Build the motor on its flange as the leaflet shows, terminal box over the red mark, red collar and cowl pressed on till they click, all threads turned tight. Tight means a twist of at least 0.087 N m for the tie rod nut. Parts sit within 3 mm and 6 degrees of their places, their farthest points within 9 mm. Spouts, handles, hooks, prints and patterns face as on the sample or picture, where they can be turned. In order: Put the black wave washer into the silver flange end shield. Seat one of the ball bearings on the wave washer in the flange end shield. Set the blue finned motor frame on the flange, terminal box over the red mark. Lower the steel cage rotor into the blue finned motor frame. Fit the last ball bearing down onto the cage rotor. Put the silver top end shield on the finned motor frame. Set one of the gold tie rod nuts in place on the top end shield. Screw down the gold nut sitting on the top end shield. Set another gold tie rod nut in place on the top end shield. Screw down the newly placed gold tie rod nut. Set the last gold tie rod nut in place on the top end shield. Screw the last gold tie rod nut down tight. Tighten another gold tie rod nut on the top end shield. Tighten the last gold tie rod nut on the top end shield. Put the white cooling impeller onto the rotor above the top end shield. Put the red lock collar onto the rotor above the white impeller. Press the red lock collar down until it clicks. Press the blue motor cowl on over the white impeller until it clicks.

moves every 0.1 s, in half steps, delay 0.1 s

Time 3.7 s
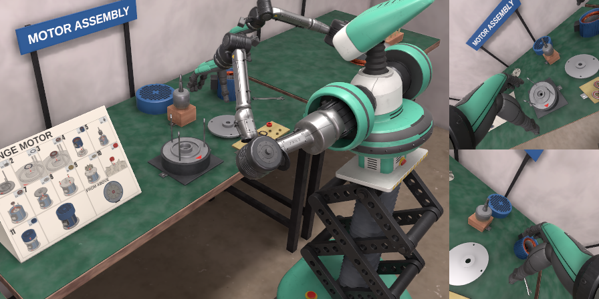C534 R517693692499600500425499566096t515488623i521606624m504606625r487607622l472604602e613675700 L495684597501600499575499434096t515512623i521394624m504394625r487393622l472396602e527685513

hold
R502492500e504486500 L502492498e500496500
R502474498e510460495 L502476498e500488502
R504454498502500502500e515432491 L504458498502500502500e499474506
R504444496e515424487 L504446498e493474517
R504446498e513430485 L504446498e490474521
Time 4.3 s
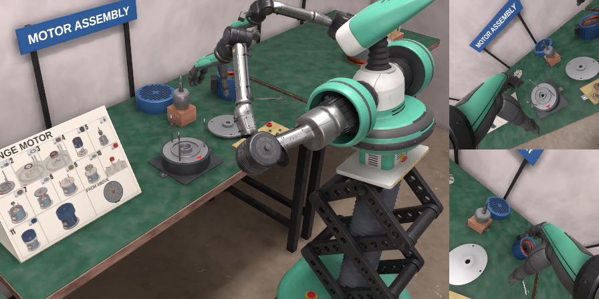C534 R517686691499600501425498566096t515488623i521606624m504606625r487607622l472604602e615667699 L496678596500600500575500434096t515512623i521394624m504394625r487393622l472396602e527682514

R500454500e509440485 L498454502e495468514
R498464502e509446487 L496464502e501466506
R498470502e507452487 L498468502e501468506
R498470502498500500500e505458490 L500468502e501472506
R498476500e505460490 L500474502e504472504
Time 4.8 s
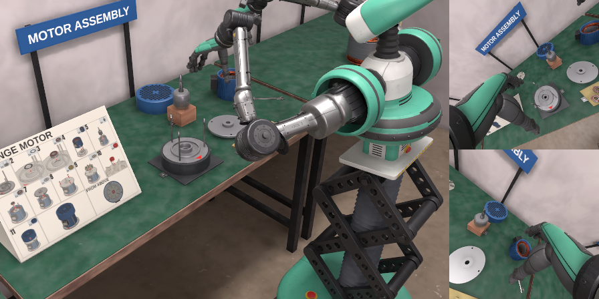C534 R517675691499600501425499566096t515488623i521606624m504606625r487607622l472604602e617651695 L496667596500600500575500434096t515512623i521394624m504394625r487393622l472396602e526675517

R498490502e505468493 L498488500498500498500e508476495
Le504488498
hold
hold
hold
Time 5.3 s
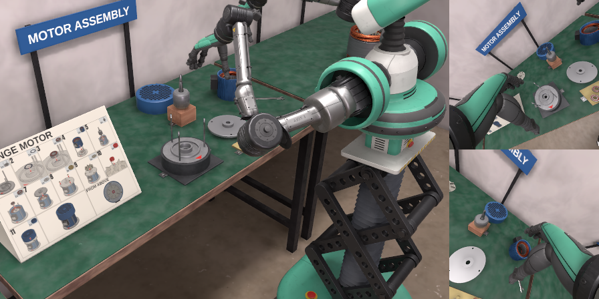C534 R517674692499600500425499566096t515488623i521606624m504606625r487607622l472604602e618646694 L495665596501600499575499434096t515512623i521394624m504394625r487393622l472396602e527671517

hold
L502498500 B504505502
B511516506
B520529511
B527540515
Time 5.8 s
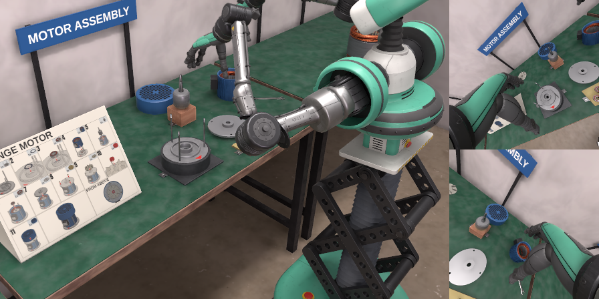C534 R513673690498600500424499565096t515488623i521606624m504606625r487607622l472604602e614645693 L493664595500600499576499435096t515512623i521394624m504394625r487393622l472396602e524671516

B532546518
B532548519
B529543517
B523535513
B516522509
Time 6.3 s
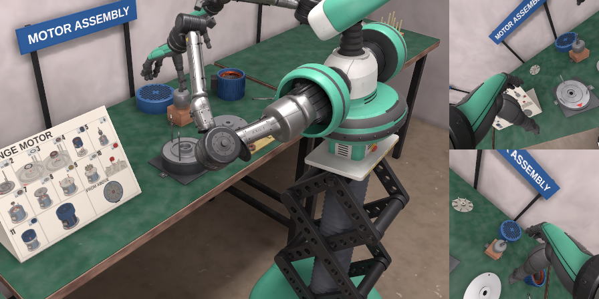C534 R477674674499600500420499561096t515488623i521606624m504606625r487607622l472604602e581646684 L462666577502600499579498439096t515512623i521394624m504394625r487393622l472396602e502671502

B507510504
hold
hold
hold
hold
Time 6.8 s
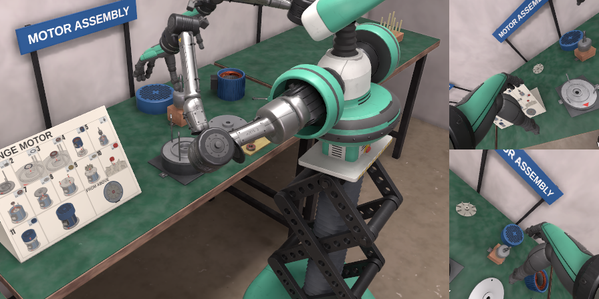C534 R473673672499600500420499560096t515488623i521606624m504606625r487607622l472604602e573645682 L460665575501600499580499440096t515512623i521394624m504394625r487393622l472396602e497671498

hold
hold
hold
hold
hold
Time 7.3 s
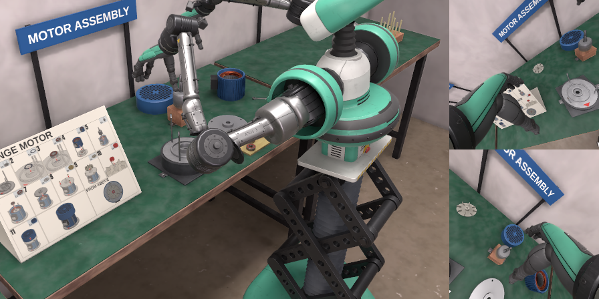C534 R472674671499600500420499560096t515488623i521606624m504606625r487607622l472604602e573645682 L459665575501600499580499440096t515512623i521394624m504394625r487393622l472396602e497671498

hold
R498500498
R497502494494500503500
R495504484486500505500
R492506475479502510500e505502506
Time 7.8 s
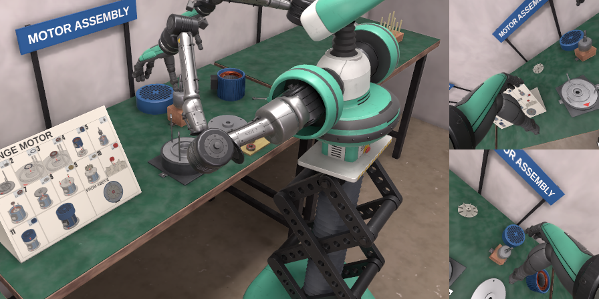C534 R472674670498600497420500560096t515488623i521606624m504606625r487607622l472604602e573646682 L459665575501600499580499440096t515512623i521394624m504394625r487393622l472396602e497671498

R486504461469502515500e507500507
R483502449457504518500e509508511
R481498439445506519500e511514513
R482492433434510520500e511514515
R482476429424514521500e520516518
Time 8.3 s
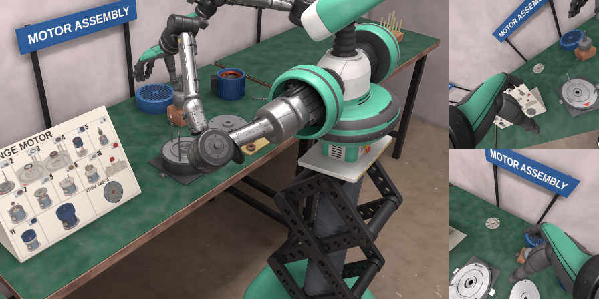C534 R468675659486593467421509561096t515488623i521606624m504606625r487607622l472604602e575648684 L459665575501600499580499440096t515512623i521394624m504394625r487393622l472396602e497671498

R483462427411518520500e518516519
R488444431401522517500e522518520
R489428445389526514500e524520522
R491412465378528509500e530524523
R493404493370532504500e530524523
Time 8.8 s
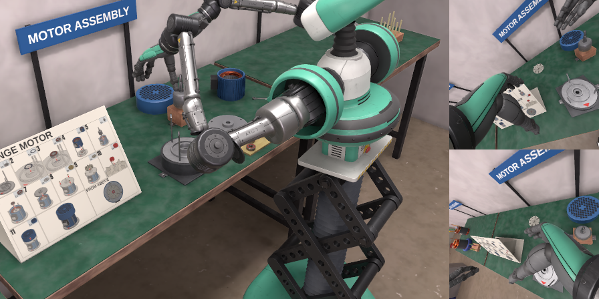C534 R463659637461528412428551548096t515488623i521606624m504606625r487607622l472604602e580652689 L459665575501600499580499440096t515512623i521394624m504394625r487393622l472396602e497670498

R494396527361534498500e534524523
R497404558355536491500e532526521
R499416584348534485500e532526519
R501436598342530482500
R501462604337526478500
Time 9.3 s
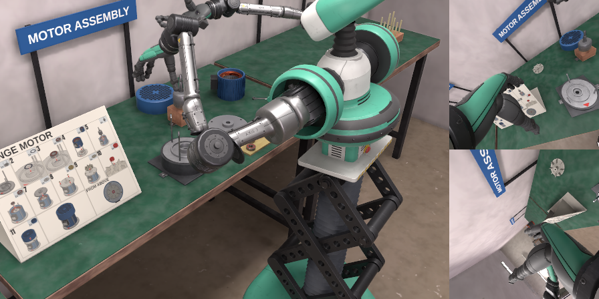C534 R461631651435436459440576477096t515488623i521606624m504606625r487607622l472604602e588657695 L459665575501600499580499440096t515512623i521394624m504394625r487393622l472396602e497671498

R503492606335522475500
R507524604335520475500
R515558597337522476500e519520508
R521586582343526476500e517518507
R534602567349530475500e517518507
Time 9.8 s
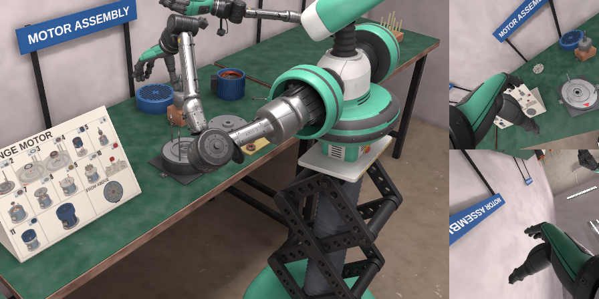C534 R462638682424474559438501421096t515488623i521606624m504606625r487607622l472604602e593662697 L459665575501600499580499440096t515512623i521394624m504394625r487393622l472396602e497671498

R552608566358538479500e527524510
R579600577372548481500e539532513
R600586581390554482500e547538512
R613576572404552480500e555538511
R615570556416550479500e557532509
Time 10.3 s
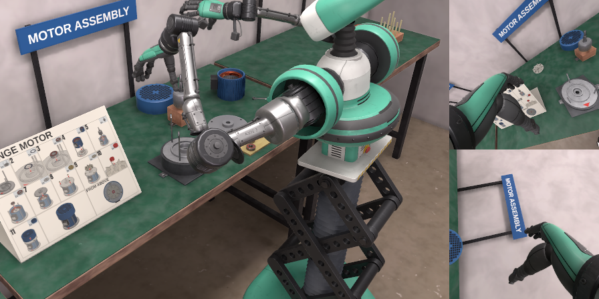C534 R482667702454566560413452486096t515488623i521606624m504606625r487607622l472604602e602669700 L459665575501600499580499440096t515512623i521394624m504394625r487393622l472396602e497671498

R614562538428546478500e553526505
R608554522438542479500e549522504
R601544511448536479500e544518502
R593536504456530480500e538512501
R582524499464526481500e532510499
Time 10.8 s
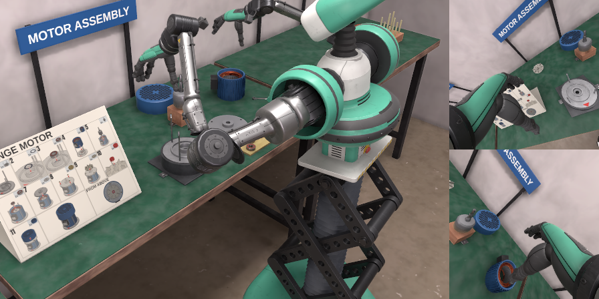C534 R511683708485597521412477543096t515488623i521606624m504606625r487607622l472604602e616676702 L459665575501600499580499440096t515512623i521394624m504394625r487393622l472396602e497671498

R570520496470522483500e524508498
R554512495479516486500e518506498
R538506497485512489500e516502501
R524506498491508493500e506504499
R510500499e502502500
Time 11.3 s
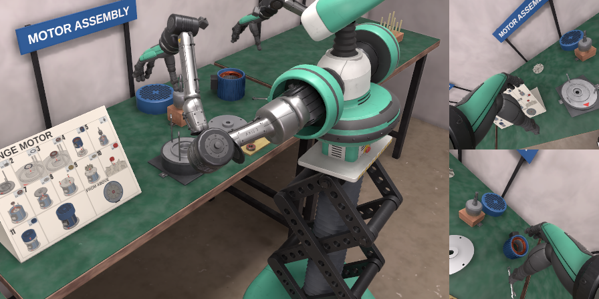C534 R527688706499600501419499559096t515488623i521606624m504606625r487607622l472604602e623678702 L459665575501600499580499440096t515512623i521394624m504394625r487393622l472396602e497671498

hold
R500498500
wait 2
Rm500498500
Ri498500500m500481499r500489501l500498501
Ri496500500m500456485r500458494l502476507
Ri495500500m502445462r502437467l506446496
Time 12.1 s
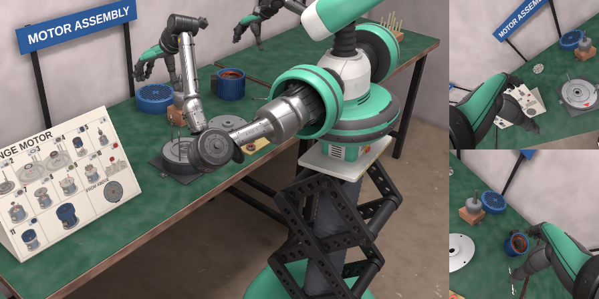C534 R528688706500600500420500560096t515488623i521606624m504600625r488604622l472604603e623678701 L459665575501600499580499440096t515512623i521394624m504394625r487393622l472396602e497671498

Rm502460457r503450448l507439468
Ri498500500m502483470l505462455
Rl501489465
Rm500499494l500500486
Ri500499500m500500495r500501495l500502494
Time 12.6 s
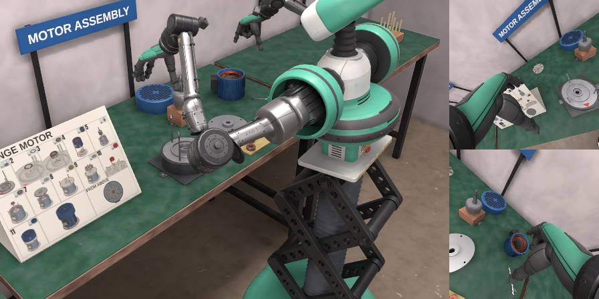C534 R528688706500600500420500560071t515488623i515605624m506544579r490539571l479537566e623678701 L459665575501600499580499440096t515512623i521394624m504394625r487393622l472396602e497671498

R501508494t500506501i500494501
R505520486t500511501i500489501
R506536473498502500500t500512501i500486498
R507548461t500510499i500486492
R510560451500502500500t500510493i500486484
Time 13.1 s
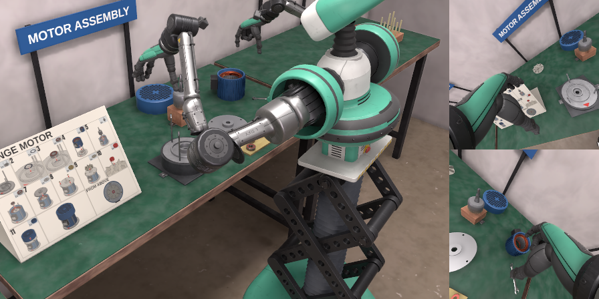C534 R528692703500600500420500560055t515498624i515593625m506544574r490540566l479539560e625680701 L459665575501600499580499440096t515512623i521394624m504394625r487393622l472396602e497671498

R511572443500502500500t500513486i501489486
R511578439500504500500t500511484i501490491
R510580437t501510488i501497497
R510580437500504498500t500504495i500497500
R512580437t500503498i500497500
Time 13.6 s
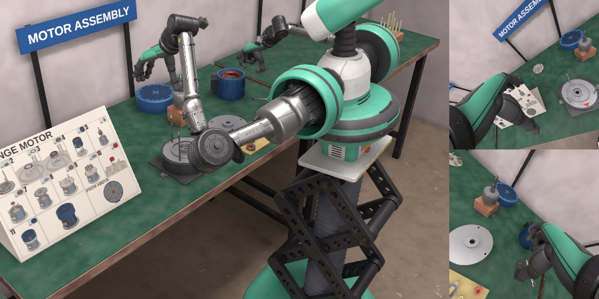C534 R531711688500600500422500562027t516516608i517574608m506544574r490540566l479539560e629686699 L459665575501600499580499440096t515512623i521394624m504394625r487393622l472396602e497671498

R512580437500504500500t500501500i500499500
R510580437t501508499i501493498m500500498r500500498l500500499e499532486
R512580437498502500500t500502500i500499500m501500500r500500499
R514578436498504500500t500503499i500496499m501500500
R524572436t501509497i502490496m500500498r500500498l501500498
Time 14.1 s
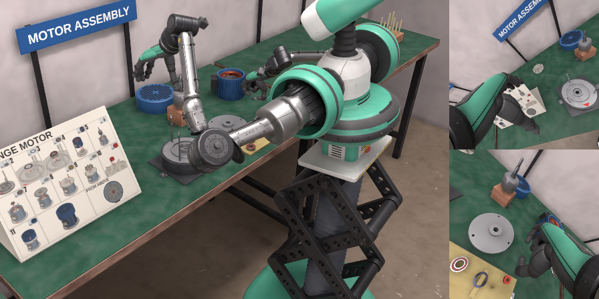C534 R534732672500600500424500565018t516523606i517569607m506544573r490540565l478539559e629695695 L459665575501600499580499440096t515512623i521394624m504394625r487393622l472396602e497671498

R536558435t501500500i500502500m499500501r500500501l501500501
R541546440500502500500i499505502
R538540450t500495502
R527536469
R515532485
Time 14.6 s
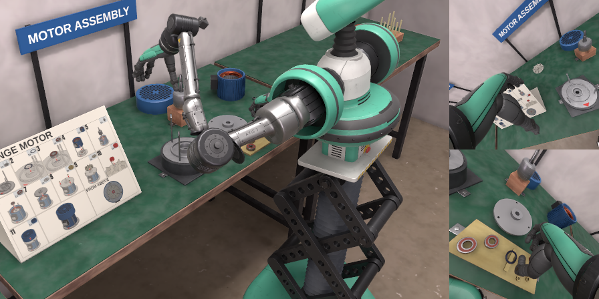C534 R543747656500600499425500566019t517523606i517570608m506543575r490540566l479539560e632703690 L459665575501600499580499440096t515512623i521394624m504394625r487393622l472396602e497671498

R506522495e500500500
R500510500
hold
hold
hold
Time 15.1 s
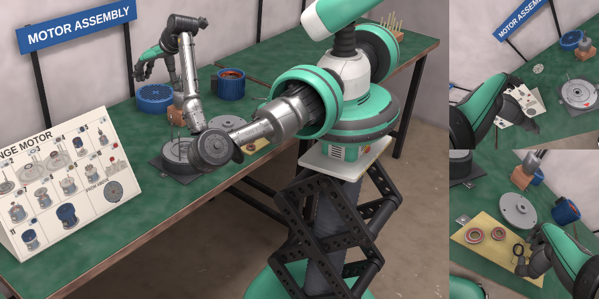C534 R544752654500600499425500566019t517523606i517571608m506544575r490540566l479539560e633704689 L459665575501600499580499440096t515512623i521394624m504394625r487393622l472396602e497671499

R498510502
R496522504
R496526502
R498522500
R498520500
R500518500
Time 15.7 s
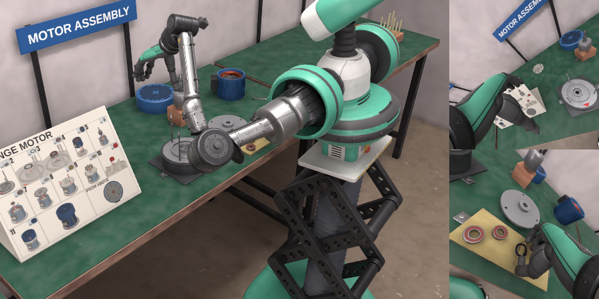C534 R543756655500600499425500566019t517523606i517571608m506544575r490540566l479539560e633705689 L459665575501600499580499440096t515512623i521394624m504394625r487393622l472396602e497671499

R500510500
hold
Ri500501501
hold
Ri500502502
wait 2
Rt500505500i500496501
hold
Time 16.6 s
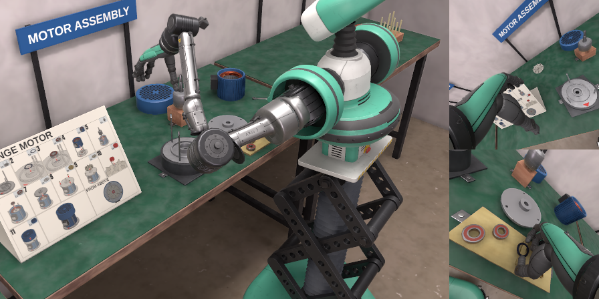C534 R543758655499600499425500567019t517523606i517571607m506544575r490540566l479539560e633706688 L459665575501600499580499440096t515512623i521394624m504394625r487393622l472396602e497671498

hold
Rt500499500i500500501
Rt500501500i500498500m500500498r500500499l500500499
Rt500502499i500497499m500500497r500500497l500500497
Rt500503500i500497500m500500497
Rm500500497r500500497l500500497
Rm501500497r500500497l500500498
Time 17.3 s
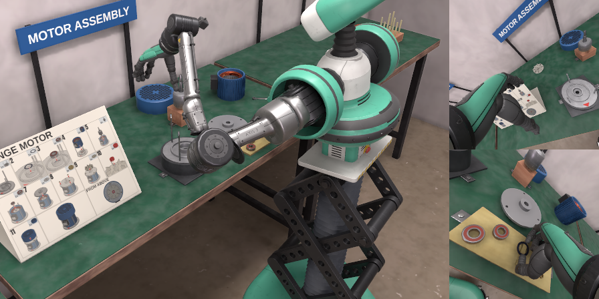C534 R543758655499600499425500567016t517525606i517569606m506544572r490540564l479539557e633706688 L459665575501600499580499440096t515512623i521394624m504394625r487393622l472396602e497671499

hold
Ri500496500m500500497r500500497l501501498
R502502498
R502492498m500500497r500501498l500501498
R502480500
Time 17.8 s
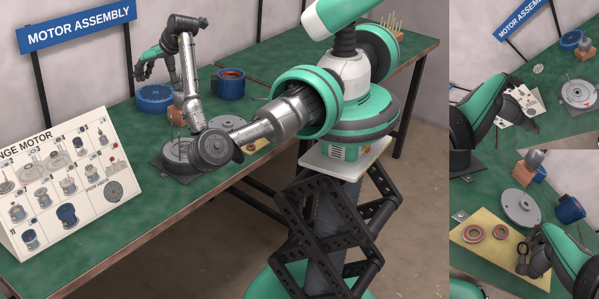C534 R543758655499600499425500567016t517525606i517568607m506544568r490540560l479540554e633706688 L459665575501600499580499440096t515512623i521394624m504394625r487393622l472396602e497671499

R500468500t501504499i501496499m500501498r499501498l500501498
R496454496500496498500t501505498
R485440491500490500500t501504499r500501499
R468434483500482500500t500503499i500497499m500500501r500501501l500499501
R451440472500472500500l500499502e447496509
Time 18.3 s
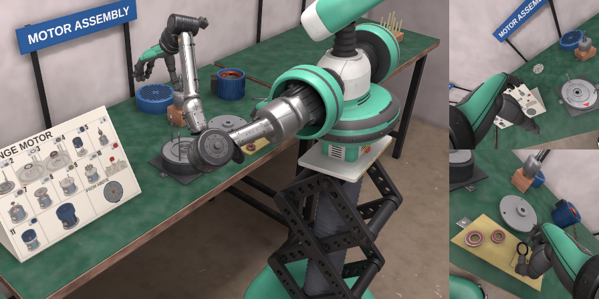C534 R542748654500600499423500564016t517525607i517568608m506545565r490541557l479542552e631704690 L459665575501600499580499440096t515512623i521394624m504394625r487393622l472396602e497671499

R441446465500464500500m500499502r500500502e436494506
R438446461500460500500
R438444461500460500500
R439446463500460500500
R437446463500460500500
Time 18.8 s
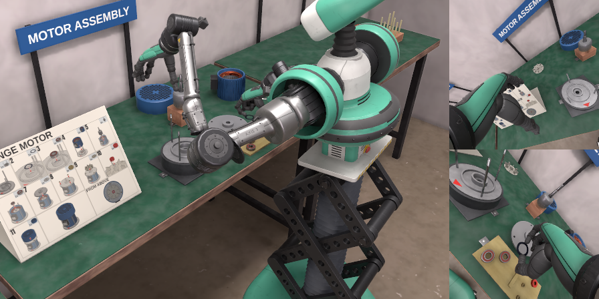C534 R528733645501600500407501537015t517525607i517568608m506544567r490542560l478541554e615703690 L459665575501600499580499440096t515512623i521394624m504394625r487393622l472396602e497671498

R437446463498462502500
R437446463498462502500
R439446463498462500500
R438446461500460500500
R436448461500460502500
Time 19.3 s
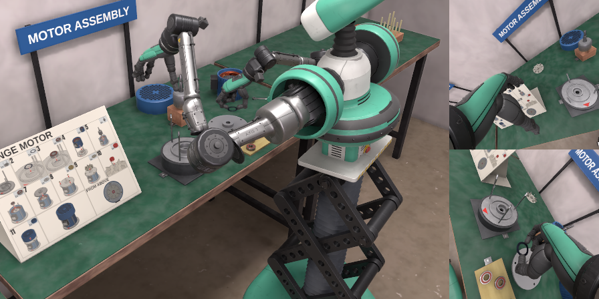C534 R511719635501600500400501502015t517525607i517568608m506544567r490542560l478541554e597699688 L459665575501600499580499440096t515512623i521394624m504394625r487393622l472396602e497671498

R436454461498462502500t500504499i501496499e436468482
R439464463498462502500i501496498r500500499
R439476463498462502500i501495498m500501499l500500499
R439488463500460500500t500505498m500501498r500501498
R439494463500460500500
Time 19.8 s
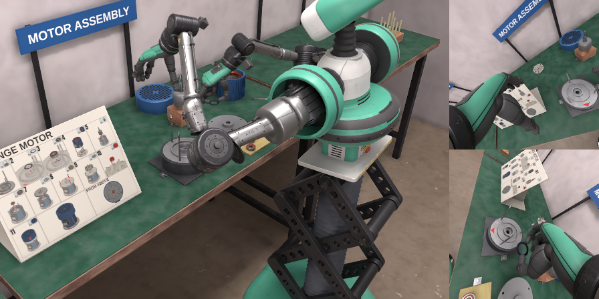C534 R495709625501600500406501467016t517525607i517568608m506544567r490542559l478541554e580692682 L459665575501600499580499440096t515512623i521394624m504394625r487393622l472396602e497671498

R437498463498462502500l501501499
R439500463498462502500
R439502463500462502500
R443520467500466502500
R453554472500472502500e470492458
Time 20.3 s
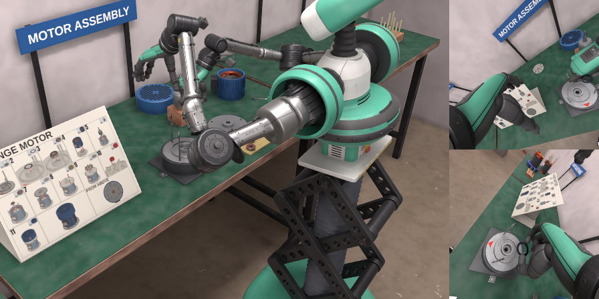C534 R479708615501600500423501436016t517525607i517568608m506545565r490543558l479541552e565686670 L459665575501600499580499440096t515512623i521394624m504394625r487393622l472396602e497671498

R470586483500482502500e488506477
R488602495500492502500e505526490
R500602502e513540493
R504592502e512528499
R502572502e508514501
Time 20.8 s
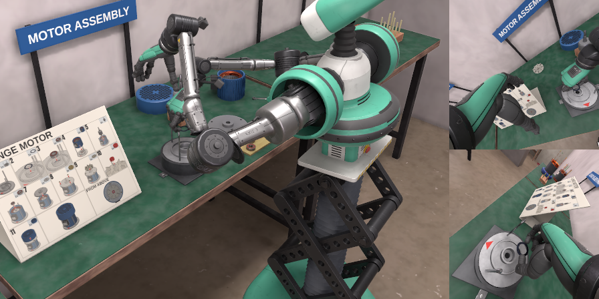C534 R472729610501600500434501425016t517525607i517568608m506545565r490543558l479541552e562690663 L459665575501600499580499440096t515512623i521394624m504394625r487393622l472396602e497671498

R500550500e504510500
R500530500
R502514500
hold
hold
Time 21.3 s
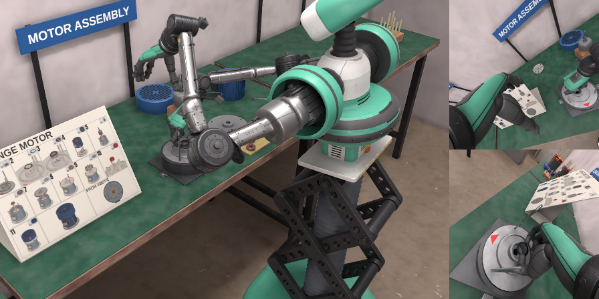C534 R472741611500600500434500425016t517525607i517568608m506545565r490543558l479541552e563692662 L459665575501600499580499440096t515512623i521394624m504394625r487393622l472396602e497671498

hold
hold
R502506502
R504512502
R502516502
R502514500
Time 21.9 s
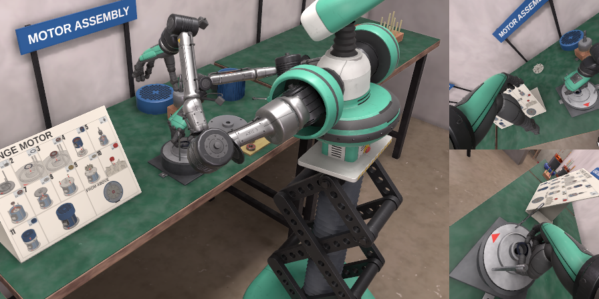C534 R472742611500600500434500425016t517525607i517568608m506545565r490543558l479541552e564693663 L459665575501600499580499440096t515512623i521394624m504394625r487393622l472396602e497671498

hold
R500502500
hold
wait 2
Rt500502499i500498499
Rt500501500i500499500
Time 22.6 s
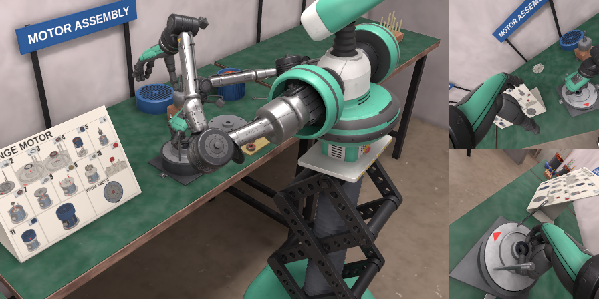C534 R472744611500600500434500425016t517525607i517568608m506545565r490543558l479541552e564694662 L459665575501600499580499440096t515512623i521394624m504394625r487393622l472396602e497671498

Rt500499500i500501500
Rt500498500i500502500
Rt500497500i500503500
Rt499495500i499506500m500499503r500500502l500499502
Rm500499505l500500503
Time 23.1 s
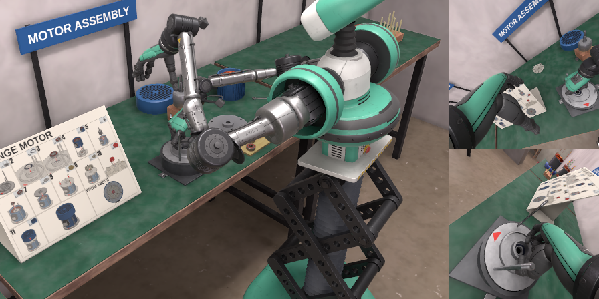C534 R472744611500600500434500425019t517523607i517570608m506545565r490543558l479541552e564694662 L459665575501600499580499440096t515512623i521394624m504394625r487393622l472396602e497671498

Ri499505500m500500506r500497504l500498505
Rt500499500m500500505r500498504
Rm500500504r499500503
Ri500499500r500501503l500500502
Rr500500502
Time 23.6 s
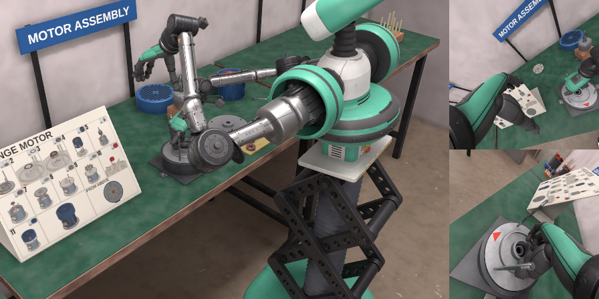C534 R472744611500600500434500425025t516519607i516576608m506544573r490541563l479539558e564694662 L459665575501600499580499440096t515512623i521394624m504394625r487393622l472396602e497671498

hold
Rr500499501
R500490500r500499501
R500476500
R500464500
R502464500
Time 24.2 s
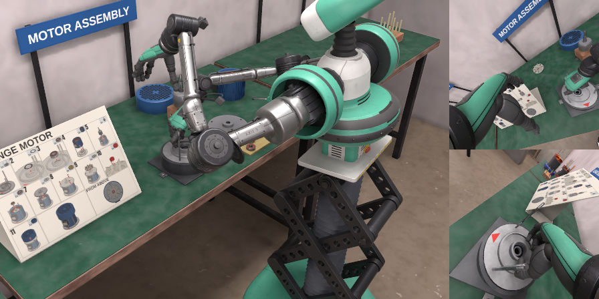C534 R472741611500600500434500425025t516519607i516575608m506544574r490540566l478539559e564693663 L459665575501600499580499440096t515512623i521394624m504394625r487393622l472396602e497671498

R500472500
R500486500
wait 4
Rt500500501i500501502m500500501
Rt501496508i500507510m499501512
Rt503486515i501519516m498514535
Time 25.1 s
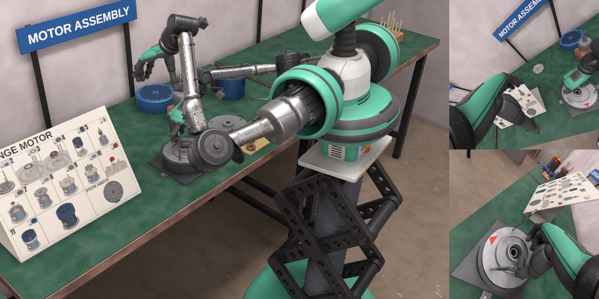C534 R472736611500600500434500425025t516519607i516575608m506544574r490540566l478539559e563691664 L459665575501600499580499440096t515512623i521394624m504394625r487393622l472396602e497671498

Rt499475515i505526513m499537546
Rt499475508i507520506m501557536
Rm502546516
Rt499493499i503503500m502528502
hold
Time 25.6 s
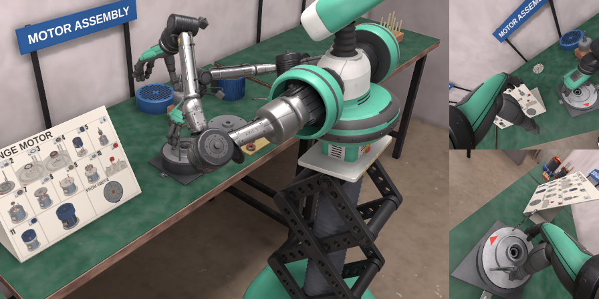C534 R472736611500600500434500425095t516490624i522604625m506596626r490540566l478539559e563691663 L459665575501600499580499440096t515512623i521394624m504394625r487393622l472396602e497671498

hold
R500482500t499506501i500496501m500493500
R500464500t500511501i500491500m500488500
R500442500t500515501i501490500m500488500
R502428500t500512500i501493499m500488500
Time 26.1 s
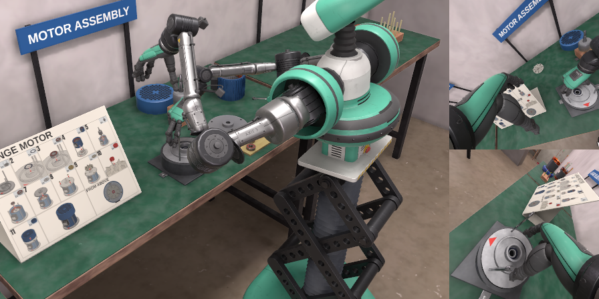C534 R472733611500600500434500425089t515494624i523599627m507599625r490540566l478539559e563690664 L459665575501600499580499440096t515512623i521394624m504394625r487393622l472396602e497671498

R500412500t500511500i500492499m500488500e489458509
R504404502t500512500i500489500m500488500e489452511
R523406508500502500500t500506500i500488500m500494500
R545420514500504500500t500504500i500495500m500495500
R572452524500506498500t500503500i500496500m500496500
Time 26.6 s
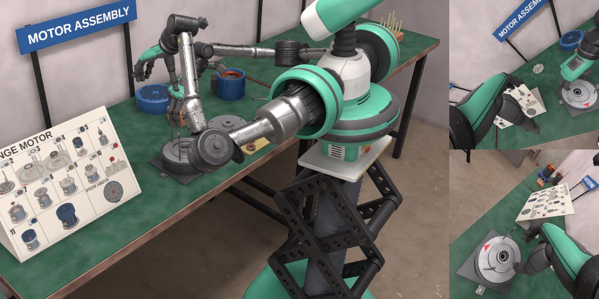C534 R474711611500600500433500426054t515513625i524582626m507581625r490540566l478539559e562680668 L459665575501600499580499440096t515512623i521394624m504394625r487393622l472396602e497671498

R591482530498508498500t500499500i500499500m500499500
R602500535498508498500t500510499i500493500m500495499r500500499
R602508535500508498500t500501500i500499500m500499500r500500501
R597524532500508498500t500509499i500495499m500495499r500501500e581520557
R591544528500508498500t500497500i500502500m500502500r500500501
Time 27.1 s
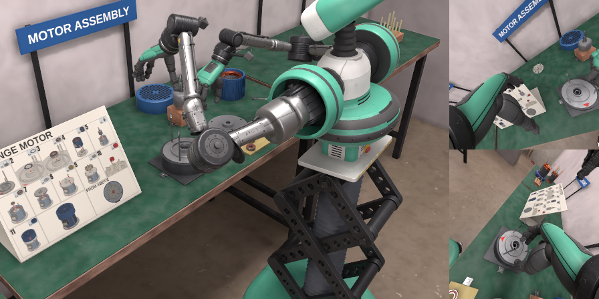C534 R496705619500600500428500431042t515519624i524576626m507576625r490540565l478539559e577683684 L459665575501600499580499440096t515512623i521394624m504394625r487393622l472396602e497671498

R579566525500508498500m500502500
R568578522500506498500
R564584520500504498500
R562584521500504498500
R560582521500506500500
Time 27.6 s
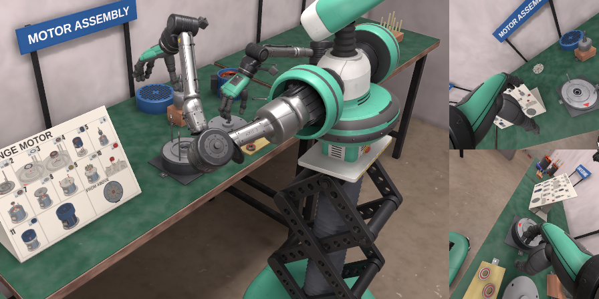C534 R516721626500600500424500435046t515516624i524577626m507578625r490540566l478539559e599691693 L459665575501600499580499440096t515512623i521394624m504394625r487393622l472396602e497671498

R558580519500506500500
R547572514
R535562511500502498500
R519548506
R506534503500502500500
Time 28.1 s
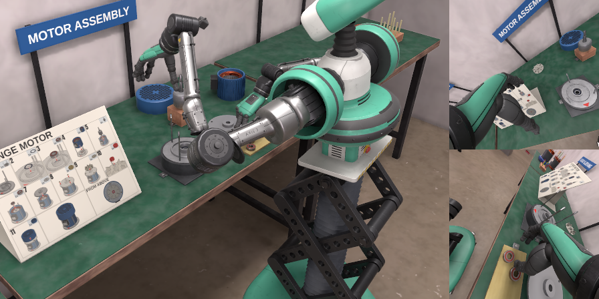C534 R529741631500600499421500438046t515516624i524578626m507578625r490540566l478539559e617696695 L459665575501600499580499440096t515512623i521394624m504394625r487393622l472396602e497671498

R502520500
hold
hold
R500498500
hold
hold
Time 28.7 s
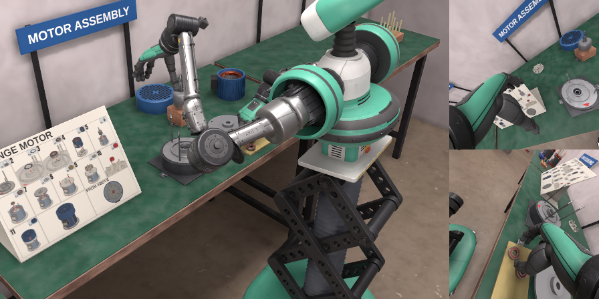C534 R530746631500600499421500439046t515516624i524578626m507578625r490540566l478539559e619698694 L459665575501600499580499440096t515512623i521394624m504394625r487393622l472396602e497671499

R502514500
R502528498
R502532498
R500528498e500502498
R502526500
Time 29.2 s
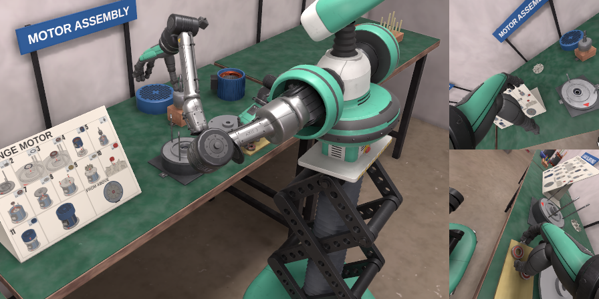C534 R531751631500600499421500439046t515516624i524578626m507578625r490540566l478539559e619699693 L459665575501600499580499440096t515512623i521394624m504394625r487393622l472396602e497671499

R500522500
R502514500
hold
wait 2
Rt500505500i500495500m500496500
hold
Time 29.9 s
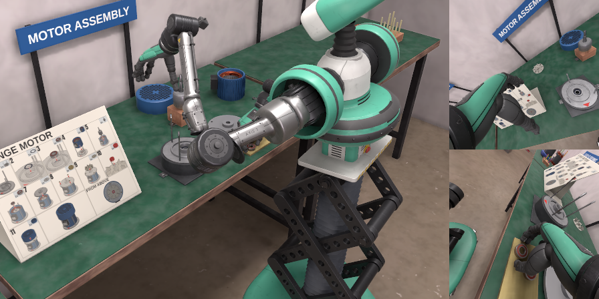C534 R531755631500600499421500439046t515516624i524578626m506578625r490540566l478539559e619700693 L459665575501600499580499440096t515512623i521394624m504394625r487393622l472396602e497671498

Ri500495500m500496500
Rt500504500i500499499m500496500
Rt500504500m500496500
Rm500496500
Rt500504500i500501500m500496500
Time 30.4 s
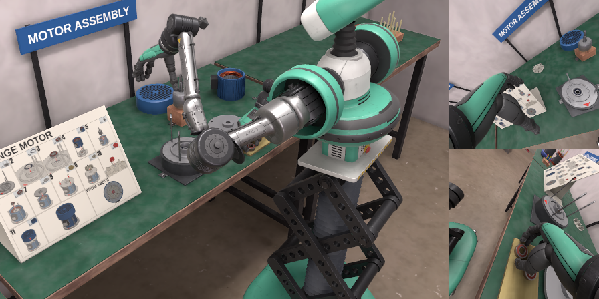C534 R531755631500600499421500439037t515521624i524574625m506571625r490540566l478539559e619700693 L459665575501600499580499440096t515512623i521394624m504394625r487393622l472396602e497671498

Rt500504500m500496500
Rt500505500m500496500
Rt500502500m499500500
Rt500508498i500497500m500498499r500501499
R498502500t501515497i499494500m500495498r500500497l501500497
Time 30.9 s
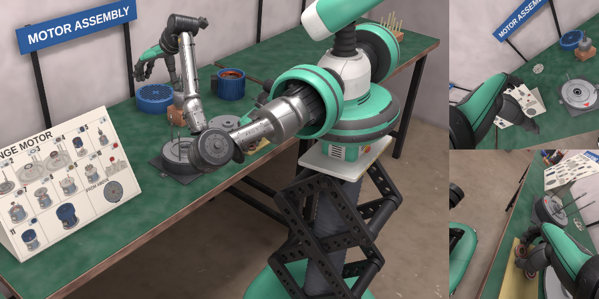C534 R531755631500600500421500439034t515522625i524575625m506568625r490540566l478539559e619700693 L459665575501600499580499440096t515512623i521394624m504394625r487393622l472396602e497671498

Rt501518495i499493499m500492497
Rt501515496r500500497
Rt500515496i500495499m500489497r500500497l500500498
Rr500500497l500500498
Rr500500497l500501498
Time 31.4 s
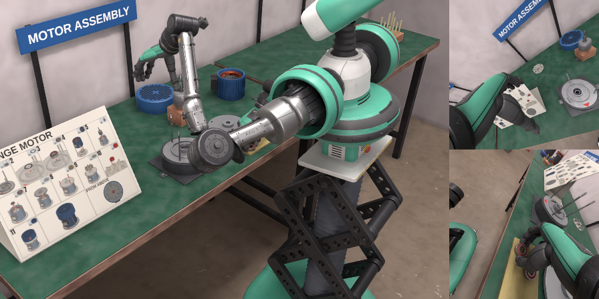C534 R531755631500600499421500439028t516526624i523570625m506568625r490540563l479539556e619700693 L459665575501600499580499440096t515512623i521394624m504394625r487393622l472396602e497671498

Rr500500497l501501498
hold
R500492500r500501498l500501498
R498476498
R490454497
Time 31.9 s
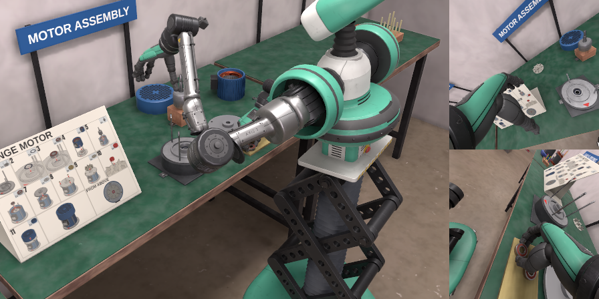C534 R531754631500600499421500439028t516526624i524570625m507568625r491540558l479541553e619700693 L459665575501600499580499440096t515512623i521394624m504394625r487393622l472396602e497671498

R477438492500498500500t499515496m499489496r499501499l500501499
R465424487500496500500
R454414484500496500500
R450408482500496500500r500501499
R448406481500494500500
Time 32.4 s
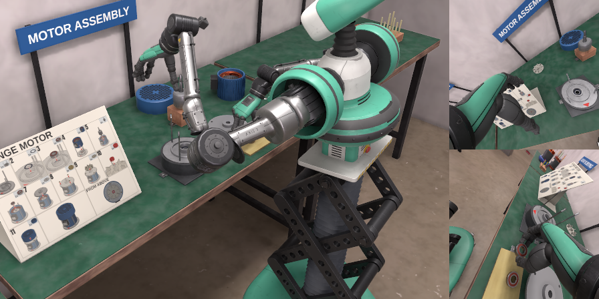C534 R524738628500600500422500437028t515526624i524569625m506568626r490541557l478542551e610696694 L459665575501600499580499440096t515512623i521394624m504394625r487393622l472396602e497671498

R448406483
R448406483500496500500
R442412481500496500500
R434420478500494500500
R421440473500492502500e419462467
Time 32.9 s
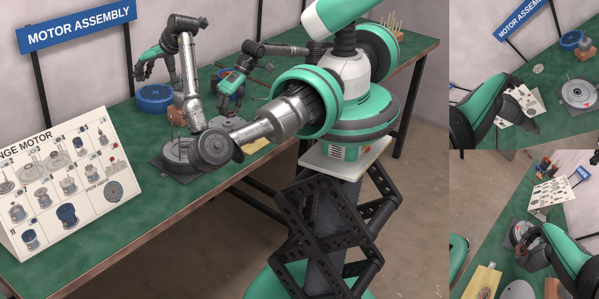C534 R510714623500600500425500434028t515526624i524569625m506568626r490542556l478542551e591689691 L459665575501600499580499440096t515512623i521394624m504394625r487393622l472396602e497671498

R409468468500492502500
R400492465500492502500
R398500465500492502500
R403512466500492502500
R413534472500494502500
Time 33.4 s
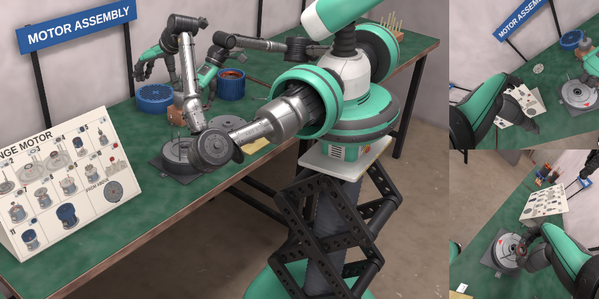C534 R487706615501600500430500429028t515526624i524569625m506568626r490542556l478542551e569682677 L459665575501600499580499440096t515512623i521394624m504394625r487393622l472396602e497671498

R436562480500496502500
R467588491
R490596499m500488495r500501499
R500588502e512536497
R502568504
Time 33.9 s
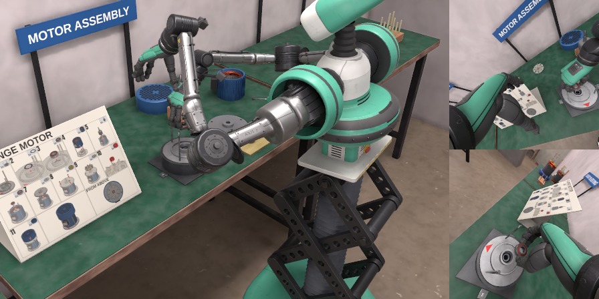C534 R473722610501600500433500426028t515526624i524569625m506568625r490542556l478542551e562686665 L459665575501600499580499440096t515512623i521394624m504394625r487393622l472396602e497671498

R502550502t498509498i499499500m500491497
R500530500
hold
Rt499510498
R502498500
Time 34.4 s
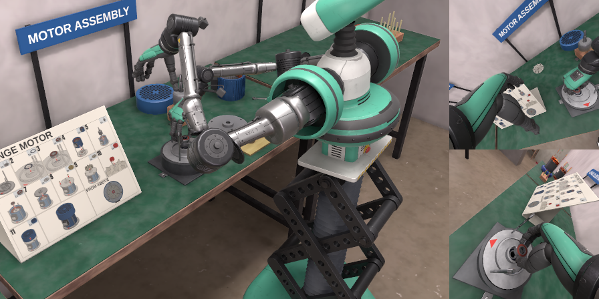C534 R473734610500600500432500426029t514525624i523570625m506568625r490543556l478542551e564690664 L459665575501600499580499440096t515512623i521394624m504394625r487393622l472396602e497671498

hold
hold
hold
R500510502t500509498i500499500m500492497
R502520502t500508498i501500500
R502522502i500501500
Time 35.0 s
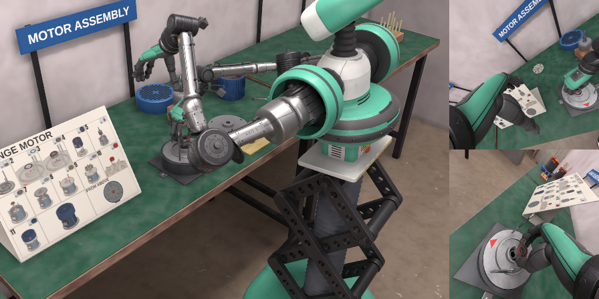C534 R473734610500600500432500426029t514525624i523570625m506568625r490543556l478542551e564691665 L459665575501600499580499440096t515512623i521394624m504394625r487393622l472396602e497671498

R502518502t499507499m500493498
R502516500t499505499i500501500m500495498
R502514500t500504500i500501500m500496499r500499502l500499501
Rr500499503l500499502
R500502500i500501500
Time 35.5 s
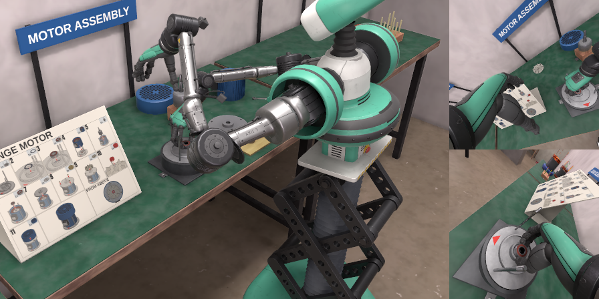C534 R473739610500600500432500426030t515524624i523571625m507568625r490543556l478542551e565693664 L459665575501600499580499440096t515512623i521394624m504394625r487393622l472396602e497671498

Rr500500502l501499502
hold
Rt500503499m500497499
Rt500501500m500499500l500500499
Rt500499500m500501500r500500499
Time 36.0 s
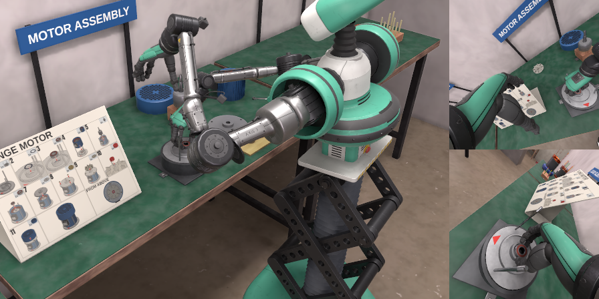C534 R473739610500600500432500426031t515523625i523572625m507568625r490542559l479540554e565693664 L459665575501600499580499440096t515512623i521394624m504394625r487393622l472396602e497671498

Rt500499500i500501500m500502500
Rt500498500i500503500m500503500l500501500
Rt500498500i500503500m500503500
Rt500498500i500501500
Ri500498500m500503501
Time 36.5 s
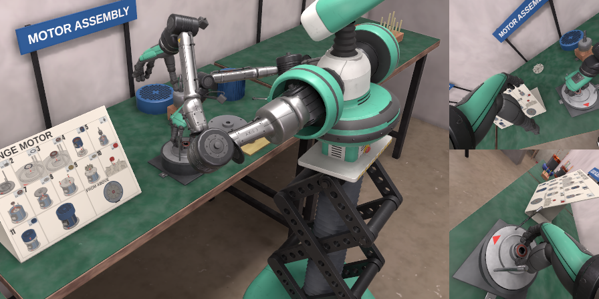C534 R473740610500600500432500426036t515521625i523574625m507570625r490542559l478541553e565693664 L459665575501600499580499440096t515512623i521394624m504394625r487393622l472396602e497671498

Ri500497500
hold
R500498500
R498490500502500496500
R498482498501500492500
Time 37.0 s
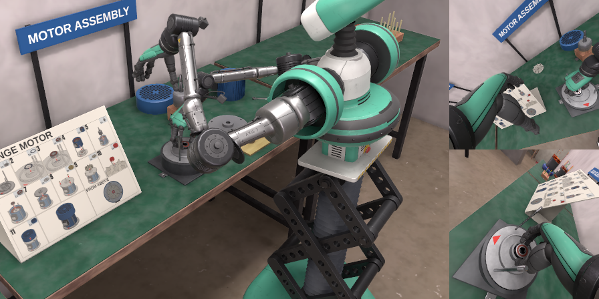C534 R473739610500600500432500426037t515520625i523572625m507572625r490542559l478541553e565693664 L459665575501600499580499440096t515512623i521394624m504394625r487393622l472396602e497671498

R498476498501500490500t500499500m500501500r500500501l500499501e483474491
R498478498501500492500i500501500r500500503e486472495
R498486500t501500500r500500504l501498503e490480497
R500496500500500498500t500501500l501498503e496494498
Rl501499503
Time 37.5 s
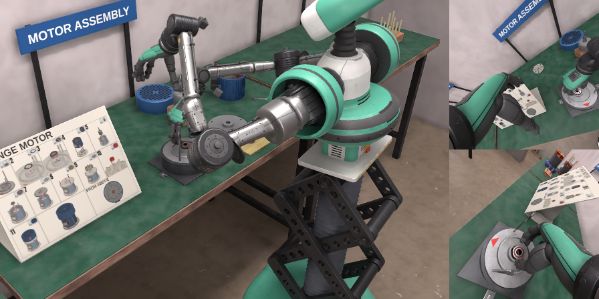C534 R473735610506600501433505426038t515519625i523572625m507573626r490542560l478540554e561688662 L459665575501600499580499440096t515512623i521394624m504394625r487393622l472396602e497670498

Rr499500502l500500502
R500498500l500500502
Rl500500502
Rr500499501
hold
Rt500504500i500499501m499497500r500499502
Rt500510500i500493501m499491500
Rt500513500i500489500m500488500
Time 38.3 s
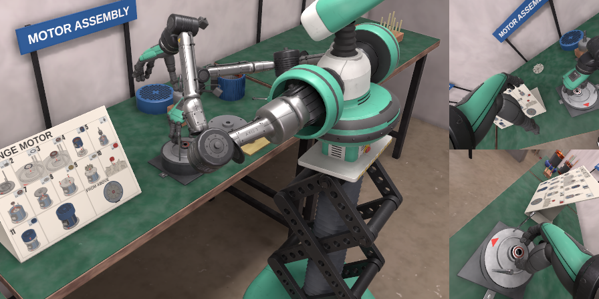C534 R473735610507600501433505426037t515521625i523573625m507573626r490541565l479539559e561688662 L459665575501600499580499440096t515512623i521394624m504394625r487393622l472396602e497671498

Rt500512500i500487500m500488500
Rt501511497i500493498m500495498r500500499
Rt500502500i500498500m500498500r501500500
Rt501506498i500496499m500496499
Rt502518493i498489497m499489496r500500498l500501498
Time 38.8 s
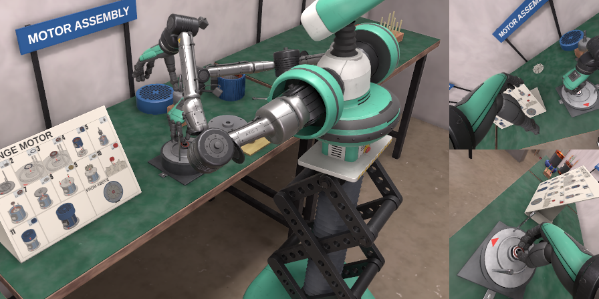C534 R473735610507600501433505426007t515537624i523559625m506560625r490540566l479539559e561688662 L459665575501600499580499440096t515512623i521394624m504394625r487393622l472396602e497671498

Rt500501500i500499500m500499500r499500500l501500500
Rt499493502l500500501
Rt499491503r500500501
R500500500
R498506500
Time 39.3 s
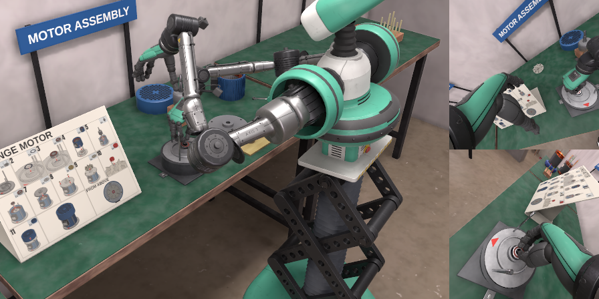C534 R473735610507600501433505426005t515538624i523558625m506558625r490540566l478539560e561688662 L459665575501600499580499440096t515512623i521394624m504394625r487393622l472396602e497671498

R498512500e498496500
R498512500e498492502
R500510502e498492504
R502512500e500494504
R504516500e500496504
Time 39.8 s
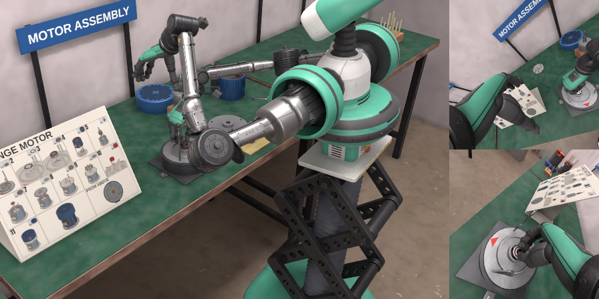C534 R472737610507600501433505426006t515536624i523558625m506557624r490540566l478539560e561687662 L459665575501600499580499440096t515512623i521394624m504394625r487393622l472396602e497671498

R502516500m500503502e500496502
R502520502e500498502
R502522502e500498500
R502524502e500498500
R502524502e498498500
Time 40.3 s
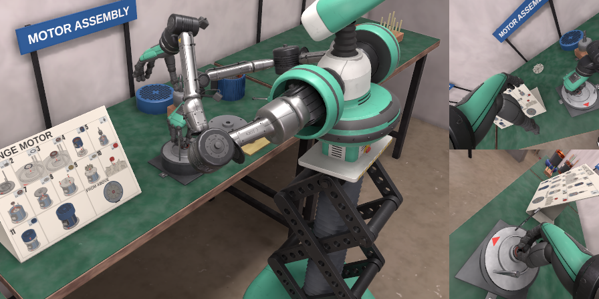C534 R473740610506600500433505426006t515536624i523557625m506557625r490540566l478539560e561685663 L459665575501600499580499440096t515512623i521394624m504394625r487393622l472396602e497671498

R502526502m501502502e498500498
Ri501502501
Rm501503502
hold
Rm500504502
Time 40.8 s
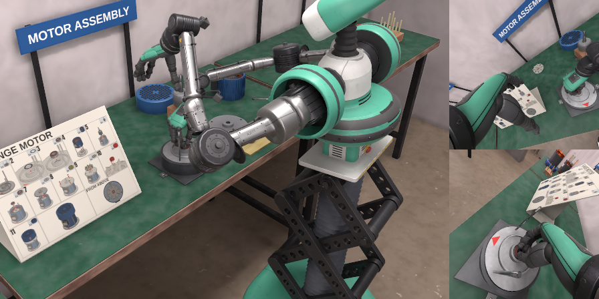C534 R473740610506600500432504426005t515536624i524557625m507556625r490540566l478539560e560683663 L459665575501600499580499440096t515512623i521394624m504394625r487393622l472396602e497671498

hold
Ri501503501m500505502
R502520502
R502508502m500506502
R502488502
R502462502i500503501
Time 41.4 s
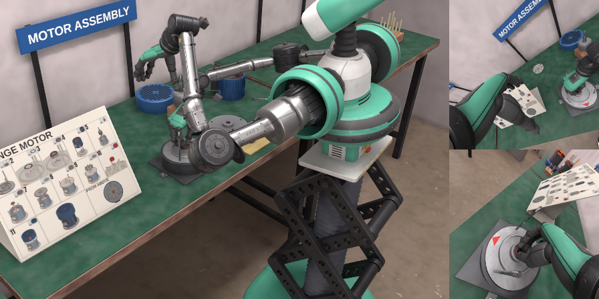C534 R473740610507600501433505426006t515536624i524558625m506558625r490540566l478539560e560683664 L459665575501600499580499440096t515512623i521394624m504394625r487393622l472396602e497671498

R500434500i500501500m500502501
R502416498i499499500m500497499
R500408498e495454509
R500410500i500498500m500497499e495452507
R500416500e494458505
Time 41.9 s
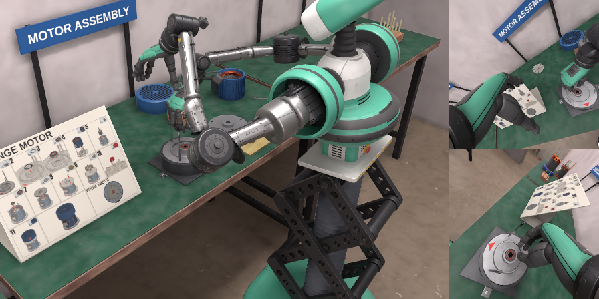C534 R473723610506600501433505426008t515536624i524559626m506559626r490540566l478539560e560676666 L459665575501600499580499440096t515512623i521394624m504394625r487393622l472396602e497671498

R500426500e496466502
R500442500e496472498
R500456500
R502472500
hold
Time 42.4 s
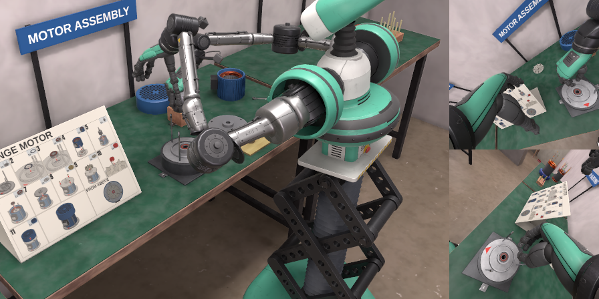C534 R473705610507600501433505426007t515536624i524558626m506558626r490540566l478539560e559667667 L459665575501600499580499440096t515512623i521394624m504394625r487393622l472396602e497671498

R500496500
hold
hold
Rt500499500i500502500
Rt500487502i501518501m500509501r500500503
Rt498462501i502544497m500532501r499505523l501497509
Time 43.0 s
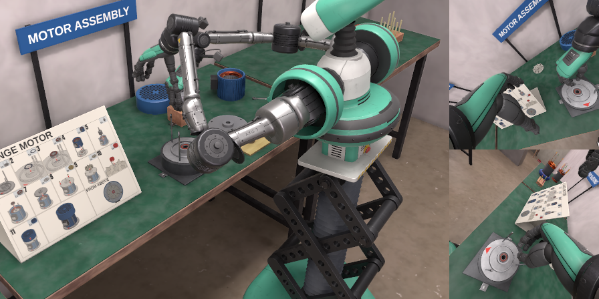C534 R473704610507600501433505426009t515535625i524559626m506558626r490540566l478539560e559666667 L459665575501600499580499440096t515512623i521394624m504394625r487393622l472396602e497671498

Rt499444492i499559487m499550495r496535546l498514536
Rt501448484i498548484m498557484r495572540l493554542
Rt501464481i495526487m498537485r498582513l488581516
Ri497513491m498518490r502550495l493566491
Rt500493493m499509493r503518493l498533482
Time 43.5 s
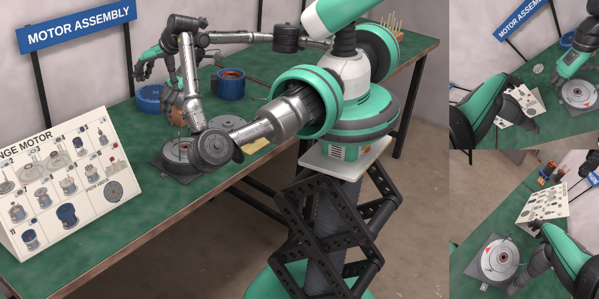C534 R473704610507600501433505426096t515468611i522625611m505624613r486617612l470604601e559666666 L459665575501600499580499440096t515512623i521394624m504394625r487393622l472396602e497671498

Rr501509495l501512488
R500494500l500506493
R500478500
R500458500l500501499
R500444500
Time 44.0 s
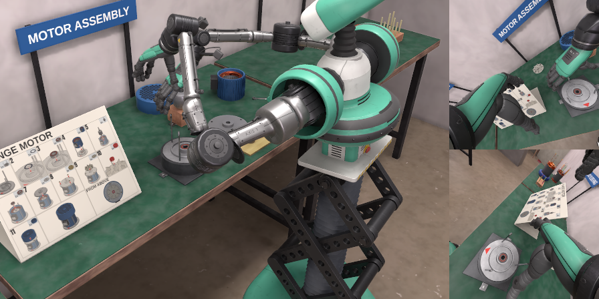C534 R473701610507600501433505426096t515464606i521630607m504631608r488631605l469625583e558666666 L459665575501600499580499440096t515512623i521394624m504394625r487393622l472396602e497671498

R500440500e498456496
R502450500e500452498
R500466500e502462498
R500484500e504482500
hold
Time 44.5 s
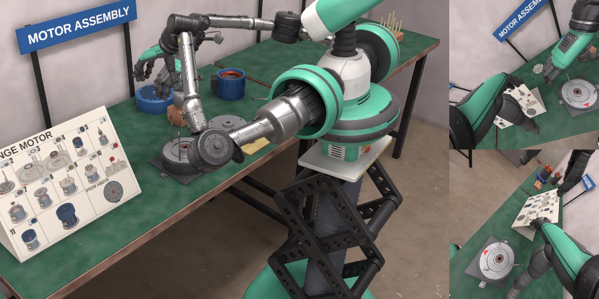C534 R473690610507600501433505426096t515464606i521630607m504631608r488631605l469625584e558656665 L459665575501600499580499440096t515512623i521394624m504394625r487393622l472396602e497671498

hold
hold
R505504516500508500500
R513508535500518500500
R519512557500530500500
R524516572498538502500
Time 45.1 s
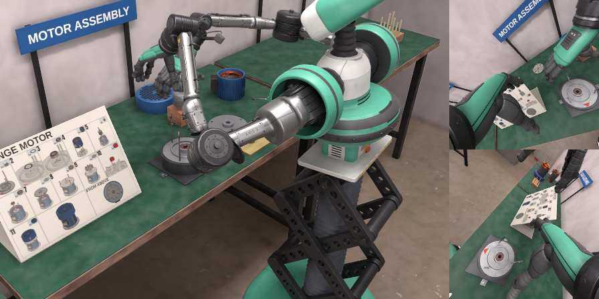C534 R474690613507600501428505431096t515464606i521630607m504631608r488631605l469625584e560656669 L459665575501600499580499440096t515512623i521394624m504394625r487393622l472396602e497670498

R528520588500544502500e558496569
R533524597500550500500e568490568
R533522601500554500500
R533522603500554500500
R535524603502554500500
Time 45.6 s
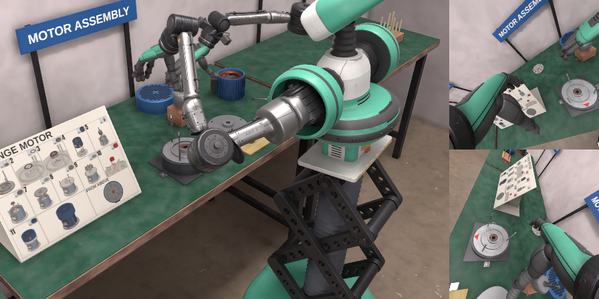C534 R481696636505600498406504466096t515464606i521630607m504631608r488631605l469625584e576655686 L459665575501600499580499440096t515512623i521394624m504394625r487393622l472396602e497671498

R535524601502554500500
R533524601502554500500e557496531
R531524602502554500500e552496525
R533526601502554500500e544502520
R533528599502554500500e544506518
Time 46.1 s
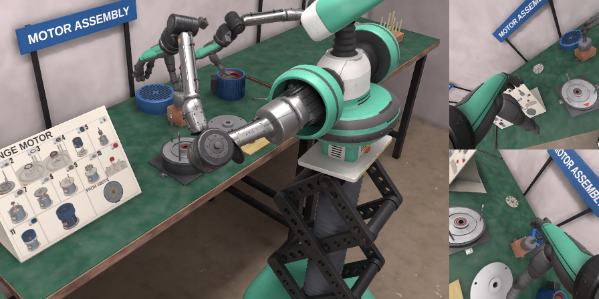C534 R489702663502600497401503515096t515464606i521630607m504631608r488631605l469625584e591655696 L459665575501600499580499440096t515512623i521394624m504394625r487393622l472396602e497671498

R533528601502554500500e539502515
R533528599502552500500
R533528599502552500500
R533530599502554500500
R531530602502554500500
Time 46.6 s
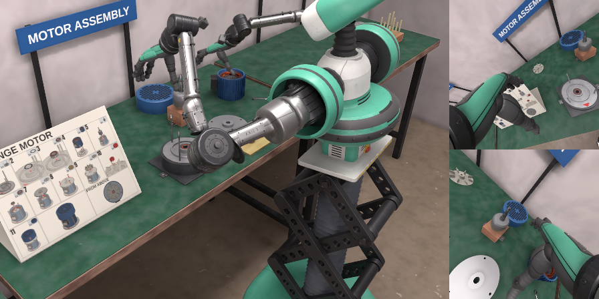C534 R497710690500600497419502559096t515464606i521630607m504631608r488631605l469625584e601657700 L459665575501600499580499440096t515512623i521394624m504394625r487393622l472396602e497671498

R531530602504552498500e504506502
R531530600504552498500e498506500
R531528600502554500500e498510500
R533530597502554500500e492512499
R531528596502550498500e484512495
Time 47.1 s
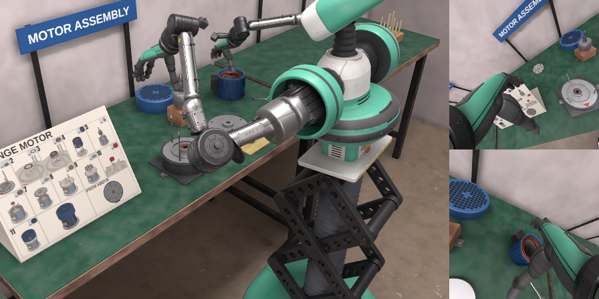C534 R504717714500600498452501588096t515464606i521630607m504631608r488631605l469625584e602659700 L459665575501600499580499440096t515512623i521394624m504394625r487393622l472396602e497671498

R525530580502542498500e479514494
R520534563502534500500e481516494
R511534537502520500500
R505530516502508500500
R502520504
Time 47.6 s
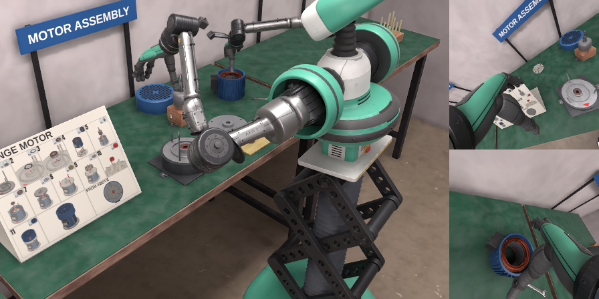C534 R511726736500600499491501600096t515464606i521630607m504631608r488631605l469625584e598663699 L459665575501600499580499440096t515512623i521394624m504394625r487393622l472396602e497670498

hold
hold
R500498498
hold
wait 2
R500512500500506500500
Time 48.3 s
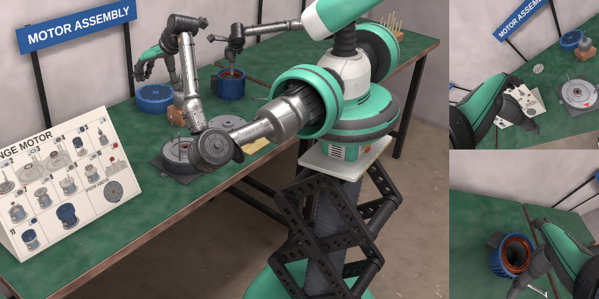C534 R511729736500600500491500600096t515464606i521630607m504631608r488631605l469625584e598664699 L459665575501600499580499440096t515512623i521394624m504394625r487393622l472396602e497670498

R500526500500510500500
R500536500500508500500
R500538500500506500500
R500534500
R500530498
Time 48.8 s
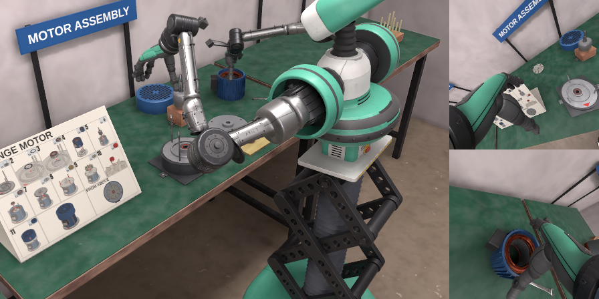C534 R511735736500600500497500600096t515464606i521630607m504631608r488631605l469625584e596667698 L459665575501600499580499440096t515512623i521394624m504394625r487393622l472396602e497670498

R500518500
hold
hold
hold
Rt500504505i500494505m500495505r500494505l501497504
hold
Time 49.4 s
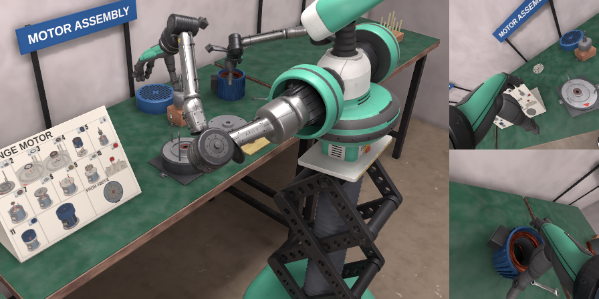C534 R511739736500600500497500600096t515464606i521629608m504631608r488631605l469625584e595670697 L459665575501600499580499440096t515512623i521394624m504394625r487393622l472396602e497670498

Rt500504504i500494505m500495505r500494505l501497504
Rt500503502i500494504m500494504r500494504l501496505
Rt500503502i500495504m500494504r500494504l501495505
Rt500503502i500495504m500494504r500495504l501495505
Rt500503502i500500501m500495504r500496503l501496504
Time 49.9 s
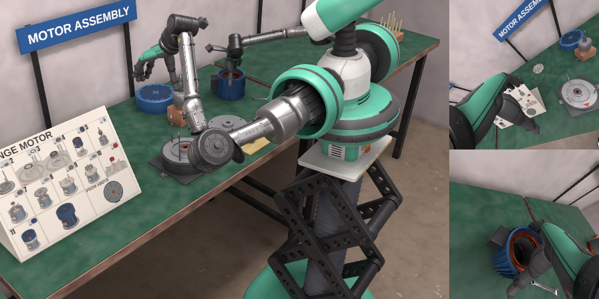C534 R511739736499600500497500600096t515470613i521620615m504621616r488620613l471618592e595670697 L459665575501600499580499440096t515512623i521394624m504394625r487393622l472396602e497670498

Rt500503502i500500499m500495503r500495503l500496504
Rt500503502m500497502r500495503l500495504
Rt500504502i500500499m500500499r500495503l500495504
Rt500504503r500501500l500495503
Rt500504502i500501499l500495503
Rt500504502r500501499l500495503
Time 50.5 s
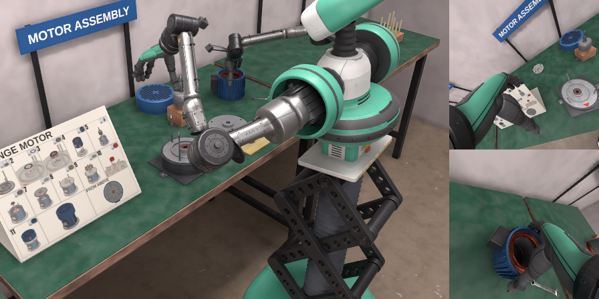C534 R511739736500600500497500600096t515477617i521620615m504619618r488615617l472610599e595669697 L459665575501600499580499440096t515512623i521394624m504394625r487393622l472396602e497670498

Rt500504502i500501499m500501500l500496503
Ri500502499
Rt500501501
Rt501512504i499495503m500495502r500498501l500508494
Rt501529506i499486506m500490502r500496502
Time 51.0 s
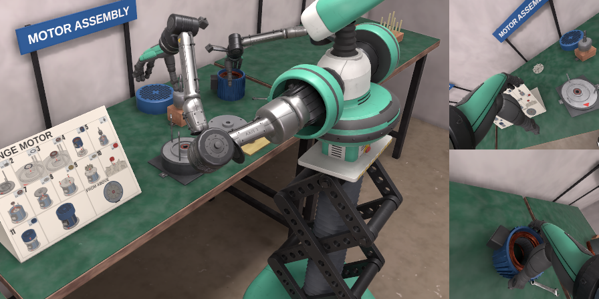C534 R511739736500600500497500600096t514480619i521622613m504620617r488617616l472605602e595669697 L459665575501600499580499440096t515512623i521394624m504394625r487393622l472396602e497670498

Rt502543505i499480507m500487503r500494502
Rm500487503r500493502
Rt501540504m500486503r501492503
Ri499483506l500499501
Rr501493502
Rr501493503
hold
R502498500500498500500
R502496498500492500500
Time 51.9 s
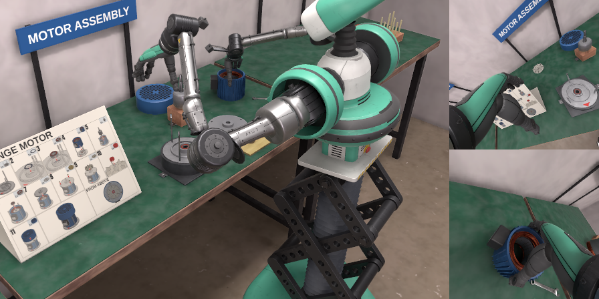C534 R511739736499600500497500600096t515486620i521618615m504619618r487616616l472612597e595669697 L459665575501600499580499440096t515512623i521394624m504394625r487393622l472396602e497670498

R503494490500482500500
R504494482500472500500t497539503m501485503e529486511
R508494473500464500500
R509494469502460500500
R509494467502458502500t494538503r502492502
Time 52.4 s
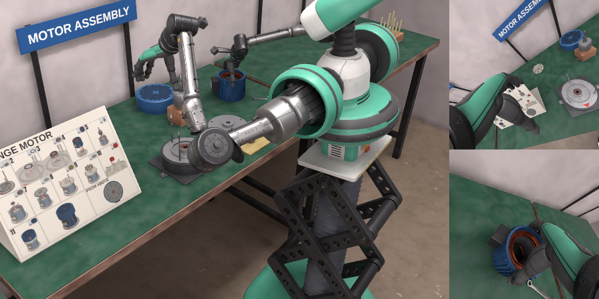C534 R512739733500600500475501597096t518487621i521619615m503619618r487616617l472612597e600668700 L459665575501600499580499440096t515512623i521394624m504394625r487393622l472396602e497671498

R507494467500456502500
R507494467500456502500
R507494469502456502500
R509494469502456500500
R509494467500456500500e535490505
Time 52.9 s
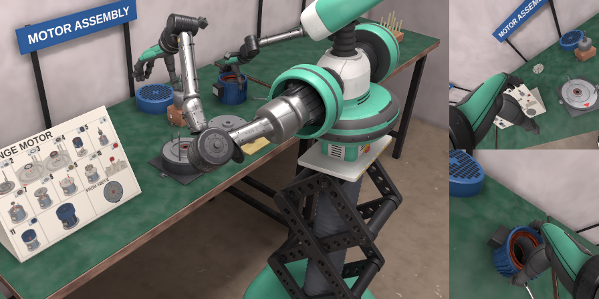C534 R514739726500600500441500581096t515487621i521619615m504619618r487616616l472612597e611667702 L459665575501600499580499440096t515512623i521394624m504394625r487393622l472396602e497671498

R507494467500456502500t495538503m502484504r503492503e532490503
R507494467500456502500e530492501
R507494469500456502500
R509494469500456502500
R509494469500456502500
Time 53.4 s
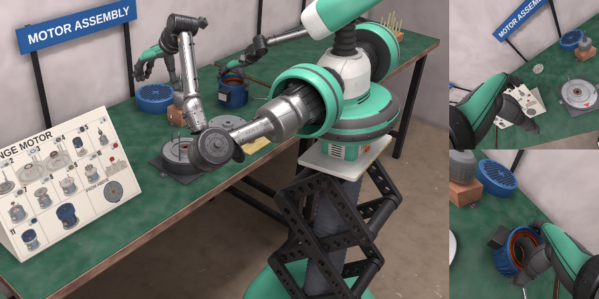C534 R516739718500600499415501552096t513487621i522619615m504620618r488617616l472612597e619665703 L459665575501600499580499440096t515512623i521394624m504394625r487393622l472396602e497670498

R511494471502458502500t500537503m501483504r502490504
R514494475502458502500
R516492476500458502500
R520492478500456502500t501537503i498482506r502489504
R522492480500456502500
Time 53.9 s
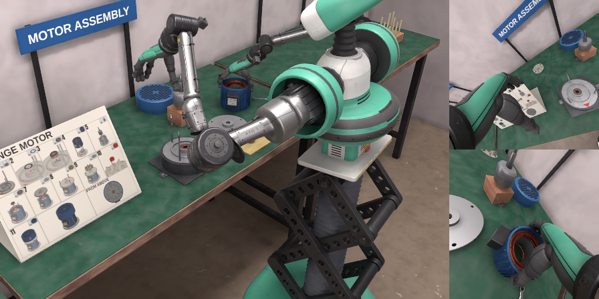C534 R519739712501600500401501517096t513487621i522619615m504619618r488617616l472612597e624665703 L459665575501600499580499440096t515512623i521394624m504394625r487393622l472396602e497670498

R525492484500458502500
R525494484500458502500i497483506r502491503
R527492486500458502500
R527492486498456502500
R527492486498456502500
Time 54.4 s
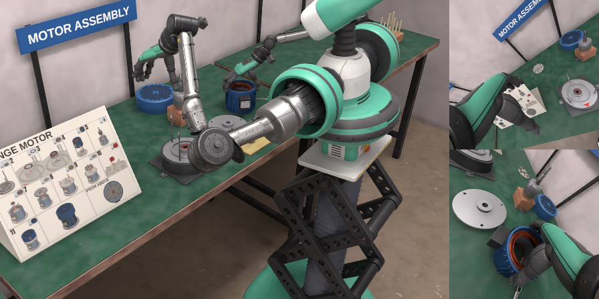C534 R526739708501600500402501478096t514487621i521619615m504619618r487616616l472612597e628667703 L459665575501600499580499440096t515512623i521394624m504394625r487393622l472396602e497670498

R527492486498458502500e508500499
R527492486500458502500
R527492486500458502500
R527492486498458502500
R527492486498458502500
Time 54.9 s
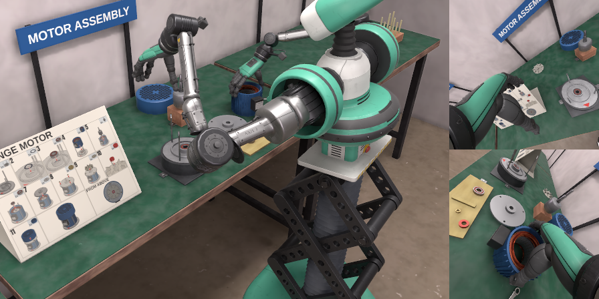C534 R532739705501600501418501443096t514487621i521619615m504619618r487616616l472612597e629669703 L459665575501600499580499440096t515512623i521394624m504394625r487393622l472396602e497670498

R525492484498458502500
R525492486498460502500
R521492488498466502500
R517492490498474502500
R511494493498484502500
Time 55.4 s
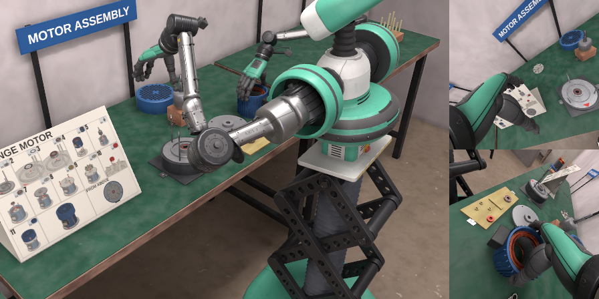C534 R538739702500600501442501418096t514486621i521618615m504619618r487616617l472612597e627670703 L459665575501600499580499440096t515512623i521394624m504394625r487393622l472396602e497670498

R506492495498492500500
hold
R502494498
hold
Rt500518503i499492503m500491502r502495502
Rt501500500i500500501m500500501r500500501
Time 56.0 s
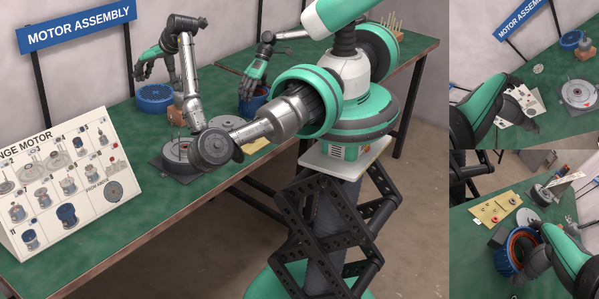C534 R539739701501600500447501415096t514486621i521619615m504619618r487616616l472612597e627670703 L459665575501600499580499440096t515512623i521394624m504394625r487393622l472396602e497670498

Rt500499499i500501499m500501499r500501499l500501499
Rt500498499i500501499m500501499r500501499l500502498
R502494500t499498499i500501498m500502498r500502498l500503498
Rt499498499i500502498m500502498r500503498l500503497
Rt501490495i500507494m500507493r501508493l499508492
Rt498483489i499507495m500508492r501511490
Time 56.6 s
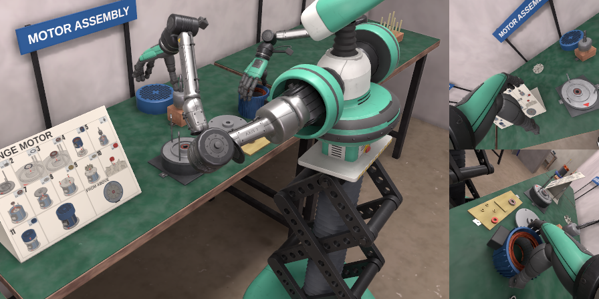C534 R539738701500600500447500415096t514483619i522622613m504622616r487620614l472615594e627670703 L459665575501600499580499440096t515512623i521394624m504394625r487393622l472396602e497670498

Rt500484489i499506496l498508491
Rt501491492
Rt502497496i500501499
Rt501499498
hold
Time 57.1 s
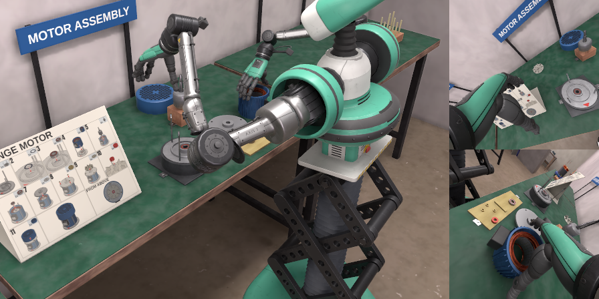C534 R539739701500600500447500415096t514465607i521629607m504630608r488631605l469625584e627670703 L459665575501600499580499440096t515512623i521394624m504394625r487393622l472396602e497670498

hold
R500490500
R500474500e504486502
R500456500e508480501
R500446500e506478501
R500444498e510484499
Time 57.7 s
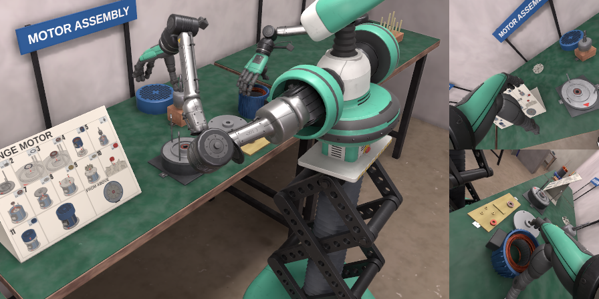C534 R539732701500600500447500415096t515464606i521629607m504630608r488631605l469625583e628668703 L459665575501600499580499440096t515512623i521394624m504394625r487393622l472396602e497671498

R500456500e506488499
R502472500
R500488500
R500496500
hold
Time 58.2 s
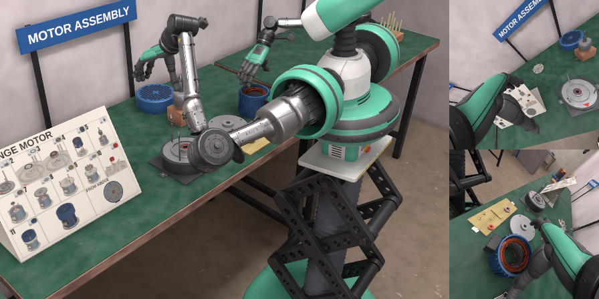C534 R539724701500600500447500415096t515464606i521629607m504630608r488631605l469625583e629665703 L459665575501600499580499440096t515512623i521394624m504394625r487393622l472396602e497671498

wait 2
Li501500500r500508501l500501501
Li502500500m501500500r500538496l502520507
Li502500500m502500500r502563471l505552498
Lr502553451l507562471
Lr502525452l505540452
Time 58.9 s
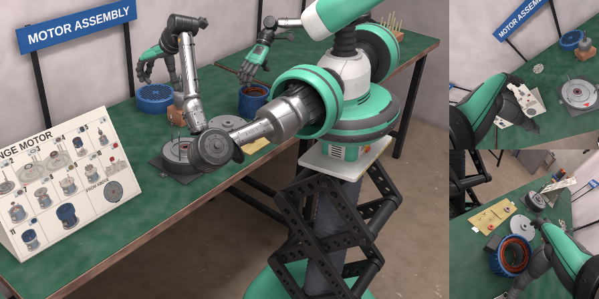C534 R539724701500600500447500415096t515464606i521629607m504630608r488631605l469625583e629665703 L459665575501600499580499440096t515512623i523395624m505394625r488448605l475436607e497671498

Lr501504474l502513464
Ll500500483
Lr500500498l500499496
Rt500500501i500499501 Lr500500498l500499497
Rt500504505i501494506m501497503r500491505l500499502
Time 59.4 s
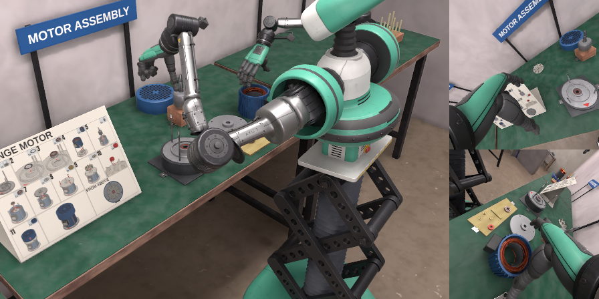C534 R539724701500600500447500415096t515464606i521629607m504630608r488631605l469625583e629665703 L459665575501600499580499440096t515512623i523394624m506394625r490460567l478462561e497671498

Rt503511510i502487512m502489509r499456510l501484514
Rt502518513i503482514m502486512r501420488l505441520
Rt501519512i502482511m502485512r502426464l509419491
Rt501513507m501485509r501458457l508437461
Rt500506503r501488475l504474460
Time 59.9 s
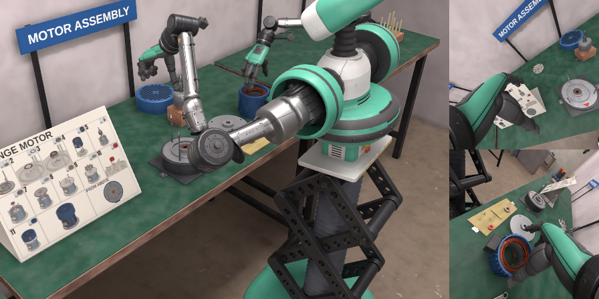C534 R539724701500600500447500415096t517484621i524609623m506614622r488545586l477550592e629665703 L459665575501600499580499440096t515512623i523394624m506394625r490460566l478461560e497671498

Rt498502501l501497482
Rr501500498
Rr500500498l500500498
R500498500t499505502i500490502m500495500r500500495l500500497 L505504508500502500500t500495501i500509501m500506500
R500496502498500502500t500511502i500485502m500489500r500500496 L514510519500508502500t500489501i500514501m500511500
R502492504t500515501i500486501m500489500 L523518534502514502500t500489501i501514500m500512500
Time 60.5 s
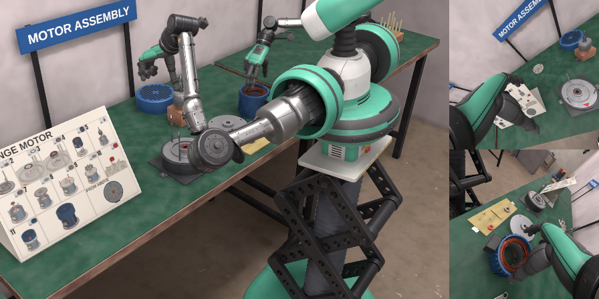C534 R539724701500600500447500415096t515488623i524603625m506605626r490540569l478539561e629665703 L459665575501600499580499440096t515511623i523397625m506395625r490460566l478461560e497671499

R503492506498500502500i500490499m500489499 L532524549502518502500t500487500i501511500m500512500
R502492504498500502500i500491499m500488500 L540530563504524504500t500488500i500512500m500512500
R502492504i500490500m500488500 L547536574505528506500t500488500i500513500m500512500
R503494506496500502500t500502498i500488500m500488500 L551542580504530504500t500488500i500511500m500512500
R503496510494500503500t500508499i500495500m500489500 L553542582506532503500t500489500i500505500m500510500
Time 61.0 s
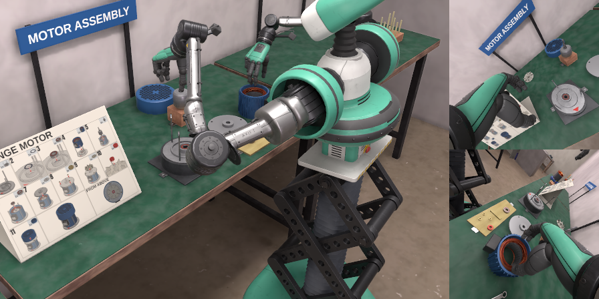C534 R540722702499600498447498415065t515504625i524583625m506585625r490540566l478539560e630665703 L468672589498600502568503426059t515491624i524420625m506415625r490460566l478461560e494676504

R505500514494500505500t500512500i500495500m500495500 L553542582506532503500t500497500i500502500m500505500
R505498512494498505500t500512500m500496500 L553542580506532503500t500498500i500501500m500503500
R507498513494498505500t500509500i499493500m500495499r500500499l500500499 L551542580506532503500t500498500i500503500m500502500
R505500512492500505500t499500500i500499500m500498500 L551542582508530501500t501486498i499508499m500507498r500499498l501500498
R505500514492500505500t499500500 L551542582508530501500t500498500i500501500m500501500r500499500l501500500
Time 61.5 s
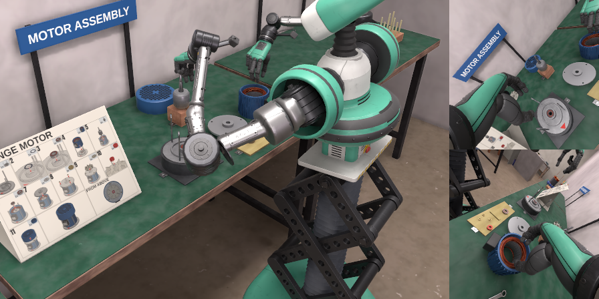C534 R541722705495600493448491415040t515518624i524573625m506574625r490540566l478539560e630666703 L481684611496600507543508410042t515482624i524426625m506425625r490460566l478461560e491685516

R505500514492500505500t500501500l501500500 L551542582508532501500i500497500m501498500r500500501
R507500515492500505500m500501500r500500501 L551542582506532501500l500500501
R507500515492498505500 L551540580508530501500
R508500517492498505500 L551540580508530501500
R507500515492500505500 L551542582508532501500
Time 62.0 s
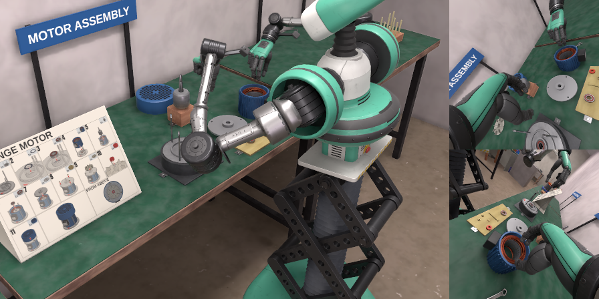C534 R542722708491599486449483416040t515519624i524574625m506574625r490540566l479539559e630667703 L495695633498599514516514402039t515480624i524426625m507425625r490460566l479461560e491695531

R505500514492500505500 L549542582508532499500
R505502512494498505500 L549542582508532499500
R505504512494498505500 L549542582508530499500
R505504512494500503500 L549542582508530499500
R505504510494500503500 L549540582508530499500
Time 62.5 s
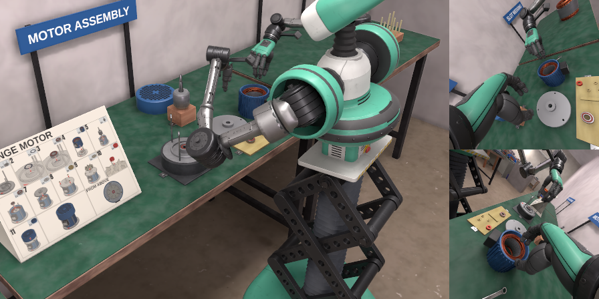C534 R543722712487597479450476417040t515519624i524574625m506574625r490540566l479539559e629669703 L509706655503598520488520403040t515480624i524426625m507425625r490460566l479461560e494701548

R505504510494500505500 L549540582508532497500
R505506508 L547540580508532497500
R503506506 L547540580508530497500
R500506502498500500500 L543540573508526497500
R500508500 L536538561506522497500
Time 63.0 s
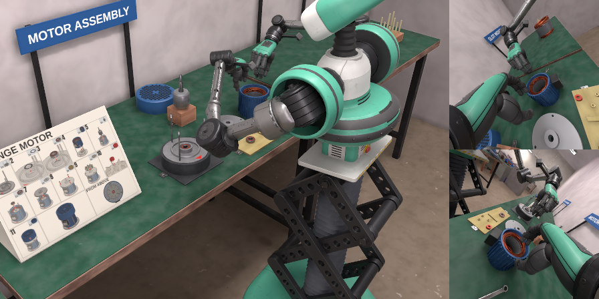C534 R544724714485596476451471418040t515519624i524574625m506574625r490540566l479539559e628670702 L522717677511597524461526412040t515480624i524426625m507425625r490460566l479461560e501704566

R500508500 L524534542504516498500
R500508500 L512530521
R500506500 L503524506502502500500
hold
hold
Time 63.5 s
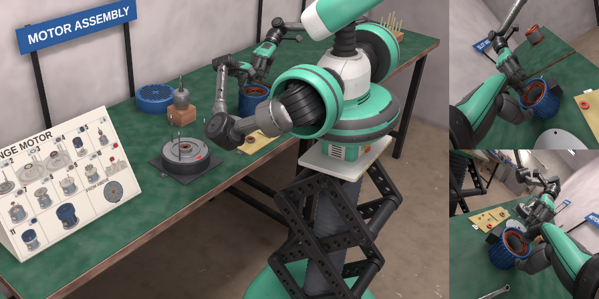C534 R544726714485596475451470418040t515519624i524574625m506574625r490540566l479539559e627671702 L528726686515596525451529418040t515480624i524426625m507425625r490460566l479461560e506705575

hold
L500500500
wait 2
R501510490500502500500 L507512507500502500500
R500522482500504500500 L513524513500504500500
R502530480500504500500 L517534515
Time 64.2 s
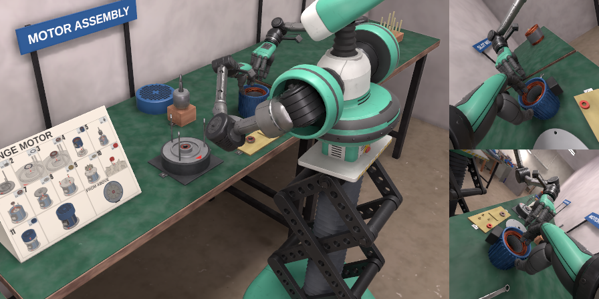C534 R544727713485596475450471418040t515519624i524574625m506574625r490540566l479539559e628671702 L528727687515596525451529418040t515480624i524426625m507425625r490460566l479461560e507706575

R501534486e508502497 L515536513500504500500
R501536492 L509538509
R500536498 L502538504
R500536500 L500540500
R500536500 L500540498
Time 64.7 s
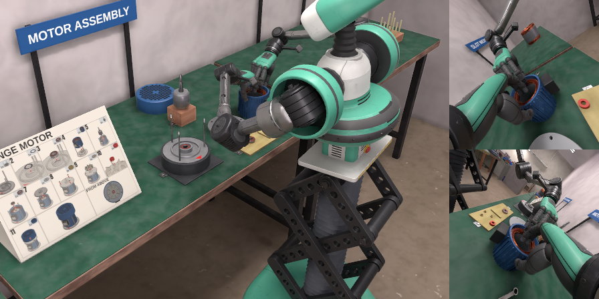C534 R544736710484596475449471419040t515519624i524574625m506574625r490540566l479539559e629673702 L531737690516596524448529419040t515480624i524426625m507425625r490460566l479461560e511708577

R500532498 L500536500
R500526500 L500530500
R500516500 L498518500
L498508498
hold
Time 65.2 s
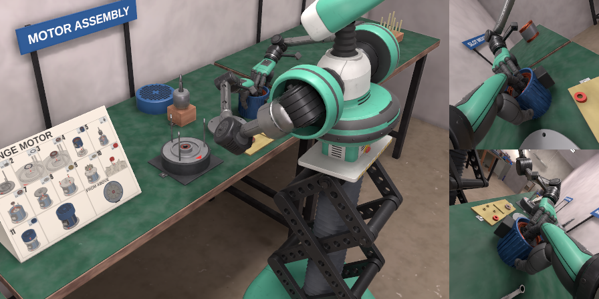C534 R544743710484595475449470419040t515519624i524574625m506574625r490540566l479539559e627676702 L532744690516595525448530420040t515480624i524426625m507425625r490460566l479461560e513710577

hold
Rt500505500i500495500m500495500 Lt500494500i500504500m500504500
hold
Rt500505500i500498500m500495500 Lt500494500i500504500m500504500
Rt500504500i500500499m500495500 Lt500495500i500504500m500504500
Rt500504500m500495500 Lt500501500i500499500m500504500
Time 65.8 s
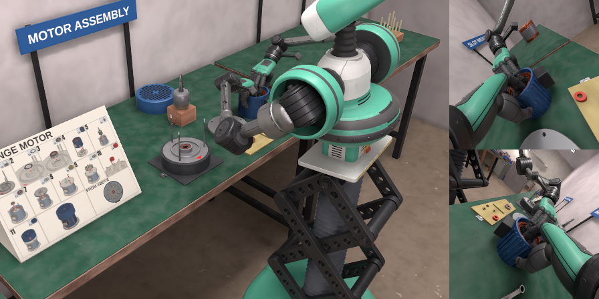C534 R544743710483595475449470419032t515524624i524572626m506570625r490540565l479539559e627676702 L532744690515596525448530420032t515476625i524429625m507429625r490459566l479461560e513710577

Rt500501500m500501500 Li500499500m500504501
Rt501515496i499491499m500493497r500500499l500500499 Lt500498499i500501499m499500500
Rt503530488i498483496m499485493r500500497l500500498 Lt501481495i499509498m499507497r500500499l500500499
Rt505541480i497477493m499479490l500500497 Lt503466488i498517496m499514494r500500497l501500497
Rt505540481r500500497 Lt505457480i498523493m499520491
Ri498478493m499479491r500500497l501501498 Li498522493m499520491r500500497l501499497
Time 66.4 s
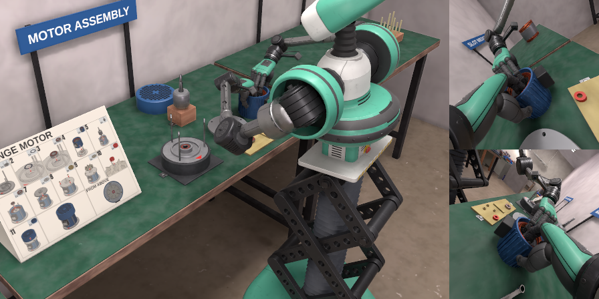C534 R544743710484596476449471419025t515528624i523570625m506567625r490540563l479539557e627676702 L531745690515596525448529420026t515473624i523430625m506433625r490459564l479461559e513710577

Rl501501498 Lr500500497l501500497
Rr500500497l501501498 Ll500500498
Lm499521491r500500497l500500498
Rm499478490r500501497l500500498
Li498523493r500499497l500499498
hold
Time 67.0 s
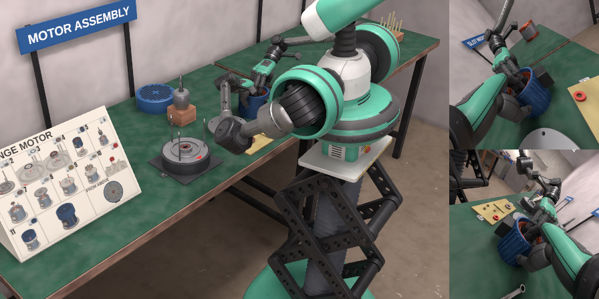C534 R544743710484596476449471419025t515529624i523570625m506568625r490540559l479540554e627676702 L531745690516596525448529419025t515471624i523430625m506432625r490459559l479460554e513710577

Rr499501499l500501499
Li497523492r500499498l500499498
hold
Rr500501499l500501499
hold
R500498500 L500500500
R500490500 L500492500
R500480500 L500480500
R500468500 L500470500
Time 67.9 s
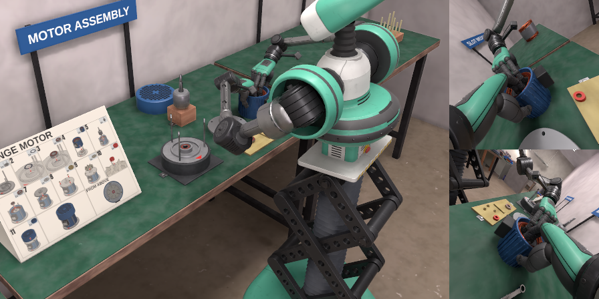C534 R544743710485596476449471419025t514529624i523570625m505567625r490542556l478542551e627676702 L531744690516596524448528419025t515471624i522430625m505432625r490458556l478459551e513710577

R500452500 L500454500
R502438498 L502438496
R502420496e514472503 L501422494
R502412498e518470500 L501416494
R502412500e514472501 L502414496
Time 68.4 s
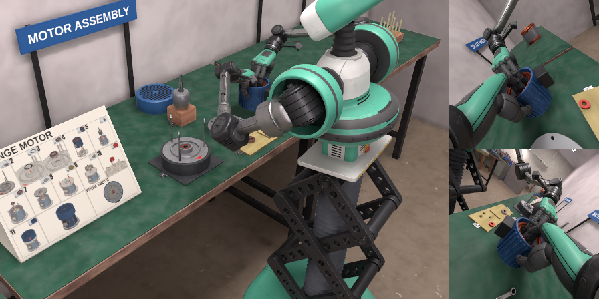C534 R544730710485596476449471419025t515528624i523570625m505567625r490542556l478542551e630672702 L531732690515596524448529419025t515472624i522431625m505433625r490458556l478459551e510707577

R502418498e510478501 L502418496
R502416496e508478501 L499418494
R499416492e510480499 L499418488
R490418481498502502500e508480499 L490422479
R481426468e504484500 L479430464502502500500
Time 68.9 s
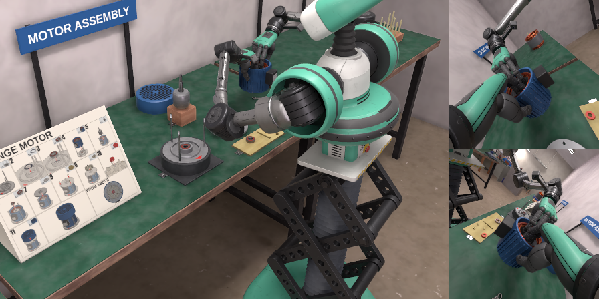C534 R544711710485596476449471419025t514528624i523570625m505567625r490542556l478542551e633666702 L531713689516596524449529419025t515472624i522431625m505433625r490458556l478459551e506700580

R470438453498502500500e498488500 L467442449
R460452439498504500500e494490501 L458454437500504500500t504460480r499499500l500499500
R456462434e490492501 L452464432
R456466432498504502500e488492501 L452468430502504500500
R456468432498504502500t504539481r500501500e484494501 L454472430
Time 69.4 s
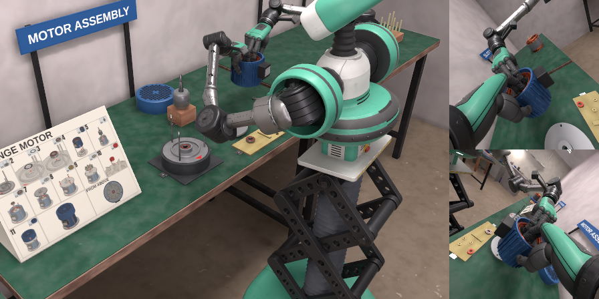C534 R534700696484596476447471420025t514528624i523570625m505567625r490542556l478542551e632663703 L521701676516596524447529420025t514472624i522431625m505433625r490457556l478458551e499697572

R456466434498504502500e482492502 L454468432500504500500
R456466434498504502500e478492502 L454470432500504500500
R456472432500504502500e472492502 L454474430500504500500
R456474432500504502500e470492501 L454476430500504498500
R456476432498504502500e466492501 L451480428500506500500
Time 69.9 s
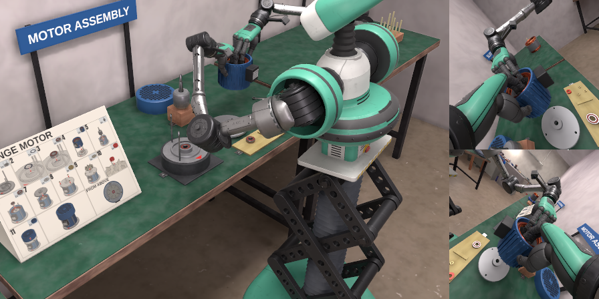C534 R523694678484596477444472422025t514528624i523570625m505567625r490543556l478542551e625661703 L508696659517596524445529422025t514472624i522431625m505433625r490457556l478458551e494697559

R454480432498504502500e462490499 L451482428e485494447
R456488430498504502500e460494500 L451490428500504500500e487498447
R454486432498506502500e458490498 L452488430500504500500e491494447
R454490432e453492496 L452492430500504500500e494496450
R454490432500504502500e451490492 L452492430500504500500e496494452
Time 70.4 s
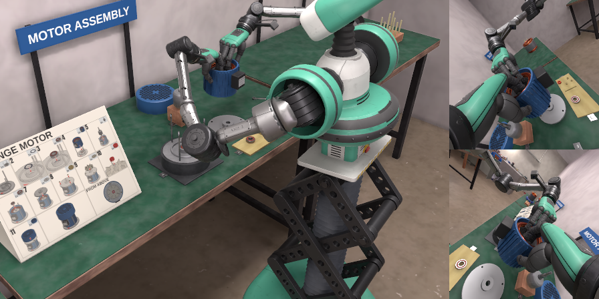C534 R510693660483596477442472424025t513528624i523570625m505567625r490543556l478542551e615659703 L496694641517596523442529424025t514472624i522431625m505433625r490457556l478458551e491697546

R454488432500504504500e451488490 L451492428500506500500e498492454
R456488432498504504500e449488488 L452490430e498492456
R456490432498506502500e446488485 L454492430500504500500e498492458
R454490432e444486481 L454492430500504500500e498490460
R454488432498504504500e444484477 L452492430500506500500e501488464
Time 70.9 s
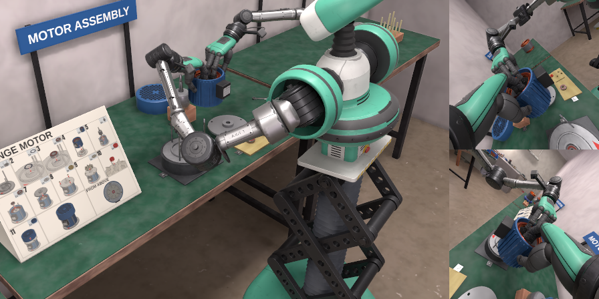C534 R498692642483596478439472426025t513528624i523570625m505567625r490543556l478542551e601656700 L483694624518596523440529426025t514472624i522431625m505433625r490457556l478458551e490695534

R454488432498504504500e444484475 L452492430e499486468
R454490434500506502500e443484471 L454490430500504500500e499486468
R458490437e445484469 L456490436498504500500t503460481m500520491e500486474
R461488445498504504500e453486470 L461490441500504500500e500486480
R470488456e464488475 L470490453500504500500e501488484
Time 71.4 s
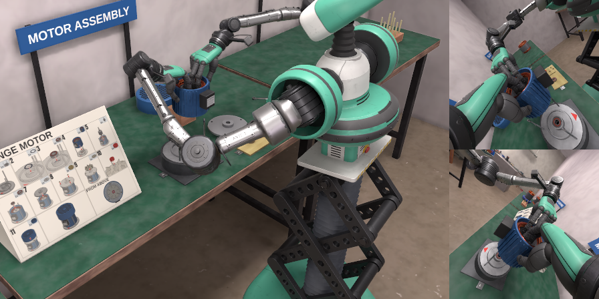C534 R486692624482596479437472427025t513528624i523570625m505567625r490543556l478542551e585652692 L470694606519596522438529428025t514472624i522431625m505433625r490457556l478458551e491692525

R479490468e472492480 L479492464e499492488
R488490481 L490492477e499494494
R495488494 L497492490e500496498
hold
hold
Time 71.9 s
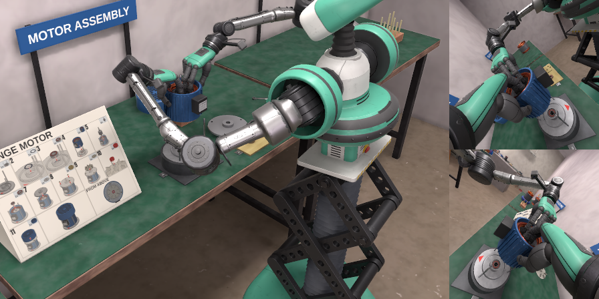C534 R482692618482596478437472428025t513528624i523570625m505567625r490543556l478542551e578650688 L465694600520596522437529428025t514472624i522431625m506433625r490457556l478458551e491690522

R502490504498502502500
hold
hold
R506502503498504502500 L506504499500504500500
R508516503498506502500 L506516503498506500500
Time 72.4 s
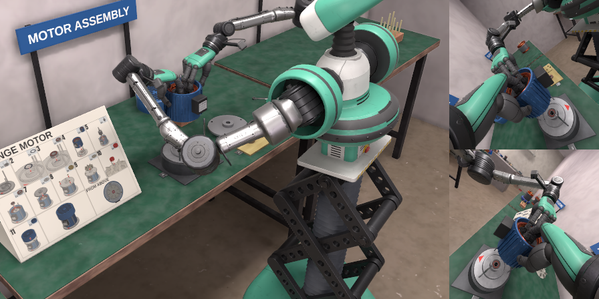C534 R482692618482596478436471428025t513528624i523570625m505567625r490543556l478542551e578650688 L465694600520596522437529428025t514472624i522431625m506433625r490457556l478458551e491690522

R509524505496506502500 L507524505496508498500
R507520505496506502500 L504522504
R506516503 L504518502500504500500
R504514504 L504516500
R504512504 L504514498
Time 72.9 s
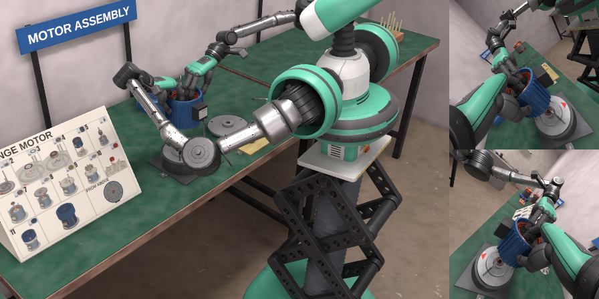C534 R483700618481596478433471431025t513528624i523570625m505567625r490543556l478542551e580652689 L466701601521596519434528430025t514472624i522431625m506433625r490457556l478458551e491692523

R502510504 L504512498
R502504504 L504504500
Rt506539482m500478489 L504496500
hold
hold
hold
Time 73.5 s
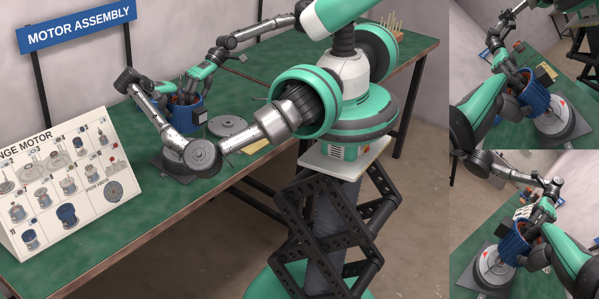C534 R483703618481596477433471432025t514528624i523570625m506567625r490543556l478542551e579654689 L466705601521596519434528431025t514472624i522431625m506433625r490457556l478458551e492694523

R502504504 L504506498
R502520504e498508500 L504522500
R502534504 L504536500t502460481
R502538504 L502540500
R502542502 L502542500
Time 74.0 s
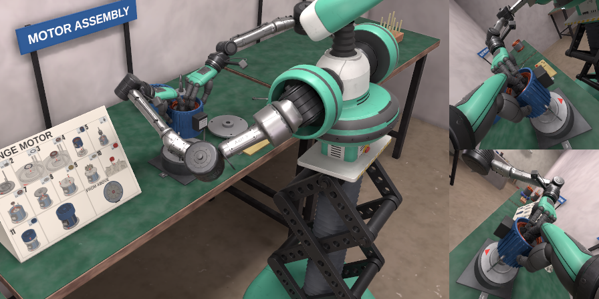C534 R483708618481596477433471432025t514528624i523570625m506567625r490543556l478542551e579656689 L466710601521596519434528430025t514472624i522431625m506433625r490457556l478458551e493696522

R502542504 L504542500
R504542504 L504542500
R504540504 L504542500
R504532502e498520498 L504534498
R502524502e498514498 L502524498
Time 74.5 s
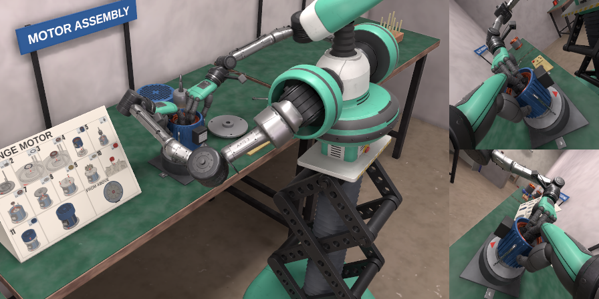C534 R483722618481596477433470432025t514528624i523570625m506567625r490543556l478542551e578664688 L466724601521596519434528431025t514472624i522431625m506433625r490457556l478458551e496700522

R502514502e498512498 L502516498
R504512504e500512500 L504512500
R504508504 L504508500
R504508504 L504508500
R504508502 L504508500
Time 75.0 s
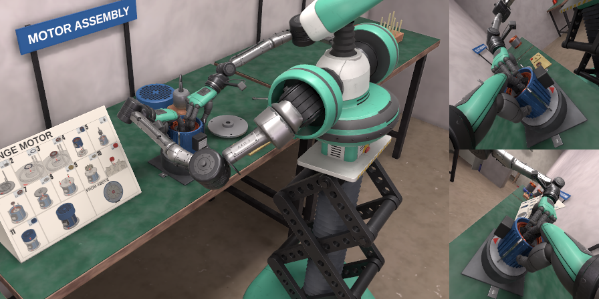C534 R483728618481595477433470432025t514528624i523570625m506567625r490543556l478542551e577666688 L466730601521596519434528431025t514472624i522431625m506433625r490457556l478458551e497701522

R504508502 L504508498
L504506498
hold
hold
hold
hold
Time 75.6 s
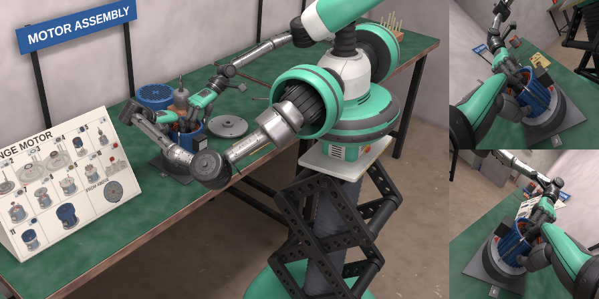C534 R483729618480595477433470432025t514528624i523570625m506567625r490543556l478542551e577668688 L466731601521596520434528431025t514471624i522431625m506433625r490457556l478458551e497702522

R500512502t502521493i500489497m500488495 L502510500t501479493i500512497m500511496
Rt500499500i500499500m500499500 Lt501500500i500501500m500501500
Ri500501500m500501500 Lt500501500i500499500m500499500
Rt500499500i499501500m499501500 Lt500501500i500498500m500498500
Rt500499500i500502500m500501500 L502510500t500501500i500498500m500498500
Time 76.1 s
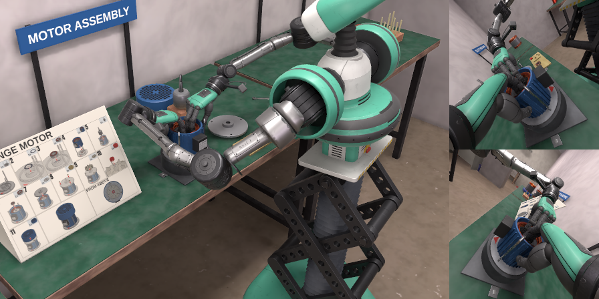C534 R483729618479595477434469432029t515526624i523572625m506569626r490543556l478542551e577669688 L466731601521596520434528431029t514474624i522429625m506431626r490457556l478458551e497702522

Rt500498500i500502500m500502500 Lt500502500i500498500m500498500
Rt500491500i500505500m500506500r500498503l501498502 Lt500509500i500494500m500495500r500502504l501502502
Rt500491500i500504500m500505500r500499505l500499503 Li501494500m500496500l500501502
Rt500495501i501501500m500502500r500499507l501498506 Lt501505500i501497500r500502509l500501504
Rt500500501i501498500r500499506l500499504 Lt501500500i501502500r500501509l500501503
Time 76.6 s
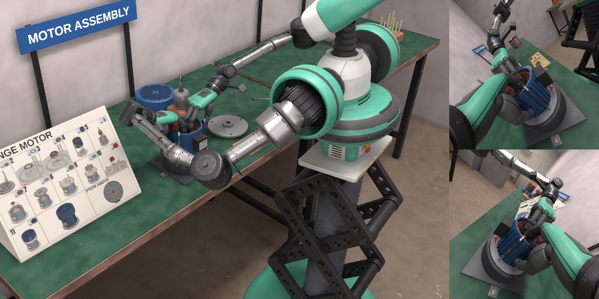C534 R483729618479595477434469432042t514518624i523577625m506575626r490542559l478541553e577669688 L466731601520596520433529431043t514482624i523422625m506426626r490459559l478459553e497702522

Ri501497500r500499506 Li501504500l501502504
Rr500499507l500500502 Lr501500507l501501503
Rr500500508 Li500502500r500499507l501501504
Rr500500507 Ll501500502
Rl501500501 Lr500499505
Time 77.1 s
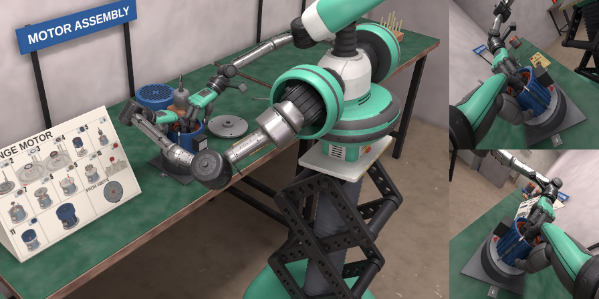C534 R483729619479595477434469432040t514519625i524574625m506574626r490540567l478540558e578669688 L466731601520596520434529431040t515481624i524425625m506426626r490460567l479461559e497702522

R502506498l501499501 L504504502l500500501
R502492498 L504490502r500499503
R500474496r499500503 L502474502e492486499
R500458498r499500500 L502458502r500500498
R502452498r500499497 L504450500r500500496
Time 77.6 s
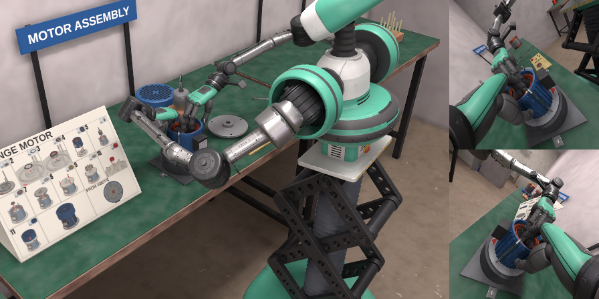C534 R482725618479595477434469432040t514519625i524574625m506574626r490540572l479539559e578667688 L466727601521596519434528431040t515481624i523426625m506426626r490459571l479461560e496701521

R504452500 L504450500r500501497
R502454500e502468502 L502456500r500500498
R500462502r500500498 L500464500r500500499
R500476500 L500476500
L500488500
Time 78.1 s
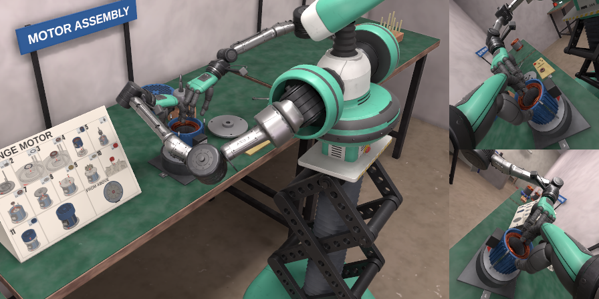C534 R483714618480595477434470432040t514519625i524574625m506574626r490539568l479539559e578659689 L466716601521596519434528431040t515481624i523426625m506426626r490460567l479461560e494697522

Rr500501499
R500500500
Rr500501499
L500490500
Rr500500499 L500474500
Rr500500499 L502458496500494500500
L503446492498486502500
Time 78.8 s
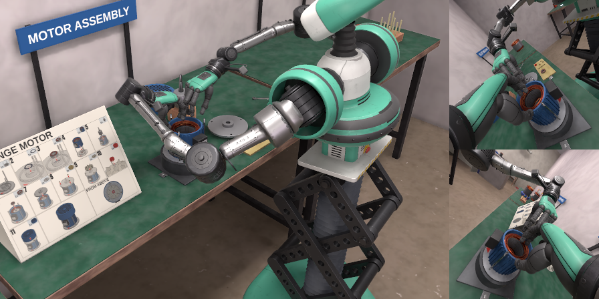C534 R483713618480595477434470432040t514519625i524574625m506574626r490540567l479539559e579659689 L466713601521596519434528431040t515481624i523426625m506426626r490460567l479461560e493696522

L507452487496478502500
L507468483496470502500
L506484481496464502500
L506488481496462504500
L506490481494464503500e522474436
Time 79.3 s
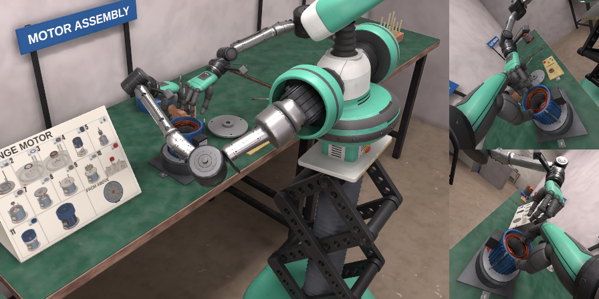C534 R483713618480595477434470432040t514519625i524574625m506574626r490540566l479539559e579659689 L467703598514597520450525417040t515481624i523426625m506426626r490460567l479461560e496693512

L506490481494464503500
L506490481494464503500
L506488481494464503500
L506488481494462501500
L507490483494462501500
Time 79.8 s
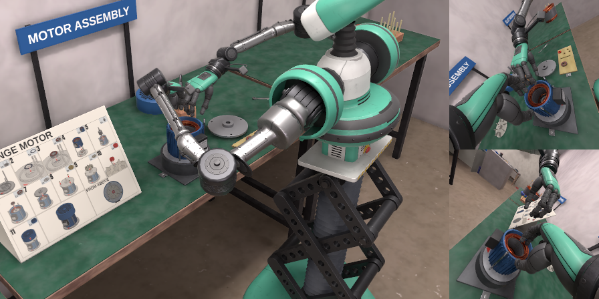C534 R483713618480595477434469432040t514519625i524574625m506574626r490540566l479539559e579659689 L468700592505598518480519404040t515481624i523426625m506426626r490460567l479461560e502685497

L507490483494464501500
L507490483494464501500
L507490483494464501500
L505490484494464499500
L504488482494464499500
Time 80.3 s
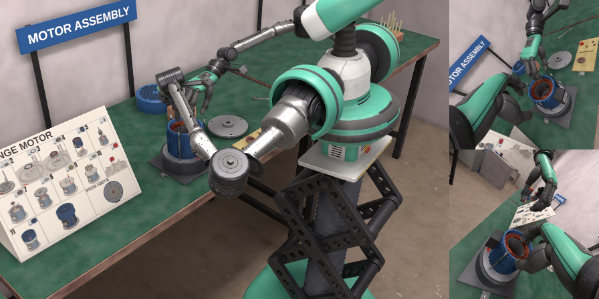C534 R483713618480595477434469432040t514519625i524574625m506574626r490540566l479539559e579659689 L469698588499599513513513402040t515481624i523426625m506426626r490460567l479461560e508680488

L504488482494462499500
L504490482494462499500
L504490482494462499500
L504490482494464497500
L505488484494464497500
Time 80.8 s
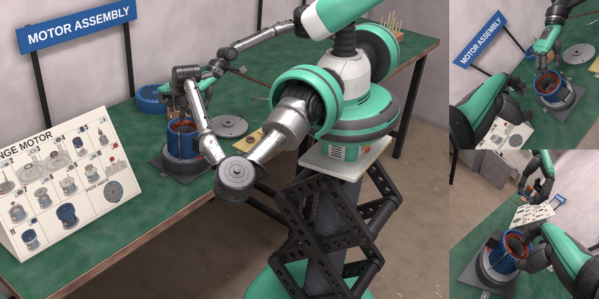C534 R483713618480595477434470432040t514519625i524574625m506574626r490540566l479539559e579659689 L470695583497600507546508411040t515481624i523426625m506426626r490460567l479461560e511683487

L503490484494464497500
L505490484496464496500
L505490484496466496500
L503492486496472496500
L501494490496478496500
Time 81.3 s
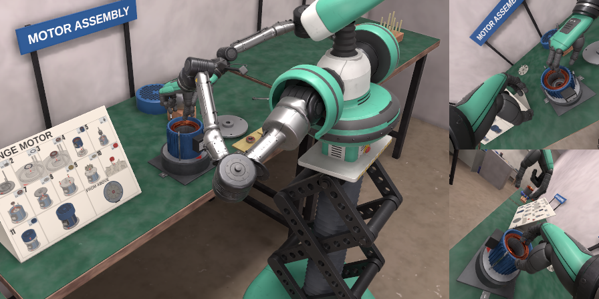C534 R483713618480595477434470432040t514519625i524574625m506574626r490540566l479539559e579659689 L471692578499600502572503430040t515481624i523426625m506426626r490460567l479461560e511681486

L501494492498484498500
L501496494498490500500
L502498498
hold
hold
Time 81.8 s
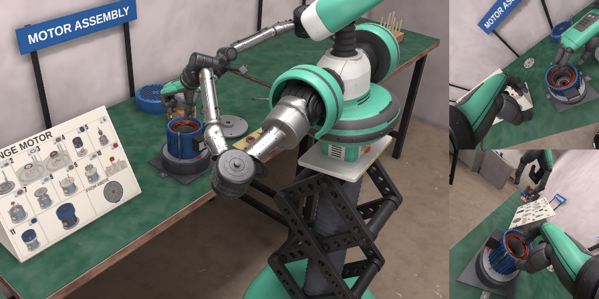C534 R483713618480595477434470432040t514519625i524574625m506574626r490540566l479539559e579659689 L471691576500600500580500440040t515481624i523426625m506426626r490460567l479461560e510678486

R500498500 L500498500
R502486498e508542503 L500486500e500496502
R502468498e516578497 L502470498e499492508
R502456502e519582482 L502456498e499484510
R502458502e513564469 L502456500e499478512
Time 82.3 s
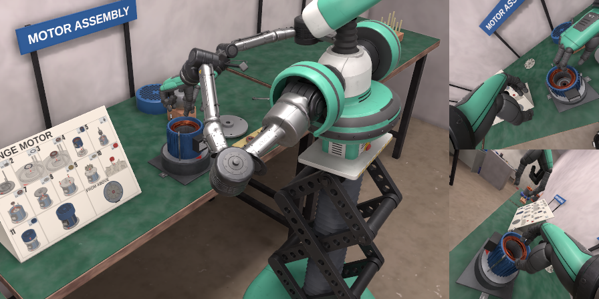C534 R483709618480595477434469432040t514519625i524574625m506574626r490540566l479539559e580667689 L471687576500600500580500440040t515481624i523426625m506426626r490460567l479461560e510677487

R500468500e509554463 L500464500e499482510
R498484500e505556463 L498482500e499498512
R498500500e502546474 L498498502500500498500e499510510
Re499524488 L498502502e498508504
hold
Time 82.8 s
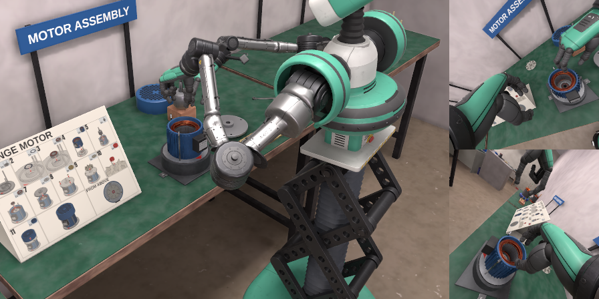C534 R483703618480595477433469432040t514519625i524574625m506574626r490540566l479539559e583681681 L472681576500600500580500440040t515481624i523426625m506426626r490460567l479461560e509675490

hold
hold
B500502500
B500508500
B500517500
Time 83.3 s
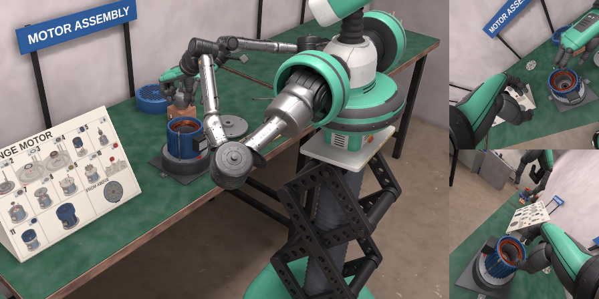C534 R483703618480595477433469432040t514519625i524574625m506574626r490540566l479539559e582682680 L471681576500600500580500440040t515481624i523426625m506426626r490460567l479461560e509675490

B500526500
B501534500
B501540500
B500546500
B500550500
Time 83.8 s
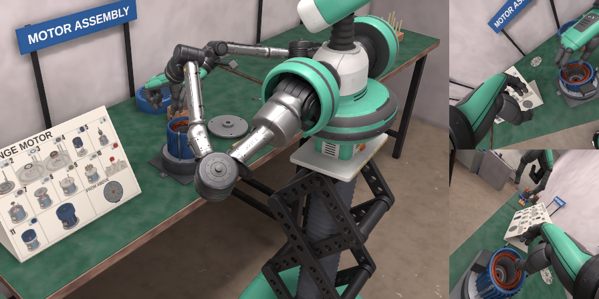C534 R473703605480595477433469432040t514519625i524574625m506574626r490540566l479539559e574682669 L461681563500600500580500440040t515481624i523426625m506426626r490460567l479461560e500675479

B501554500
B501556500
B500557500
B500556501
R502498500 B501554501
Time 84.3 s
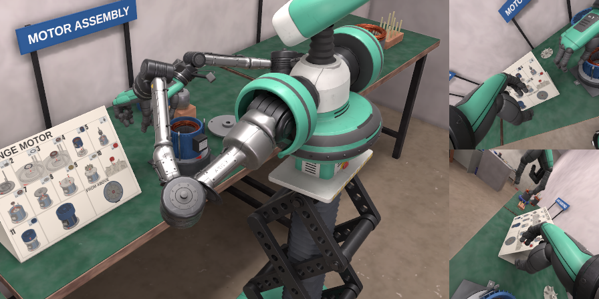C534 R455703582480595477433469432040t514519625i524574625m506574626r490540566l479539559e557682647 L444681540500600500580500440040t515481624i523426625m506426626r490460567l479461560e483675456

B501551500
B500547500
B500541500
B500534500
B501527500
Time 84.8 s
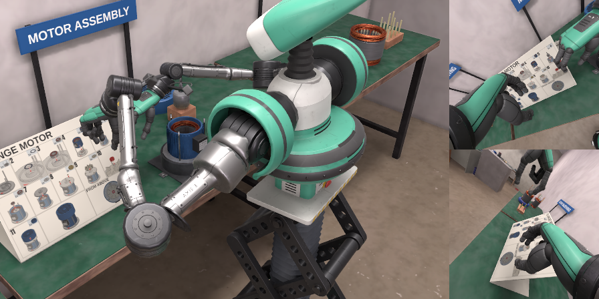C534 R440703562480595477433470432040t514519625i524574625m506574626r490540566l479539559e541682626 L428681519500600500580500440040t515481624i523426625m506426626r490460567l479461560e468675435

B500519500
B500510500
hold
hold
hold
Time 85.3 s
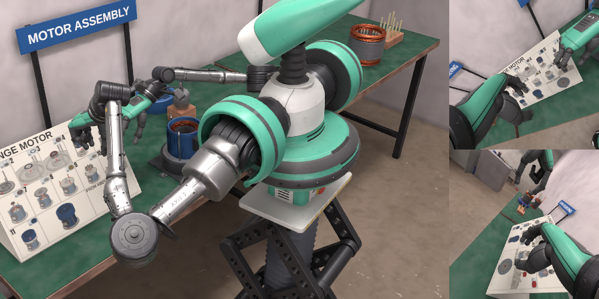C534 R436703556480595477433470432040t514519625i524574625m506574626r490540566l479539559e535682619 L424681514500600500580500440040t515481624i523426625m506426626r490460567l479461560e462675428

hold
hold
R503500516500508498500t501498500i500502500m500502500 L500482498t500498500i500503500m501503500
R511498537497516494500t501493500i500507500m500507500 L502462502500502500500t500496500i500505500m501505500
R521496560495524492500t500487500i500513500m500513500 L505450514500512500500t500496500
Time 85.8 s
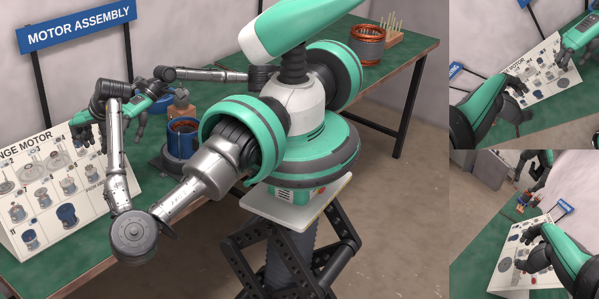C534 R436703559480595478430470435042t515518625i524575626m506575626r490540566l479539559e536682620 L425679514500600500580500440037t515480624i523428625m506427626r490460567l479461560e462674428

R525496576495530490500t500484500i500516500m500516500 L508454527500522500500t501495500m500503499r500500499l500500499
R528494592495538488500t500482500i500517500m500517500 L512482541500534500500t501484496i499508498m499508497r500500497l500500498
R531494602493542487500i500512500m500512500 L515514553500544500500t500499500i500501500m500501500r500500499l501500500e483486516
R533496605491544487500t500493499 L515532559500552500500i500498500m500498501r500500501l500500501
R532496608489544487500 L514536563502554500500i501496501l500500501
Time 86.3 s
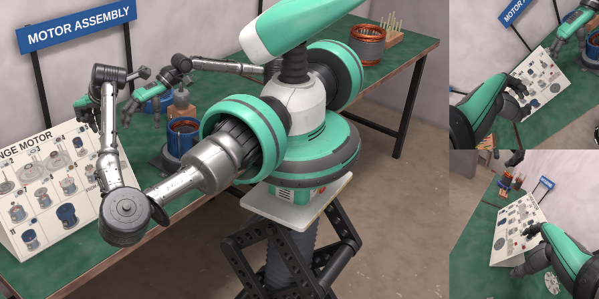C534 R444702582482596478411475462087t515495625i524599626m506598626r490540566l479539559e549681628 L427674524500600499560499420022t515470623i523434625m506434625r490460565l479461559e458661429

R534498607487546489500 L513538561502552500500
R534496607487546489500e560482523 L515536561502552500500
R534494607487546491500 L515534561500552500500
R534494607487546493500 L515534559500550500500
R536498607485546493500 L515536557502550502500
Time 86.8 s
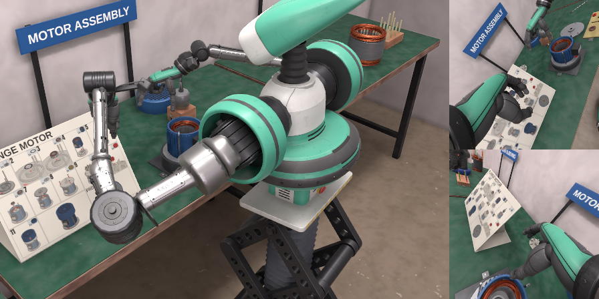C534 R452701610481595474402481504089t515494624i524599626m506599626r490540566l479539559e566677635 L431684540500600499517499401029t515475624i524431625m506431625r490460566l479461560e451675443

R536496607484546495500 L515536557502548502500
R536496607484546497500 L513530551500544500500
R534496607486546497500 L510526543500538500500
R534496607484546499500 L507518532500528500500
R535496605484548501500e534484503 L506512520502518500500
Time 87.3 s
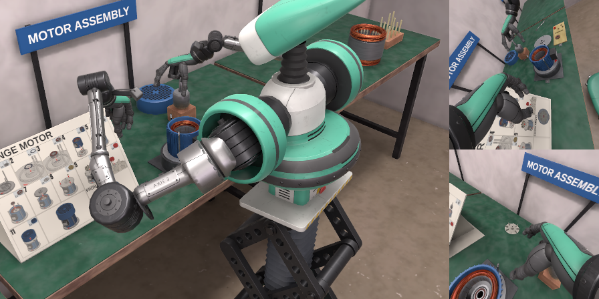C534 R460700638472591470412489547089t515494624i524599626m506599626r490540566l479539559e578674637 L434692553500600499477500403029t515475624i524431625m506431625r490460566l479461560e447682459

R537496605484548501500e532482503 L503506510
R537496605486548503500 L502502502500502500500
R535498605486548505500
R535506603487548507500
R533526595487544507500
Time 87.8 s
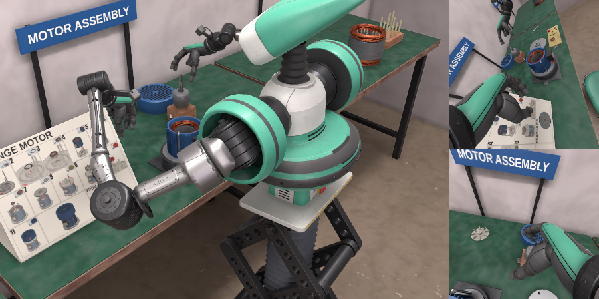C534 R469699667456586473441496581089t515494624i524599626m506599626r490540566l479539559e586671637 L435694555500600500472500404029t515475624i524431625m506431625r490460566l479461560e447683462

R530548586491538507500
R522562564493530507500
R516562543496522504500
R510552527498514502500
R505536516498508502500
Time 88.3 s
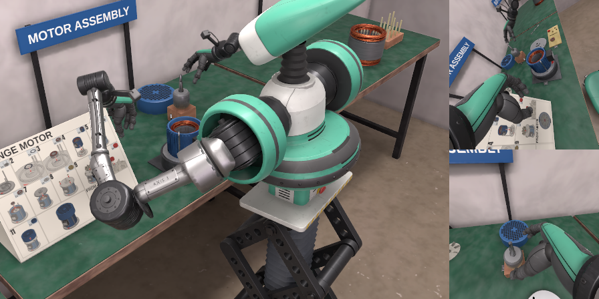C534 R474713685445581480466500594089t515494624i524599626m506599626r490540566l479539559e588674636 L435694555500600500472500404029t515475624i524431625m506431625r490460566l479461560e447683462

R501518506
R500506502
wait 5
R502498500
hold
hold
hold
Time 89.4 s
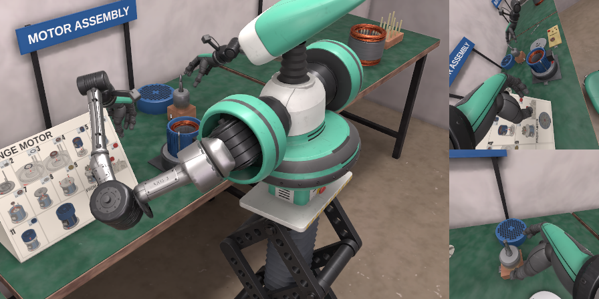C534 R475716686444581481468500595089t515494624i524599626m506599626r490540566l479539559e587676635 L435694555500600500472500404029t515475624i524431625m506431625r490460566l479461560e447683462

R492514497t500505500i500496500m500496500
R483530493
R477542490i500496500
R475544490t500510501i499496501m500496500r500500499
R475542490t500501500i500499500m500499500r500501500e474514496
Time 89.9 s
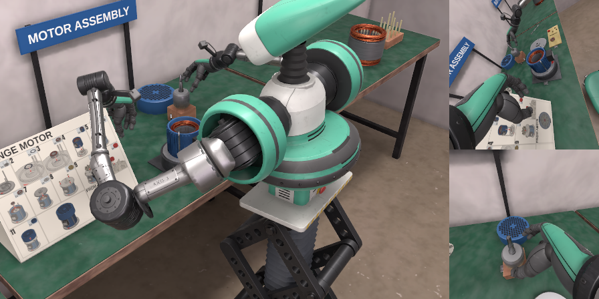C534 R471722685444581481468501595080t515499624i524594626m506595626r490540566l479539559e585679635 L435694555500600500472500404029t515475624i524431625m506431625r490460566l479461560e447683462

R475538492t500498500r500501500
R477530494r500500501
R481526494r500499500
R490514497
hold
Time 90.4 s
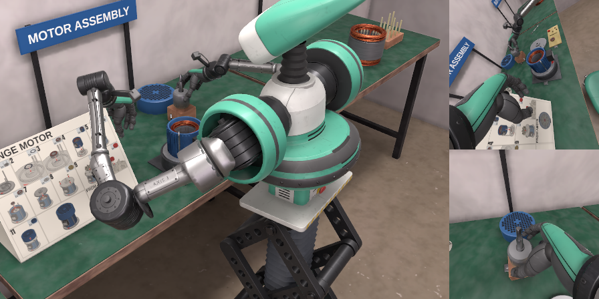C534 R465731683444581480468501595079t515499625i524594626m506594626r490540566l479539559e578683633 L435694555500600500472500404029t515475624i524431625m506431625r490460566l479461560e447683462

hold
Rr500501500
Rt500502500i500499500m500498500
R500500500t500504500i500497500m500496500
Rm500496500
Rt500503500i500497500m500496500
Rt500503500i500497500m500495500
Rt500503500i500497500m500495500
Rt500503500i500497500m500495500
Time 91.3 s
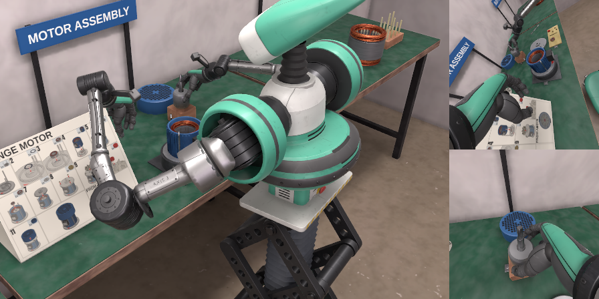C534 R465731683444581481468500595070t515504625i524590626m506588626r490540566l479539559e578683633 L435694555500600500472500404029t515475624i524431625m506431625r490460566l479461560e447683462

Rt500503500i500497500m500495500
Rt500503500i500497500m500495500
Rt500503500i500497500m500500499
Rt500504500i500496500
Rt500499500i500496500
Rt500506500i500498500m500496500
Rt501524497i499489499m500487498r500500497l500501498
Rt503541490i498480497m500480495l500500497
Rt504545487i498477496m500478494r500500497l501500497
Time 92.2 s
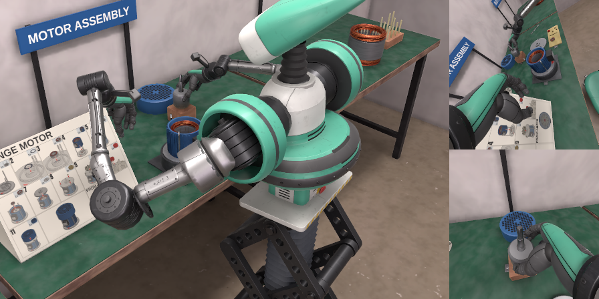C534 R465731683444581481468501595058t515510625i524583626m506583625r490541565l479539558e578683633 L435694555500600500472500404029t515475624i524431625m506431625r490460566l479461560e447683462

Rt504546486i498475495m500476493r500500497l501500498
Rr500500497l501501498
Rm499475493r500500497l500500498
Rr500500497l500500498
hold
Rr500501497l500501498
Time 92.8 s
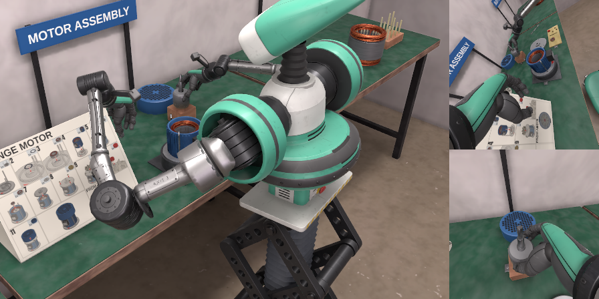C534 R465731683444581481468501595056t515511625i524583625m505582625r491540559l479539554e577683633 L435694555500600500472500404029t515475624i524431625m506431625r490460566l479461560e447683462

hold
hold
Rr499501499l500501499
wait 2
Rr500501499l500501499
R502498500
R502488500
R502478500
R500468500
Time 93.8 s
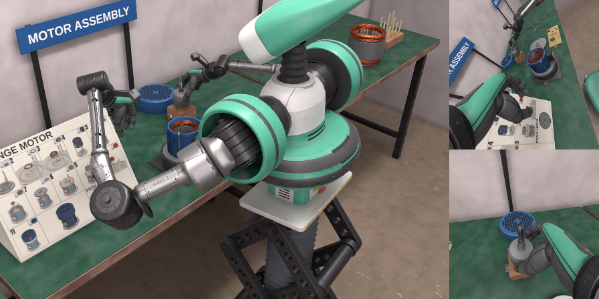C534 R465731683445581481468501595056t514511625i524583625m505582625r490542556l478542551e578683633 L435694555500600500472500404029t515475624i524431625m506431625r490460566l479461560e447683462

R500456500
R500442500
R504430500
R504430500
R502438500t508546486
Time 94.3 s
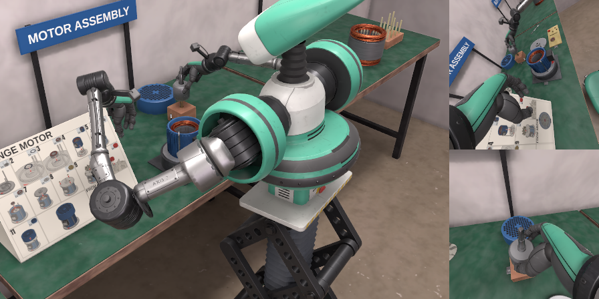C534 R465721683444581480468501595056t512511625i524582625m505582625r490542556l478542551e579680634 L435694556500600500472500404029t515475624i524431625m506431625r490460566l479461560e447683462

R502450498
R502460498
R504472498
hold
hold
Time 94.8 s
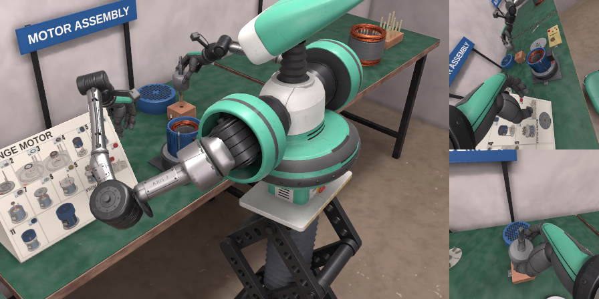C534 R465713683444581481468501595056t513511625i524582625m505582625r490542556l478542551e580677636 L435694556501600500472500404029t515475624i524431625m506431625r490460566l479461560e447683462

R502492498
hold
hold
hold
hold
Rt508546485m501476493
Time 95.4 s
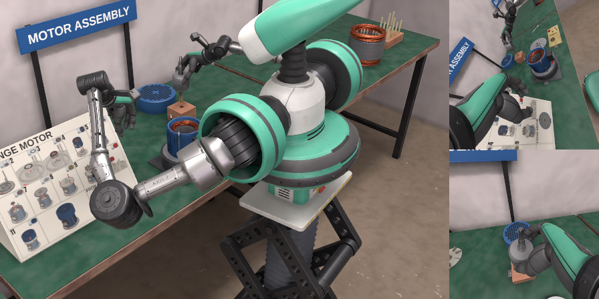C534 R465713683444581481468501595056t513511625i524582625m505582625r490542556l478542551e579677636 L435694556500600500472500404029t515475624i524431625m506431625r490460566l479461560e447683462

R504488496
hold
R506488495
hold
hold
hold
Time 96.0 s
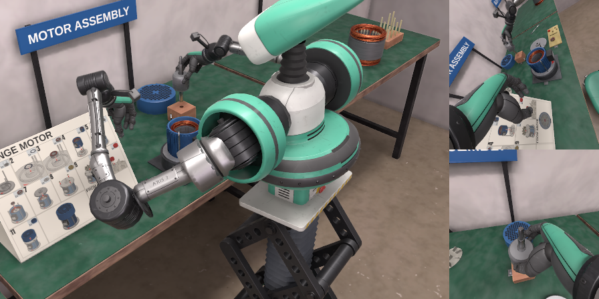C534 R465713683444581481468501595056t514511624i524582625m506582625r490542556l478542551e580677636 L435694556500600500472500404029t515475624i524431625m506431625r490460566l479461560e447683462

R503480484500496500500
R505470465500490500500
R507458445502484500500
R508450431500480500500
R507444421500476502500e531476505
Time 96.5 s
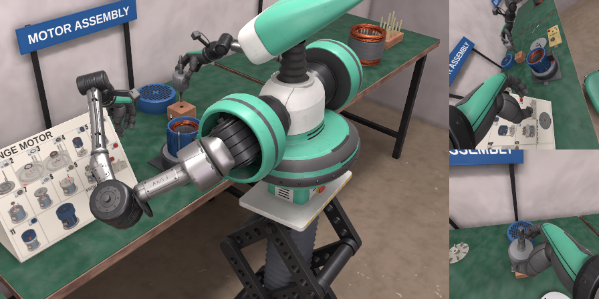C534 R466709677446581478462500593056t514511624i524582625m506582625r490542556l478542551e583676636 L435694556501600500472500404029t515475624i524431625m506431625r490460566l479461560e447683462

R509442419500474502500t508546485i497475495e527474506
R509442419500474500500e524478504
R509442419500474500500e518482502
R509444417498474500500e514484501
R509444417498474500500e510484501
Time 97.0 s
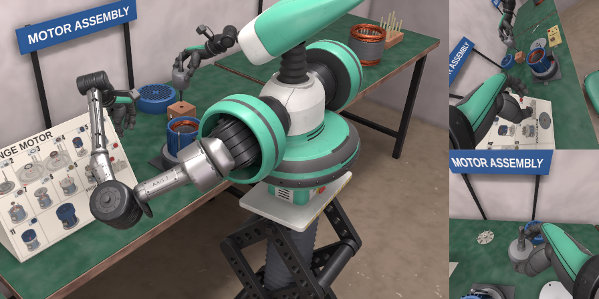C534 R468697656452581467443500582056t515511624i523582625m506582625r490542556l478542551e589671637 L435694556501600500472500404029t515475624i524431625m506431625r490460566l479461560e447683462

R508448415500474500500e508486501
R508456413500474500500e504490502
R508466411498472502500e502492502
R508476411498470500500e500496502
R508486409498470500500e496502500
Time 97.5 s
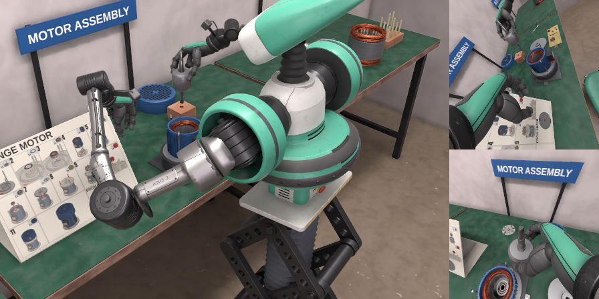C534 R470687633461581456425500566056t516511624i523582625m505582625r490542556l478542551e591668637 L435694555500600500472500404029t515475624i524431625m506431625r490460566l479461560e447683462

R506492409500472500500e494504501
R507518419500476500500
R506544435498480500500
R505562463498488500500
R503566488
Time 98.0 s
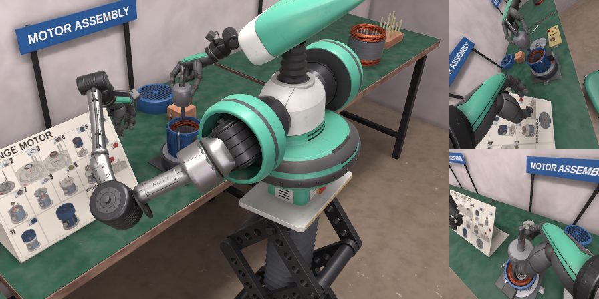C534 R472691611473581448412500547056t516511624i523582625m505582625r490542556l478542551e590670637 L435694555500600500472500404029t515475624i524431625m506431625r490460566l479461560e447683462

R504554500t504547485
R504534502
R502512502
hold
hold
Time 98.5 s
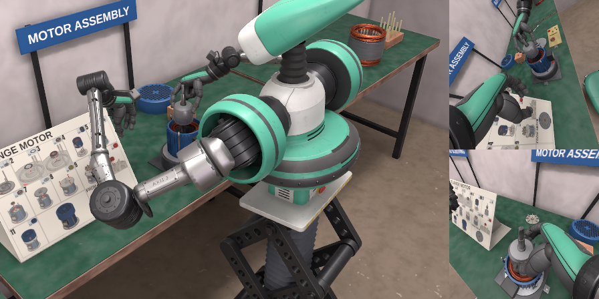C534 R472705610474581447411501546056t514511624i523582625m505582625r490542556l478542551e592674635 L435694556500600500472500404029t515475624i524431625m506431625r490460566l479461560e447683462

hold
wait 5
L502498496
hold
hold
hold
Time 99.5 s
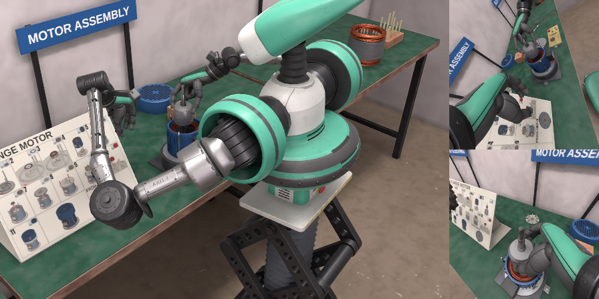C534 R472705610474581447411501546056t514511624i523582625m505582625r490542556l478542551e592674635 L435694555500600500472500404029t515475624i524431625m506431625r490460566l479461560e447683462

R504502504 L513496513502500500500
R507514507502500500500 L527492528504500500500
R509520509 L542490544506500499500
R507518505 L553488558508500497500
R504518502 L562488567510502497500
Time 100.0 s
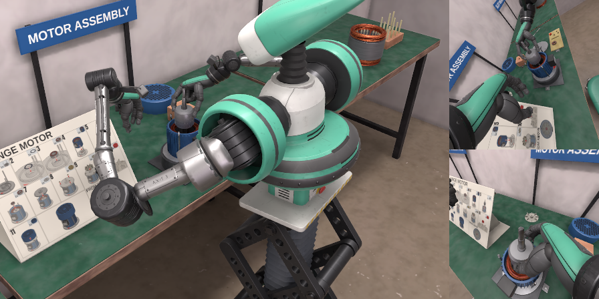C534 R473709611474581448411500546056t514511624i523582625m505582625r490542556l478542551e593675635 L441692562501600503472503404029t515475624i524431625m506431625r490460566l479461560e446684466

R504516500t508547486i498476496 L565486573512502497500
R502514500 L567486574512500497500
R502512500 L567486574512500497500
R502508500 L567486574512500497500
R502504500 L565488575510500497500
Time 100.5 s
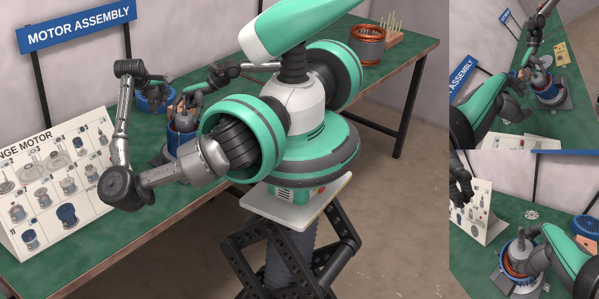C534 R473715612474581448411501546056t516511625i523582625m505582625r490542556l478542551e593676634 L457689583504599512471512405029t515475624i524431625m506431625r490460566l479461560e447687482

R502502500 L561492573510500497500
R502502500 L552496570508500497500
R502498500 L540504565506500497500
L529510560
Rt505547485 L520512548
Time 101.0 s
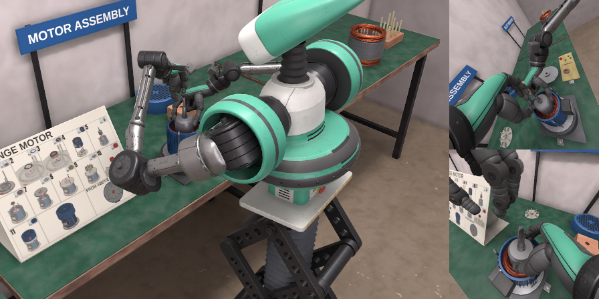C534 R473717612474581448411500546056t516511625i523582625m505582625r490542556l478542551e593677634 L470689602506598517471518406029t515475624i524431625m506431625r490460566l479461560e450688498

L513508535
L508504517
hold
hold
hold
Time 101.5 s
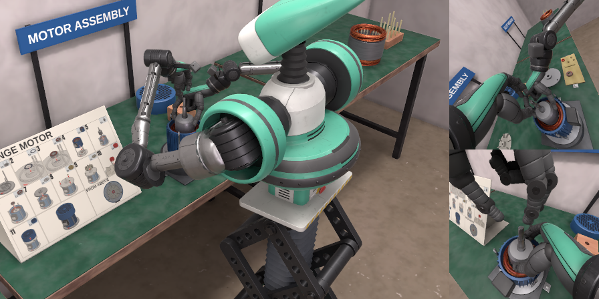C534 R473717612474581448411500546056t516511625i523582625m505582625r490542556l478542551e593677634 L473691609506598518471519406029t515475624i524431625m506431625r490460566l479461560e453687505

L503512506t500498500i500502500m500501500
L503528514t501488497i499506498m500506498r500500498l500499498
L503540514t500497500i500502500m500502500r500500499l501500500
Rt504546486 L503544510t501488497i499506499m500506498r500500498l500500499
L503546506t500505502i500498501m500499501r500500501l500500501
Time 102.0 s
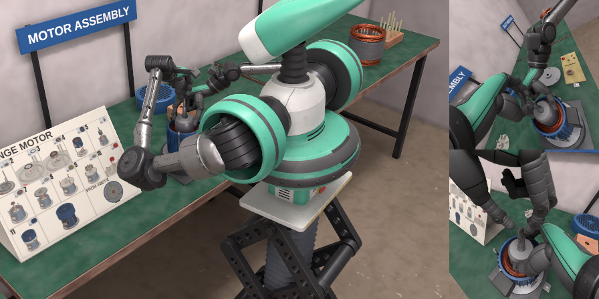C534 R473717612474581448411500546056t516511625i523582625m505582625r490542556l478542551e593677634 L473697611506598518471519406019t515469623i524434625m506434625r490460565l479461559e454689505

L502546500
R502496498 L502542498t499508502
L502540498m500496501
L502526500t500501500m500495502
Lm500494502
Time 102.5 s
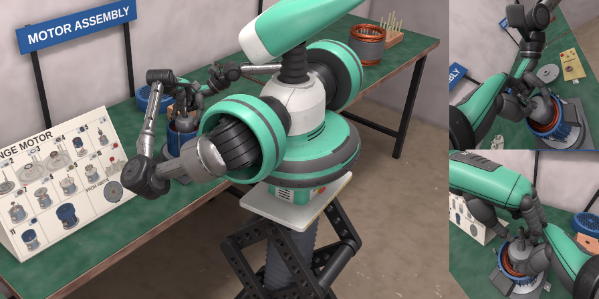C534 R473717612473580447411501546056t515511624i524582625m506582625r490542556l478542551e594677634 L473707611506598519471520406023t515473625i523433625m506437624r490460566l478461560e456694502

Lm500493502
hold
Lt500496500i500503500m500500501
Lt500494500i500505500m500504500
Li500505500m500505500
Lt500495500i500505500m500505500
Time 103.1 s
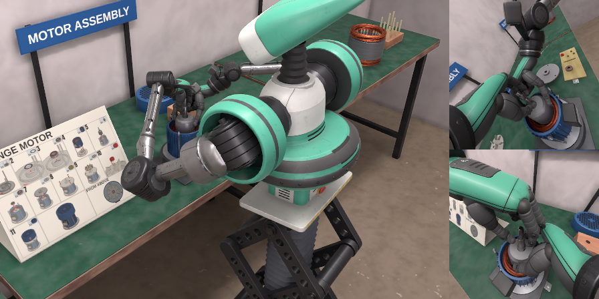C534 R473717612473580446411501546056t515511624i524582625m506582625r490542556l478542551e594677634 L473708611506598520471521406018t515470625i523436625m506438625r490460566l478461560e456695501

Lt500495500i500505500m500504500
L500504500t499500500i500505500m500505500
Lt500501500i500506500m500505500
Li500500499m500505500
Lt500492498i500503499m500501499
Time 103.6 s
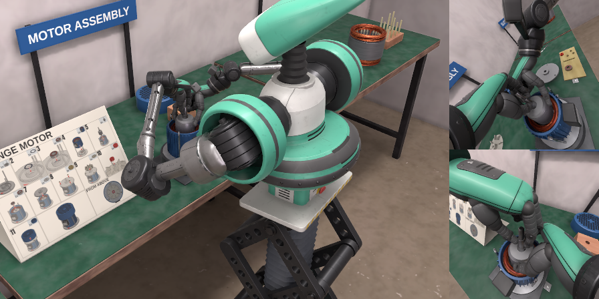C534 R473717612473581447411501546056t514511624i524582625m506582625r490542556l478542551e593677634 L473708611506598519471520406009t515467625i524442626m506445625r490460566l478461560e456695502

Lt501481494i499507497m499504497r500500498l501500498
Lt503472489i498513495m499509494r500500497
Lt503471488i497515494m499511494l501500497
Li496515494r500500497
Lr500500497l500500498
Lm499509495r500500497l500500498
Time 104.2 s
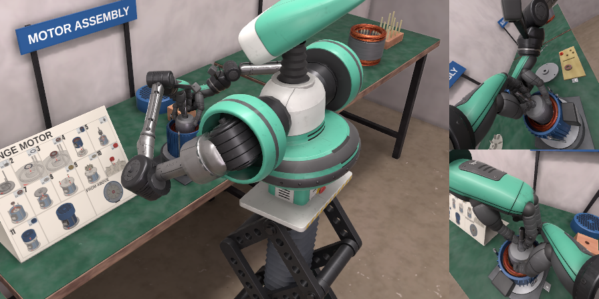C534 R473717612474581448411501546056t514511624i523582625m506582625r490542556l478542551e593677634 L473708611506598518471519406003t515464624i524443626m506449624r490460562l479461556e456694502

Li497516493r500500497l500500498
hold
Lr500499497l500499498
hold
Li495516493m500506496l500499498
Lm500506497r499499499
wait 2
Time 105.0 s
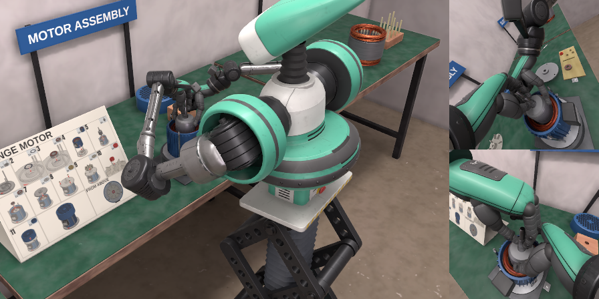C534 R473717612474581448411500546056t514511624i523582625m505582625r490542556l478542551e593677634 L473708611506598518471519406002t515464624i525443625m507450623r490458557l478459552e456694502

Lt501486495i497509497m499503498
Lt499500500i500501500m500500499r501500500
Lt500501500i500499500m500499500
Lt500501500i500499500m500498500
Rt507547486 Lt500501499i500498499m500497500
Lt500502499i500497499m501496500
Lt500508500i500491500m501485502r500502502l500501503
Lt499510500i499493500m501481502r499501506
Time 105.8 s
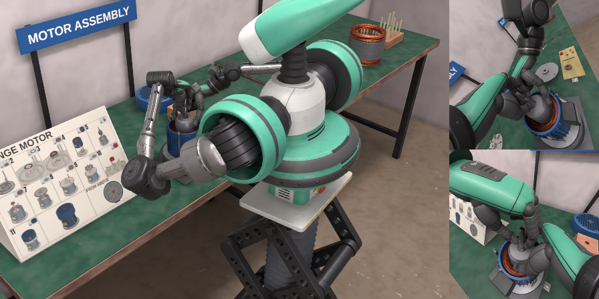C534 R473717612474581448411501546056t514511624i523582625m506582625r490542556l478542551e593677634 L473708611506598518471519406007t515467624i526440625m506449622r491458557l479459552e456694502

Lt500505501i498496500m501479503
Lm500479503r500500504l500501504
Lt500498500m499480503r500500502
Lm498482503r500500502l501500504
Lm498483502r500500502l501500502
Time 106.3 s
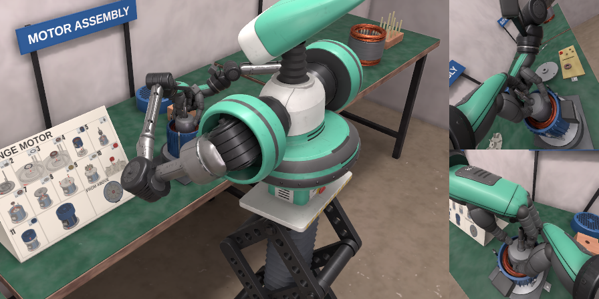C534 R473717612473580446411501546056t515510625i523582625m506582625r490542556l478542551e594677634 L473709611506598518471519406024t515474624i524433625m507436624r490460563l478461557e456695501

Lm499484502r500500502
L505490506l500500501
L509490505m499485501
Lm499485501
hold
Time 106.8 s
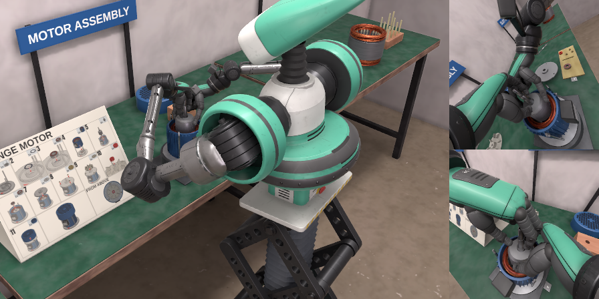C534 R473717613473580446411501546056t515510625i523582625m506582625r490542556l478542551e594677634 L473709610506598518471519406025t515473624i524433625m506433625r490460566l479461560e456695501

Lm500486501
Lm501487501
hold
Lt500496501i500504501m501501501
Li500504500m500504500
Lt500496500i500505500m500505500
Rt504547486 Lt500494500i500506500m500505500
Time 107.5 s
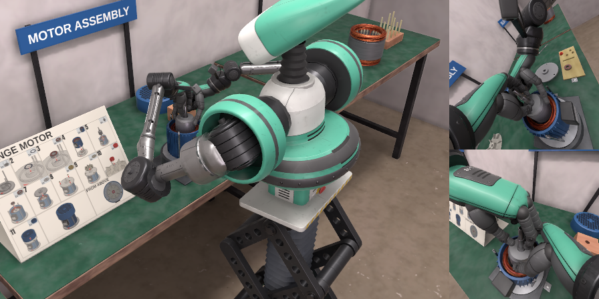C534 R473717612473580446411501546056t515511625i523582625m506582625r490542556l478542551e594677634 L473709611506598519472519406017t515470625i524437625m506439625r490460566l479461560e457695501

L504496502t500494500i500505500m500498501
Lt500495500i500506500
Lt500500499i500506499
Lt501489496i499505498m500505498r500500499l500500499
Lt502479492i498509496m500510496r500500497l500500497
Lt503470487i497513494m500513493l501500497
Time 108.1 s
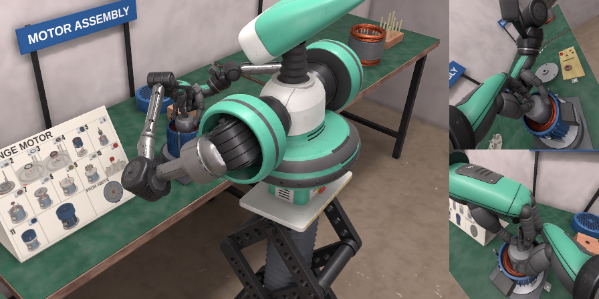C534 R473717612473580447411501546056t515511625i523582625m506582625r490542556l478542551e594677634 L474709611506598519472520406007t515466624i524443626m506443625r490460566l479461560e457695502

Lm500511494r500500497
Lt503472488m499511494r500500497l501499497
hold
Lr500500497l500500498
Lr500500497l500500498
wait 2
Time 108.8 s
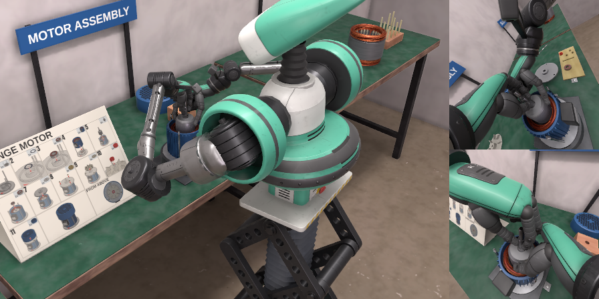C534 R474717612473581447411501546056t514511624i523582625m506582625r490542556l478542551e594677634 L474709611506598518471519406004t515464624i525444625m506445624r491460559l479460553e457695502

Lr499499498l500499498
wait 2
R499502494t503525496i499488499m500488497 Lr500498499l500499499
Rt500501500i500499500m500499500
Rt500499500i500501500m500501500
Rt500499500i500502500m500502500
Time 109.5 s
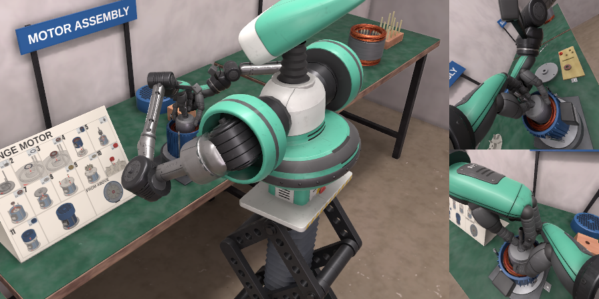C534 R473717612473581447411500546059t514508624i524583626m505583625r490542556l478542551e594677634 L474709611506598518471519406004t515464624i525444625m506445624r490458556l478458551e457695502

Rt501499500i500502500m500502500
Rt501499500i500503500m500503500
Rt501492499i500508500m500508500r500500503l500499503
Rt501490499i500513500m501512500r500499504
Rt501491500i500511500m501511500r500497504l501498506
Rt501497501i500505500m501506500r500499505l500499503
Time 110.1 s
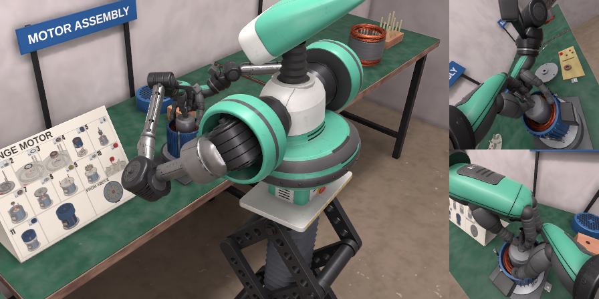C534 R473717612473580447411500546076t514501624i524593626m506592625r490542558l478541553e594677634 L474709611506598518471519406004t515463624i525443625m506445624r490457556l478458551e457695502

Ri500499500m500505500l501498503
Ri500497500m500504500r500500504l501499503
Rt500501500m500504500r500500502 Lt504473488i496514494
Rm500505500r500500502
Rl500500501 L500500502
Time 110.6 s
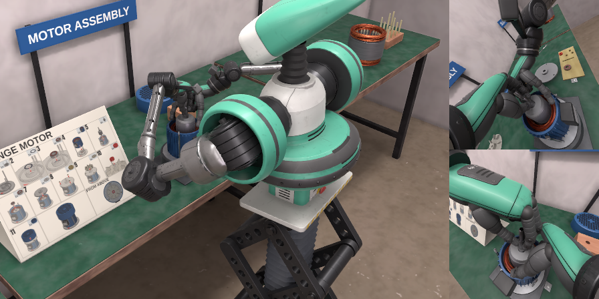C534 R474717612473580447411500546082t515498625i524595626m507596626r490540565l479539559e594677634 L474709611506598519471519406004t515463624i524443625m506445624r490457556l478458551e457695502

Rm499505499 L498506502
R502494502 L498514502
R505480512 L498522502
R510462523 L498530502
R519452534m500497500 L500534502
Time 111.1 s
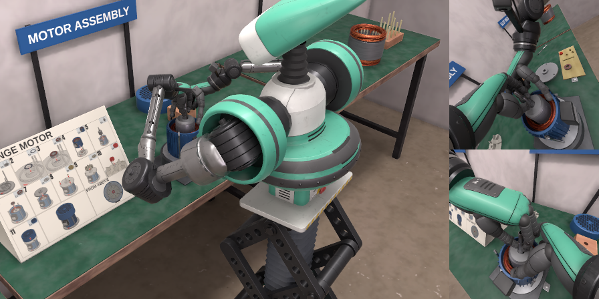C534 R474714613473581447411500546084t515498625i524595626m506600625r490541566l479539559e594676634 L474710611506598519471520406004t516463624i523443625m506445624r490457556l478458551e457696501

R526444544502500500500m500495501 L500540502
R531442551 L500542502
R538446561 L500544502
R546448570 L500544500t501474489
R548454570 L500544502
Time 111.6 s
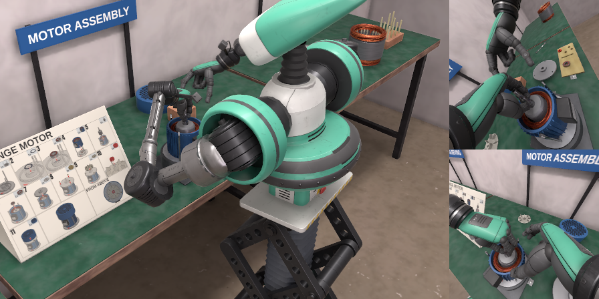C534 R482700625473581448411500546082t515498625i524595626m506596626r490541566l479539559e601667635 L474717611506598519471520406004t517463624i523442625m505445624r490457556l478458551e458697500

R544460562 L500540502
R535472551 L500534502
R525480538 L500526502
R514488525
hold
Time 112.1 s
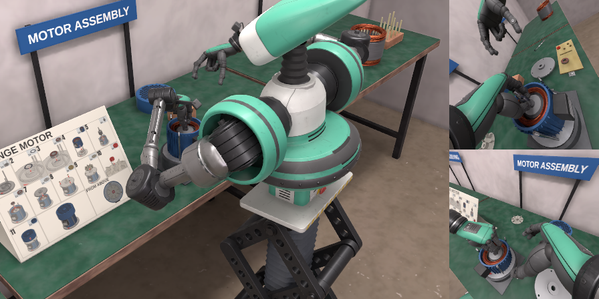C534 R492691638473581448411500546082t515498625i524595626m506595626r490541566l479539559e608659633 L473721611506598519471520406004t516463624i523442625m505446624r490457556l478458551e459699499

hold
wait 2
R500502504
R499504506 Lt500474489m500509496
R497506508
hold
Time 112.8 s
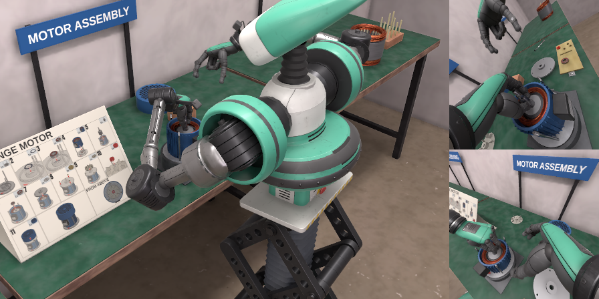C534 R492691639473581448411500546082t515498625i524595626m506595626r490541566l479539559e609659633 L473721611506598519471519406004t516463624i523442625m506445624r490457556l478458551e459699499

hold
hold
L502510504t499486495i499508497m500505498
L502508504t500501500i500501500m500501500
L502506504i500499500m500499500
L502504502t500501500i500498500m500498500
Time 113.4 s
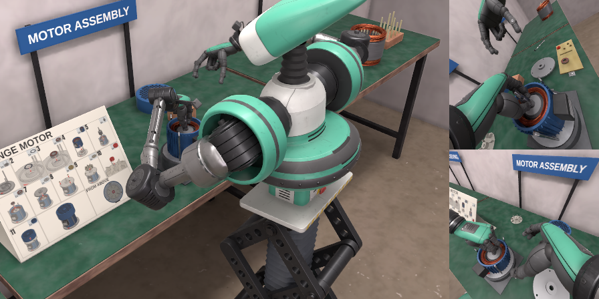C534 R492692640474581448411500546082t515498625i524595626m506595626r490541566l479539559e608659633 L474721611506598518471519406006t516465624i524442625m506445624r490457556l478458551e459699499

L502502500t500501500i500497500m500497500
L502498500t500501500i500497500m500496500
L502484502t499508500i500492500m500489501r500500503l500501503
L502468502t499511500i500491500m500485501r500501504
L500446500t499509500m500490501r500502507l501502506
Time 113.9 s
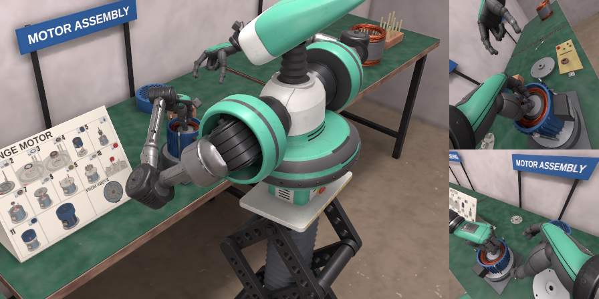C534 R492692640474581448411500546082t515498625i524595626m506595626r490541566l479539559e608659633 L474720611506598518471519406015t516469624i524437625m506440624r490458557l478459551e459699500

L497432494t499503500i500497500m501496501l500501504
L494426480r500500503l500500503
L489430465m500501500r500500502l500500502
L485444449r500500502
L483460441
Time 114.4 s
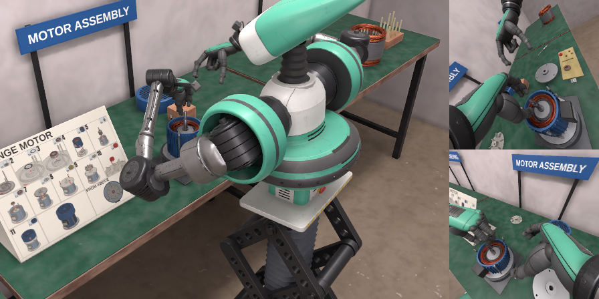C534 R492692640474581448411500546082t515498625i524595626m506595626r490541566l479539559e608659633 L473704608506598518471519406031t515476624i524431625m506430626r490459564l478460558e455694500

L485474449r500500502l501500501
L489480465
L494490482
L497498494
hold
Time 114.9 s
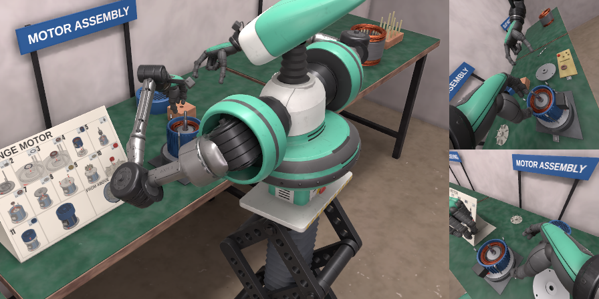C534 R492692640474581448411500546082t515498625i524595626m506595626r490541566l479539559e608659633 L469697597506598518471519406030t515476624i524431625m506430625r490459566l479460559e452692492

hold
hold
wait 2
L500500502
hold
hold
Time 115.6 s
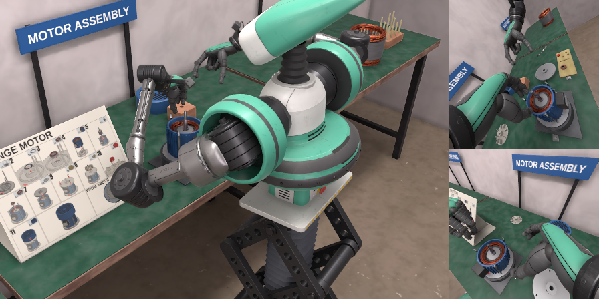C534 R492692640474581448411500546082t515498625i524595626m506595626r490541566l479539559e608659633 L469697597506598518471519406030t515476624i524431625m506430625r490459566l479460559e452692492

hold
R502484500502502500500t500505500i500495500m500495500 L493498487500494500500
R506474499502508500500t500511500i500490500m500490500 L485498471498488500500
R514486499504516498500t500511500i500489500m500489500 L476496452496480500500
R520510498508524495500t500511500i500489500m500488500 L468496439496474502500
R524528498509530493500t500502500i500499500m500498499 L461494427496470502500
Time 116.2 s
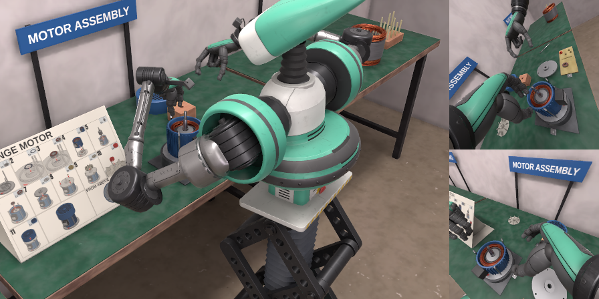C534 R493689640471582451414500551064t515507625i524586626m506586626r490541566l479539559e611657632 L466697592504598517479518404030t515476624i524431625m506430625r490459566l479460559e451693487

R526534498509534491500t500517498i499492499m500491498r500500498l500501499 L457494420494466501500
R528536498509536491500t500502500i500496500m501497500r500500501l500500501 L454494416494464499500
R528538498507536491500i500499500m501500500r500500501l500500501 L454494414494462499500
R528538498507536491500t500496500i501500500m500500501 L454494414492462499500
R528538498507536489500 L454494416492464499500
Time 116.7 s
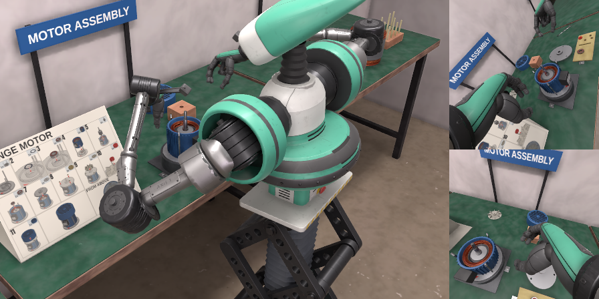C534 R499698641465588468433500574047t515516624i523578626m507578625r490541566l479539560e618648628 L455695571499599514510514401030t515476624i524431625m506430625r490459566l479460559e450691466

R526536498507538487500i500499500 L452494416492464499500
R526536500507538487500 L452494416494464499500
R526538500505538490500 L452494416494462499500
R524538500505536490500 L454494416494462497500e521444416
R524536500505536488500 L452494416494462497500
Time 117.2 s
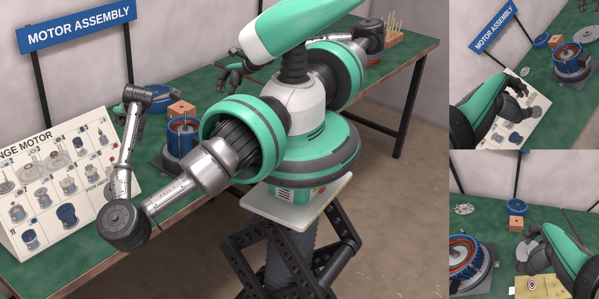C534 R507708641465593485461500592047t516516624i524578625m506577626r490541566l479539560e618648628 L443693548497600508542508410030t515476624i524431625m506430625r490459566l479460559e454683445

R526536500503536486500 L452494416494464497500
R524536500501534486500 L457494422494468497500e534434431
R522534500501532488500 L462494429494470497500e532484459
R522534500501532488500 L464496437496472498500
R522536502501534488500 L464496439498472498500
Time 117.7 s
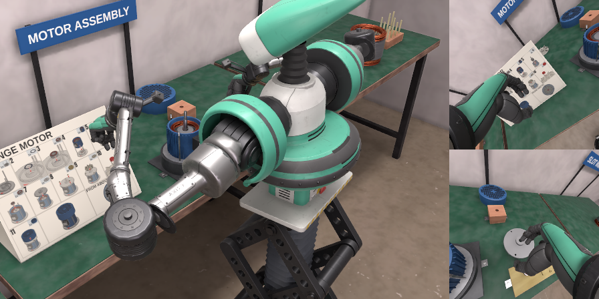C534 R513717642473596497492501600047t516516624i524578625m506577626r490541566l479539560e613658631 L431692527499600502568503427030t515476624i524431625m506430625r490459566l479460559e462668427

R522538500499536486500e467542511 L471498448496478496500
R524538500499536486500e463542507 L479498462496484498500
R524536502499536486500 L488498477498490500500
R524538502497538488500 L495498490
R524538502495538488500
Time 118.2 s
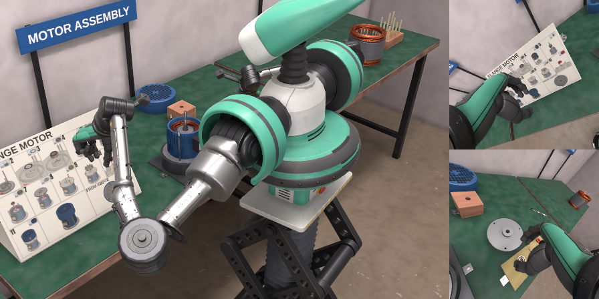C534 R520727642484599504524500597047t516516624i524578625m506577626r490541566l479539560e605669633 L425691515500600501580501440030t515476624i524431625m506430625r490459566l479460559e467677425

R524538502495536486500
R524536504495536488500
R524536502495536488500
R522536502495532490500 L500500500
R518538502493526493500
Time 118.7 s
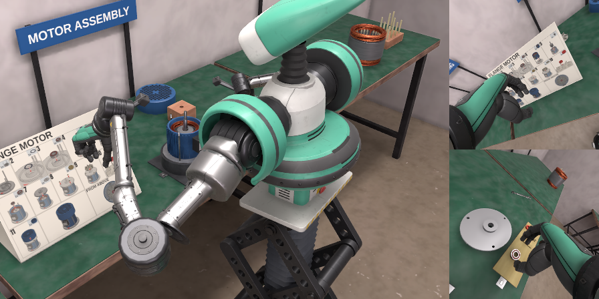C534 R527737643495600503555500584047t516516624i524578625m506577626r490541566l479539560e598678632 L425691515500600500580500440030t515476624i524431625m506430625r490459566l479460559e467677425

R514538503495518494500
R506534501498510496500
R502524500
R500512500
hold
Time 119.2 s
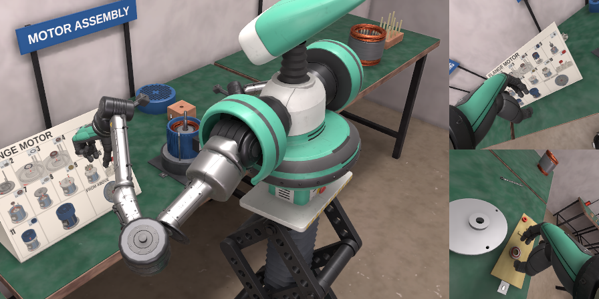C534 R530746643500600500566500575047t516516624i524578625m506577626r490541566l479539560e596683631 L425691515500600500580500440030t515476624i524431625m506430625r490459566l479460559e467677425

hold
R500498500
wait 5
R502498498
hold
hold
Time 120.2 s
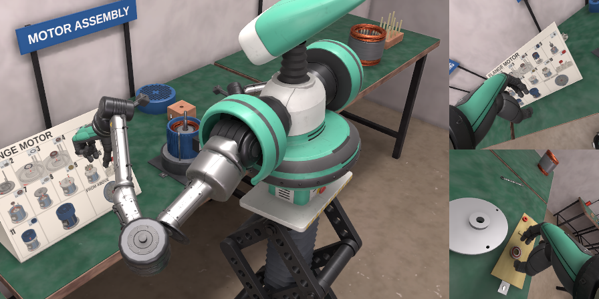C534 R530746643500600500566500575047t516516624i524578625m506577626r490541566l479539560e596683631 L425691515500600500580500440030t515476624i524431625m506430625r490459566l479460559e467677425

R500500500
R502512500
R506526501
R506532501
R504530502
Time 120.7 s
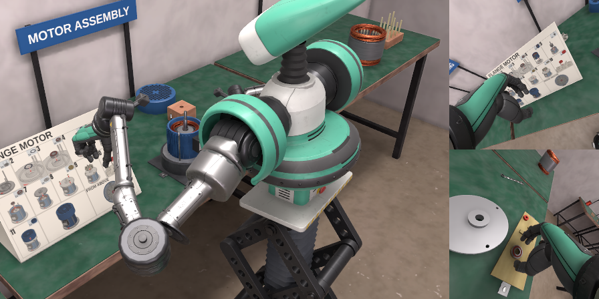C534 R531750643500600500566500575047t516516624i524578625m506577626r490541566l479539560e596683630 L425691515500600500580500440030t515476624i524431625m506430625r490459566l479460559e467677425

R502526500
R502522500
R500514500
Re498496504
hold
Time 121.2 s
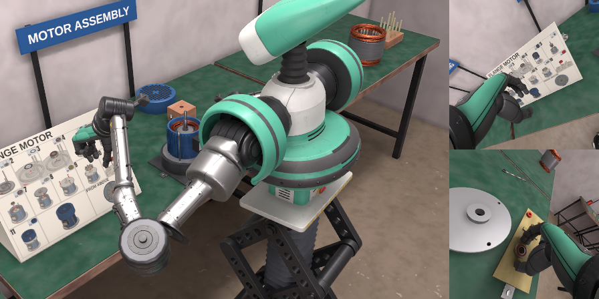C534 R531755643500600500566500575047t516516624i524578625m506577625r490541566l479539560e596685629 L425691515500600500580500440030t515476624i524431625m506430625r490459566l479460559e467677425

Rm500501500
Rt499502500i500497500m500497500
Rt499505500i500495500m500495500
hold
Rt500504500i500495500m500495500
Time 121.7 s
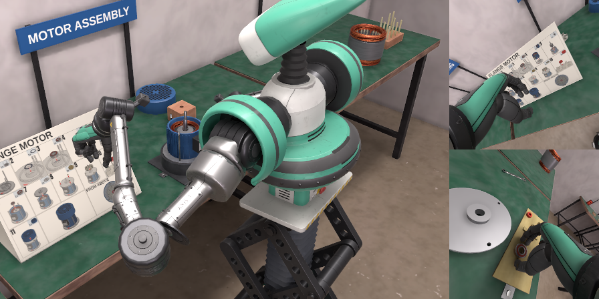C534 R531755643500600500566500575041t515518624i524576625m506574625r490541566l479539560e596685630 L425691515500600500580500440030t515476624i524431625m506430625r490459566l479460559e467677425

Rt500503500i500495500m500495500
Rt500503500i500495500m500495500
Rt500504500i500494500m500495500
Ri500494500m500495500
Rt500499500i500493499m500500499
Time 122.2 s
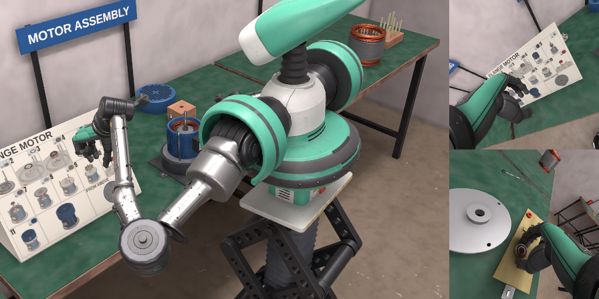C534 R531755643500600501566500575032t515522624i524572626m506567626r490541566l479539560e596685630 L425691515500600500580500440030t515476624i524431625m506430625r490459566l479460559e467677425

Ri500493499m500500499
Ri500494500
Rt501504500i500498500m500498500l500500499
Rt501512498i499496499m500495499r500500498l500500498
Rt502518496i499493497m500492497r500500497l501500497
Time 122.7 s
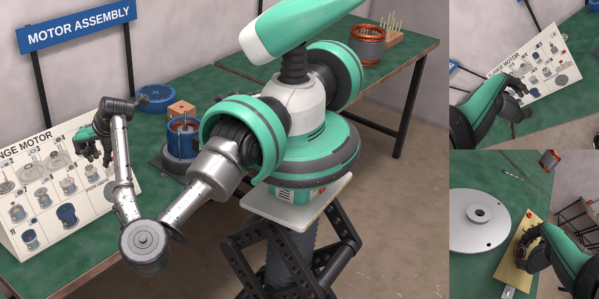C534 R531755643500600500566500575030t515522624i524567626m506567625r490541566l478539559e596685630 L425691515500600500580500440030t515476624i524431625m506430625r490459566l479460559e467677425

Rt501517496i499492497m500492497
Rt501517496i499490497m500491497r500500497l501501497
Ri498491498r500500497
Rr500500497l501500498
R502502498500500500500r500500497l500500498
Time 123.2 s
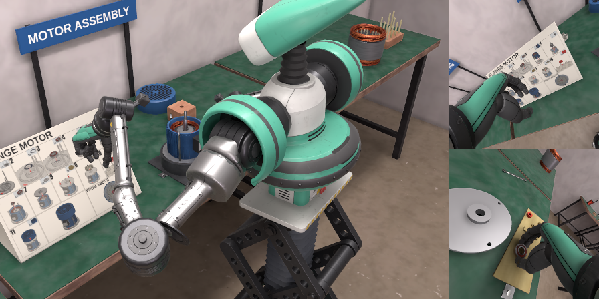C534 R531755643500600500566500575027t515524624i524567625m506566625r490541561l479540555e596685630 L425691515500600500580500440030t515476624i524431625m506430625r490459566l479460559e467677425

hold
Ri499491498r500501497l500500498
R502500498
R500486498l500501498
R494468497500496500500r499501498
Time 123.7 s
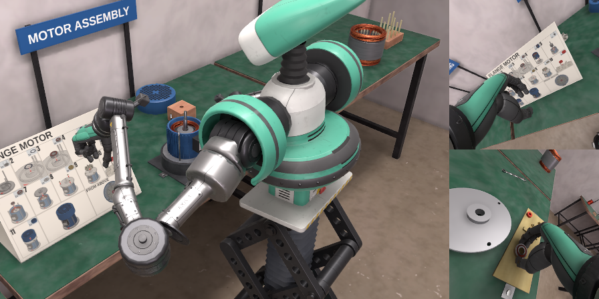C534 R531755643500600500566500575027t515524624i524567625m506566625r490541558l479540552e596685630 L425691515500600500580500440030t515476624i524431625m506430625r490459566l479460559e467677425

R479448490500490500500
R466436481500482500500
R452426474500476500500r500501499l500501499
R441420469500472500500e460474522
R437418465498470500500e447446533
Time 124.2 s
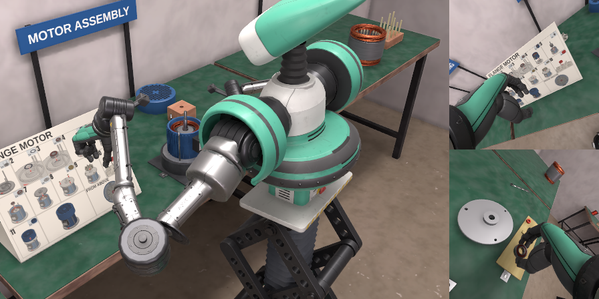C534 R523739639500600500555500584027t515524624i524567625m506566625r490542556l478541551e593683631 L425691515500600500580500440030t515476624i524431625m506430625r490459566l479460559e467677425

R439418467498468500500e445430533
R441418467498468500500e444430527
R439418467500468500500e444436521
R437418465500468500500e441442513
R437418465500468500500e442446507
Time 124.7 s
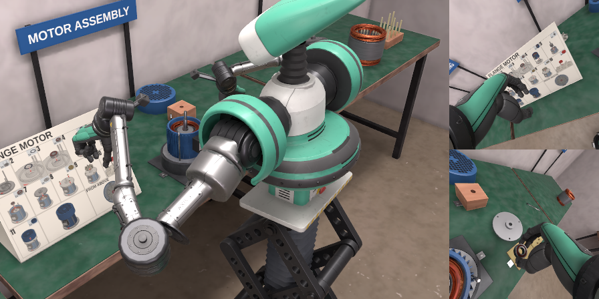C534 R507718630500600500529500596027t515524624i524567625m506566625r490543555l478542550e579667639 L425691515500600500580500440030t515476624i524431625m506430625r490459566l479460559e467677425

R435420464498468500500e444450503
R433424464498466500500e444442499
R430436462500464502500e445432495
R428452462500464502500e451428492
R428468460498464500500e451434486
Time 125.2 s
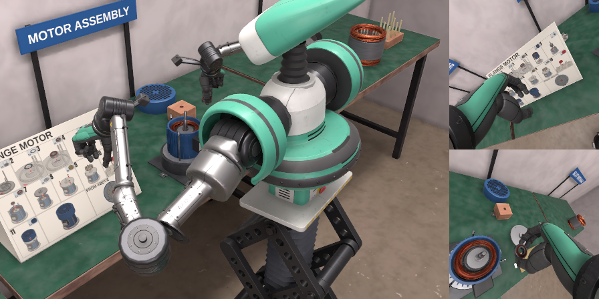C534 R489699620500600500498500600027t515524624i524567625m506566625r490543555l478542550e564652639 L425691515500600500580500440030t515476624i524431625m506430625r490459566l479460559e467677425

R430482462498464500500e450456482
R439494465500468502500e459484486
R451506472500474502500e467500489
R469518485500484502500e479508494
R485524493500492502500e490508497
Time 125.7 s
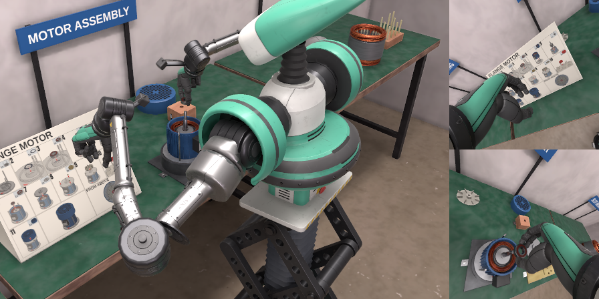C534 R473697611500600500470500596027t515524624i524567625m506566625r490543555l478542550e552643635 L425691515500600500580500440030t515476624i524431625m506430625r490459566l479460559e467677425

R496518498
hold
hold
hold
hold
R504512504
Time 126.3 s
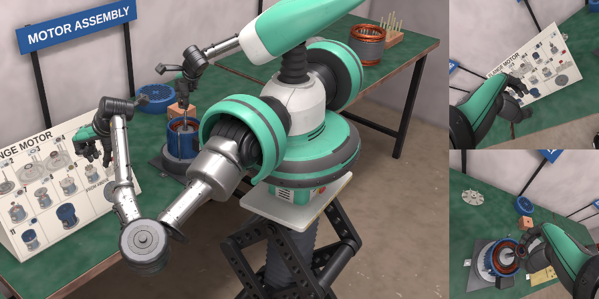C534 R472700610500600500469500595027t515524624i524567625m506566625r490543555l478542550e551644635 L425691515500600500580500440030t515476624i524431625m506430625r490459566l479460559e467677425

R507524509
R507530509
R505528506
R500526502
R500526500
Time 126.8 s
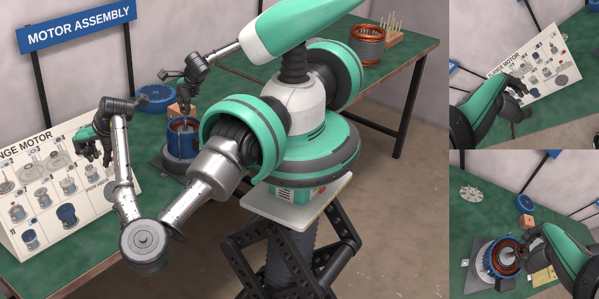C534 R473706612500600500469500595027t515524624i524567625m506566625r490543555l478542550e552646636 L425691515500600500580500440030t515476624i524431625m506430625r490459566l479460559e467677425

R500526498
R500526500
R500526500
R500522500
R500512498
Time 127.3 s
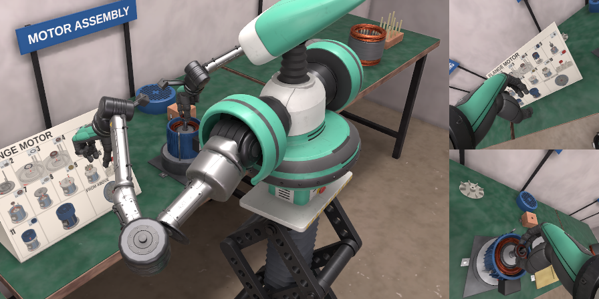C534 R473713612500600500469500595027t515524624i524567625m506566625r490543555l478542550e551650636 L425691515500600500580500440030t515476624i524431625m506430625r490459566l479460559e467677425

hold
hold
hold
R500508500
R500516500
R500520500
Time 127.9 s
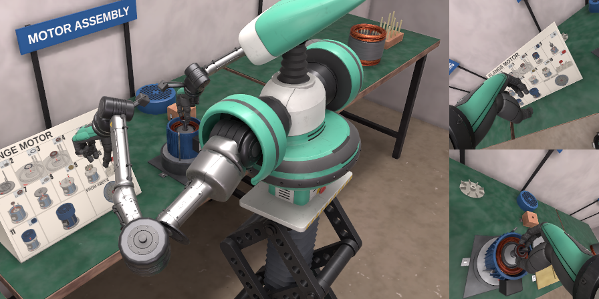C534 R473715612500600500469500595027t515524624i524567625m506566625r490543555l478542550e551651635 L425691515500600500580500440030t515476624i524431625m506430625r490459566l479460559e467677425

R500518500e496500498
hold
Rt503517496
hold
hold
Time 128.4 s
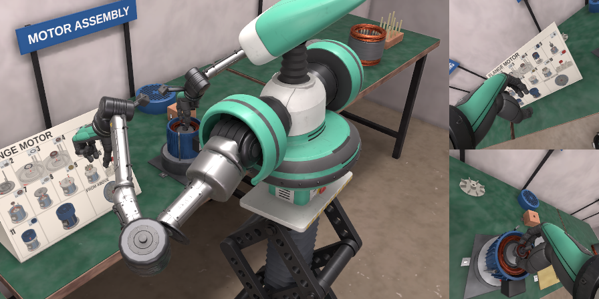C534 R473718611499600500469500595027t515524624i524566625m506566625r490543555l478542550e550651635 L425691515500600500580500440030t515476624i524431625m506430625r490459566l479460559e467677425

R502506500t501509498i499496499m500496498
Rt499500500i500499500m500500501
Rt499499500i500501500m500501500
Rt500499500i500502500m500502500
Rt500498500i500502500m500502500
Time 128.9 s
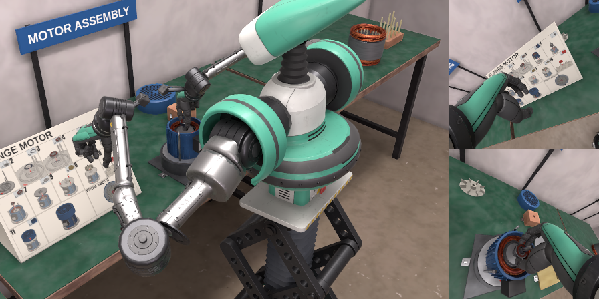C534 R473718612499600500469500595030t514522624i524568625m506567625r490543555l478542550e550651635 L425691515500600500580500440030t515476624i524431625m506430625r490459566l479460559e467677425

R500502500t500498500i500503500m500503500
Rt500497500
Rt500499500i500503500m500504500r500499502l500499501
Rt501501500r500498506l501498505
Rr500499505l500499504
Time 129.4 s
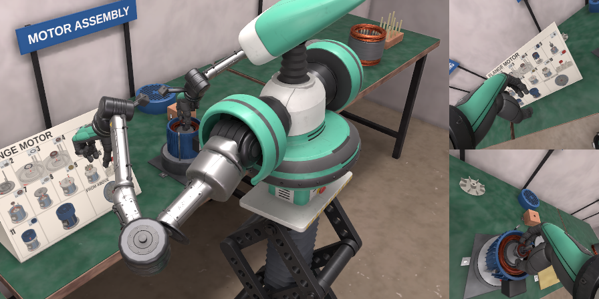C534 R473719611500600500469500595037t514519624i524572625m506572625r490542557l478541551e550652635 L425691515500600500580500440030t515476624i524431625m506430625r490459566l479460559e467677425

Rr500498504l500500504
Rr500499505l500499504
R500492500l501499504
R500480500l501499503
R500472500r500500502
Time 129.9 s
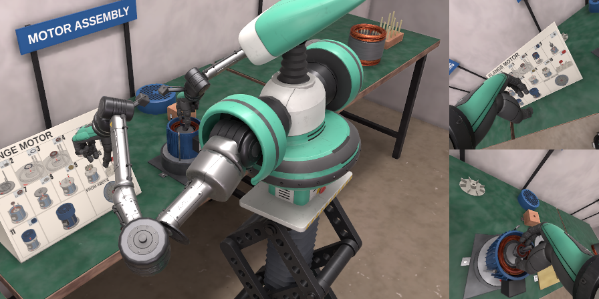C534 R473718612500600500469500595037t515521624i524573626m506573625r490540565l478539558e550651635 L425691515500600500580500440030t515476624i524431625m506430625r490459566l479460559e467677425

R500470500
R500478500
hold
hold
hold
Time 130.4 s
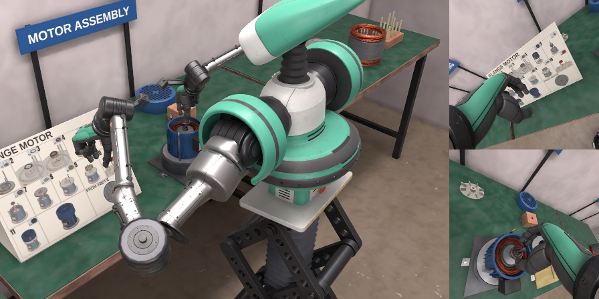C534 R473713612500600500469500595037t515521624i524573626m506573625r490540566l479539559e551649636 L425691515500600500580500440030t515476624i524431625m506430625r490459566l479460559e467677425

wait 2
R500500500496500498500t500505500i499494500m500495500
R500500502492500499500t500511500i499488500m500489500
R500502502492500501500t500511500i500492500m500489500
R500502502492500501500t501510498i500495499m500496499r500501499
R500502502492500501500t500499500i500497500m500499500r500501500
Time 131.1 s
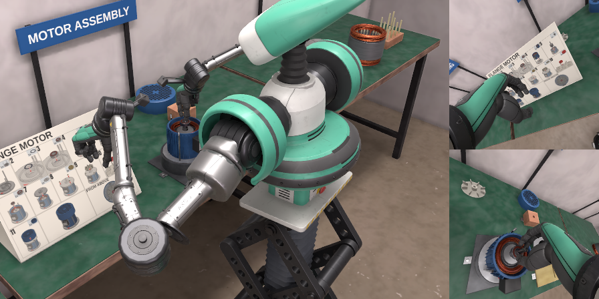C534 R473713612500600495469504595016t515531624i524563626m506562625r490540566l479539559e552650636 L425691515500600500580500440030t515476624i524431625m506430625r490459566l479460559e467677425

R500502504492500501500t500499500i500498500m500499500
R500502504492500501500t501515495i499491497m500491497r500500498l500500499
R500502502492500499500t500500501i500499500m500499500r500499500l500500501
Rt500503500i500498500m500499500l501500500
Rt501513495i499495498m500496498r500501498l500501498
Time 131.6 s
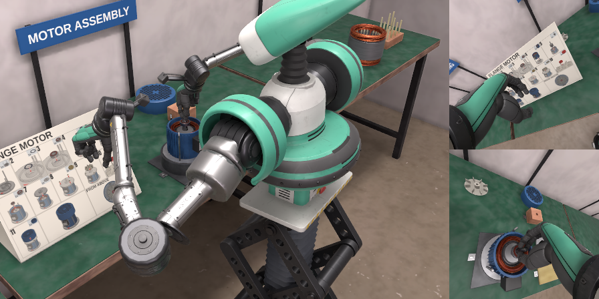C534 R473713612500599488469511594008t516534624i523558625m506559624r490540565l479539559e554651637 L425691515500600500580500440030t515476624i524431625m506430625r490459566l479460559e467677425

Rt499499501i500502501m500501501r500501500l500501500
R500500502t499497501r500500501l500500501
Rt499496502i501506502
R500506502t499497501i500502500
R500514500t500499500m500501500
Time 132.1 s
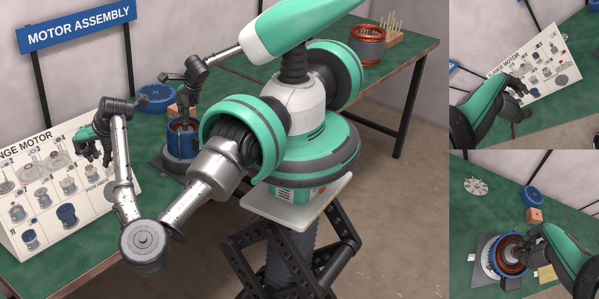C534 R473713612501599488469511594012t515533624i523560626m506560625r490540566l479539560e555651637 L425691515500600500580500440030t515476624i524431625m506430625r490459566l479460559e467677425

R500518498t500501500
R500516498
R502522498t501502499
R502528498i501500500
R502532500t501504499m501503502
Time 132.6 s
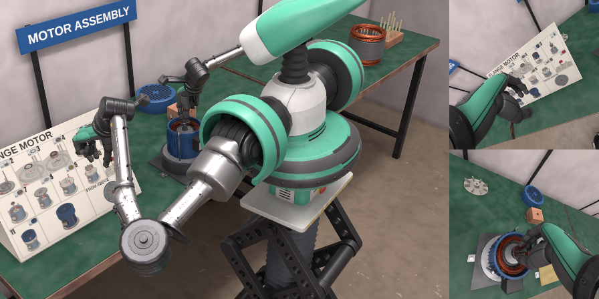C534 R473715612500599489469511594014t515530625i523561625m506559624r490540566l479539560e554652637 L425691514500600500580501440030t515476624i524431625m506430625r490459566l479460559e467677425

R502536500t501505499
R504536500t501508498i500499500m500501501
Rt502516496i499496499m499497499r500500497l500500498
Rt503523493i498493498m499494498l501500497
Rt504525491i498491497m500493497r500500497
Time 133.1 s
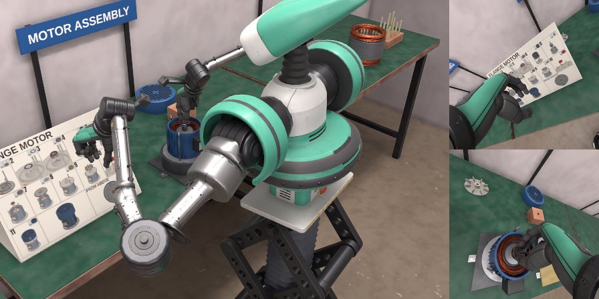C534 R472716612499599489468510594014t513529624i524559625m506557623r490540564l479539559e554652637 L425691514500600500580501440030t515476624i524431625m506430625r490459566l479460559e467677425

Rt504524492i498491497m500496498r500500497l501501497
R504534502t505521494i499492498m500499500r500500497
R504540504t504514497i499494499m500503502r500500497l500500498e496506498
R504544504t504513497i499495499r500500497l500500498
R504542504t504510498i499496499m500504502l500500498
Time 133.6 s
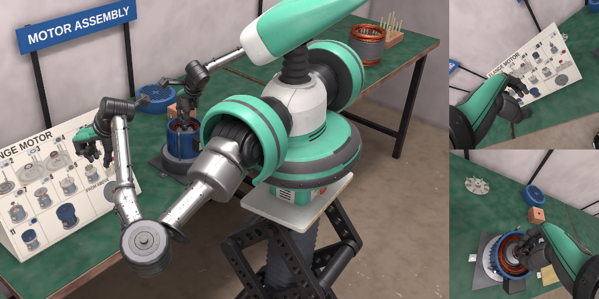C534 R472718612499599488468511594011t512531624i524561625m506554622r491540560l479540555e554652637 L425691514499600501580501440030t515476624i524431625m506430625r490459566l479460559e467677425

Rt503505499i499499500m500506502r500501497l500501498
R504534504t503501500i500501500m500507503r499502500l500501500
Rt503503499r499501503l500500502
R504532502t503508499i500499500m500503502l500499503
Rt504514497i499496500m500500501l500499501
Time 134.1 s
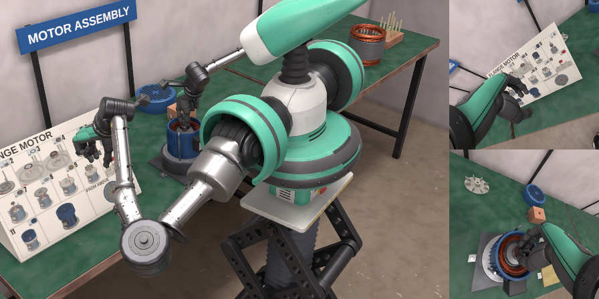C534 R472719612499599488468511594013t512529624i524560624m506556623r490541560l478540554e554653637 L425691514500600500580501440030t515476624i524431625m506430625r490459566l479460559e467677425

R504536502t504523493i498492498m500497499r500501499l500500499
R504540502t505527490i498490496m500495497r500501498l501501498
Rt505524492i499492497m500496498r500501497l501501498
Rt505521494i499493498m500499500l501501498
Rt505518495i499493498m500502501r500501497l500501498
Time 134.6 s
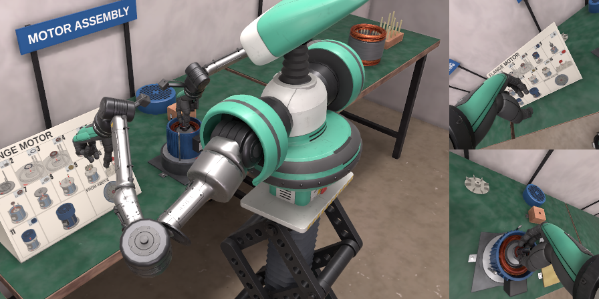C534 R472719612499599489468510594011t512530624i524560624m506552621r490542558l479541553e554653636 L426691514499600501580501440030t515476624i524431625m506430625r490459566l479460559e467677425

Rt505517495m500502501
Rt504516496i499494499m500502501
R504528502t504512497i499497500m500504502r500499502l500499501
R504518500t504504499i499502500m501509503r500497504l501497503
R504508500t503499500i500505500m501511503r500498508l501498507
R502498500t503498501i500505501m501511504r500499507
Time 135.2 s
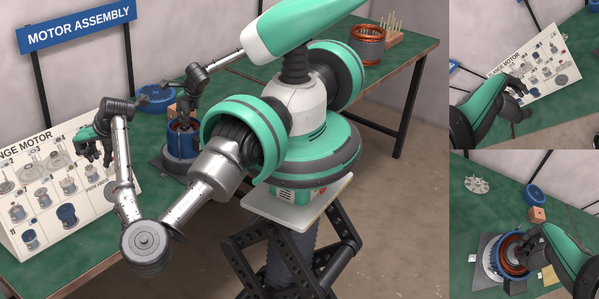C534 R472719612499599489468511594012t512530624i524560625m506555622r490541558l478540553e554653636 L425691514500600500580501440030t515476624i524431625m506430625r490459566l479460559e467677425

R502488500t503497501i500505501m500511504l500500504
R500478500m500510504r500500502l500500502
R500466500i499500500m500503501r500500501
R500454500i500499500m500499499
R500444500m500497499e502472500
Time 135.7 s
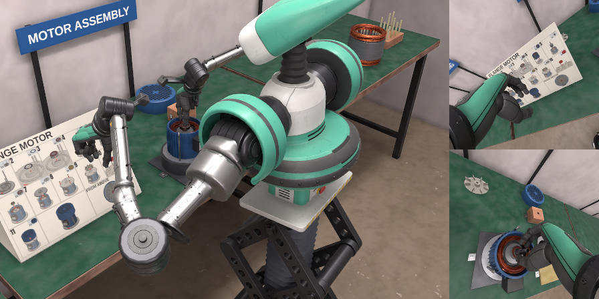C534 R473715612501599488469511594024t515528625i524566625m506568627r490540566l479539559e554651637 L425691515500600500580500440030t515476624i524431625m506430625r490459566l479460559e467677425

R500442500
R500450500
R500464500
R500482500
hold
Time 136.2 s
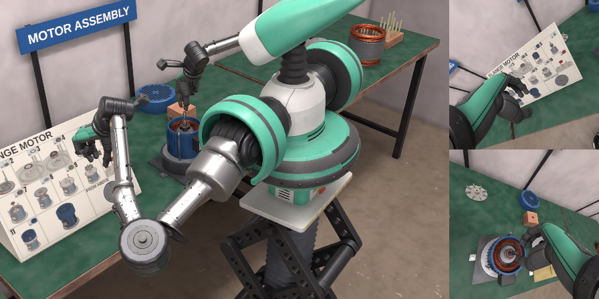C534 R473702612501599488469511594022t515528625i524565625m506566625r490540566l479539559e555646637 L425691515500600500580500440030t515476624i524431625m506430625r490459566l479460559e467677425

hold
hold
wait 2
R500484500t500498500i500503500m500503500
R502468502t500492500i500508500m500508500
R516470521500494502500t500487500i500513500m500513500
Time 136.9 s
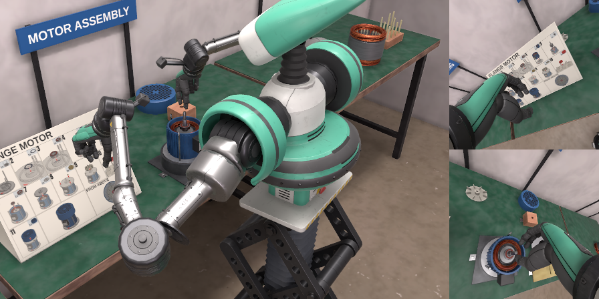C534 R473701612501599488469511594023t515528625i524565625m506566626r490540566l479539559e555645637 L425691515500600500580500440030t515476624i524431625m506430625r490459566l479460559e467677425

R532486543502488502500t500485500i500515500m500514500
R546506566504482500500m500510500e582504517
R555524575504478500500e596510514
R555542577504478502500e597518507
R553552574504480502500
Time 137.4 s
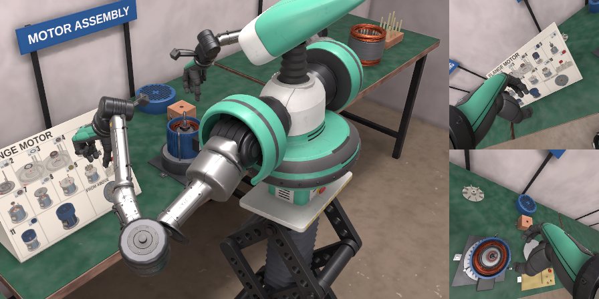C534 R481698624502600491457509590057t515511625i524583625m506583626r490540566l479539559e571645640 L425691515500600500580500440030t515476624i524431625m506430625r490459566l479460559e467677425

R550560570506480501500
R550566566504480502500
R548568566504482502500
R546568568504482502500
R548568566504482502500
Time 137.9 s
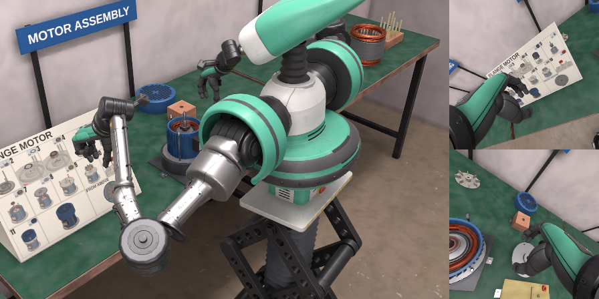C534 R493712641502600494443506582058t515510625i524583625m506583626r490540566l479539559e592652639 L425691515500600500580500440030t515476624i524431625m506430625r490459566l479460559e467677425

R548566566504482504500
R546566566504482504500
R544564562504484502500
R537560551504486502500
R527554538504490502500
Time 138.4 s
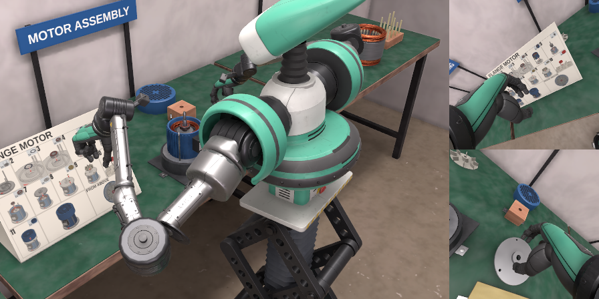C534 R506732660501600498429502570058t515510625i524583625m506583626r490540566l479539559e604655635 L425691515500600500580500440030t515476624i524431625m506430625r490459566l479460559e467677425

R516544523502494502500
R507532509
R502518502
hold
hold
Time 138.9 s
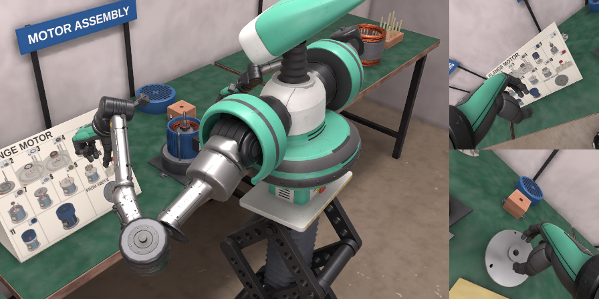C534 R510742666500600500425500566058t515510625i524583625m506583626r490540566l479539559e604657635 L425691515500600500580500440030t515476624i524431625m506430625r490459566l479460559e467677425

hold
hold
R500510504
R501522508
R503530508
R503528506
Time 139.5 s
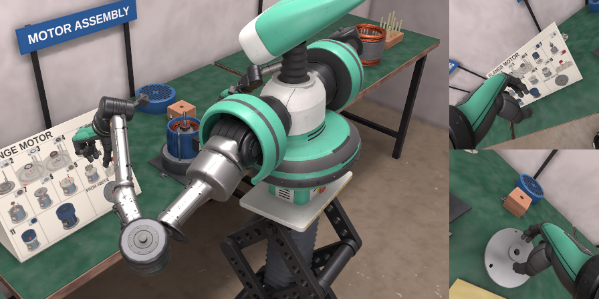C534 R510746667500600500425500566058t515510625i524583625m506583626r490540566l479539559e603658635 L425691515500600500580500440030t515476624i524431625m506430625r490459566l479460559e467677425

R502526504e486500505
R500522502
R498518502
R502518500
R500512500
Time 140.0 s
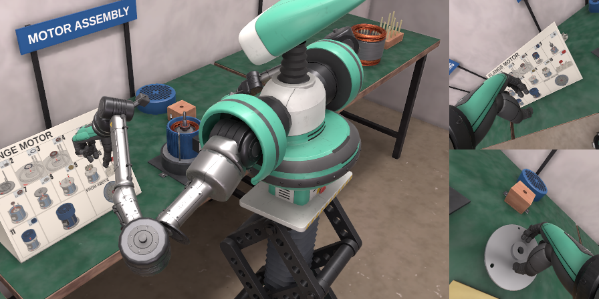C534 R510752668500600500425500566058t515510625i524583625m506583626r490540566l479539559e600659636 L425691515500600500580500440030t515476624i524431625m506430625r490459566l479460559e467677425

hold
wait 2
Rt500503499i500497500m500498500
Rt500506500i500495500m500495500
R502504498i500495500
Rt500505500i500495500m500495500
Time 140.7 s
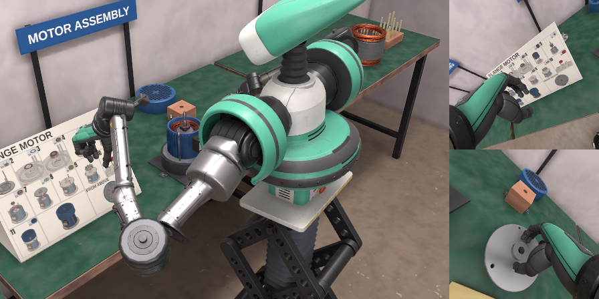C534 R510752668500600500425500566053t515513624i524581625m506582625r490540566l479539559e600659636 L425691515500600500580500440030t515476624i524431625m506430625r490459566l479460559e467677425

Ri500495500m500495500
Rt500504500i500495500m500495500
Rt500504500i500495500m500496500
Rt500504500i500495500m500496500
Rt500505500i500495500m500496500
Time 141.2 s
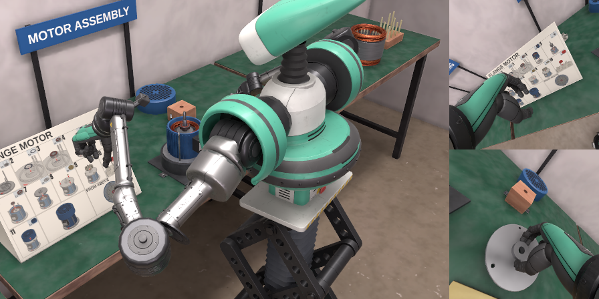C534 R510752668500600500425500566043t515516624i524575625m506573625r490540566l479539559e600659636 L425691515500600500580500440030t515476624i524431625m506430625r490459566l479460559e467677425

Rt500505500i500495500m500496500
Rt500501500i499494500m500501500
Ri499494500m500501500
Rt500502500i499498500m500499500
Rt501511498i499495499m500495499r500500499l500500499
Rt501520496i499491498m500491498r500500497l501500497
Rt502524494i499488497m500490497
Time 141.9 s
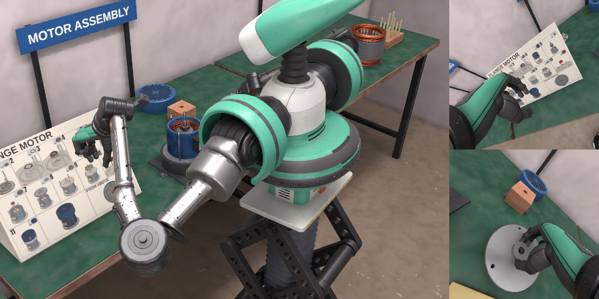C534 R510752668499600500425499566037t515519624i524572626m506571625r490540565l478539559e600659636 L425691515500600500580500440030t515476624i524431625m506430625r490459566l479460559e467677425

Ri499488497r500500497l501501497
Ri499487497m500489497r500500497l501500498
Rl500500498
Rr500500497l500500498
hold
Rr500501497l500501498
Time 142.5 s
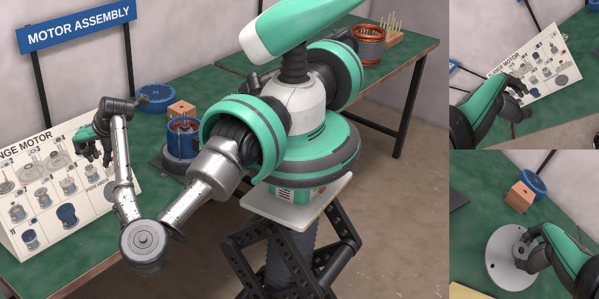C534 R510752668499600500425499567035t515520624i524572626m507570625r490540560l479540554e600659636 L425691515500600500580500440030t515476624i524431625m506430625r490459566l479460559e467677425

hold
hold
Rr500501499l500501499
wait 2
R502494500m499489496r499501499l500501499
R502484498
R498468496
R491450493500502500500
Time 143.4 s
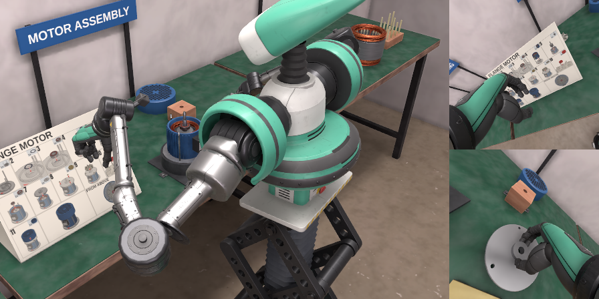C534 R510752668500600500425501567035t515520624i524571626m506570625r490542556l478542551e600659636 L425691515500600500580500440030t515476624i524431625m506430625r490459566l479460559e467677425

R484432481500504500500
R477414470500506500500
R473400464500508500500
R470394460500508500500
R470394458500508500500
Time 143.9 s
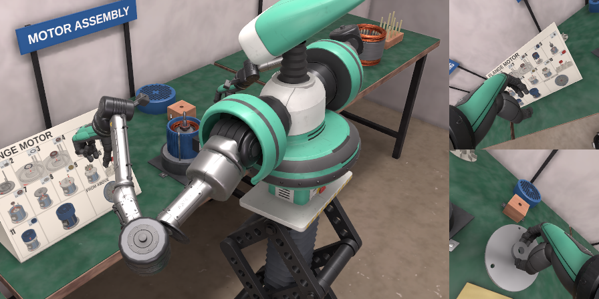C534 R506735663500600500428500570035t515520624i524571626m506570625r490542556l478542551e604656635 L425691515500600500580500440030t515476624i524431625m506430625r490459566l479460559e467677425

R470392458500510500500
R468394457500510500500
R468394457500510500500e475476510
R464398453500510500500e463470513
R461406447500512500500
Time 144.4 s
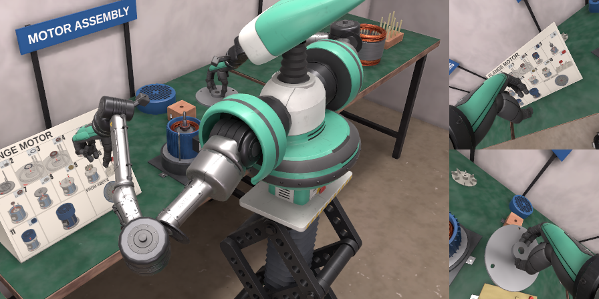C534 R499709652500600500435500576035t515520624i524571626m506570625r490542556l478542551e601652636 L425691515500600500580500440030t515476624i524431625m506430625r490459566l479460559e467677425

R452432432498516500500
R441456421498518500500
R436478413500520498500
R436490413500520498500
R443498421500518500500e395482495
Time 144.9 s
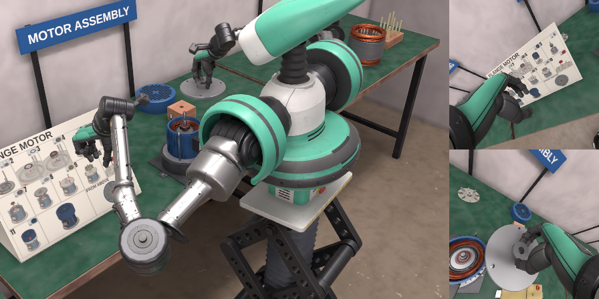C534 R486694634500600500447500585035t515520624i524571626m506570625r490542556l478542551e581645640 L425691515500600500580500440030t515476624i524431625m506430625r490459566l479460559e467677425

R454500436500514500500
R474508460500508500500
R488518481500504500500
R497514494
hold
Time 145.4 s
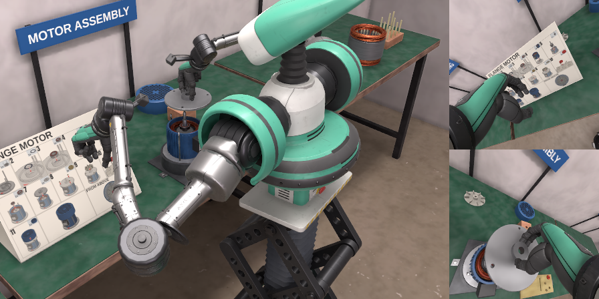C534 R475697620501600500456500590035t515520624i524571626m506570625r490542556l478542551e562644638 L425691515500600500580500440030t515476624i524431625m506430625r490459566l479460559e467677425

hold
hold
hold
hold
R497496484
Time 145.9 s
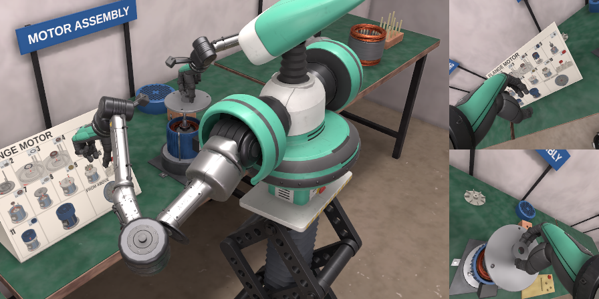C534 R475698619500600500456500590035t515520624i524571626m506570625r490542556l478542551e562645638 L425691515500600500580500440030t515476624i524431625m506430625r490459566l479460559e467677425

R491498469
R488506459
R488514461
R492526473
R497532488
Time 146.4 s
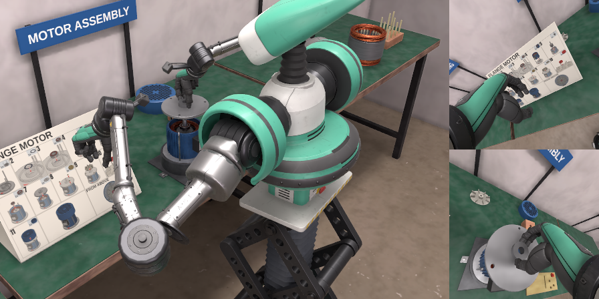C534 R473701612500600500456500590035t515520624i524571626m506570625r490542556l478542551e556646637 L425691515500600500580500440030t515476624i524431625m506430625r490459566l479460559e467677425

R502532498e498510500
R502526500e496506498
R502518500e496504498
R502514500
R500508502
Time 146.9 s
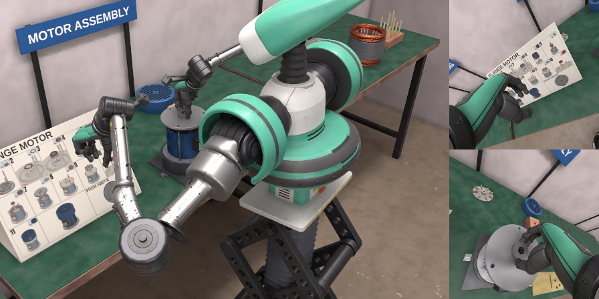C534 R473710611500600500456500590035t515520624i524571626m506570625r490542556l478542551e554649637 L425691515500600500580500440030t515476624i524431625m506430625r490459566l479460559e467677425

R502506502
R502502502
R502498500
hold
hold
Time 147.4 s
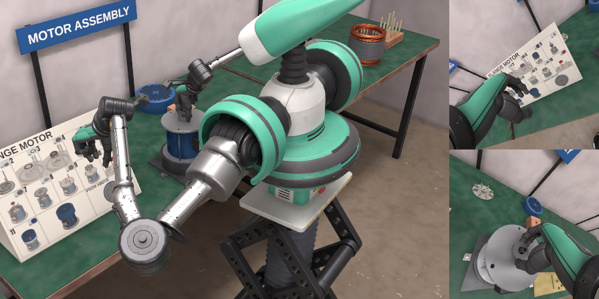C534 R473712611500600500456500590035t515520624i524571626m506570625r490542556l478542551e554650637 L425691515500600500580500440030t515476624i524431625m506430625r490459566l479460559e467677425

hold
R500498500
R500504500
R502510500
R500508500
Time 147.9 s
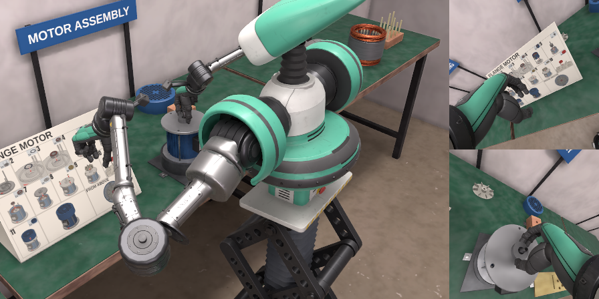C534 R473713611500600500456501590035t515520624i524571626m506569625r490542556l478542551e554650637 L425691515500600500580500440030t515476624i524431625m506430625r490459566l479460559e467677425

R500508500
R502512500
R502518500
R502522500
R502520500
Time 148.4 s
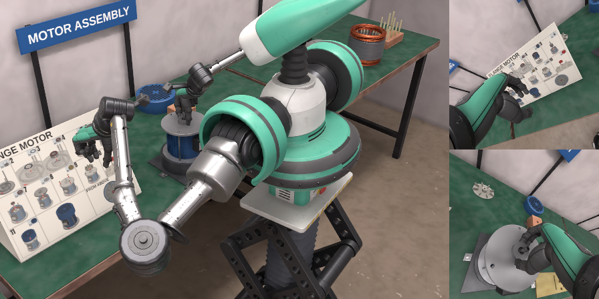C534 R473715611499600500456500590035t515519624i524571625m506569625r490542556l478542551e554651637 L425691514500600500580501440030t515476624i524431625m506430625r490459566l479460559e467677425

hold
hold
R502522500
R502526500
R502530500
R504532500
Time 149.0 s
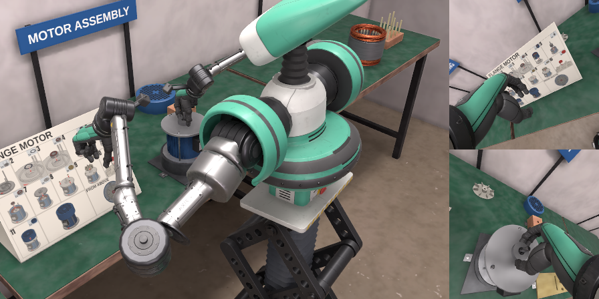C534 R472716611499600500456499590035t514519624i524570625m506568625r490542556l478542551e554652637 L425691514500600500580501440030t515476624i524431625m506430625r490459566l479460559e467677425

hold
R502530500
R502530500500500496500
hold
R502534500t502519497i499492499m500493498
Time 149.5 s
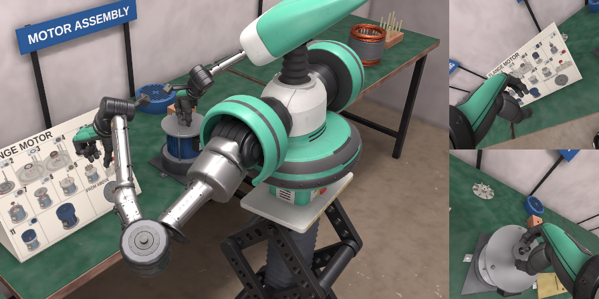C534 R472716611498600500457499590035t514519624i524570625m506568625r490542556l478542551e554652637 L426691514500600500580501440030t515476624i524431625m506430625r490459566l479460559e467677425

R502526500t501506499i500497499m500498499
R504518500t500499500i500501500m500501500
R502508500i500502500m500501500e496492498
R502500500t500498500i500503500m500502500e500490500
R504492500t500498500i500503500m500503500
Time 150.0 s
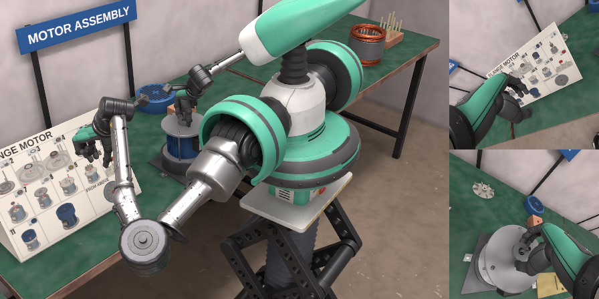C534 R472716611499600500456500590039t514516624i524571625m506570625r490542556l478542551e554652637 L425691515500600500580500440030t515476624i524431625m506430625r490459566l479460559e467677425

R504486500t501495500i500508500m500507500r500499501l500499501
R502488498t501491500i500512500m500513500r500497503l500500503
Rt501489500i500514500m500515500r500499506l500499504
Rt501494500r500499505l501498506
hold
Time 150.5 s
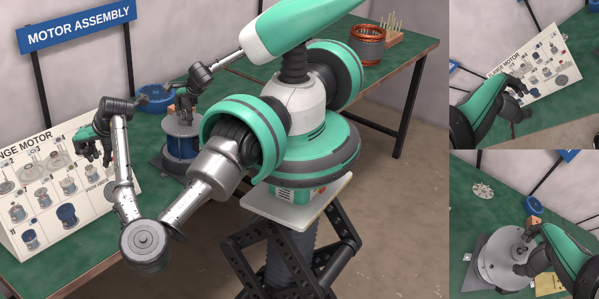C534 R473714611500600500456500590064t515506624i524586625m506585625r490540561l478541554e554651637 L425691515500600500580500440030t515476624i524431625m506430625r490459566l479460559e467677425

Rr500500502l500500502
R502496500r500500502l500500502
R500486500r500500502
R500472500r500500502
R500460500r500500502l501499501
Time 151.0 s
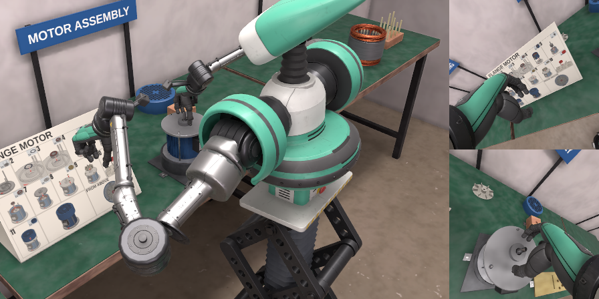C534 R473712611500600500456500590068t515505624i524588625m506588625r490540564l478540559e554650637 L425691515500600500580500440030t515476624i524431625m506430625r490459566l479460559e467677425

R500452502
R500450500
R500454500
R500462500e500480498
R500474500e500482498
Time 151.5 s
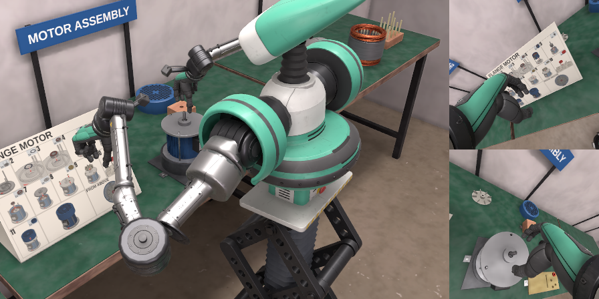C534 R473700611500600500456500590068t515505624i524588625m506588625r490540566l479539560e555646637 L425691515500600500580500440030t515476624i524431625m506430625r490459566l479460559e467677425

R500486500
hold
hold
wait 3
Rt500498501i499503501m500494499
Rt500492501i496509501m499475489
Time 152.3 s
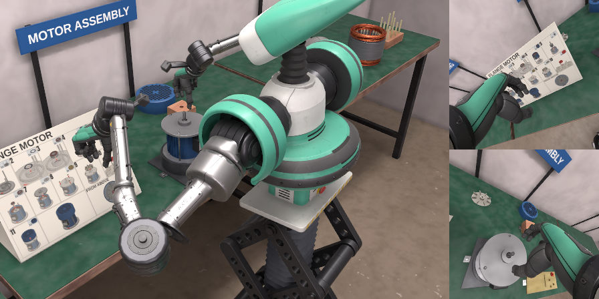C534 R473698611500600500456500590068t515505624i524588625m506588625r490540566l479539560e556644637 L425691515500600500580500440030t515476624i524431625m506430625r490459566l479460559e467677425

Rt500487500i494514500m499462471
Rt500486498i493513498m500466457
Rm501482467
Rm500495484
Rm501498493
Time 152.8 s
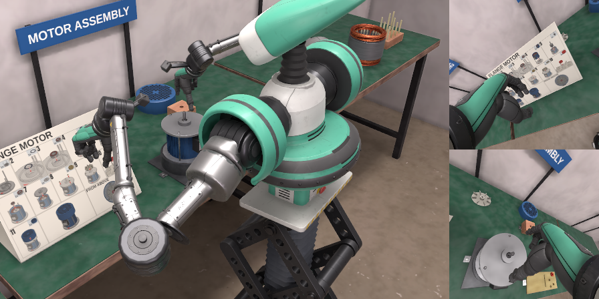C534 R473698611500600500456500590071t515489623i516606624m506544580r490540566l479539560e555644637 L425691515500600500580500440030t515476624i524431625m506430625r490459566l479460559e467677425

Rm500500495
R502496500t500508501i500497501m501500496
R506482503500498500500t500513502i500492502
R517474511500492500500t500514500i500489502
R540486525500480500500t500512494i500488499
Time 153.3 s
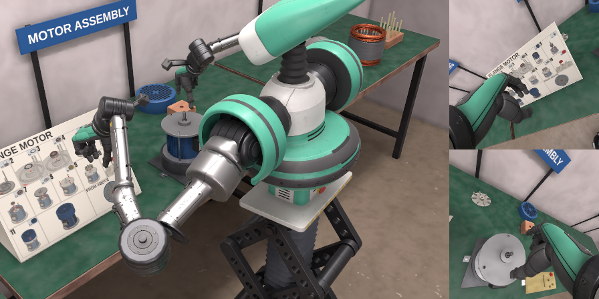C534 R474696612500600500455500589059t515498625i515600625m506544574r490540566l479539560e556643637 L425691515500600500580500440030t515476624i524431625m506430625r490459566l479460559e467677425

R565508536500470500500t500511488i500489494
R582528547500462500500t501511484i500490489
R589540550498458500500t501510488i501489484
R589550550498458500500t501512493i501489488
R587554549500460502500t501510497i501490493
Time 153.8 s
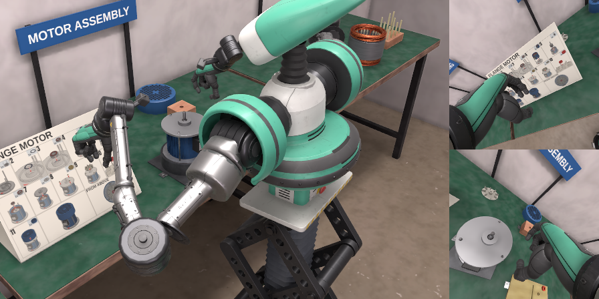C534 R492701623500600500430500572029t516517608i516579611m506544574r490540566l479539560e584648640 L425691515500600500580500440030t515476624i524431625m506430625r490459566l479460559e467677425

R585556549500460502500t501505499i501490499
R585554549500460500500t500504500i500495500
R585556551500460500500t500504500i500495500
R585556551500460502500t499498500i500497499
R585556551500458502500t500506497i502488495m500500497r500501498l500500498e571504443
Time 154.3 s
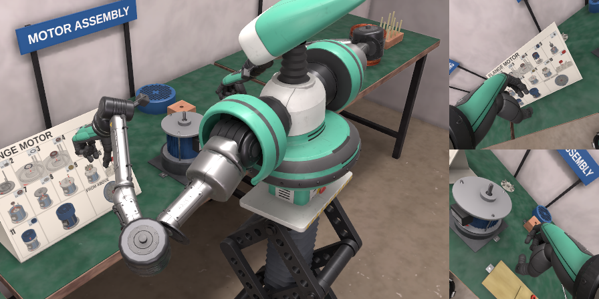C534 R514716636500600500409500542014t517527607i517568608m506544574r490540566l479539560e618653628 L425691515500600500580500440030t515476624i524431625m506430625r490459566l479460559e467677425

R585554553500458500500t500501500i500499500m499500500r500501500l500500499e552504453
R585554551502460500500t501502500i500501501m500500501e537508465
R583554551502460500500t501506498i500496499m500500499r500500499l500500499
R585556551502458500500t501500501i500502501m500500501r500500501l500500501
R585558549500458500500t500499501m500500501
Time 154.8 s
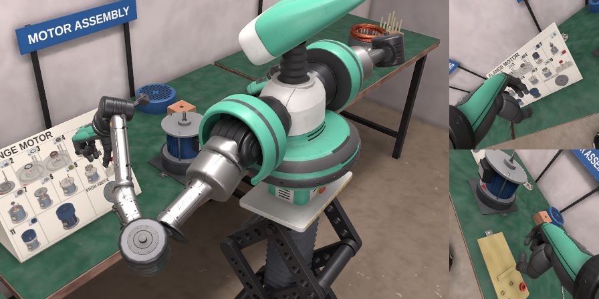C534 R536731650500600500400500507006t517531605i518561606m506544573r490540565l478539558e632654616 L425691515500600500580500440030t515476624i524431625m506430625r490459566l479460559e467677425

R583554549500458500500r500500501
R578552547500460500500
R566552538500466500500t500499500
R551548530502474500500
R530542517502484500500
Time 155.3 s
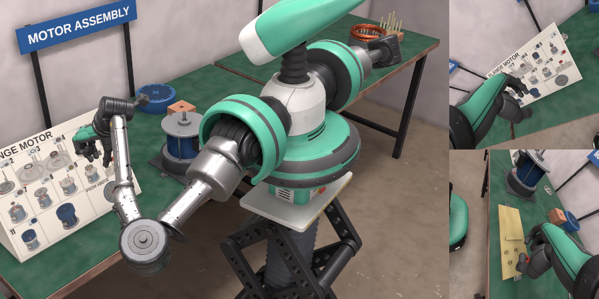C534 R556745661500600499404500474011t518529606i518566608m506544575r490540566l478539560e630656618 L425691515500600500580500440030t515476624i524431625m506430625r490459566l479460559e467677425

R513534507
R502518502
hold
hold
R500500500500498500500
R500500500
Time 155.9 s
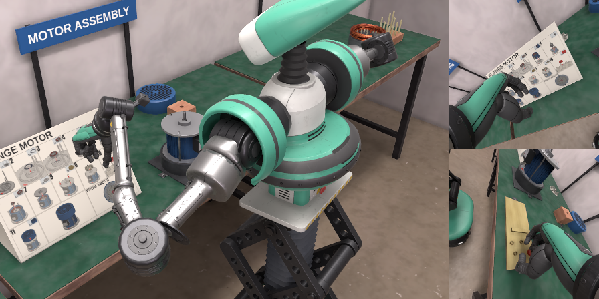C534 R559751663500600500405500469011t518528606i518566608m506544575r490540566l478539560e626657621 L425691515500600500580500440030t515476624i524431625m506430625r490459566l479460559e467677425

R500500500500500500500
hold
hold
R502504500500512500500
R502510500500524500500
R504516502500534500500
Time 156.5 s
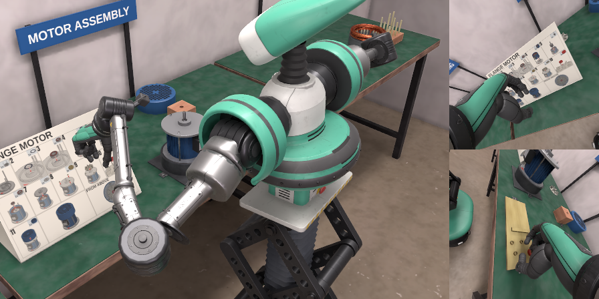C534 R559751663500600500404500471011t518528606i518566608m506544575r490540566l478539560e626657621 L425691515500600500580500440030t515476624i524431625m506430625r490459566l479460559e467677425

R506518501500538500500
R506518501500538500500
R504518502500534500500
R502518502500526500500
R502518500502516500500
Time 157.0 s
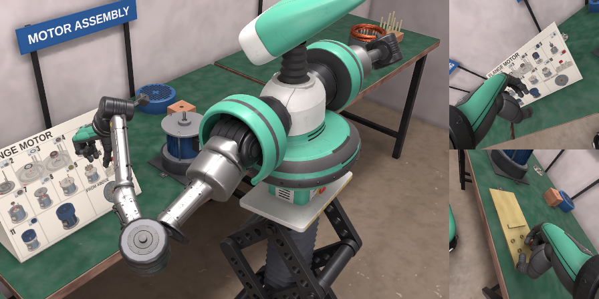C534 R560756664500600499400500503011t518528606i518566608m506544575r490540566l478539560e629656618 L425691515500600500580500440030t515476624i524431625m506430625r490459566l479460559e467677425

R502518500
R502518500
hold
R500504500
hold
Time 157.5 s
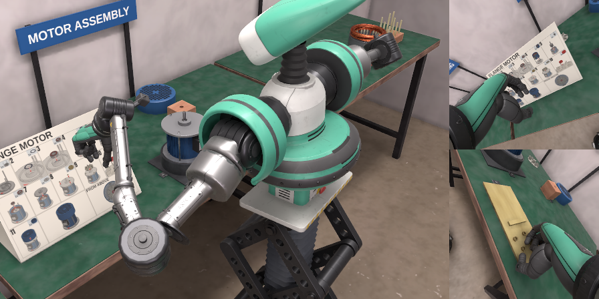C534 R560760664500600500400500510011t518528606i518566607m506544575r490540566l478539560e629656619 L425691515500600500580500440030t515476624i524431625m506430625r490459566l479460559e467677425

Ri499500501
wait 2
Rt500505500i500496501
hold
Ri500496500
Rt500502500i500495500
hold
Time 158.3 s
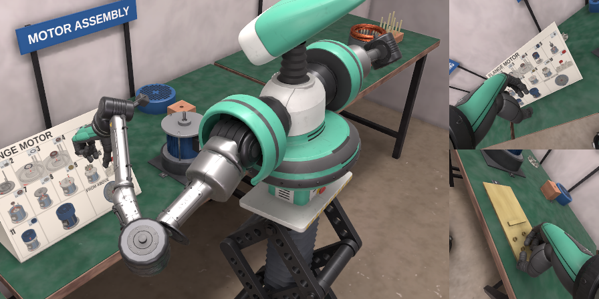C534 R560760664500600500400500510005t517533606i518562607m506544574r490540566l478539560e628656619 L425691515500600500580500440030t515476624i524431625m506430625r490459566l479460559e467677425

Rt500502500i500496501
Rt500502500i500496501
Rt500503500i500496501
Rt500503500i500495500
Rt500500499i500499499
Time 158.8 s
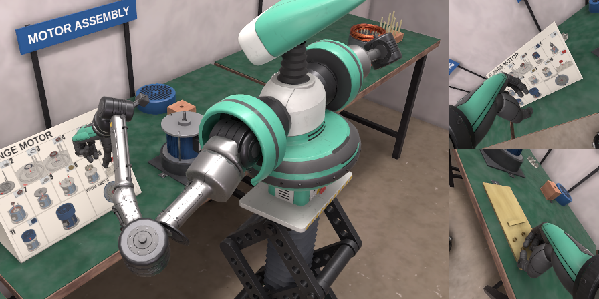C534 R560760664500600500401500510000t517535607i518557608m506544574r490540566l478539560e629656619 L425691515500600500580500440030t515476624i524431625m506430625r490459566l479460559e467677425

Rt501502498i501497498m500500497r500500497l501501498
hold
Rt500503499m500500497r500500497l501500497
Rt500503499m500500497r500500497l500500498
Rm500500497l500500498
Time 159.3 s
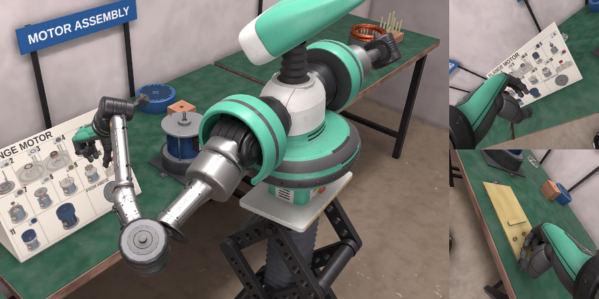C534 R560760664500600500401500510000t518535606i519556607m506544571r490540563l479539557e629657619 L425691515500600500580500440030t515476624i524431625m506430625r490459566l479460559e467677425

Rm500500497r500500497l500500498
hold
R502498498m500500497r500501497l500501498
R502492498
R500486500
R500482500i500496499m500501498r500501499l500501499
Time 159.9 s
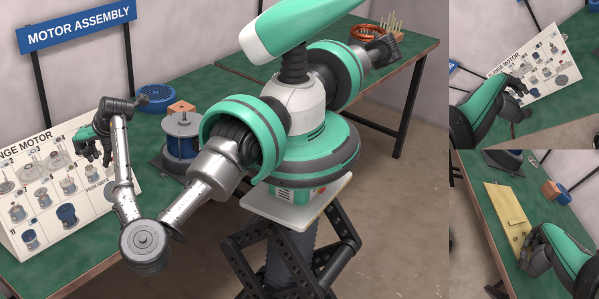C534 R560759664500600500401500510000t518535606i519556607m507544566r490541559l478541554e629656619 L425691515500600500580500440030t515476624i524431625m506430625r490459566l479460559e467677425

R500480500
R500482500
R500486500
Rt501504498
hold
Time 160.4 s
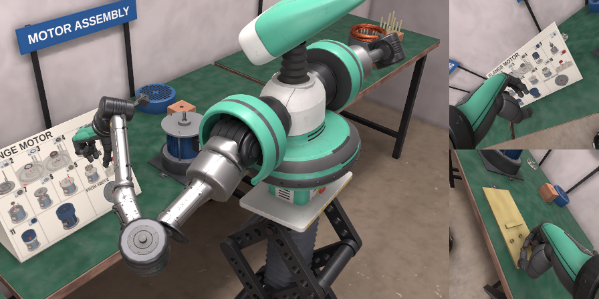C534 R560755664500600500400500510000t518535606i519556608m507545564r490542558l478541553e631655617 L425691515500600500580500440030t515476624i524431625m506430625r490459566l479460559e467677425

hold
R486490495500494500500
R471478489500486500500
R452464480500478500500
R440456475498472500500
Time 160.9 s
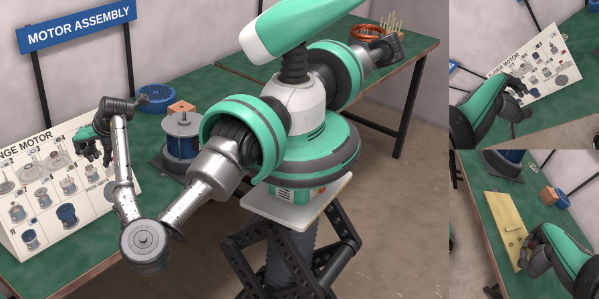C534 R558753663500600500400500505000t518535606i519556608m507545564r490542558l478541553e630655617 L425691515500600500580500440030t515476624i524431625m506430625r490459566l479460559e467677425

R427446472498464500500
R421440469500460500500
R415436465500458500500
R415436465500460500500
R415436467500460500500
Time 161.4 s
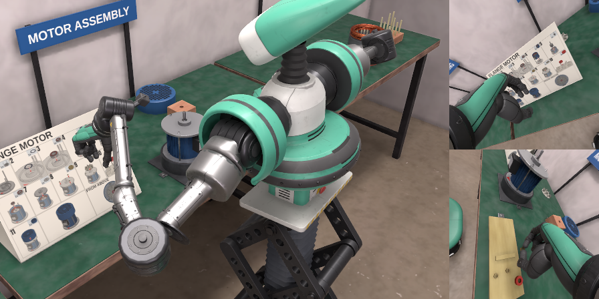C534 R539739655500600500404500474000t518535606i519556608m507545564r490542558l478541553e625654623 L425691515500600500580500440030t515476624i524431625m506430625r490459566l479460559e467677425

R415438467498458500500
R415438467498458500500
R415436465498460502500
R417436465500460502500e423484539
R417436465500458500500
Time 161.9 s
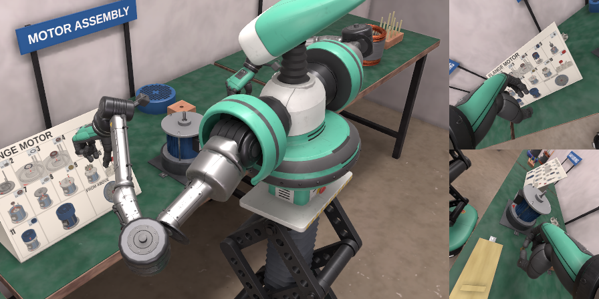C534 R517722646500600500420500440000t518535606i519556608m507545564r490542558l478541553e609654633 L425691515500600500580500440030t515476624i524431625m506430625r490459566l479460559e467677425

R415436467500458500500
R415438465500460500500
R415438467500460500500
R417438467500458500500
R413446466500456502500t500504499i501496498
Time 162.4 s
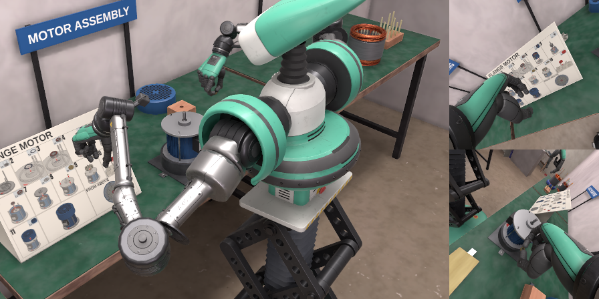C534 R495705637500600500448500415000t518535606i519556608m507545564r490542558l478541553e585648640 L425691515500600500580500440030t515476624i524431625m506430625r490459566l479460559e467677425

R406458462500456502500e375480489
R402476461500454500500e363484474
R400492461500452500500
R406520462500454500500
R421544467502462500500 L500502500500500498500
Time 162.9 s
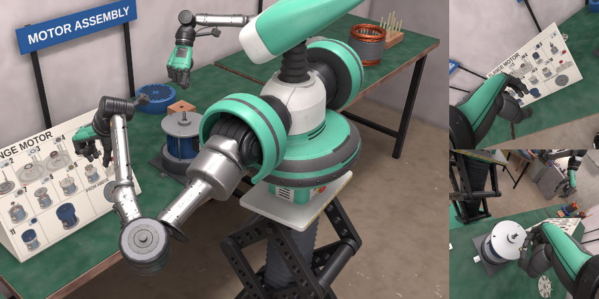C534 R470696627500600499487499401000t518536607i519555608m507545564r490542558l478541553e551645635 L425691515499600500580501440030t515476624i524431625m506430625r490459566l479460559e468677425

R450558480502476502500
R479566492
R498558500
R502540502t500503499m500500501
R502518502t500502499i500497498m500499502r500500501l501499501
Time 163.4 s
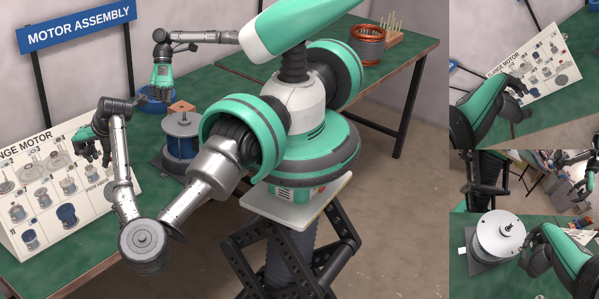C534 R459710621500600500506500400000t518536606i519555608m507545564r490542558l478541553e533653625 L425691515500600500580500440030t515476624i524431625m506430625r490459566l479460559e467676425

R500506500m500499503r500500502 L500500498
hold
Rl500500501
hold
hold
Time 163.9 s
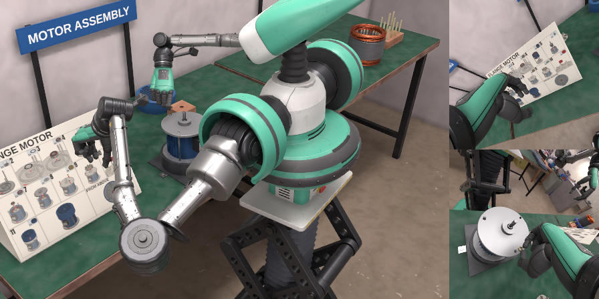C534 R459713622500600500506500400000t517536607i519555607m507544567r490542560l479541554e533654625 L425691515500600500580500440030t515476624i524431625m506430625r490459566l479460559e468677425

hold
hold
R502514500e498498502
R504526498
R504526498
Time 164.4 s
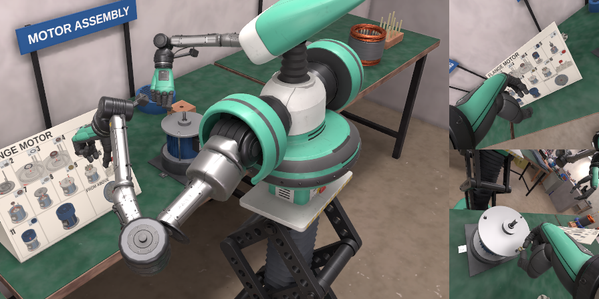C534 R459715622500600500506500400000t517536607i519555607m507544567r490542560l478541554e533654625 L425691515500600500580500440030t515476624i524431625m506430625r490459566l479460559e467677425

R502518500
R502516500
R502514500
hold
R500502500t500502499i500499500m500500501r500499501
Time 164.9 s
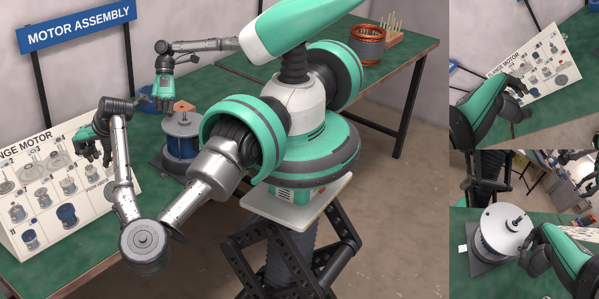C534 R460720621500600500505500400000t518537606i519553606m507544567r490542560l478541554e533656625 L425691515500600500580500440030t515476624i524431625m506430625r490459566l479460559e467677425

hold
Rt500503501i500498502m500500507r500499506l501498505
R500500500500504498500t500503501i500498501
R500504500500524498500t500504501l500499504
R500508502500550500500t500500499
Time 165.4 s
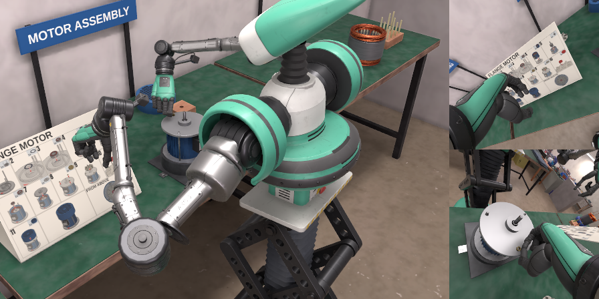C534 R459719621500600500503500400000t518539607i519552608m507543573r490540565l479539559e533657625 L425691515500600500580500440030t515476624i524431625m506430625r490459566l479460559e467677425

R502508504500582500500t500503498i500497499m500500499r500500499l500501499e587488552
R502508504500604500500i501497499m500500497r500500497l501500497e603478553
R504508504500614500500l501500497e604468543
R504506504500612500500m500500497r500500497e583450527
R504506502498596500500m500500497r500500497l500501498
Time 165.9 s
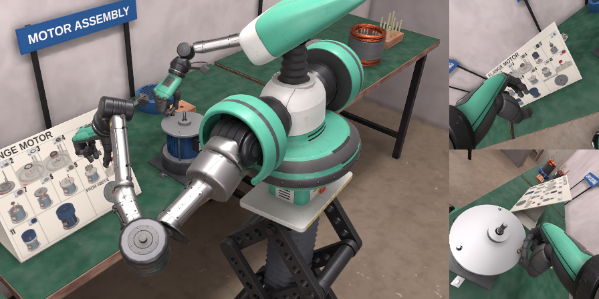C534 R459720622501600501429501430000t517539606i520550606m507544571r490540563l479539557e553652636 L425691515500600500580500440030t515476624i524431625m506430625r490459566l479460559e467677425

R504506500498578502500m500500497e530442503
R502506498498568502500m500500497r500501498l500501498
R502506498500564500500
R504506498500558498500r499501498
R504506498500554498500e482458483
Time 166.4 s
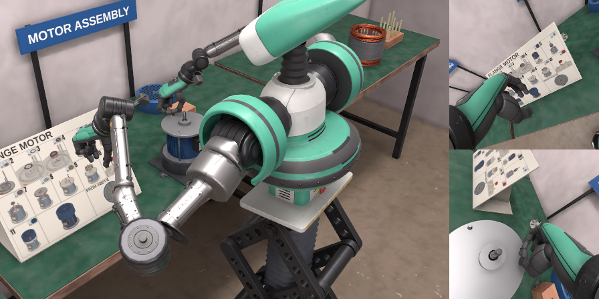C534 R460720623500600500401500489000t517539606i520550606m507544567r490541560l479540554e559635636 L425691515500600500580500440030t515476624i524431625m506430625r490459566l479460559e467677425

R504508498500552498500e498494498
R504508498500558500500e505526510
R504508500500580500500e497556514
R504508502500604498500t501504498i500498499e472556506
R504508502500614498500i500497499m500501499l500500499e439530487
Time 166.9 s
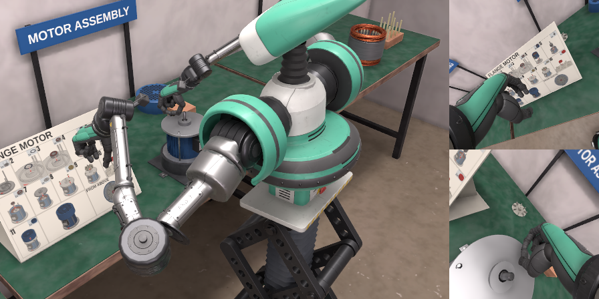C534 R461720622500600499411500546000t517539606i520550606m507544567r490542559l479540554e558635636 L425691515500600500580500440030t515476624i524431625m506430625r490459566l479460559e467677425

R504508502502616498500t501505498m500501498r500501498l500501499e419512471
R504508500502616498500m500501498l500501498e410514462
R504508500502618498500m500500498r500501498e410524456
R504508498502618498500m500500498e415526451
R504508498500616496500r500501499l500500499e421526447
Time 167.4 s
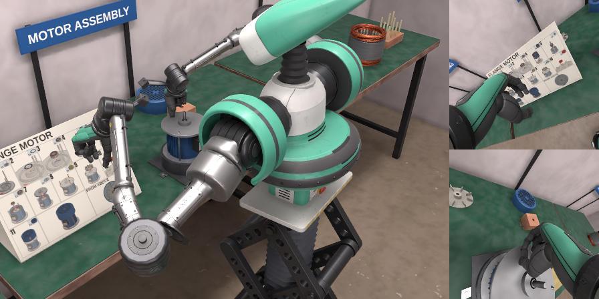C534 R461720622499600500495500600000t517539606i520550606m507545564r490542557l478541552e539640629 L425691514500600500580500440030t515476624i524431625m506430625r490459566l479460559e467677425

R504508498500616496500e429534446
R502508496500612498500e437540447
R502508496500594498500t501504499i500498500
R502508498500568498500m500500501r500499501l501500501
R502508498500538498500m500500502r500499502l501500502
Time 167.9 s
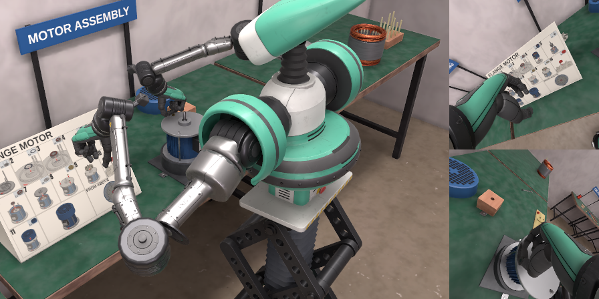C534 R461720621499600500577500564000t517539606i520550606m507545563r490543556l478541551e523648616 L425691515500600500580500440030t515476624i524431625m506430625r490459566l479460559e467677425

Rl501499502
Rm500500502
hold
Rr500500501
Rt501501499i500502500m500500502r500500502l500500502
R502506500498494500500t501496500i499508501m500498504r500499504l500499504
R504506500498472500500t500492502i498512502m500500503r500500504l500499503
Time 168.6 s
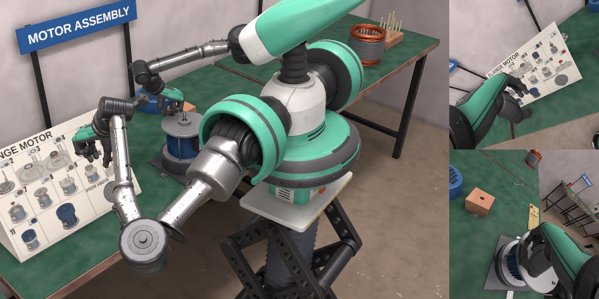C534 R461720621500600501584500555000t517539605i520550606m507544566r490542559l478540554e520650613 L425691515500600500580500440030t515476624i524431625m506430625r490459566l479460559e467677425

R502504502500446500500i498512503m500500502r500500502
R502502502500416500500t500496500i498509502m499500502r500500502l500500502e539466537
R502502504500396500500i499506502m499500502
R502504504498386500500i499504502m500500502r500500502e565460550
R502504504498384500500m500500502r500499501l501500501
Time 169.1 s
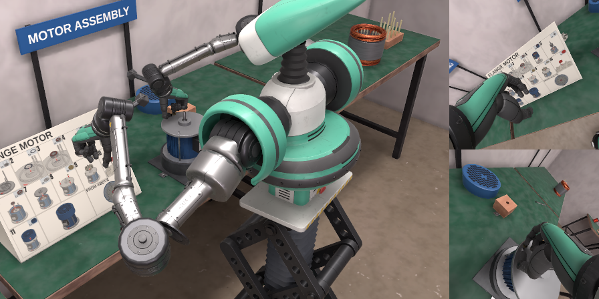C534 R461720622500600501542500591006t517532606i518563607m506543571r490542564l478539558e528644621 L425691514500600500580500440030t515476624i524431625m506430625r490459566l479460559e467677425

R502504502498384500500m500500502r500499501l501500501e578466547
R500504502498384500500m500500502r500499501
R498502502498384502500i499501502m500500502
R498500502500386502500i500498500e585496535
R498498502500390502500i500497499
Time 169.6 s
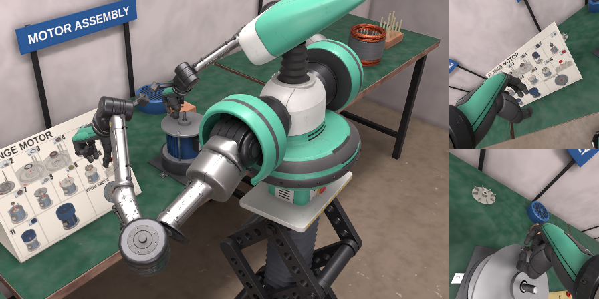C534 R461721622501600500443501582008t517532606i517566609m506543574r490541565l479539559e548638633 L425691515500600500580500440030t515476624i524431625m506430625r490459566l479460559e467677425

R498498500498394502500e553488513
R498498500498410502500i500498499e533482505
R496496502498428504500
R496498500498438504500
R498498500500440502500e515546513 Le500500498
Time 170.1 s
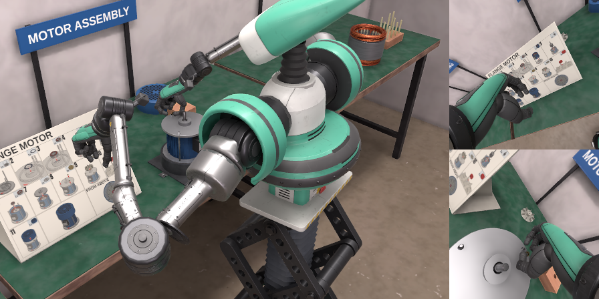C534 R460721622501600500401501510007t518532606i518564608m506543574r490540566l479539559e560635636 L425691515500600500580500440030t515476624i524431625m506430625r490459566l479460559e467677425

R498498502500436502500e515574515
R498500504500432500500e511588511
R498500502500428502500e494584503
R500502498500414500500
R498498496500398502500
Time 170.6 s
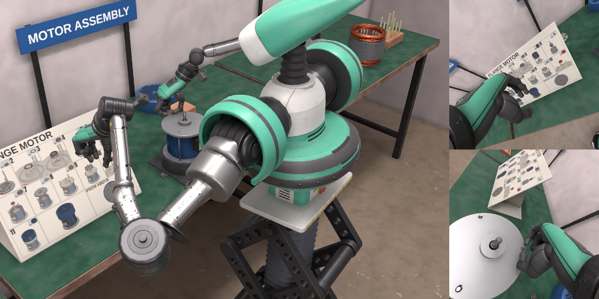C534 R460721623501600500411501454006t518532606i518563608m506543574r490540566l479539559e561653639 L425691515500600500580500440030t515476624i524431625m506430625r490459566l479460559e467677425

R495498494500386502500
R497500494500386502500
R498500496500400500500
R500500498502422500500
R502500498502454500500
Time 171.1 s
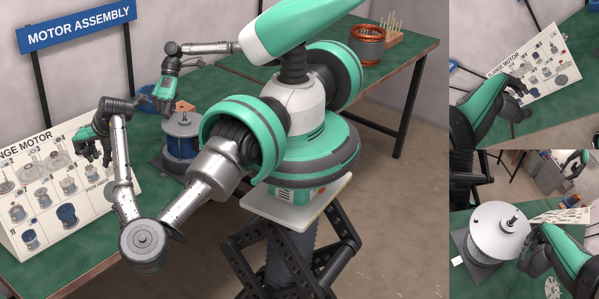C534 R459721622500600499485499401006t518532606i518563608m506543574r490540566l479539559e540662629 L425691515500600500580500440030t515476624i524431625m506430625r490459566l479460559e467677425

R502498500502482500500
hold
hold
hold
hold
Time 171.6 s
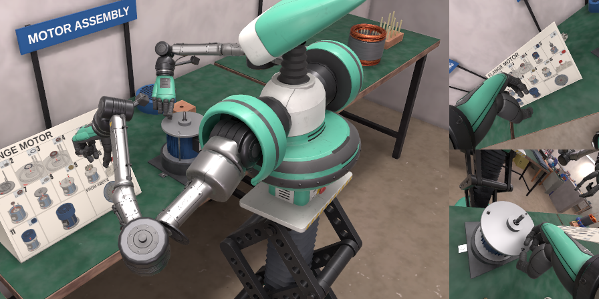C534 R460721621500600499506499400006t518532606i518563608m506543574r490540566l479539559e534662625 L425691515500600500580500440030t515476624i524431625m506430625r490459566l479460559e467677425

Ri500498500
R500500500t500504501i501495500
hold
Ri501495500
Rt500502500i500495500
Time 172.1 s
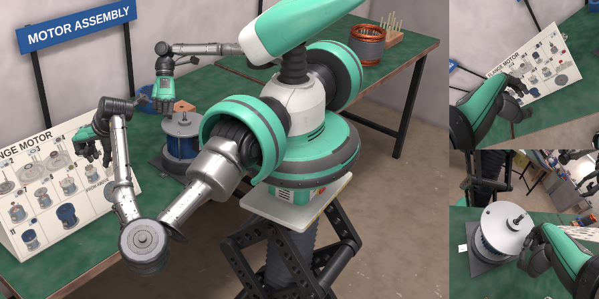C534 R460721622500600500505500400001t518534607i519559608m506543574r490540566l479539559e533662625 L425691515500600500580500440030t515476624i524431625m506430625r490459566l479460559e467677425

Ri500495500
Rt500502500i500495500
R500500500t500503500i500500499
Ri500501499
Rt500500498i501496498m500500499
Rt500503497i501493497m500500497r500500498l500500498
Rt501505496i502491496r500500497
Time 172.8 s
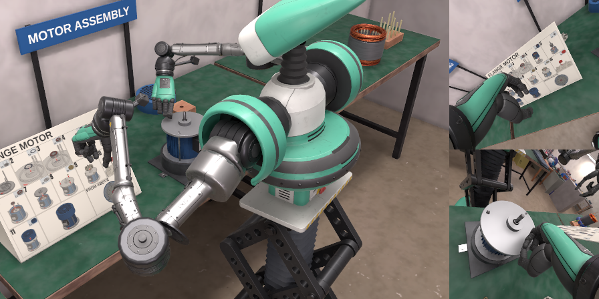C534 R460721622500600500505500400000t517538607i519555608m506543574r490540566l479539559e533662625 L425691515500600500580500440030t515476624i524431625m506430625r490459566l479460559e467677425

Rm500500497l501500497
Rt501506497i501492496m500500497r500500497
Rm500500497r500500497l501501498
R502500502500520500500m500500497l500500498e520494516
R500500504500546500500m500500497r500500497l500500498
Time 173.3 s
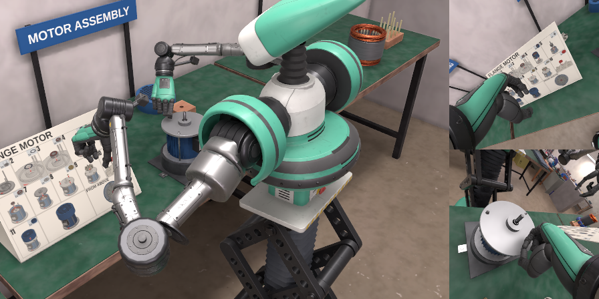C534 R459721621500600500505500400000t517538606i519553608m506543569r490540561l479540556e533662625 L425691515500600500580500440030t515476624i524431625m506430625r490459566l479460559e467677425

R501500506500576500500
R503502506500600500500m500500497r500501497l500501498e601492553
R505502506500610500500
R505502506498612500500
R504500504498602500500m500501498r500501499l500501499e572458522
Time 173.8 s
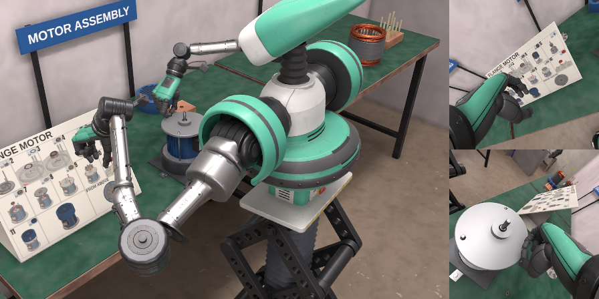C534 R459721622501600501440501420000t516538606i519553608m506544565r490541558l479541553e553659636 L425691515500600500580500440030t515476624i524431625m506430625r490459566l479460559e467677425

R504502504498586500500
R504502502500578500500
R506502499500574500500r499501499l500501499
R506502499500572500500e510484501
R506504499500572500500
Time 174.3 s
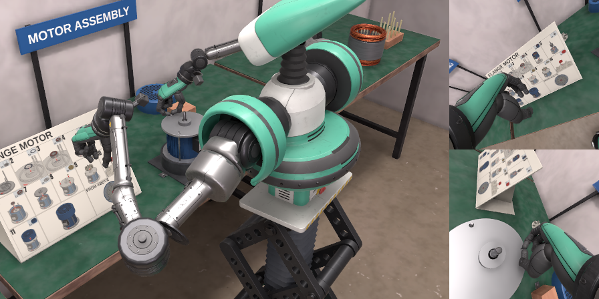C534 R460720623501600500401501486000t516538606i519553608m506545563r490542557l478542551e564649639 L425691515500600500580500440030t515476624i524431625m506430625r490459566l479460559e467677425

R506504499500578500500
R506504497500590500500
R506504497500602500500
R506504497502612498500e428506480
R504504496502614498500t504506498i502492495
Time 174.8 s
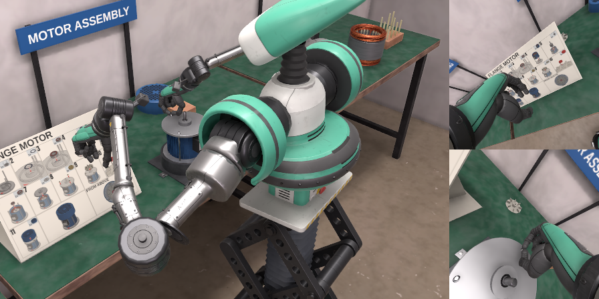C534 R461720623500600499418500558000t516538605i519553608m506545563r490543556l478542551e559650638 L425691515500600500580500440030t515476624i524431625m506430625r490459566l479460559e467677425

R504504496502616498500e404512462
R501504494502616498500
R499504494502616498500
R499504494500616498500e415526443
R499506494500616498500e420500439
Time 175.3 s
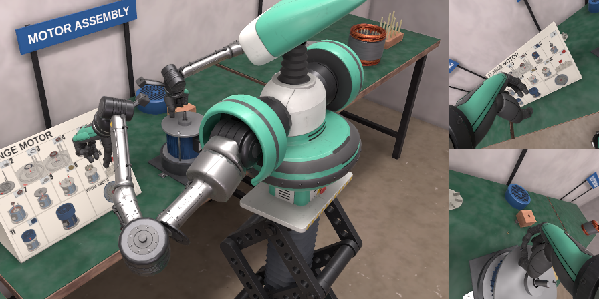C534 R461720622499600500507500600000t516538606i521553608m506545563r490543556l478542551e538654629 L425691515500600500580500440030t515476624i524431625m506430625r490459566l479460559e467677425

R499506494500610498500e426490438
R497504494500592498500t504506497i499491494
R498504496500566498500e465512463
R498504496500534498500
hold
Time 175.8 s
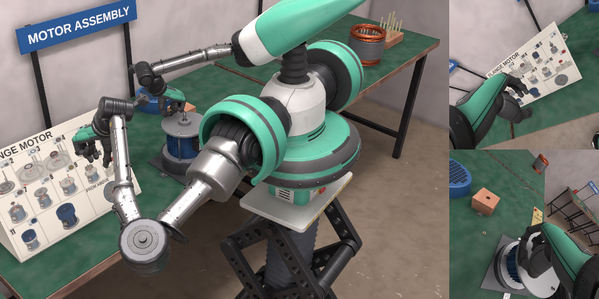C534 R461720621500600500581500559000t517538605i524552608m506545563r490543556l478542551e523655616 L425691514500600500580500440030t515476624i524431625m506430625r490459566l479460559e467677425

hold
R498502500t504506498
R498502500500496500500t502503499i497494496
R498500500500476500500t500499500i500501500
R500502500498448500500
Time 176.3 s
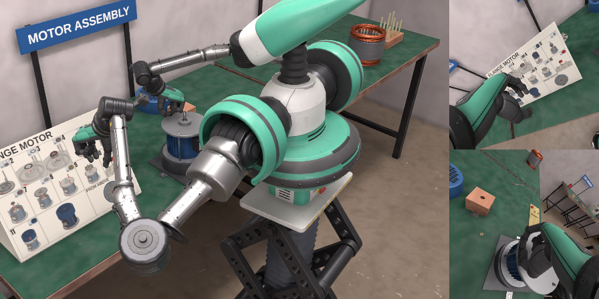C534 R461720621500600501582500558000t517538605i524552608m506545563r490543556l478542551e522655615 L425691515500600500580500440030t515476624i524431625m506430625r490459566l479460559e467677425

R500502502498418500500t500498500i501502500
R502500502500398500500t500497500i502502500e550464546
R502498502500388500500t500495500i501506500m500500502r500499501l500499501
R502498502500386500500t500494501i499508500m500499506r500497503l501498504e575464552
R500500504500386502500t500497501i496507500r500498506l500499503
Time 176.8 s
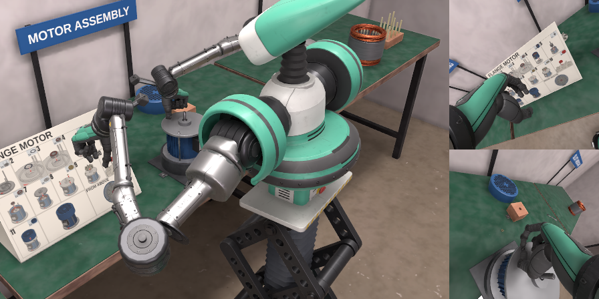C534 R461721622500600500513500599002t517533605i525557608m506544564r490542557l478542551e532648625 L425691515500600500580500440030t515476624i524431625m506430625r490459566l479460559e467677425

R498500502498386502500i494504500m500500506l501498505e586474545
R498500502498386500500m500500506l500500503
R498498502500388500500r500500502l500500503
R498498502498390502500i498500500r500500502l500500502e579496525
R498500502498392502500e560484515
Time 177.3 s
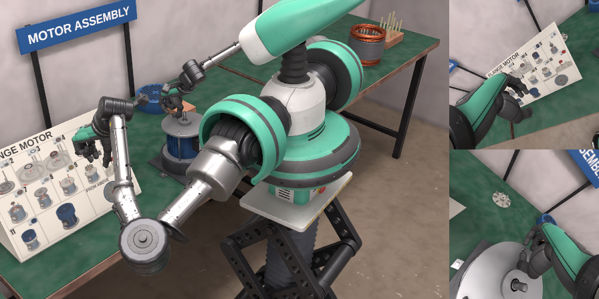C534 R461721622501600500428500570006t517532606i519563608m506544573r490540562l478540557e554643636 L425691515500600500580500440030t515476624i524431625m506430625r490459566l479460559e467677425

R496498502498406502500r500500502
R496496502498424502500r500500502l501500501
R496498502498434502500
R496500504500436502500l501499501
R496500502500434502500e503556506
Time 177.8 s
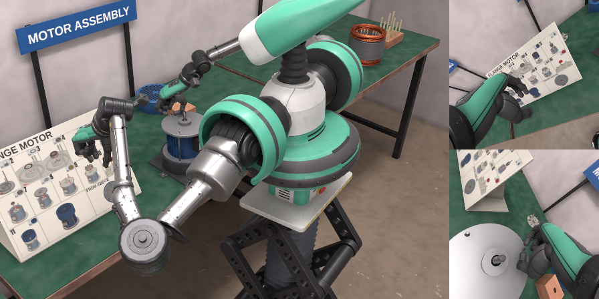C534 R460721622501600500400501491006t517531606i518563608m507544574r490540566l479540559e562642638 L425691515500600500580500440030t515476624i524431625m506430625r490459566l479460559e467677425

R496500500500430500500e496574502
R498500500500424500500e482578496
R498498498500410500500
R500502496500394500500
R498500496500386502500
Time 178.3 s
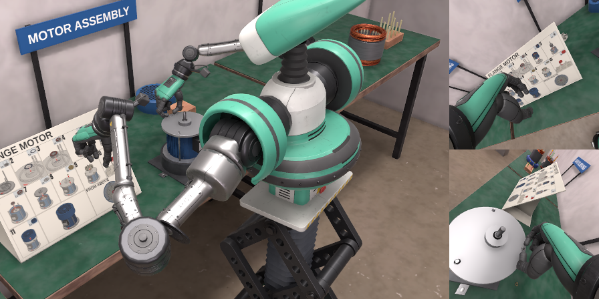C534 R460721622501600500430501428006t517531606i518563608m507544574r490540566l479539560e558658638 L425691515500600500580500440030t515476624i524431625m506430625r490459566l479460559e467677425

R498500496500388502500
R498500496500406500500
R500498496500432500500
R500498498502464500500
hold
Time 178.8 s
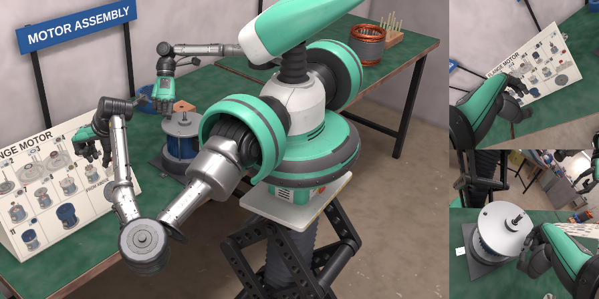C534 R459721621500600498503498400006t517531606i518563608m507544574r490540566l479539560e535663626 L425691515500600500580500440030t515476624i524431625m506430625r490459566l479460559e467677425

hold
hold
hold
hold
R500500500500498500500t500505500i500495500
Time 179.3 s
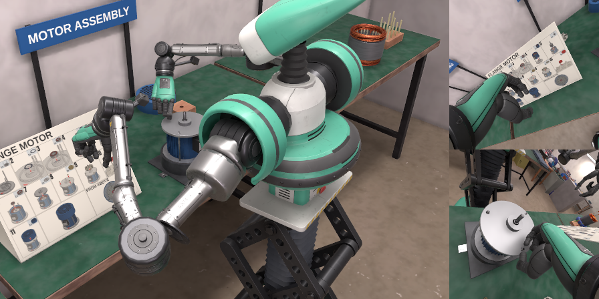C534 R459721621500600500505500400006t517531606i518563608m507544574r490540566l479539560e533662625 L425691515500600500580500440030t515476624i524431625m506430625r490459566l479460559e467677425

R502500502
Ri500495500
Ri500495500
Ri500495500
Rt500501500i501495499
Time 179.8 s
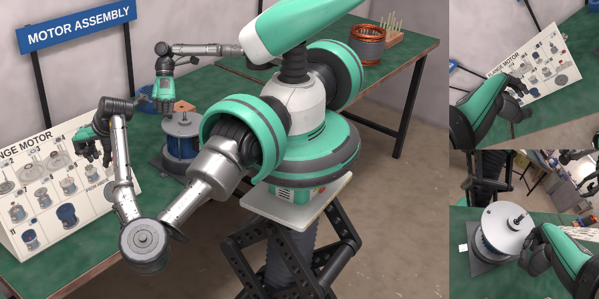C534 R460721622500600500506500400000t517536606i519556608m507544574r490540566l479539560e533662625 L425691515500600500580500440030t515476624i524431625m506430625r490459566l479460559e467677425

Rt500502500i500500499
Rt500503500
Rt500499500i500498500
Rt501502498i501495498m500500499r500500499l500500499
R500500500500516500500t501505497i502492496m500500497r500500497l500500497e517494515
R500500502500542500500t501507496i502492495l501500497
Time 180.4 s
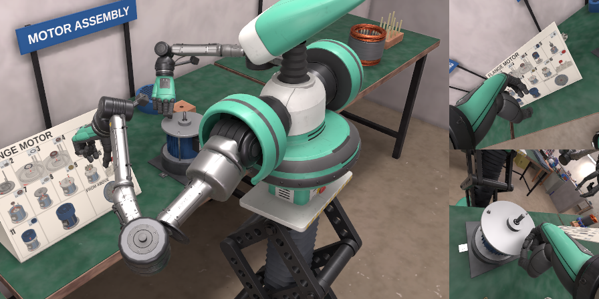C534 R460721622500600500506500400000t517538606i519555608m507544574r490540566l479539559e533662625 L425691515500600500580500440030t515476624i524431625m506430625r490459566l479460559e467677425

R502500504500570500500i501492496m500500497r500500497
R503500506500596500500m500500497r500500497l501501497e599494553
R505500506500610500500m500500497
R505500506500612500500t502506497m500500497r500500497l500500498
R504500504498604500500m500500497r500501497l500500498
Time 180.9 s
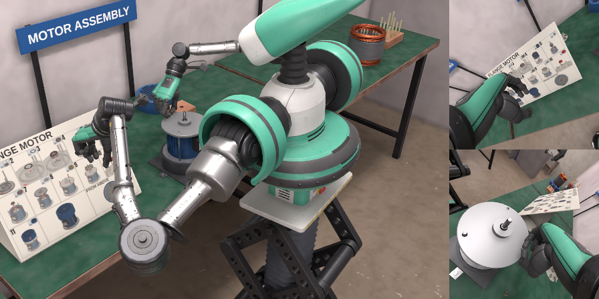C534 R459721622500600501443501418000t516538605i519554608m507544569r490540561l479540555e552660636 L425691515500600500580500440030t515476624i524431625m506430625r490459566l479460559e467677425

R504502504498590500500e551464513
R504502502500580500500m500500497r500501498l500501498
R506502501500578500500
R506502499500578500500
R506504499500576500500m500501498r500501499l500501499
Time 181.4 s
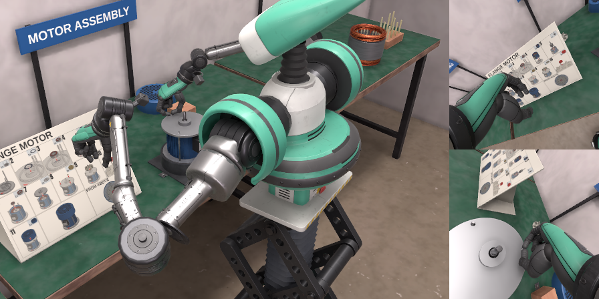C534 R460720623501600500401501484000t516538605i519554608m507544564r490541557l479541552e565652639 L425691515500600500580500440030t515476624i524431625m506430625r490459566l479460559e467677425

R506504499500582500500
R506504499502594500500
R506504499502604500500i502492495r499501499
R506504499502612498500
R506504497502616498500e415514473
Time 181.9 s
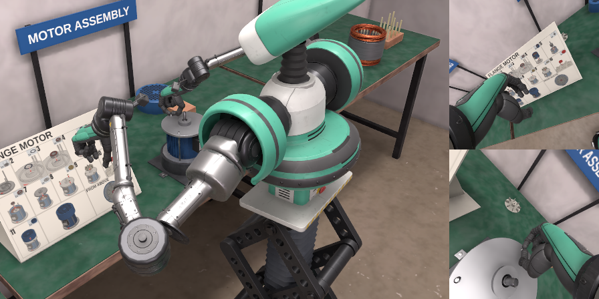C534 R461720623500600499419500559000t516538605i519554608m507545562r490542556l478541551e559652638 L425691515500600500580500440030t515476624i524431625m506430625r490459566l479460559e467677425

R504504496502616498500
R504504496502616498500e408520456
R502504496502616498500
R502504496500616498500e415516443
R501504494500616498500e418490439
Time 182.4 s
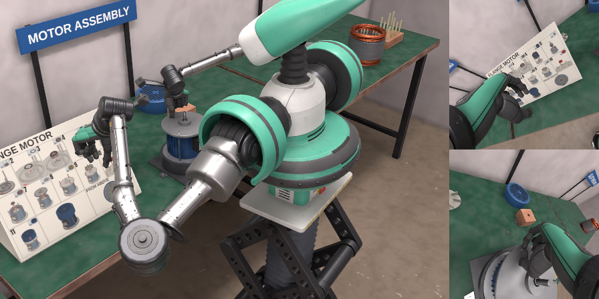C534 R461720622499600500510500600000t516538605i521553608m507545562r490542556l478542551e538657629 L425691515500600500580500440030t515476624i524431625m506430625r490459566l479460559e467677425

R499504494500608498500e424476438
R498502496500588498500t504506498r500501500e445488449
R498502498500562498500
R500502498500532498500
hold
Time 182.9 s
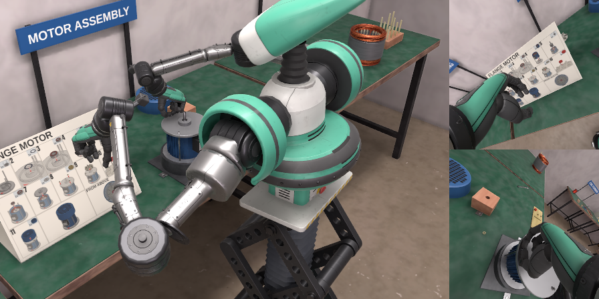C534 R461720621500600500581500559000t516538605i521553608m507545562r490543556l478542551e522655616 L425691515500600500580500440030t515476624i524431625m506430625r490459566l479460559e467677425

R500502500500502500500
Rt505507497
hold
Rt503504498i500495497
Rt500501500i500499500
R498500500500490500500t499499500i500501500
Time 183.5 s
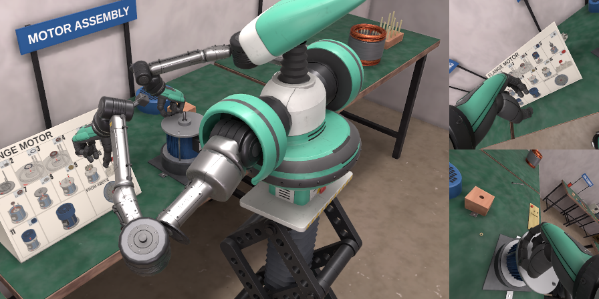C534 R461720621500600500583500555000t517538605i520553608m507545562r490543556l478542551e522655615 L425691515500600500580500440030t515476624i524431625m506430625r490459566l479460559e467677425

R500500502500468500500t499498500i500502500
R500500502500440500500t500497500i500502500
R502500502500412500500t500497500i500503500e540468541
R502498502500394500500t500494502i499508500m500499503r500499502l500499501
R504500504500386500500t501496501i498507500m500499506r501497504l500499503e567462552
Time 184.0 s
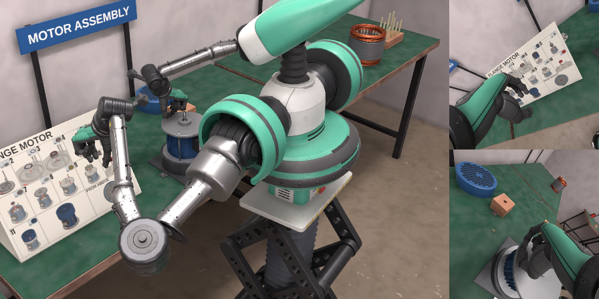C534 R461721622500600500547500588001t516535605i520557608m507545562r490543556l478542551e527652620 L425691515500600500580500440030t515476624i524431625m506430625r490459566l479460559e467677425

R500498504500386500500r500498506
R500500502498386500500m500500506r500499504l501499505e582470547
R498498502498386500500t501500500i499500500m500500506
R498498502498386502500r500500502l500500503
R498500500498388502500m499500503r500500502l500500502e585496531
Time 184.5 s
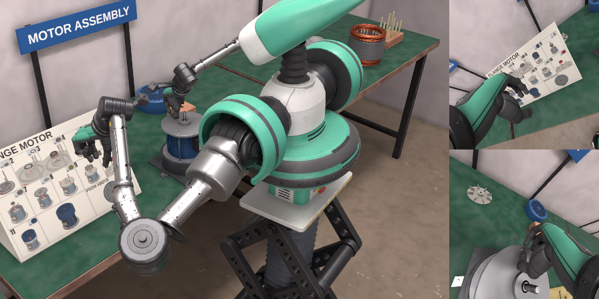C534 R461721622501600500447500585006t517531606i518563608m507543572r490540562l478540557e546644633 L425691515500600500580500440030t515476624i524431625m506430625r490459566l479460559e467677425

R498500502500388502500r500500502
R498500502498396502500r500500502e551482512
R496498502498412502500r500500502l501500501
R494498503498428502500
R496500502498436502500l500499501
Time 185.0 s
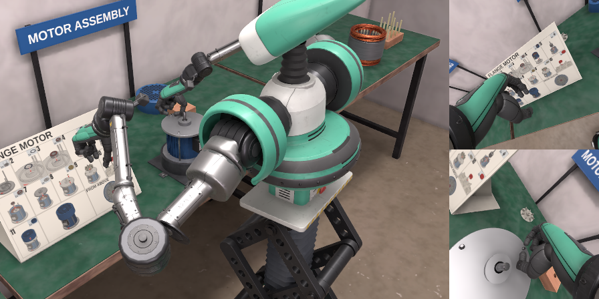C534 R461721622501600500401501510006t518531606i518563608m506543574r490540565l479540559e562641638 L425691515500600500580500440030t515476624i524431625m506430625r490459566l479460559e467677425

R496498502500436502500
R496498502500432502500e503564506
R498500500500430500500e496578502
R500502500500422500500e477578494
R498498498500404500500
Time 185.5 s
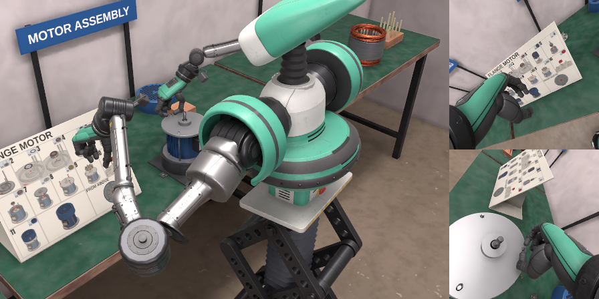C534 R460721622501600500412501452006t518531606i518563608m506543574r490540566l478539560e562653639 L425691515500600500580500440030t515476624i524431625m506430625r490459566l479460559e467677425

R498502496500390500500
R498500496500384502500
R498500496500394502500
R498500496500414500500e407496446
R500498498502440500500
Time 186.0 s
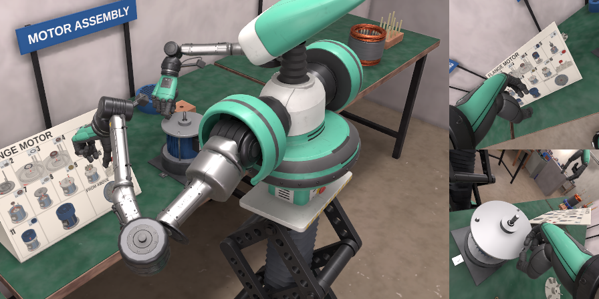C534 R460721622500600499486499401006t518531606i518563608m506543574r490540566l478539560e542663630 L425691515500600500580500440030t515476624i524431625m506430625r490459566l479460559e467677425

R500496500504470500500
hold
hold
R500500500500500500500
R500500500
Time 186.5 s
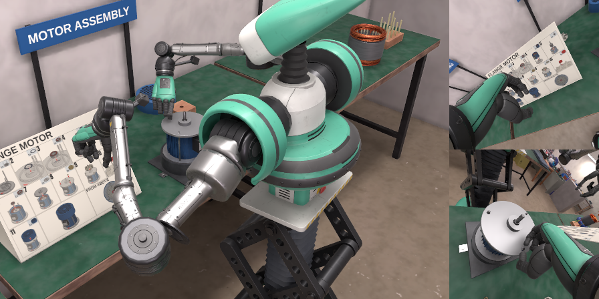C534 R460721622500600500506500400006t518531606i518563608m506543574r490540566l478539560e533661625 L425691515500600500580500440030t515476624i524431625m506430625r490459566l479460559e467677425

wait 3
Rt500505500i501495500
hold
Ri501495500
Ri500495500
Rt500501500i500495500
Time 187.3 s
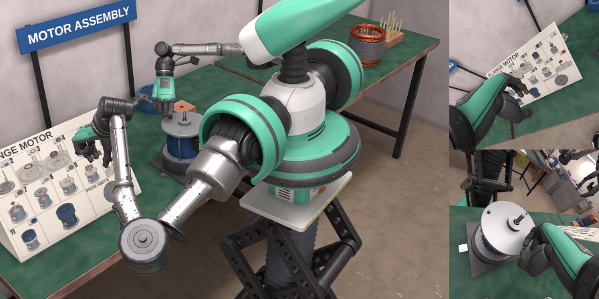C534 R460721622500600500506500400000t518536606i519558608m506543574r490540566l478539560e533661625 L425691515500600500580500440030t515476624i524431625m506430625r490459566l479460559e467677425

Rt500501500i500495499
R500500500t500502500i500499499
Rt500503500
R500500500t500500499i500497499
Rt500503497i501494497m500500499r500500498l501501498
Rt501505496i502491495m500500497r500500497
Rt501506496r500500497l501501497
Rt501506497m500500497r500500497
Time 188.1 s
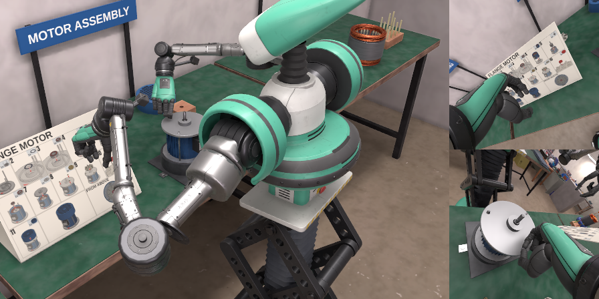C534 R460721621500600500506500400000t518538605i519554608m506543572r490540564l479540558e533662625 L425691515500600500580500440030t515476624i524431625m506430625r490459566l479460559e467677425

Rm500500497r500500497l500500498
R500500502500512500500m501500497r500500497l500500498
R500500502500536500500m501500497r500500497l500500498
R502500504500564500500m500500497l500501498
R502500504500590500500m500500497r500501497l500501498e595498552
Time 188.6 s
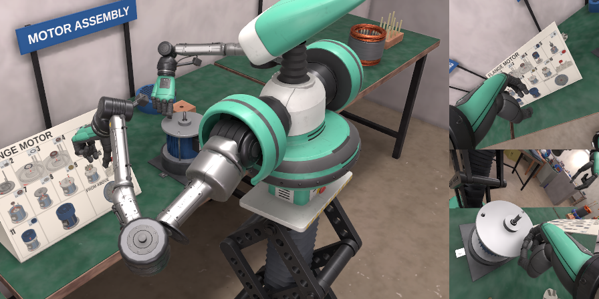C534 R459721621500600500489500401000t518538605i520554608m507543567r490540559l479540554e536662627 L425691515500600500580500440030t515476624i524431625m506430625r490459566l479460559e467677425

R503500506500606500500
R505500506500612500500m500501498l500501498e598478539
R504500504500608500500
R504500504498594502500m500501498r500501499
R504502502498582502500e539462511
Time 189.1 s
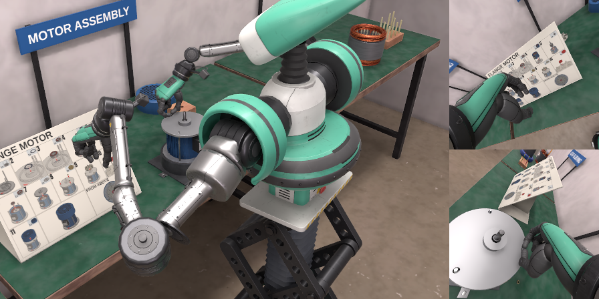C534 R460721622501600501414501449000t516538605i520554608m506544564r490541557l478542552e560658638 L425691514500600500580500440030t515476624i524431625m506430625r490459566l479460559e467677425

R504502502500578500500
R506502499500576498500t503506498r499502499e514480503
R506502499500576500500
R506504499500580500500
R506504499500592500500
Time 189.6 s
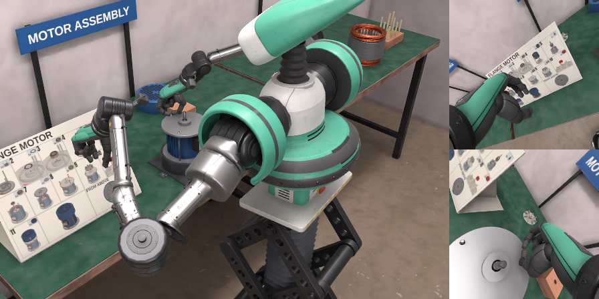C534 R460720623500600500401500516000t516539605i520554608m507545563r490543556l478542551e565652639 L425691515500600500580500440030t515476624i524431625m506430625r490459566l479460559e467677425

R506504499502602498500
R504504500502610498500e428506482
R504504498502614498500
R504504498502616498500
R504504496502616498500e406518456
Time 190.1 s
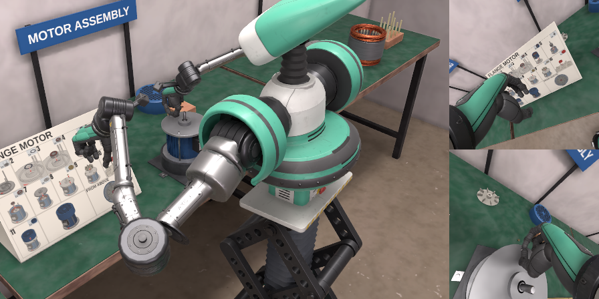C534 R461720622499600499455500589000t516539605i520554608m507545563r490543556l478542551e552654636 L425691515500600500580500440030t515476624i524431625m506430625r490459566l479460559e467677425

R504504496502616498500
R502506496502616496500e415518443
R499506494500616496500t504506497e418498439
R499506494500612496500e424474436
R498504496500594498500e443482447
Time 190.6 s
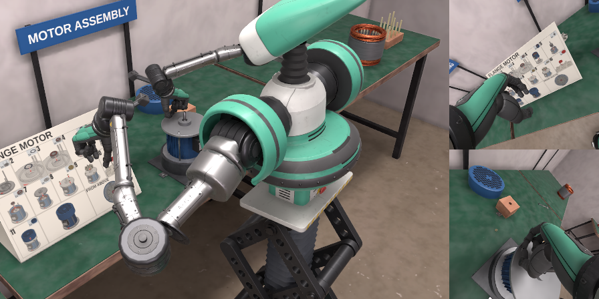C534 R462720622499600500554501584000t516538605i520553607m507545563r490543556l478542551e530657623 L425691515500600500580500440030t515476624i524431625m506430625r490459566l479460559e467677425

R498504498500568498500
R498504498500536498500
R498504498500514500500
hold
hold
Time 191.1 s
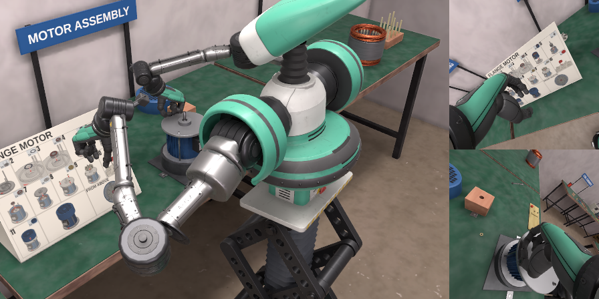C534 R461720621499600501584500555000t516538605i520553607m507545563r490543556l478542551e522655615 L425691515500600500580500440030t515476624i524431625m506430625r490459566l479460559e467677425

R498504500t503505498i500495498
Rt501501499i500498499
Rt500499500i500501500
Rt500498500
Rt500497500i500502500
Rt500497501i500503500
Rt500494501i499509501m500499502r500499502l500499501
Rt500493502i498512501m500499506r500498504l501498503
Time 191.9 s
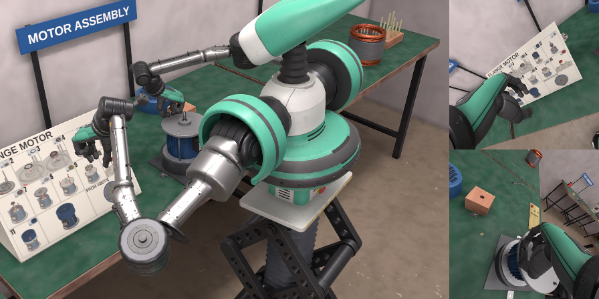C534 R461721621499600500584500555000t516535605i520556607m507545563r490543556l478542551e522656615 L425691515500600500580500440030t515476624i524431625m506430625r490459566l479460559e467677425

Rt501495501m500498507r501496505l501497504
Ri498506500m500499507r500499506l501499505
R500496500i499503500m500500506r500500504
R500480500r500501503l500500503
R500462500i500499501r500500502e500470502
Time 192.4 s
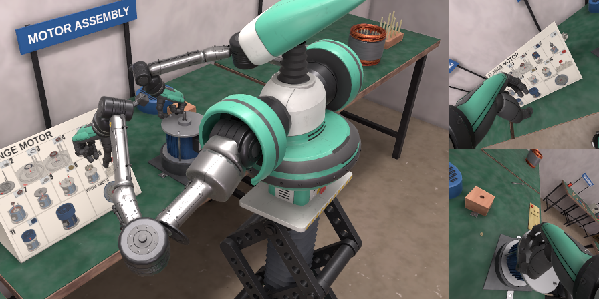C534 R461721621500600500584500555011t517529607i517568607m507543572r490541563l479539557e522656615 L425691515500600500580500440030t515476624i524431625m506430625r490459566l479460559e467677425

R502440500r500500502l500500502e500448502
R500424500500498500500i500498500e500434498
R500410504500490500500e508420497
R499412508500476500500r500499501e512418495 Le500500500
R497442516498456498500i500499500e524432504
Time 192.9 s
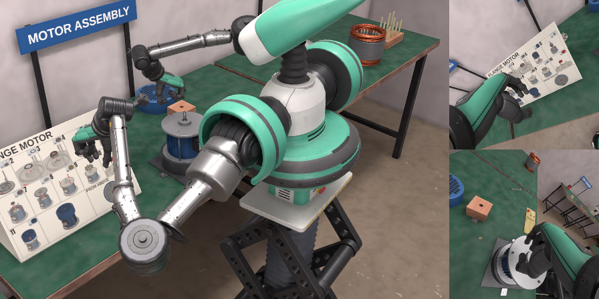C534 R461705621499600501582500557011t517529607i517566608m507543574r490541565l478539559e523642615 L425691515500600500580500440030t515476624i524431625m506430625r490459566l479460559e467677425

R498480520498440498500e529458515
R496500524500434500500
R496506526500432500500
R496504526500430502500
R496506524500430502500
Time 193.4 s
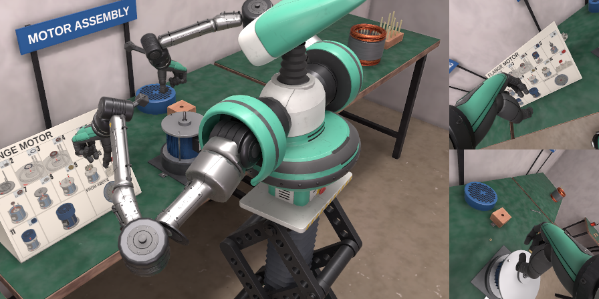C534 R460698626500600500549500587010t517529607i517566608m507543574r490540566l478539560e531631620 L425691515500600500580500440030t515476624i524431625m506430625r490459566l479460559e467677425

R496508522500432502500
R496510524500432500500
R496516524500432500500
R496520524500432502500
R498524524500430502500e555512529
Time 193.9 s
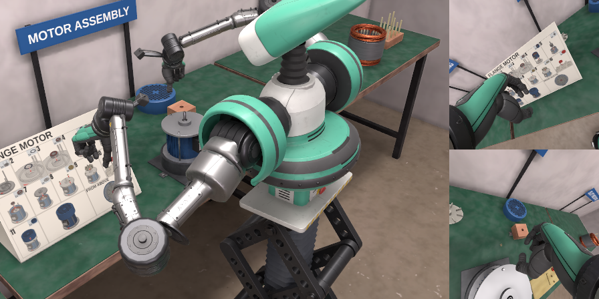C534 R459700633501600500482500598010t517529607i517566608m507543574r490540566l478539560e544631629 L425691515500600500580500440030t515476624i524431625m506430625r490459566l479460559e467677425

R498528526500430502500e552514525
R496530524500432502500e550522524
R496534524498432502500e542526520
R494536527498432502500
R496544526500432502500
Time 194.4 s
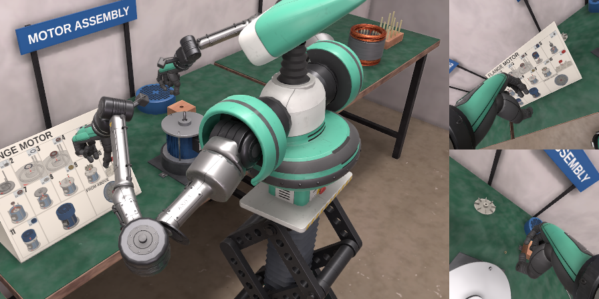C534 R457708639500600500427500568010t517529607i517566608m507543574r490540566l478539560e557635636 L425691515500600500580500440030t515476624i524431625m506430625r490459566l479460559e467677425

R498556526500432500500
R496560526498432500500
R494562527498434502500
R492564527500436502500e490578501
R494566527502436502500e480598496
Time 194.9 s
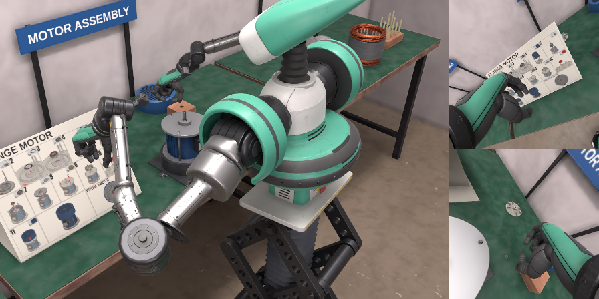C534 R456722646501600500401501513010t517529607i517566608m507543574r490540566l478539560e560646638 L425691515500600500580500440030t515476624i524431625m506430625r490459566l479460559e467677425

R496568524500436502500e469598485
R498566522500444502500
R497558514500454502500
R501550508502470502500
R500536502502486500500
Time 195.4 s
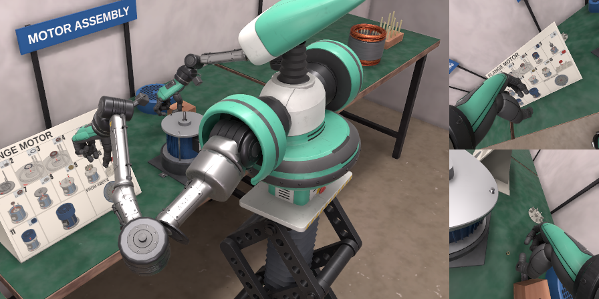C534 R455739652500600499407500463010t517529607i517566608m507543574r490540566l478539560e551668634 L425691515500600500580500440030t515476624i524431625m506430625r490459566l479460559e467677425

R500520502
hold
hold
hold
R500504498e504516498 L500504500e500510504
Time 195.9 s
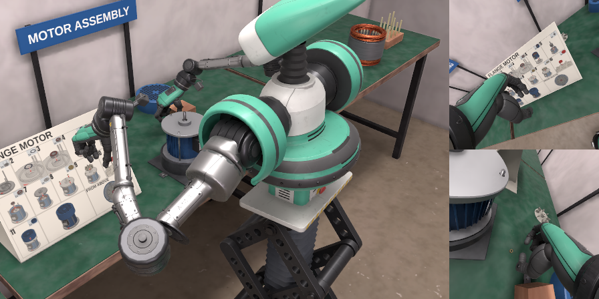C534 R455744652500600500410500457010t517529607i517566608m507543574r490540566l478539560e548671631 L425691515500600500580500440030t515476624i524431625m506430625r490459566l479460559e467677425

R500520498e507560491 L500518500e499540512
R500538498498498500500e509598487 L500534500e498568520
R502546502e507610485 L500542500e496582522
R498534502500500500500e505596484 L498534500e496572522
R498514504e498570480 L500518500e498550518
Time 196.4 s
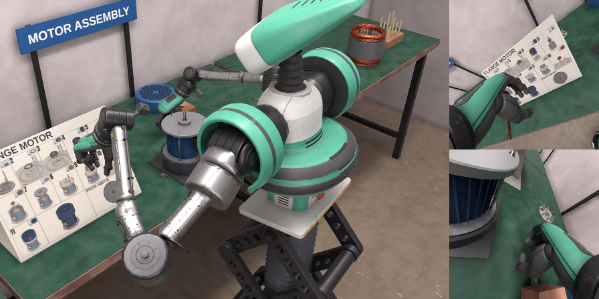C534 R455752651501600499410500457010t517529607i517566608m507543574r490540566l478539560e549688629 L425699515501600500580500440030t515476624i524431625m506430625r490459566l479460559e467689428

R500498502502500502500e496538482 Le499524512
Re497512490
hold
hold
R498500500
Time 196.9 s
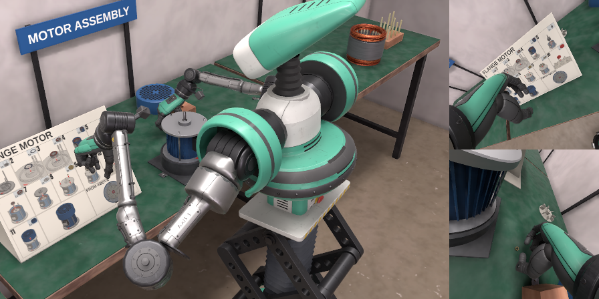C534 R455753652500600500410500457010t517529607i517566608m507543574r490540566l478539560e549698626 L425700515500600500580500440030t515476624i524431625m506430625r490459566l479460559e467696431

R496506498
R494518497
R491528495502498500500
R491530495 L500498500
R493524495
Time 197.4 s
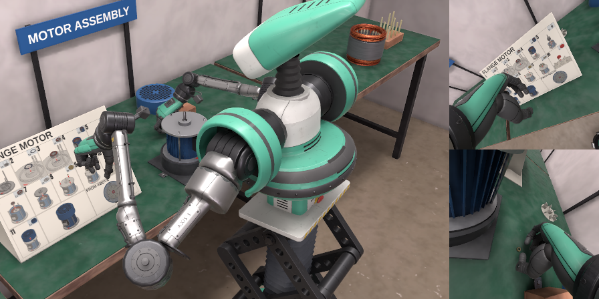C534 R454757651500600500410500456010t517529607i517566608m507543574r490540566l478539560e547698625 L425700515500600500580500440030t515476624i524431625m506430625r490459566l479460559e467696431

R496520498
R498516500
R500514500
R500512500
hold
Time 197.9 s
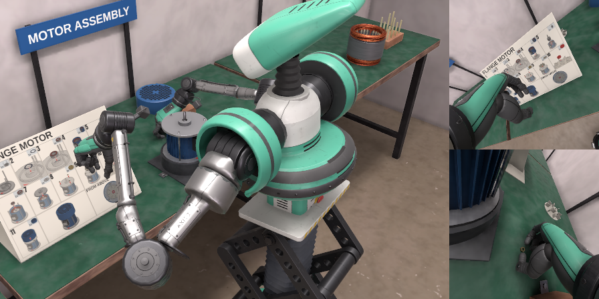C534 R453762651500600500410500456010t517529607i517565607m507543574r490540566l478539560e544699623 L425700515500600500580500440030t515476624i524431625m506430625r490459566l479460559e467696431

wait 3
Ri500501501
hold
Rt500499500
hold
R504506500
R506504499
R508504499i499501502
hold
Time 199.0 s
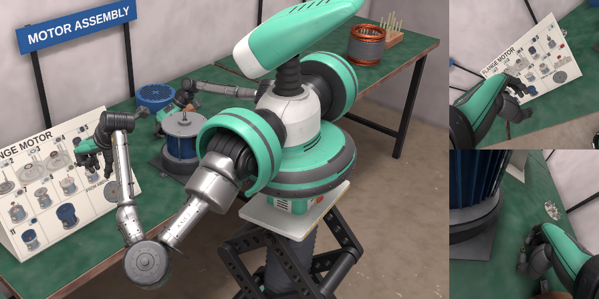C534 R453762651499600501410500456011t517528606i518566607m507543574r490540566l478539560e544699623 L425700515500600500580500440030t515476624i524431625m506430625r490459566l479460559e467696431

hold
Rt500501500
L500500500
Rt500505500i501495500
R504506498500498498500
Ri501494500
Ri500495500
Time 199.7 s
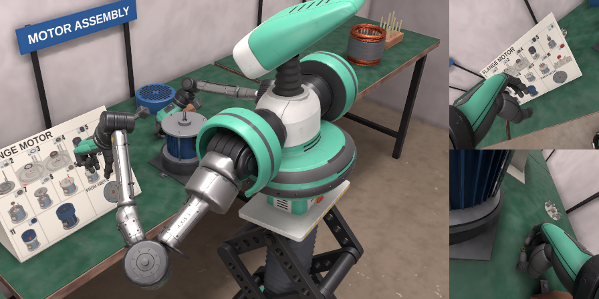C534 R453762651499600500410500456007t517531606i518564608m507543574r490540566l478539560e545699623 L425700515500600500580500440030t515476624i524431625m506430625r490459566l479460559e467696431

Rt500501500i500495500
Rt500502500i500495500
Rt500503500i501495500
Rt500503500i500495500
Rt500503500i500495500
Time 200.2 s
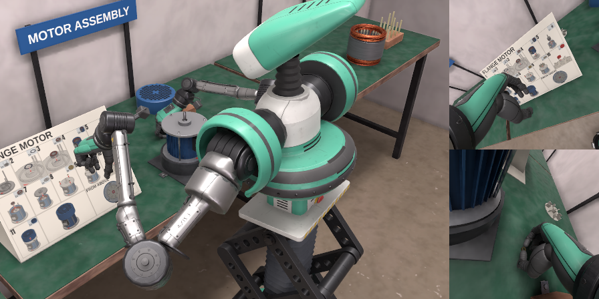C534 R453762650500600500410500456001t517534606i518558608m507543574r490540566l478539560e545699623 L425700515500600500580500440030t515476624i524431625m506430625r490459566l479460559e467696431

Rt500499499i500499499
Rt501502498i501497498m500500498r500501498l501500498
Rm500500497r500500497
Rm500500497r500500497l501500497
Rt500503499i500496499m500500497r500500497
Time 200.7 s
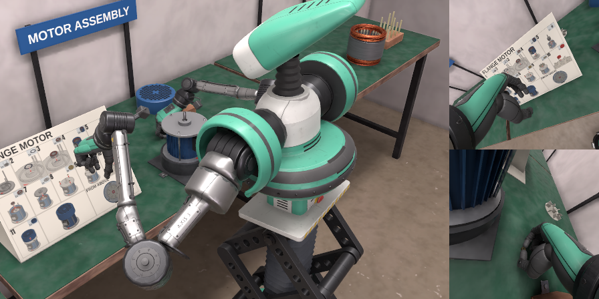C534 R453762650500600500410500456000t518535606i519556607m507543572r490540564l479539558e545699623 L425700515500600500580500440030t515476624i524431625m506430625r490459566l479460559e467696431

Rm500500497r500500497l500500498
Rm500500497r500500497l500500498
Rm500500497r500500497l500500498
R502502502
R502494502m500501498r500501498l500501498
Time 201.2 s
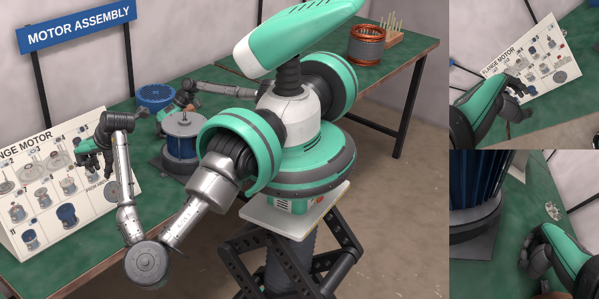C534 R453762650500600500410500456000t518535606i519556608m507543567r490540560l479539555e545699623 L425700515500600500580500440030t515476624i524431625m506430625r490459566l479460559e467696431

R502488502
R502482502
R502482500t500504498i501496498m500500499r499501499l500501499
R500480500
R500486498t500503499r500501499
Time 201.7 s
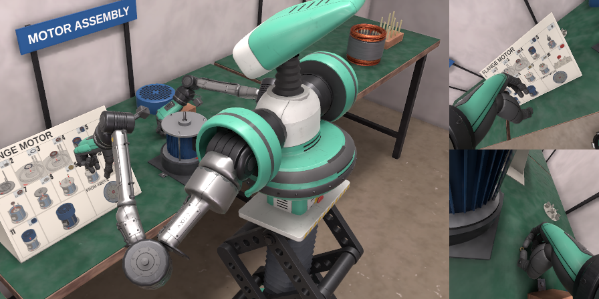C534 R454759651500600500410500456000t518535606i519555608m507544565r490541558l478541553e546699624 L425700515500600500580500440030t515476624i524431625m506430625r490459566l479460559e467696431

R500492500t500502499i500498499m500500501r500501501l501500501
Rm500500502r500500502l501499502
hold
Rm500500502
R500504500
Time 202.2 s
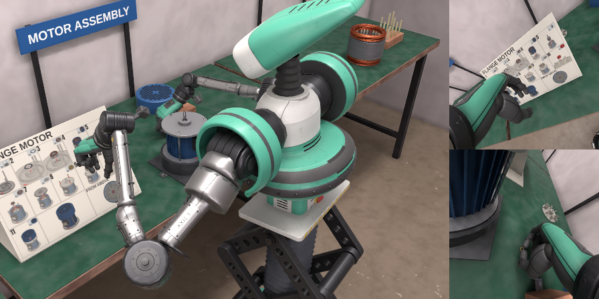C534 R454757651500600500410500456000t518535606i519555608m507544566r490541559l479540554e546698624 L425700515500600500580500440030t515476624i524431625m506430625r490459566l479460559e467696431

R500510500
R500516500
R500518500
R500514500
hold
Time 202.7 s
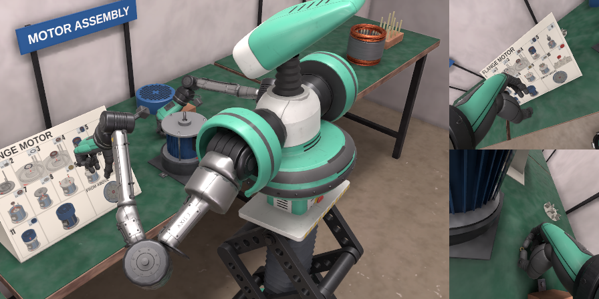C534 R454760651500600500410500456000t518535606i519555608m507544567r490541559l479540554e545699623 L425700515500600500580500440030t515476624i524431625m506430625r490459566l479460559e467696431

hold
hold
Rt500501500
Rt501500500i500499500
Rt500499500i500501500
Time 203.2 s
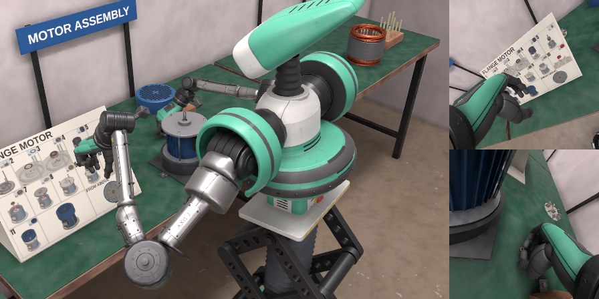C534 R454761651500600500410500456000t518535606i519555608m507544567r490541559l479540554e545699623 L425700515500600500580500440030t515476624i524431625m506430625r490459566l479460559e467696431

Rt500498500i500502500
Rt500497500i500504500
Rt500492500i499509500m500500502r500500502l500500502
Rt500495500i499508500m500500505r500499505l500498503
hold
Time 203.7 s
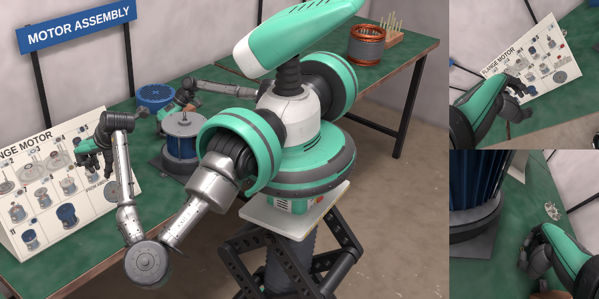C534 R454761651500600500410500456005t518531606i518560608m507544568r490541560l479540555e545699623 L425700515500600500580500440030t515476624i524431625m506430625r490459566l479460559e467696431

Rm499500504r500499503l501499503
Rr500500502
hold
Rm500500501r500500501l500500501
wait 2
R502506498500504500500
R504512498500508500500
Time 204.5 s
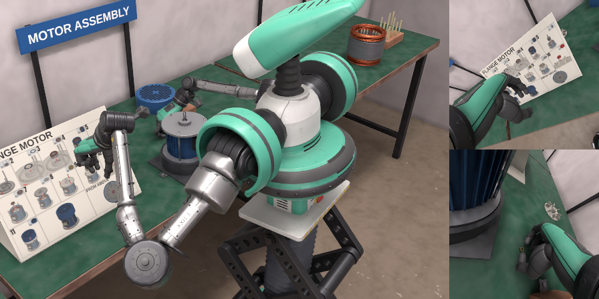C534 R454761651500600500410500456011t518528606i518565608m506544574r490540566l479539559e545699623 L425700515500600500580500440030t515476624i524431625m506430625r490459566l479460559e467696431

hold
hold
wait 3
Rt500505500i500496501
hold
R502504500i501495500
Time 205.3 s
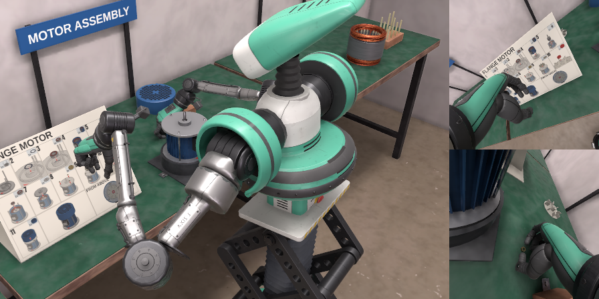C534 R454762650500600500409500459010t518529606i518565607m506544574r490540566l479539559e547700623 L425700515500600500580500440030t515476624i524431625m506430625r490459566l479460559e467696431

Ri501495500
Ri501495500
Rt500501500i500495500
Rt500502500i500495500
Rt499503500i500495500
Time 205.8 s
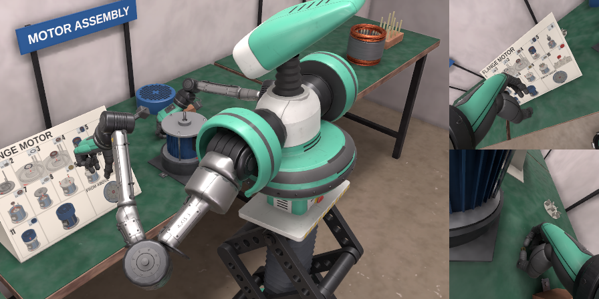C534 R454762650500600500409500459002t518534606i519559608m506544574r490540566l479539559e546700623 L425700515500600500580500440030t515476624i524431625m506430625r490459566l479460559e467696431

Rt500503500i501495500
Rt500499500i500499500
Rt501501498i501498498m500500499r500500499l500501499
Rt500502498i500497498m500500497r500500497l501501498
Rt500504498i500496498l501500497
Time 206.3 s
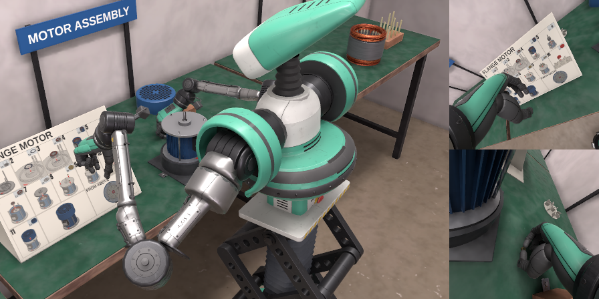C534 R454762650500600500409500459000t518535606i519557608m506544574r490540566l479539559e547700623 L425700515500600500580500440030t515476624i524431625m506430625r490459566l479460559e467696431

Rm500500497r500500497l501500497
Rm500500497r500500497
Rm500500497l500501498
Rm500500497r500501498
hold
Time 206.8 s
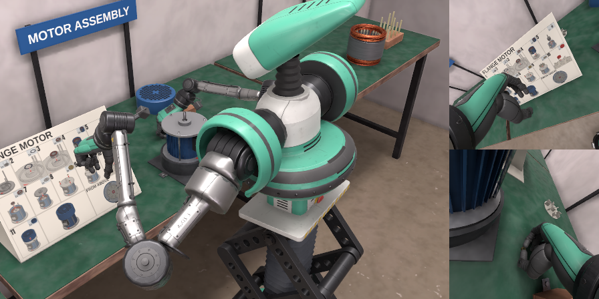C534 R454762650500600500409500459000t518535606i519556607m506544569r490540561l479540555e547700623 L425700515500600500580500440030t515476624i524431625m506430625r490459566l479460559e467696431

R502502500
R502500500
R500498500
R500498500
R500496500
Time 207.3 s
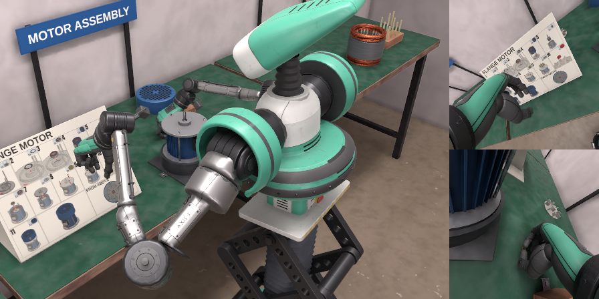C534 R454762650500600500409500459000t518535606i519556607m506544567r490541560l479540554e547700623 L425700515500600500580500440030t515476624i524431625m506430625r490459566l479460559e467696431

R500494500t501504499i501496498m500500499r500501499l500501499
R500494500
R500490500t501505498i501495498m500500497r500501498l500501498
R500486500
R500480500i501494497m500501498r499501497l500501498
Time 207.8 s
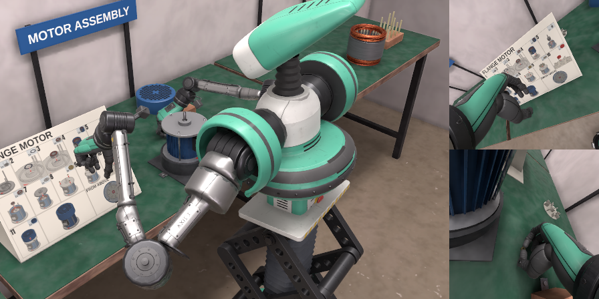C534 R454760650500600500409500459000t518536606i519556608m506544565r490542558l478541553e547700623 L425700515500600500580500440030t515476624i524431625m506430625r490459566l479460559e467696431

R500478500
R500482500
hold
hold
hold
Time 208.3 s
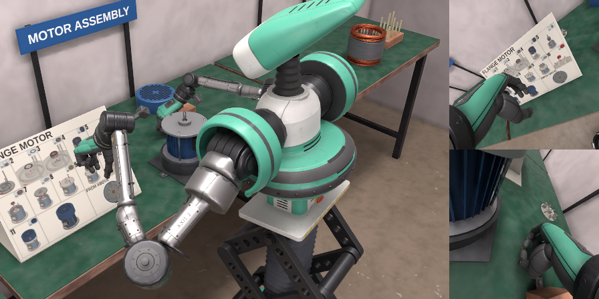C534 R454756650500600500409500459000t518536606i519556608m506545564r490543556l478542551e548699624 L425700515500600500580500440030t515476624i524431625m506430625r490459566l479460559e467696431

R500484500
R500464498500498500500
R501444494500494500500
R503432490500486500500
R503416484500476500500
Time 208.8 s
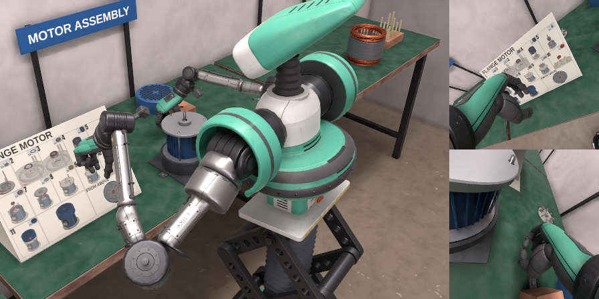C534 R454748650500600501410500456000t518536606i519556608m506545564r490543556l478542551e549698626 L425700515500600500580500440030t515476624i524431625m506430625r490459566l479460559e467696431

R502404476498466500500
R503400470498460498500e481456514
R505400467500458498500
R505400467500456500500
R505402465498454500500
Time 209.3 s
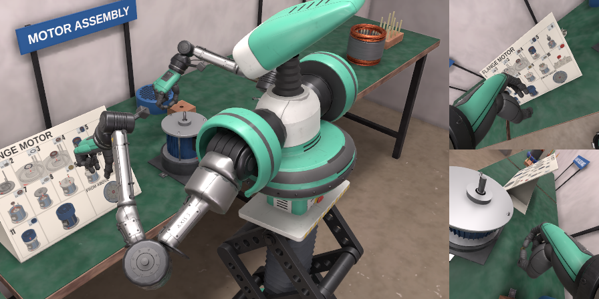C534 R455723643500600501429501430000t518536606i519556608m506545564r490543556l478542551e546689629 L425700515500600500580500440030t515476624i524431625m506430625r490459566l479460559e467696431

R505410461498448498500
R506420455500440498500
R506434451500434500500
R506444449500432500500
R506456449500432498500e454446478
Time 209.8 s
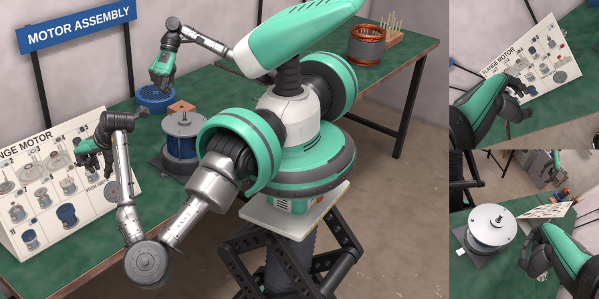C534 R457702632499600501473500404000t518536606i519556608m506545564r490543556l478542551e535677627 L425700515500600500580500440030t515476624i524431625m506430625r490459566l479460559e467696431

R506472451500434498500e464446481
R507506461498446498500e477468486
R505540469498460500500e487498491
R503560484500478500500e498510498
R502562496500492500500e502520500
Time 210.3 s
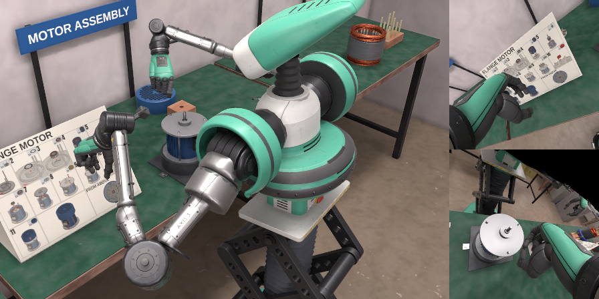C534 R458701622500600500519500402000t518536606i519556608m506545564r490543556l478542551e527669623 L425700515500600500580500440030t515476624i524431625m506430625r490459566l479460559e467696431

R500552502e502522498
R500538500e502518498
R500518500
hold
hold
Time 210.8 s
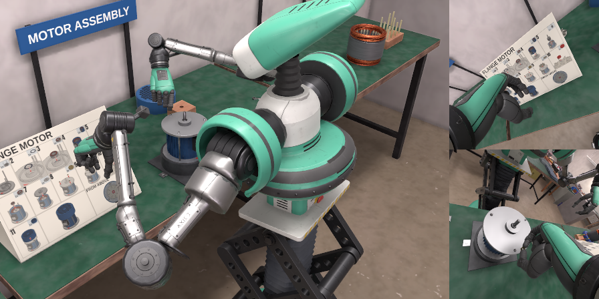C534 R459713622500600500523500403000t518536606i519556608m506545564r490543556l478542551e528673623 L425700515500600500580500440030t515476624i524431625m506430625r490459566l479460559e467696431

hold
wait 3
R504514498
R508526497
R508526497
R504520500
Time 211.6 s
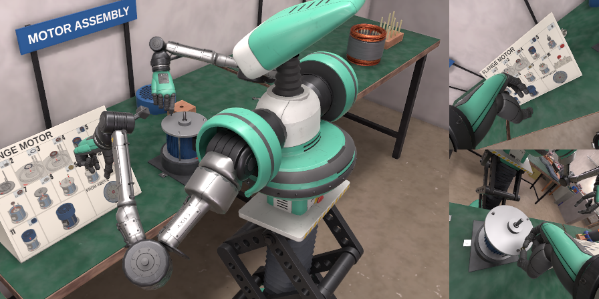C534 R460716621500600500523500403000t518536606i519556608m506545564r490543556l478542551e529674623 L425700515500600500580500440030t515476624i524431625m506430625r490459566l479460559e467696431

R502516500
R500512500
R500506500
hold
hold
R500504502500526498500
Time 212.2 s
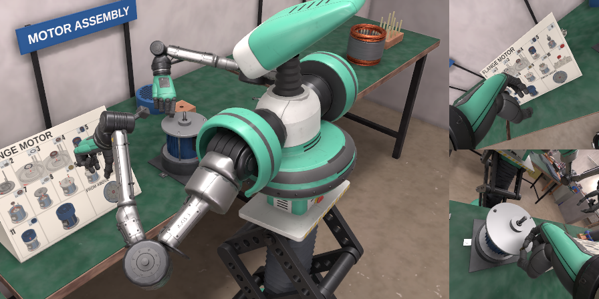C534 R460719621499600500523500403000t518536606i519556608m506545564r490543556l478542551e530676624 L425700515500600500580500440030t515476624i524431625m506430625r490459566l479460559e467696431

R500506502500554498500
R500506504500582500500
R500506504500602500500e603534547
R503506506500614500500
R505506506498616500500
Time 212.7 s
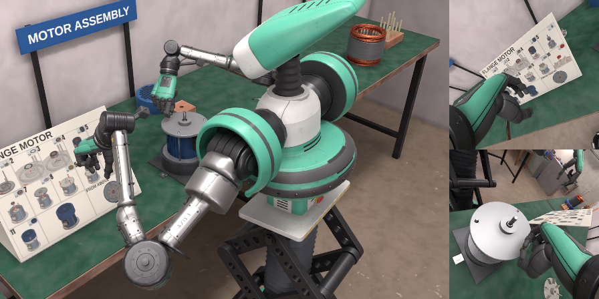C534 R459720622500600501470501405000t518535606i519556608m506545564r490543556l478542551e544682631 L425700515500600500580500440030t515476624i524431625m506430625r490459566l479460559e467696431

R504506504498614500500
R506506501500612500500
R506506501500610500500e559506507
R506506499500610500500
R506506499500612500500
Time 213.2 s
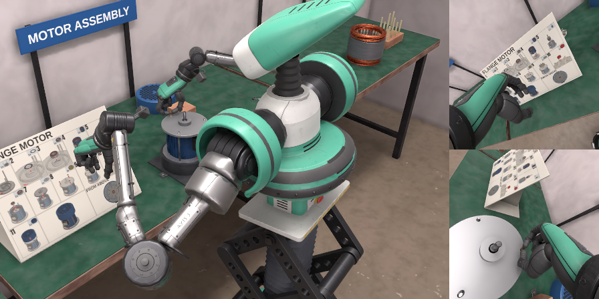C534 R460720623501600501403501475000t518536605i519557608m506545564r490543556l478542551e565685637 L425700515500600500580500440030t515476624i524431625m506430625r490459566l479460559e467696431

R506508497500614500500
R506508497500616500500
R506508495500616500500t501504499i501493496m500500499
R506508495502616500500e417518471
R504506496502616498500e406512462
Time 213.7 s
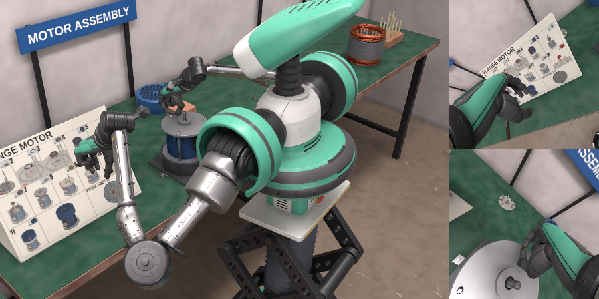C534 R461719623500600499428500569000t518536605i519557608m506545564r490543556l478542551e559689634 L425700515500600500580500440030t515476624i524431625m506430625r490459566l479460559e467696431

R504506496502602498500
R501506494500584498500e430462482
R501506494500572498500e440404505
R502508496500580498500e438374502
R502506496500598498500e430380478
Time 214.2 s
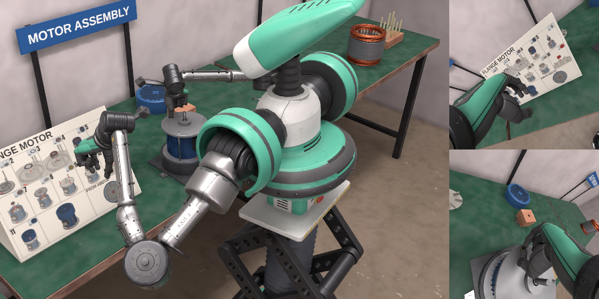C534 R461720622499600500504501600000t518536605i519557607m506545563r490543556l478542551e539681629 L425700515500600500580500440030t515476624i524431625m506430625r490459566l479460559e467696431

R502504498500600498500e430406462
R500504498500586498500e446442461
R500504500500558500500e465470471
R500504500500528500500
hold
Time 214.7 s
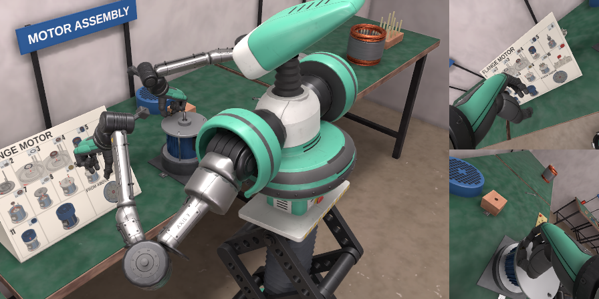C534 R461720621499600500570500571000t518536605i519557607m506545563r490543556l478542551e525660622 L425700514500600500580500440030t515476624i524431625m506430625r490459566l479460559e467696431

hold
hold
Rt500502500i501496498
R500502500498496500500t500499500i500499500e500486500
R500502502498474500500i500501500e507464505
R502502502500448500500t500498500i500502500
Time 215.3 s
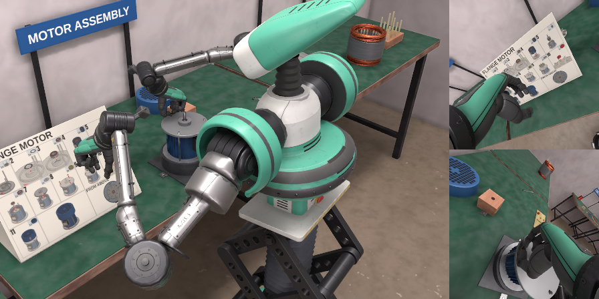C534 R461720621499600500571501570000t518535605i519556607m506545563r490543556l478542551e524659621 L425700515500600500580500440030t515476624i524431625m506430625r490459566l479460559e467696431

R502502502500420500500t500497501i500503500e541466530
R502502504500398500500t500496502i499503500
R502498504500388500500t500497500
R502498504500386500500t499500500i500503500m500499504r500499502l501498502e580476545
R498498502500386502500i500502500m500498507r500498506l500499503
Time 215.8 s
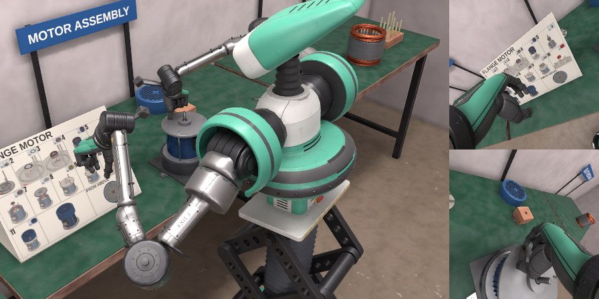C534 R461720622500600500496500600006t518531606i518560607m506545563r490543556l478542551e536651629 L425700515500600500580500440030t515476624i524431625m506430625r490459566l479460559e467696431

R498500502498386502500t499500500m500498507l501498505e592492538
R498498502498386500500m500500506l500499504
R498496502500388502500m500501505r500500502
R498500502500396502500m500501503r500500502l500500502e564510516
R496500502498406502500r500500502
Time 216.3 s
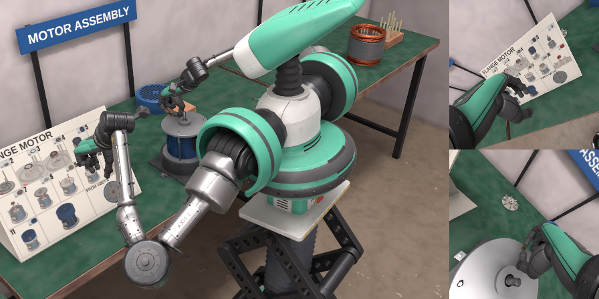C534 R461720622501600501413501548006t517531606i518562607m506543573r490541563l478540557e559649639 L425700515500600500580500440030t515476624i524431625m506430625r490459566l479460559e467696431

R494498503498414502500m500500501r500500502l500500502
R494498505498420502500r500500502
R496498504498424502500l501500501
R496498502498422500500
R496498500500414500500l501499501e478560500
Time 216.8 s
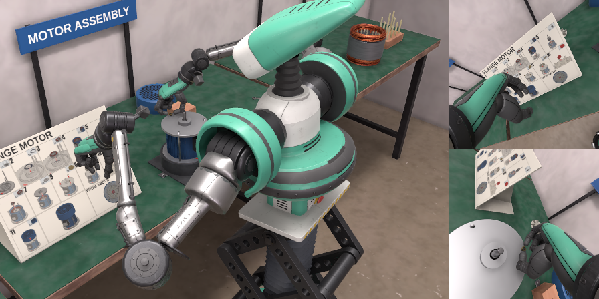C534 R460720622501600501403501476006t517531606i518562607m506543574r490541566l478540559e565653640 L425700515500600500580500440030t515476624i524431625m506430625r490459566l479460559e467696431

R496500498500408502500e459570494
R498504498498400502500
R498500498500390502500
R500502496500386500500
R499500494500388500500e387502450
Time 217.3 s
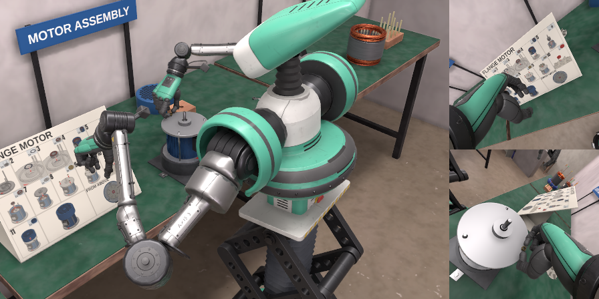C534 R460720622500600500458500409006t517531606i518562607m506543574r490541566l479539560e552666637 L425700515500600500580500440030t515476624i524431625m506430625r490459566l479460559e467696431

R499500494502404500500
R500498498502424500500e423486451
R500498500502456500500
R500498502
hold
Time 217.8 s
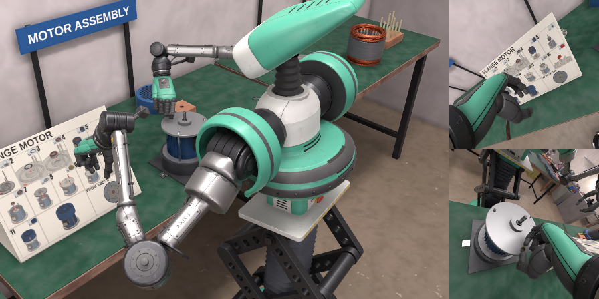C534 R460720621500600499523499403006t517531606i518562607m506543574r490541566l479539560e531666626 L425700515500600500580500440030t515476624i524431625m506430625r490459566l479460559e467696431

R502500502502500500500
hold
hold
Rt500502500i500498500
R500498502t500504501i500496501
Ri500496500
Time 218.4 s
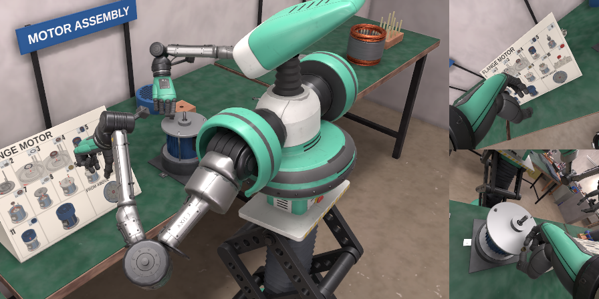C534 R460720621500600500523500403006t517531606i518562607m506543574r490541566l479539560e530666626 L425700515500600500580500440030t515476624i524431625m506430625r490459566l479460559e467696431

Rt500503500i500495500
R500500500t500502500i501495500
Rt500502500i500499500
Rt500500499i500498498l500500499
Rt501503497i501495496m500500497r500500497l500500498
Rt501506496i501493496l501500497
Rt501505497m500500497r500500497
R500500502500502500500t501506497i502492496m500500497r500500497l501501497
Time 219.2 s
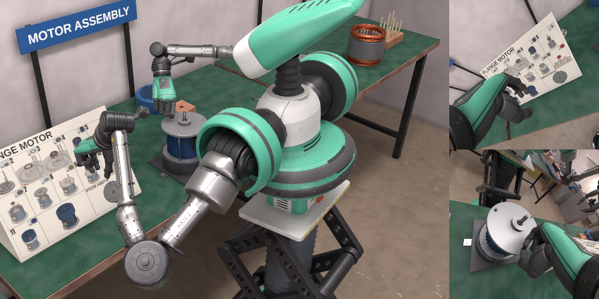C534 R460720621500600500523500403000t518536605i519557607m506543572r490540564l479539558e530666626 L425700515500600500580500440030t515476624i524431625m506430625r490459566l479460559e467696431

R500500502500522500500m500500497
R500498502500550500500m500500497r500500497l500500498
R500500504500580500500m500500497r500501497l500500498e579498549
R501500506500602500500
R503500506498612500500m500500497r500501497l500501498
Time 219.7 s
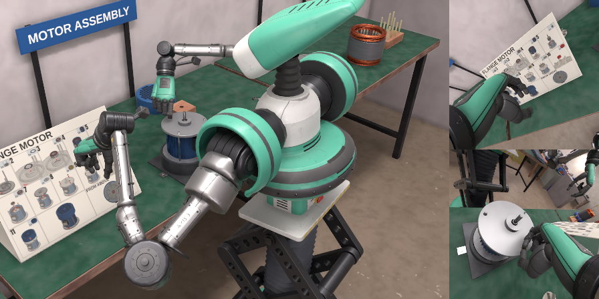C534 R459720622500600501491501400000t518536605i520556607m507544567r490541560l479539554e539666632 L425700515500600500580500440030t515476624i524431625m506430625r490459566l479460559e467696431

R502500504498614500500e606482537
R502500504498606500500
R504500504498596502500m500501498r500501499l500501499e564454514
R504500502500590502500
R504500502500584500500
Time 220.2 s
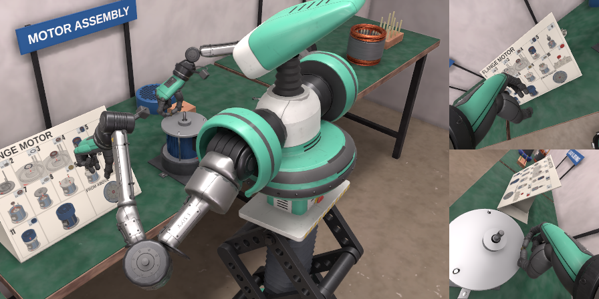C534 R460720622501600501413501450000t518536605i520556607m507544564r490542557l478541552e562660640 L425700515500600500580500440030t515476624i524431625m506430625r490459566l479460559e467696431

R504500500498580500500e516476501
R504500500498582500500e502496500
R504500500500586500500
R504500500502592500500
R504500498502600500500
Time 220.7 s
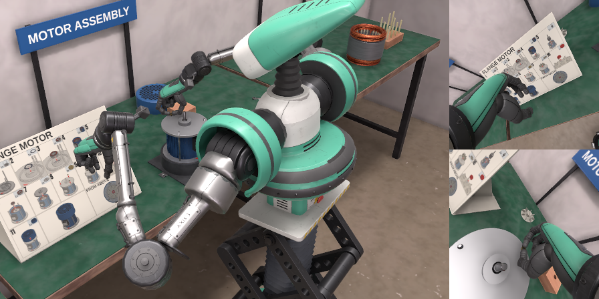C534 R460720623501600500403501523000t518536605i520556607m507545563r490542557l478541551e565654641 L425700515500600500580500440030t515476624i524431625m506430625r490459566l479460559e467696431

R504502498500610500500e426496482
R504502498500614498500
R504500498500616498500
R504500498500616498500e406510460
R502502496502616498500
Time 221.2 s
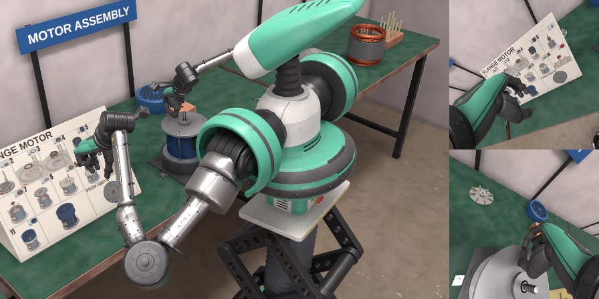C534 R461720622500600499464501593000t518536605i520556607m507545563r490542557l478541551e547654636 L425700515500600500580500440030t515476624i524431625m506430625r490459566l479460559e467696431

R502502496500616496500e411502446
R502502496500612498500e416480439
R500500496500596498500e433466442
R500500498500574500500e454470454
R500498498500542500500t502506499r500501499l500501499
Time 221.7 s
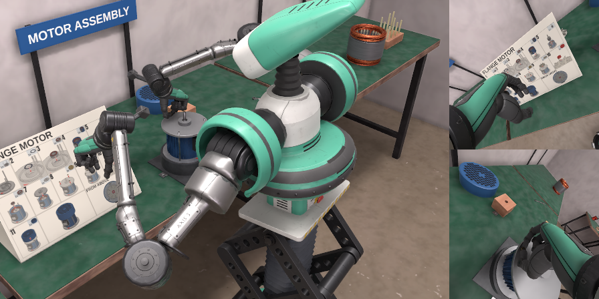C534 R461721622500600500559500581000t518536605i520555607m507545563r490542557l478541551e526652622 L425700515500600500580500440030t515476624i524431625m506430625r490459566l479460559e467696431

hold
R500500500500502500500
hold
R500500500t501505498i500494497
Rt500502499i500498499
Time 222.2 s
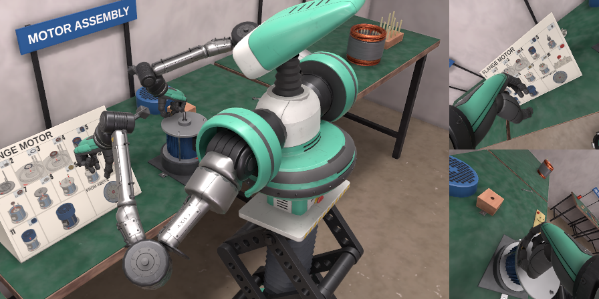C534 R461720621500600500573500568000t518536606i520555607m507545563r490543556l478542551e523651618 L425700515500600500580500440030t515476624i524431625m506430625r490459566l479460559e467696431

R500498500500496500500t500499500i500501500
R500498502500476500500t500499500
R502500502500452500500t500498500i500502500e522478516
R502500502500422500500t500497501i500502500
R502498504500400500500t500496500i500504499e556462537
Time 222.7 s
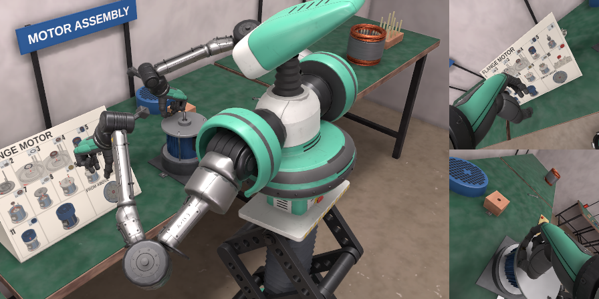C534 R461720622500600500560500580001t518534606i520557608m507545563r490543556l478542551e525648620 L425700515500600500580500440030t515476624i524431625m506430625r490459566l479460559e467696431

R500500504498388500500
R500500504498386500500t500500499i500503500m500499503r500499502l500499501e580472545
R500500502500386502500t500501500i499502500m500500506r500497503l501497503
R498498502500386502500i499501501m500499507r500498506l500498504e592490542
R498498502498386502500m500500506r500499504l501499506
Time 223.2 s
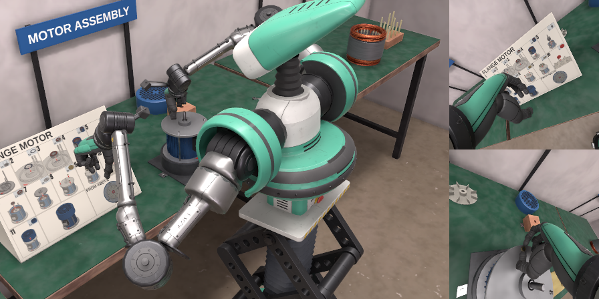C534 R461720622501600500467500595006t518531606i519562607m507544566r490542557l478541552e543641631 L425700515501600500580500440030t515476624i524431625m506430625r490459566l479460559e467696431

R498498502498388502500i499500500m500500505e585510531
R498500502498400502500i499500500r500500502l501500504
R496498502498412502500m500500502l500500502e545508512
R496498502498420502500r500500502
R494498505500426502500r500500502l500499501
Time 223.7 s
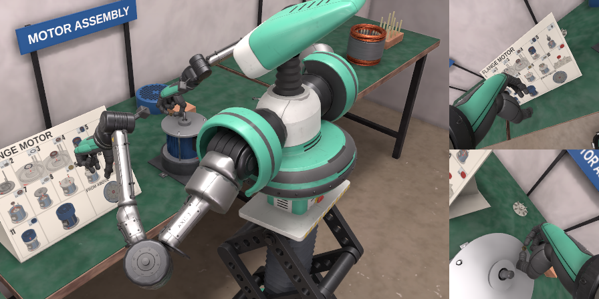C534 R461720622501600500404501529006t518532606i518562608m507544573r490541563l479540558e561643638 L425700515500600500580500440030t515476624i524431625m506430625r490459566l479460559e467696431

R494498505500428502500r500500502e511546509
R496500502498428502500r500500502e507570513
R498502502498422500500e493584509
R498500500500414500500e474582500
R498498500500406502500
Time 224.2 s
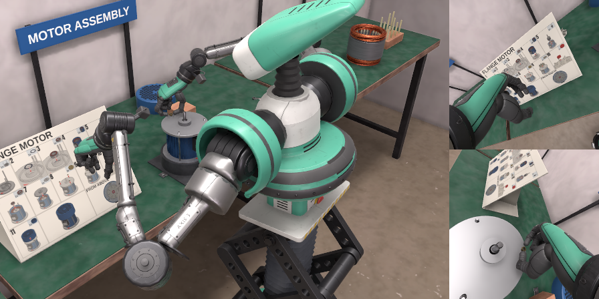C534 R460721622501600500407501462006t518532606i518562608m507543574r490540566l478539560e563656640 L425700515500600500580500440030t515476624i524431625m506430625r490459566l479460559e467696431

R500504496500396502500
R498498496500388502500
R497500494500384500500
R498500496500392500500e391500445
R500500496502412500500
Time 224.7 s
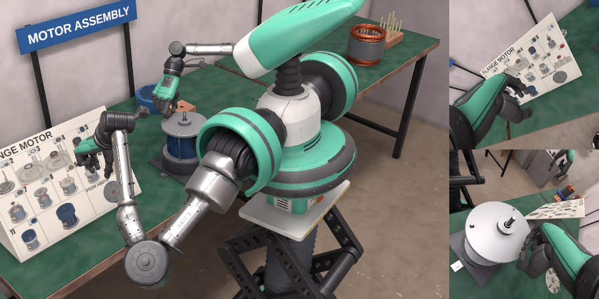C534 R460721622500600500476500403006t518532606i518562608m507543574r490540566l478539560e544667634 L425700515500600500580500440030t515476624i524431625m506430625r490459566l479460559e467696431

R500496498502438500500e436486458
R502498500502468500500
hold
hold
R500500502502500500500
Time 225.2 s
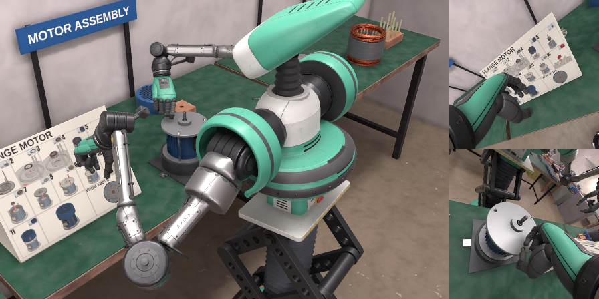C534 R460720621500600499523499403006t518532606i518562608m507543574r490540566l478539560e530665626 L425700515500600500580500440030t515476624i524431625m506430625r490459566l479460559e467696431

hold
hold
R500498500t499501500i500498500
Rt500505500i501495500
R500500500
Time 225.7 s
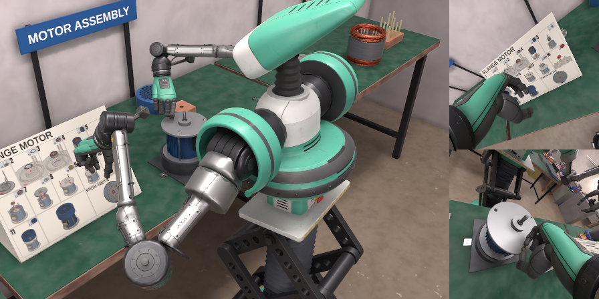C534 R460720621500600500523500403005t518532606i518561608m507543574r490540566l478539560e530665626 L425700515500600500580500440030t515476624i524431625m506430625r490459566l479460559e467696431

Ri501495500
Rt500497500i501495500
R500500500t500499499i500498498
Rt500503498i500496497m500500498r500500498l501501498
Rt501507497i501494496m500500497r500500497
Rm500500497l501500497
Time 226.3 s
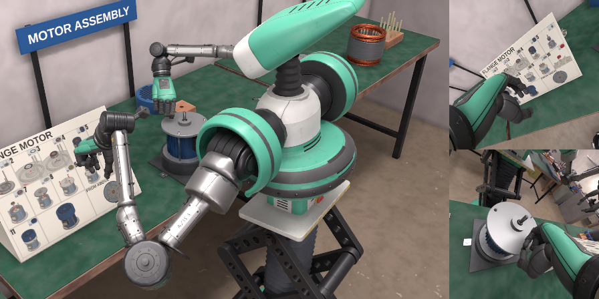C534 R460721621500600500523500403000t518535605i519557607m507544573r490540565l479539559e530665626 L425700515500600500580500440030t515476624i524431625m506430625r490459566l479460559e467696431

Rt500506498i501492496m500500497r500500497l500500497
R500498500500502500500i501492496m500500497r500500497
R500498502500520500500m500500497l500500498
R498500502500546500500m500500497r500500497l501501498
R500500504500576500500e575498548
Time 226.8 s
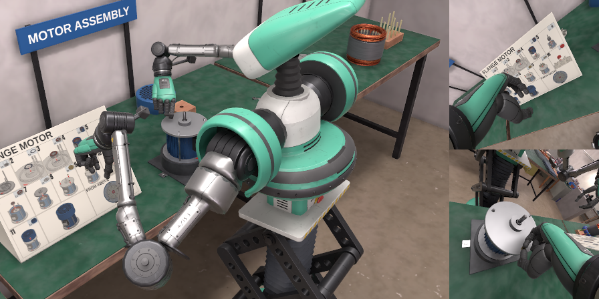C534 R460720621500600500513500401000t518536605i519556608m507544568r491540560l479539555e532665627 L425700515500600500580500440030t515476624i524431625m506430625r490459566l479460559e467696431

R501500506500600500500m500500497r500501497l500501498
R501500506498612500500e607488549
R503500506498616500500
R502500504498608500500m500501498r499501499l500501499e589470526
R502500504500598502500e564456514
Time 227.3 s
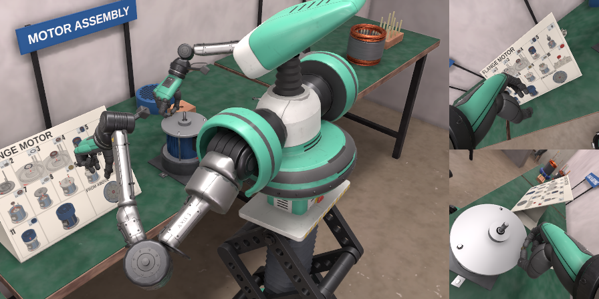C534 R460721622501600501430501429000t518536605i519556608m507544564r491541557l479541552e555663639 L425700515500600500580500440030t515476624i524431625m506430625r490459566l479460559e467696431

R502500502500590502500
R502500502498582502500r500501499l500500499
R504500500498578500500
R504502500498578498500e500482498
R504502500500582498500
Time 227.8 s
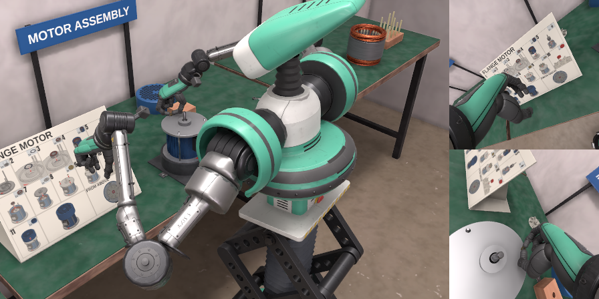C534 R460720623501600500400501498000t517536605i519556608m507545563r490543556l478541551e565652640 L425700515500600500580500440030t515476624i524431625m506430625r490459566l479460559e467696431

R504500500500586500500
R504502500502596500500
R504502500502606500500
R504502500500614498500e415496475
R504502498500616498500
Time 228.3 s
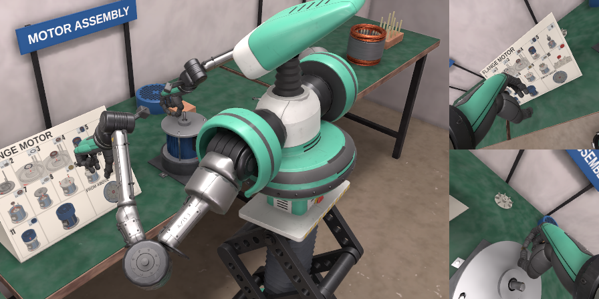C534 R461720623500600500433500574000t517536605i519556608m507545563r490543556l478541551e557651639 L425700515500600500580500440030t515476624i524431625m506430625r490459566l479460559e467696431

R502502498502616498500
R502502498502614498500e406516454
R502502496500616498500
R502502496500616498500e421510447
R500502496500602498500e433484444
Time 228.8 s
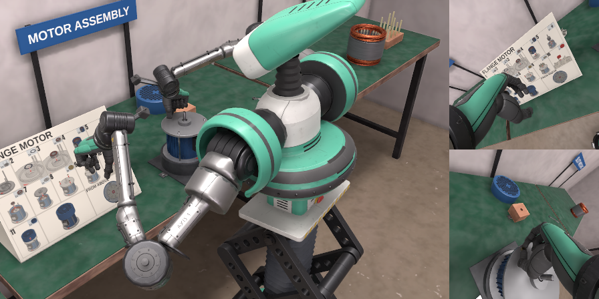C534 R461721622499600500530500595000t517536605i519555607m507545563r490543556l478541551e534654628 L425700515500600500580500440030t515476624i524431625m506430625r490459566l479460559e467696431

R500500496500582498500e447472448
R500500498500552500500e467478465
R500500498500522500500
hold
R500500500498500500500
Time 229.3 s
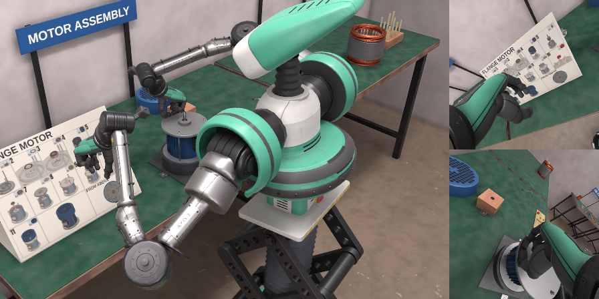C534 R461721621500600500573500568000t517536605i519555607m507545563r490543556l478541551e523650618 L425700515500600500580500440030t515476624i524431625m506430625r490459566l479460559e467696431

Rt502506498
R500498500t501503499i501497499
Rt500499500i500500501
R500498500500484500500i500501500
R500500502500460500500t500498500i500502499
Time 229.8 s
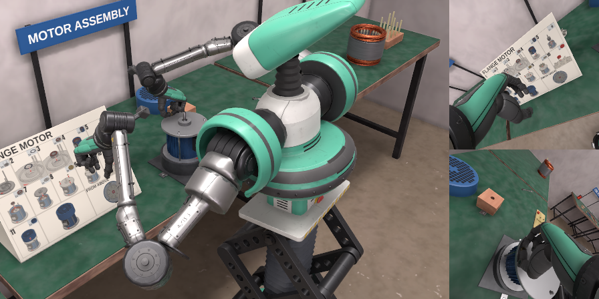C534 R461720621500600499572500569001t517535606i519556608m507545563r490543556l478541551e523650618 L425700515500600500580500440030t515476624i524431625m506430625r490459566l479460559e467696431

R500500502500430500500t500497500i500502499
R502498504500404502500t500496501i500503499e554464537
R502498504500390502500t500497500
R500498502500386502500t500499500i499503500m500499502r500499502l500499501e576468543
R500500502500386500500t500501500i499503501m500499506r500499504l500499503
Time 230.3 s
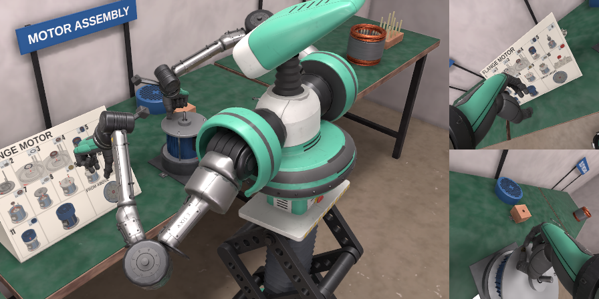C534 R461720622500600500514500599006t517531606i519560607m507545563r490543556l478541551e533644626 L425700515500600500580500440030t515476624i524431625m506430625r490459566l479460559e467696431

R498498502500386500500m500498507e588490542
R498498502498386502500m500499507r500499506l501499506
R498500502498386502500m499500505l500500504e587508532
R498500504500396502500r500499505l500500503
R496500502498410502500r500500502l500500502e547510514
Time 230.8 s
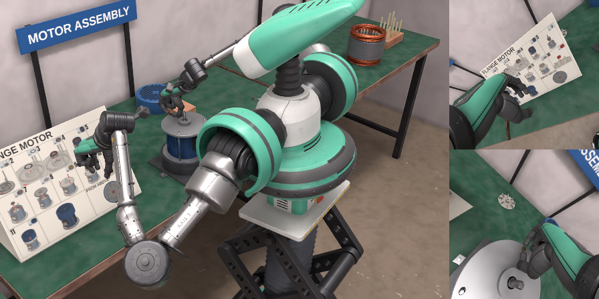C534 R461721622501600500416501555006t517532606i518563608m506543572r490541564l478540557e555642636 L425700515500600500580500440030t515476624i524431625m506430625r490459566l479460559e467696431

R496496502498418502500m500501501r500500502
R496498504498424502500
R496500504498428502500
R494500503498430502500m500500501l501499501e507558511
R496500502500424502500e501584512
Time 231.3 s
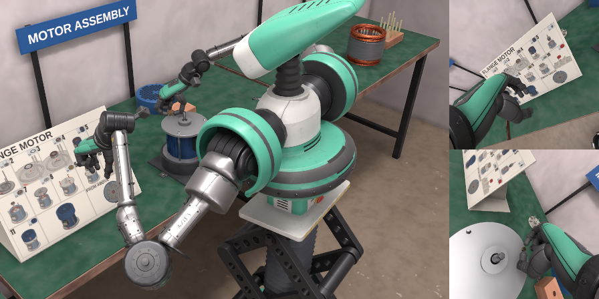C534 R460720622501600500401501486006t517532606i518563608m506544573r490540566l478540559e563646639 L425700515500600500580500440030t515476624i524431625m506430625r490459566l479460559e467696431

R498500502500416500500e486590505
R500500500500408500500
R498500498500398502500
R498500496500390502500
R497500494500386502500
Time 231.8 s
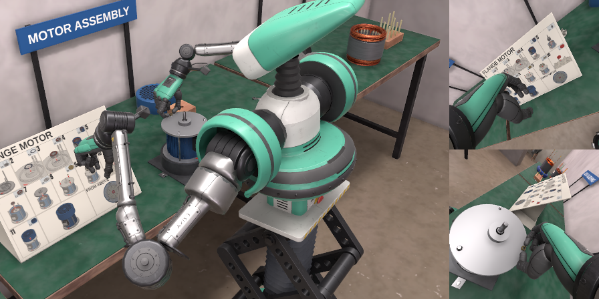C534 R460721622500600500442500418006t517532606i518563608m506543574r490540566l479539560e556664639 L425700515500600500580500440030t515476624i524431625m506430625r490459566l479460559e466696431

R499500494500388500500e387504446
R500500496502404500500
R500498498502428500500e425486450
R502500500502460500500
hold
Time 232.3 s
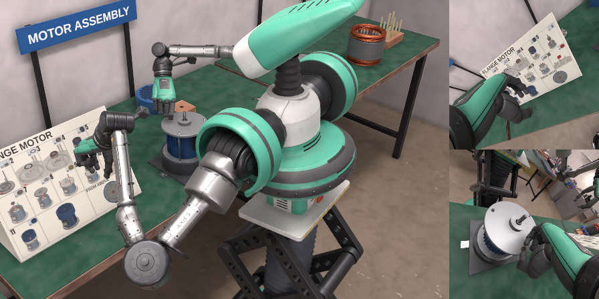C534 R460721621500600499520499402006t517532606i518563608m506543574r490540566l479539560e532666627 L425700515500600500580500440030t515476624i524431625m506430625r490459566l479460559e467696431

hold
hold
R500500500
hold
hold
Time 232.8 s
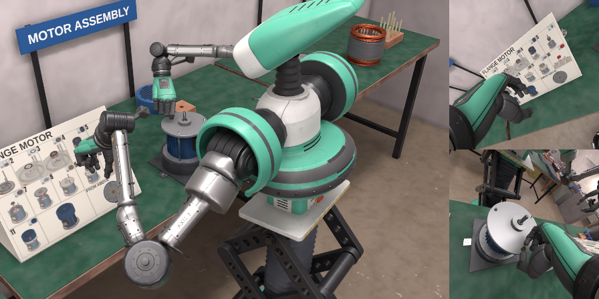C534 R460721621500600500523500403006t517532606i518563608m506543574r490540566l479539560e530665626 L425700515500600500580500440030t515476624i524431625m506430625r490459566l479460559e467696431

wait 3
Rt501505501i501495500
R500500500
Rt500504500i500495500
Rt499500500i500495500
Rt500498499i500498499
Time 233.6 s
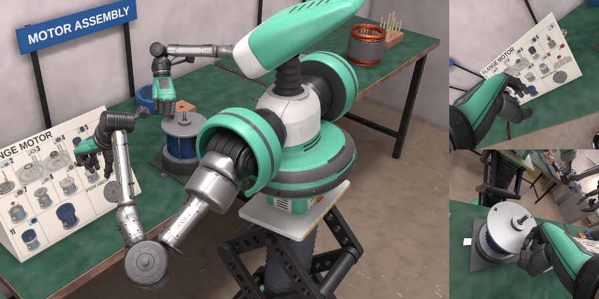C534 R460721621500600500523500403000t518536607i518558608m506543574r490540566l479539560e530665626 L425700515500600500580500440030t515476624i524431625m506430625r490459566l479460559e467696431

Rt501501498i501496497m500500498r500500498l500501498
Rt501505496i501494495m500500497r500500497l500500497
Ri501494496m500500497l501500497
Rt500506498i501493497m500500497r500500497l501500497
Rm500500497r500500497
R500498502500512500500i501492497m500500497r500500497l500500498
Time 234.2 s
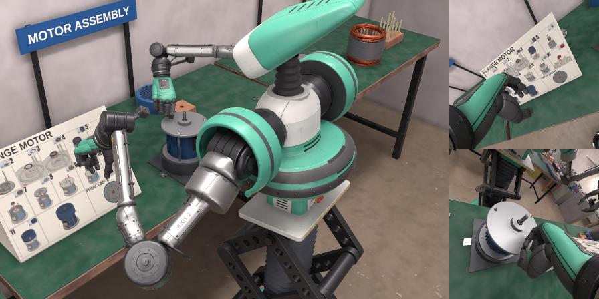C534 R460721621500600500523500403000t518536605i519556607m506543570r490540562l479539556e530665626 L425700515500600500580500440030t515476624i524431625m506430625r490459566l479460559e467696431

R500500502500538500500t501506498m500500497r500500497l500500498
R500500504500568500500i502492496m500500497l500500498
R500500504500594500500m500500497r500501497l500501498e593494554
R501500506500608500500
R503500506498614500500m500501498l500501499
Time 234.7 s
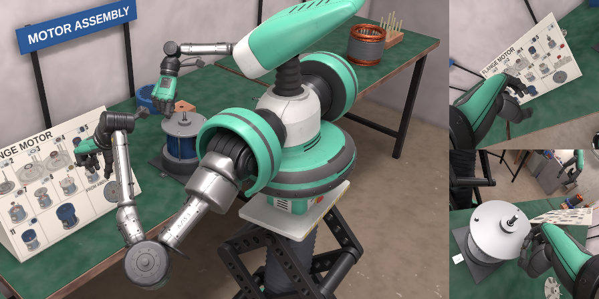C534 R459721622500600502470501405000t518536606i520556608m506543565r491541558l479540553e542665634 L425700515500600500580500440030t515476624i524431625m506430625r490459566l479460559e467696431

R502500504498610500500m500501498r499501499l500501499e591474528
R502500504498600500500e574458518
R504502502498592502500
R504502502500586502500m500501499r500501499l500501499e534454503
R504500500500580500500
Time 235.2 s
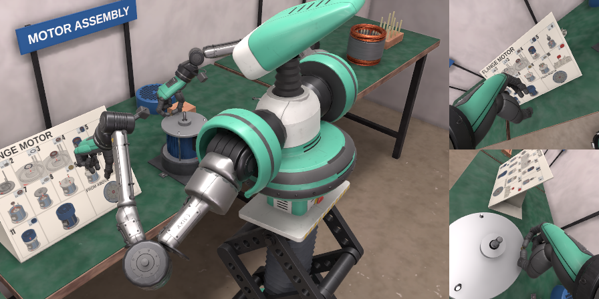C534 R460721623501600501406501466000t518536606i520556608m506545563r490542557l478541551e563657641 L425700515500600500580500440030t515476624i524431625m506430625r490459566l479460559e467696431

R504502500498576500500e504478498
R504502498498580500500
R504502500500586498500
R504502500502592498500
R504502498502604498500
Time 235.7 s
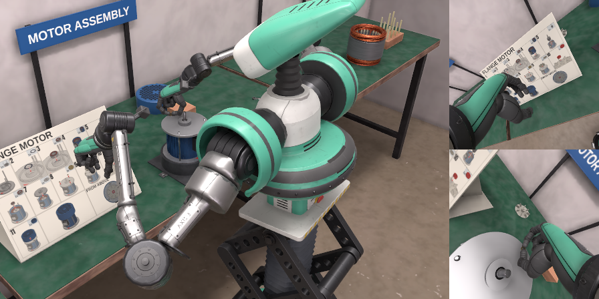C534 R461721623501600499407501538000t518536606i520556608m506545562r490542556l478542551e563651640 L425700515500600500580500440030t515476624i524431625m506430625r490459566l479460559e467696431

R504502498500612500500
R502502498500616500500e411500472
R502502498502616498500
R502502498502616496500
R500502496500616496500e411518452
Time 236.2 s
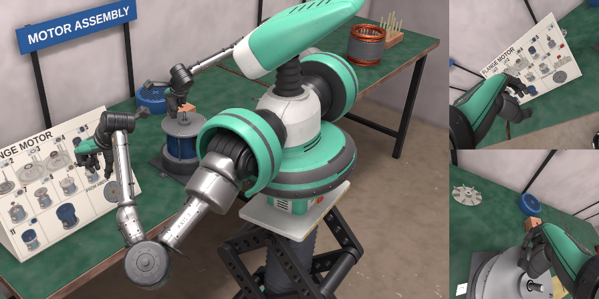C534 R461720622499600500482500598000t518536606i520555608m506545562r490542556l478542551e545652634 L425700515500600500580500440030t515476624i524431625m506430625r490459566l479460559e467696431

R500502496500616496500e413510444
R500502496500608496500e427492442
R500502496500590496500e443480447
R500500498500564498500e460480459
R500500498498532498500
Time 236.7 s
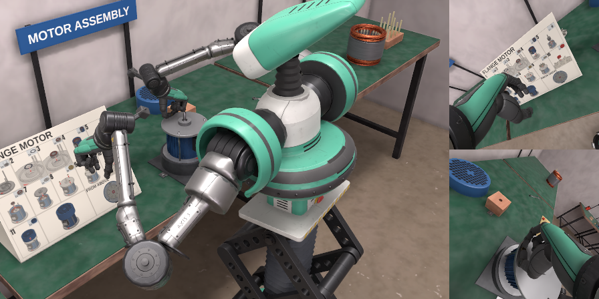C534 R461721622500600501567500575000t517536606i520555608m506545562r490542556l478542551e525652621 L425700515500600500580500440030t515476624i524431625m506430625r490459566l479460559e467696431

hold
Rt503507497r500501500
hold
Rt502504498i500496497
R500498500t500501500i500499500r500499500
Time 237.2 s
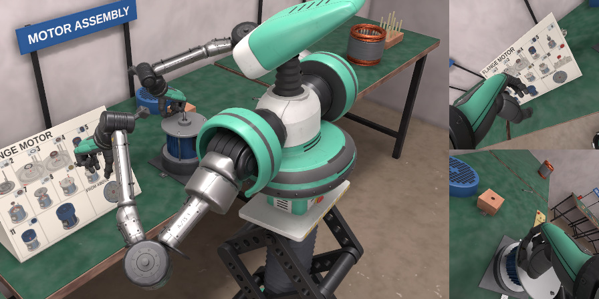C534 R461721622500600500573500569000t517536606i520555608m506545562r490543556l478542551e523651618 L425700515500600500580500440030t515476624i524431625m506430625r490459566l479460559e467696431

R500498500498492500500t499499500i500501500
R500498502498468500500t499498500i500501500
R502500502500440500500t500498500i500502499e526474520
R502500502500412500500t500497500i500503500
R502498502500394500500t500496501i500504500e560462541
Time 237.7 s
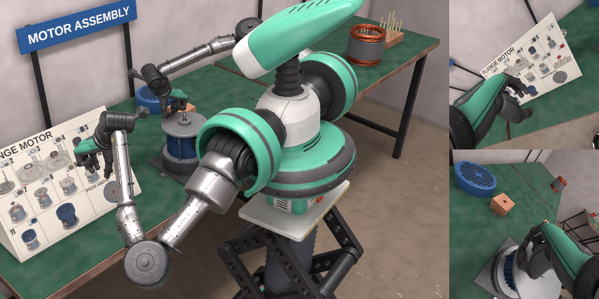C534 R461721622500600500556500583003t516533606i520557608m506545562r490542556l478542551e526648621 L425700515500600500580500440030t515476624i524431625m506430625r490459566l479460559e467696431

R500498504498386500500
R500498504498386500500t500499500i499503500m500499504r500499504l500499503e582478545
R500500502500386502500t501502500m500499506
R498500500500386502500m500500506r500497504l501498506e590492538
R496498502498386502500t501501500i499501500m500500506r500499505l500499503
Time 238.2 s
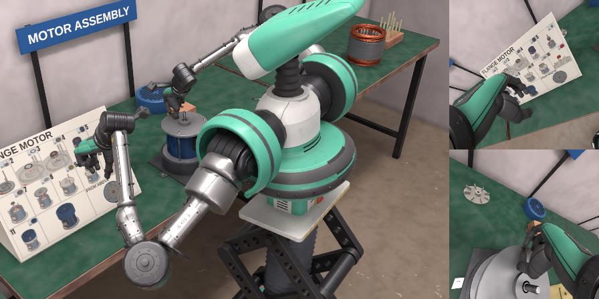C534 R461721623501600500450500587007t517531607i519562608m506544567r490541560l478541553e545642632 L425700515500600500580500440030t515476624i524431625m506430625r490459566l479460559e467697431

R496498502498392502500m500499505l501498503
R498502502498404502500m500499504r500501503l501499503e556512517
R496500502498416502500m500500502r500500502
R496498502498424502500m500500502r500500502
R496498502500428502500l500500501
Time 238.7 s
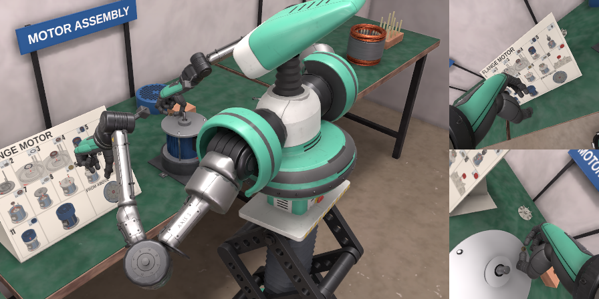C534 R461721623501600500401501516007t518531607i518563608m506544573r490540565l479539559e562643638 L425700515500600500580500440030t515476624i524431625m506430625r490459566l479460559e467696431

R496498502500428502500e509554511
R496500502500426500500e499580512
R498502502500418500500e489590507
R498502500500410502500
R500502498500402502500
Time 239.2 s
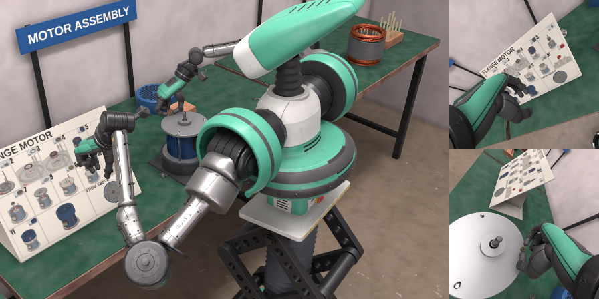C534 R460721623501600501414501450007t518531607i518563608m506543574r490540566l479539559e563658640 L425700515500600500580500440030t515476624i524431625m506430625r490459566l479460559e467696431

R498498496500392500500
R497500494500386500500
R497500494500384500500
R500502496500400500500e399500445
R502500496500420500500
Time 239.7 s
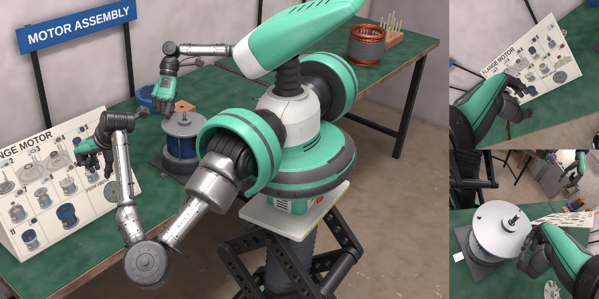C534 R459721622500600500493499400007t518531607i518563608m506543574r490540566l479539559e541667633 L425700515500600500580500440030t515476624i524431625m506430625r490459566l479460559e467696431

R502498498502450500500
hold
hold
R500500504502500500500
hold
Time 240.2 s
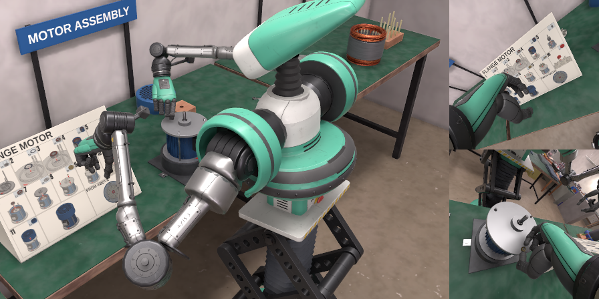C534 R460721621500600500523500403007t518531607i518563608m506543574r490540566l479539559e530666626 L425700515500600500580500440030t515476624i524431625m506430625r490459566l479460559e467696431

hold
hold
Rt500504500i500496500
Rt500505500i501495500
Ri501495500
Ri501495500
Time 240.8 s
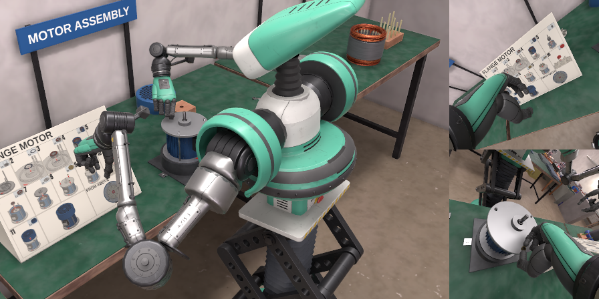C534 R460721621500600500523500403001t518535607i518559608m506543574r490540566l479539559e530666626 L425700515500600500580500440030t515476624i524431625m506430625r490459566l479460559e467696431

Rt500500499i500499500
Ri500497498m500500499
Rt501503497i501495496m500500497r500500497l500501498
Rt501505496i501493495l501500497
Rt501505497i501493496m500500497r500500497l501500497
Rt500505498i501492497m500500497r500500497l501501498
R500498502500508500500m500500497r500500497l500500498e507492505
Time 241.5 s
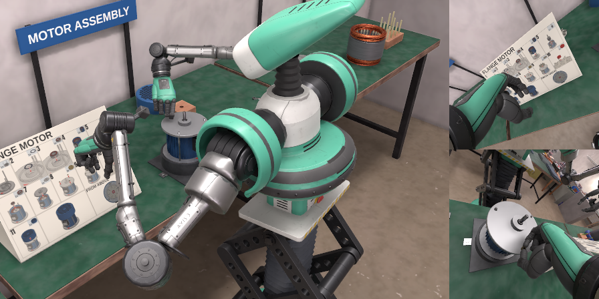C534 R460721621500600500523500403000t518536605i519557607m506544571r490540563l479539556e530666626 L425700515500600500580500440030t515476624i524431625m506430625r490459566l479460559e467696431

R500498502500530500500t500505498m500500497r500500497l500500498e528492522
R500500504500558500500m500500497r500500497l500500498
R501500506500586500500m500500497l500501498
R501500506500606500500i502492496m500500497r500501498l500501498e605494553
R501500506498616500500m500500497l500501498
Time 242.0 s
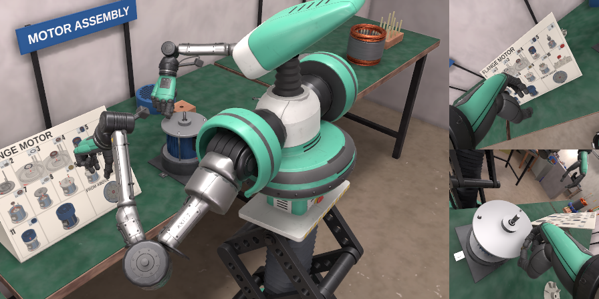C534 R459721622500600501476501403000t518536605i519556608m507544566r491540559l479540553e541665633 L425700515500600500580500440030t515476624i524431625m506430625r490459566l479460559e467696431

R503500506498614500500m500501498r499501498e601476533
R502500504498604502500m500501498r499501499l500501499e580464521
R502502504498594502500
R504502502498586500500r500502499e534450503
R504500502500580500500
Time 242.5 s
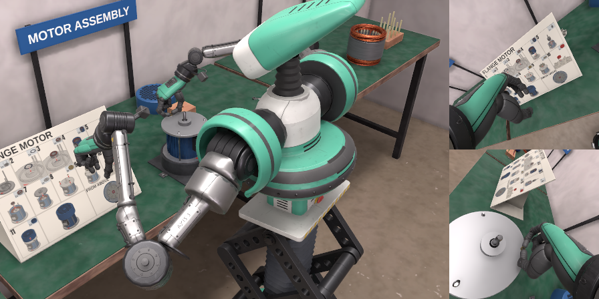C534 R460721623501600501407501462000t518536605i520556608m507545563r490541557l478541551e562658640 L425700515500600500580500440030t515476624i524431625m506430625r490459566l479460559e467696431

R504502500500576500500e510476499
R504502500500580500500
R504502500500584500500
R504502500500590500500
R504502500500600500500
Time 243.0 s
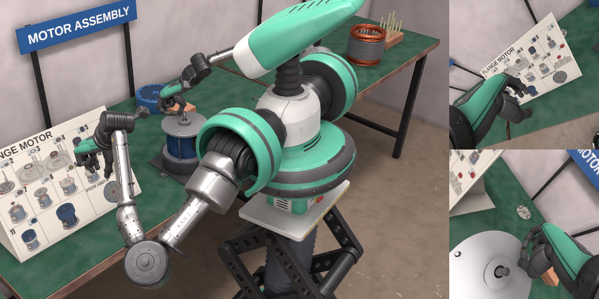C534 R460721623501600500406501533000t517536605i520556608m507545563r490543556l478542551e564651640 L425700515500600500580500440030t515476624i524431625m506430625r490459566l479460559e467696431

R504502500500610498500
R504502498500614498500e409498472
R502502498502616498500
R502502498502616498500
R502502498500616498500e410518454
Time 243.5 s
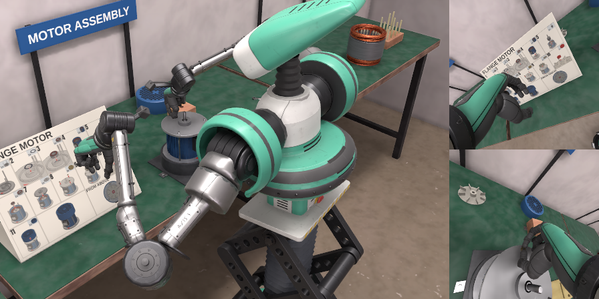C534 R461721623499600500476500597000t517535605i520555608m507545563r490543556l478542551e546652635 L425700515500600500580500440030t515476624i524431625m506430625r490459566l479460559e467696431

R502502498500616496500e413516448
R500502496500612496500e423496443
R500502498500596498500t502507498e437478445
R500502498500572498500e454476454
R500502500498542498500
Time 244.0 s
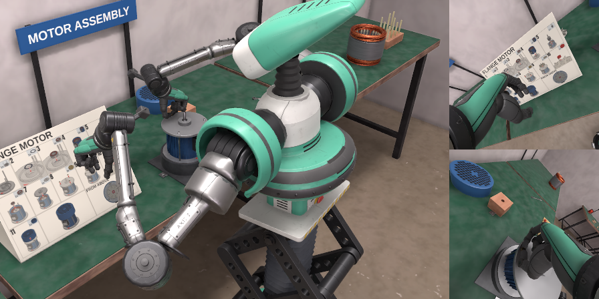C534 R461721622499600501564500577000t517535606i520555608m507545563r490543556l478542551e526652622 L425700514500600500580500440030t515476624i524431625m506430625r490459566l479460559e467696431

hold
hold
R500498500t502505498i500495497
R500496500498496500500t501502499i500498499
R500496502498474500500t500499500i500501500
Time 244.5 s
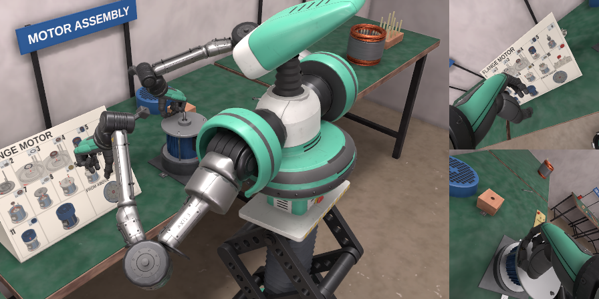C534 R461721622500600500573500569000t517535606i520555608m507545563r490543556l478542551e523651619 L425700515500600500580500440030t515476624i524431625m506430625r490459566l479460559e467696431

R500498502500448500500e524474516
R500500502500420500500t500498500i500502499
R500500502500398500500t500497501i500503500
R502500504500388500500t500495500i500504500e572468544
R502500504498386500500
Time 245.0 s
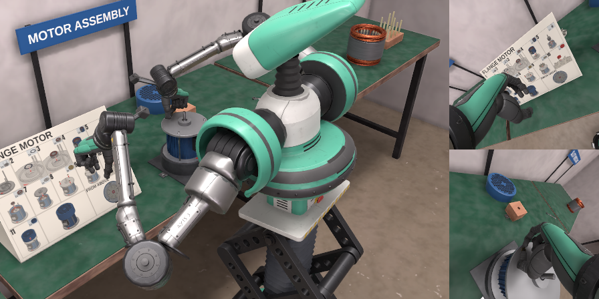C534 R461720622500600500516500599004t517532607i520558608m507545563r490543556l478542551e531645624 L425700515500600500580500440030t515476624i524431625m506430625r490459566l479460559e467696431

R500500502498386500500t500499500i499504500m500499504r500500503l500499501e586480543
R498498500500386500500t500502500m500499506r500499504l501498505
R496498500500386502500i499502500m500500507r500497505l500499504
R496500502498388502500m500500506r500498505l500499503e581512529
R498500502498400502500i499500500m500500505r500500503l500500502
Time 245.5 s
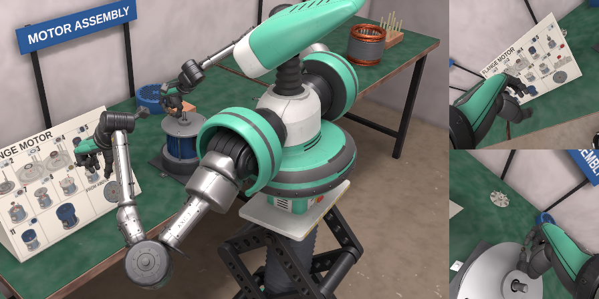C534 R461720623501600500430501572007t517531606i519563608m507544568r490541560l478540555e553642635 L425700515500600500580500440030t515476624i524431625m506430625r490459566l479460559e467696431

R496498502498414502500m500500504r500501503
R496498502498422502500r500500502l501500502
R496498502498426502500r500500502
R496500502498428502500l500500502e509542509
R496500502500428502500r500499501e505568512
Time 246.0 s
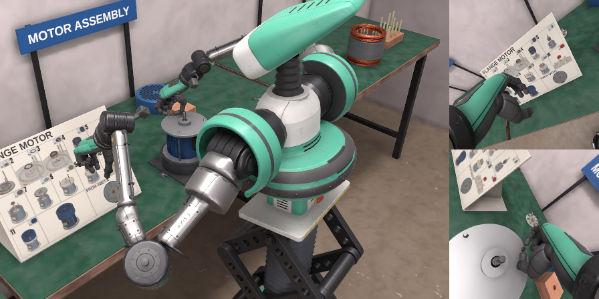C534 R460720623501600501400501494007t517531606i518563608m507544574r490541565l479540558e563645639 L425700515500600500580500440030t515476624i524431625m506430625r490459566l479460559e467696431

R498500500500422500500r500499501e489584507
R498502500500414500500l501499501e474582500
R498498498500404502500
R500504496500394500500
R498498496500388502500
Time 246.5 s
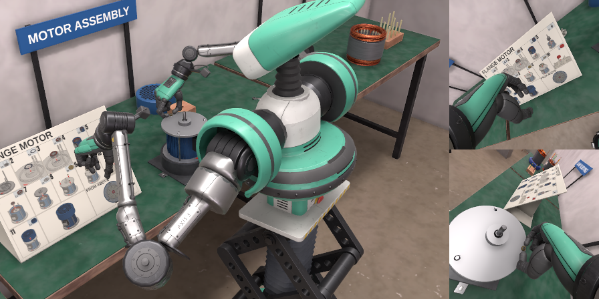C534 R460721623501600501426501433006t517531606i518563608m507544574r490540566l479539560e558663640 L425700515500600500580500440030t515476624i524431625m506430625r490459566l479460559e467696431

R498502496500384502500e387510454
R498500496500394500500
R500500496502414500500e409490448
R502502498502440500500
R502498500504470500500
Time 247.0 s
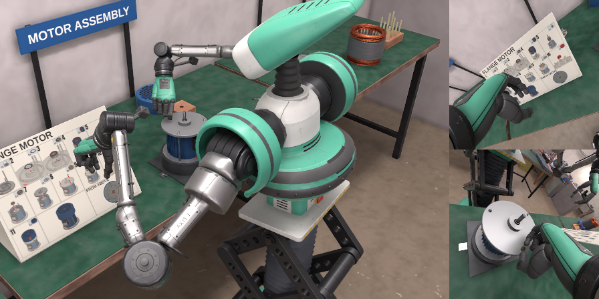C534 R459721621499600499515499401006t517531606i518562608m507544574r490540566l479539560e534666628 L425700515500600500580500440030t515476624i524431625m506430625r490459566l479460559e467696431

hold
R500500502
hold
hold
Rt500502500i500497500
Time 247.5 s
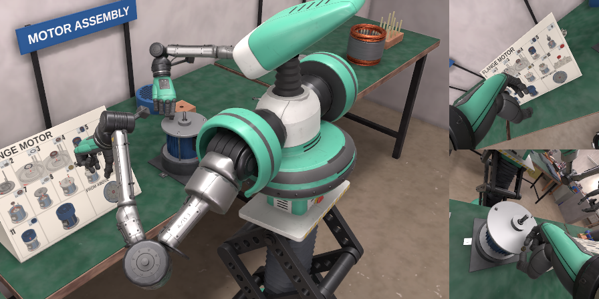C534 R460721621500600500523500403006t517531606i518563608m507544574r490540566l479539560e530665626 L425700515500600500580500440030t515476624i524431625m506430625r490459566l479460559e467696431

Rt501505500i501495500
R500500502i501495500
Rt500503500i501495500
Ri500499500
Rt500498500i500498499
Rt500501498i500496497m500500498r500501498l500501499
Rt501504497i501493496m500500497r500500497l500500497
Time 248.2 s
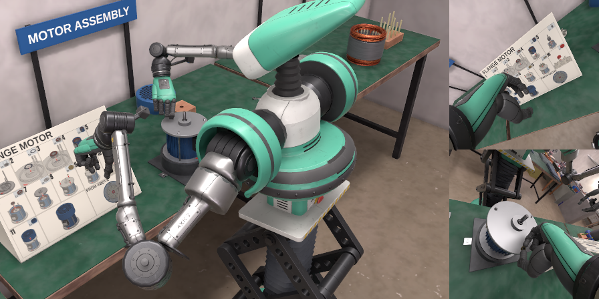C534 R459721621500600501523501403001t518535606i518558608m507544574r490540566l479539560e530665626 L425700515500600500580500440030t515476624i524431625m506430625r490459566l479460559e467696431

Rt501505497i502493496m500500497r500500497
Rt501506497i502492496m500500497r500500497l501500497
R502500502500502500500m500500497r500500497
R502500502500522500500m500500497r500500497l501501498
R500500504498550500500m500500497r500500497l500500498
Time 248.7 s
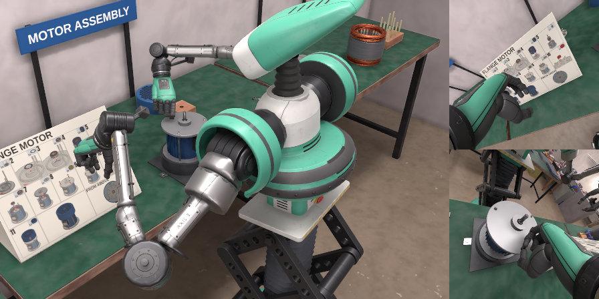C534 R459721621500600501521501402000t518536605i520556607m507544569r490540561l479539556e530665626 L425700515500600500580500440030t515476624i524431625m506430625r490459566l479460559e467696431

R500500504498580500500m500500497l500500498e577496547
R501500506500602500500m500500497r500501497l500500498
R503500506500612500500
R503500506498614500500t500505498m500501497l500501498e604480537
R502500504498606500500r499501499
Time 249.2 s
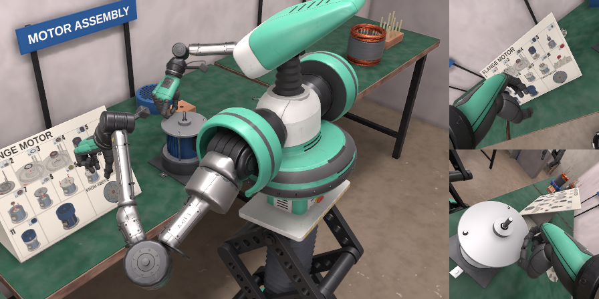C534 R459721622501600501444502417000t518536605i520556607m507544565r491541558l479540553e550665637 L425700515500600500580500440030t515476624i524431625m506430625r490459566l479460559e467696431

R502500504498598502500e564454514
R502500504500590502500
R502500502500582500500t501506498r500501499l500501499
R504500500498578500500
R504500500498578500500e506488499
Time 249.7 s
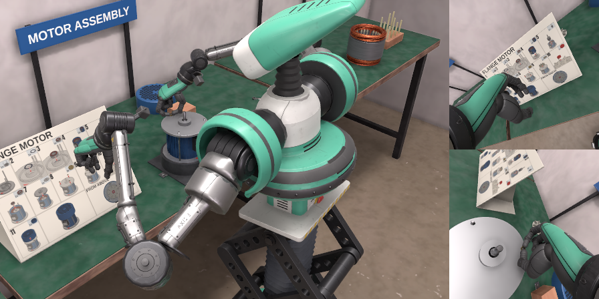C534 R460721623501600501401501485000t518536605i520556607m507545563r490542556l478541551e564654640 L425700515500600500580500440030t515476624i524431625m506430625r490459566l479460559e467696431

R504502500500582500500
R502502500500588500500
R502502500500598498500
R502502500502608498500
R502502500502614498500e411494474
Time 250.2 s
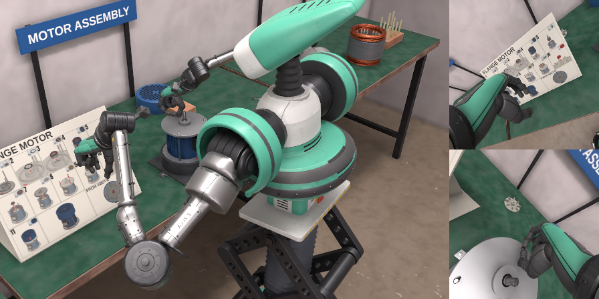C534 R461721623500600499420501560000t518536605i520556608m507545563r490542556l478542551e561652640 L425700515500600500580500440030t515476624i524431625m506430625r490459566l479460559e467696431

R502502500502616498500
R502502498502616498500
R502502498500616498500e406516454
R500502498500616498500
R500502496500616496500e421508445
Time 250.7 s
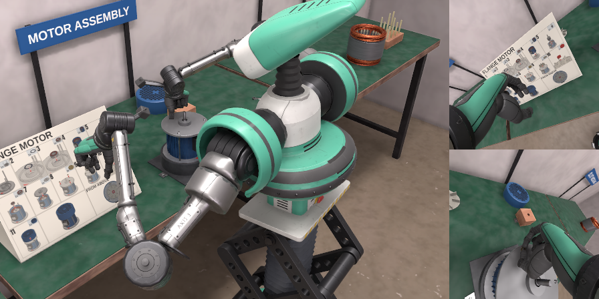C534 R461721622499600500511500599000t517535606i520555607m507545563r490542556l478542551e538653631 L425700514500600500580500440030t515476624i524431625m506430625r490459566l479460559e467696431

R500502496498602496500e429484442
R500502498498580496500e447470448
R500500500498550498500t504507497i500494497r500501500
R500500500498522498500
hold
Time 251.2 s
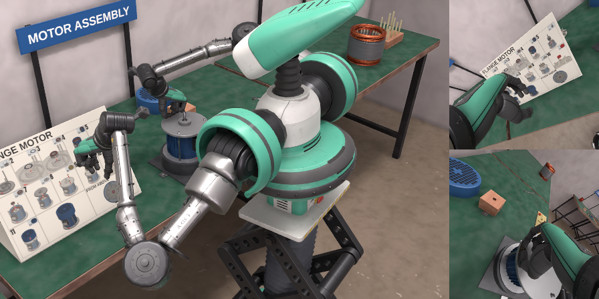C534 R461721622499600501572500570000t516535606i520555608m507545563r490543556l478542551e523651619 L425700514500600500580500440030t515476624i524431625m506430625r490459566l479460559e467696431

hold
R500498500496502500500i501495497
R500496500496498500500t502503499i500498499
R500496502496476498500t500499500i500501500e513482507
R500496504498448498500
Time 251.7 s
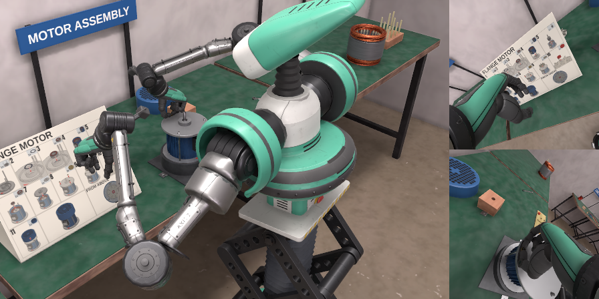C534 R461721622499600501571500571000t516535606i519555609m507545563r490543556l478542551e523651619 L425700515500600500580500440030t515476624i524431625m506430625r490459566l479460559e467696431

R502498504498418500500t500498500i500502499
R502500502498398500500t500498500i500503500
R502500502498388500500t500496500i500504500e570468542
R500500502498386500500t500495501i499505500m500499505r500498503l501498502
R500500502498384500500t501496500i499504500m500499506r500497504l500498505e586482543
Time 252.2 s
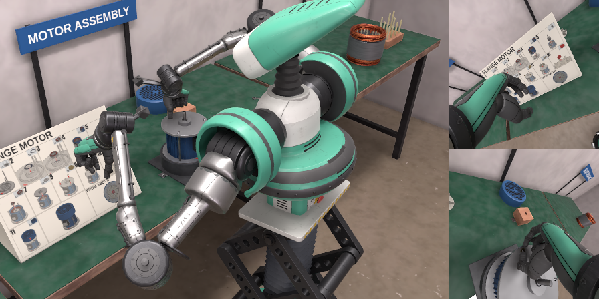C534 R461720623500600500497500600006t516531607i519559608m507545563r490543556l478541551e535644627 L425700515500600500580500440030t515476624i524431625m506430625r490459566l479460559e467696431

R500500500500384500500t501500500m500500506r500498506l500499504
R498500500500384500500t501503499m500500506l500499506e590504536
R496498500498388502500m500500505r500500502
R498498500498398502500t500502500r500500502l501500504e564506518
R498500500498412502500t500501500m500500502r500500502
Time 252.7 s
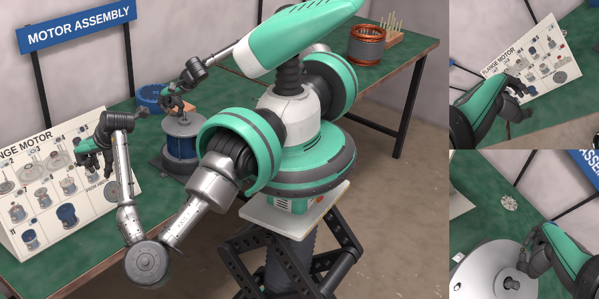C534 R461720623501600500413501549007t518531606i518562608m507544573r490540563l478539558e557642637 L425700515500600500580500440030t515476624i524431625m506430625r490459566l479460559e467696431

R496498500498420502500r500500502
R496498500500424502500r500500502
R494498503500428502500e513548511
R496500500498428502500e501572512
R498502500498420500500e495588509
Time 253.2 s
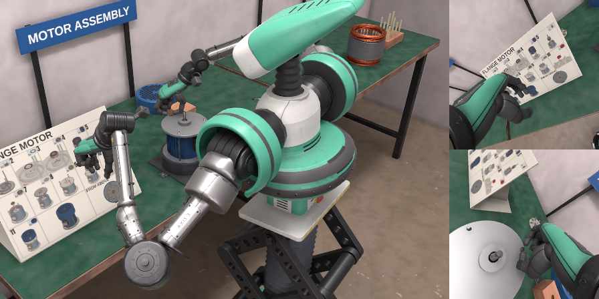C534 R460721623501600501402501482006t518532606i518562608m507544574r490540566l479539560e564648639 L425700515500600500580500440030t515476624i524431625m506430625r490459566l479460559e467696431

R498498500500412502500e476580500
R500502498500404502500
R498500496500394502500
R497502494500388500500
R497502494500386500500e387508452
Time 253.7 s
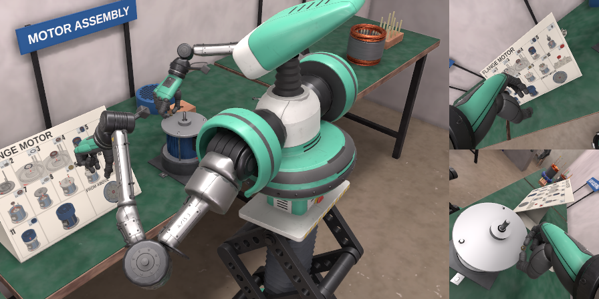C534 R460721623500600500449500414006t518532606i518562608m507544574r490540566l479539560e554665638 L425700515500600500580500440030t515476624i524431625m506430625r490459566l479460559e467696431

R500500496500394500500
R500500498502412500500e411490446
R502502498502440500500
R500500500504472500500
Ri499501500
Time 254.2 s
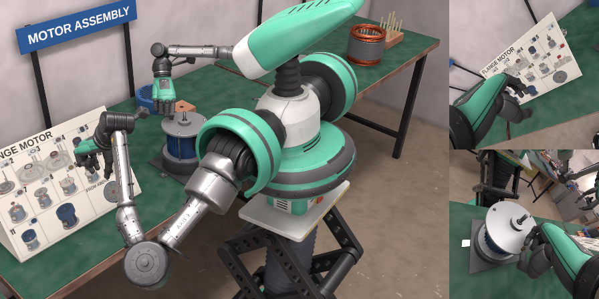C534 R460721621500600499522499402006t518532606i518562608m507544574r490540566l479539560e531666626 L425700515500600500580500440030t515476624i524431625m506430625r490459566l479460559e467696431

hold
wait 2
Rt500502500i500498500
Rt500505500i501496500
Ri501495500
R502500502i501496500
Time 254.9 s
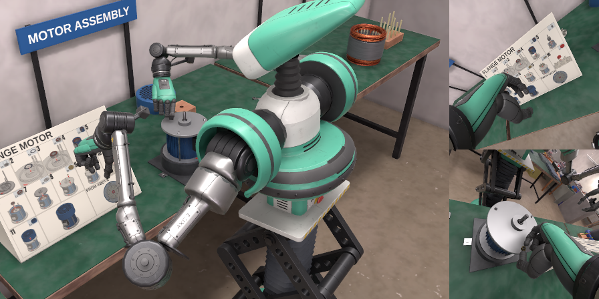C534 R460721622500600500523500403004t518534606i518561607m507544574r490540566l479539560e530666626 L425700515500600500580500440030t515476624i524431625m506430625r490459566l479460559e467696431

Rt500497500i500496500
Rt500499499i500499499
Rt500502498i500496498m500500497r500500498l500500498
Rt501506496i501494496r500500497l500500497
Rt501504498i501495498m500500497
Rt501504498i501495497m500500497r500500497l501500497
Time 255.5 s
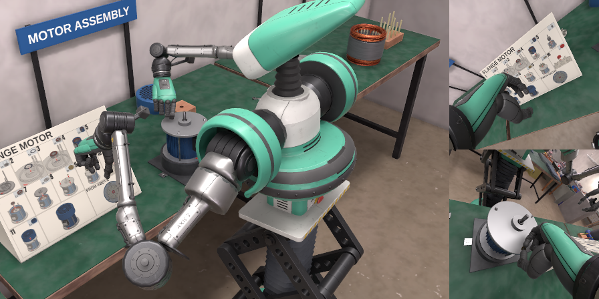C534 R460721622500600500523500403000t518536605i518558607m507544572r490540564l479539558e530666626 L425700515500600500580500440030t515476624i524431625m506430625r490459566l479460559e467696431

Ri501494497m500500497r500500497
Rt500506498i501492496m500500497l501501498
R500500502500502500500m500500497r500500497l500500498
R500500502500522500500m500500497l500500498
R498500502500548500500m500500497r500501497l500500498
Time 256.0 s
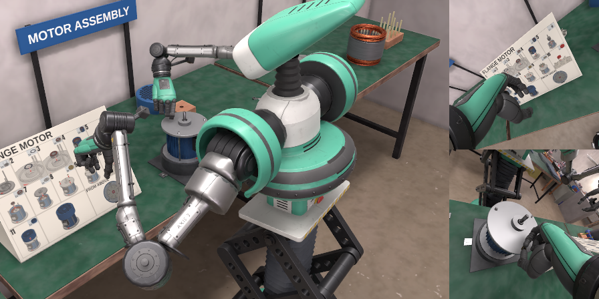C534 R460721622500600500522500402000t517536605i518558608m507544567r491540560l479540554e530666626 L425700515500600500580500440030t515476624i524431625m506430625r490459566l479460559e467696431

R500500504500578500500m500500497l500501498e578496547
R501500506500602500500
R501500506500614500500t501505498m500501498r499501499l500501499e611486548
R501502506498616502500
R501502506498606502500e585470525
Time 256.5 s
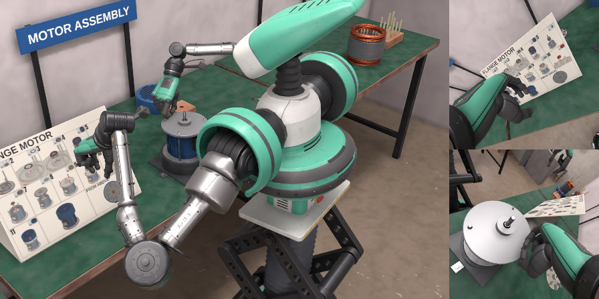C534 R460721622501600502453502412000t518537605i518558608m507544563r490541557l479541552e550664637 L425700515500600500580500440030t515476624i524431625m506430625r490459566l479460559e467696431

R502502504498596502500r500502499l500501499
R502502504500590500500e543450506
R502502502500584500500
R502502502498578500500
R504502502498578500500e504494500
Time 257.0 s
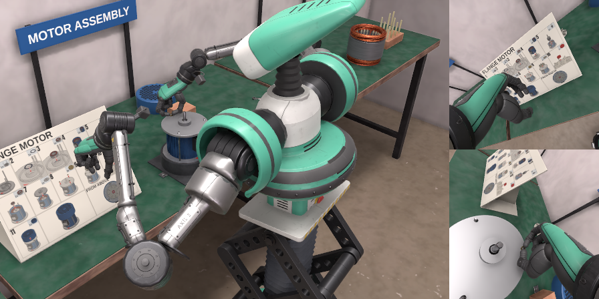C534 R460721623501600501402501479000t518536605i518557607m507545562r490543556l478542551e564654640 L425700514500600500580500440030t515476624i524431625m506430625r490459566l479460559e467696431

R504502502500582498500
R504502502500588500500
R504502500500596500500
R502502500500606498500e430496484
R502502500502614498500
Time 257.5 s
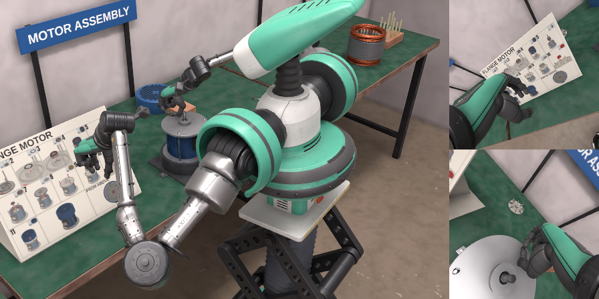C534 R461721623500600499415500552000t518536605i518557607m507545562r490543556l478542551e561653640 L425700515500600500580500440030t515476624i524431625m506430625r490459566l479460559e467696431

R502502500502616498500e405496466
R502502500500616498500
R502504498500616498500
R502504498500616496500e413524451
R500504498500616496500e421504445
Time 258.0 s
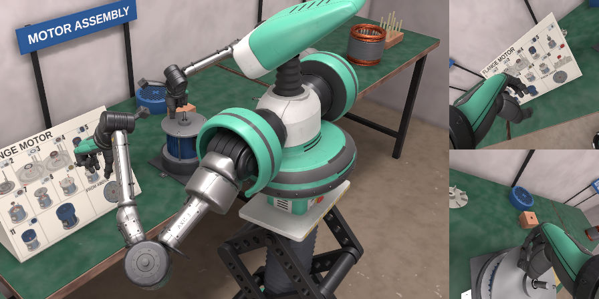C534 R461721622499600500501500600001t517534606i519556607m507545562r490543556l478542551e538654631 L425700514500600500580500440030t515476624i524431625m506430625r490459566l479460559e467696431

R500504498500600498500e429484444
R500504498498580498500e450474452
R500504500498550498500
R500504500498522498500e484492483
hold
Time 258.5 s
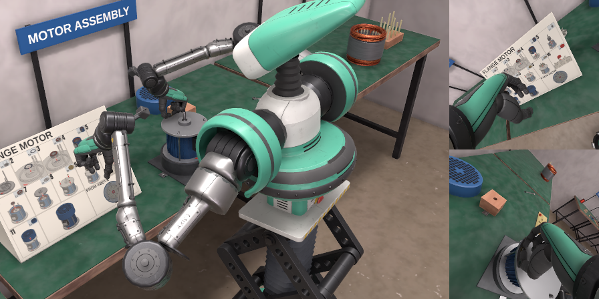C534 R461721622500600501571500570001t517534606i519556607m507545562r490543556l478542551e524652619 L425700514500600500580500440030t515476624i524431625m506430625r490459566l479460559e467696431

hold
R500504502498500500500i501495498
Rt501503499i501498499
Rt500499500i500501500
hold
Rt500498500i499502500
R500502500t500497500i499503500
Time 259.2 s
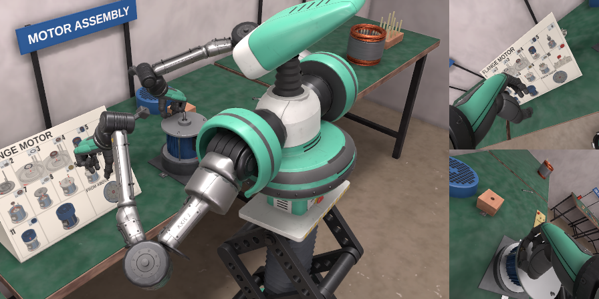C534 R461721622500600501573500569002t516534606i519556607m507545562r490543556l478542551e523651619 L425700514500600500580500440030t515476624i524431625m506430625r490459566l479460559e467696431

Rt500495502i499504500
Rt501493501i499508500m500499505r500498504l500498504
Ri499508501m500498507l500499503
Ri499505501m499499508r500498507l501498505
Rt501498500m499500506r500500504l500500503
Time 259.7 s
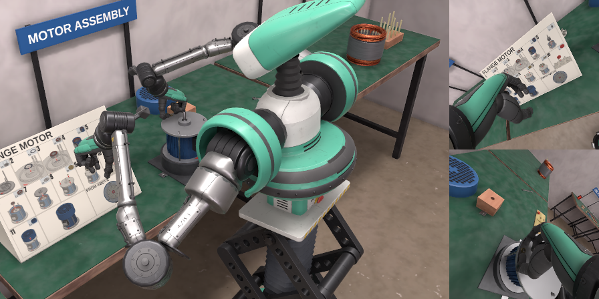C534 R462721622500600500573500568012t517527606i518565607m507544567r490541559l478541554e523651619 L425700515500600500580500440030t515476624i524431625m506430625r490459566l479460559e467696432

R500492498500492500500t501500500m500500505r500499506l501499505
R500478500500482500500t500505499i500496499m500500502r500500502l501499503
R500470500500476500500t501511497i502490496m500500498r500500499l501500499
R502470500500478500500t501514495i503487494m500500497r500500497
R502480500500484500500t499498501i499504502m500500502r500500502l500500501
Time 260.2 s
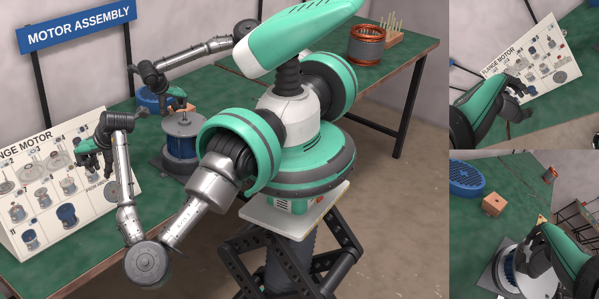C534 R461718622500600500565500576007t518531605i518562606m506543573r490541564l479539558e525648620 L425700515500600500580500440030t515476624i524431625m506430625r490459566l479460559e467696431

Rt499493503m500500502r500500502
Rm500500502
Rm500500501r500500501l500500501
hold
hold
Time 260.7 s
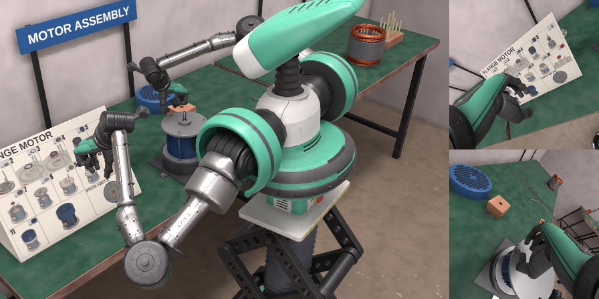C534 R461715622500600500560500580010t517529607i517566608m506543574r490540566l479539559e526646621 L425700515500600500580500440030t515476624i524431625m506430625r490459566l479460559e467696431

R500480500
R500460500e504470496
R504436502500498500500e513448493
R514426503500492500500e522436494
R546434516498474500500e562430519
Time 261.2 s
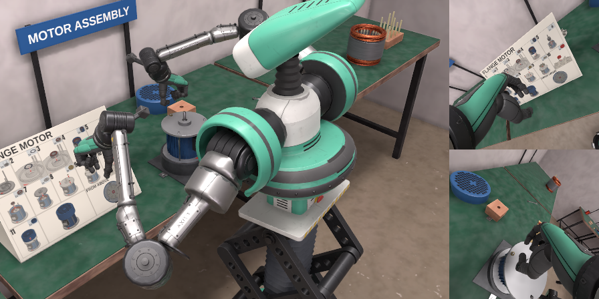C534 R462706622500600500559500581011t517529607i517566608m506543574r490540566l479539559e527641620 L425700515500600500580500440030t515476624i524431625m506430625r490459566l479460559e467696431

R579456529498454500500e605442547
R600480537500442500500e632464561
R608504537500438500500e644500563
R603528533500438500500
R597546532500440498500
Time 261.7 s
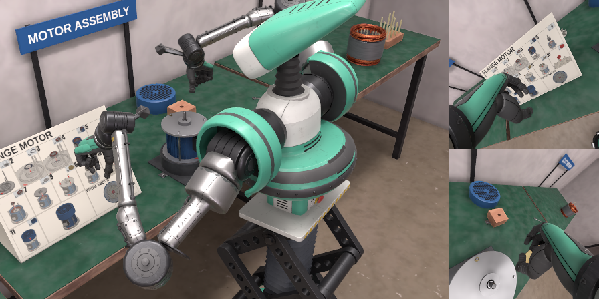C534 R484699630499600500517500598011t517528607i517566608m506543574r490540566l479539559e554630631 L425700515500600500580500440030t515476624i524431625m506430625r490459566l479460559e467696432

R591556530500444498500
R591560528498446500500e658596520
R591560528498444500500e667620499
R593560534500446500500e672622465
R593558534502446502500e665608435
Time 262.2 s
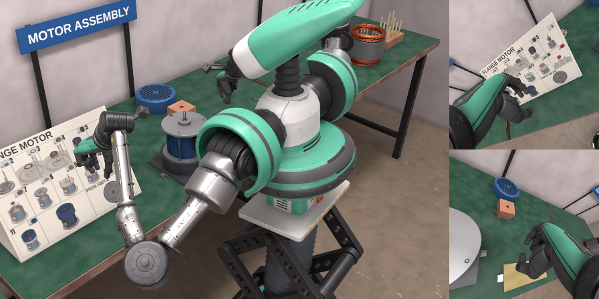C534 R508714639500600499466501594011t517528607i517566608m506543574r490540566l479539559e594650638 L425700515500600500580500440030t515476624i524431625m506430625r490459566l479460559e467696432

R593560532502446502500e652594406
R593558532500446500500e633572390
R595562532500446500500e603550388
R591558534500444502500e577528399
R594560536502444500500e555508419
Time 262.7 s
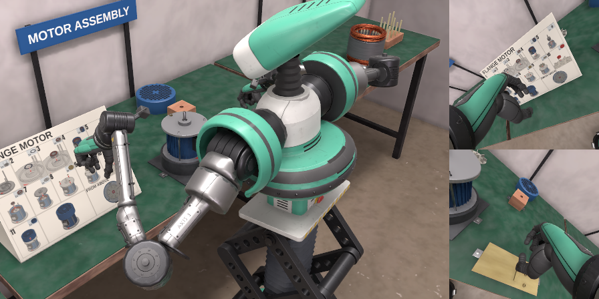C534 R532730647501600499426501567011t517528607i517566608m506543574r490540566l479539559e631671615 L425700515500600500580500440030t515476624i524431625m506430625r490459566l479460559e467696432

R591558534502446502500e535494443
R587558532502448502500e519492466
R575552529502454502500e509498483
R558550521502464500500e501508494
R533544513502478500500
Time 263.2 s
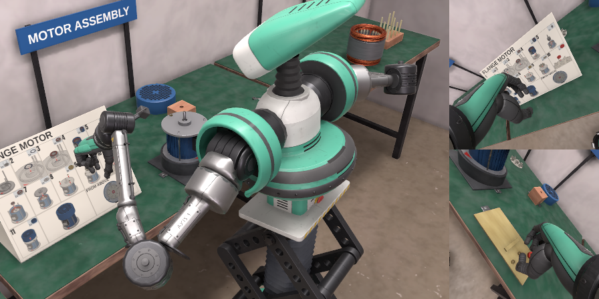C534 R552744655500600500405500531011t517528607i517566608m506543574r490540566l479539559e640671601 L425700515500600500580500440030t515476624i524431625m506430625r490459566l479460559e467696432

R514536505500488500500
R502520500
hold
hold
hold
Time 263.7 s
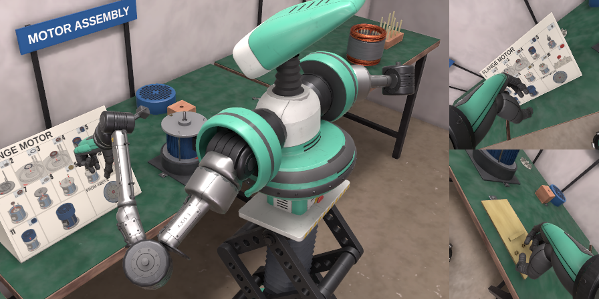C534 R556751657500600500402500520011t517528607i517566608m506543574r490540566l479539559e639673602 L425700515500600500580500440030t515476624i524431625m506430625r490459566l479460559e467696432

hold
R502512502
R502526502
R502530502
R502526502
R502520500
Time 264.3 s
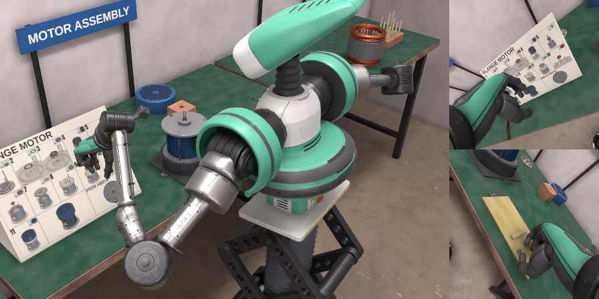C534 R557755657500600500402500520011t517528607i517566608m506543574r490540566l479539559e638673604 L425700515500600500580500440030t515476624i524431625m506430625r490459566l479460559e467696432

R502516500
R502514500e495488512
R500514500
hold
hold
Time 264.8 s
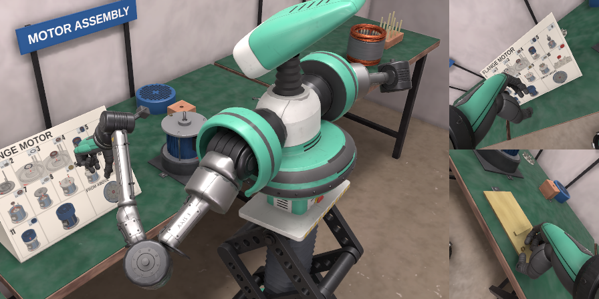C534 R557760657500600500402500520010t517528606i518565607m506543574r490540566l479539559e637672606 L425700515500600500580500440030t515476624i524431625m506430625r490459566l479460559e467696431

hold
R502504500500500498500
hold
hold
Rt500503500i500498501
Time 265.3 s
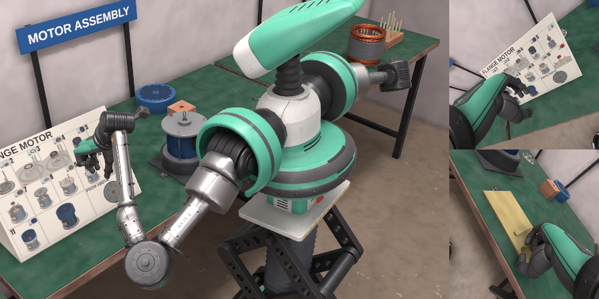C534 R557760657500600500402500520010t517529606i518565607m506543574r490540566l479539559e637672607 L425700515500600500580500440030t515476624i524431625m506430625r490459566l479460559e467696431

Rt500505500i500496501
hold
Ri500496500
Ri500495500
Rt500501500
Rt500502500i500496501
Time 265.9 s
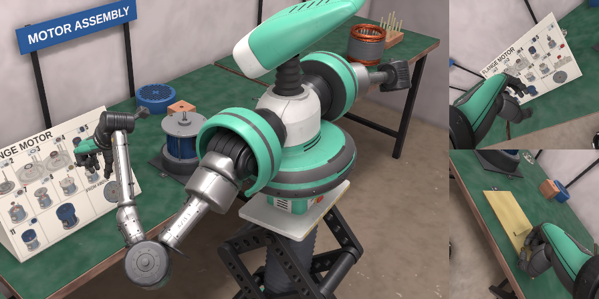C534 R557760657500600500402500520003t517533606i518561607m506543574r490540566l479539559e637672607 L425700515500600500580500440030t515476624i524431625m506430625r490459566l479460559e467696431

Rt500503500i500496501
Rt500503500i500496501
R502506498t500498500i500500501
Rt500501499i500498499m500500499r500500499l500500499
Rt501502498i501497498m500500497r500500497l500500497
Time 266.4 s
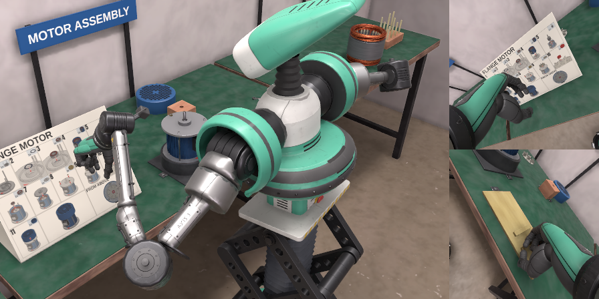C534 R557759657500600500402500520000t517535607i518557608m506543574r490540566l479539559e637672607 L425700515500600500580500440030t515476624i524431625m506430625r490459566l479460559e467696431

Rt501503498
Rt500503498m500500497r500500497l501500497
Rt500503499m500500497r500500497l501501498
Rm500500497l500501498
Rm500500497r500501498
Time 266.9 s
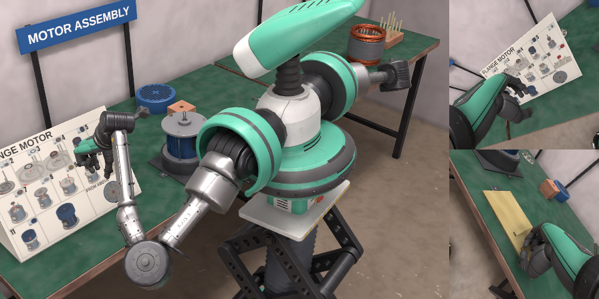C534 R557760658500600500402500520000t518535605i519556607m506543570r490540562l479540556e637672607 L425700515500600500580500440030t515476624i524431625m506430625r490459566l479460559e467696431

hold
R502502498
R502500498
hold
R502498500
R500496500
R500496500
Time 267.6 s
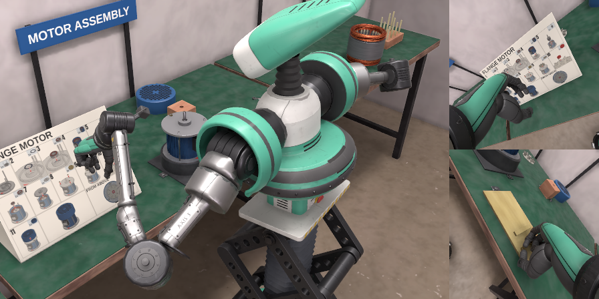C534 R557760657501600500402501520000t518536606i519556607m506543567r490541560l478540554e637672607 L425700515500600500580500440030t515476624i524431625m506430625r490459566l479460559e467696431

R500494500
R500494500
R500488500
R500484500
R500480500
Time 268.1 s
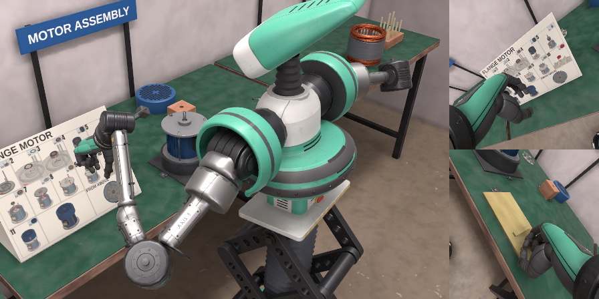C534 R557758657501600500402501520000t518536606i519556607m506543567r490541560l478540554e637671606 L425700515500600500580500440030t515476624i524431625m506430625r490459566l479460559e467696431

R500480500
hold
R500494500
hold
hold
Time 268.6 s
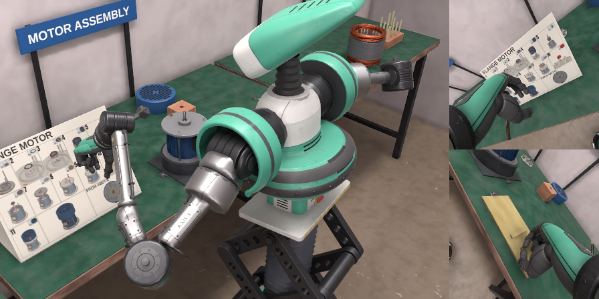C534 R557754657501600500402501520000t518536606i519556607m506543567r490541560l478540554e638671605 L425700515500600500580500440030t515476624i524431625m506430625r490459566l479460559e467696431

R487490491500490500500
R474480482500480500500
R459466471500468500500
R449456464500458500500
R436448456500448500500
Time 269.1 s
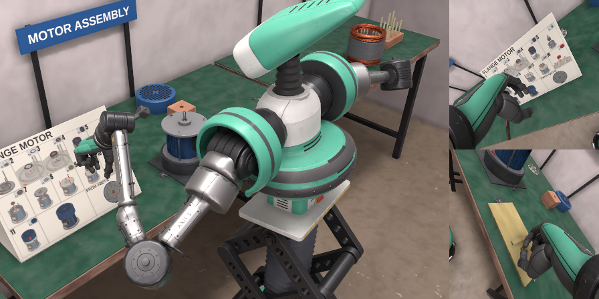C534 R552750654501600500400501507000t518536606i519556607m506543567r490541560l478540554e637670607 L425700515500600500580500440030t515476624i524431625m506430625r490459566l479460559e467696431

R427442450498442502500e466498547
R425440448498440502500e459494554
R425438448500438500500e449488561
R425438448500438500500
R425438448498440500500
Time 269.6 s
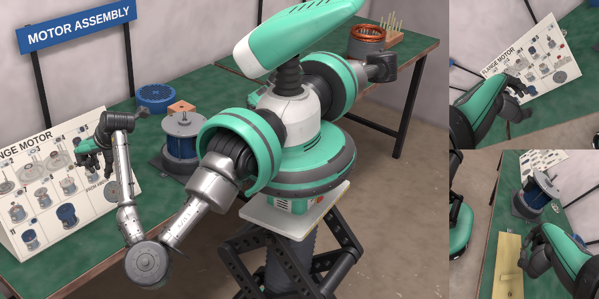C534 R534735641500600501410500457000t518536606i519556607m506543567r490541560l478540554e628668619 L425700515500600500580500440030t515476624i524431625m506430625r490459566l479460559e467696432

R423438449498440500500
R425438448500438500500
R425438448500438500500
R425438448498440500500e392452548
R425440448498440500500e385450538
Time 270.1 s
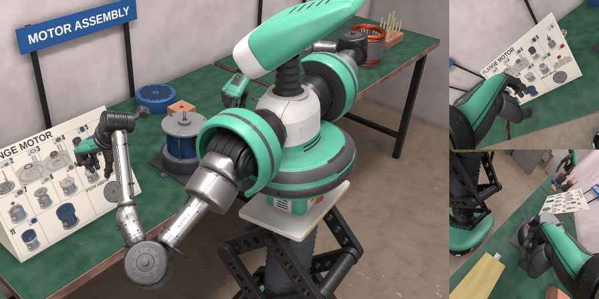C534 R515719627500600501447501415000t518536606i519556607m506543567r490541560l478540554e606659635 L425700515500600500580500440030t515476624i524431625m506430625r490459566l479460559e467696432

R425438448500440502500e382452525
R425440446500440502500e377454513
R425440446500440500500
R421448447500436500500
R419460445500434500500
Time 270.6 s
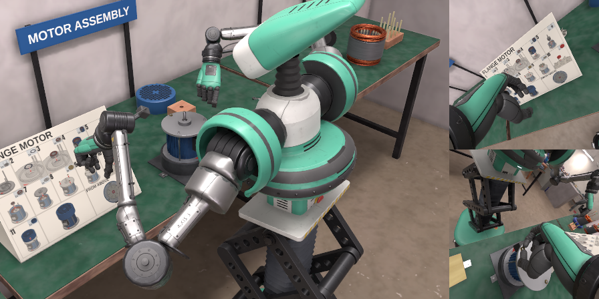C534 R495703613500600500499500400000t518536606i519556607m506543567r490541560l478540554e574647640 L425700515500600500580500440030t515476624i524431625m506430625r490459566l479460559e467696432

R416478441500432500500e360486462
R416494441500432500500e359490446
R419514443500434502500e368504435
R429532448500442502500e388520436
R455554466500462502500e426526454
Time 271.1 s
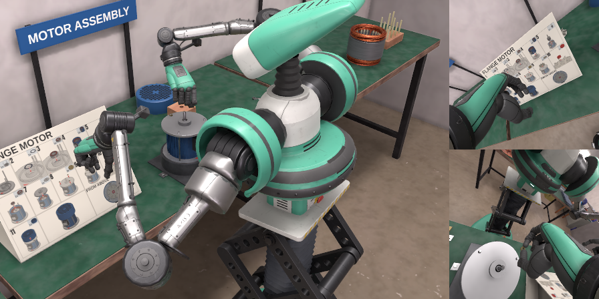C534 R474699598500600500557500418000t518536606i519556607m506543567r490541560l478540554e538644629 L425700515500600500580500440030t515476624i524431625m506430625r490459566l479460559e467696432

R481562486502484502500e464526479
R498556498502496502500
R502540502
R502520500
R500506500
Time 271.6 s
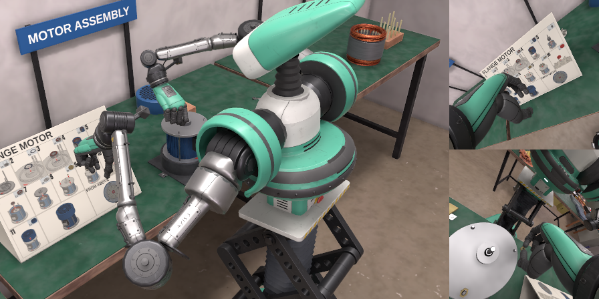C534 R468712593500600500571500429000t518536606i519556607m506543567r490541560l478540554e527651623 L425700515500600500580500440030t515476624i524431625m506430625r490459566l479460559e467696432

hold
hold
hold
Rt501503499i500496498m500501499r499500499l500500499
hold
hold
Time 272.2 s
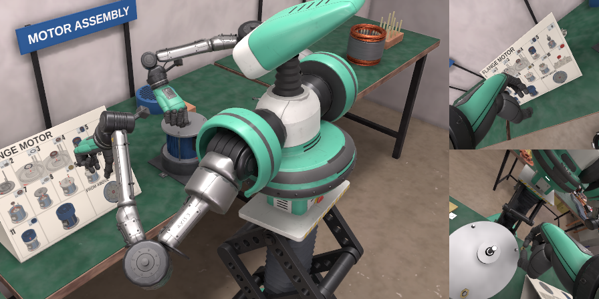C534 R468713594499600500571501429000t518536606i519556607m506543567r490541560l478540554e528651623 L425700515500600500580500440030t515476624i524431625m506430625r490459566l479460559e467696432

R504512500
R508524499
R506526501
R504520502
R502516500
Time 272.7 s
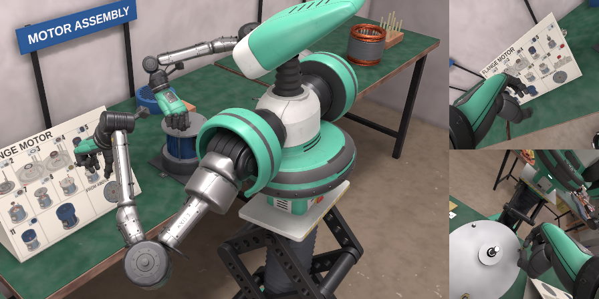C534 R469717594499600500571501429000t518535606i519556607m506544566r490541559l478540554e528653624 L425700515500600500580500440030t515476624i524431625m506430625r490459566l479460559e467696432

R502514498
hold
R500502500
hold
Rt501504498i501495498m500500499r500501499l501501499
R500500502500504500500
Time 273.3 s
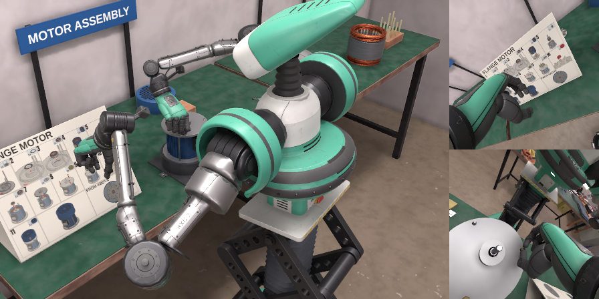C534 R469720593499600500571501429000t518535606i519556607m506544566r490541559l478540554e528654624 L425700515500600500580500440030t515476624i524431625m506430625r490459566l479460559e467696432

R498502502500526500500t501505498m500501498r500501498l500501498e513498511
R498504502500552500500
R498504504498582500500e556494539
R499504506498602500500m500500499r500501499
R499504506500614498500e588482546
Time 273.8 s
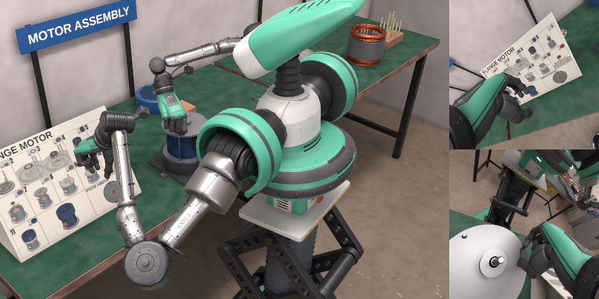C534 R469720593499600501543501410000t518535606i519556607m506545564r490542557l478542552e534654628 L425700515500600500580500440030t515476624i524431625m506430625r490459566l479460559e467696432

R499504506500616498500
R499504506498616500500e591466530
R501504506498614502500
R501504506498602502500e552436499
R500504504498588500500
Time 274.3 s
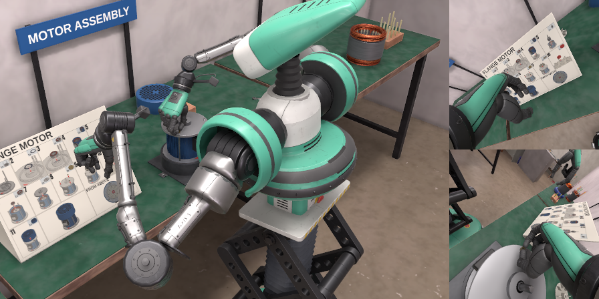C534 R468720594500600501445501416000t519536606i519556607m506545563r490543556l478542551e556646637 L425700515500600500580500440030t515476624i524431625m506430625r490459566l479460559e467696432

R500504502500578500500
R500502502500562500500
R502502502500546500500e473416446
R502504502500538498500e483452465
R502504502500536498500e490478483
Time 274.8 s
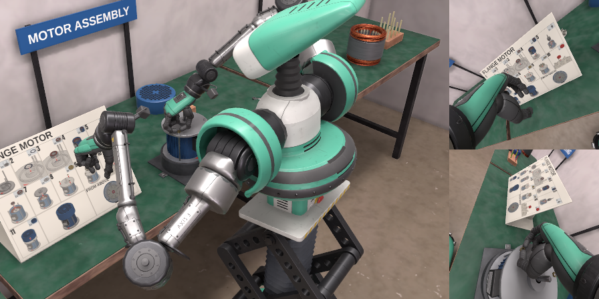C534 R469720595500600501406500465000t518535606i519556607m506545563r490543556l478542551e556623628 L425700515500600500580500440030t515476624i524431625m506430625r490459566l479460559e467696432

R502504502500536498500e500502502
R502504500500538500500e510526521
R504506500500560498500e512564541
R504506502500588498500e496588545
R506506501502608500500e464566521
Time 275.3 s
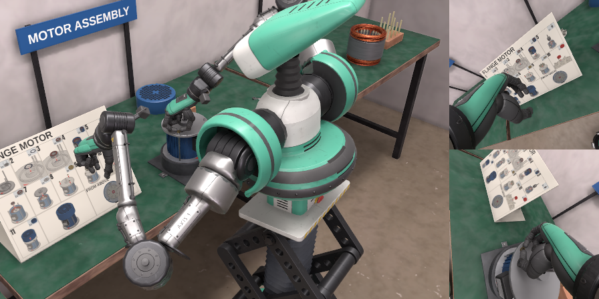C534 R469720595501600500400501495000t518535606i519556607m506545563r490543556l478542551e556626630 L425700515500600500580500440030t515476624i524431625m506430625r490459566l479460559e467696432

R504504502502614500500
R504506500502616498500
R504506500502616498500e406504454
R504506500502616498500
R504506498502616498500e417522451
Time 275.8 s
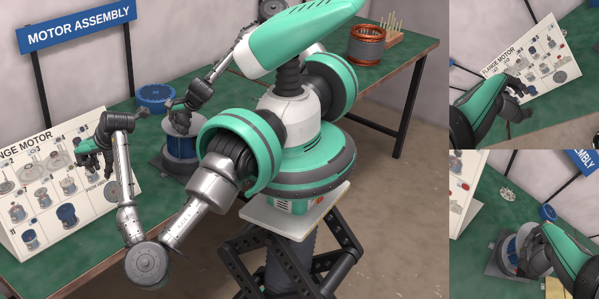C534 R470720595500600499448500585000t518535606i519556607m506545563r490543556l478542551e540635627 L425700514500600500580500440030t515476624i524431625m506430625r490459566l479460559e467696432

R502504498500600498500e436516456
R502504498500580498500
R502504500500550498500
R500504500500522498500
hold
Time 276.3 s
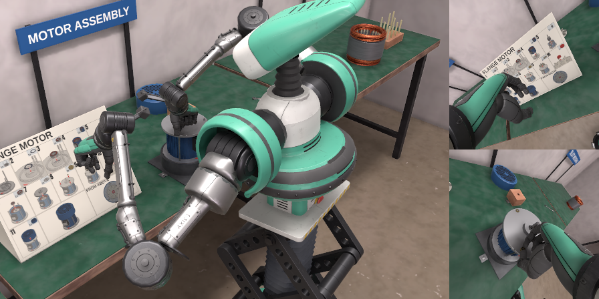C534 R470720594499600500524500597000t518535606i519556607m506545563r490543556l478542551e526639618 L425700515500600500580500440030t515476624i524431625m506430625r490459566l479460559e467697432

hold
Rt500503499i500497498
R500504502500496498500t500501500i500499500
R500502502500474498500t500499500i500501500e510488505
R500502502500448498500t500498500i500502500
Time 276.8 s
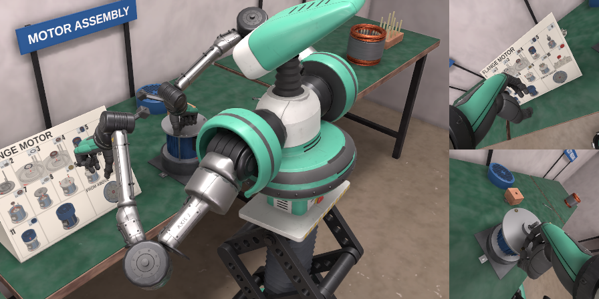C534 R470720594499600500523500597001t517535606i519556607m506545563r490543556l478542551e526639617 L425700515500600500580500440030t515476624i524431625m506430625r490459566l479460559e467697432

R500502504498418498500t500497501i500503500e543476526
R500502504498398500500t500497501i499503500
R500500504500388502500t500497501i499503500e578480547
R500500502500384502500t500497500i500502500
R498498500500384500500t500499499i500502500m500500501r500500501l500500501e595496548
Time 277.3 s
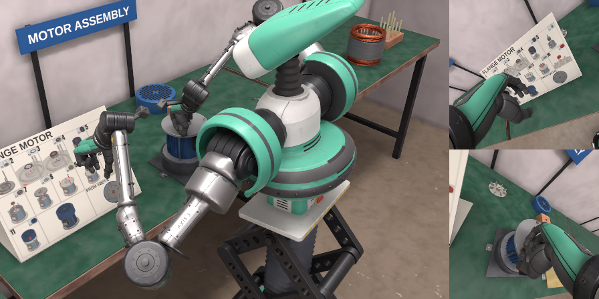C534 R470720595500600500445500583007t518531606i518560607m506545563r490543556l478542551e538634625 L425700515500600500580500440030t515476624i524431625m506430625r490459566l479460559e467696432

R498498500498386500500t500501500i500502500m500499505r500499502
R498498500498388502500m500498507r500497504l501497503e581504529
R496498500498394502500m500499507r500499503l501499503e557488513
R496496500498410502500m500500506r500498504l501498504e528476498
R496496500498430502500r500498503l501499505
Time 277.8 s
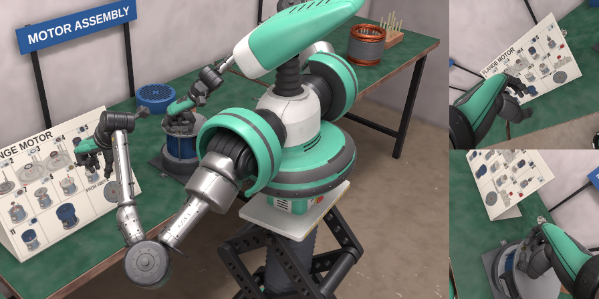C534 R469720595502600501400502500006t518531606i518562607m506543571r490541560l478540555e558633634 L425700515500600500580500440030t515476624i524431625m506430625r490459566l479460559e467697432

R494496501498442504500r500498503e509514507
R496498500500444502500r500500502l500500502e514556525
R498500500500438502500l500501501e517592535
R500500500500430500500m500500501r500501501e509606529 Le500502500
R500500500500424500500r500501502e494602519
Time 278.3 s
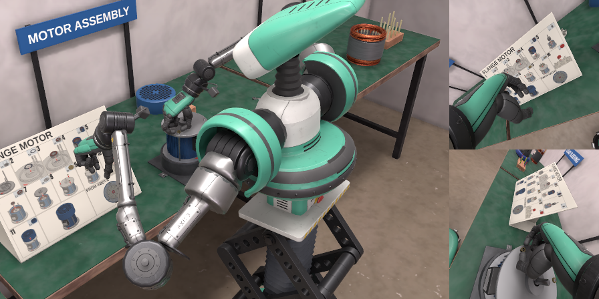C534 R468720595501600501416501446007t518531606i518562607m506544574r490539564l479539559e561641637 L425700515500600500580500440030t515476624i524431625m506430625r490459566l479460559e467696432

R500500500500412500500
R498500498500396502500
R497500494498388502500
R499502494498384500500e409522466
R502500496500384500500
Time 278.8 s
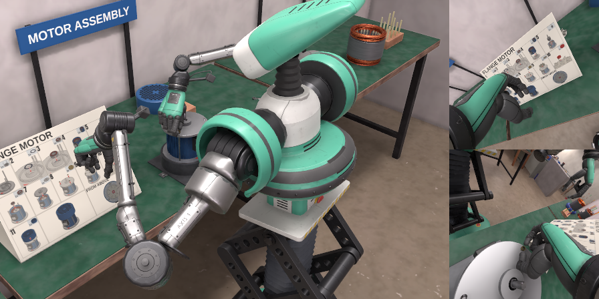C534 R468720594500600500487500401007t518531606i518562607m506543574r490540566l479539559e551660637 L425700515500600500580500440030t515476624i524431625m506430625r490459566l479460559e467697432

R502498496502386502500e407502450
R504502496502400502500e422496453
R502500498502420500500e442488459
R502500500502450500500
R500498502502478500500
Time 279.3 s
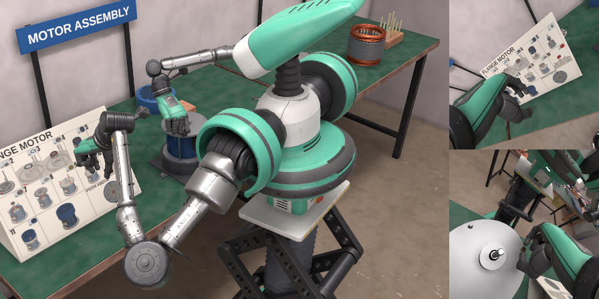C534 R469720593500600499567499426007t518531606i518562607m506543574r490540566l479539559e530661626 L425700515500600500580500440030t515476624i524431625m506430625r490459566l479460559e467697432

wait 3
R500500500
hold
hold
Rt500504500i500497500
Rt500505500i500496500
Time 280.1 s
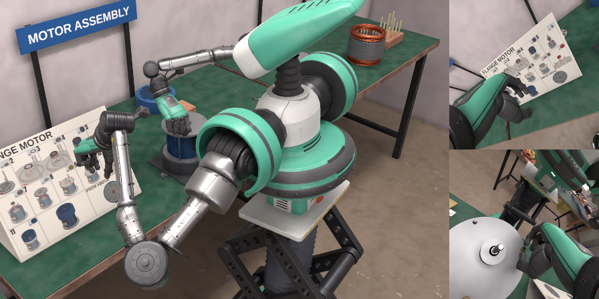C534 R469720594500600500571500429007t518531606i518562607m506543574r490540566l479539559e528660625 L425700515500600500580500440030t515476624i524431625m506430625r490459566l479460559e467697432

R500500500i500496500
Ri501495500
Rt500497500i501495500
Rt500498500i500499500
Rt500502498i500498498m500500498r500500499l500500499
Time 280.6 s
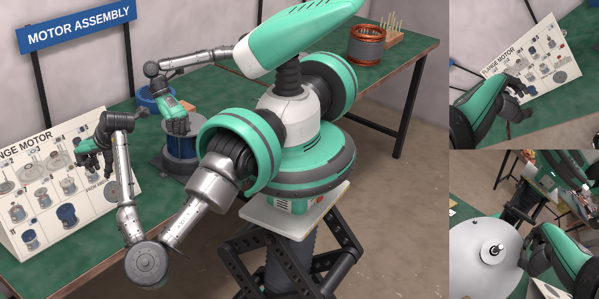C534 R469720593500600500571500429000t518535607i519557608m507543574r490540566l479539559e528660625 L425700515500600500580500440030t515476624i524431625m506430625r490459566l479460559e467697432

Rt501506497i501495497m500500497r500500497l500500497
Rt501506496i501494496m500500497l501500497
Rt501506497i502492496m500500497r500500497
Ri501492496m500500497r500500497l501501498
Rt500506498m500500497l500500498
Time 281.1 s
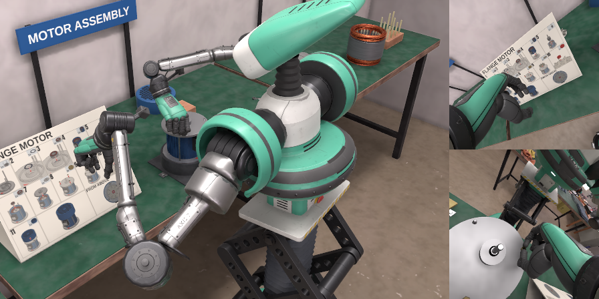C534 R469720593500600500571500429000t518536605i519557608m507544570r490540563l479540556e528660625 L425700515500600500580500440030t515476624i524431625m506430625r490459566l479460559e467697432

R500500502500508500500m500500497r500500497l500500498
R498500500500530500500m500500497l500500498
R498500502500558500500m500500497r500501497l500501498e535494527
R498500502500586500500
R498500504500606500500t501506498i502492496m500500497r500501498l500501498
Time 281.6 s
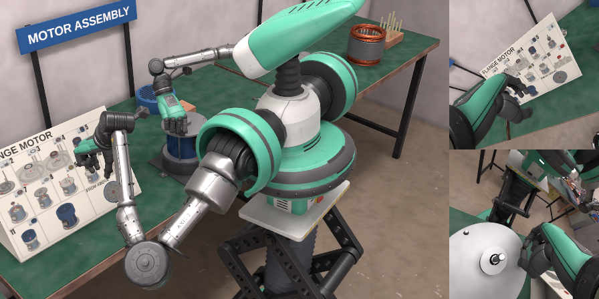C534 R469720594500600500554500416000t518536605i519556608m507544566r490540559l479540553e532660628 L425700515500600500580500440030t515476624i524431625m506430625r490459566l479460559e467697432

R498500504500614500500e595492548
R498500504498616500500
R500500504498616500500m500501499r499501499l500501499e591470530
R500500504498610500500
R500500504498596500500e553448507
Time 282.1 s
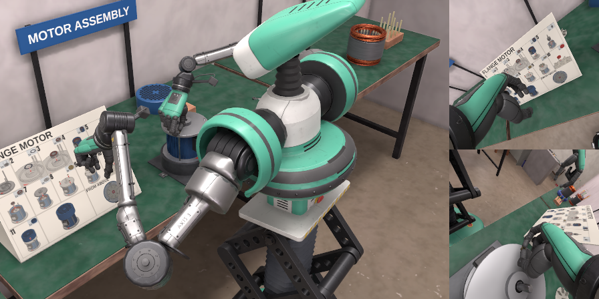C534 R468720594501600501459501409000t518536606i520556608m507544563r490541557l478541551e554656638 L425700515500600500580500440030t515476624i524431625m506430625r490459566l479460559e467697432

R500500502500582502500
R500500502500574500500e515436491
R502500502498570500500e507450489
R504500500498568500500e508482497
R504502500500568498500e505524508
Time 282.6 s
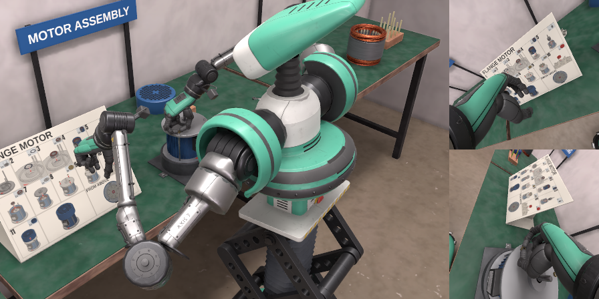C534 R469720595500600500406500467000t518536606i520556608m507545563r490542556l478542551e563642638 L425700515500600500580500440030t515476624i524431625m506430625r490459566l479460559e467697432

R502502502500580498500e493548509 Le502500498
R504502502502596498500
R504502502502610500500
R504502502502614500500
R504502502502616500500e403506466
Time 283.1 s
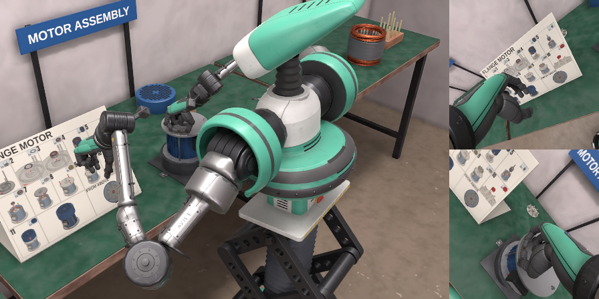C534 R469720595500600499411500546000t518536606i520556608m507545563r490542556l478542551e557648638 L425700515500600500580500440030t515476624i524431625m506430625r490459566l479460559e467697432

R504502500502616498500e396500455
R502502500502618498500e399504449
R502502500502618496500e411510448
R502502498500604496500e427492446
R502502498500582496500e445468449
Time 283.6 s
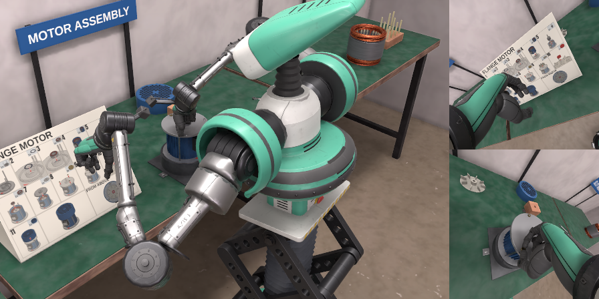C534 R470720595499600499485500599000t517535606i520555608m507545563r490542556l478542551e533650627 L425700514500600500580500440030t515476624i524431625m506430625r490459566l479460559e467697432

R502500500500554498500e467472465
R502500500
hold
hold
R502500500500502498500t502507497r500501499
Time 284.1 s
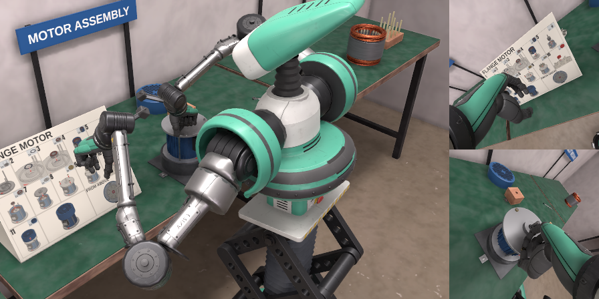C534 R470720594499600500525500597000t517535606i520555608m507545563r490542556l478542551e526645620 L425700515500600500580500440030t515476624i524431625m506430625r490459566l479460559e467697432

Rt501503499i500497498r500501500
R500498502500496498500t500499500i500501500r500499500
R500498502500474500500r500499500
R500500502500448500500t500498500i500502500e526482518
R500500504498420500500t500498500i500502500
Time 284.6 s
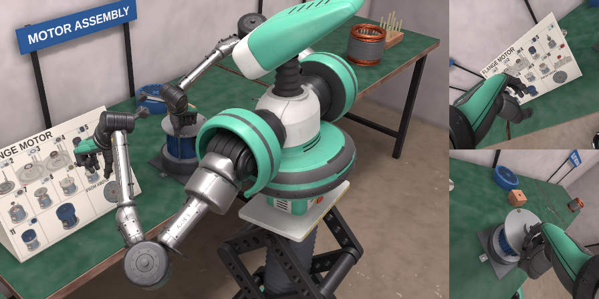C534 R470720595500600500514500599001t517534606i520556608m507545563r490542556l478542551e527645621 L425700515500600500580500440030t515476624i524431625m506430625r490459566l479460559e467697432

R500500504498398500500t500496500i500503500e564474539
R500500502500388500500t500496501i500503500
R498498502500384502500t500496500e590486546
R498498500498384502500t500499500i499503500m500499504r500499502l500498503
R498498500498386502500t500502500m500498507r500499506l500499503e596502538
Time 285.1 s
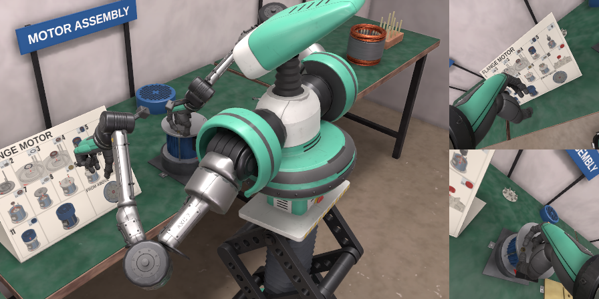C534 R469720595501600500428500570008t517529606i520560608m507545563r490541556l478542551e543639631 L425700515501600500580500440030t515476624i524431625m506430625r490459566l479460559e467697432

R498498500498392502500i498502500m500499509r500499505l501498506
R496498500498400502500i499501500l501500504e557494513
R496498500498412502500m500501504r500500502l500500503
R496498500498424502500r500500502l500500502e516486499
R496498500498432502500m499500502r500500502e506510503
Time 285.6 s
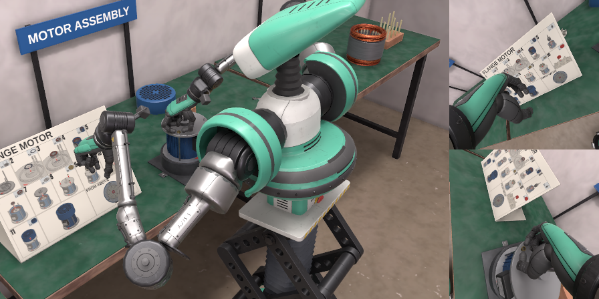C534 R469720595501600501401501488007t517531607i518563608m507543573r490540562l478540557e561638637 L425700515500600500580500440030t515476624i524431625m506430625r490459566l479460559e467697432

R494498501500434502500r500500502e507548515
R496500500500430502500m500500501r500500502l500500501e506582522 Le500500500
R500502500500426500500r500500502e495592516
R500500500498420500500l501499501
R500500498500406502500
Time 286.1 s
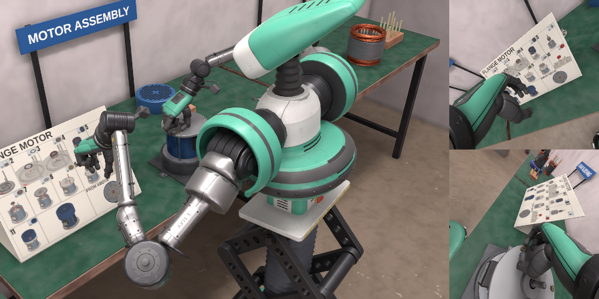C534 R468720595501600501422501437007t517531606i518563608m506543574r490540565l478540559e562651640 L425700515500600500580500440030t515476624i524431625m506430625r490459566l479460559e467697432

R497498494500392502500e428534482
R499500494500384500500
R500500496500384500500e404516462
R502502496500384500500
R502500496500390500500e413502449
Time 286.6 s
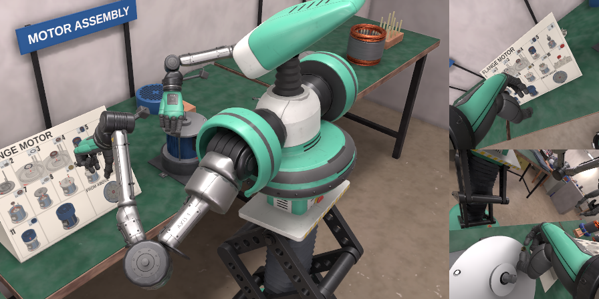C534 R468720594500600500516500401007t517531606i518563608m506543574r490540566l479539559e544661635 L425700515500600500580500440030t515476624i524431625m506430625r490459566l479460559e467697432

R502500498502408500500
R502500500502432500500
R502500500502462500500
hold
hold
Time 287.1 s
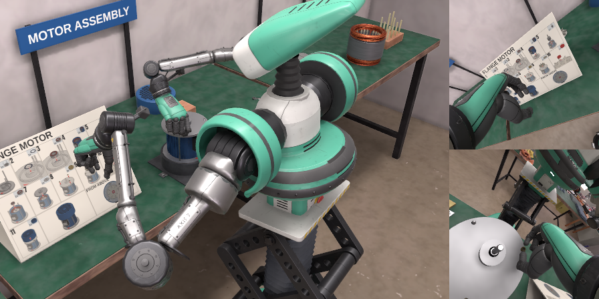C534 R469720593500600499570499429007t517531606i518563608m506543574r490540566l479539559e529662625 L425700515500600500580500440030t515476624i524431625m506430625r490459566l479460559e467697432

R500500502502500500500
R500500500
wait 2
Ri500499500
Rt500505500i500495500
R500500500
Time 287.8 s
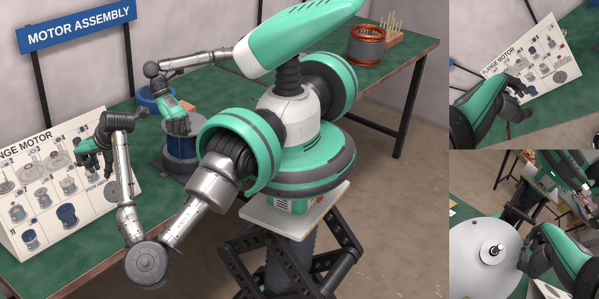C534 R469720593500600500571500429006t517531606i518562608m506543574r490540566l479539559e528662625 L425700515500600500580500440030t515476624i524431625m506430625r490459566l479460559e467697432

Ri500495500
Ri501495500
R500500500t500498499i500498499
Rt501501498i501496497m500500498r500500498l500500499
Rt501505496i501494495m500500497r500500497l500500497
Rt501504498i501495497m500500497l501500497
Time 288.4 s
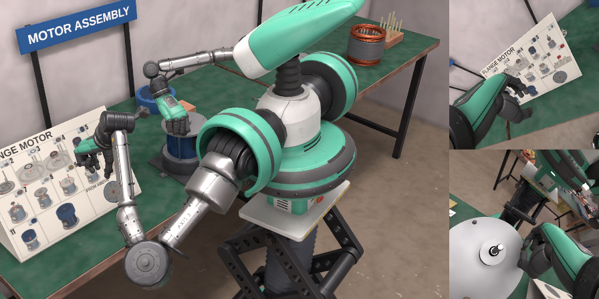C534 R469720593500600500571500429000t518535605i519557608m507543573r490540565l479539559e528662625 L425700515500600500580500440030t515476624i524431625m506430625r490459566l479460559e467697432

Rm500500497r500500497
Rt500502499m500500497r500500497l501501498
R498500502500516500500t500503499i501495497m500500497l500500498e509494507
R498500502500540500500m500500497r500500497l500500498
R498498502500570500500t500504498i501494496m500500497l500500498
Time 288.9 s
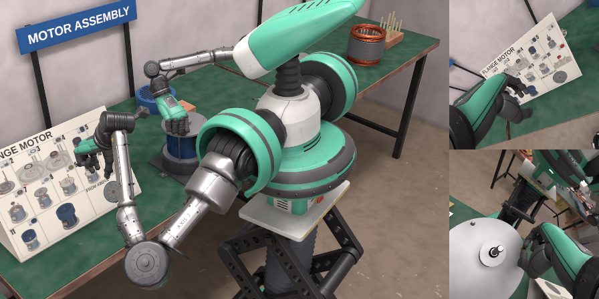C534 R469721593500600500565500424000t518536605i519557607m507544568r490540561l479540555e529661625 L425700515500600500580500440030t515476624i524431625m506430625r490459566l479460559e467697432

R498498504500596500500m500500497r500501497l500501498e572498546
R498498504500612500500t501506498i502492496m500500497l500501498
R498498504498616500500e596486546
R498498504498616500500m500501498r500501499l500501499
R501498506498616500500l500501499
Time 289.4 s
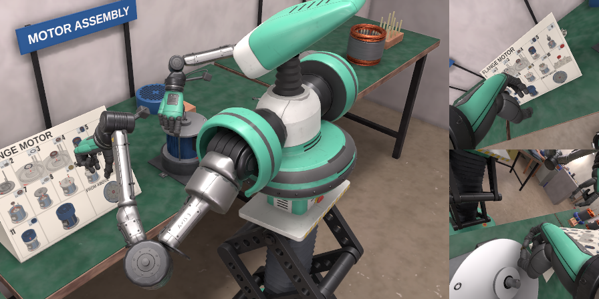C534 R468721594500600501481501402000t518536605i520556608m507544564r490541557l479541552e547660636 L425700515500600500580500440030t515476624i524431625m506430625r490459566l479460559e467697432

R500498504498606502500i500492496m500501499r500501499e570460516
R500500502498592502500r499501499e549444506
R500500502500582500500
R502500502500576500500
R504500500498572500500e512480499
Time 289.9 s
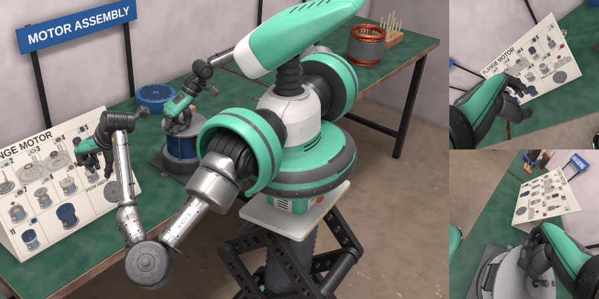C534 R468721595501600501413501451000t518536605i519556608m507545563r490542556l478542551e562649639 L425700515500600500580500440030t515476624i524431625m506430625r490459566l479460559e467697432

R504500500498570498500e506516503 Le500500500
R504502500500578498500e499546508
R502502502502594500500
R502502502502608500500
R504502500502614500500
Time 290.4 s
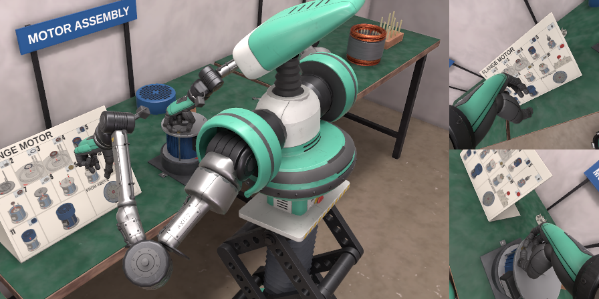C534 R469720595501600500402501522000t518536605i519556608m507545563r490542556l478542551e562652640 L425700515500600500580500440030t515476624i524431625m506430625r490459566l479460559e467697432

R504502500502616500500
R502502500502616498500e398502461
R502502500500616498500e399500451
R502502498502616496500e407500448
R502502498502608496500e419480443 Le500496496
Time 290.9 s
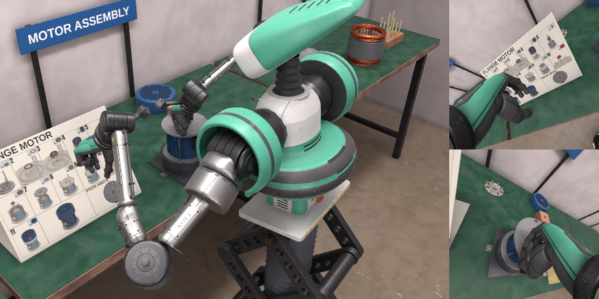C534 R470720595499600499469501595000t518535606i519555608m507545563r490542556l478542551e540653632 L425700515500600500580500440030t515476624i524431625m506430625r490459566l479460559e467696432

R502500498502590496500e437458445
R502498498500564498500e458456456
R502500498500534498500
R500500500
hold
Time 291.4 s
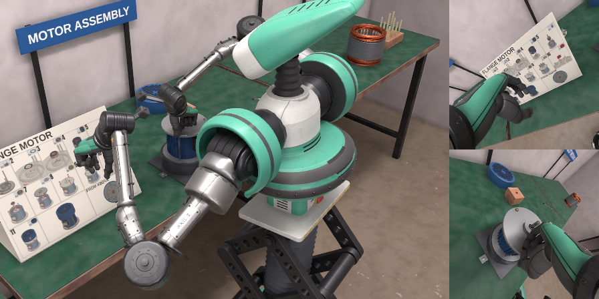C534 R470721594499600500526500597000t517535606i519555607m507545563r490542556l478542551e526646621 L425700515500600500580500440030t515476624i524431625m506430625r490459566l479460559e467696431

hold
R500498500t501504498i501496498r500501500e500488496
R500498500500496500500t500501500i500499500r500501500e502480496
R500498502500474500500t500499500i500501500r500499500e510472497
R500498502500448500500t500498500i500501499r500499500
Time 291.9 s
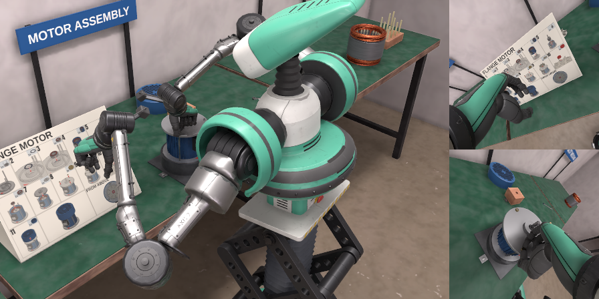C534 R470720594499600500523500597000t517535606i519556608m507545563r490543556l478542551e526644620 L425700515500600500580500440030t515476624i524431625m506430625r490459566l479460559e467696431

R498498504498420500500t500497500i500502499
R500500504498398500500t500497500i500503500
R500500504500388500500t500496500i499504500
R498500502500386502500e589494548
R498500500498384502500t500500501i499503500m500499505r500499502l500499503
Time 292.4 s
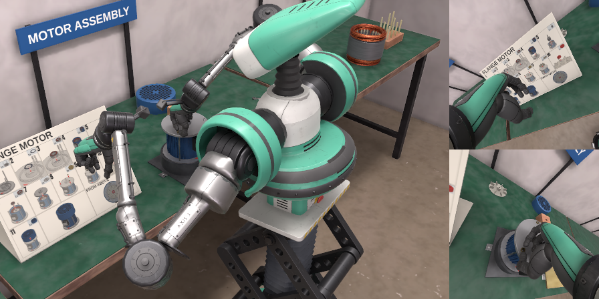C534 R470720595501600500445501583007t517530606i518560607m507545563r490542556l478542551e539640628 L425700515500600500580500440030t515476624i524431625m506430625r490459566l479460559e467696431

R498498498498386502500m500498507r500499506e596500538
R498498500500392502500m500498507l501497504
R496498500500400502500m500500506l501499504
R496498500498412502500r500500502l501499504e537496507
R496498500496424502500m500500502r500500502
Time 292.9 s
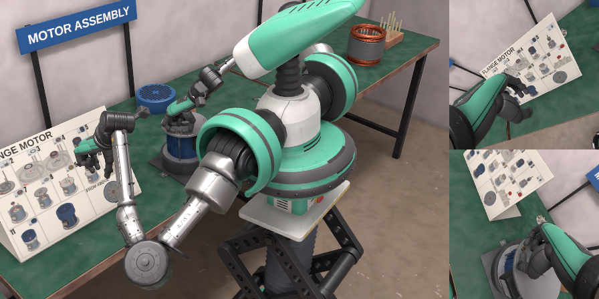C534 R469721595501600501400501501007t517531607i518562608m507543572r490540562l479539556e559640637 L425700515500600500580500440030t515476624i524431625m506430625r490459566l479460559e467696431

R494496501498432502500m499500502r500500502l500500502
R494498501500434502500r500500502e505548514
R496500500500430500500r500500502l500500501e506582520
R500502502500426500500
R500500500498420500500
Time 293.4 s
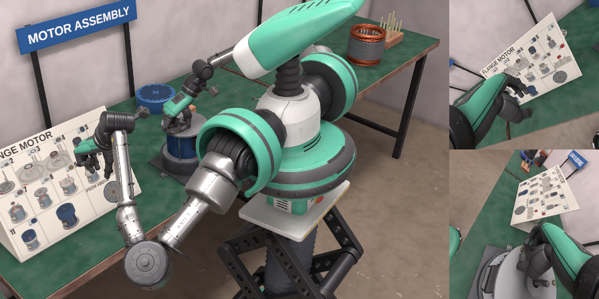C534 R468720595501600501419501442007t517531607i518562608m506543574r490540566l478539559e562648639 L425700515500600500580500440030t515476624i524431625m506430625r490459566l479460559e467696431

R500500496500406500500
R499500494500392502500e430538484
R499500494498386502500
R499500494500384500500e406516462
R502500496500384500500
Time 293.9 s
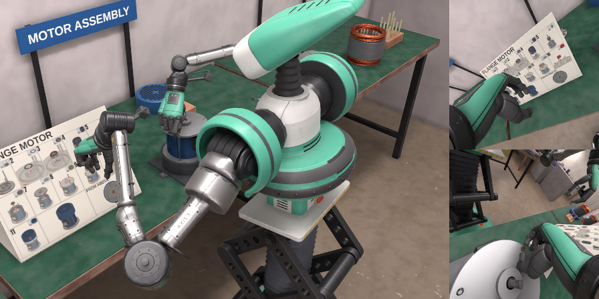C534 R468721594500600500495500400007t517531607i518562608m506543574r490540566l478539559e549660637 L425700515500600500580500440030t515476624i524431625m506430625r490459566l479460559e467696431

R502500496502390500500e411500448
R502500498502408500500
R502500500502430500500
R502502500502462500500
hold
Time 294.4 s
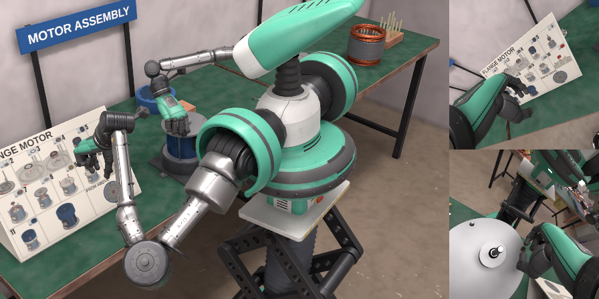C534 R469721593500600499569499428007t517531607i518562608m506543574r490540566l478539559e529661625 L425700515500600500580500440030t515476624i524431625m506430625r490459566l479460559e467696431

hold
hold
hold
Rt500504500i500497500
R500500502t500505500i500495500
Ri501495500
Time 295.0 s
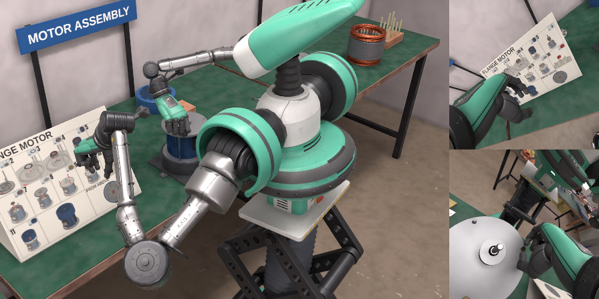C534 R469721593500600500570500429004t517533607i518561608m506543574r490540566l478539559e528661624 L425700515500600500580500440030t515476624i524431625m506430625r490459566l479460559e467696431

Ri501495500
Rt500501500i500499500
Rt500497499i500499499
Rt501500498i501496498m500501499r500500499l500500499
Rt501504497i501493496m501500497r500500497l501500497
Rt501506497i501492496
Rm500500497r500500497l501501497
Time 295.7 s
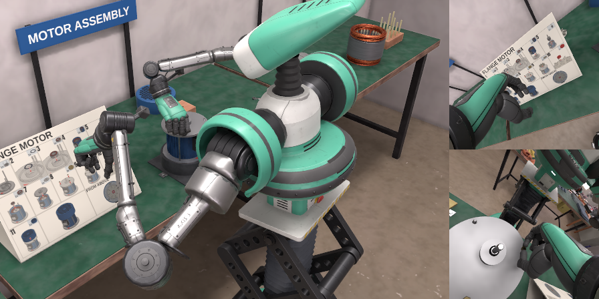C534 R469721593500600500570500429000t518535605i519557608m506544573r490540565l479539558e528661625 L425700515500600500580500440030t515476624i524431625m506430625r490459566l479460559e467696431

R500498502500504500500t501506498i502492496m500500497r500500497l501501497
R498498502500526500500m500500497e517494513
R498500502500554500500m500500497r500500497l500500498
R498500504500584500500m500500497l500500498e560496541
R498500504500606500500m500500497r500501497l500500498
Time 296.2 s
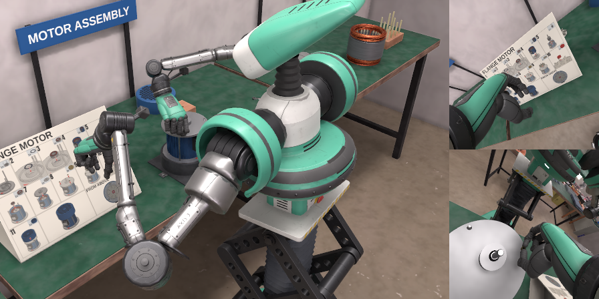C534 R468721594500600501556501417000t518537605i520557608m507543568r490540560l479540554e532661627 L425700515500600500580500440030t515476624i524431625m506430625r490459566l479460559e467696431

R499500506500616500500e595490550
R499500506498616500500m500501497r500501498l500501499
R499500506498616500500e591478532
R501500506498612500500
R500500504498598502500m500501499r499501499l500501499e557448509
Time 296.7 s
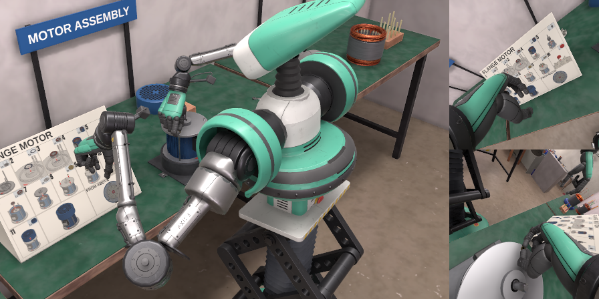C534 R468721595501600501461502408000t518536605i520556608m507544564r490541557l479541552e554658638 L425700515500600500580500440030t515476624i524431625m506430625r490459566l479460559e467696431

R500500504498584502500
R500500502500576500500
R502500502500572500500
R502500500498568500500e506484497
R502500500498566500500e507524507
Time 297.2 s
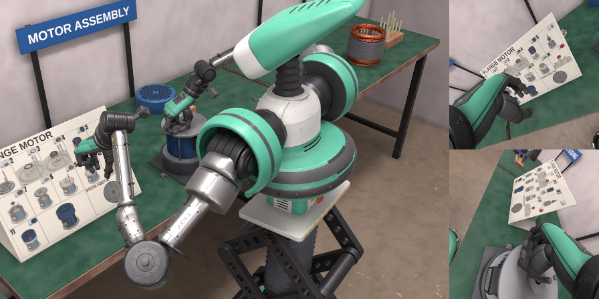C534 R469721595501600501408501461000t518536605i520556608m507545563r490542556l478542551e563644638 L425700515500600500580500440030t515476624i524431625m506430625r490459566l479460559e467696431

R504502502500578498500e495548509 Le500500500
R502502502502596498500
R502500502502608500500
R502502502502614500500
R502502502502616500500
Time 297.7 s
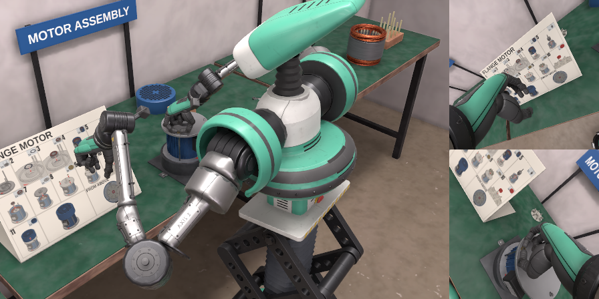C534 R469721595501600500406501535000t518536605i520556608m507545563r490542556l478542551e558650639 L425700515500600500580500440030t515476624i524431625m506430625r490459566l479460559e467696431

R502502500502616498500e398502459
R502502500502616498500e399498449
R502500500502616498500e409500446
R502500498502606496500e425480444
R502500498500586496500e441460445
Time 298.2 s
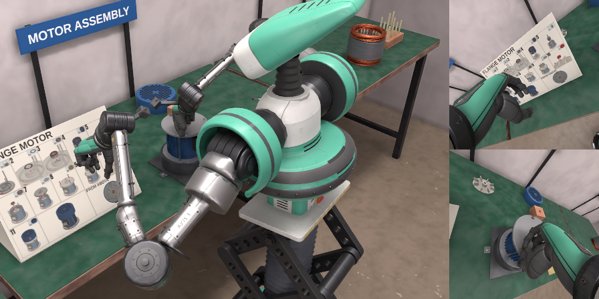C534 R470721595499600500482500598000t518535606i520555608m507545563r490542556l478542551e534651628 L425700514500600500580500440030t515476624i524431625m506430625r490459566l479460559e467696431

R500500500500558498500e467462463
R500500500500528498500
hold
hold
Rt502507497i500495498r500501499
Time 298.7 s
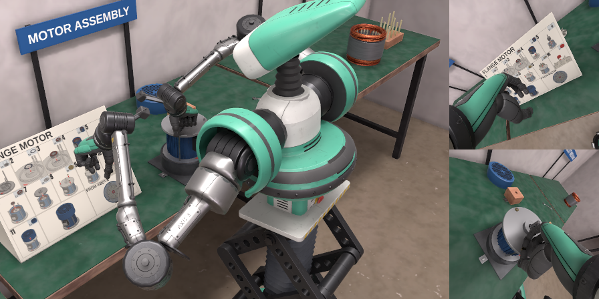C534 R470721594500600500526500597000t517535606i520555607m507545563r490542556l478542551e526645620 L425700515500600500580500440030t515476624i524431625m506430625r490459566l479460559e467696431

R500498502t501504499i500498499r500501500
R500496502t500500499i501500500r500499500
R500496502498486500500t500499500i500501500r500499500
R500498502498462500500t500498499i500502499
R500500504500434500500t500497500i500502499e534476521
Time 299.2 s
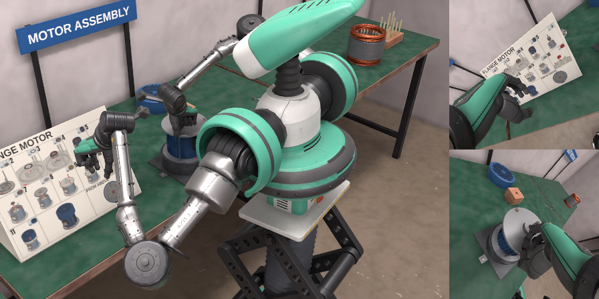C534 R470720595500600500523500597001t517534606i520556608m507545563r490542556l478542551e526645621 L425700515500600500580500440030t515476624i524431625m506430625r490459566l479460559e467696431

R500500502500408500500t500497501i500503500
R500498502500392500500t500497500i500503500
R500500502498386500500t500497500e587486549
R498500502498384500500t501500500i499503500m500499505r500499504l500499501
R498498500498384502500t500502501m500499506r500499503l501498505e598500541
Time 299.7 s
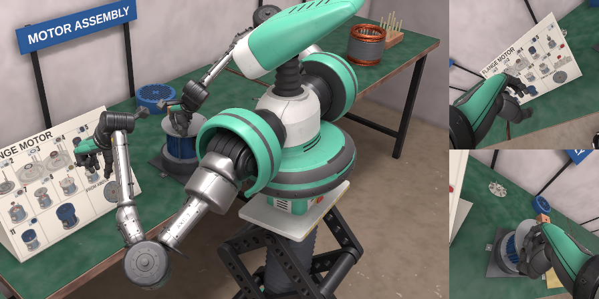C534 R469720595501600500445501583007t517530606i520560607m507545563r490542556l478542551e541640630 L425700515500600500580500440030t515476624i524431625m506430625r490459566l479460559e467696431

R498498498498388502500i498502500m500500506r500499507l500499504
R498500498498396502500t500501500m500500506l500500504e570498520
R496500500498404502500m500499505r500499503l500499504e545484506
R496498500498418502500r500500502l501499504
R496498500498430502500m500500502r500500502
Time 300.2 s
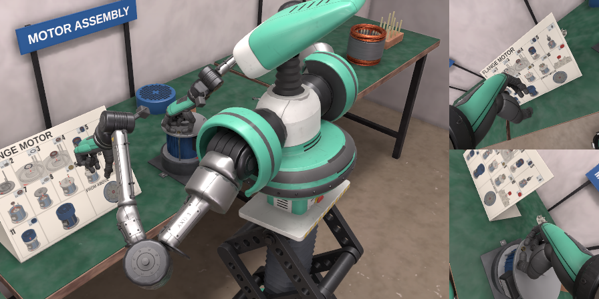C534 R469721595501600501400501501006t517531606i518562607m507544572r490540563l478540557e560639637 L425700515500600500580500440030t515476624i524431625m506430625r490459566l479460559e467696431

R496498500498436502500e511530511
R496498500500432502500r500500501e508566519
R498500500500428500500e502592520
R498500500500424500500
R500502500500412500500
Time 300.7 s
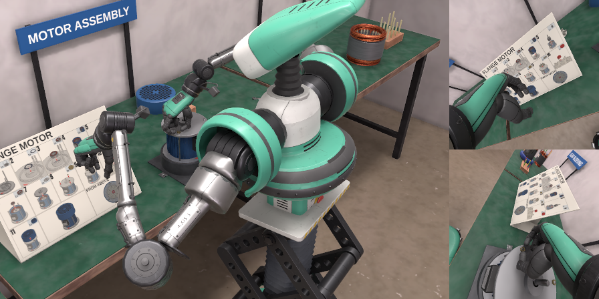C534 R468720595501600501418501442006t517531606i518562607m507544574r490540565l479539559e562649639 L425700515500600500580500440030t515476624i524431625m506430625r490459566l479460559e467696431

R498498496500398502500
R499500494498388502500
R499502494498384500500e409522466
R502502496500384500500
R502500496502384502500e405502450
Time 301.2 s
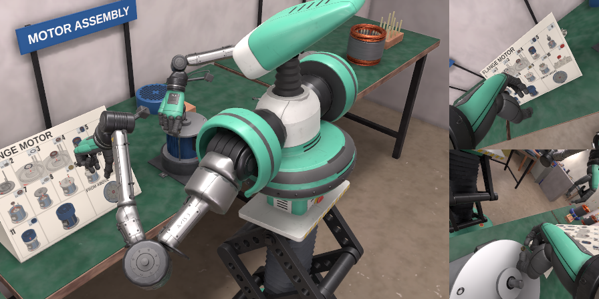C534 R468721594500600500496500400006t517532606i518562607m507544574r490540565l479539559e546661636 L425700515500600500580500440030t515476624i524431625m506430625r490459566l479460559e467696431

R502502498502398500500
R502500498502418500500
R502500500502448500500
R502500502504476500500
Re493490495
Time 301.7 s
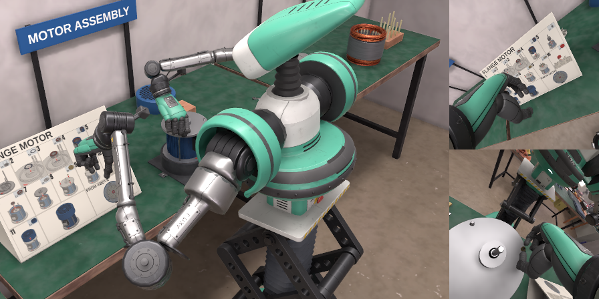C534 R469721593500600499569499427006t517532606i518562607m507544574r490540565l479539559e529662625 L425700515500600500580500440030t515476624i524431625m506430625r490459566l479460559e467696431

R500500502502500500500
hold
hold
hold
Rt500503500i500497500
Rt500505500i500496500
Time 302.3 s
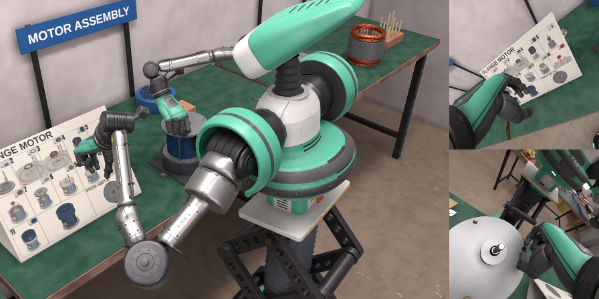C534 R469721594500600500571500429006t517532606i518562607m507544574r490540565l479539559e528661625 L425700515500600500580500440030t515476624i524431625m506430625r490459566l479460559e467696431

R500500500i500496500
Ri500495500
Rt500497500
Rt500499499i500499499
R498500500t501503497i501497497m500500498r500501498l500500498
R498500500t501505497i501495496m500500497r500500497l501500497
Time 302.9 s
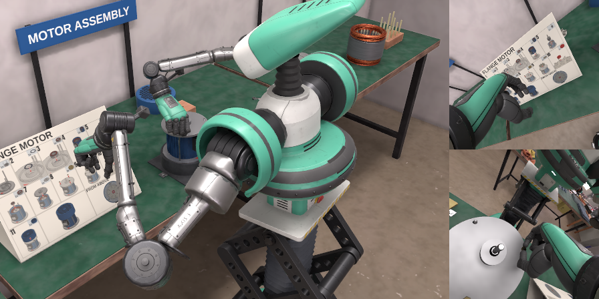C534 R469721594500600500571500429001t517534606i518558608m507544574r490540565l479539559e528661625 L425700515500600500580500440030t515476624i524431625m506430625r490459566l479460559e467696431

Rt500502499i500497498m500500497r500500497
Rm500500497r500500497l501501497
R500498500500506500500i501497499m500500497r500500497
R498498502500528500500i501496498m500500497l500500498
R498498502500554500500t500503499i501495498m500500497r500501497l500500498
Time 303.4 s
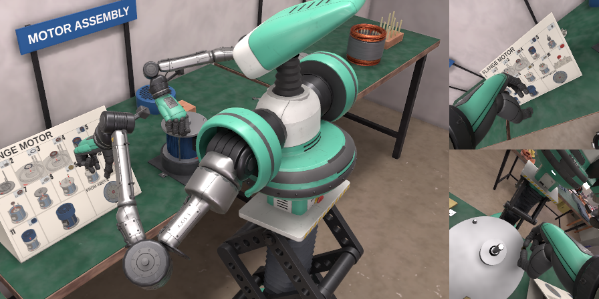C534 R469721594500600500570500428000t518536605i518558607m507544569r490540561l479540555e529661625 L425700515500600500580500440030t515476624i524431625m506430625r490459566l479460559e467696431

R498500502500584500500t501504499i501494498m500500497l500500498e560498541
R498500504500604500500t501505499i501493497m500500497r500501497l500501498
R498498504498614500500t501505498m500500497l500501498e591490548
R499500506498616500500t500506498i501493496r500501498
R499500506500616500500i501492496m500501498l500501499e595478534
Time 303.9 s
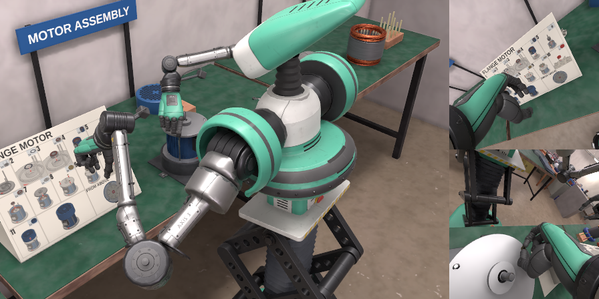C534 R468721594500600501502501400000t518536605i519557608m507544565r490541557l478541552e544661635 L425700515500600500580500440030t515476624i524431625m506430625r490459566l479460559e467696431

R500500504500612500500r499502499
R500500504498600502500e559450511
R500500502498586502500
R500500502500578500500
R502500502498574500500
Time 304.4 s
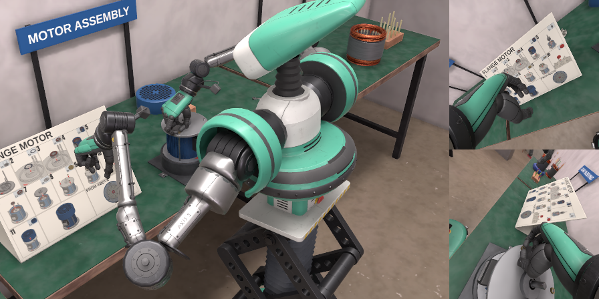C534 R468721595500600501421501439000t518536606i519556608m507545563r490543556l478542551e562651640 L425700515500600500580500440030t515476624i524431625m506430625r490459566l479460559e467696431

R502500500498570500500e508496499 Le502500500
R502502500500572498500e503536506
R502502502500586498500e486552505
R502502502502602500500
R502502502502612500500
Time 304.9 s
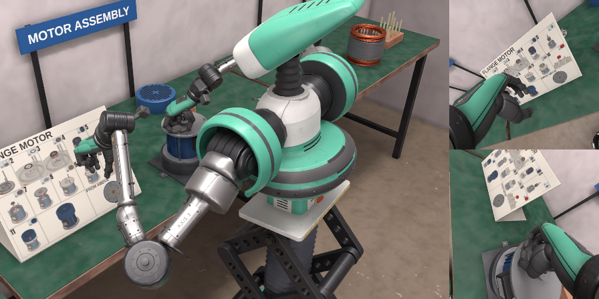C534 R469721595501600500400501503000t517536606i519556608m507545563r490543556l478542551e563652640 L425700515500600500580500440030t515476624i524431625m506430625r490459566l479460559e467696431

R502502502502614500500
R502502500502616498500e398504465
R502502500502616498500e393496453
R502502500502616498500e401502449
R502502498502616496500e411490444
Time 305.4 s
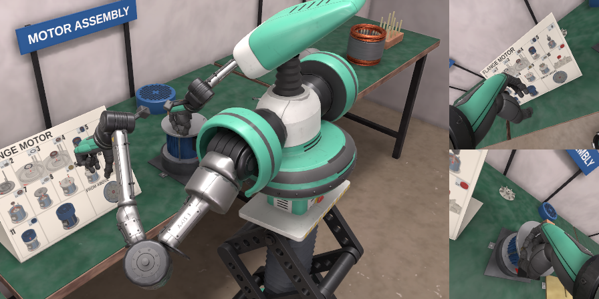C534 R470721595499600499449500586000t517535606i519555608m507545563r490543556l478542551e542654633 L425700515500600500580500440030t515476624i524431625m506430625r490459566l479460559e467696431

R502500498500600496500e427464442
R500500498500578496500e447456450
R500500500500548498500e469468467
hold
Rt503508496
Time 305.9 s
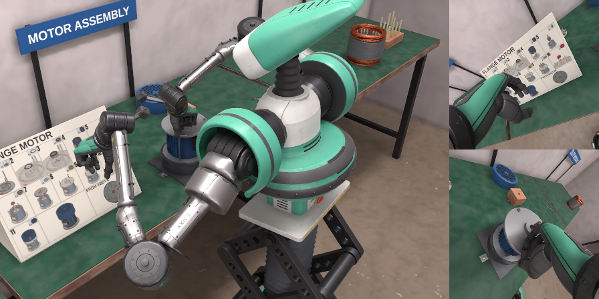C534 R470721594499600500524500597000t516536606i519555608m507545563r490543556l478542551e526647621 L425700514500600500580500440030t515476624i524431625m506430625r490459566l479460559e467696431

hold
Rt502506497i501495497
R500498502t501503499i501498499
R500496502t500499500i500501500e497488494
R500496502500482498500t500499500e506470497
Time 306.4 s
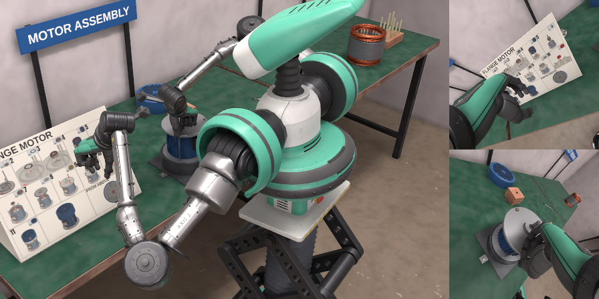C534 R470721594499600500525500597000t516535606i519555608m507545563r490543556l478542551e526647621 L425700515500600500580500440030t515476624i524431625m506430625r490459566l479460559e467696431

R500496502500454498500t500498500i500502500
R500498502498424498500t500498500i499503500
R500500504498402498500t500496501i499504500
R500500504498390500500t500497500i499504500m500500501r500500501l500500501
R500500502500386502500e589490548
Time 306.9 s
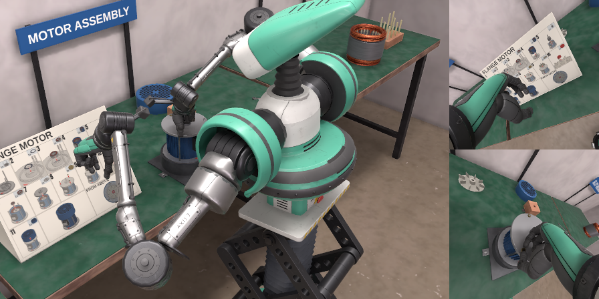C534 R469720595500600500476500597005t516532606i518559608m507545563r490543556l478542551e534641625 L425700515500600500580500440030t515476624i524431625m506430625r490459566l479460559e467696431

R498500500500384502500t501501500i500502500m500499505r500500503l500500502
R498498498498384500500m500500506r500500504l501498505e596504540
R496498500498392500500m500500506r500498506l501499503
R496498500498400502500m500500506r500499504l500499502e564502518
R498500500498410502500l501498503
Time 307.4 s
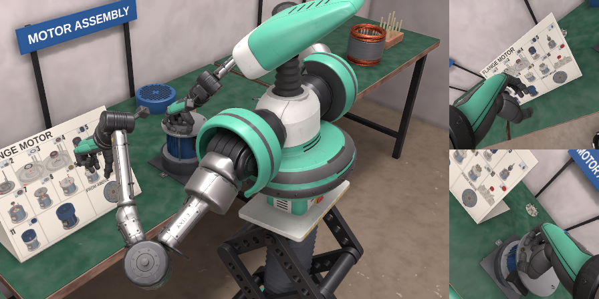C534 R469720595501600501405501530007t517531607i518562608m507544569r490542561l478540555e556640636 L425700515500600500580500440030t515476624i524431625m506430625r490459566l479460559e467696431

R496498500498422502500m499499503r500500502
R494498501498432502500r500500502
R494498501498434502500m500500501l500500501e505534510
R496500500500430500500r500499501l500501501e503572516
R500500502500426500500r500499501
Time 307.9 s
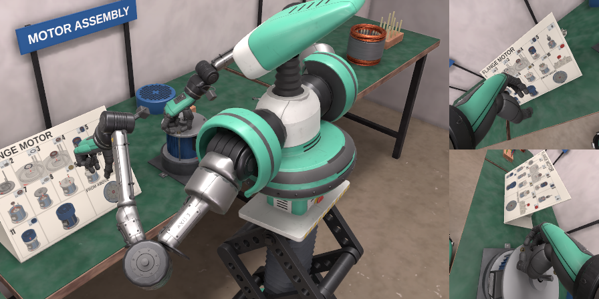C534 R468720595500600501406501467006t517531607i518562608m506543574r490541564l479538558e562643638 L425700515500600500580500440030t515476624i524431625m506430625r490459566l479460559e467696431

R500500500498422500500
R498500496498410502500r500500501
R499502494500394502500e434540486
R500500496500386502500
R500500496500384500500e402516463
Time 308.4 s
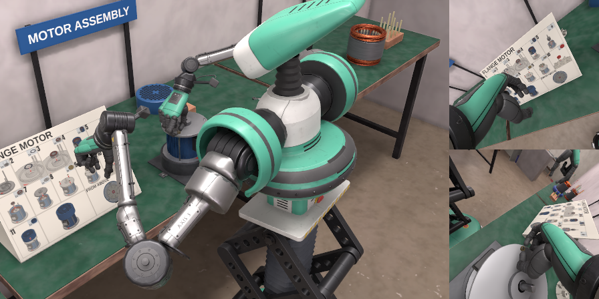C534 R468721595500600501461501408006t517531607i518562608m507544574r490541566l478539559e554658638 L425700515500600500580500440030t515476624i524431625m506430625r490459566l479460559e467696431

R502502496500384500500
R502502496502386500500e409502448
R502502496502404500500
R502500498502426500500
R502500502502456500500
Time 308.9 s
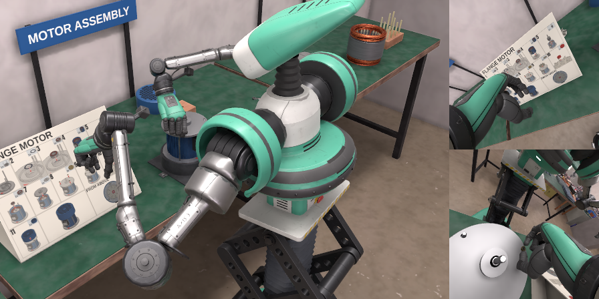C534 R468721593500600499556500417006t517532607i518562608m507544574r490541566l478539559e532661627 L425700515500600500580500440030t515476624i524431625m506430625r490459566l479460559e467696431

hold
hold
hold
hold
Rt500502500i500498500
Rt500505500i500495500
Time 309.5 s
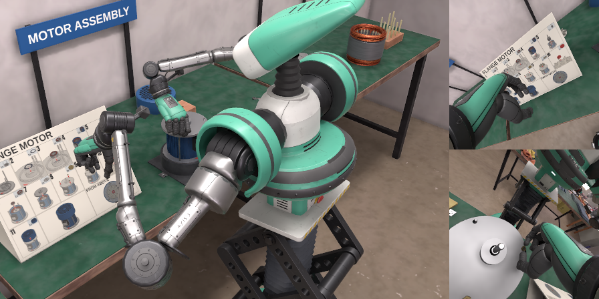C534 R469721594500600500571500429006t517532607i518562608m507544574r490541566l478539559e528662624 L425700515500600500580500440030t515476624i524431625m506430625r490459566l479460559e467696431

hold
Ri500495500
Ri500500499
Rt501499498i501498498
Rt501502497i501495497m500500497r500500497l500500498
Rt501505496i501492496l501500497
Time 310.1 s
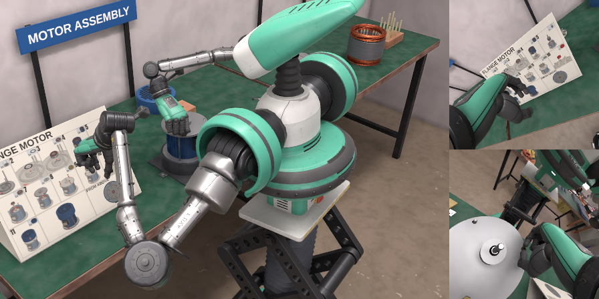C534 R469721594500600500571500429001t518535606i519558607m507544574r490541566l478539559e528661624 L425700515500600500580500440030t515476624i524431625m506430625r490459566l479460559e467696431

Rm500500497r500500497
Rt501505498i502492497m500500497r500500497l501501497
R500500502500502500500i501493497m500500497
R500500502500522500500m500500497r500500497l500501498e513494511
R498500502500550500500i501493496m500500497r500501497l500500498
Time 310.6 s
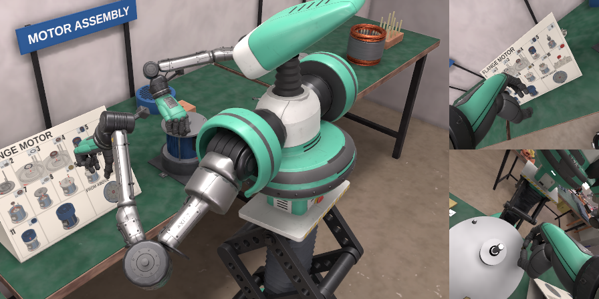C534 R469721594500600500569500428000t518536605i519557608m507544569r490541561l479540555e528661625 L425700515500600500580500440030t515476624i524431625m506430625r490459566l479460559e467696431

R498500502500580500500t500505498m500500497l500500498
R498500504500602500500m500500497r500501497l500501498e575498548
R498500504500612500500
R498500504500616500500m500501498r500501498l500501499e598486543
R499500506498616500500e593474534
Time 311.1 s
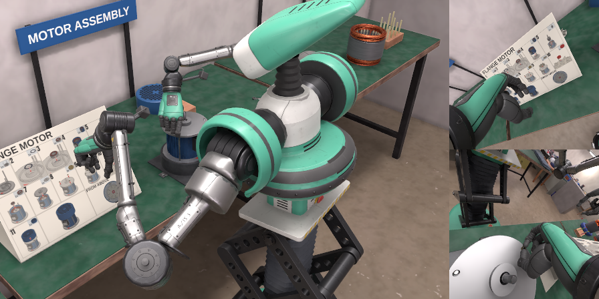C534 R468721594500600501496501400000t518536605i519557608m507544564r490542557l478541552e543660634 L425700515500600500580500440030t515476624i524431625m506430625r490459566l479460559e467696431

R499500506498614502500
R500500504500600502500e563454512
R500500502498586502500e540442502
R500500502498576500500
R502500502498572500500e513450493
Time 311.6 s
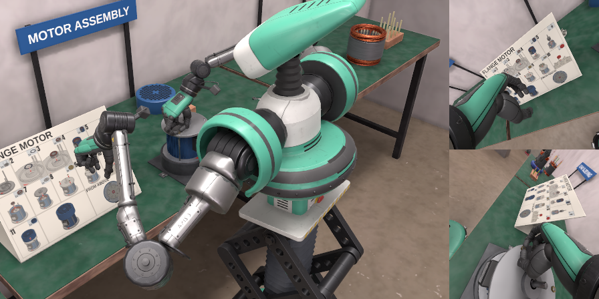C534 R468721595500600501419501442000t518536605i519556607m507545563r490542556l478541551e561650639 L425700515500600500580500440030t515476624i524431625m506430625r490459566l479460559e467696431

R502500500500570498500e506482497
R502500500500570498500e505522508
R502502500500578498500e497552508
R502502502500594500500
R502502502502608500500
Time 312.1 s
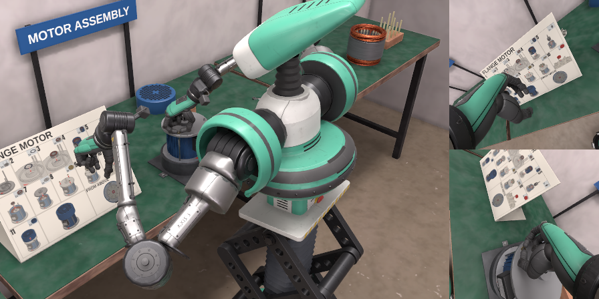C534 R469721595501600500400501504000t517536605i519556608m507545563r490542556l478541551e563649640 L425700515500600500580500440030t515476624i524431625m506430625r490459566l479460559e467696432

R502502502502614500500t501507498i501492496m500500499r500501499l500500499
R502502502502616498500e405506470
R502502500502618498500e396500459
R502502500502618498500e397500449
R502502500502616496500e409506448
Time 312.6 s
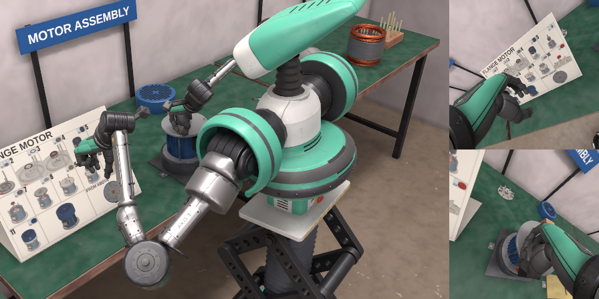C534 R470721595499600499452500588000t517535606i519555608m507545562r490543556l478541551e544652634 L425700515500600500580500440030t515476624i524431625m506430625r490459566l479460559e467696431

R502502498500606496500e423486445
R502502498500588496500e443466451
R500502500500560498500e460466459
R500502500500530498500
hold
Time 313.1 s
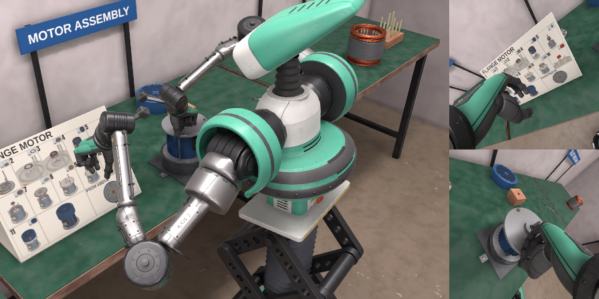C534 R470721594499600500524500597000t516535606i519555608m507545562r490543556l478541551e527647621 L425700514500600500580500440030t515476624i524431625m506430625r490459566l479460559e467696432

hold
R500498502t502506497i501494496e497488494
R500496502498498498500t501502499i501498499e499476492
R500496502498476498500t500499500i500501500e510472499
R500496502500448498500i500501500
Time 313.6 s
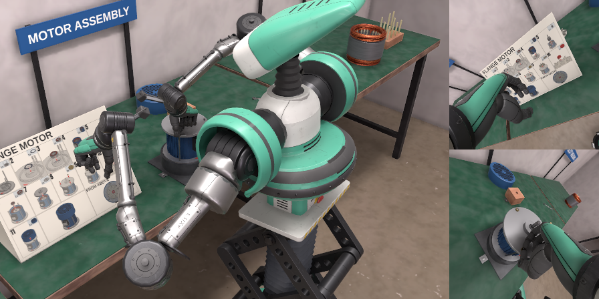C534 R470721594499600500525500597000t517535606i519556608m507545562r490543556l478541551e526644620 L425700515500600500580500440030t515476624i524431625m506430625r490459566l479460559e467696432

R500500504500418498500t500498500i500502500
R500500504498398500500t500497500i500503500
R500500502498388500500t499495501i499504500
R500500502498386500500e591490548
R498500500500386500500t500499500i499504500m500499504r500498504l501499503
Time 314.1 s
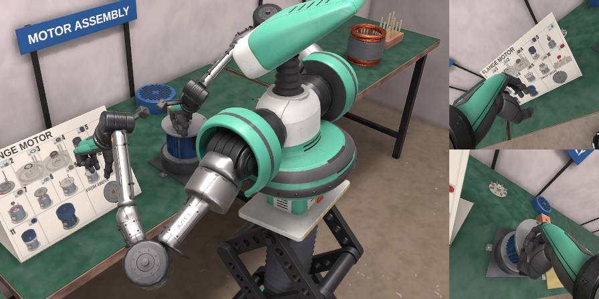C534 R469720595501600500444501583007t516530607i518560608m507545562r490543556l478541551e539640628 L425700515500600500580500440030t515476624i524431625m506430625r490459566l479460559e467696432

R496498500500386502500t501502499m500499506l500499503e594502538
R496498500498392502500m500500507r500498507l501498506
R498498500498400502500t501501500m500500506l500499503
R498498500498412502500i500500499m500500505r500500504e537498507
R496498500498424502500m499500504r500500502l500500502
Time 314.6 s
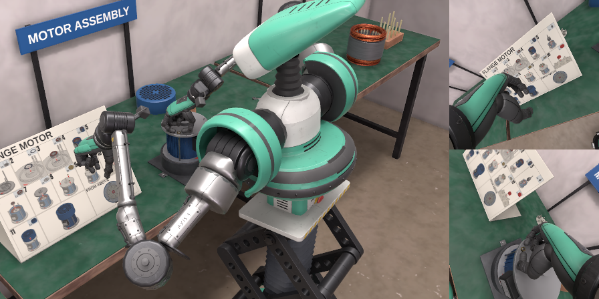C534 R469721595501600501400501502007t517531606i518563608m507544571r490540563l478539556e559640637 L425700515500600500580500440030t515476624i524431625m506430625r490459566l479460559e467696432

R494498501498432502500r500500502
R494498501498434500500r500500502e505546514
R496500500500430500500m500500501l501500502e506584520
R500502500500426500500e497592516
R502500500498420502500
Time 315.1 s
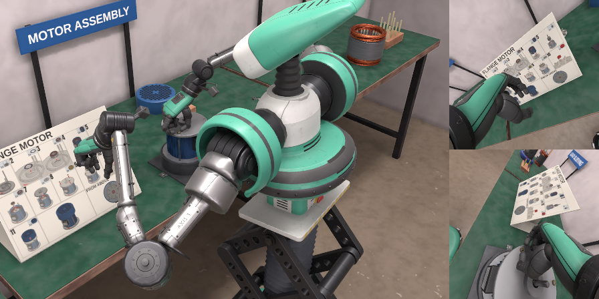C534 R468720595501600501415501448007t517531606i518563608m506544574r490541566l478539558e562647639 L425700515500600500580500440030t515476624i524431625m506430625r490459566l479460559e467696431

R500502498498406500500
R498500496500392502500e426536482
R497502494500384502500
R500500496500384502500e404516462
R502500496500384500500
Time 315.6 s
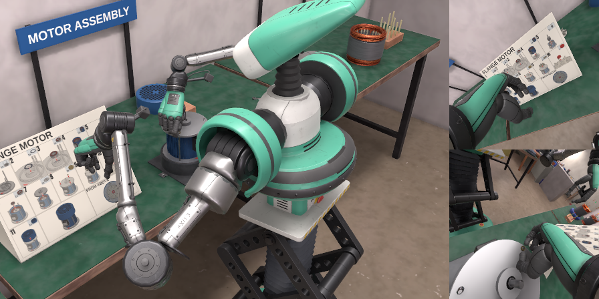C534 R468721594500600500496500400007t517531606i518563608m506544574r490541566l479539559e549661637 L425700515500600500580500440030t515476624i524431625m506430625r490459566l479460559e467696432

R502502496502390500500e409500448
R502502498502408500500
R502500500502432500500
R502500500502462500500
hold
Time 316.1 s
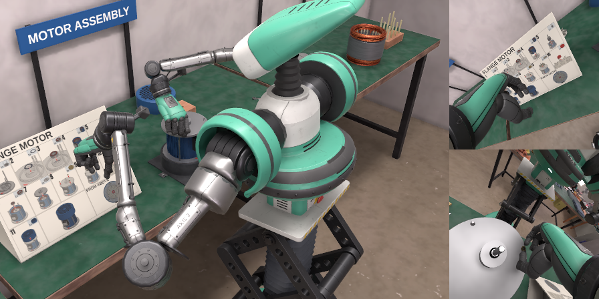C534 R469721593500600499569499427007t517531606i518563608m506544574r490541566l479539559e530663626 L425700515500600500580500440030t515476624i524431625m506430625r490459566l479460559e467696432

hold
R500500502502500500500
hold
hold
Rt500503500i500497500
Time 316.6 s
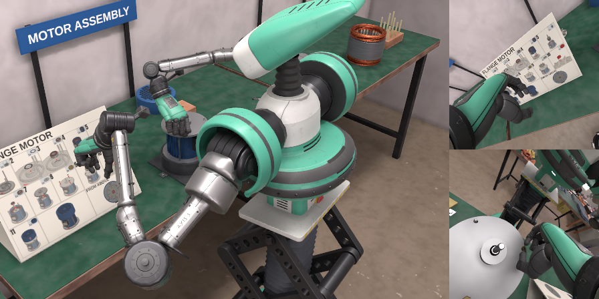C534 R469721594500600500571500429007t517531606i518563608m506544574r490541566l479539559e528662625 L425700515500600500580500440030t515476624i524431625m506430625r490459566l479460559e467696432

Rt500505500i500495500
hold
Ri500495500
Rt500499500i501495500
Rt500498499i500499499
Rt501501498i501497498m500500498r500500498l500500499
Rt501505497i501495496m500500497r500500497l500500497
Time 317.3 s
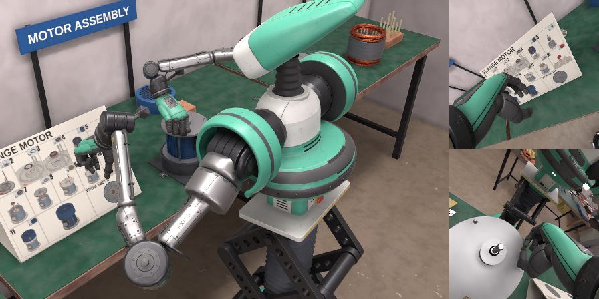C534 R469721593500600500571500429001t517535607i518557608m506544574r490541566l479539559e528662625 L425700515500600500580500440030t515476624i524431625m506430625r490459566l479460559e467696432

Rt501506497i501494496m500500497
Rt500506498i501492497m500500497r500500497l501500497
R500500502500506500500m500500497r500500497
R498500502500528500500m500500497l501501498e515496513
R498502502500554500500m500500497r500500497l500500498
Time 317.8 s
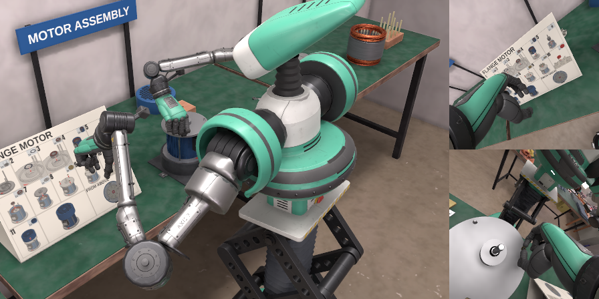C534 R469721594500600500568500427000t518536605i518557608m506544569r491540561l479539555e529662625 L425700515500600500580500440030t515476624i524431625m506430625r490459566l479460559e467696432

R496502504500584500500i502492496m500500497l500500498
R496502504500606500500m500500497r499500497l500500498e581498549
R497502506500614500500
R499502506500616500500t501506497i501491495m500500497r500501498l500501499e596484542
R499502506498616500500
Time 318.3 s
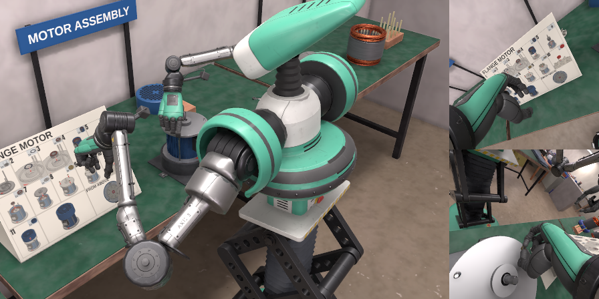C534 R468721594500600501492501400000t518536605i520557608m506544565r490540558l479540552e544661635 L425700515500600500580500440030t515476624i524431625m506430625r490459566l479460559e467696432

R499500506498614500500e582468523
R500500504498600500500m500501499r499501499l500501499e559450511
R500500504500586502500
R500500504500578500500
R502502502500574500500r500501499
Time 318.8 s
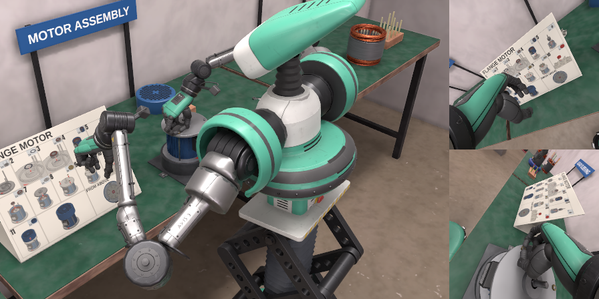C534 R468721595501600501417501445000t518536605i519556608m506545562r490542556l478542551e562652640 L425700515500600500580500440030t515476624i524431625m506430625r490459566l479460559e467696432

R502502502500572500500e508496501 Le500502500
R502502502500572500500e505534506
R502502502500586498500e491554507
R502502504500602498500
R502504502502612498500
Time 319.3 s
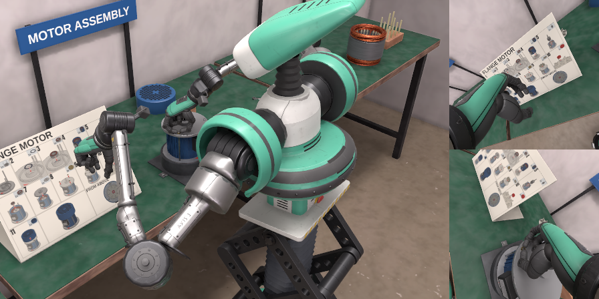C534 R469721595501600499401501512000t517536605i519556608m506545562r490542556l478542551e563653640 L425700515500600500580500440030t515476624i524431625m506430625r490459566l479460559e467697432

R504504502502616498500
R504504502502616498500e398502465
R504504502502616496500e393494453
R504504500502616496500e399496449
R502504500499616494500e406478440
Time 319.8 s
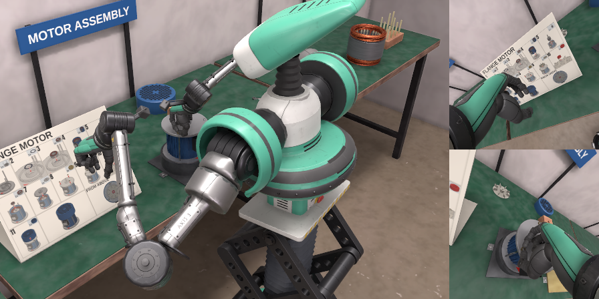C534 R470721595499600499458500591000t517535606i519556608m506545562r490543556l478542551e543655634 L425700514500600500580500440030t515476624i524431625m506430625r490459566l479460559e467696432

R502504500499600494500e424458440
R502502500500580496500e447450448
R502502500500548496500
R502502502498520496500t504508497r500501500e487488485
hold
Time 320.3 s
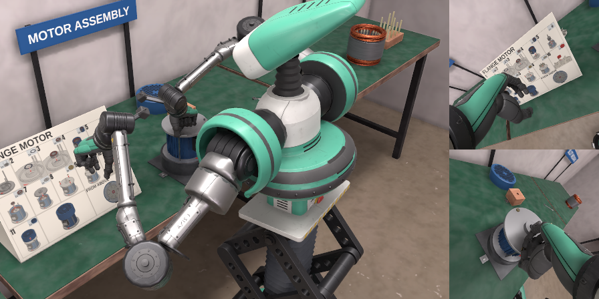C534 R470721594499600501525500597000t516535606i520556608m506545562r490543556l478542551e526647621 L425700514500600500580500440030t515476624i524431625m506430625r490459566l479460559e467697432

hold
Rt504507497i501494495
Rt501503499i500497498
Rt500499500i500501500
hold
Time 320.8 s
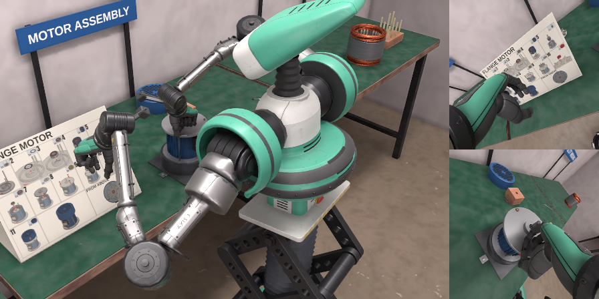C534 R470721595499600501525500597001t516535606i519556608m506545562r490543556l478542551e526646620 L425700514500600500580500440030t515476624i524431625m506430625r490459566l479460559e467697432

Rt500498500i500502500
Rt500497500i500503500
Rt500495500i499506500m500500501r500499500
Rt501492500i498511500m500499505r500500503l500499501
Rt501496500i498511500m500498507r500498506l501498505
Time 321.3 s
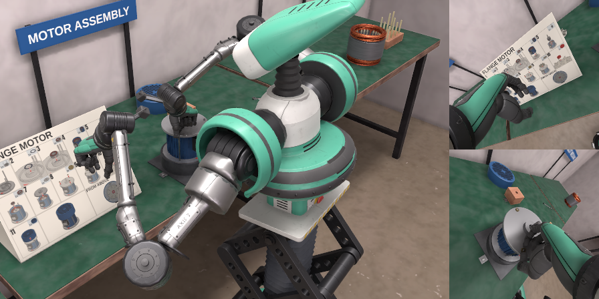C534 R470721595500600500526500597007t515530606i519560607m506545563r490543556l478542551e526646621 L425700515500600500580500440030t515476624i524431625m506430625r490459566l479460559e467697432

Rt502500500i498509500m500498508r500499504l500499504
Ri498506501m500500506r500498505l500499503
R502490502500492500500m500501504r500499505l500500502
R502478502500482500500r500498503
R500470502500476500500i499501501m500500502r500500502l501500502
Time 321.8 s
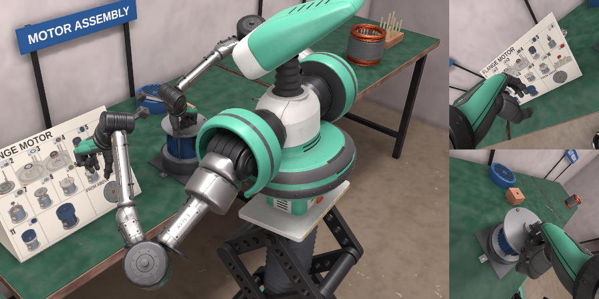C534 R470720595500600500522500598013t517528606i517570608m506543573r490540564l478540556e526646621 L425700515500600500580500440030t515476624i524431625m506430625r490459566l479460559e467697432

R500472500498478500500i500497500m500500501r500500501
R500480498500486500500i501496500l500500502
R500492498500494500500i501496500
hold
hold
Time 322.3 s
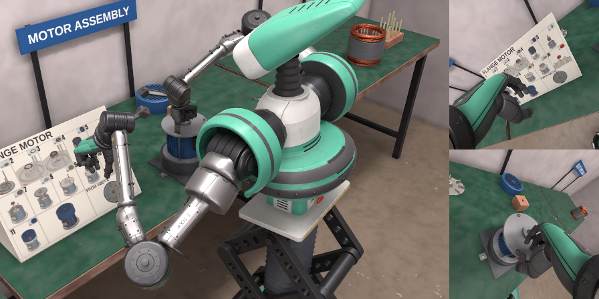C534 R470715595500600500509500600012t518528606i518566608m506543574r490540566l478540559e529642622 L425700515500600500580500440030t515476624i524431625m506430625r490459566l479460559e467697432

Rl501499501
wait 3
R502482500
R502462500e510466495
R502438502e515446491
R507426505500498500500e525432488
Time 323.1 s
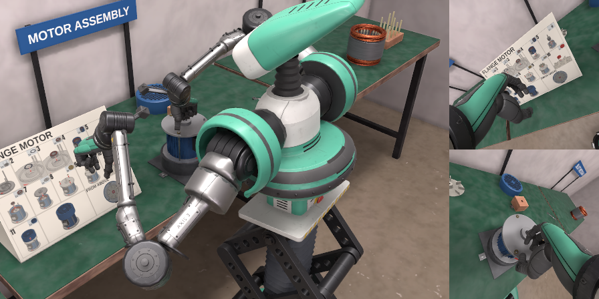C534 R470711595500600500509500600011t517528606i518566608m506543574r490540566l479539560e530640622 L425700515500600500580500440030t515476624i524431625m506430625r490459566l479460559e467697432

R528430524500490500500e553436505
R554446543500482500500e583456531
R574470560500476500500e605484551
R580496569500474500500e617504556
R577524571500474498500e617522552
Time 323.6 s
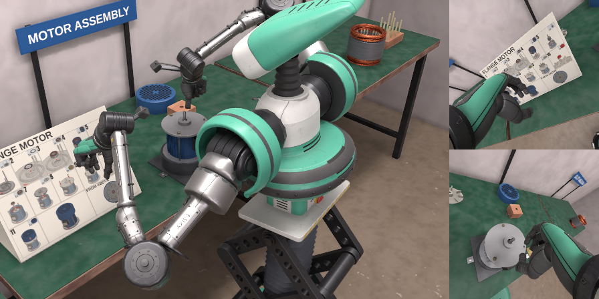C534 R479696603500600500497500600011t517528606i518566608m506543574r490540566l479539560e547627627 L425700515500600500580500440030t515476624i524431625m506430625r490459566l479460559e467697432

R567542572500474498500e613548548
R557552573500474500500
R551556578500476500500
R547558578500476500500
R549558578500476500500e611582506
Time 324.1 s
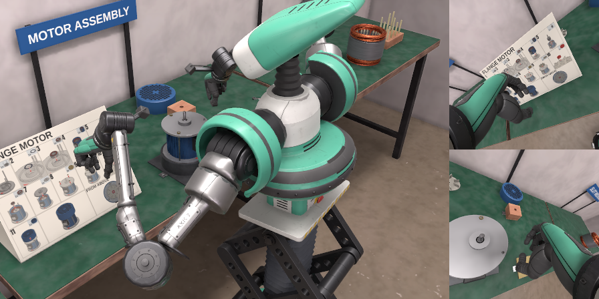C534 R496707623500600499474501597011t517528606i518566608m506543574r490540566l479539560e577639638 L425700515501600500580500440030t515476624i524431625m506430625r490459566l479460559e467697432

R551558578502476502500e614588494
R557556575502476502500e612576474
R564556567502476500500e611564462
R573554558500476500500
R583554549500476500500
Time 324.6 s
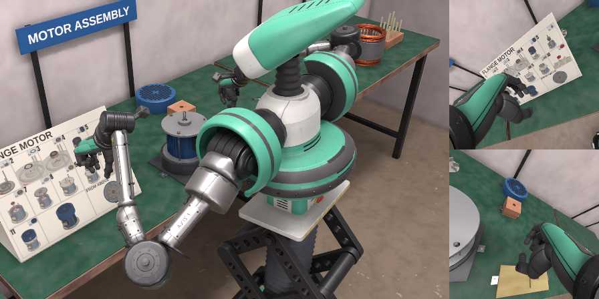C534 R510722642500600500453501588011t517528606i518566608m506543574r490540566l479539560e606659635 L425700515500600500580500440030t515476624i524431625m506430625r490459566l479460559e467697432

R588552542502478502500e598540427
R590552538502478502500e587528422
R592550538500478500500
R588548536500478500500
R585550535500480500500
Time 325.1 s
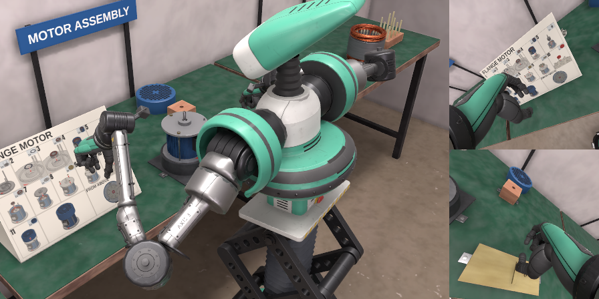C534 R533736654500600500436501577011t517528606i518566608m506543574r490540566l479539560e630668617 L425700515500600500580500440030t515476624i524431625m506430625r490459566l479460559e467697432

R571548530500484500500
R554546523502486500500
R531540515e507502493
R515534507500496500500 Le500494496
R502518502
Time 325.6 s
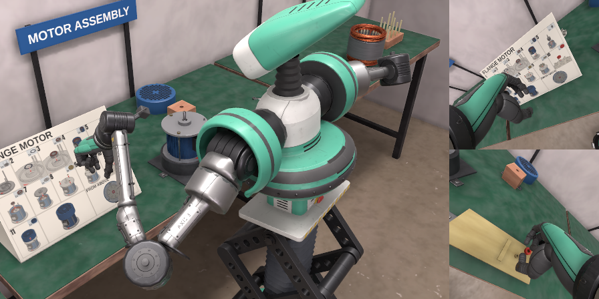C534 R549749661501600500426500567011t517528606i518566608m506543574r490540566l479539560e637667608 L425700515500600500580500440030t515476624i524431625m506430625r490459566l479460559e467697432

hold
hold
hold
hold
R502506502500492500500
R504512502500482500500
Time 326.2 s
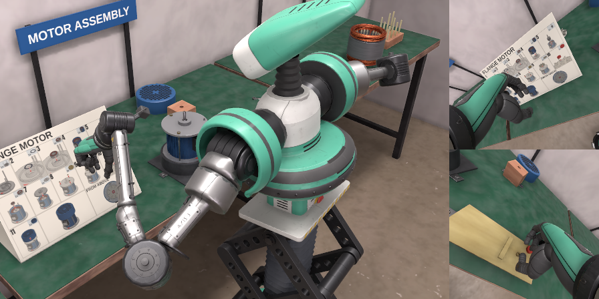C534 R549751661501600500425500566011t517528606i518566608m506543574r490540566l479539560e636668609 L425700515500600500580500440030t515476624i524431625m506430625r490459566l479460559e467696431

R506518501500472500500
R506520501500468500500
R506520503500470502500
R504518504500476502500
R504516502500484500500
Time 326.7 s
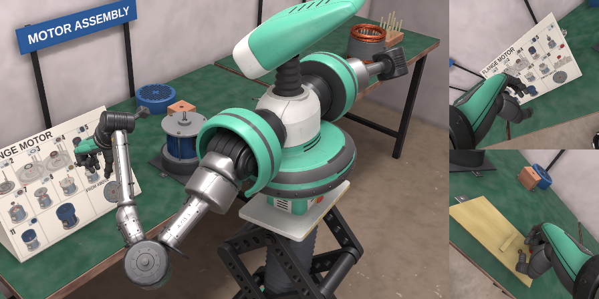C534 R551756662500600500412500547011t517528606i518566608m506543574r490540566l479539560e634664613 L425700515500600500580500440030t515476624i524431625m506430625r490459566l479460559e467696431

R502514500500492500500
R502516498
R500516498
hold
hold
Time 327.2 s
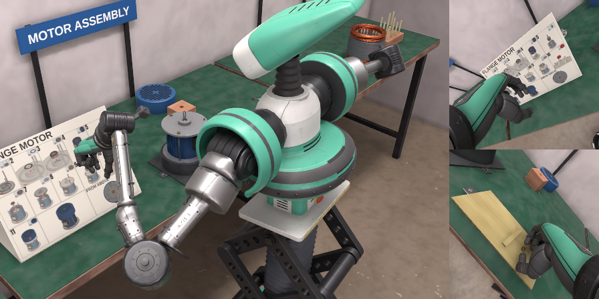C534 R551760662500600500409500541011t517528606i518565608m506543574r490540566l479539560e632663615 L425700515500600500580500440030t515476624i524431625m506430625r490459566l479460559e467696431

R502504500500498498500i499501501
hold
hold
Rt500502501i500498501
Rt500504501i500496501
Rt500504500
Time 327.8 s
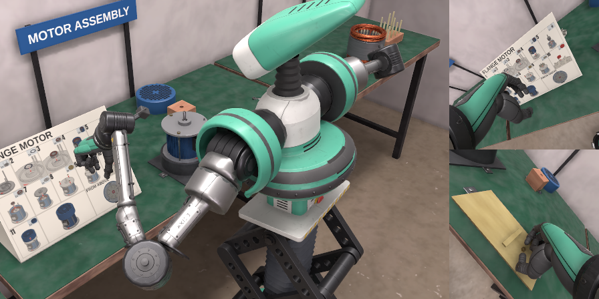C534 R551760662500600500408500540011t517528606i518565607m506543574r490540566l479539560e631663616 L425700515500600500580500440030t515476624i524431625m506430625r490459566l479460559e467696431

Rt500504500i500496501
Ri500495501
Rt500502500
R504504498t500502500i501495500
Rt500503500i501495500
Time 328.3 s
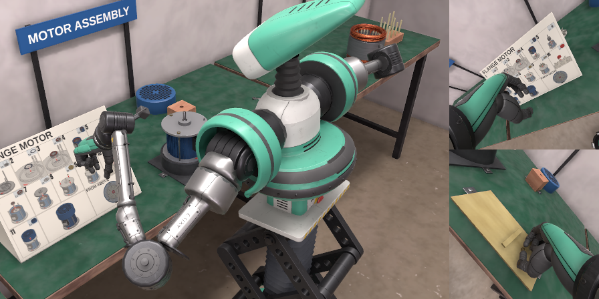C534 R551760662500600500408500540002t517534606i518558608m506543574r490540566l479539560e631663616 L425700515500600500580500440030t515476624i524431625m506430625r490459566l479460559e467696431

Rt500503500i501495500
Rt500500499i500499499
Rt500502498i500497498m500500498r500501498l500501498
Rt501502498m500500497r500500497l500500497
Rt501504498m500500497r500500497
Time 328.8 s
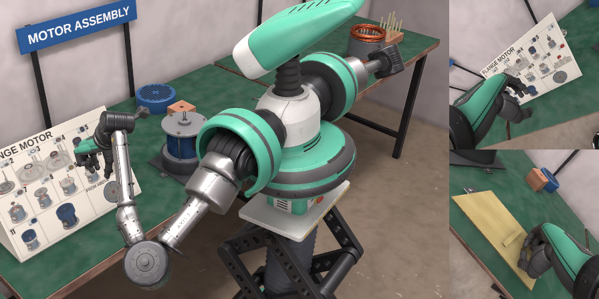C534 R551760662500600500408500540000t517535606i519556607m506544574r490540565l479539559e631663616 L425700515500600500580500440030t515476624i524431625m506430625r490459566l479460559e467696431

Rm500500497r500500497l500500498
Rm500500497r500500497l500501498
Ri501496499m500500497
Rm500500497r500501498l500501498
hold
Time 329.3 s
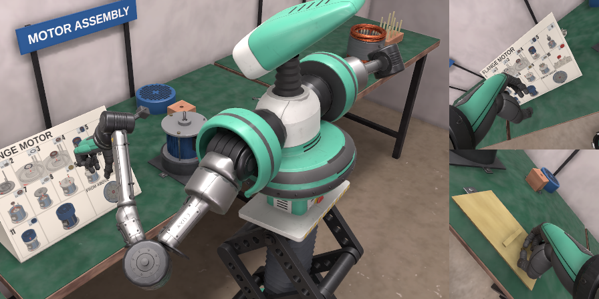C534 R551760662500600500408500540000t518535606i519556607m506544569r490540561l479540555e631663616 L425700515500600500580500440030t515476624i524431625m506430625r490459566l479460559e467696431

R502502500t500505498i500495498m500500497r500501497l500501498
hold
R502500500i501495498m500500497l500501498
R502498500m500501498r499501498l500501498
R502496500
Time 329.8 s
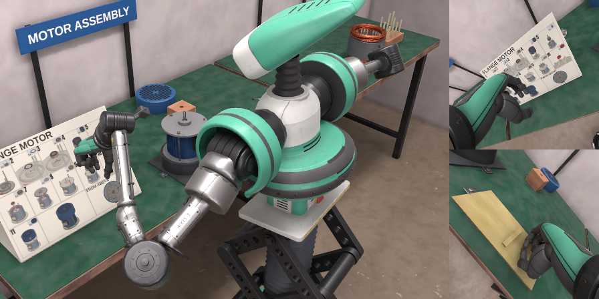C534 R551760662500600500408500540000t518535606i519556608m506544565r490541558l478541553e632663615 L425700515500600500580500440030t515476624i524431625m506430625r490459566l479460559e467696431

R500496500
R500494500
R500494498
R500488500e507506491
R500484500
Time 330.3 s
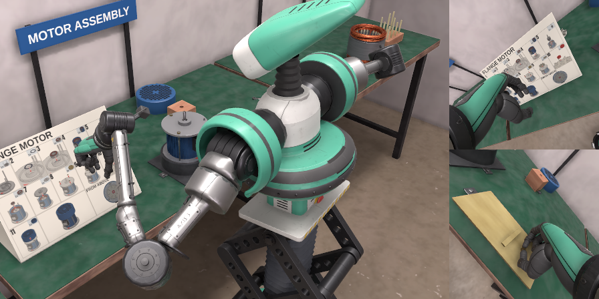C534 R551759662501600500408501540000t517535606i519555608m506545563r490542556l478542551e632663615 L425700515500600500580500440030t515476624i524431625m506430625r490459566l479460559e467696431

R500480500
R500480500
R500486500
hold
hold
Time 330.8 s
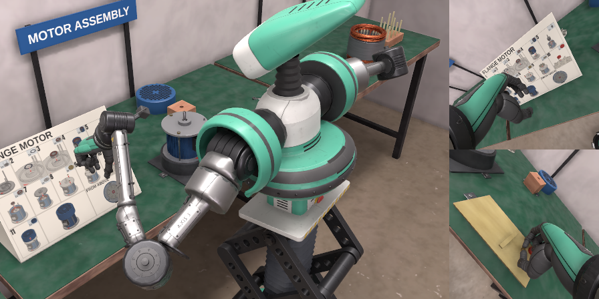C534 R551754662501600500408501540000t517535606i519555608m506545563r490542556l478542551e634664612 L425700515500600500580500440030t515476624i524431625m506430625r490459566l479460559e467696431

hold
R489492493500490500500
R478482484500478500500
R466470475500464502500
R457460470500452500500t501506498i501494497r500501499
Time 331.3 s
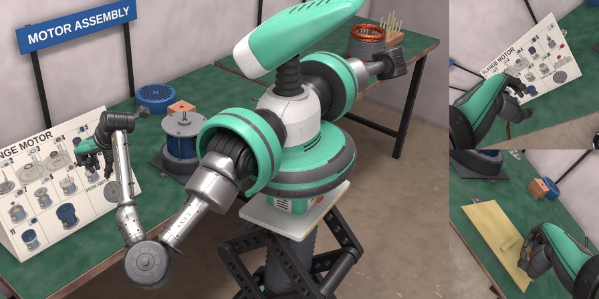C534 R548752659501600500405501530000t517535606i519555608m506545563r490542556l478542551e634664613 L425700515500600500580500440030t515476624i524431625m506430625r490459566l479460559e467696431

R447452465500442500500
R440448459500434500500
R438444457500430500500
R438444455498430500500
R438444455498430500500
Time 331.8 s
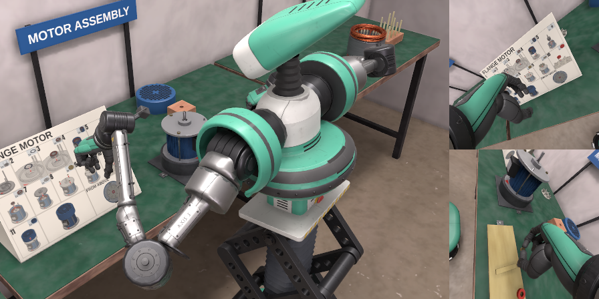C534 R534739649501600501403501474000t518535606i519555608m506545563r490543556l478542551e628664619 L425700515500600500580500440030t515476624i524431625m506430625r490459566l479460559e467696431

R438444457498430502500
R438444457500432500500
R438444455500432500500
R438444455500430500500
R438444455498430500500e406472545
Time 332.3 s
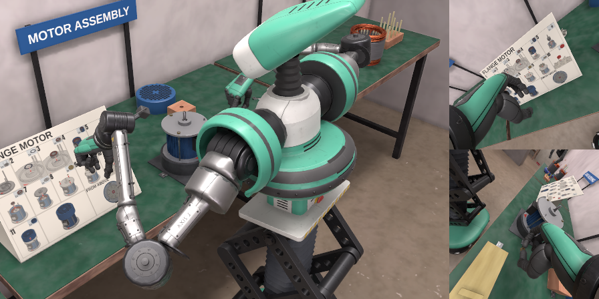C534 R518724637500600501437501422000t518535606i519555608m506545563r490543556l478542551e611662632 L425700515500600500580500440030t515476624i524431625m506430625r490459566l479460559e467696431

R436444456498432500500
R438444457500432500500
R438446455500432500500
R438444455500432500500
R438444455500430500500e384470500
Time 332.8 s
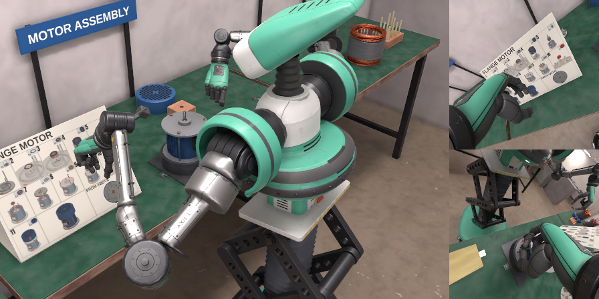C534 R502709626500600500495500400000t518535606i519555608m506545563r490543556l478542551e584655641 L425700515500600500580500440030t515476624i524431625m506430625r490459566l479460559e467696431

R440450457500432500500e385468490
R444472461500438500500e394478483
R453500466500448500500
R472534480500468500500
R491554493
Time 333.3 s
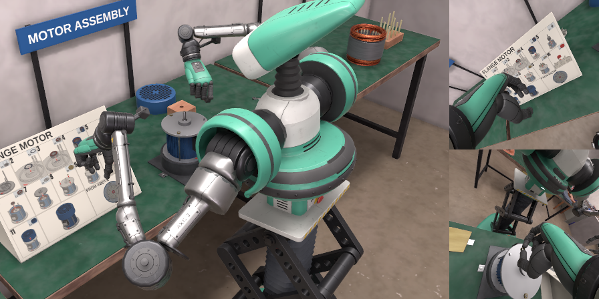C534 R488703615500600500548500413000t518535606i519555608m506545563r490543556l478542551e556650638 L425700515500600500580500440030t515476624i524431625m506430625r490459566l479460559e467696431

R502556500
R502540502
R500520500
hold
hold
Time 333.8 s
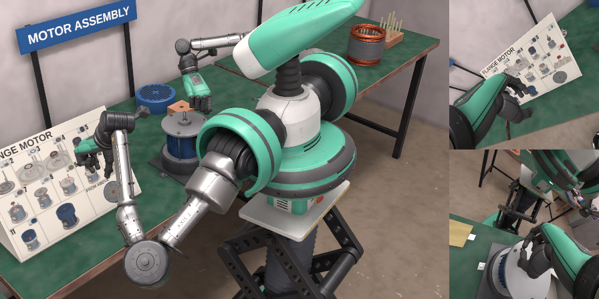C534 R487713615500600500550500413000t518535606i519555608m506545563r490543556l478542551e553654638 L425700515500600500580500440030t515476624i524431625m506430625r490459566l479460559e467696431

hold
R502500502
hold
hold
hold
R504512500e500498500
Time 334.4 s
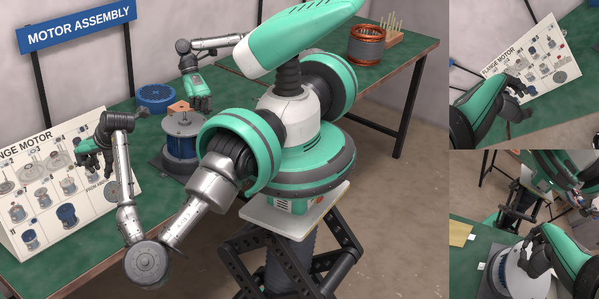C534 R487713615500600500550500413000t518535606i519555608m506545563r490543556l478542551e553655638 L425700515500600500580500440030t515476624i524431625m506430625r490459566l479460559e467696431

R508526501e506502501
R508528501t502505498i501494495
R504522502
R502516500
R500512500
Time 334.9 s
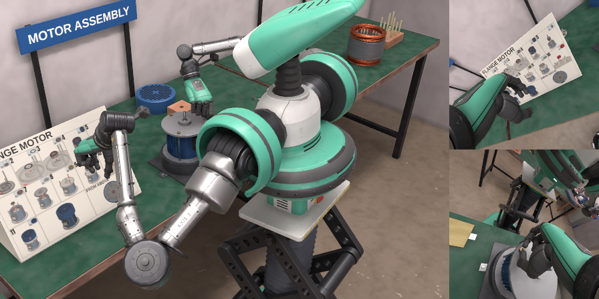C534 R489718615500600500550500413000t519534607i520555607m506545563r490543556l478542551e554656638 L425700515500600500580500440030t515476624i524431625m506430625r490459566l479460559e467696431

R500508500t500506497i500496499
hold
Rt500507496i499499503
hold
R500502500500504500500
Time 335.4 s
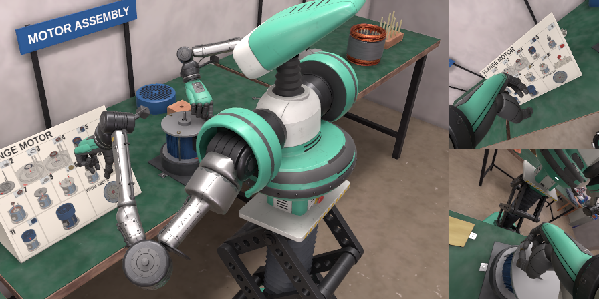C534 R489720615500600500550500413000t519534608i520551603m506545563r490543556l478542551e554656638 L425700515500600500580500440030t515476624i524431625m506430625r490459566l479460559e467696431

R500504502500526500500
R498506504500552500500t500508495i499501503
R498506504500582500500e566500514
R499506506500604500500
R501506506500614500500e599496509
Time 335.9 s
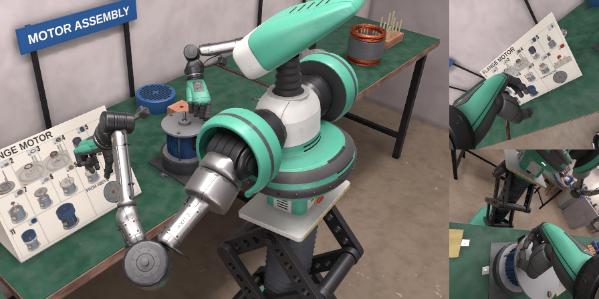C534 R488720615500600501518501402000t519534608i520552604m507545563r490543556l478542551e562657640 L425700514500600500580500440030t515476624i524431625m506430625r490459566l479460559e467696431

R503506506498614500500
R504506504498614500500
R504506504498612500500t500509494e590494492
R504504502498600500500
R502504502498590500500
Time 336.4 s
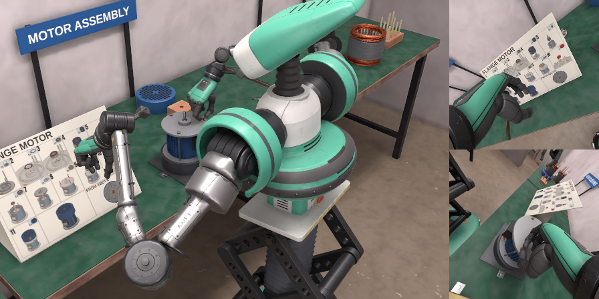C534 R488720617501600501426501433000t518535607i519555606m507545563r490543556l478542551e586655641 L425700515500600500580500440030t515476624i524431625m506430625r490459566l479460559e467696431

R502506500500584500500
R502506500500582500500e522508496 Le502500500
R504506500500582500500
R504506500500586498500
R504506500500592498500
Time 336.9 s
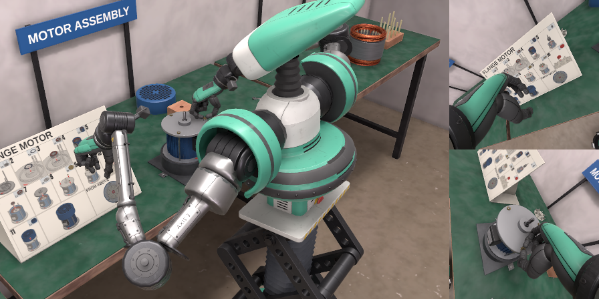C534 R489720617501600500400501503000t518536606i519556607m506545563r490543556l478542551e594656639 L425700515500600500580500440030t515476624i524431625m506430625r490459566l479460559e466696431

R502506500502600500500
R502506500502608500500
R502506500502612498500
R502506498502616498500e373490499
R502506500502616498500
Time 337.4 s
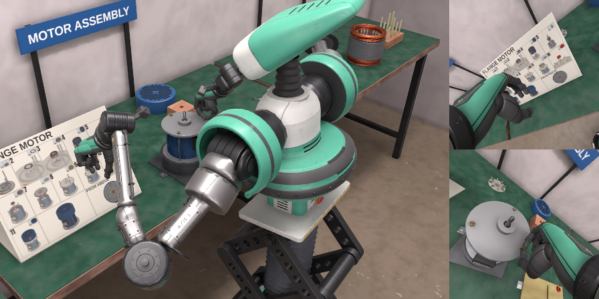C534 R490720617500600499440501580000t518536606i519556607m506545563r490543556l478542551e577654641 L425700514500600500580500440030t515476624i524431625m506430625r490459566l479460559e466696431

R502506500502616498500e386502482
R502506498500614496500e397484475
R500506500500596496500t502507497i501496499e419458471
R500504500502572498500e439456471
R500504502502542498500
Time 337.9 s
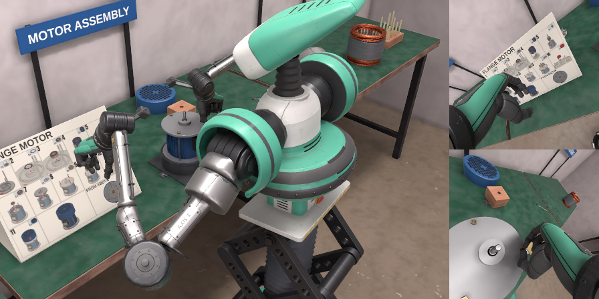C534 R490720616499600499533501594000t517535605i519555607m506545563r490543556l478542551e551650636 L425700514500600500580500440030t515476624i524431625m506430625r490459566l479460559e467696431

hold
hold
hold
Rt501505498i500497499
R500504504500498500500t500502499i500499500e502494500
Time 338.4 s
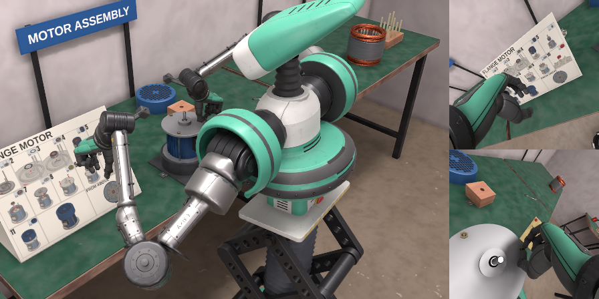C534 R490720616500600500550500587000t518535606i519555607m506545563r490543556l478542551e547647634 L425700514500600500580500440030t515476624i524431625m506430625r490459566l479460559e467696431

R500504504500476500500t500499500i500501500e512488503
R503504506500448500500i500502500
R503504506498418500500t500498500i500502500
R501502506498398500500t500497500i500503500e576486519
R501500506500388502500t500496500i500504500
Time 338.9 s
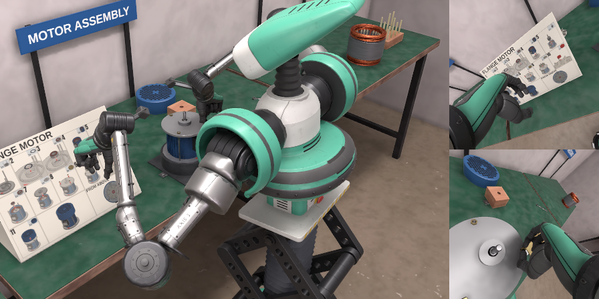C534 R490720616500600499518501598002t518533606i519557607m506545563r490543556l478542551e553645636 L425700514501600500580500440030t515476624i524431625m506430625r490459566l479460559e467696431

R500498504500384502500t500496500
R498498500500384502500t500499500i499503500m500499503r500498502l500499502
R498498500500384502500t500502500i499502500m500500506r500499503
R498498500500390502500i499502500m500500506r500498507l501498505
R496498500500398504500m500500506l501499503
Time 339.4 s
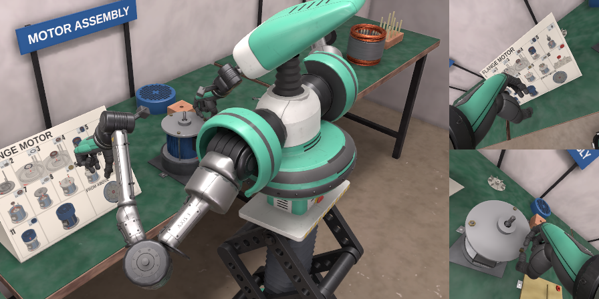C534 R490720617502600500426501567007t518530606i518561607m507544566r490541557l478541552e580648640 L425700515500600500580500440030t515476624i524431625m506430625r490459566l479460559e467696431

R496498500498406504500m500499505
R496498500498414502500r500500502l501499503
R496498502498420502500r500500502
R496498502500422502500m500500501r500500502e498512504
R496498500500422504500r500500502l500500502e488526505 Le500500500
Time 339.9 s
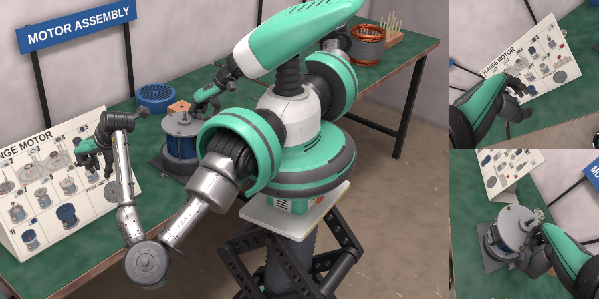C534 R489721617502600500400502490006t518531606i518563607m507543573r490540564l479539558e592652639 L425700515500600500580500440030t515476624i524431625m506430625r490459566l479460559e467696431

R498498500500420502500e479536508
R500498498498408502500
R500500496498394500500
R496498496500386502500
R497500494500384500500
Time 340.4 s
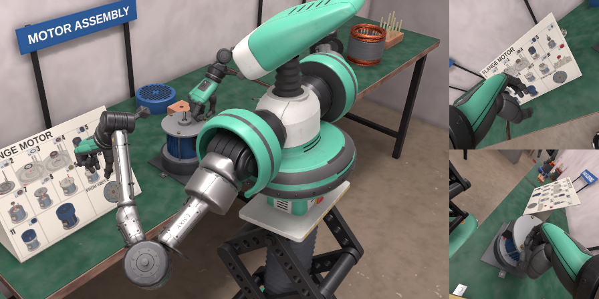C534 R489720617500600501437501422006t518531606i518563607m507543574r490540566l479539560e584658641 L425700515500600500580500440030t515476624i524431625m506430625r490459566l479460559e466696431

R499500494500384500500
R502500496500386500500e399502489
R502502498500402500500
R502500498502424500500e436492486
R502502500502454500500
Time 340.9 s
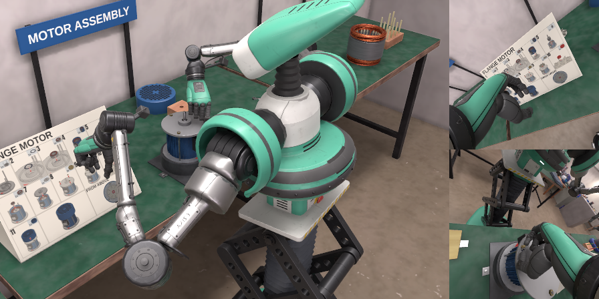C534 R488720616499600499531500405006t518531606i518563607m507543574r490540566l479539560e559660640 L425700515500600500580500440030t515476624i524431625m506430625r490459566l479460559e467696431

R502498500e484488495
R502500500502496498500
hold
hold
Rt500501500i500499500
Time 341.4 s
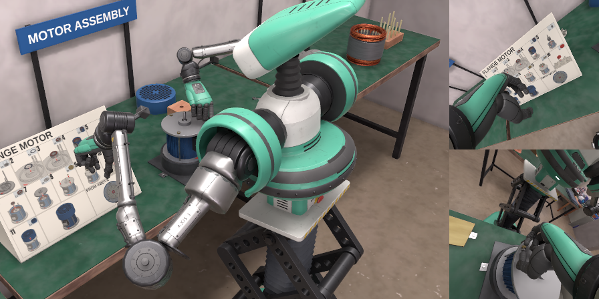C534 R489720615500600500550500414006t518531606i518563607m507543574r490540566l479539560e554658638 L425700515500600500580500440030t515476624i524431625m506430625r490459566l479460559e467696431

R500500502t500505500i501495500
hold
Ri501495500
R500500500i499500500
hold
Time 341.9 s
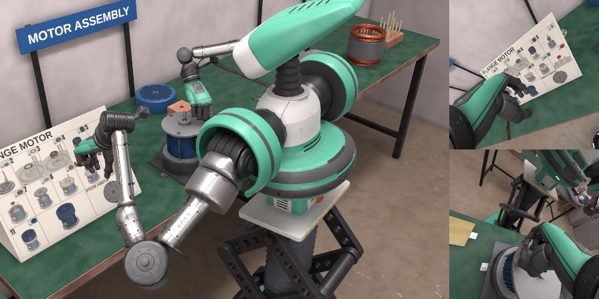C534 R489720615500600500550500413000t518536606i519559608m507543574r490540566l479539560e554658638 L425700515500600500580500440030t515476624i524431625m506430625r490459566l479460559e467696431

Rt500501501
Rt500502501
Rt500503500
Rt500503500
Rt500503500
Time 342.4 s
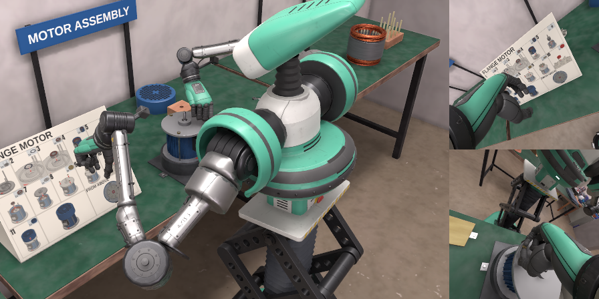C534 R489720616500600500550500413000t518539607i518560608m507543574r490540566l479539560e554658638 L425700515500600500580500440030t515476624i524431625m506430625r490459566l479460559e467696431

Rt500500499i501498499
Rt500502498i501496498m500500498r500500498l500500498
Rm500500497r500500497
Rm500500497l501500497
Rm500500497r500500497l501501498
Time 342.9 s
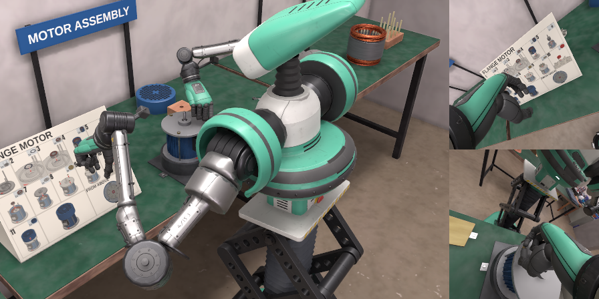C534 R489720615500600500550500413000t518539606i519559607m507543572r490540564l478539558e554658638 L425700515500600500580500440030t515476624i524431625m506430625r490459566l479460559e467696431

Ri500497499r500501498
Rm500500498r500501498l500501499
R500500500500502500500l500500499
R500500502500520500500
R498500502500546500500
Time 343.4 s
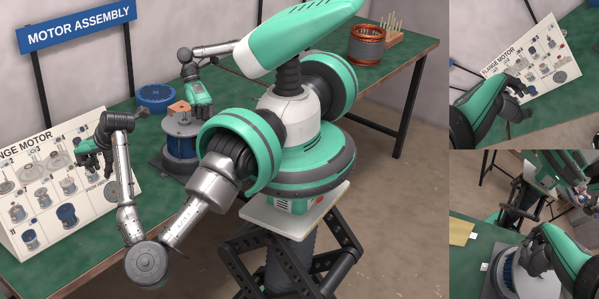C534 R489720615500600500548500413000t518539606i518558607m507543569r490541561l479540555e554658638 L425700515500600500580500440030t515476624i524431625m506430625r490459566l479460559e467696431

R498502504500576500500
R498502504500600500500e588500514
R499502506500612500500t501503498
R499502506500614500500m500501499e601492503
R499502506500614500500l500500499
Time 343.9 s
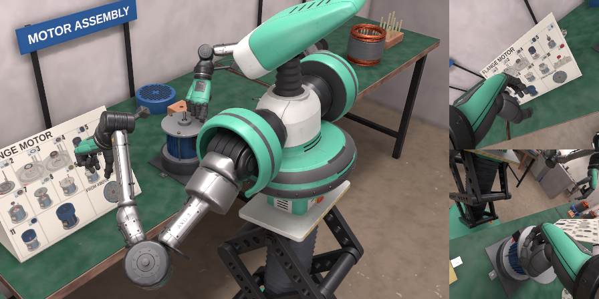C534 R489720616501600501472501404000t517539606i518558607m507543568r490541561l479540555e571659641 L425700515500600500580500440030t515476624i524431625m506430625r490459566l479460559e467696431

R501502506500612502500t501504498i501496499r500501499
R503502506500604502500i501495499m500500499r500501498l500501499
R503502506500592500500t501505498i501495499m500500498r500501498l500501498e551492489
R502504504500586500500t501505497r500501498
R502504504500584500500t501506497i500495498m500500498r500501498
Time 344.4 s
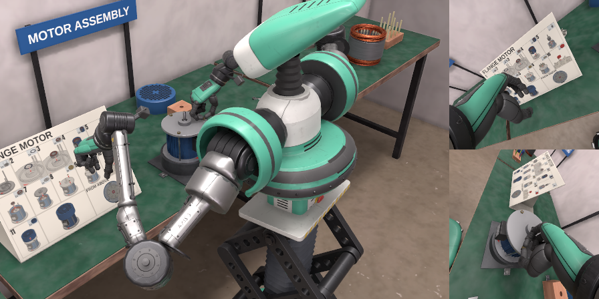C534 R489720617501600500406501465000t517539606i519557607m507544566r490542559l478541553e591657640 L425700514500600500580500440030t515476624i524431625m506430625r490459566l479460559e467696431

R504506504500584500500t501507496i500495498m500500498l500501499
R504506504500588498500i500496500m500501498r500500498
R504506504502596498500t502504498i500499502r500500499
R504508504502604498500i500500502m500500501r500499501l501499501
R504508504502610498500t502502499m500499503r500499502l501499502e409486514
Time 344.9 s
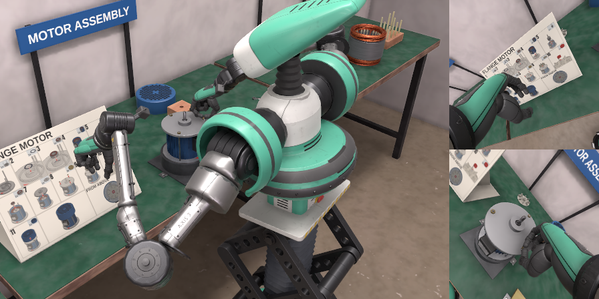C534 R489720617500600499410500544000t517540605i519556606m507545564r490543557l478542552e591657640 L425700514500600500580500440030t515476624i524431625m506430625r490459566l479460559e467696431

R506508501502614498500i500499500r500499502e386486508
R506506501502616496500t500501500i500497499e375492499
R504504498502616496500
R504504498502616496500t500502500i501496498e388504484
R504504496502610496500m500500499r499501499l500500499e399482475
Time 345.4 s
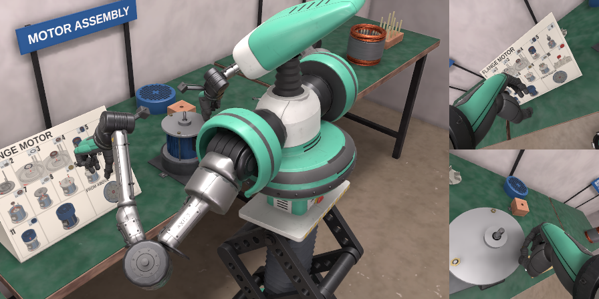C534 R490720617499600499491501600000t518541603i519557607m507544566r490541559l479541554e564655641 L425700515500600500580500440030t515476624i524431625m506430625r490459566l479460559e467696431

R502504496502592496500t500501501e419458471
R500504498500568496500i500497499e446454475
R500504500500538496500
R502504500500514498500
Rt501500502i500498499m500500501r500499501l501500501
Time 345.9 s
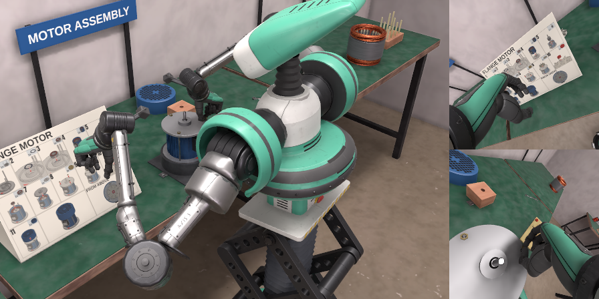C534 R490720616499600500550500587000t517541604i519557607m507544566r490542558l478541553e547648635 L425700514500600500580500440030t515476624i524431625m506430625r490459566l479460559e467696431

hold
Rt500500501l500500501
Ri500499500r500501499l500500499e496490496
R500504502500494498500t500499500i500501500m500500499e495478494
R500502502500472498500t500498500e508474497
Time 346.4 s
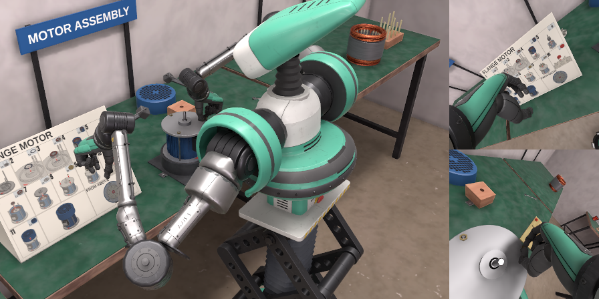C534 R490720616499600500550501587000t517541604i519557607m507544566r490542559l478541553e547647635 L425700515500600500580500440030t515476624i524431625m506430625r490459566l479460559e467696431

R500502502500444498500t500497501i500502500
R502502504500414498500t500496501i499503500
R502502504500396500500t500495502i499503500
R500502502500386500500t500495502i500502500
R500502502500384500500e612506518
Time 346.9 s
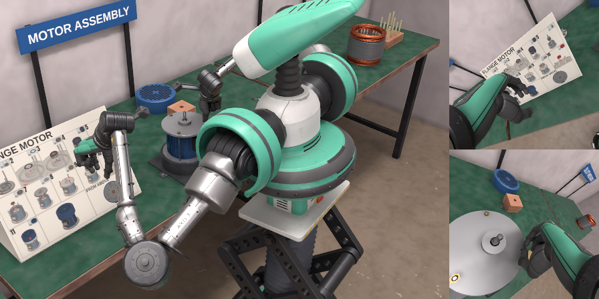C534 R490720617500600500486500599000t518538603i518561607m507544565r490542558l478541553e557643637 L425700515500600500580500440030t515476624i524431625m506430625r490459566l479460559e467696431

R498502500500384500500t500496502
R498500500498386502500e625548507
R498500500500392502500m500500501r500500501l500500501
R498498504500400502500t500498501i500501500m500500505r500498503
R498498502500408502500m500500506r500498504l500500502
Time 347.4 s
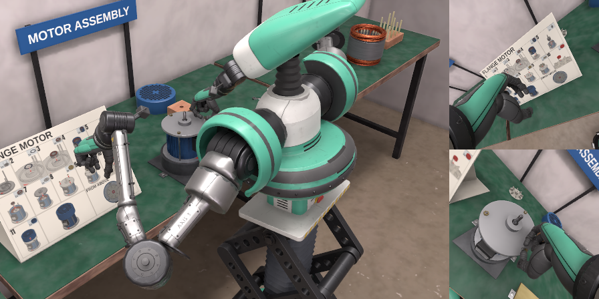C534 R489721617501600500409501542003t517534605i518561607m507544566r490542559l478541553e586650640 L425700515500600500580500440030t515476624i524431625m506430625r490459566l479460559e467696431

R496498500498414504500t500498501m499500506r500500502l501498503
R496498500498420502500r500500502l501498503
R496498502500422502500m500500503r500500502l501499503
R496498502500422502500e484522505 Le500500498
R498500500500420502500m500500501r500500502l500500502e475536508
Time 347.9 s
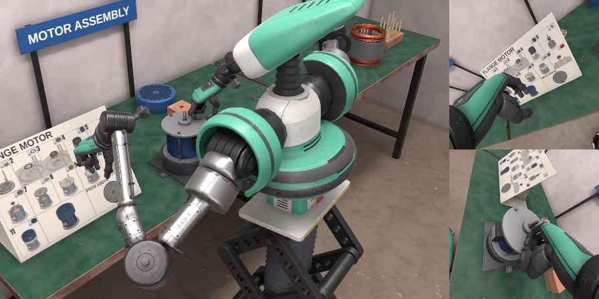C534 R488720617501600501405501469006t517532606i518562607m506544574r490541563l479539557e592653639 L425700515500600500580500440030t515476624i524431625m506430625r490459566l479460559e467696431

R500502498500406500500r500500502e453540510
R498500496498394500500l500500502
R498498496498386502500
R499502494500384502500r500499501
R500500496500384500500e399502497
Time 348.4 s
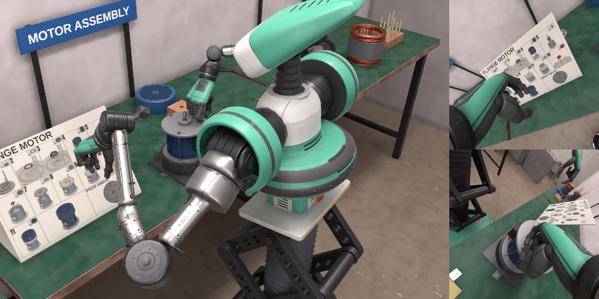C534 R488721616500600500466500406006t517532606i518562607m506544574r490541565l478539560e578661641 L425700515500600500580500440030t515476624i524431625m506430625r490459566l479460559e467696431

R500500496500388500500
R500498498502404500500e414494486
R502498498502426500500e436484486
R504500500502456500500
hold
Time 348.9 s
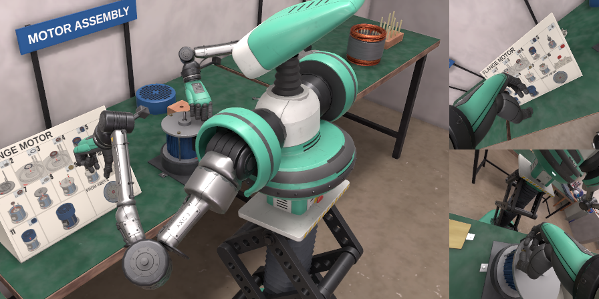C534 R488720615499600500543500410006t517532606i518562607m506544574r490540566l478539560e556660639 L425700515500600500580500440030t515476624i524431625m506430625r490459566l479460559e467696431

R500498502
hold
hold
hold
hold
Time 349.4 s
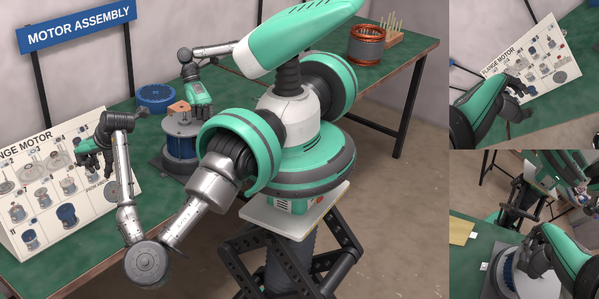C534 R488721616500600500550500413006t517532606i518562607m506544574r490540566l478539560e554660639 L425700515500600500580500440030t515476624i524431625m506430625r490459566l479460559e467696431

hold
hold
Rt500505500i500496500
hold
R500500502i500496500
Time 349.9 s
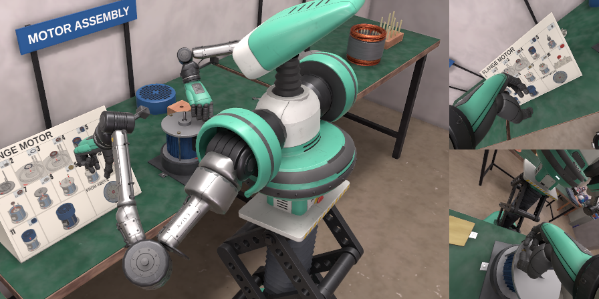C534 R488721616500600500550500413005t517533606i518562607m506544574r490540566l478539560e554660639 L425700515500600500580500440030t515476624i524431625m506430625r490459566l479460559e467696431

Rt500498500i500496501
Rt500497500i500496501
R500500498i500495500
Rt500500499i500499499
Rt501503499i501497498m500500499r500500499l500500499
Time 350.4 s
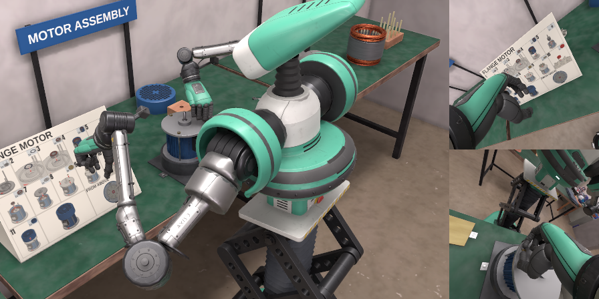C534 R488721616500600500550500413002t517533607i519555609m506543574r490540566l478539560e554660639 L425700515500600500580500440030t515476624i524431625m506430625r490459566l479460559e467696431

Rt501506498i501495497m500500497r500500497l501500497
Rt501507497i501493496
Rm500500497r500500497l501501497
Rt501508497i502492496m500500497r500500497l501501497
Rm500500497r500500497
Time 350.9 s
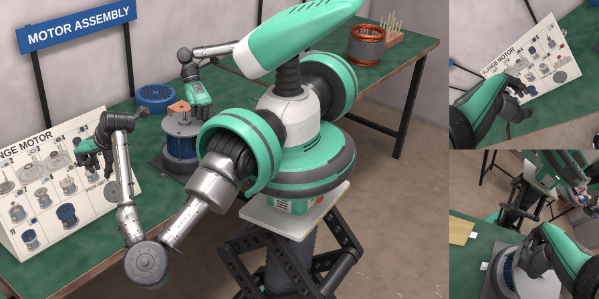C534 R488721616500600500550500413000t518535606i519555608m506544570r490540563l479539556e554660639 L425700515500600500580500440030t515476624i524431625m506430625r490459566l479460559e467696431

Rm500500497r500500497l500500498
Rt500507496m500500497r500501497l500500498
Ri500492495m500500497l500500498
Rm500500497r500501498l500501498
Rr500501498
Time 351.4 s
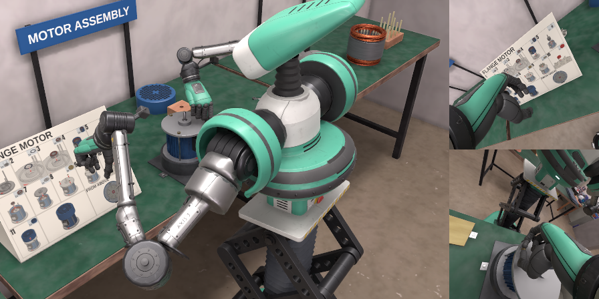C534 R488720616500600500550500413000t518535606i520555608m506544566r490540559l479540553e554660639 L425700515500600500580500440030t515476624i524431625m506430625r490459566l479460559e467696431

R500500500500514500500m500501498l500501499
R498500502500538500500r500501499l500501499
R498500502500566500500m500501499r499501499l500501499
R498500504500592500500t501507497r499501499e575498513
R498502504498610500500r500501499
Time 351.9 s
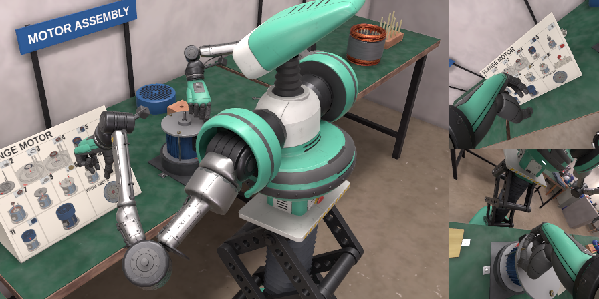C534 R488720616500600501518501402000t517536605i519555608m506545563r490542556l478542551e560660640 L425700515500600500580500440030t515476624i524431625m506430625r490459566l479460559e467696431

R498504504498616500500
R500504504500614500500e600492499
R500504504500612500500
R500504504498606500500
R502506504498596500500
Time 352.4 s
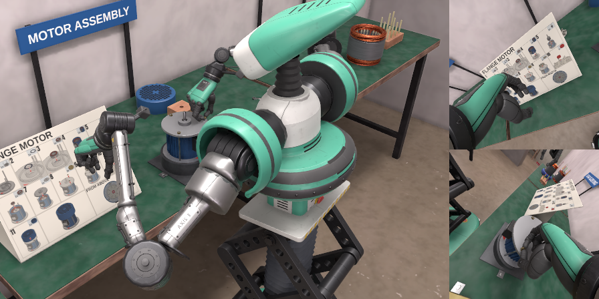C534 R488720617501600501426501433000t517536605i519555608m506545563r490543556l478542551e584658641 L425700515500600500580500440030t515476624i524431625m506430625r490459566l479460559e467696431

R502506502500588500500
R504504500500584500500
R506504497500584500500i501493497
R506504497500586498500
R504504496502594498500
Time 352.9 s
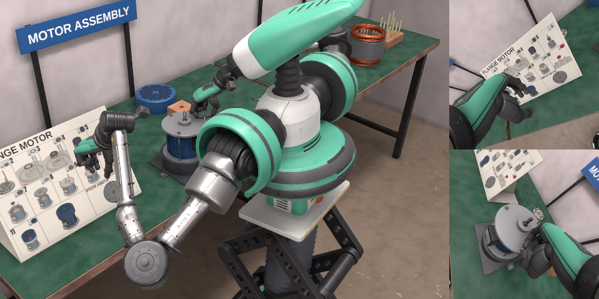C534 R489720618501600500400501505000t517538604i519554607m506545563r490543556l478542551e594658639 L425700515500600500580500440030t515476624i524431625m506430625r490459566l479460559e467696431

R504504496502602500500e445492511
R504504496502608500500
R502504496502612498500
R500504496502614498500e376496503
R500504496502616498500
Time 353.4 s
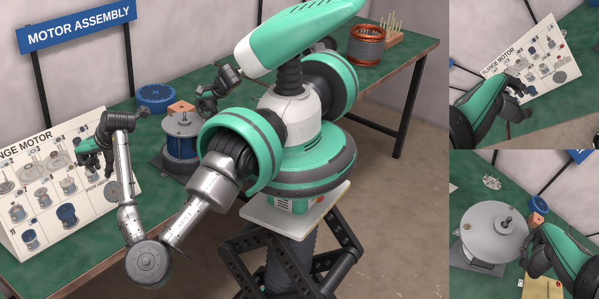C534 R490720618500600499446501584000t516537604i519553607m506545563r490543556l478542551e579657641 L425700515500600500580500440030t515476624i524431625m506430625r490459566l479460559e467696431

R497504494502616498500e380498485
R495506494502614496500e385476474
R494506497502598496500e407452470
R494504499502578496500t504504501i502493496e433450472
R496506500500548496500
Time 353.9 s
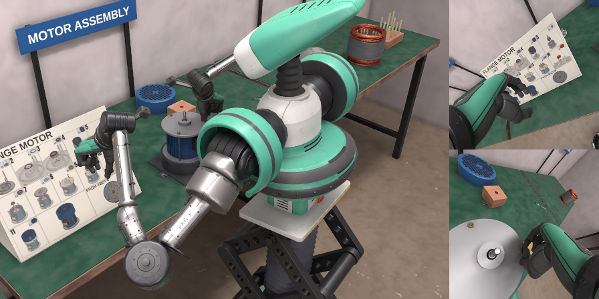C534 R490720616499600499537501593000t515540601i519552607m506545563r490543556l478542551e552652637 L425700514500600500580500440030t515476624i524431625m506430625r490459566l479460559e467696431

R498506500500520498500e479492490
hold
R498506500
hold
R498502500
R498498500e493488495
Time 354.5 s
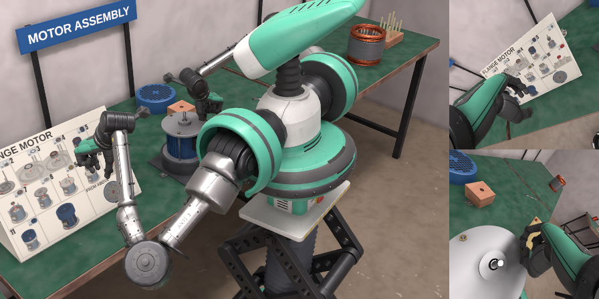C534 R490720616499600499550501587000t516542601i524551608m506545563r490543556l478542551e547648635 L425700515500600500580500440030t515476624i524431625m506430625r490459566l479460559e467696431

R498494500e493478493
R498490498t502504500e497478492
Ri497494496e500482496
hold
Rt502505498i497493496
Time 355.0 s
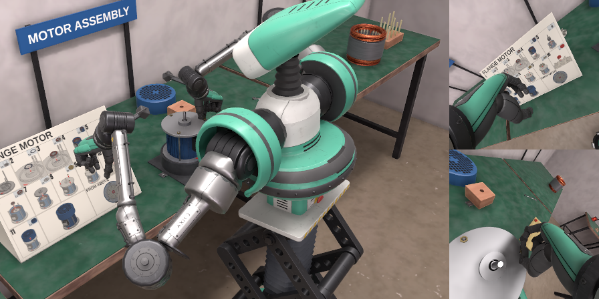C534 R490719617500600499550501587000t517541604i524551608m506545563r490543556l478542551e547644634 L425700515500600500580500440030t515476624i524431625m506430625r490459566l479460559e467696431

hold
hold
Rt502506497
hold
Rt501501500i498499499m500501498r499501499l500501499
R502500500t501500500i498500499m500500501r500500501l500500501
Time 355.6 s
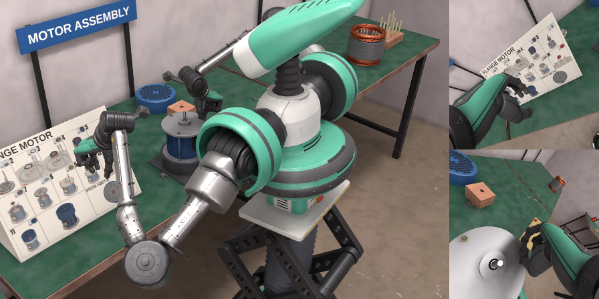C534 R490718616500600499550501587000t516541605i522550607m506545563r490543556l478542551e547644634 L425700515500600500580500440030t515476624i524431625m506430625r490459566l479460559e467696431

Rm500499503r500499503l501499502
R504498500t501500500m500499504l501498503
Rm500499504r500499503
Rl500499502
R500500500t501500500
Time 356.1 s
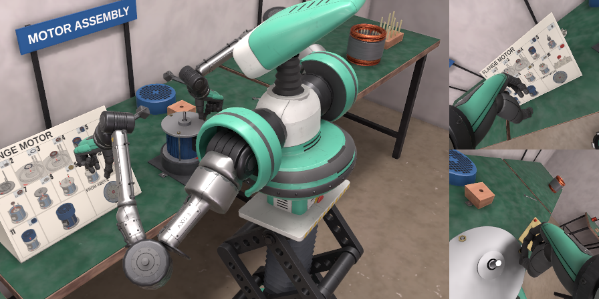C534 R490718616500600499550500587000t517540605i520551608m506544567r490541559l479540553e547643634 L425700515500600500580500440030t515476624i524431625m506430625r490459566l479460559e467696431

Rr500500501
hold
R500494500t501499500i500500499m500500501r500500501l501500501
R500486500t501494501i500506500m500500503r500500502l501500502e502482496
R500480500t500489502i499512501m500500506l501498503e503472494
R500478500t500489502i498514501m500500506r500500502l500498503e503474494
R500482500t500493501i498509500r500500502l500499502e499484494
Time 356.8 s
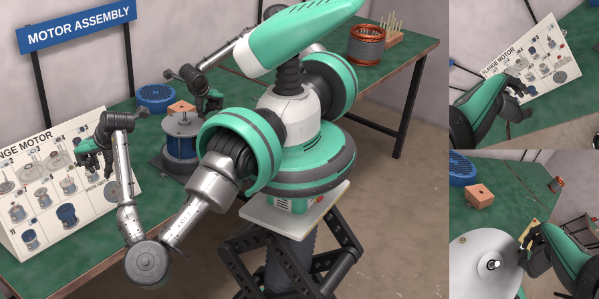C534 R490716616500600499550501587001t517535606i520557608m506544571r490541562l479539556e547640633 L425700515500600500580500440030t515476624i524431625m506430625r490459566l479460559e467696431

Rt500497500r500500502
Rt501500500r500500502l500501501
Ri499500500
Rr500499501l500501501
Rr500499501
Rt499500500
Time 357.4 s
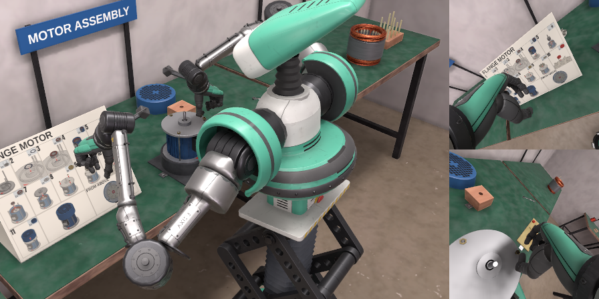C534 R490714616500600500550500587011t518528607i517566608m506544575r490540566l478539560e548638632 L425700515500600500580500440030t515476624i524431625m506430625r490459566l479460559e467696431

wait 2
R500500500500482500500t500502499i500498499
R500500500500464500500t501507497i501493497m500500498r500500498l501500498
R502500498500442502500t500502499i500498499m500500499r499500500l501500500
R500500498500426502500t501506498i501494498m500500498r500500499l500500499e549490514
R500500498500410502500t500498501i500500501m500500501r500500501l500500501
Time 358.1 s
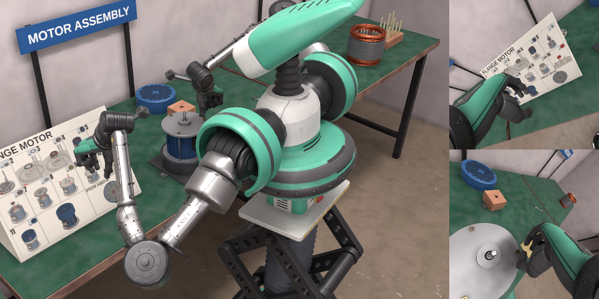C534 R490714616500600500521500598005t518532605i518562606m506544573r490540565l479539559e551638634 L425700515500600500580500440030t515476624i524431625m506430625r490459566l479460559e467696431

R500500498500400500500t500497502i500502502r500500501e584498519
R500500498500394500500
R498498498498392502500
R498500498498392502500e622556515
R498500498500394502500e613568508
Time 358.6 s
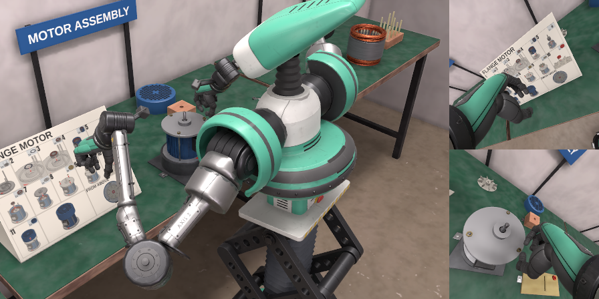C534 R490714616501600499435501576008t518530607i518564608m506544574r490540566l479539560e574640639 L425700515500600500580500440030t515476624i524431625m506430625r490459566l479460559e467696431

R500500500500400504500
R498498502498406502500
R498498500498412502500
R498498500498414502500
R498500502498416502500
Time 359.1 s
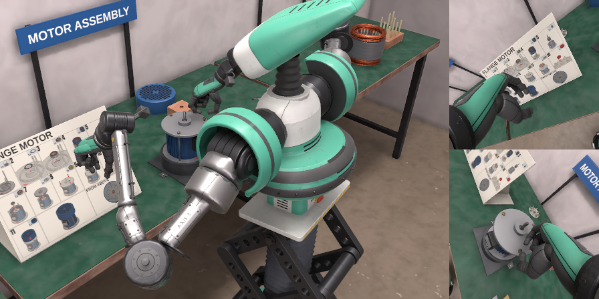C534 R489714615501600501400501499008t518530607i518564608m506544574r490540566l479539560e594651639 L425700515500600500580500440030t515476624i524431625m506430625r490459566l479460559e467696431

R496500502498416502500
R496500500498412500500e465518511 Le500500502
R498500500500406500500
R498500498500398502500
R498500498500392502500
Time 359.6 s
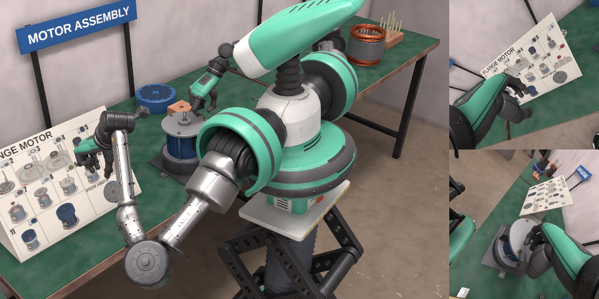C534 R489714616501600501431501427008t518530607i518564608m506544574r490540566l479539560e588654640 L425700515500600500580500440030t515476624i524431625m506430625r490459566l479460559e467696431

R498500498498392500500e406502504
R498500498500392500500
R498500498500394500500e403498491
R498500498500402500500
R498500498502416500500e424490483
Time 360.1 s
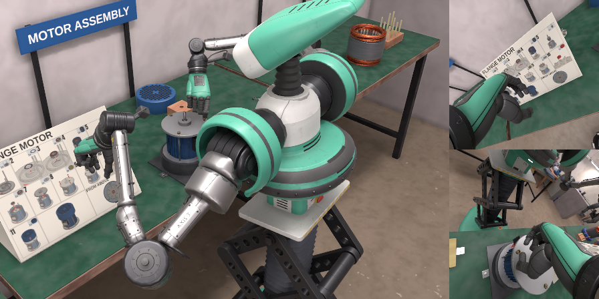C534 R488714615500600499520499402008t518530607i518564608m506544574r490540566l479539560e564656641 L425700515500600500580500440030t515476624i524431625m506430625r490459566l479460559e467696431

R500500500502434500500
R500498500502452500500e461488487
R500502502502472500500
R500500502502488500500
hold
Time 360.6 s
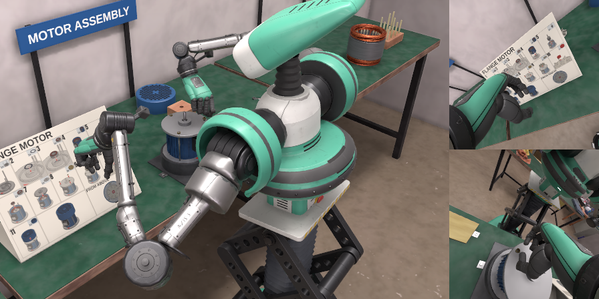C534 R488714615500600500562500421008t518530607i518564608m506544574r490540566l479539560e551654637 L425700515500600500580500440030t515476624i524431625m506430625r490459566l479460559e467696431

hold
hold
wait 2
R502508500500490500500
R502516500500480500500
R502520500500476500500
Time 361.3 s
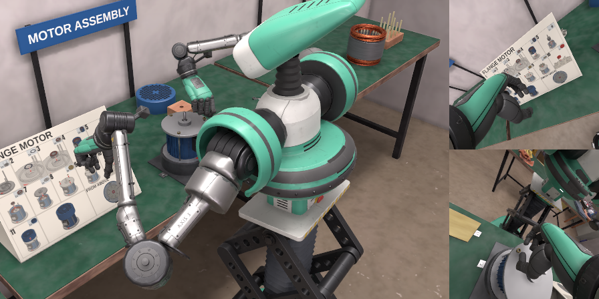C534 R488715615500600500566500425008t518530607i518564608m506544574r490540566l479539560e550654637 L425700515500600500580500440030t515476624i524431625m506430625r490459566l479460559e467696431

R502520500500480500500
R502518500500488500500
R500516500500494500500
R500510500
hold
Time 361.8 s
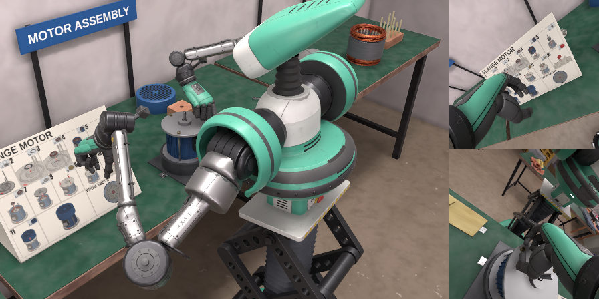C534 R489720615500600500575500434008t518530607i518564608m506544574r490540566l479539560e548656636 L425700515500600500580500440030t515476624i524431625m506430625r490459566l479460559e467696431

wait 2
Rt500505500i500495500
hold
Ri500494500
Ri501494500
Rt500497500i501494500
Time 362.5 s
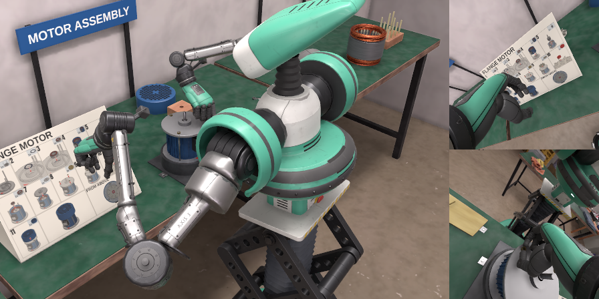C534 R489720615500600500575500434001t518534607i518558608m506543574r490540566l479539560e548656636 L425700515500600500580500440030t515476624i524431625m506430625r490459566l479460559e467696431

Rt500498499i500499499
Rt500501498i500498497m500500499r500500499l500500499
Rt501505497i501495496m500500497r500500497l500500497
Ri501495497l501500497
Rt500504499i501494498m500500497r500500497
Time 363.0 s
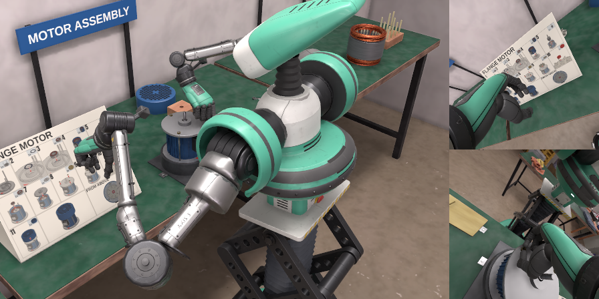C534 R489720615500600500575500434000t518535605i519556607m506544572r490540564l479539558e548656636 L425700515500600500580500440030t515476624i524431625m506430625r490459566l479460559e467696431

Rm500500497r500500497l501501498
Rm500500497l500500498
Ri501494497m500500497r500500497l500500498
R498500502500514500500m500500497l500500498e504494502
R498500502500538500500m500500497r500501497l500501498
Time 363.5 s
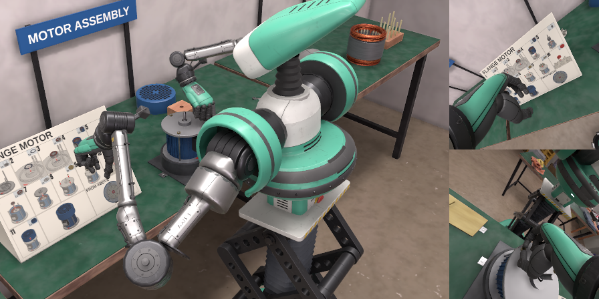C534 R489720615500600500574500433000t518535606i519555608m507544568r490540560l479540554e548656636 L425700515500600500580500440030t515476624i524431625m506430625r490459566l479460559e467696431

R498500502500568500500
R498500504500594500500m500500497r500501498l500501498e566502520
R498500504498610500500
R499500506498616500500
R499500506498616500500m500501499r500501499l500501499e603496511
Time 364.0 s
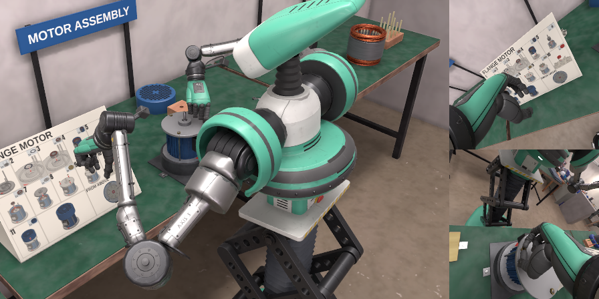C534 R488720615500600501510501400000t517535606i519555608m507544563r490541557l478541552e561656640 L425700515500600500580500440030t515476624i524431625m506430625r490459566l479460559e467696431

R501500506500616500500
R503500506500612500500
R503500506498608502500r499502499
R504500504498602502500e573488489
R504500504498592500500
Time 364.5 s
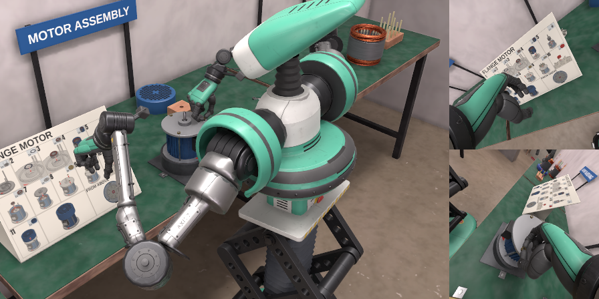C534 R488720616501600501422501438000t517535605i519555608m507545563r490543556l478542551e585656641 L425700514500600500580500440030t515476624i524431625m506430625r490459566l479460559e467696431

R504500502498584500500
R506502499500582500500t501503499e526510496 Le500500500
R506500499500584500500
R506502499500586500500
R506502499502594500500
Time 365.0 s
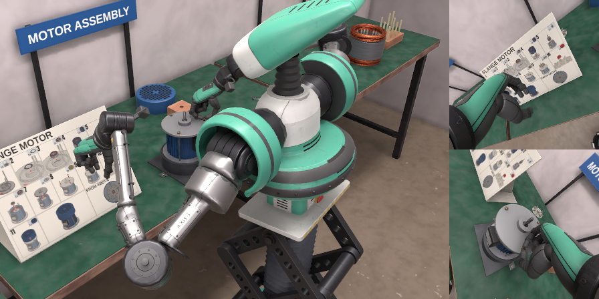C534 R489720617501600499400501510000t517536605i519556608m507545563r490543556l478542551e593655639 L425700515501600500580500440030t515476624i524431625m506430625r490459566l479460559e467696431

R506502497502602500500
R506502497502610500500
R506502497502614500500
R504502496502616498500e375492499
R504502496502616498500
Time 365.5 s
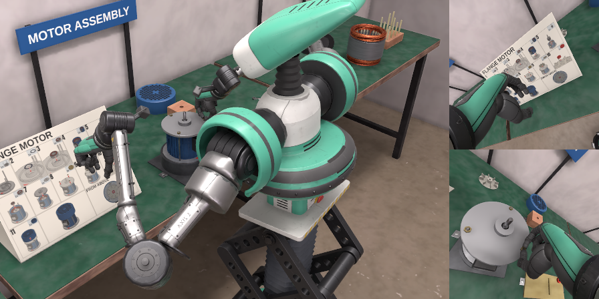C534 R490720617500600499450500587000t518535606i519555608m507545563r490543556l478542551e576654641 L425700515500600500580500440030t515476624i524431625m506430625r490459566l479460559e467696431

R503500494502604498500
R501502494502582498500e422494483
R502502496500552498500e446480483
R502500496500524498500
hold
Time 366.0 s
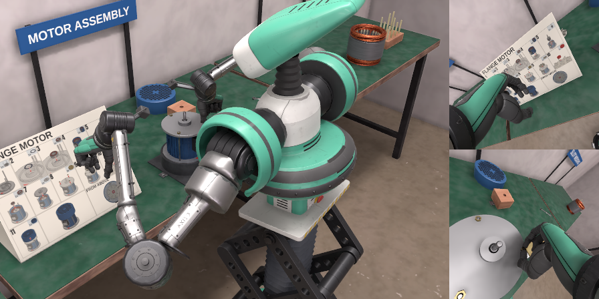C534 R490720616500600500519500598000t518535606i519555608m507545563r490543556l478542551e554652638 L425700515500600500580500440030t515476624i524431625m506430625r490459566l479460559e467696431

hold
hold
R502500498t500502500i500497499
R500500500500496500500t500499500i500500501
R500500500500474500500i500501500
R500500500500448500500t500498499i500502499
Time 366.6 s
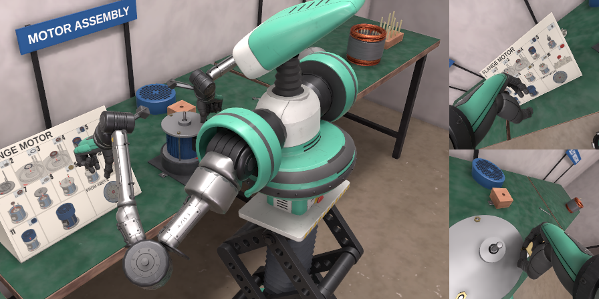C534 R490720616500600499517501598001t517534606i518556609m507545563r490543556l478542551e553652638 L425700515500600500580500440030t515476624i524431625m506430625r490459566l479460559e467696431

R500500502500418502500t500497500i500502499e570492514
R500500502500398502500t500496500i500503499
R500498502500388502500i499503500e615500510
R498498502500386502500t500501500
R496498502498386502500t500501500i499503500m500499502r500499502l500499501
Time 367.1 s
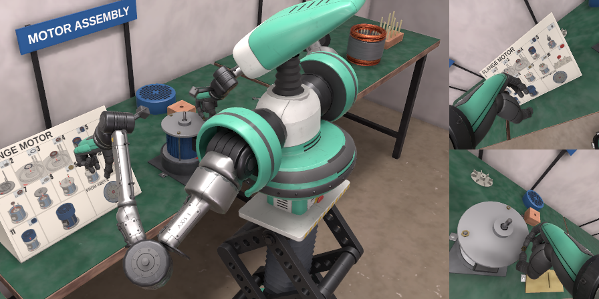C534 R490720616501600500440501580007t517530605i518560608m507545563r490543556l478542551e572651641 L425700515500600500580500440030t515476624i524431625m506430625r490459566l479460559e467696431

R498500500498390502500t500501501i500502500m500499506r500498504l500498504
R496498502498400504500r501497505l501498506
R496498502498412504500m500500506r500499506l501499504e537502493
R496498502498418502500m500500506
R496496500500420502500r500501503l500500502
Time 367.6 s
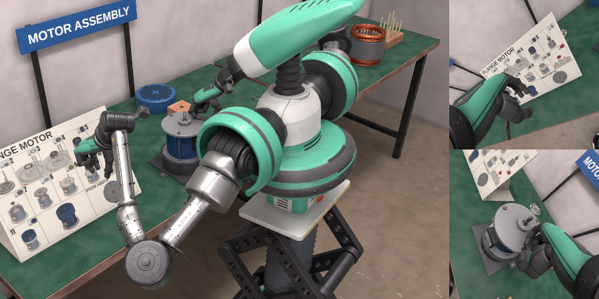C534 R489721616501600500400501502006t517531606i518562608m507544570r490541562l478540556e593654639 L425700515500600500580500440030t515476624i524431625m506430625r490459566l479460559e467696431

R496498500500418502500r500500502
R496498500500416502500m500500501r500500502
R496498500498408502500l501500501
R498500498498402500500r500499501
R498500496498394500500r500499501
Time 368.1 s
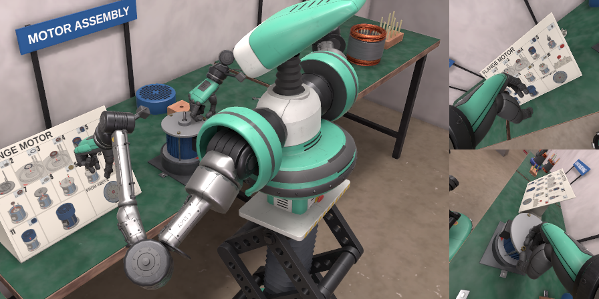C534 R488720617501600501422501438006t517531606i518562608m507543574r490541565l478540558e587655640 L425700515500600500580500440030t515476624i524431625m506430625r490459566l479460559e467696431

R497500494500388502500l500499501e406506504
R499500494500384502500
R502500496500384500500e393498489
R502500496500384500500
R502500496502388500500
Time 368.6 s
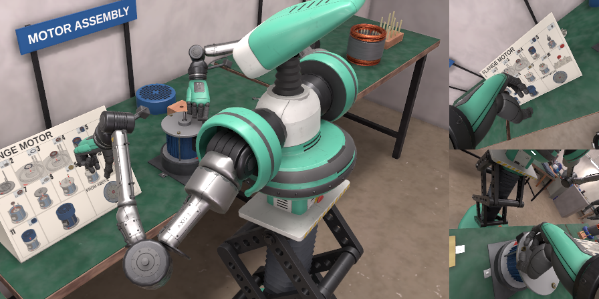C534 R488720615500600499520499402006t517531606i518562608m507543574r490540566l478539559e564657640 L425700515500600500580500440030t515476624i524431625m506430625r490459566l479460559e467696431

R504500498502406500500e432496480
R502500500502430500500
R502500502502460500500
hold
hold
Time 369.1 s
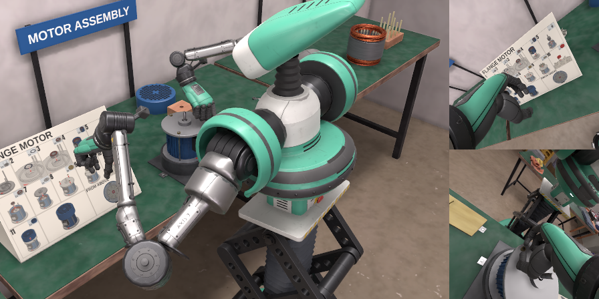C534 R489720615500600499575500434006t517531606i518562608m507543574r490540566l478539559e548657636 L425700515500600500580500440030t515476624i524431625m506430625r490459566l479460559e467696431

hold
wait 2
R500500502t500505500i500495500
R500500504
R500500504i501495500
R500500502500504500500t500502500i501495500
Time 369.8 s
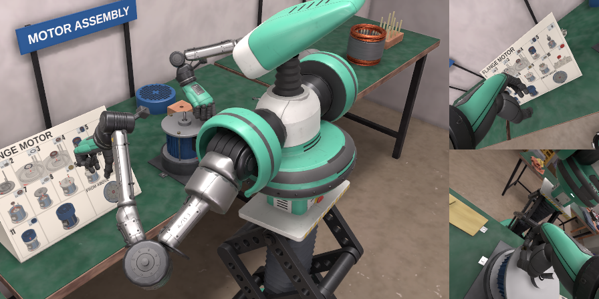C534 R489721615500600500575500433001t517535606i518559608m507543574r490540566l478539559e548657636 L425700515500600500580500440030t515476624i524431625m506430625r490459566l479460559e467696431

R498500502500524500500t500499500i500500499
R498500502500552500500t500499499i500497498e531500511
R498500504500582500500t501502497i501494496m500500497r500500497l501501498
R498498504500602500500t501505497i502492496e578502521
R496498504500612500500t501505497m500500497r500500497l501501497
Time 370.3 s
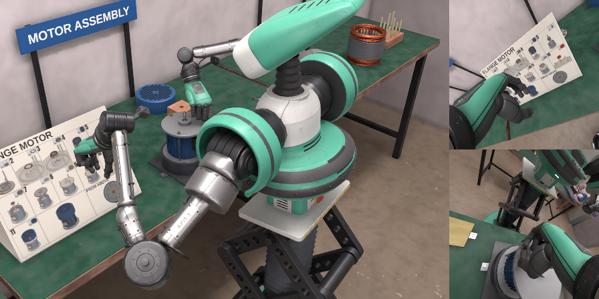C534 R489721616500600500539500408000t518536605i518558608m507543572r490540564l479539558e554657638 L425700515500600500580500440030t515476624i524431625m506430625r490459566l479460559e467696431

R497498506500616500500t500505498i501491496m500500497r500500497e598492513
R497498508498616500500m500500497r500500497l500500498
R499498508498616502500m500500497r500500497l500500498
R501500506500610502500m500500497r500500497l500500498
R501500506500604500500m500500497l500501498e580490491
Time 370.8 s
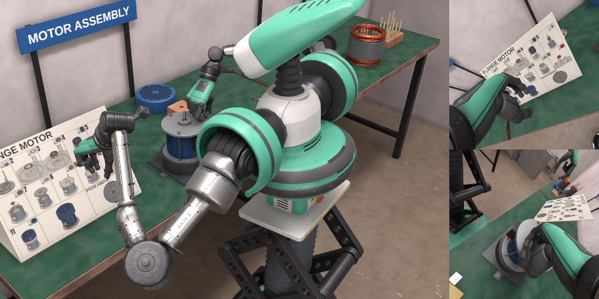C534 R488721616501600501442501419000t518537605i518557608m507544567r490540560l479540555e579656641 L425700514500600500580500440030t515476624i524431625m506430625r490459566l479460559e467696431

R501500506498596500500m500500497r500501497l500501498
R502500504498588502500
R502500504500584500500m500501498l500501498
R504500502500584500500r500501499e518510494
R504500502500584500500
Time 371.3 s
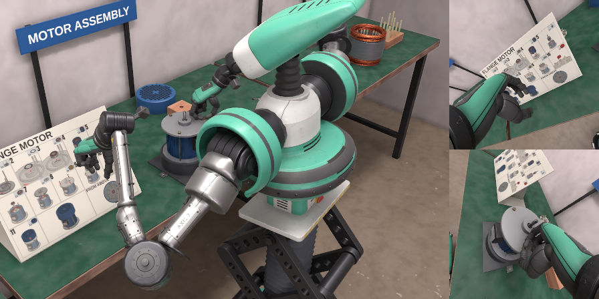C534 R489721617501600500401501487000t518536605i519556608m507544563r490541557l478541552e593655639 L425700514500600500580500440030t515476624i524431625m506430625r490459566l479460559e467696431

R504500502500588500500
R504500502502598500500r499502499
R504502502502606500500
R504502502500612500500
R504502500500614498500e384488504
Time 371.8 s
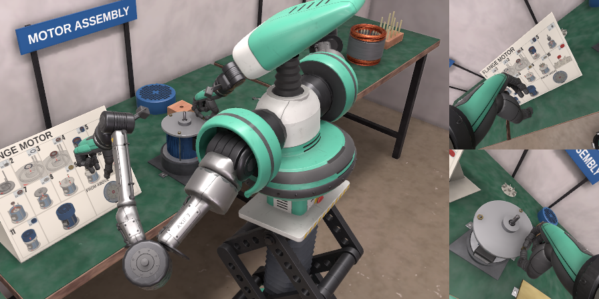C534 R489720617500600500426500567000t518536605i519556608m507545563r490543556l478542551e585656641 L425700515500600500580500440030t515476624i524431625m506430625r490459566l479460559e467696431

R504500500502616498500
R504500500502610498500e390500488
R504500498502592498500e412504484
R504500498500568498500e438486483
R504500500500538500500
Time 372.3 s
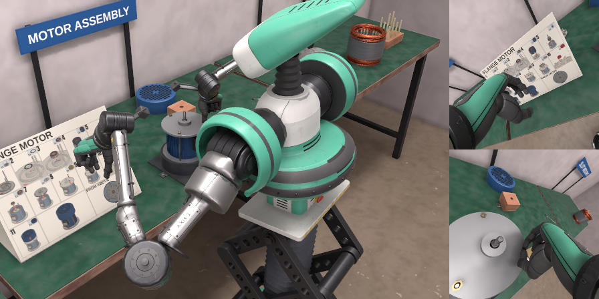C534 R489721617500600500510500600000t518535605i519555607m507545563r490543556l478542551e558655639 L425700515500600500580500440030t515476624i524431625m506430625r490459566l479460559e467696431

hold
Ri501495497
hold
Rt501505498i501496498
Rt500501499i500499499
R502498500500494500500t500499500i500501500
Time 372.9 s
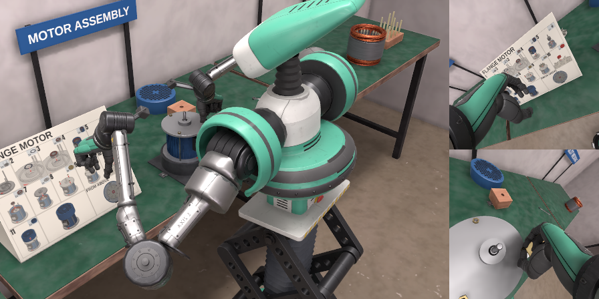C534 R490720617500600500521500598000t518535605i519555607m507545563r490543556l478542551e553653638 L425700515500600500580500440030t515476624i524431625m506430625r490459566l479460559e467696431

R500498502500472500500t500498500i500501500
R500500504500444500500t500497500i500501499
R500500504498414500500t500497500i500502499e576488515
R500500502498394502500t499496501i499503500
R498498502498384502500t499497500e623500511
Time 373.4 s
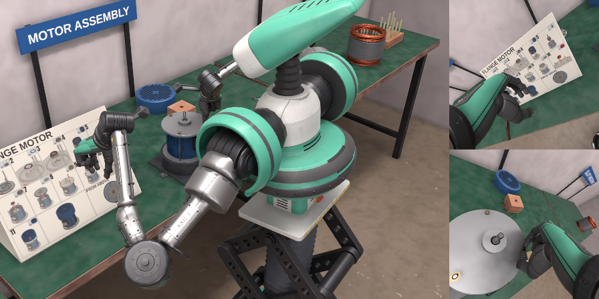C534 R490721617501600500485500599004t518532605i519557607m507545563r490543556l478542551e562652640 L425700515501600500580500440030t515476624i524431625m506430625r490459566l479460559e467696431

R498498500500384502500t499499500i499504500m500499503r500499502l500499501
R496496500500386504500t500502500m500499506l500500503
R496496500498388504500i500502500m500499507r500498506l500499504
R496496500498398504500m499500506r500499504l501497504e563508488
R496496500500410504500m499500505l501498504
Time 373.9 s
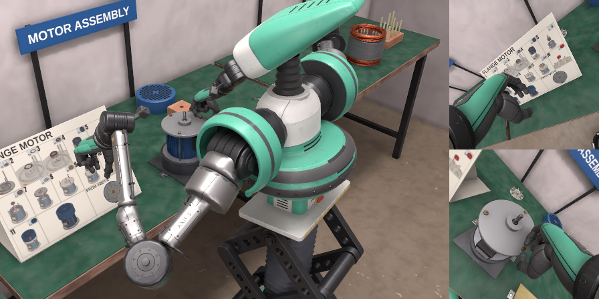C534 R489721617502600500408502540006t517531606i518562607m507543568r490541559l478541554e589655640 L425700515500600500580500440030t515476624i524431625m506430625r490459566l479460559e467696431

R496496500500416504500r500498503l500500503
R496498500498418504500m500500502r500499503l500501503
R496498502498418504500r500499503l501500502
R496498500500414502500
R498498498500408502500r500501502
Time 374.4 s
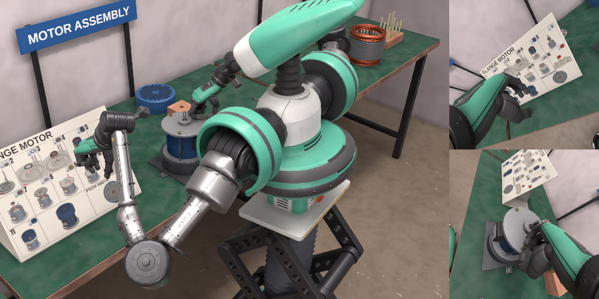C534 R489721617501600500404501471006t517531606i518562607m506543573r490540564l478540559e592655640 L425700515500600500580500440030t515476624i524431625m506430625r490459566l479460559e467696431

R498498496498402502500
R498498496498394500500e414504508
R498500496500388500500
R500500496500384502500
R501502494500384502500e395500489
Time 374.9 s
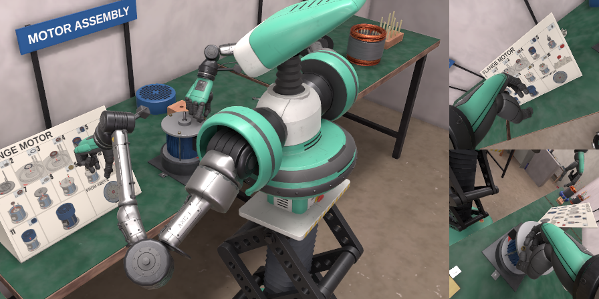C534 R488720617500600500471500404006t517531606i518562607m506543574r490540566l479539559e573657641 L425700515500600500580500440030t515476624i524431625m506430625r490459566l479460559e467696431

R502500496500384500500
R502500498502390500500
R502500498502408500500e432496480
R502500500502432500500
R502500502502462500500
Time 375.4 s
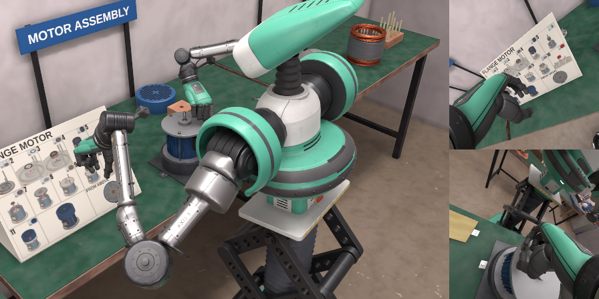C534 R488721615499600499563500422006t517531606i518562607m506543574r490540566l479539559e551657637 L425700515500600500580500440030t515476624i524431625m506430625r490459566l479460559e467696431

hold
hold
hold
hold
R500500502t500503500i500497500
R500500504t500505500i500496500
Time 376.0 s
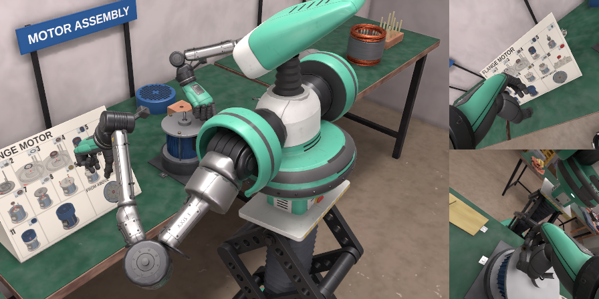C534 R488721616500600500575500434006t517531606i518562607m506543574r490540566l479539559e548657636 L425700515500600500580500440030t515476624i524431625m506430625r490459566l479460559e467696431

Ri500496500
R500498502502504500500i500495500
R500498500502526500500i500501500
R498500502500552500500t500501500i500501500
R498500504498582500500t500498500i500498499e554502517
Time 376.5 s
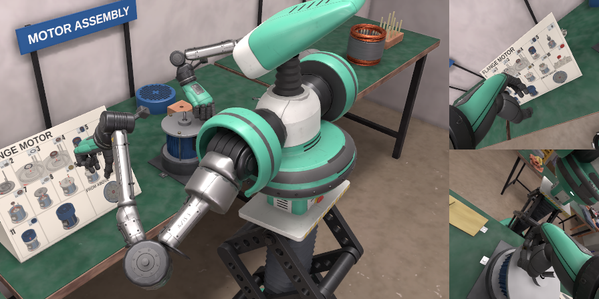C534 R488721616500600500573501432000t517536606i518559608m506543574r490540566l479539559e549657637 L425700515500600500580500440030t515476624i524431625m506430625r490459566l479460559e467696431

R498500504498602500500t501501499i501494498m500500499r500500498l500500499
R498498504500612500500t501504497i502491496m500500497r500500497l500500497e594498520
R498500504500614500500t501506497i502490496m500500497r500500497l501500497
R499498506500616500500m500500497r500500497e603494507
R499498508498614500500m500500497r500500497l501501498
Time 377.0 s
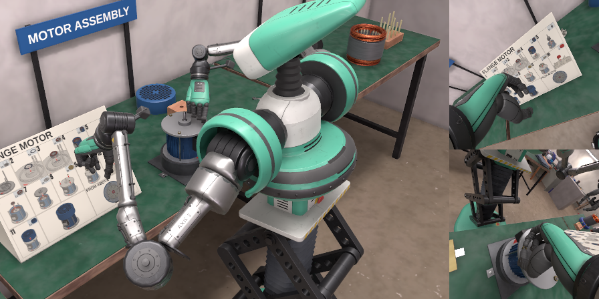C534 R488721616501600501489501401000t518537605i519558608m506543571r490540563l479539557e568658641 L425700514501600500580500440030t515476624i524431625m506430625r490459566l479460559e467697432

R501498508500610502500m500500497r500500497l500500498
R503502506500604502500i501492496m500500497r500500497l500500498
R503502506500596500500m500500497r500501497l500500498e561490491
R502502504500588500500m500500497l500501498
R502502504500582500500m500500497r500501498l500501498
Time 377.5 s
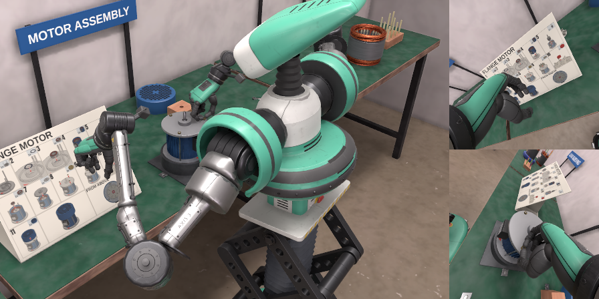C534 R488721617501600500412501452000t519537605i519557608m506543566r490540559l479540554e590656640 L425700514500600500580500440030t515476624i524431625m506430625r490459566l479460559e467696431

R502502502500582500500
R502502502500584500500m500501499r500501498l500501499
R502502502502588500500
R502504502502596498500
R502504502502606498500m500501499r499501499
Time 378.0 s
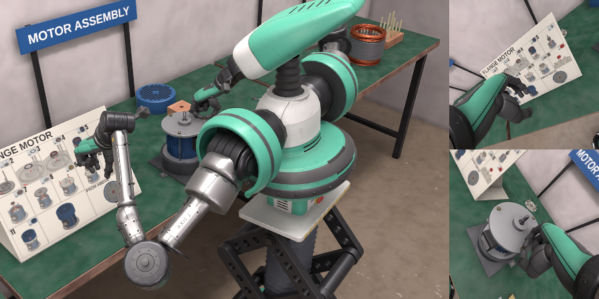C534 R489720618501600500403501526000t519536605i519556608m506544563r490542556l478541552e592655640 L425700515500600500580500440030t515476624i524431625m506430625r490459566l479460559e467696432

R502504502502612500500e401486511
R502504502502614500500
R502504502502616498500e377492495
R502504502502612496500
R500502502502594496500
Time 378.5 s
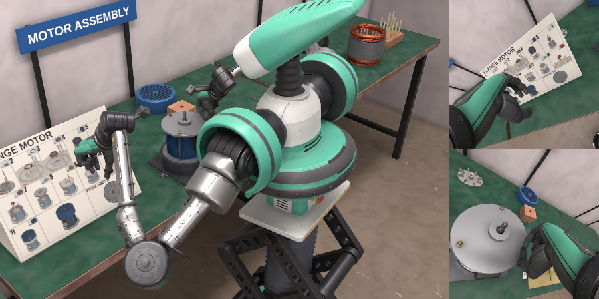C534 R490720617499600499469500595000t518535605i519555608m506545563r490542556l478542551e567653641 L425700514500600500580500440030t515476624i524431625m506430625r490459566l479460559e467696431

R500502502500570496500e438498485
R500502504500538498500
R502502504500514498500
hold
hold
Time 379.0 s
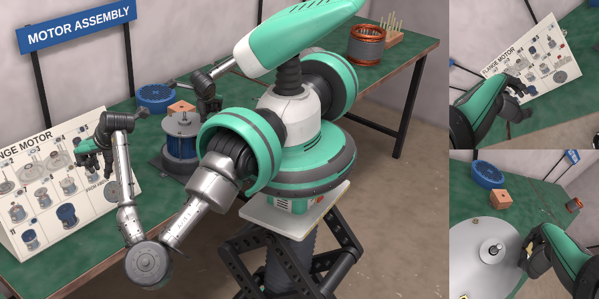C534 R490720617499600500520500598000t518535605i519555608m506545563r490542556l478542551e554653638 L425700514500600500580500440030t515476624i524431625m506430625r490459566l479460559e467696431

Rt501504499i501496497
R500500504500496498500t500501499i500499499
R500500504500474498500t500499500i500501500
R501502506498448498500t500498500i500501500
R503502506498418500500t500498500i500502500e569488512
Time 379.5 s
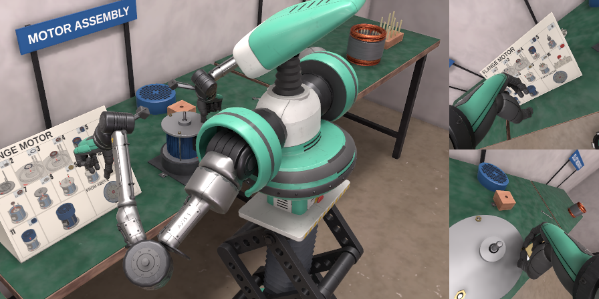C534 R489720617500600500508500600001t518534605i519556608m506545563r490542556l478542551e555653638 L425700515500600500580500440030t515476624i524431625m506430625r490459566l479460559e467696431

R503502506498396500500t500497500i500503500
R500502504500386500500t499496501i499504500
R500500502500384500500t499497500e621512501
R498500500500384502500i500502500m500500501r500500501l500500501
R498498498498388502500t500502500i500503500m500499504r500500503
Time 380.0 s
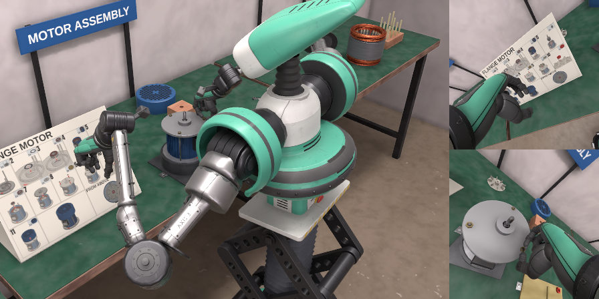C534 R489721618501600500425501566008t517529606i518561608m506545563r490542556l478542551e579653641 L425700515500600500580500440030t515476624i524431625m506430625r490459566l479460559e467696432

R498500500498398502500i500502500m500499506r500499503l501497503
R496498500500408502500m500500506r501497504l501499503e536502493
R496498500500416502500m500500506r500498505l500499502
R496498500498418502500m500500505r500499504l500500502
R498500500498418502500t500500501r500501503
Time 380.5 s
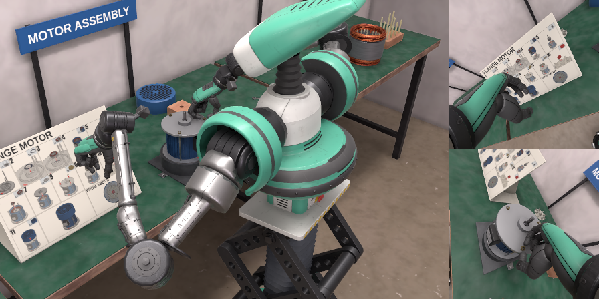C534 R489721618501600501401501487007t517531606i518563608m506544571r490540562l478540555e593655639 L425700515500600500580500440030t515476624i524431625m506430625r490459566l479460559e467696431

R496498500498416502500m500500502r500500502l501500502
R496498500500408502500r500500502
R496498496500400502500r500500502l500500502
R497500494498394502500e420508509
R500500496498388502500l500500502
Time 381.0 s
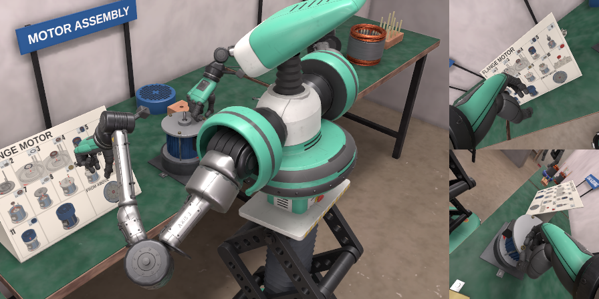C534 R488721617500600501442501419007t517531607i518563608m506544574r490540566l478540558e583656641 L425700515500600500580500440030t515476624i524431625m506430625r490459566l479460559e467696431

R500500496500386500500e397502497
R500498496500384500500
R502500496502384500500e396496481
R504502496502388500500
R502500498502406500500
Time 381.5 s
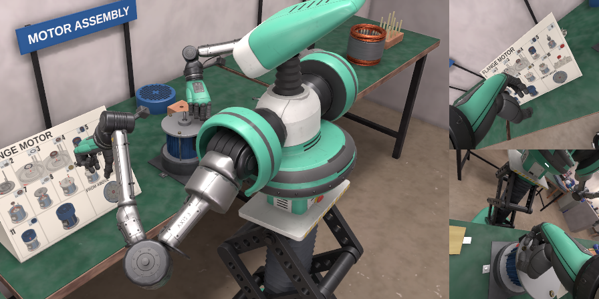C534 R488721616499600500540500408007t517531607i518563608m506544574r490540566l478540559e558657639 L425700515500600500580500440030t515476624i524431625m506430625r490459566l479460559e467696431

R502502500502428500500e452496484
R502500502502460500500
hold
hold
hold
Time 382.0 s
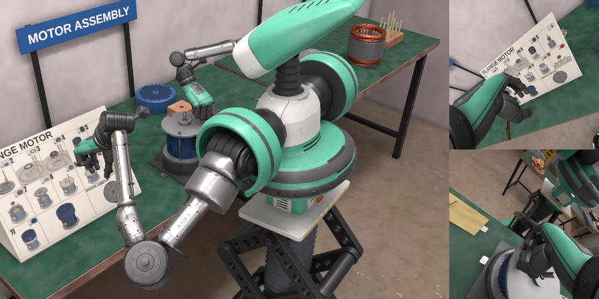C534 R488721616500600500575500434007t517531607i518563608m506544574r490540566l478540559e548657636 L425700515500600500580500440030t515476624i524431625m506430625r490459566l479460559e467696431

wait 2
Rt500505500i500495500
R500500500
Ri500494500
hold
Rt500497499i500498499
Rt501501498i501496497m500500499r500500499l501500499
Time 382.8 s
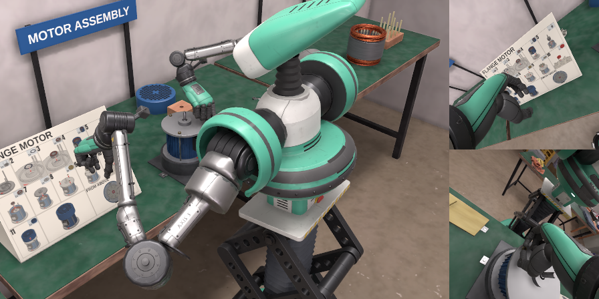C534 R488721616500600500574500433001t517535607i518558609m506544574r490540566l478540559e548657636 L425700515500600500580500440030t515476624i524431625m506430625r490459566l479460559e467696431

Rt501504497i502493496m500500497r500500497l501500497
Rt501506497i502493496m500500497
Rt500505497i501492496m500500497r500500497l500500497
Rt500506497m500500497r500500497l500500498
Rt500506498m500500497l500500498
Rm500500497r500500497l501501498
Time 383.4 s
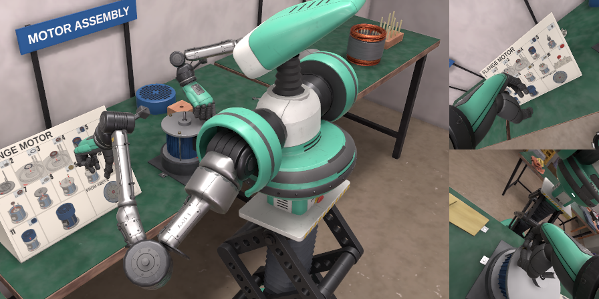C534 R489721616500600500574500433000t518536605i519557607m506544570r490540562l479540556e548657636 L425700515500600500580500440030t515476624i524431625m506430625r490459566l479460559e467696431

R498500500500512500500m500500497l500501498
R498500500500536500500m500500497r500501497l500501498
R498500502500568498500e541502514
R496500502500594498500m500501498r500501498l500501498
R496500504500610500500e584500521
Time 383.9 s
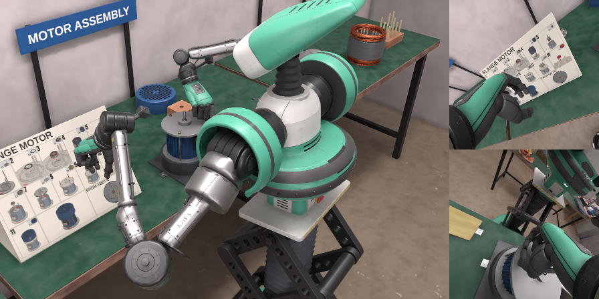C534 R489721616500600500556500417000t517537605i519557608m506544565r490541558l479541552e552657638 L425700515500600500580500440030t515476624i524431625m506430625r490459566l479460559e467696432

R496500504500616500500
R497500506498616500500m500500499r499501499
R497500506498616500500e601494503
R499500506500612502500
R501500508500608502500
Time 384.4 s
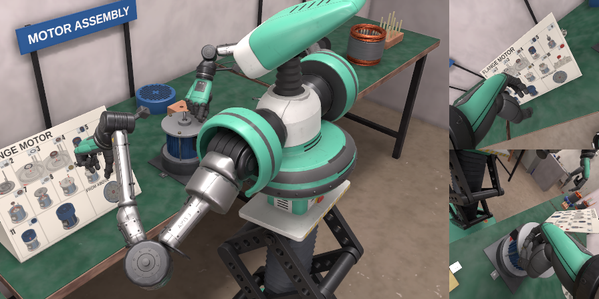C534 R488721617501600501459501409000t518537605i518557608m506545563r490542556l478542551e576657641 L425700515500600500580500440030t515476624i524431625m506430625r490459566l479460559e467696431

R501502506498602500500
R501502506498592500500
R500500504500584500500
R502502504500582500500
R502502504500584500500
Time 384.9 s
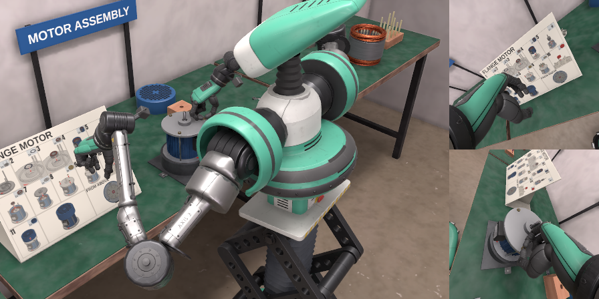C534 R488721617501600500404501472000t518537605i519556608m506545563r490542556l478542551e592656639 L425700514500600500580500440030t515476624i524431625m506430625r490459566l479460559e467696431

R502502504500586500500
R502502504500594500500
R504502504500602500500
R504502504502610500500
R502502502502614498500
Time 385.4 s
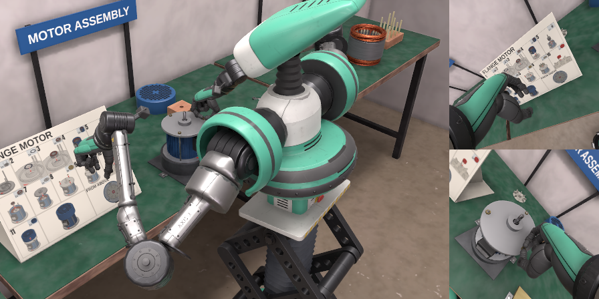C534 R489721617500600499414501551000t518536605i519556608m506545563r490542556l478542551e588656640 L425700514500600500580500440030t515476624i524431625m506430625r490459566l479460559e467696431

R502502502500616498500e375494499
R502502502500616498500
R502502502502602498500
R502502500500582498500e426494484
R502502500500554498500e451480486
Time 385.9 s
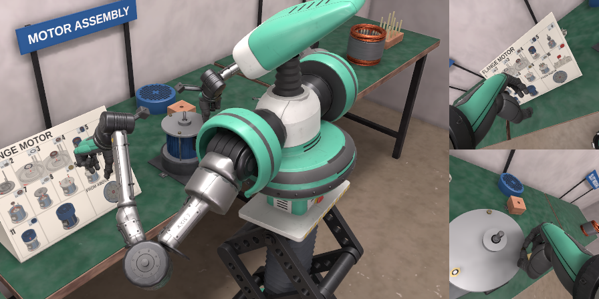C534 R489721617499600500496500600000t517535606i519555607m506545563r490542556l478542551e560656640 L425700514500600500580500440030t515476624i524431625m506430625r490459566l479460559e467696431

hold
hold
hold
R502500502498500498500t501505498i501496498r500501500
R502498502498496498500t500501499i500499499e504482500
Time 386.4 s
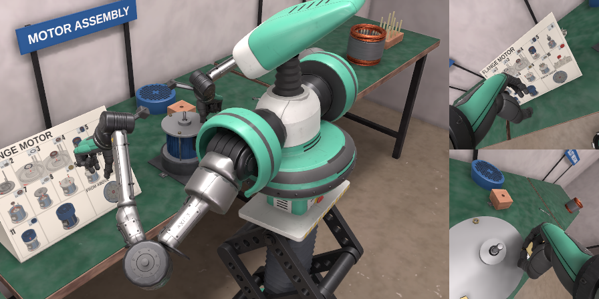C534 R489721617499600501520499598000t517535606i519555607m506545563r490542556l478542551e553654638 L425700515500600500580500440030t515476624i524431625m506430625r490459566l479460559e467696432

R502498504498476498500t500499500i500501500r500499500e518470502
R502498504498448500500t500499500i500502500r500499500
R502502504498418500500t500498500i500502500
R500502504498396500500t499497500i499503500
R500502504498386500500t499496501i499503500
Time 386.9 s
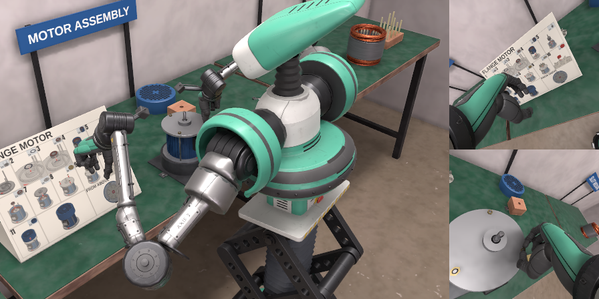C534 R489720618500600500477500597003t518533606i519557608m506545563r490541556l478542551e561650639 L425700515501600500580500440030t515476624i524431625m506430625r490459566l479460559e467696432

R500500502498384500500t499497500
R500500498498384502500e616516494
R498498498498388502500t500501499i500503500m500499505r500499502l500499501
R496498498498398502500t500502500m500499506r500499506l501498505
R496498500498408504500m500500506l500499504
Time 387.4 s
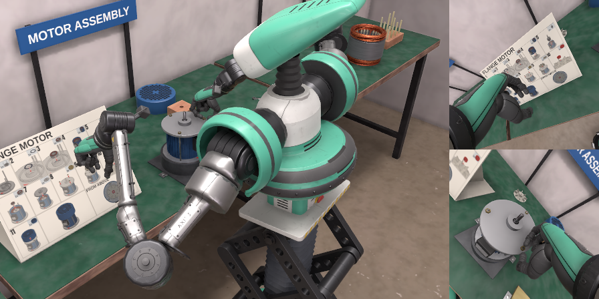C534 R489721618502600500409501542008t517529606i518560608m506544564r490541557l478542551e589654640 L425700515500600500580500440030t515476624i524431625m506430625r490459566l479460559e467696432

R496498500498414504500m500500506l500499503
R496498500498416504500m500500505r500500502l500500502e496492502
R496496498498418502500r500500502
R494496501498416502500r500500502l500500502
R496500498498410502500m500500501r500500502
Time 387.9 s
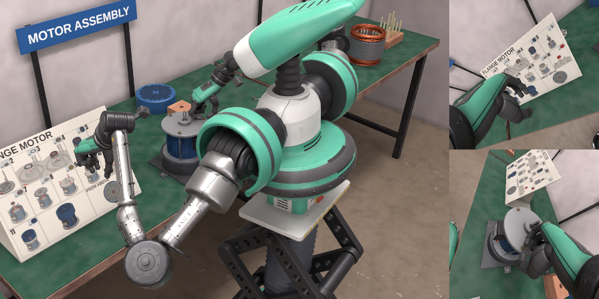C534 R489721618501600500409501459007t517531606i518562608m506544573r490540564l478540557e591654640 L425700515500600500580500440030t515476624i524431625m506430625r490459566l479460559e467696431

R496500498498402502500r500500502l500500502e435504510
R498500496500394502500l501500501
R498498496500388502500l501500501
R499500494500386502500e399504497
R500500496500384500500l500499501
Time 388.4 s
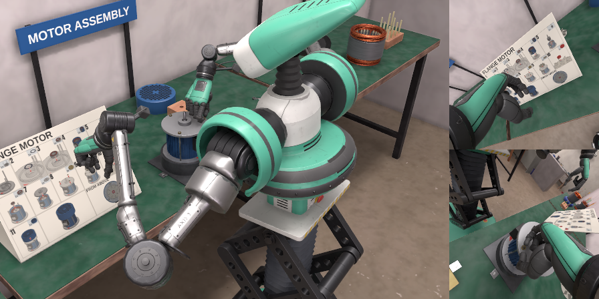C534 R488721617500600500479500402007t517531606i518562608m506544574r490540566l479540559e574656641 L425700515500600500580500440030t515476624i524431625m506430625r490459566l479460559e467696431

R502500496500384500500e396494481
R502502496500388500500
R502500500502406500500
R504502500502430500500
R502500500502460500500
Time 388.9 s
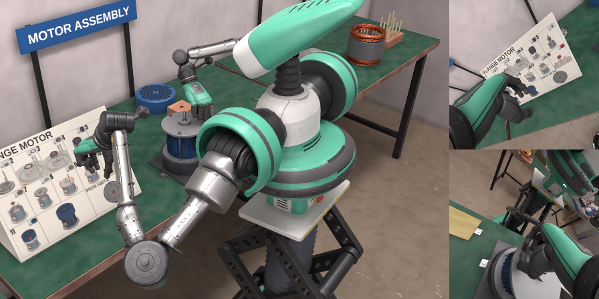C534 R488721616500600499567499425007t517531606i518562608m506544574r490540566l478539560e550656637 L425700515500600500580500440030t515476624i524431625m506430625r490459566l479460559e467696431

hold
hold
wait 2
Rt500505500i500495500
hold
Ri500495500
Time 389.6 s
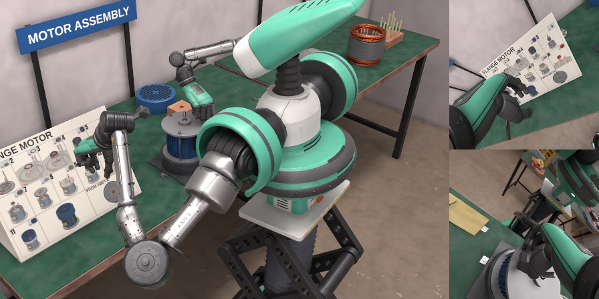C534 R488721616500600500575500434005t517532606i518561608m506544574r490540566l478539560e547656636 L425700515500600500580500440030t515476624i524431625m506430625r490459566l479460559e467696431

Ri500500499
R500500502t500497500i500499500
Rt501500498i501496498m500500499r500500499l501500499
Rt501504497i501493497m500500497r500500497l501500497
Rt501506497i502492496
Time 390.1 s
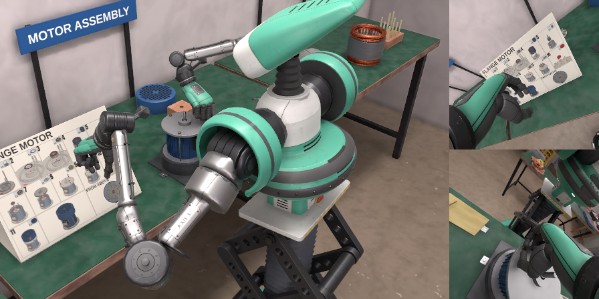C534 R488721616500600500575500433001t518535605i518558608m506544573r490540565l479539559e547656636 L425700515500600500580500440030t515476624i524431625m506430625r490459566l479460559e467696431

Rm500500497r500500497l501500497
Rt500505498i501492496m500500497r500500497l501501497
Rm500500497
Rt501505498m500500497r500500497l500500498
R498500500500514500500m500500497l500500498e506492501
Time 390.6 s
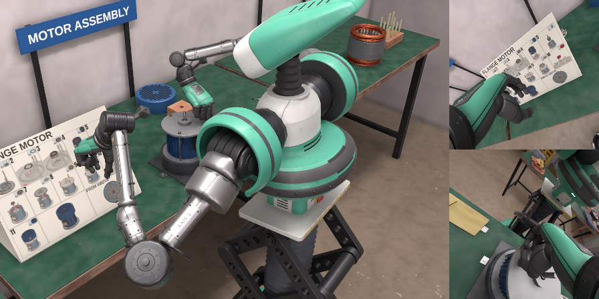C534 R489721616500600500575500433000t517536605i519557608m507544568r490540561l479540554e547656636 L425700515500600500580500440030t515476624i524431625m506430625r490459566l479460559e467696431

R498500500500538500500m500500497r500501497l500500498
R498500502500566500500m500500497l500501498
R496500504500594500500e564504520
R496500504500610500500m500501498r500501499l500501499
R497500506500616500500e596498518
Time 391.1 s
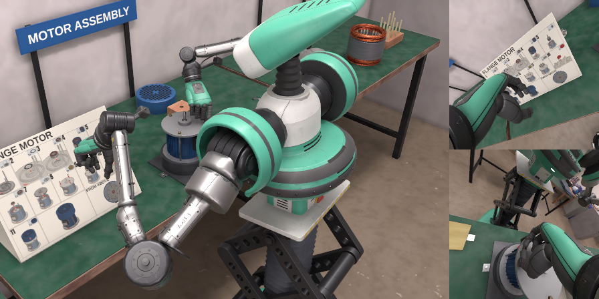C534 R488721616500600501530501405000t518537605i518557608m507544564r490541557l479540552e556656639 L425700515500600500580500440030t515476624i524431625m506430625r490459566l479460559e467696431

R497500506498616500500
R499500506498616500500t500505498r499501499l500501499
R499500506498612502500e596490497
R501500506500606502500
R501500506500600500500
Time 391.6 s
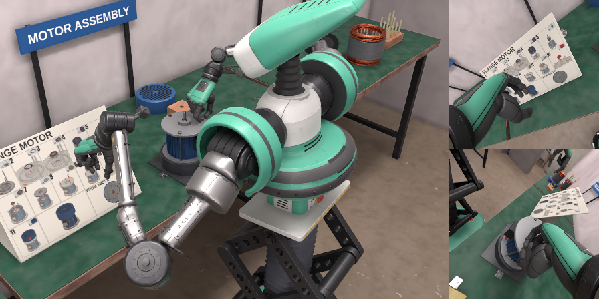C534 R488721617501600501435501424000t519536605i519557607m507545563r490542556l478542551e580655641 L425700515500600500580500440030t515476624i524431625m506430625r490459566l479460559e467696431

R502500504498592500500
R502500502498584502500
R502500502500580500500
R502500502500580500500
R502502502500582500500
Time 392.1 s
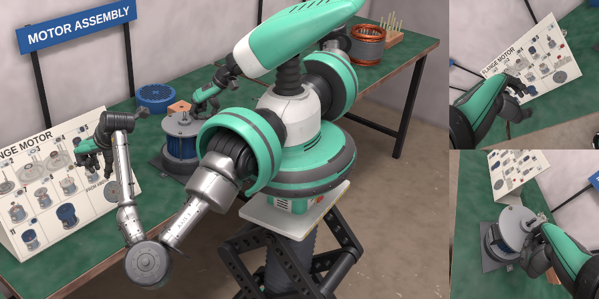C534 R489721618501600500400501493000t518536605i519556607m507545563r490542556l478542551e593653639 L425700515500600500580500440030t515476624i524431625m506430625r490459566l479460559e467696431

R504502502500588500500
R504502502500596500500
R504502502500604498500e421482511
R504502500500610498500
R504502500502614498500e382482500
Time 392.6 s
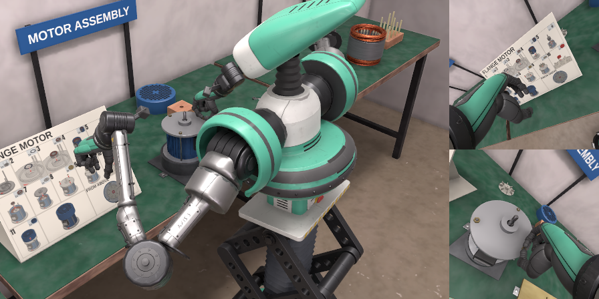C534 R489721618500600499429501570000t519536605i519556607m507545563r490542556l478542551e583652641 L425700515500600500580500440030t515476624i524431625m506430625r490459566l479460559e467696431

R504502500502616498500
R504502500502608498500e394498485
R504502498500588498500
R504502498500562498500
R504502500500532498500
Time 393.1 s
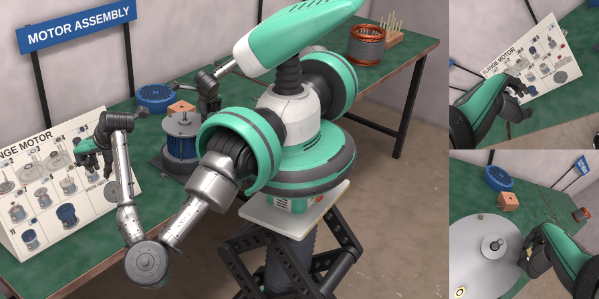C534 R489721617499600500512500599000t518536605i519556607m507545563r490542556l478542551e556650638 L425700515500600500580500440030t515476624i524431625m506430625r490459566l479460559e467696431

hold
hold
R502498502t499506497i501495497r500501500
R502496502498496500500t500502499i501498499
R502496502498474500500t500499500i500501500r500499500
R502498502500446502500r500499500e543488510
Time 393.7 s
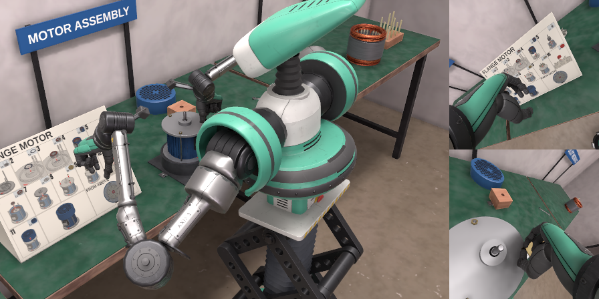C534 R489721617500600500520500598000t518535605i519556608m507545563r490543556l478542551e553651637 L425700515500600500580500440030t515476624i524431625m506430625r490459566l479460559e467696431

R502498504500418502500t500498500i500502499
R500498504498398500500t500497500i500502500e602496517
R498498502498386500500t499496501i499503500
R496500500498384502500e619514503
R498500500498388504500t499500500i499503500m500499505r500500503l501498502
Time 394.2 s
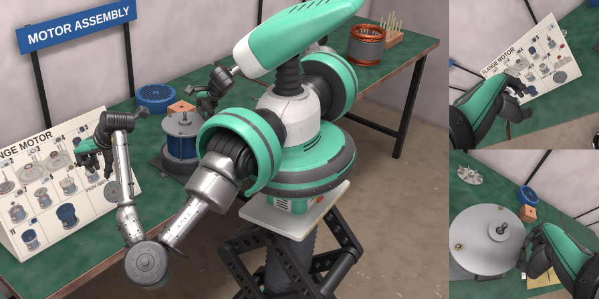C534 R489721618501600500449501586005t519532605i519559608m507545563r490542556l478542551e573650641 L425700515500600500580500440030t515476624i524431625m506430625r490459566l479460559e467696432

R496498500498392504500t500501500i500503500m500499506r500500504l501497503
R496498500500400504500e563510490
R496496500500410504500m500500503r500500502l500500503
R496496500498416504500m500500502r500500502l500500503
R496498500498418502500m500500503
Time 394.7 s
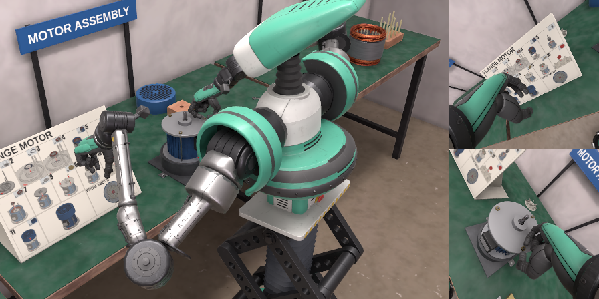C534 R489721618501600501401501511006t518532606i518562607m507544569r490542560l479539554e592653639 L425700515500600500580500440030t515476624i524431625m506430625r490459566l479460559e467696431

R494498501498420502500m500500503r500500502
R496498500498420502500t499500500m500500503r500500502l501500502
R498498500500412502500r500500502
R498498498500404502500r500500502
R497500494498396502500m500500501l500500502
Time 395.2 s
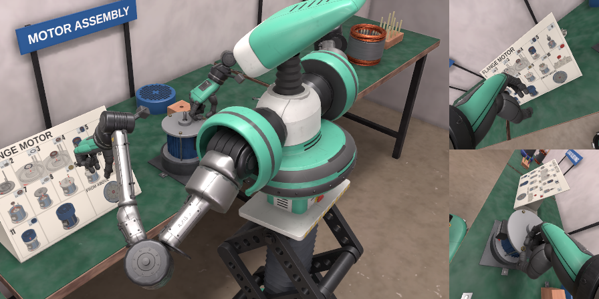C534 R488721618501600501420501441006t517532606i518563607m507543573r490542563l479539557e587654640 L425700515500600500580500440030t515476624i524431625m506430625r490459566l479460559e467696431

R497500494498388502500r500499501e404504505
R498500496500384502500r500499501
R500500496500384500500
R502502496500386500500r500499501e396498483
R502502498502388500500
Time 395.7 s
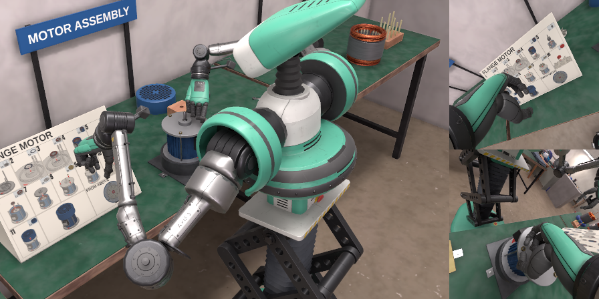C534 R488721617500600500506500400006t517532606i518563607m507543574r490541565l479539559e564657641 L425700515500600500580500440030t515476624i524431625m506430625r490459566l479460559e467696431

R502500500502402500500
R504500498502422500500
R504502500502454500500
R502500502502482500500
hold
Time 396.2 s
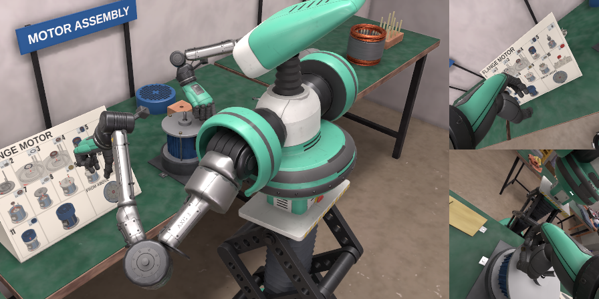C534 R488721616500600499574499432006t517532606i518563607m507543574r490540566l479539559e548657636 L425700515500600500580500440030t515476624i524431625m506430625r490459566l479460559e467696431

R500500502502500500500
hold
hold
Rt500501501i499499501
Rt500505501i500496501
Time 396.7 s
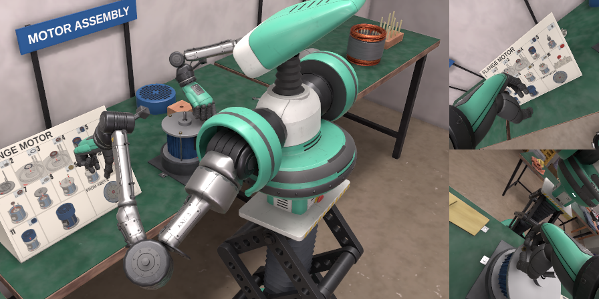C534 R488721616500600500575500434006t517532606i518562607m507543574r490540566l479539559e547656636 L425700515500600500580500440030t515476624i524431625m506430625r490459566l479460559e467696431

R498500500
Ri500495500
Rt500497499i500495500
Rt500498499i500499499
Rt501501498i501497498m500500499r500500499l500500499
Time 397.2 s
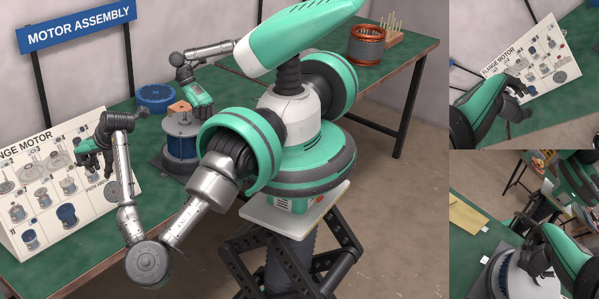C534 R488721616500600500575500434001t517534607i518557608m507543574r490540566l479539559e547656636 L425700515500600500580500440030t515476624i524431625m506430625r490459566l479460559e467696431

Rt501506497i501495496m500500497r500500497l501500497
hold
Ri501494497m500500497r500500497l501501497
Rm500500497r500500497l501501497
Rt500505498i501493497m500500497
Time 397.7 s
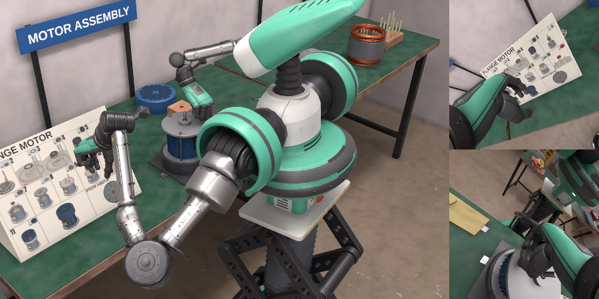C534 R488721616500600500575500434000t518536605i519557607m507543571r490540562l479539556e547656636 L425700515500600500580500440030t515476624i524431625m506430625r490459566l479460559e467696431

R500500502500502500500m500500497r500500497l500500498
R500500502500520500500i501492497m500500497l500500498e512494505
R498500502500546500500t501506498m500500497r500501497l500500498
R498500502500576500500m500500497l500501498
R496500504500600500500m500500497r500501498e574504522
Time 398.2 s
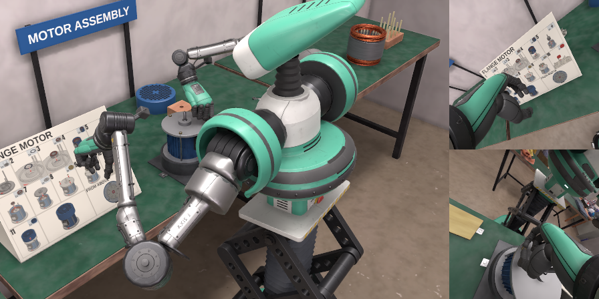C534 R488721616500600501558500419000t518536605i519556608m507544566r490541558l479540552e550656637 L425700515500600500580500440030t515476624i524431625m506430625r490459566l479460559e467697432

R498500504500612500500
R498500504498616500500m500501499r499501499l500501499e598494515
R498500504498616500500
R501502506500616500500
R500502504500612500500r500502499e594492496
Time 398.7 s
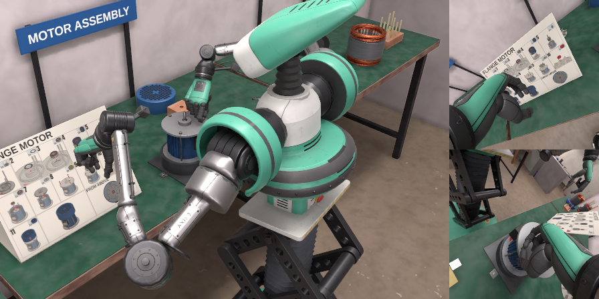C534 R488721617501600501463501407000t518537606i519556608m507544563r490542557l478542551e572656641 L425700515500600500580500440030t515476624i524431625m506430625r490459566l479460559e467696432

R502502504498604502500
R502502504498596502500
R502502502500588500500
R502502500500582498500
R502502500500580500500
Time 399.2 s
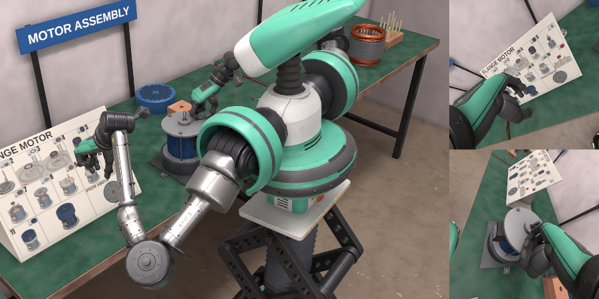C534 R488721618501600500405501470000t518536606i519556608m507545563r490543556l478542551e591654640 L425700515500600500580500440030t515476624i524431625m506430625r490459566l479460559e468696431

R504502500500580500500
R504502500500582498500
R504504500500590498500
R504504500502598498500e437486512
R504504500502606498500
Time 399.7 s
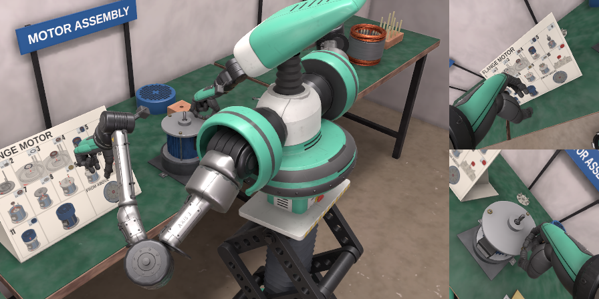C534 R489721618500600499410500544000t517536606i519556608m507545563r490543556l478542551e590654640 L425700515500600500580500440030t515476624i524431625m506430625r490459566l479460559e467696431

R504504500502612496500i502492495
R504504500500616496500e375488497
R504504500502618496500
R502504498502604496500e392500483
R502502498499584494500
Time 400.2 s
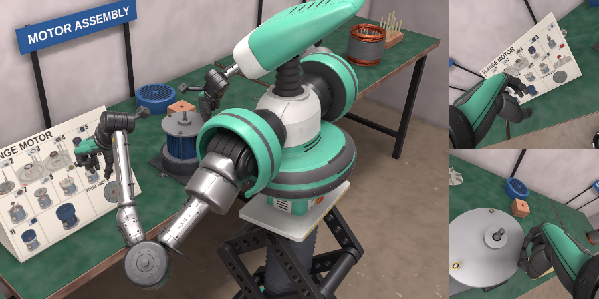C534 R489721618498600500488500599000t517535606i520555608m507545563r490543556l478542551e564651640 L425700514500600500580500440030t515476624i524431625m506430625r490459566l479460559e467697432

R502502498500554496500
R502502500500524496500
hold
hold
R502500500t501505498i500495497
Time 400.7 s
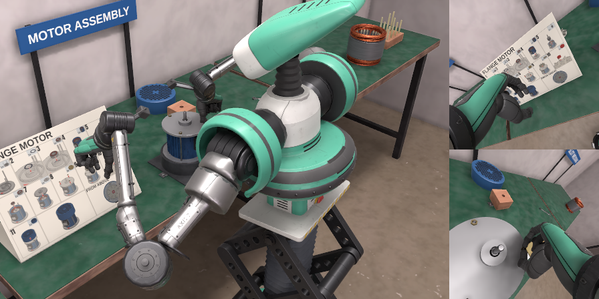C534 R489721617499600500520500598000t517535606i520555608m507545563r490543556l478542551e553652638 L425700515500600500580500440030t515476624i524431625m506430625r490459566l479460559e467696432

R502498500498496498500t500501499i500499499
R502496502498476498500t500499500i500501500
R500498502500450500500t500498500i500502500
R500498504500420500500t500498500i500502499e570488514
R500500502500398500500t500497501i500503500
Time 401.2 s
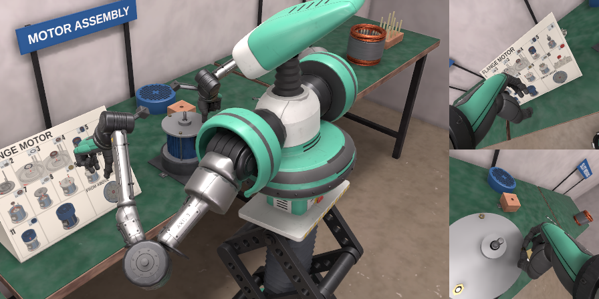C534 R489721618500600500495500600002t517534606i520557608m507545563r490543556l478542551e557651639 L425700515500600500580500440030t515476624i524431625m506430625r490459566l479460559e467696432

R500498502498386500500t500496500i500504500
R498500500498384502500i500504500m500500501r500499501l500500501e623514503
R496498500498386502500t501500500i499503500m500499505r500498504l500499504
R496498500500390502500m500500506r500499503l500499503
R498498500500400504500m500500506r500498506l501498505e563510490
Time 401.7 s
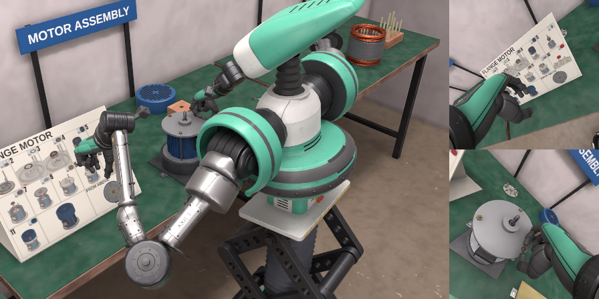C534 R489721618502600500413501549007t517530606i519562608m507544566r490542558l478541553e584653641 L425700515500600500580500440030t515476624i524431625m506430625r490459566l479460559e467696432

R498498500498412504500i499500500m499500506r500499505l500500503
R496498500498418502500r500499505l500500503
R496498502498418502500r500500502l500500502
R496498502498418502500m500500501r500500502
R496500500498416500500m500500501l501500501e471522509 Le500498500
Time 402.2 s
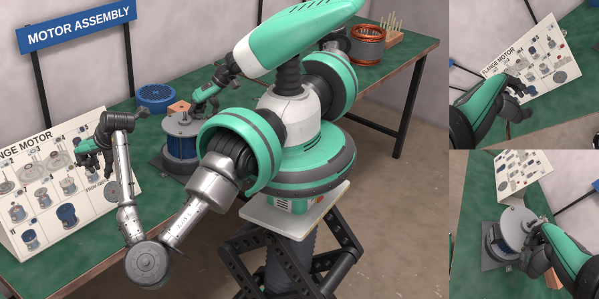C534 R488721618501600501404501472006t518531606i518562608m506544573r490540565l478540558e592654639 L425700515500600500580500440030t515476624i524431625m506430625r490459566l479460559e467696432

R498500498500406500500l501500501
R498500496500398502500
R498498496498390502500
R500500496498386500500l500499501e402506503
R500502496500386500500
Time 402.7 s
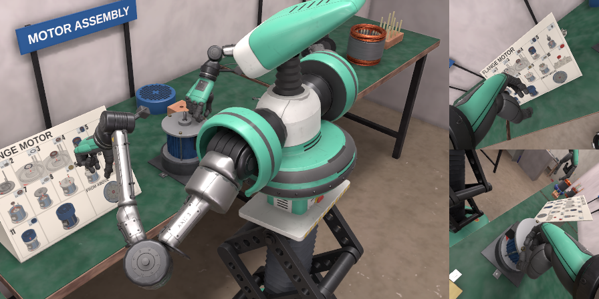C534 R488721617500600500461500408006t518531606i518562608m506543574r490540566l479540559e579659641 L425700515500600500580500440030t515476624i524431625m506430625r490459566l479460559e467696431

R500502496500386502500
R502502496500384500500e402500483
R502502498502388500500e410486478
R502502500504408500500
R502500500504432500500e456488484
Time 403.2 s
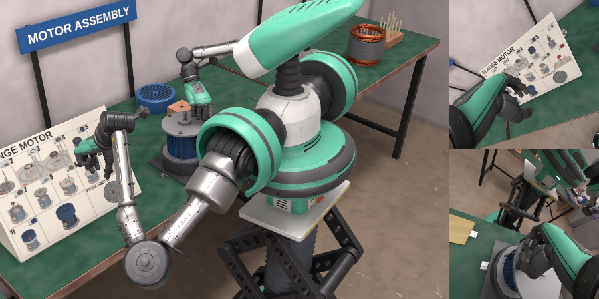C534 R488721616499600499557500418006t518531606i518562608m506543574r490540566l479539560e554659638 L425700515500600500580500440030t515476624i524431625m506430625r490459566l479460559e467696431

R504502500502462500500
hold
hold
Ri500501501
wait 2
Rt500503500i500497501
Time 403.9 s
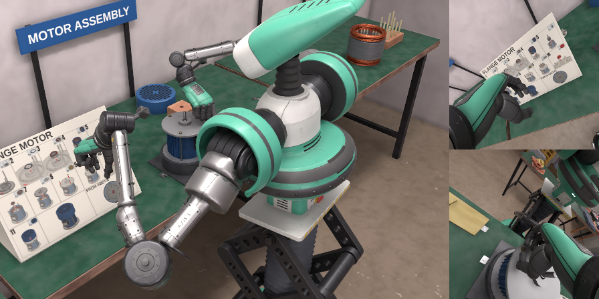C534 R488721616500600500575500434006t518531606i518562607m506543574r490540566l479539560e548658636 L425700515500600500580500440030t515476624i524431625m506430625r490459566l479460559e467696431

R500502502t500505500i500496500
Ri500495500
R498502502t500498500i501495500
Ri501496501
R500502502t500499500i500499500
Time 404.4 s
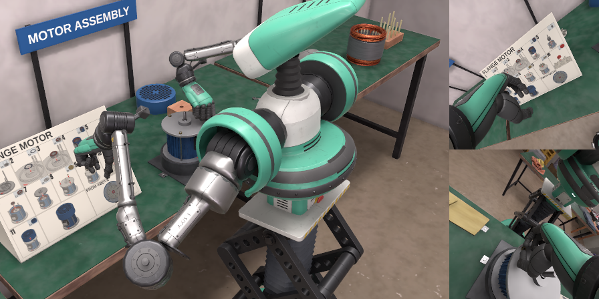C534 R488721616500600500575500434002t518534607i519557608m506543574r490540566l479539560e548658636 L425700515500600500580500440030t515476624i524431625m506430625r490459566l479460559e467696431

Rt500503498i500498498m500500499r500500499l500500499
Rt501507497i501495497m500500497r500500497l501500497
Rt501507497i501494497
Ri501493497m500500497r500500497l501501497
Ri501492496m500500497r500500497l501501497
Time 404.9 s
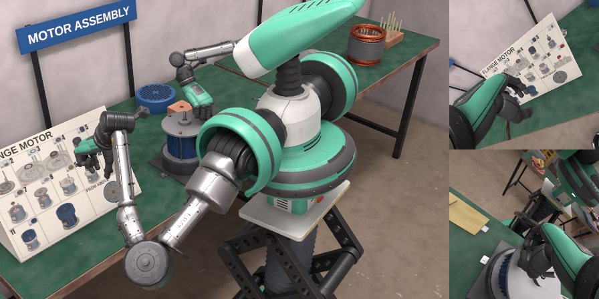C534 R488721616500600500575500434000t518535605i519557607m506544571r490540563l479539557e548658636 L425700515500600500580500440030t515476624i524431625m506430625r490459566l479460559e467696431

Rt500506497m500500497
R498502502500506500500m500500497r500500497l500500498
R498502502500528500500m500500497l500500498
R498502502500556500500m500500497r500501497l500500498
R498502504500584500500e558502519
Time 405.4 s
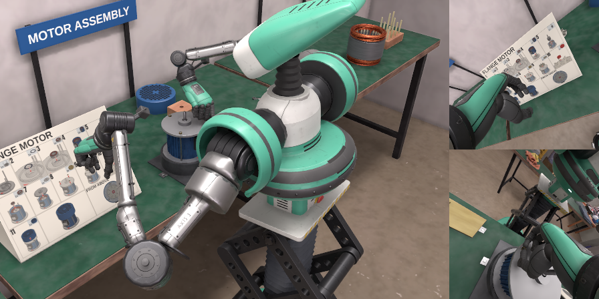C534 R488721616500600500566500424000t518536605i519557607m506544566r490540559l479540553e549658636 L425700515500600500580500440030t515476624i524431625m506430625r490459566l479460559e467696431

R496502504500604500500t501506498m500501497l500501499
R497502506500614500500r499501498l500501499e596500520
R499502506500618500500
R499502506500618500500e605492507
R499502506500616500500r500502499l500501499
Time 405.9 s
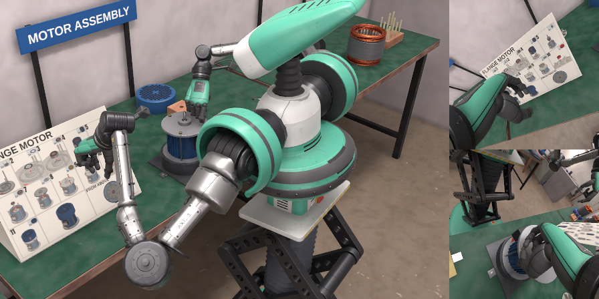C534 R488721617501600501477501403000t518536606i519557607m506545563r490542556l478541551e569658641 L425700515500600500580500440030t515476624i524431625m506430625r490459566l479460559e467696432

R501502506500610500500
R503502506500604500500
R503502506500596502500e559492489
R502502504500588502500
R502502502498584500500
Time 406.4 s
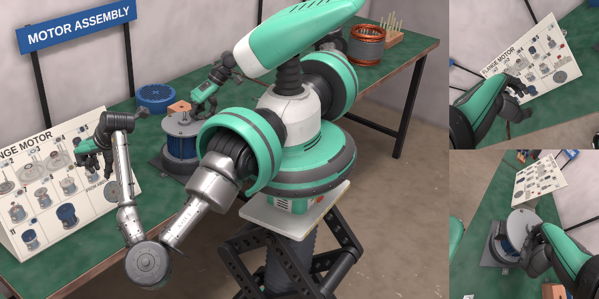C534 R488721618501600501412501453000t518536606i519557607m506545563r490543556l478542550e590656640 L425700514500600500580500440030t515476624i524431625m506430625r490459566l479460559e467696431

R504504502498584500500
R504504500500584500500
R504504500502588498500
R504504500500598498500
R504504500500608498500e423490513
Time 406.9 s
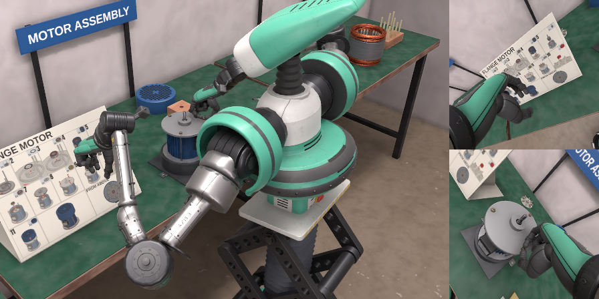C534 R489721618501600500406501535000t518536606i519557607m506545563r490543556l478542550e592656640 L425700515500600500580500440030t515476624i524431625m506430625r490459566l479460559e467696431

R504504500502614498500
R504504500502616498500e380488503
R504504498502616498500
R502504498502610496500e388502488
R502504498500590496500
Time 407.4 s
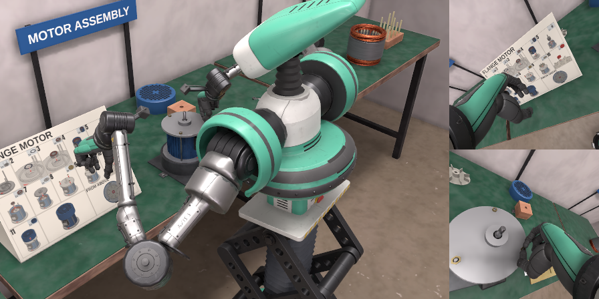C534 R489721618499600500481500598000t518535606i519556607m506545563r490543556l478542550e567654641 L425700515500600500580500440030t515476624i524431625m506430625r490459566l479460559e467696431

R502504498500566498500e440498485
R502504500500534498500
R502502500500512498500
hold
hold
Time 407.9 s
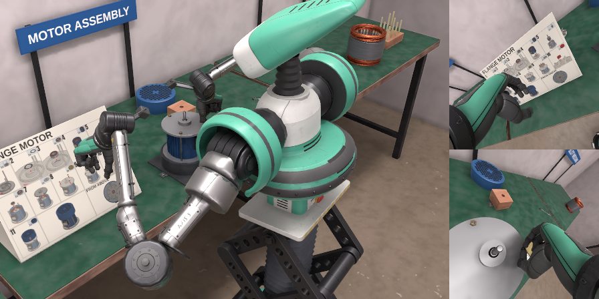C534 R489721618499600500520500598000t518535606i519556607m506545563r490543556l478542550e554654638 L425700515500600500580500440030t515476624i524431625m506430625r490459566l479460559e467696431

Rt500504498i501495498
Rt500501500i500499500
Rt500499500i500501500
Rt500498500i500502500
Rt500498500i500503500
Rt500497500i499504500
R500502500t500493500i499509501m500499503r500499502l500499501
Rt499493500i498510501m500500506r500496504l501498505
Rt499494501i498509501m500500506r500499505l500499504
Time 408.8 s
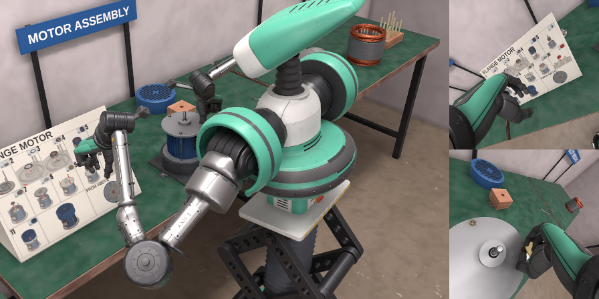C534 R489721618500600500520500598009t518529606i518562606m506544565r490543557l478541551e554654638 L425700515500600500580500440030t515476624i524431625m506430625r490459566l479460559e467696431

Ri499507501m500500506r500499503l501498504
R500498500500496498500t500501501i500502502m500499506r500500507l501499505
R500486500500486500500t500506499i501494499m500499503r500499505
R500474500500478500500t501514495i503485494m500500499r500500501l500501500
R502468500500478500500t502521490i504479488m500500497r500500497l501500497
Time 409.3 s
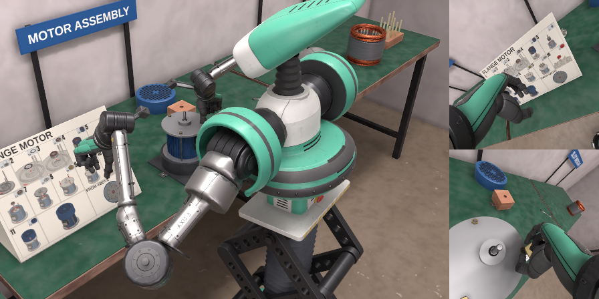C534 R489719618500600500514500599010t517529606i518565607m506543573r490540565l479539559e555654638 L425700515500600500580500440030t515476624i524431625m506430625r490459566l479460559e467696431

R502474500500480500500t500497502i499504502m500500499r500500499l501500500
R500486500t499490504m500500502r500500502l500500502
Rt499489505r500500502
Rm500500502r500500502l500500502
Rm500500502
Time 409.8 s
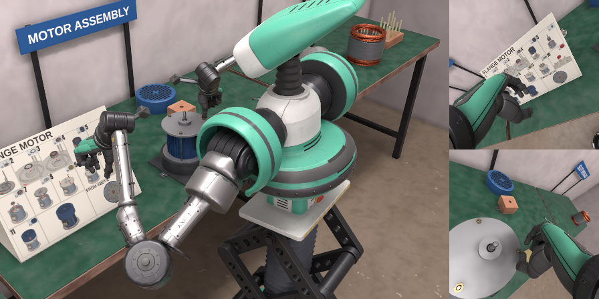C534 R489715618500600500503500600009t517530606i518565608m506543573r490540565l479539559e558651639 L425700515500600500580500440030t515476624i524431625m506430625r490459566l479460559e467696431

Rt500499500
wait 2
R500482500t500501500
R500462500t500505498i500496498m500500499r500500499l500500499
R500440500500496500500t500502500i500498500m500501500r500500501l501500500e510466497
R500430500500486500500t501504499i501495499m500500499r500500499l500500499e522446494
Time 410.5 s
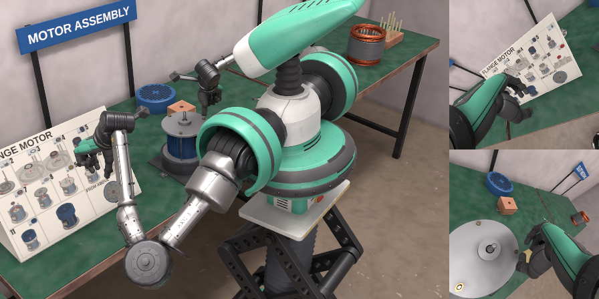C534 R489712618500600500503500600009t517530606i518565607m506543574r490540566l479539560e559650639 L425700515500600500580500440030t515476624i524431625m506430625r490459566l479460559e467696431

R500436498498452500500t500499501i500500501m500500501r500500501l500500501e550454498
R500454498498420500500t500503499i500496499m500500499r500500499l500500499
R500470500500402502500t500498501i500502501m500500501r500500501l500500501
R500484500500396502500
R498492500500394502500m500500501
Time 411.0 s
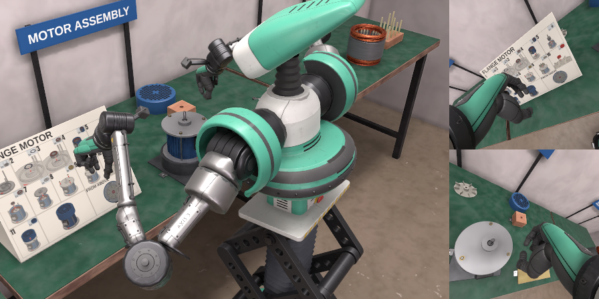C534 R489698617500600500455501589004t518533606i518561607m506543574r490540566l479539559e574644640 L425700515501600500580500440030t515476624i524431625m506430625r490459566l479460559e467696431

R496494498500394502500
R498496498498396502500
R498498500498396502500
R496498502498398502500
R496500502498400502500
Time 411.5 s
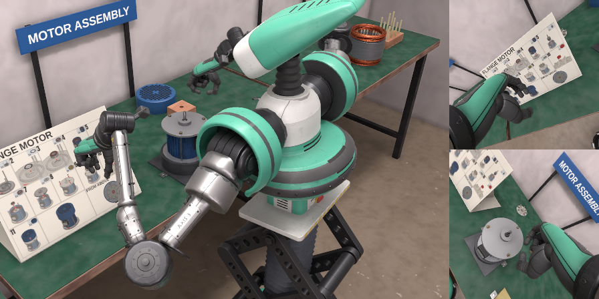C534 R489696617501600500401501515008t518531606i518564608m506543574r490540566l478539560e594652639 L425700515500600500580500440030t515476624i524431625m506430625r490459566l479460559e467696431

R496500500498398502500e477502508
R496500500498396502500
R496500500500396502500
R498500498500394500500e421496511
R498500498500394500500
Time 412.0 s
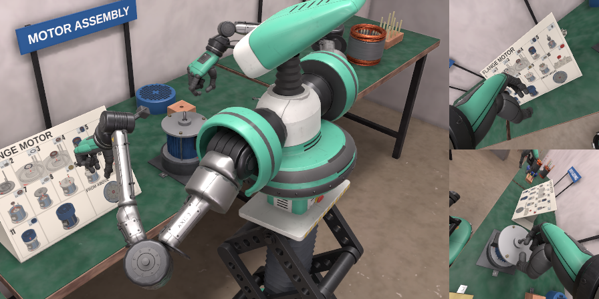C534 R488696617500600500428501430008t518531607i518564608m506543574r490540566l478539560e586654640 L425700515500600500580500440030t515476624i524431625m506430625r490459566l479460559e467696431

R498500498500394500500
R498502498500396500500e401498495
R498504498500398500500e407492488
R498524498500410500500
R498550498500428500500e439510487
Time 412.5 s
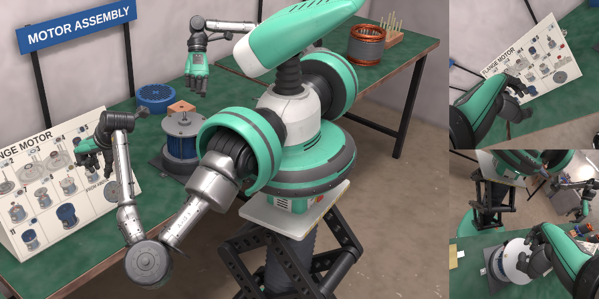C534 R487697617500600500515500401008t518531607i518564608m506543574r490540566l478539560e563653640 L425700515500600500580500440030t515476624i524431625m506430625r490459566l479460559e467696431

R500564500502456500500e467516493
R502568502e484518497
R502556502
R500540500
R500522500
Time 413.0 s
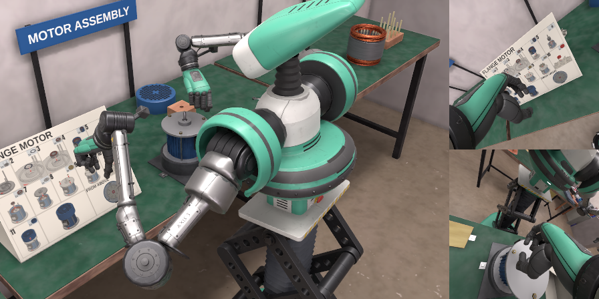C534 R487711617500600500548500412008t518531607i518564608m506543574r490540566l478539560e554657638 L425700515500600500580500440030t515476624i524431625m506430625r490459566l479460559e467696431

hold
hold
hold
hold
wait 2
R500504500500512500500
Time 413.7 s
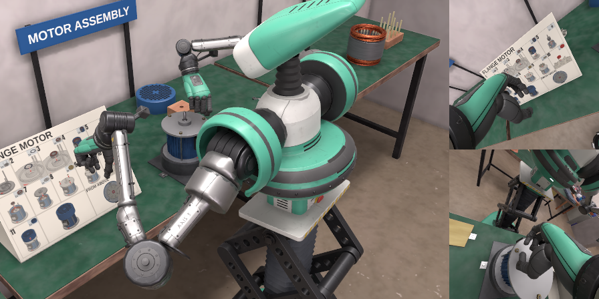C534 R487714617500600500548500412008t518531607i518564608m506543574r490540566l478539560e554658638 L425700515500600500580500440030t515476624i524431625m506430625r490459566l479460559e467696431

R502508500500526500500
R504510502500536500500
R502510502500542500500
R502512502500544500500
R502514502498542500500e537500507
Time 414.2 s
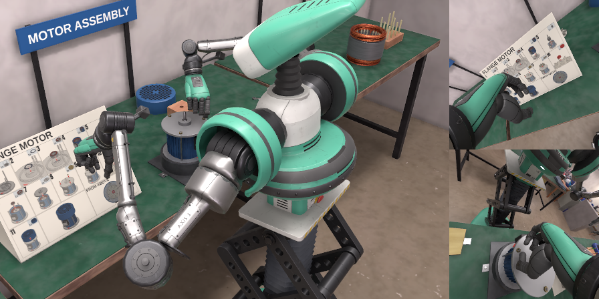C534 R487716617500600501525500403008t518531607i518564608m506543574r490540566l478539560e559659640 L425700515500600500580500440030t515476624i524431625m506430625r490459566l479460559e467696431

R502514502498536500500
R502512502500530500500
R502516500500518500500
R500518500
hold
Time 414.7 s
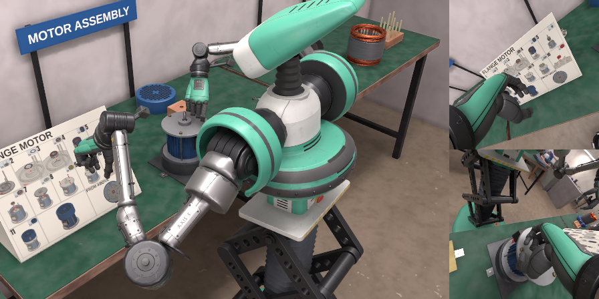C534 R488720617500600500496500400008t518531607i518564608m506543574r490540566l478539560e567660641 L425700515500600500580500440030t515476624i524431625m506430625r490459566l479460559e467696431

R500504500
Ri499500500
hold
R500502500t500503500i500498500
Rt500505500i501496500
hold
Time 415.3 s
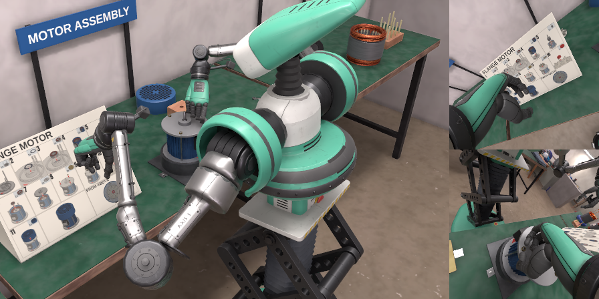C534 R488721617500600500496500400007t518531606i518563607m506543574r490540566l478539560e567661641 L425700515500600500580500440030t515476624i524431625m506430625r490459566l479460559e467696431

Ri500496500
Ri500496501
Rt500496500i500496501
Ri501496501
Rt500500499i500499499l500500499
Rt500506498i500497498m500500498r500500498l500500498
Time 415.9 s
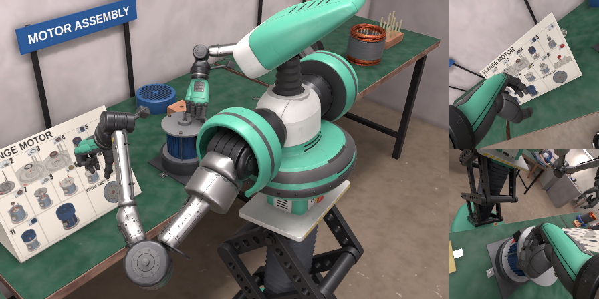C534 R488721617500600500496500400002t518532606i519557608m506543574r490540566l478539560e567661641 L425700515500600500580500440030t515476624i524431625m506430625r490459566l479460559e467696431

Rt501509496i501494496m500500497r500500497l501500497
Rt501508496i502493496m500500497r500500497
Rt501508497i502492496m500500497r500500497l501501497
Rm500500497r500500497
Rm500500497r500500497l501500498
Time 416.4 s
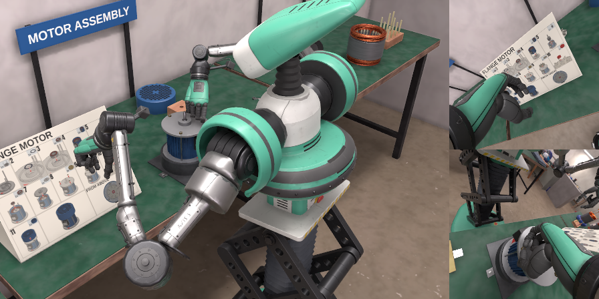C534 R488721617500600500496500400000t518536605i520556607m506543571r490540563l479539557e567661641 L425700515500600500580500440030t515476624i524431625m506430625r490459566l479460559e467696431

R502502502500504500500m500500497r500500497l500500498
R502502502500526500500i500491495m500500497l500500498
R502502502500552500500m500500497r500501497l500500498
R500502504500580500500e572492502
R501502506500600500500t501508496m500500497l500501498
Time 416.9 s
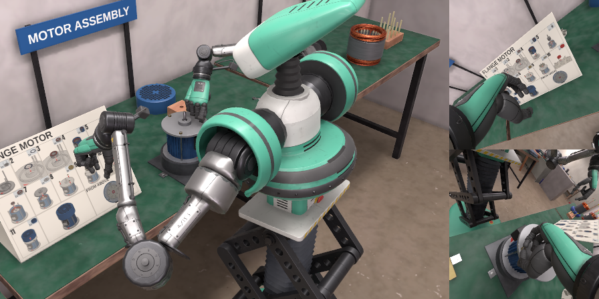C534 R488721617500600500483500401000t518536606i519556607m506544567r490540559l479540553e572661641 L425700515500600500580500440030t515476624i524431625m506430625r490459566l479460559e467696432

R503502506500606500500m500501498r499501498
R502502504500602500500
R502504504500594500500
R502504504500588500500m500501499r500502499l500501500
R504504502500586500500e526492494
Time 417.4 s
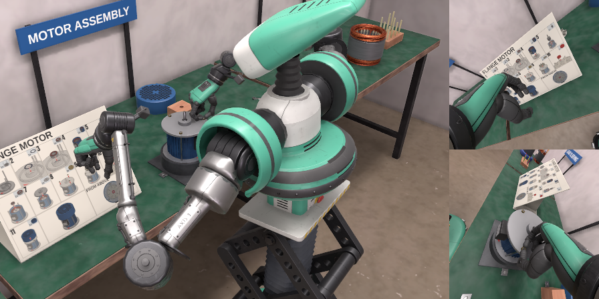C534 R488721618500600500411501455000t518536606i519556607m506544563r490542556l478541551e591659640 L425700515500600500580500440030t515476624i524431625m506430625r490459566l479460559e467696431

R504504502500586498500
R504504502500586498500
R504504502500592500500
R504504502500600500500
R504504502500606498500
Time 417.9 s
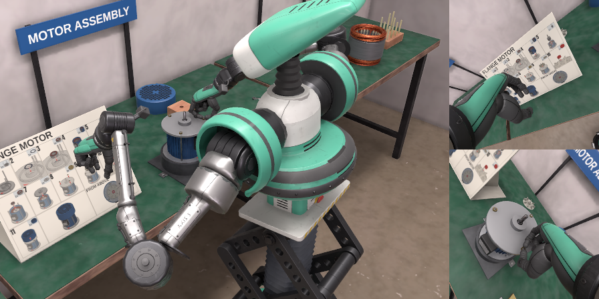C534 R488721618500600500405500531000t518536606i519556607m506545562r490543556l478542551e592658640 L425700515500600500580500440030t515476624i524431625m506430625r490459566l479460559e467696431

R504504500502612498500
R504504500502614498500e380498503
R504504500502614498500
R504504500502606496500e392506487
R504504498500588496500e414492484
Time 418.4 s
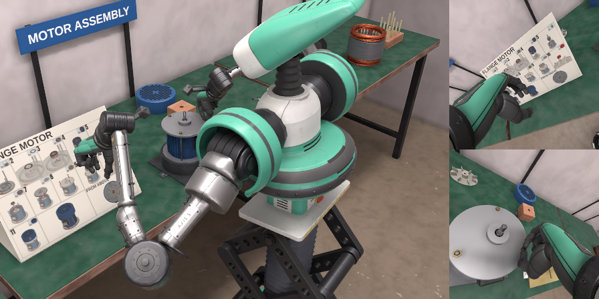C534 R489721618499600500473500596001t517535606i519556607m506545562r490543556l478542551e567658641 L425700515500600500580500440030t515476624i524431625m506430625r490459566l479460559e467696432

R502504500500562498500e438478483
R502504500500532498500
R502504500500512498500
hold
hold
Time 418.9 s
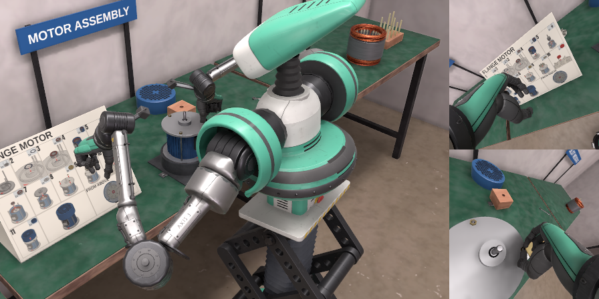C534 R489721618499600500520500598001t517535606i519556607m506545562r490543556l478542551e554656638 L425700515500600500580500440030t515476624i524431625m506430625r490459566l479460559e467696432

R500500502t501505498i501495498e500492500
R500496502500496500500t500501500i500499500e500482498
R500496502500480500500t500499500i500501500e512474501
R500498502500458500500t500498500i500502500
R500498502500434500500t500497500i500503500
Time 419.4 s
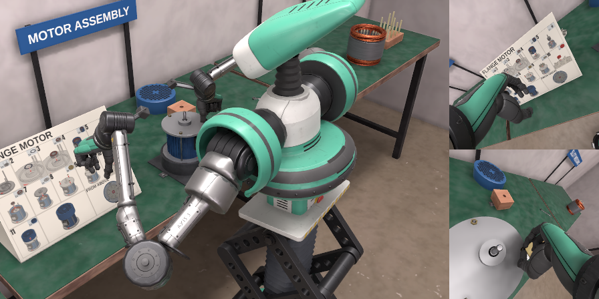C534 R489721618500600500514500599001t517534606i519556607m506545562r490543556l478542551e555653638 L425700515500600500580500440030t515476624i524431625m506430625r490459566l479460559e467696431

R500500502500416500500t500497500i499503500
R500500502498408500500i499505500m500499504r500498504l501498502
R498502502498410502500m500498507r500499503l501497503
R498502500500424502500m500499508r500498507l500498505
R498502500500442502500m500500506r500500504l500499504
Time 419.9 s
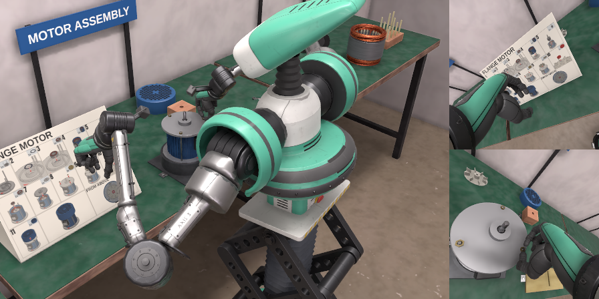C534 R489721618501600500446501584007t517531606i518562607m506544566r490542558l479540553e574653641 L425700515500600500580500440030t515476624i524431625m506430625r490459566l479460559e467696431

R498502500500468502500i500501501m500500504r500500503l500500503
Rr500500502
Ri500501501l501500502
hold
Rt500502501i500498501m500500502r500499502l500500502
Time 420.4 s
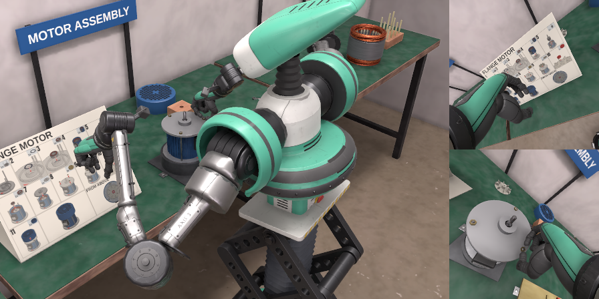C534 R489721618500600501425499566007t517531606i518562607m507543573r490541564l479539558e582655641 L425700515500600500580500440030t515476624i524431625m506430625r490459566l479460559e467696431

Rt500504501i500496501r500499502
R502504500t500504500
R502504500t500504500i500495500
R502504500498502498500t500498499i500495500
R502504500498518498500t500497500e482494502
R502504500500536498500t500499499i500501500
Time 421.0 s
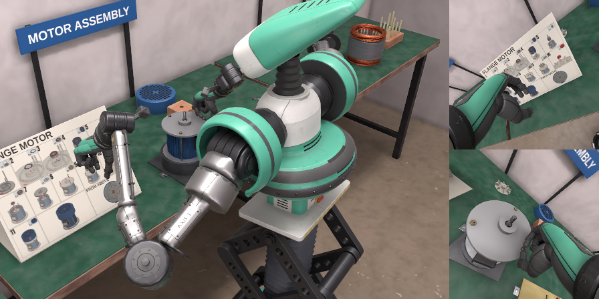C534 R489721618500600500425500567001t517534607i519557607m507543574r490540566l478539560e583655641 L425700515500600500580500440030t515476624i524431625m506430625r490459566l479460559e467696431

R504504498500558498500t501504498i501498498m500500498r500500499l501500499
R504504498500574498500t501505498i501497498m500500497r500500498l501501498e424492501
R504504498500580498500i500497499r500500497
R504502498502578498500m500500497l500500498
R502502500502568498500i500496499r500501498l500500498
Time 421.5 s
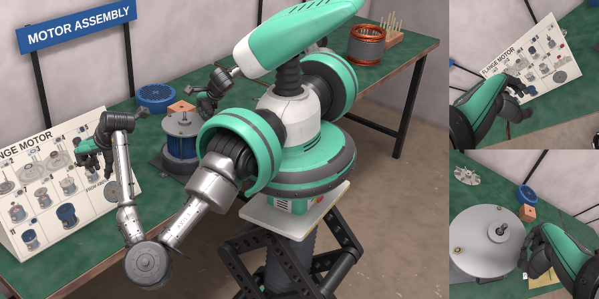C534 R489721618499600499467500594000t517534605i519556606m507543572r490540564l479540558e568653641 L425700515500600500580500440030t515476624i524431625m506430625r490459566l479460559e467696432

R502502500500552498500t501504499i501495499m500500498r500501498e451502490
R500502500500530500500m500500498l500501498
hold
hold
Ri500497498r500500499
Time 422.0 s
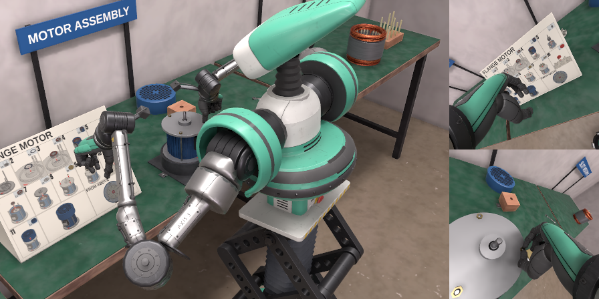C534 R490721618499600500504500600000t517535606i519555607m507543569r490541561l479540555e558654639 L425700515500600500580500440030t515476624i524431625m506430625r490459566l479460559e467696432

Rt500501499i500499499r500500499
Rt500499500i500501500r500500501
Rt500498500i500501500r500500501
Rt501497500i500502500
Rt501497501i500503501
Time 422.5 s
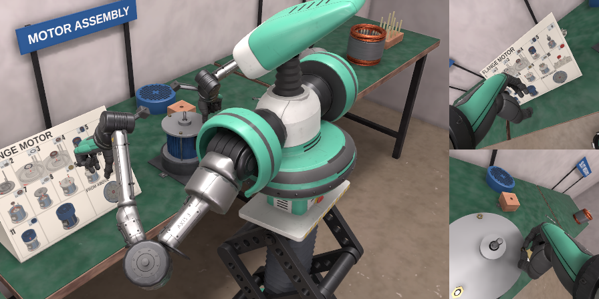C534 R489721618499600500504500600001t516534605i519556606m507543568r490541562l479540555e558654639 L425700515500600500580500440030t515476624i524431625m506430625r490459566l479460559e467696432

Rt500496500i499505501
Ri499506501
Rt499497500
Rt500500501i500504501
R502498500t500501500
R500484500
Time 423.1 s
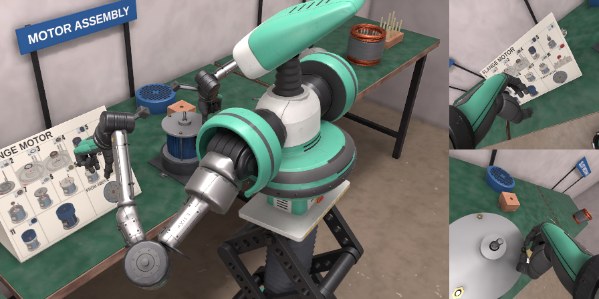C534 R489721618499600500504500600008t516529606i518561606m507543568r490541562l479540555e557654639 L425700515500600500580500440030t515476624i524431625m506430625r490459566l479460559e467696432

R500466502t500501500i500501501
R500442500t501501500m500500503r500500502l500500502
R500424500500496500500i499500500m500500504e510454495
R498414500500478500500i499500500m500500504r500500502e530440495
R498414498500454500500m500500503r500500502l500500502e552450499
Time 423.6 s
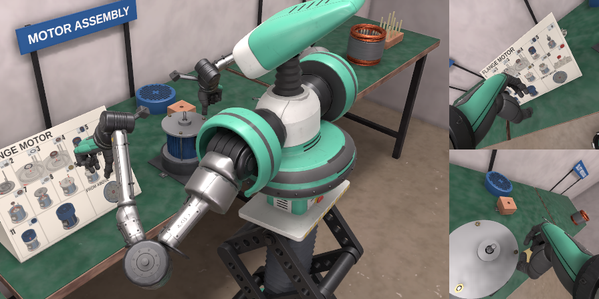C534 R489710618499600500503500600007t517531606i518563608m507543571r490541563l478540556e559649639 L425700515500600500580500440030t515476624i524431625m506430625r490459566l479460559e467696432

R500442498500426500500
R500472500500406500500t500499501r500500502
R500490500498396500500r500499501l500499501
R498492500498394502500
R496494498500394502500l501499501
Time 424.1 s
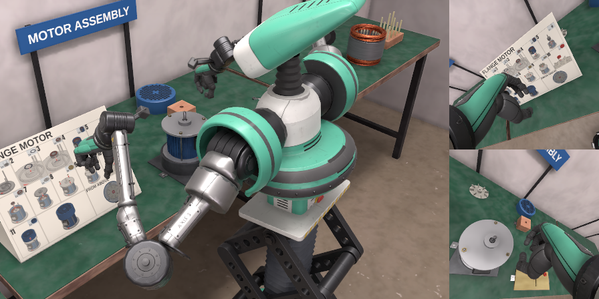C534 R489697618501600500440501580008t517530606i518563608m507543574r490541566l478540558e579646640 L425700515500600500580500440030t515476624i524431625m506430625r490459566l479460559e467696431

R498496498500394502500
R498498500498396502500
R498500500498398502500
R496500500498400502500
R496500500498400502500e476504506
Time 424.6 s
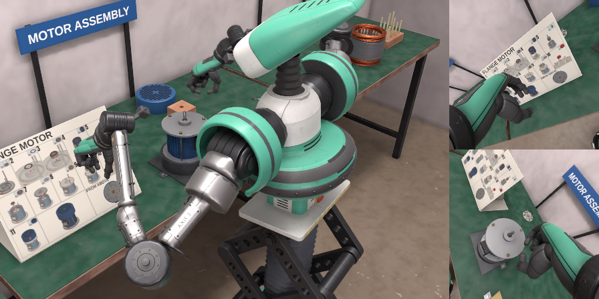C534 R489696617501600501400501508008t517530607i518563608m507543574r490540566l479539559e595653639 L425700515500600500580500440030t515476624i524431625m506430625r490459566l479460559e467696431

R496500500498398502500
R496500500498394502500e441496513
R496502498500394500500
R496500498500394502500
R496498498500394502500
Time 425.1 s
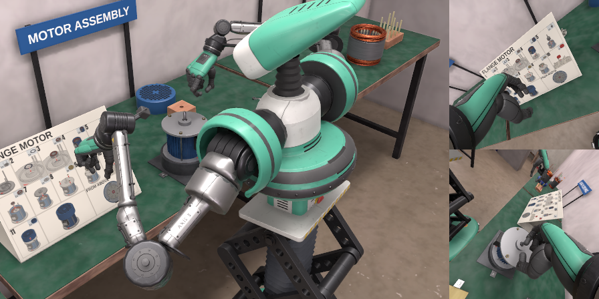C534 R488697617500600501441501419008t517530607i518563608m507543574r490540566l479539559e582654641 L425700515501600500580500440030t515476624i524431625m506430625r490459566l479460559e467697432

R498502498500394500500e399496495
R498520498500406500500
R498546498500424500500
R500568498502452498500
R500568500
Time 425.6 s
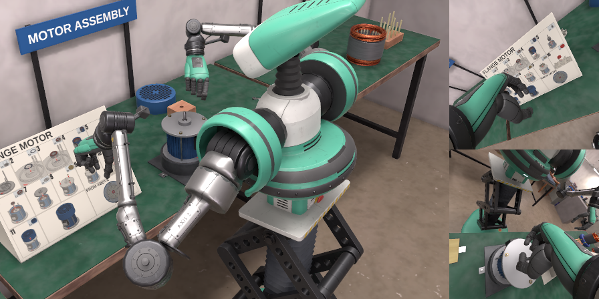C534 R487701617499600499523499403008t517530607i518563608m507543574r490540566l479539559e560655640 L425700515500600500580500440030t515476624i524431625m506430625r490459566l479460559e467696431

R502558502e498516500
R502542500e500508500
R502522500
R500508498
R500502500
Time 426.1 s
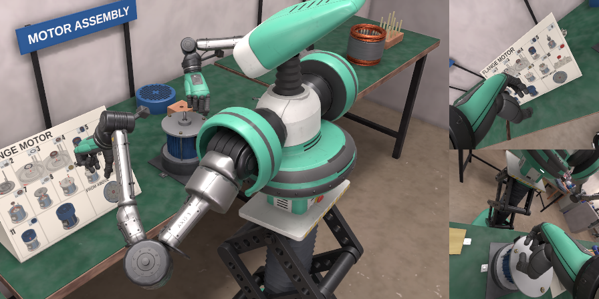C534 R487714617500600500531500405008t517530607i518563608m507543574r490540566l479539559e558659639 L425700515500600500580500440030t515476624i524431625m506430625r490459566l479460559e467696431

hold
hold
hold
hold
R500502500500510500500
R500508500500524500500
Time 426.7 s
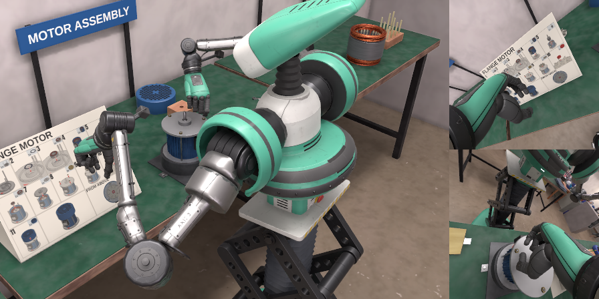C534 R487714617500600500531500405008t517530607i518563608m507543574r490540566l479539559e558659639 L425700515500600500580500440030t515476624i524431625m506430625r490459566l479460559e467696431

R502512502500534500500
R502512502500536500500
R502512502500538500500
R502512502500538500500
R502512502500532502500e530498503
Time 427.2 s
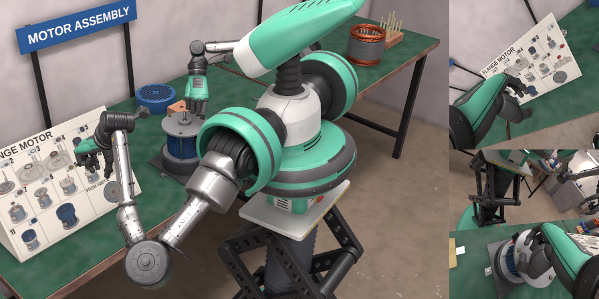C534 R487718617501600500500500400008t517530607i518563608m507543574r490540566l479539559e565661641 L425700515500600500580500440030t515476624i524431625m506430625r490459566l479460559e467696431

R502514502500524502500
R502516502500514500500
R500518500
hold
hold
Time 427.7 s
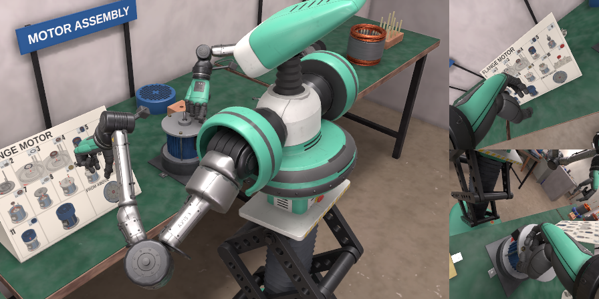C534 R488721617500600500485500401008t517530606i518563607m507543574r490540566l479539559e570662641 L425700515500600500580500440030t515476624i524431625m506430625r490459566l479460559e467696431

hold
Rt500505500i500496501
hold
Ri500496501
R502504500500500500500t500502500i500495500
Ri500495500
Rt500497500i500495500
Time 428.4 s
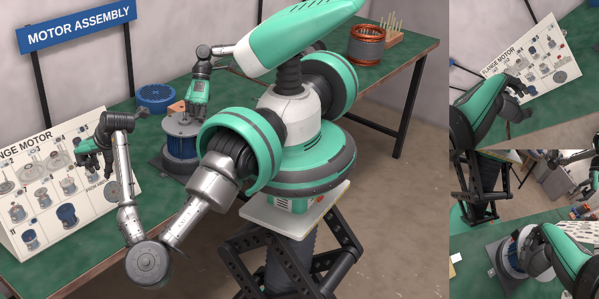C534 R487721617500600500485500401001t517535607i518559608m507543574r490540566l479539559e570662641 L425700515500600500580500440030t515476624i524431625m506430625r490459566l479460559e467696431

Rt501498499i500500501
Rt501503498i501498498m500500499r500500499l500500499
Ri501498498m500500498r500501498l500500498
Ri500497499m500500497r500500497l500500498
R502502502l500500498
Rm500500498r499501498l500501498
Ri501496498m500501498
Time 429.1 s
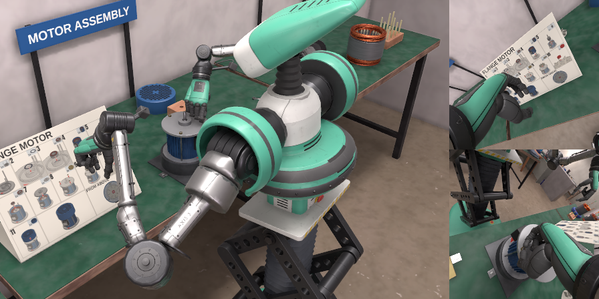C534 R488721617500600500485500401000t518535605i519556607m507543571r491540563l479539557e570662641 L425700515500600500580500440030t515476624i524431625m506430625r490459566l479460559e467696431

Rt500503499r500501499
Ri501495498
R500504502500508500500
R500504504500522500500
R500504504500538500500
R500504504500552500500t501504498
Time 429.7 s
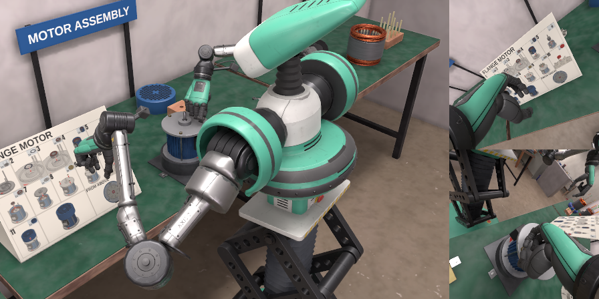C534 R487721617500600500475500403000t517535606i519556607m507544569r490541562l479540556e572662641 L425700514500600500580500440030t515476624i524431625m506430625r490459566l479460559e467696431

R503504506500562500500
R503504506500566500500e556490497
R502504504500560500500t501505498i501494497
R502504504500548500500t501506498i501493497
R502504502498532500500t501507497i501493496
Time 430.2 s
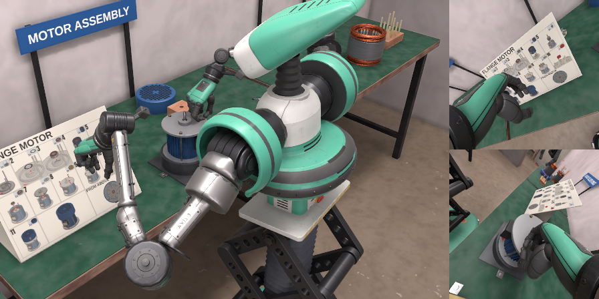C534 R487721618500600500430500429000t517535605i519556607m507544569r490541562l479540556e584660641 L425700514500600500580500440030t515476624i524431625m506430625r490459566l479460559e467696431

Rt501508497i501491496r500500499
R500504502500504500500t502509496i502491495l500500499
hold
Rt502510495i502490494m500500499
Rt501505498i501495497
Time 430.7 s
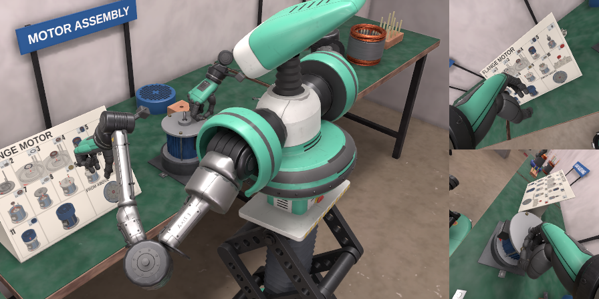C534 R487721618499600500423499437000t518535605i519556608m507544569r490541561l478540555e587660641 L425700515500600500580500440030t515476624i524431625m506430625r490459566l479460559e467696432

Rt499500500i499500500m500500501l500500501
Rt500499500i500501500m500500501
Rt500498500i500502500
Rt500497500i500503500
Rt500496500i499504500
Ri498508501m500500502r500500502l501500501
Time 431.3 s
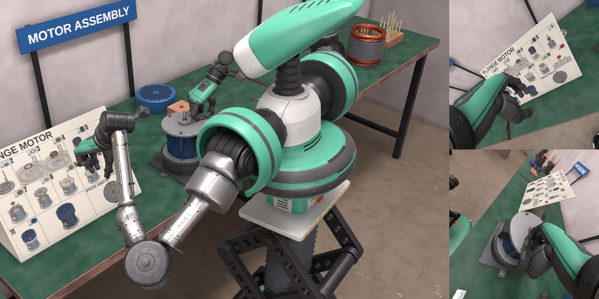C534 R487721618500600500423499437002t517533605i519557607m507544569r490541561l478540556e587660641 L425700515500600500580500440030t515476624i524431625m506430625r490459566l479460559e467696431

Rt500498501i498508502m500499503r500499503l500500502
Ri498507502m499500502
Ri499505502m499500502r500500502l500500502
R500494500i499504502m500500502r500500502
R500480500t500501500i499502501m500500502l501499502
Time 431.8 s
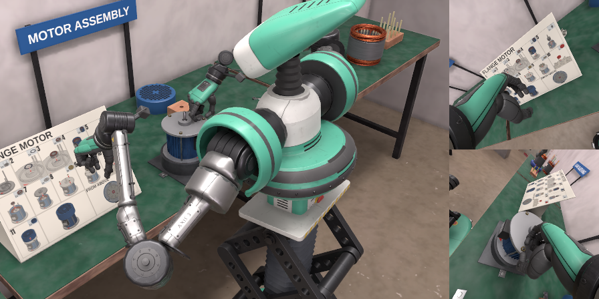C534 R488721618500600500423499436009t517530606i518564607m506544572r490540564l478540558e587660641 L425700515500600500580500440030t515476624i524431625m506430625r490459566l479460559e467696432

R500460500t501504499i501496499m500499500l501499500
R500440500t501508497i502491496m500500497r500500497l500500498
R500424500500498500500t500499501i500498500m500500501r500500501l500500501
R500412500500494500500l500500501e498474500
R498420498500474498500
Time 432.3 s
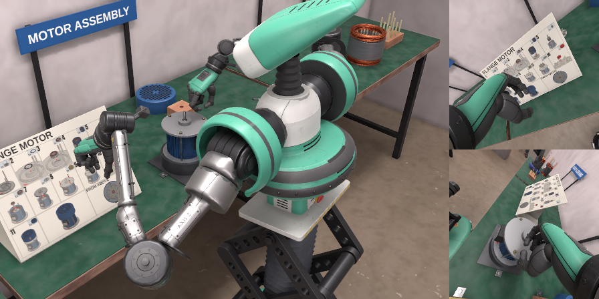C534 R488710618500600500423500436002t518535605i519560606m506543572r491540564l479539558e588658640 L425700515500600500580500440030t515476624i524431625m506430625r490459566l479460559e467696431

R498442496500442498500t500498500
R496482496500426500500
R496534496500432500500
R498564498500454500500
R500568500500478500500e478514500
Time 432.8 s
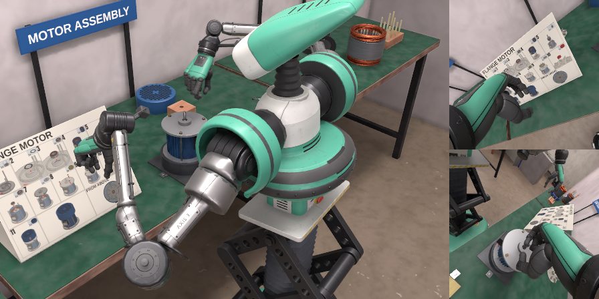C534 R487701617500600500459500409008t518530606i518564608m506543574r490540566l479539559e577656641 L425700515500600500580500440030t515476624i524431625m506430625r490459566l479460559e467697432

R502556500
R502542498
R502530498
hold
hold
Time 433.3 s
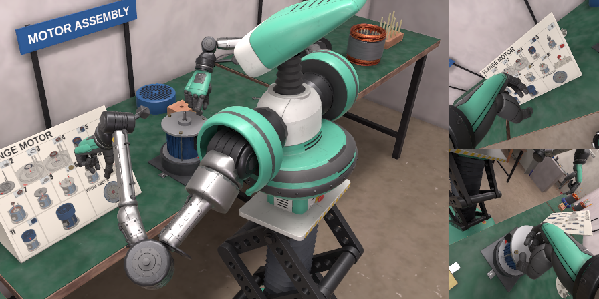C534 R487714617500600500468500405008t518530606i518564608m506543574r490540566l479539559e574659641 L425700515500600500580500440030t515476624i524431625m506430625r490459566l479460559e467696431

hold
hold
R502500500
hold
hold
hold
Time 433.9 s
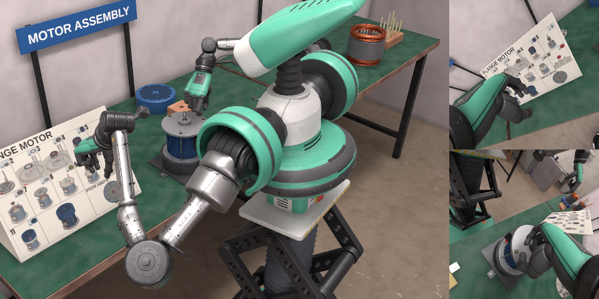C534 R487714617500600500468500405008t518530606i518564608m506543574r490540566l479539559e574659641 L425700515500600500580500440030t515476624i524431625m506430625r490459566l479460559e467696431

R500502500500486500500
R502506500500472500500
R502508500500462500500
R502510502500456500500
R502510500500454500500
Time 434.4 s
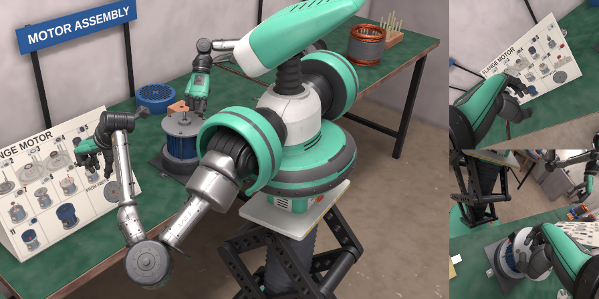C534 R487715617500600500485500401008t518530606i518564608m506543574r490540566l479539559e570660641 L425700515500600500580500440030t515476624i524431625m506430625r490459566l479460559e467696431

R502510500500454500500e459500496
R504512500500458500500e463498495
R502512500500466500500
R502514500500480500500
R502518500502492500500
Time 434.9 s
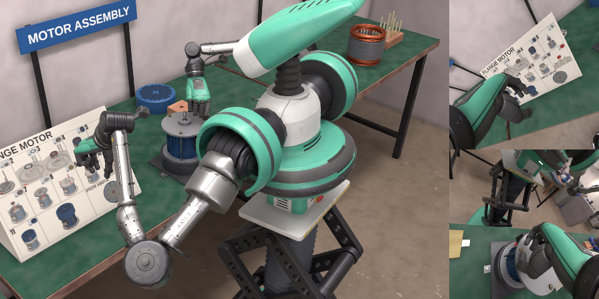C534 R488719617500600500525500403008t518530606i518564608m506543574r490540566l479539559e561661640 L425700515500600500580500440030t515476624i524431625m506430625r490459566l479460559e467696431

R500512500
R500504498
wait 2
Rt500503500i500497500
Rt500505500i501495500
Ri501495500
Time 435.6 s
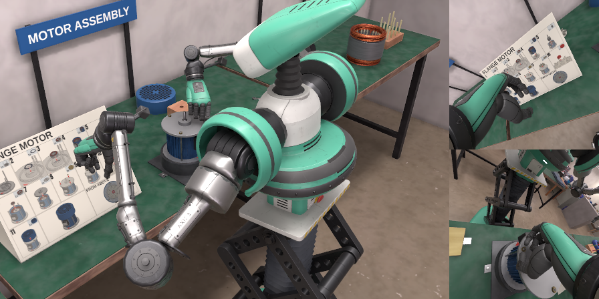C534 R488721617500600500526500404007t518531606i518563608m506543574r490540566l479539559e560662640 L425700515500600500580500440030t515476624i524431625m506430625r490459566l479460559e467696431

Ri501495500
Ri500495500
Rt500501500i500495500
Rt500502500i500500499
Rt500499499i500498498
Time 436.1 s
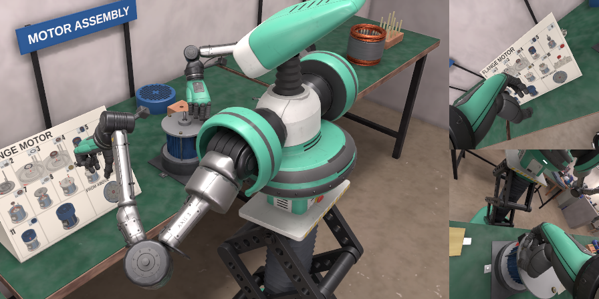C534 R488721617500600500526500404000t518535606i518557609m506543574r490540566l479539559e560662640 L425700515500600500580500440030t515476624i524431625m506430625r490459566l479460559e467696431

Rt500503498i501494497m500500498r500500498l500500499
Rt500502498i501494497m500500497r500500497l500500497
Rm500500497
Rt501504498i501494497m500500497r500500497l501500497
Rt501505498i502493497m500500497r500500497
Ri502492496m500500497l500501498
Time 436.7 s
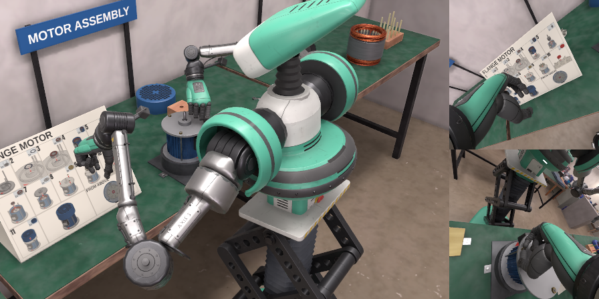C534 R488721617500600500526500404000t518536606i518556608m506544570r491540562l479539556e560662640 L425700515500600500580500440030t515476624i524431625m506430625r490459566l479460559e467696431

Rt500506497m500500497r499501497l500501498
Rt500507497i500491495m500500497
Ri501491495m500500499
R500502504500502500500t501508496i502490494r500501500
R498502504500514500500t501509495m500500501l500500501
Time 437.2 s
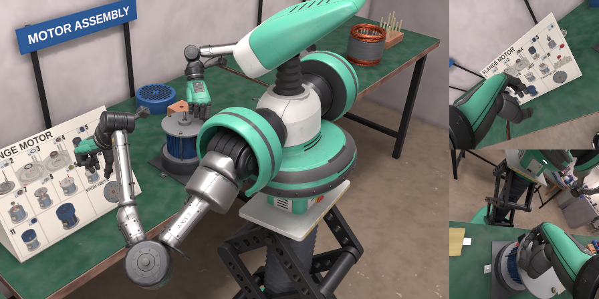C534 R488721617500600500526501404000t517536606i519556609m506544567r490541559l479540554e560662640 L425700515500600500580500440030t515476624i524431625m506430625r490459566l479460559e467696431

R500502504500530500500t501509495i501489493
R500502504498546500500i501488493
R498502504498558500500t501510494e551496508
R499502506500566500500
R499502506500564500500t502512494i503486492
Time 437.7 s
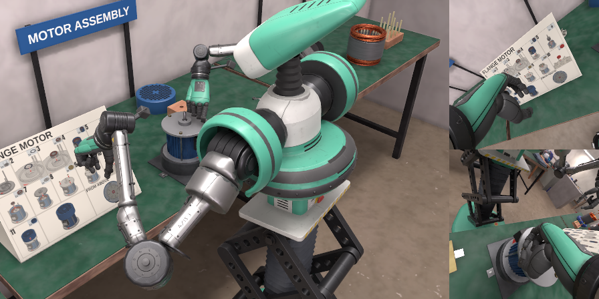C534 R488721617500600500491500400000t517536606i518556609m506544567r490542560l478540554e567662641 L425700515500600500580500440030t515476624i524431625m506430625r490459566l479460559e467696432

R499502506500554500500
R499502506500542500500t503513493i503485491m500500499l501500499
R499502506500524500500
R499502506500510500500t503514492i503484489r500500499
hold
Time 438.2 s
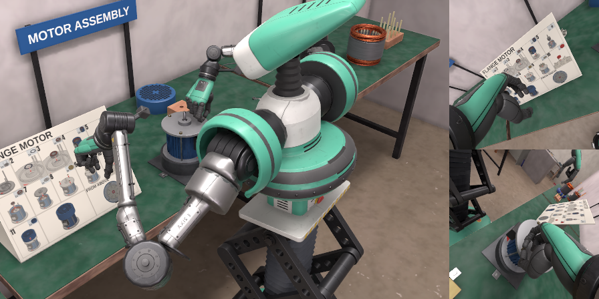C534 R488721617500600500456500410000t517536606i519556609m506544567r490542560l479540554e578662642 L425700514500600500580500440030t515476624i524431625m506430625r490459566l479460559e467696432

Rt503515491i503483488m500501499
Rt502512493i502487491
Rt501504498i501495497m500499500
Rt500499500i501500500m500499501
Rt500498500i500501500
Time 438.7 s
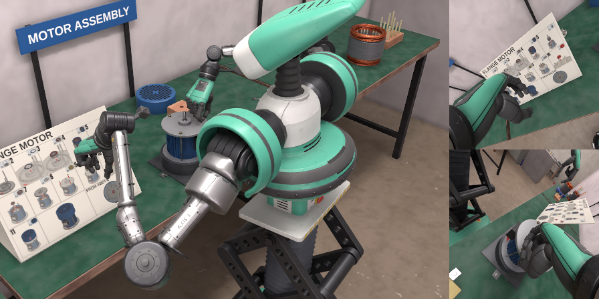C534 R488721617500600500456500410000t517536606i519556609m507544566r490541559l479540554e578662642 L425700514500600500580500440030t515476624i524431625m506430625r490459566l479460559e467696432

Rt500497500i500502500
Rt500497500i500503500
Rt500494501i499507499m500500501r500500501l500500501
Rt500497500i499507499m500500504r500499504l500499503
Rt500498500i498505499m500500506r500499505l500499504
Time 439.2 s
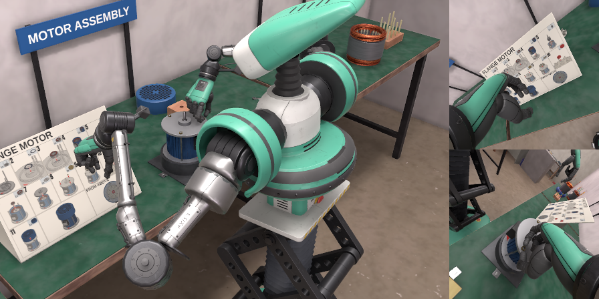C534 R488721618500600500455500411007t517531606i519562608m506543567r490541560l479540554e578662642 L425700515500600500580500440030t515476624i524431625m506430625r490459566l479460559e467697432

Ri499500500m500500505r500499505l500499504
R500496498m500500503r500500502
R500484498m500500502r500500502
R500468500l501500501
R500450500e506480499
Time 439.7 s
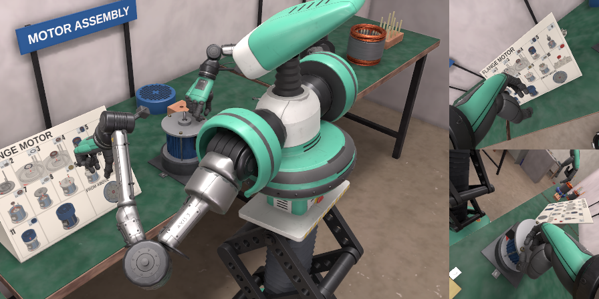C534 R488719618500600500455500411008t517530606i518564608m506543574r490540565l478539559e578662642 L425700515500600500580500440030t515476624i524431625m506430625r490459566l479460559e467697432

R500434500e504478500
R500420500500496500500e498472498
R500416498500486500500
R498430496500456500500
R497466494500428498500
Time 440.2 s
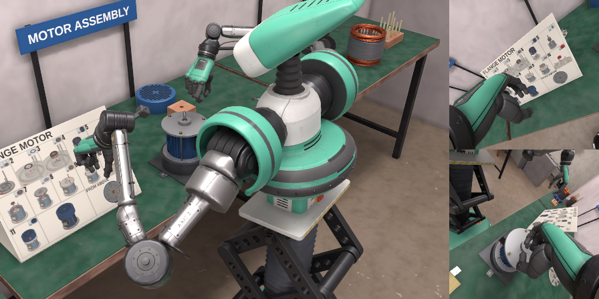C534 R488700618499600501462500407008t517530606i518564608m506543574r490540566l479539559e578655641 L425700515500600500580500440030t515476624i524431625m506430625r490459566l479460559e467696431

R493512495498428500500
R493552495498442500500e447516497
R500570498500468498500e466514497
R502562500502488498500e488518499
R502544500e500514500
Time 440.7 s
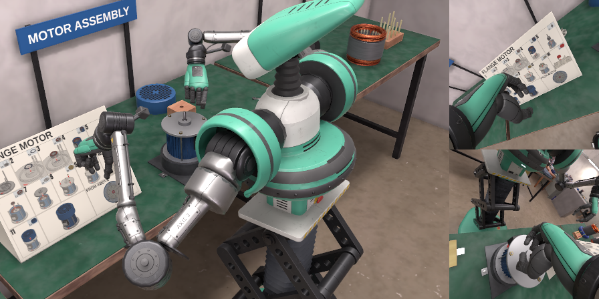C534 R487708617501600500509500400008t517530606i518564608m506543574r490540566l479539559e564658641 L425700515501600500580500440030t515476624i524431625m506430625r490459566l479460559e467697432

R502536498
R500516500
R500506500
R500500500
hold
hold
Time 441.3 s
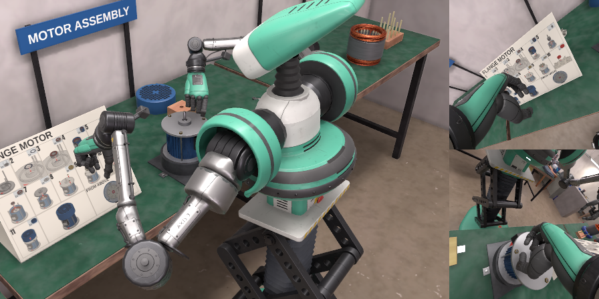C534 R487714617500600500510500400008t517530606i518564608m506543574r490540566l479539559e563660641 L425700515500600500580500440030t515476624i524431625m506430625r490459566l479460559e467696432

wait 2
R500502500500488500500
R502506500500476500500
R502508500500466502500
R502508500500462502500
R502510500500460500500
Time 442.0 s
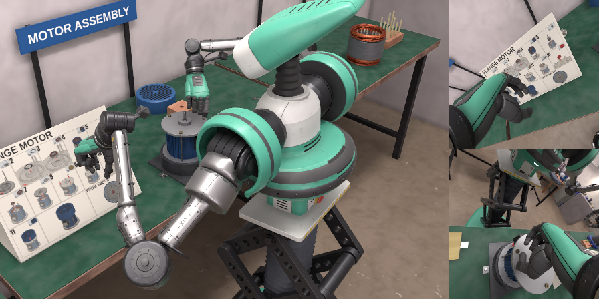C534 R487715617500600500524500403008t517530606i518564608m506543574r490540566l479539559e560661640 L425700515500600500580500440030t515476624i524431625m506430625r490459566l479460559e467696432

R502510500500460500500e465498491
R502510500500460500500e467496491
R502508500500460500500e471496491
R502512500500466500500
R500510500500474500500
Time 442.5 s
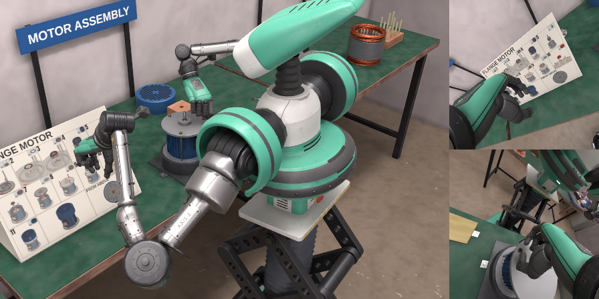C534 R488718617500600500557500418008t517530606i518564608m506543574r490540566l479539559e552661638 L425700515500600500580500440030t515476624i524431625m506430625r490459566l479460559e467696432

R502516500502484500500
R500516500
R500510500
hold
hold
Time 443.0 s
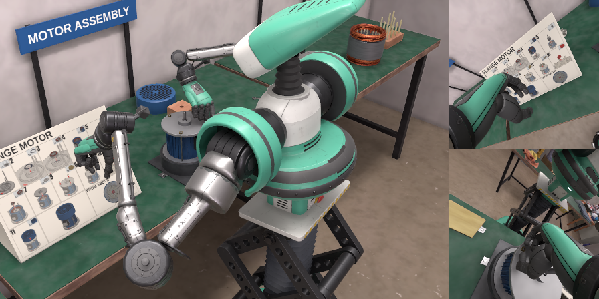C534 R488721617500600500568500426008t517530606i518564607m506543574r490540566l479539559e550662637 L425700515500600500580500440030t515476624i524431625m506430625r490459566l479460559e467696431

Rt500504500i500495500
hold
Rt500504500
Ri500496500
Rt500502501i500496501
Ri500496501
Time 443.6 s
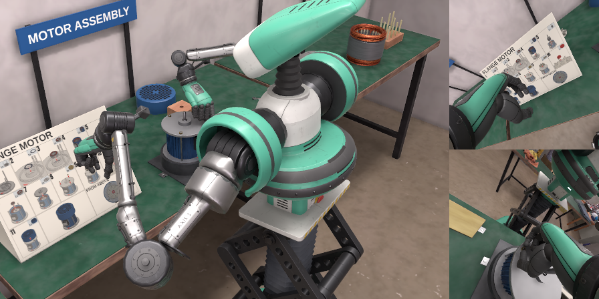C534 R488721617500600500567500426001t517534606i518559607m507543574r490540566l479539559e550662637 L425700515500600500580500440030t515476624i524431625m506430625r490459566l479460559e467696431

Rt500498500i500501500
Rt501502498i501497498m500500499r500500499l500500499
Rm500500497r500500497l500500498
hold
Rt500502499i500496499m500500497r500500497l500501498
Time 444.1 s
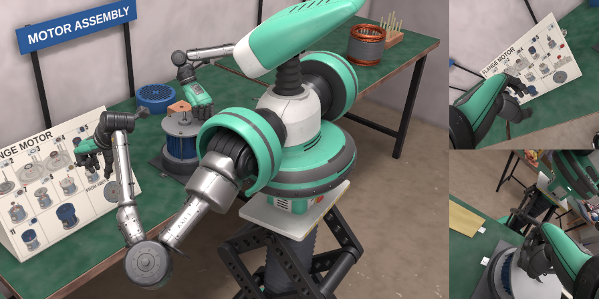C534 R488721617500600500567500426000t518535606i519557607m507543572r490540564l479539558e550662637 L425700515500600500580500440030t515476624i524431625m506430625r490459566l479460559e467696431

Rt500503499r500501498l500501498
Rm500500498
Ri501496498
Rt500504498i501495497
R500502502500508500500t500505498i501494497
R498502502500522500500t500506498
R498502502500538500500t501506497i501493496
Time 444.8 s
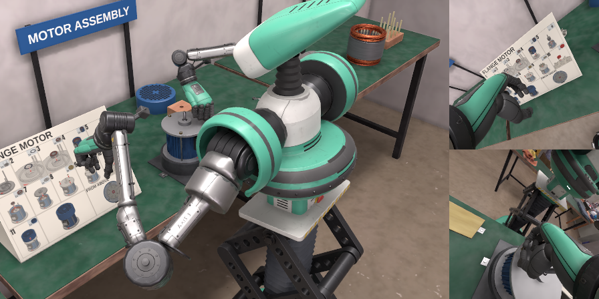C534 R488721617500600501564500424000t517535606i519556607m507543569r490541562l479540556e550662637 L425700515500600500580500440030t515476624i524431625m506430625r490459566l479460559e467696431

R498502502498554500500t501507497i501492496
R498502502498562500500i502491496e543500512
R498502502500566500500t502508496i502491495
R498502502500560500500
R498502502498550500500t503510495i501490494m500501499r500500499l500500499
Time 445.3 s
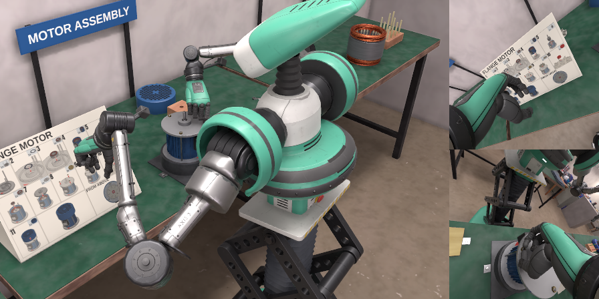C534 R488721617500600501520501402000t515535606i519556608m507543569r490541562l479540556e560662640 L425700515500600500580500440030t515476624i524431625m506430625r490459566l479460559e467696431

R498502502498532500500
R500502502500516500500t504511495i502489494
hold
Rt505512494i503488493m500500499r499501499
hold
Rt502507497i501493497
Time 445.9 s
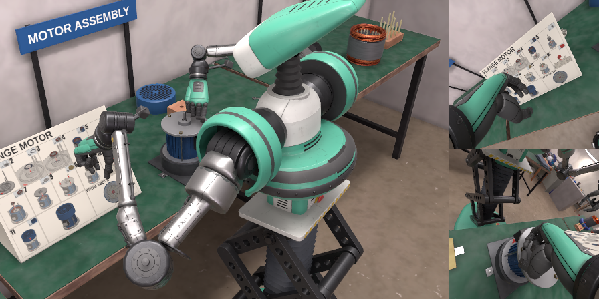C534 R487721617500600500501500400000t515535606i519556608m507544567r490542560l478540555e566663641 L425700515500600500580500440030t515476624i524431625m506430625r490459566l479460559e467696431

Rt499500500i500499500m500500501r501499501
Rt500499500i500501500
Rt500498500i500502500
Rt501497501i500503500
Rt500496500i499503500
Rt501497500i499507500m500500502r500500502l500500502
Rt502497500i499507501r499500502
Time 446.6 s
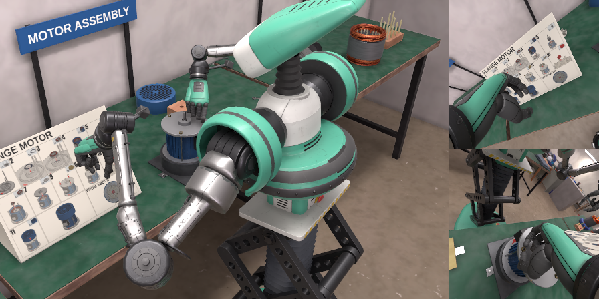C534 R488721617500600500501500400004t515532606i518559607m507544568r491541561l478540555e566663641 L425700515500600500580500440030t515476624i524431625m506430625r490459566l479460559e467696431

Rt502499500i499507501m500500502r499500502
Rm500499504r499500502l500500502
R500494500r500500502
R500480500r500500502
R500460500i500499501l501500501e504480502
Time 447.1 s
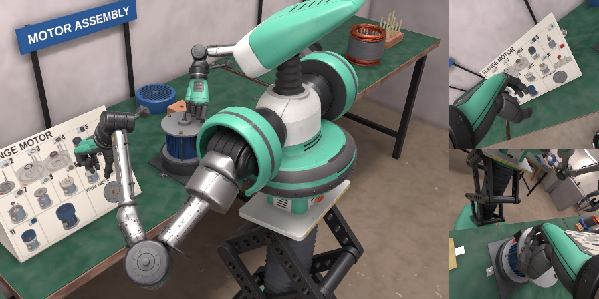C534 R488721617500600500501500400009t517530606i517566607m507543573r490541564l478540558e566663641 L425700515500600500580500440030t515476624i524431625m506430625r490459566l479460559e467696431

R500442500i500497500r500500501
R500428500500498500500l500499501
R500414498500496500500l500499501
R500422498500476500500
R498444496500442500500e443476489
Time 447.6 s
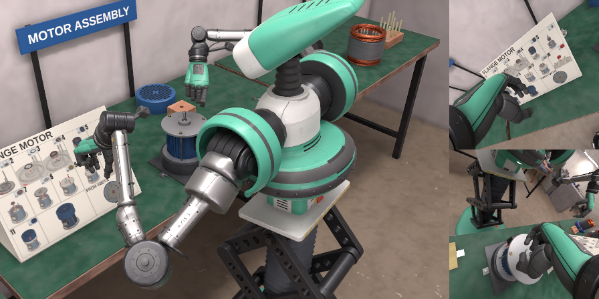C534 R488703617500600500503500400008t517530606i518564608m507543574r490541566l478539559e566658641 L425700515500600500580500440030t515476624i524431625m506430625r490459566l479460559e467696432

R498486496500426498500e434488486
R498532496500430498500e438504485
R500562498500452498500
R500564500500476500500
R502556500
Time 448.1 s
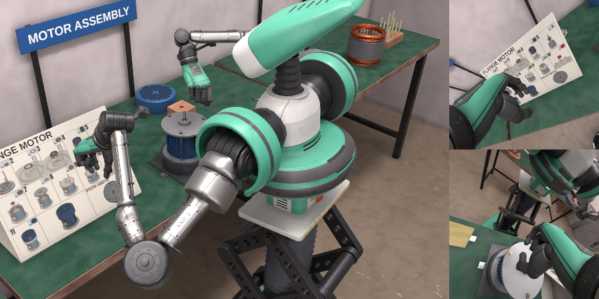C534 R487707616500600500553500415008t517530606i518564608m507543574r490541566l479539560e553657638 L425700515500600500580500440030t515476624i524431625m506430625r490459566l479460559e467696431

R500540500
R500524500
hold
hold
hold
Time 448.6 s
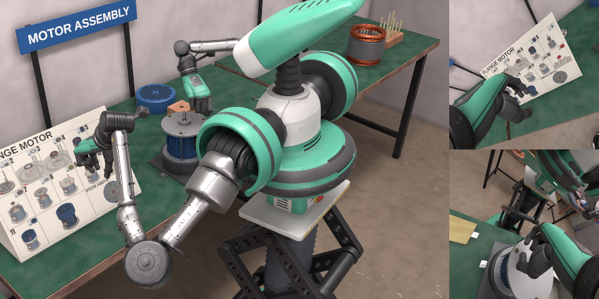C534 R487714617500600500554500416008t517530606i518564608m507543574r490541566l479539560e552661638 L425700515500600500580500440030t515476624i524431625m506430625r490459566l479460559e467696431

hold
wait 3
R500502500500514500500
R500504500500528500500
R502506502500538500500e531498509
R502506502500542500500
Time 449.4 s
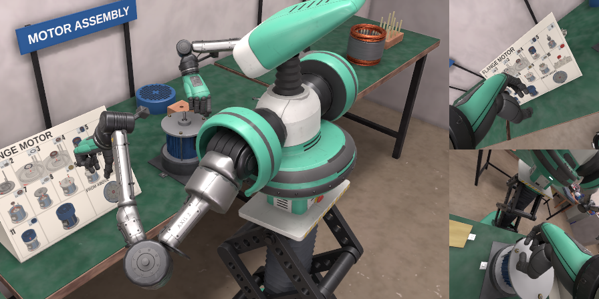C534 R487715616500600500543500409008t517530606i518564608m507543574r490541566l479539560e554661638 L425700515500600500580500440030t515476624i524431625m506430625r490459566l479460559e467696431

R502508502500542500500
R500506502500542500500
R500508502500544500500
R500508502500544500500
R502508504500544500500
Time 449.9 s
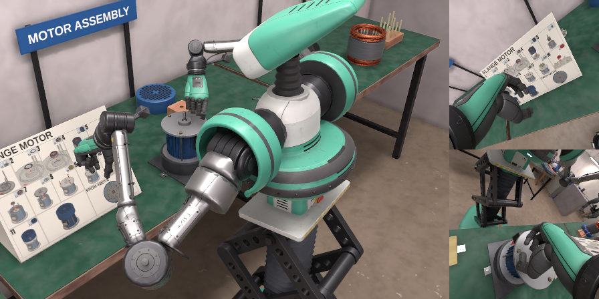C534 R487717617501600500504500400008t517530606i518564608m507543574r490541566l479539560e564662641 L425700515500600500580500440030t515476624i524431625m506430625r490459566l479460559e467696432

R502506502500542502500e543496504
R502508500498538502500
R500508500498532500500
R500514502500518500500
R500516502
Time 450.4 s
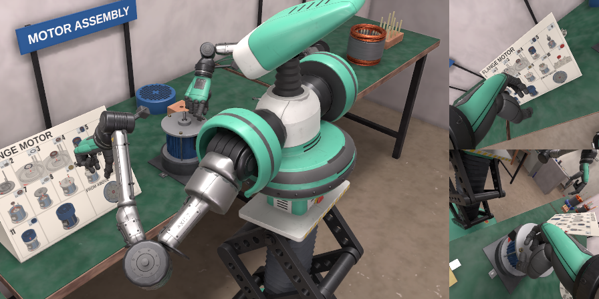C534 R487719618500600500471500404008t517530606i518564608m507543574r490541566l479539560e573662642 L425700515500600500580500440030t515476624i524431625m506430625r490459566l479460559e467697432

R500512500500502500500
hold
hold
Rt500502500i500497500
Rt500504500i500495500
hold
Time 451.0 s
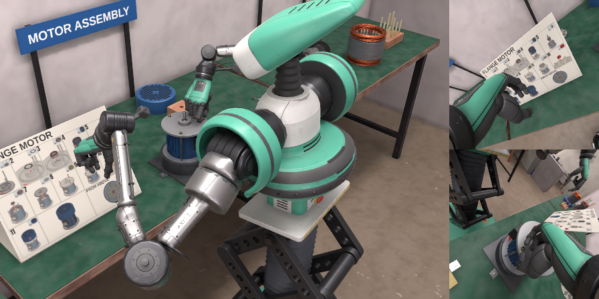C534 R487721618500600500469500405006t517531606i518562608m507543574r490541566l479539560e574663642 L425700515500600500580500440030t515476624i524431625m506430625r490459566l479460559e467697432

Rt500503500i500495500
Ri500495500
Rt500502500
Rt500502500i500501500
Rt500499500i500499500
Rt501502498i501496498m499500499r500500499l500500499
Ri501495498m500500498r500500497l500500498
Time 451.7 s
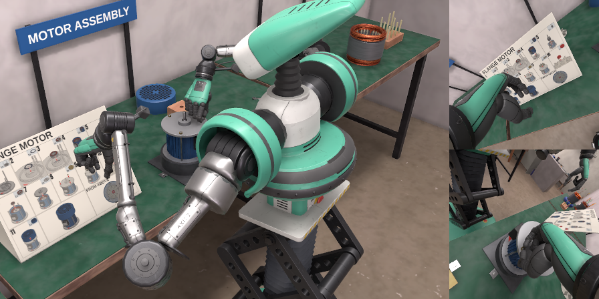C534 R487721618500600500470500405000t517535606i518557608m507543574r490541566l479539560e574663642 L425700515500600500580500440030t515476624i524431625m506430625r490459566l479460559e467697432

Ri501495498m500500497l501500497
Rr500500497
Rm500500498l500501498
Rl500501499
Rm500501498r500501499
Rt500503499
R502502502i501495498
R502502502500502500500m500500501
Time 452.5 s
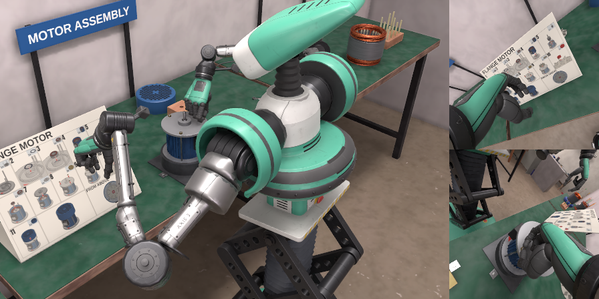C534 R487721617500600500470500405000t518535605i519556608m507544569r490541561l479540556e574663642 L425700515500600500580500440030t515476624i524431625m506430625r490459566l479460559e467697432

R500502502500514500500t500504499i501494497
R500502502500528500500
R502502504500546500500t501505498i501493497
R502502504500560500500t501506498i501493496e548490496
R502504504500566500500t501506497i501492495
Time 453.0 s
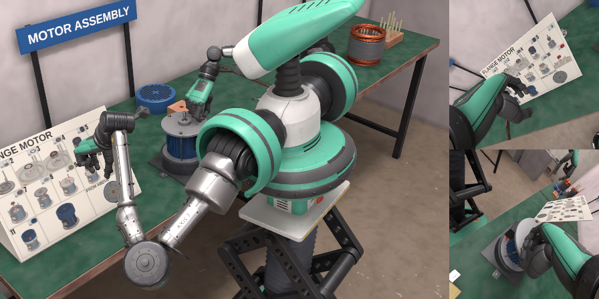C534 R487721617500600500452500412000t517536605i519556608m507544570r490541561l479540556e579663642 L425700515500600500580500440030t515476624i524431625m506430625r490459566l479460559e467697432

R502504504500564500500
R502504504498554500500t503508496i502491495m500500499
R500502502498542500500
R502502502500524500500t504509496i502490495r500500499l500500499
R502502500
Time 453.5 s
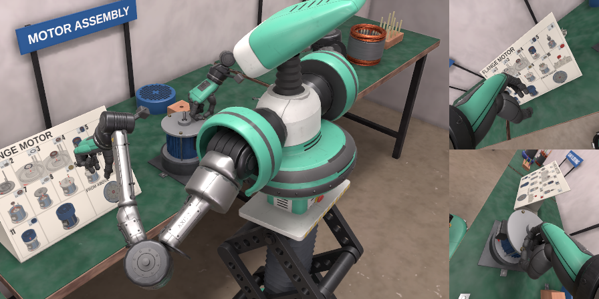C534 R487721618500600500415500448000t516535606i520556608m507544569r490541561l479540556e589661640 L425700515500600500580500440030t515476624i524431625m506430625r490459566l479460559e467696431

Rt503511495i501489494m500500499
hold
Rt503509496i501491495
Rt501503499i501497499
Rt500499500i500501500m500500501
Rt500498500i500502500
Rt500497500i500503500
Rt500497500i500503500
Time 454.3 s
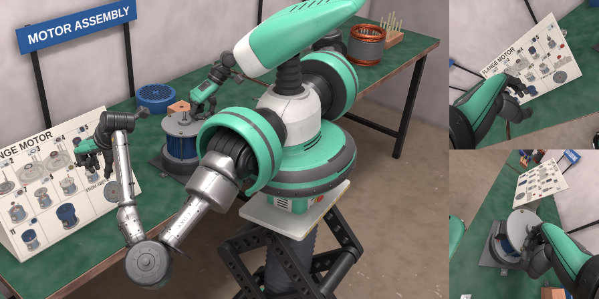C534 R487721618500600500414500449001t516534606i519557607m507544569r490541560l478540555e590661640 L425700515500600500580500440030t515476624i524431625m506430625r490459566l479460559e467696431

Rt500496500i500507501m500500501r500500501l500500501
Rt501498501i499508501m500500503r500500502l500500502
Ri499507501m500500504
Rr500500502l500500502
R500498500t501500500i499503501m500500502r500500502
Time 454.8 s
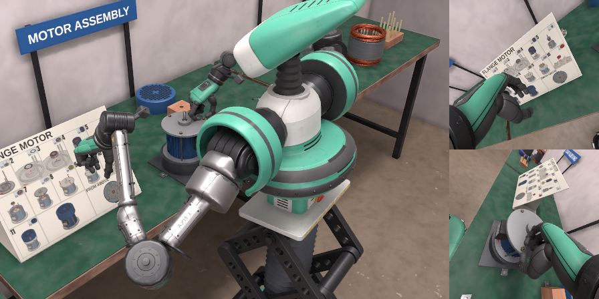C534 R488721618500600500414500449008t517530606i518564607m507544572r490541562l478540556e590661640 L425700515500600500580500440030t515476624i524431625m506430625r490459566l479460559e467696431

R500486500r500500502l500500502
R500470500i499501501m500500501r500500502
R500450500i500498500l501500501
R500434500i500497500r500499501l501499501
R500418500500496500500r500499501
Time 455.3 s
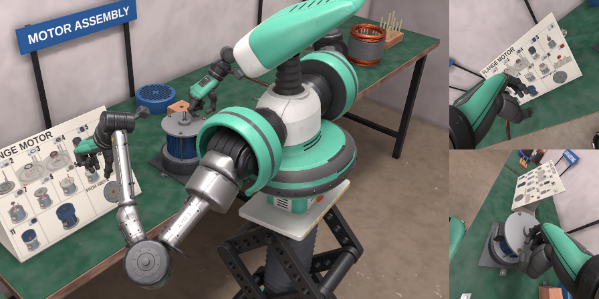C534 R488716618500600500414500449010t517530606i517566608m507544574r490541565l478540559e590660640 L425700515500600500580500440030t515476624i524431625m506430625r490459566l479460559e467696431

R498412500500488500500e490474501
R498430498500458500500e468476505
R496460496500430500500
R496512496500426500500
R496552498500442500500
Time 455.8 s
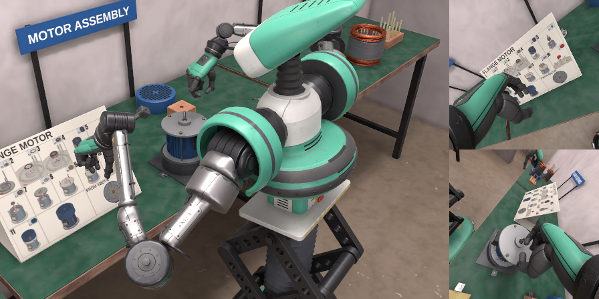C534 R487698618500600500431500427008t518530606i518564608m507544574r490540566l479539560e585655641 L425700515500600500580500440030t515476624i524431625m506430625r490459566l479460559e467696431

R500568498500468500500
R500562500500488500500
R502548500
R500534500
R500518500
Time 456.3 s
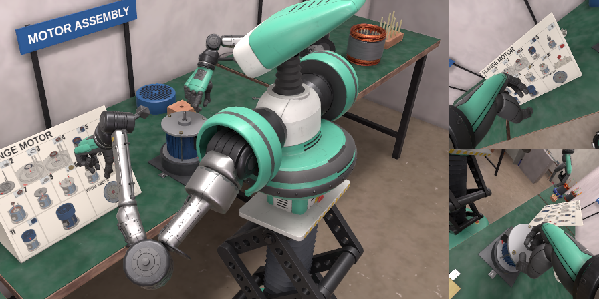C534 R487712617500600500454500411008t518530606i518564608m507544574r490540566l479539560e578660641 L425700515500600500580500440030t515476624i524431625m506430625r490459566l479460559e467696431

hold
hold
hold
hold
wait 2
R500482500e498488500
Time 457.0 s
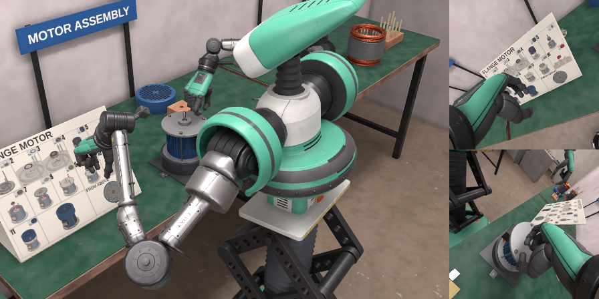C534 R487714617500600500454500411008t518530606i518564608m507544574r490540566l479539560e578661641 L425700515500600500580500440030t515476624i524431625m506430625r490459566l479460559e467696431

R500462500e500482500
R500442498500498500500e500482500
R495430490500492500500e484478499
R477436468500466500500e444478499
R457450442500436500500e395480493
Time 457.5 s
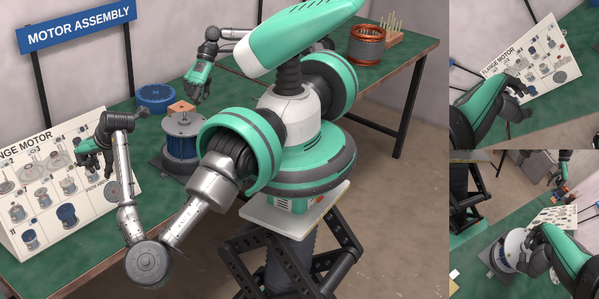C534 R486701616500600501458500409008t518530606i518564608m507544574r490540566l479539560e577657641 L425700515500600500580500440030t515476624i524431625m506430625r490459566l479460559e467696431

R441478423500416498500e364494482
R434496417500410500500e352498465
R443526423500414500500e363508454
R454546434500428500500e387514450
R474564460500458500500
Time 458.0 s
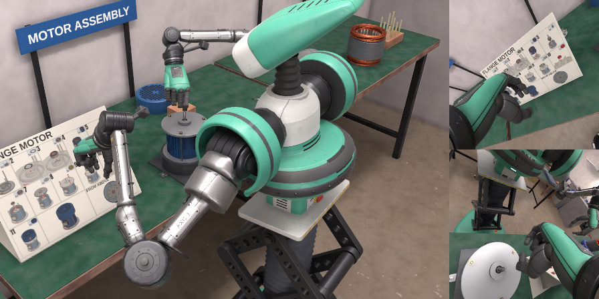C534 R472700597500600500530500405008t518530606i518564608m507544574r490540566l479539560e545655635 L425700515500600500580500440030t515476624i524431625m506430625r490459566l479460559e467696432

R491564485500484502500
R500554498500496502500
R502538500
R500520500
hold
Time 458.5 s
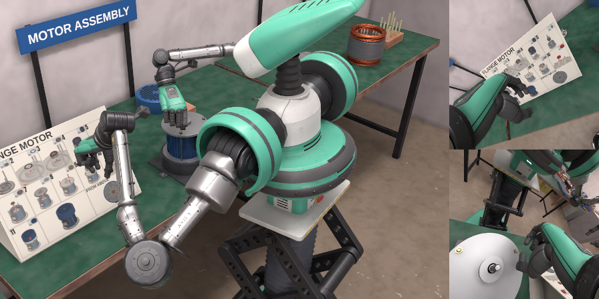C534 R470714593500600500543500410008t518530606i518564608m507544574r490540566l479539560e536661630 L425700515500600500580500440030t515476624i524431625m506430625r490459566l479460559e467696432

hold
hold
hold
hold
hold
R502512502500494500500
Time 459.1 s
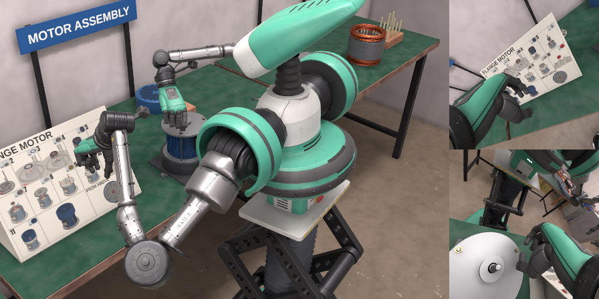C534 R469714593500600500543500410008t518530606i518564608m507544574r490540566l479539560e536662630 L425700515500600500580500440030t515476624i524431625m506430625r490459566l479460559e467696432

R506522501500488500500
R506526501500486500500
R504522502500490500500e494502497
R502520502
R500516500500498500500
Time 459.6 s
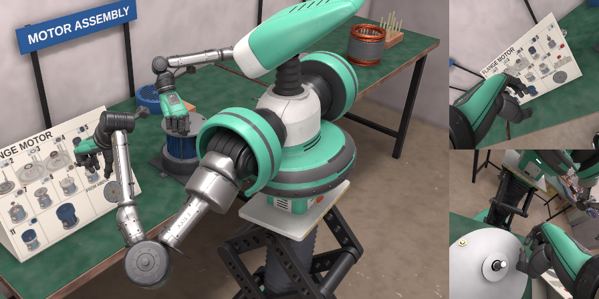C534 R470720594500600500550500414008t518530606i518564608m507544574r490540566l479539560e535663629 L425700515500600500580500440030t515476624i524431625m506430625r490459566l479460559e467696432

hold
hold
hold
Rt500504500i501495500
hold
Ri501495500
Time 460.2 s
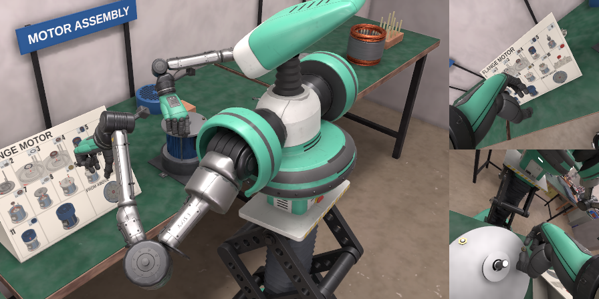C534 R470721594500600500551500414005t518532607i518561608m507544574r490540566l479539560e535664629 L425700515500600500580500440030t515476624i524431625m506430625r490459566l479460559e467696432

Rt500502500i500495500
Rt500502500i500495500
Rt500502500i500501500
Rt500501500
Rt500501498i500496498r500500499
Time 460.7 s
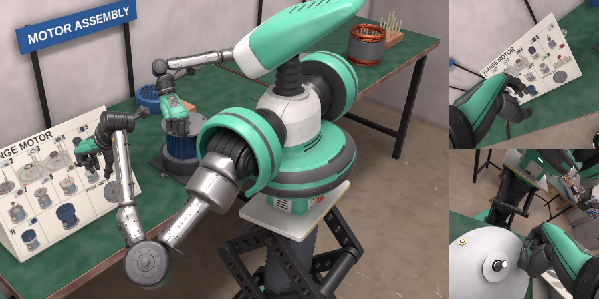C534 R470721593500600500551500414000t518535607i519558608m507544574r490540566l479539560e535664629 L425700515500600500580500440030t515476624i524431625m506430625r490459566l479460559e467696432

Ri501494498m500500498r500501498l500500498
Rt500501498m500500497r500500497
Rt501503499m500500497r500500497l500500497
Rt501504499i501495498m500500497r500500497
R500502502500512500500t501505498i501494497m500500497l501501498
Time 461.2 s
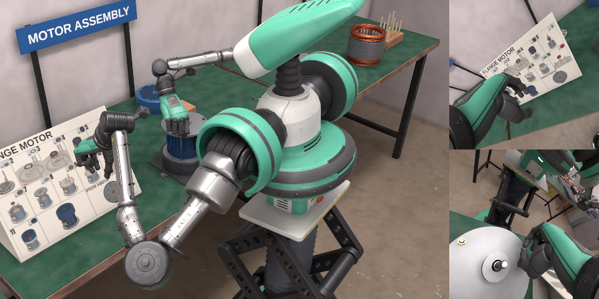C534 R470721593500600500551500414000t518535605i519556608m507544571r490540563l479539557e535664629 L425700514500600500580500440030t515476624i524431625m506430625r490459566l479460559e467696432

R498502502500536500500i501493497m500500497r500501498l501501498
R498502504500564500500t501506497i501492496m500500497r500501498l500501498
R498502504500588500500m500500497r500501497l500500498e569496536
R499502506500602500500t500507497i501491495m500500497l500501498
R501502506500608500500i502491495m500501498r499501498l500501498e591484534
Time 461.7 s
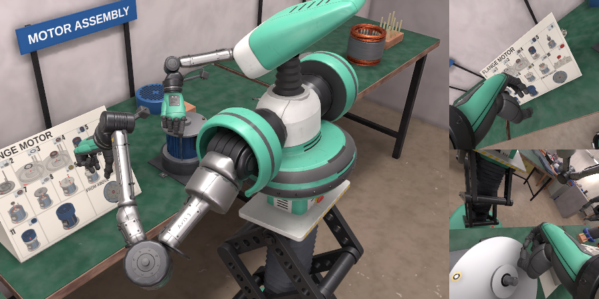C534 R470721594500600501503501400000t518536605i519556608m507544566r491541559l479540554e544664634 L425700515500600500580500440030t515476624i524431625m506430625r490459566l479460559e467696432

R501502506498608500500t501508497m500501498r499501498
R501502506498604500500
R501502506498598500500e559466511
R502502504498590500500i501490494m500500499r500501499l500501499
R502502504500584500500
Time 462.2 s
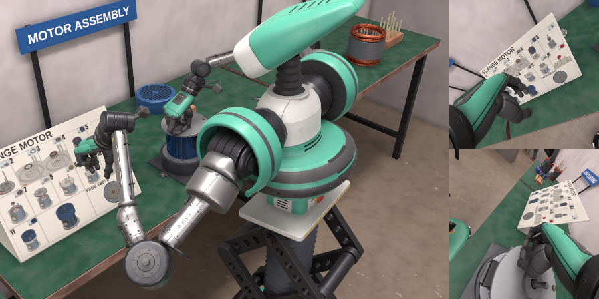C534 R470721595501600500422501437000t518536606i520556608m507545564r490542557l478541552e563658640 L425700515500600500580500440030t515476624i524431625m506430625r490459566l479460559e467696431

R504504504500582500500
R504504504500584500500
R504504504500588498500
R504504504500596498500
R504504504500604500500
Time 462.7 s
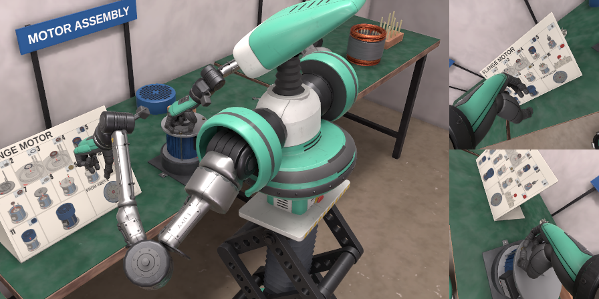C534 R470721595501600500400501509000t518536606i519556608m507545563r490543556l478542551e565654641 L425700515500600500580500440030t515476624i524431625m506430625r490459566l479460559e467696431

R504504502502608500500
R504504502502608498500e405506472
R504504502502610498500
R504504502502610498500e404512458
R504504500500608496500e409490450
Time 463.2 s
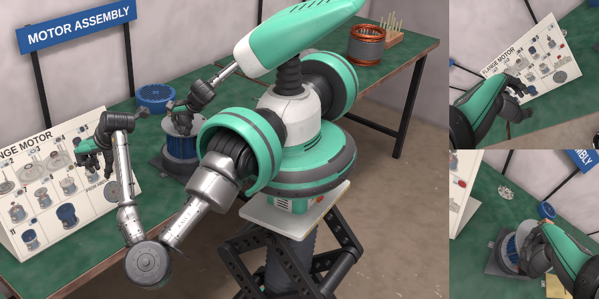C534 R471721595499600500451500587000t518535606i519555608m507545563r490543556l478542551e546656635 L425700514500600500580500440030t515476624i524431625m506430625r490459566l479460559e467696431

R504504498500604496500e417460443
R502504498502588496500e435444446
R502504500502566498500e454452454
R500504500500536498500
R500504502
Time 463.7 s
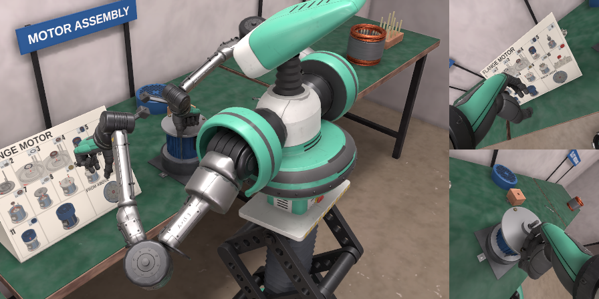C534 R472721594499600501523500597001t515534606i519555607m507545563r490543556l478542551e528648623 L425700514500600500580500440030t515476624i524431625m506430625r490459566l479460559e467696432

hold
hold
R500500502t503507497i501494497e498492496
R500496502500496498500t501502499i500498499e499478494
R498496502500476498500t500499500i500501500e510466497
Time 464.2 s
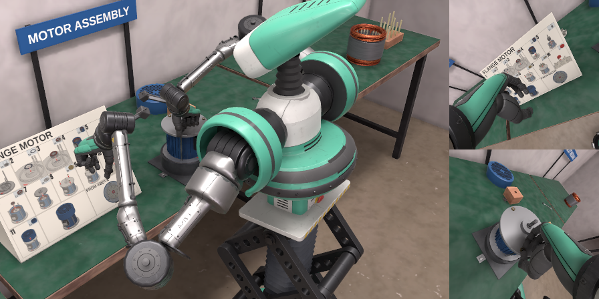C534 R472721594499600500525500597001t515534607i519555607m507545563r490543556l478542551e527646621 L425700514500600500580500440030t515476624i524431625m506430625r490459566l479460559e467696432

R498498502500450500500t500498500i500502500
R500500504498420500500t500497500i500503500
R502500504498398498500t500497500i499505500m500500501r500500501l500500501
R500498502500388500500t501498499i499506500m500499505r500498503l500498503
R498500500500386502500m500499506r500499503l501497505
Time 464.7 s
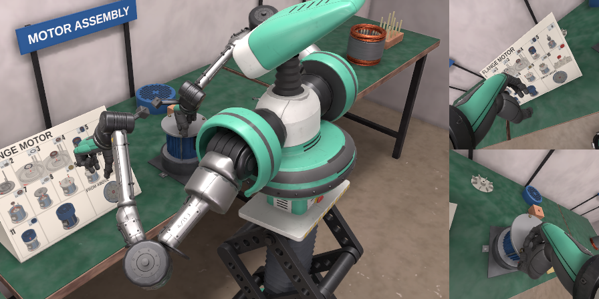C534 R471720595500600500463500593006t515531607i518559607m507545563r490543557l478542552e536640626 L425700515500600500580500440030t515476624i524431625m506430625r490459566l479460559e467696432

R498500500498386502500t502500500m500500506r500498506l501499504e598498543
R498500500498388500500m499500506l500500502
R498500500498392502500m499499505r500500503l500500502e583504525
R498502498498398502500r500500502
R496500500498412502500m500500502r500500502l500500502
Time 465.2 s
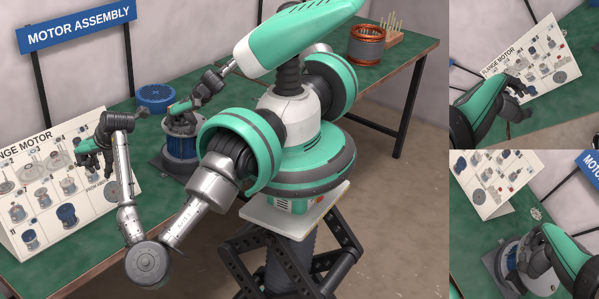C534 R471721595501600500402501519007t517530606i518563607m506543573r490541563l478540557e558640636 L425700515500600500580500440030t515476624i524431625m506430625r490459566l479460559e467696432

R496500500498428502500r500500502e525520510
R496498500498454502500r500500502l501500501e517528511
R498500502498480500500
hold
R500500500500500500500l500499501
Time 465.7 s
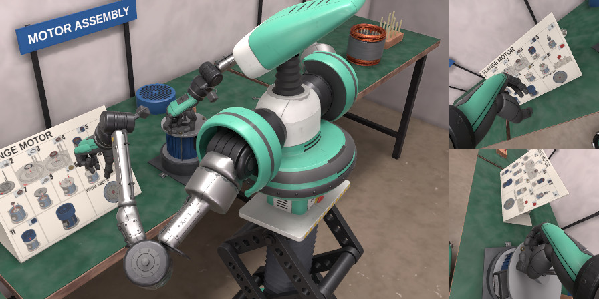C534 R470721595500600500403500474008t517530606i518563607m506543574r490540566l479540559e564643639 L425700515500600500580500440030t515476624i524431625m506430625r490459566l479460559e467696432

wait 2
Rt500501500
R500500500t500505500i500496501
hold
R500500500500502500500t500504500i501495500
R502502500500520500500i501495500
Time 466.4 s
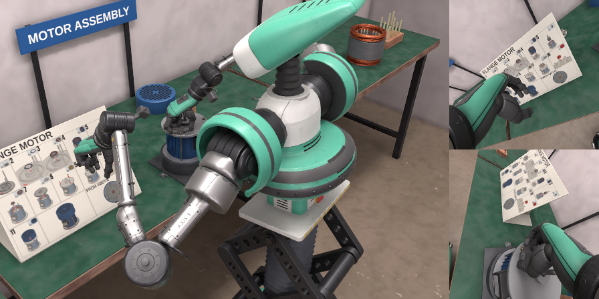C534 R470721595500600500403500474003t517534607i518560608m506543574r490540566l478539560e564643639 L425700515500600500580500440030t515476624i524431625m506430625r490459566l479460559e467696432

R504502500500540500500t500497500i501495500
R504502500500564498500i500495500
R504504502502582498500t501501498i500498498r500500499
R504504502502590500500t500504498i500497498m500500498r500500498l501500498e447504489
R504502502502592500500t501505498i501497498m500500497r500500497
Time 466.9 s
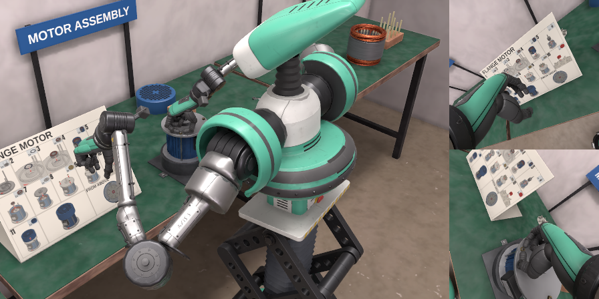C534 R470721595501600500401501516001t518533606i519556608m506543574r490540566l478539560e561644638 L425700515500600500580500440030t515476624i524431625m506430625r490459566l479460559e467696432

R504502500502592500500t501504499i501496499m500500497r500500497l501500497e421498475
R504502500502592498500t501505498i501495498m500500497r500500497
R502502498500592498500t501506498i500494498m500500497l500501498e419502465
R502502498500592498500t502507497i501494497m500500497r500501498
R500502498502590498500r500501498l500501498
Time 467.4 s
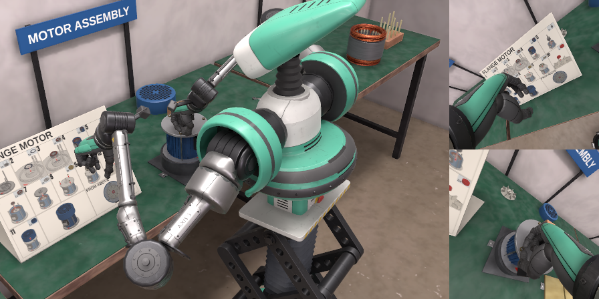C534 R472721595500600499445500583000t516535606i519555607m506544570r490540562l479539556e543644632 L425700515500600500580500440030t515476624i524431625m506430625r490459566l479460559e467696432

R500502498502588498500t503508496i501494497m500500498e434522462
R500502498502574498500
R498502498500558498500t504509495i501493496r500501498e463504473
R496502500500532498500
R496502500500512500500t505510495i502492496m500501499l500501499
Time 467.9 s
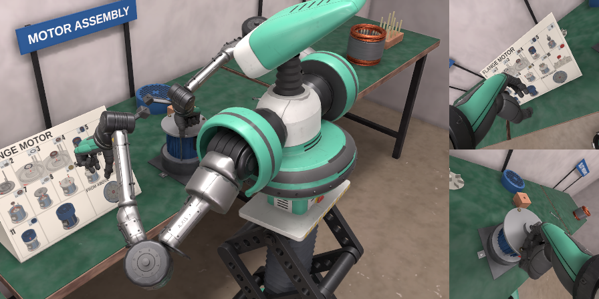C534 R472721595500600500511500599000t515535606i519554607m506544567r490541560l479540554e529648624 L425700515500600500580500440030t515476624i524431625m506430625r490459566l479460559e467696432

hold
Rt505511494i502491494m500501498r499501499l500501498
Rt503510495i500491495m500500499r500500499l500500499
Rt501504499i498496498l500499500
Rt500499500i496501500m500500501r500500501l500500501
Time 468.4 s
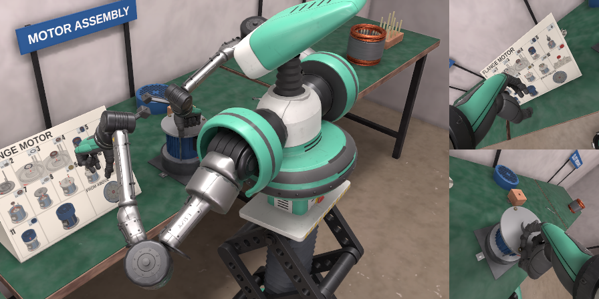C534 R473721595499600500517500599000t515536606i524553607m506545565r490542558l478541552e529648623 L425700515500600500580500440030t515476624i524431625m506430625r490459566l479460559e467696432

Rt501497500i499503500r500500501
Rt502496501i500504501m500500501
Rt502497501i500504501
Rt502495500i500509501m500499502r500499501l500499501
Ri499510501m500499504r500498503l501498503
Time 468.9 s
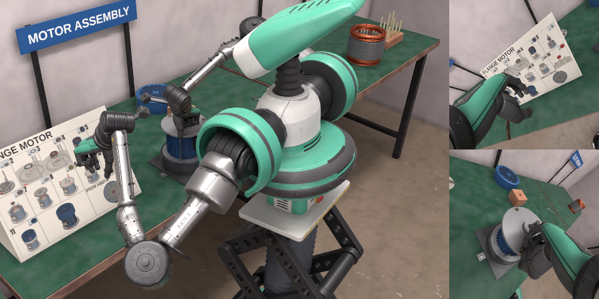C534 R472721595500600500517500599003t515532606i520556607m506545566r490542559l478541553e528648623 L425700515500600500580500440030t515476624i524431625m506430625r490459566l479460559e467696432

Rt501497500i497509501m500499505r500498503l501499504
Rt501501501i497507501m500500505r500498503l501499504
R500498502m500500504r500500502
R500484502i498504501r500500502l500500502e502478496
R500466504t501501499i499502500r500501503e505458493
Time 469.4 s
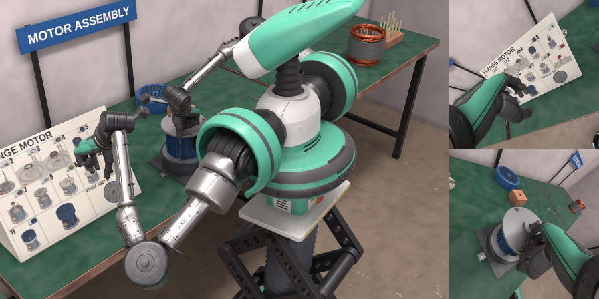C534 R472721594500600500516500599010t517530607i518565607m506543573r490539563l479539558e528648623 L425700514500600500580500440030t515476624i524431625m506430625r490459566l479460559e467696432

R500446502t501506497i501494498m500500499r500501501l500500499e511444491
R500428500t501512495i502487495m500500497r500501498l500500497e515434487
R502414498500490500500t500499501i500499501m500500501r500500501l500500501e523440492
R500406498500474500500t500498501i500500501m500500501l500500502e535458507
R498432500498444500500t500493503i499504503m500500502e548478524
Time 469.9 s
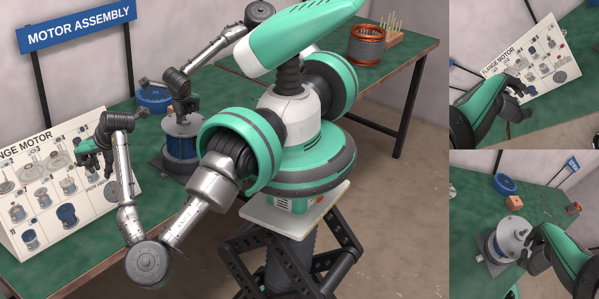C534 R472708595500600500516500599000t518538603i519559605m506543572r490541564l478539557e532634621 L425700515500600500580500440030t515476624i524431625m506430625r490459566l479460559e467696432

R496466502498416500500e563486535
R498490502500402500500
R498496500500398500500
R498498498500398502500e586522547
R498500498500398502500
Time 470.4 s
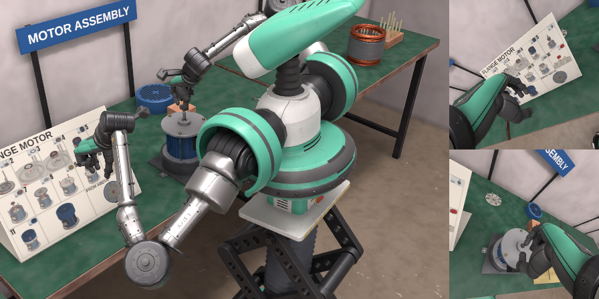C534 R471696595501600500446501584007t518531607i518563608m506543574r490540566l478539560e548632630 L425700515500600500580500440030t515476624i524431625m506430625r490459566l479460559e467696432

R498502500498398502500
R496508500498400502500e573538528
R496530502498414502500
R496552502498432502500
R498568500498462500500
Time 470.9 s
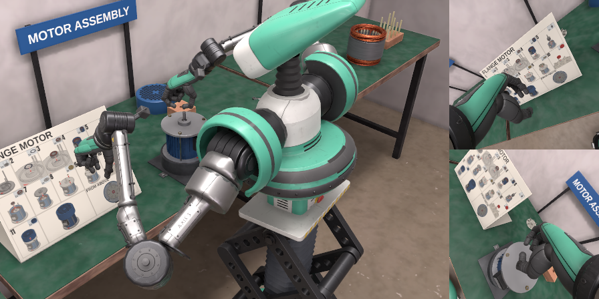C534 R470697595500600501402500518007t518531607i518563608m506543574r490540566l478539560e566640638 L425700515500600500580500440030t515476624i524431625m506430625r490459566l479460559e467697432

R500568500500486500500
R502554500
R502538500
R502520500
R500506500e498498500
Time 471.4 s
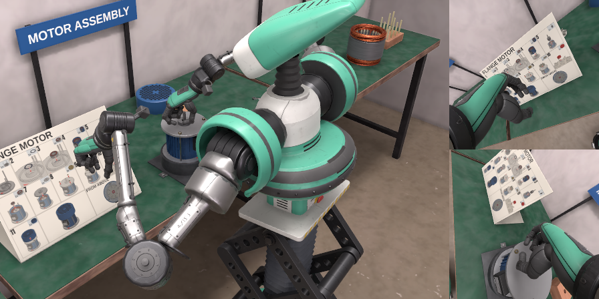C534 R470713595500600500400500494007t518531607i518563608m506543574r490540566l478539560e566648640 L425700515500600500580500440030t515476624i524431625m506430625r490459566l479460559e467696432

Re498492498
hold
hold
hold
hold
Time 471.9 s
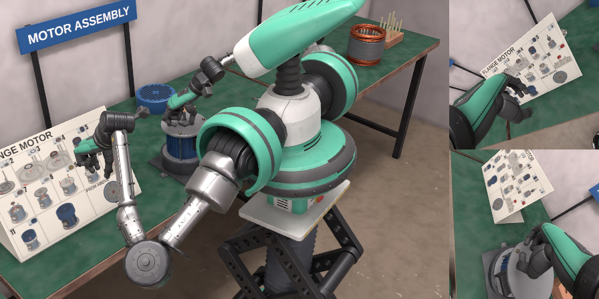C534 R470714595500600500400500494007t518531607i518563608m506543574r490540566l478539560e566647640 L425700515500600500580500440030t515476624i524431625m506430625r490459566l479460559e467696432

R500504500500488500500
R498510498500474500500
R498514498500466500500
R498516500498462500500
R500514500498464502500
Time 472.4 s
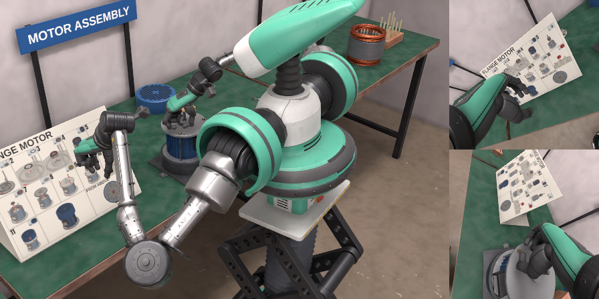C534 R470716594500600500403501475007t518531607i518563608m506543574r490540566l478539560e566649640 L425700515500600500580500440030t515476624i524431625m506430625r490459566l479460559e467696432

R500514500500472502500
R500516500500484500500
R500518500
R500512500500498500500
hold
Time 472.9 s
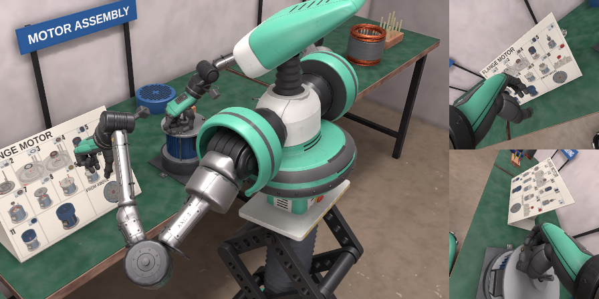C534 R470721594500600500409500459007t518531607i518563608m506543574r490540566l478539560e566652640 L425700515500600500580500440030t515476624i524431625m506430625r490459566l479460559e467696432

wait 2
Rt500505500i501495500
hold
Ri501495500
Ri501495500
Rt500497500i500495500
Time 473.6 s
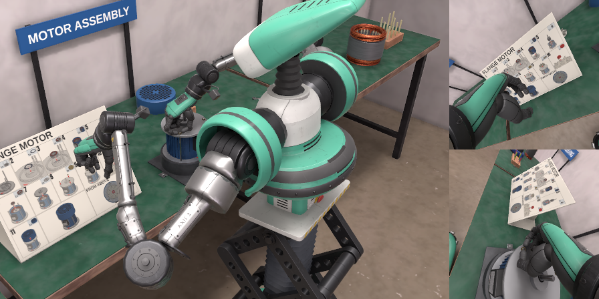C534 R470721594500600500409500459001t518535607i519559608m506543574r490540566l478539560e566652640 L425700515500600500580500440030t515476624i524431625m506430625r490459566l479460559e467696432

Ri500499500
Rt500501498i500497497r500500499l501500499
Rt500503498m500500498r500500497l501500498
R502500500t500504498i500496498m500500497l500500497
Rt500503499i501495498m500500497r500500497
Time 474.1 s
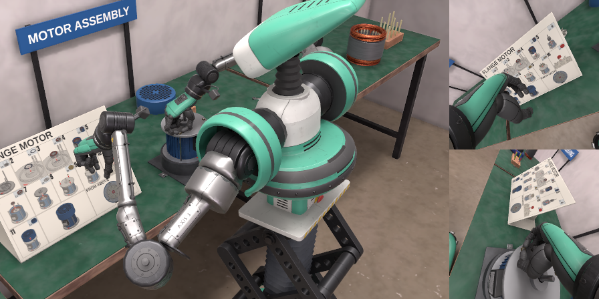C534 R469721594500600500409500459000t518535605i519556607m506543573r490540565l479539559e565652640 L425700515500600500580500440030t515476624i524431625m506430625r490459566l479460559e467696432

Rt500504499m500500497r500500497l500500498
Rt500505498i501494497m500500497l500501498
Rt500506498i501493497m500500497r499501498l501501498
Ri502492496m500500497r499501498l500501498
Rt501507497r500501498l500501498
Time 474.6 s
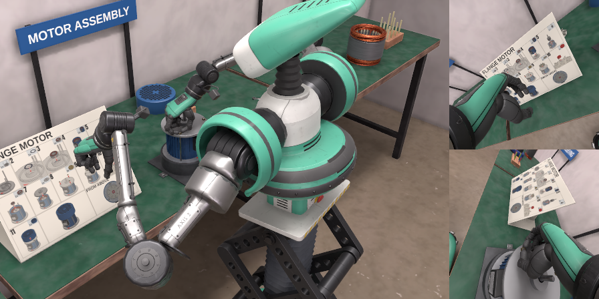C534 R469721594500600500409500459000t518535606i519556608m507543568r490540561l479540555e566652640 L425700515500600500580500440030t515476624i524431625m506430625r490459566l479460559e467696432

Rt501508496i502491495m500501499l500500499
R502502500i501490494r500501500
R502502500500508500500t501509496m500500501l501499501
R502502500500522500500t501509495i501489493r500500501e498490498
R504502500500538498500t501510495
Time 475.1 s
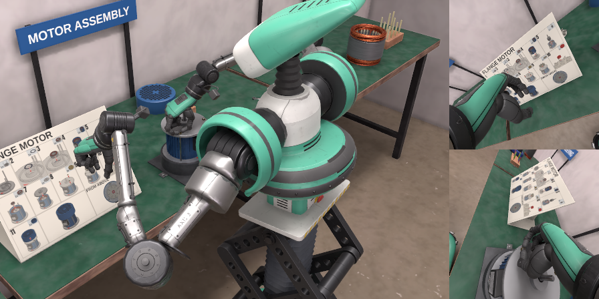C534 R469721594500600500409500459000t518535606i520556608m507544566r490542559l478541553e566652640 L425700515500600500580500440030t515476624i524431625m506430625r490459566l479460559e467696432

R504504502500552498500
R504504502500562500500t503511494i503487492
R504504502500566500500
R504504502500560500500t503512493i503486491
R504502500500548500500
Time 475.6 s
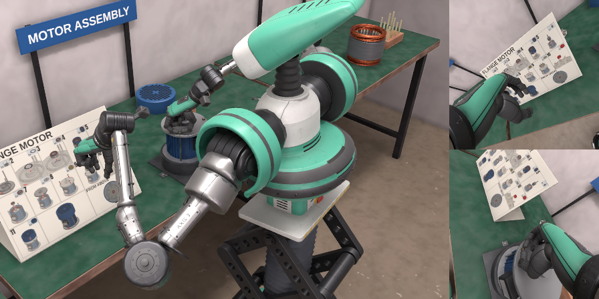C534 R470721595500600500400500506000t517535606i519556608m507544567r490541560l479540554e564651640 L425700515500600500580500440030t515476624i524431625m506430625r490459566l479460559e467697432

R504502500502532500500t502514493i503485491m500500499r500500499e480496496
R504502500502516500500
Rt503515492i503484490l500501499
hold
Rt503516491i503483488m500501499
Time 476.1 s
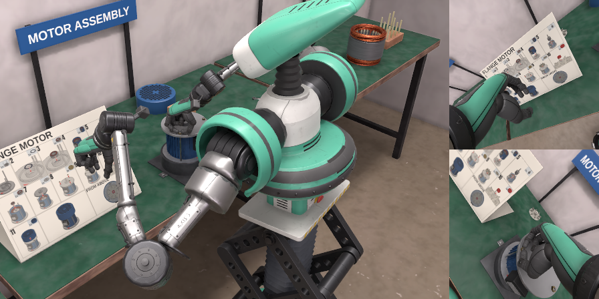C534 R470721595499600501405499530000t517536606i519556609m507544566r490541559l479540554e560651639 L425700515500600500580500440030t515476624i524431625m506430625r490459566l479460559e467696432

Rt502508496i502491495
Rt499500500i500499500m500500501l500499501
Rt499499500i499501500m500499501
Rt499498500i499502500
Rt500497501i499503500
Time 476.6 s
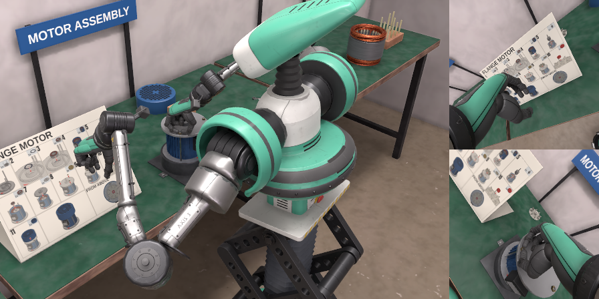C534 R470721595499600500405499530000t517536606i519556609m507544567r490541559l478540554e560651639 L425700515500600500580500440030t515476624i524431625m506430625r490459566l479460559e467696432

Rt501496500i500503500
Rt501495501i499508500m500500503r500500502l500500502
Rt500497500i499508500m500500505l500500503
Rt500499500i499507500m500500505
Ri499504500m500500504r500500502
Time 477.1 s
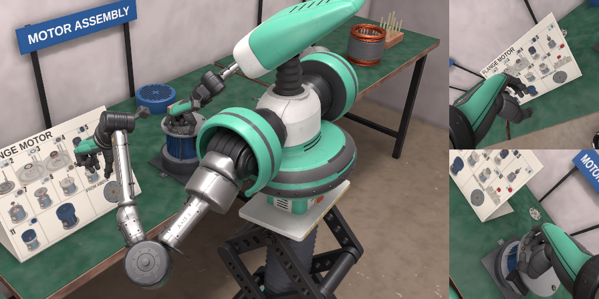C534 R470721595500600500405499530008t518530607i518564608m507543569r490541561l478540556e560651639 L425700515500600500580500440030t515476624i524431625m506430625r490459566l479460559e467696432

R500490500i499502500l500500502
R500474500498500498500m500500502r500500502
R500450500i500498500r499500502
R500428500500500500500i500497500l501500501
R498412500500488500500r500500502e522462496
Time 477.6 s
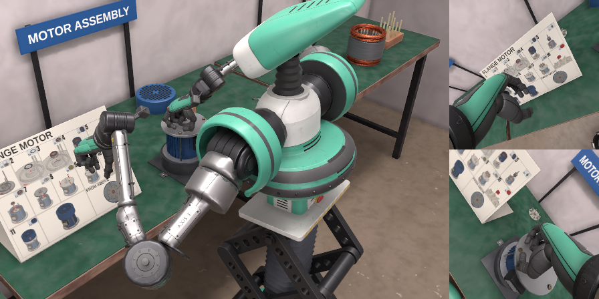C534 R470718595500600500405500530010t518530606i517567608m507543574r490541563l478540558e561649639 L425700515500600500580500440030t515476624i524431625m506430625r490459566l479460559e467696432

R498406498500470500500i500498500e528464496
R496434500500446500500r500499501l500499501e532488501
R496488500500424500500r500499501e527520508
R496538502498428502500e517532509
R496566502498456502500
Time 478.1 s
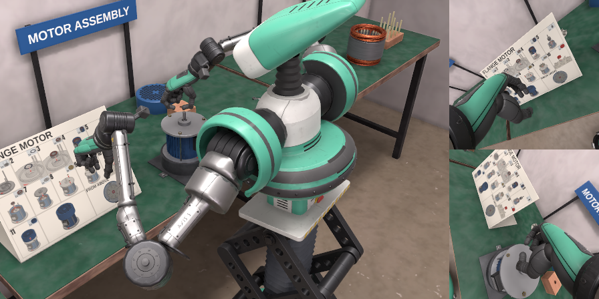C534 R470699594501600500400501495008t518530606i518564608m507543574r490541566l478539560e567644639 L425700514500600500580500440030t515476624i524431625m506430625r490459566l479460559e467696432

R498570500
R500556498500496500500
R502536498
R502516500
hold
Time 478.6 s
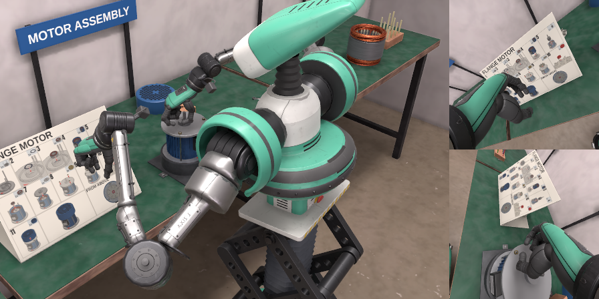C534 R469714595500600500403500475008t518530606i518564608m507543574r490540566l478539560e567651640 L425700515500600500580500440030t515476624i524431625m506430625r490459566l479460559e467696432

hold
hold
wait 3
R500502500500512500500
R502506500500522500500
R504510500500530500500
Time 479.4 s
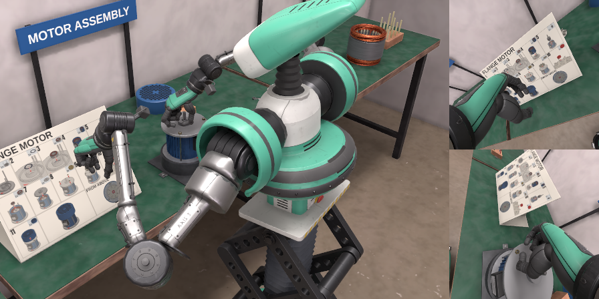C534 R469715595500600500402500480008t518530606i518564608m507543574r490540566l478539560e567651640 L425700515500600500580500440030t515476624i524431625m506430625r490459566l479460559e467696432

R504512500502536500500
R504512500502538500500
R502512500500536500500e484498497
R502512500500532500500
R502512500500524500500
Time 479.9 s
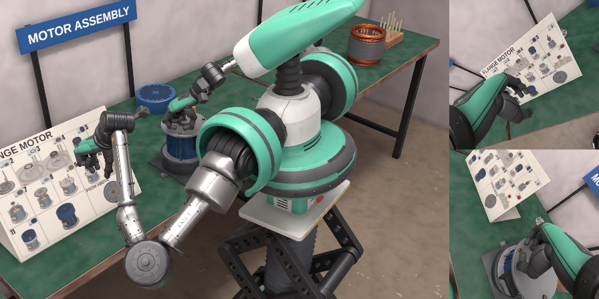C534 R470718595500600500401500512008t518530606i518564608m507543574r490540566l478539560e565652640 L425700515500600500580500440030t515476624i524431625m506430625r490459566l479460559e467696432

R502516500500512500500
R502516500500504500500
R500510500
hold
hold
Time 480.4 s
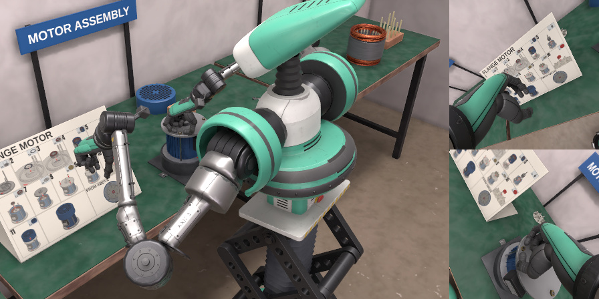C534 R470721595500600500402500520008t518530606i518564608m507543574r490540566l478539560e562653640 L425700515500600500580500440030t515476624i524431625m506430625r490459566l479460559e467696432

hold
R502500500t500504500i501495500
hold
Rt500504500i501495500
Ri500495500
Rt500502500i500495500
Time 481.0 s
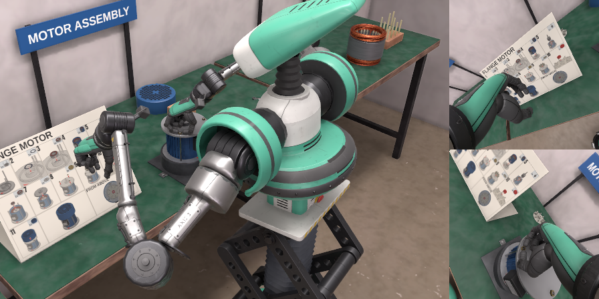C534 R470721595500600500402500520001t518534606i519559608m507543574r490540566l478539560e563653640 L425700515500600500580500440030t515476624i524431625m506430625r490459566l479460559e467696432

Rt500502500i500501500
Rt500502500
Rt500499499i500497499
Rt500501498i501494498m500500498r500500499l501501498
Rm500500497r500500497
Rt500502499i501494498m500500497l501500497
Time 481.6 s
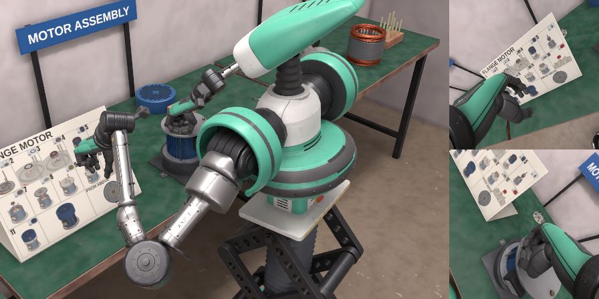C534 R470721595500600500402500520000t517536605i518557608m507543574r490540566l479539560e562653640 L425700515500600500580500440030t515476624i524431625m506430625r490459566l479460559e467696432

Rt501503499i501494497m500500497r500500497l500500497
Rt501504499m500500497r500500497
Rt501504498i501493496m500500497l500500498
Rt500505498m500500497r500501498l500501498
Ri502492496
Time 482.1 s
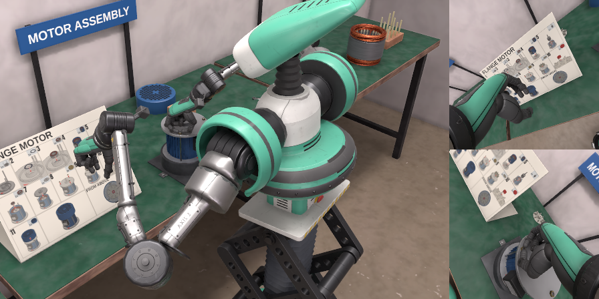C534 R470721595500600500402500520000t518536605i518557608m507543569r490540561l479539555e562653640 L425700515500600500580500440030t515476624i524431625m506430625r490459566l479460559e467696432

Rt501506497m500501500
R502502500500508500500t501507497i502491495
R502502498500522498500t501507496i501490494m500500501r500500501l500500501
R504502498500538498500t501508496
R504502500500552500500e457498488
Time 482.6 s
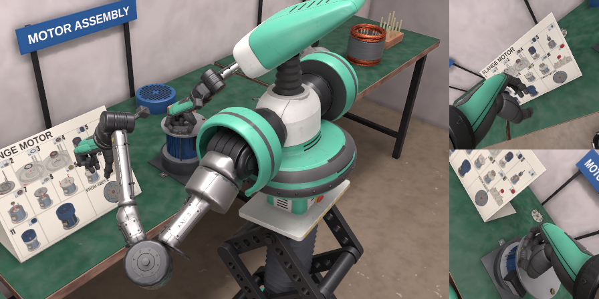C534 R470721595500600500404500527000t517536605i519557608m507544568r490541560l478540554e561653640 L425700515500600500580500440030t515476624i524431625m506430625r490459566l479460559e467696432

R504502500500562500500t502509495i502489493l501500500
R504502500502566498500
R504502500502560498500t502511495i502488493r500501499
R504502500502550500500
R502502498500532500500t502512494i501487492m500500499l500500499
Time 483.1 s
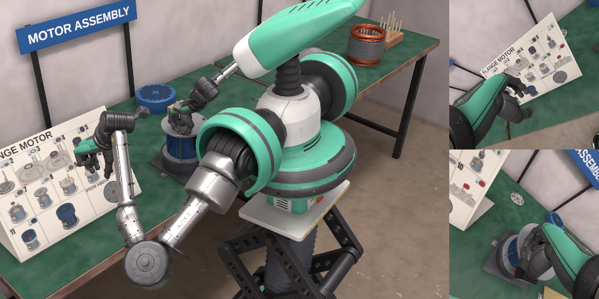C534 R471721595500600500429500571000t517536605i521557608m507544568r490541561l479540555e549654636 L425700515500600500580500440030t515476624i524431625m506430625r490459566l479460559e467696432

R502504498500516500500t502514492i495487492
Rt504514492i497486491r499500499
hold
Rt504515491i502484489m500500499l500500499
hold
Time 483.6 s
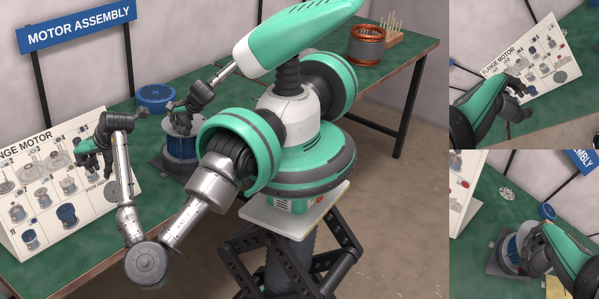C534 R471721594499600500441500581000t516536606i519556609m507544567r490542559l479540554e545655635 L425700515500600500580500440030t515476624i524431625m506430625r490459566l479460559e467696432

Rt502509495i501490494
Rt500501500i500499500m500500501l500500501
Rt500499500i501501500m500500501
Rt500498500i501502500
Rt500497500i500503500
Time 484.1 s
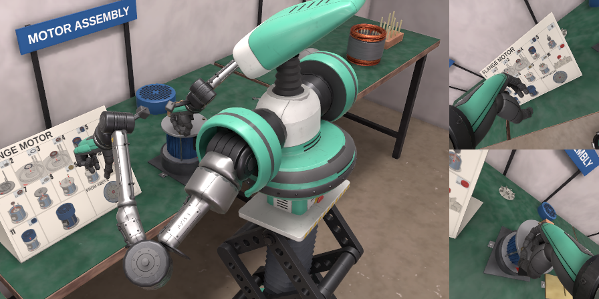C534 R471721595499600500441500581000t517536606i519557608m507544567r490542559l478541554e545655635 L425700515500600500580500440030t515476624i524431625m506430625r490459566l479460559e467696432

Rt499496500i499503500
Rt500495501i498508501m500500502r500500502l501500501
Rt500497501i498508501m500500505
Rt501499501i498508501m500500505l500500502
Rt501500500m499500504r500500502
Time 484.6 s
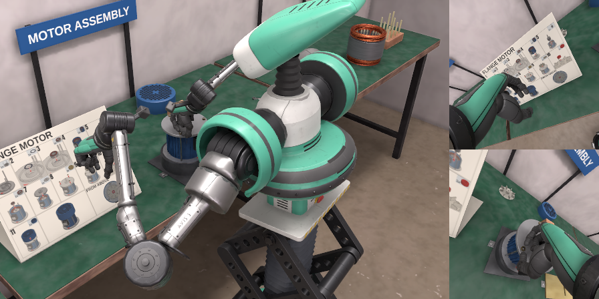C534 R471721594500600500441500581008t517530606i518563607m507544571r490542561l478541555e545655635 L425700515500600500580500440030t515476624i524431625m506430625r490459566l479460559e467696432

R498494502l500500502
R498480502m500500502r500500502e502486500
R498460500i500499500m500500501r500500502l501500502e504478500
R500444498i500497499r500500502e506472499
R500428500500498500500i500496499e512464499
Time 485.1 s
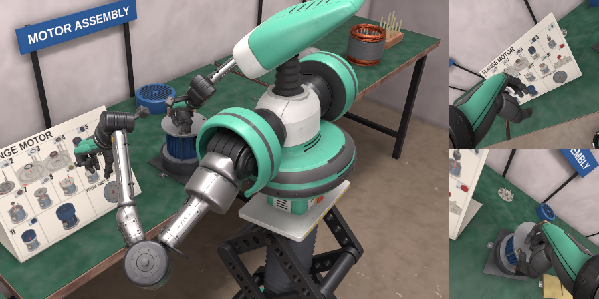C534 R471715595500600500441500581010t517530606i517567608m506543574r490542564l478540558e546652635 L425700515500600500580500440030t515476624i524431625m506430625r490459566l479460559e467697432

R500414500500494498500r500499501l500499501
R498416500500476500500
R498444500498442500500i500499500r500499501
R496482500498424500500
R496530502500432500500l501500500
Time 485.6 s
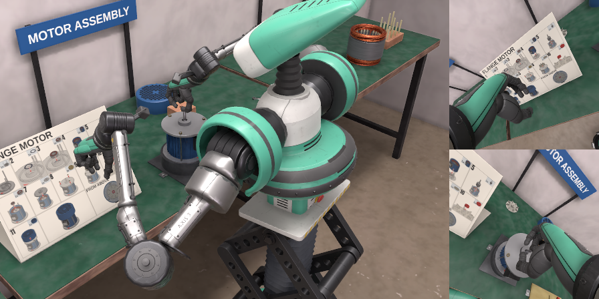C534 R470698595500600500421500561008t517531606i518564608m506543574r490540565l478539559e553645636 L425700514500600500580500440030t515476624i524431625m506430625r490459566l479460559e467696431

R498562502500452502500e535530513
R498570500
R500558498
R500544498500500500500
R502528500
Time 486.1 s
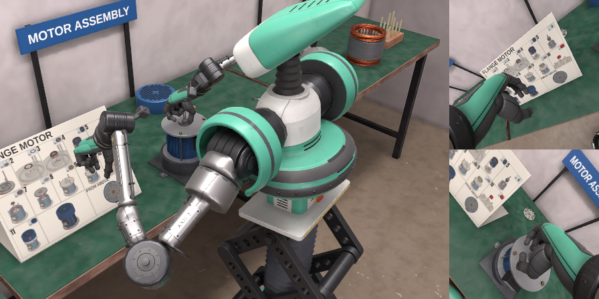C534 R470711595500600500407500537008t517530606i518564608m506543574r490540566l479539559e560652639 L425700515500600500580500440030t515476624i524431625m506430625r490459566l479460559e467696432

hold
hold
R500500500
hold
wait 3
R500500500500486500500
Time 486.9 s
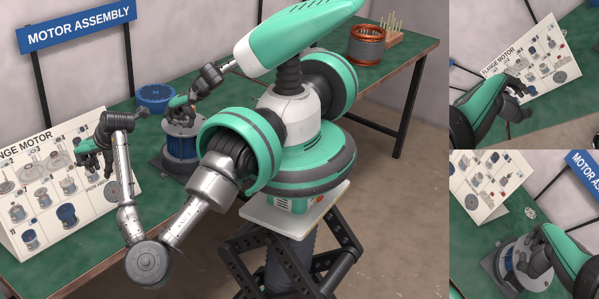C534 R470714595500600500407500537008t517530606i518564608m506543574r490540566l479539559e560654640 L425700515500600500580500440030t515476624i524431625m506430625r490459566l479460559e467696432

R498502500500470500500
R500502500500460500500
R500502500498456500500
R500504498498456500500
R498504500500456502500e518496502
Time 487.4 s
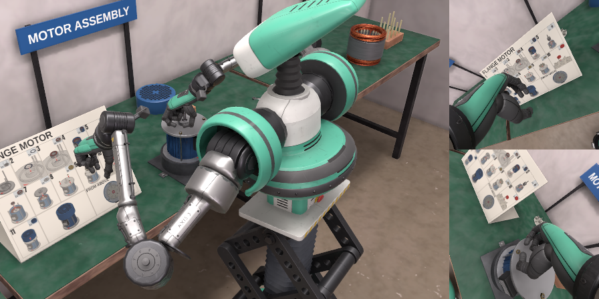C534 R470715595501600500401501512008t517530606i518564608m506543574r490540566l479539559e564655640 L425700515500600500580500440030t515476624i524431625m506430625r490459566l479460559e467696432

R498504500500454502500
R500502500500454502500
R500504500500454500500
R500502500500454500500
R500504498500454500500
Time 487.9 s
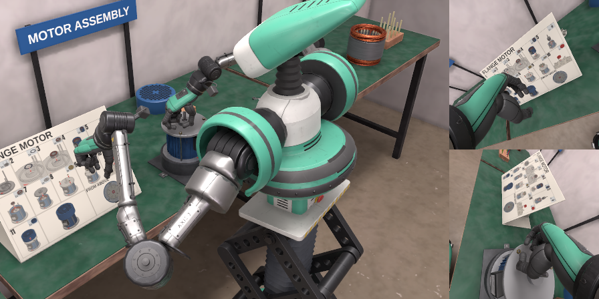C534 R470716594500600500406500467008t517530606i518564608m506543574r490540566l479539559e567655641 L425700515500600500580500440030t515476624i524431625m506430625r490459566l479460559e467696432

R500504498500454500500
R500504498500454500500
R500504500500454500500
R500504500500454500500
R498504500500454500500
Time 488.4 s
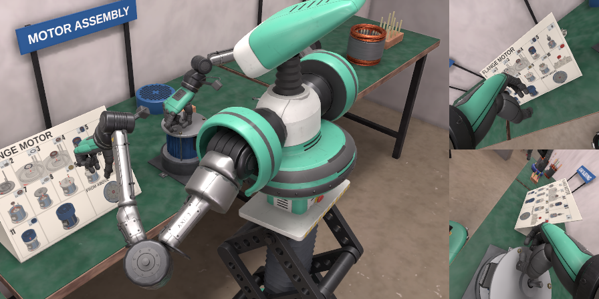C534 R470717594500600500427501432008t517530606i518564608m506543574r490540566l479539559e565659641 L425700515500600500580500440030t515476624i524431625m506430625r490459566l479460559e467696432

R498504500500454500500e474510496
R500504500500456502500
R500504500500460502500
R500506498500466500500
R500512500500478498500
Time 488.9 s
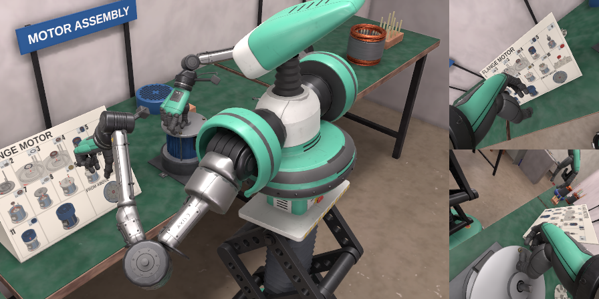C534 R469718594500600500458500409008t517530606i518564608m506543574r490540566l479539559e558663639 L425700515500600500580500440030t515476624i524431625m506430625r490459566l479460559e467697432

R500516500500490500500
R500512500
hold
hold
hold
Rt500505500i501495500
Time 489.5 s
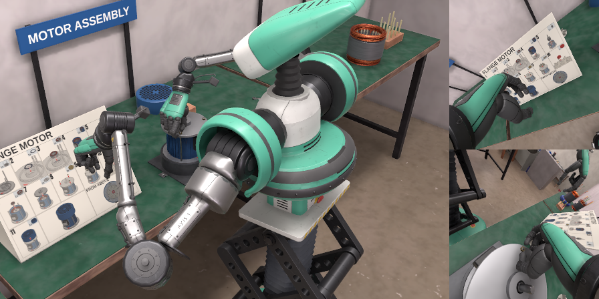C534 R469721594500600500465500406008t517531606i518564608m506543574r490540566l479539559e555665639 L425700515500600500580500440030t515476624i524431625m506430625r490459566l479460559e467696432

hold
Ri500495500
Ri500495500
Rt500496500i500495500
Rt500496500i501495500
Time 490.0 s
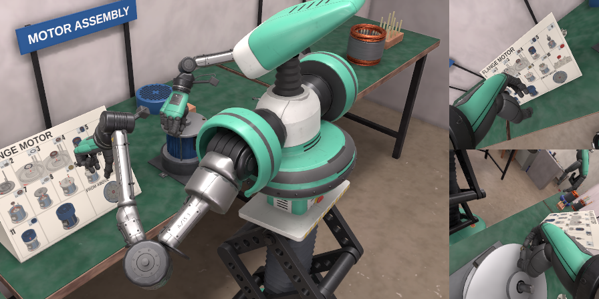C534 R469721594500600500465500406000t517535606i518557608m506543574r490540566l479539559e555665639 L425700515500600500580500440030t515476624i524431625m506430625r490459566l479460559e467697432

Rt500500499i500498499
Rt501504498i501497497m500500498r500500498l500500499
Rm500500497r500500497l500500498
Rt500504499m500500497l500500497
Ri501496499m500500497r500501498
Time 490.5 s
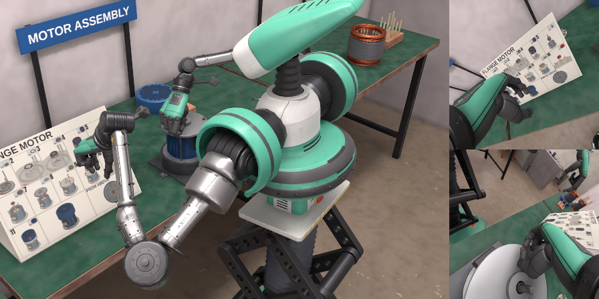C534 R469721594500600500465500406000t518535605i519556607m506543572r490540564l478539558e555665639 L425700515500600500580500440030t515476624i524431625m506430625r490459566l479460559e467697432

Ri501495498r500501498l501501498
Rm500500498r500501498
Rt500504499m500500498r500500498l500501498
Rr500500498
hold
hold
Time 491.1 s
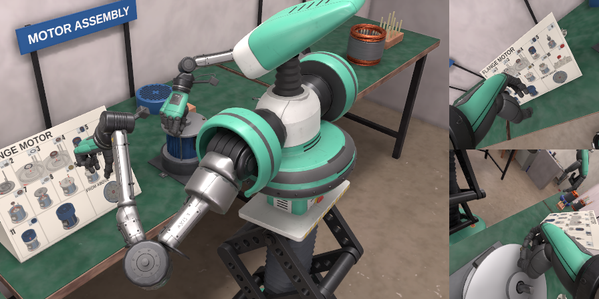C534 R469721594500600500465500406000t518535606i519556608m506544568r490541560l478541554e555665639 L425700515500600500580500440030t515476624i524431625m506430625r490459566l479460559e467696432

hold
R500502500500502500500
R500502500500518500500m500500501r500500501l501499501
R500502502500536500500r500500502e525488506
R500502504500558500500m500500502l501499502
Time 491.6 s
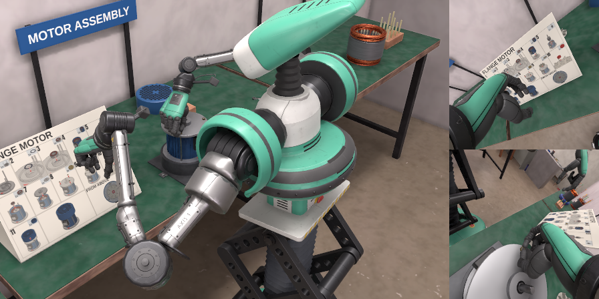C534 R469721594500600500460500408000t517535606i519556608m506543568r490541560l478541554e556664639 L425700515500600500580500440030t515476624i524431625m506430625r490459566l479460559e467696432

R502502504500572500500i500494497
R502504504500580500500t502505498
R502502502500582500500e528468503
R502502502500580500500t503507497i502493496
R504502500500580500500
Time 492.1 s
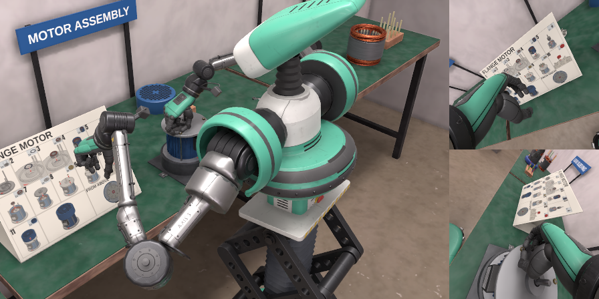C534 R469721595500600501414501449000t516535606i519555608m506543570r490541562l479540556e566658641 L425700515500600500580500440030t515476624i524431625m506430625r490459566l479460559e467696432

R504502498500582500500t503508496i501492496m500500499l500500499
R504502498500582500500
R504502498500580500500t504509496i501491496r500500499
R504502498502578498500t505510495i502491495e451500492
R502502498502568498500
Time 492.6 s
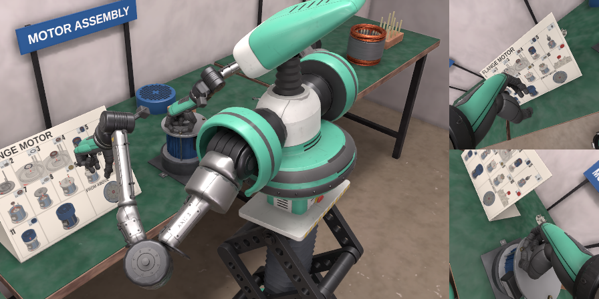C534 R470721595500600499402500518000t515535606i519555608m506543569r490541562l479540555e564658641 L425700515500600500580500440030t515476624i524431625m506430625r490459566l479460559e467696432

R502502496502552500500t505511494i502490494l500501499
R500502496500528500500
R500502496500510500500t505513493i501489493m500501499r500501499
hold
R500502496502500498500t506514492i501488492m500500499
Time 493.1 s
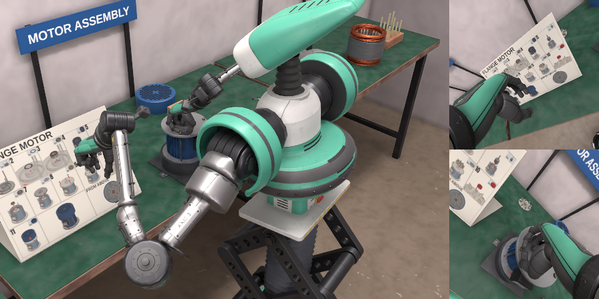C534 R471721596499600499416500554000t515535606i520555608m506544568r490541561l478540554e556658639 L425700515500600500580500440030t515476624i524431625m506430625r490459566l479460559e467696432

hold
Rt506515491i503487492m500500499r500500499
Rt504512494i502490494
Rt501504498i500496498
Rt500499500i500501500m500500501r500500501
Rt500498500
Rt500497500i499503500
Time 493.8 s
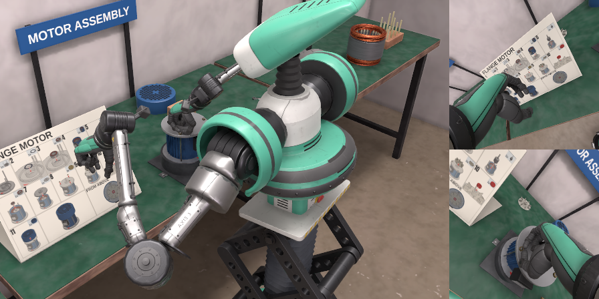C534 R471721596500600500416500554000t515536606i519554607m506544567r490542560l478541554e556658639 L425700515500600500580500440030t515476624i524431625m506430625r490459566l479460559e467696432

Rt500497500i499503500
Rt500495500i499508500m500500501r500500501l500500501
Rt501497501i499509501m500499503r500499503l500499502
Rt502499501i499509501m500499504r500498503l500499504
Ri499506501r500499503l501499503
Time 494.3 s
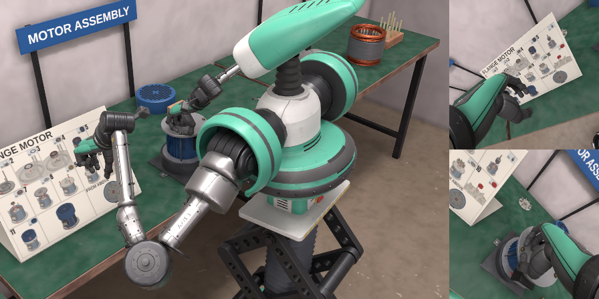C534 R470721595500600500416500554008t516530606i518562607m506544569r490541562l478540555e555658639 L425700515500600500580500440030t515476624i524431625m506430625r490459566l479460559e467696432

R500498500m500500503r500500502l501499502
R500484500t501501499m500501503r500500502l501500502
R498462500t501505498i501495499m500501501r499500500l501500500
R500436500t501510496i502490496m500500497r500500497l500500498e506468499
R500418500500496500500t501513494i502486494e512458499
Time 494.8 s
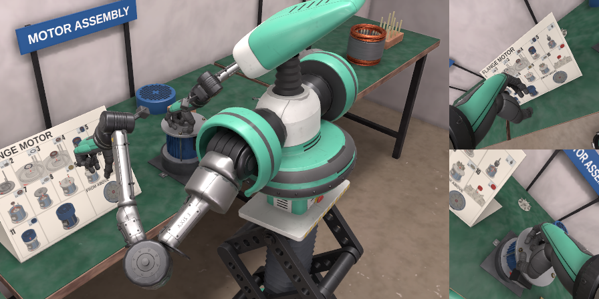C534 R470718595500600500416500554008t518532606i517566607m506544574r490540565l479539559e555656639 L425700515500600500580500440030t515476624i524431625m506430625r490459566l479460559e467696432

R500408498500480500500t499495502i499502502m500500502r500500502l500500501
R498412498500458500500t499491504m500500502r500500502
R498464500498432500500m500500502r500500502
R496518502498420500500m500500501r500500501l500500501
R496558502498442502500
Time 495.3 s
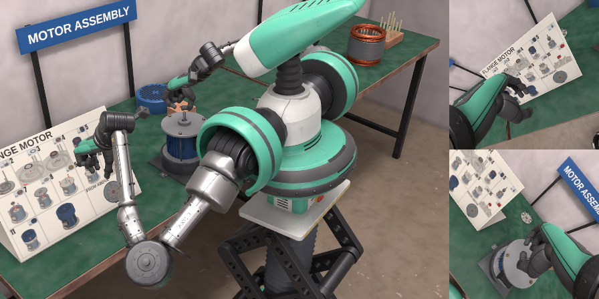C534 R470699595500600500404500528006t517532606i518563608m506543573r490540565l479539559e563650640 L425700514500600500580500440030t515476624i524431625m506430625r490459566l479460559e467696431

R498570500500474502500e510530505
R500562498500492500500e500520502
R502544498
R500522500
R502510500
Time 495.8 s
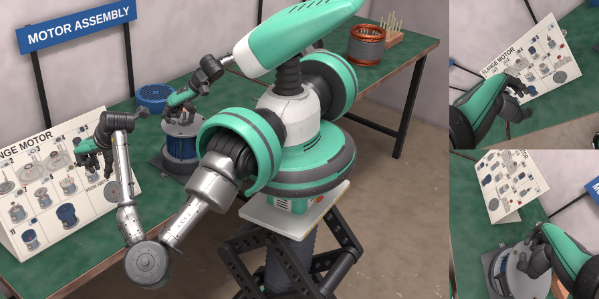C534 R470713595500600500400500500008t517531607i518564608m506543574r490540566l479539560e566656641 L425700515500600500580500440030t515476624i524431625m506430625r490459566l479460559e467696432

hold
hold
hold
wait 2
R502508500500490500500
R502518498500478500500
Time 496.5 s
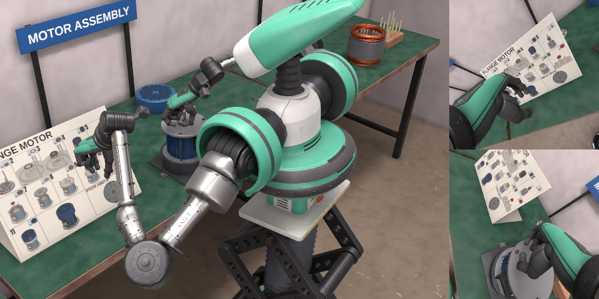C534 R470714595500600500400500501008t517531607i518564608m506543574r490540566l479539560e566657641 L425700515500600500580500440030t515476624i524431625m506430625r490459566l479460559e467696432

R502524498500476500500
R502522500500480500500
R502520500500488500500
R500518498
R500512498
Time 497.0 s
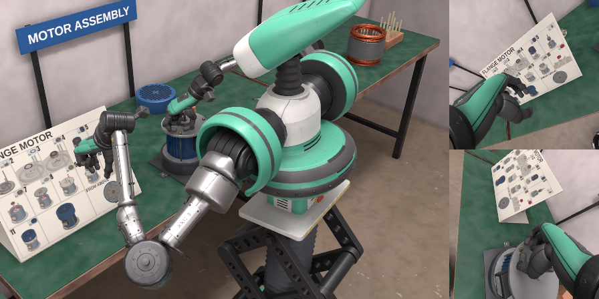C534 R470719594500600500401501484008t517531607i518564608m506543574r490540566l479539560e567659641 L425700515500600500580500440030t515476624i524431625m506430625r490459566l479460559e467696432

R500504500
hold
hold
Rt500505500i500495500
hold
Ri500495500
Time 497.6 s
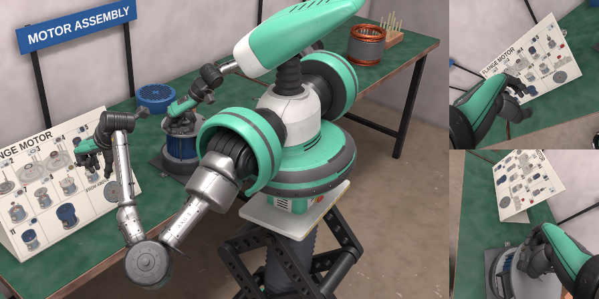C534 R470721594500600500401500484004t517533607i518562608m506543574r490540566l479539560e567660641 L425700515500600500580500440030t515476624i524431625m506430625r490459566l479460559e467696432

Ri500495500
Ri500495500
Rt500496500i500495500
Rt501499499i501498499
Rt501502498i501497497m500500498r500500498l500500498
Rm500500497r500500497
Rt500504499i500496498m500500497l501500497
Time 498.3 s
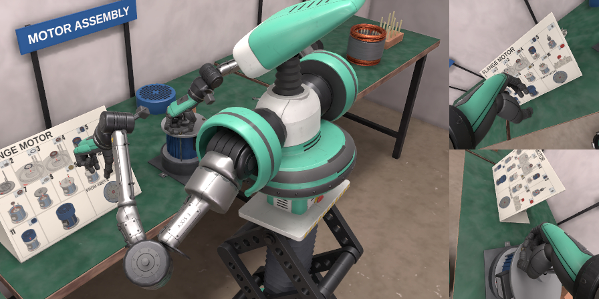C534 R470721594500600500401501484000t518534606i519556608m507543574r490540565l478539559e567660641 L425700515500600500580500440030t515476624i524431625m506430625r490459566l479460559e467696432

Rt500503499m500500497r500501498l501501498
Ri501495498r500501498
Rt500504498i501494497m500500497r500501498l500501498
Rt500505498r500501498
Rt500506498i501493497
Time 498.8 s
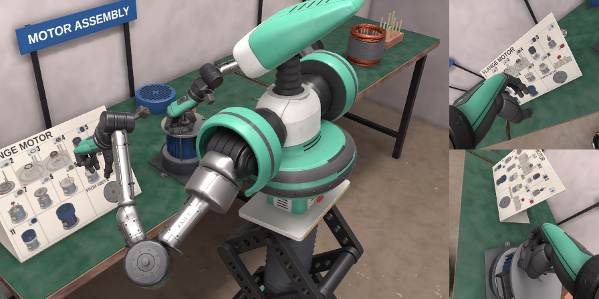C534 R470721594501600500401501484000t518535606i519556608m507544569r490541561l479540556e567660641 L425700515500600500580500440030t515476624i524431625m506430625r490459566l479460559e467696432

Rt501507497
R502502500500508500500i502492496m500500501
R502502500500522500500t501508496i502491495r500500501
R502502502500540500500t501509496i502490495
R504502500500554500500e480500498
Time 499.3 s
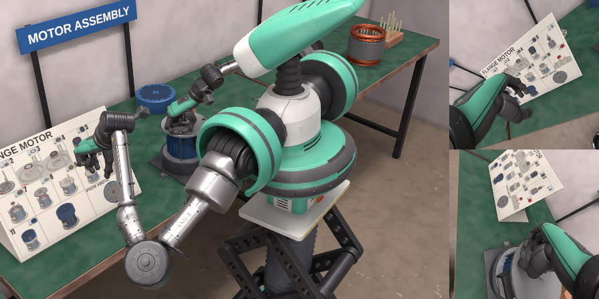C534 R470721594500600500400500491000t518535606i519556608m507543568r490542560l479540555e567660641 L425700515500600500580500440030t515476624i524431625m506430625r490459566l479460559e467696432

R504502500500564500500t501510495i501489494r499500500
R504504500500566500500
R504504500500560500500t503511494i501488492m500500499r500500499
R504504502500548498500
R502502502500530498500t504513493i502487491e471496493
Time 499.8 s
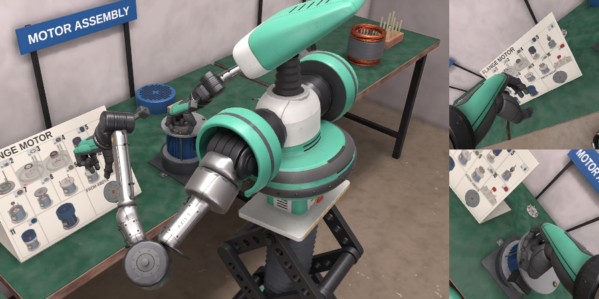C534 R470721594499600500409499542000t516535606i519556609m507544569r490541561l479540555e559661640 L425700515500600500580500440030t515476624i524431625m506430625r490459566l479460559e467696432

R502502500502514498500
Rt503514493i503486491m500501499r500500499l500500499
hold
Rt503515492i503485490
Ri503485490m500500499
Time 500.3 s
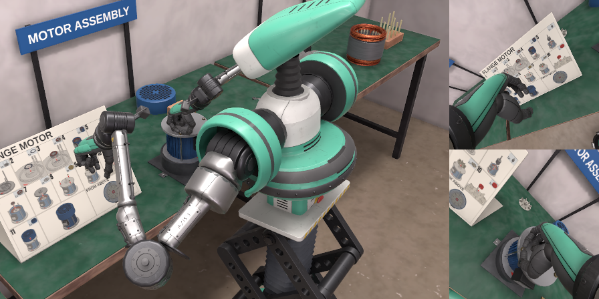C534 R471721595500600500416500554000t517535606i519556609m507544567r490541560l478540554e555661639 L425700515500600500580500440030t515476624i524431625m506430625r490459566l479460559e467696432

Rt502507497i502492496
Rt500499500i501500500m500500501
Ri499501500m500500501
Rt499498500i499502500
Rt500497501i499503500
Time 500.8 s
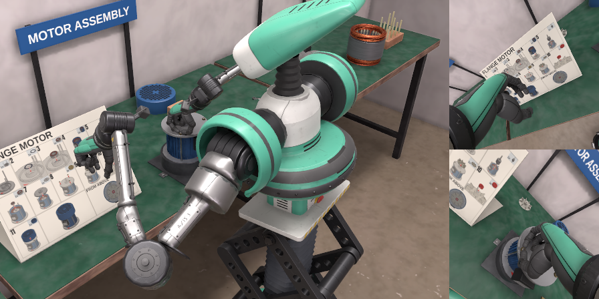C534 R471721595500600500416500554000t517535606i519556608m507544567r490541559l478540554e555661639 L425700515500600500580500440030t515476624i524431625m506430625r490459566l479460559e467696432

Rt500496500i499504500
Rt501496500i499509500m500500502r500500502l500500502
Rt501498500m500498504r500500503l501498503
Ri499507500m500499505r500500503l501498503
Rm500500504l501499503
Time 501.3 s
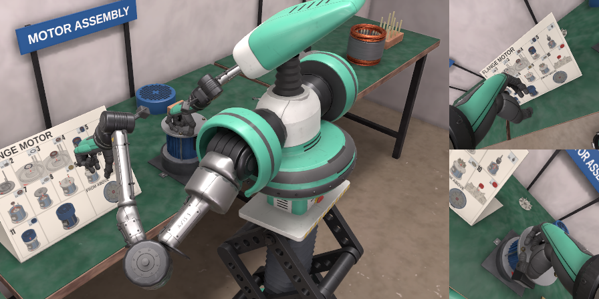C534 R471721594500600500416500554008t517530606i518565607m507543570r490541562l479539556e555661639 L425700515500600500580500440030t515476624i524431625m506430625r490459566l479460559e467696432

R500488500m499501503r500500502
R500472500
R500448500i500498500m500500501r500500502l500500501
R500426500i500497500
R500412500500486500500i500497500r500499501l500501501
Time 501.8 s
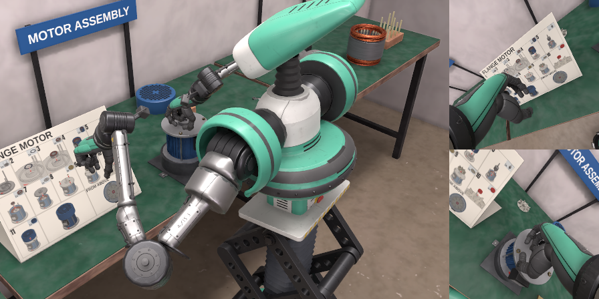C534 R471713595500600500416500554010t518530606i517566608m506544574r490541565l479538559e556659639 L425700515500600500580500440030t515476624i524431625m506430625r490459566l479460559e467696432

R498406500498468500500i500498500e530462503
R496440502498442500500r500499501e547480508
R494496503498420500500e551510510
R496546502500430502500
R498570502500462502500
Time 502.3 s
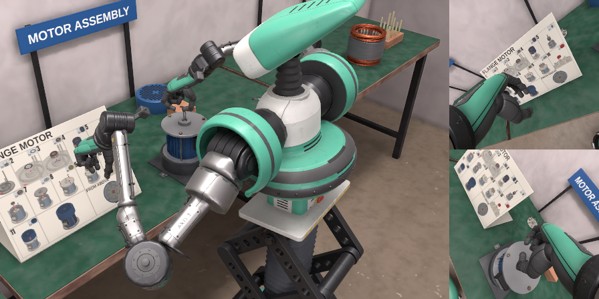C534 R470700594501600500402501518008t518530606i518564608m506544574r490540566l479539559e564654640 L425700515500600500580500440030t515476624i524431625m506430625r490459566l479460559e467696432

R500568500
R500552500498498500500
R500530500
R500512500
hold
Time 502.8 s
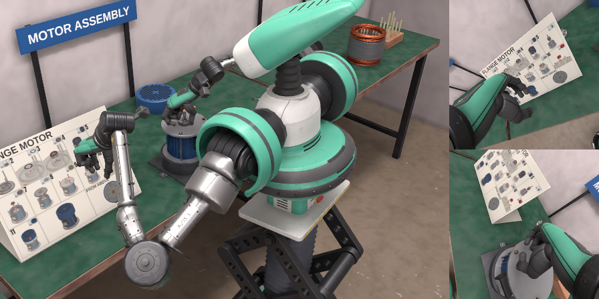C534 R470714595500600500400500501008t518530606i518564608m506544574r491540566l479539560e567661641 L425700515500600500580500440030t515476624i524431625m506430625r490459566l479460559e467696432

hold
hold
hold
R502500500
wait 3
R502504500500512500500
R502510498500524500500
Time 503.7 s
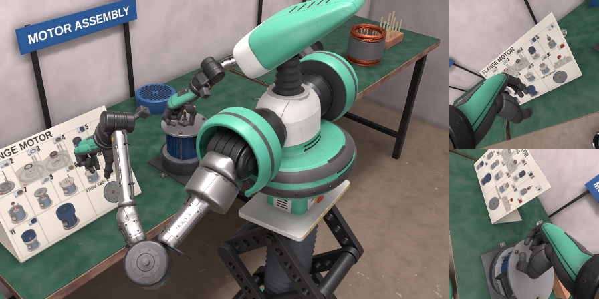C534 R470714595500600500400500502008t518530606i518564608m506544574r491540566l479539560e567661641 L425700515500600500580500440030t515476624i524431625m506430625r490459566l479460559e467696432

R504516498502534500500
R506516497502536500500
R506516497500534500500e482504498
R504516500500526500500e484502497
R502518500500516500500e484504495
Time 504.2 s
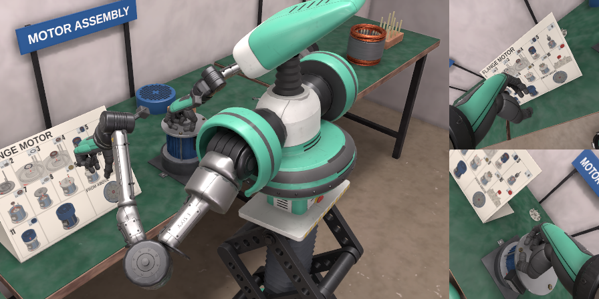C534 R471718594500600500405500531008t518530606i518564608m506544574r491540566l479539560e563663640 L425700515500600500580500440030t515476624i524431625m506430625r490459566l479460559e467696432

R500518500
R500512500
hold
hold
Rt500502500i500498501
Rt500504500i501496500
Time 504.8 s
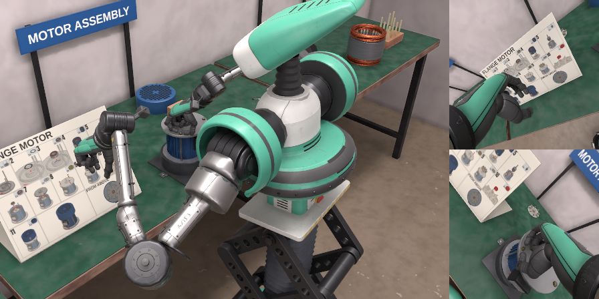C534 R471721594500600500406500535008t518530606i518564607m506544574r491540566l479539560e561664640 L425700515500600500580500440030t515476624i524431625m506430625r490459566l479460559e467696432

Rt500504500i501495500
Rt500503500i500495500
Rt500502500i500496501
Ri500496501
Rt500502500i500501500
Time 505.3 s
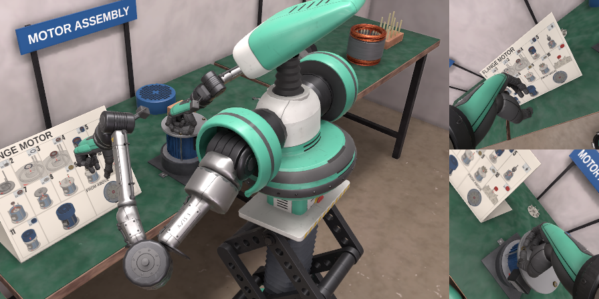C534 R471721594500600500406500535001t518535606i518558608m506544574r491540566l479539560e561664640 L425700515500600500580500440030t515476624i524431625m506430625r490459566l479460559e467696432

Rt500502500
Rt500499500i500499500
Rt501501498i501495499m500500499r500500499l500500499
Rt500501498m500500497r500500497l500500498
Rt500502498l500500497
Rt500503499i500495498m500500497r500500497
Rm500500497l500501498
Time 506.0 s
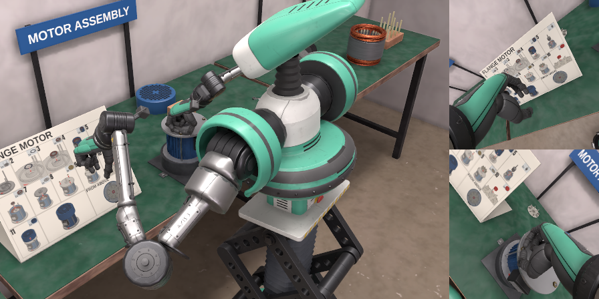C534 R471721595500600500406500535000t518536605i519557608m507544572r491540564l479539558e561664640 L425700515500600500580500440030t515476624i524431625m506430625r490459566l479460559e467696432

Ri501495498m500500497r499501498l500501498
Rt501504498
Ri501494497
R502502500500502498500t501505498i501493497
R502502500500514498500t500506497i501492496m500500501
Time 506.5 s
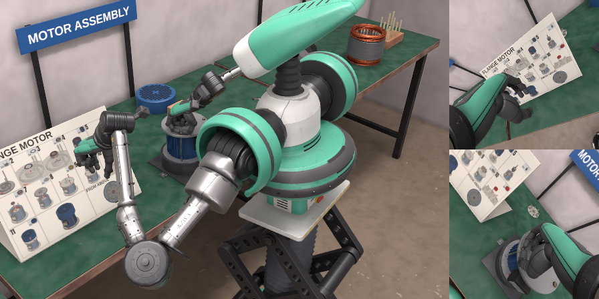C534 R471721595500600500406500535000t518536605i519557608m507544568r490541561l478540555e561664640 L425700515500600500580500440030t515476624i524431625m506430625r490459566l479460559e467696432

R502502500502530500500t501507497
R504502500502546500500i502491496
R504504500500558500500t502508496i502491495
R504504500500566498500e440506481
R504504498500566498500t502509496i501489494m500500499
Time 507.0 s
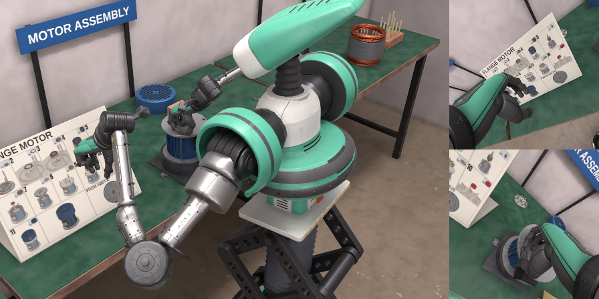C534 R471721595499600500425500566000t517536606i519557608m507544569r490541561l478540555e554665638 L425700515500600500580500440030t515476624i524431625m506430625r490459566l479460559e467696432

R502504498502554498500t503510495r500501499
R502504498502540500500
R502504498500524500500t504512494i503488493
hold
hold
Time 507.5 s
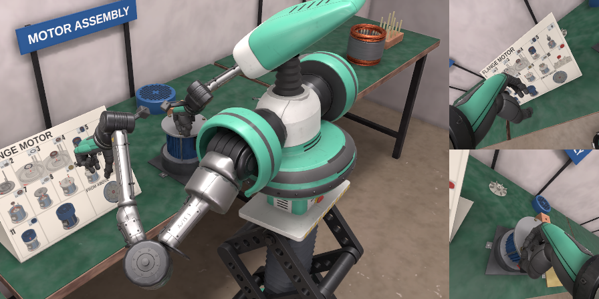C534 R472721594499600500454500589000t516536606i518556608m507544568r490542560l478540555e543667634 L425700515500600500580500440030t515476624i524431625m506430625r490459566l479460559e467696432

Rt503510495i502490494m500500499l500500499
Rt501503498i501496498l500500499
Rt500499500i500501500m500500501l500500501
Rt500498500m500500501l500500501
R500502498t500497500i499502500
Rt500497500i499503500
Rt500496501i499507501m500500501r500500501
Rt501497501i499507501m500500502r500499503l500500502
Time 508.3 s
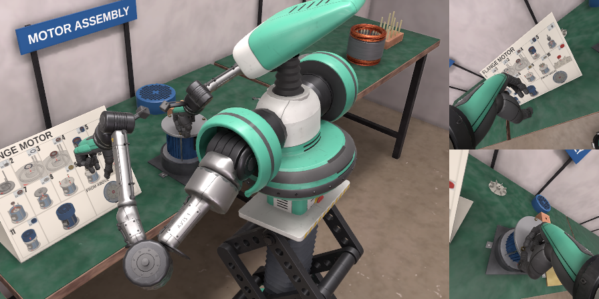C534 R472721594500600500454500589002t516533605i518558607m507544568r490542560l478540555e543667634 L425700515500600500580500440030t515476624i524431625m506430625r490459566l479460559e467696432

Ri499507501m500499503r500498503
Rt501499500i499505501m500500504r500498503
R500498502t501500500m500500504r500500502l501500501
R500486502r500500502l501500501
R500470500i500501501
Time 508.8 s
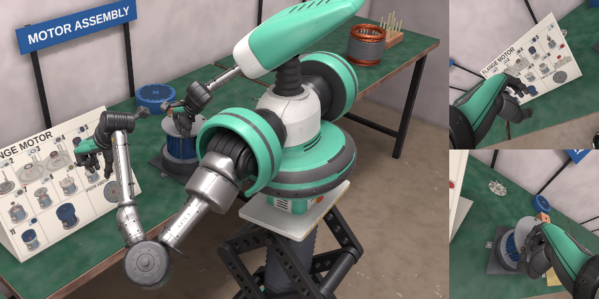C534 R472721594500600500454500589009t517530606i517566608m507543573r490540564l478540557e543667634 L425700515500600500580500440030t515476624i524431625m506430625r490459566l479460559e467696432

R500450500i500498500r500500501l500500501
R500434500i500497500l500499501e498462500
R498418500500496500500e502438502
R498412500500486500500e512426503
R496430500500458500500l501499501e539442513
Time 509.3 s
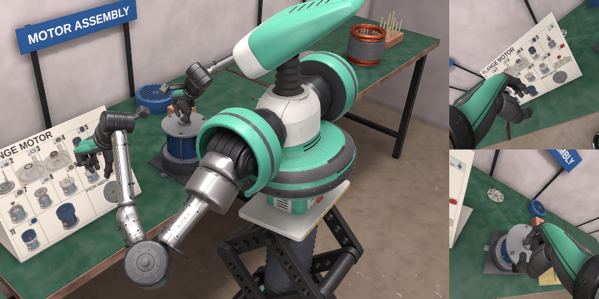C534 R471705594500600500452500588008t517530606i518564608m507543574r490540566l478540559e543659634 L425700515500600500580500440030t515476624i524431625m506430625r490459566l479460559e467696432

R496462502500430500500
R496510504500426500500
R498552504498442500500
R498570502498468500500
R498566500500488500500
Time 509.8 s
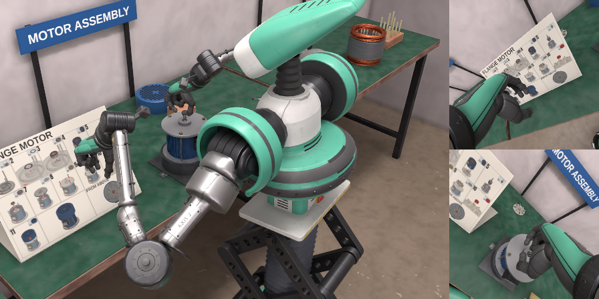C534 R471702595500600500417500555008t517531606i518564608m507543574r490540566l479539560e556655639 L425700515500600500580500440030t515476624i524431625m506430625r490459566l479460559e467696432

R500550498
R502536498e500510500
R502518500
hold
hold
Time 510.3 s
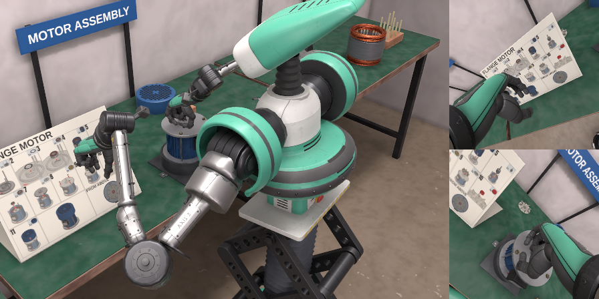C534 R471714595500600500414500551008t517531606i518564608m507543574r490540566l479539560e557660639 L425700515500600500580500440030t515476624i524431625m506430625r490459566l479460559e467696432

hold
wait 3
R500484500
R500466500
R500444500500498500500
R498434502500492500500
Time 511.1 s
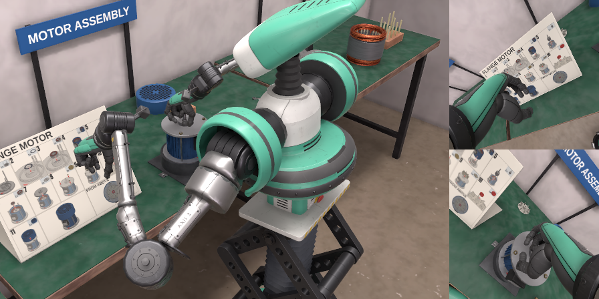C534 R470711595500600500414500551008t517531606i518564608m507543574r490540566l479539560e557659639 L425700515500600500580500440030t515476624i524431625m506430625r490459566l479460559e467696432

R491434515500466500500
R487444529498436500500
R483466540498418500500e559500511
R482486544498412502500e543506506
R480496544498408502500
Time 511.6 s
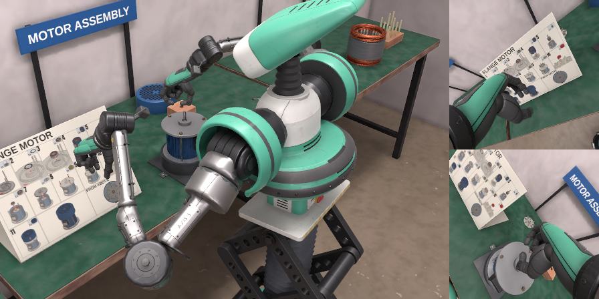C534 R468697600501600500401501514008t517531606i518564608m507543574r490540566l479539560e565655641 L425700515500600500580500440030t515476624i524431625m506430625r490459566l479460559e467696432

R478500542500408502500
R478502542500406502500
R478500544500402502500
R478500546498400502500
R478502546500400502500
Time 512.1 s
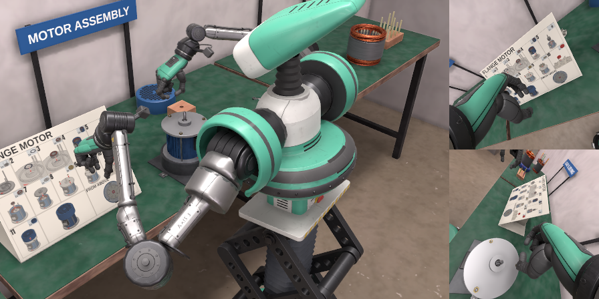C534 R463696611501600501424501435008t517531606i518564608m507543574r490540566l479539560e561661640 L425700515500600500580500440030t515476624i524431625m506430625r490459566l479460559e467696432

R479518540500408502500e402502465
R483546534500422502500
R490564523502450500500
R495568512502478500500
R501556506
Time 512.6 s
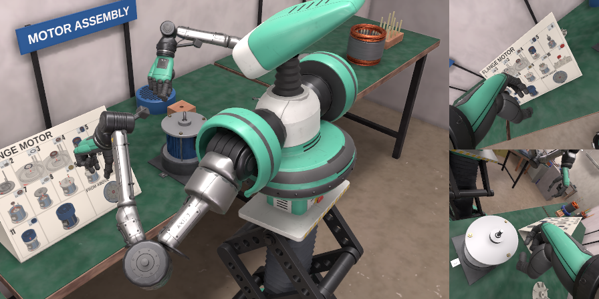C534 R458704620500600499486499401008t517531606i518564608m507543574r490540566l479539560e539664632 L425700515500600500580500440030t515476624i524431625m506430625r490459566l479460559e467697432

R502542502
R502524500
R500512500
hold
hold
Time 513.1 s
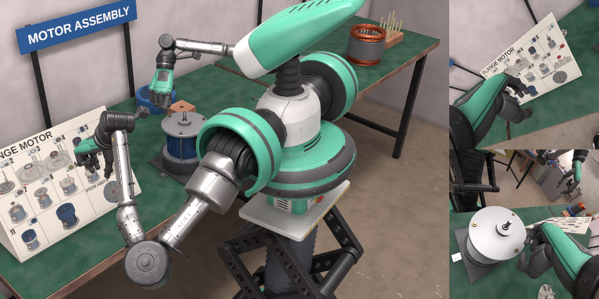C534 R458714621500600500488500401008t517531606i518564608m507543574r490540566l479539560e538669631 L425700515500600500580500440030t515476624i524431625m506430625r490459566l479460559e467696432

R500498500
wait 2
R500500500
R502510500500506500500
R506522497500512500500
R506526497500512500500
R504524500500508500500
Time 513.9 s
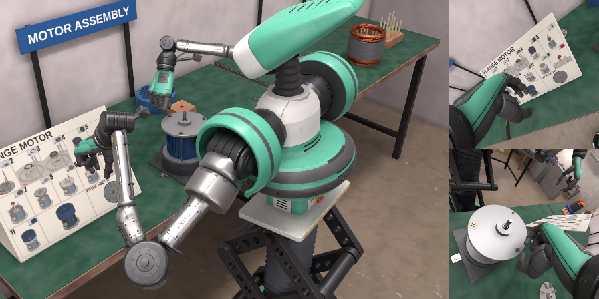C534 R458716621500600500484500401008t517531606i518564608m507543574r490540566l479539560e540670632 L425700515500600500580500440030t515476624i524431625m506430625r490459566l479460559e467697432

R502520500500506500500
R500516500
R500508500
R500502500
hold
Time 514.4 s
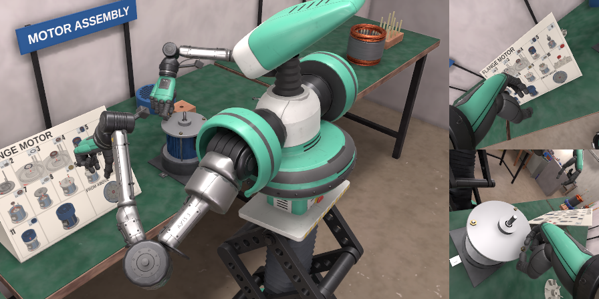C534 R459721620500600500480500402008t517531606i518564608m507543574r490540566l479539560e542672632 L425700515500600500580500440030t515476624i524431625m506430625r490459566l479460559e467697432

hold
Ri500499500
Rt500504500i500495500
hold
Rt500504500i500495500
Ri500495500
Rt500502500i500495500
Rt500497500i500498500
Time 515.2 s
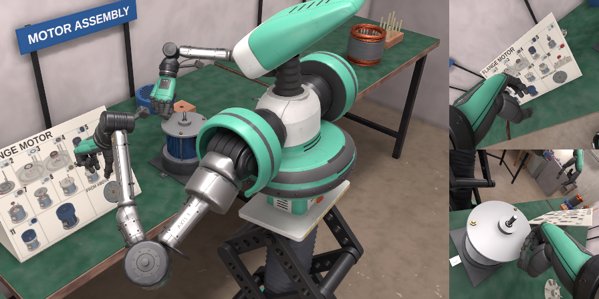C534 R459721620500600500480500402001t517535606i518558608m507543574r490540566l479539560e542672632 L425700515500600500580500440030t515476624i524431625m506430625r490459566l479460559e467697432

Rt500500499i500498499
Rt501505497i501495497m500500497r500500498l500500498
Rt501508496i501492495r500500497l501500497
Rm500500497
Rt501508496i502491495m500500497r500500497l501501497
Rm500500497r500500497
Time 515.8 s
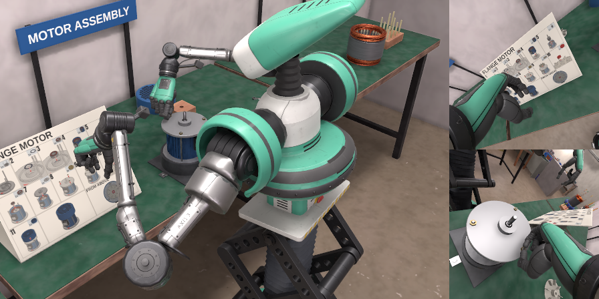C534 R459721620500600500480500402000t518535605i519556608m507543571r490540563l479539557e542672632 L425700515500600500580500440030t515476624i524431625m506430625r490459566l479460559e467697432

R500500502500518500500m500500497l500500498e519494508
R502502502500542500500m500500497r500500497l500500498
R502502504500572500500
R502502504500598500500m500500497r500501497l500501498
R504502504500606500500e589484528
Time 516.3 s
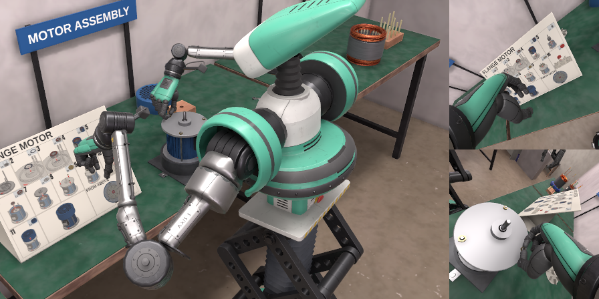C534 R458721621500600501445501416000t518536605i519556608m507543566r490540559l479540553e549672636 L425700515500600500580500440030t515476624i524431625m506430625r490459566l479460559e467696432

R504502504498602500500
R504502502498596500500t501508497m500501498r500501499l500501499
R506502499500592500500
R506502499500588500500
R506504497500592500500m500501499r499501499l500501499
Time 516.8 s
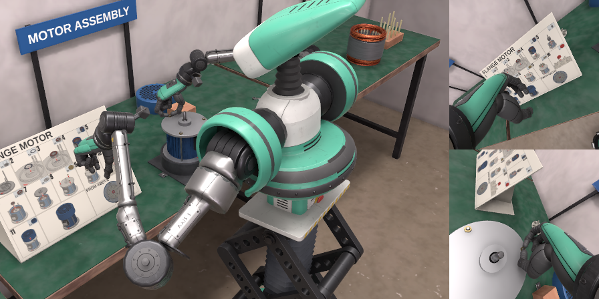C534 R459721622500600500401500489000t517536606i519556608m507544563r490541557l478541552e566667641 L425700515500600500580500440030t515476624i524431625m506430625r490459566l479460559e467696432

R506504497500600498500
R504504498500606498500
R504504496500610498500
R504504496502614498500
R504504496502616498500e405510468
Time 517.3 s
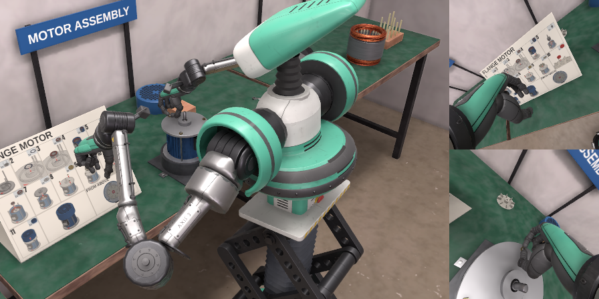C534 R460721622500600499431501573000t517536606i519556608m507545562r490542556l478542551e559668639 L425700515500600500580500440030t515476624i524431625m506430625r490459566l479460559e467696432

R502504496502616498500
R501504494502614498500e403508452
R499504494500614496500e405482448
R499504494500614496500e411458446
R499504494500604498500e425454448
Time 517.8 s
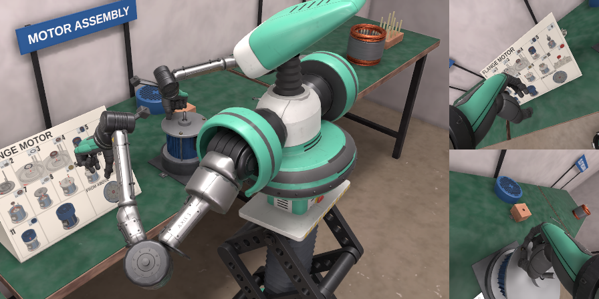C534 R460721621499600499527501596000t517536606i519556608m507545562r490542556l478542551e535668629 L425700515500600500580500440030t515476624i524431625m506430625r490459566l479460559e467696432

R500504496500586498500e444460455
R498502498500558498500
Re482490483
hold
hold
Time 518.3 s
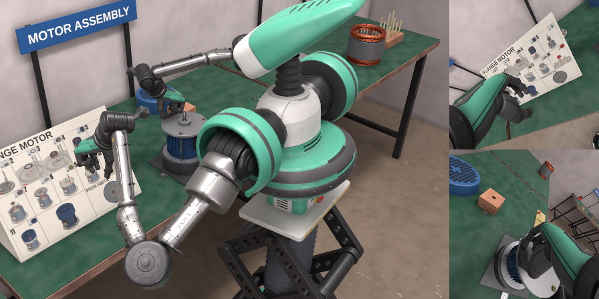C534 R460721620500600500572500569000t516536606i519556608m507545562r490542556l478542551e523660620 L425700515500600500580500440030t515476624i524431625m506430625r490459566l479460559e467696432

hold
R500500498t502504498i501495497
R500496500500498500500t499500500i500499500e498486498
R500496500500476500500t500499500i500501500e509464505
R500496500500448500500t500498500i500502500
R502498502498418500500t500497500i500503500e541464532
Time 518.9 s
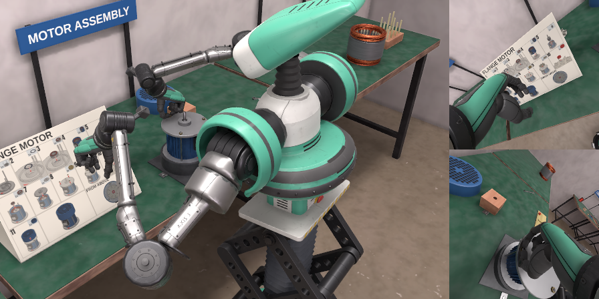C534 R460720620500600500568500574000t516536606i519557608m507545562r490542556l478542551e524656620 L425700515500600500580500440030t515476624i524431625m506430625r490459566l479460559e467696432

R502498504498398500500t500496500i500503500
R502498504500388500500i499505500m500499502r500500502l500499501e570466546
R502500502500386500500m500499506r501497503l500500503
R500500502500386500500t501499501r500499505l500499504
R498500502498386502500i499501500m499500506l501498506e594492542
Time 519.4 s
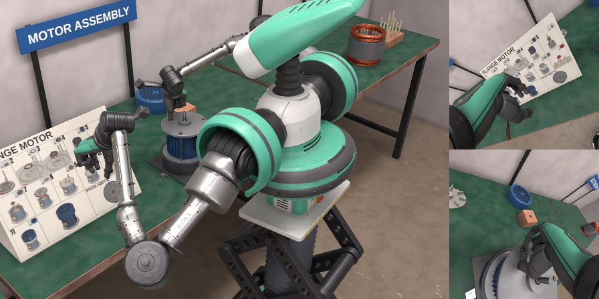C534 R460720621500600500485500599007t516531606i519562608m507544565r490541558l478542552e539648631 L425700515501600500580500440030t515476624i524431625m506430625r490459566l479460559e467697432

R498500502498386502500m499500506r500500503
R498498502498388502500r500500502l500500502
R498498502500398502500m500500503r500500502l500500502e566508518
R498500502498410502500r500500502
R496498504498418502500m500500501r500500502
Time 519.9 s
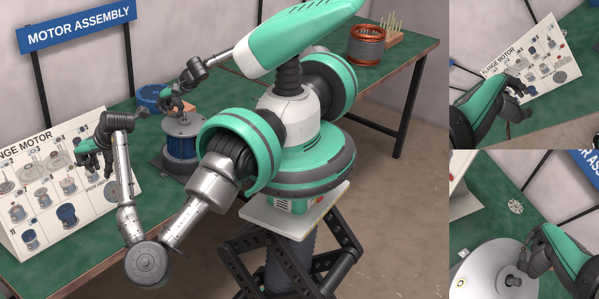C534 R460721621501600500408501540007t518531607i518564608m506544573r490540563l478540558e560649639 L425700515500600500580500440030t515476624i524431625m506430625r490459566l479460559e467697432

R494500505498422502500r500500502
R494498505498424502500r500500502l501499501
R496500502500422500500
R496500500500416500500e478570500
R498500498500408502500
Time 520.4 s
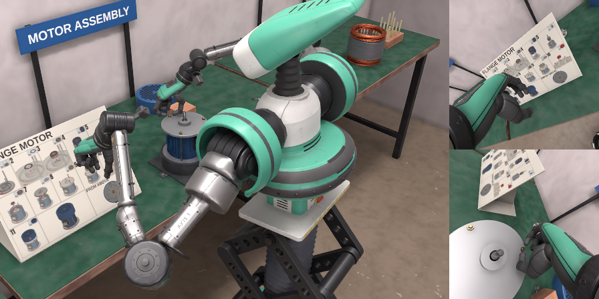C534 R459720621501600501405501470008t517531607i518564608m506544574r490540566l479539560e563654640 L425700515500600500580500440030t515476624i524431625m506430625r490459566l479460559e467697432

R500502498498400502500
R498500496500392502500
R498502496500386500500
R498502496500386500500
R499500494500400500500e397492443
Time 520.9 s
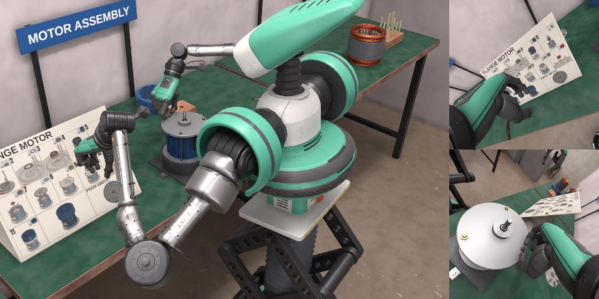C534 R459721621500600500466500406008t517531607i518564608m506544574r490540566l479539560e546667635 L425700515500600500580500440030t515476624i524431625m506430625r490459566l479460559e467696432

R500500496502422500500
R500498500504454500500
hold
R502500502502496500500
hold
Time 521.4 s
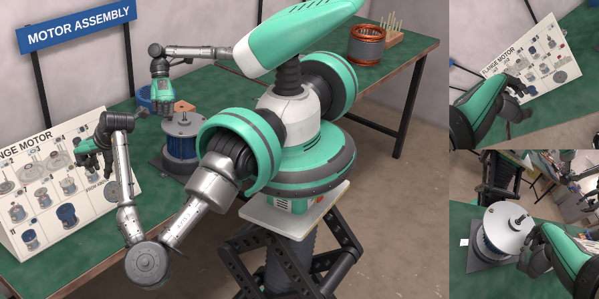C534 R459721620500600500523500403008t517531607i518564608m506544574r490540566l479539560e529666625 L425700515500600500580500440030t515476624i524431625m506430625r490459566l479460559e467696432

hold
Rt500502500i500498500
R500502500t500505500i500495500
Ri500495500
R500502502500504500500i501495500
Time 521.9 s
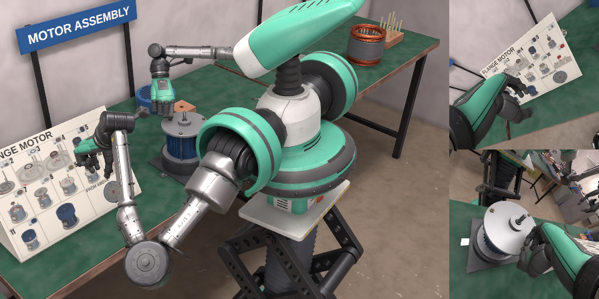C534 R459721620500600500523500403005t517533607i518562608m506544574r490540566l479539560e529666625 L425700515500600500580500440030t515476624i524431625m506430625r490459566l479460559e467696432

R500500502500520500500t500499500i501495500
R500500502500540500500t500496500i500495500
R500502504500564500500t500500499i500498499e564496544
R501502506500580500500t500503498i500497498m500500499r500500498l500501498
R503502506500588500500t501505498i501497498m500500498l500500498
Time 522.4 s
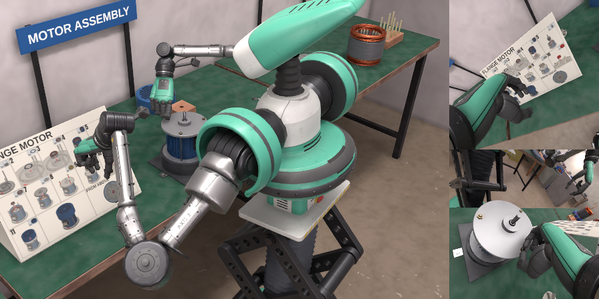C534 R458721620500600501497501400002t517533607i519556608m506544574r490540566l479539560e536666630 L425700515500600500580500440030t515476624i524431625m506430625r490459566l479460559e467697432

R501500506498592500500m500500497r500500497l500500498
R503500506498592500500t501503499r500501498l500500498e585482531
R502500504500590500500
R502500504500588500500i500496498m500500499
R504502502498586502500t501504499i500495498m500500499r500500499l501501499
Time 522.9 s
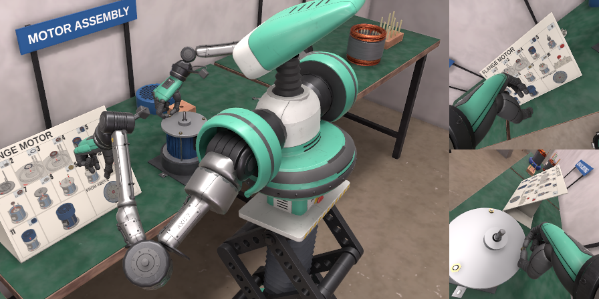C534 R459721621501600501421501439000t517535605i519556607m506544571r490541563l478539557e557662639 L425700515500600500580500440030t515476624i524431625m506430625r490459566l479460559e467697432

R504502502500584502500i501494497m500500498e530456503
R504502500500580500500t502505498i501493497r500500498l500500498
R506504497500582498500e504488500
R506504497500586498500t503507497i501492496m500500499l500500499
R504504500500590500500
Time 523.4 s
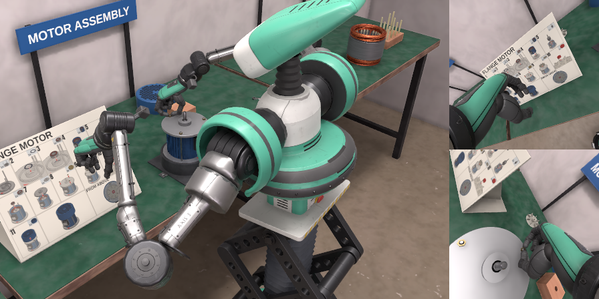C534 R459721621500600499400501510000t516535606i519556608m506544569r490541561l478540555e565655641 L425700515500600500580500440030t515476624i524431625m506430625r490459566l479460559e467696432

R504504500502590500500t503508497i502491495m500500498r500501499l500501499
R504504500502590498500
R504504498502590498500t503509496i502490494m500500498r500501498l500501499e432498482
R504504496502592498500
R504504496502592498500t504510495i502488493m500501499l501500499
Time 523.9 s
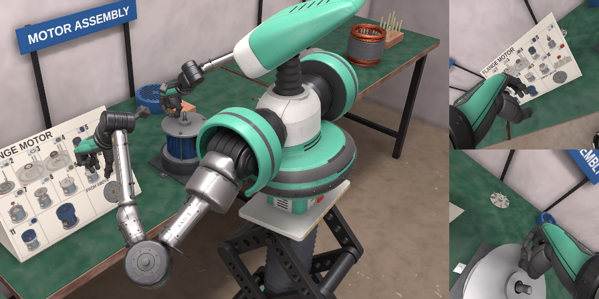C534 R460721622499600499438500578000t516535606i519556608m506544566r490542559l478541554e555655638 L425700515500600500580500440030t515476624i524431625m506430625r490459566l479460559e467696432

R502504496500590496500e419500465
R501504494500590496500t504511494m500501499r500501499l500500499
R499504494502590496500e426506458
R499504494502590496500t505513494i502488493m500500498r499501498l500501499
R499504494500580498500e442498459
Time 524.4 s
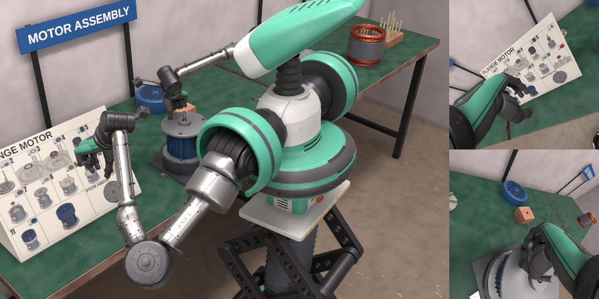C534 R460721621499600500514500599000t514535606i520555607m506545565r490543558l478541552e536656630 L425700515500600500580500440030t515476624i524431625m506430625r490459566l479460559e467696432

R497504494500564498500e450482460
R496504498500542498500
R496502500500520498500e480494484
hold
hold
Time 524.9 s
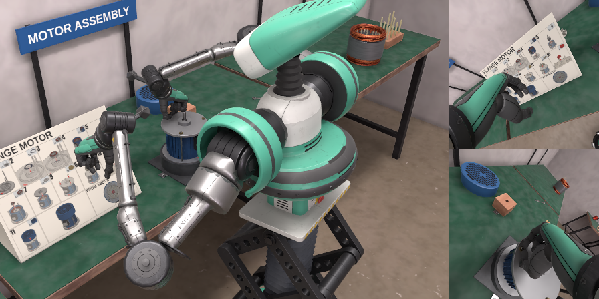C534 R461721620499600500552500585000t515536606i519555607m506545563r489543557l478542552e527654623 L425700514500600500580500440030t515476624i524431625m506430625r490459566l479460559e467696432

hold
Rm500500499r500500499l500500499
Rt503506497i501494497
Rt500499500i500500501m500500501r500500501l500500501
Ri500501500m500500501r500500501l500500501
Rt501498500i500502500
Rt501497501i500503500
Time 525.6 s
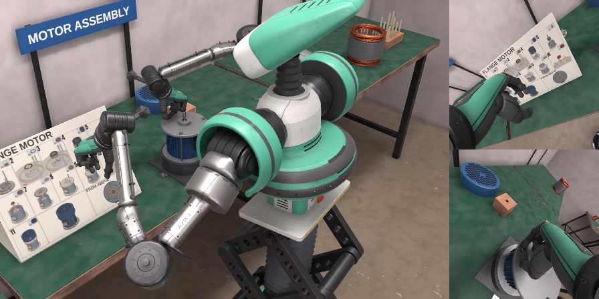C534 R461721620499600500553500585000t514535606i519555607m506545563r490543557l478542552e526654622 L425700515500600500580500440030t515476624i524431625m506430625r490459566l479460559e467696432

R498502500t500496500i499504500
Rt501494500i498509500m500499504r500500502l500500501
Rt502495501i498509501m500499507r501497504l501498503
Rt503497500i499508501m500499507r500497504
Rt502499500i499505501m500500506r500500502l502497504
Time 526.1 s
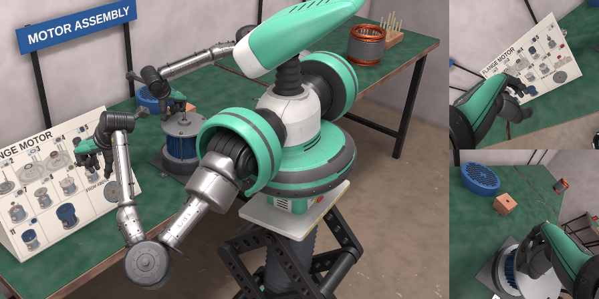C534 R460721620500600500552500585009t515529606i518563607m506544567r490542559l478541553e526654622 L425700515500600500580500440030t515476624i524431625m506430625r490459566l479460559e467696432

R500490500t501502499i500499500m500500504r500500505l501499505e500488498
R500472500t501508498i501492498m500500501r500500503l500500502e500472496
R500448500t502515494i503485493m500500497r500500499l500501499e501448492
R502430500t502517492i503483491e503432488
R500414500500488500500t500494502i499506503m500500502r500500502l500500502e513422487
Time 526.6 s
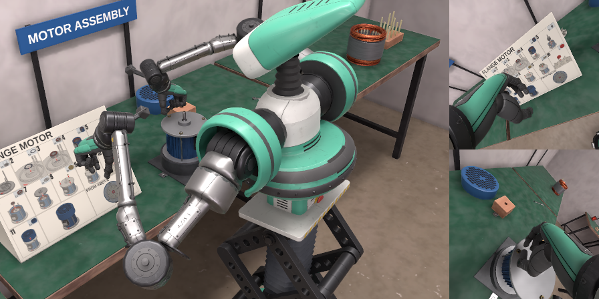C534 R460714620500600500552500585000t518539602i520555603m506543571r490541563l479540557e526649621 L425700515500600500580500440030t515476624i524431625m506430625r490459566l479460559e467697432

R500408500500468500500t499490505m500500504r500500502l500500502e526428496
R500430500500440500500r500500502e545446514
R498464502500414500500r500500502l500500501e561466531
R498490502500398500500e574490546
R498498502498394500500t500499500
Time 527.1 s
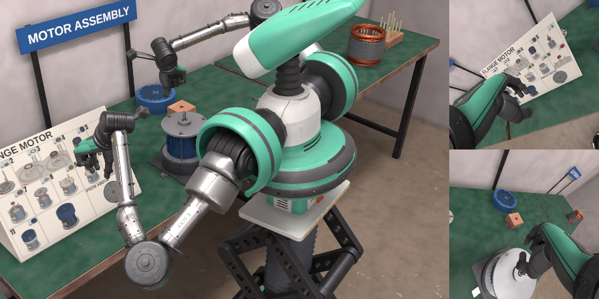C534 R460698620500600500505500600007t518531606i518564607m506543574r490540565l478539559e535633623 L425700515500600500580500440030t515476624i524431625m506430625r490459566l479460559e467696432

R498498500498394502500
R498498500500394502500
R498500500500394502500e584524537
R496500502498394502500
R496500502498398502500
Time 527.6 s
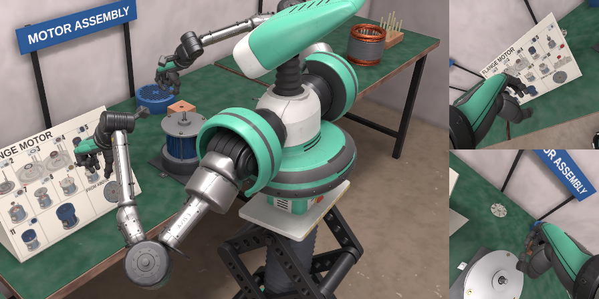C534 R459698620501600500421501561008t518530606i518564607m506543574r490540566l478539559e557636635 L425700515500600500580500440030t515476624i524431625m506430625r490459566l479460559e467697432

R496500504498402502500e540532517
R496500504498406502500
R496500504498408502500
R496500502498408502500e487558509
R496500504500404502500 Le500496496
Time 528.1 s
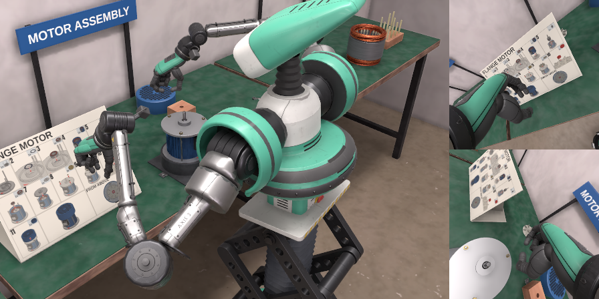C534 R459697621501600500402501479008t518530606i518564607m506543574r490540566l478539559e565645639 L425700515500600500580500440030t515476624i524431625m506430625r490459566l479460559e467696432

R496504502500400500500
R496516500500402502500
R498542498498410500500
R498558500500440500500
R500566500500472500500
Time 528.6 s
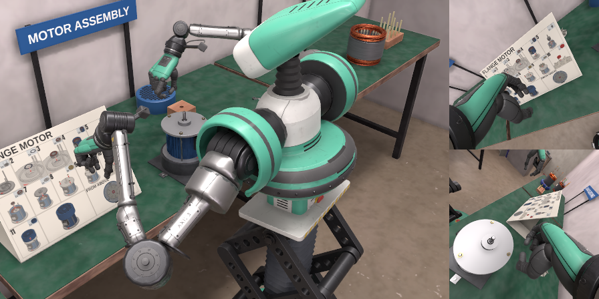C534 R458703621500600500450500414008t518530606i518564607m506543574r490540566l478539559e551657637 L425700515500600500580500440030t515476624i524431625m506430625r490459566l479460559e467696431

R502558502
R502540500e500510500
R500520500
hold
hold
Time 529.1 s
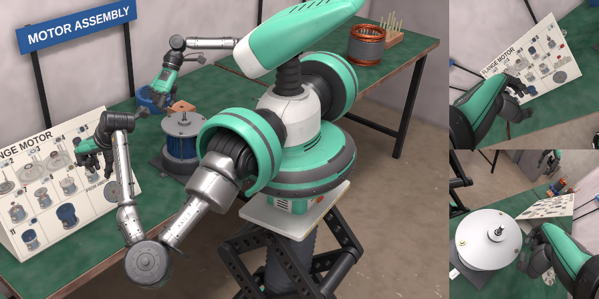C534 R458714621500600500455500411008t518530606i518564607m506543574r490540566l478539559e548662636 L425700515500600500580500440030t515476624i524431625m506430625r490459566l479460559e467696431

hold
hold
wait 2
R502506500500510500500
R502514500500522500500
R504518500500532500500
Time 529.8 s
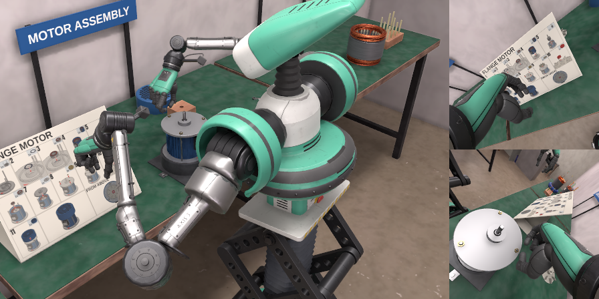C534 R458715621500600500451500413008t518530606i518564607m506543574r490540566l478539559e549662637 L425700515500600500580500440030t515476624i524431625m506430625r490459566l479460559e467696431

R504518500500536500500
R504518500500530500500
R502518500500522502500
R502518500500512500500
R502516498500504500500
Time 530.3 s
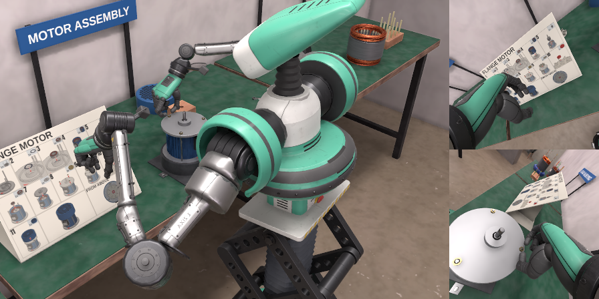C534 R458720621500600500431500428008t518530606i518564607m506543574r490540566l478539559e556663639 L425700515500600500580500440030t515476624i524431625m506430625r490459566l479460559e467696431

R500510500
hold
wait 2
Ri499500501
Rt500505500i500496501
hold
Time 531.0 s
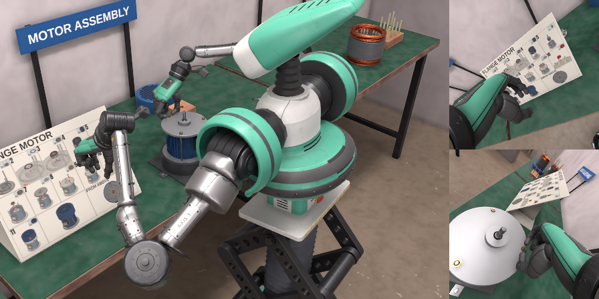C534 R458721621500600500430500429008t518530606i518563607m506543574r490540566l478539559e556664639 L425700515500600500580500440030t515476624i524431625m506430625r490459566l479460559e467696431

Ri501495500
Ri501495500
Rt500501500
Rt500496500i500496501
Rt500500499i500499499
Rt500502498i500498498m500500498r500500498l501500498
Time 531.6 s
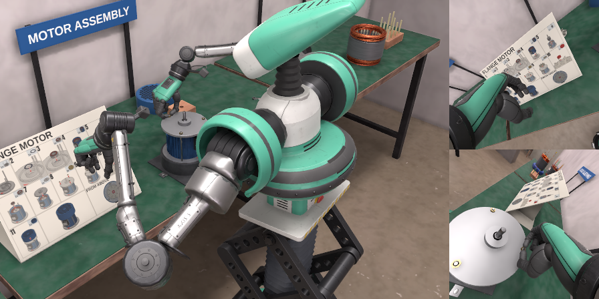C534 R458721621500600500430500429001t518534606i519556608m506543574r490540566l478539559e556664639 L425700515500600500580500440030t515476624i524431625m506430625r490459566l479460559e467696431

Rt500504498i500497498m500500497r500500497
Rt500503499m500500497r500500497l501500497
Rm500500497r500500497
Rt500503499i501495498m500500497l500500498
Rt500504499m500500497r500501498l500501498
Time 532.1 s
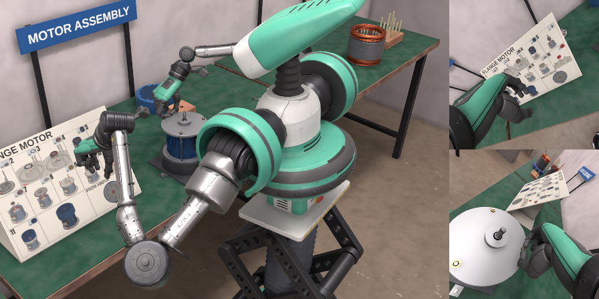C534 R458721621500600500430500428000t518535605i519556607m506544571r490540563l479539556e556664639 L425700515500600500580500440030t515476624i524431625m506430625r490459566l479460559e467696431

hold
Rt501505498i501494498
R502504502500512500500i501493497m500500501l500500501
R502504502500530500500t500506498e523486506
R502504502500542500500t501507497i502492496
R502504502500546500500
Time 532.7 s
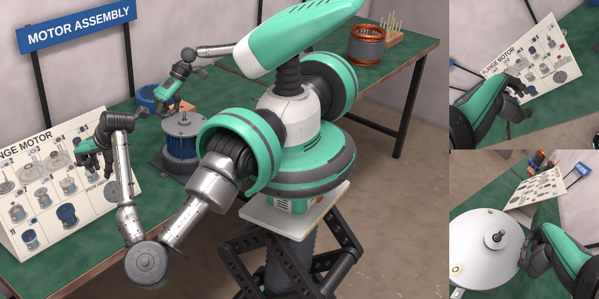C534 R458721621500600500424500436000t517535606i519556607m507543569r490541561l479540555e558663640 L425700515500600500580500440030t515476624i524431625m506430625r490459566l479460559e467696431

R502504502500534500500t502508496i501491495
R502504500500516500500
Rt503510496i501490495m500500499l500500499
hold
Rt503511495i502489494r500500499
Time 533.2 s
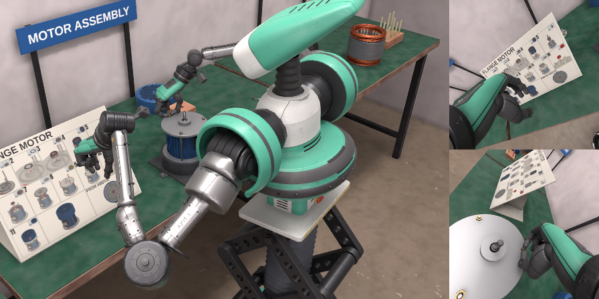C534 R458721621499600500411500455000t516535606i519556607m507544569r490541561l478540555e562660640 L425700515500600500580500440030t515476624i524431625m506430625r490459566l479460559e467696431

R502504502500514498500
R502504502500536498500t504513494i503488493m500500499
R502504502500552500500e514472501
R504504500500556500500t504514493i503487492l501500499
R502504500500542500500
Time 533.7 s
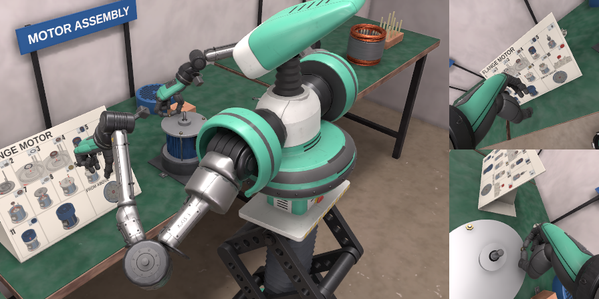C534 R459721622500600500402500480000t516535606i519556608m507544567r490541560l478540555e564657641 L425700515500600500580500440030t515476624i524431625m506430625r490459566l479460559e467696431

R502504498500520500500t505515492i503486491m500501499r500501499
R502504498500506500500
Rt505516491i503485490
hold
Rt506517490i503484489m500500499r499500499l500501499
Rt503509495i501491495r500500499
Rt499500500i500499500m500500501r500500501l500499500
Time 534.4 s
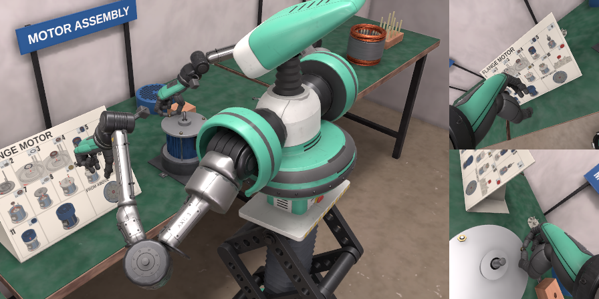C534 R459721622499600500400499494000t515535606i519556608m507545566r490542559l479541553e565655641 L425700515500600500580500440030t515476624i524431625m506430625r490459566l479460559e467696431

Rt500499500i500501500m500500501r500500501l500499501
Rt500498500i500502500
Rt501497500i500503500
Rt501496500i500504500
R500502500t501496500i499508501m500499503r500500502l500500502
Rt502497501i499508502m500499505l501499504
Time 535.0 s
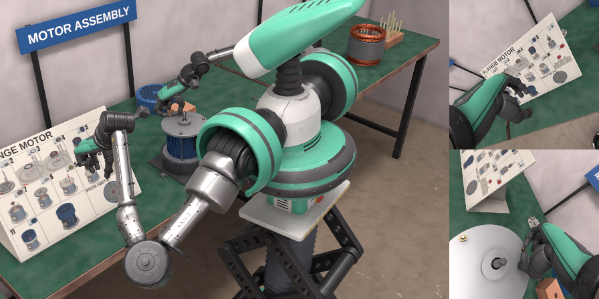C534 R459721621499600500400499494005t515532605i519559606m507544567r490542560l478540554e565655641 L425700515500600500580500440030t515476624i524431625m506430625r490459566l479460559e467696431

Rt502497501i498507502m500499505r500500503l501499504
Rm500500504
R500494500m500500503r500498504l500500502
R500480500500500498500t501504499i501497499m500500501r500499502l500500501
R500458500t501510497i502489496m500500497r500500499l500501498
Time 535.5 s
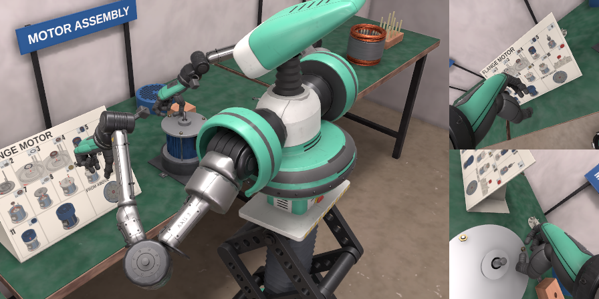C534 R459721621500600500400500494011t517529606i517566608m507543574r490541565l479539559e565655641 L425700515500600500580500440030t515476624i524431625m506430625r490459566l479460559e467696431

R500440498t502515494i503485493r500500497l501500497
R500424498500498500500t499498502i499502502m500500502r500499502l500500501e506472497
R500410500500494500500t499493503m500500502r500500502l500500502e508466497
R498420500500472500500m500500502r500500502l500500502
R494448501500440500500t500496501m499500501r500500501l500500501
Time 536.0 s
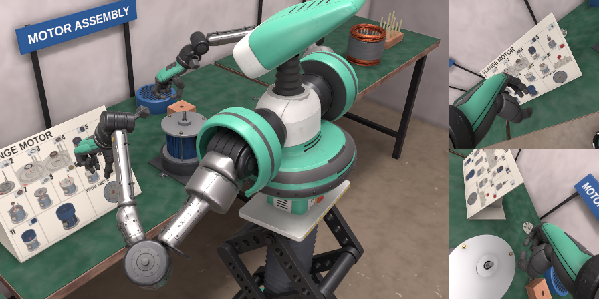C534 R459702621500600500400500490005t517533606i518562608m507543573r490540565l479539559e566649640 L425700515500600500580500440030t515476624i524431625m506430625r490459566l479460559e467696431

R492486501500426500500i500501500
R494528501498434500500
R496556500500454500500
R498564500e488526499
R500558500e498520500
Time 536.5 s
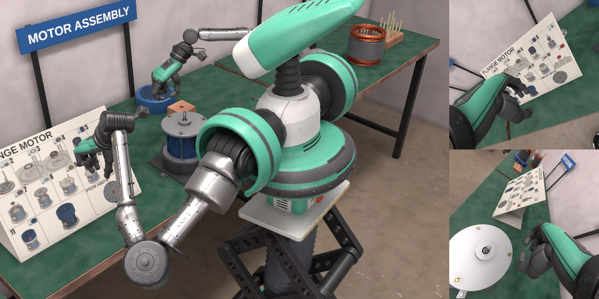C534 R458706621501600500418501442008t518530606i518564608m506543574r490540566l478539559e560655640 L425700515500600500580500440030t515476624i524431625m506430625r490459566l479460559e467696431

R502544500500500500500e500514500
R502528500e500510500
Re500502500
R500504500
hold
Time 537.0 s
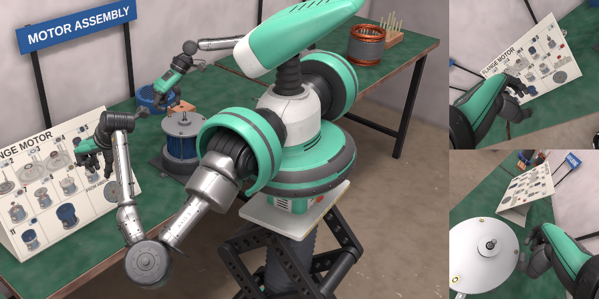C534 R458714621500600500419500442008t518530606i518564608m506543574r490540566l478539559e559658640 L425700515500600500580500440030t515476624i524431625m506430625r490459566l479460559e467696431

hold
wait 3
R500482500
R500464500
R504442502500502502500
R513432507500508500500
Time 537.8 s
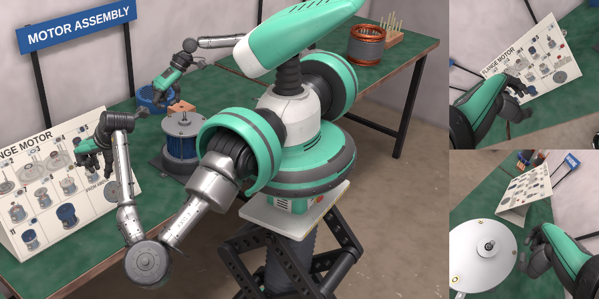C534 R458711621500600500418500442008t518530606i518564608m506543574r490540566l478539559e559657640 L425700515500600500580500440030t515476624i524431625m506430625r490459566l479460559e467696431

R536436523500524500500
R562450539500540500500e579470507
R579466549498550500500
R583476553498554500500
R583482553500554498500
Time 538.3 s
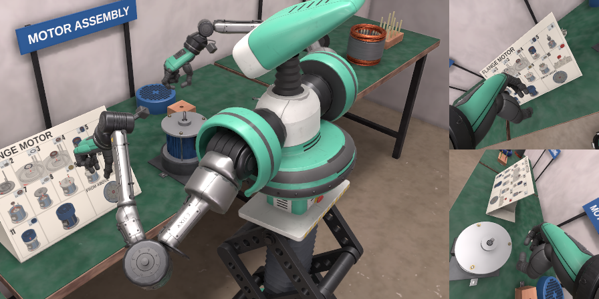C534 R469697629500600500406500465008t518530606i518564608m506543574r490540566l478539559e575651641 L425700515500600500580500440030t515476624i524431625m506430625r490459566l479460559e467696431

R581484553500554498500
R581484553500556498500
R583484553500556498500
R583482555500556498500
R583484555500556498500
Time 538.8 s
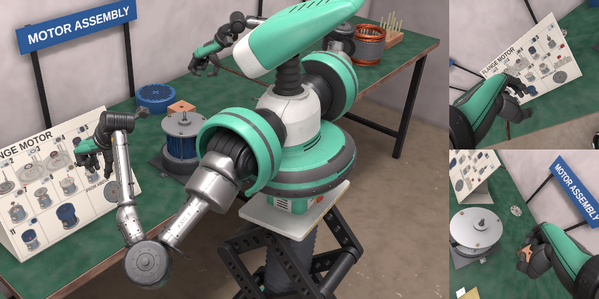C534 R490692643500600500401500515008t518530606i518564608m506543574r490540566l478539559e599654637 L425700515500600500580500440030t515476624i524431625m506430625r490459566l479460559e467696431

R581484555500554498500
R581482553500554498500
R581484553500554498500
R579484551500552498500
R568486546500546498500
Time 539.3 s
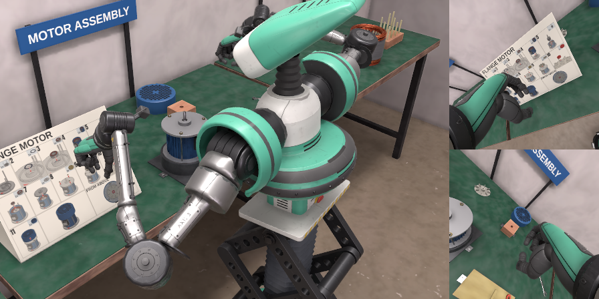C534 R512688658499600500421500561008t518530606i518564608m506543574r490540566l478539559e614659630 L425700515500600500580500440030t515476624i524431625m506430625r490459566l479460559e467696431

R556488539500538498500
R541492529500528498500
R528494520500520498500
R515496509500512498500
hold
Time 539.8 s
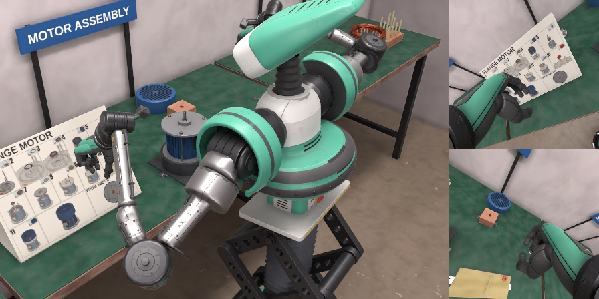C534 R525685667500600500444500583008t518530606i518564608m506543574r490540566l478539559e620661627 L425700515500600500580500440030t515476624i524431625m506430625r490459566l479460559e467696431

R500500500
hold
hold
B499499505
B498498515
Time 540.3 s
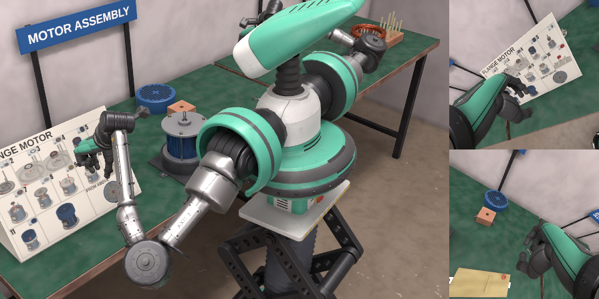C534 R526685667500600500445500584008t518530606i518564608m506543574r490540566l478539559e619661627 L425700515500600500580500440030t515476624i524431625m506430625r490459566l479460559e467696431

B497496526
B496493536
B495491545
B494490554
B493489562
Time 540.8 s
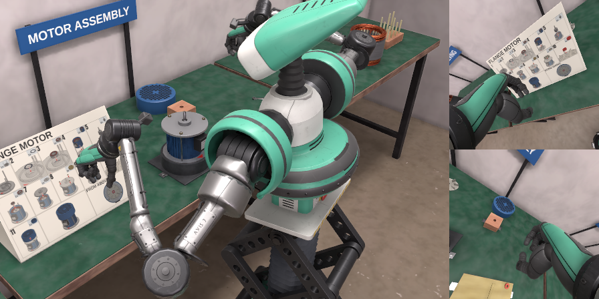C534 R514685665500600500437500578008t518530606i518564608m506543574r490540566l478539559e611661635 L429700503500600500586500449030t515476624i524431625m506430625r490459566l479460559e479696424

B492488569
B491487575
B491486579
B491485581
B491484583
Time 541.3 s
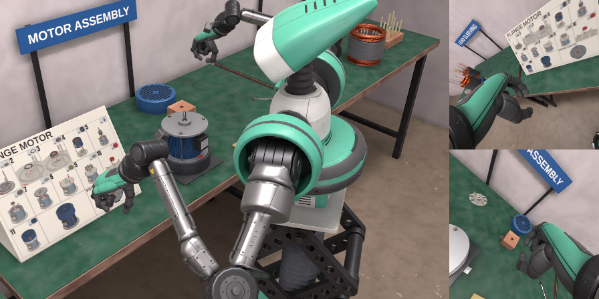C534 R485685654500600500419500559008t518530606i518564608m506543574r490540566l478539559e587661650 L444700476500600500596500472030t515476624i524431625m506430625r490459566l479460559e513696413

B490484583
B491485581
B491486578
B492487574
B492488569
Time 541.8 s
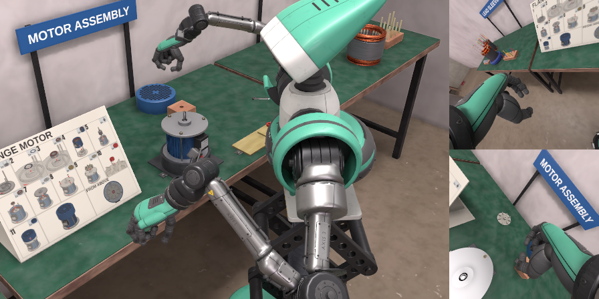C534 R456685634500600500406500533008t518530606i518564608m506543574r490540566l478539559e555661659 L469700451500600500600500502030t515476624i524431625m506430625r490459566l479460559e554696411

B493489561
B494490553
B495492544
R500500500 B496494535
B497496525
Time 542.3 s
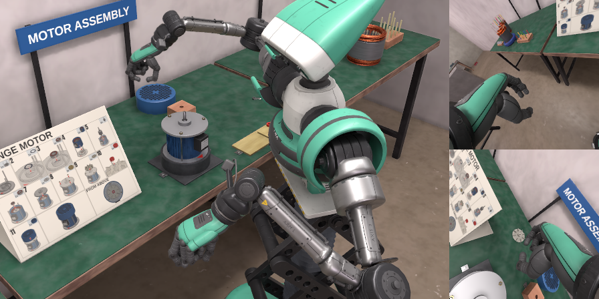C534 R440685614500600500401500512008t518530606i518564608m506543574r490540566l478539559e531661659 L492700438500600500597500523030t515476624i524431625m506430625r490459566l479460559e582696417

B498497514
hold
hold
hold
hold
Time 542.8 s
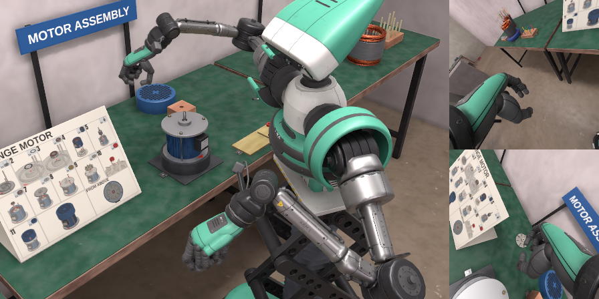C534 R437685609500600500400500507008t518530606i518564608m506543574r490540566l478539559e525661659 L497700436500600500596500528030t515476624i524431625m506430625r490459566l479460559e589696419

hold
R500510500e502502500 L500510500e496516502
R498528500e502510500 L500528500e492538505
R498544500e504520500 L498544500e488558505
R498544500e504524500 L498546500e486564505
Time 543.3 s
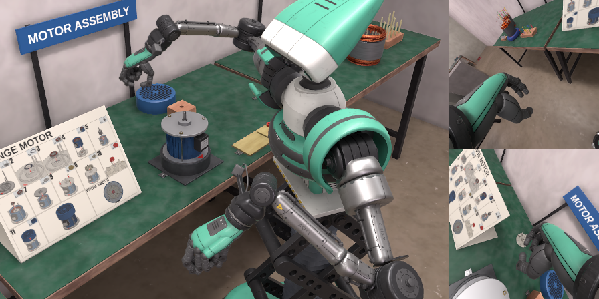C534 R437688609500600500400500507008t518530606i518564608m506543574r490540566l478539559e526662659 L497703436500600500596500528030t515476624i524431625m506430625r490459566l479460559e588699420

R500538500e506520499 L500540500e484560505
R502522500e508504499 L502524500e488544503
R504506500e508486499 L504506500e492522503
Re506484499 L502496500
R502496502
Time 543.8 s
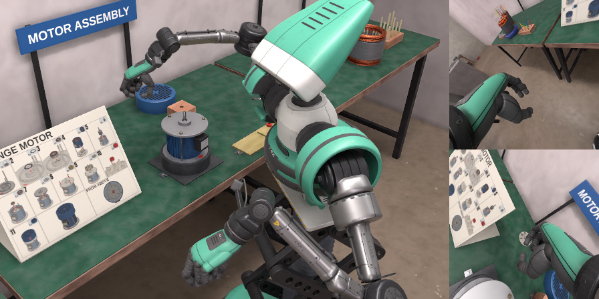C534 R436696609501600500400501507008t518530606i518564608m506543574r490540566l478539559e528664659 L497711436500600500596500528030t515476624i524431625m506430625r490459566l479460559e585713421

hold
hold
hold
Rt500496506i499506508m500500507
Rt500483515i499519516m499504524
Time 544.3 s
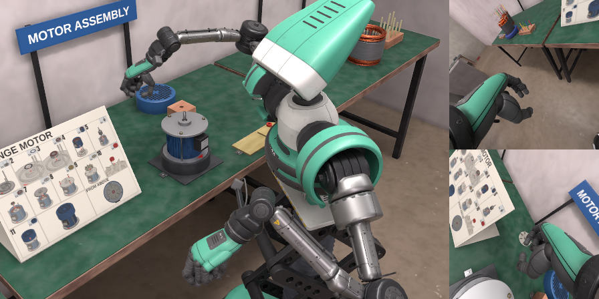C534 R437696609500600500400500507008t518530606i518564608m506543574r490540566l478539559e528663659 L497711436500600500596500528030t515476624i524431625m506430625r490459566l479460559e585712421

Rt500469517i501533515m499529544
Rt499465510i503533507m500552541
Rt499475502i504517501m501552524
Rt498488498i505508499m501535506
Rt498496499m501517500
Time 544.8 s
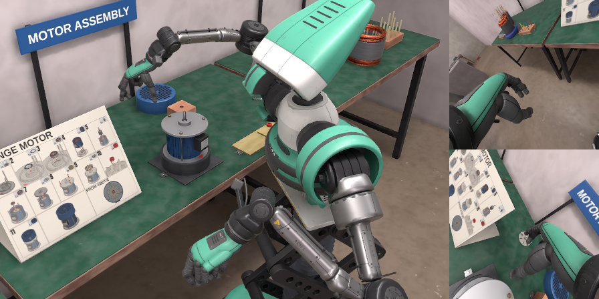C534 R437696609500600500400500507089t517492624i520603625m505589625r490540566l478539559e528663659 L497711436500600500596500528030t515476624i524431625m506430625r490459566l479460559e585712421

hold
hold
hold
R501504516500502502500t500508501i500496501m500495500
R505510536500506502500t500511501i500490501m500489500
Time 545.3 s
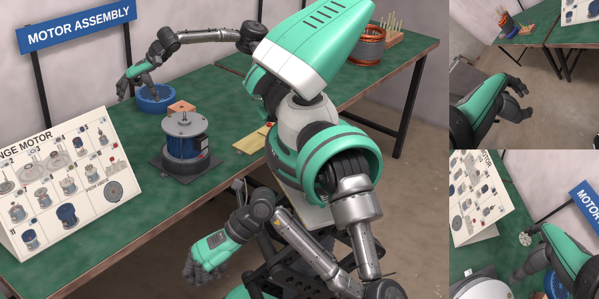C534 R437696609500600500400500507096t515488623i523606624m506606625r490540566l478539559e528663659 L497711436500600500596500528030t515476624i524431625m506430625r490459566l479460559e585712421

R509518559498508504500t500506501i500496501m500495500
R511522575497510506500t500519502i500489501m500489500r500500498l501500498
R510526591497512506500t500502500i500497500m500497500r499500500l501500500
R511528601497514506500m500498500r500500501
R514530607497514508500t500504500i500499500m500496500r500500501
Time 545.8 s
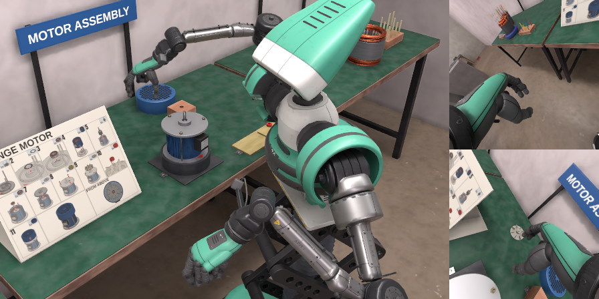C534 R438702628496600498401497516074t515504625i523593626m506593625r490540565l479539559e542657659 L497711436500600501596500528030t515476624i524431625m506430625r490459566l479460559e585712421

R514530607497514508500t500497499i500500499m500501500
R514532607497514508500m500501500
R514532607497514508500
R514532607497514508500e526508498
R513530605499514508500t500499500
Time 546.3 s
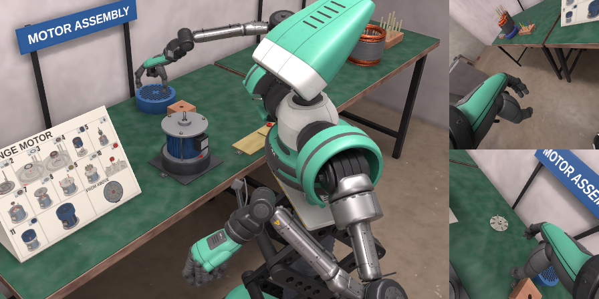C534 R441709653489599495404491527078t515500624i523594625m506594625r490540566l479539559e554654658 L497711436500600501596500528030t515476624i524431625m506430625r490459566l479460559e585712421

R513530605499514508500
R514532607499514508500
R513532605499514508500
R513532605499514508500
R514532607499514508500
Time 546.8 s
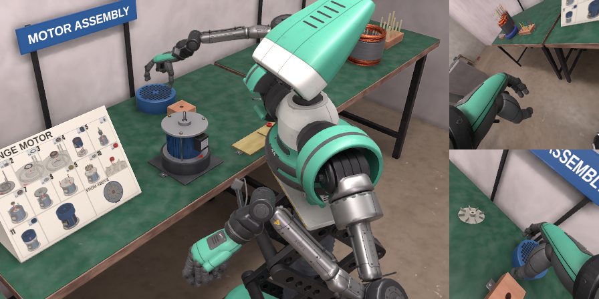C534 R444719684481598494410484540080t515499624i523594625m506594625r490540566l479539559e557657658 L497711436500600501596500528030t515476624i524431625m506430625r490459566l479460559e586712421

R514532607501514508500
R513532605501512508500
R513532605501512508500
R513532605501514508500
R513530601501514508500
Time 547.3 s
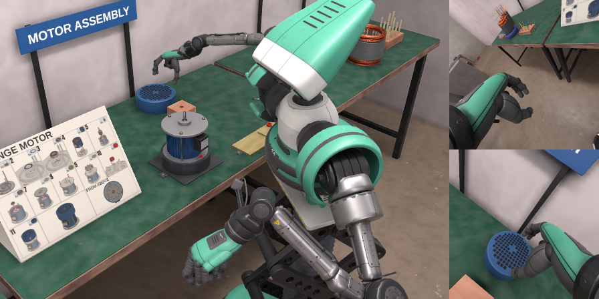C534 R447727712473596496416479550080t515499624i523594625m506594625r490540566l479539559e552667660 L497711436500600501596500528030t515476624i524431625m506430625r490459566l479460559e586712421

R512528589501512508500
R509524574501510506500
R507516554500508504500
R503510538
R502506520
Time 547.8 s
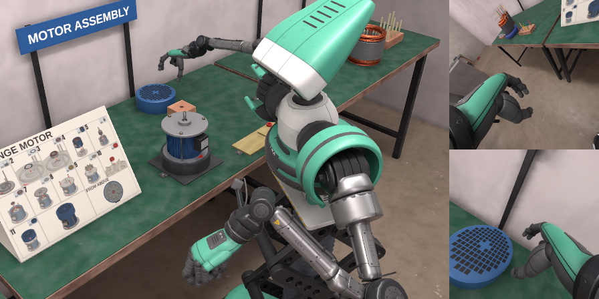C534 R449733732468595498422475557080t515499624i523594625m506594625r490540566l479539559e542678661 L497711436500600500596500528030t515476624i524431625m506430625r490459566l479460559e586712421

hold
hold
hold
hold
R500518500
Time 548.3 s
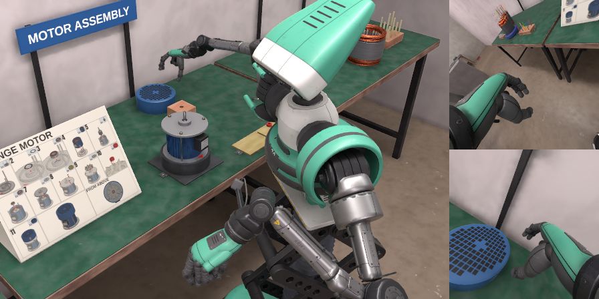C534 R449733733468595499422474557080t515499624i523594625m506594625r490540566l479539559e540679660 L497711436500600500596500528030t515476624i524431625m506430625r490459566l479460559e586712421

R500536498
R498548498
R498554498
R498556496
R497552494
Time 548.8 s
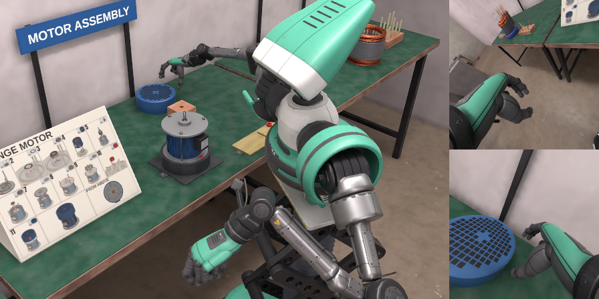C534 R449744733468595499422474557080t515499624i523594625m506594625r490540566l479539559e537683660 L497711436500600500596500528030t515476624i524431625m506430625r490459566l479460559e586712421

R495538492
R491524489
R488512483
R486504479
R484498477
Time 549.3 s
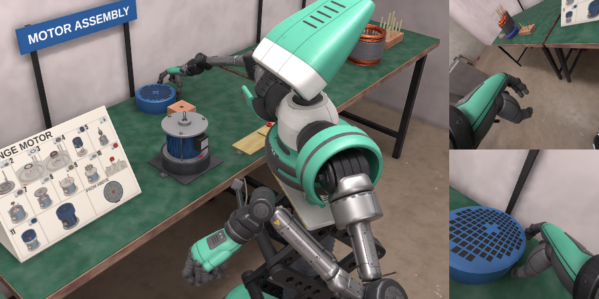C534 R446752730468595499422474557080t515499624i523594625m506594625r490540566l479539559e535687659 L497711436500600500596500528030t515476624i524431625m506430625r490459566l479460559e586712421

R482498474500496500500
R475498464500492500500
R468498455498490500500
R465498449498488498500i501500501
R465498449500486498500
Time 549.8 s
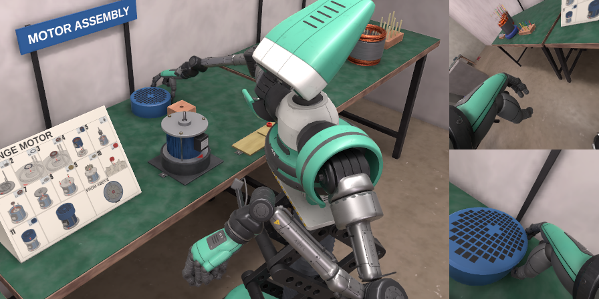C534 R440752720468595496419475553080t515499624i523594625m506594625r490540566l479539559e536685660 L497711436500600500596500528030t515476624i524431625m506430625r490459566l479460559e586712421

R466498451500486500500
R464498451498488500500
R465500449498488498500
R467500449500486498500
R471498446500484496500
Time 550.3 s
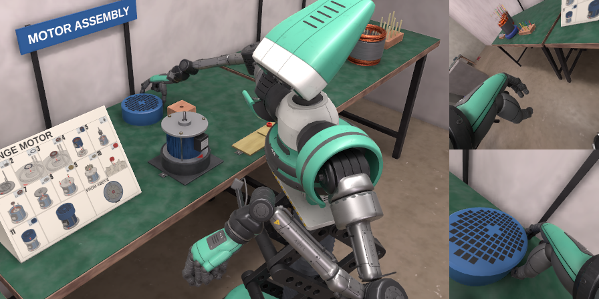C534 R431752707470595492413476543080t515499624i524595626m506594625r490540566l479539559e534683660 L497711436500600500596500528030t515476624i524431625m506430625r490459566l479460559e586712421

R473498444498484496500
R479498446497482494500i500499499
R483500447497480494500
R487500449497480492500
R489498449497480492500
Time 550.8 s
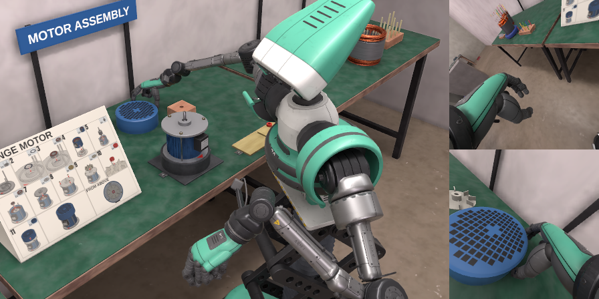C534 R426752693476596486406481529080t515499624i524594625m506594625r490540566l479539559e531681659 L497711436500600500596500528030t515476624i524431625m506430625r490459566l479460559e586712421

R493498446497480492500
R495500444497482492500
R497500446497488490500i500500501
R499498446497492492500
R501498448497496492500
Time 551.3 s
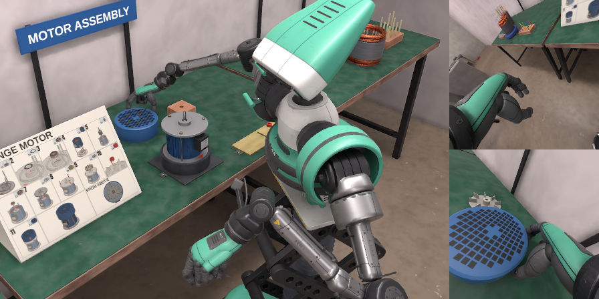C534 R425752678486597482402488516080t515499624i524595625m506594625r490540566l479539559e530679659 L497711436500600500596500528030t515476624i524431625m506430625r490459566l479460559e586712421

R506498449499498492500i500499500
R506500449499498492500
R505500447499498492500i500499500
R505500447497498492500i500499500
R506500449497500492500
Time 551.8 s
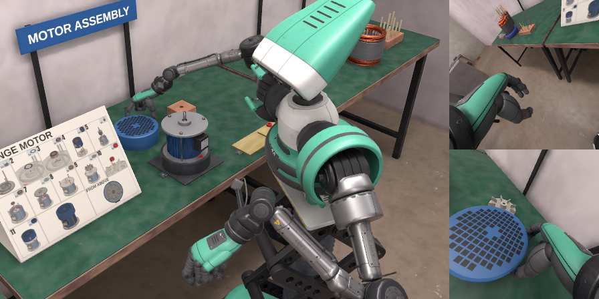C534 R426752665493598481401495514080t515499624i523595625m506594625r490540566l479539559e532677660 L497711436500600500596500528030t515476624i524431625m506430625r490459566l479460559e586712421

R504500455499500494500
R503498464499498494500
R502498478
hold
hold
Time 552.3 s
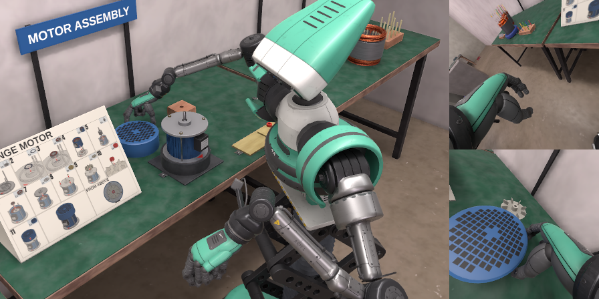C534 R428751656497598480401500513080t515499624i523594625m506594625r490540566l479539559e533676660 L497711436500600500596500528030t515476624i524431625m506430625r490459566l479460559e586712421

hold
R501498512
R502490522
R504472520
R503454508e518504504
R500442500e518506500
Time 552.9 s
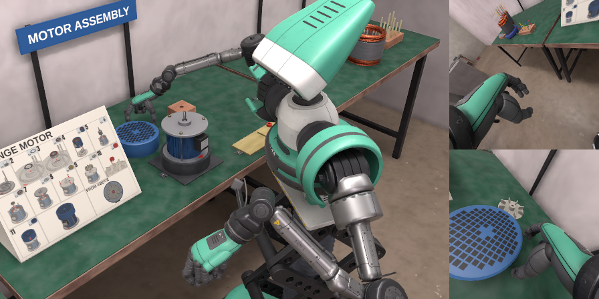C534 R428749659497598480401500513080t515499624i524594625m506594625r490540566l479539559e534676660 L497711436500600500596500528030t515476624i524431625m506430625r490459566l479460559e586712421

R500440500
R500450500
R500466500
R500482500
hold
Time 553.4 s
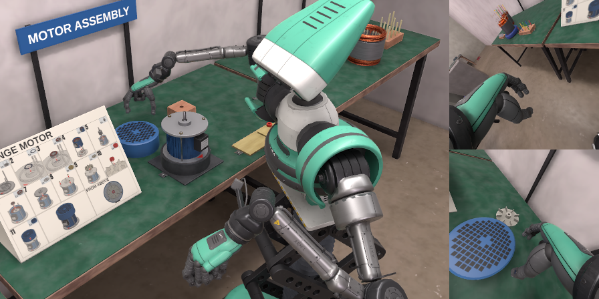C534 R428736659497598480401500513080t515499624i524594625m506594625r490540566l479539559e537676661 L497711436500600500596500528030t515476624i524431625m506430625r490459566l479460559e585712421

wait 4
R500500498
hold
hold
hold
R485500493502502500500t500507500i500494500m500494500
R471498487504502500500t500512500i500489500m500489500
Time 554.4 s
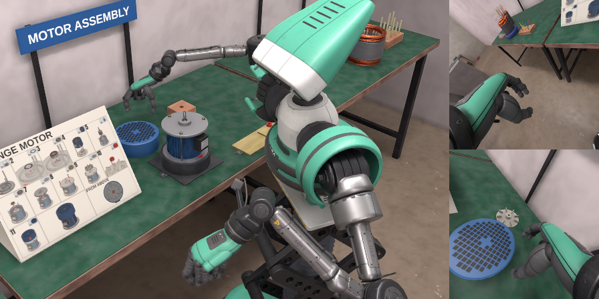C534 R428735659497598480401500513080t515499624i524594625m506594625r490540566l479539559e537676661 L497711436500600500596500528030t515476624i524431625m506430625r490459566l479460559e585712421

R452498478506502499500t500513500i500488500m500488500
R439500473508504497500t500512500i500488500m500488500
R425500469512506497500t500511500i500488500m500488500
R417498465514506499500t500510500i500490500m500489500
R410498460514506499500t500508500i500495500m500495500
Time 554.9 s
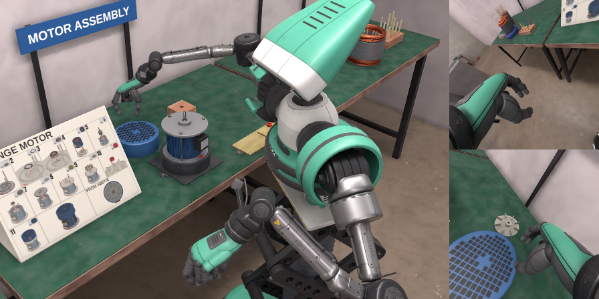C534 R415736653498599486401501516045t515516624i524576625m506577625r490540566l479539559e524674658 L497711436500600500596500528030t515476624i524431625m506430625r490459566l479460559e585712421

R410502460514506499500t500502500i500497500m500497500
R412512462512506499500t500499500i500499500m500499500
R419524465512506499500t501506499i500495499m500495499r500500499l500500499e409496446
R437536473510504499500t500501500i500499500m500499500r499500500l500500501
R454536482508502499500t500506499i500497499m500497499r500500499l500500499
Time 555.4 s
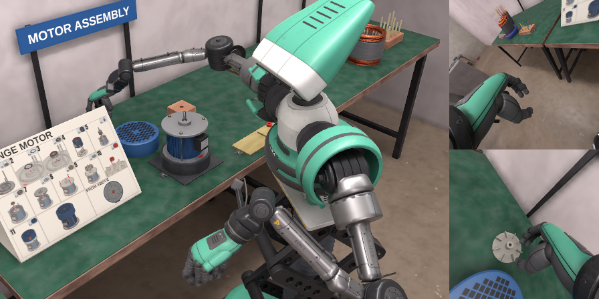C534 R393738643500600497402501521031t515523624i523569625m506569625r490540566l479539559e500673647 L497711436500600500596500528030t515476624i524431625m506430625r490459566l479460559e585712421

R477538492504502500500t500499500i500502500m500502500r500500501l500500501
R490530497
R500516502i500502501
R500504500
hold
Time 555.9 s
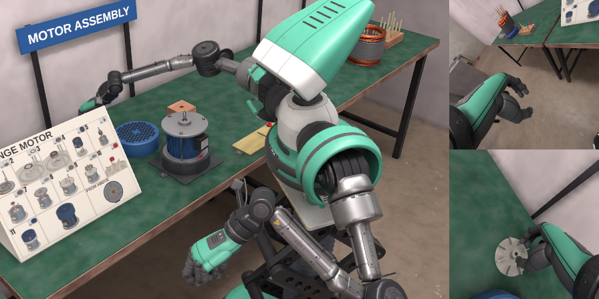C534 R386746641500600500403500523030t515525624i524570625m506570625r490540566l479539560e492675641 L497711436500600500596500528030t515476624i524431625m506430625r490459566l479460559e585712421

R500500500
hold
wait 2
R502510502
R505520506
R505524506
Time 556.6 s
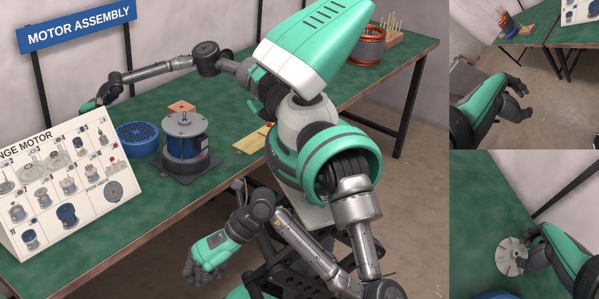C534 R386748641500600500403500523030t515524624i524570626m506570625r490540566l479539560e492676641 L497711436500600500596500528030t515476624i524431625m506430625r490459566l479460559e585712421

R502522504
R500520502
R500518502502500500500
R500516500
R500516500
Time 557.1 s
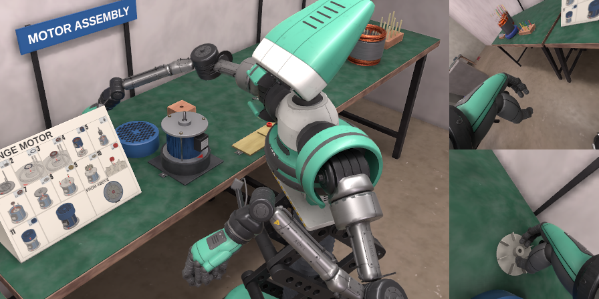C534 R387753642500600500403500523030t515524624i524570626m506570625r490540566l479539560e491678640 L497711436500600500596500528030t515476624i524431625m506430625r490459566l479460559e585712421

R500510500
hold
Rt500499501
hold
Rt500501501i500497500m500498501
Rt500505500i500494500m500496500
Rt500506500i500494500m500495500
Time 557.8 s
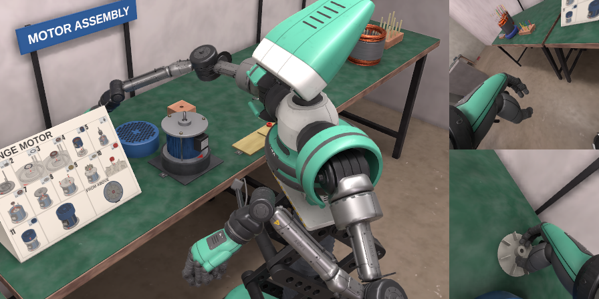C534 R387755642500600501403500522029t515525625i523569626m506570625r490540566l479539560e491678639 L497711436500600500596500528030t515476624i524431625m506430625r490459566l479460559e585712421

Rt500506500i500494500m500495500
Rt500505500i500494500m500495500
Rt500500499i500499500m500495500
Rm500495500
Ri500500499m500495500
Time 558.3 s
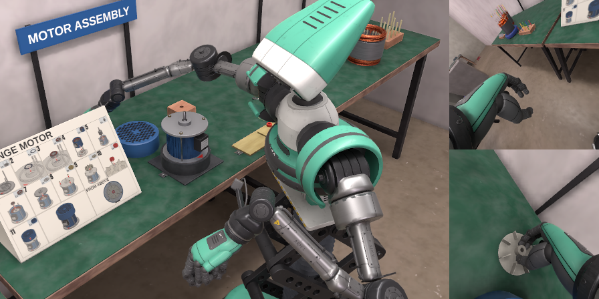C534 R387755642500600501403500523018t515528625i524563626m506561626r490540566l479539560e491678639 L497711436500600500596500528030t515476624i524431625m506430625r490459566l479460559e585712421

Rt501511498i499493498m500498499r500500499l500500499
Rt501518495i499490497m500496497r500500497l501500497
Rt501517496
Rt501517495i498490497m500495497r500500497l501500497
Rr500500497l501500497
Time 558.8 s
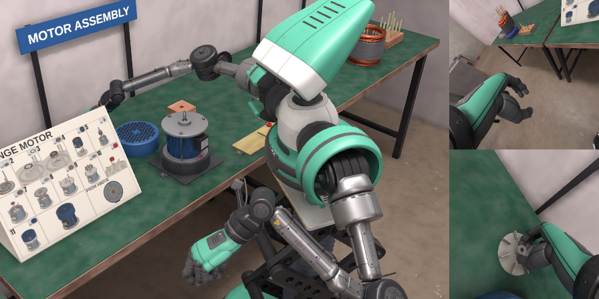C534 R387755642500600501403500523015t515531624i524561626m506560625r490540564l479539557e491678639 L497711436500600500596500528030t515476624i524431625m506430625r490459566l479460559e585712421

Ri498490497r500500497
Rt502516496r500500497l500500498
Rr500500497l500500498
R500490500
R500480500t503516495m499494498r500501498l500501498
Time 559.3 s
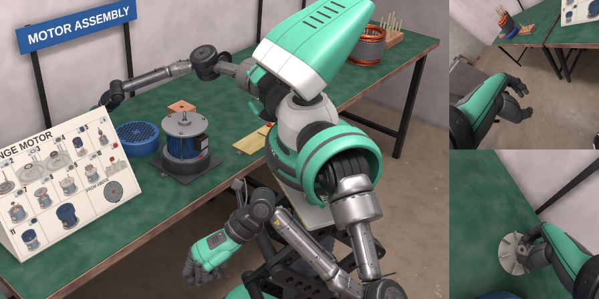C534 R387755642500600501403500523015t514531625i524561626m506560625r490540559l479539554e491678639 L497711436500600500596500528030t515476624i524431625m506430625r490459566l479460559e585712421

R500470500
R502464500
R502448498r500501499l500501499
R504434498t502516495i498489496m500494497
R517420492t502518494i498487496m500493497r499501499l500501499
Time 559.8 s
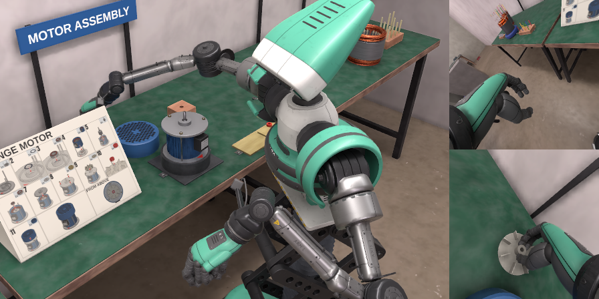C534 R387745642500600501403500523015t515531624i524562626m506560625r490541557l478541552e493676641 L497711436500600500596500528030t515476624i524431625m506430625r490459566l479460559e585712421

R537414485498502500500t502521493m500492496r499501499
R558420477498506500500i498486495
R576432469500508498500i497486495r500502499
R583440464500508498500
R585442464500508498500
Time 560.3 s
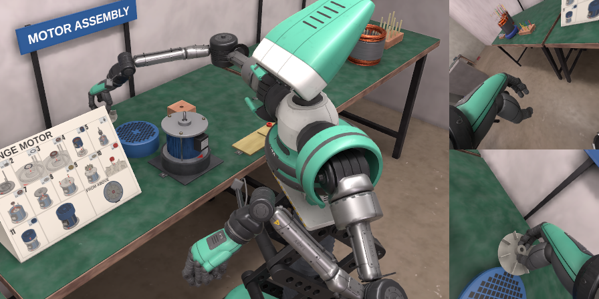C534 R400725636499600501404499527014t515531624i524561626m506559625r490543556l478542551e505672651 L497711436500600500596500528030t515476624i524431625m506430625r490459566l479460559e585712421

R585444464500508498500
R585444464500508498500
R585442464498508498500
R587442464498508496500e547512512
R587442464500508496500e541514508
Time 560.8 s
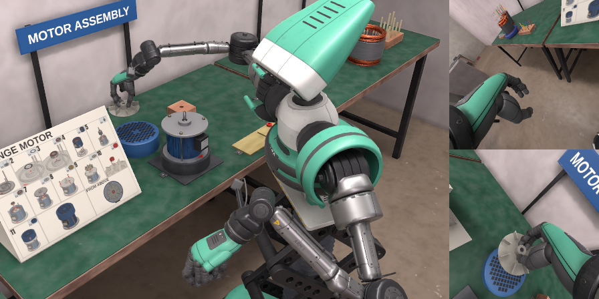C534 R422710628499600501406499534014t515531624i524561626m506559624r490543556l478542551e521673658 L497711436500600500596500528030t515476624i524431625m506430625r490459566l479460559e585712421

R585444462500510498500e533514507
R585446462500510498500e529510505
R585454464500508496500t503522492m500493497e524508502
R578462469500506496500e520508500
R566470472498506498500
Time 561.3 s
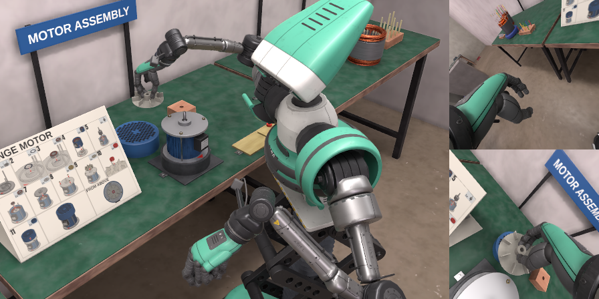C534 R445697619499600501409499542014t515531624i524561626m506560625r490543556l478542551e530676660 L497711436500600500596500528030t515476624i524431625m506430625r490459566l479460559e585713420

R548482478
R533490485500504496500
R517494492
R506498495500500498500
Rt503515495i498488496m500496498
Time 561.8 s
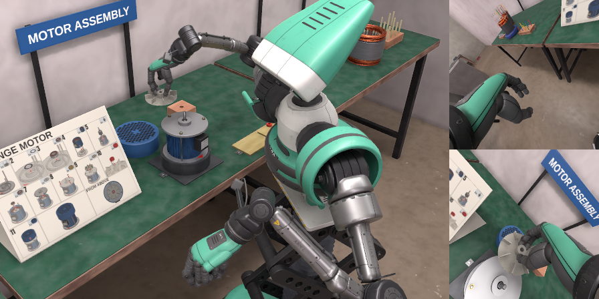C534 R454693615500600501411500545014t515531624i524561626m506560625r490543556l478542551e533677660 L497711436500600500596500528030t515476624i524431625m506430625r490459566l479460559e585712421

hold
hold
Ri498489496
R498498498 B500500499
R498498496 B500500498
R497498494500498500500 B501501496
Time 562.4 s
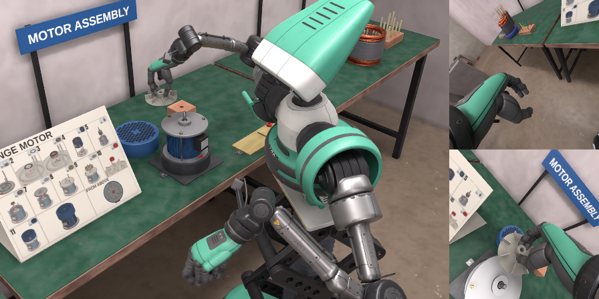C534 R454693615500600501411500545015t515531624i524561626m506560624r490543556l478542551e533677660 L497711436500600500596500528030t515476624i524431625m506430625r490459566l479460559e585712421

R495500492 B501501495
R493500491500496500500 B501501493
R493500489 B501501492
R493498489500496500500 B501501491
R491498487500496500500 B501501490
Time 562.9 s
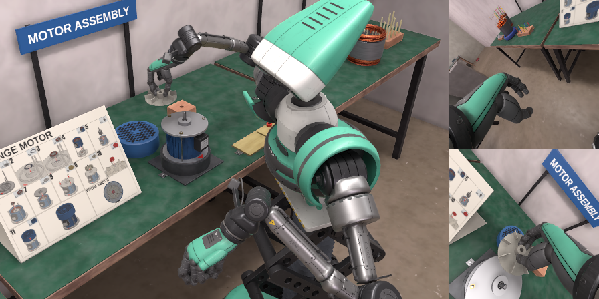C534 R454693615500600501410500545015t515531624i524561626m506560624r490543556l478542551e533676660 L494711437500600500597500526030t515476624i524431625m506430625r490459566l479460559e582712420

R489500485500496500500 B502501488
R488500483500494500500 B502501487
R488498481500494500500 B502501486
R488498479500494502500 B502502485
R486498479500494502500 B502502484
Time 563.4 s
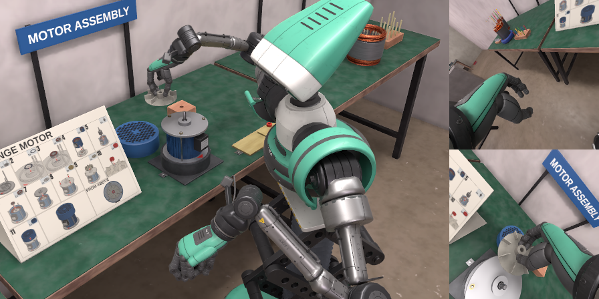C534 R454693615501600501410500544015t515531624i524561626m506560624r490543556l478542551e533674660 L489711440500600500598500521030t515476624i524431625m506430625r490459566l479460559e576712419

R486500477500492500500 B502502483
R484500475498492500500 B503502482
R484500475498492500500t502515496i498488496m500497499 B503502481
R482500474500492500500 B503502480
R481498472500492500500 B503502479
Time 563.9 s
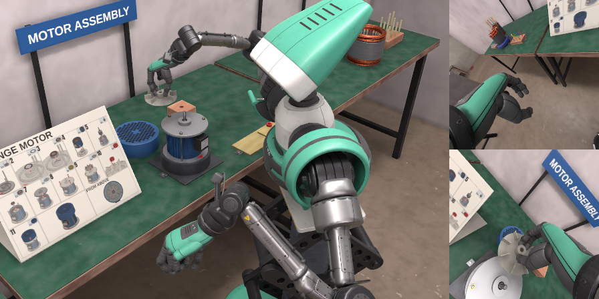C534 R454693615500600500410500544015t515531624i524561626m506560624r490543556l478542551e535672660 L483711443500600500599500516030t515476624i524431625m506430625r490459566l479460559e568712417

R483498471500492500500 B503503478
R481498470500490500500 B503503478
R481500468500490500500 B503503477
R479500468500490500500 B503502477
R479500470500490502500 B504502476
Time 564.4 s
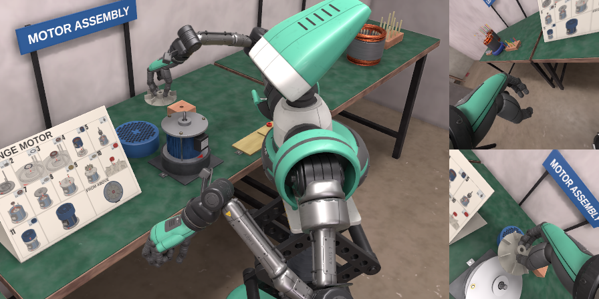C534 R454693614500600501410500544015t515530624i524561626m507560625r490543556l478542551e536669660 L474711449500600500600500507030t515476624i524431625m506430625r490459566l479460559e557712416

R479498468500490502500e473484492 B504503476
R479498466498490500500e473484490 B504503475
R479498464500490500500e471486491 B503503475
R481500466500490500500e471488491 B503503474
R479498468500490500500 B503503474
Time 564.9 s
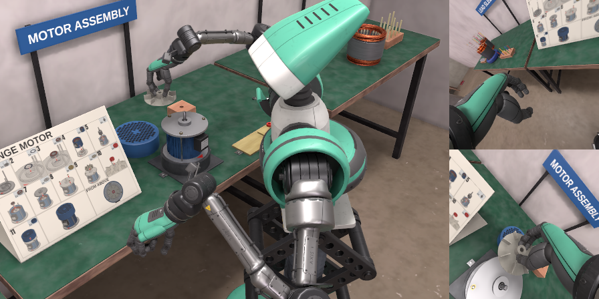C534 R454693614500600501410500544015t515530624i524561626m507560625r490543556l478542551e538666659 L465711456500600500600500498030t515476624i524431625m506430625r490459566l479460559e545712416

R477498466500490500500 B504503474
R477500466500490502500 B504503474
R477498466498490502500 B504503474
R479498466498490500500 B504502475
R479500466500490500500 B504502475
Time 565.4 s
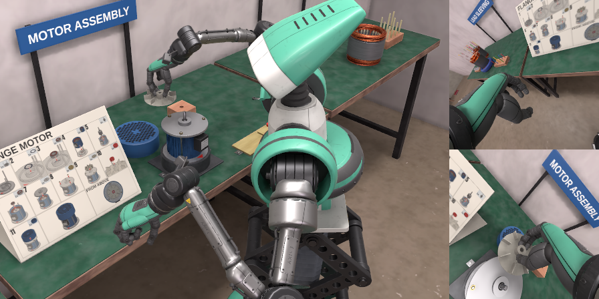C534 R453693614500600501410499544015t515530624i524561626m507560625r490543556l478542551e540663658 L457711464500600500599500490030t515476624i524431625m506430625r490459566l479460559e532712417

R479500466500490500500 B503503475
R479498466500490500500 B503503475
R481498466500490500500 B504503475
R481498468500490502500 B504503475
R479500470500490502500 B503503476
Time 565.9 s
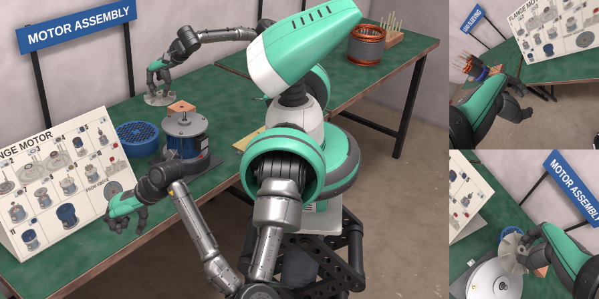C534 R454693614500600501410500544015t515530624i524561626m507560625r490543556l478542551e541661656 L449711473500600500598500480030t515476624i524431625m506430625r490459566l479460559e520712419

R479500470500490500500 B503502477
R483498469500490500500e475488490 B503502478
R483498471500490500500e479486492 B503502478
R481498472500492500500 B503503479
R483500471500492500500 B503503480
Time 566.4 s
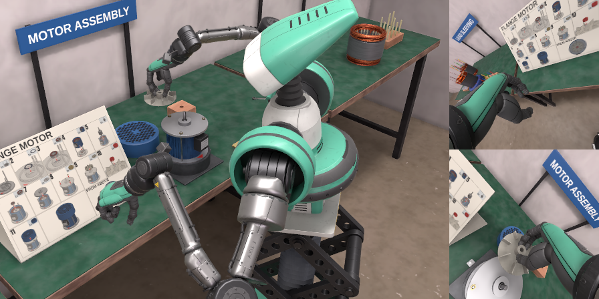C534 R454693614500600501410500543015t515530624i524561626m507560625r490543556l478542551e544659655 L442711482500600500596500471030t515476624i524431625m506430625r490459566l479460559e509712422

R484500473498492500500 B503502481
R484498475498492500500 B503502481
R486498479500494502500 B503502482
R486500479500494502500 B502502483
R488498477500494500500 B502501485
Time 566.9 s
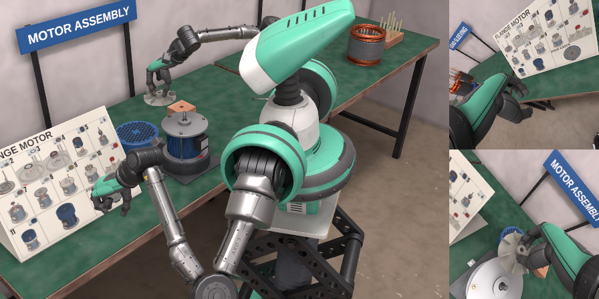C534 R453693614500600500410500544015t515530624i524561626m507560625r490543556l478542551e545657653 L437711490500600500594500465030t515476624i524431625m506430625r490459566l479460559e499712425

R488498479500494500500 B502502486
R490498483500494500500 B502502487
R489500485500494500500 B501501488
R491498485 B501501489
R493498489500496500500 B501501490
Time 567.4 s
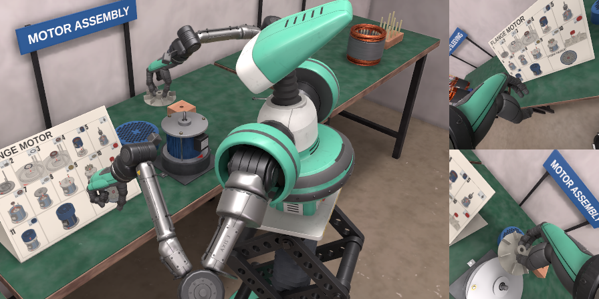C534 R453693613500600500410500543015t515530624i524561626m507560625r490543556l478542551e546657652 L434711495500600500592500460030t515476624i524431625m506430625r490459566l479460559e493712427

R495498490 B502501492
R495500490500498500500 B501501493
R495500492500498500500 B501501494
R495500494 B501500495
R497498494
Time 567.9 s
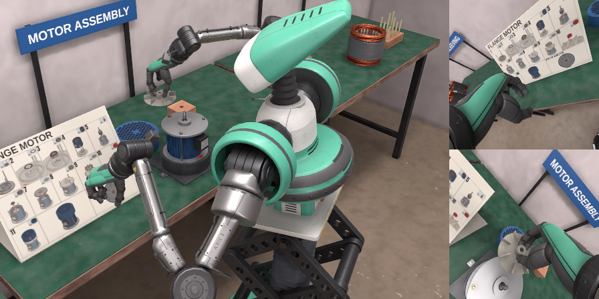C534 R453693614500600500410500544015t515530624i524561626m507560625r490543556l478542551e546657651 L433711499500600500590500457030t515476624i524431625m506430625r490459566l479460559e489712429

B500500499
hold
hold
hold
Rt503515496m499497500
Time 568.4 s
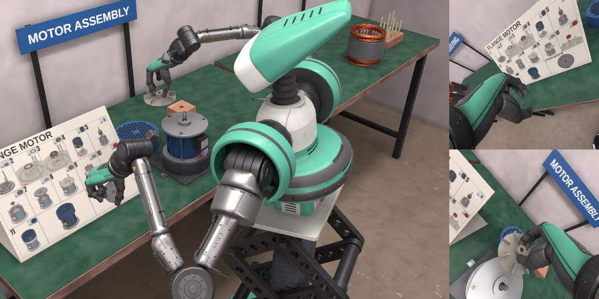C534 R453693614500600500410500544015t515530624i524561626m507560625r490543556l478542551e546656651 L432711500500600500590500457030t515476624i524431625m506430625r490459566l479460559e489712429

hold
hold
hold
R508484501500502500500
R518476504500504500500
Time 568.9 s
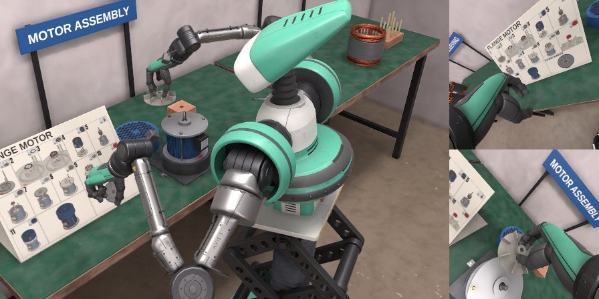C534 R453693614500600500410500544015t515530625i524561626m506560626r490543556l478542551e546656651 L432711500500600500590500457030t515476624i524431625m506430625r490459566l479460559e489712429

R541490508500512500500
R561514513500518500500
R572528516500520500500
R566532514500518500500t503517495i497486495m500496498
R545530510500512498500t503519494m500495498
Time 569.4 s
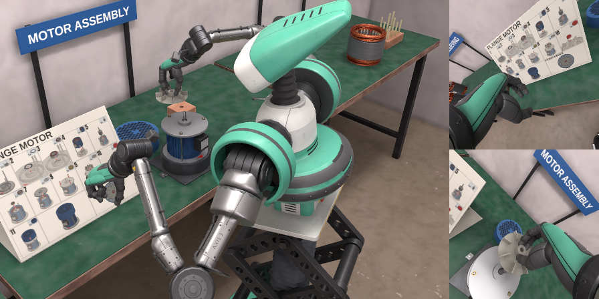C534 R465693616500600500416499554015t516531625i524561626m506560626r490543556l478542551e555658653 L432711500500600500590500457030t515476624i524431625m506430625r490459566l479460559e489712429

R523528506500506498500t503521493i497484494m500494497
R508518501m500495498
hold
hold
Rt502515496i498488496m500498499
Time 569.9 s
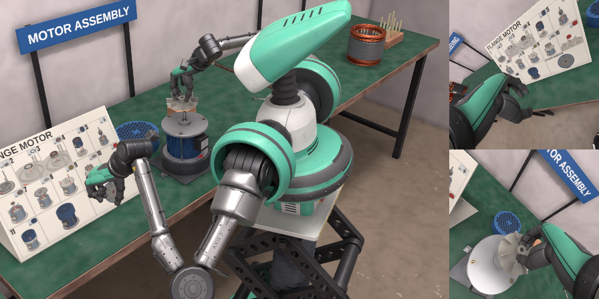C534 R471699618500600500419500559014t516531625i524561626m506559625r490543556l478542551e560661655 L432711500500600500590500457030t515476624i524431625m506430625r490459566l479460559e489712429

hold
hold
R505502486500496500500
R507508471500492500500
R509512467500490500500
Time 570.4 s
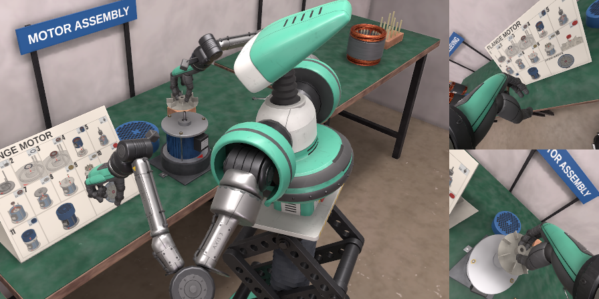C534 R471699617500600500419500558015t515531625i524561626m506560625r490543556l478542551e560661655 L432711500500600500590500457030t515476624i524431625m506430625r490459566l479460559e489712429

R508516473500492500500
R505518484
R501518494498498500500e504500502
R500518498
R500514500
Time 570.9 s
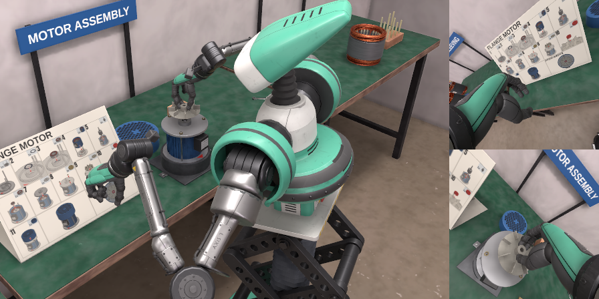C534 R473703611500600500415500553015t515531625i524561626m506560625r490543556l478542551e559661655 L432711500500600500590500457030t515476624i524431625m506430625r490459566l479460559e489712429

R500510500
Rt502516495i498487495
Rt502518495i498486495m500496499
Rt503520493i498485494m500495498
Rt504524491i497484493m500494497
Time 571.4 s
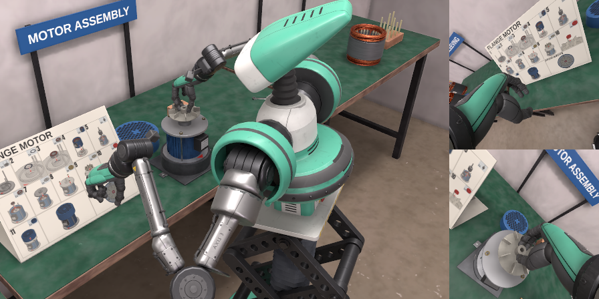C534 R473705611500600500415500553014t515531625i524561626m506560625r490543556l478542551e559662655 L433711500500600500590500457030t515476624i524431625m506430625r490459566l479460559e489712429

R500510500t504526490i497483493m500493497
R500518500
R500522500
R500524500i496483493
R500524500t505526490
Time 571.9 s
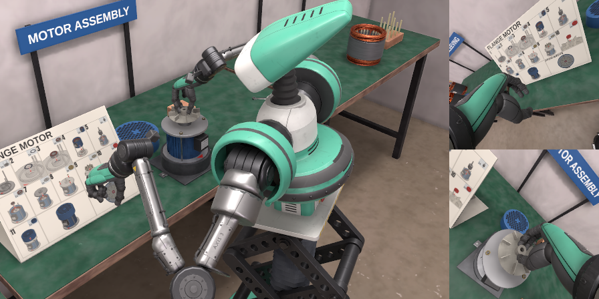C534 R473707611500600500415500553013t514531624i525560625m506559625r490543556l478542551e559663655 L433711500500600500590500457030t515476624i524431625m506430625r490459566l479460559e489712429

R500524500
hold
R500510500
hold
Rt506526490i496482493m500492497
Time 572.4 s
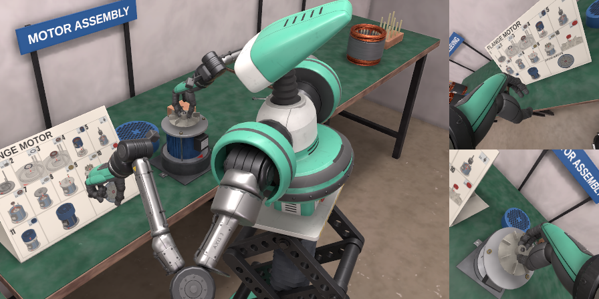C534 R473711611500600500415500553013t514531624i525560625m506559625r490543556l478542551e559664655 L433711500500600500590500457030t515476624i524431625m506430625r490459566l479460559e489712429

hold
R500510500
R500516500
R500520500
R500522500
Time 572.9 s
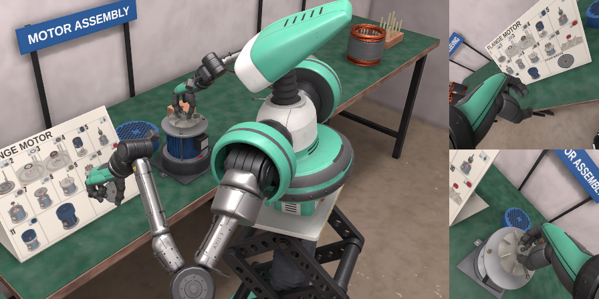C534 R473712611499600500415500553013t515531624i524560625m506559625r490543556l478542551e560664655 L433711500500600500590500457030t515476624i524431625m506430625r490459566l479460559e489712429

hold
Rt504527490i497486495m499490495
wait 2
R500524502
R500528502
hold
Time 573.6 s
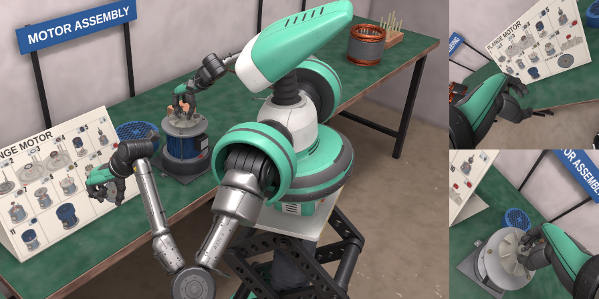C534 R473712611499600500415499553013t514531624i524560625m506558624r490543556l478542551e560665655 L433711499500600500590500457030t515476624i524431625m506430625r490459566l479460559e489712429

hold
hold
R500518502t502514496i499493498m500495498
R500510502t500501500i500500501m500500501
R500502502t500499500i500501500m500501500
R500494500t500499500i500502500m500502500
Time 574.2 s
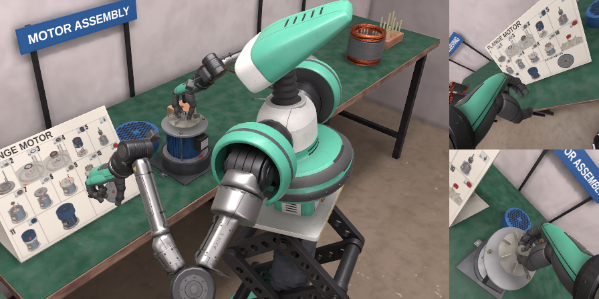C534 R473712611499600500415500553016t514529624i524561626m506559625r490543556l478542551e560665655 L433711499500600500590500457030t515476624i524431625m506430625r490459566l479460559e489712429

R502494500t500499499i500502499m500502499
Rt500498500i500503500m500503500
Rt501495500i500506500m500507501r500498503l500499503
R500498500t501496500r500499503
Rm501505501r500498506l501498506
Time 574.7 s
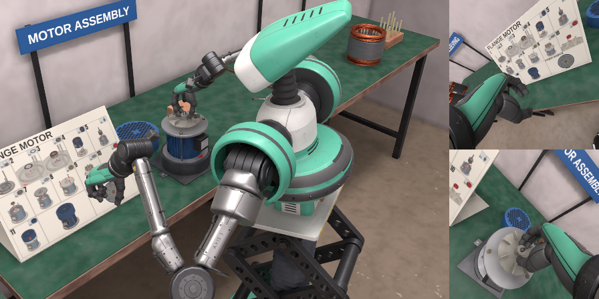C534 R473711611500600500415500553026t514525624i524567625m506565625r490542558l478541552e559664655 L433711500500600500590500457030t515476624i524431625m506430625r490459566l479460559e489712429

Rt501499500
R500498500l500500503
R500484500m500501500r500500502l500500502
R500468500t501499501r500500502l500500502
R500456500r500500502e500478498
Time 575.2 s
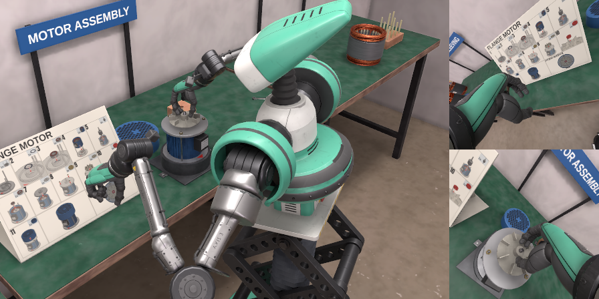C534 R473709611500600500415500553030t515524624i524569625m506569625r490541563l478539558e560664655 L432711500500600500590500457030t515476624i524431625m506430625r490459566l479460559e489712429

R500452500r500500502
R500458500t500501500
R500466500
R500482500
hold
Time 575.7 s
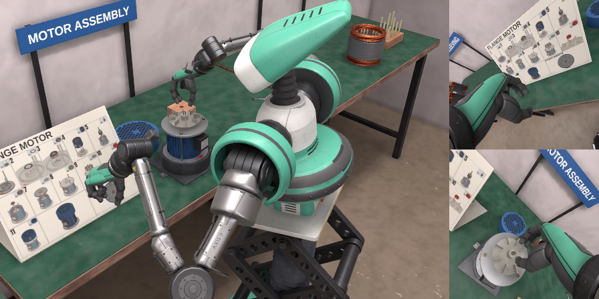C534 R473698611500600500415500553030t515524625i524569625m506569625r490541565l478539559e559660654 L432711500500600500590500457030t515476624i524431625m506430625r490459566l479460559e489712429

hold
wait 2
R507492511t500497500i500503500m500503500
R516486527500502500500
R528488548
R536502567500504500500i500501500
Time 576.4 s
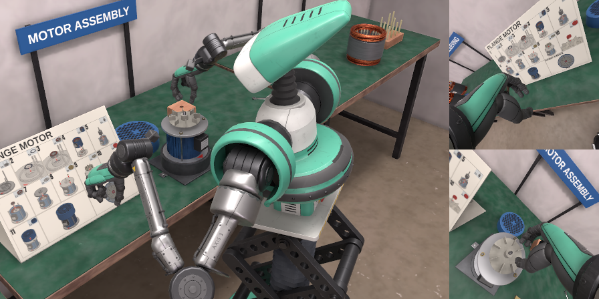C534 R474697613500600500415500553033t515523625i524570625m506571625r490541566l478539559e562660655 L432711500500600500590500457030t515476624i524431625m506430625r490459566l479460559e489712429

R539522583500506500500
R540540589500506500500
R542552589500506500500
R546558586
R553558582502504500500
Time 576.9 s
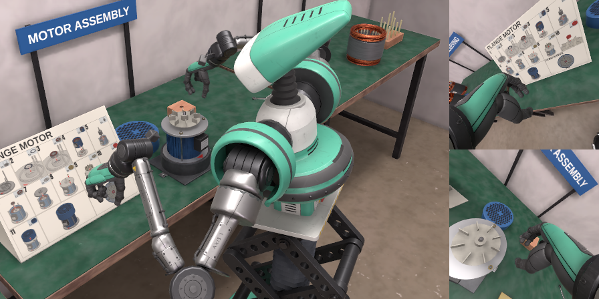C534 R484704635500600499418500557036t515521625i524572625m506572625r490541566l478539559e583668654 L432711500500600500590500457030t515476624i524431625m506430625r490459566l479460559e489712429

R561558575502506500500
R568558568500506500500
R574556564500506500500e582524455 Le500498500
R579552557502506502500
R585550551
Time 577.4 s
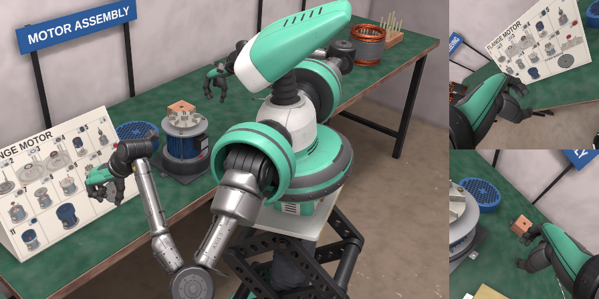C534 R500719655500600499421501561036t515521625i524572625m506572625r490541566l478539559e606674645 L432711500500600500590500457030t515476624i524431625m506430625r490459566l479460559e489712429

R592550542500504500500
R596546536500506500500
R599544529e563510422
R601542525500504498500e559504420
R600540523500504500500e551500419
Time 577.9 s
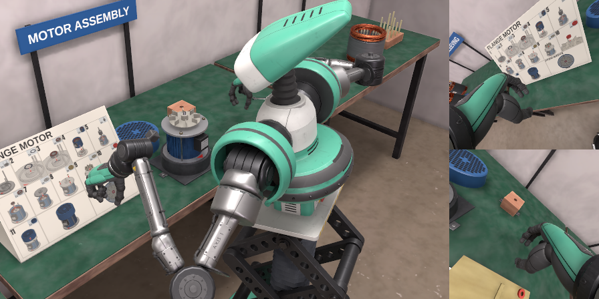C534 R524732666500600500423500564036t515521625i524572625m506572625r490541566l478539559e625677627 L432711500500600500590500457030t515476624i524431625m506430625r490459566l479460559e489712429

R598540521500504500500e543492424
R586538518e529496439
R568538514500502498500
R541538508
R516534503500502500500
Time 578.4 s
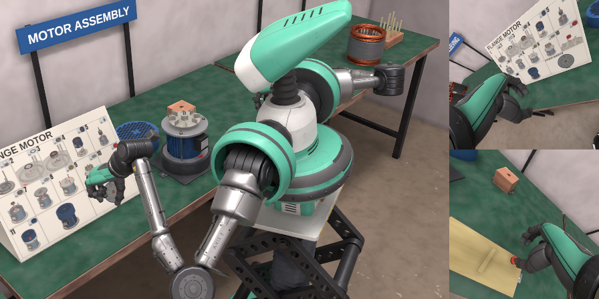C534 R547743671500600500425500566036t515521625i524572625m506572625r490541566l478539559e635676610 L433711500500600500590500457030t515476624i524431625m506430625r490459566l479460559e489712429

R504520500
hold
hold
hold
hold
R502512502
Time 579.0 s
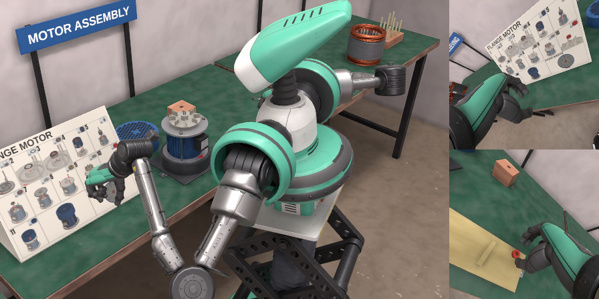C534 R550747671500600500425500567036t515521625i524572625m506572625r490541566l478539559e635676609 L433711500500600500590500457030t515476624i524431625m506430625r490459566l479460559e489712429

R504526504e497492510
R504530504e495488514
R502526502e495486514
R502524500e495496510
R500520500e497506506
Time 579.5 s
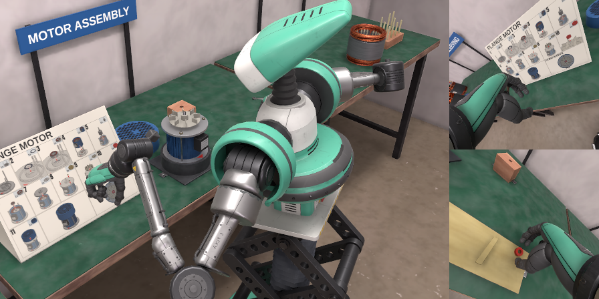C534 R550753672500600500425500566036t515521625i524572625m506572625r490541566l478539559e634674612 L433711500500600500590500457030t515476624i524431625m506430625r490459566l479460559e489712429

R500512500
hold
hold
Rt501501500
Rt501504500i500497500m500497500
Rt501506500i500495500m500495500
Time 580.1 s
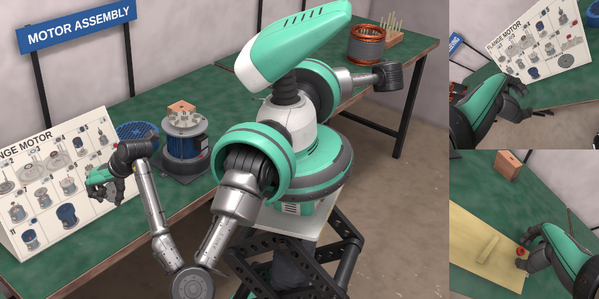C534 R550755672500600500425500567036t514521625i524572625m506572625r490541566l478539559e634675612 L433711499500600500590500457030t515476624i524431625m506430625r490459566l479460559e489712429

Ri500495500m500495500
Rt501507500i500494500m500495500
Rt501507499i500494500m500495500
Rt501508499i500494500m500495500
Rt501508499i500494500m500495500
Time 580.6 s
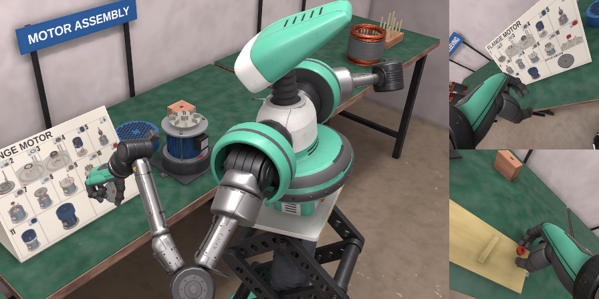C534 R551755672500600500425501567025t514524625i524563626m506564625r490541566l478539559e634675612 L433711499500600500590500457030t515476624i524431625m506430625r490459566l479460559e489712429

Ri500494500m500495500
Rt500506500i500494500m500495500
Rt500501500i500498500m500494500
Rt500505499i499497499m500498499
Rt501510497i499495498m500497498r500500499l501500499
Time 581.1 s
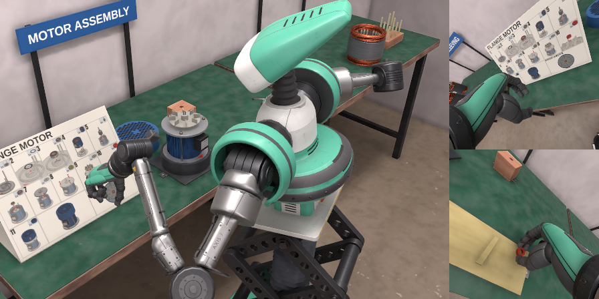C534 R550755672500600500425500566016t515527625i524558626m507558626r490541566l478539559e634675612 L432711499500600500590500457030t515476624i524431625m506430625r490459566l479460559e489712429

Rt501515496i498493497m499496497r500500497l501500497
Rm499495497
Rt501515496i498492497m499493497r500500497
Rr500500497l501500498
Rt502514496l501501498
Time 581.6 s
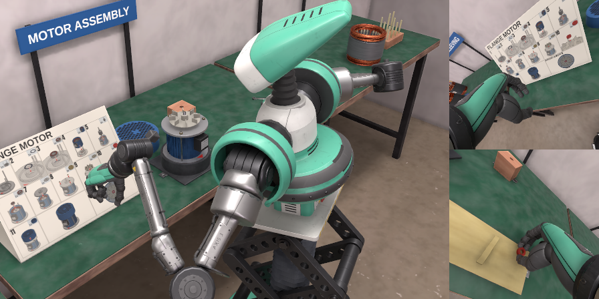C534 R550755672500600500425500567014t515529624i523557625m506559625r490541562l479539556e634675612 L433711499500600500590500457030t515476624i524431625m506430625r490459566l479460559e489712429

Rr500500497l500500498
Rl500500498
R502502500r500501497l500500498
R498488500
R490470499
R467458493t501512497i499493498m500494498r499501498l500501499
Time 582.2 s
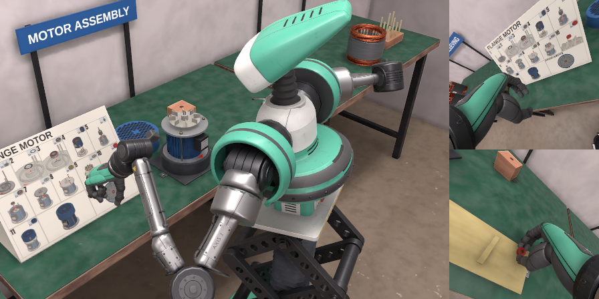C534 R550754672500600500425500567013t515529624i523557625m506559625r490541558l479540553e634675612 L433711500500600500590500457030t515476624i524431625m506430625r490459566l479460559e489712429

R442456485t501510498i499494499m500495498
R420456481l500501499e478520542
R408454478r500501499l500501499
R402454479
R404454476
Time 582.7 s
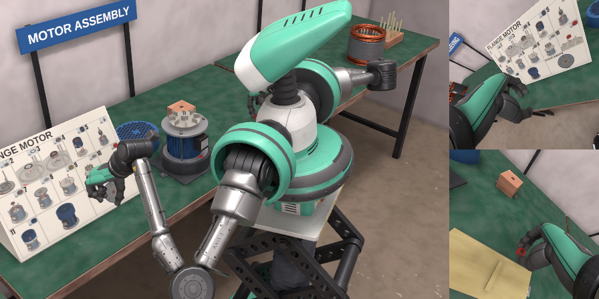C534 R534743668500600500426500567014t515529625i524557626m506559625r490542556l478541551e630677620 L433711500500600500590500457030t515476624i524431625m506430625r490459566l479460559e489712429

R403452474
R405452470500498500500
R409450466
R412446462
R418444453
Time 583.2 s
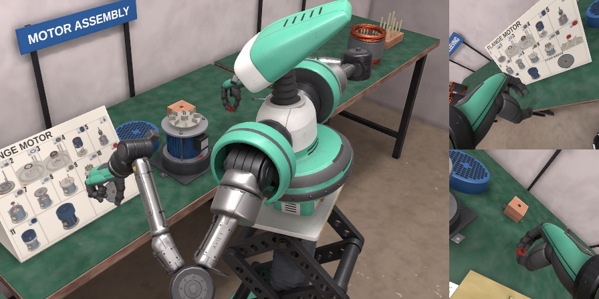C534 R509730660500600500425500566014t515529625i524557626m506559625r490543556l478542551e614676639 L433711500500600500590500457030t515476624i524431625m506430625r490459566l479460559e489712429

R423442447
R431440442
R436440437t501513496i499494497m500494497
R444438431t501514496i499493497
R451436426t501515496m500493497
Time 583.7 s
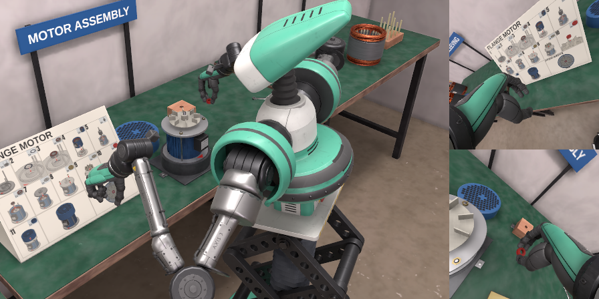C534 R490715646500600500425499566014t514529625i524557626m506559625r490543556l478542551e592671651 L432711500500600500590500457030t515476624i524431625m506430625r490459566l479460559e489712429

R459436419e415462518
R464438417t502514496e417454509 Le502498500
R468446412e414454502
R466462413498500498500e409458496
R463482423
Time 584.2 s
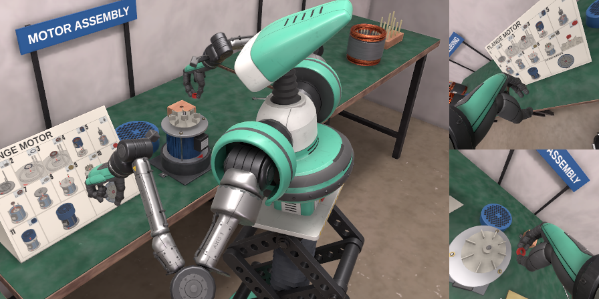C534 R480699625499600501425499566013t514529624i524557626m506559625r490543556l478542551e570662655 L433711500500600500590500457030t515476624i524431625m506430625r490459566l479460559e489712429

R464502439
R477520462
R490524483t502510498i499495499m500495498
R498518496
Ri499495498
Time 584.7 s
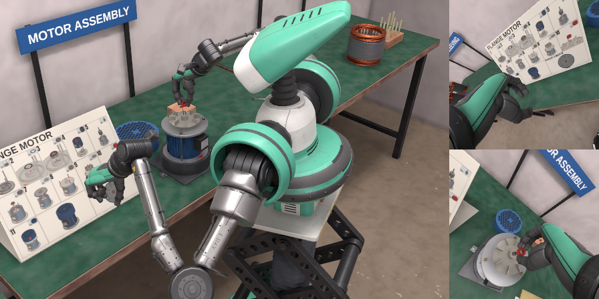C534 R472700611500600500425500566013t514529624i524557626m506559625r490543556l478542551e554657653 L432711500500600500590500457030t515476624i524431625m506430625r490459566l479460559e488712429

hold
hold
hold
R500512500
R498524500
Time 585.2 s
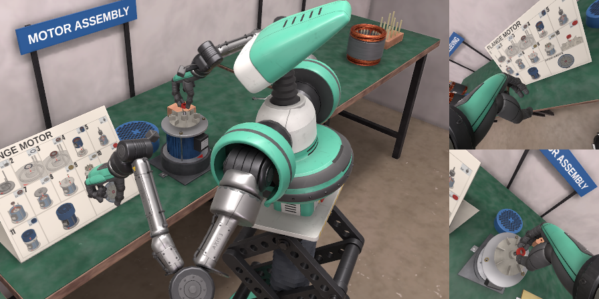C534 R472701611500600500425500566014t515529625i524557626m506559625r490543556l478542551e554658653 L432711500500600500590500457030t515476624i524431625m506430625r490459566l479460559e488712429

R496526500
R498520500
R500516500
R502514500
R500510500t502512497
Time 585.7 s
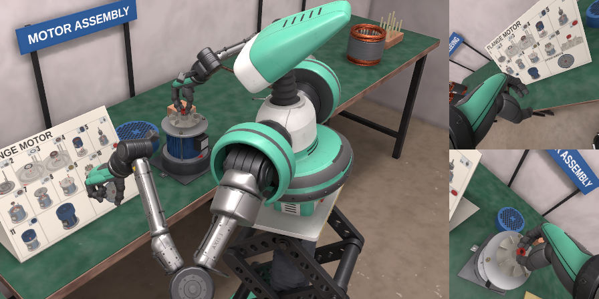C534 R472706611500600500425500566014t515529625i524557625m506559625r490543556l478542551e554660653 L432711500500600500590500457030t515476624i524431625m506430625r490459566l479460559e488712429

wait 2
Rt501509498i499496499m500496499
Rt500503500i500499500m500499500
Rt500499500i500501500m500501500
Rt500499500i500501500
Rt500498500i500502500m500502500
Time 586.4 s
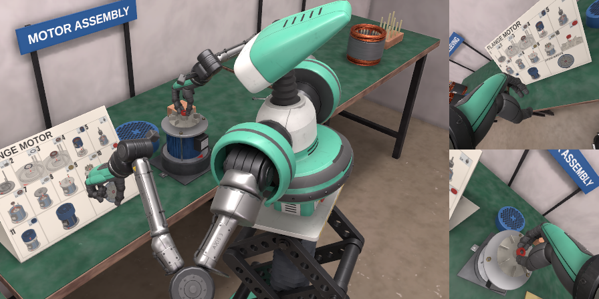C534 R472707611500600500425500566016t514527625i524558626m507560626r490543556l478542551e554660654 L433711500500600500590500457030t515476624i524431625m506430625r490459566l479460559e488712429

Rt501498500i500503500m500503500
Rt501495500i500507500m500507500r500499502l500499501
R500500500i500510500m500508500
Rt500499500r500500505l501498505
Rr500499504l501499503
Rr500499507l500499503
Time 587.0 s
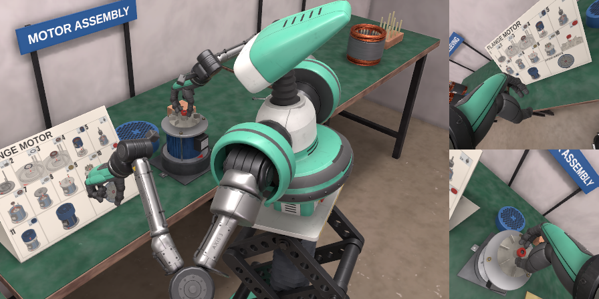C534 R472708611500600500425500566030t515522625i524568626m507568626r490542558l478540553e554660654 L432711500500600500590500457030t515476624i524431625m506430625r490459566l479460559e488712429

Rl500499504
Rr500499504
Rl501500503
hold
hold
R500498500
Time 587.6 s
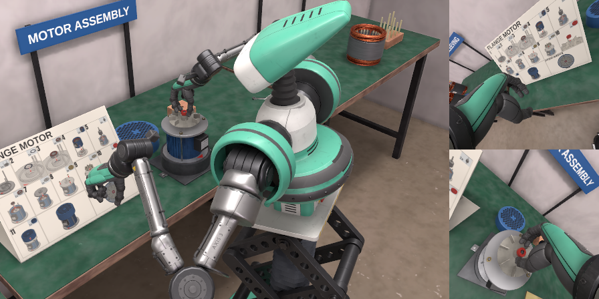C534 R472708611500600500425500566030t515523625i524569626m507569626r490540566l479539559e554660654 L432711500500600500590500457030t515476624i524431625m506430625r490459566l479460559e488712429

R502492500
R502486502
R502484502
R502484500
hold
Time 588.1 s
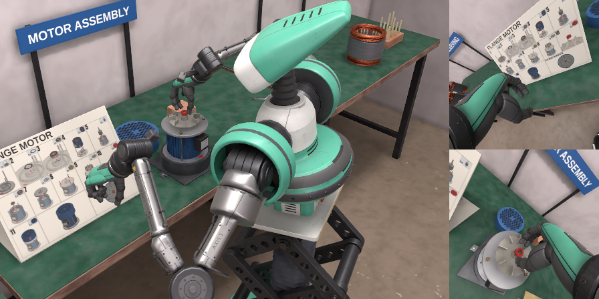C534 R472705611500600500425500566030t515523625i524569626m507569626r490540566l479539559e554660654 L432711500500600500590500457030t515476624i524431625m506430625r490459566l479460559e488712429

R500496500
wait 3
Rt500508500i499493500m500494500
Rt500513500i499488500m500488500
Rt501508498i499496499m500496499
Rt502522493i499489497m499490496r500501498l500500498
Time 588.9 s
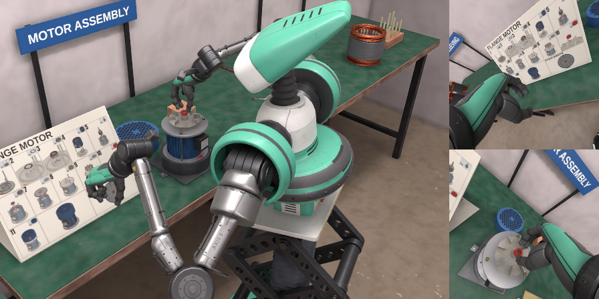C534 R472704611500600500425500566018t515530625i524563626m507563626r490540566l479539559e554659654 L432711500500600500590500457030t515476624i524431625m506430625r490459566l479460559e488712429

Rt500503500i500497500m500496500r500500501l500500501
Rt501512496i499493498m500493498r500500499l500500499
Rt503521489i498488495m499488494r500500497l500501498
Rt500499500i500499500m500499500r500500501l500500501
Rt500499501i500499500m500500501r500501498l500500498
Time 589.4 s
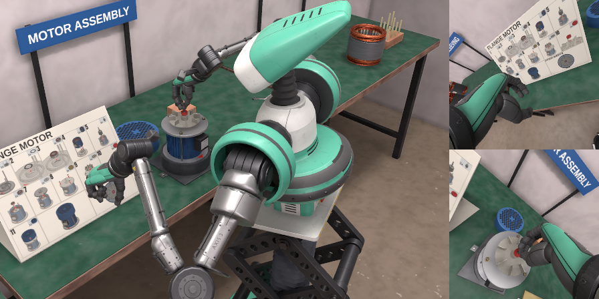C534 R472704611500600500425500566000t516546621i523554624m506553622r490540564l479539558e554659654 L432711500500600500590500457030t515476624i524431625m506430625r490459566l479460559e488712429

Rt499494503i500501501m501503502r500500497l501501498
Rt499493503i501502501m500503502r500500502l500500501
Rr500500502
Rm500502501r500500502l500499503
Rr500500501
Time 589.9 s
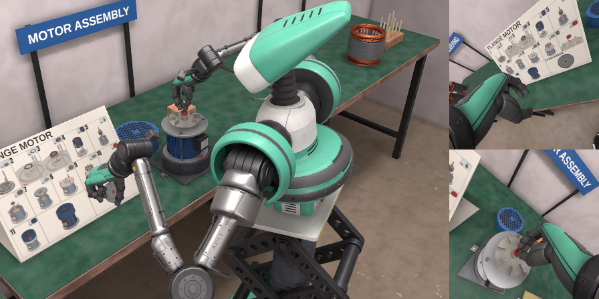C534 R472704611500600500425500566002t515538624i524556625m506556625r490540565l478539558e554659654 L432711500500600500590500457030t515476624i524431625m506430625r490459566l479460559e488712429

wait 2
R502502500
R502504500496500498500
R502506498
R502508498496500498500
R502510498
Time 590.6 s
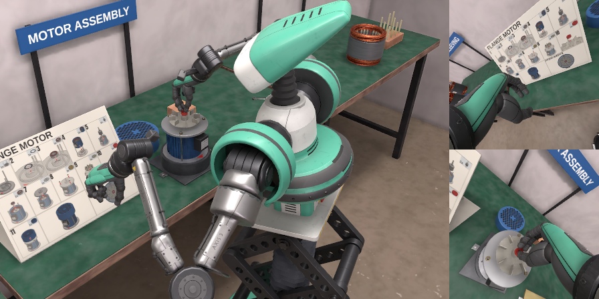C534 R473705611501600498425502566004t515537625i524556625m506557625r490540566l479539559e555660654 L432711500500600500590500457030t515476624i524431625m506430625r490459566l479460559e488712429

R502514500
R502518500
R502522500
R502526500m500503503e500500500
R502530500m500504503
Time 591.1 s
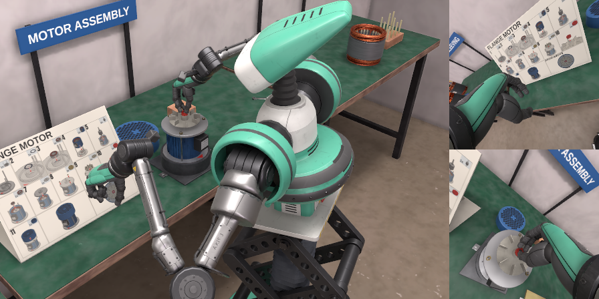C534 R473706611500600497425502566003t515537625i524556625m506554623r490540566l479539559e555661654 L433711499500600500590500457030t515476624i524431625m506430625r490459566l479460559e489712429

Rm501505504
R502530500
Rt501499500m501506505
Rm501507505
hold
R502534500t501500500m501508506
R502538500m501509506
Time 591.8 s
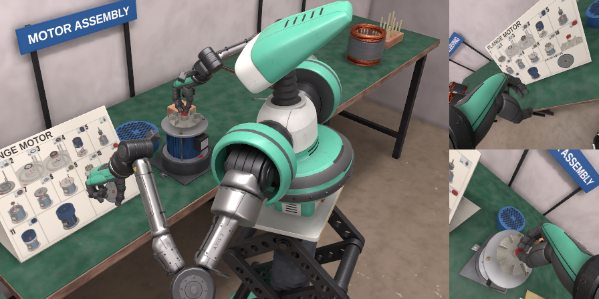C534 R472706611500600498425501566003t515536624i524556625m506554623r490540566l479539559e555660654 L433711499500600500590500457030t515476624i524431625m506430625r490459566l479460559e489712429

R502542498m501510507
R502544498m501511507
R502546500498500496500t501501500m501512507
R494502505500500500500t501500500i500501500m501514507
Rm501515508
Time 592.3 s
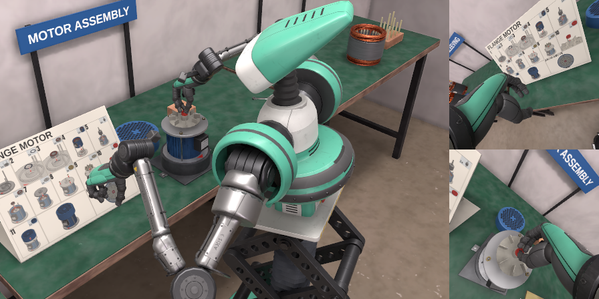C534 R473706611499600498425501566003t515536624i524556625m506554623r490540566l479539559e555660654 L433711499500600500590500457030t515476624i524431625m506430625r490459566l479460559e489712429

R494506505m501515507
Rm500498499
Rm499491495
Rt500499501i500501500
R502506500498500498500t499492501i500507500m500502497
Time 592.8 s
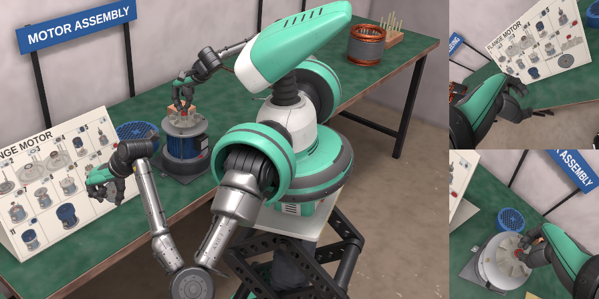C534 R472706611499600498425500566007t516537624i524557625m506561627r490540566l479539559e555660654 L433711499500600500590500457030t515476624i524431625m506430625r490459566l479460559e488712429

R508502497497500494500t499484501i500512500m500510499
R508500497t499482501
R506498497t500489500
Rt500499499
Rt500503500
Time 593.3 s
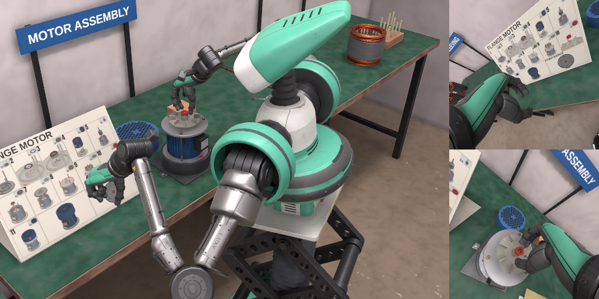C534 R473706611501600497425503566034t515520625i524569625m506570625r490540566l479539559e555660654 L432711500500600500590500457030t515476624i524431625m506430625r490459566l479460559e488712429

Rt500503500
hold
hold
R500504500
R498510502502500502500
R498514502504500502500
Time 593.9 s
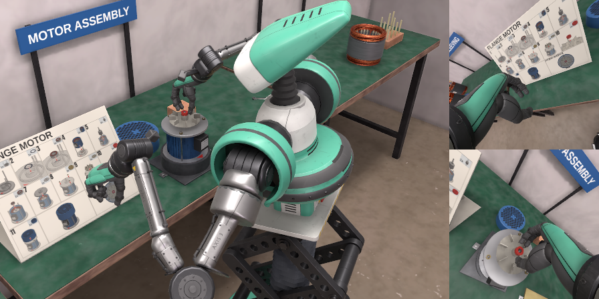C534 R473706611501600497425503566031t515524624i524569625m506570625r490540566l479539559e555660654 L432711500500600500590500457030t515476624i524431625m506430625r490459566l479460559e488712429

R498514502504500502500
R498510500
R500504500502500500500
R500500500
hold
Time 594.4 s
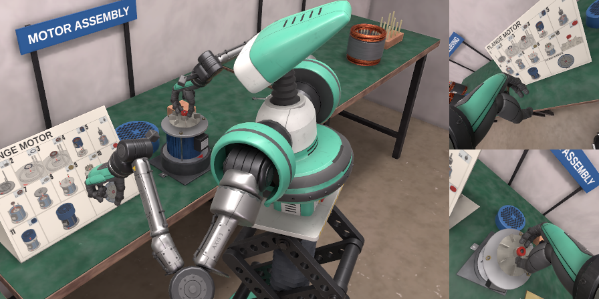C534 R473709611500600499425501566031t515524624i524569625m506570625r490540566l479539559e555661654 L432711500500600500590500457030t515476624i524431625m506430625r490459566l479460559e488712429

Rt500501500i500499500m500499500
Rt500505500i500495500m500495500
hold
Rt500505500i500495500m500495500
Rt500500499i500495500m500495500
Rt500499500i500495500m500495500
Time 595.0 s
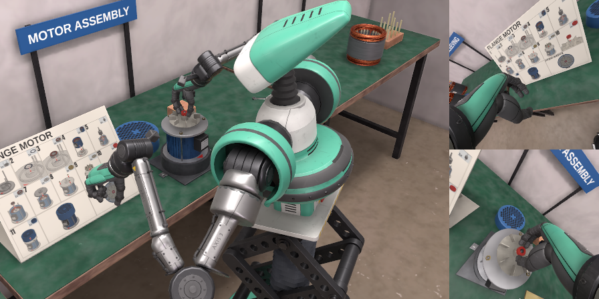C534 R473709611500600500425500566023t515527625i524565625m506565625r490540566l479539559e554661654 L432711500500600500590500457030t515476624i524431625m506430625r490459566l479460559e488712429

Ri500495500m500495500
Ri500495500m500495500
Ri500495500m500495500
Rt500503500i499499500m500499500
Rt500508498i499498498m500498498r500500499l500500499
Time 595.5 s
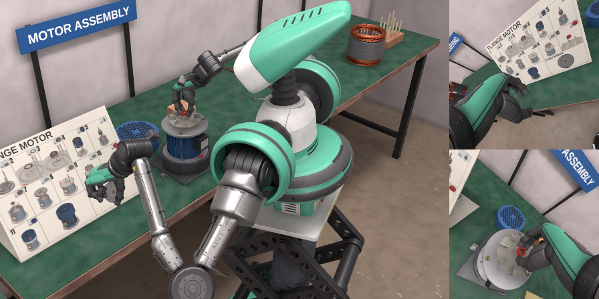C534 R472709611500600500425500566017t515526625i524558626m506558626r490540566l479539559e554661654 L432711500500600500590500457030t515476624i524431625m506430625r490459566l479460559e488712429

Rt501512497i499496498m500496497r500500497l501500497
Rt501513497i499494498m499495497
Rt501511497r500500497l501501497 L500500500
Rt501511497i498493498m499494498r500500497l501500497
Rm500494498l500500498
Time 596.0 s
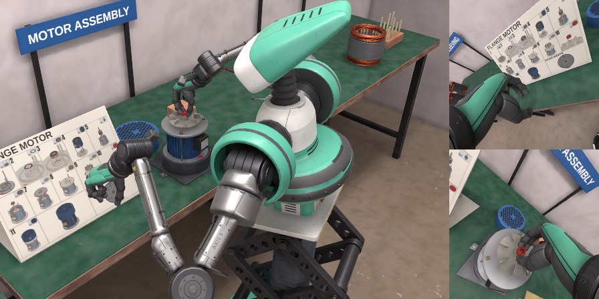C534 R473709611500600500425500566014t515528624i524558625m506558625r490540563l479539556e554661654 L432711500500600500590500457030t515476624i524431625m506430625r490459566l479460559e488712429

Rr500500497l500500498
hold
Rr500501497l500501498
hold
R502500500
Rt500512497m500495498r499501499l500501499
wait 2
R502494500r500501499l500501499
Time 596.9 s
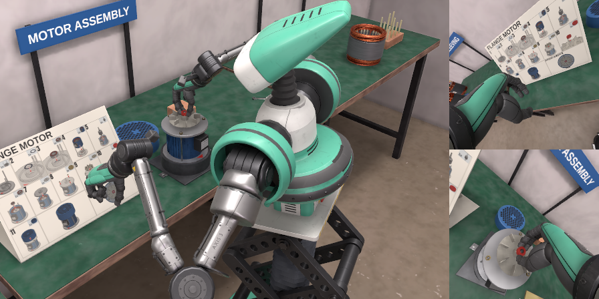C534 R473709611500600500425500566014t515528624i523558626m506558625r490542557l478541552e554661654 L432711500500600500590500457030t515476624i524431625m506430625r490459566l479460559e489712429

R502490500
R502486500
R502482500
hold
hold
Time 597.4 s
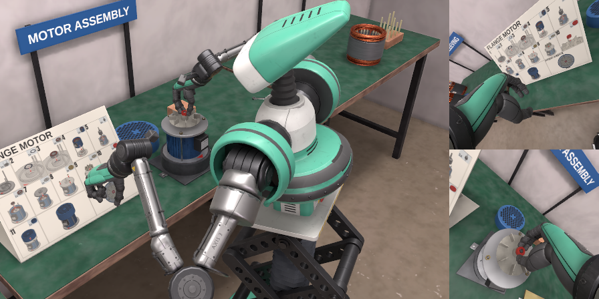C534 R473708611501600500425501566014t515529624i524559626m506558626r490542556l478542551e555660654 L432711500501600500590500457030t515476624i524431625m506430625r490459566l479460559e488712429

R500486500
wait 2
R502472500t500508498i499494498m500495498r500501500
R502456500t500503499i500498499m500498499r500501500
R502454498t500498500i500502500m500502500r500500501
R502472498t500489501i501513501m500512501r500500503l500499501e500482496
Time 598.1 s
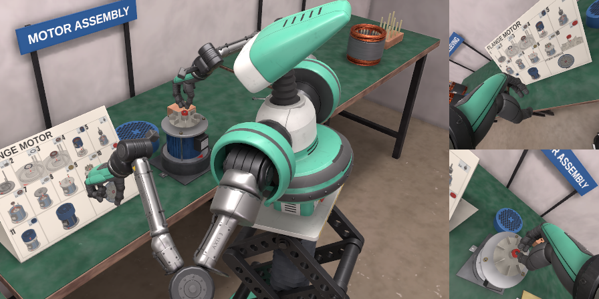C534 R473701611500600500425500566007t515533623i523555625m506555625r490543556l478542551e555659654 L432711500500600500590500457030t515476624i524431625m506430625r490459566l479460559e488712429

R500484500t500489501i500514501m500514501r500498505l501498505e500490498
Rt500494500i500510500m500510500r500499503l500498504e502496500
Rt501500500i500504500r500497504l501498506
Rr500498504
Rt500501500l501500504
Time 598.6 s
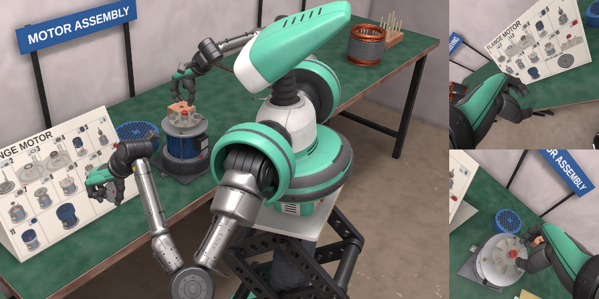C534 R473699611500600500425500566031t515523624i523570626m506570625r490540562l479539557e555657653 L432711500500600500590500457030t515476624i524431625m506430625r490459566l479460559e488712429

Rr500500502
Rr500501502l500500501
hold
R500500502t500497500i500503500m500503500 L502498502t500503500i500497500m500497500
R495500510498498502500t500491500i500509500m500509500 L506498518t500508500i500492500m500492500
R492500519496496504500t500486500i500514500m500514500 L511496535t500513500i500487500m500487500
R488502525494494505500t500483500i500516500m500516500 L519492559502500500500t500516500i500484500m500484500
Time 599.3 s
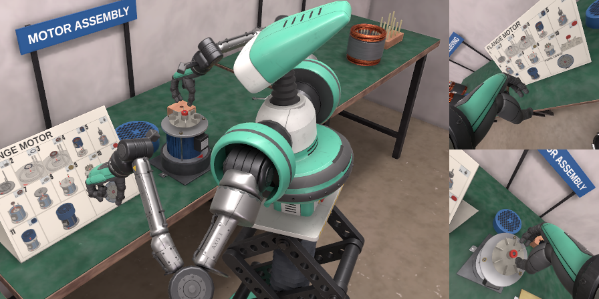C534 R472699612500600499425500566037t515521624i524573626m506573625r490540566l479539560e556657653 L433711501500600500590500457037t515479624i524427625m506427625r490459566l479460559e487711429

R487502529494494505500t500483500i500516500m500516500 L525490576t500517500i500483500m500483500
R483502536495492507500 L530488592502502500500t500512500e425470541
R479502540493490507500 L533488599504502498500
R476504546491490507500 L536486607e418496592
R474504550489490509500 L536488609e420480593
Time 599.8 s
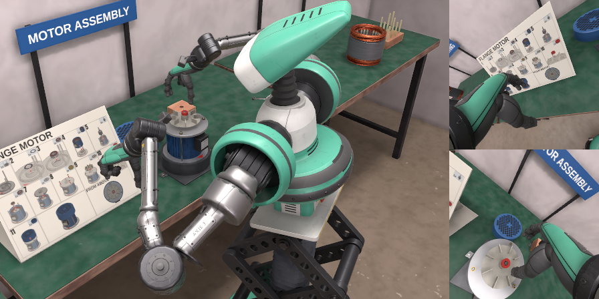C534 R468699620496600494421500561079t515500624i524594626m506594625r490540566l479539560e562661655 L439708521501600501590500456079t515500625i524406626m506406625r490459566l479460559e471704438

R475504554489488509500 L536486607502502500500e428468595
R473504557489486509500 L536486607504502498500e438462596
R471504557487486509500 L534486607e446454597
R471506559487488509500 L530490608e454446594
R471506559489488509500 L520492607504500500500e466444591
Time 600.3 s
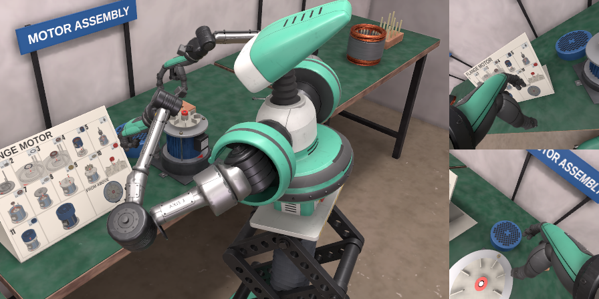C534 R460701633491598482414501551080t515499624i524594626m506594625r490540566l479539560e568664655 L448705550502600503590500456080t515501625i524406626m506406625r490459566l479460559e453696463

R471506557489488509500 L509492606e478460592
R469512553489488507500 L497496601502498498500e490480591
R468518551489488507500 L486500596
R468522547491490507500 L476502590502498500500
R470526543490492505500 L470506589502498500500
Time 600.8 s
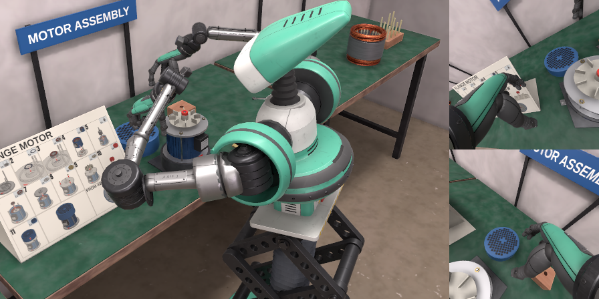C534 R452704648488595470409501541080t515499624i524594626m506594625r490540566l479539560e566667656 L449704577502600503590499457080t515501625i524406626m506406625r490459566l479460559e447687488

R471530537492492505500 L464506588502498500500
R473534531494492505500 L459506586502496500500
R474538524494494503500 L459506586
R476540518496496502500 L459510584502496500500
R477544516498496502500 L459518576502496500500
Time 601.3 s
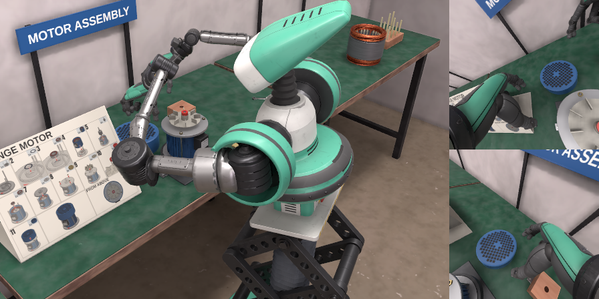C534 R444712656487592462406501533080t515499624i524594626m506594625r490540566l479539560e558671655 L440706600502600503591499460080t515501625i524406626m506406625r490459566l479460559e451684507

R479546514498496500500 L458528566504496500500e522492548
R479546508 L460540548506494499500
R478546504500498500500 L462548529508494497500
R480546504500498502500e475514494 L467558513510494497500
R482544504 L468560505512494497500
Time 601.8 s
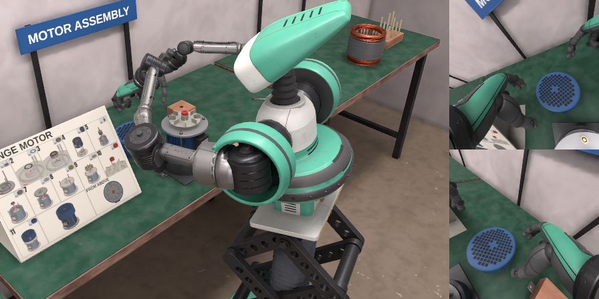C534 R438724659488591460405501530080t515499624i524594626m506594625r490540566l479539560e550676654 L429714615503600505593499464080t515501625i524406626m506406625r490459566l479460559e456683519

R484540503 L472562498510494497500
R484538503500500500500 L472560498510494497500
R488532503500498500500 L474560498510494497500
R490526503 L474558496508494497500
R492520503 L478548496508494497500
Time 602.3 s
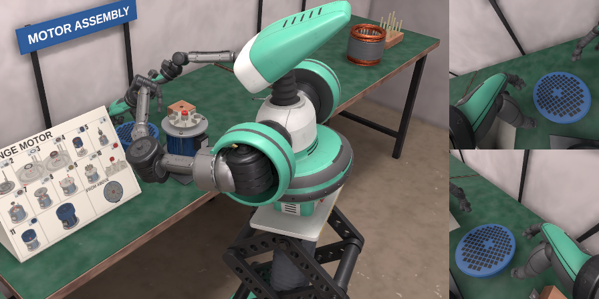C534 R434734660488591459404501529080t515499624i524594626m506594625r490540566l479539560e544680652 L423728616505599513595500468080t515501625i524406626m506406625r490459566l479460559e457691516

R494518501 L484534497
R496510500 L492518499504498500500
hold
hold
hold
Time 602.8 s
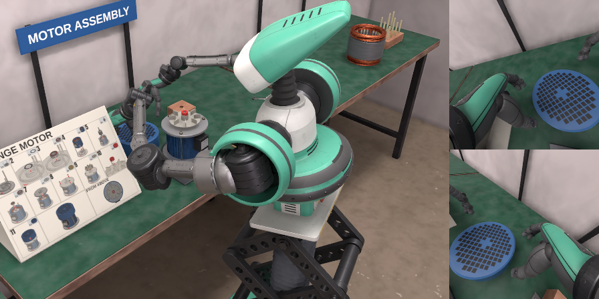C534 R432739661488591459404501529080t515499624i524594626m506594625r490540566l479539560e542682651 L418737615506598518596500472080t515501625i524406626m506406625r490459566l479460559e457695515

hold
R500512496 L500514496e498498496
R497524492 L499528492
R497534490 L499538492
R497534492 L499542494
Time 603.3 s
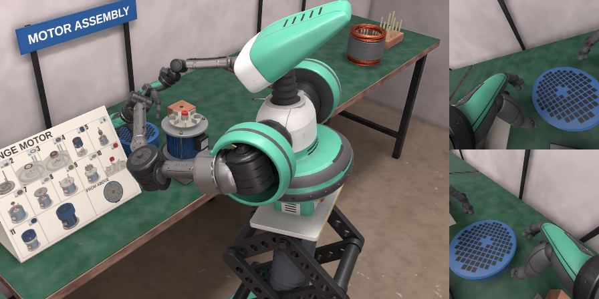C534 R432742659488591459404501529080t515499624i524594626m506594625r490540566l479539560e541683650 L418741614505598518596500471080t515501625i524406626m506406625r490459566l479460559e457696514

R497534494 L500542498
R497530494 L500540502
R497524492 L503532506
R497518490 L505524508
R497510488 L505514512
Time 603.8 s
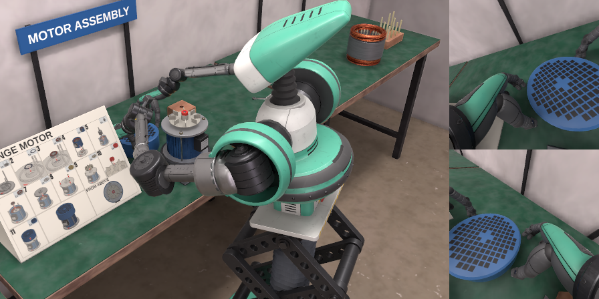C534 R431750658488591459404501529080t515499624i524594626m506594625r490540566l479539560e540687649 L419751615506598518596500471080t515501625i524406626m506406625r490459566l479460559e459700514

R499504488 L503506514
R497502488 L503502514
R497500488 L505500514
R497498486 L505498512
R497498486e498492502 L505498514t501500500
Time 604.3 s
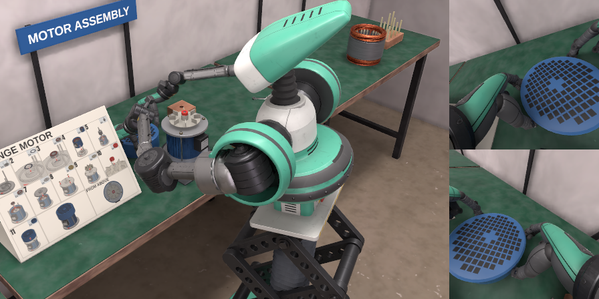C534 R431751655488591460404500529080t514499624i523594626m506594625r490540566l479539560e539688649 L419753618505598518596500471080t513501624i523406626m506406625r490459566l479460559e461700518

Re496492500
R497500490t503501501 L505498508t504500500
Rt504501501i503499500 Lt506499500i502500500
Rt505501501 Lt507499500
R497498490t506501501 Li503500500
R497490490i503499500 L505488506t508499501
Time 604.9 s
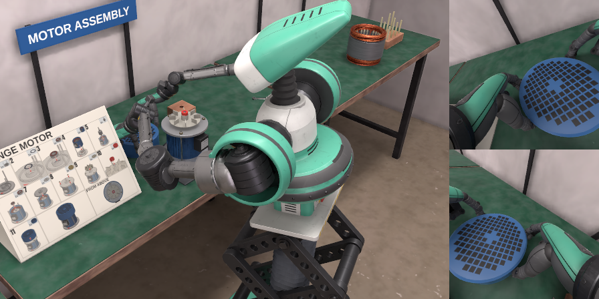C534 R431751654488591460404501529080t512499624i522595625m506594625r490540566l479539560e539686649 L419753619505598518596500472080t511501624i522406625m506406625r490459566l479460559e462700520

R497482490t506501500 L507480505t509499501
R497474490t504504501i502497501m500498500 L507472505i503500500
R497468490t503511501i501494501m500494500r500500497l500500498 L507468505t510499501
R497458490t503516501i501491501m500492499l501500497 L507456505t510498501
R497450490t504513501r500500497 L507446507t510498501
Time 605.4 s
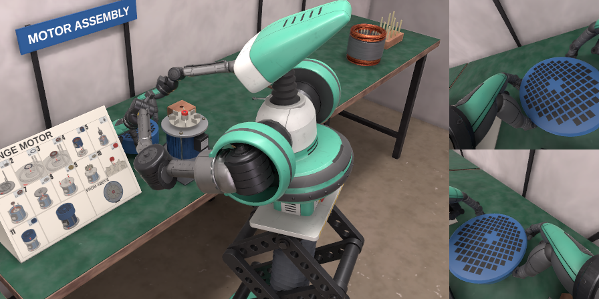C534 R431747654488591460404501529078t511500625i522595625m506592625r490540565l479539559e540684650 L419749619505598518596500472081t513501624i523406625m506406625r490459566l479460559e461698519

R499440490t506508501i501492501m500498500r500500497l501501497 L507436509e490470505
R503432492498500500500t507504501i501493501m500502501r500500497 L509432509500504498500
R507428493498502500500t507502501i502494501m500503501r500500497l500500498 L511426513502506500500t509498500
R510426495498504502500t507501500i502495500m500503500r500501498l500500498e521464510 L511424515502506500500
R512424497498504502500t507501501m500503500l500501499 L512422517502508500500
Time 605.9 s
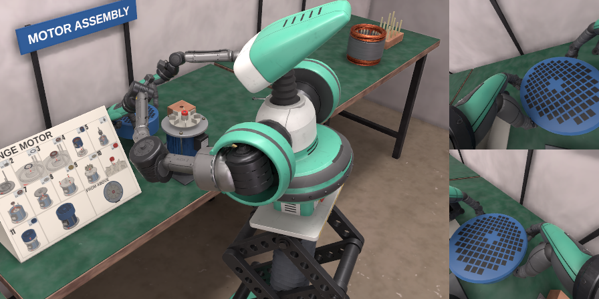C534 R432730655488591460405501531076t510501625i521596625m506589626r491540560l479540555e544678652 L420732620505598518595500470081t514501624i524406625m506406625r490459566l479460559e459692519

R512424497498504500500t507501501i502496501r499501501l500501500 L514422517500508498500t509497500
R512424497498506500500t506501501i502497501m500502500l500500502 L514424517502508498500e499454516
R512424497500506500500t506501500r500500503 L514424517502508500500t510497500e497442512
R514424497500506500500t507504501i502496501m500499500 L516424517502508500500t510497501e497434510
R518426494498506500500t507509501i502494501m500497500r500500499l500500499 L517424515502508500500i502501500e499434508
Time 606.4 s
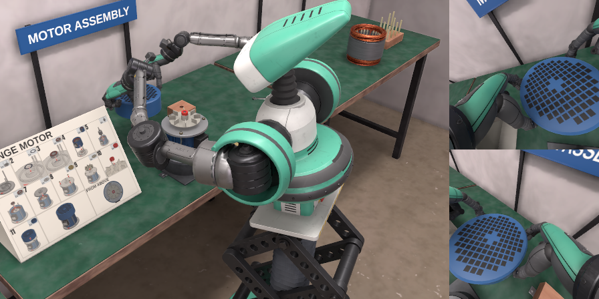C534 R436711657485591461407501537079t510499624i521595625m507592625r490541561l479540556e549670653 L421713623506598517593500463080t515501624i524405625m506406625r490459566l479460559e458682521

R525428486498508502500t507507501r500500497l500501498 L525428510502510498500e498440500
R536434477498510502500t508505501i502495500m500499500 L532434501500514498500
R551450463498514500500t508502501i502496500m500501500r500501499 L545450488500516500500
R562466452498516500500i502497500m500502500 L552464479502518500500
R565482444500516500500t507501501m500502500r500500502l501499501 L556480471502518500500
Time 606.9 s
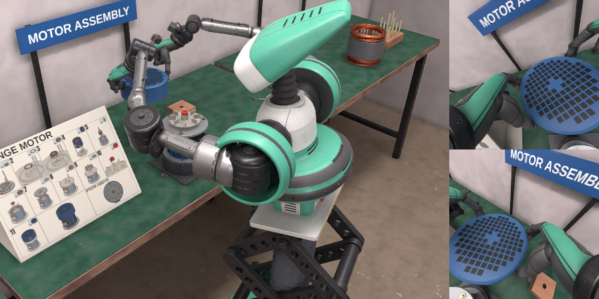C534 R446696655480591463412500547077t510500624i521595625m506590625r490541559l478541554e559665655 L428698621508598516589500454080t515501624i524405625m506406625r490459566l479460559e456670519

R565490440500516500500m500502500l501499502 L557490469502518498500i502502501
R567494440498514500500r500499503 L559496469500518498500
R565496442498514500500t507501501i502498501l500499502 L559496469500518498500e485504463
R561498444498514500500r500500502 L556498471500518498500t510497500
R554496449498512500500t508503501i503497501 L550498473500516498500e492516477
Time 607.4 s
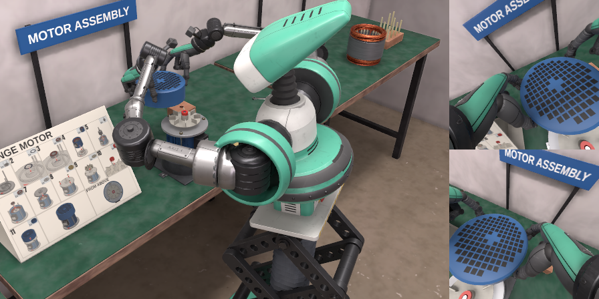C534 R463695643475591467420500560079t509499624i521594625m507592625r490541562l479539556e578667655 L441696612510598515581501441080t515501624i524405626m506406625r490459566l479460559e451672509

R542496458498510500500t509508501i503496501m500498500r499500500 L542498480500512498500i502502500
R529498467500506500500t509512501i503493500m500495499r500500497l500501498 L533498487502510498500
R514500479500502500500t509514501i502492500m500494499l501501498
R501498488t509509501i502493501m500498500r500500497l501501498 Lt510496501i502503500
R495498492498500500500t509505501i502494501m500502501r500500497l501501498 L510498505
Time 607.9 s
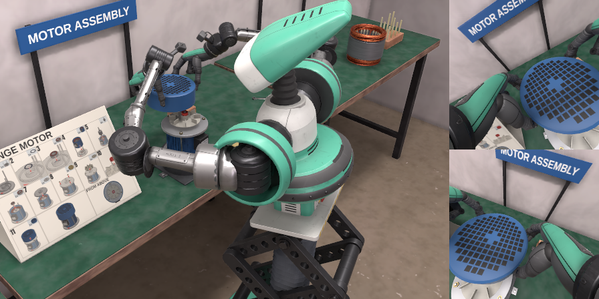C534 R472695636473591469425500566074t510502624i521595625m506587625r490541561l479540555e587669653 L447696608512598515576500435080t515501624i523405625m506406625r490459566l479460559e449675503

Rt509503501i502495501m500503501r500501498
Rt508502501m500503500l500500499
Rt508502501i502496501r500501501l500500501
Rt508501501i502497501m500502500r499500502
Rr499499503l500499502
R499498490t507501501l500499502 L510498503i503503501
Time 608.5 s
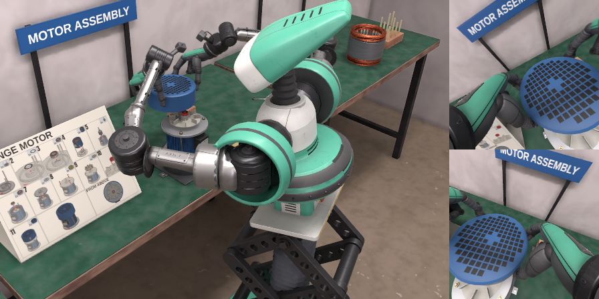C534 R472695636473591468425501566078t509499624i521595625m506591625r490541560l479541554e587668653 L447696608512598514576500435080t515501624i523405625m506406625r490459566l479460559e449675503

R508500481500500500500m500501500r500500502l500499502 L520500494
R519500470t508503501 L531502483502502498500
R529502459500500498500t509506501i503496500m500499500 L540504474
R534504455500500498500t510509502i503495501m500497500r500500498l501501498 L544508470502504496500
R534512455500502498500r500500497 L544514470
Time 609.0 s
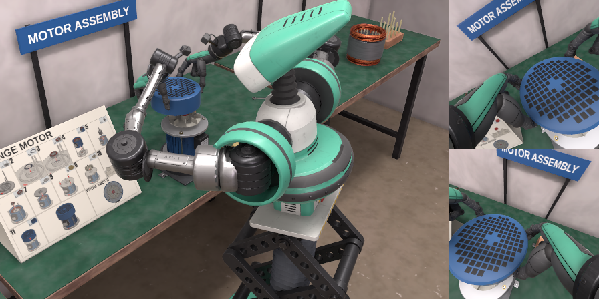C534 R477696631474591469425501567078t509500624i521595625m507591625r490541562l478540556e589669652 L452698603513598515575500434080t515501624i523405625m506406625r490459566l479460559e448676500

R530518459500502498500t510505501i502495501m500499500l501501498 L540520474
R521526468500500498500t509503501i502496500m500501500r500501498l500500499 L533528483502502498500i503504500
R510532479t509502501r500501500 L523534492t510495500
R503538486t508502501m500502500r500500501l500500501 L514538499
R499540490t508502501i502497501r500499502 L510538503500502498500e500512496
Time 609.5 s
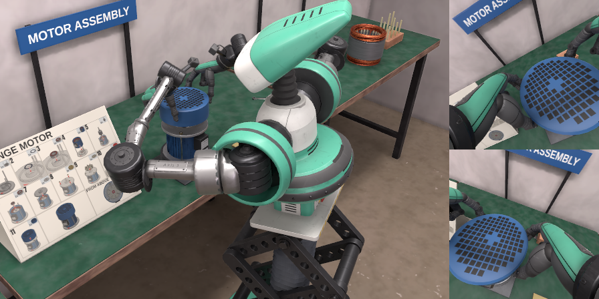C534 R484702625475592470426502568078t509499624i520595625m506590625r490542559l478540554e595671650 L458705598515598515574499433080t515501624i524406625m506406625r490459566l479460559e447681494

R497534492t508501501i503498501r500499502l501499502 L509532505
R497526492m500501500r500500502 L509522505
R497518492t508502501r500500502l500499502 L509516505
R497514492t509507501i503495501m500498500r500500501l500501500 L508514503i502503501
R495512492t510511502i503493501m500496500r500501497l500501498 L508512503t510494501
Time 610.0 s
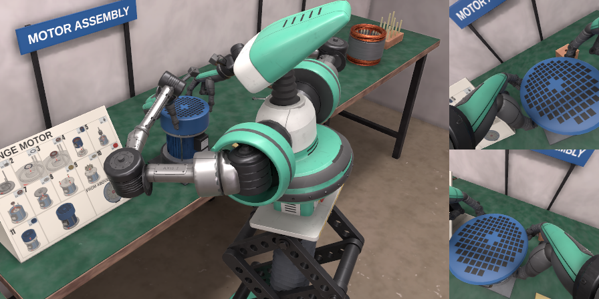C534 R484709625475592470426502568079t509499624i520595625m506592625r490541563l479539557e596672650 L459712598515598514574498433081t515502624i524406625m506406625r490459566l479460559e447684493

R495512492i503492501r500500497 L508510503
Rt510506501i503494501m500499500r500500497l501501498 L509506505
Rt510504501i502495501m500501500r500501497l500501498
Rt509503501m500502500r500501498
Rt508502501i502496501m500502500r499500500l500499500 Lt509494501
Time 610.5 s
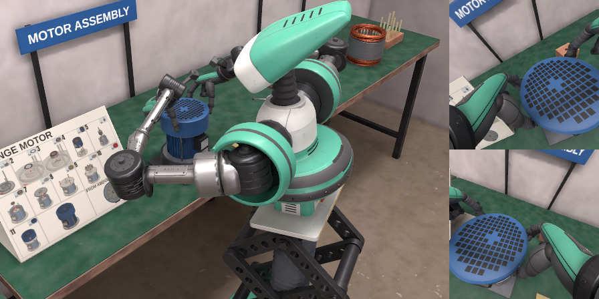C534 R484711625474592470426502568076t509501624i521596625m506589625r490542558l478541553e597672650 L458714598515598515574499433080t515501624i524405625m506406625r490459566l479460559e448685493

Rt508501501m500502500r500499502l501499502
Rr500499503
Rt509503501l501500502
Rt510507501i503493501m500498500
R495502492t510512501i503491500m500495499r500501498l500500498 L509502505
R495506490t510510501i503492500 L510508505
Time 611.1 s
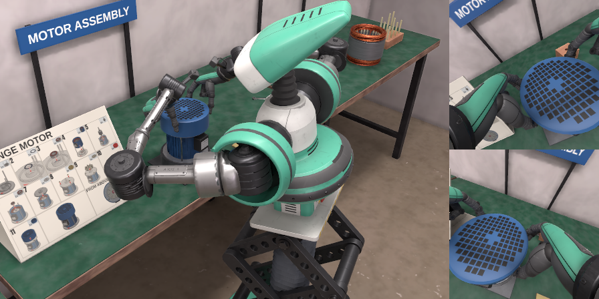C534 R484711625474592470426502568077t509501624i520595625m506590625r490541561l479540555e596672650 L458714598515598515574499433080t515501624i524405625m506406625r490459566l479460559e448685493

R493512489t510507501i502494501m500499500r500501497 L513512507i502504501
R491516487t510504501i502495501m500503500l500501498 L513518509
R491520485t506503501i503495501l500501499 L513522511
R491526487t506502501i503495501m500503500r500500501l500500501 L513526511i503505500
R491528487t507501501i504496501r500499502l501499502 L513530509i503506500
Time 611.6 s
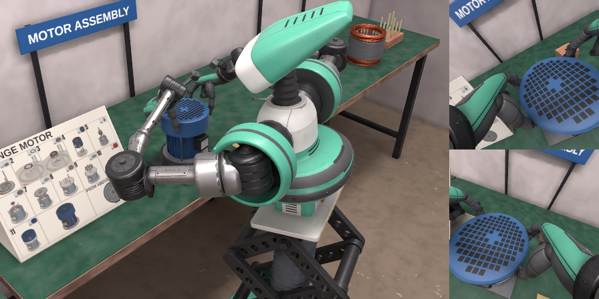C534 R484712625474592470427501568078t508500624i520597624m506590625r490542558l478541552e596672650 L459714598514598515574500433081t514501624i523405625m506406625r490459566l479460559e448686493

Rr500499503l501499503 Lt511494501
Rt507501501m500501500r500499503
R491524487r500500503l500500502 L511526509t511494501
Rm500501500l500500502 Lt512494501i504507502
Rr500500502 Lt512493501
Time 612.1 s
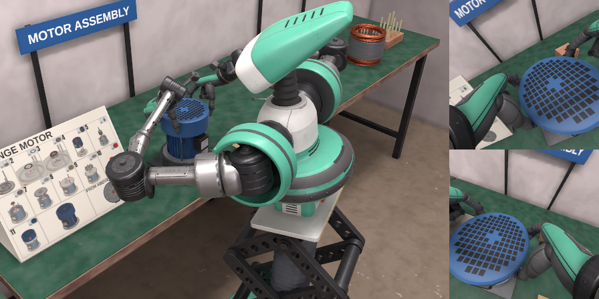C534 R483713625473592471427500568080t507499623i520597624m506591625r490541562l479540556e596673650 L459715598515598516574499433081t514501624i523404624m506406625r490459566l479460559e448686493

Rt508501501i503496501 Li504508502
Rl500499501
hold
R491520489r500500501 Lt512493501
R491512489 L513518509i503508501
R491504489 L513510509t512492502
R491500489 L513504511
R493494487 L515500509i503508501
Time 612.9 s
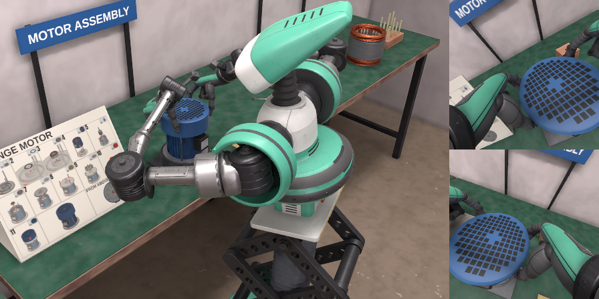C534 R483713625474592470427501568081t507498623i520597624m506592625r490541564l478539558e596673650 L459715598515598515574499433081t515502624i524405625m506406625r490459566l479460559e448686493

R495492486 L515496507t513491501
R495490488 L515494507t505493501i501505501m500502500r500500499
R495490488 Lt502488501i500507501m500506500r500500497l500500498
Lt503481501i500511501m500510500
Lr500500497l501500497
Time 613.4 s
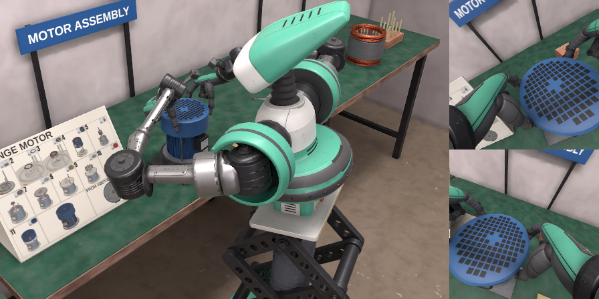C534 R483712625474592470427502568081t506498623i519596624m506592625r490541565l478539558e595672650 L459714598515598514574498433079t511501625i522405625m506408625r490459565l479460559e448685494

L510496505t507487502i503509501m500502500r500500497
L509496505t507492501i504506501m500497500r500500497l501500498
Lt507495501i504505501m500495500r500500497l500500498
Lt507497501i503504501m500495500r500500497l500500498
Lt507498501i503503501m500496500r500499498l500499498
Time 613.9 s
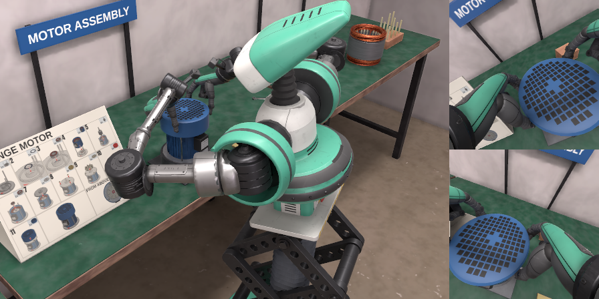C534 R483712625474592470427502568080t506499623i519597624m506592625r490541565l478539558e595672650 L459714599515598514575498434077t510500624i520405625m506412625r490460561l479460555e448685494

R495492490t507501501i503497501 L508496503t505498501i502502500m500498500l500499499
R499492494t502500500i501499500 L504498498t502499500i501501500m500501500r500500501l500500501
R506494501t500499500i500501500 L497498490t500499500i500499500
R511494507i500502500m500502500 L493498485t500501500i500498500m500501500
R515496513t499497500i500502500m500503500 L486498481t499502500i500498500m500499500
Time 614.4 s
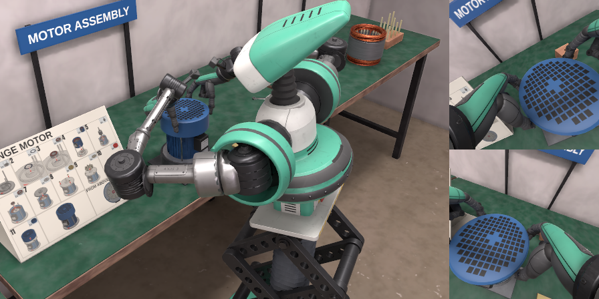C534 R484711625474592469426502568081t506498623i519597624m506592625r490541565l478539558e596672650 L459714598515598515574499433079t510501624i520404625m506410625r491459560l479460554e448685493

R520494520t502496500i501503500m500506500e525512488 L480496478t502507500i501494500m500490500r500500502l500500502e501502488
R522490524t505492500i502507500m500511500r500500501l500500501 L476490474t504509499i502492499m500484500r500500503l500501504e495490468
R525482528t507492500i503507500m500511501 L475482466t504508499i503493499r499499503
R527476532t506495500i503504500m500507500 L476474460t503504499r500500502
R527464534t504498500l501500501 L484462455r500500502l500500502
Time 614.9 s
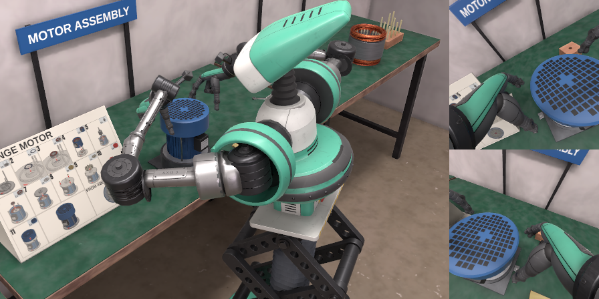C534 R489709630474592469426502567096t510489623i521606624m506604625r490541565l478539559e603675646 L454711592515598515574499433096t513510623i522395625m506395626r490459563l478461558e447684486

R527456536 L492452451t501501500r500500502
R525450536t502500500i501500500 L497448446r500500502
R523446536t501500500 L497446446
R521446532 L498448450
R521450530 L498452454
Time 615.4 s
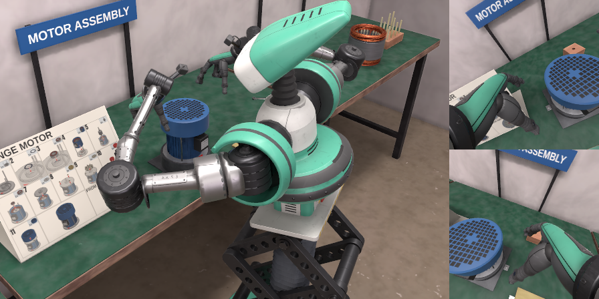C534 R495698640475592469426502567096t515488623i523606624m506606625r490541566l479539559e609676642 L452699579516598515574499433096t515512623i523394624m506394625r490459566l478461560e447680475

R516460525 L499464464
R512472517 L500474474
R505486510 L499486486
hold
hold
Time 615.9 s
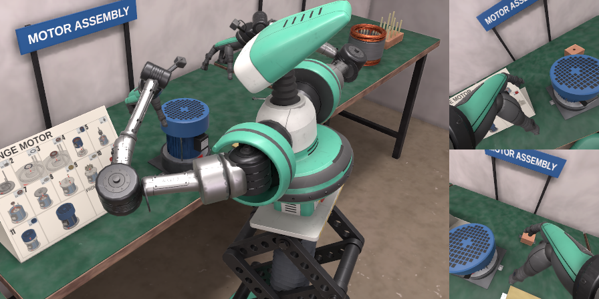C534 R499688645475592469426502567096t515488623i524606624m506606625r490541566l479539559e610676642 L451691570516598515574499433096t515512623i523394624m506394625r490459566l478461560e447677468

hold
hold
hold
hold
hold
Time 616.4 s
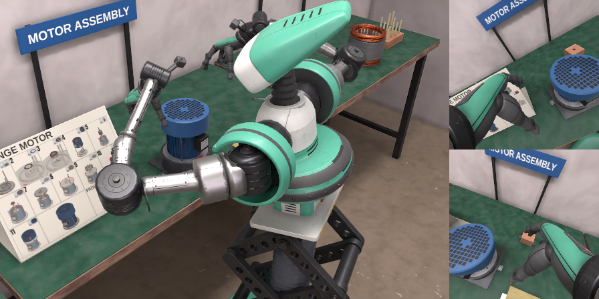C534 R499688645475592469426502567096t515488623i524606624m506606625r490541566l479539559e609676642 L451691570516598515574498433096t515512623i523394624m506394625r490459566l478461560e447677468

hold
hold
R502498500
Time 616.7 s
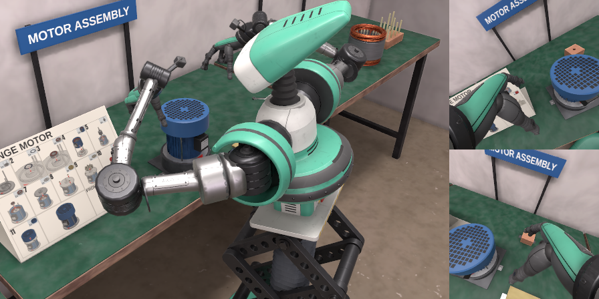C534 R499689645475592469426502567096t515488623i524606624m506606625r490541566l479539559e609676642 L451691570516598515574498433096t515512623i523394624m506394625r490459566l478461560e447677468

hold
hold
hold
L500500500
hold
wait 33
done
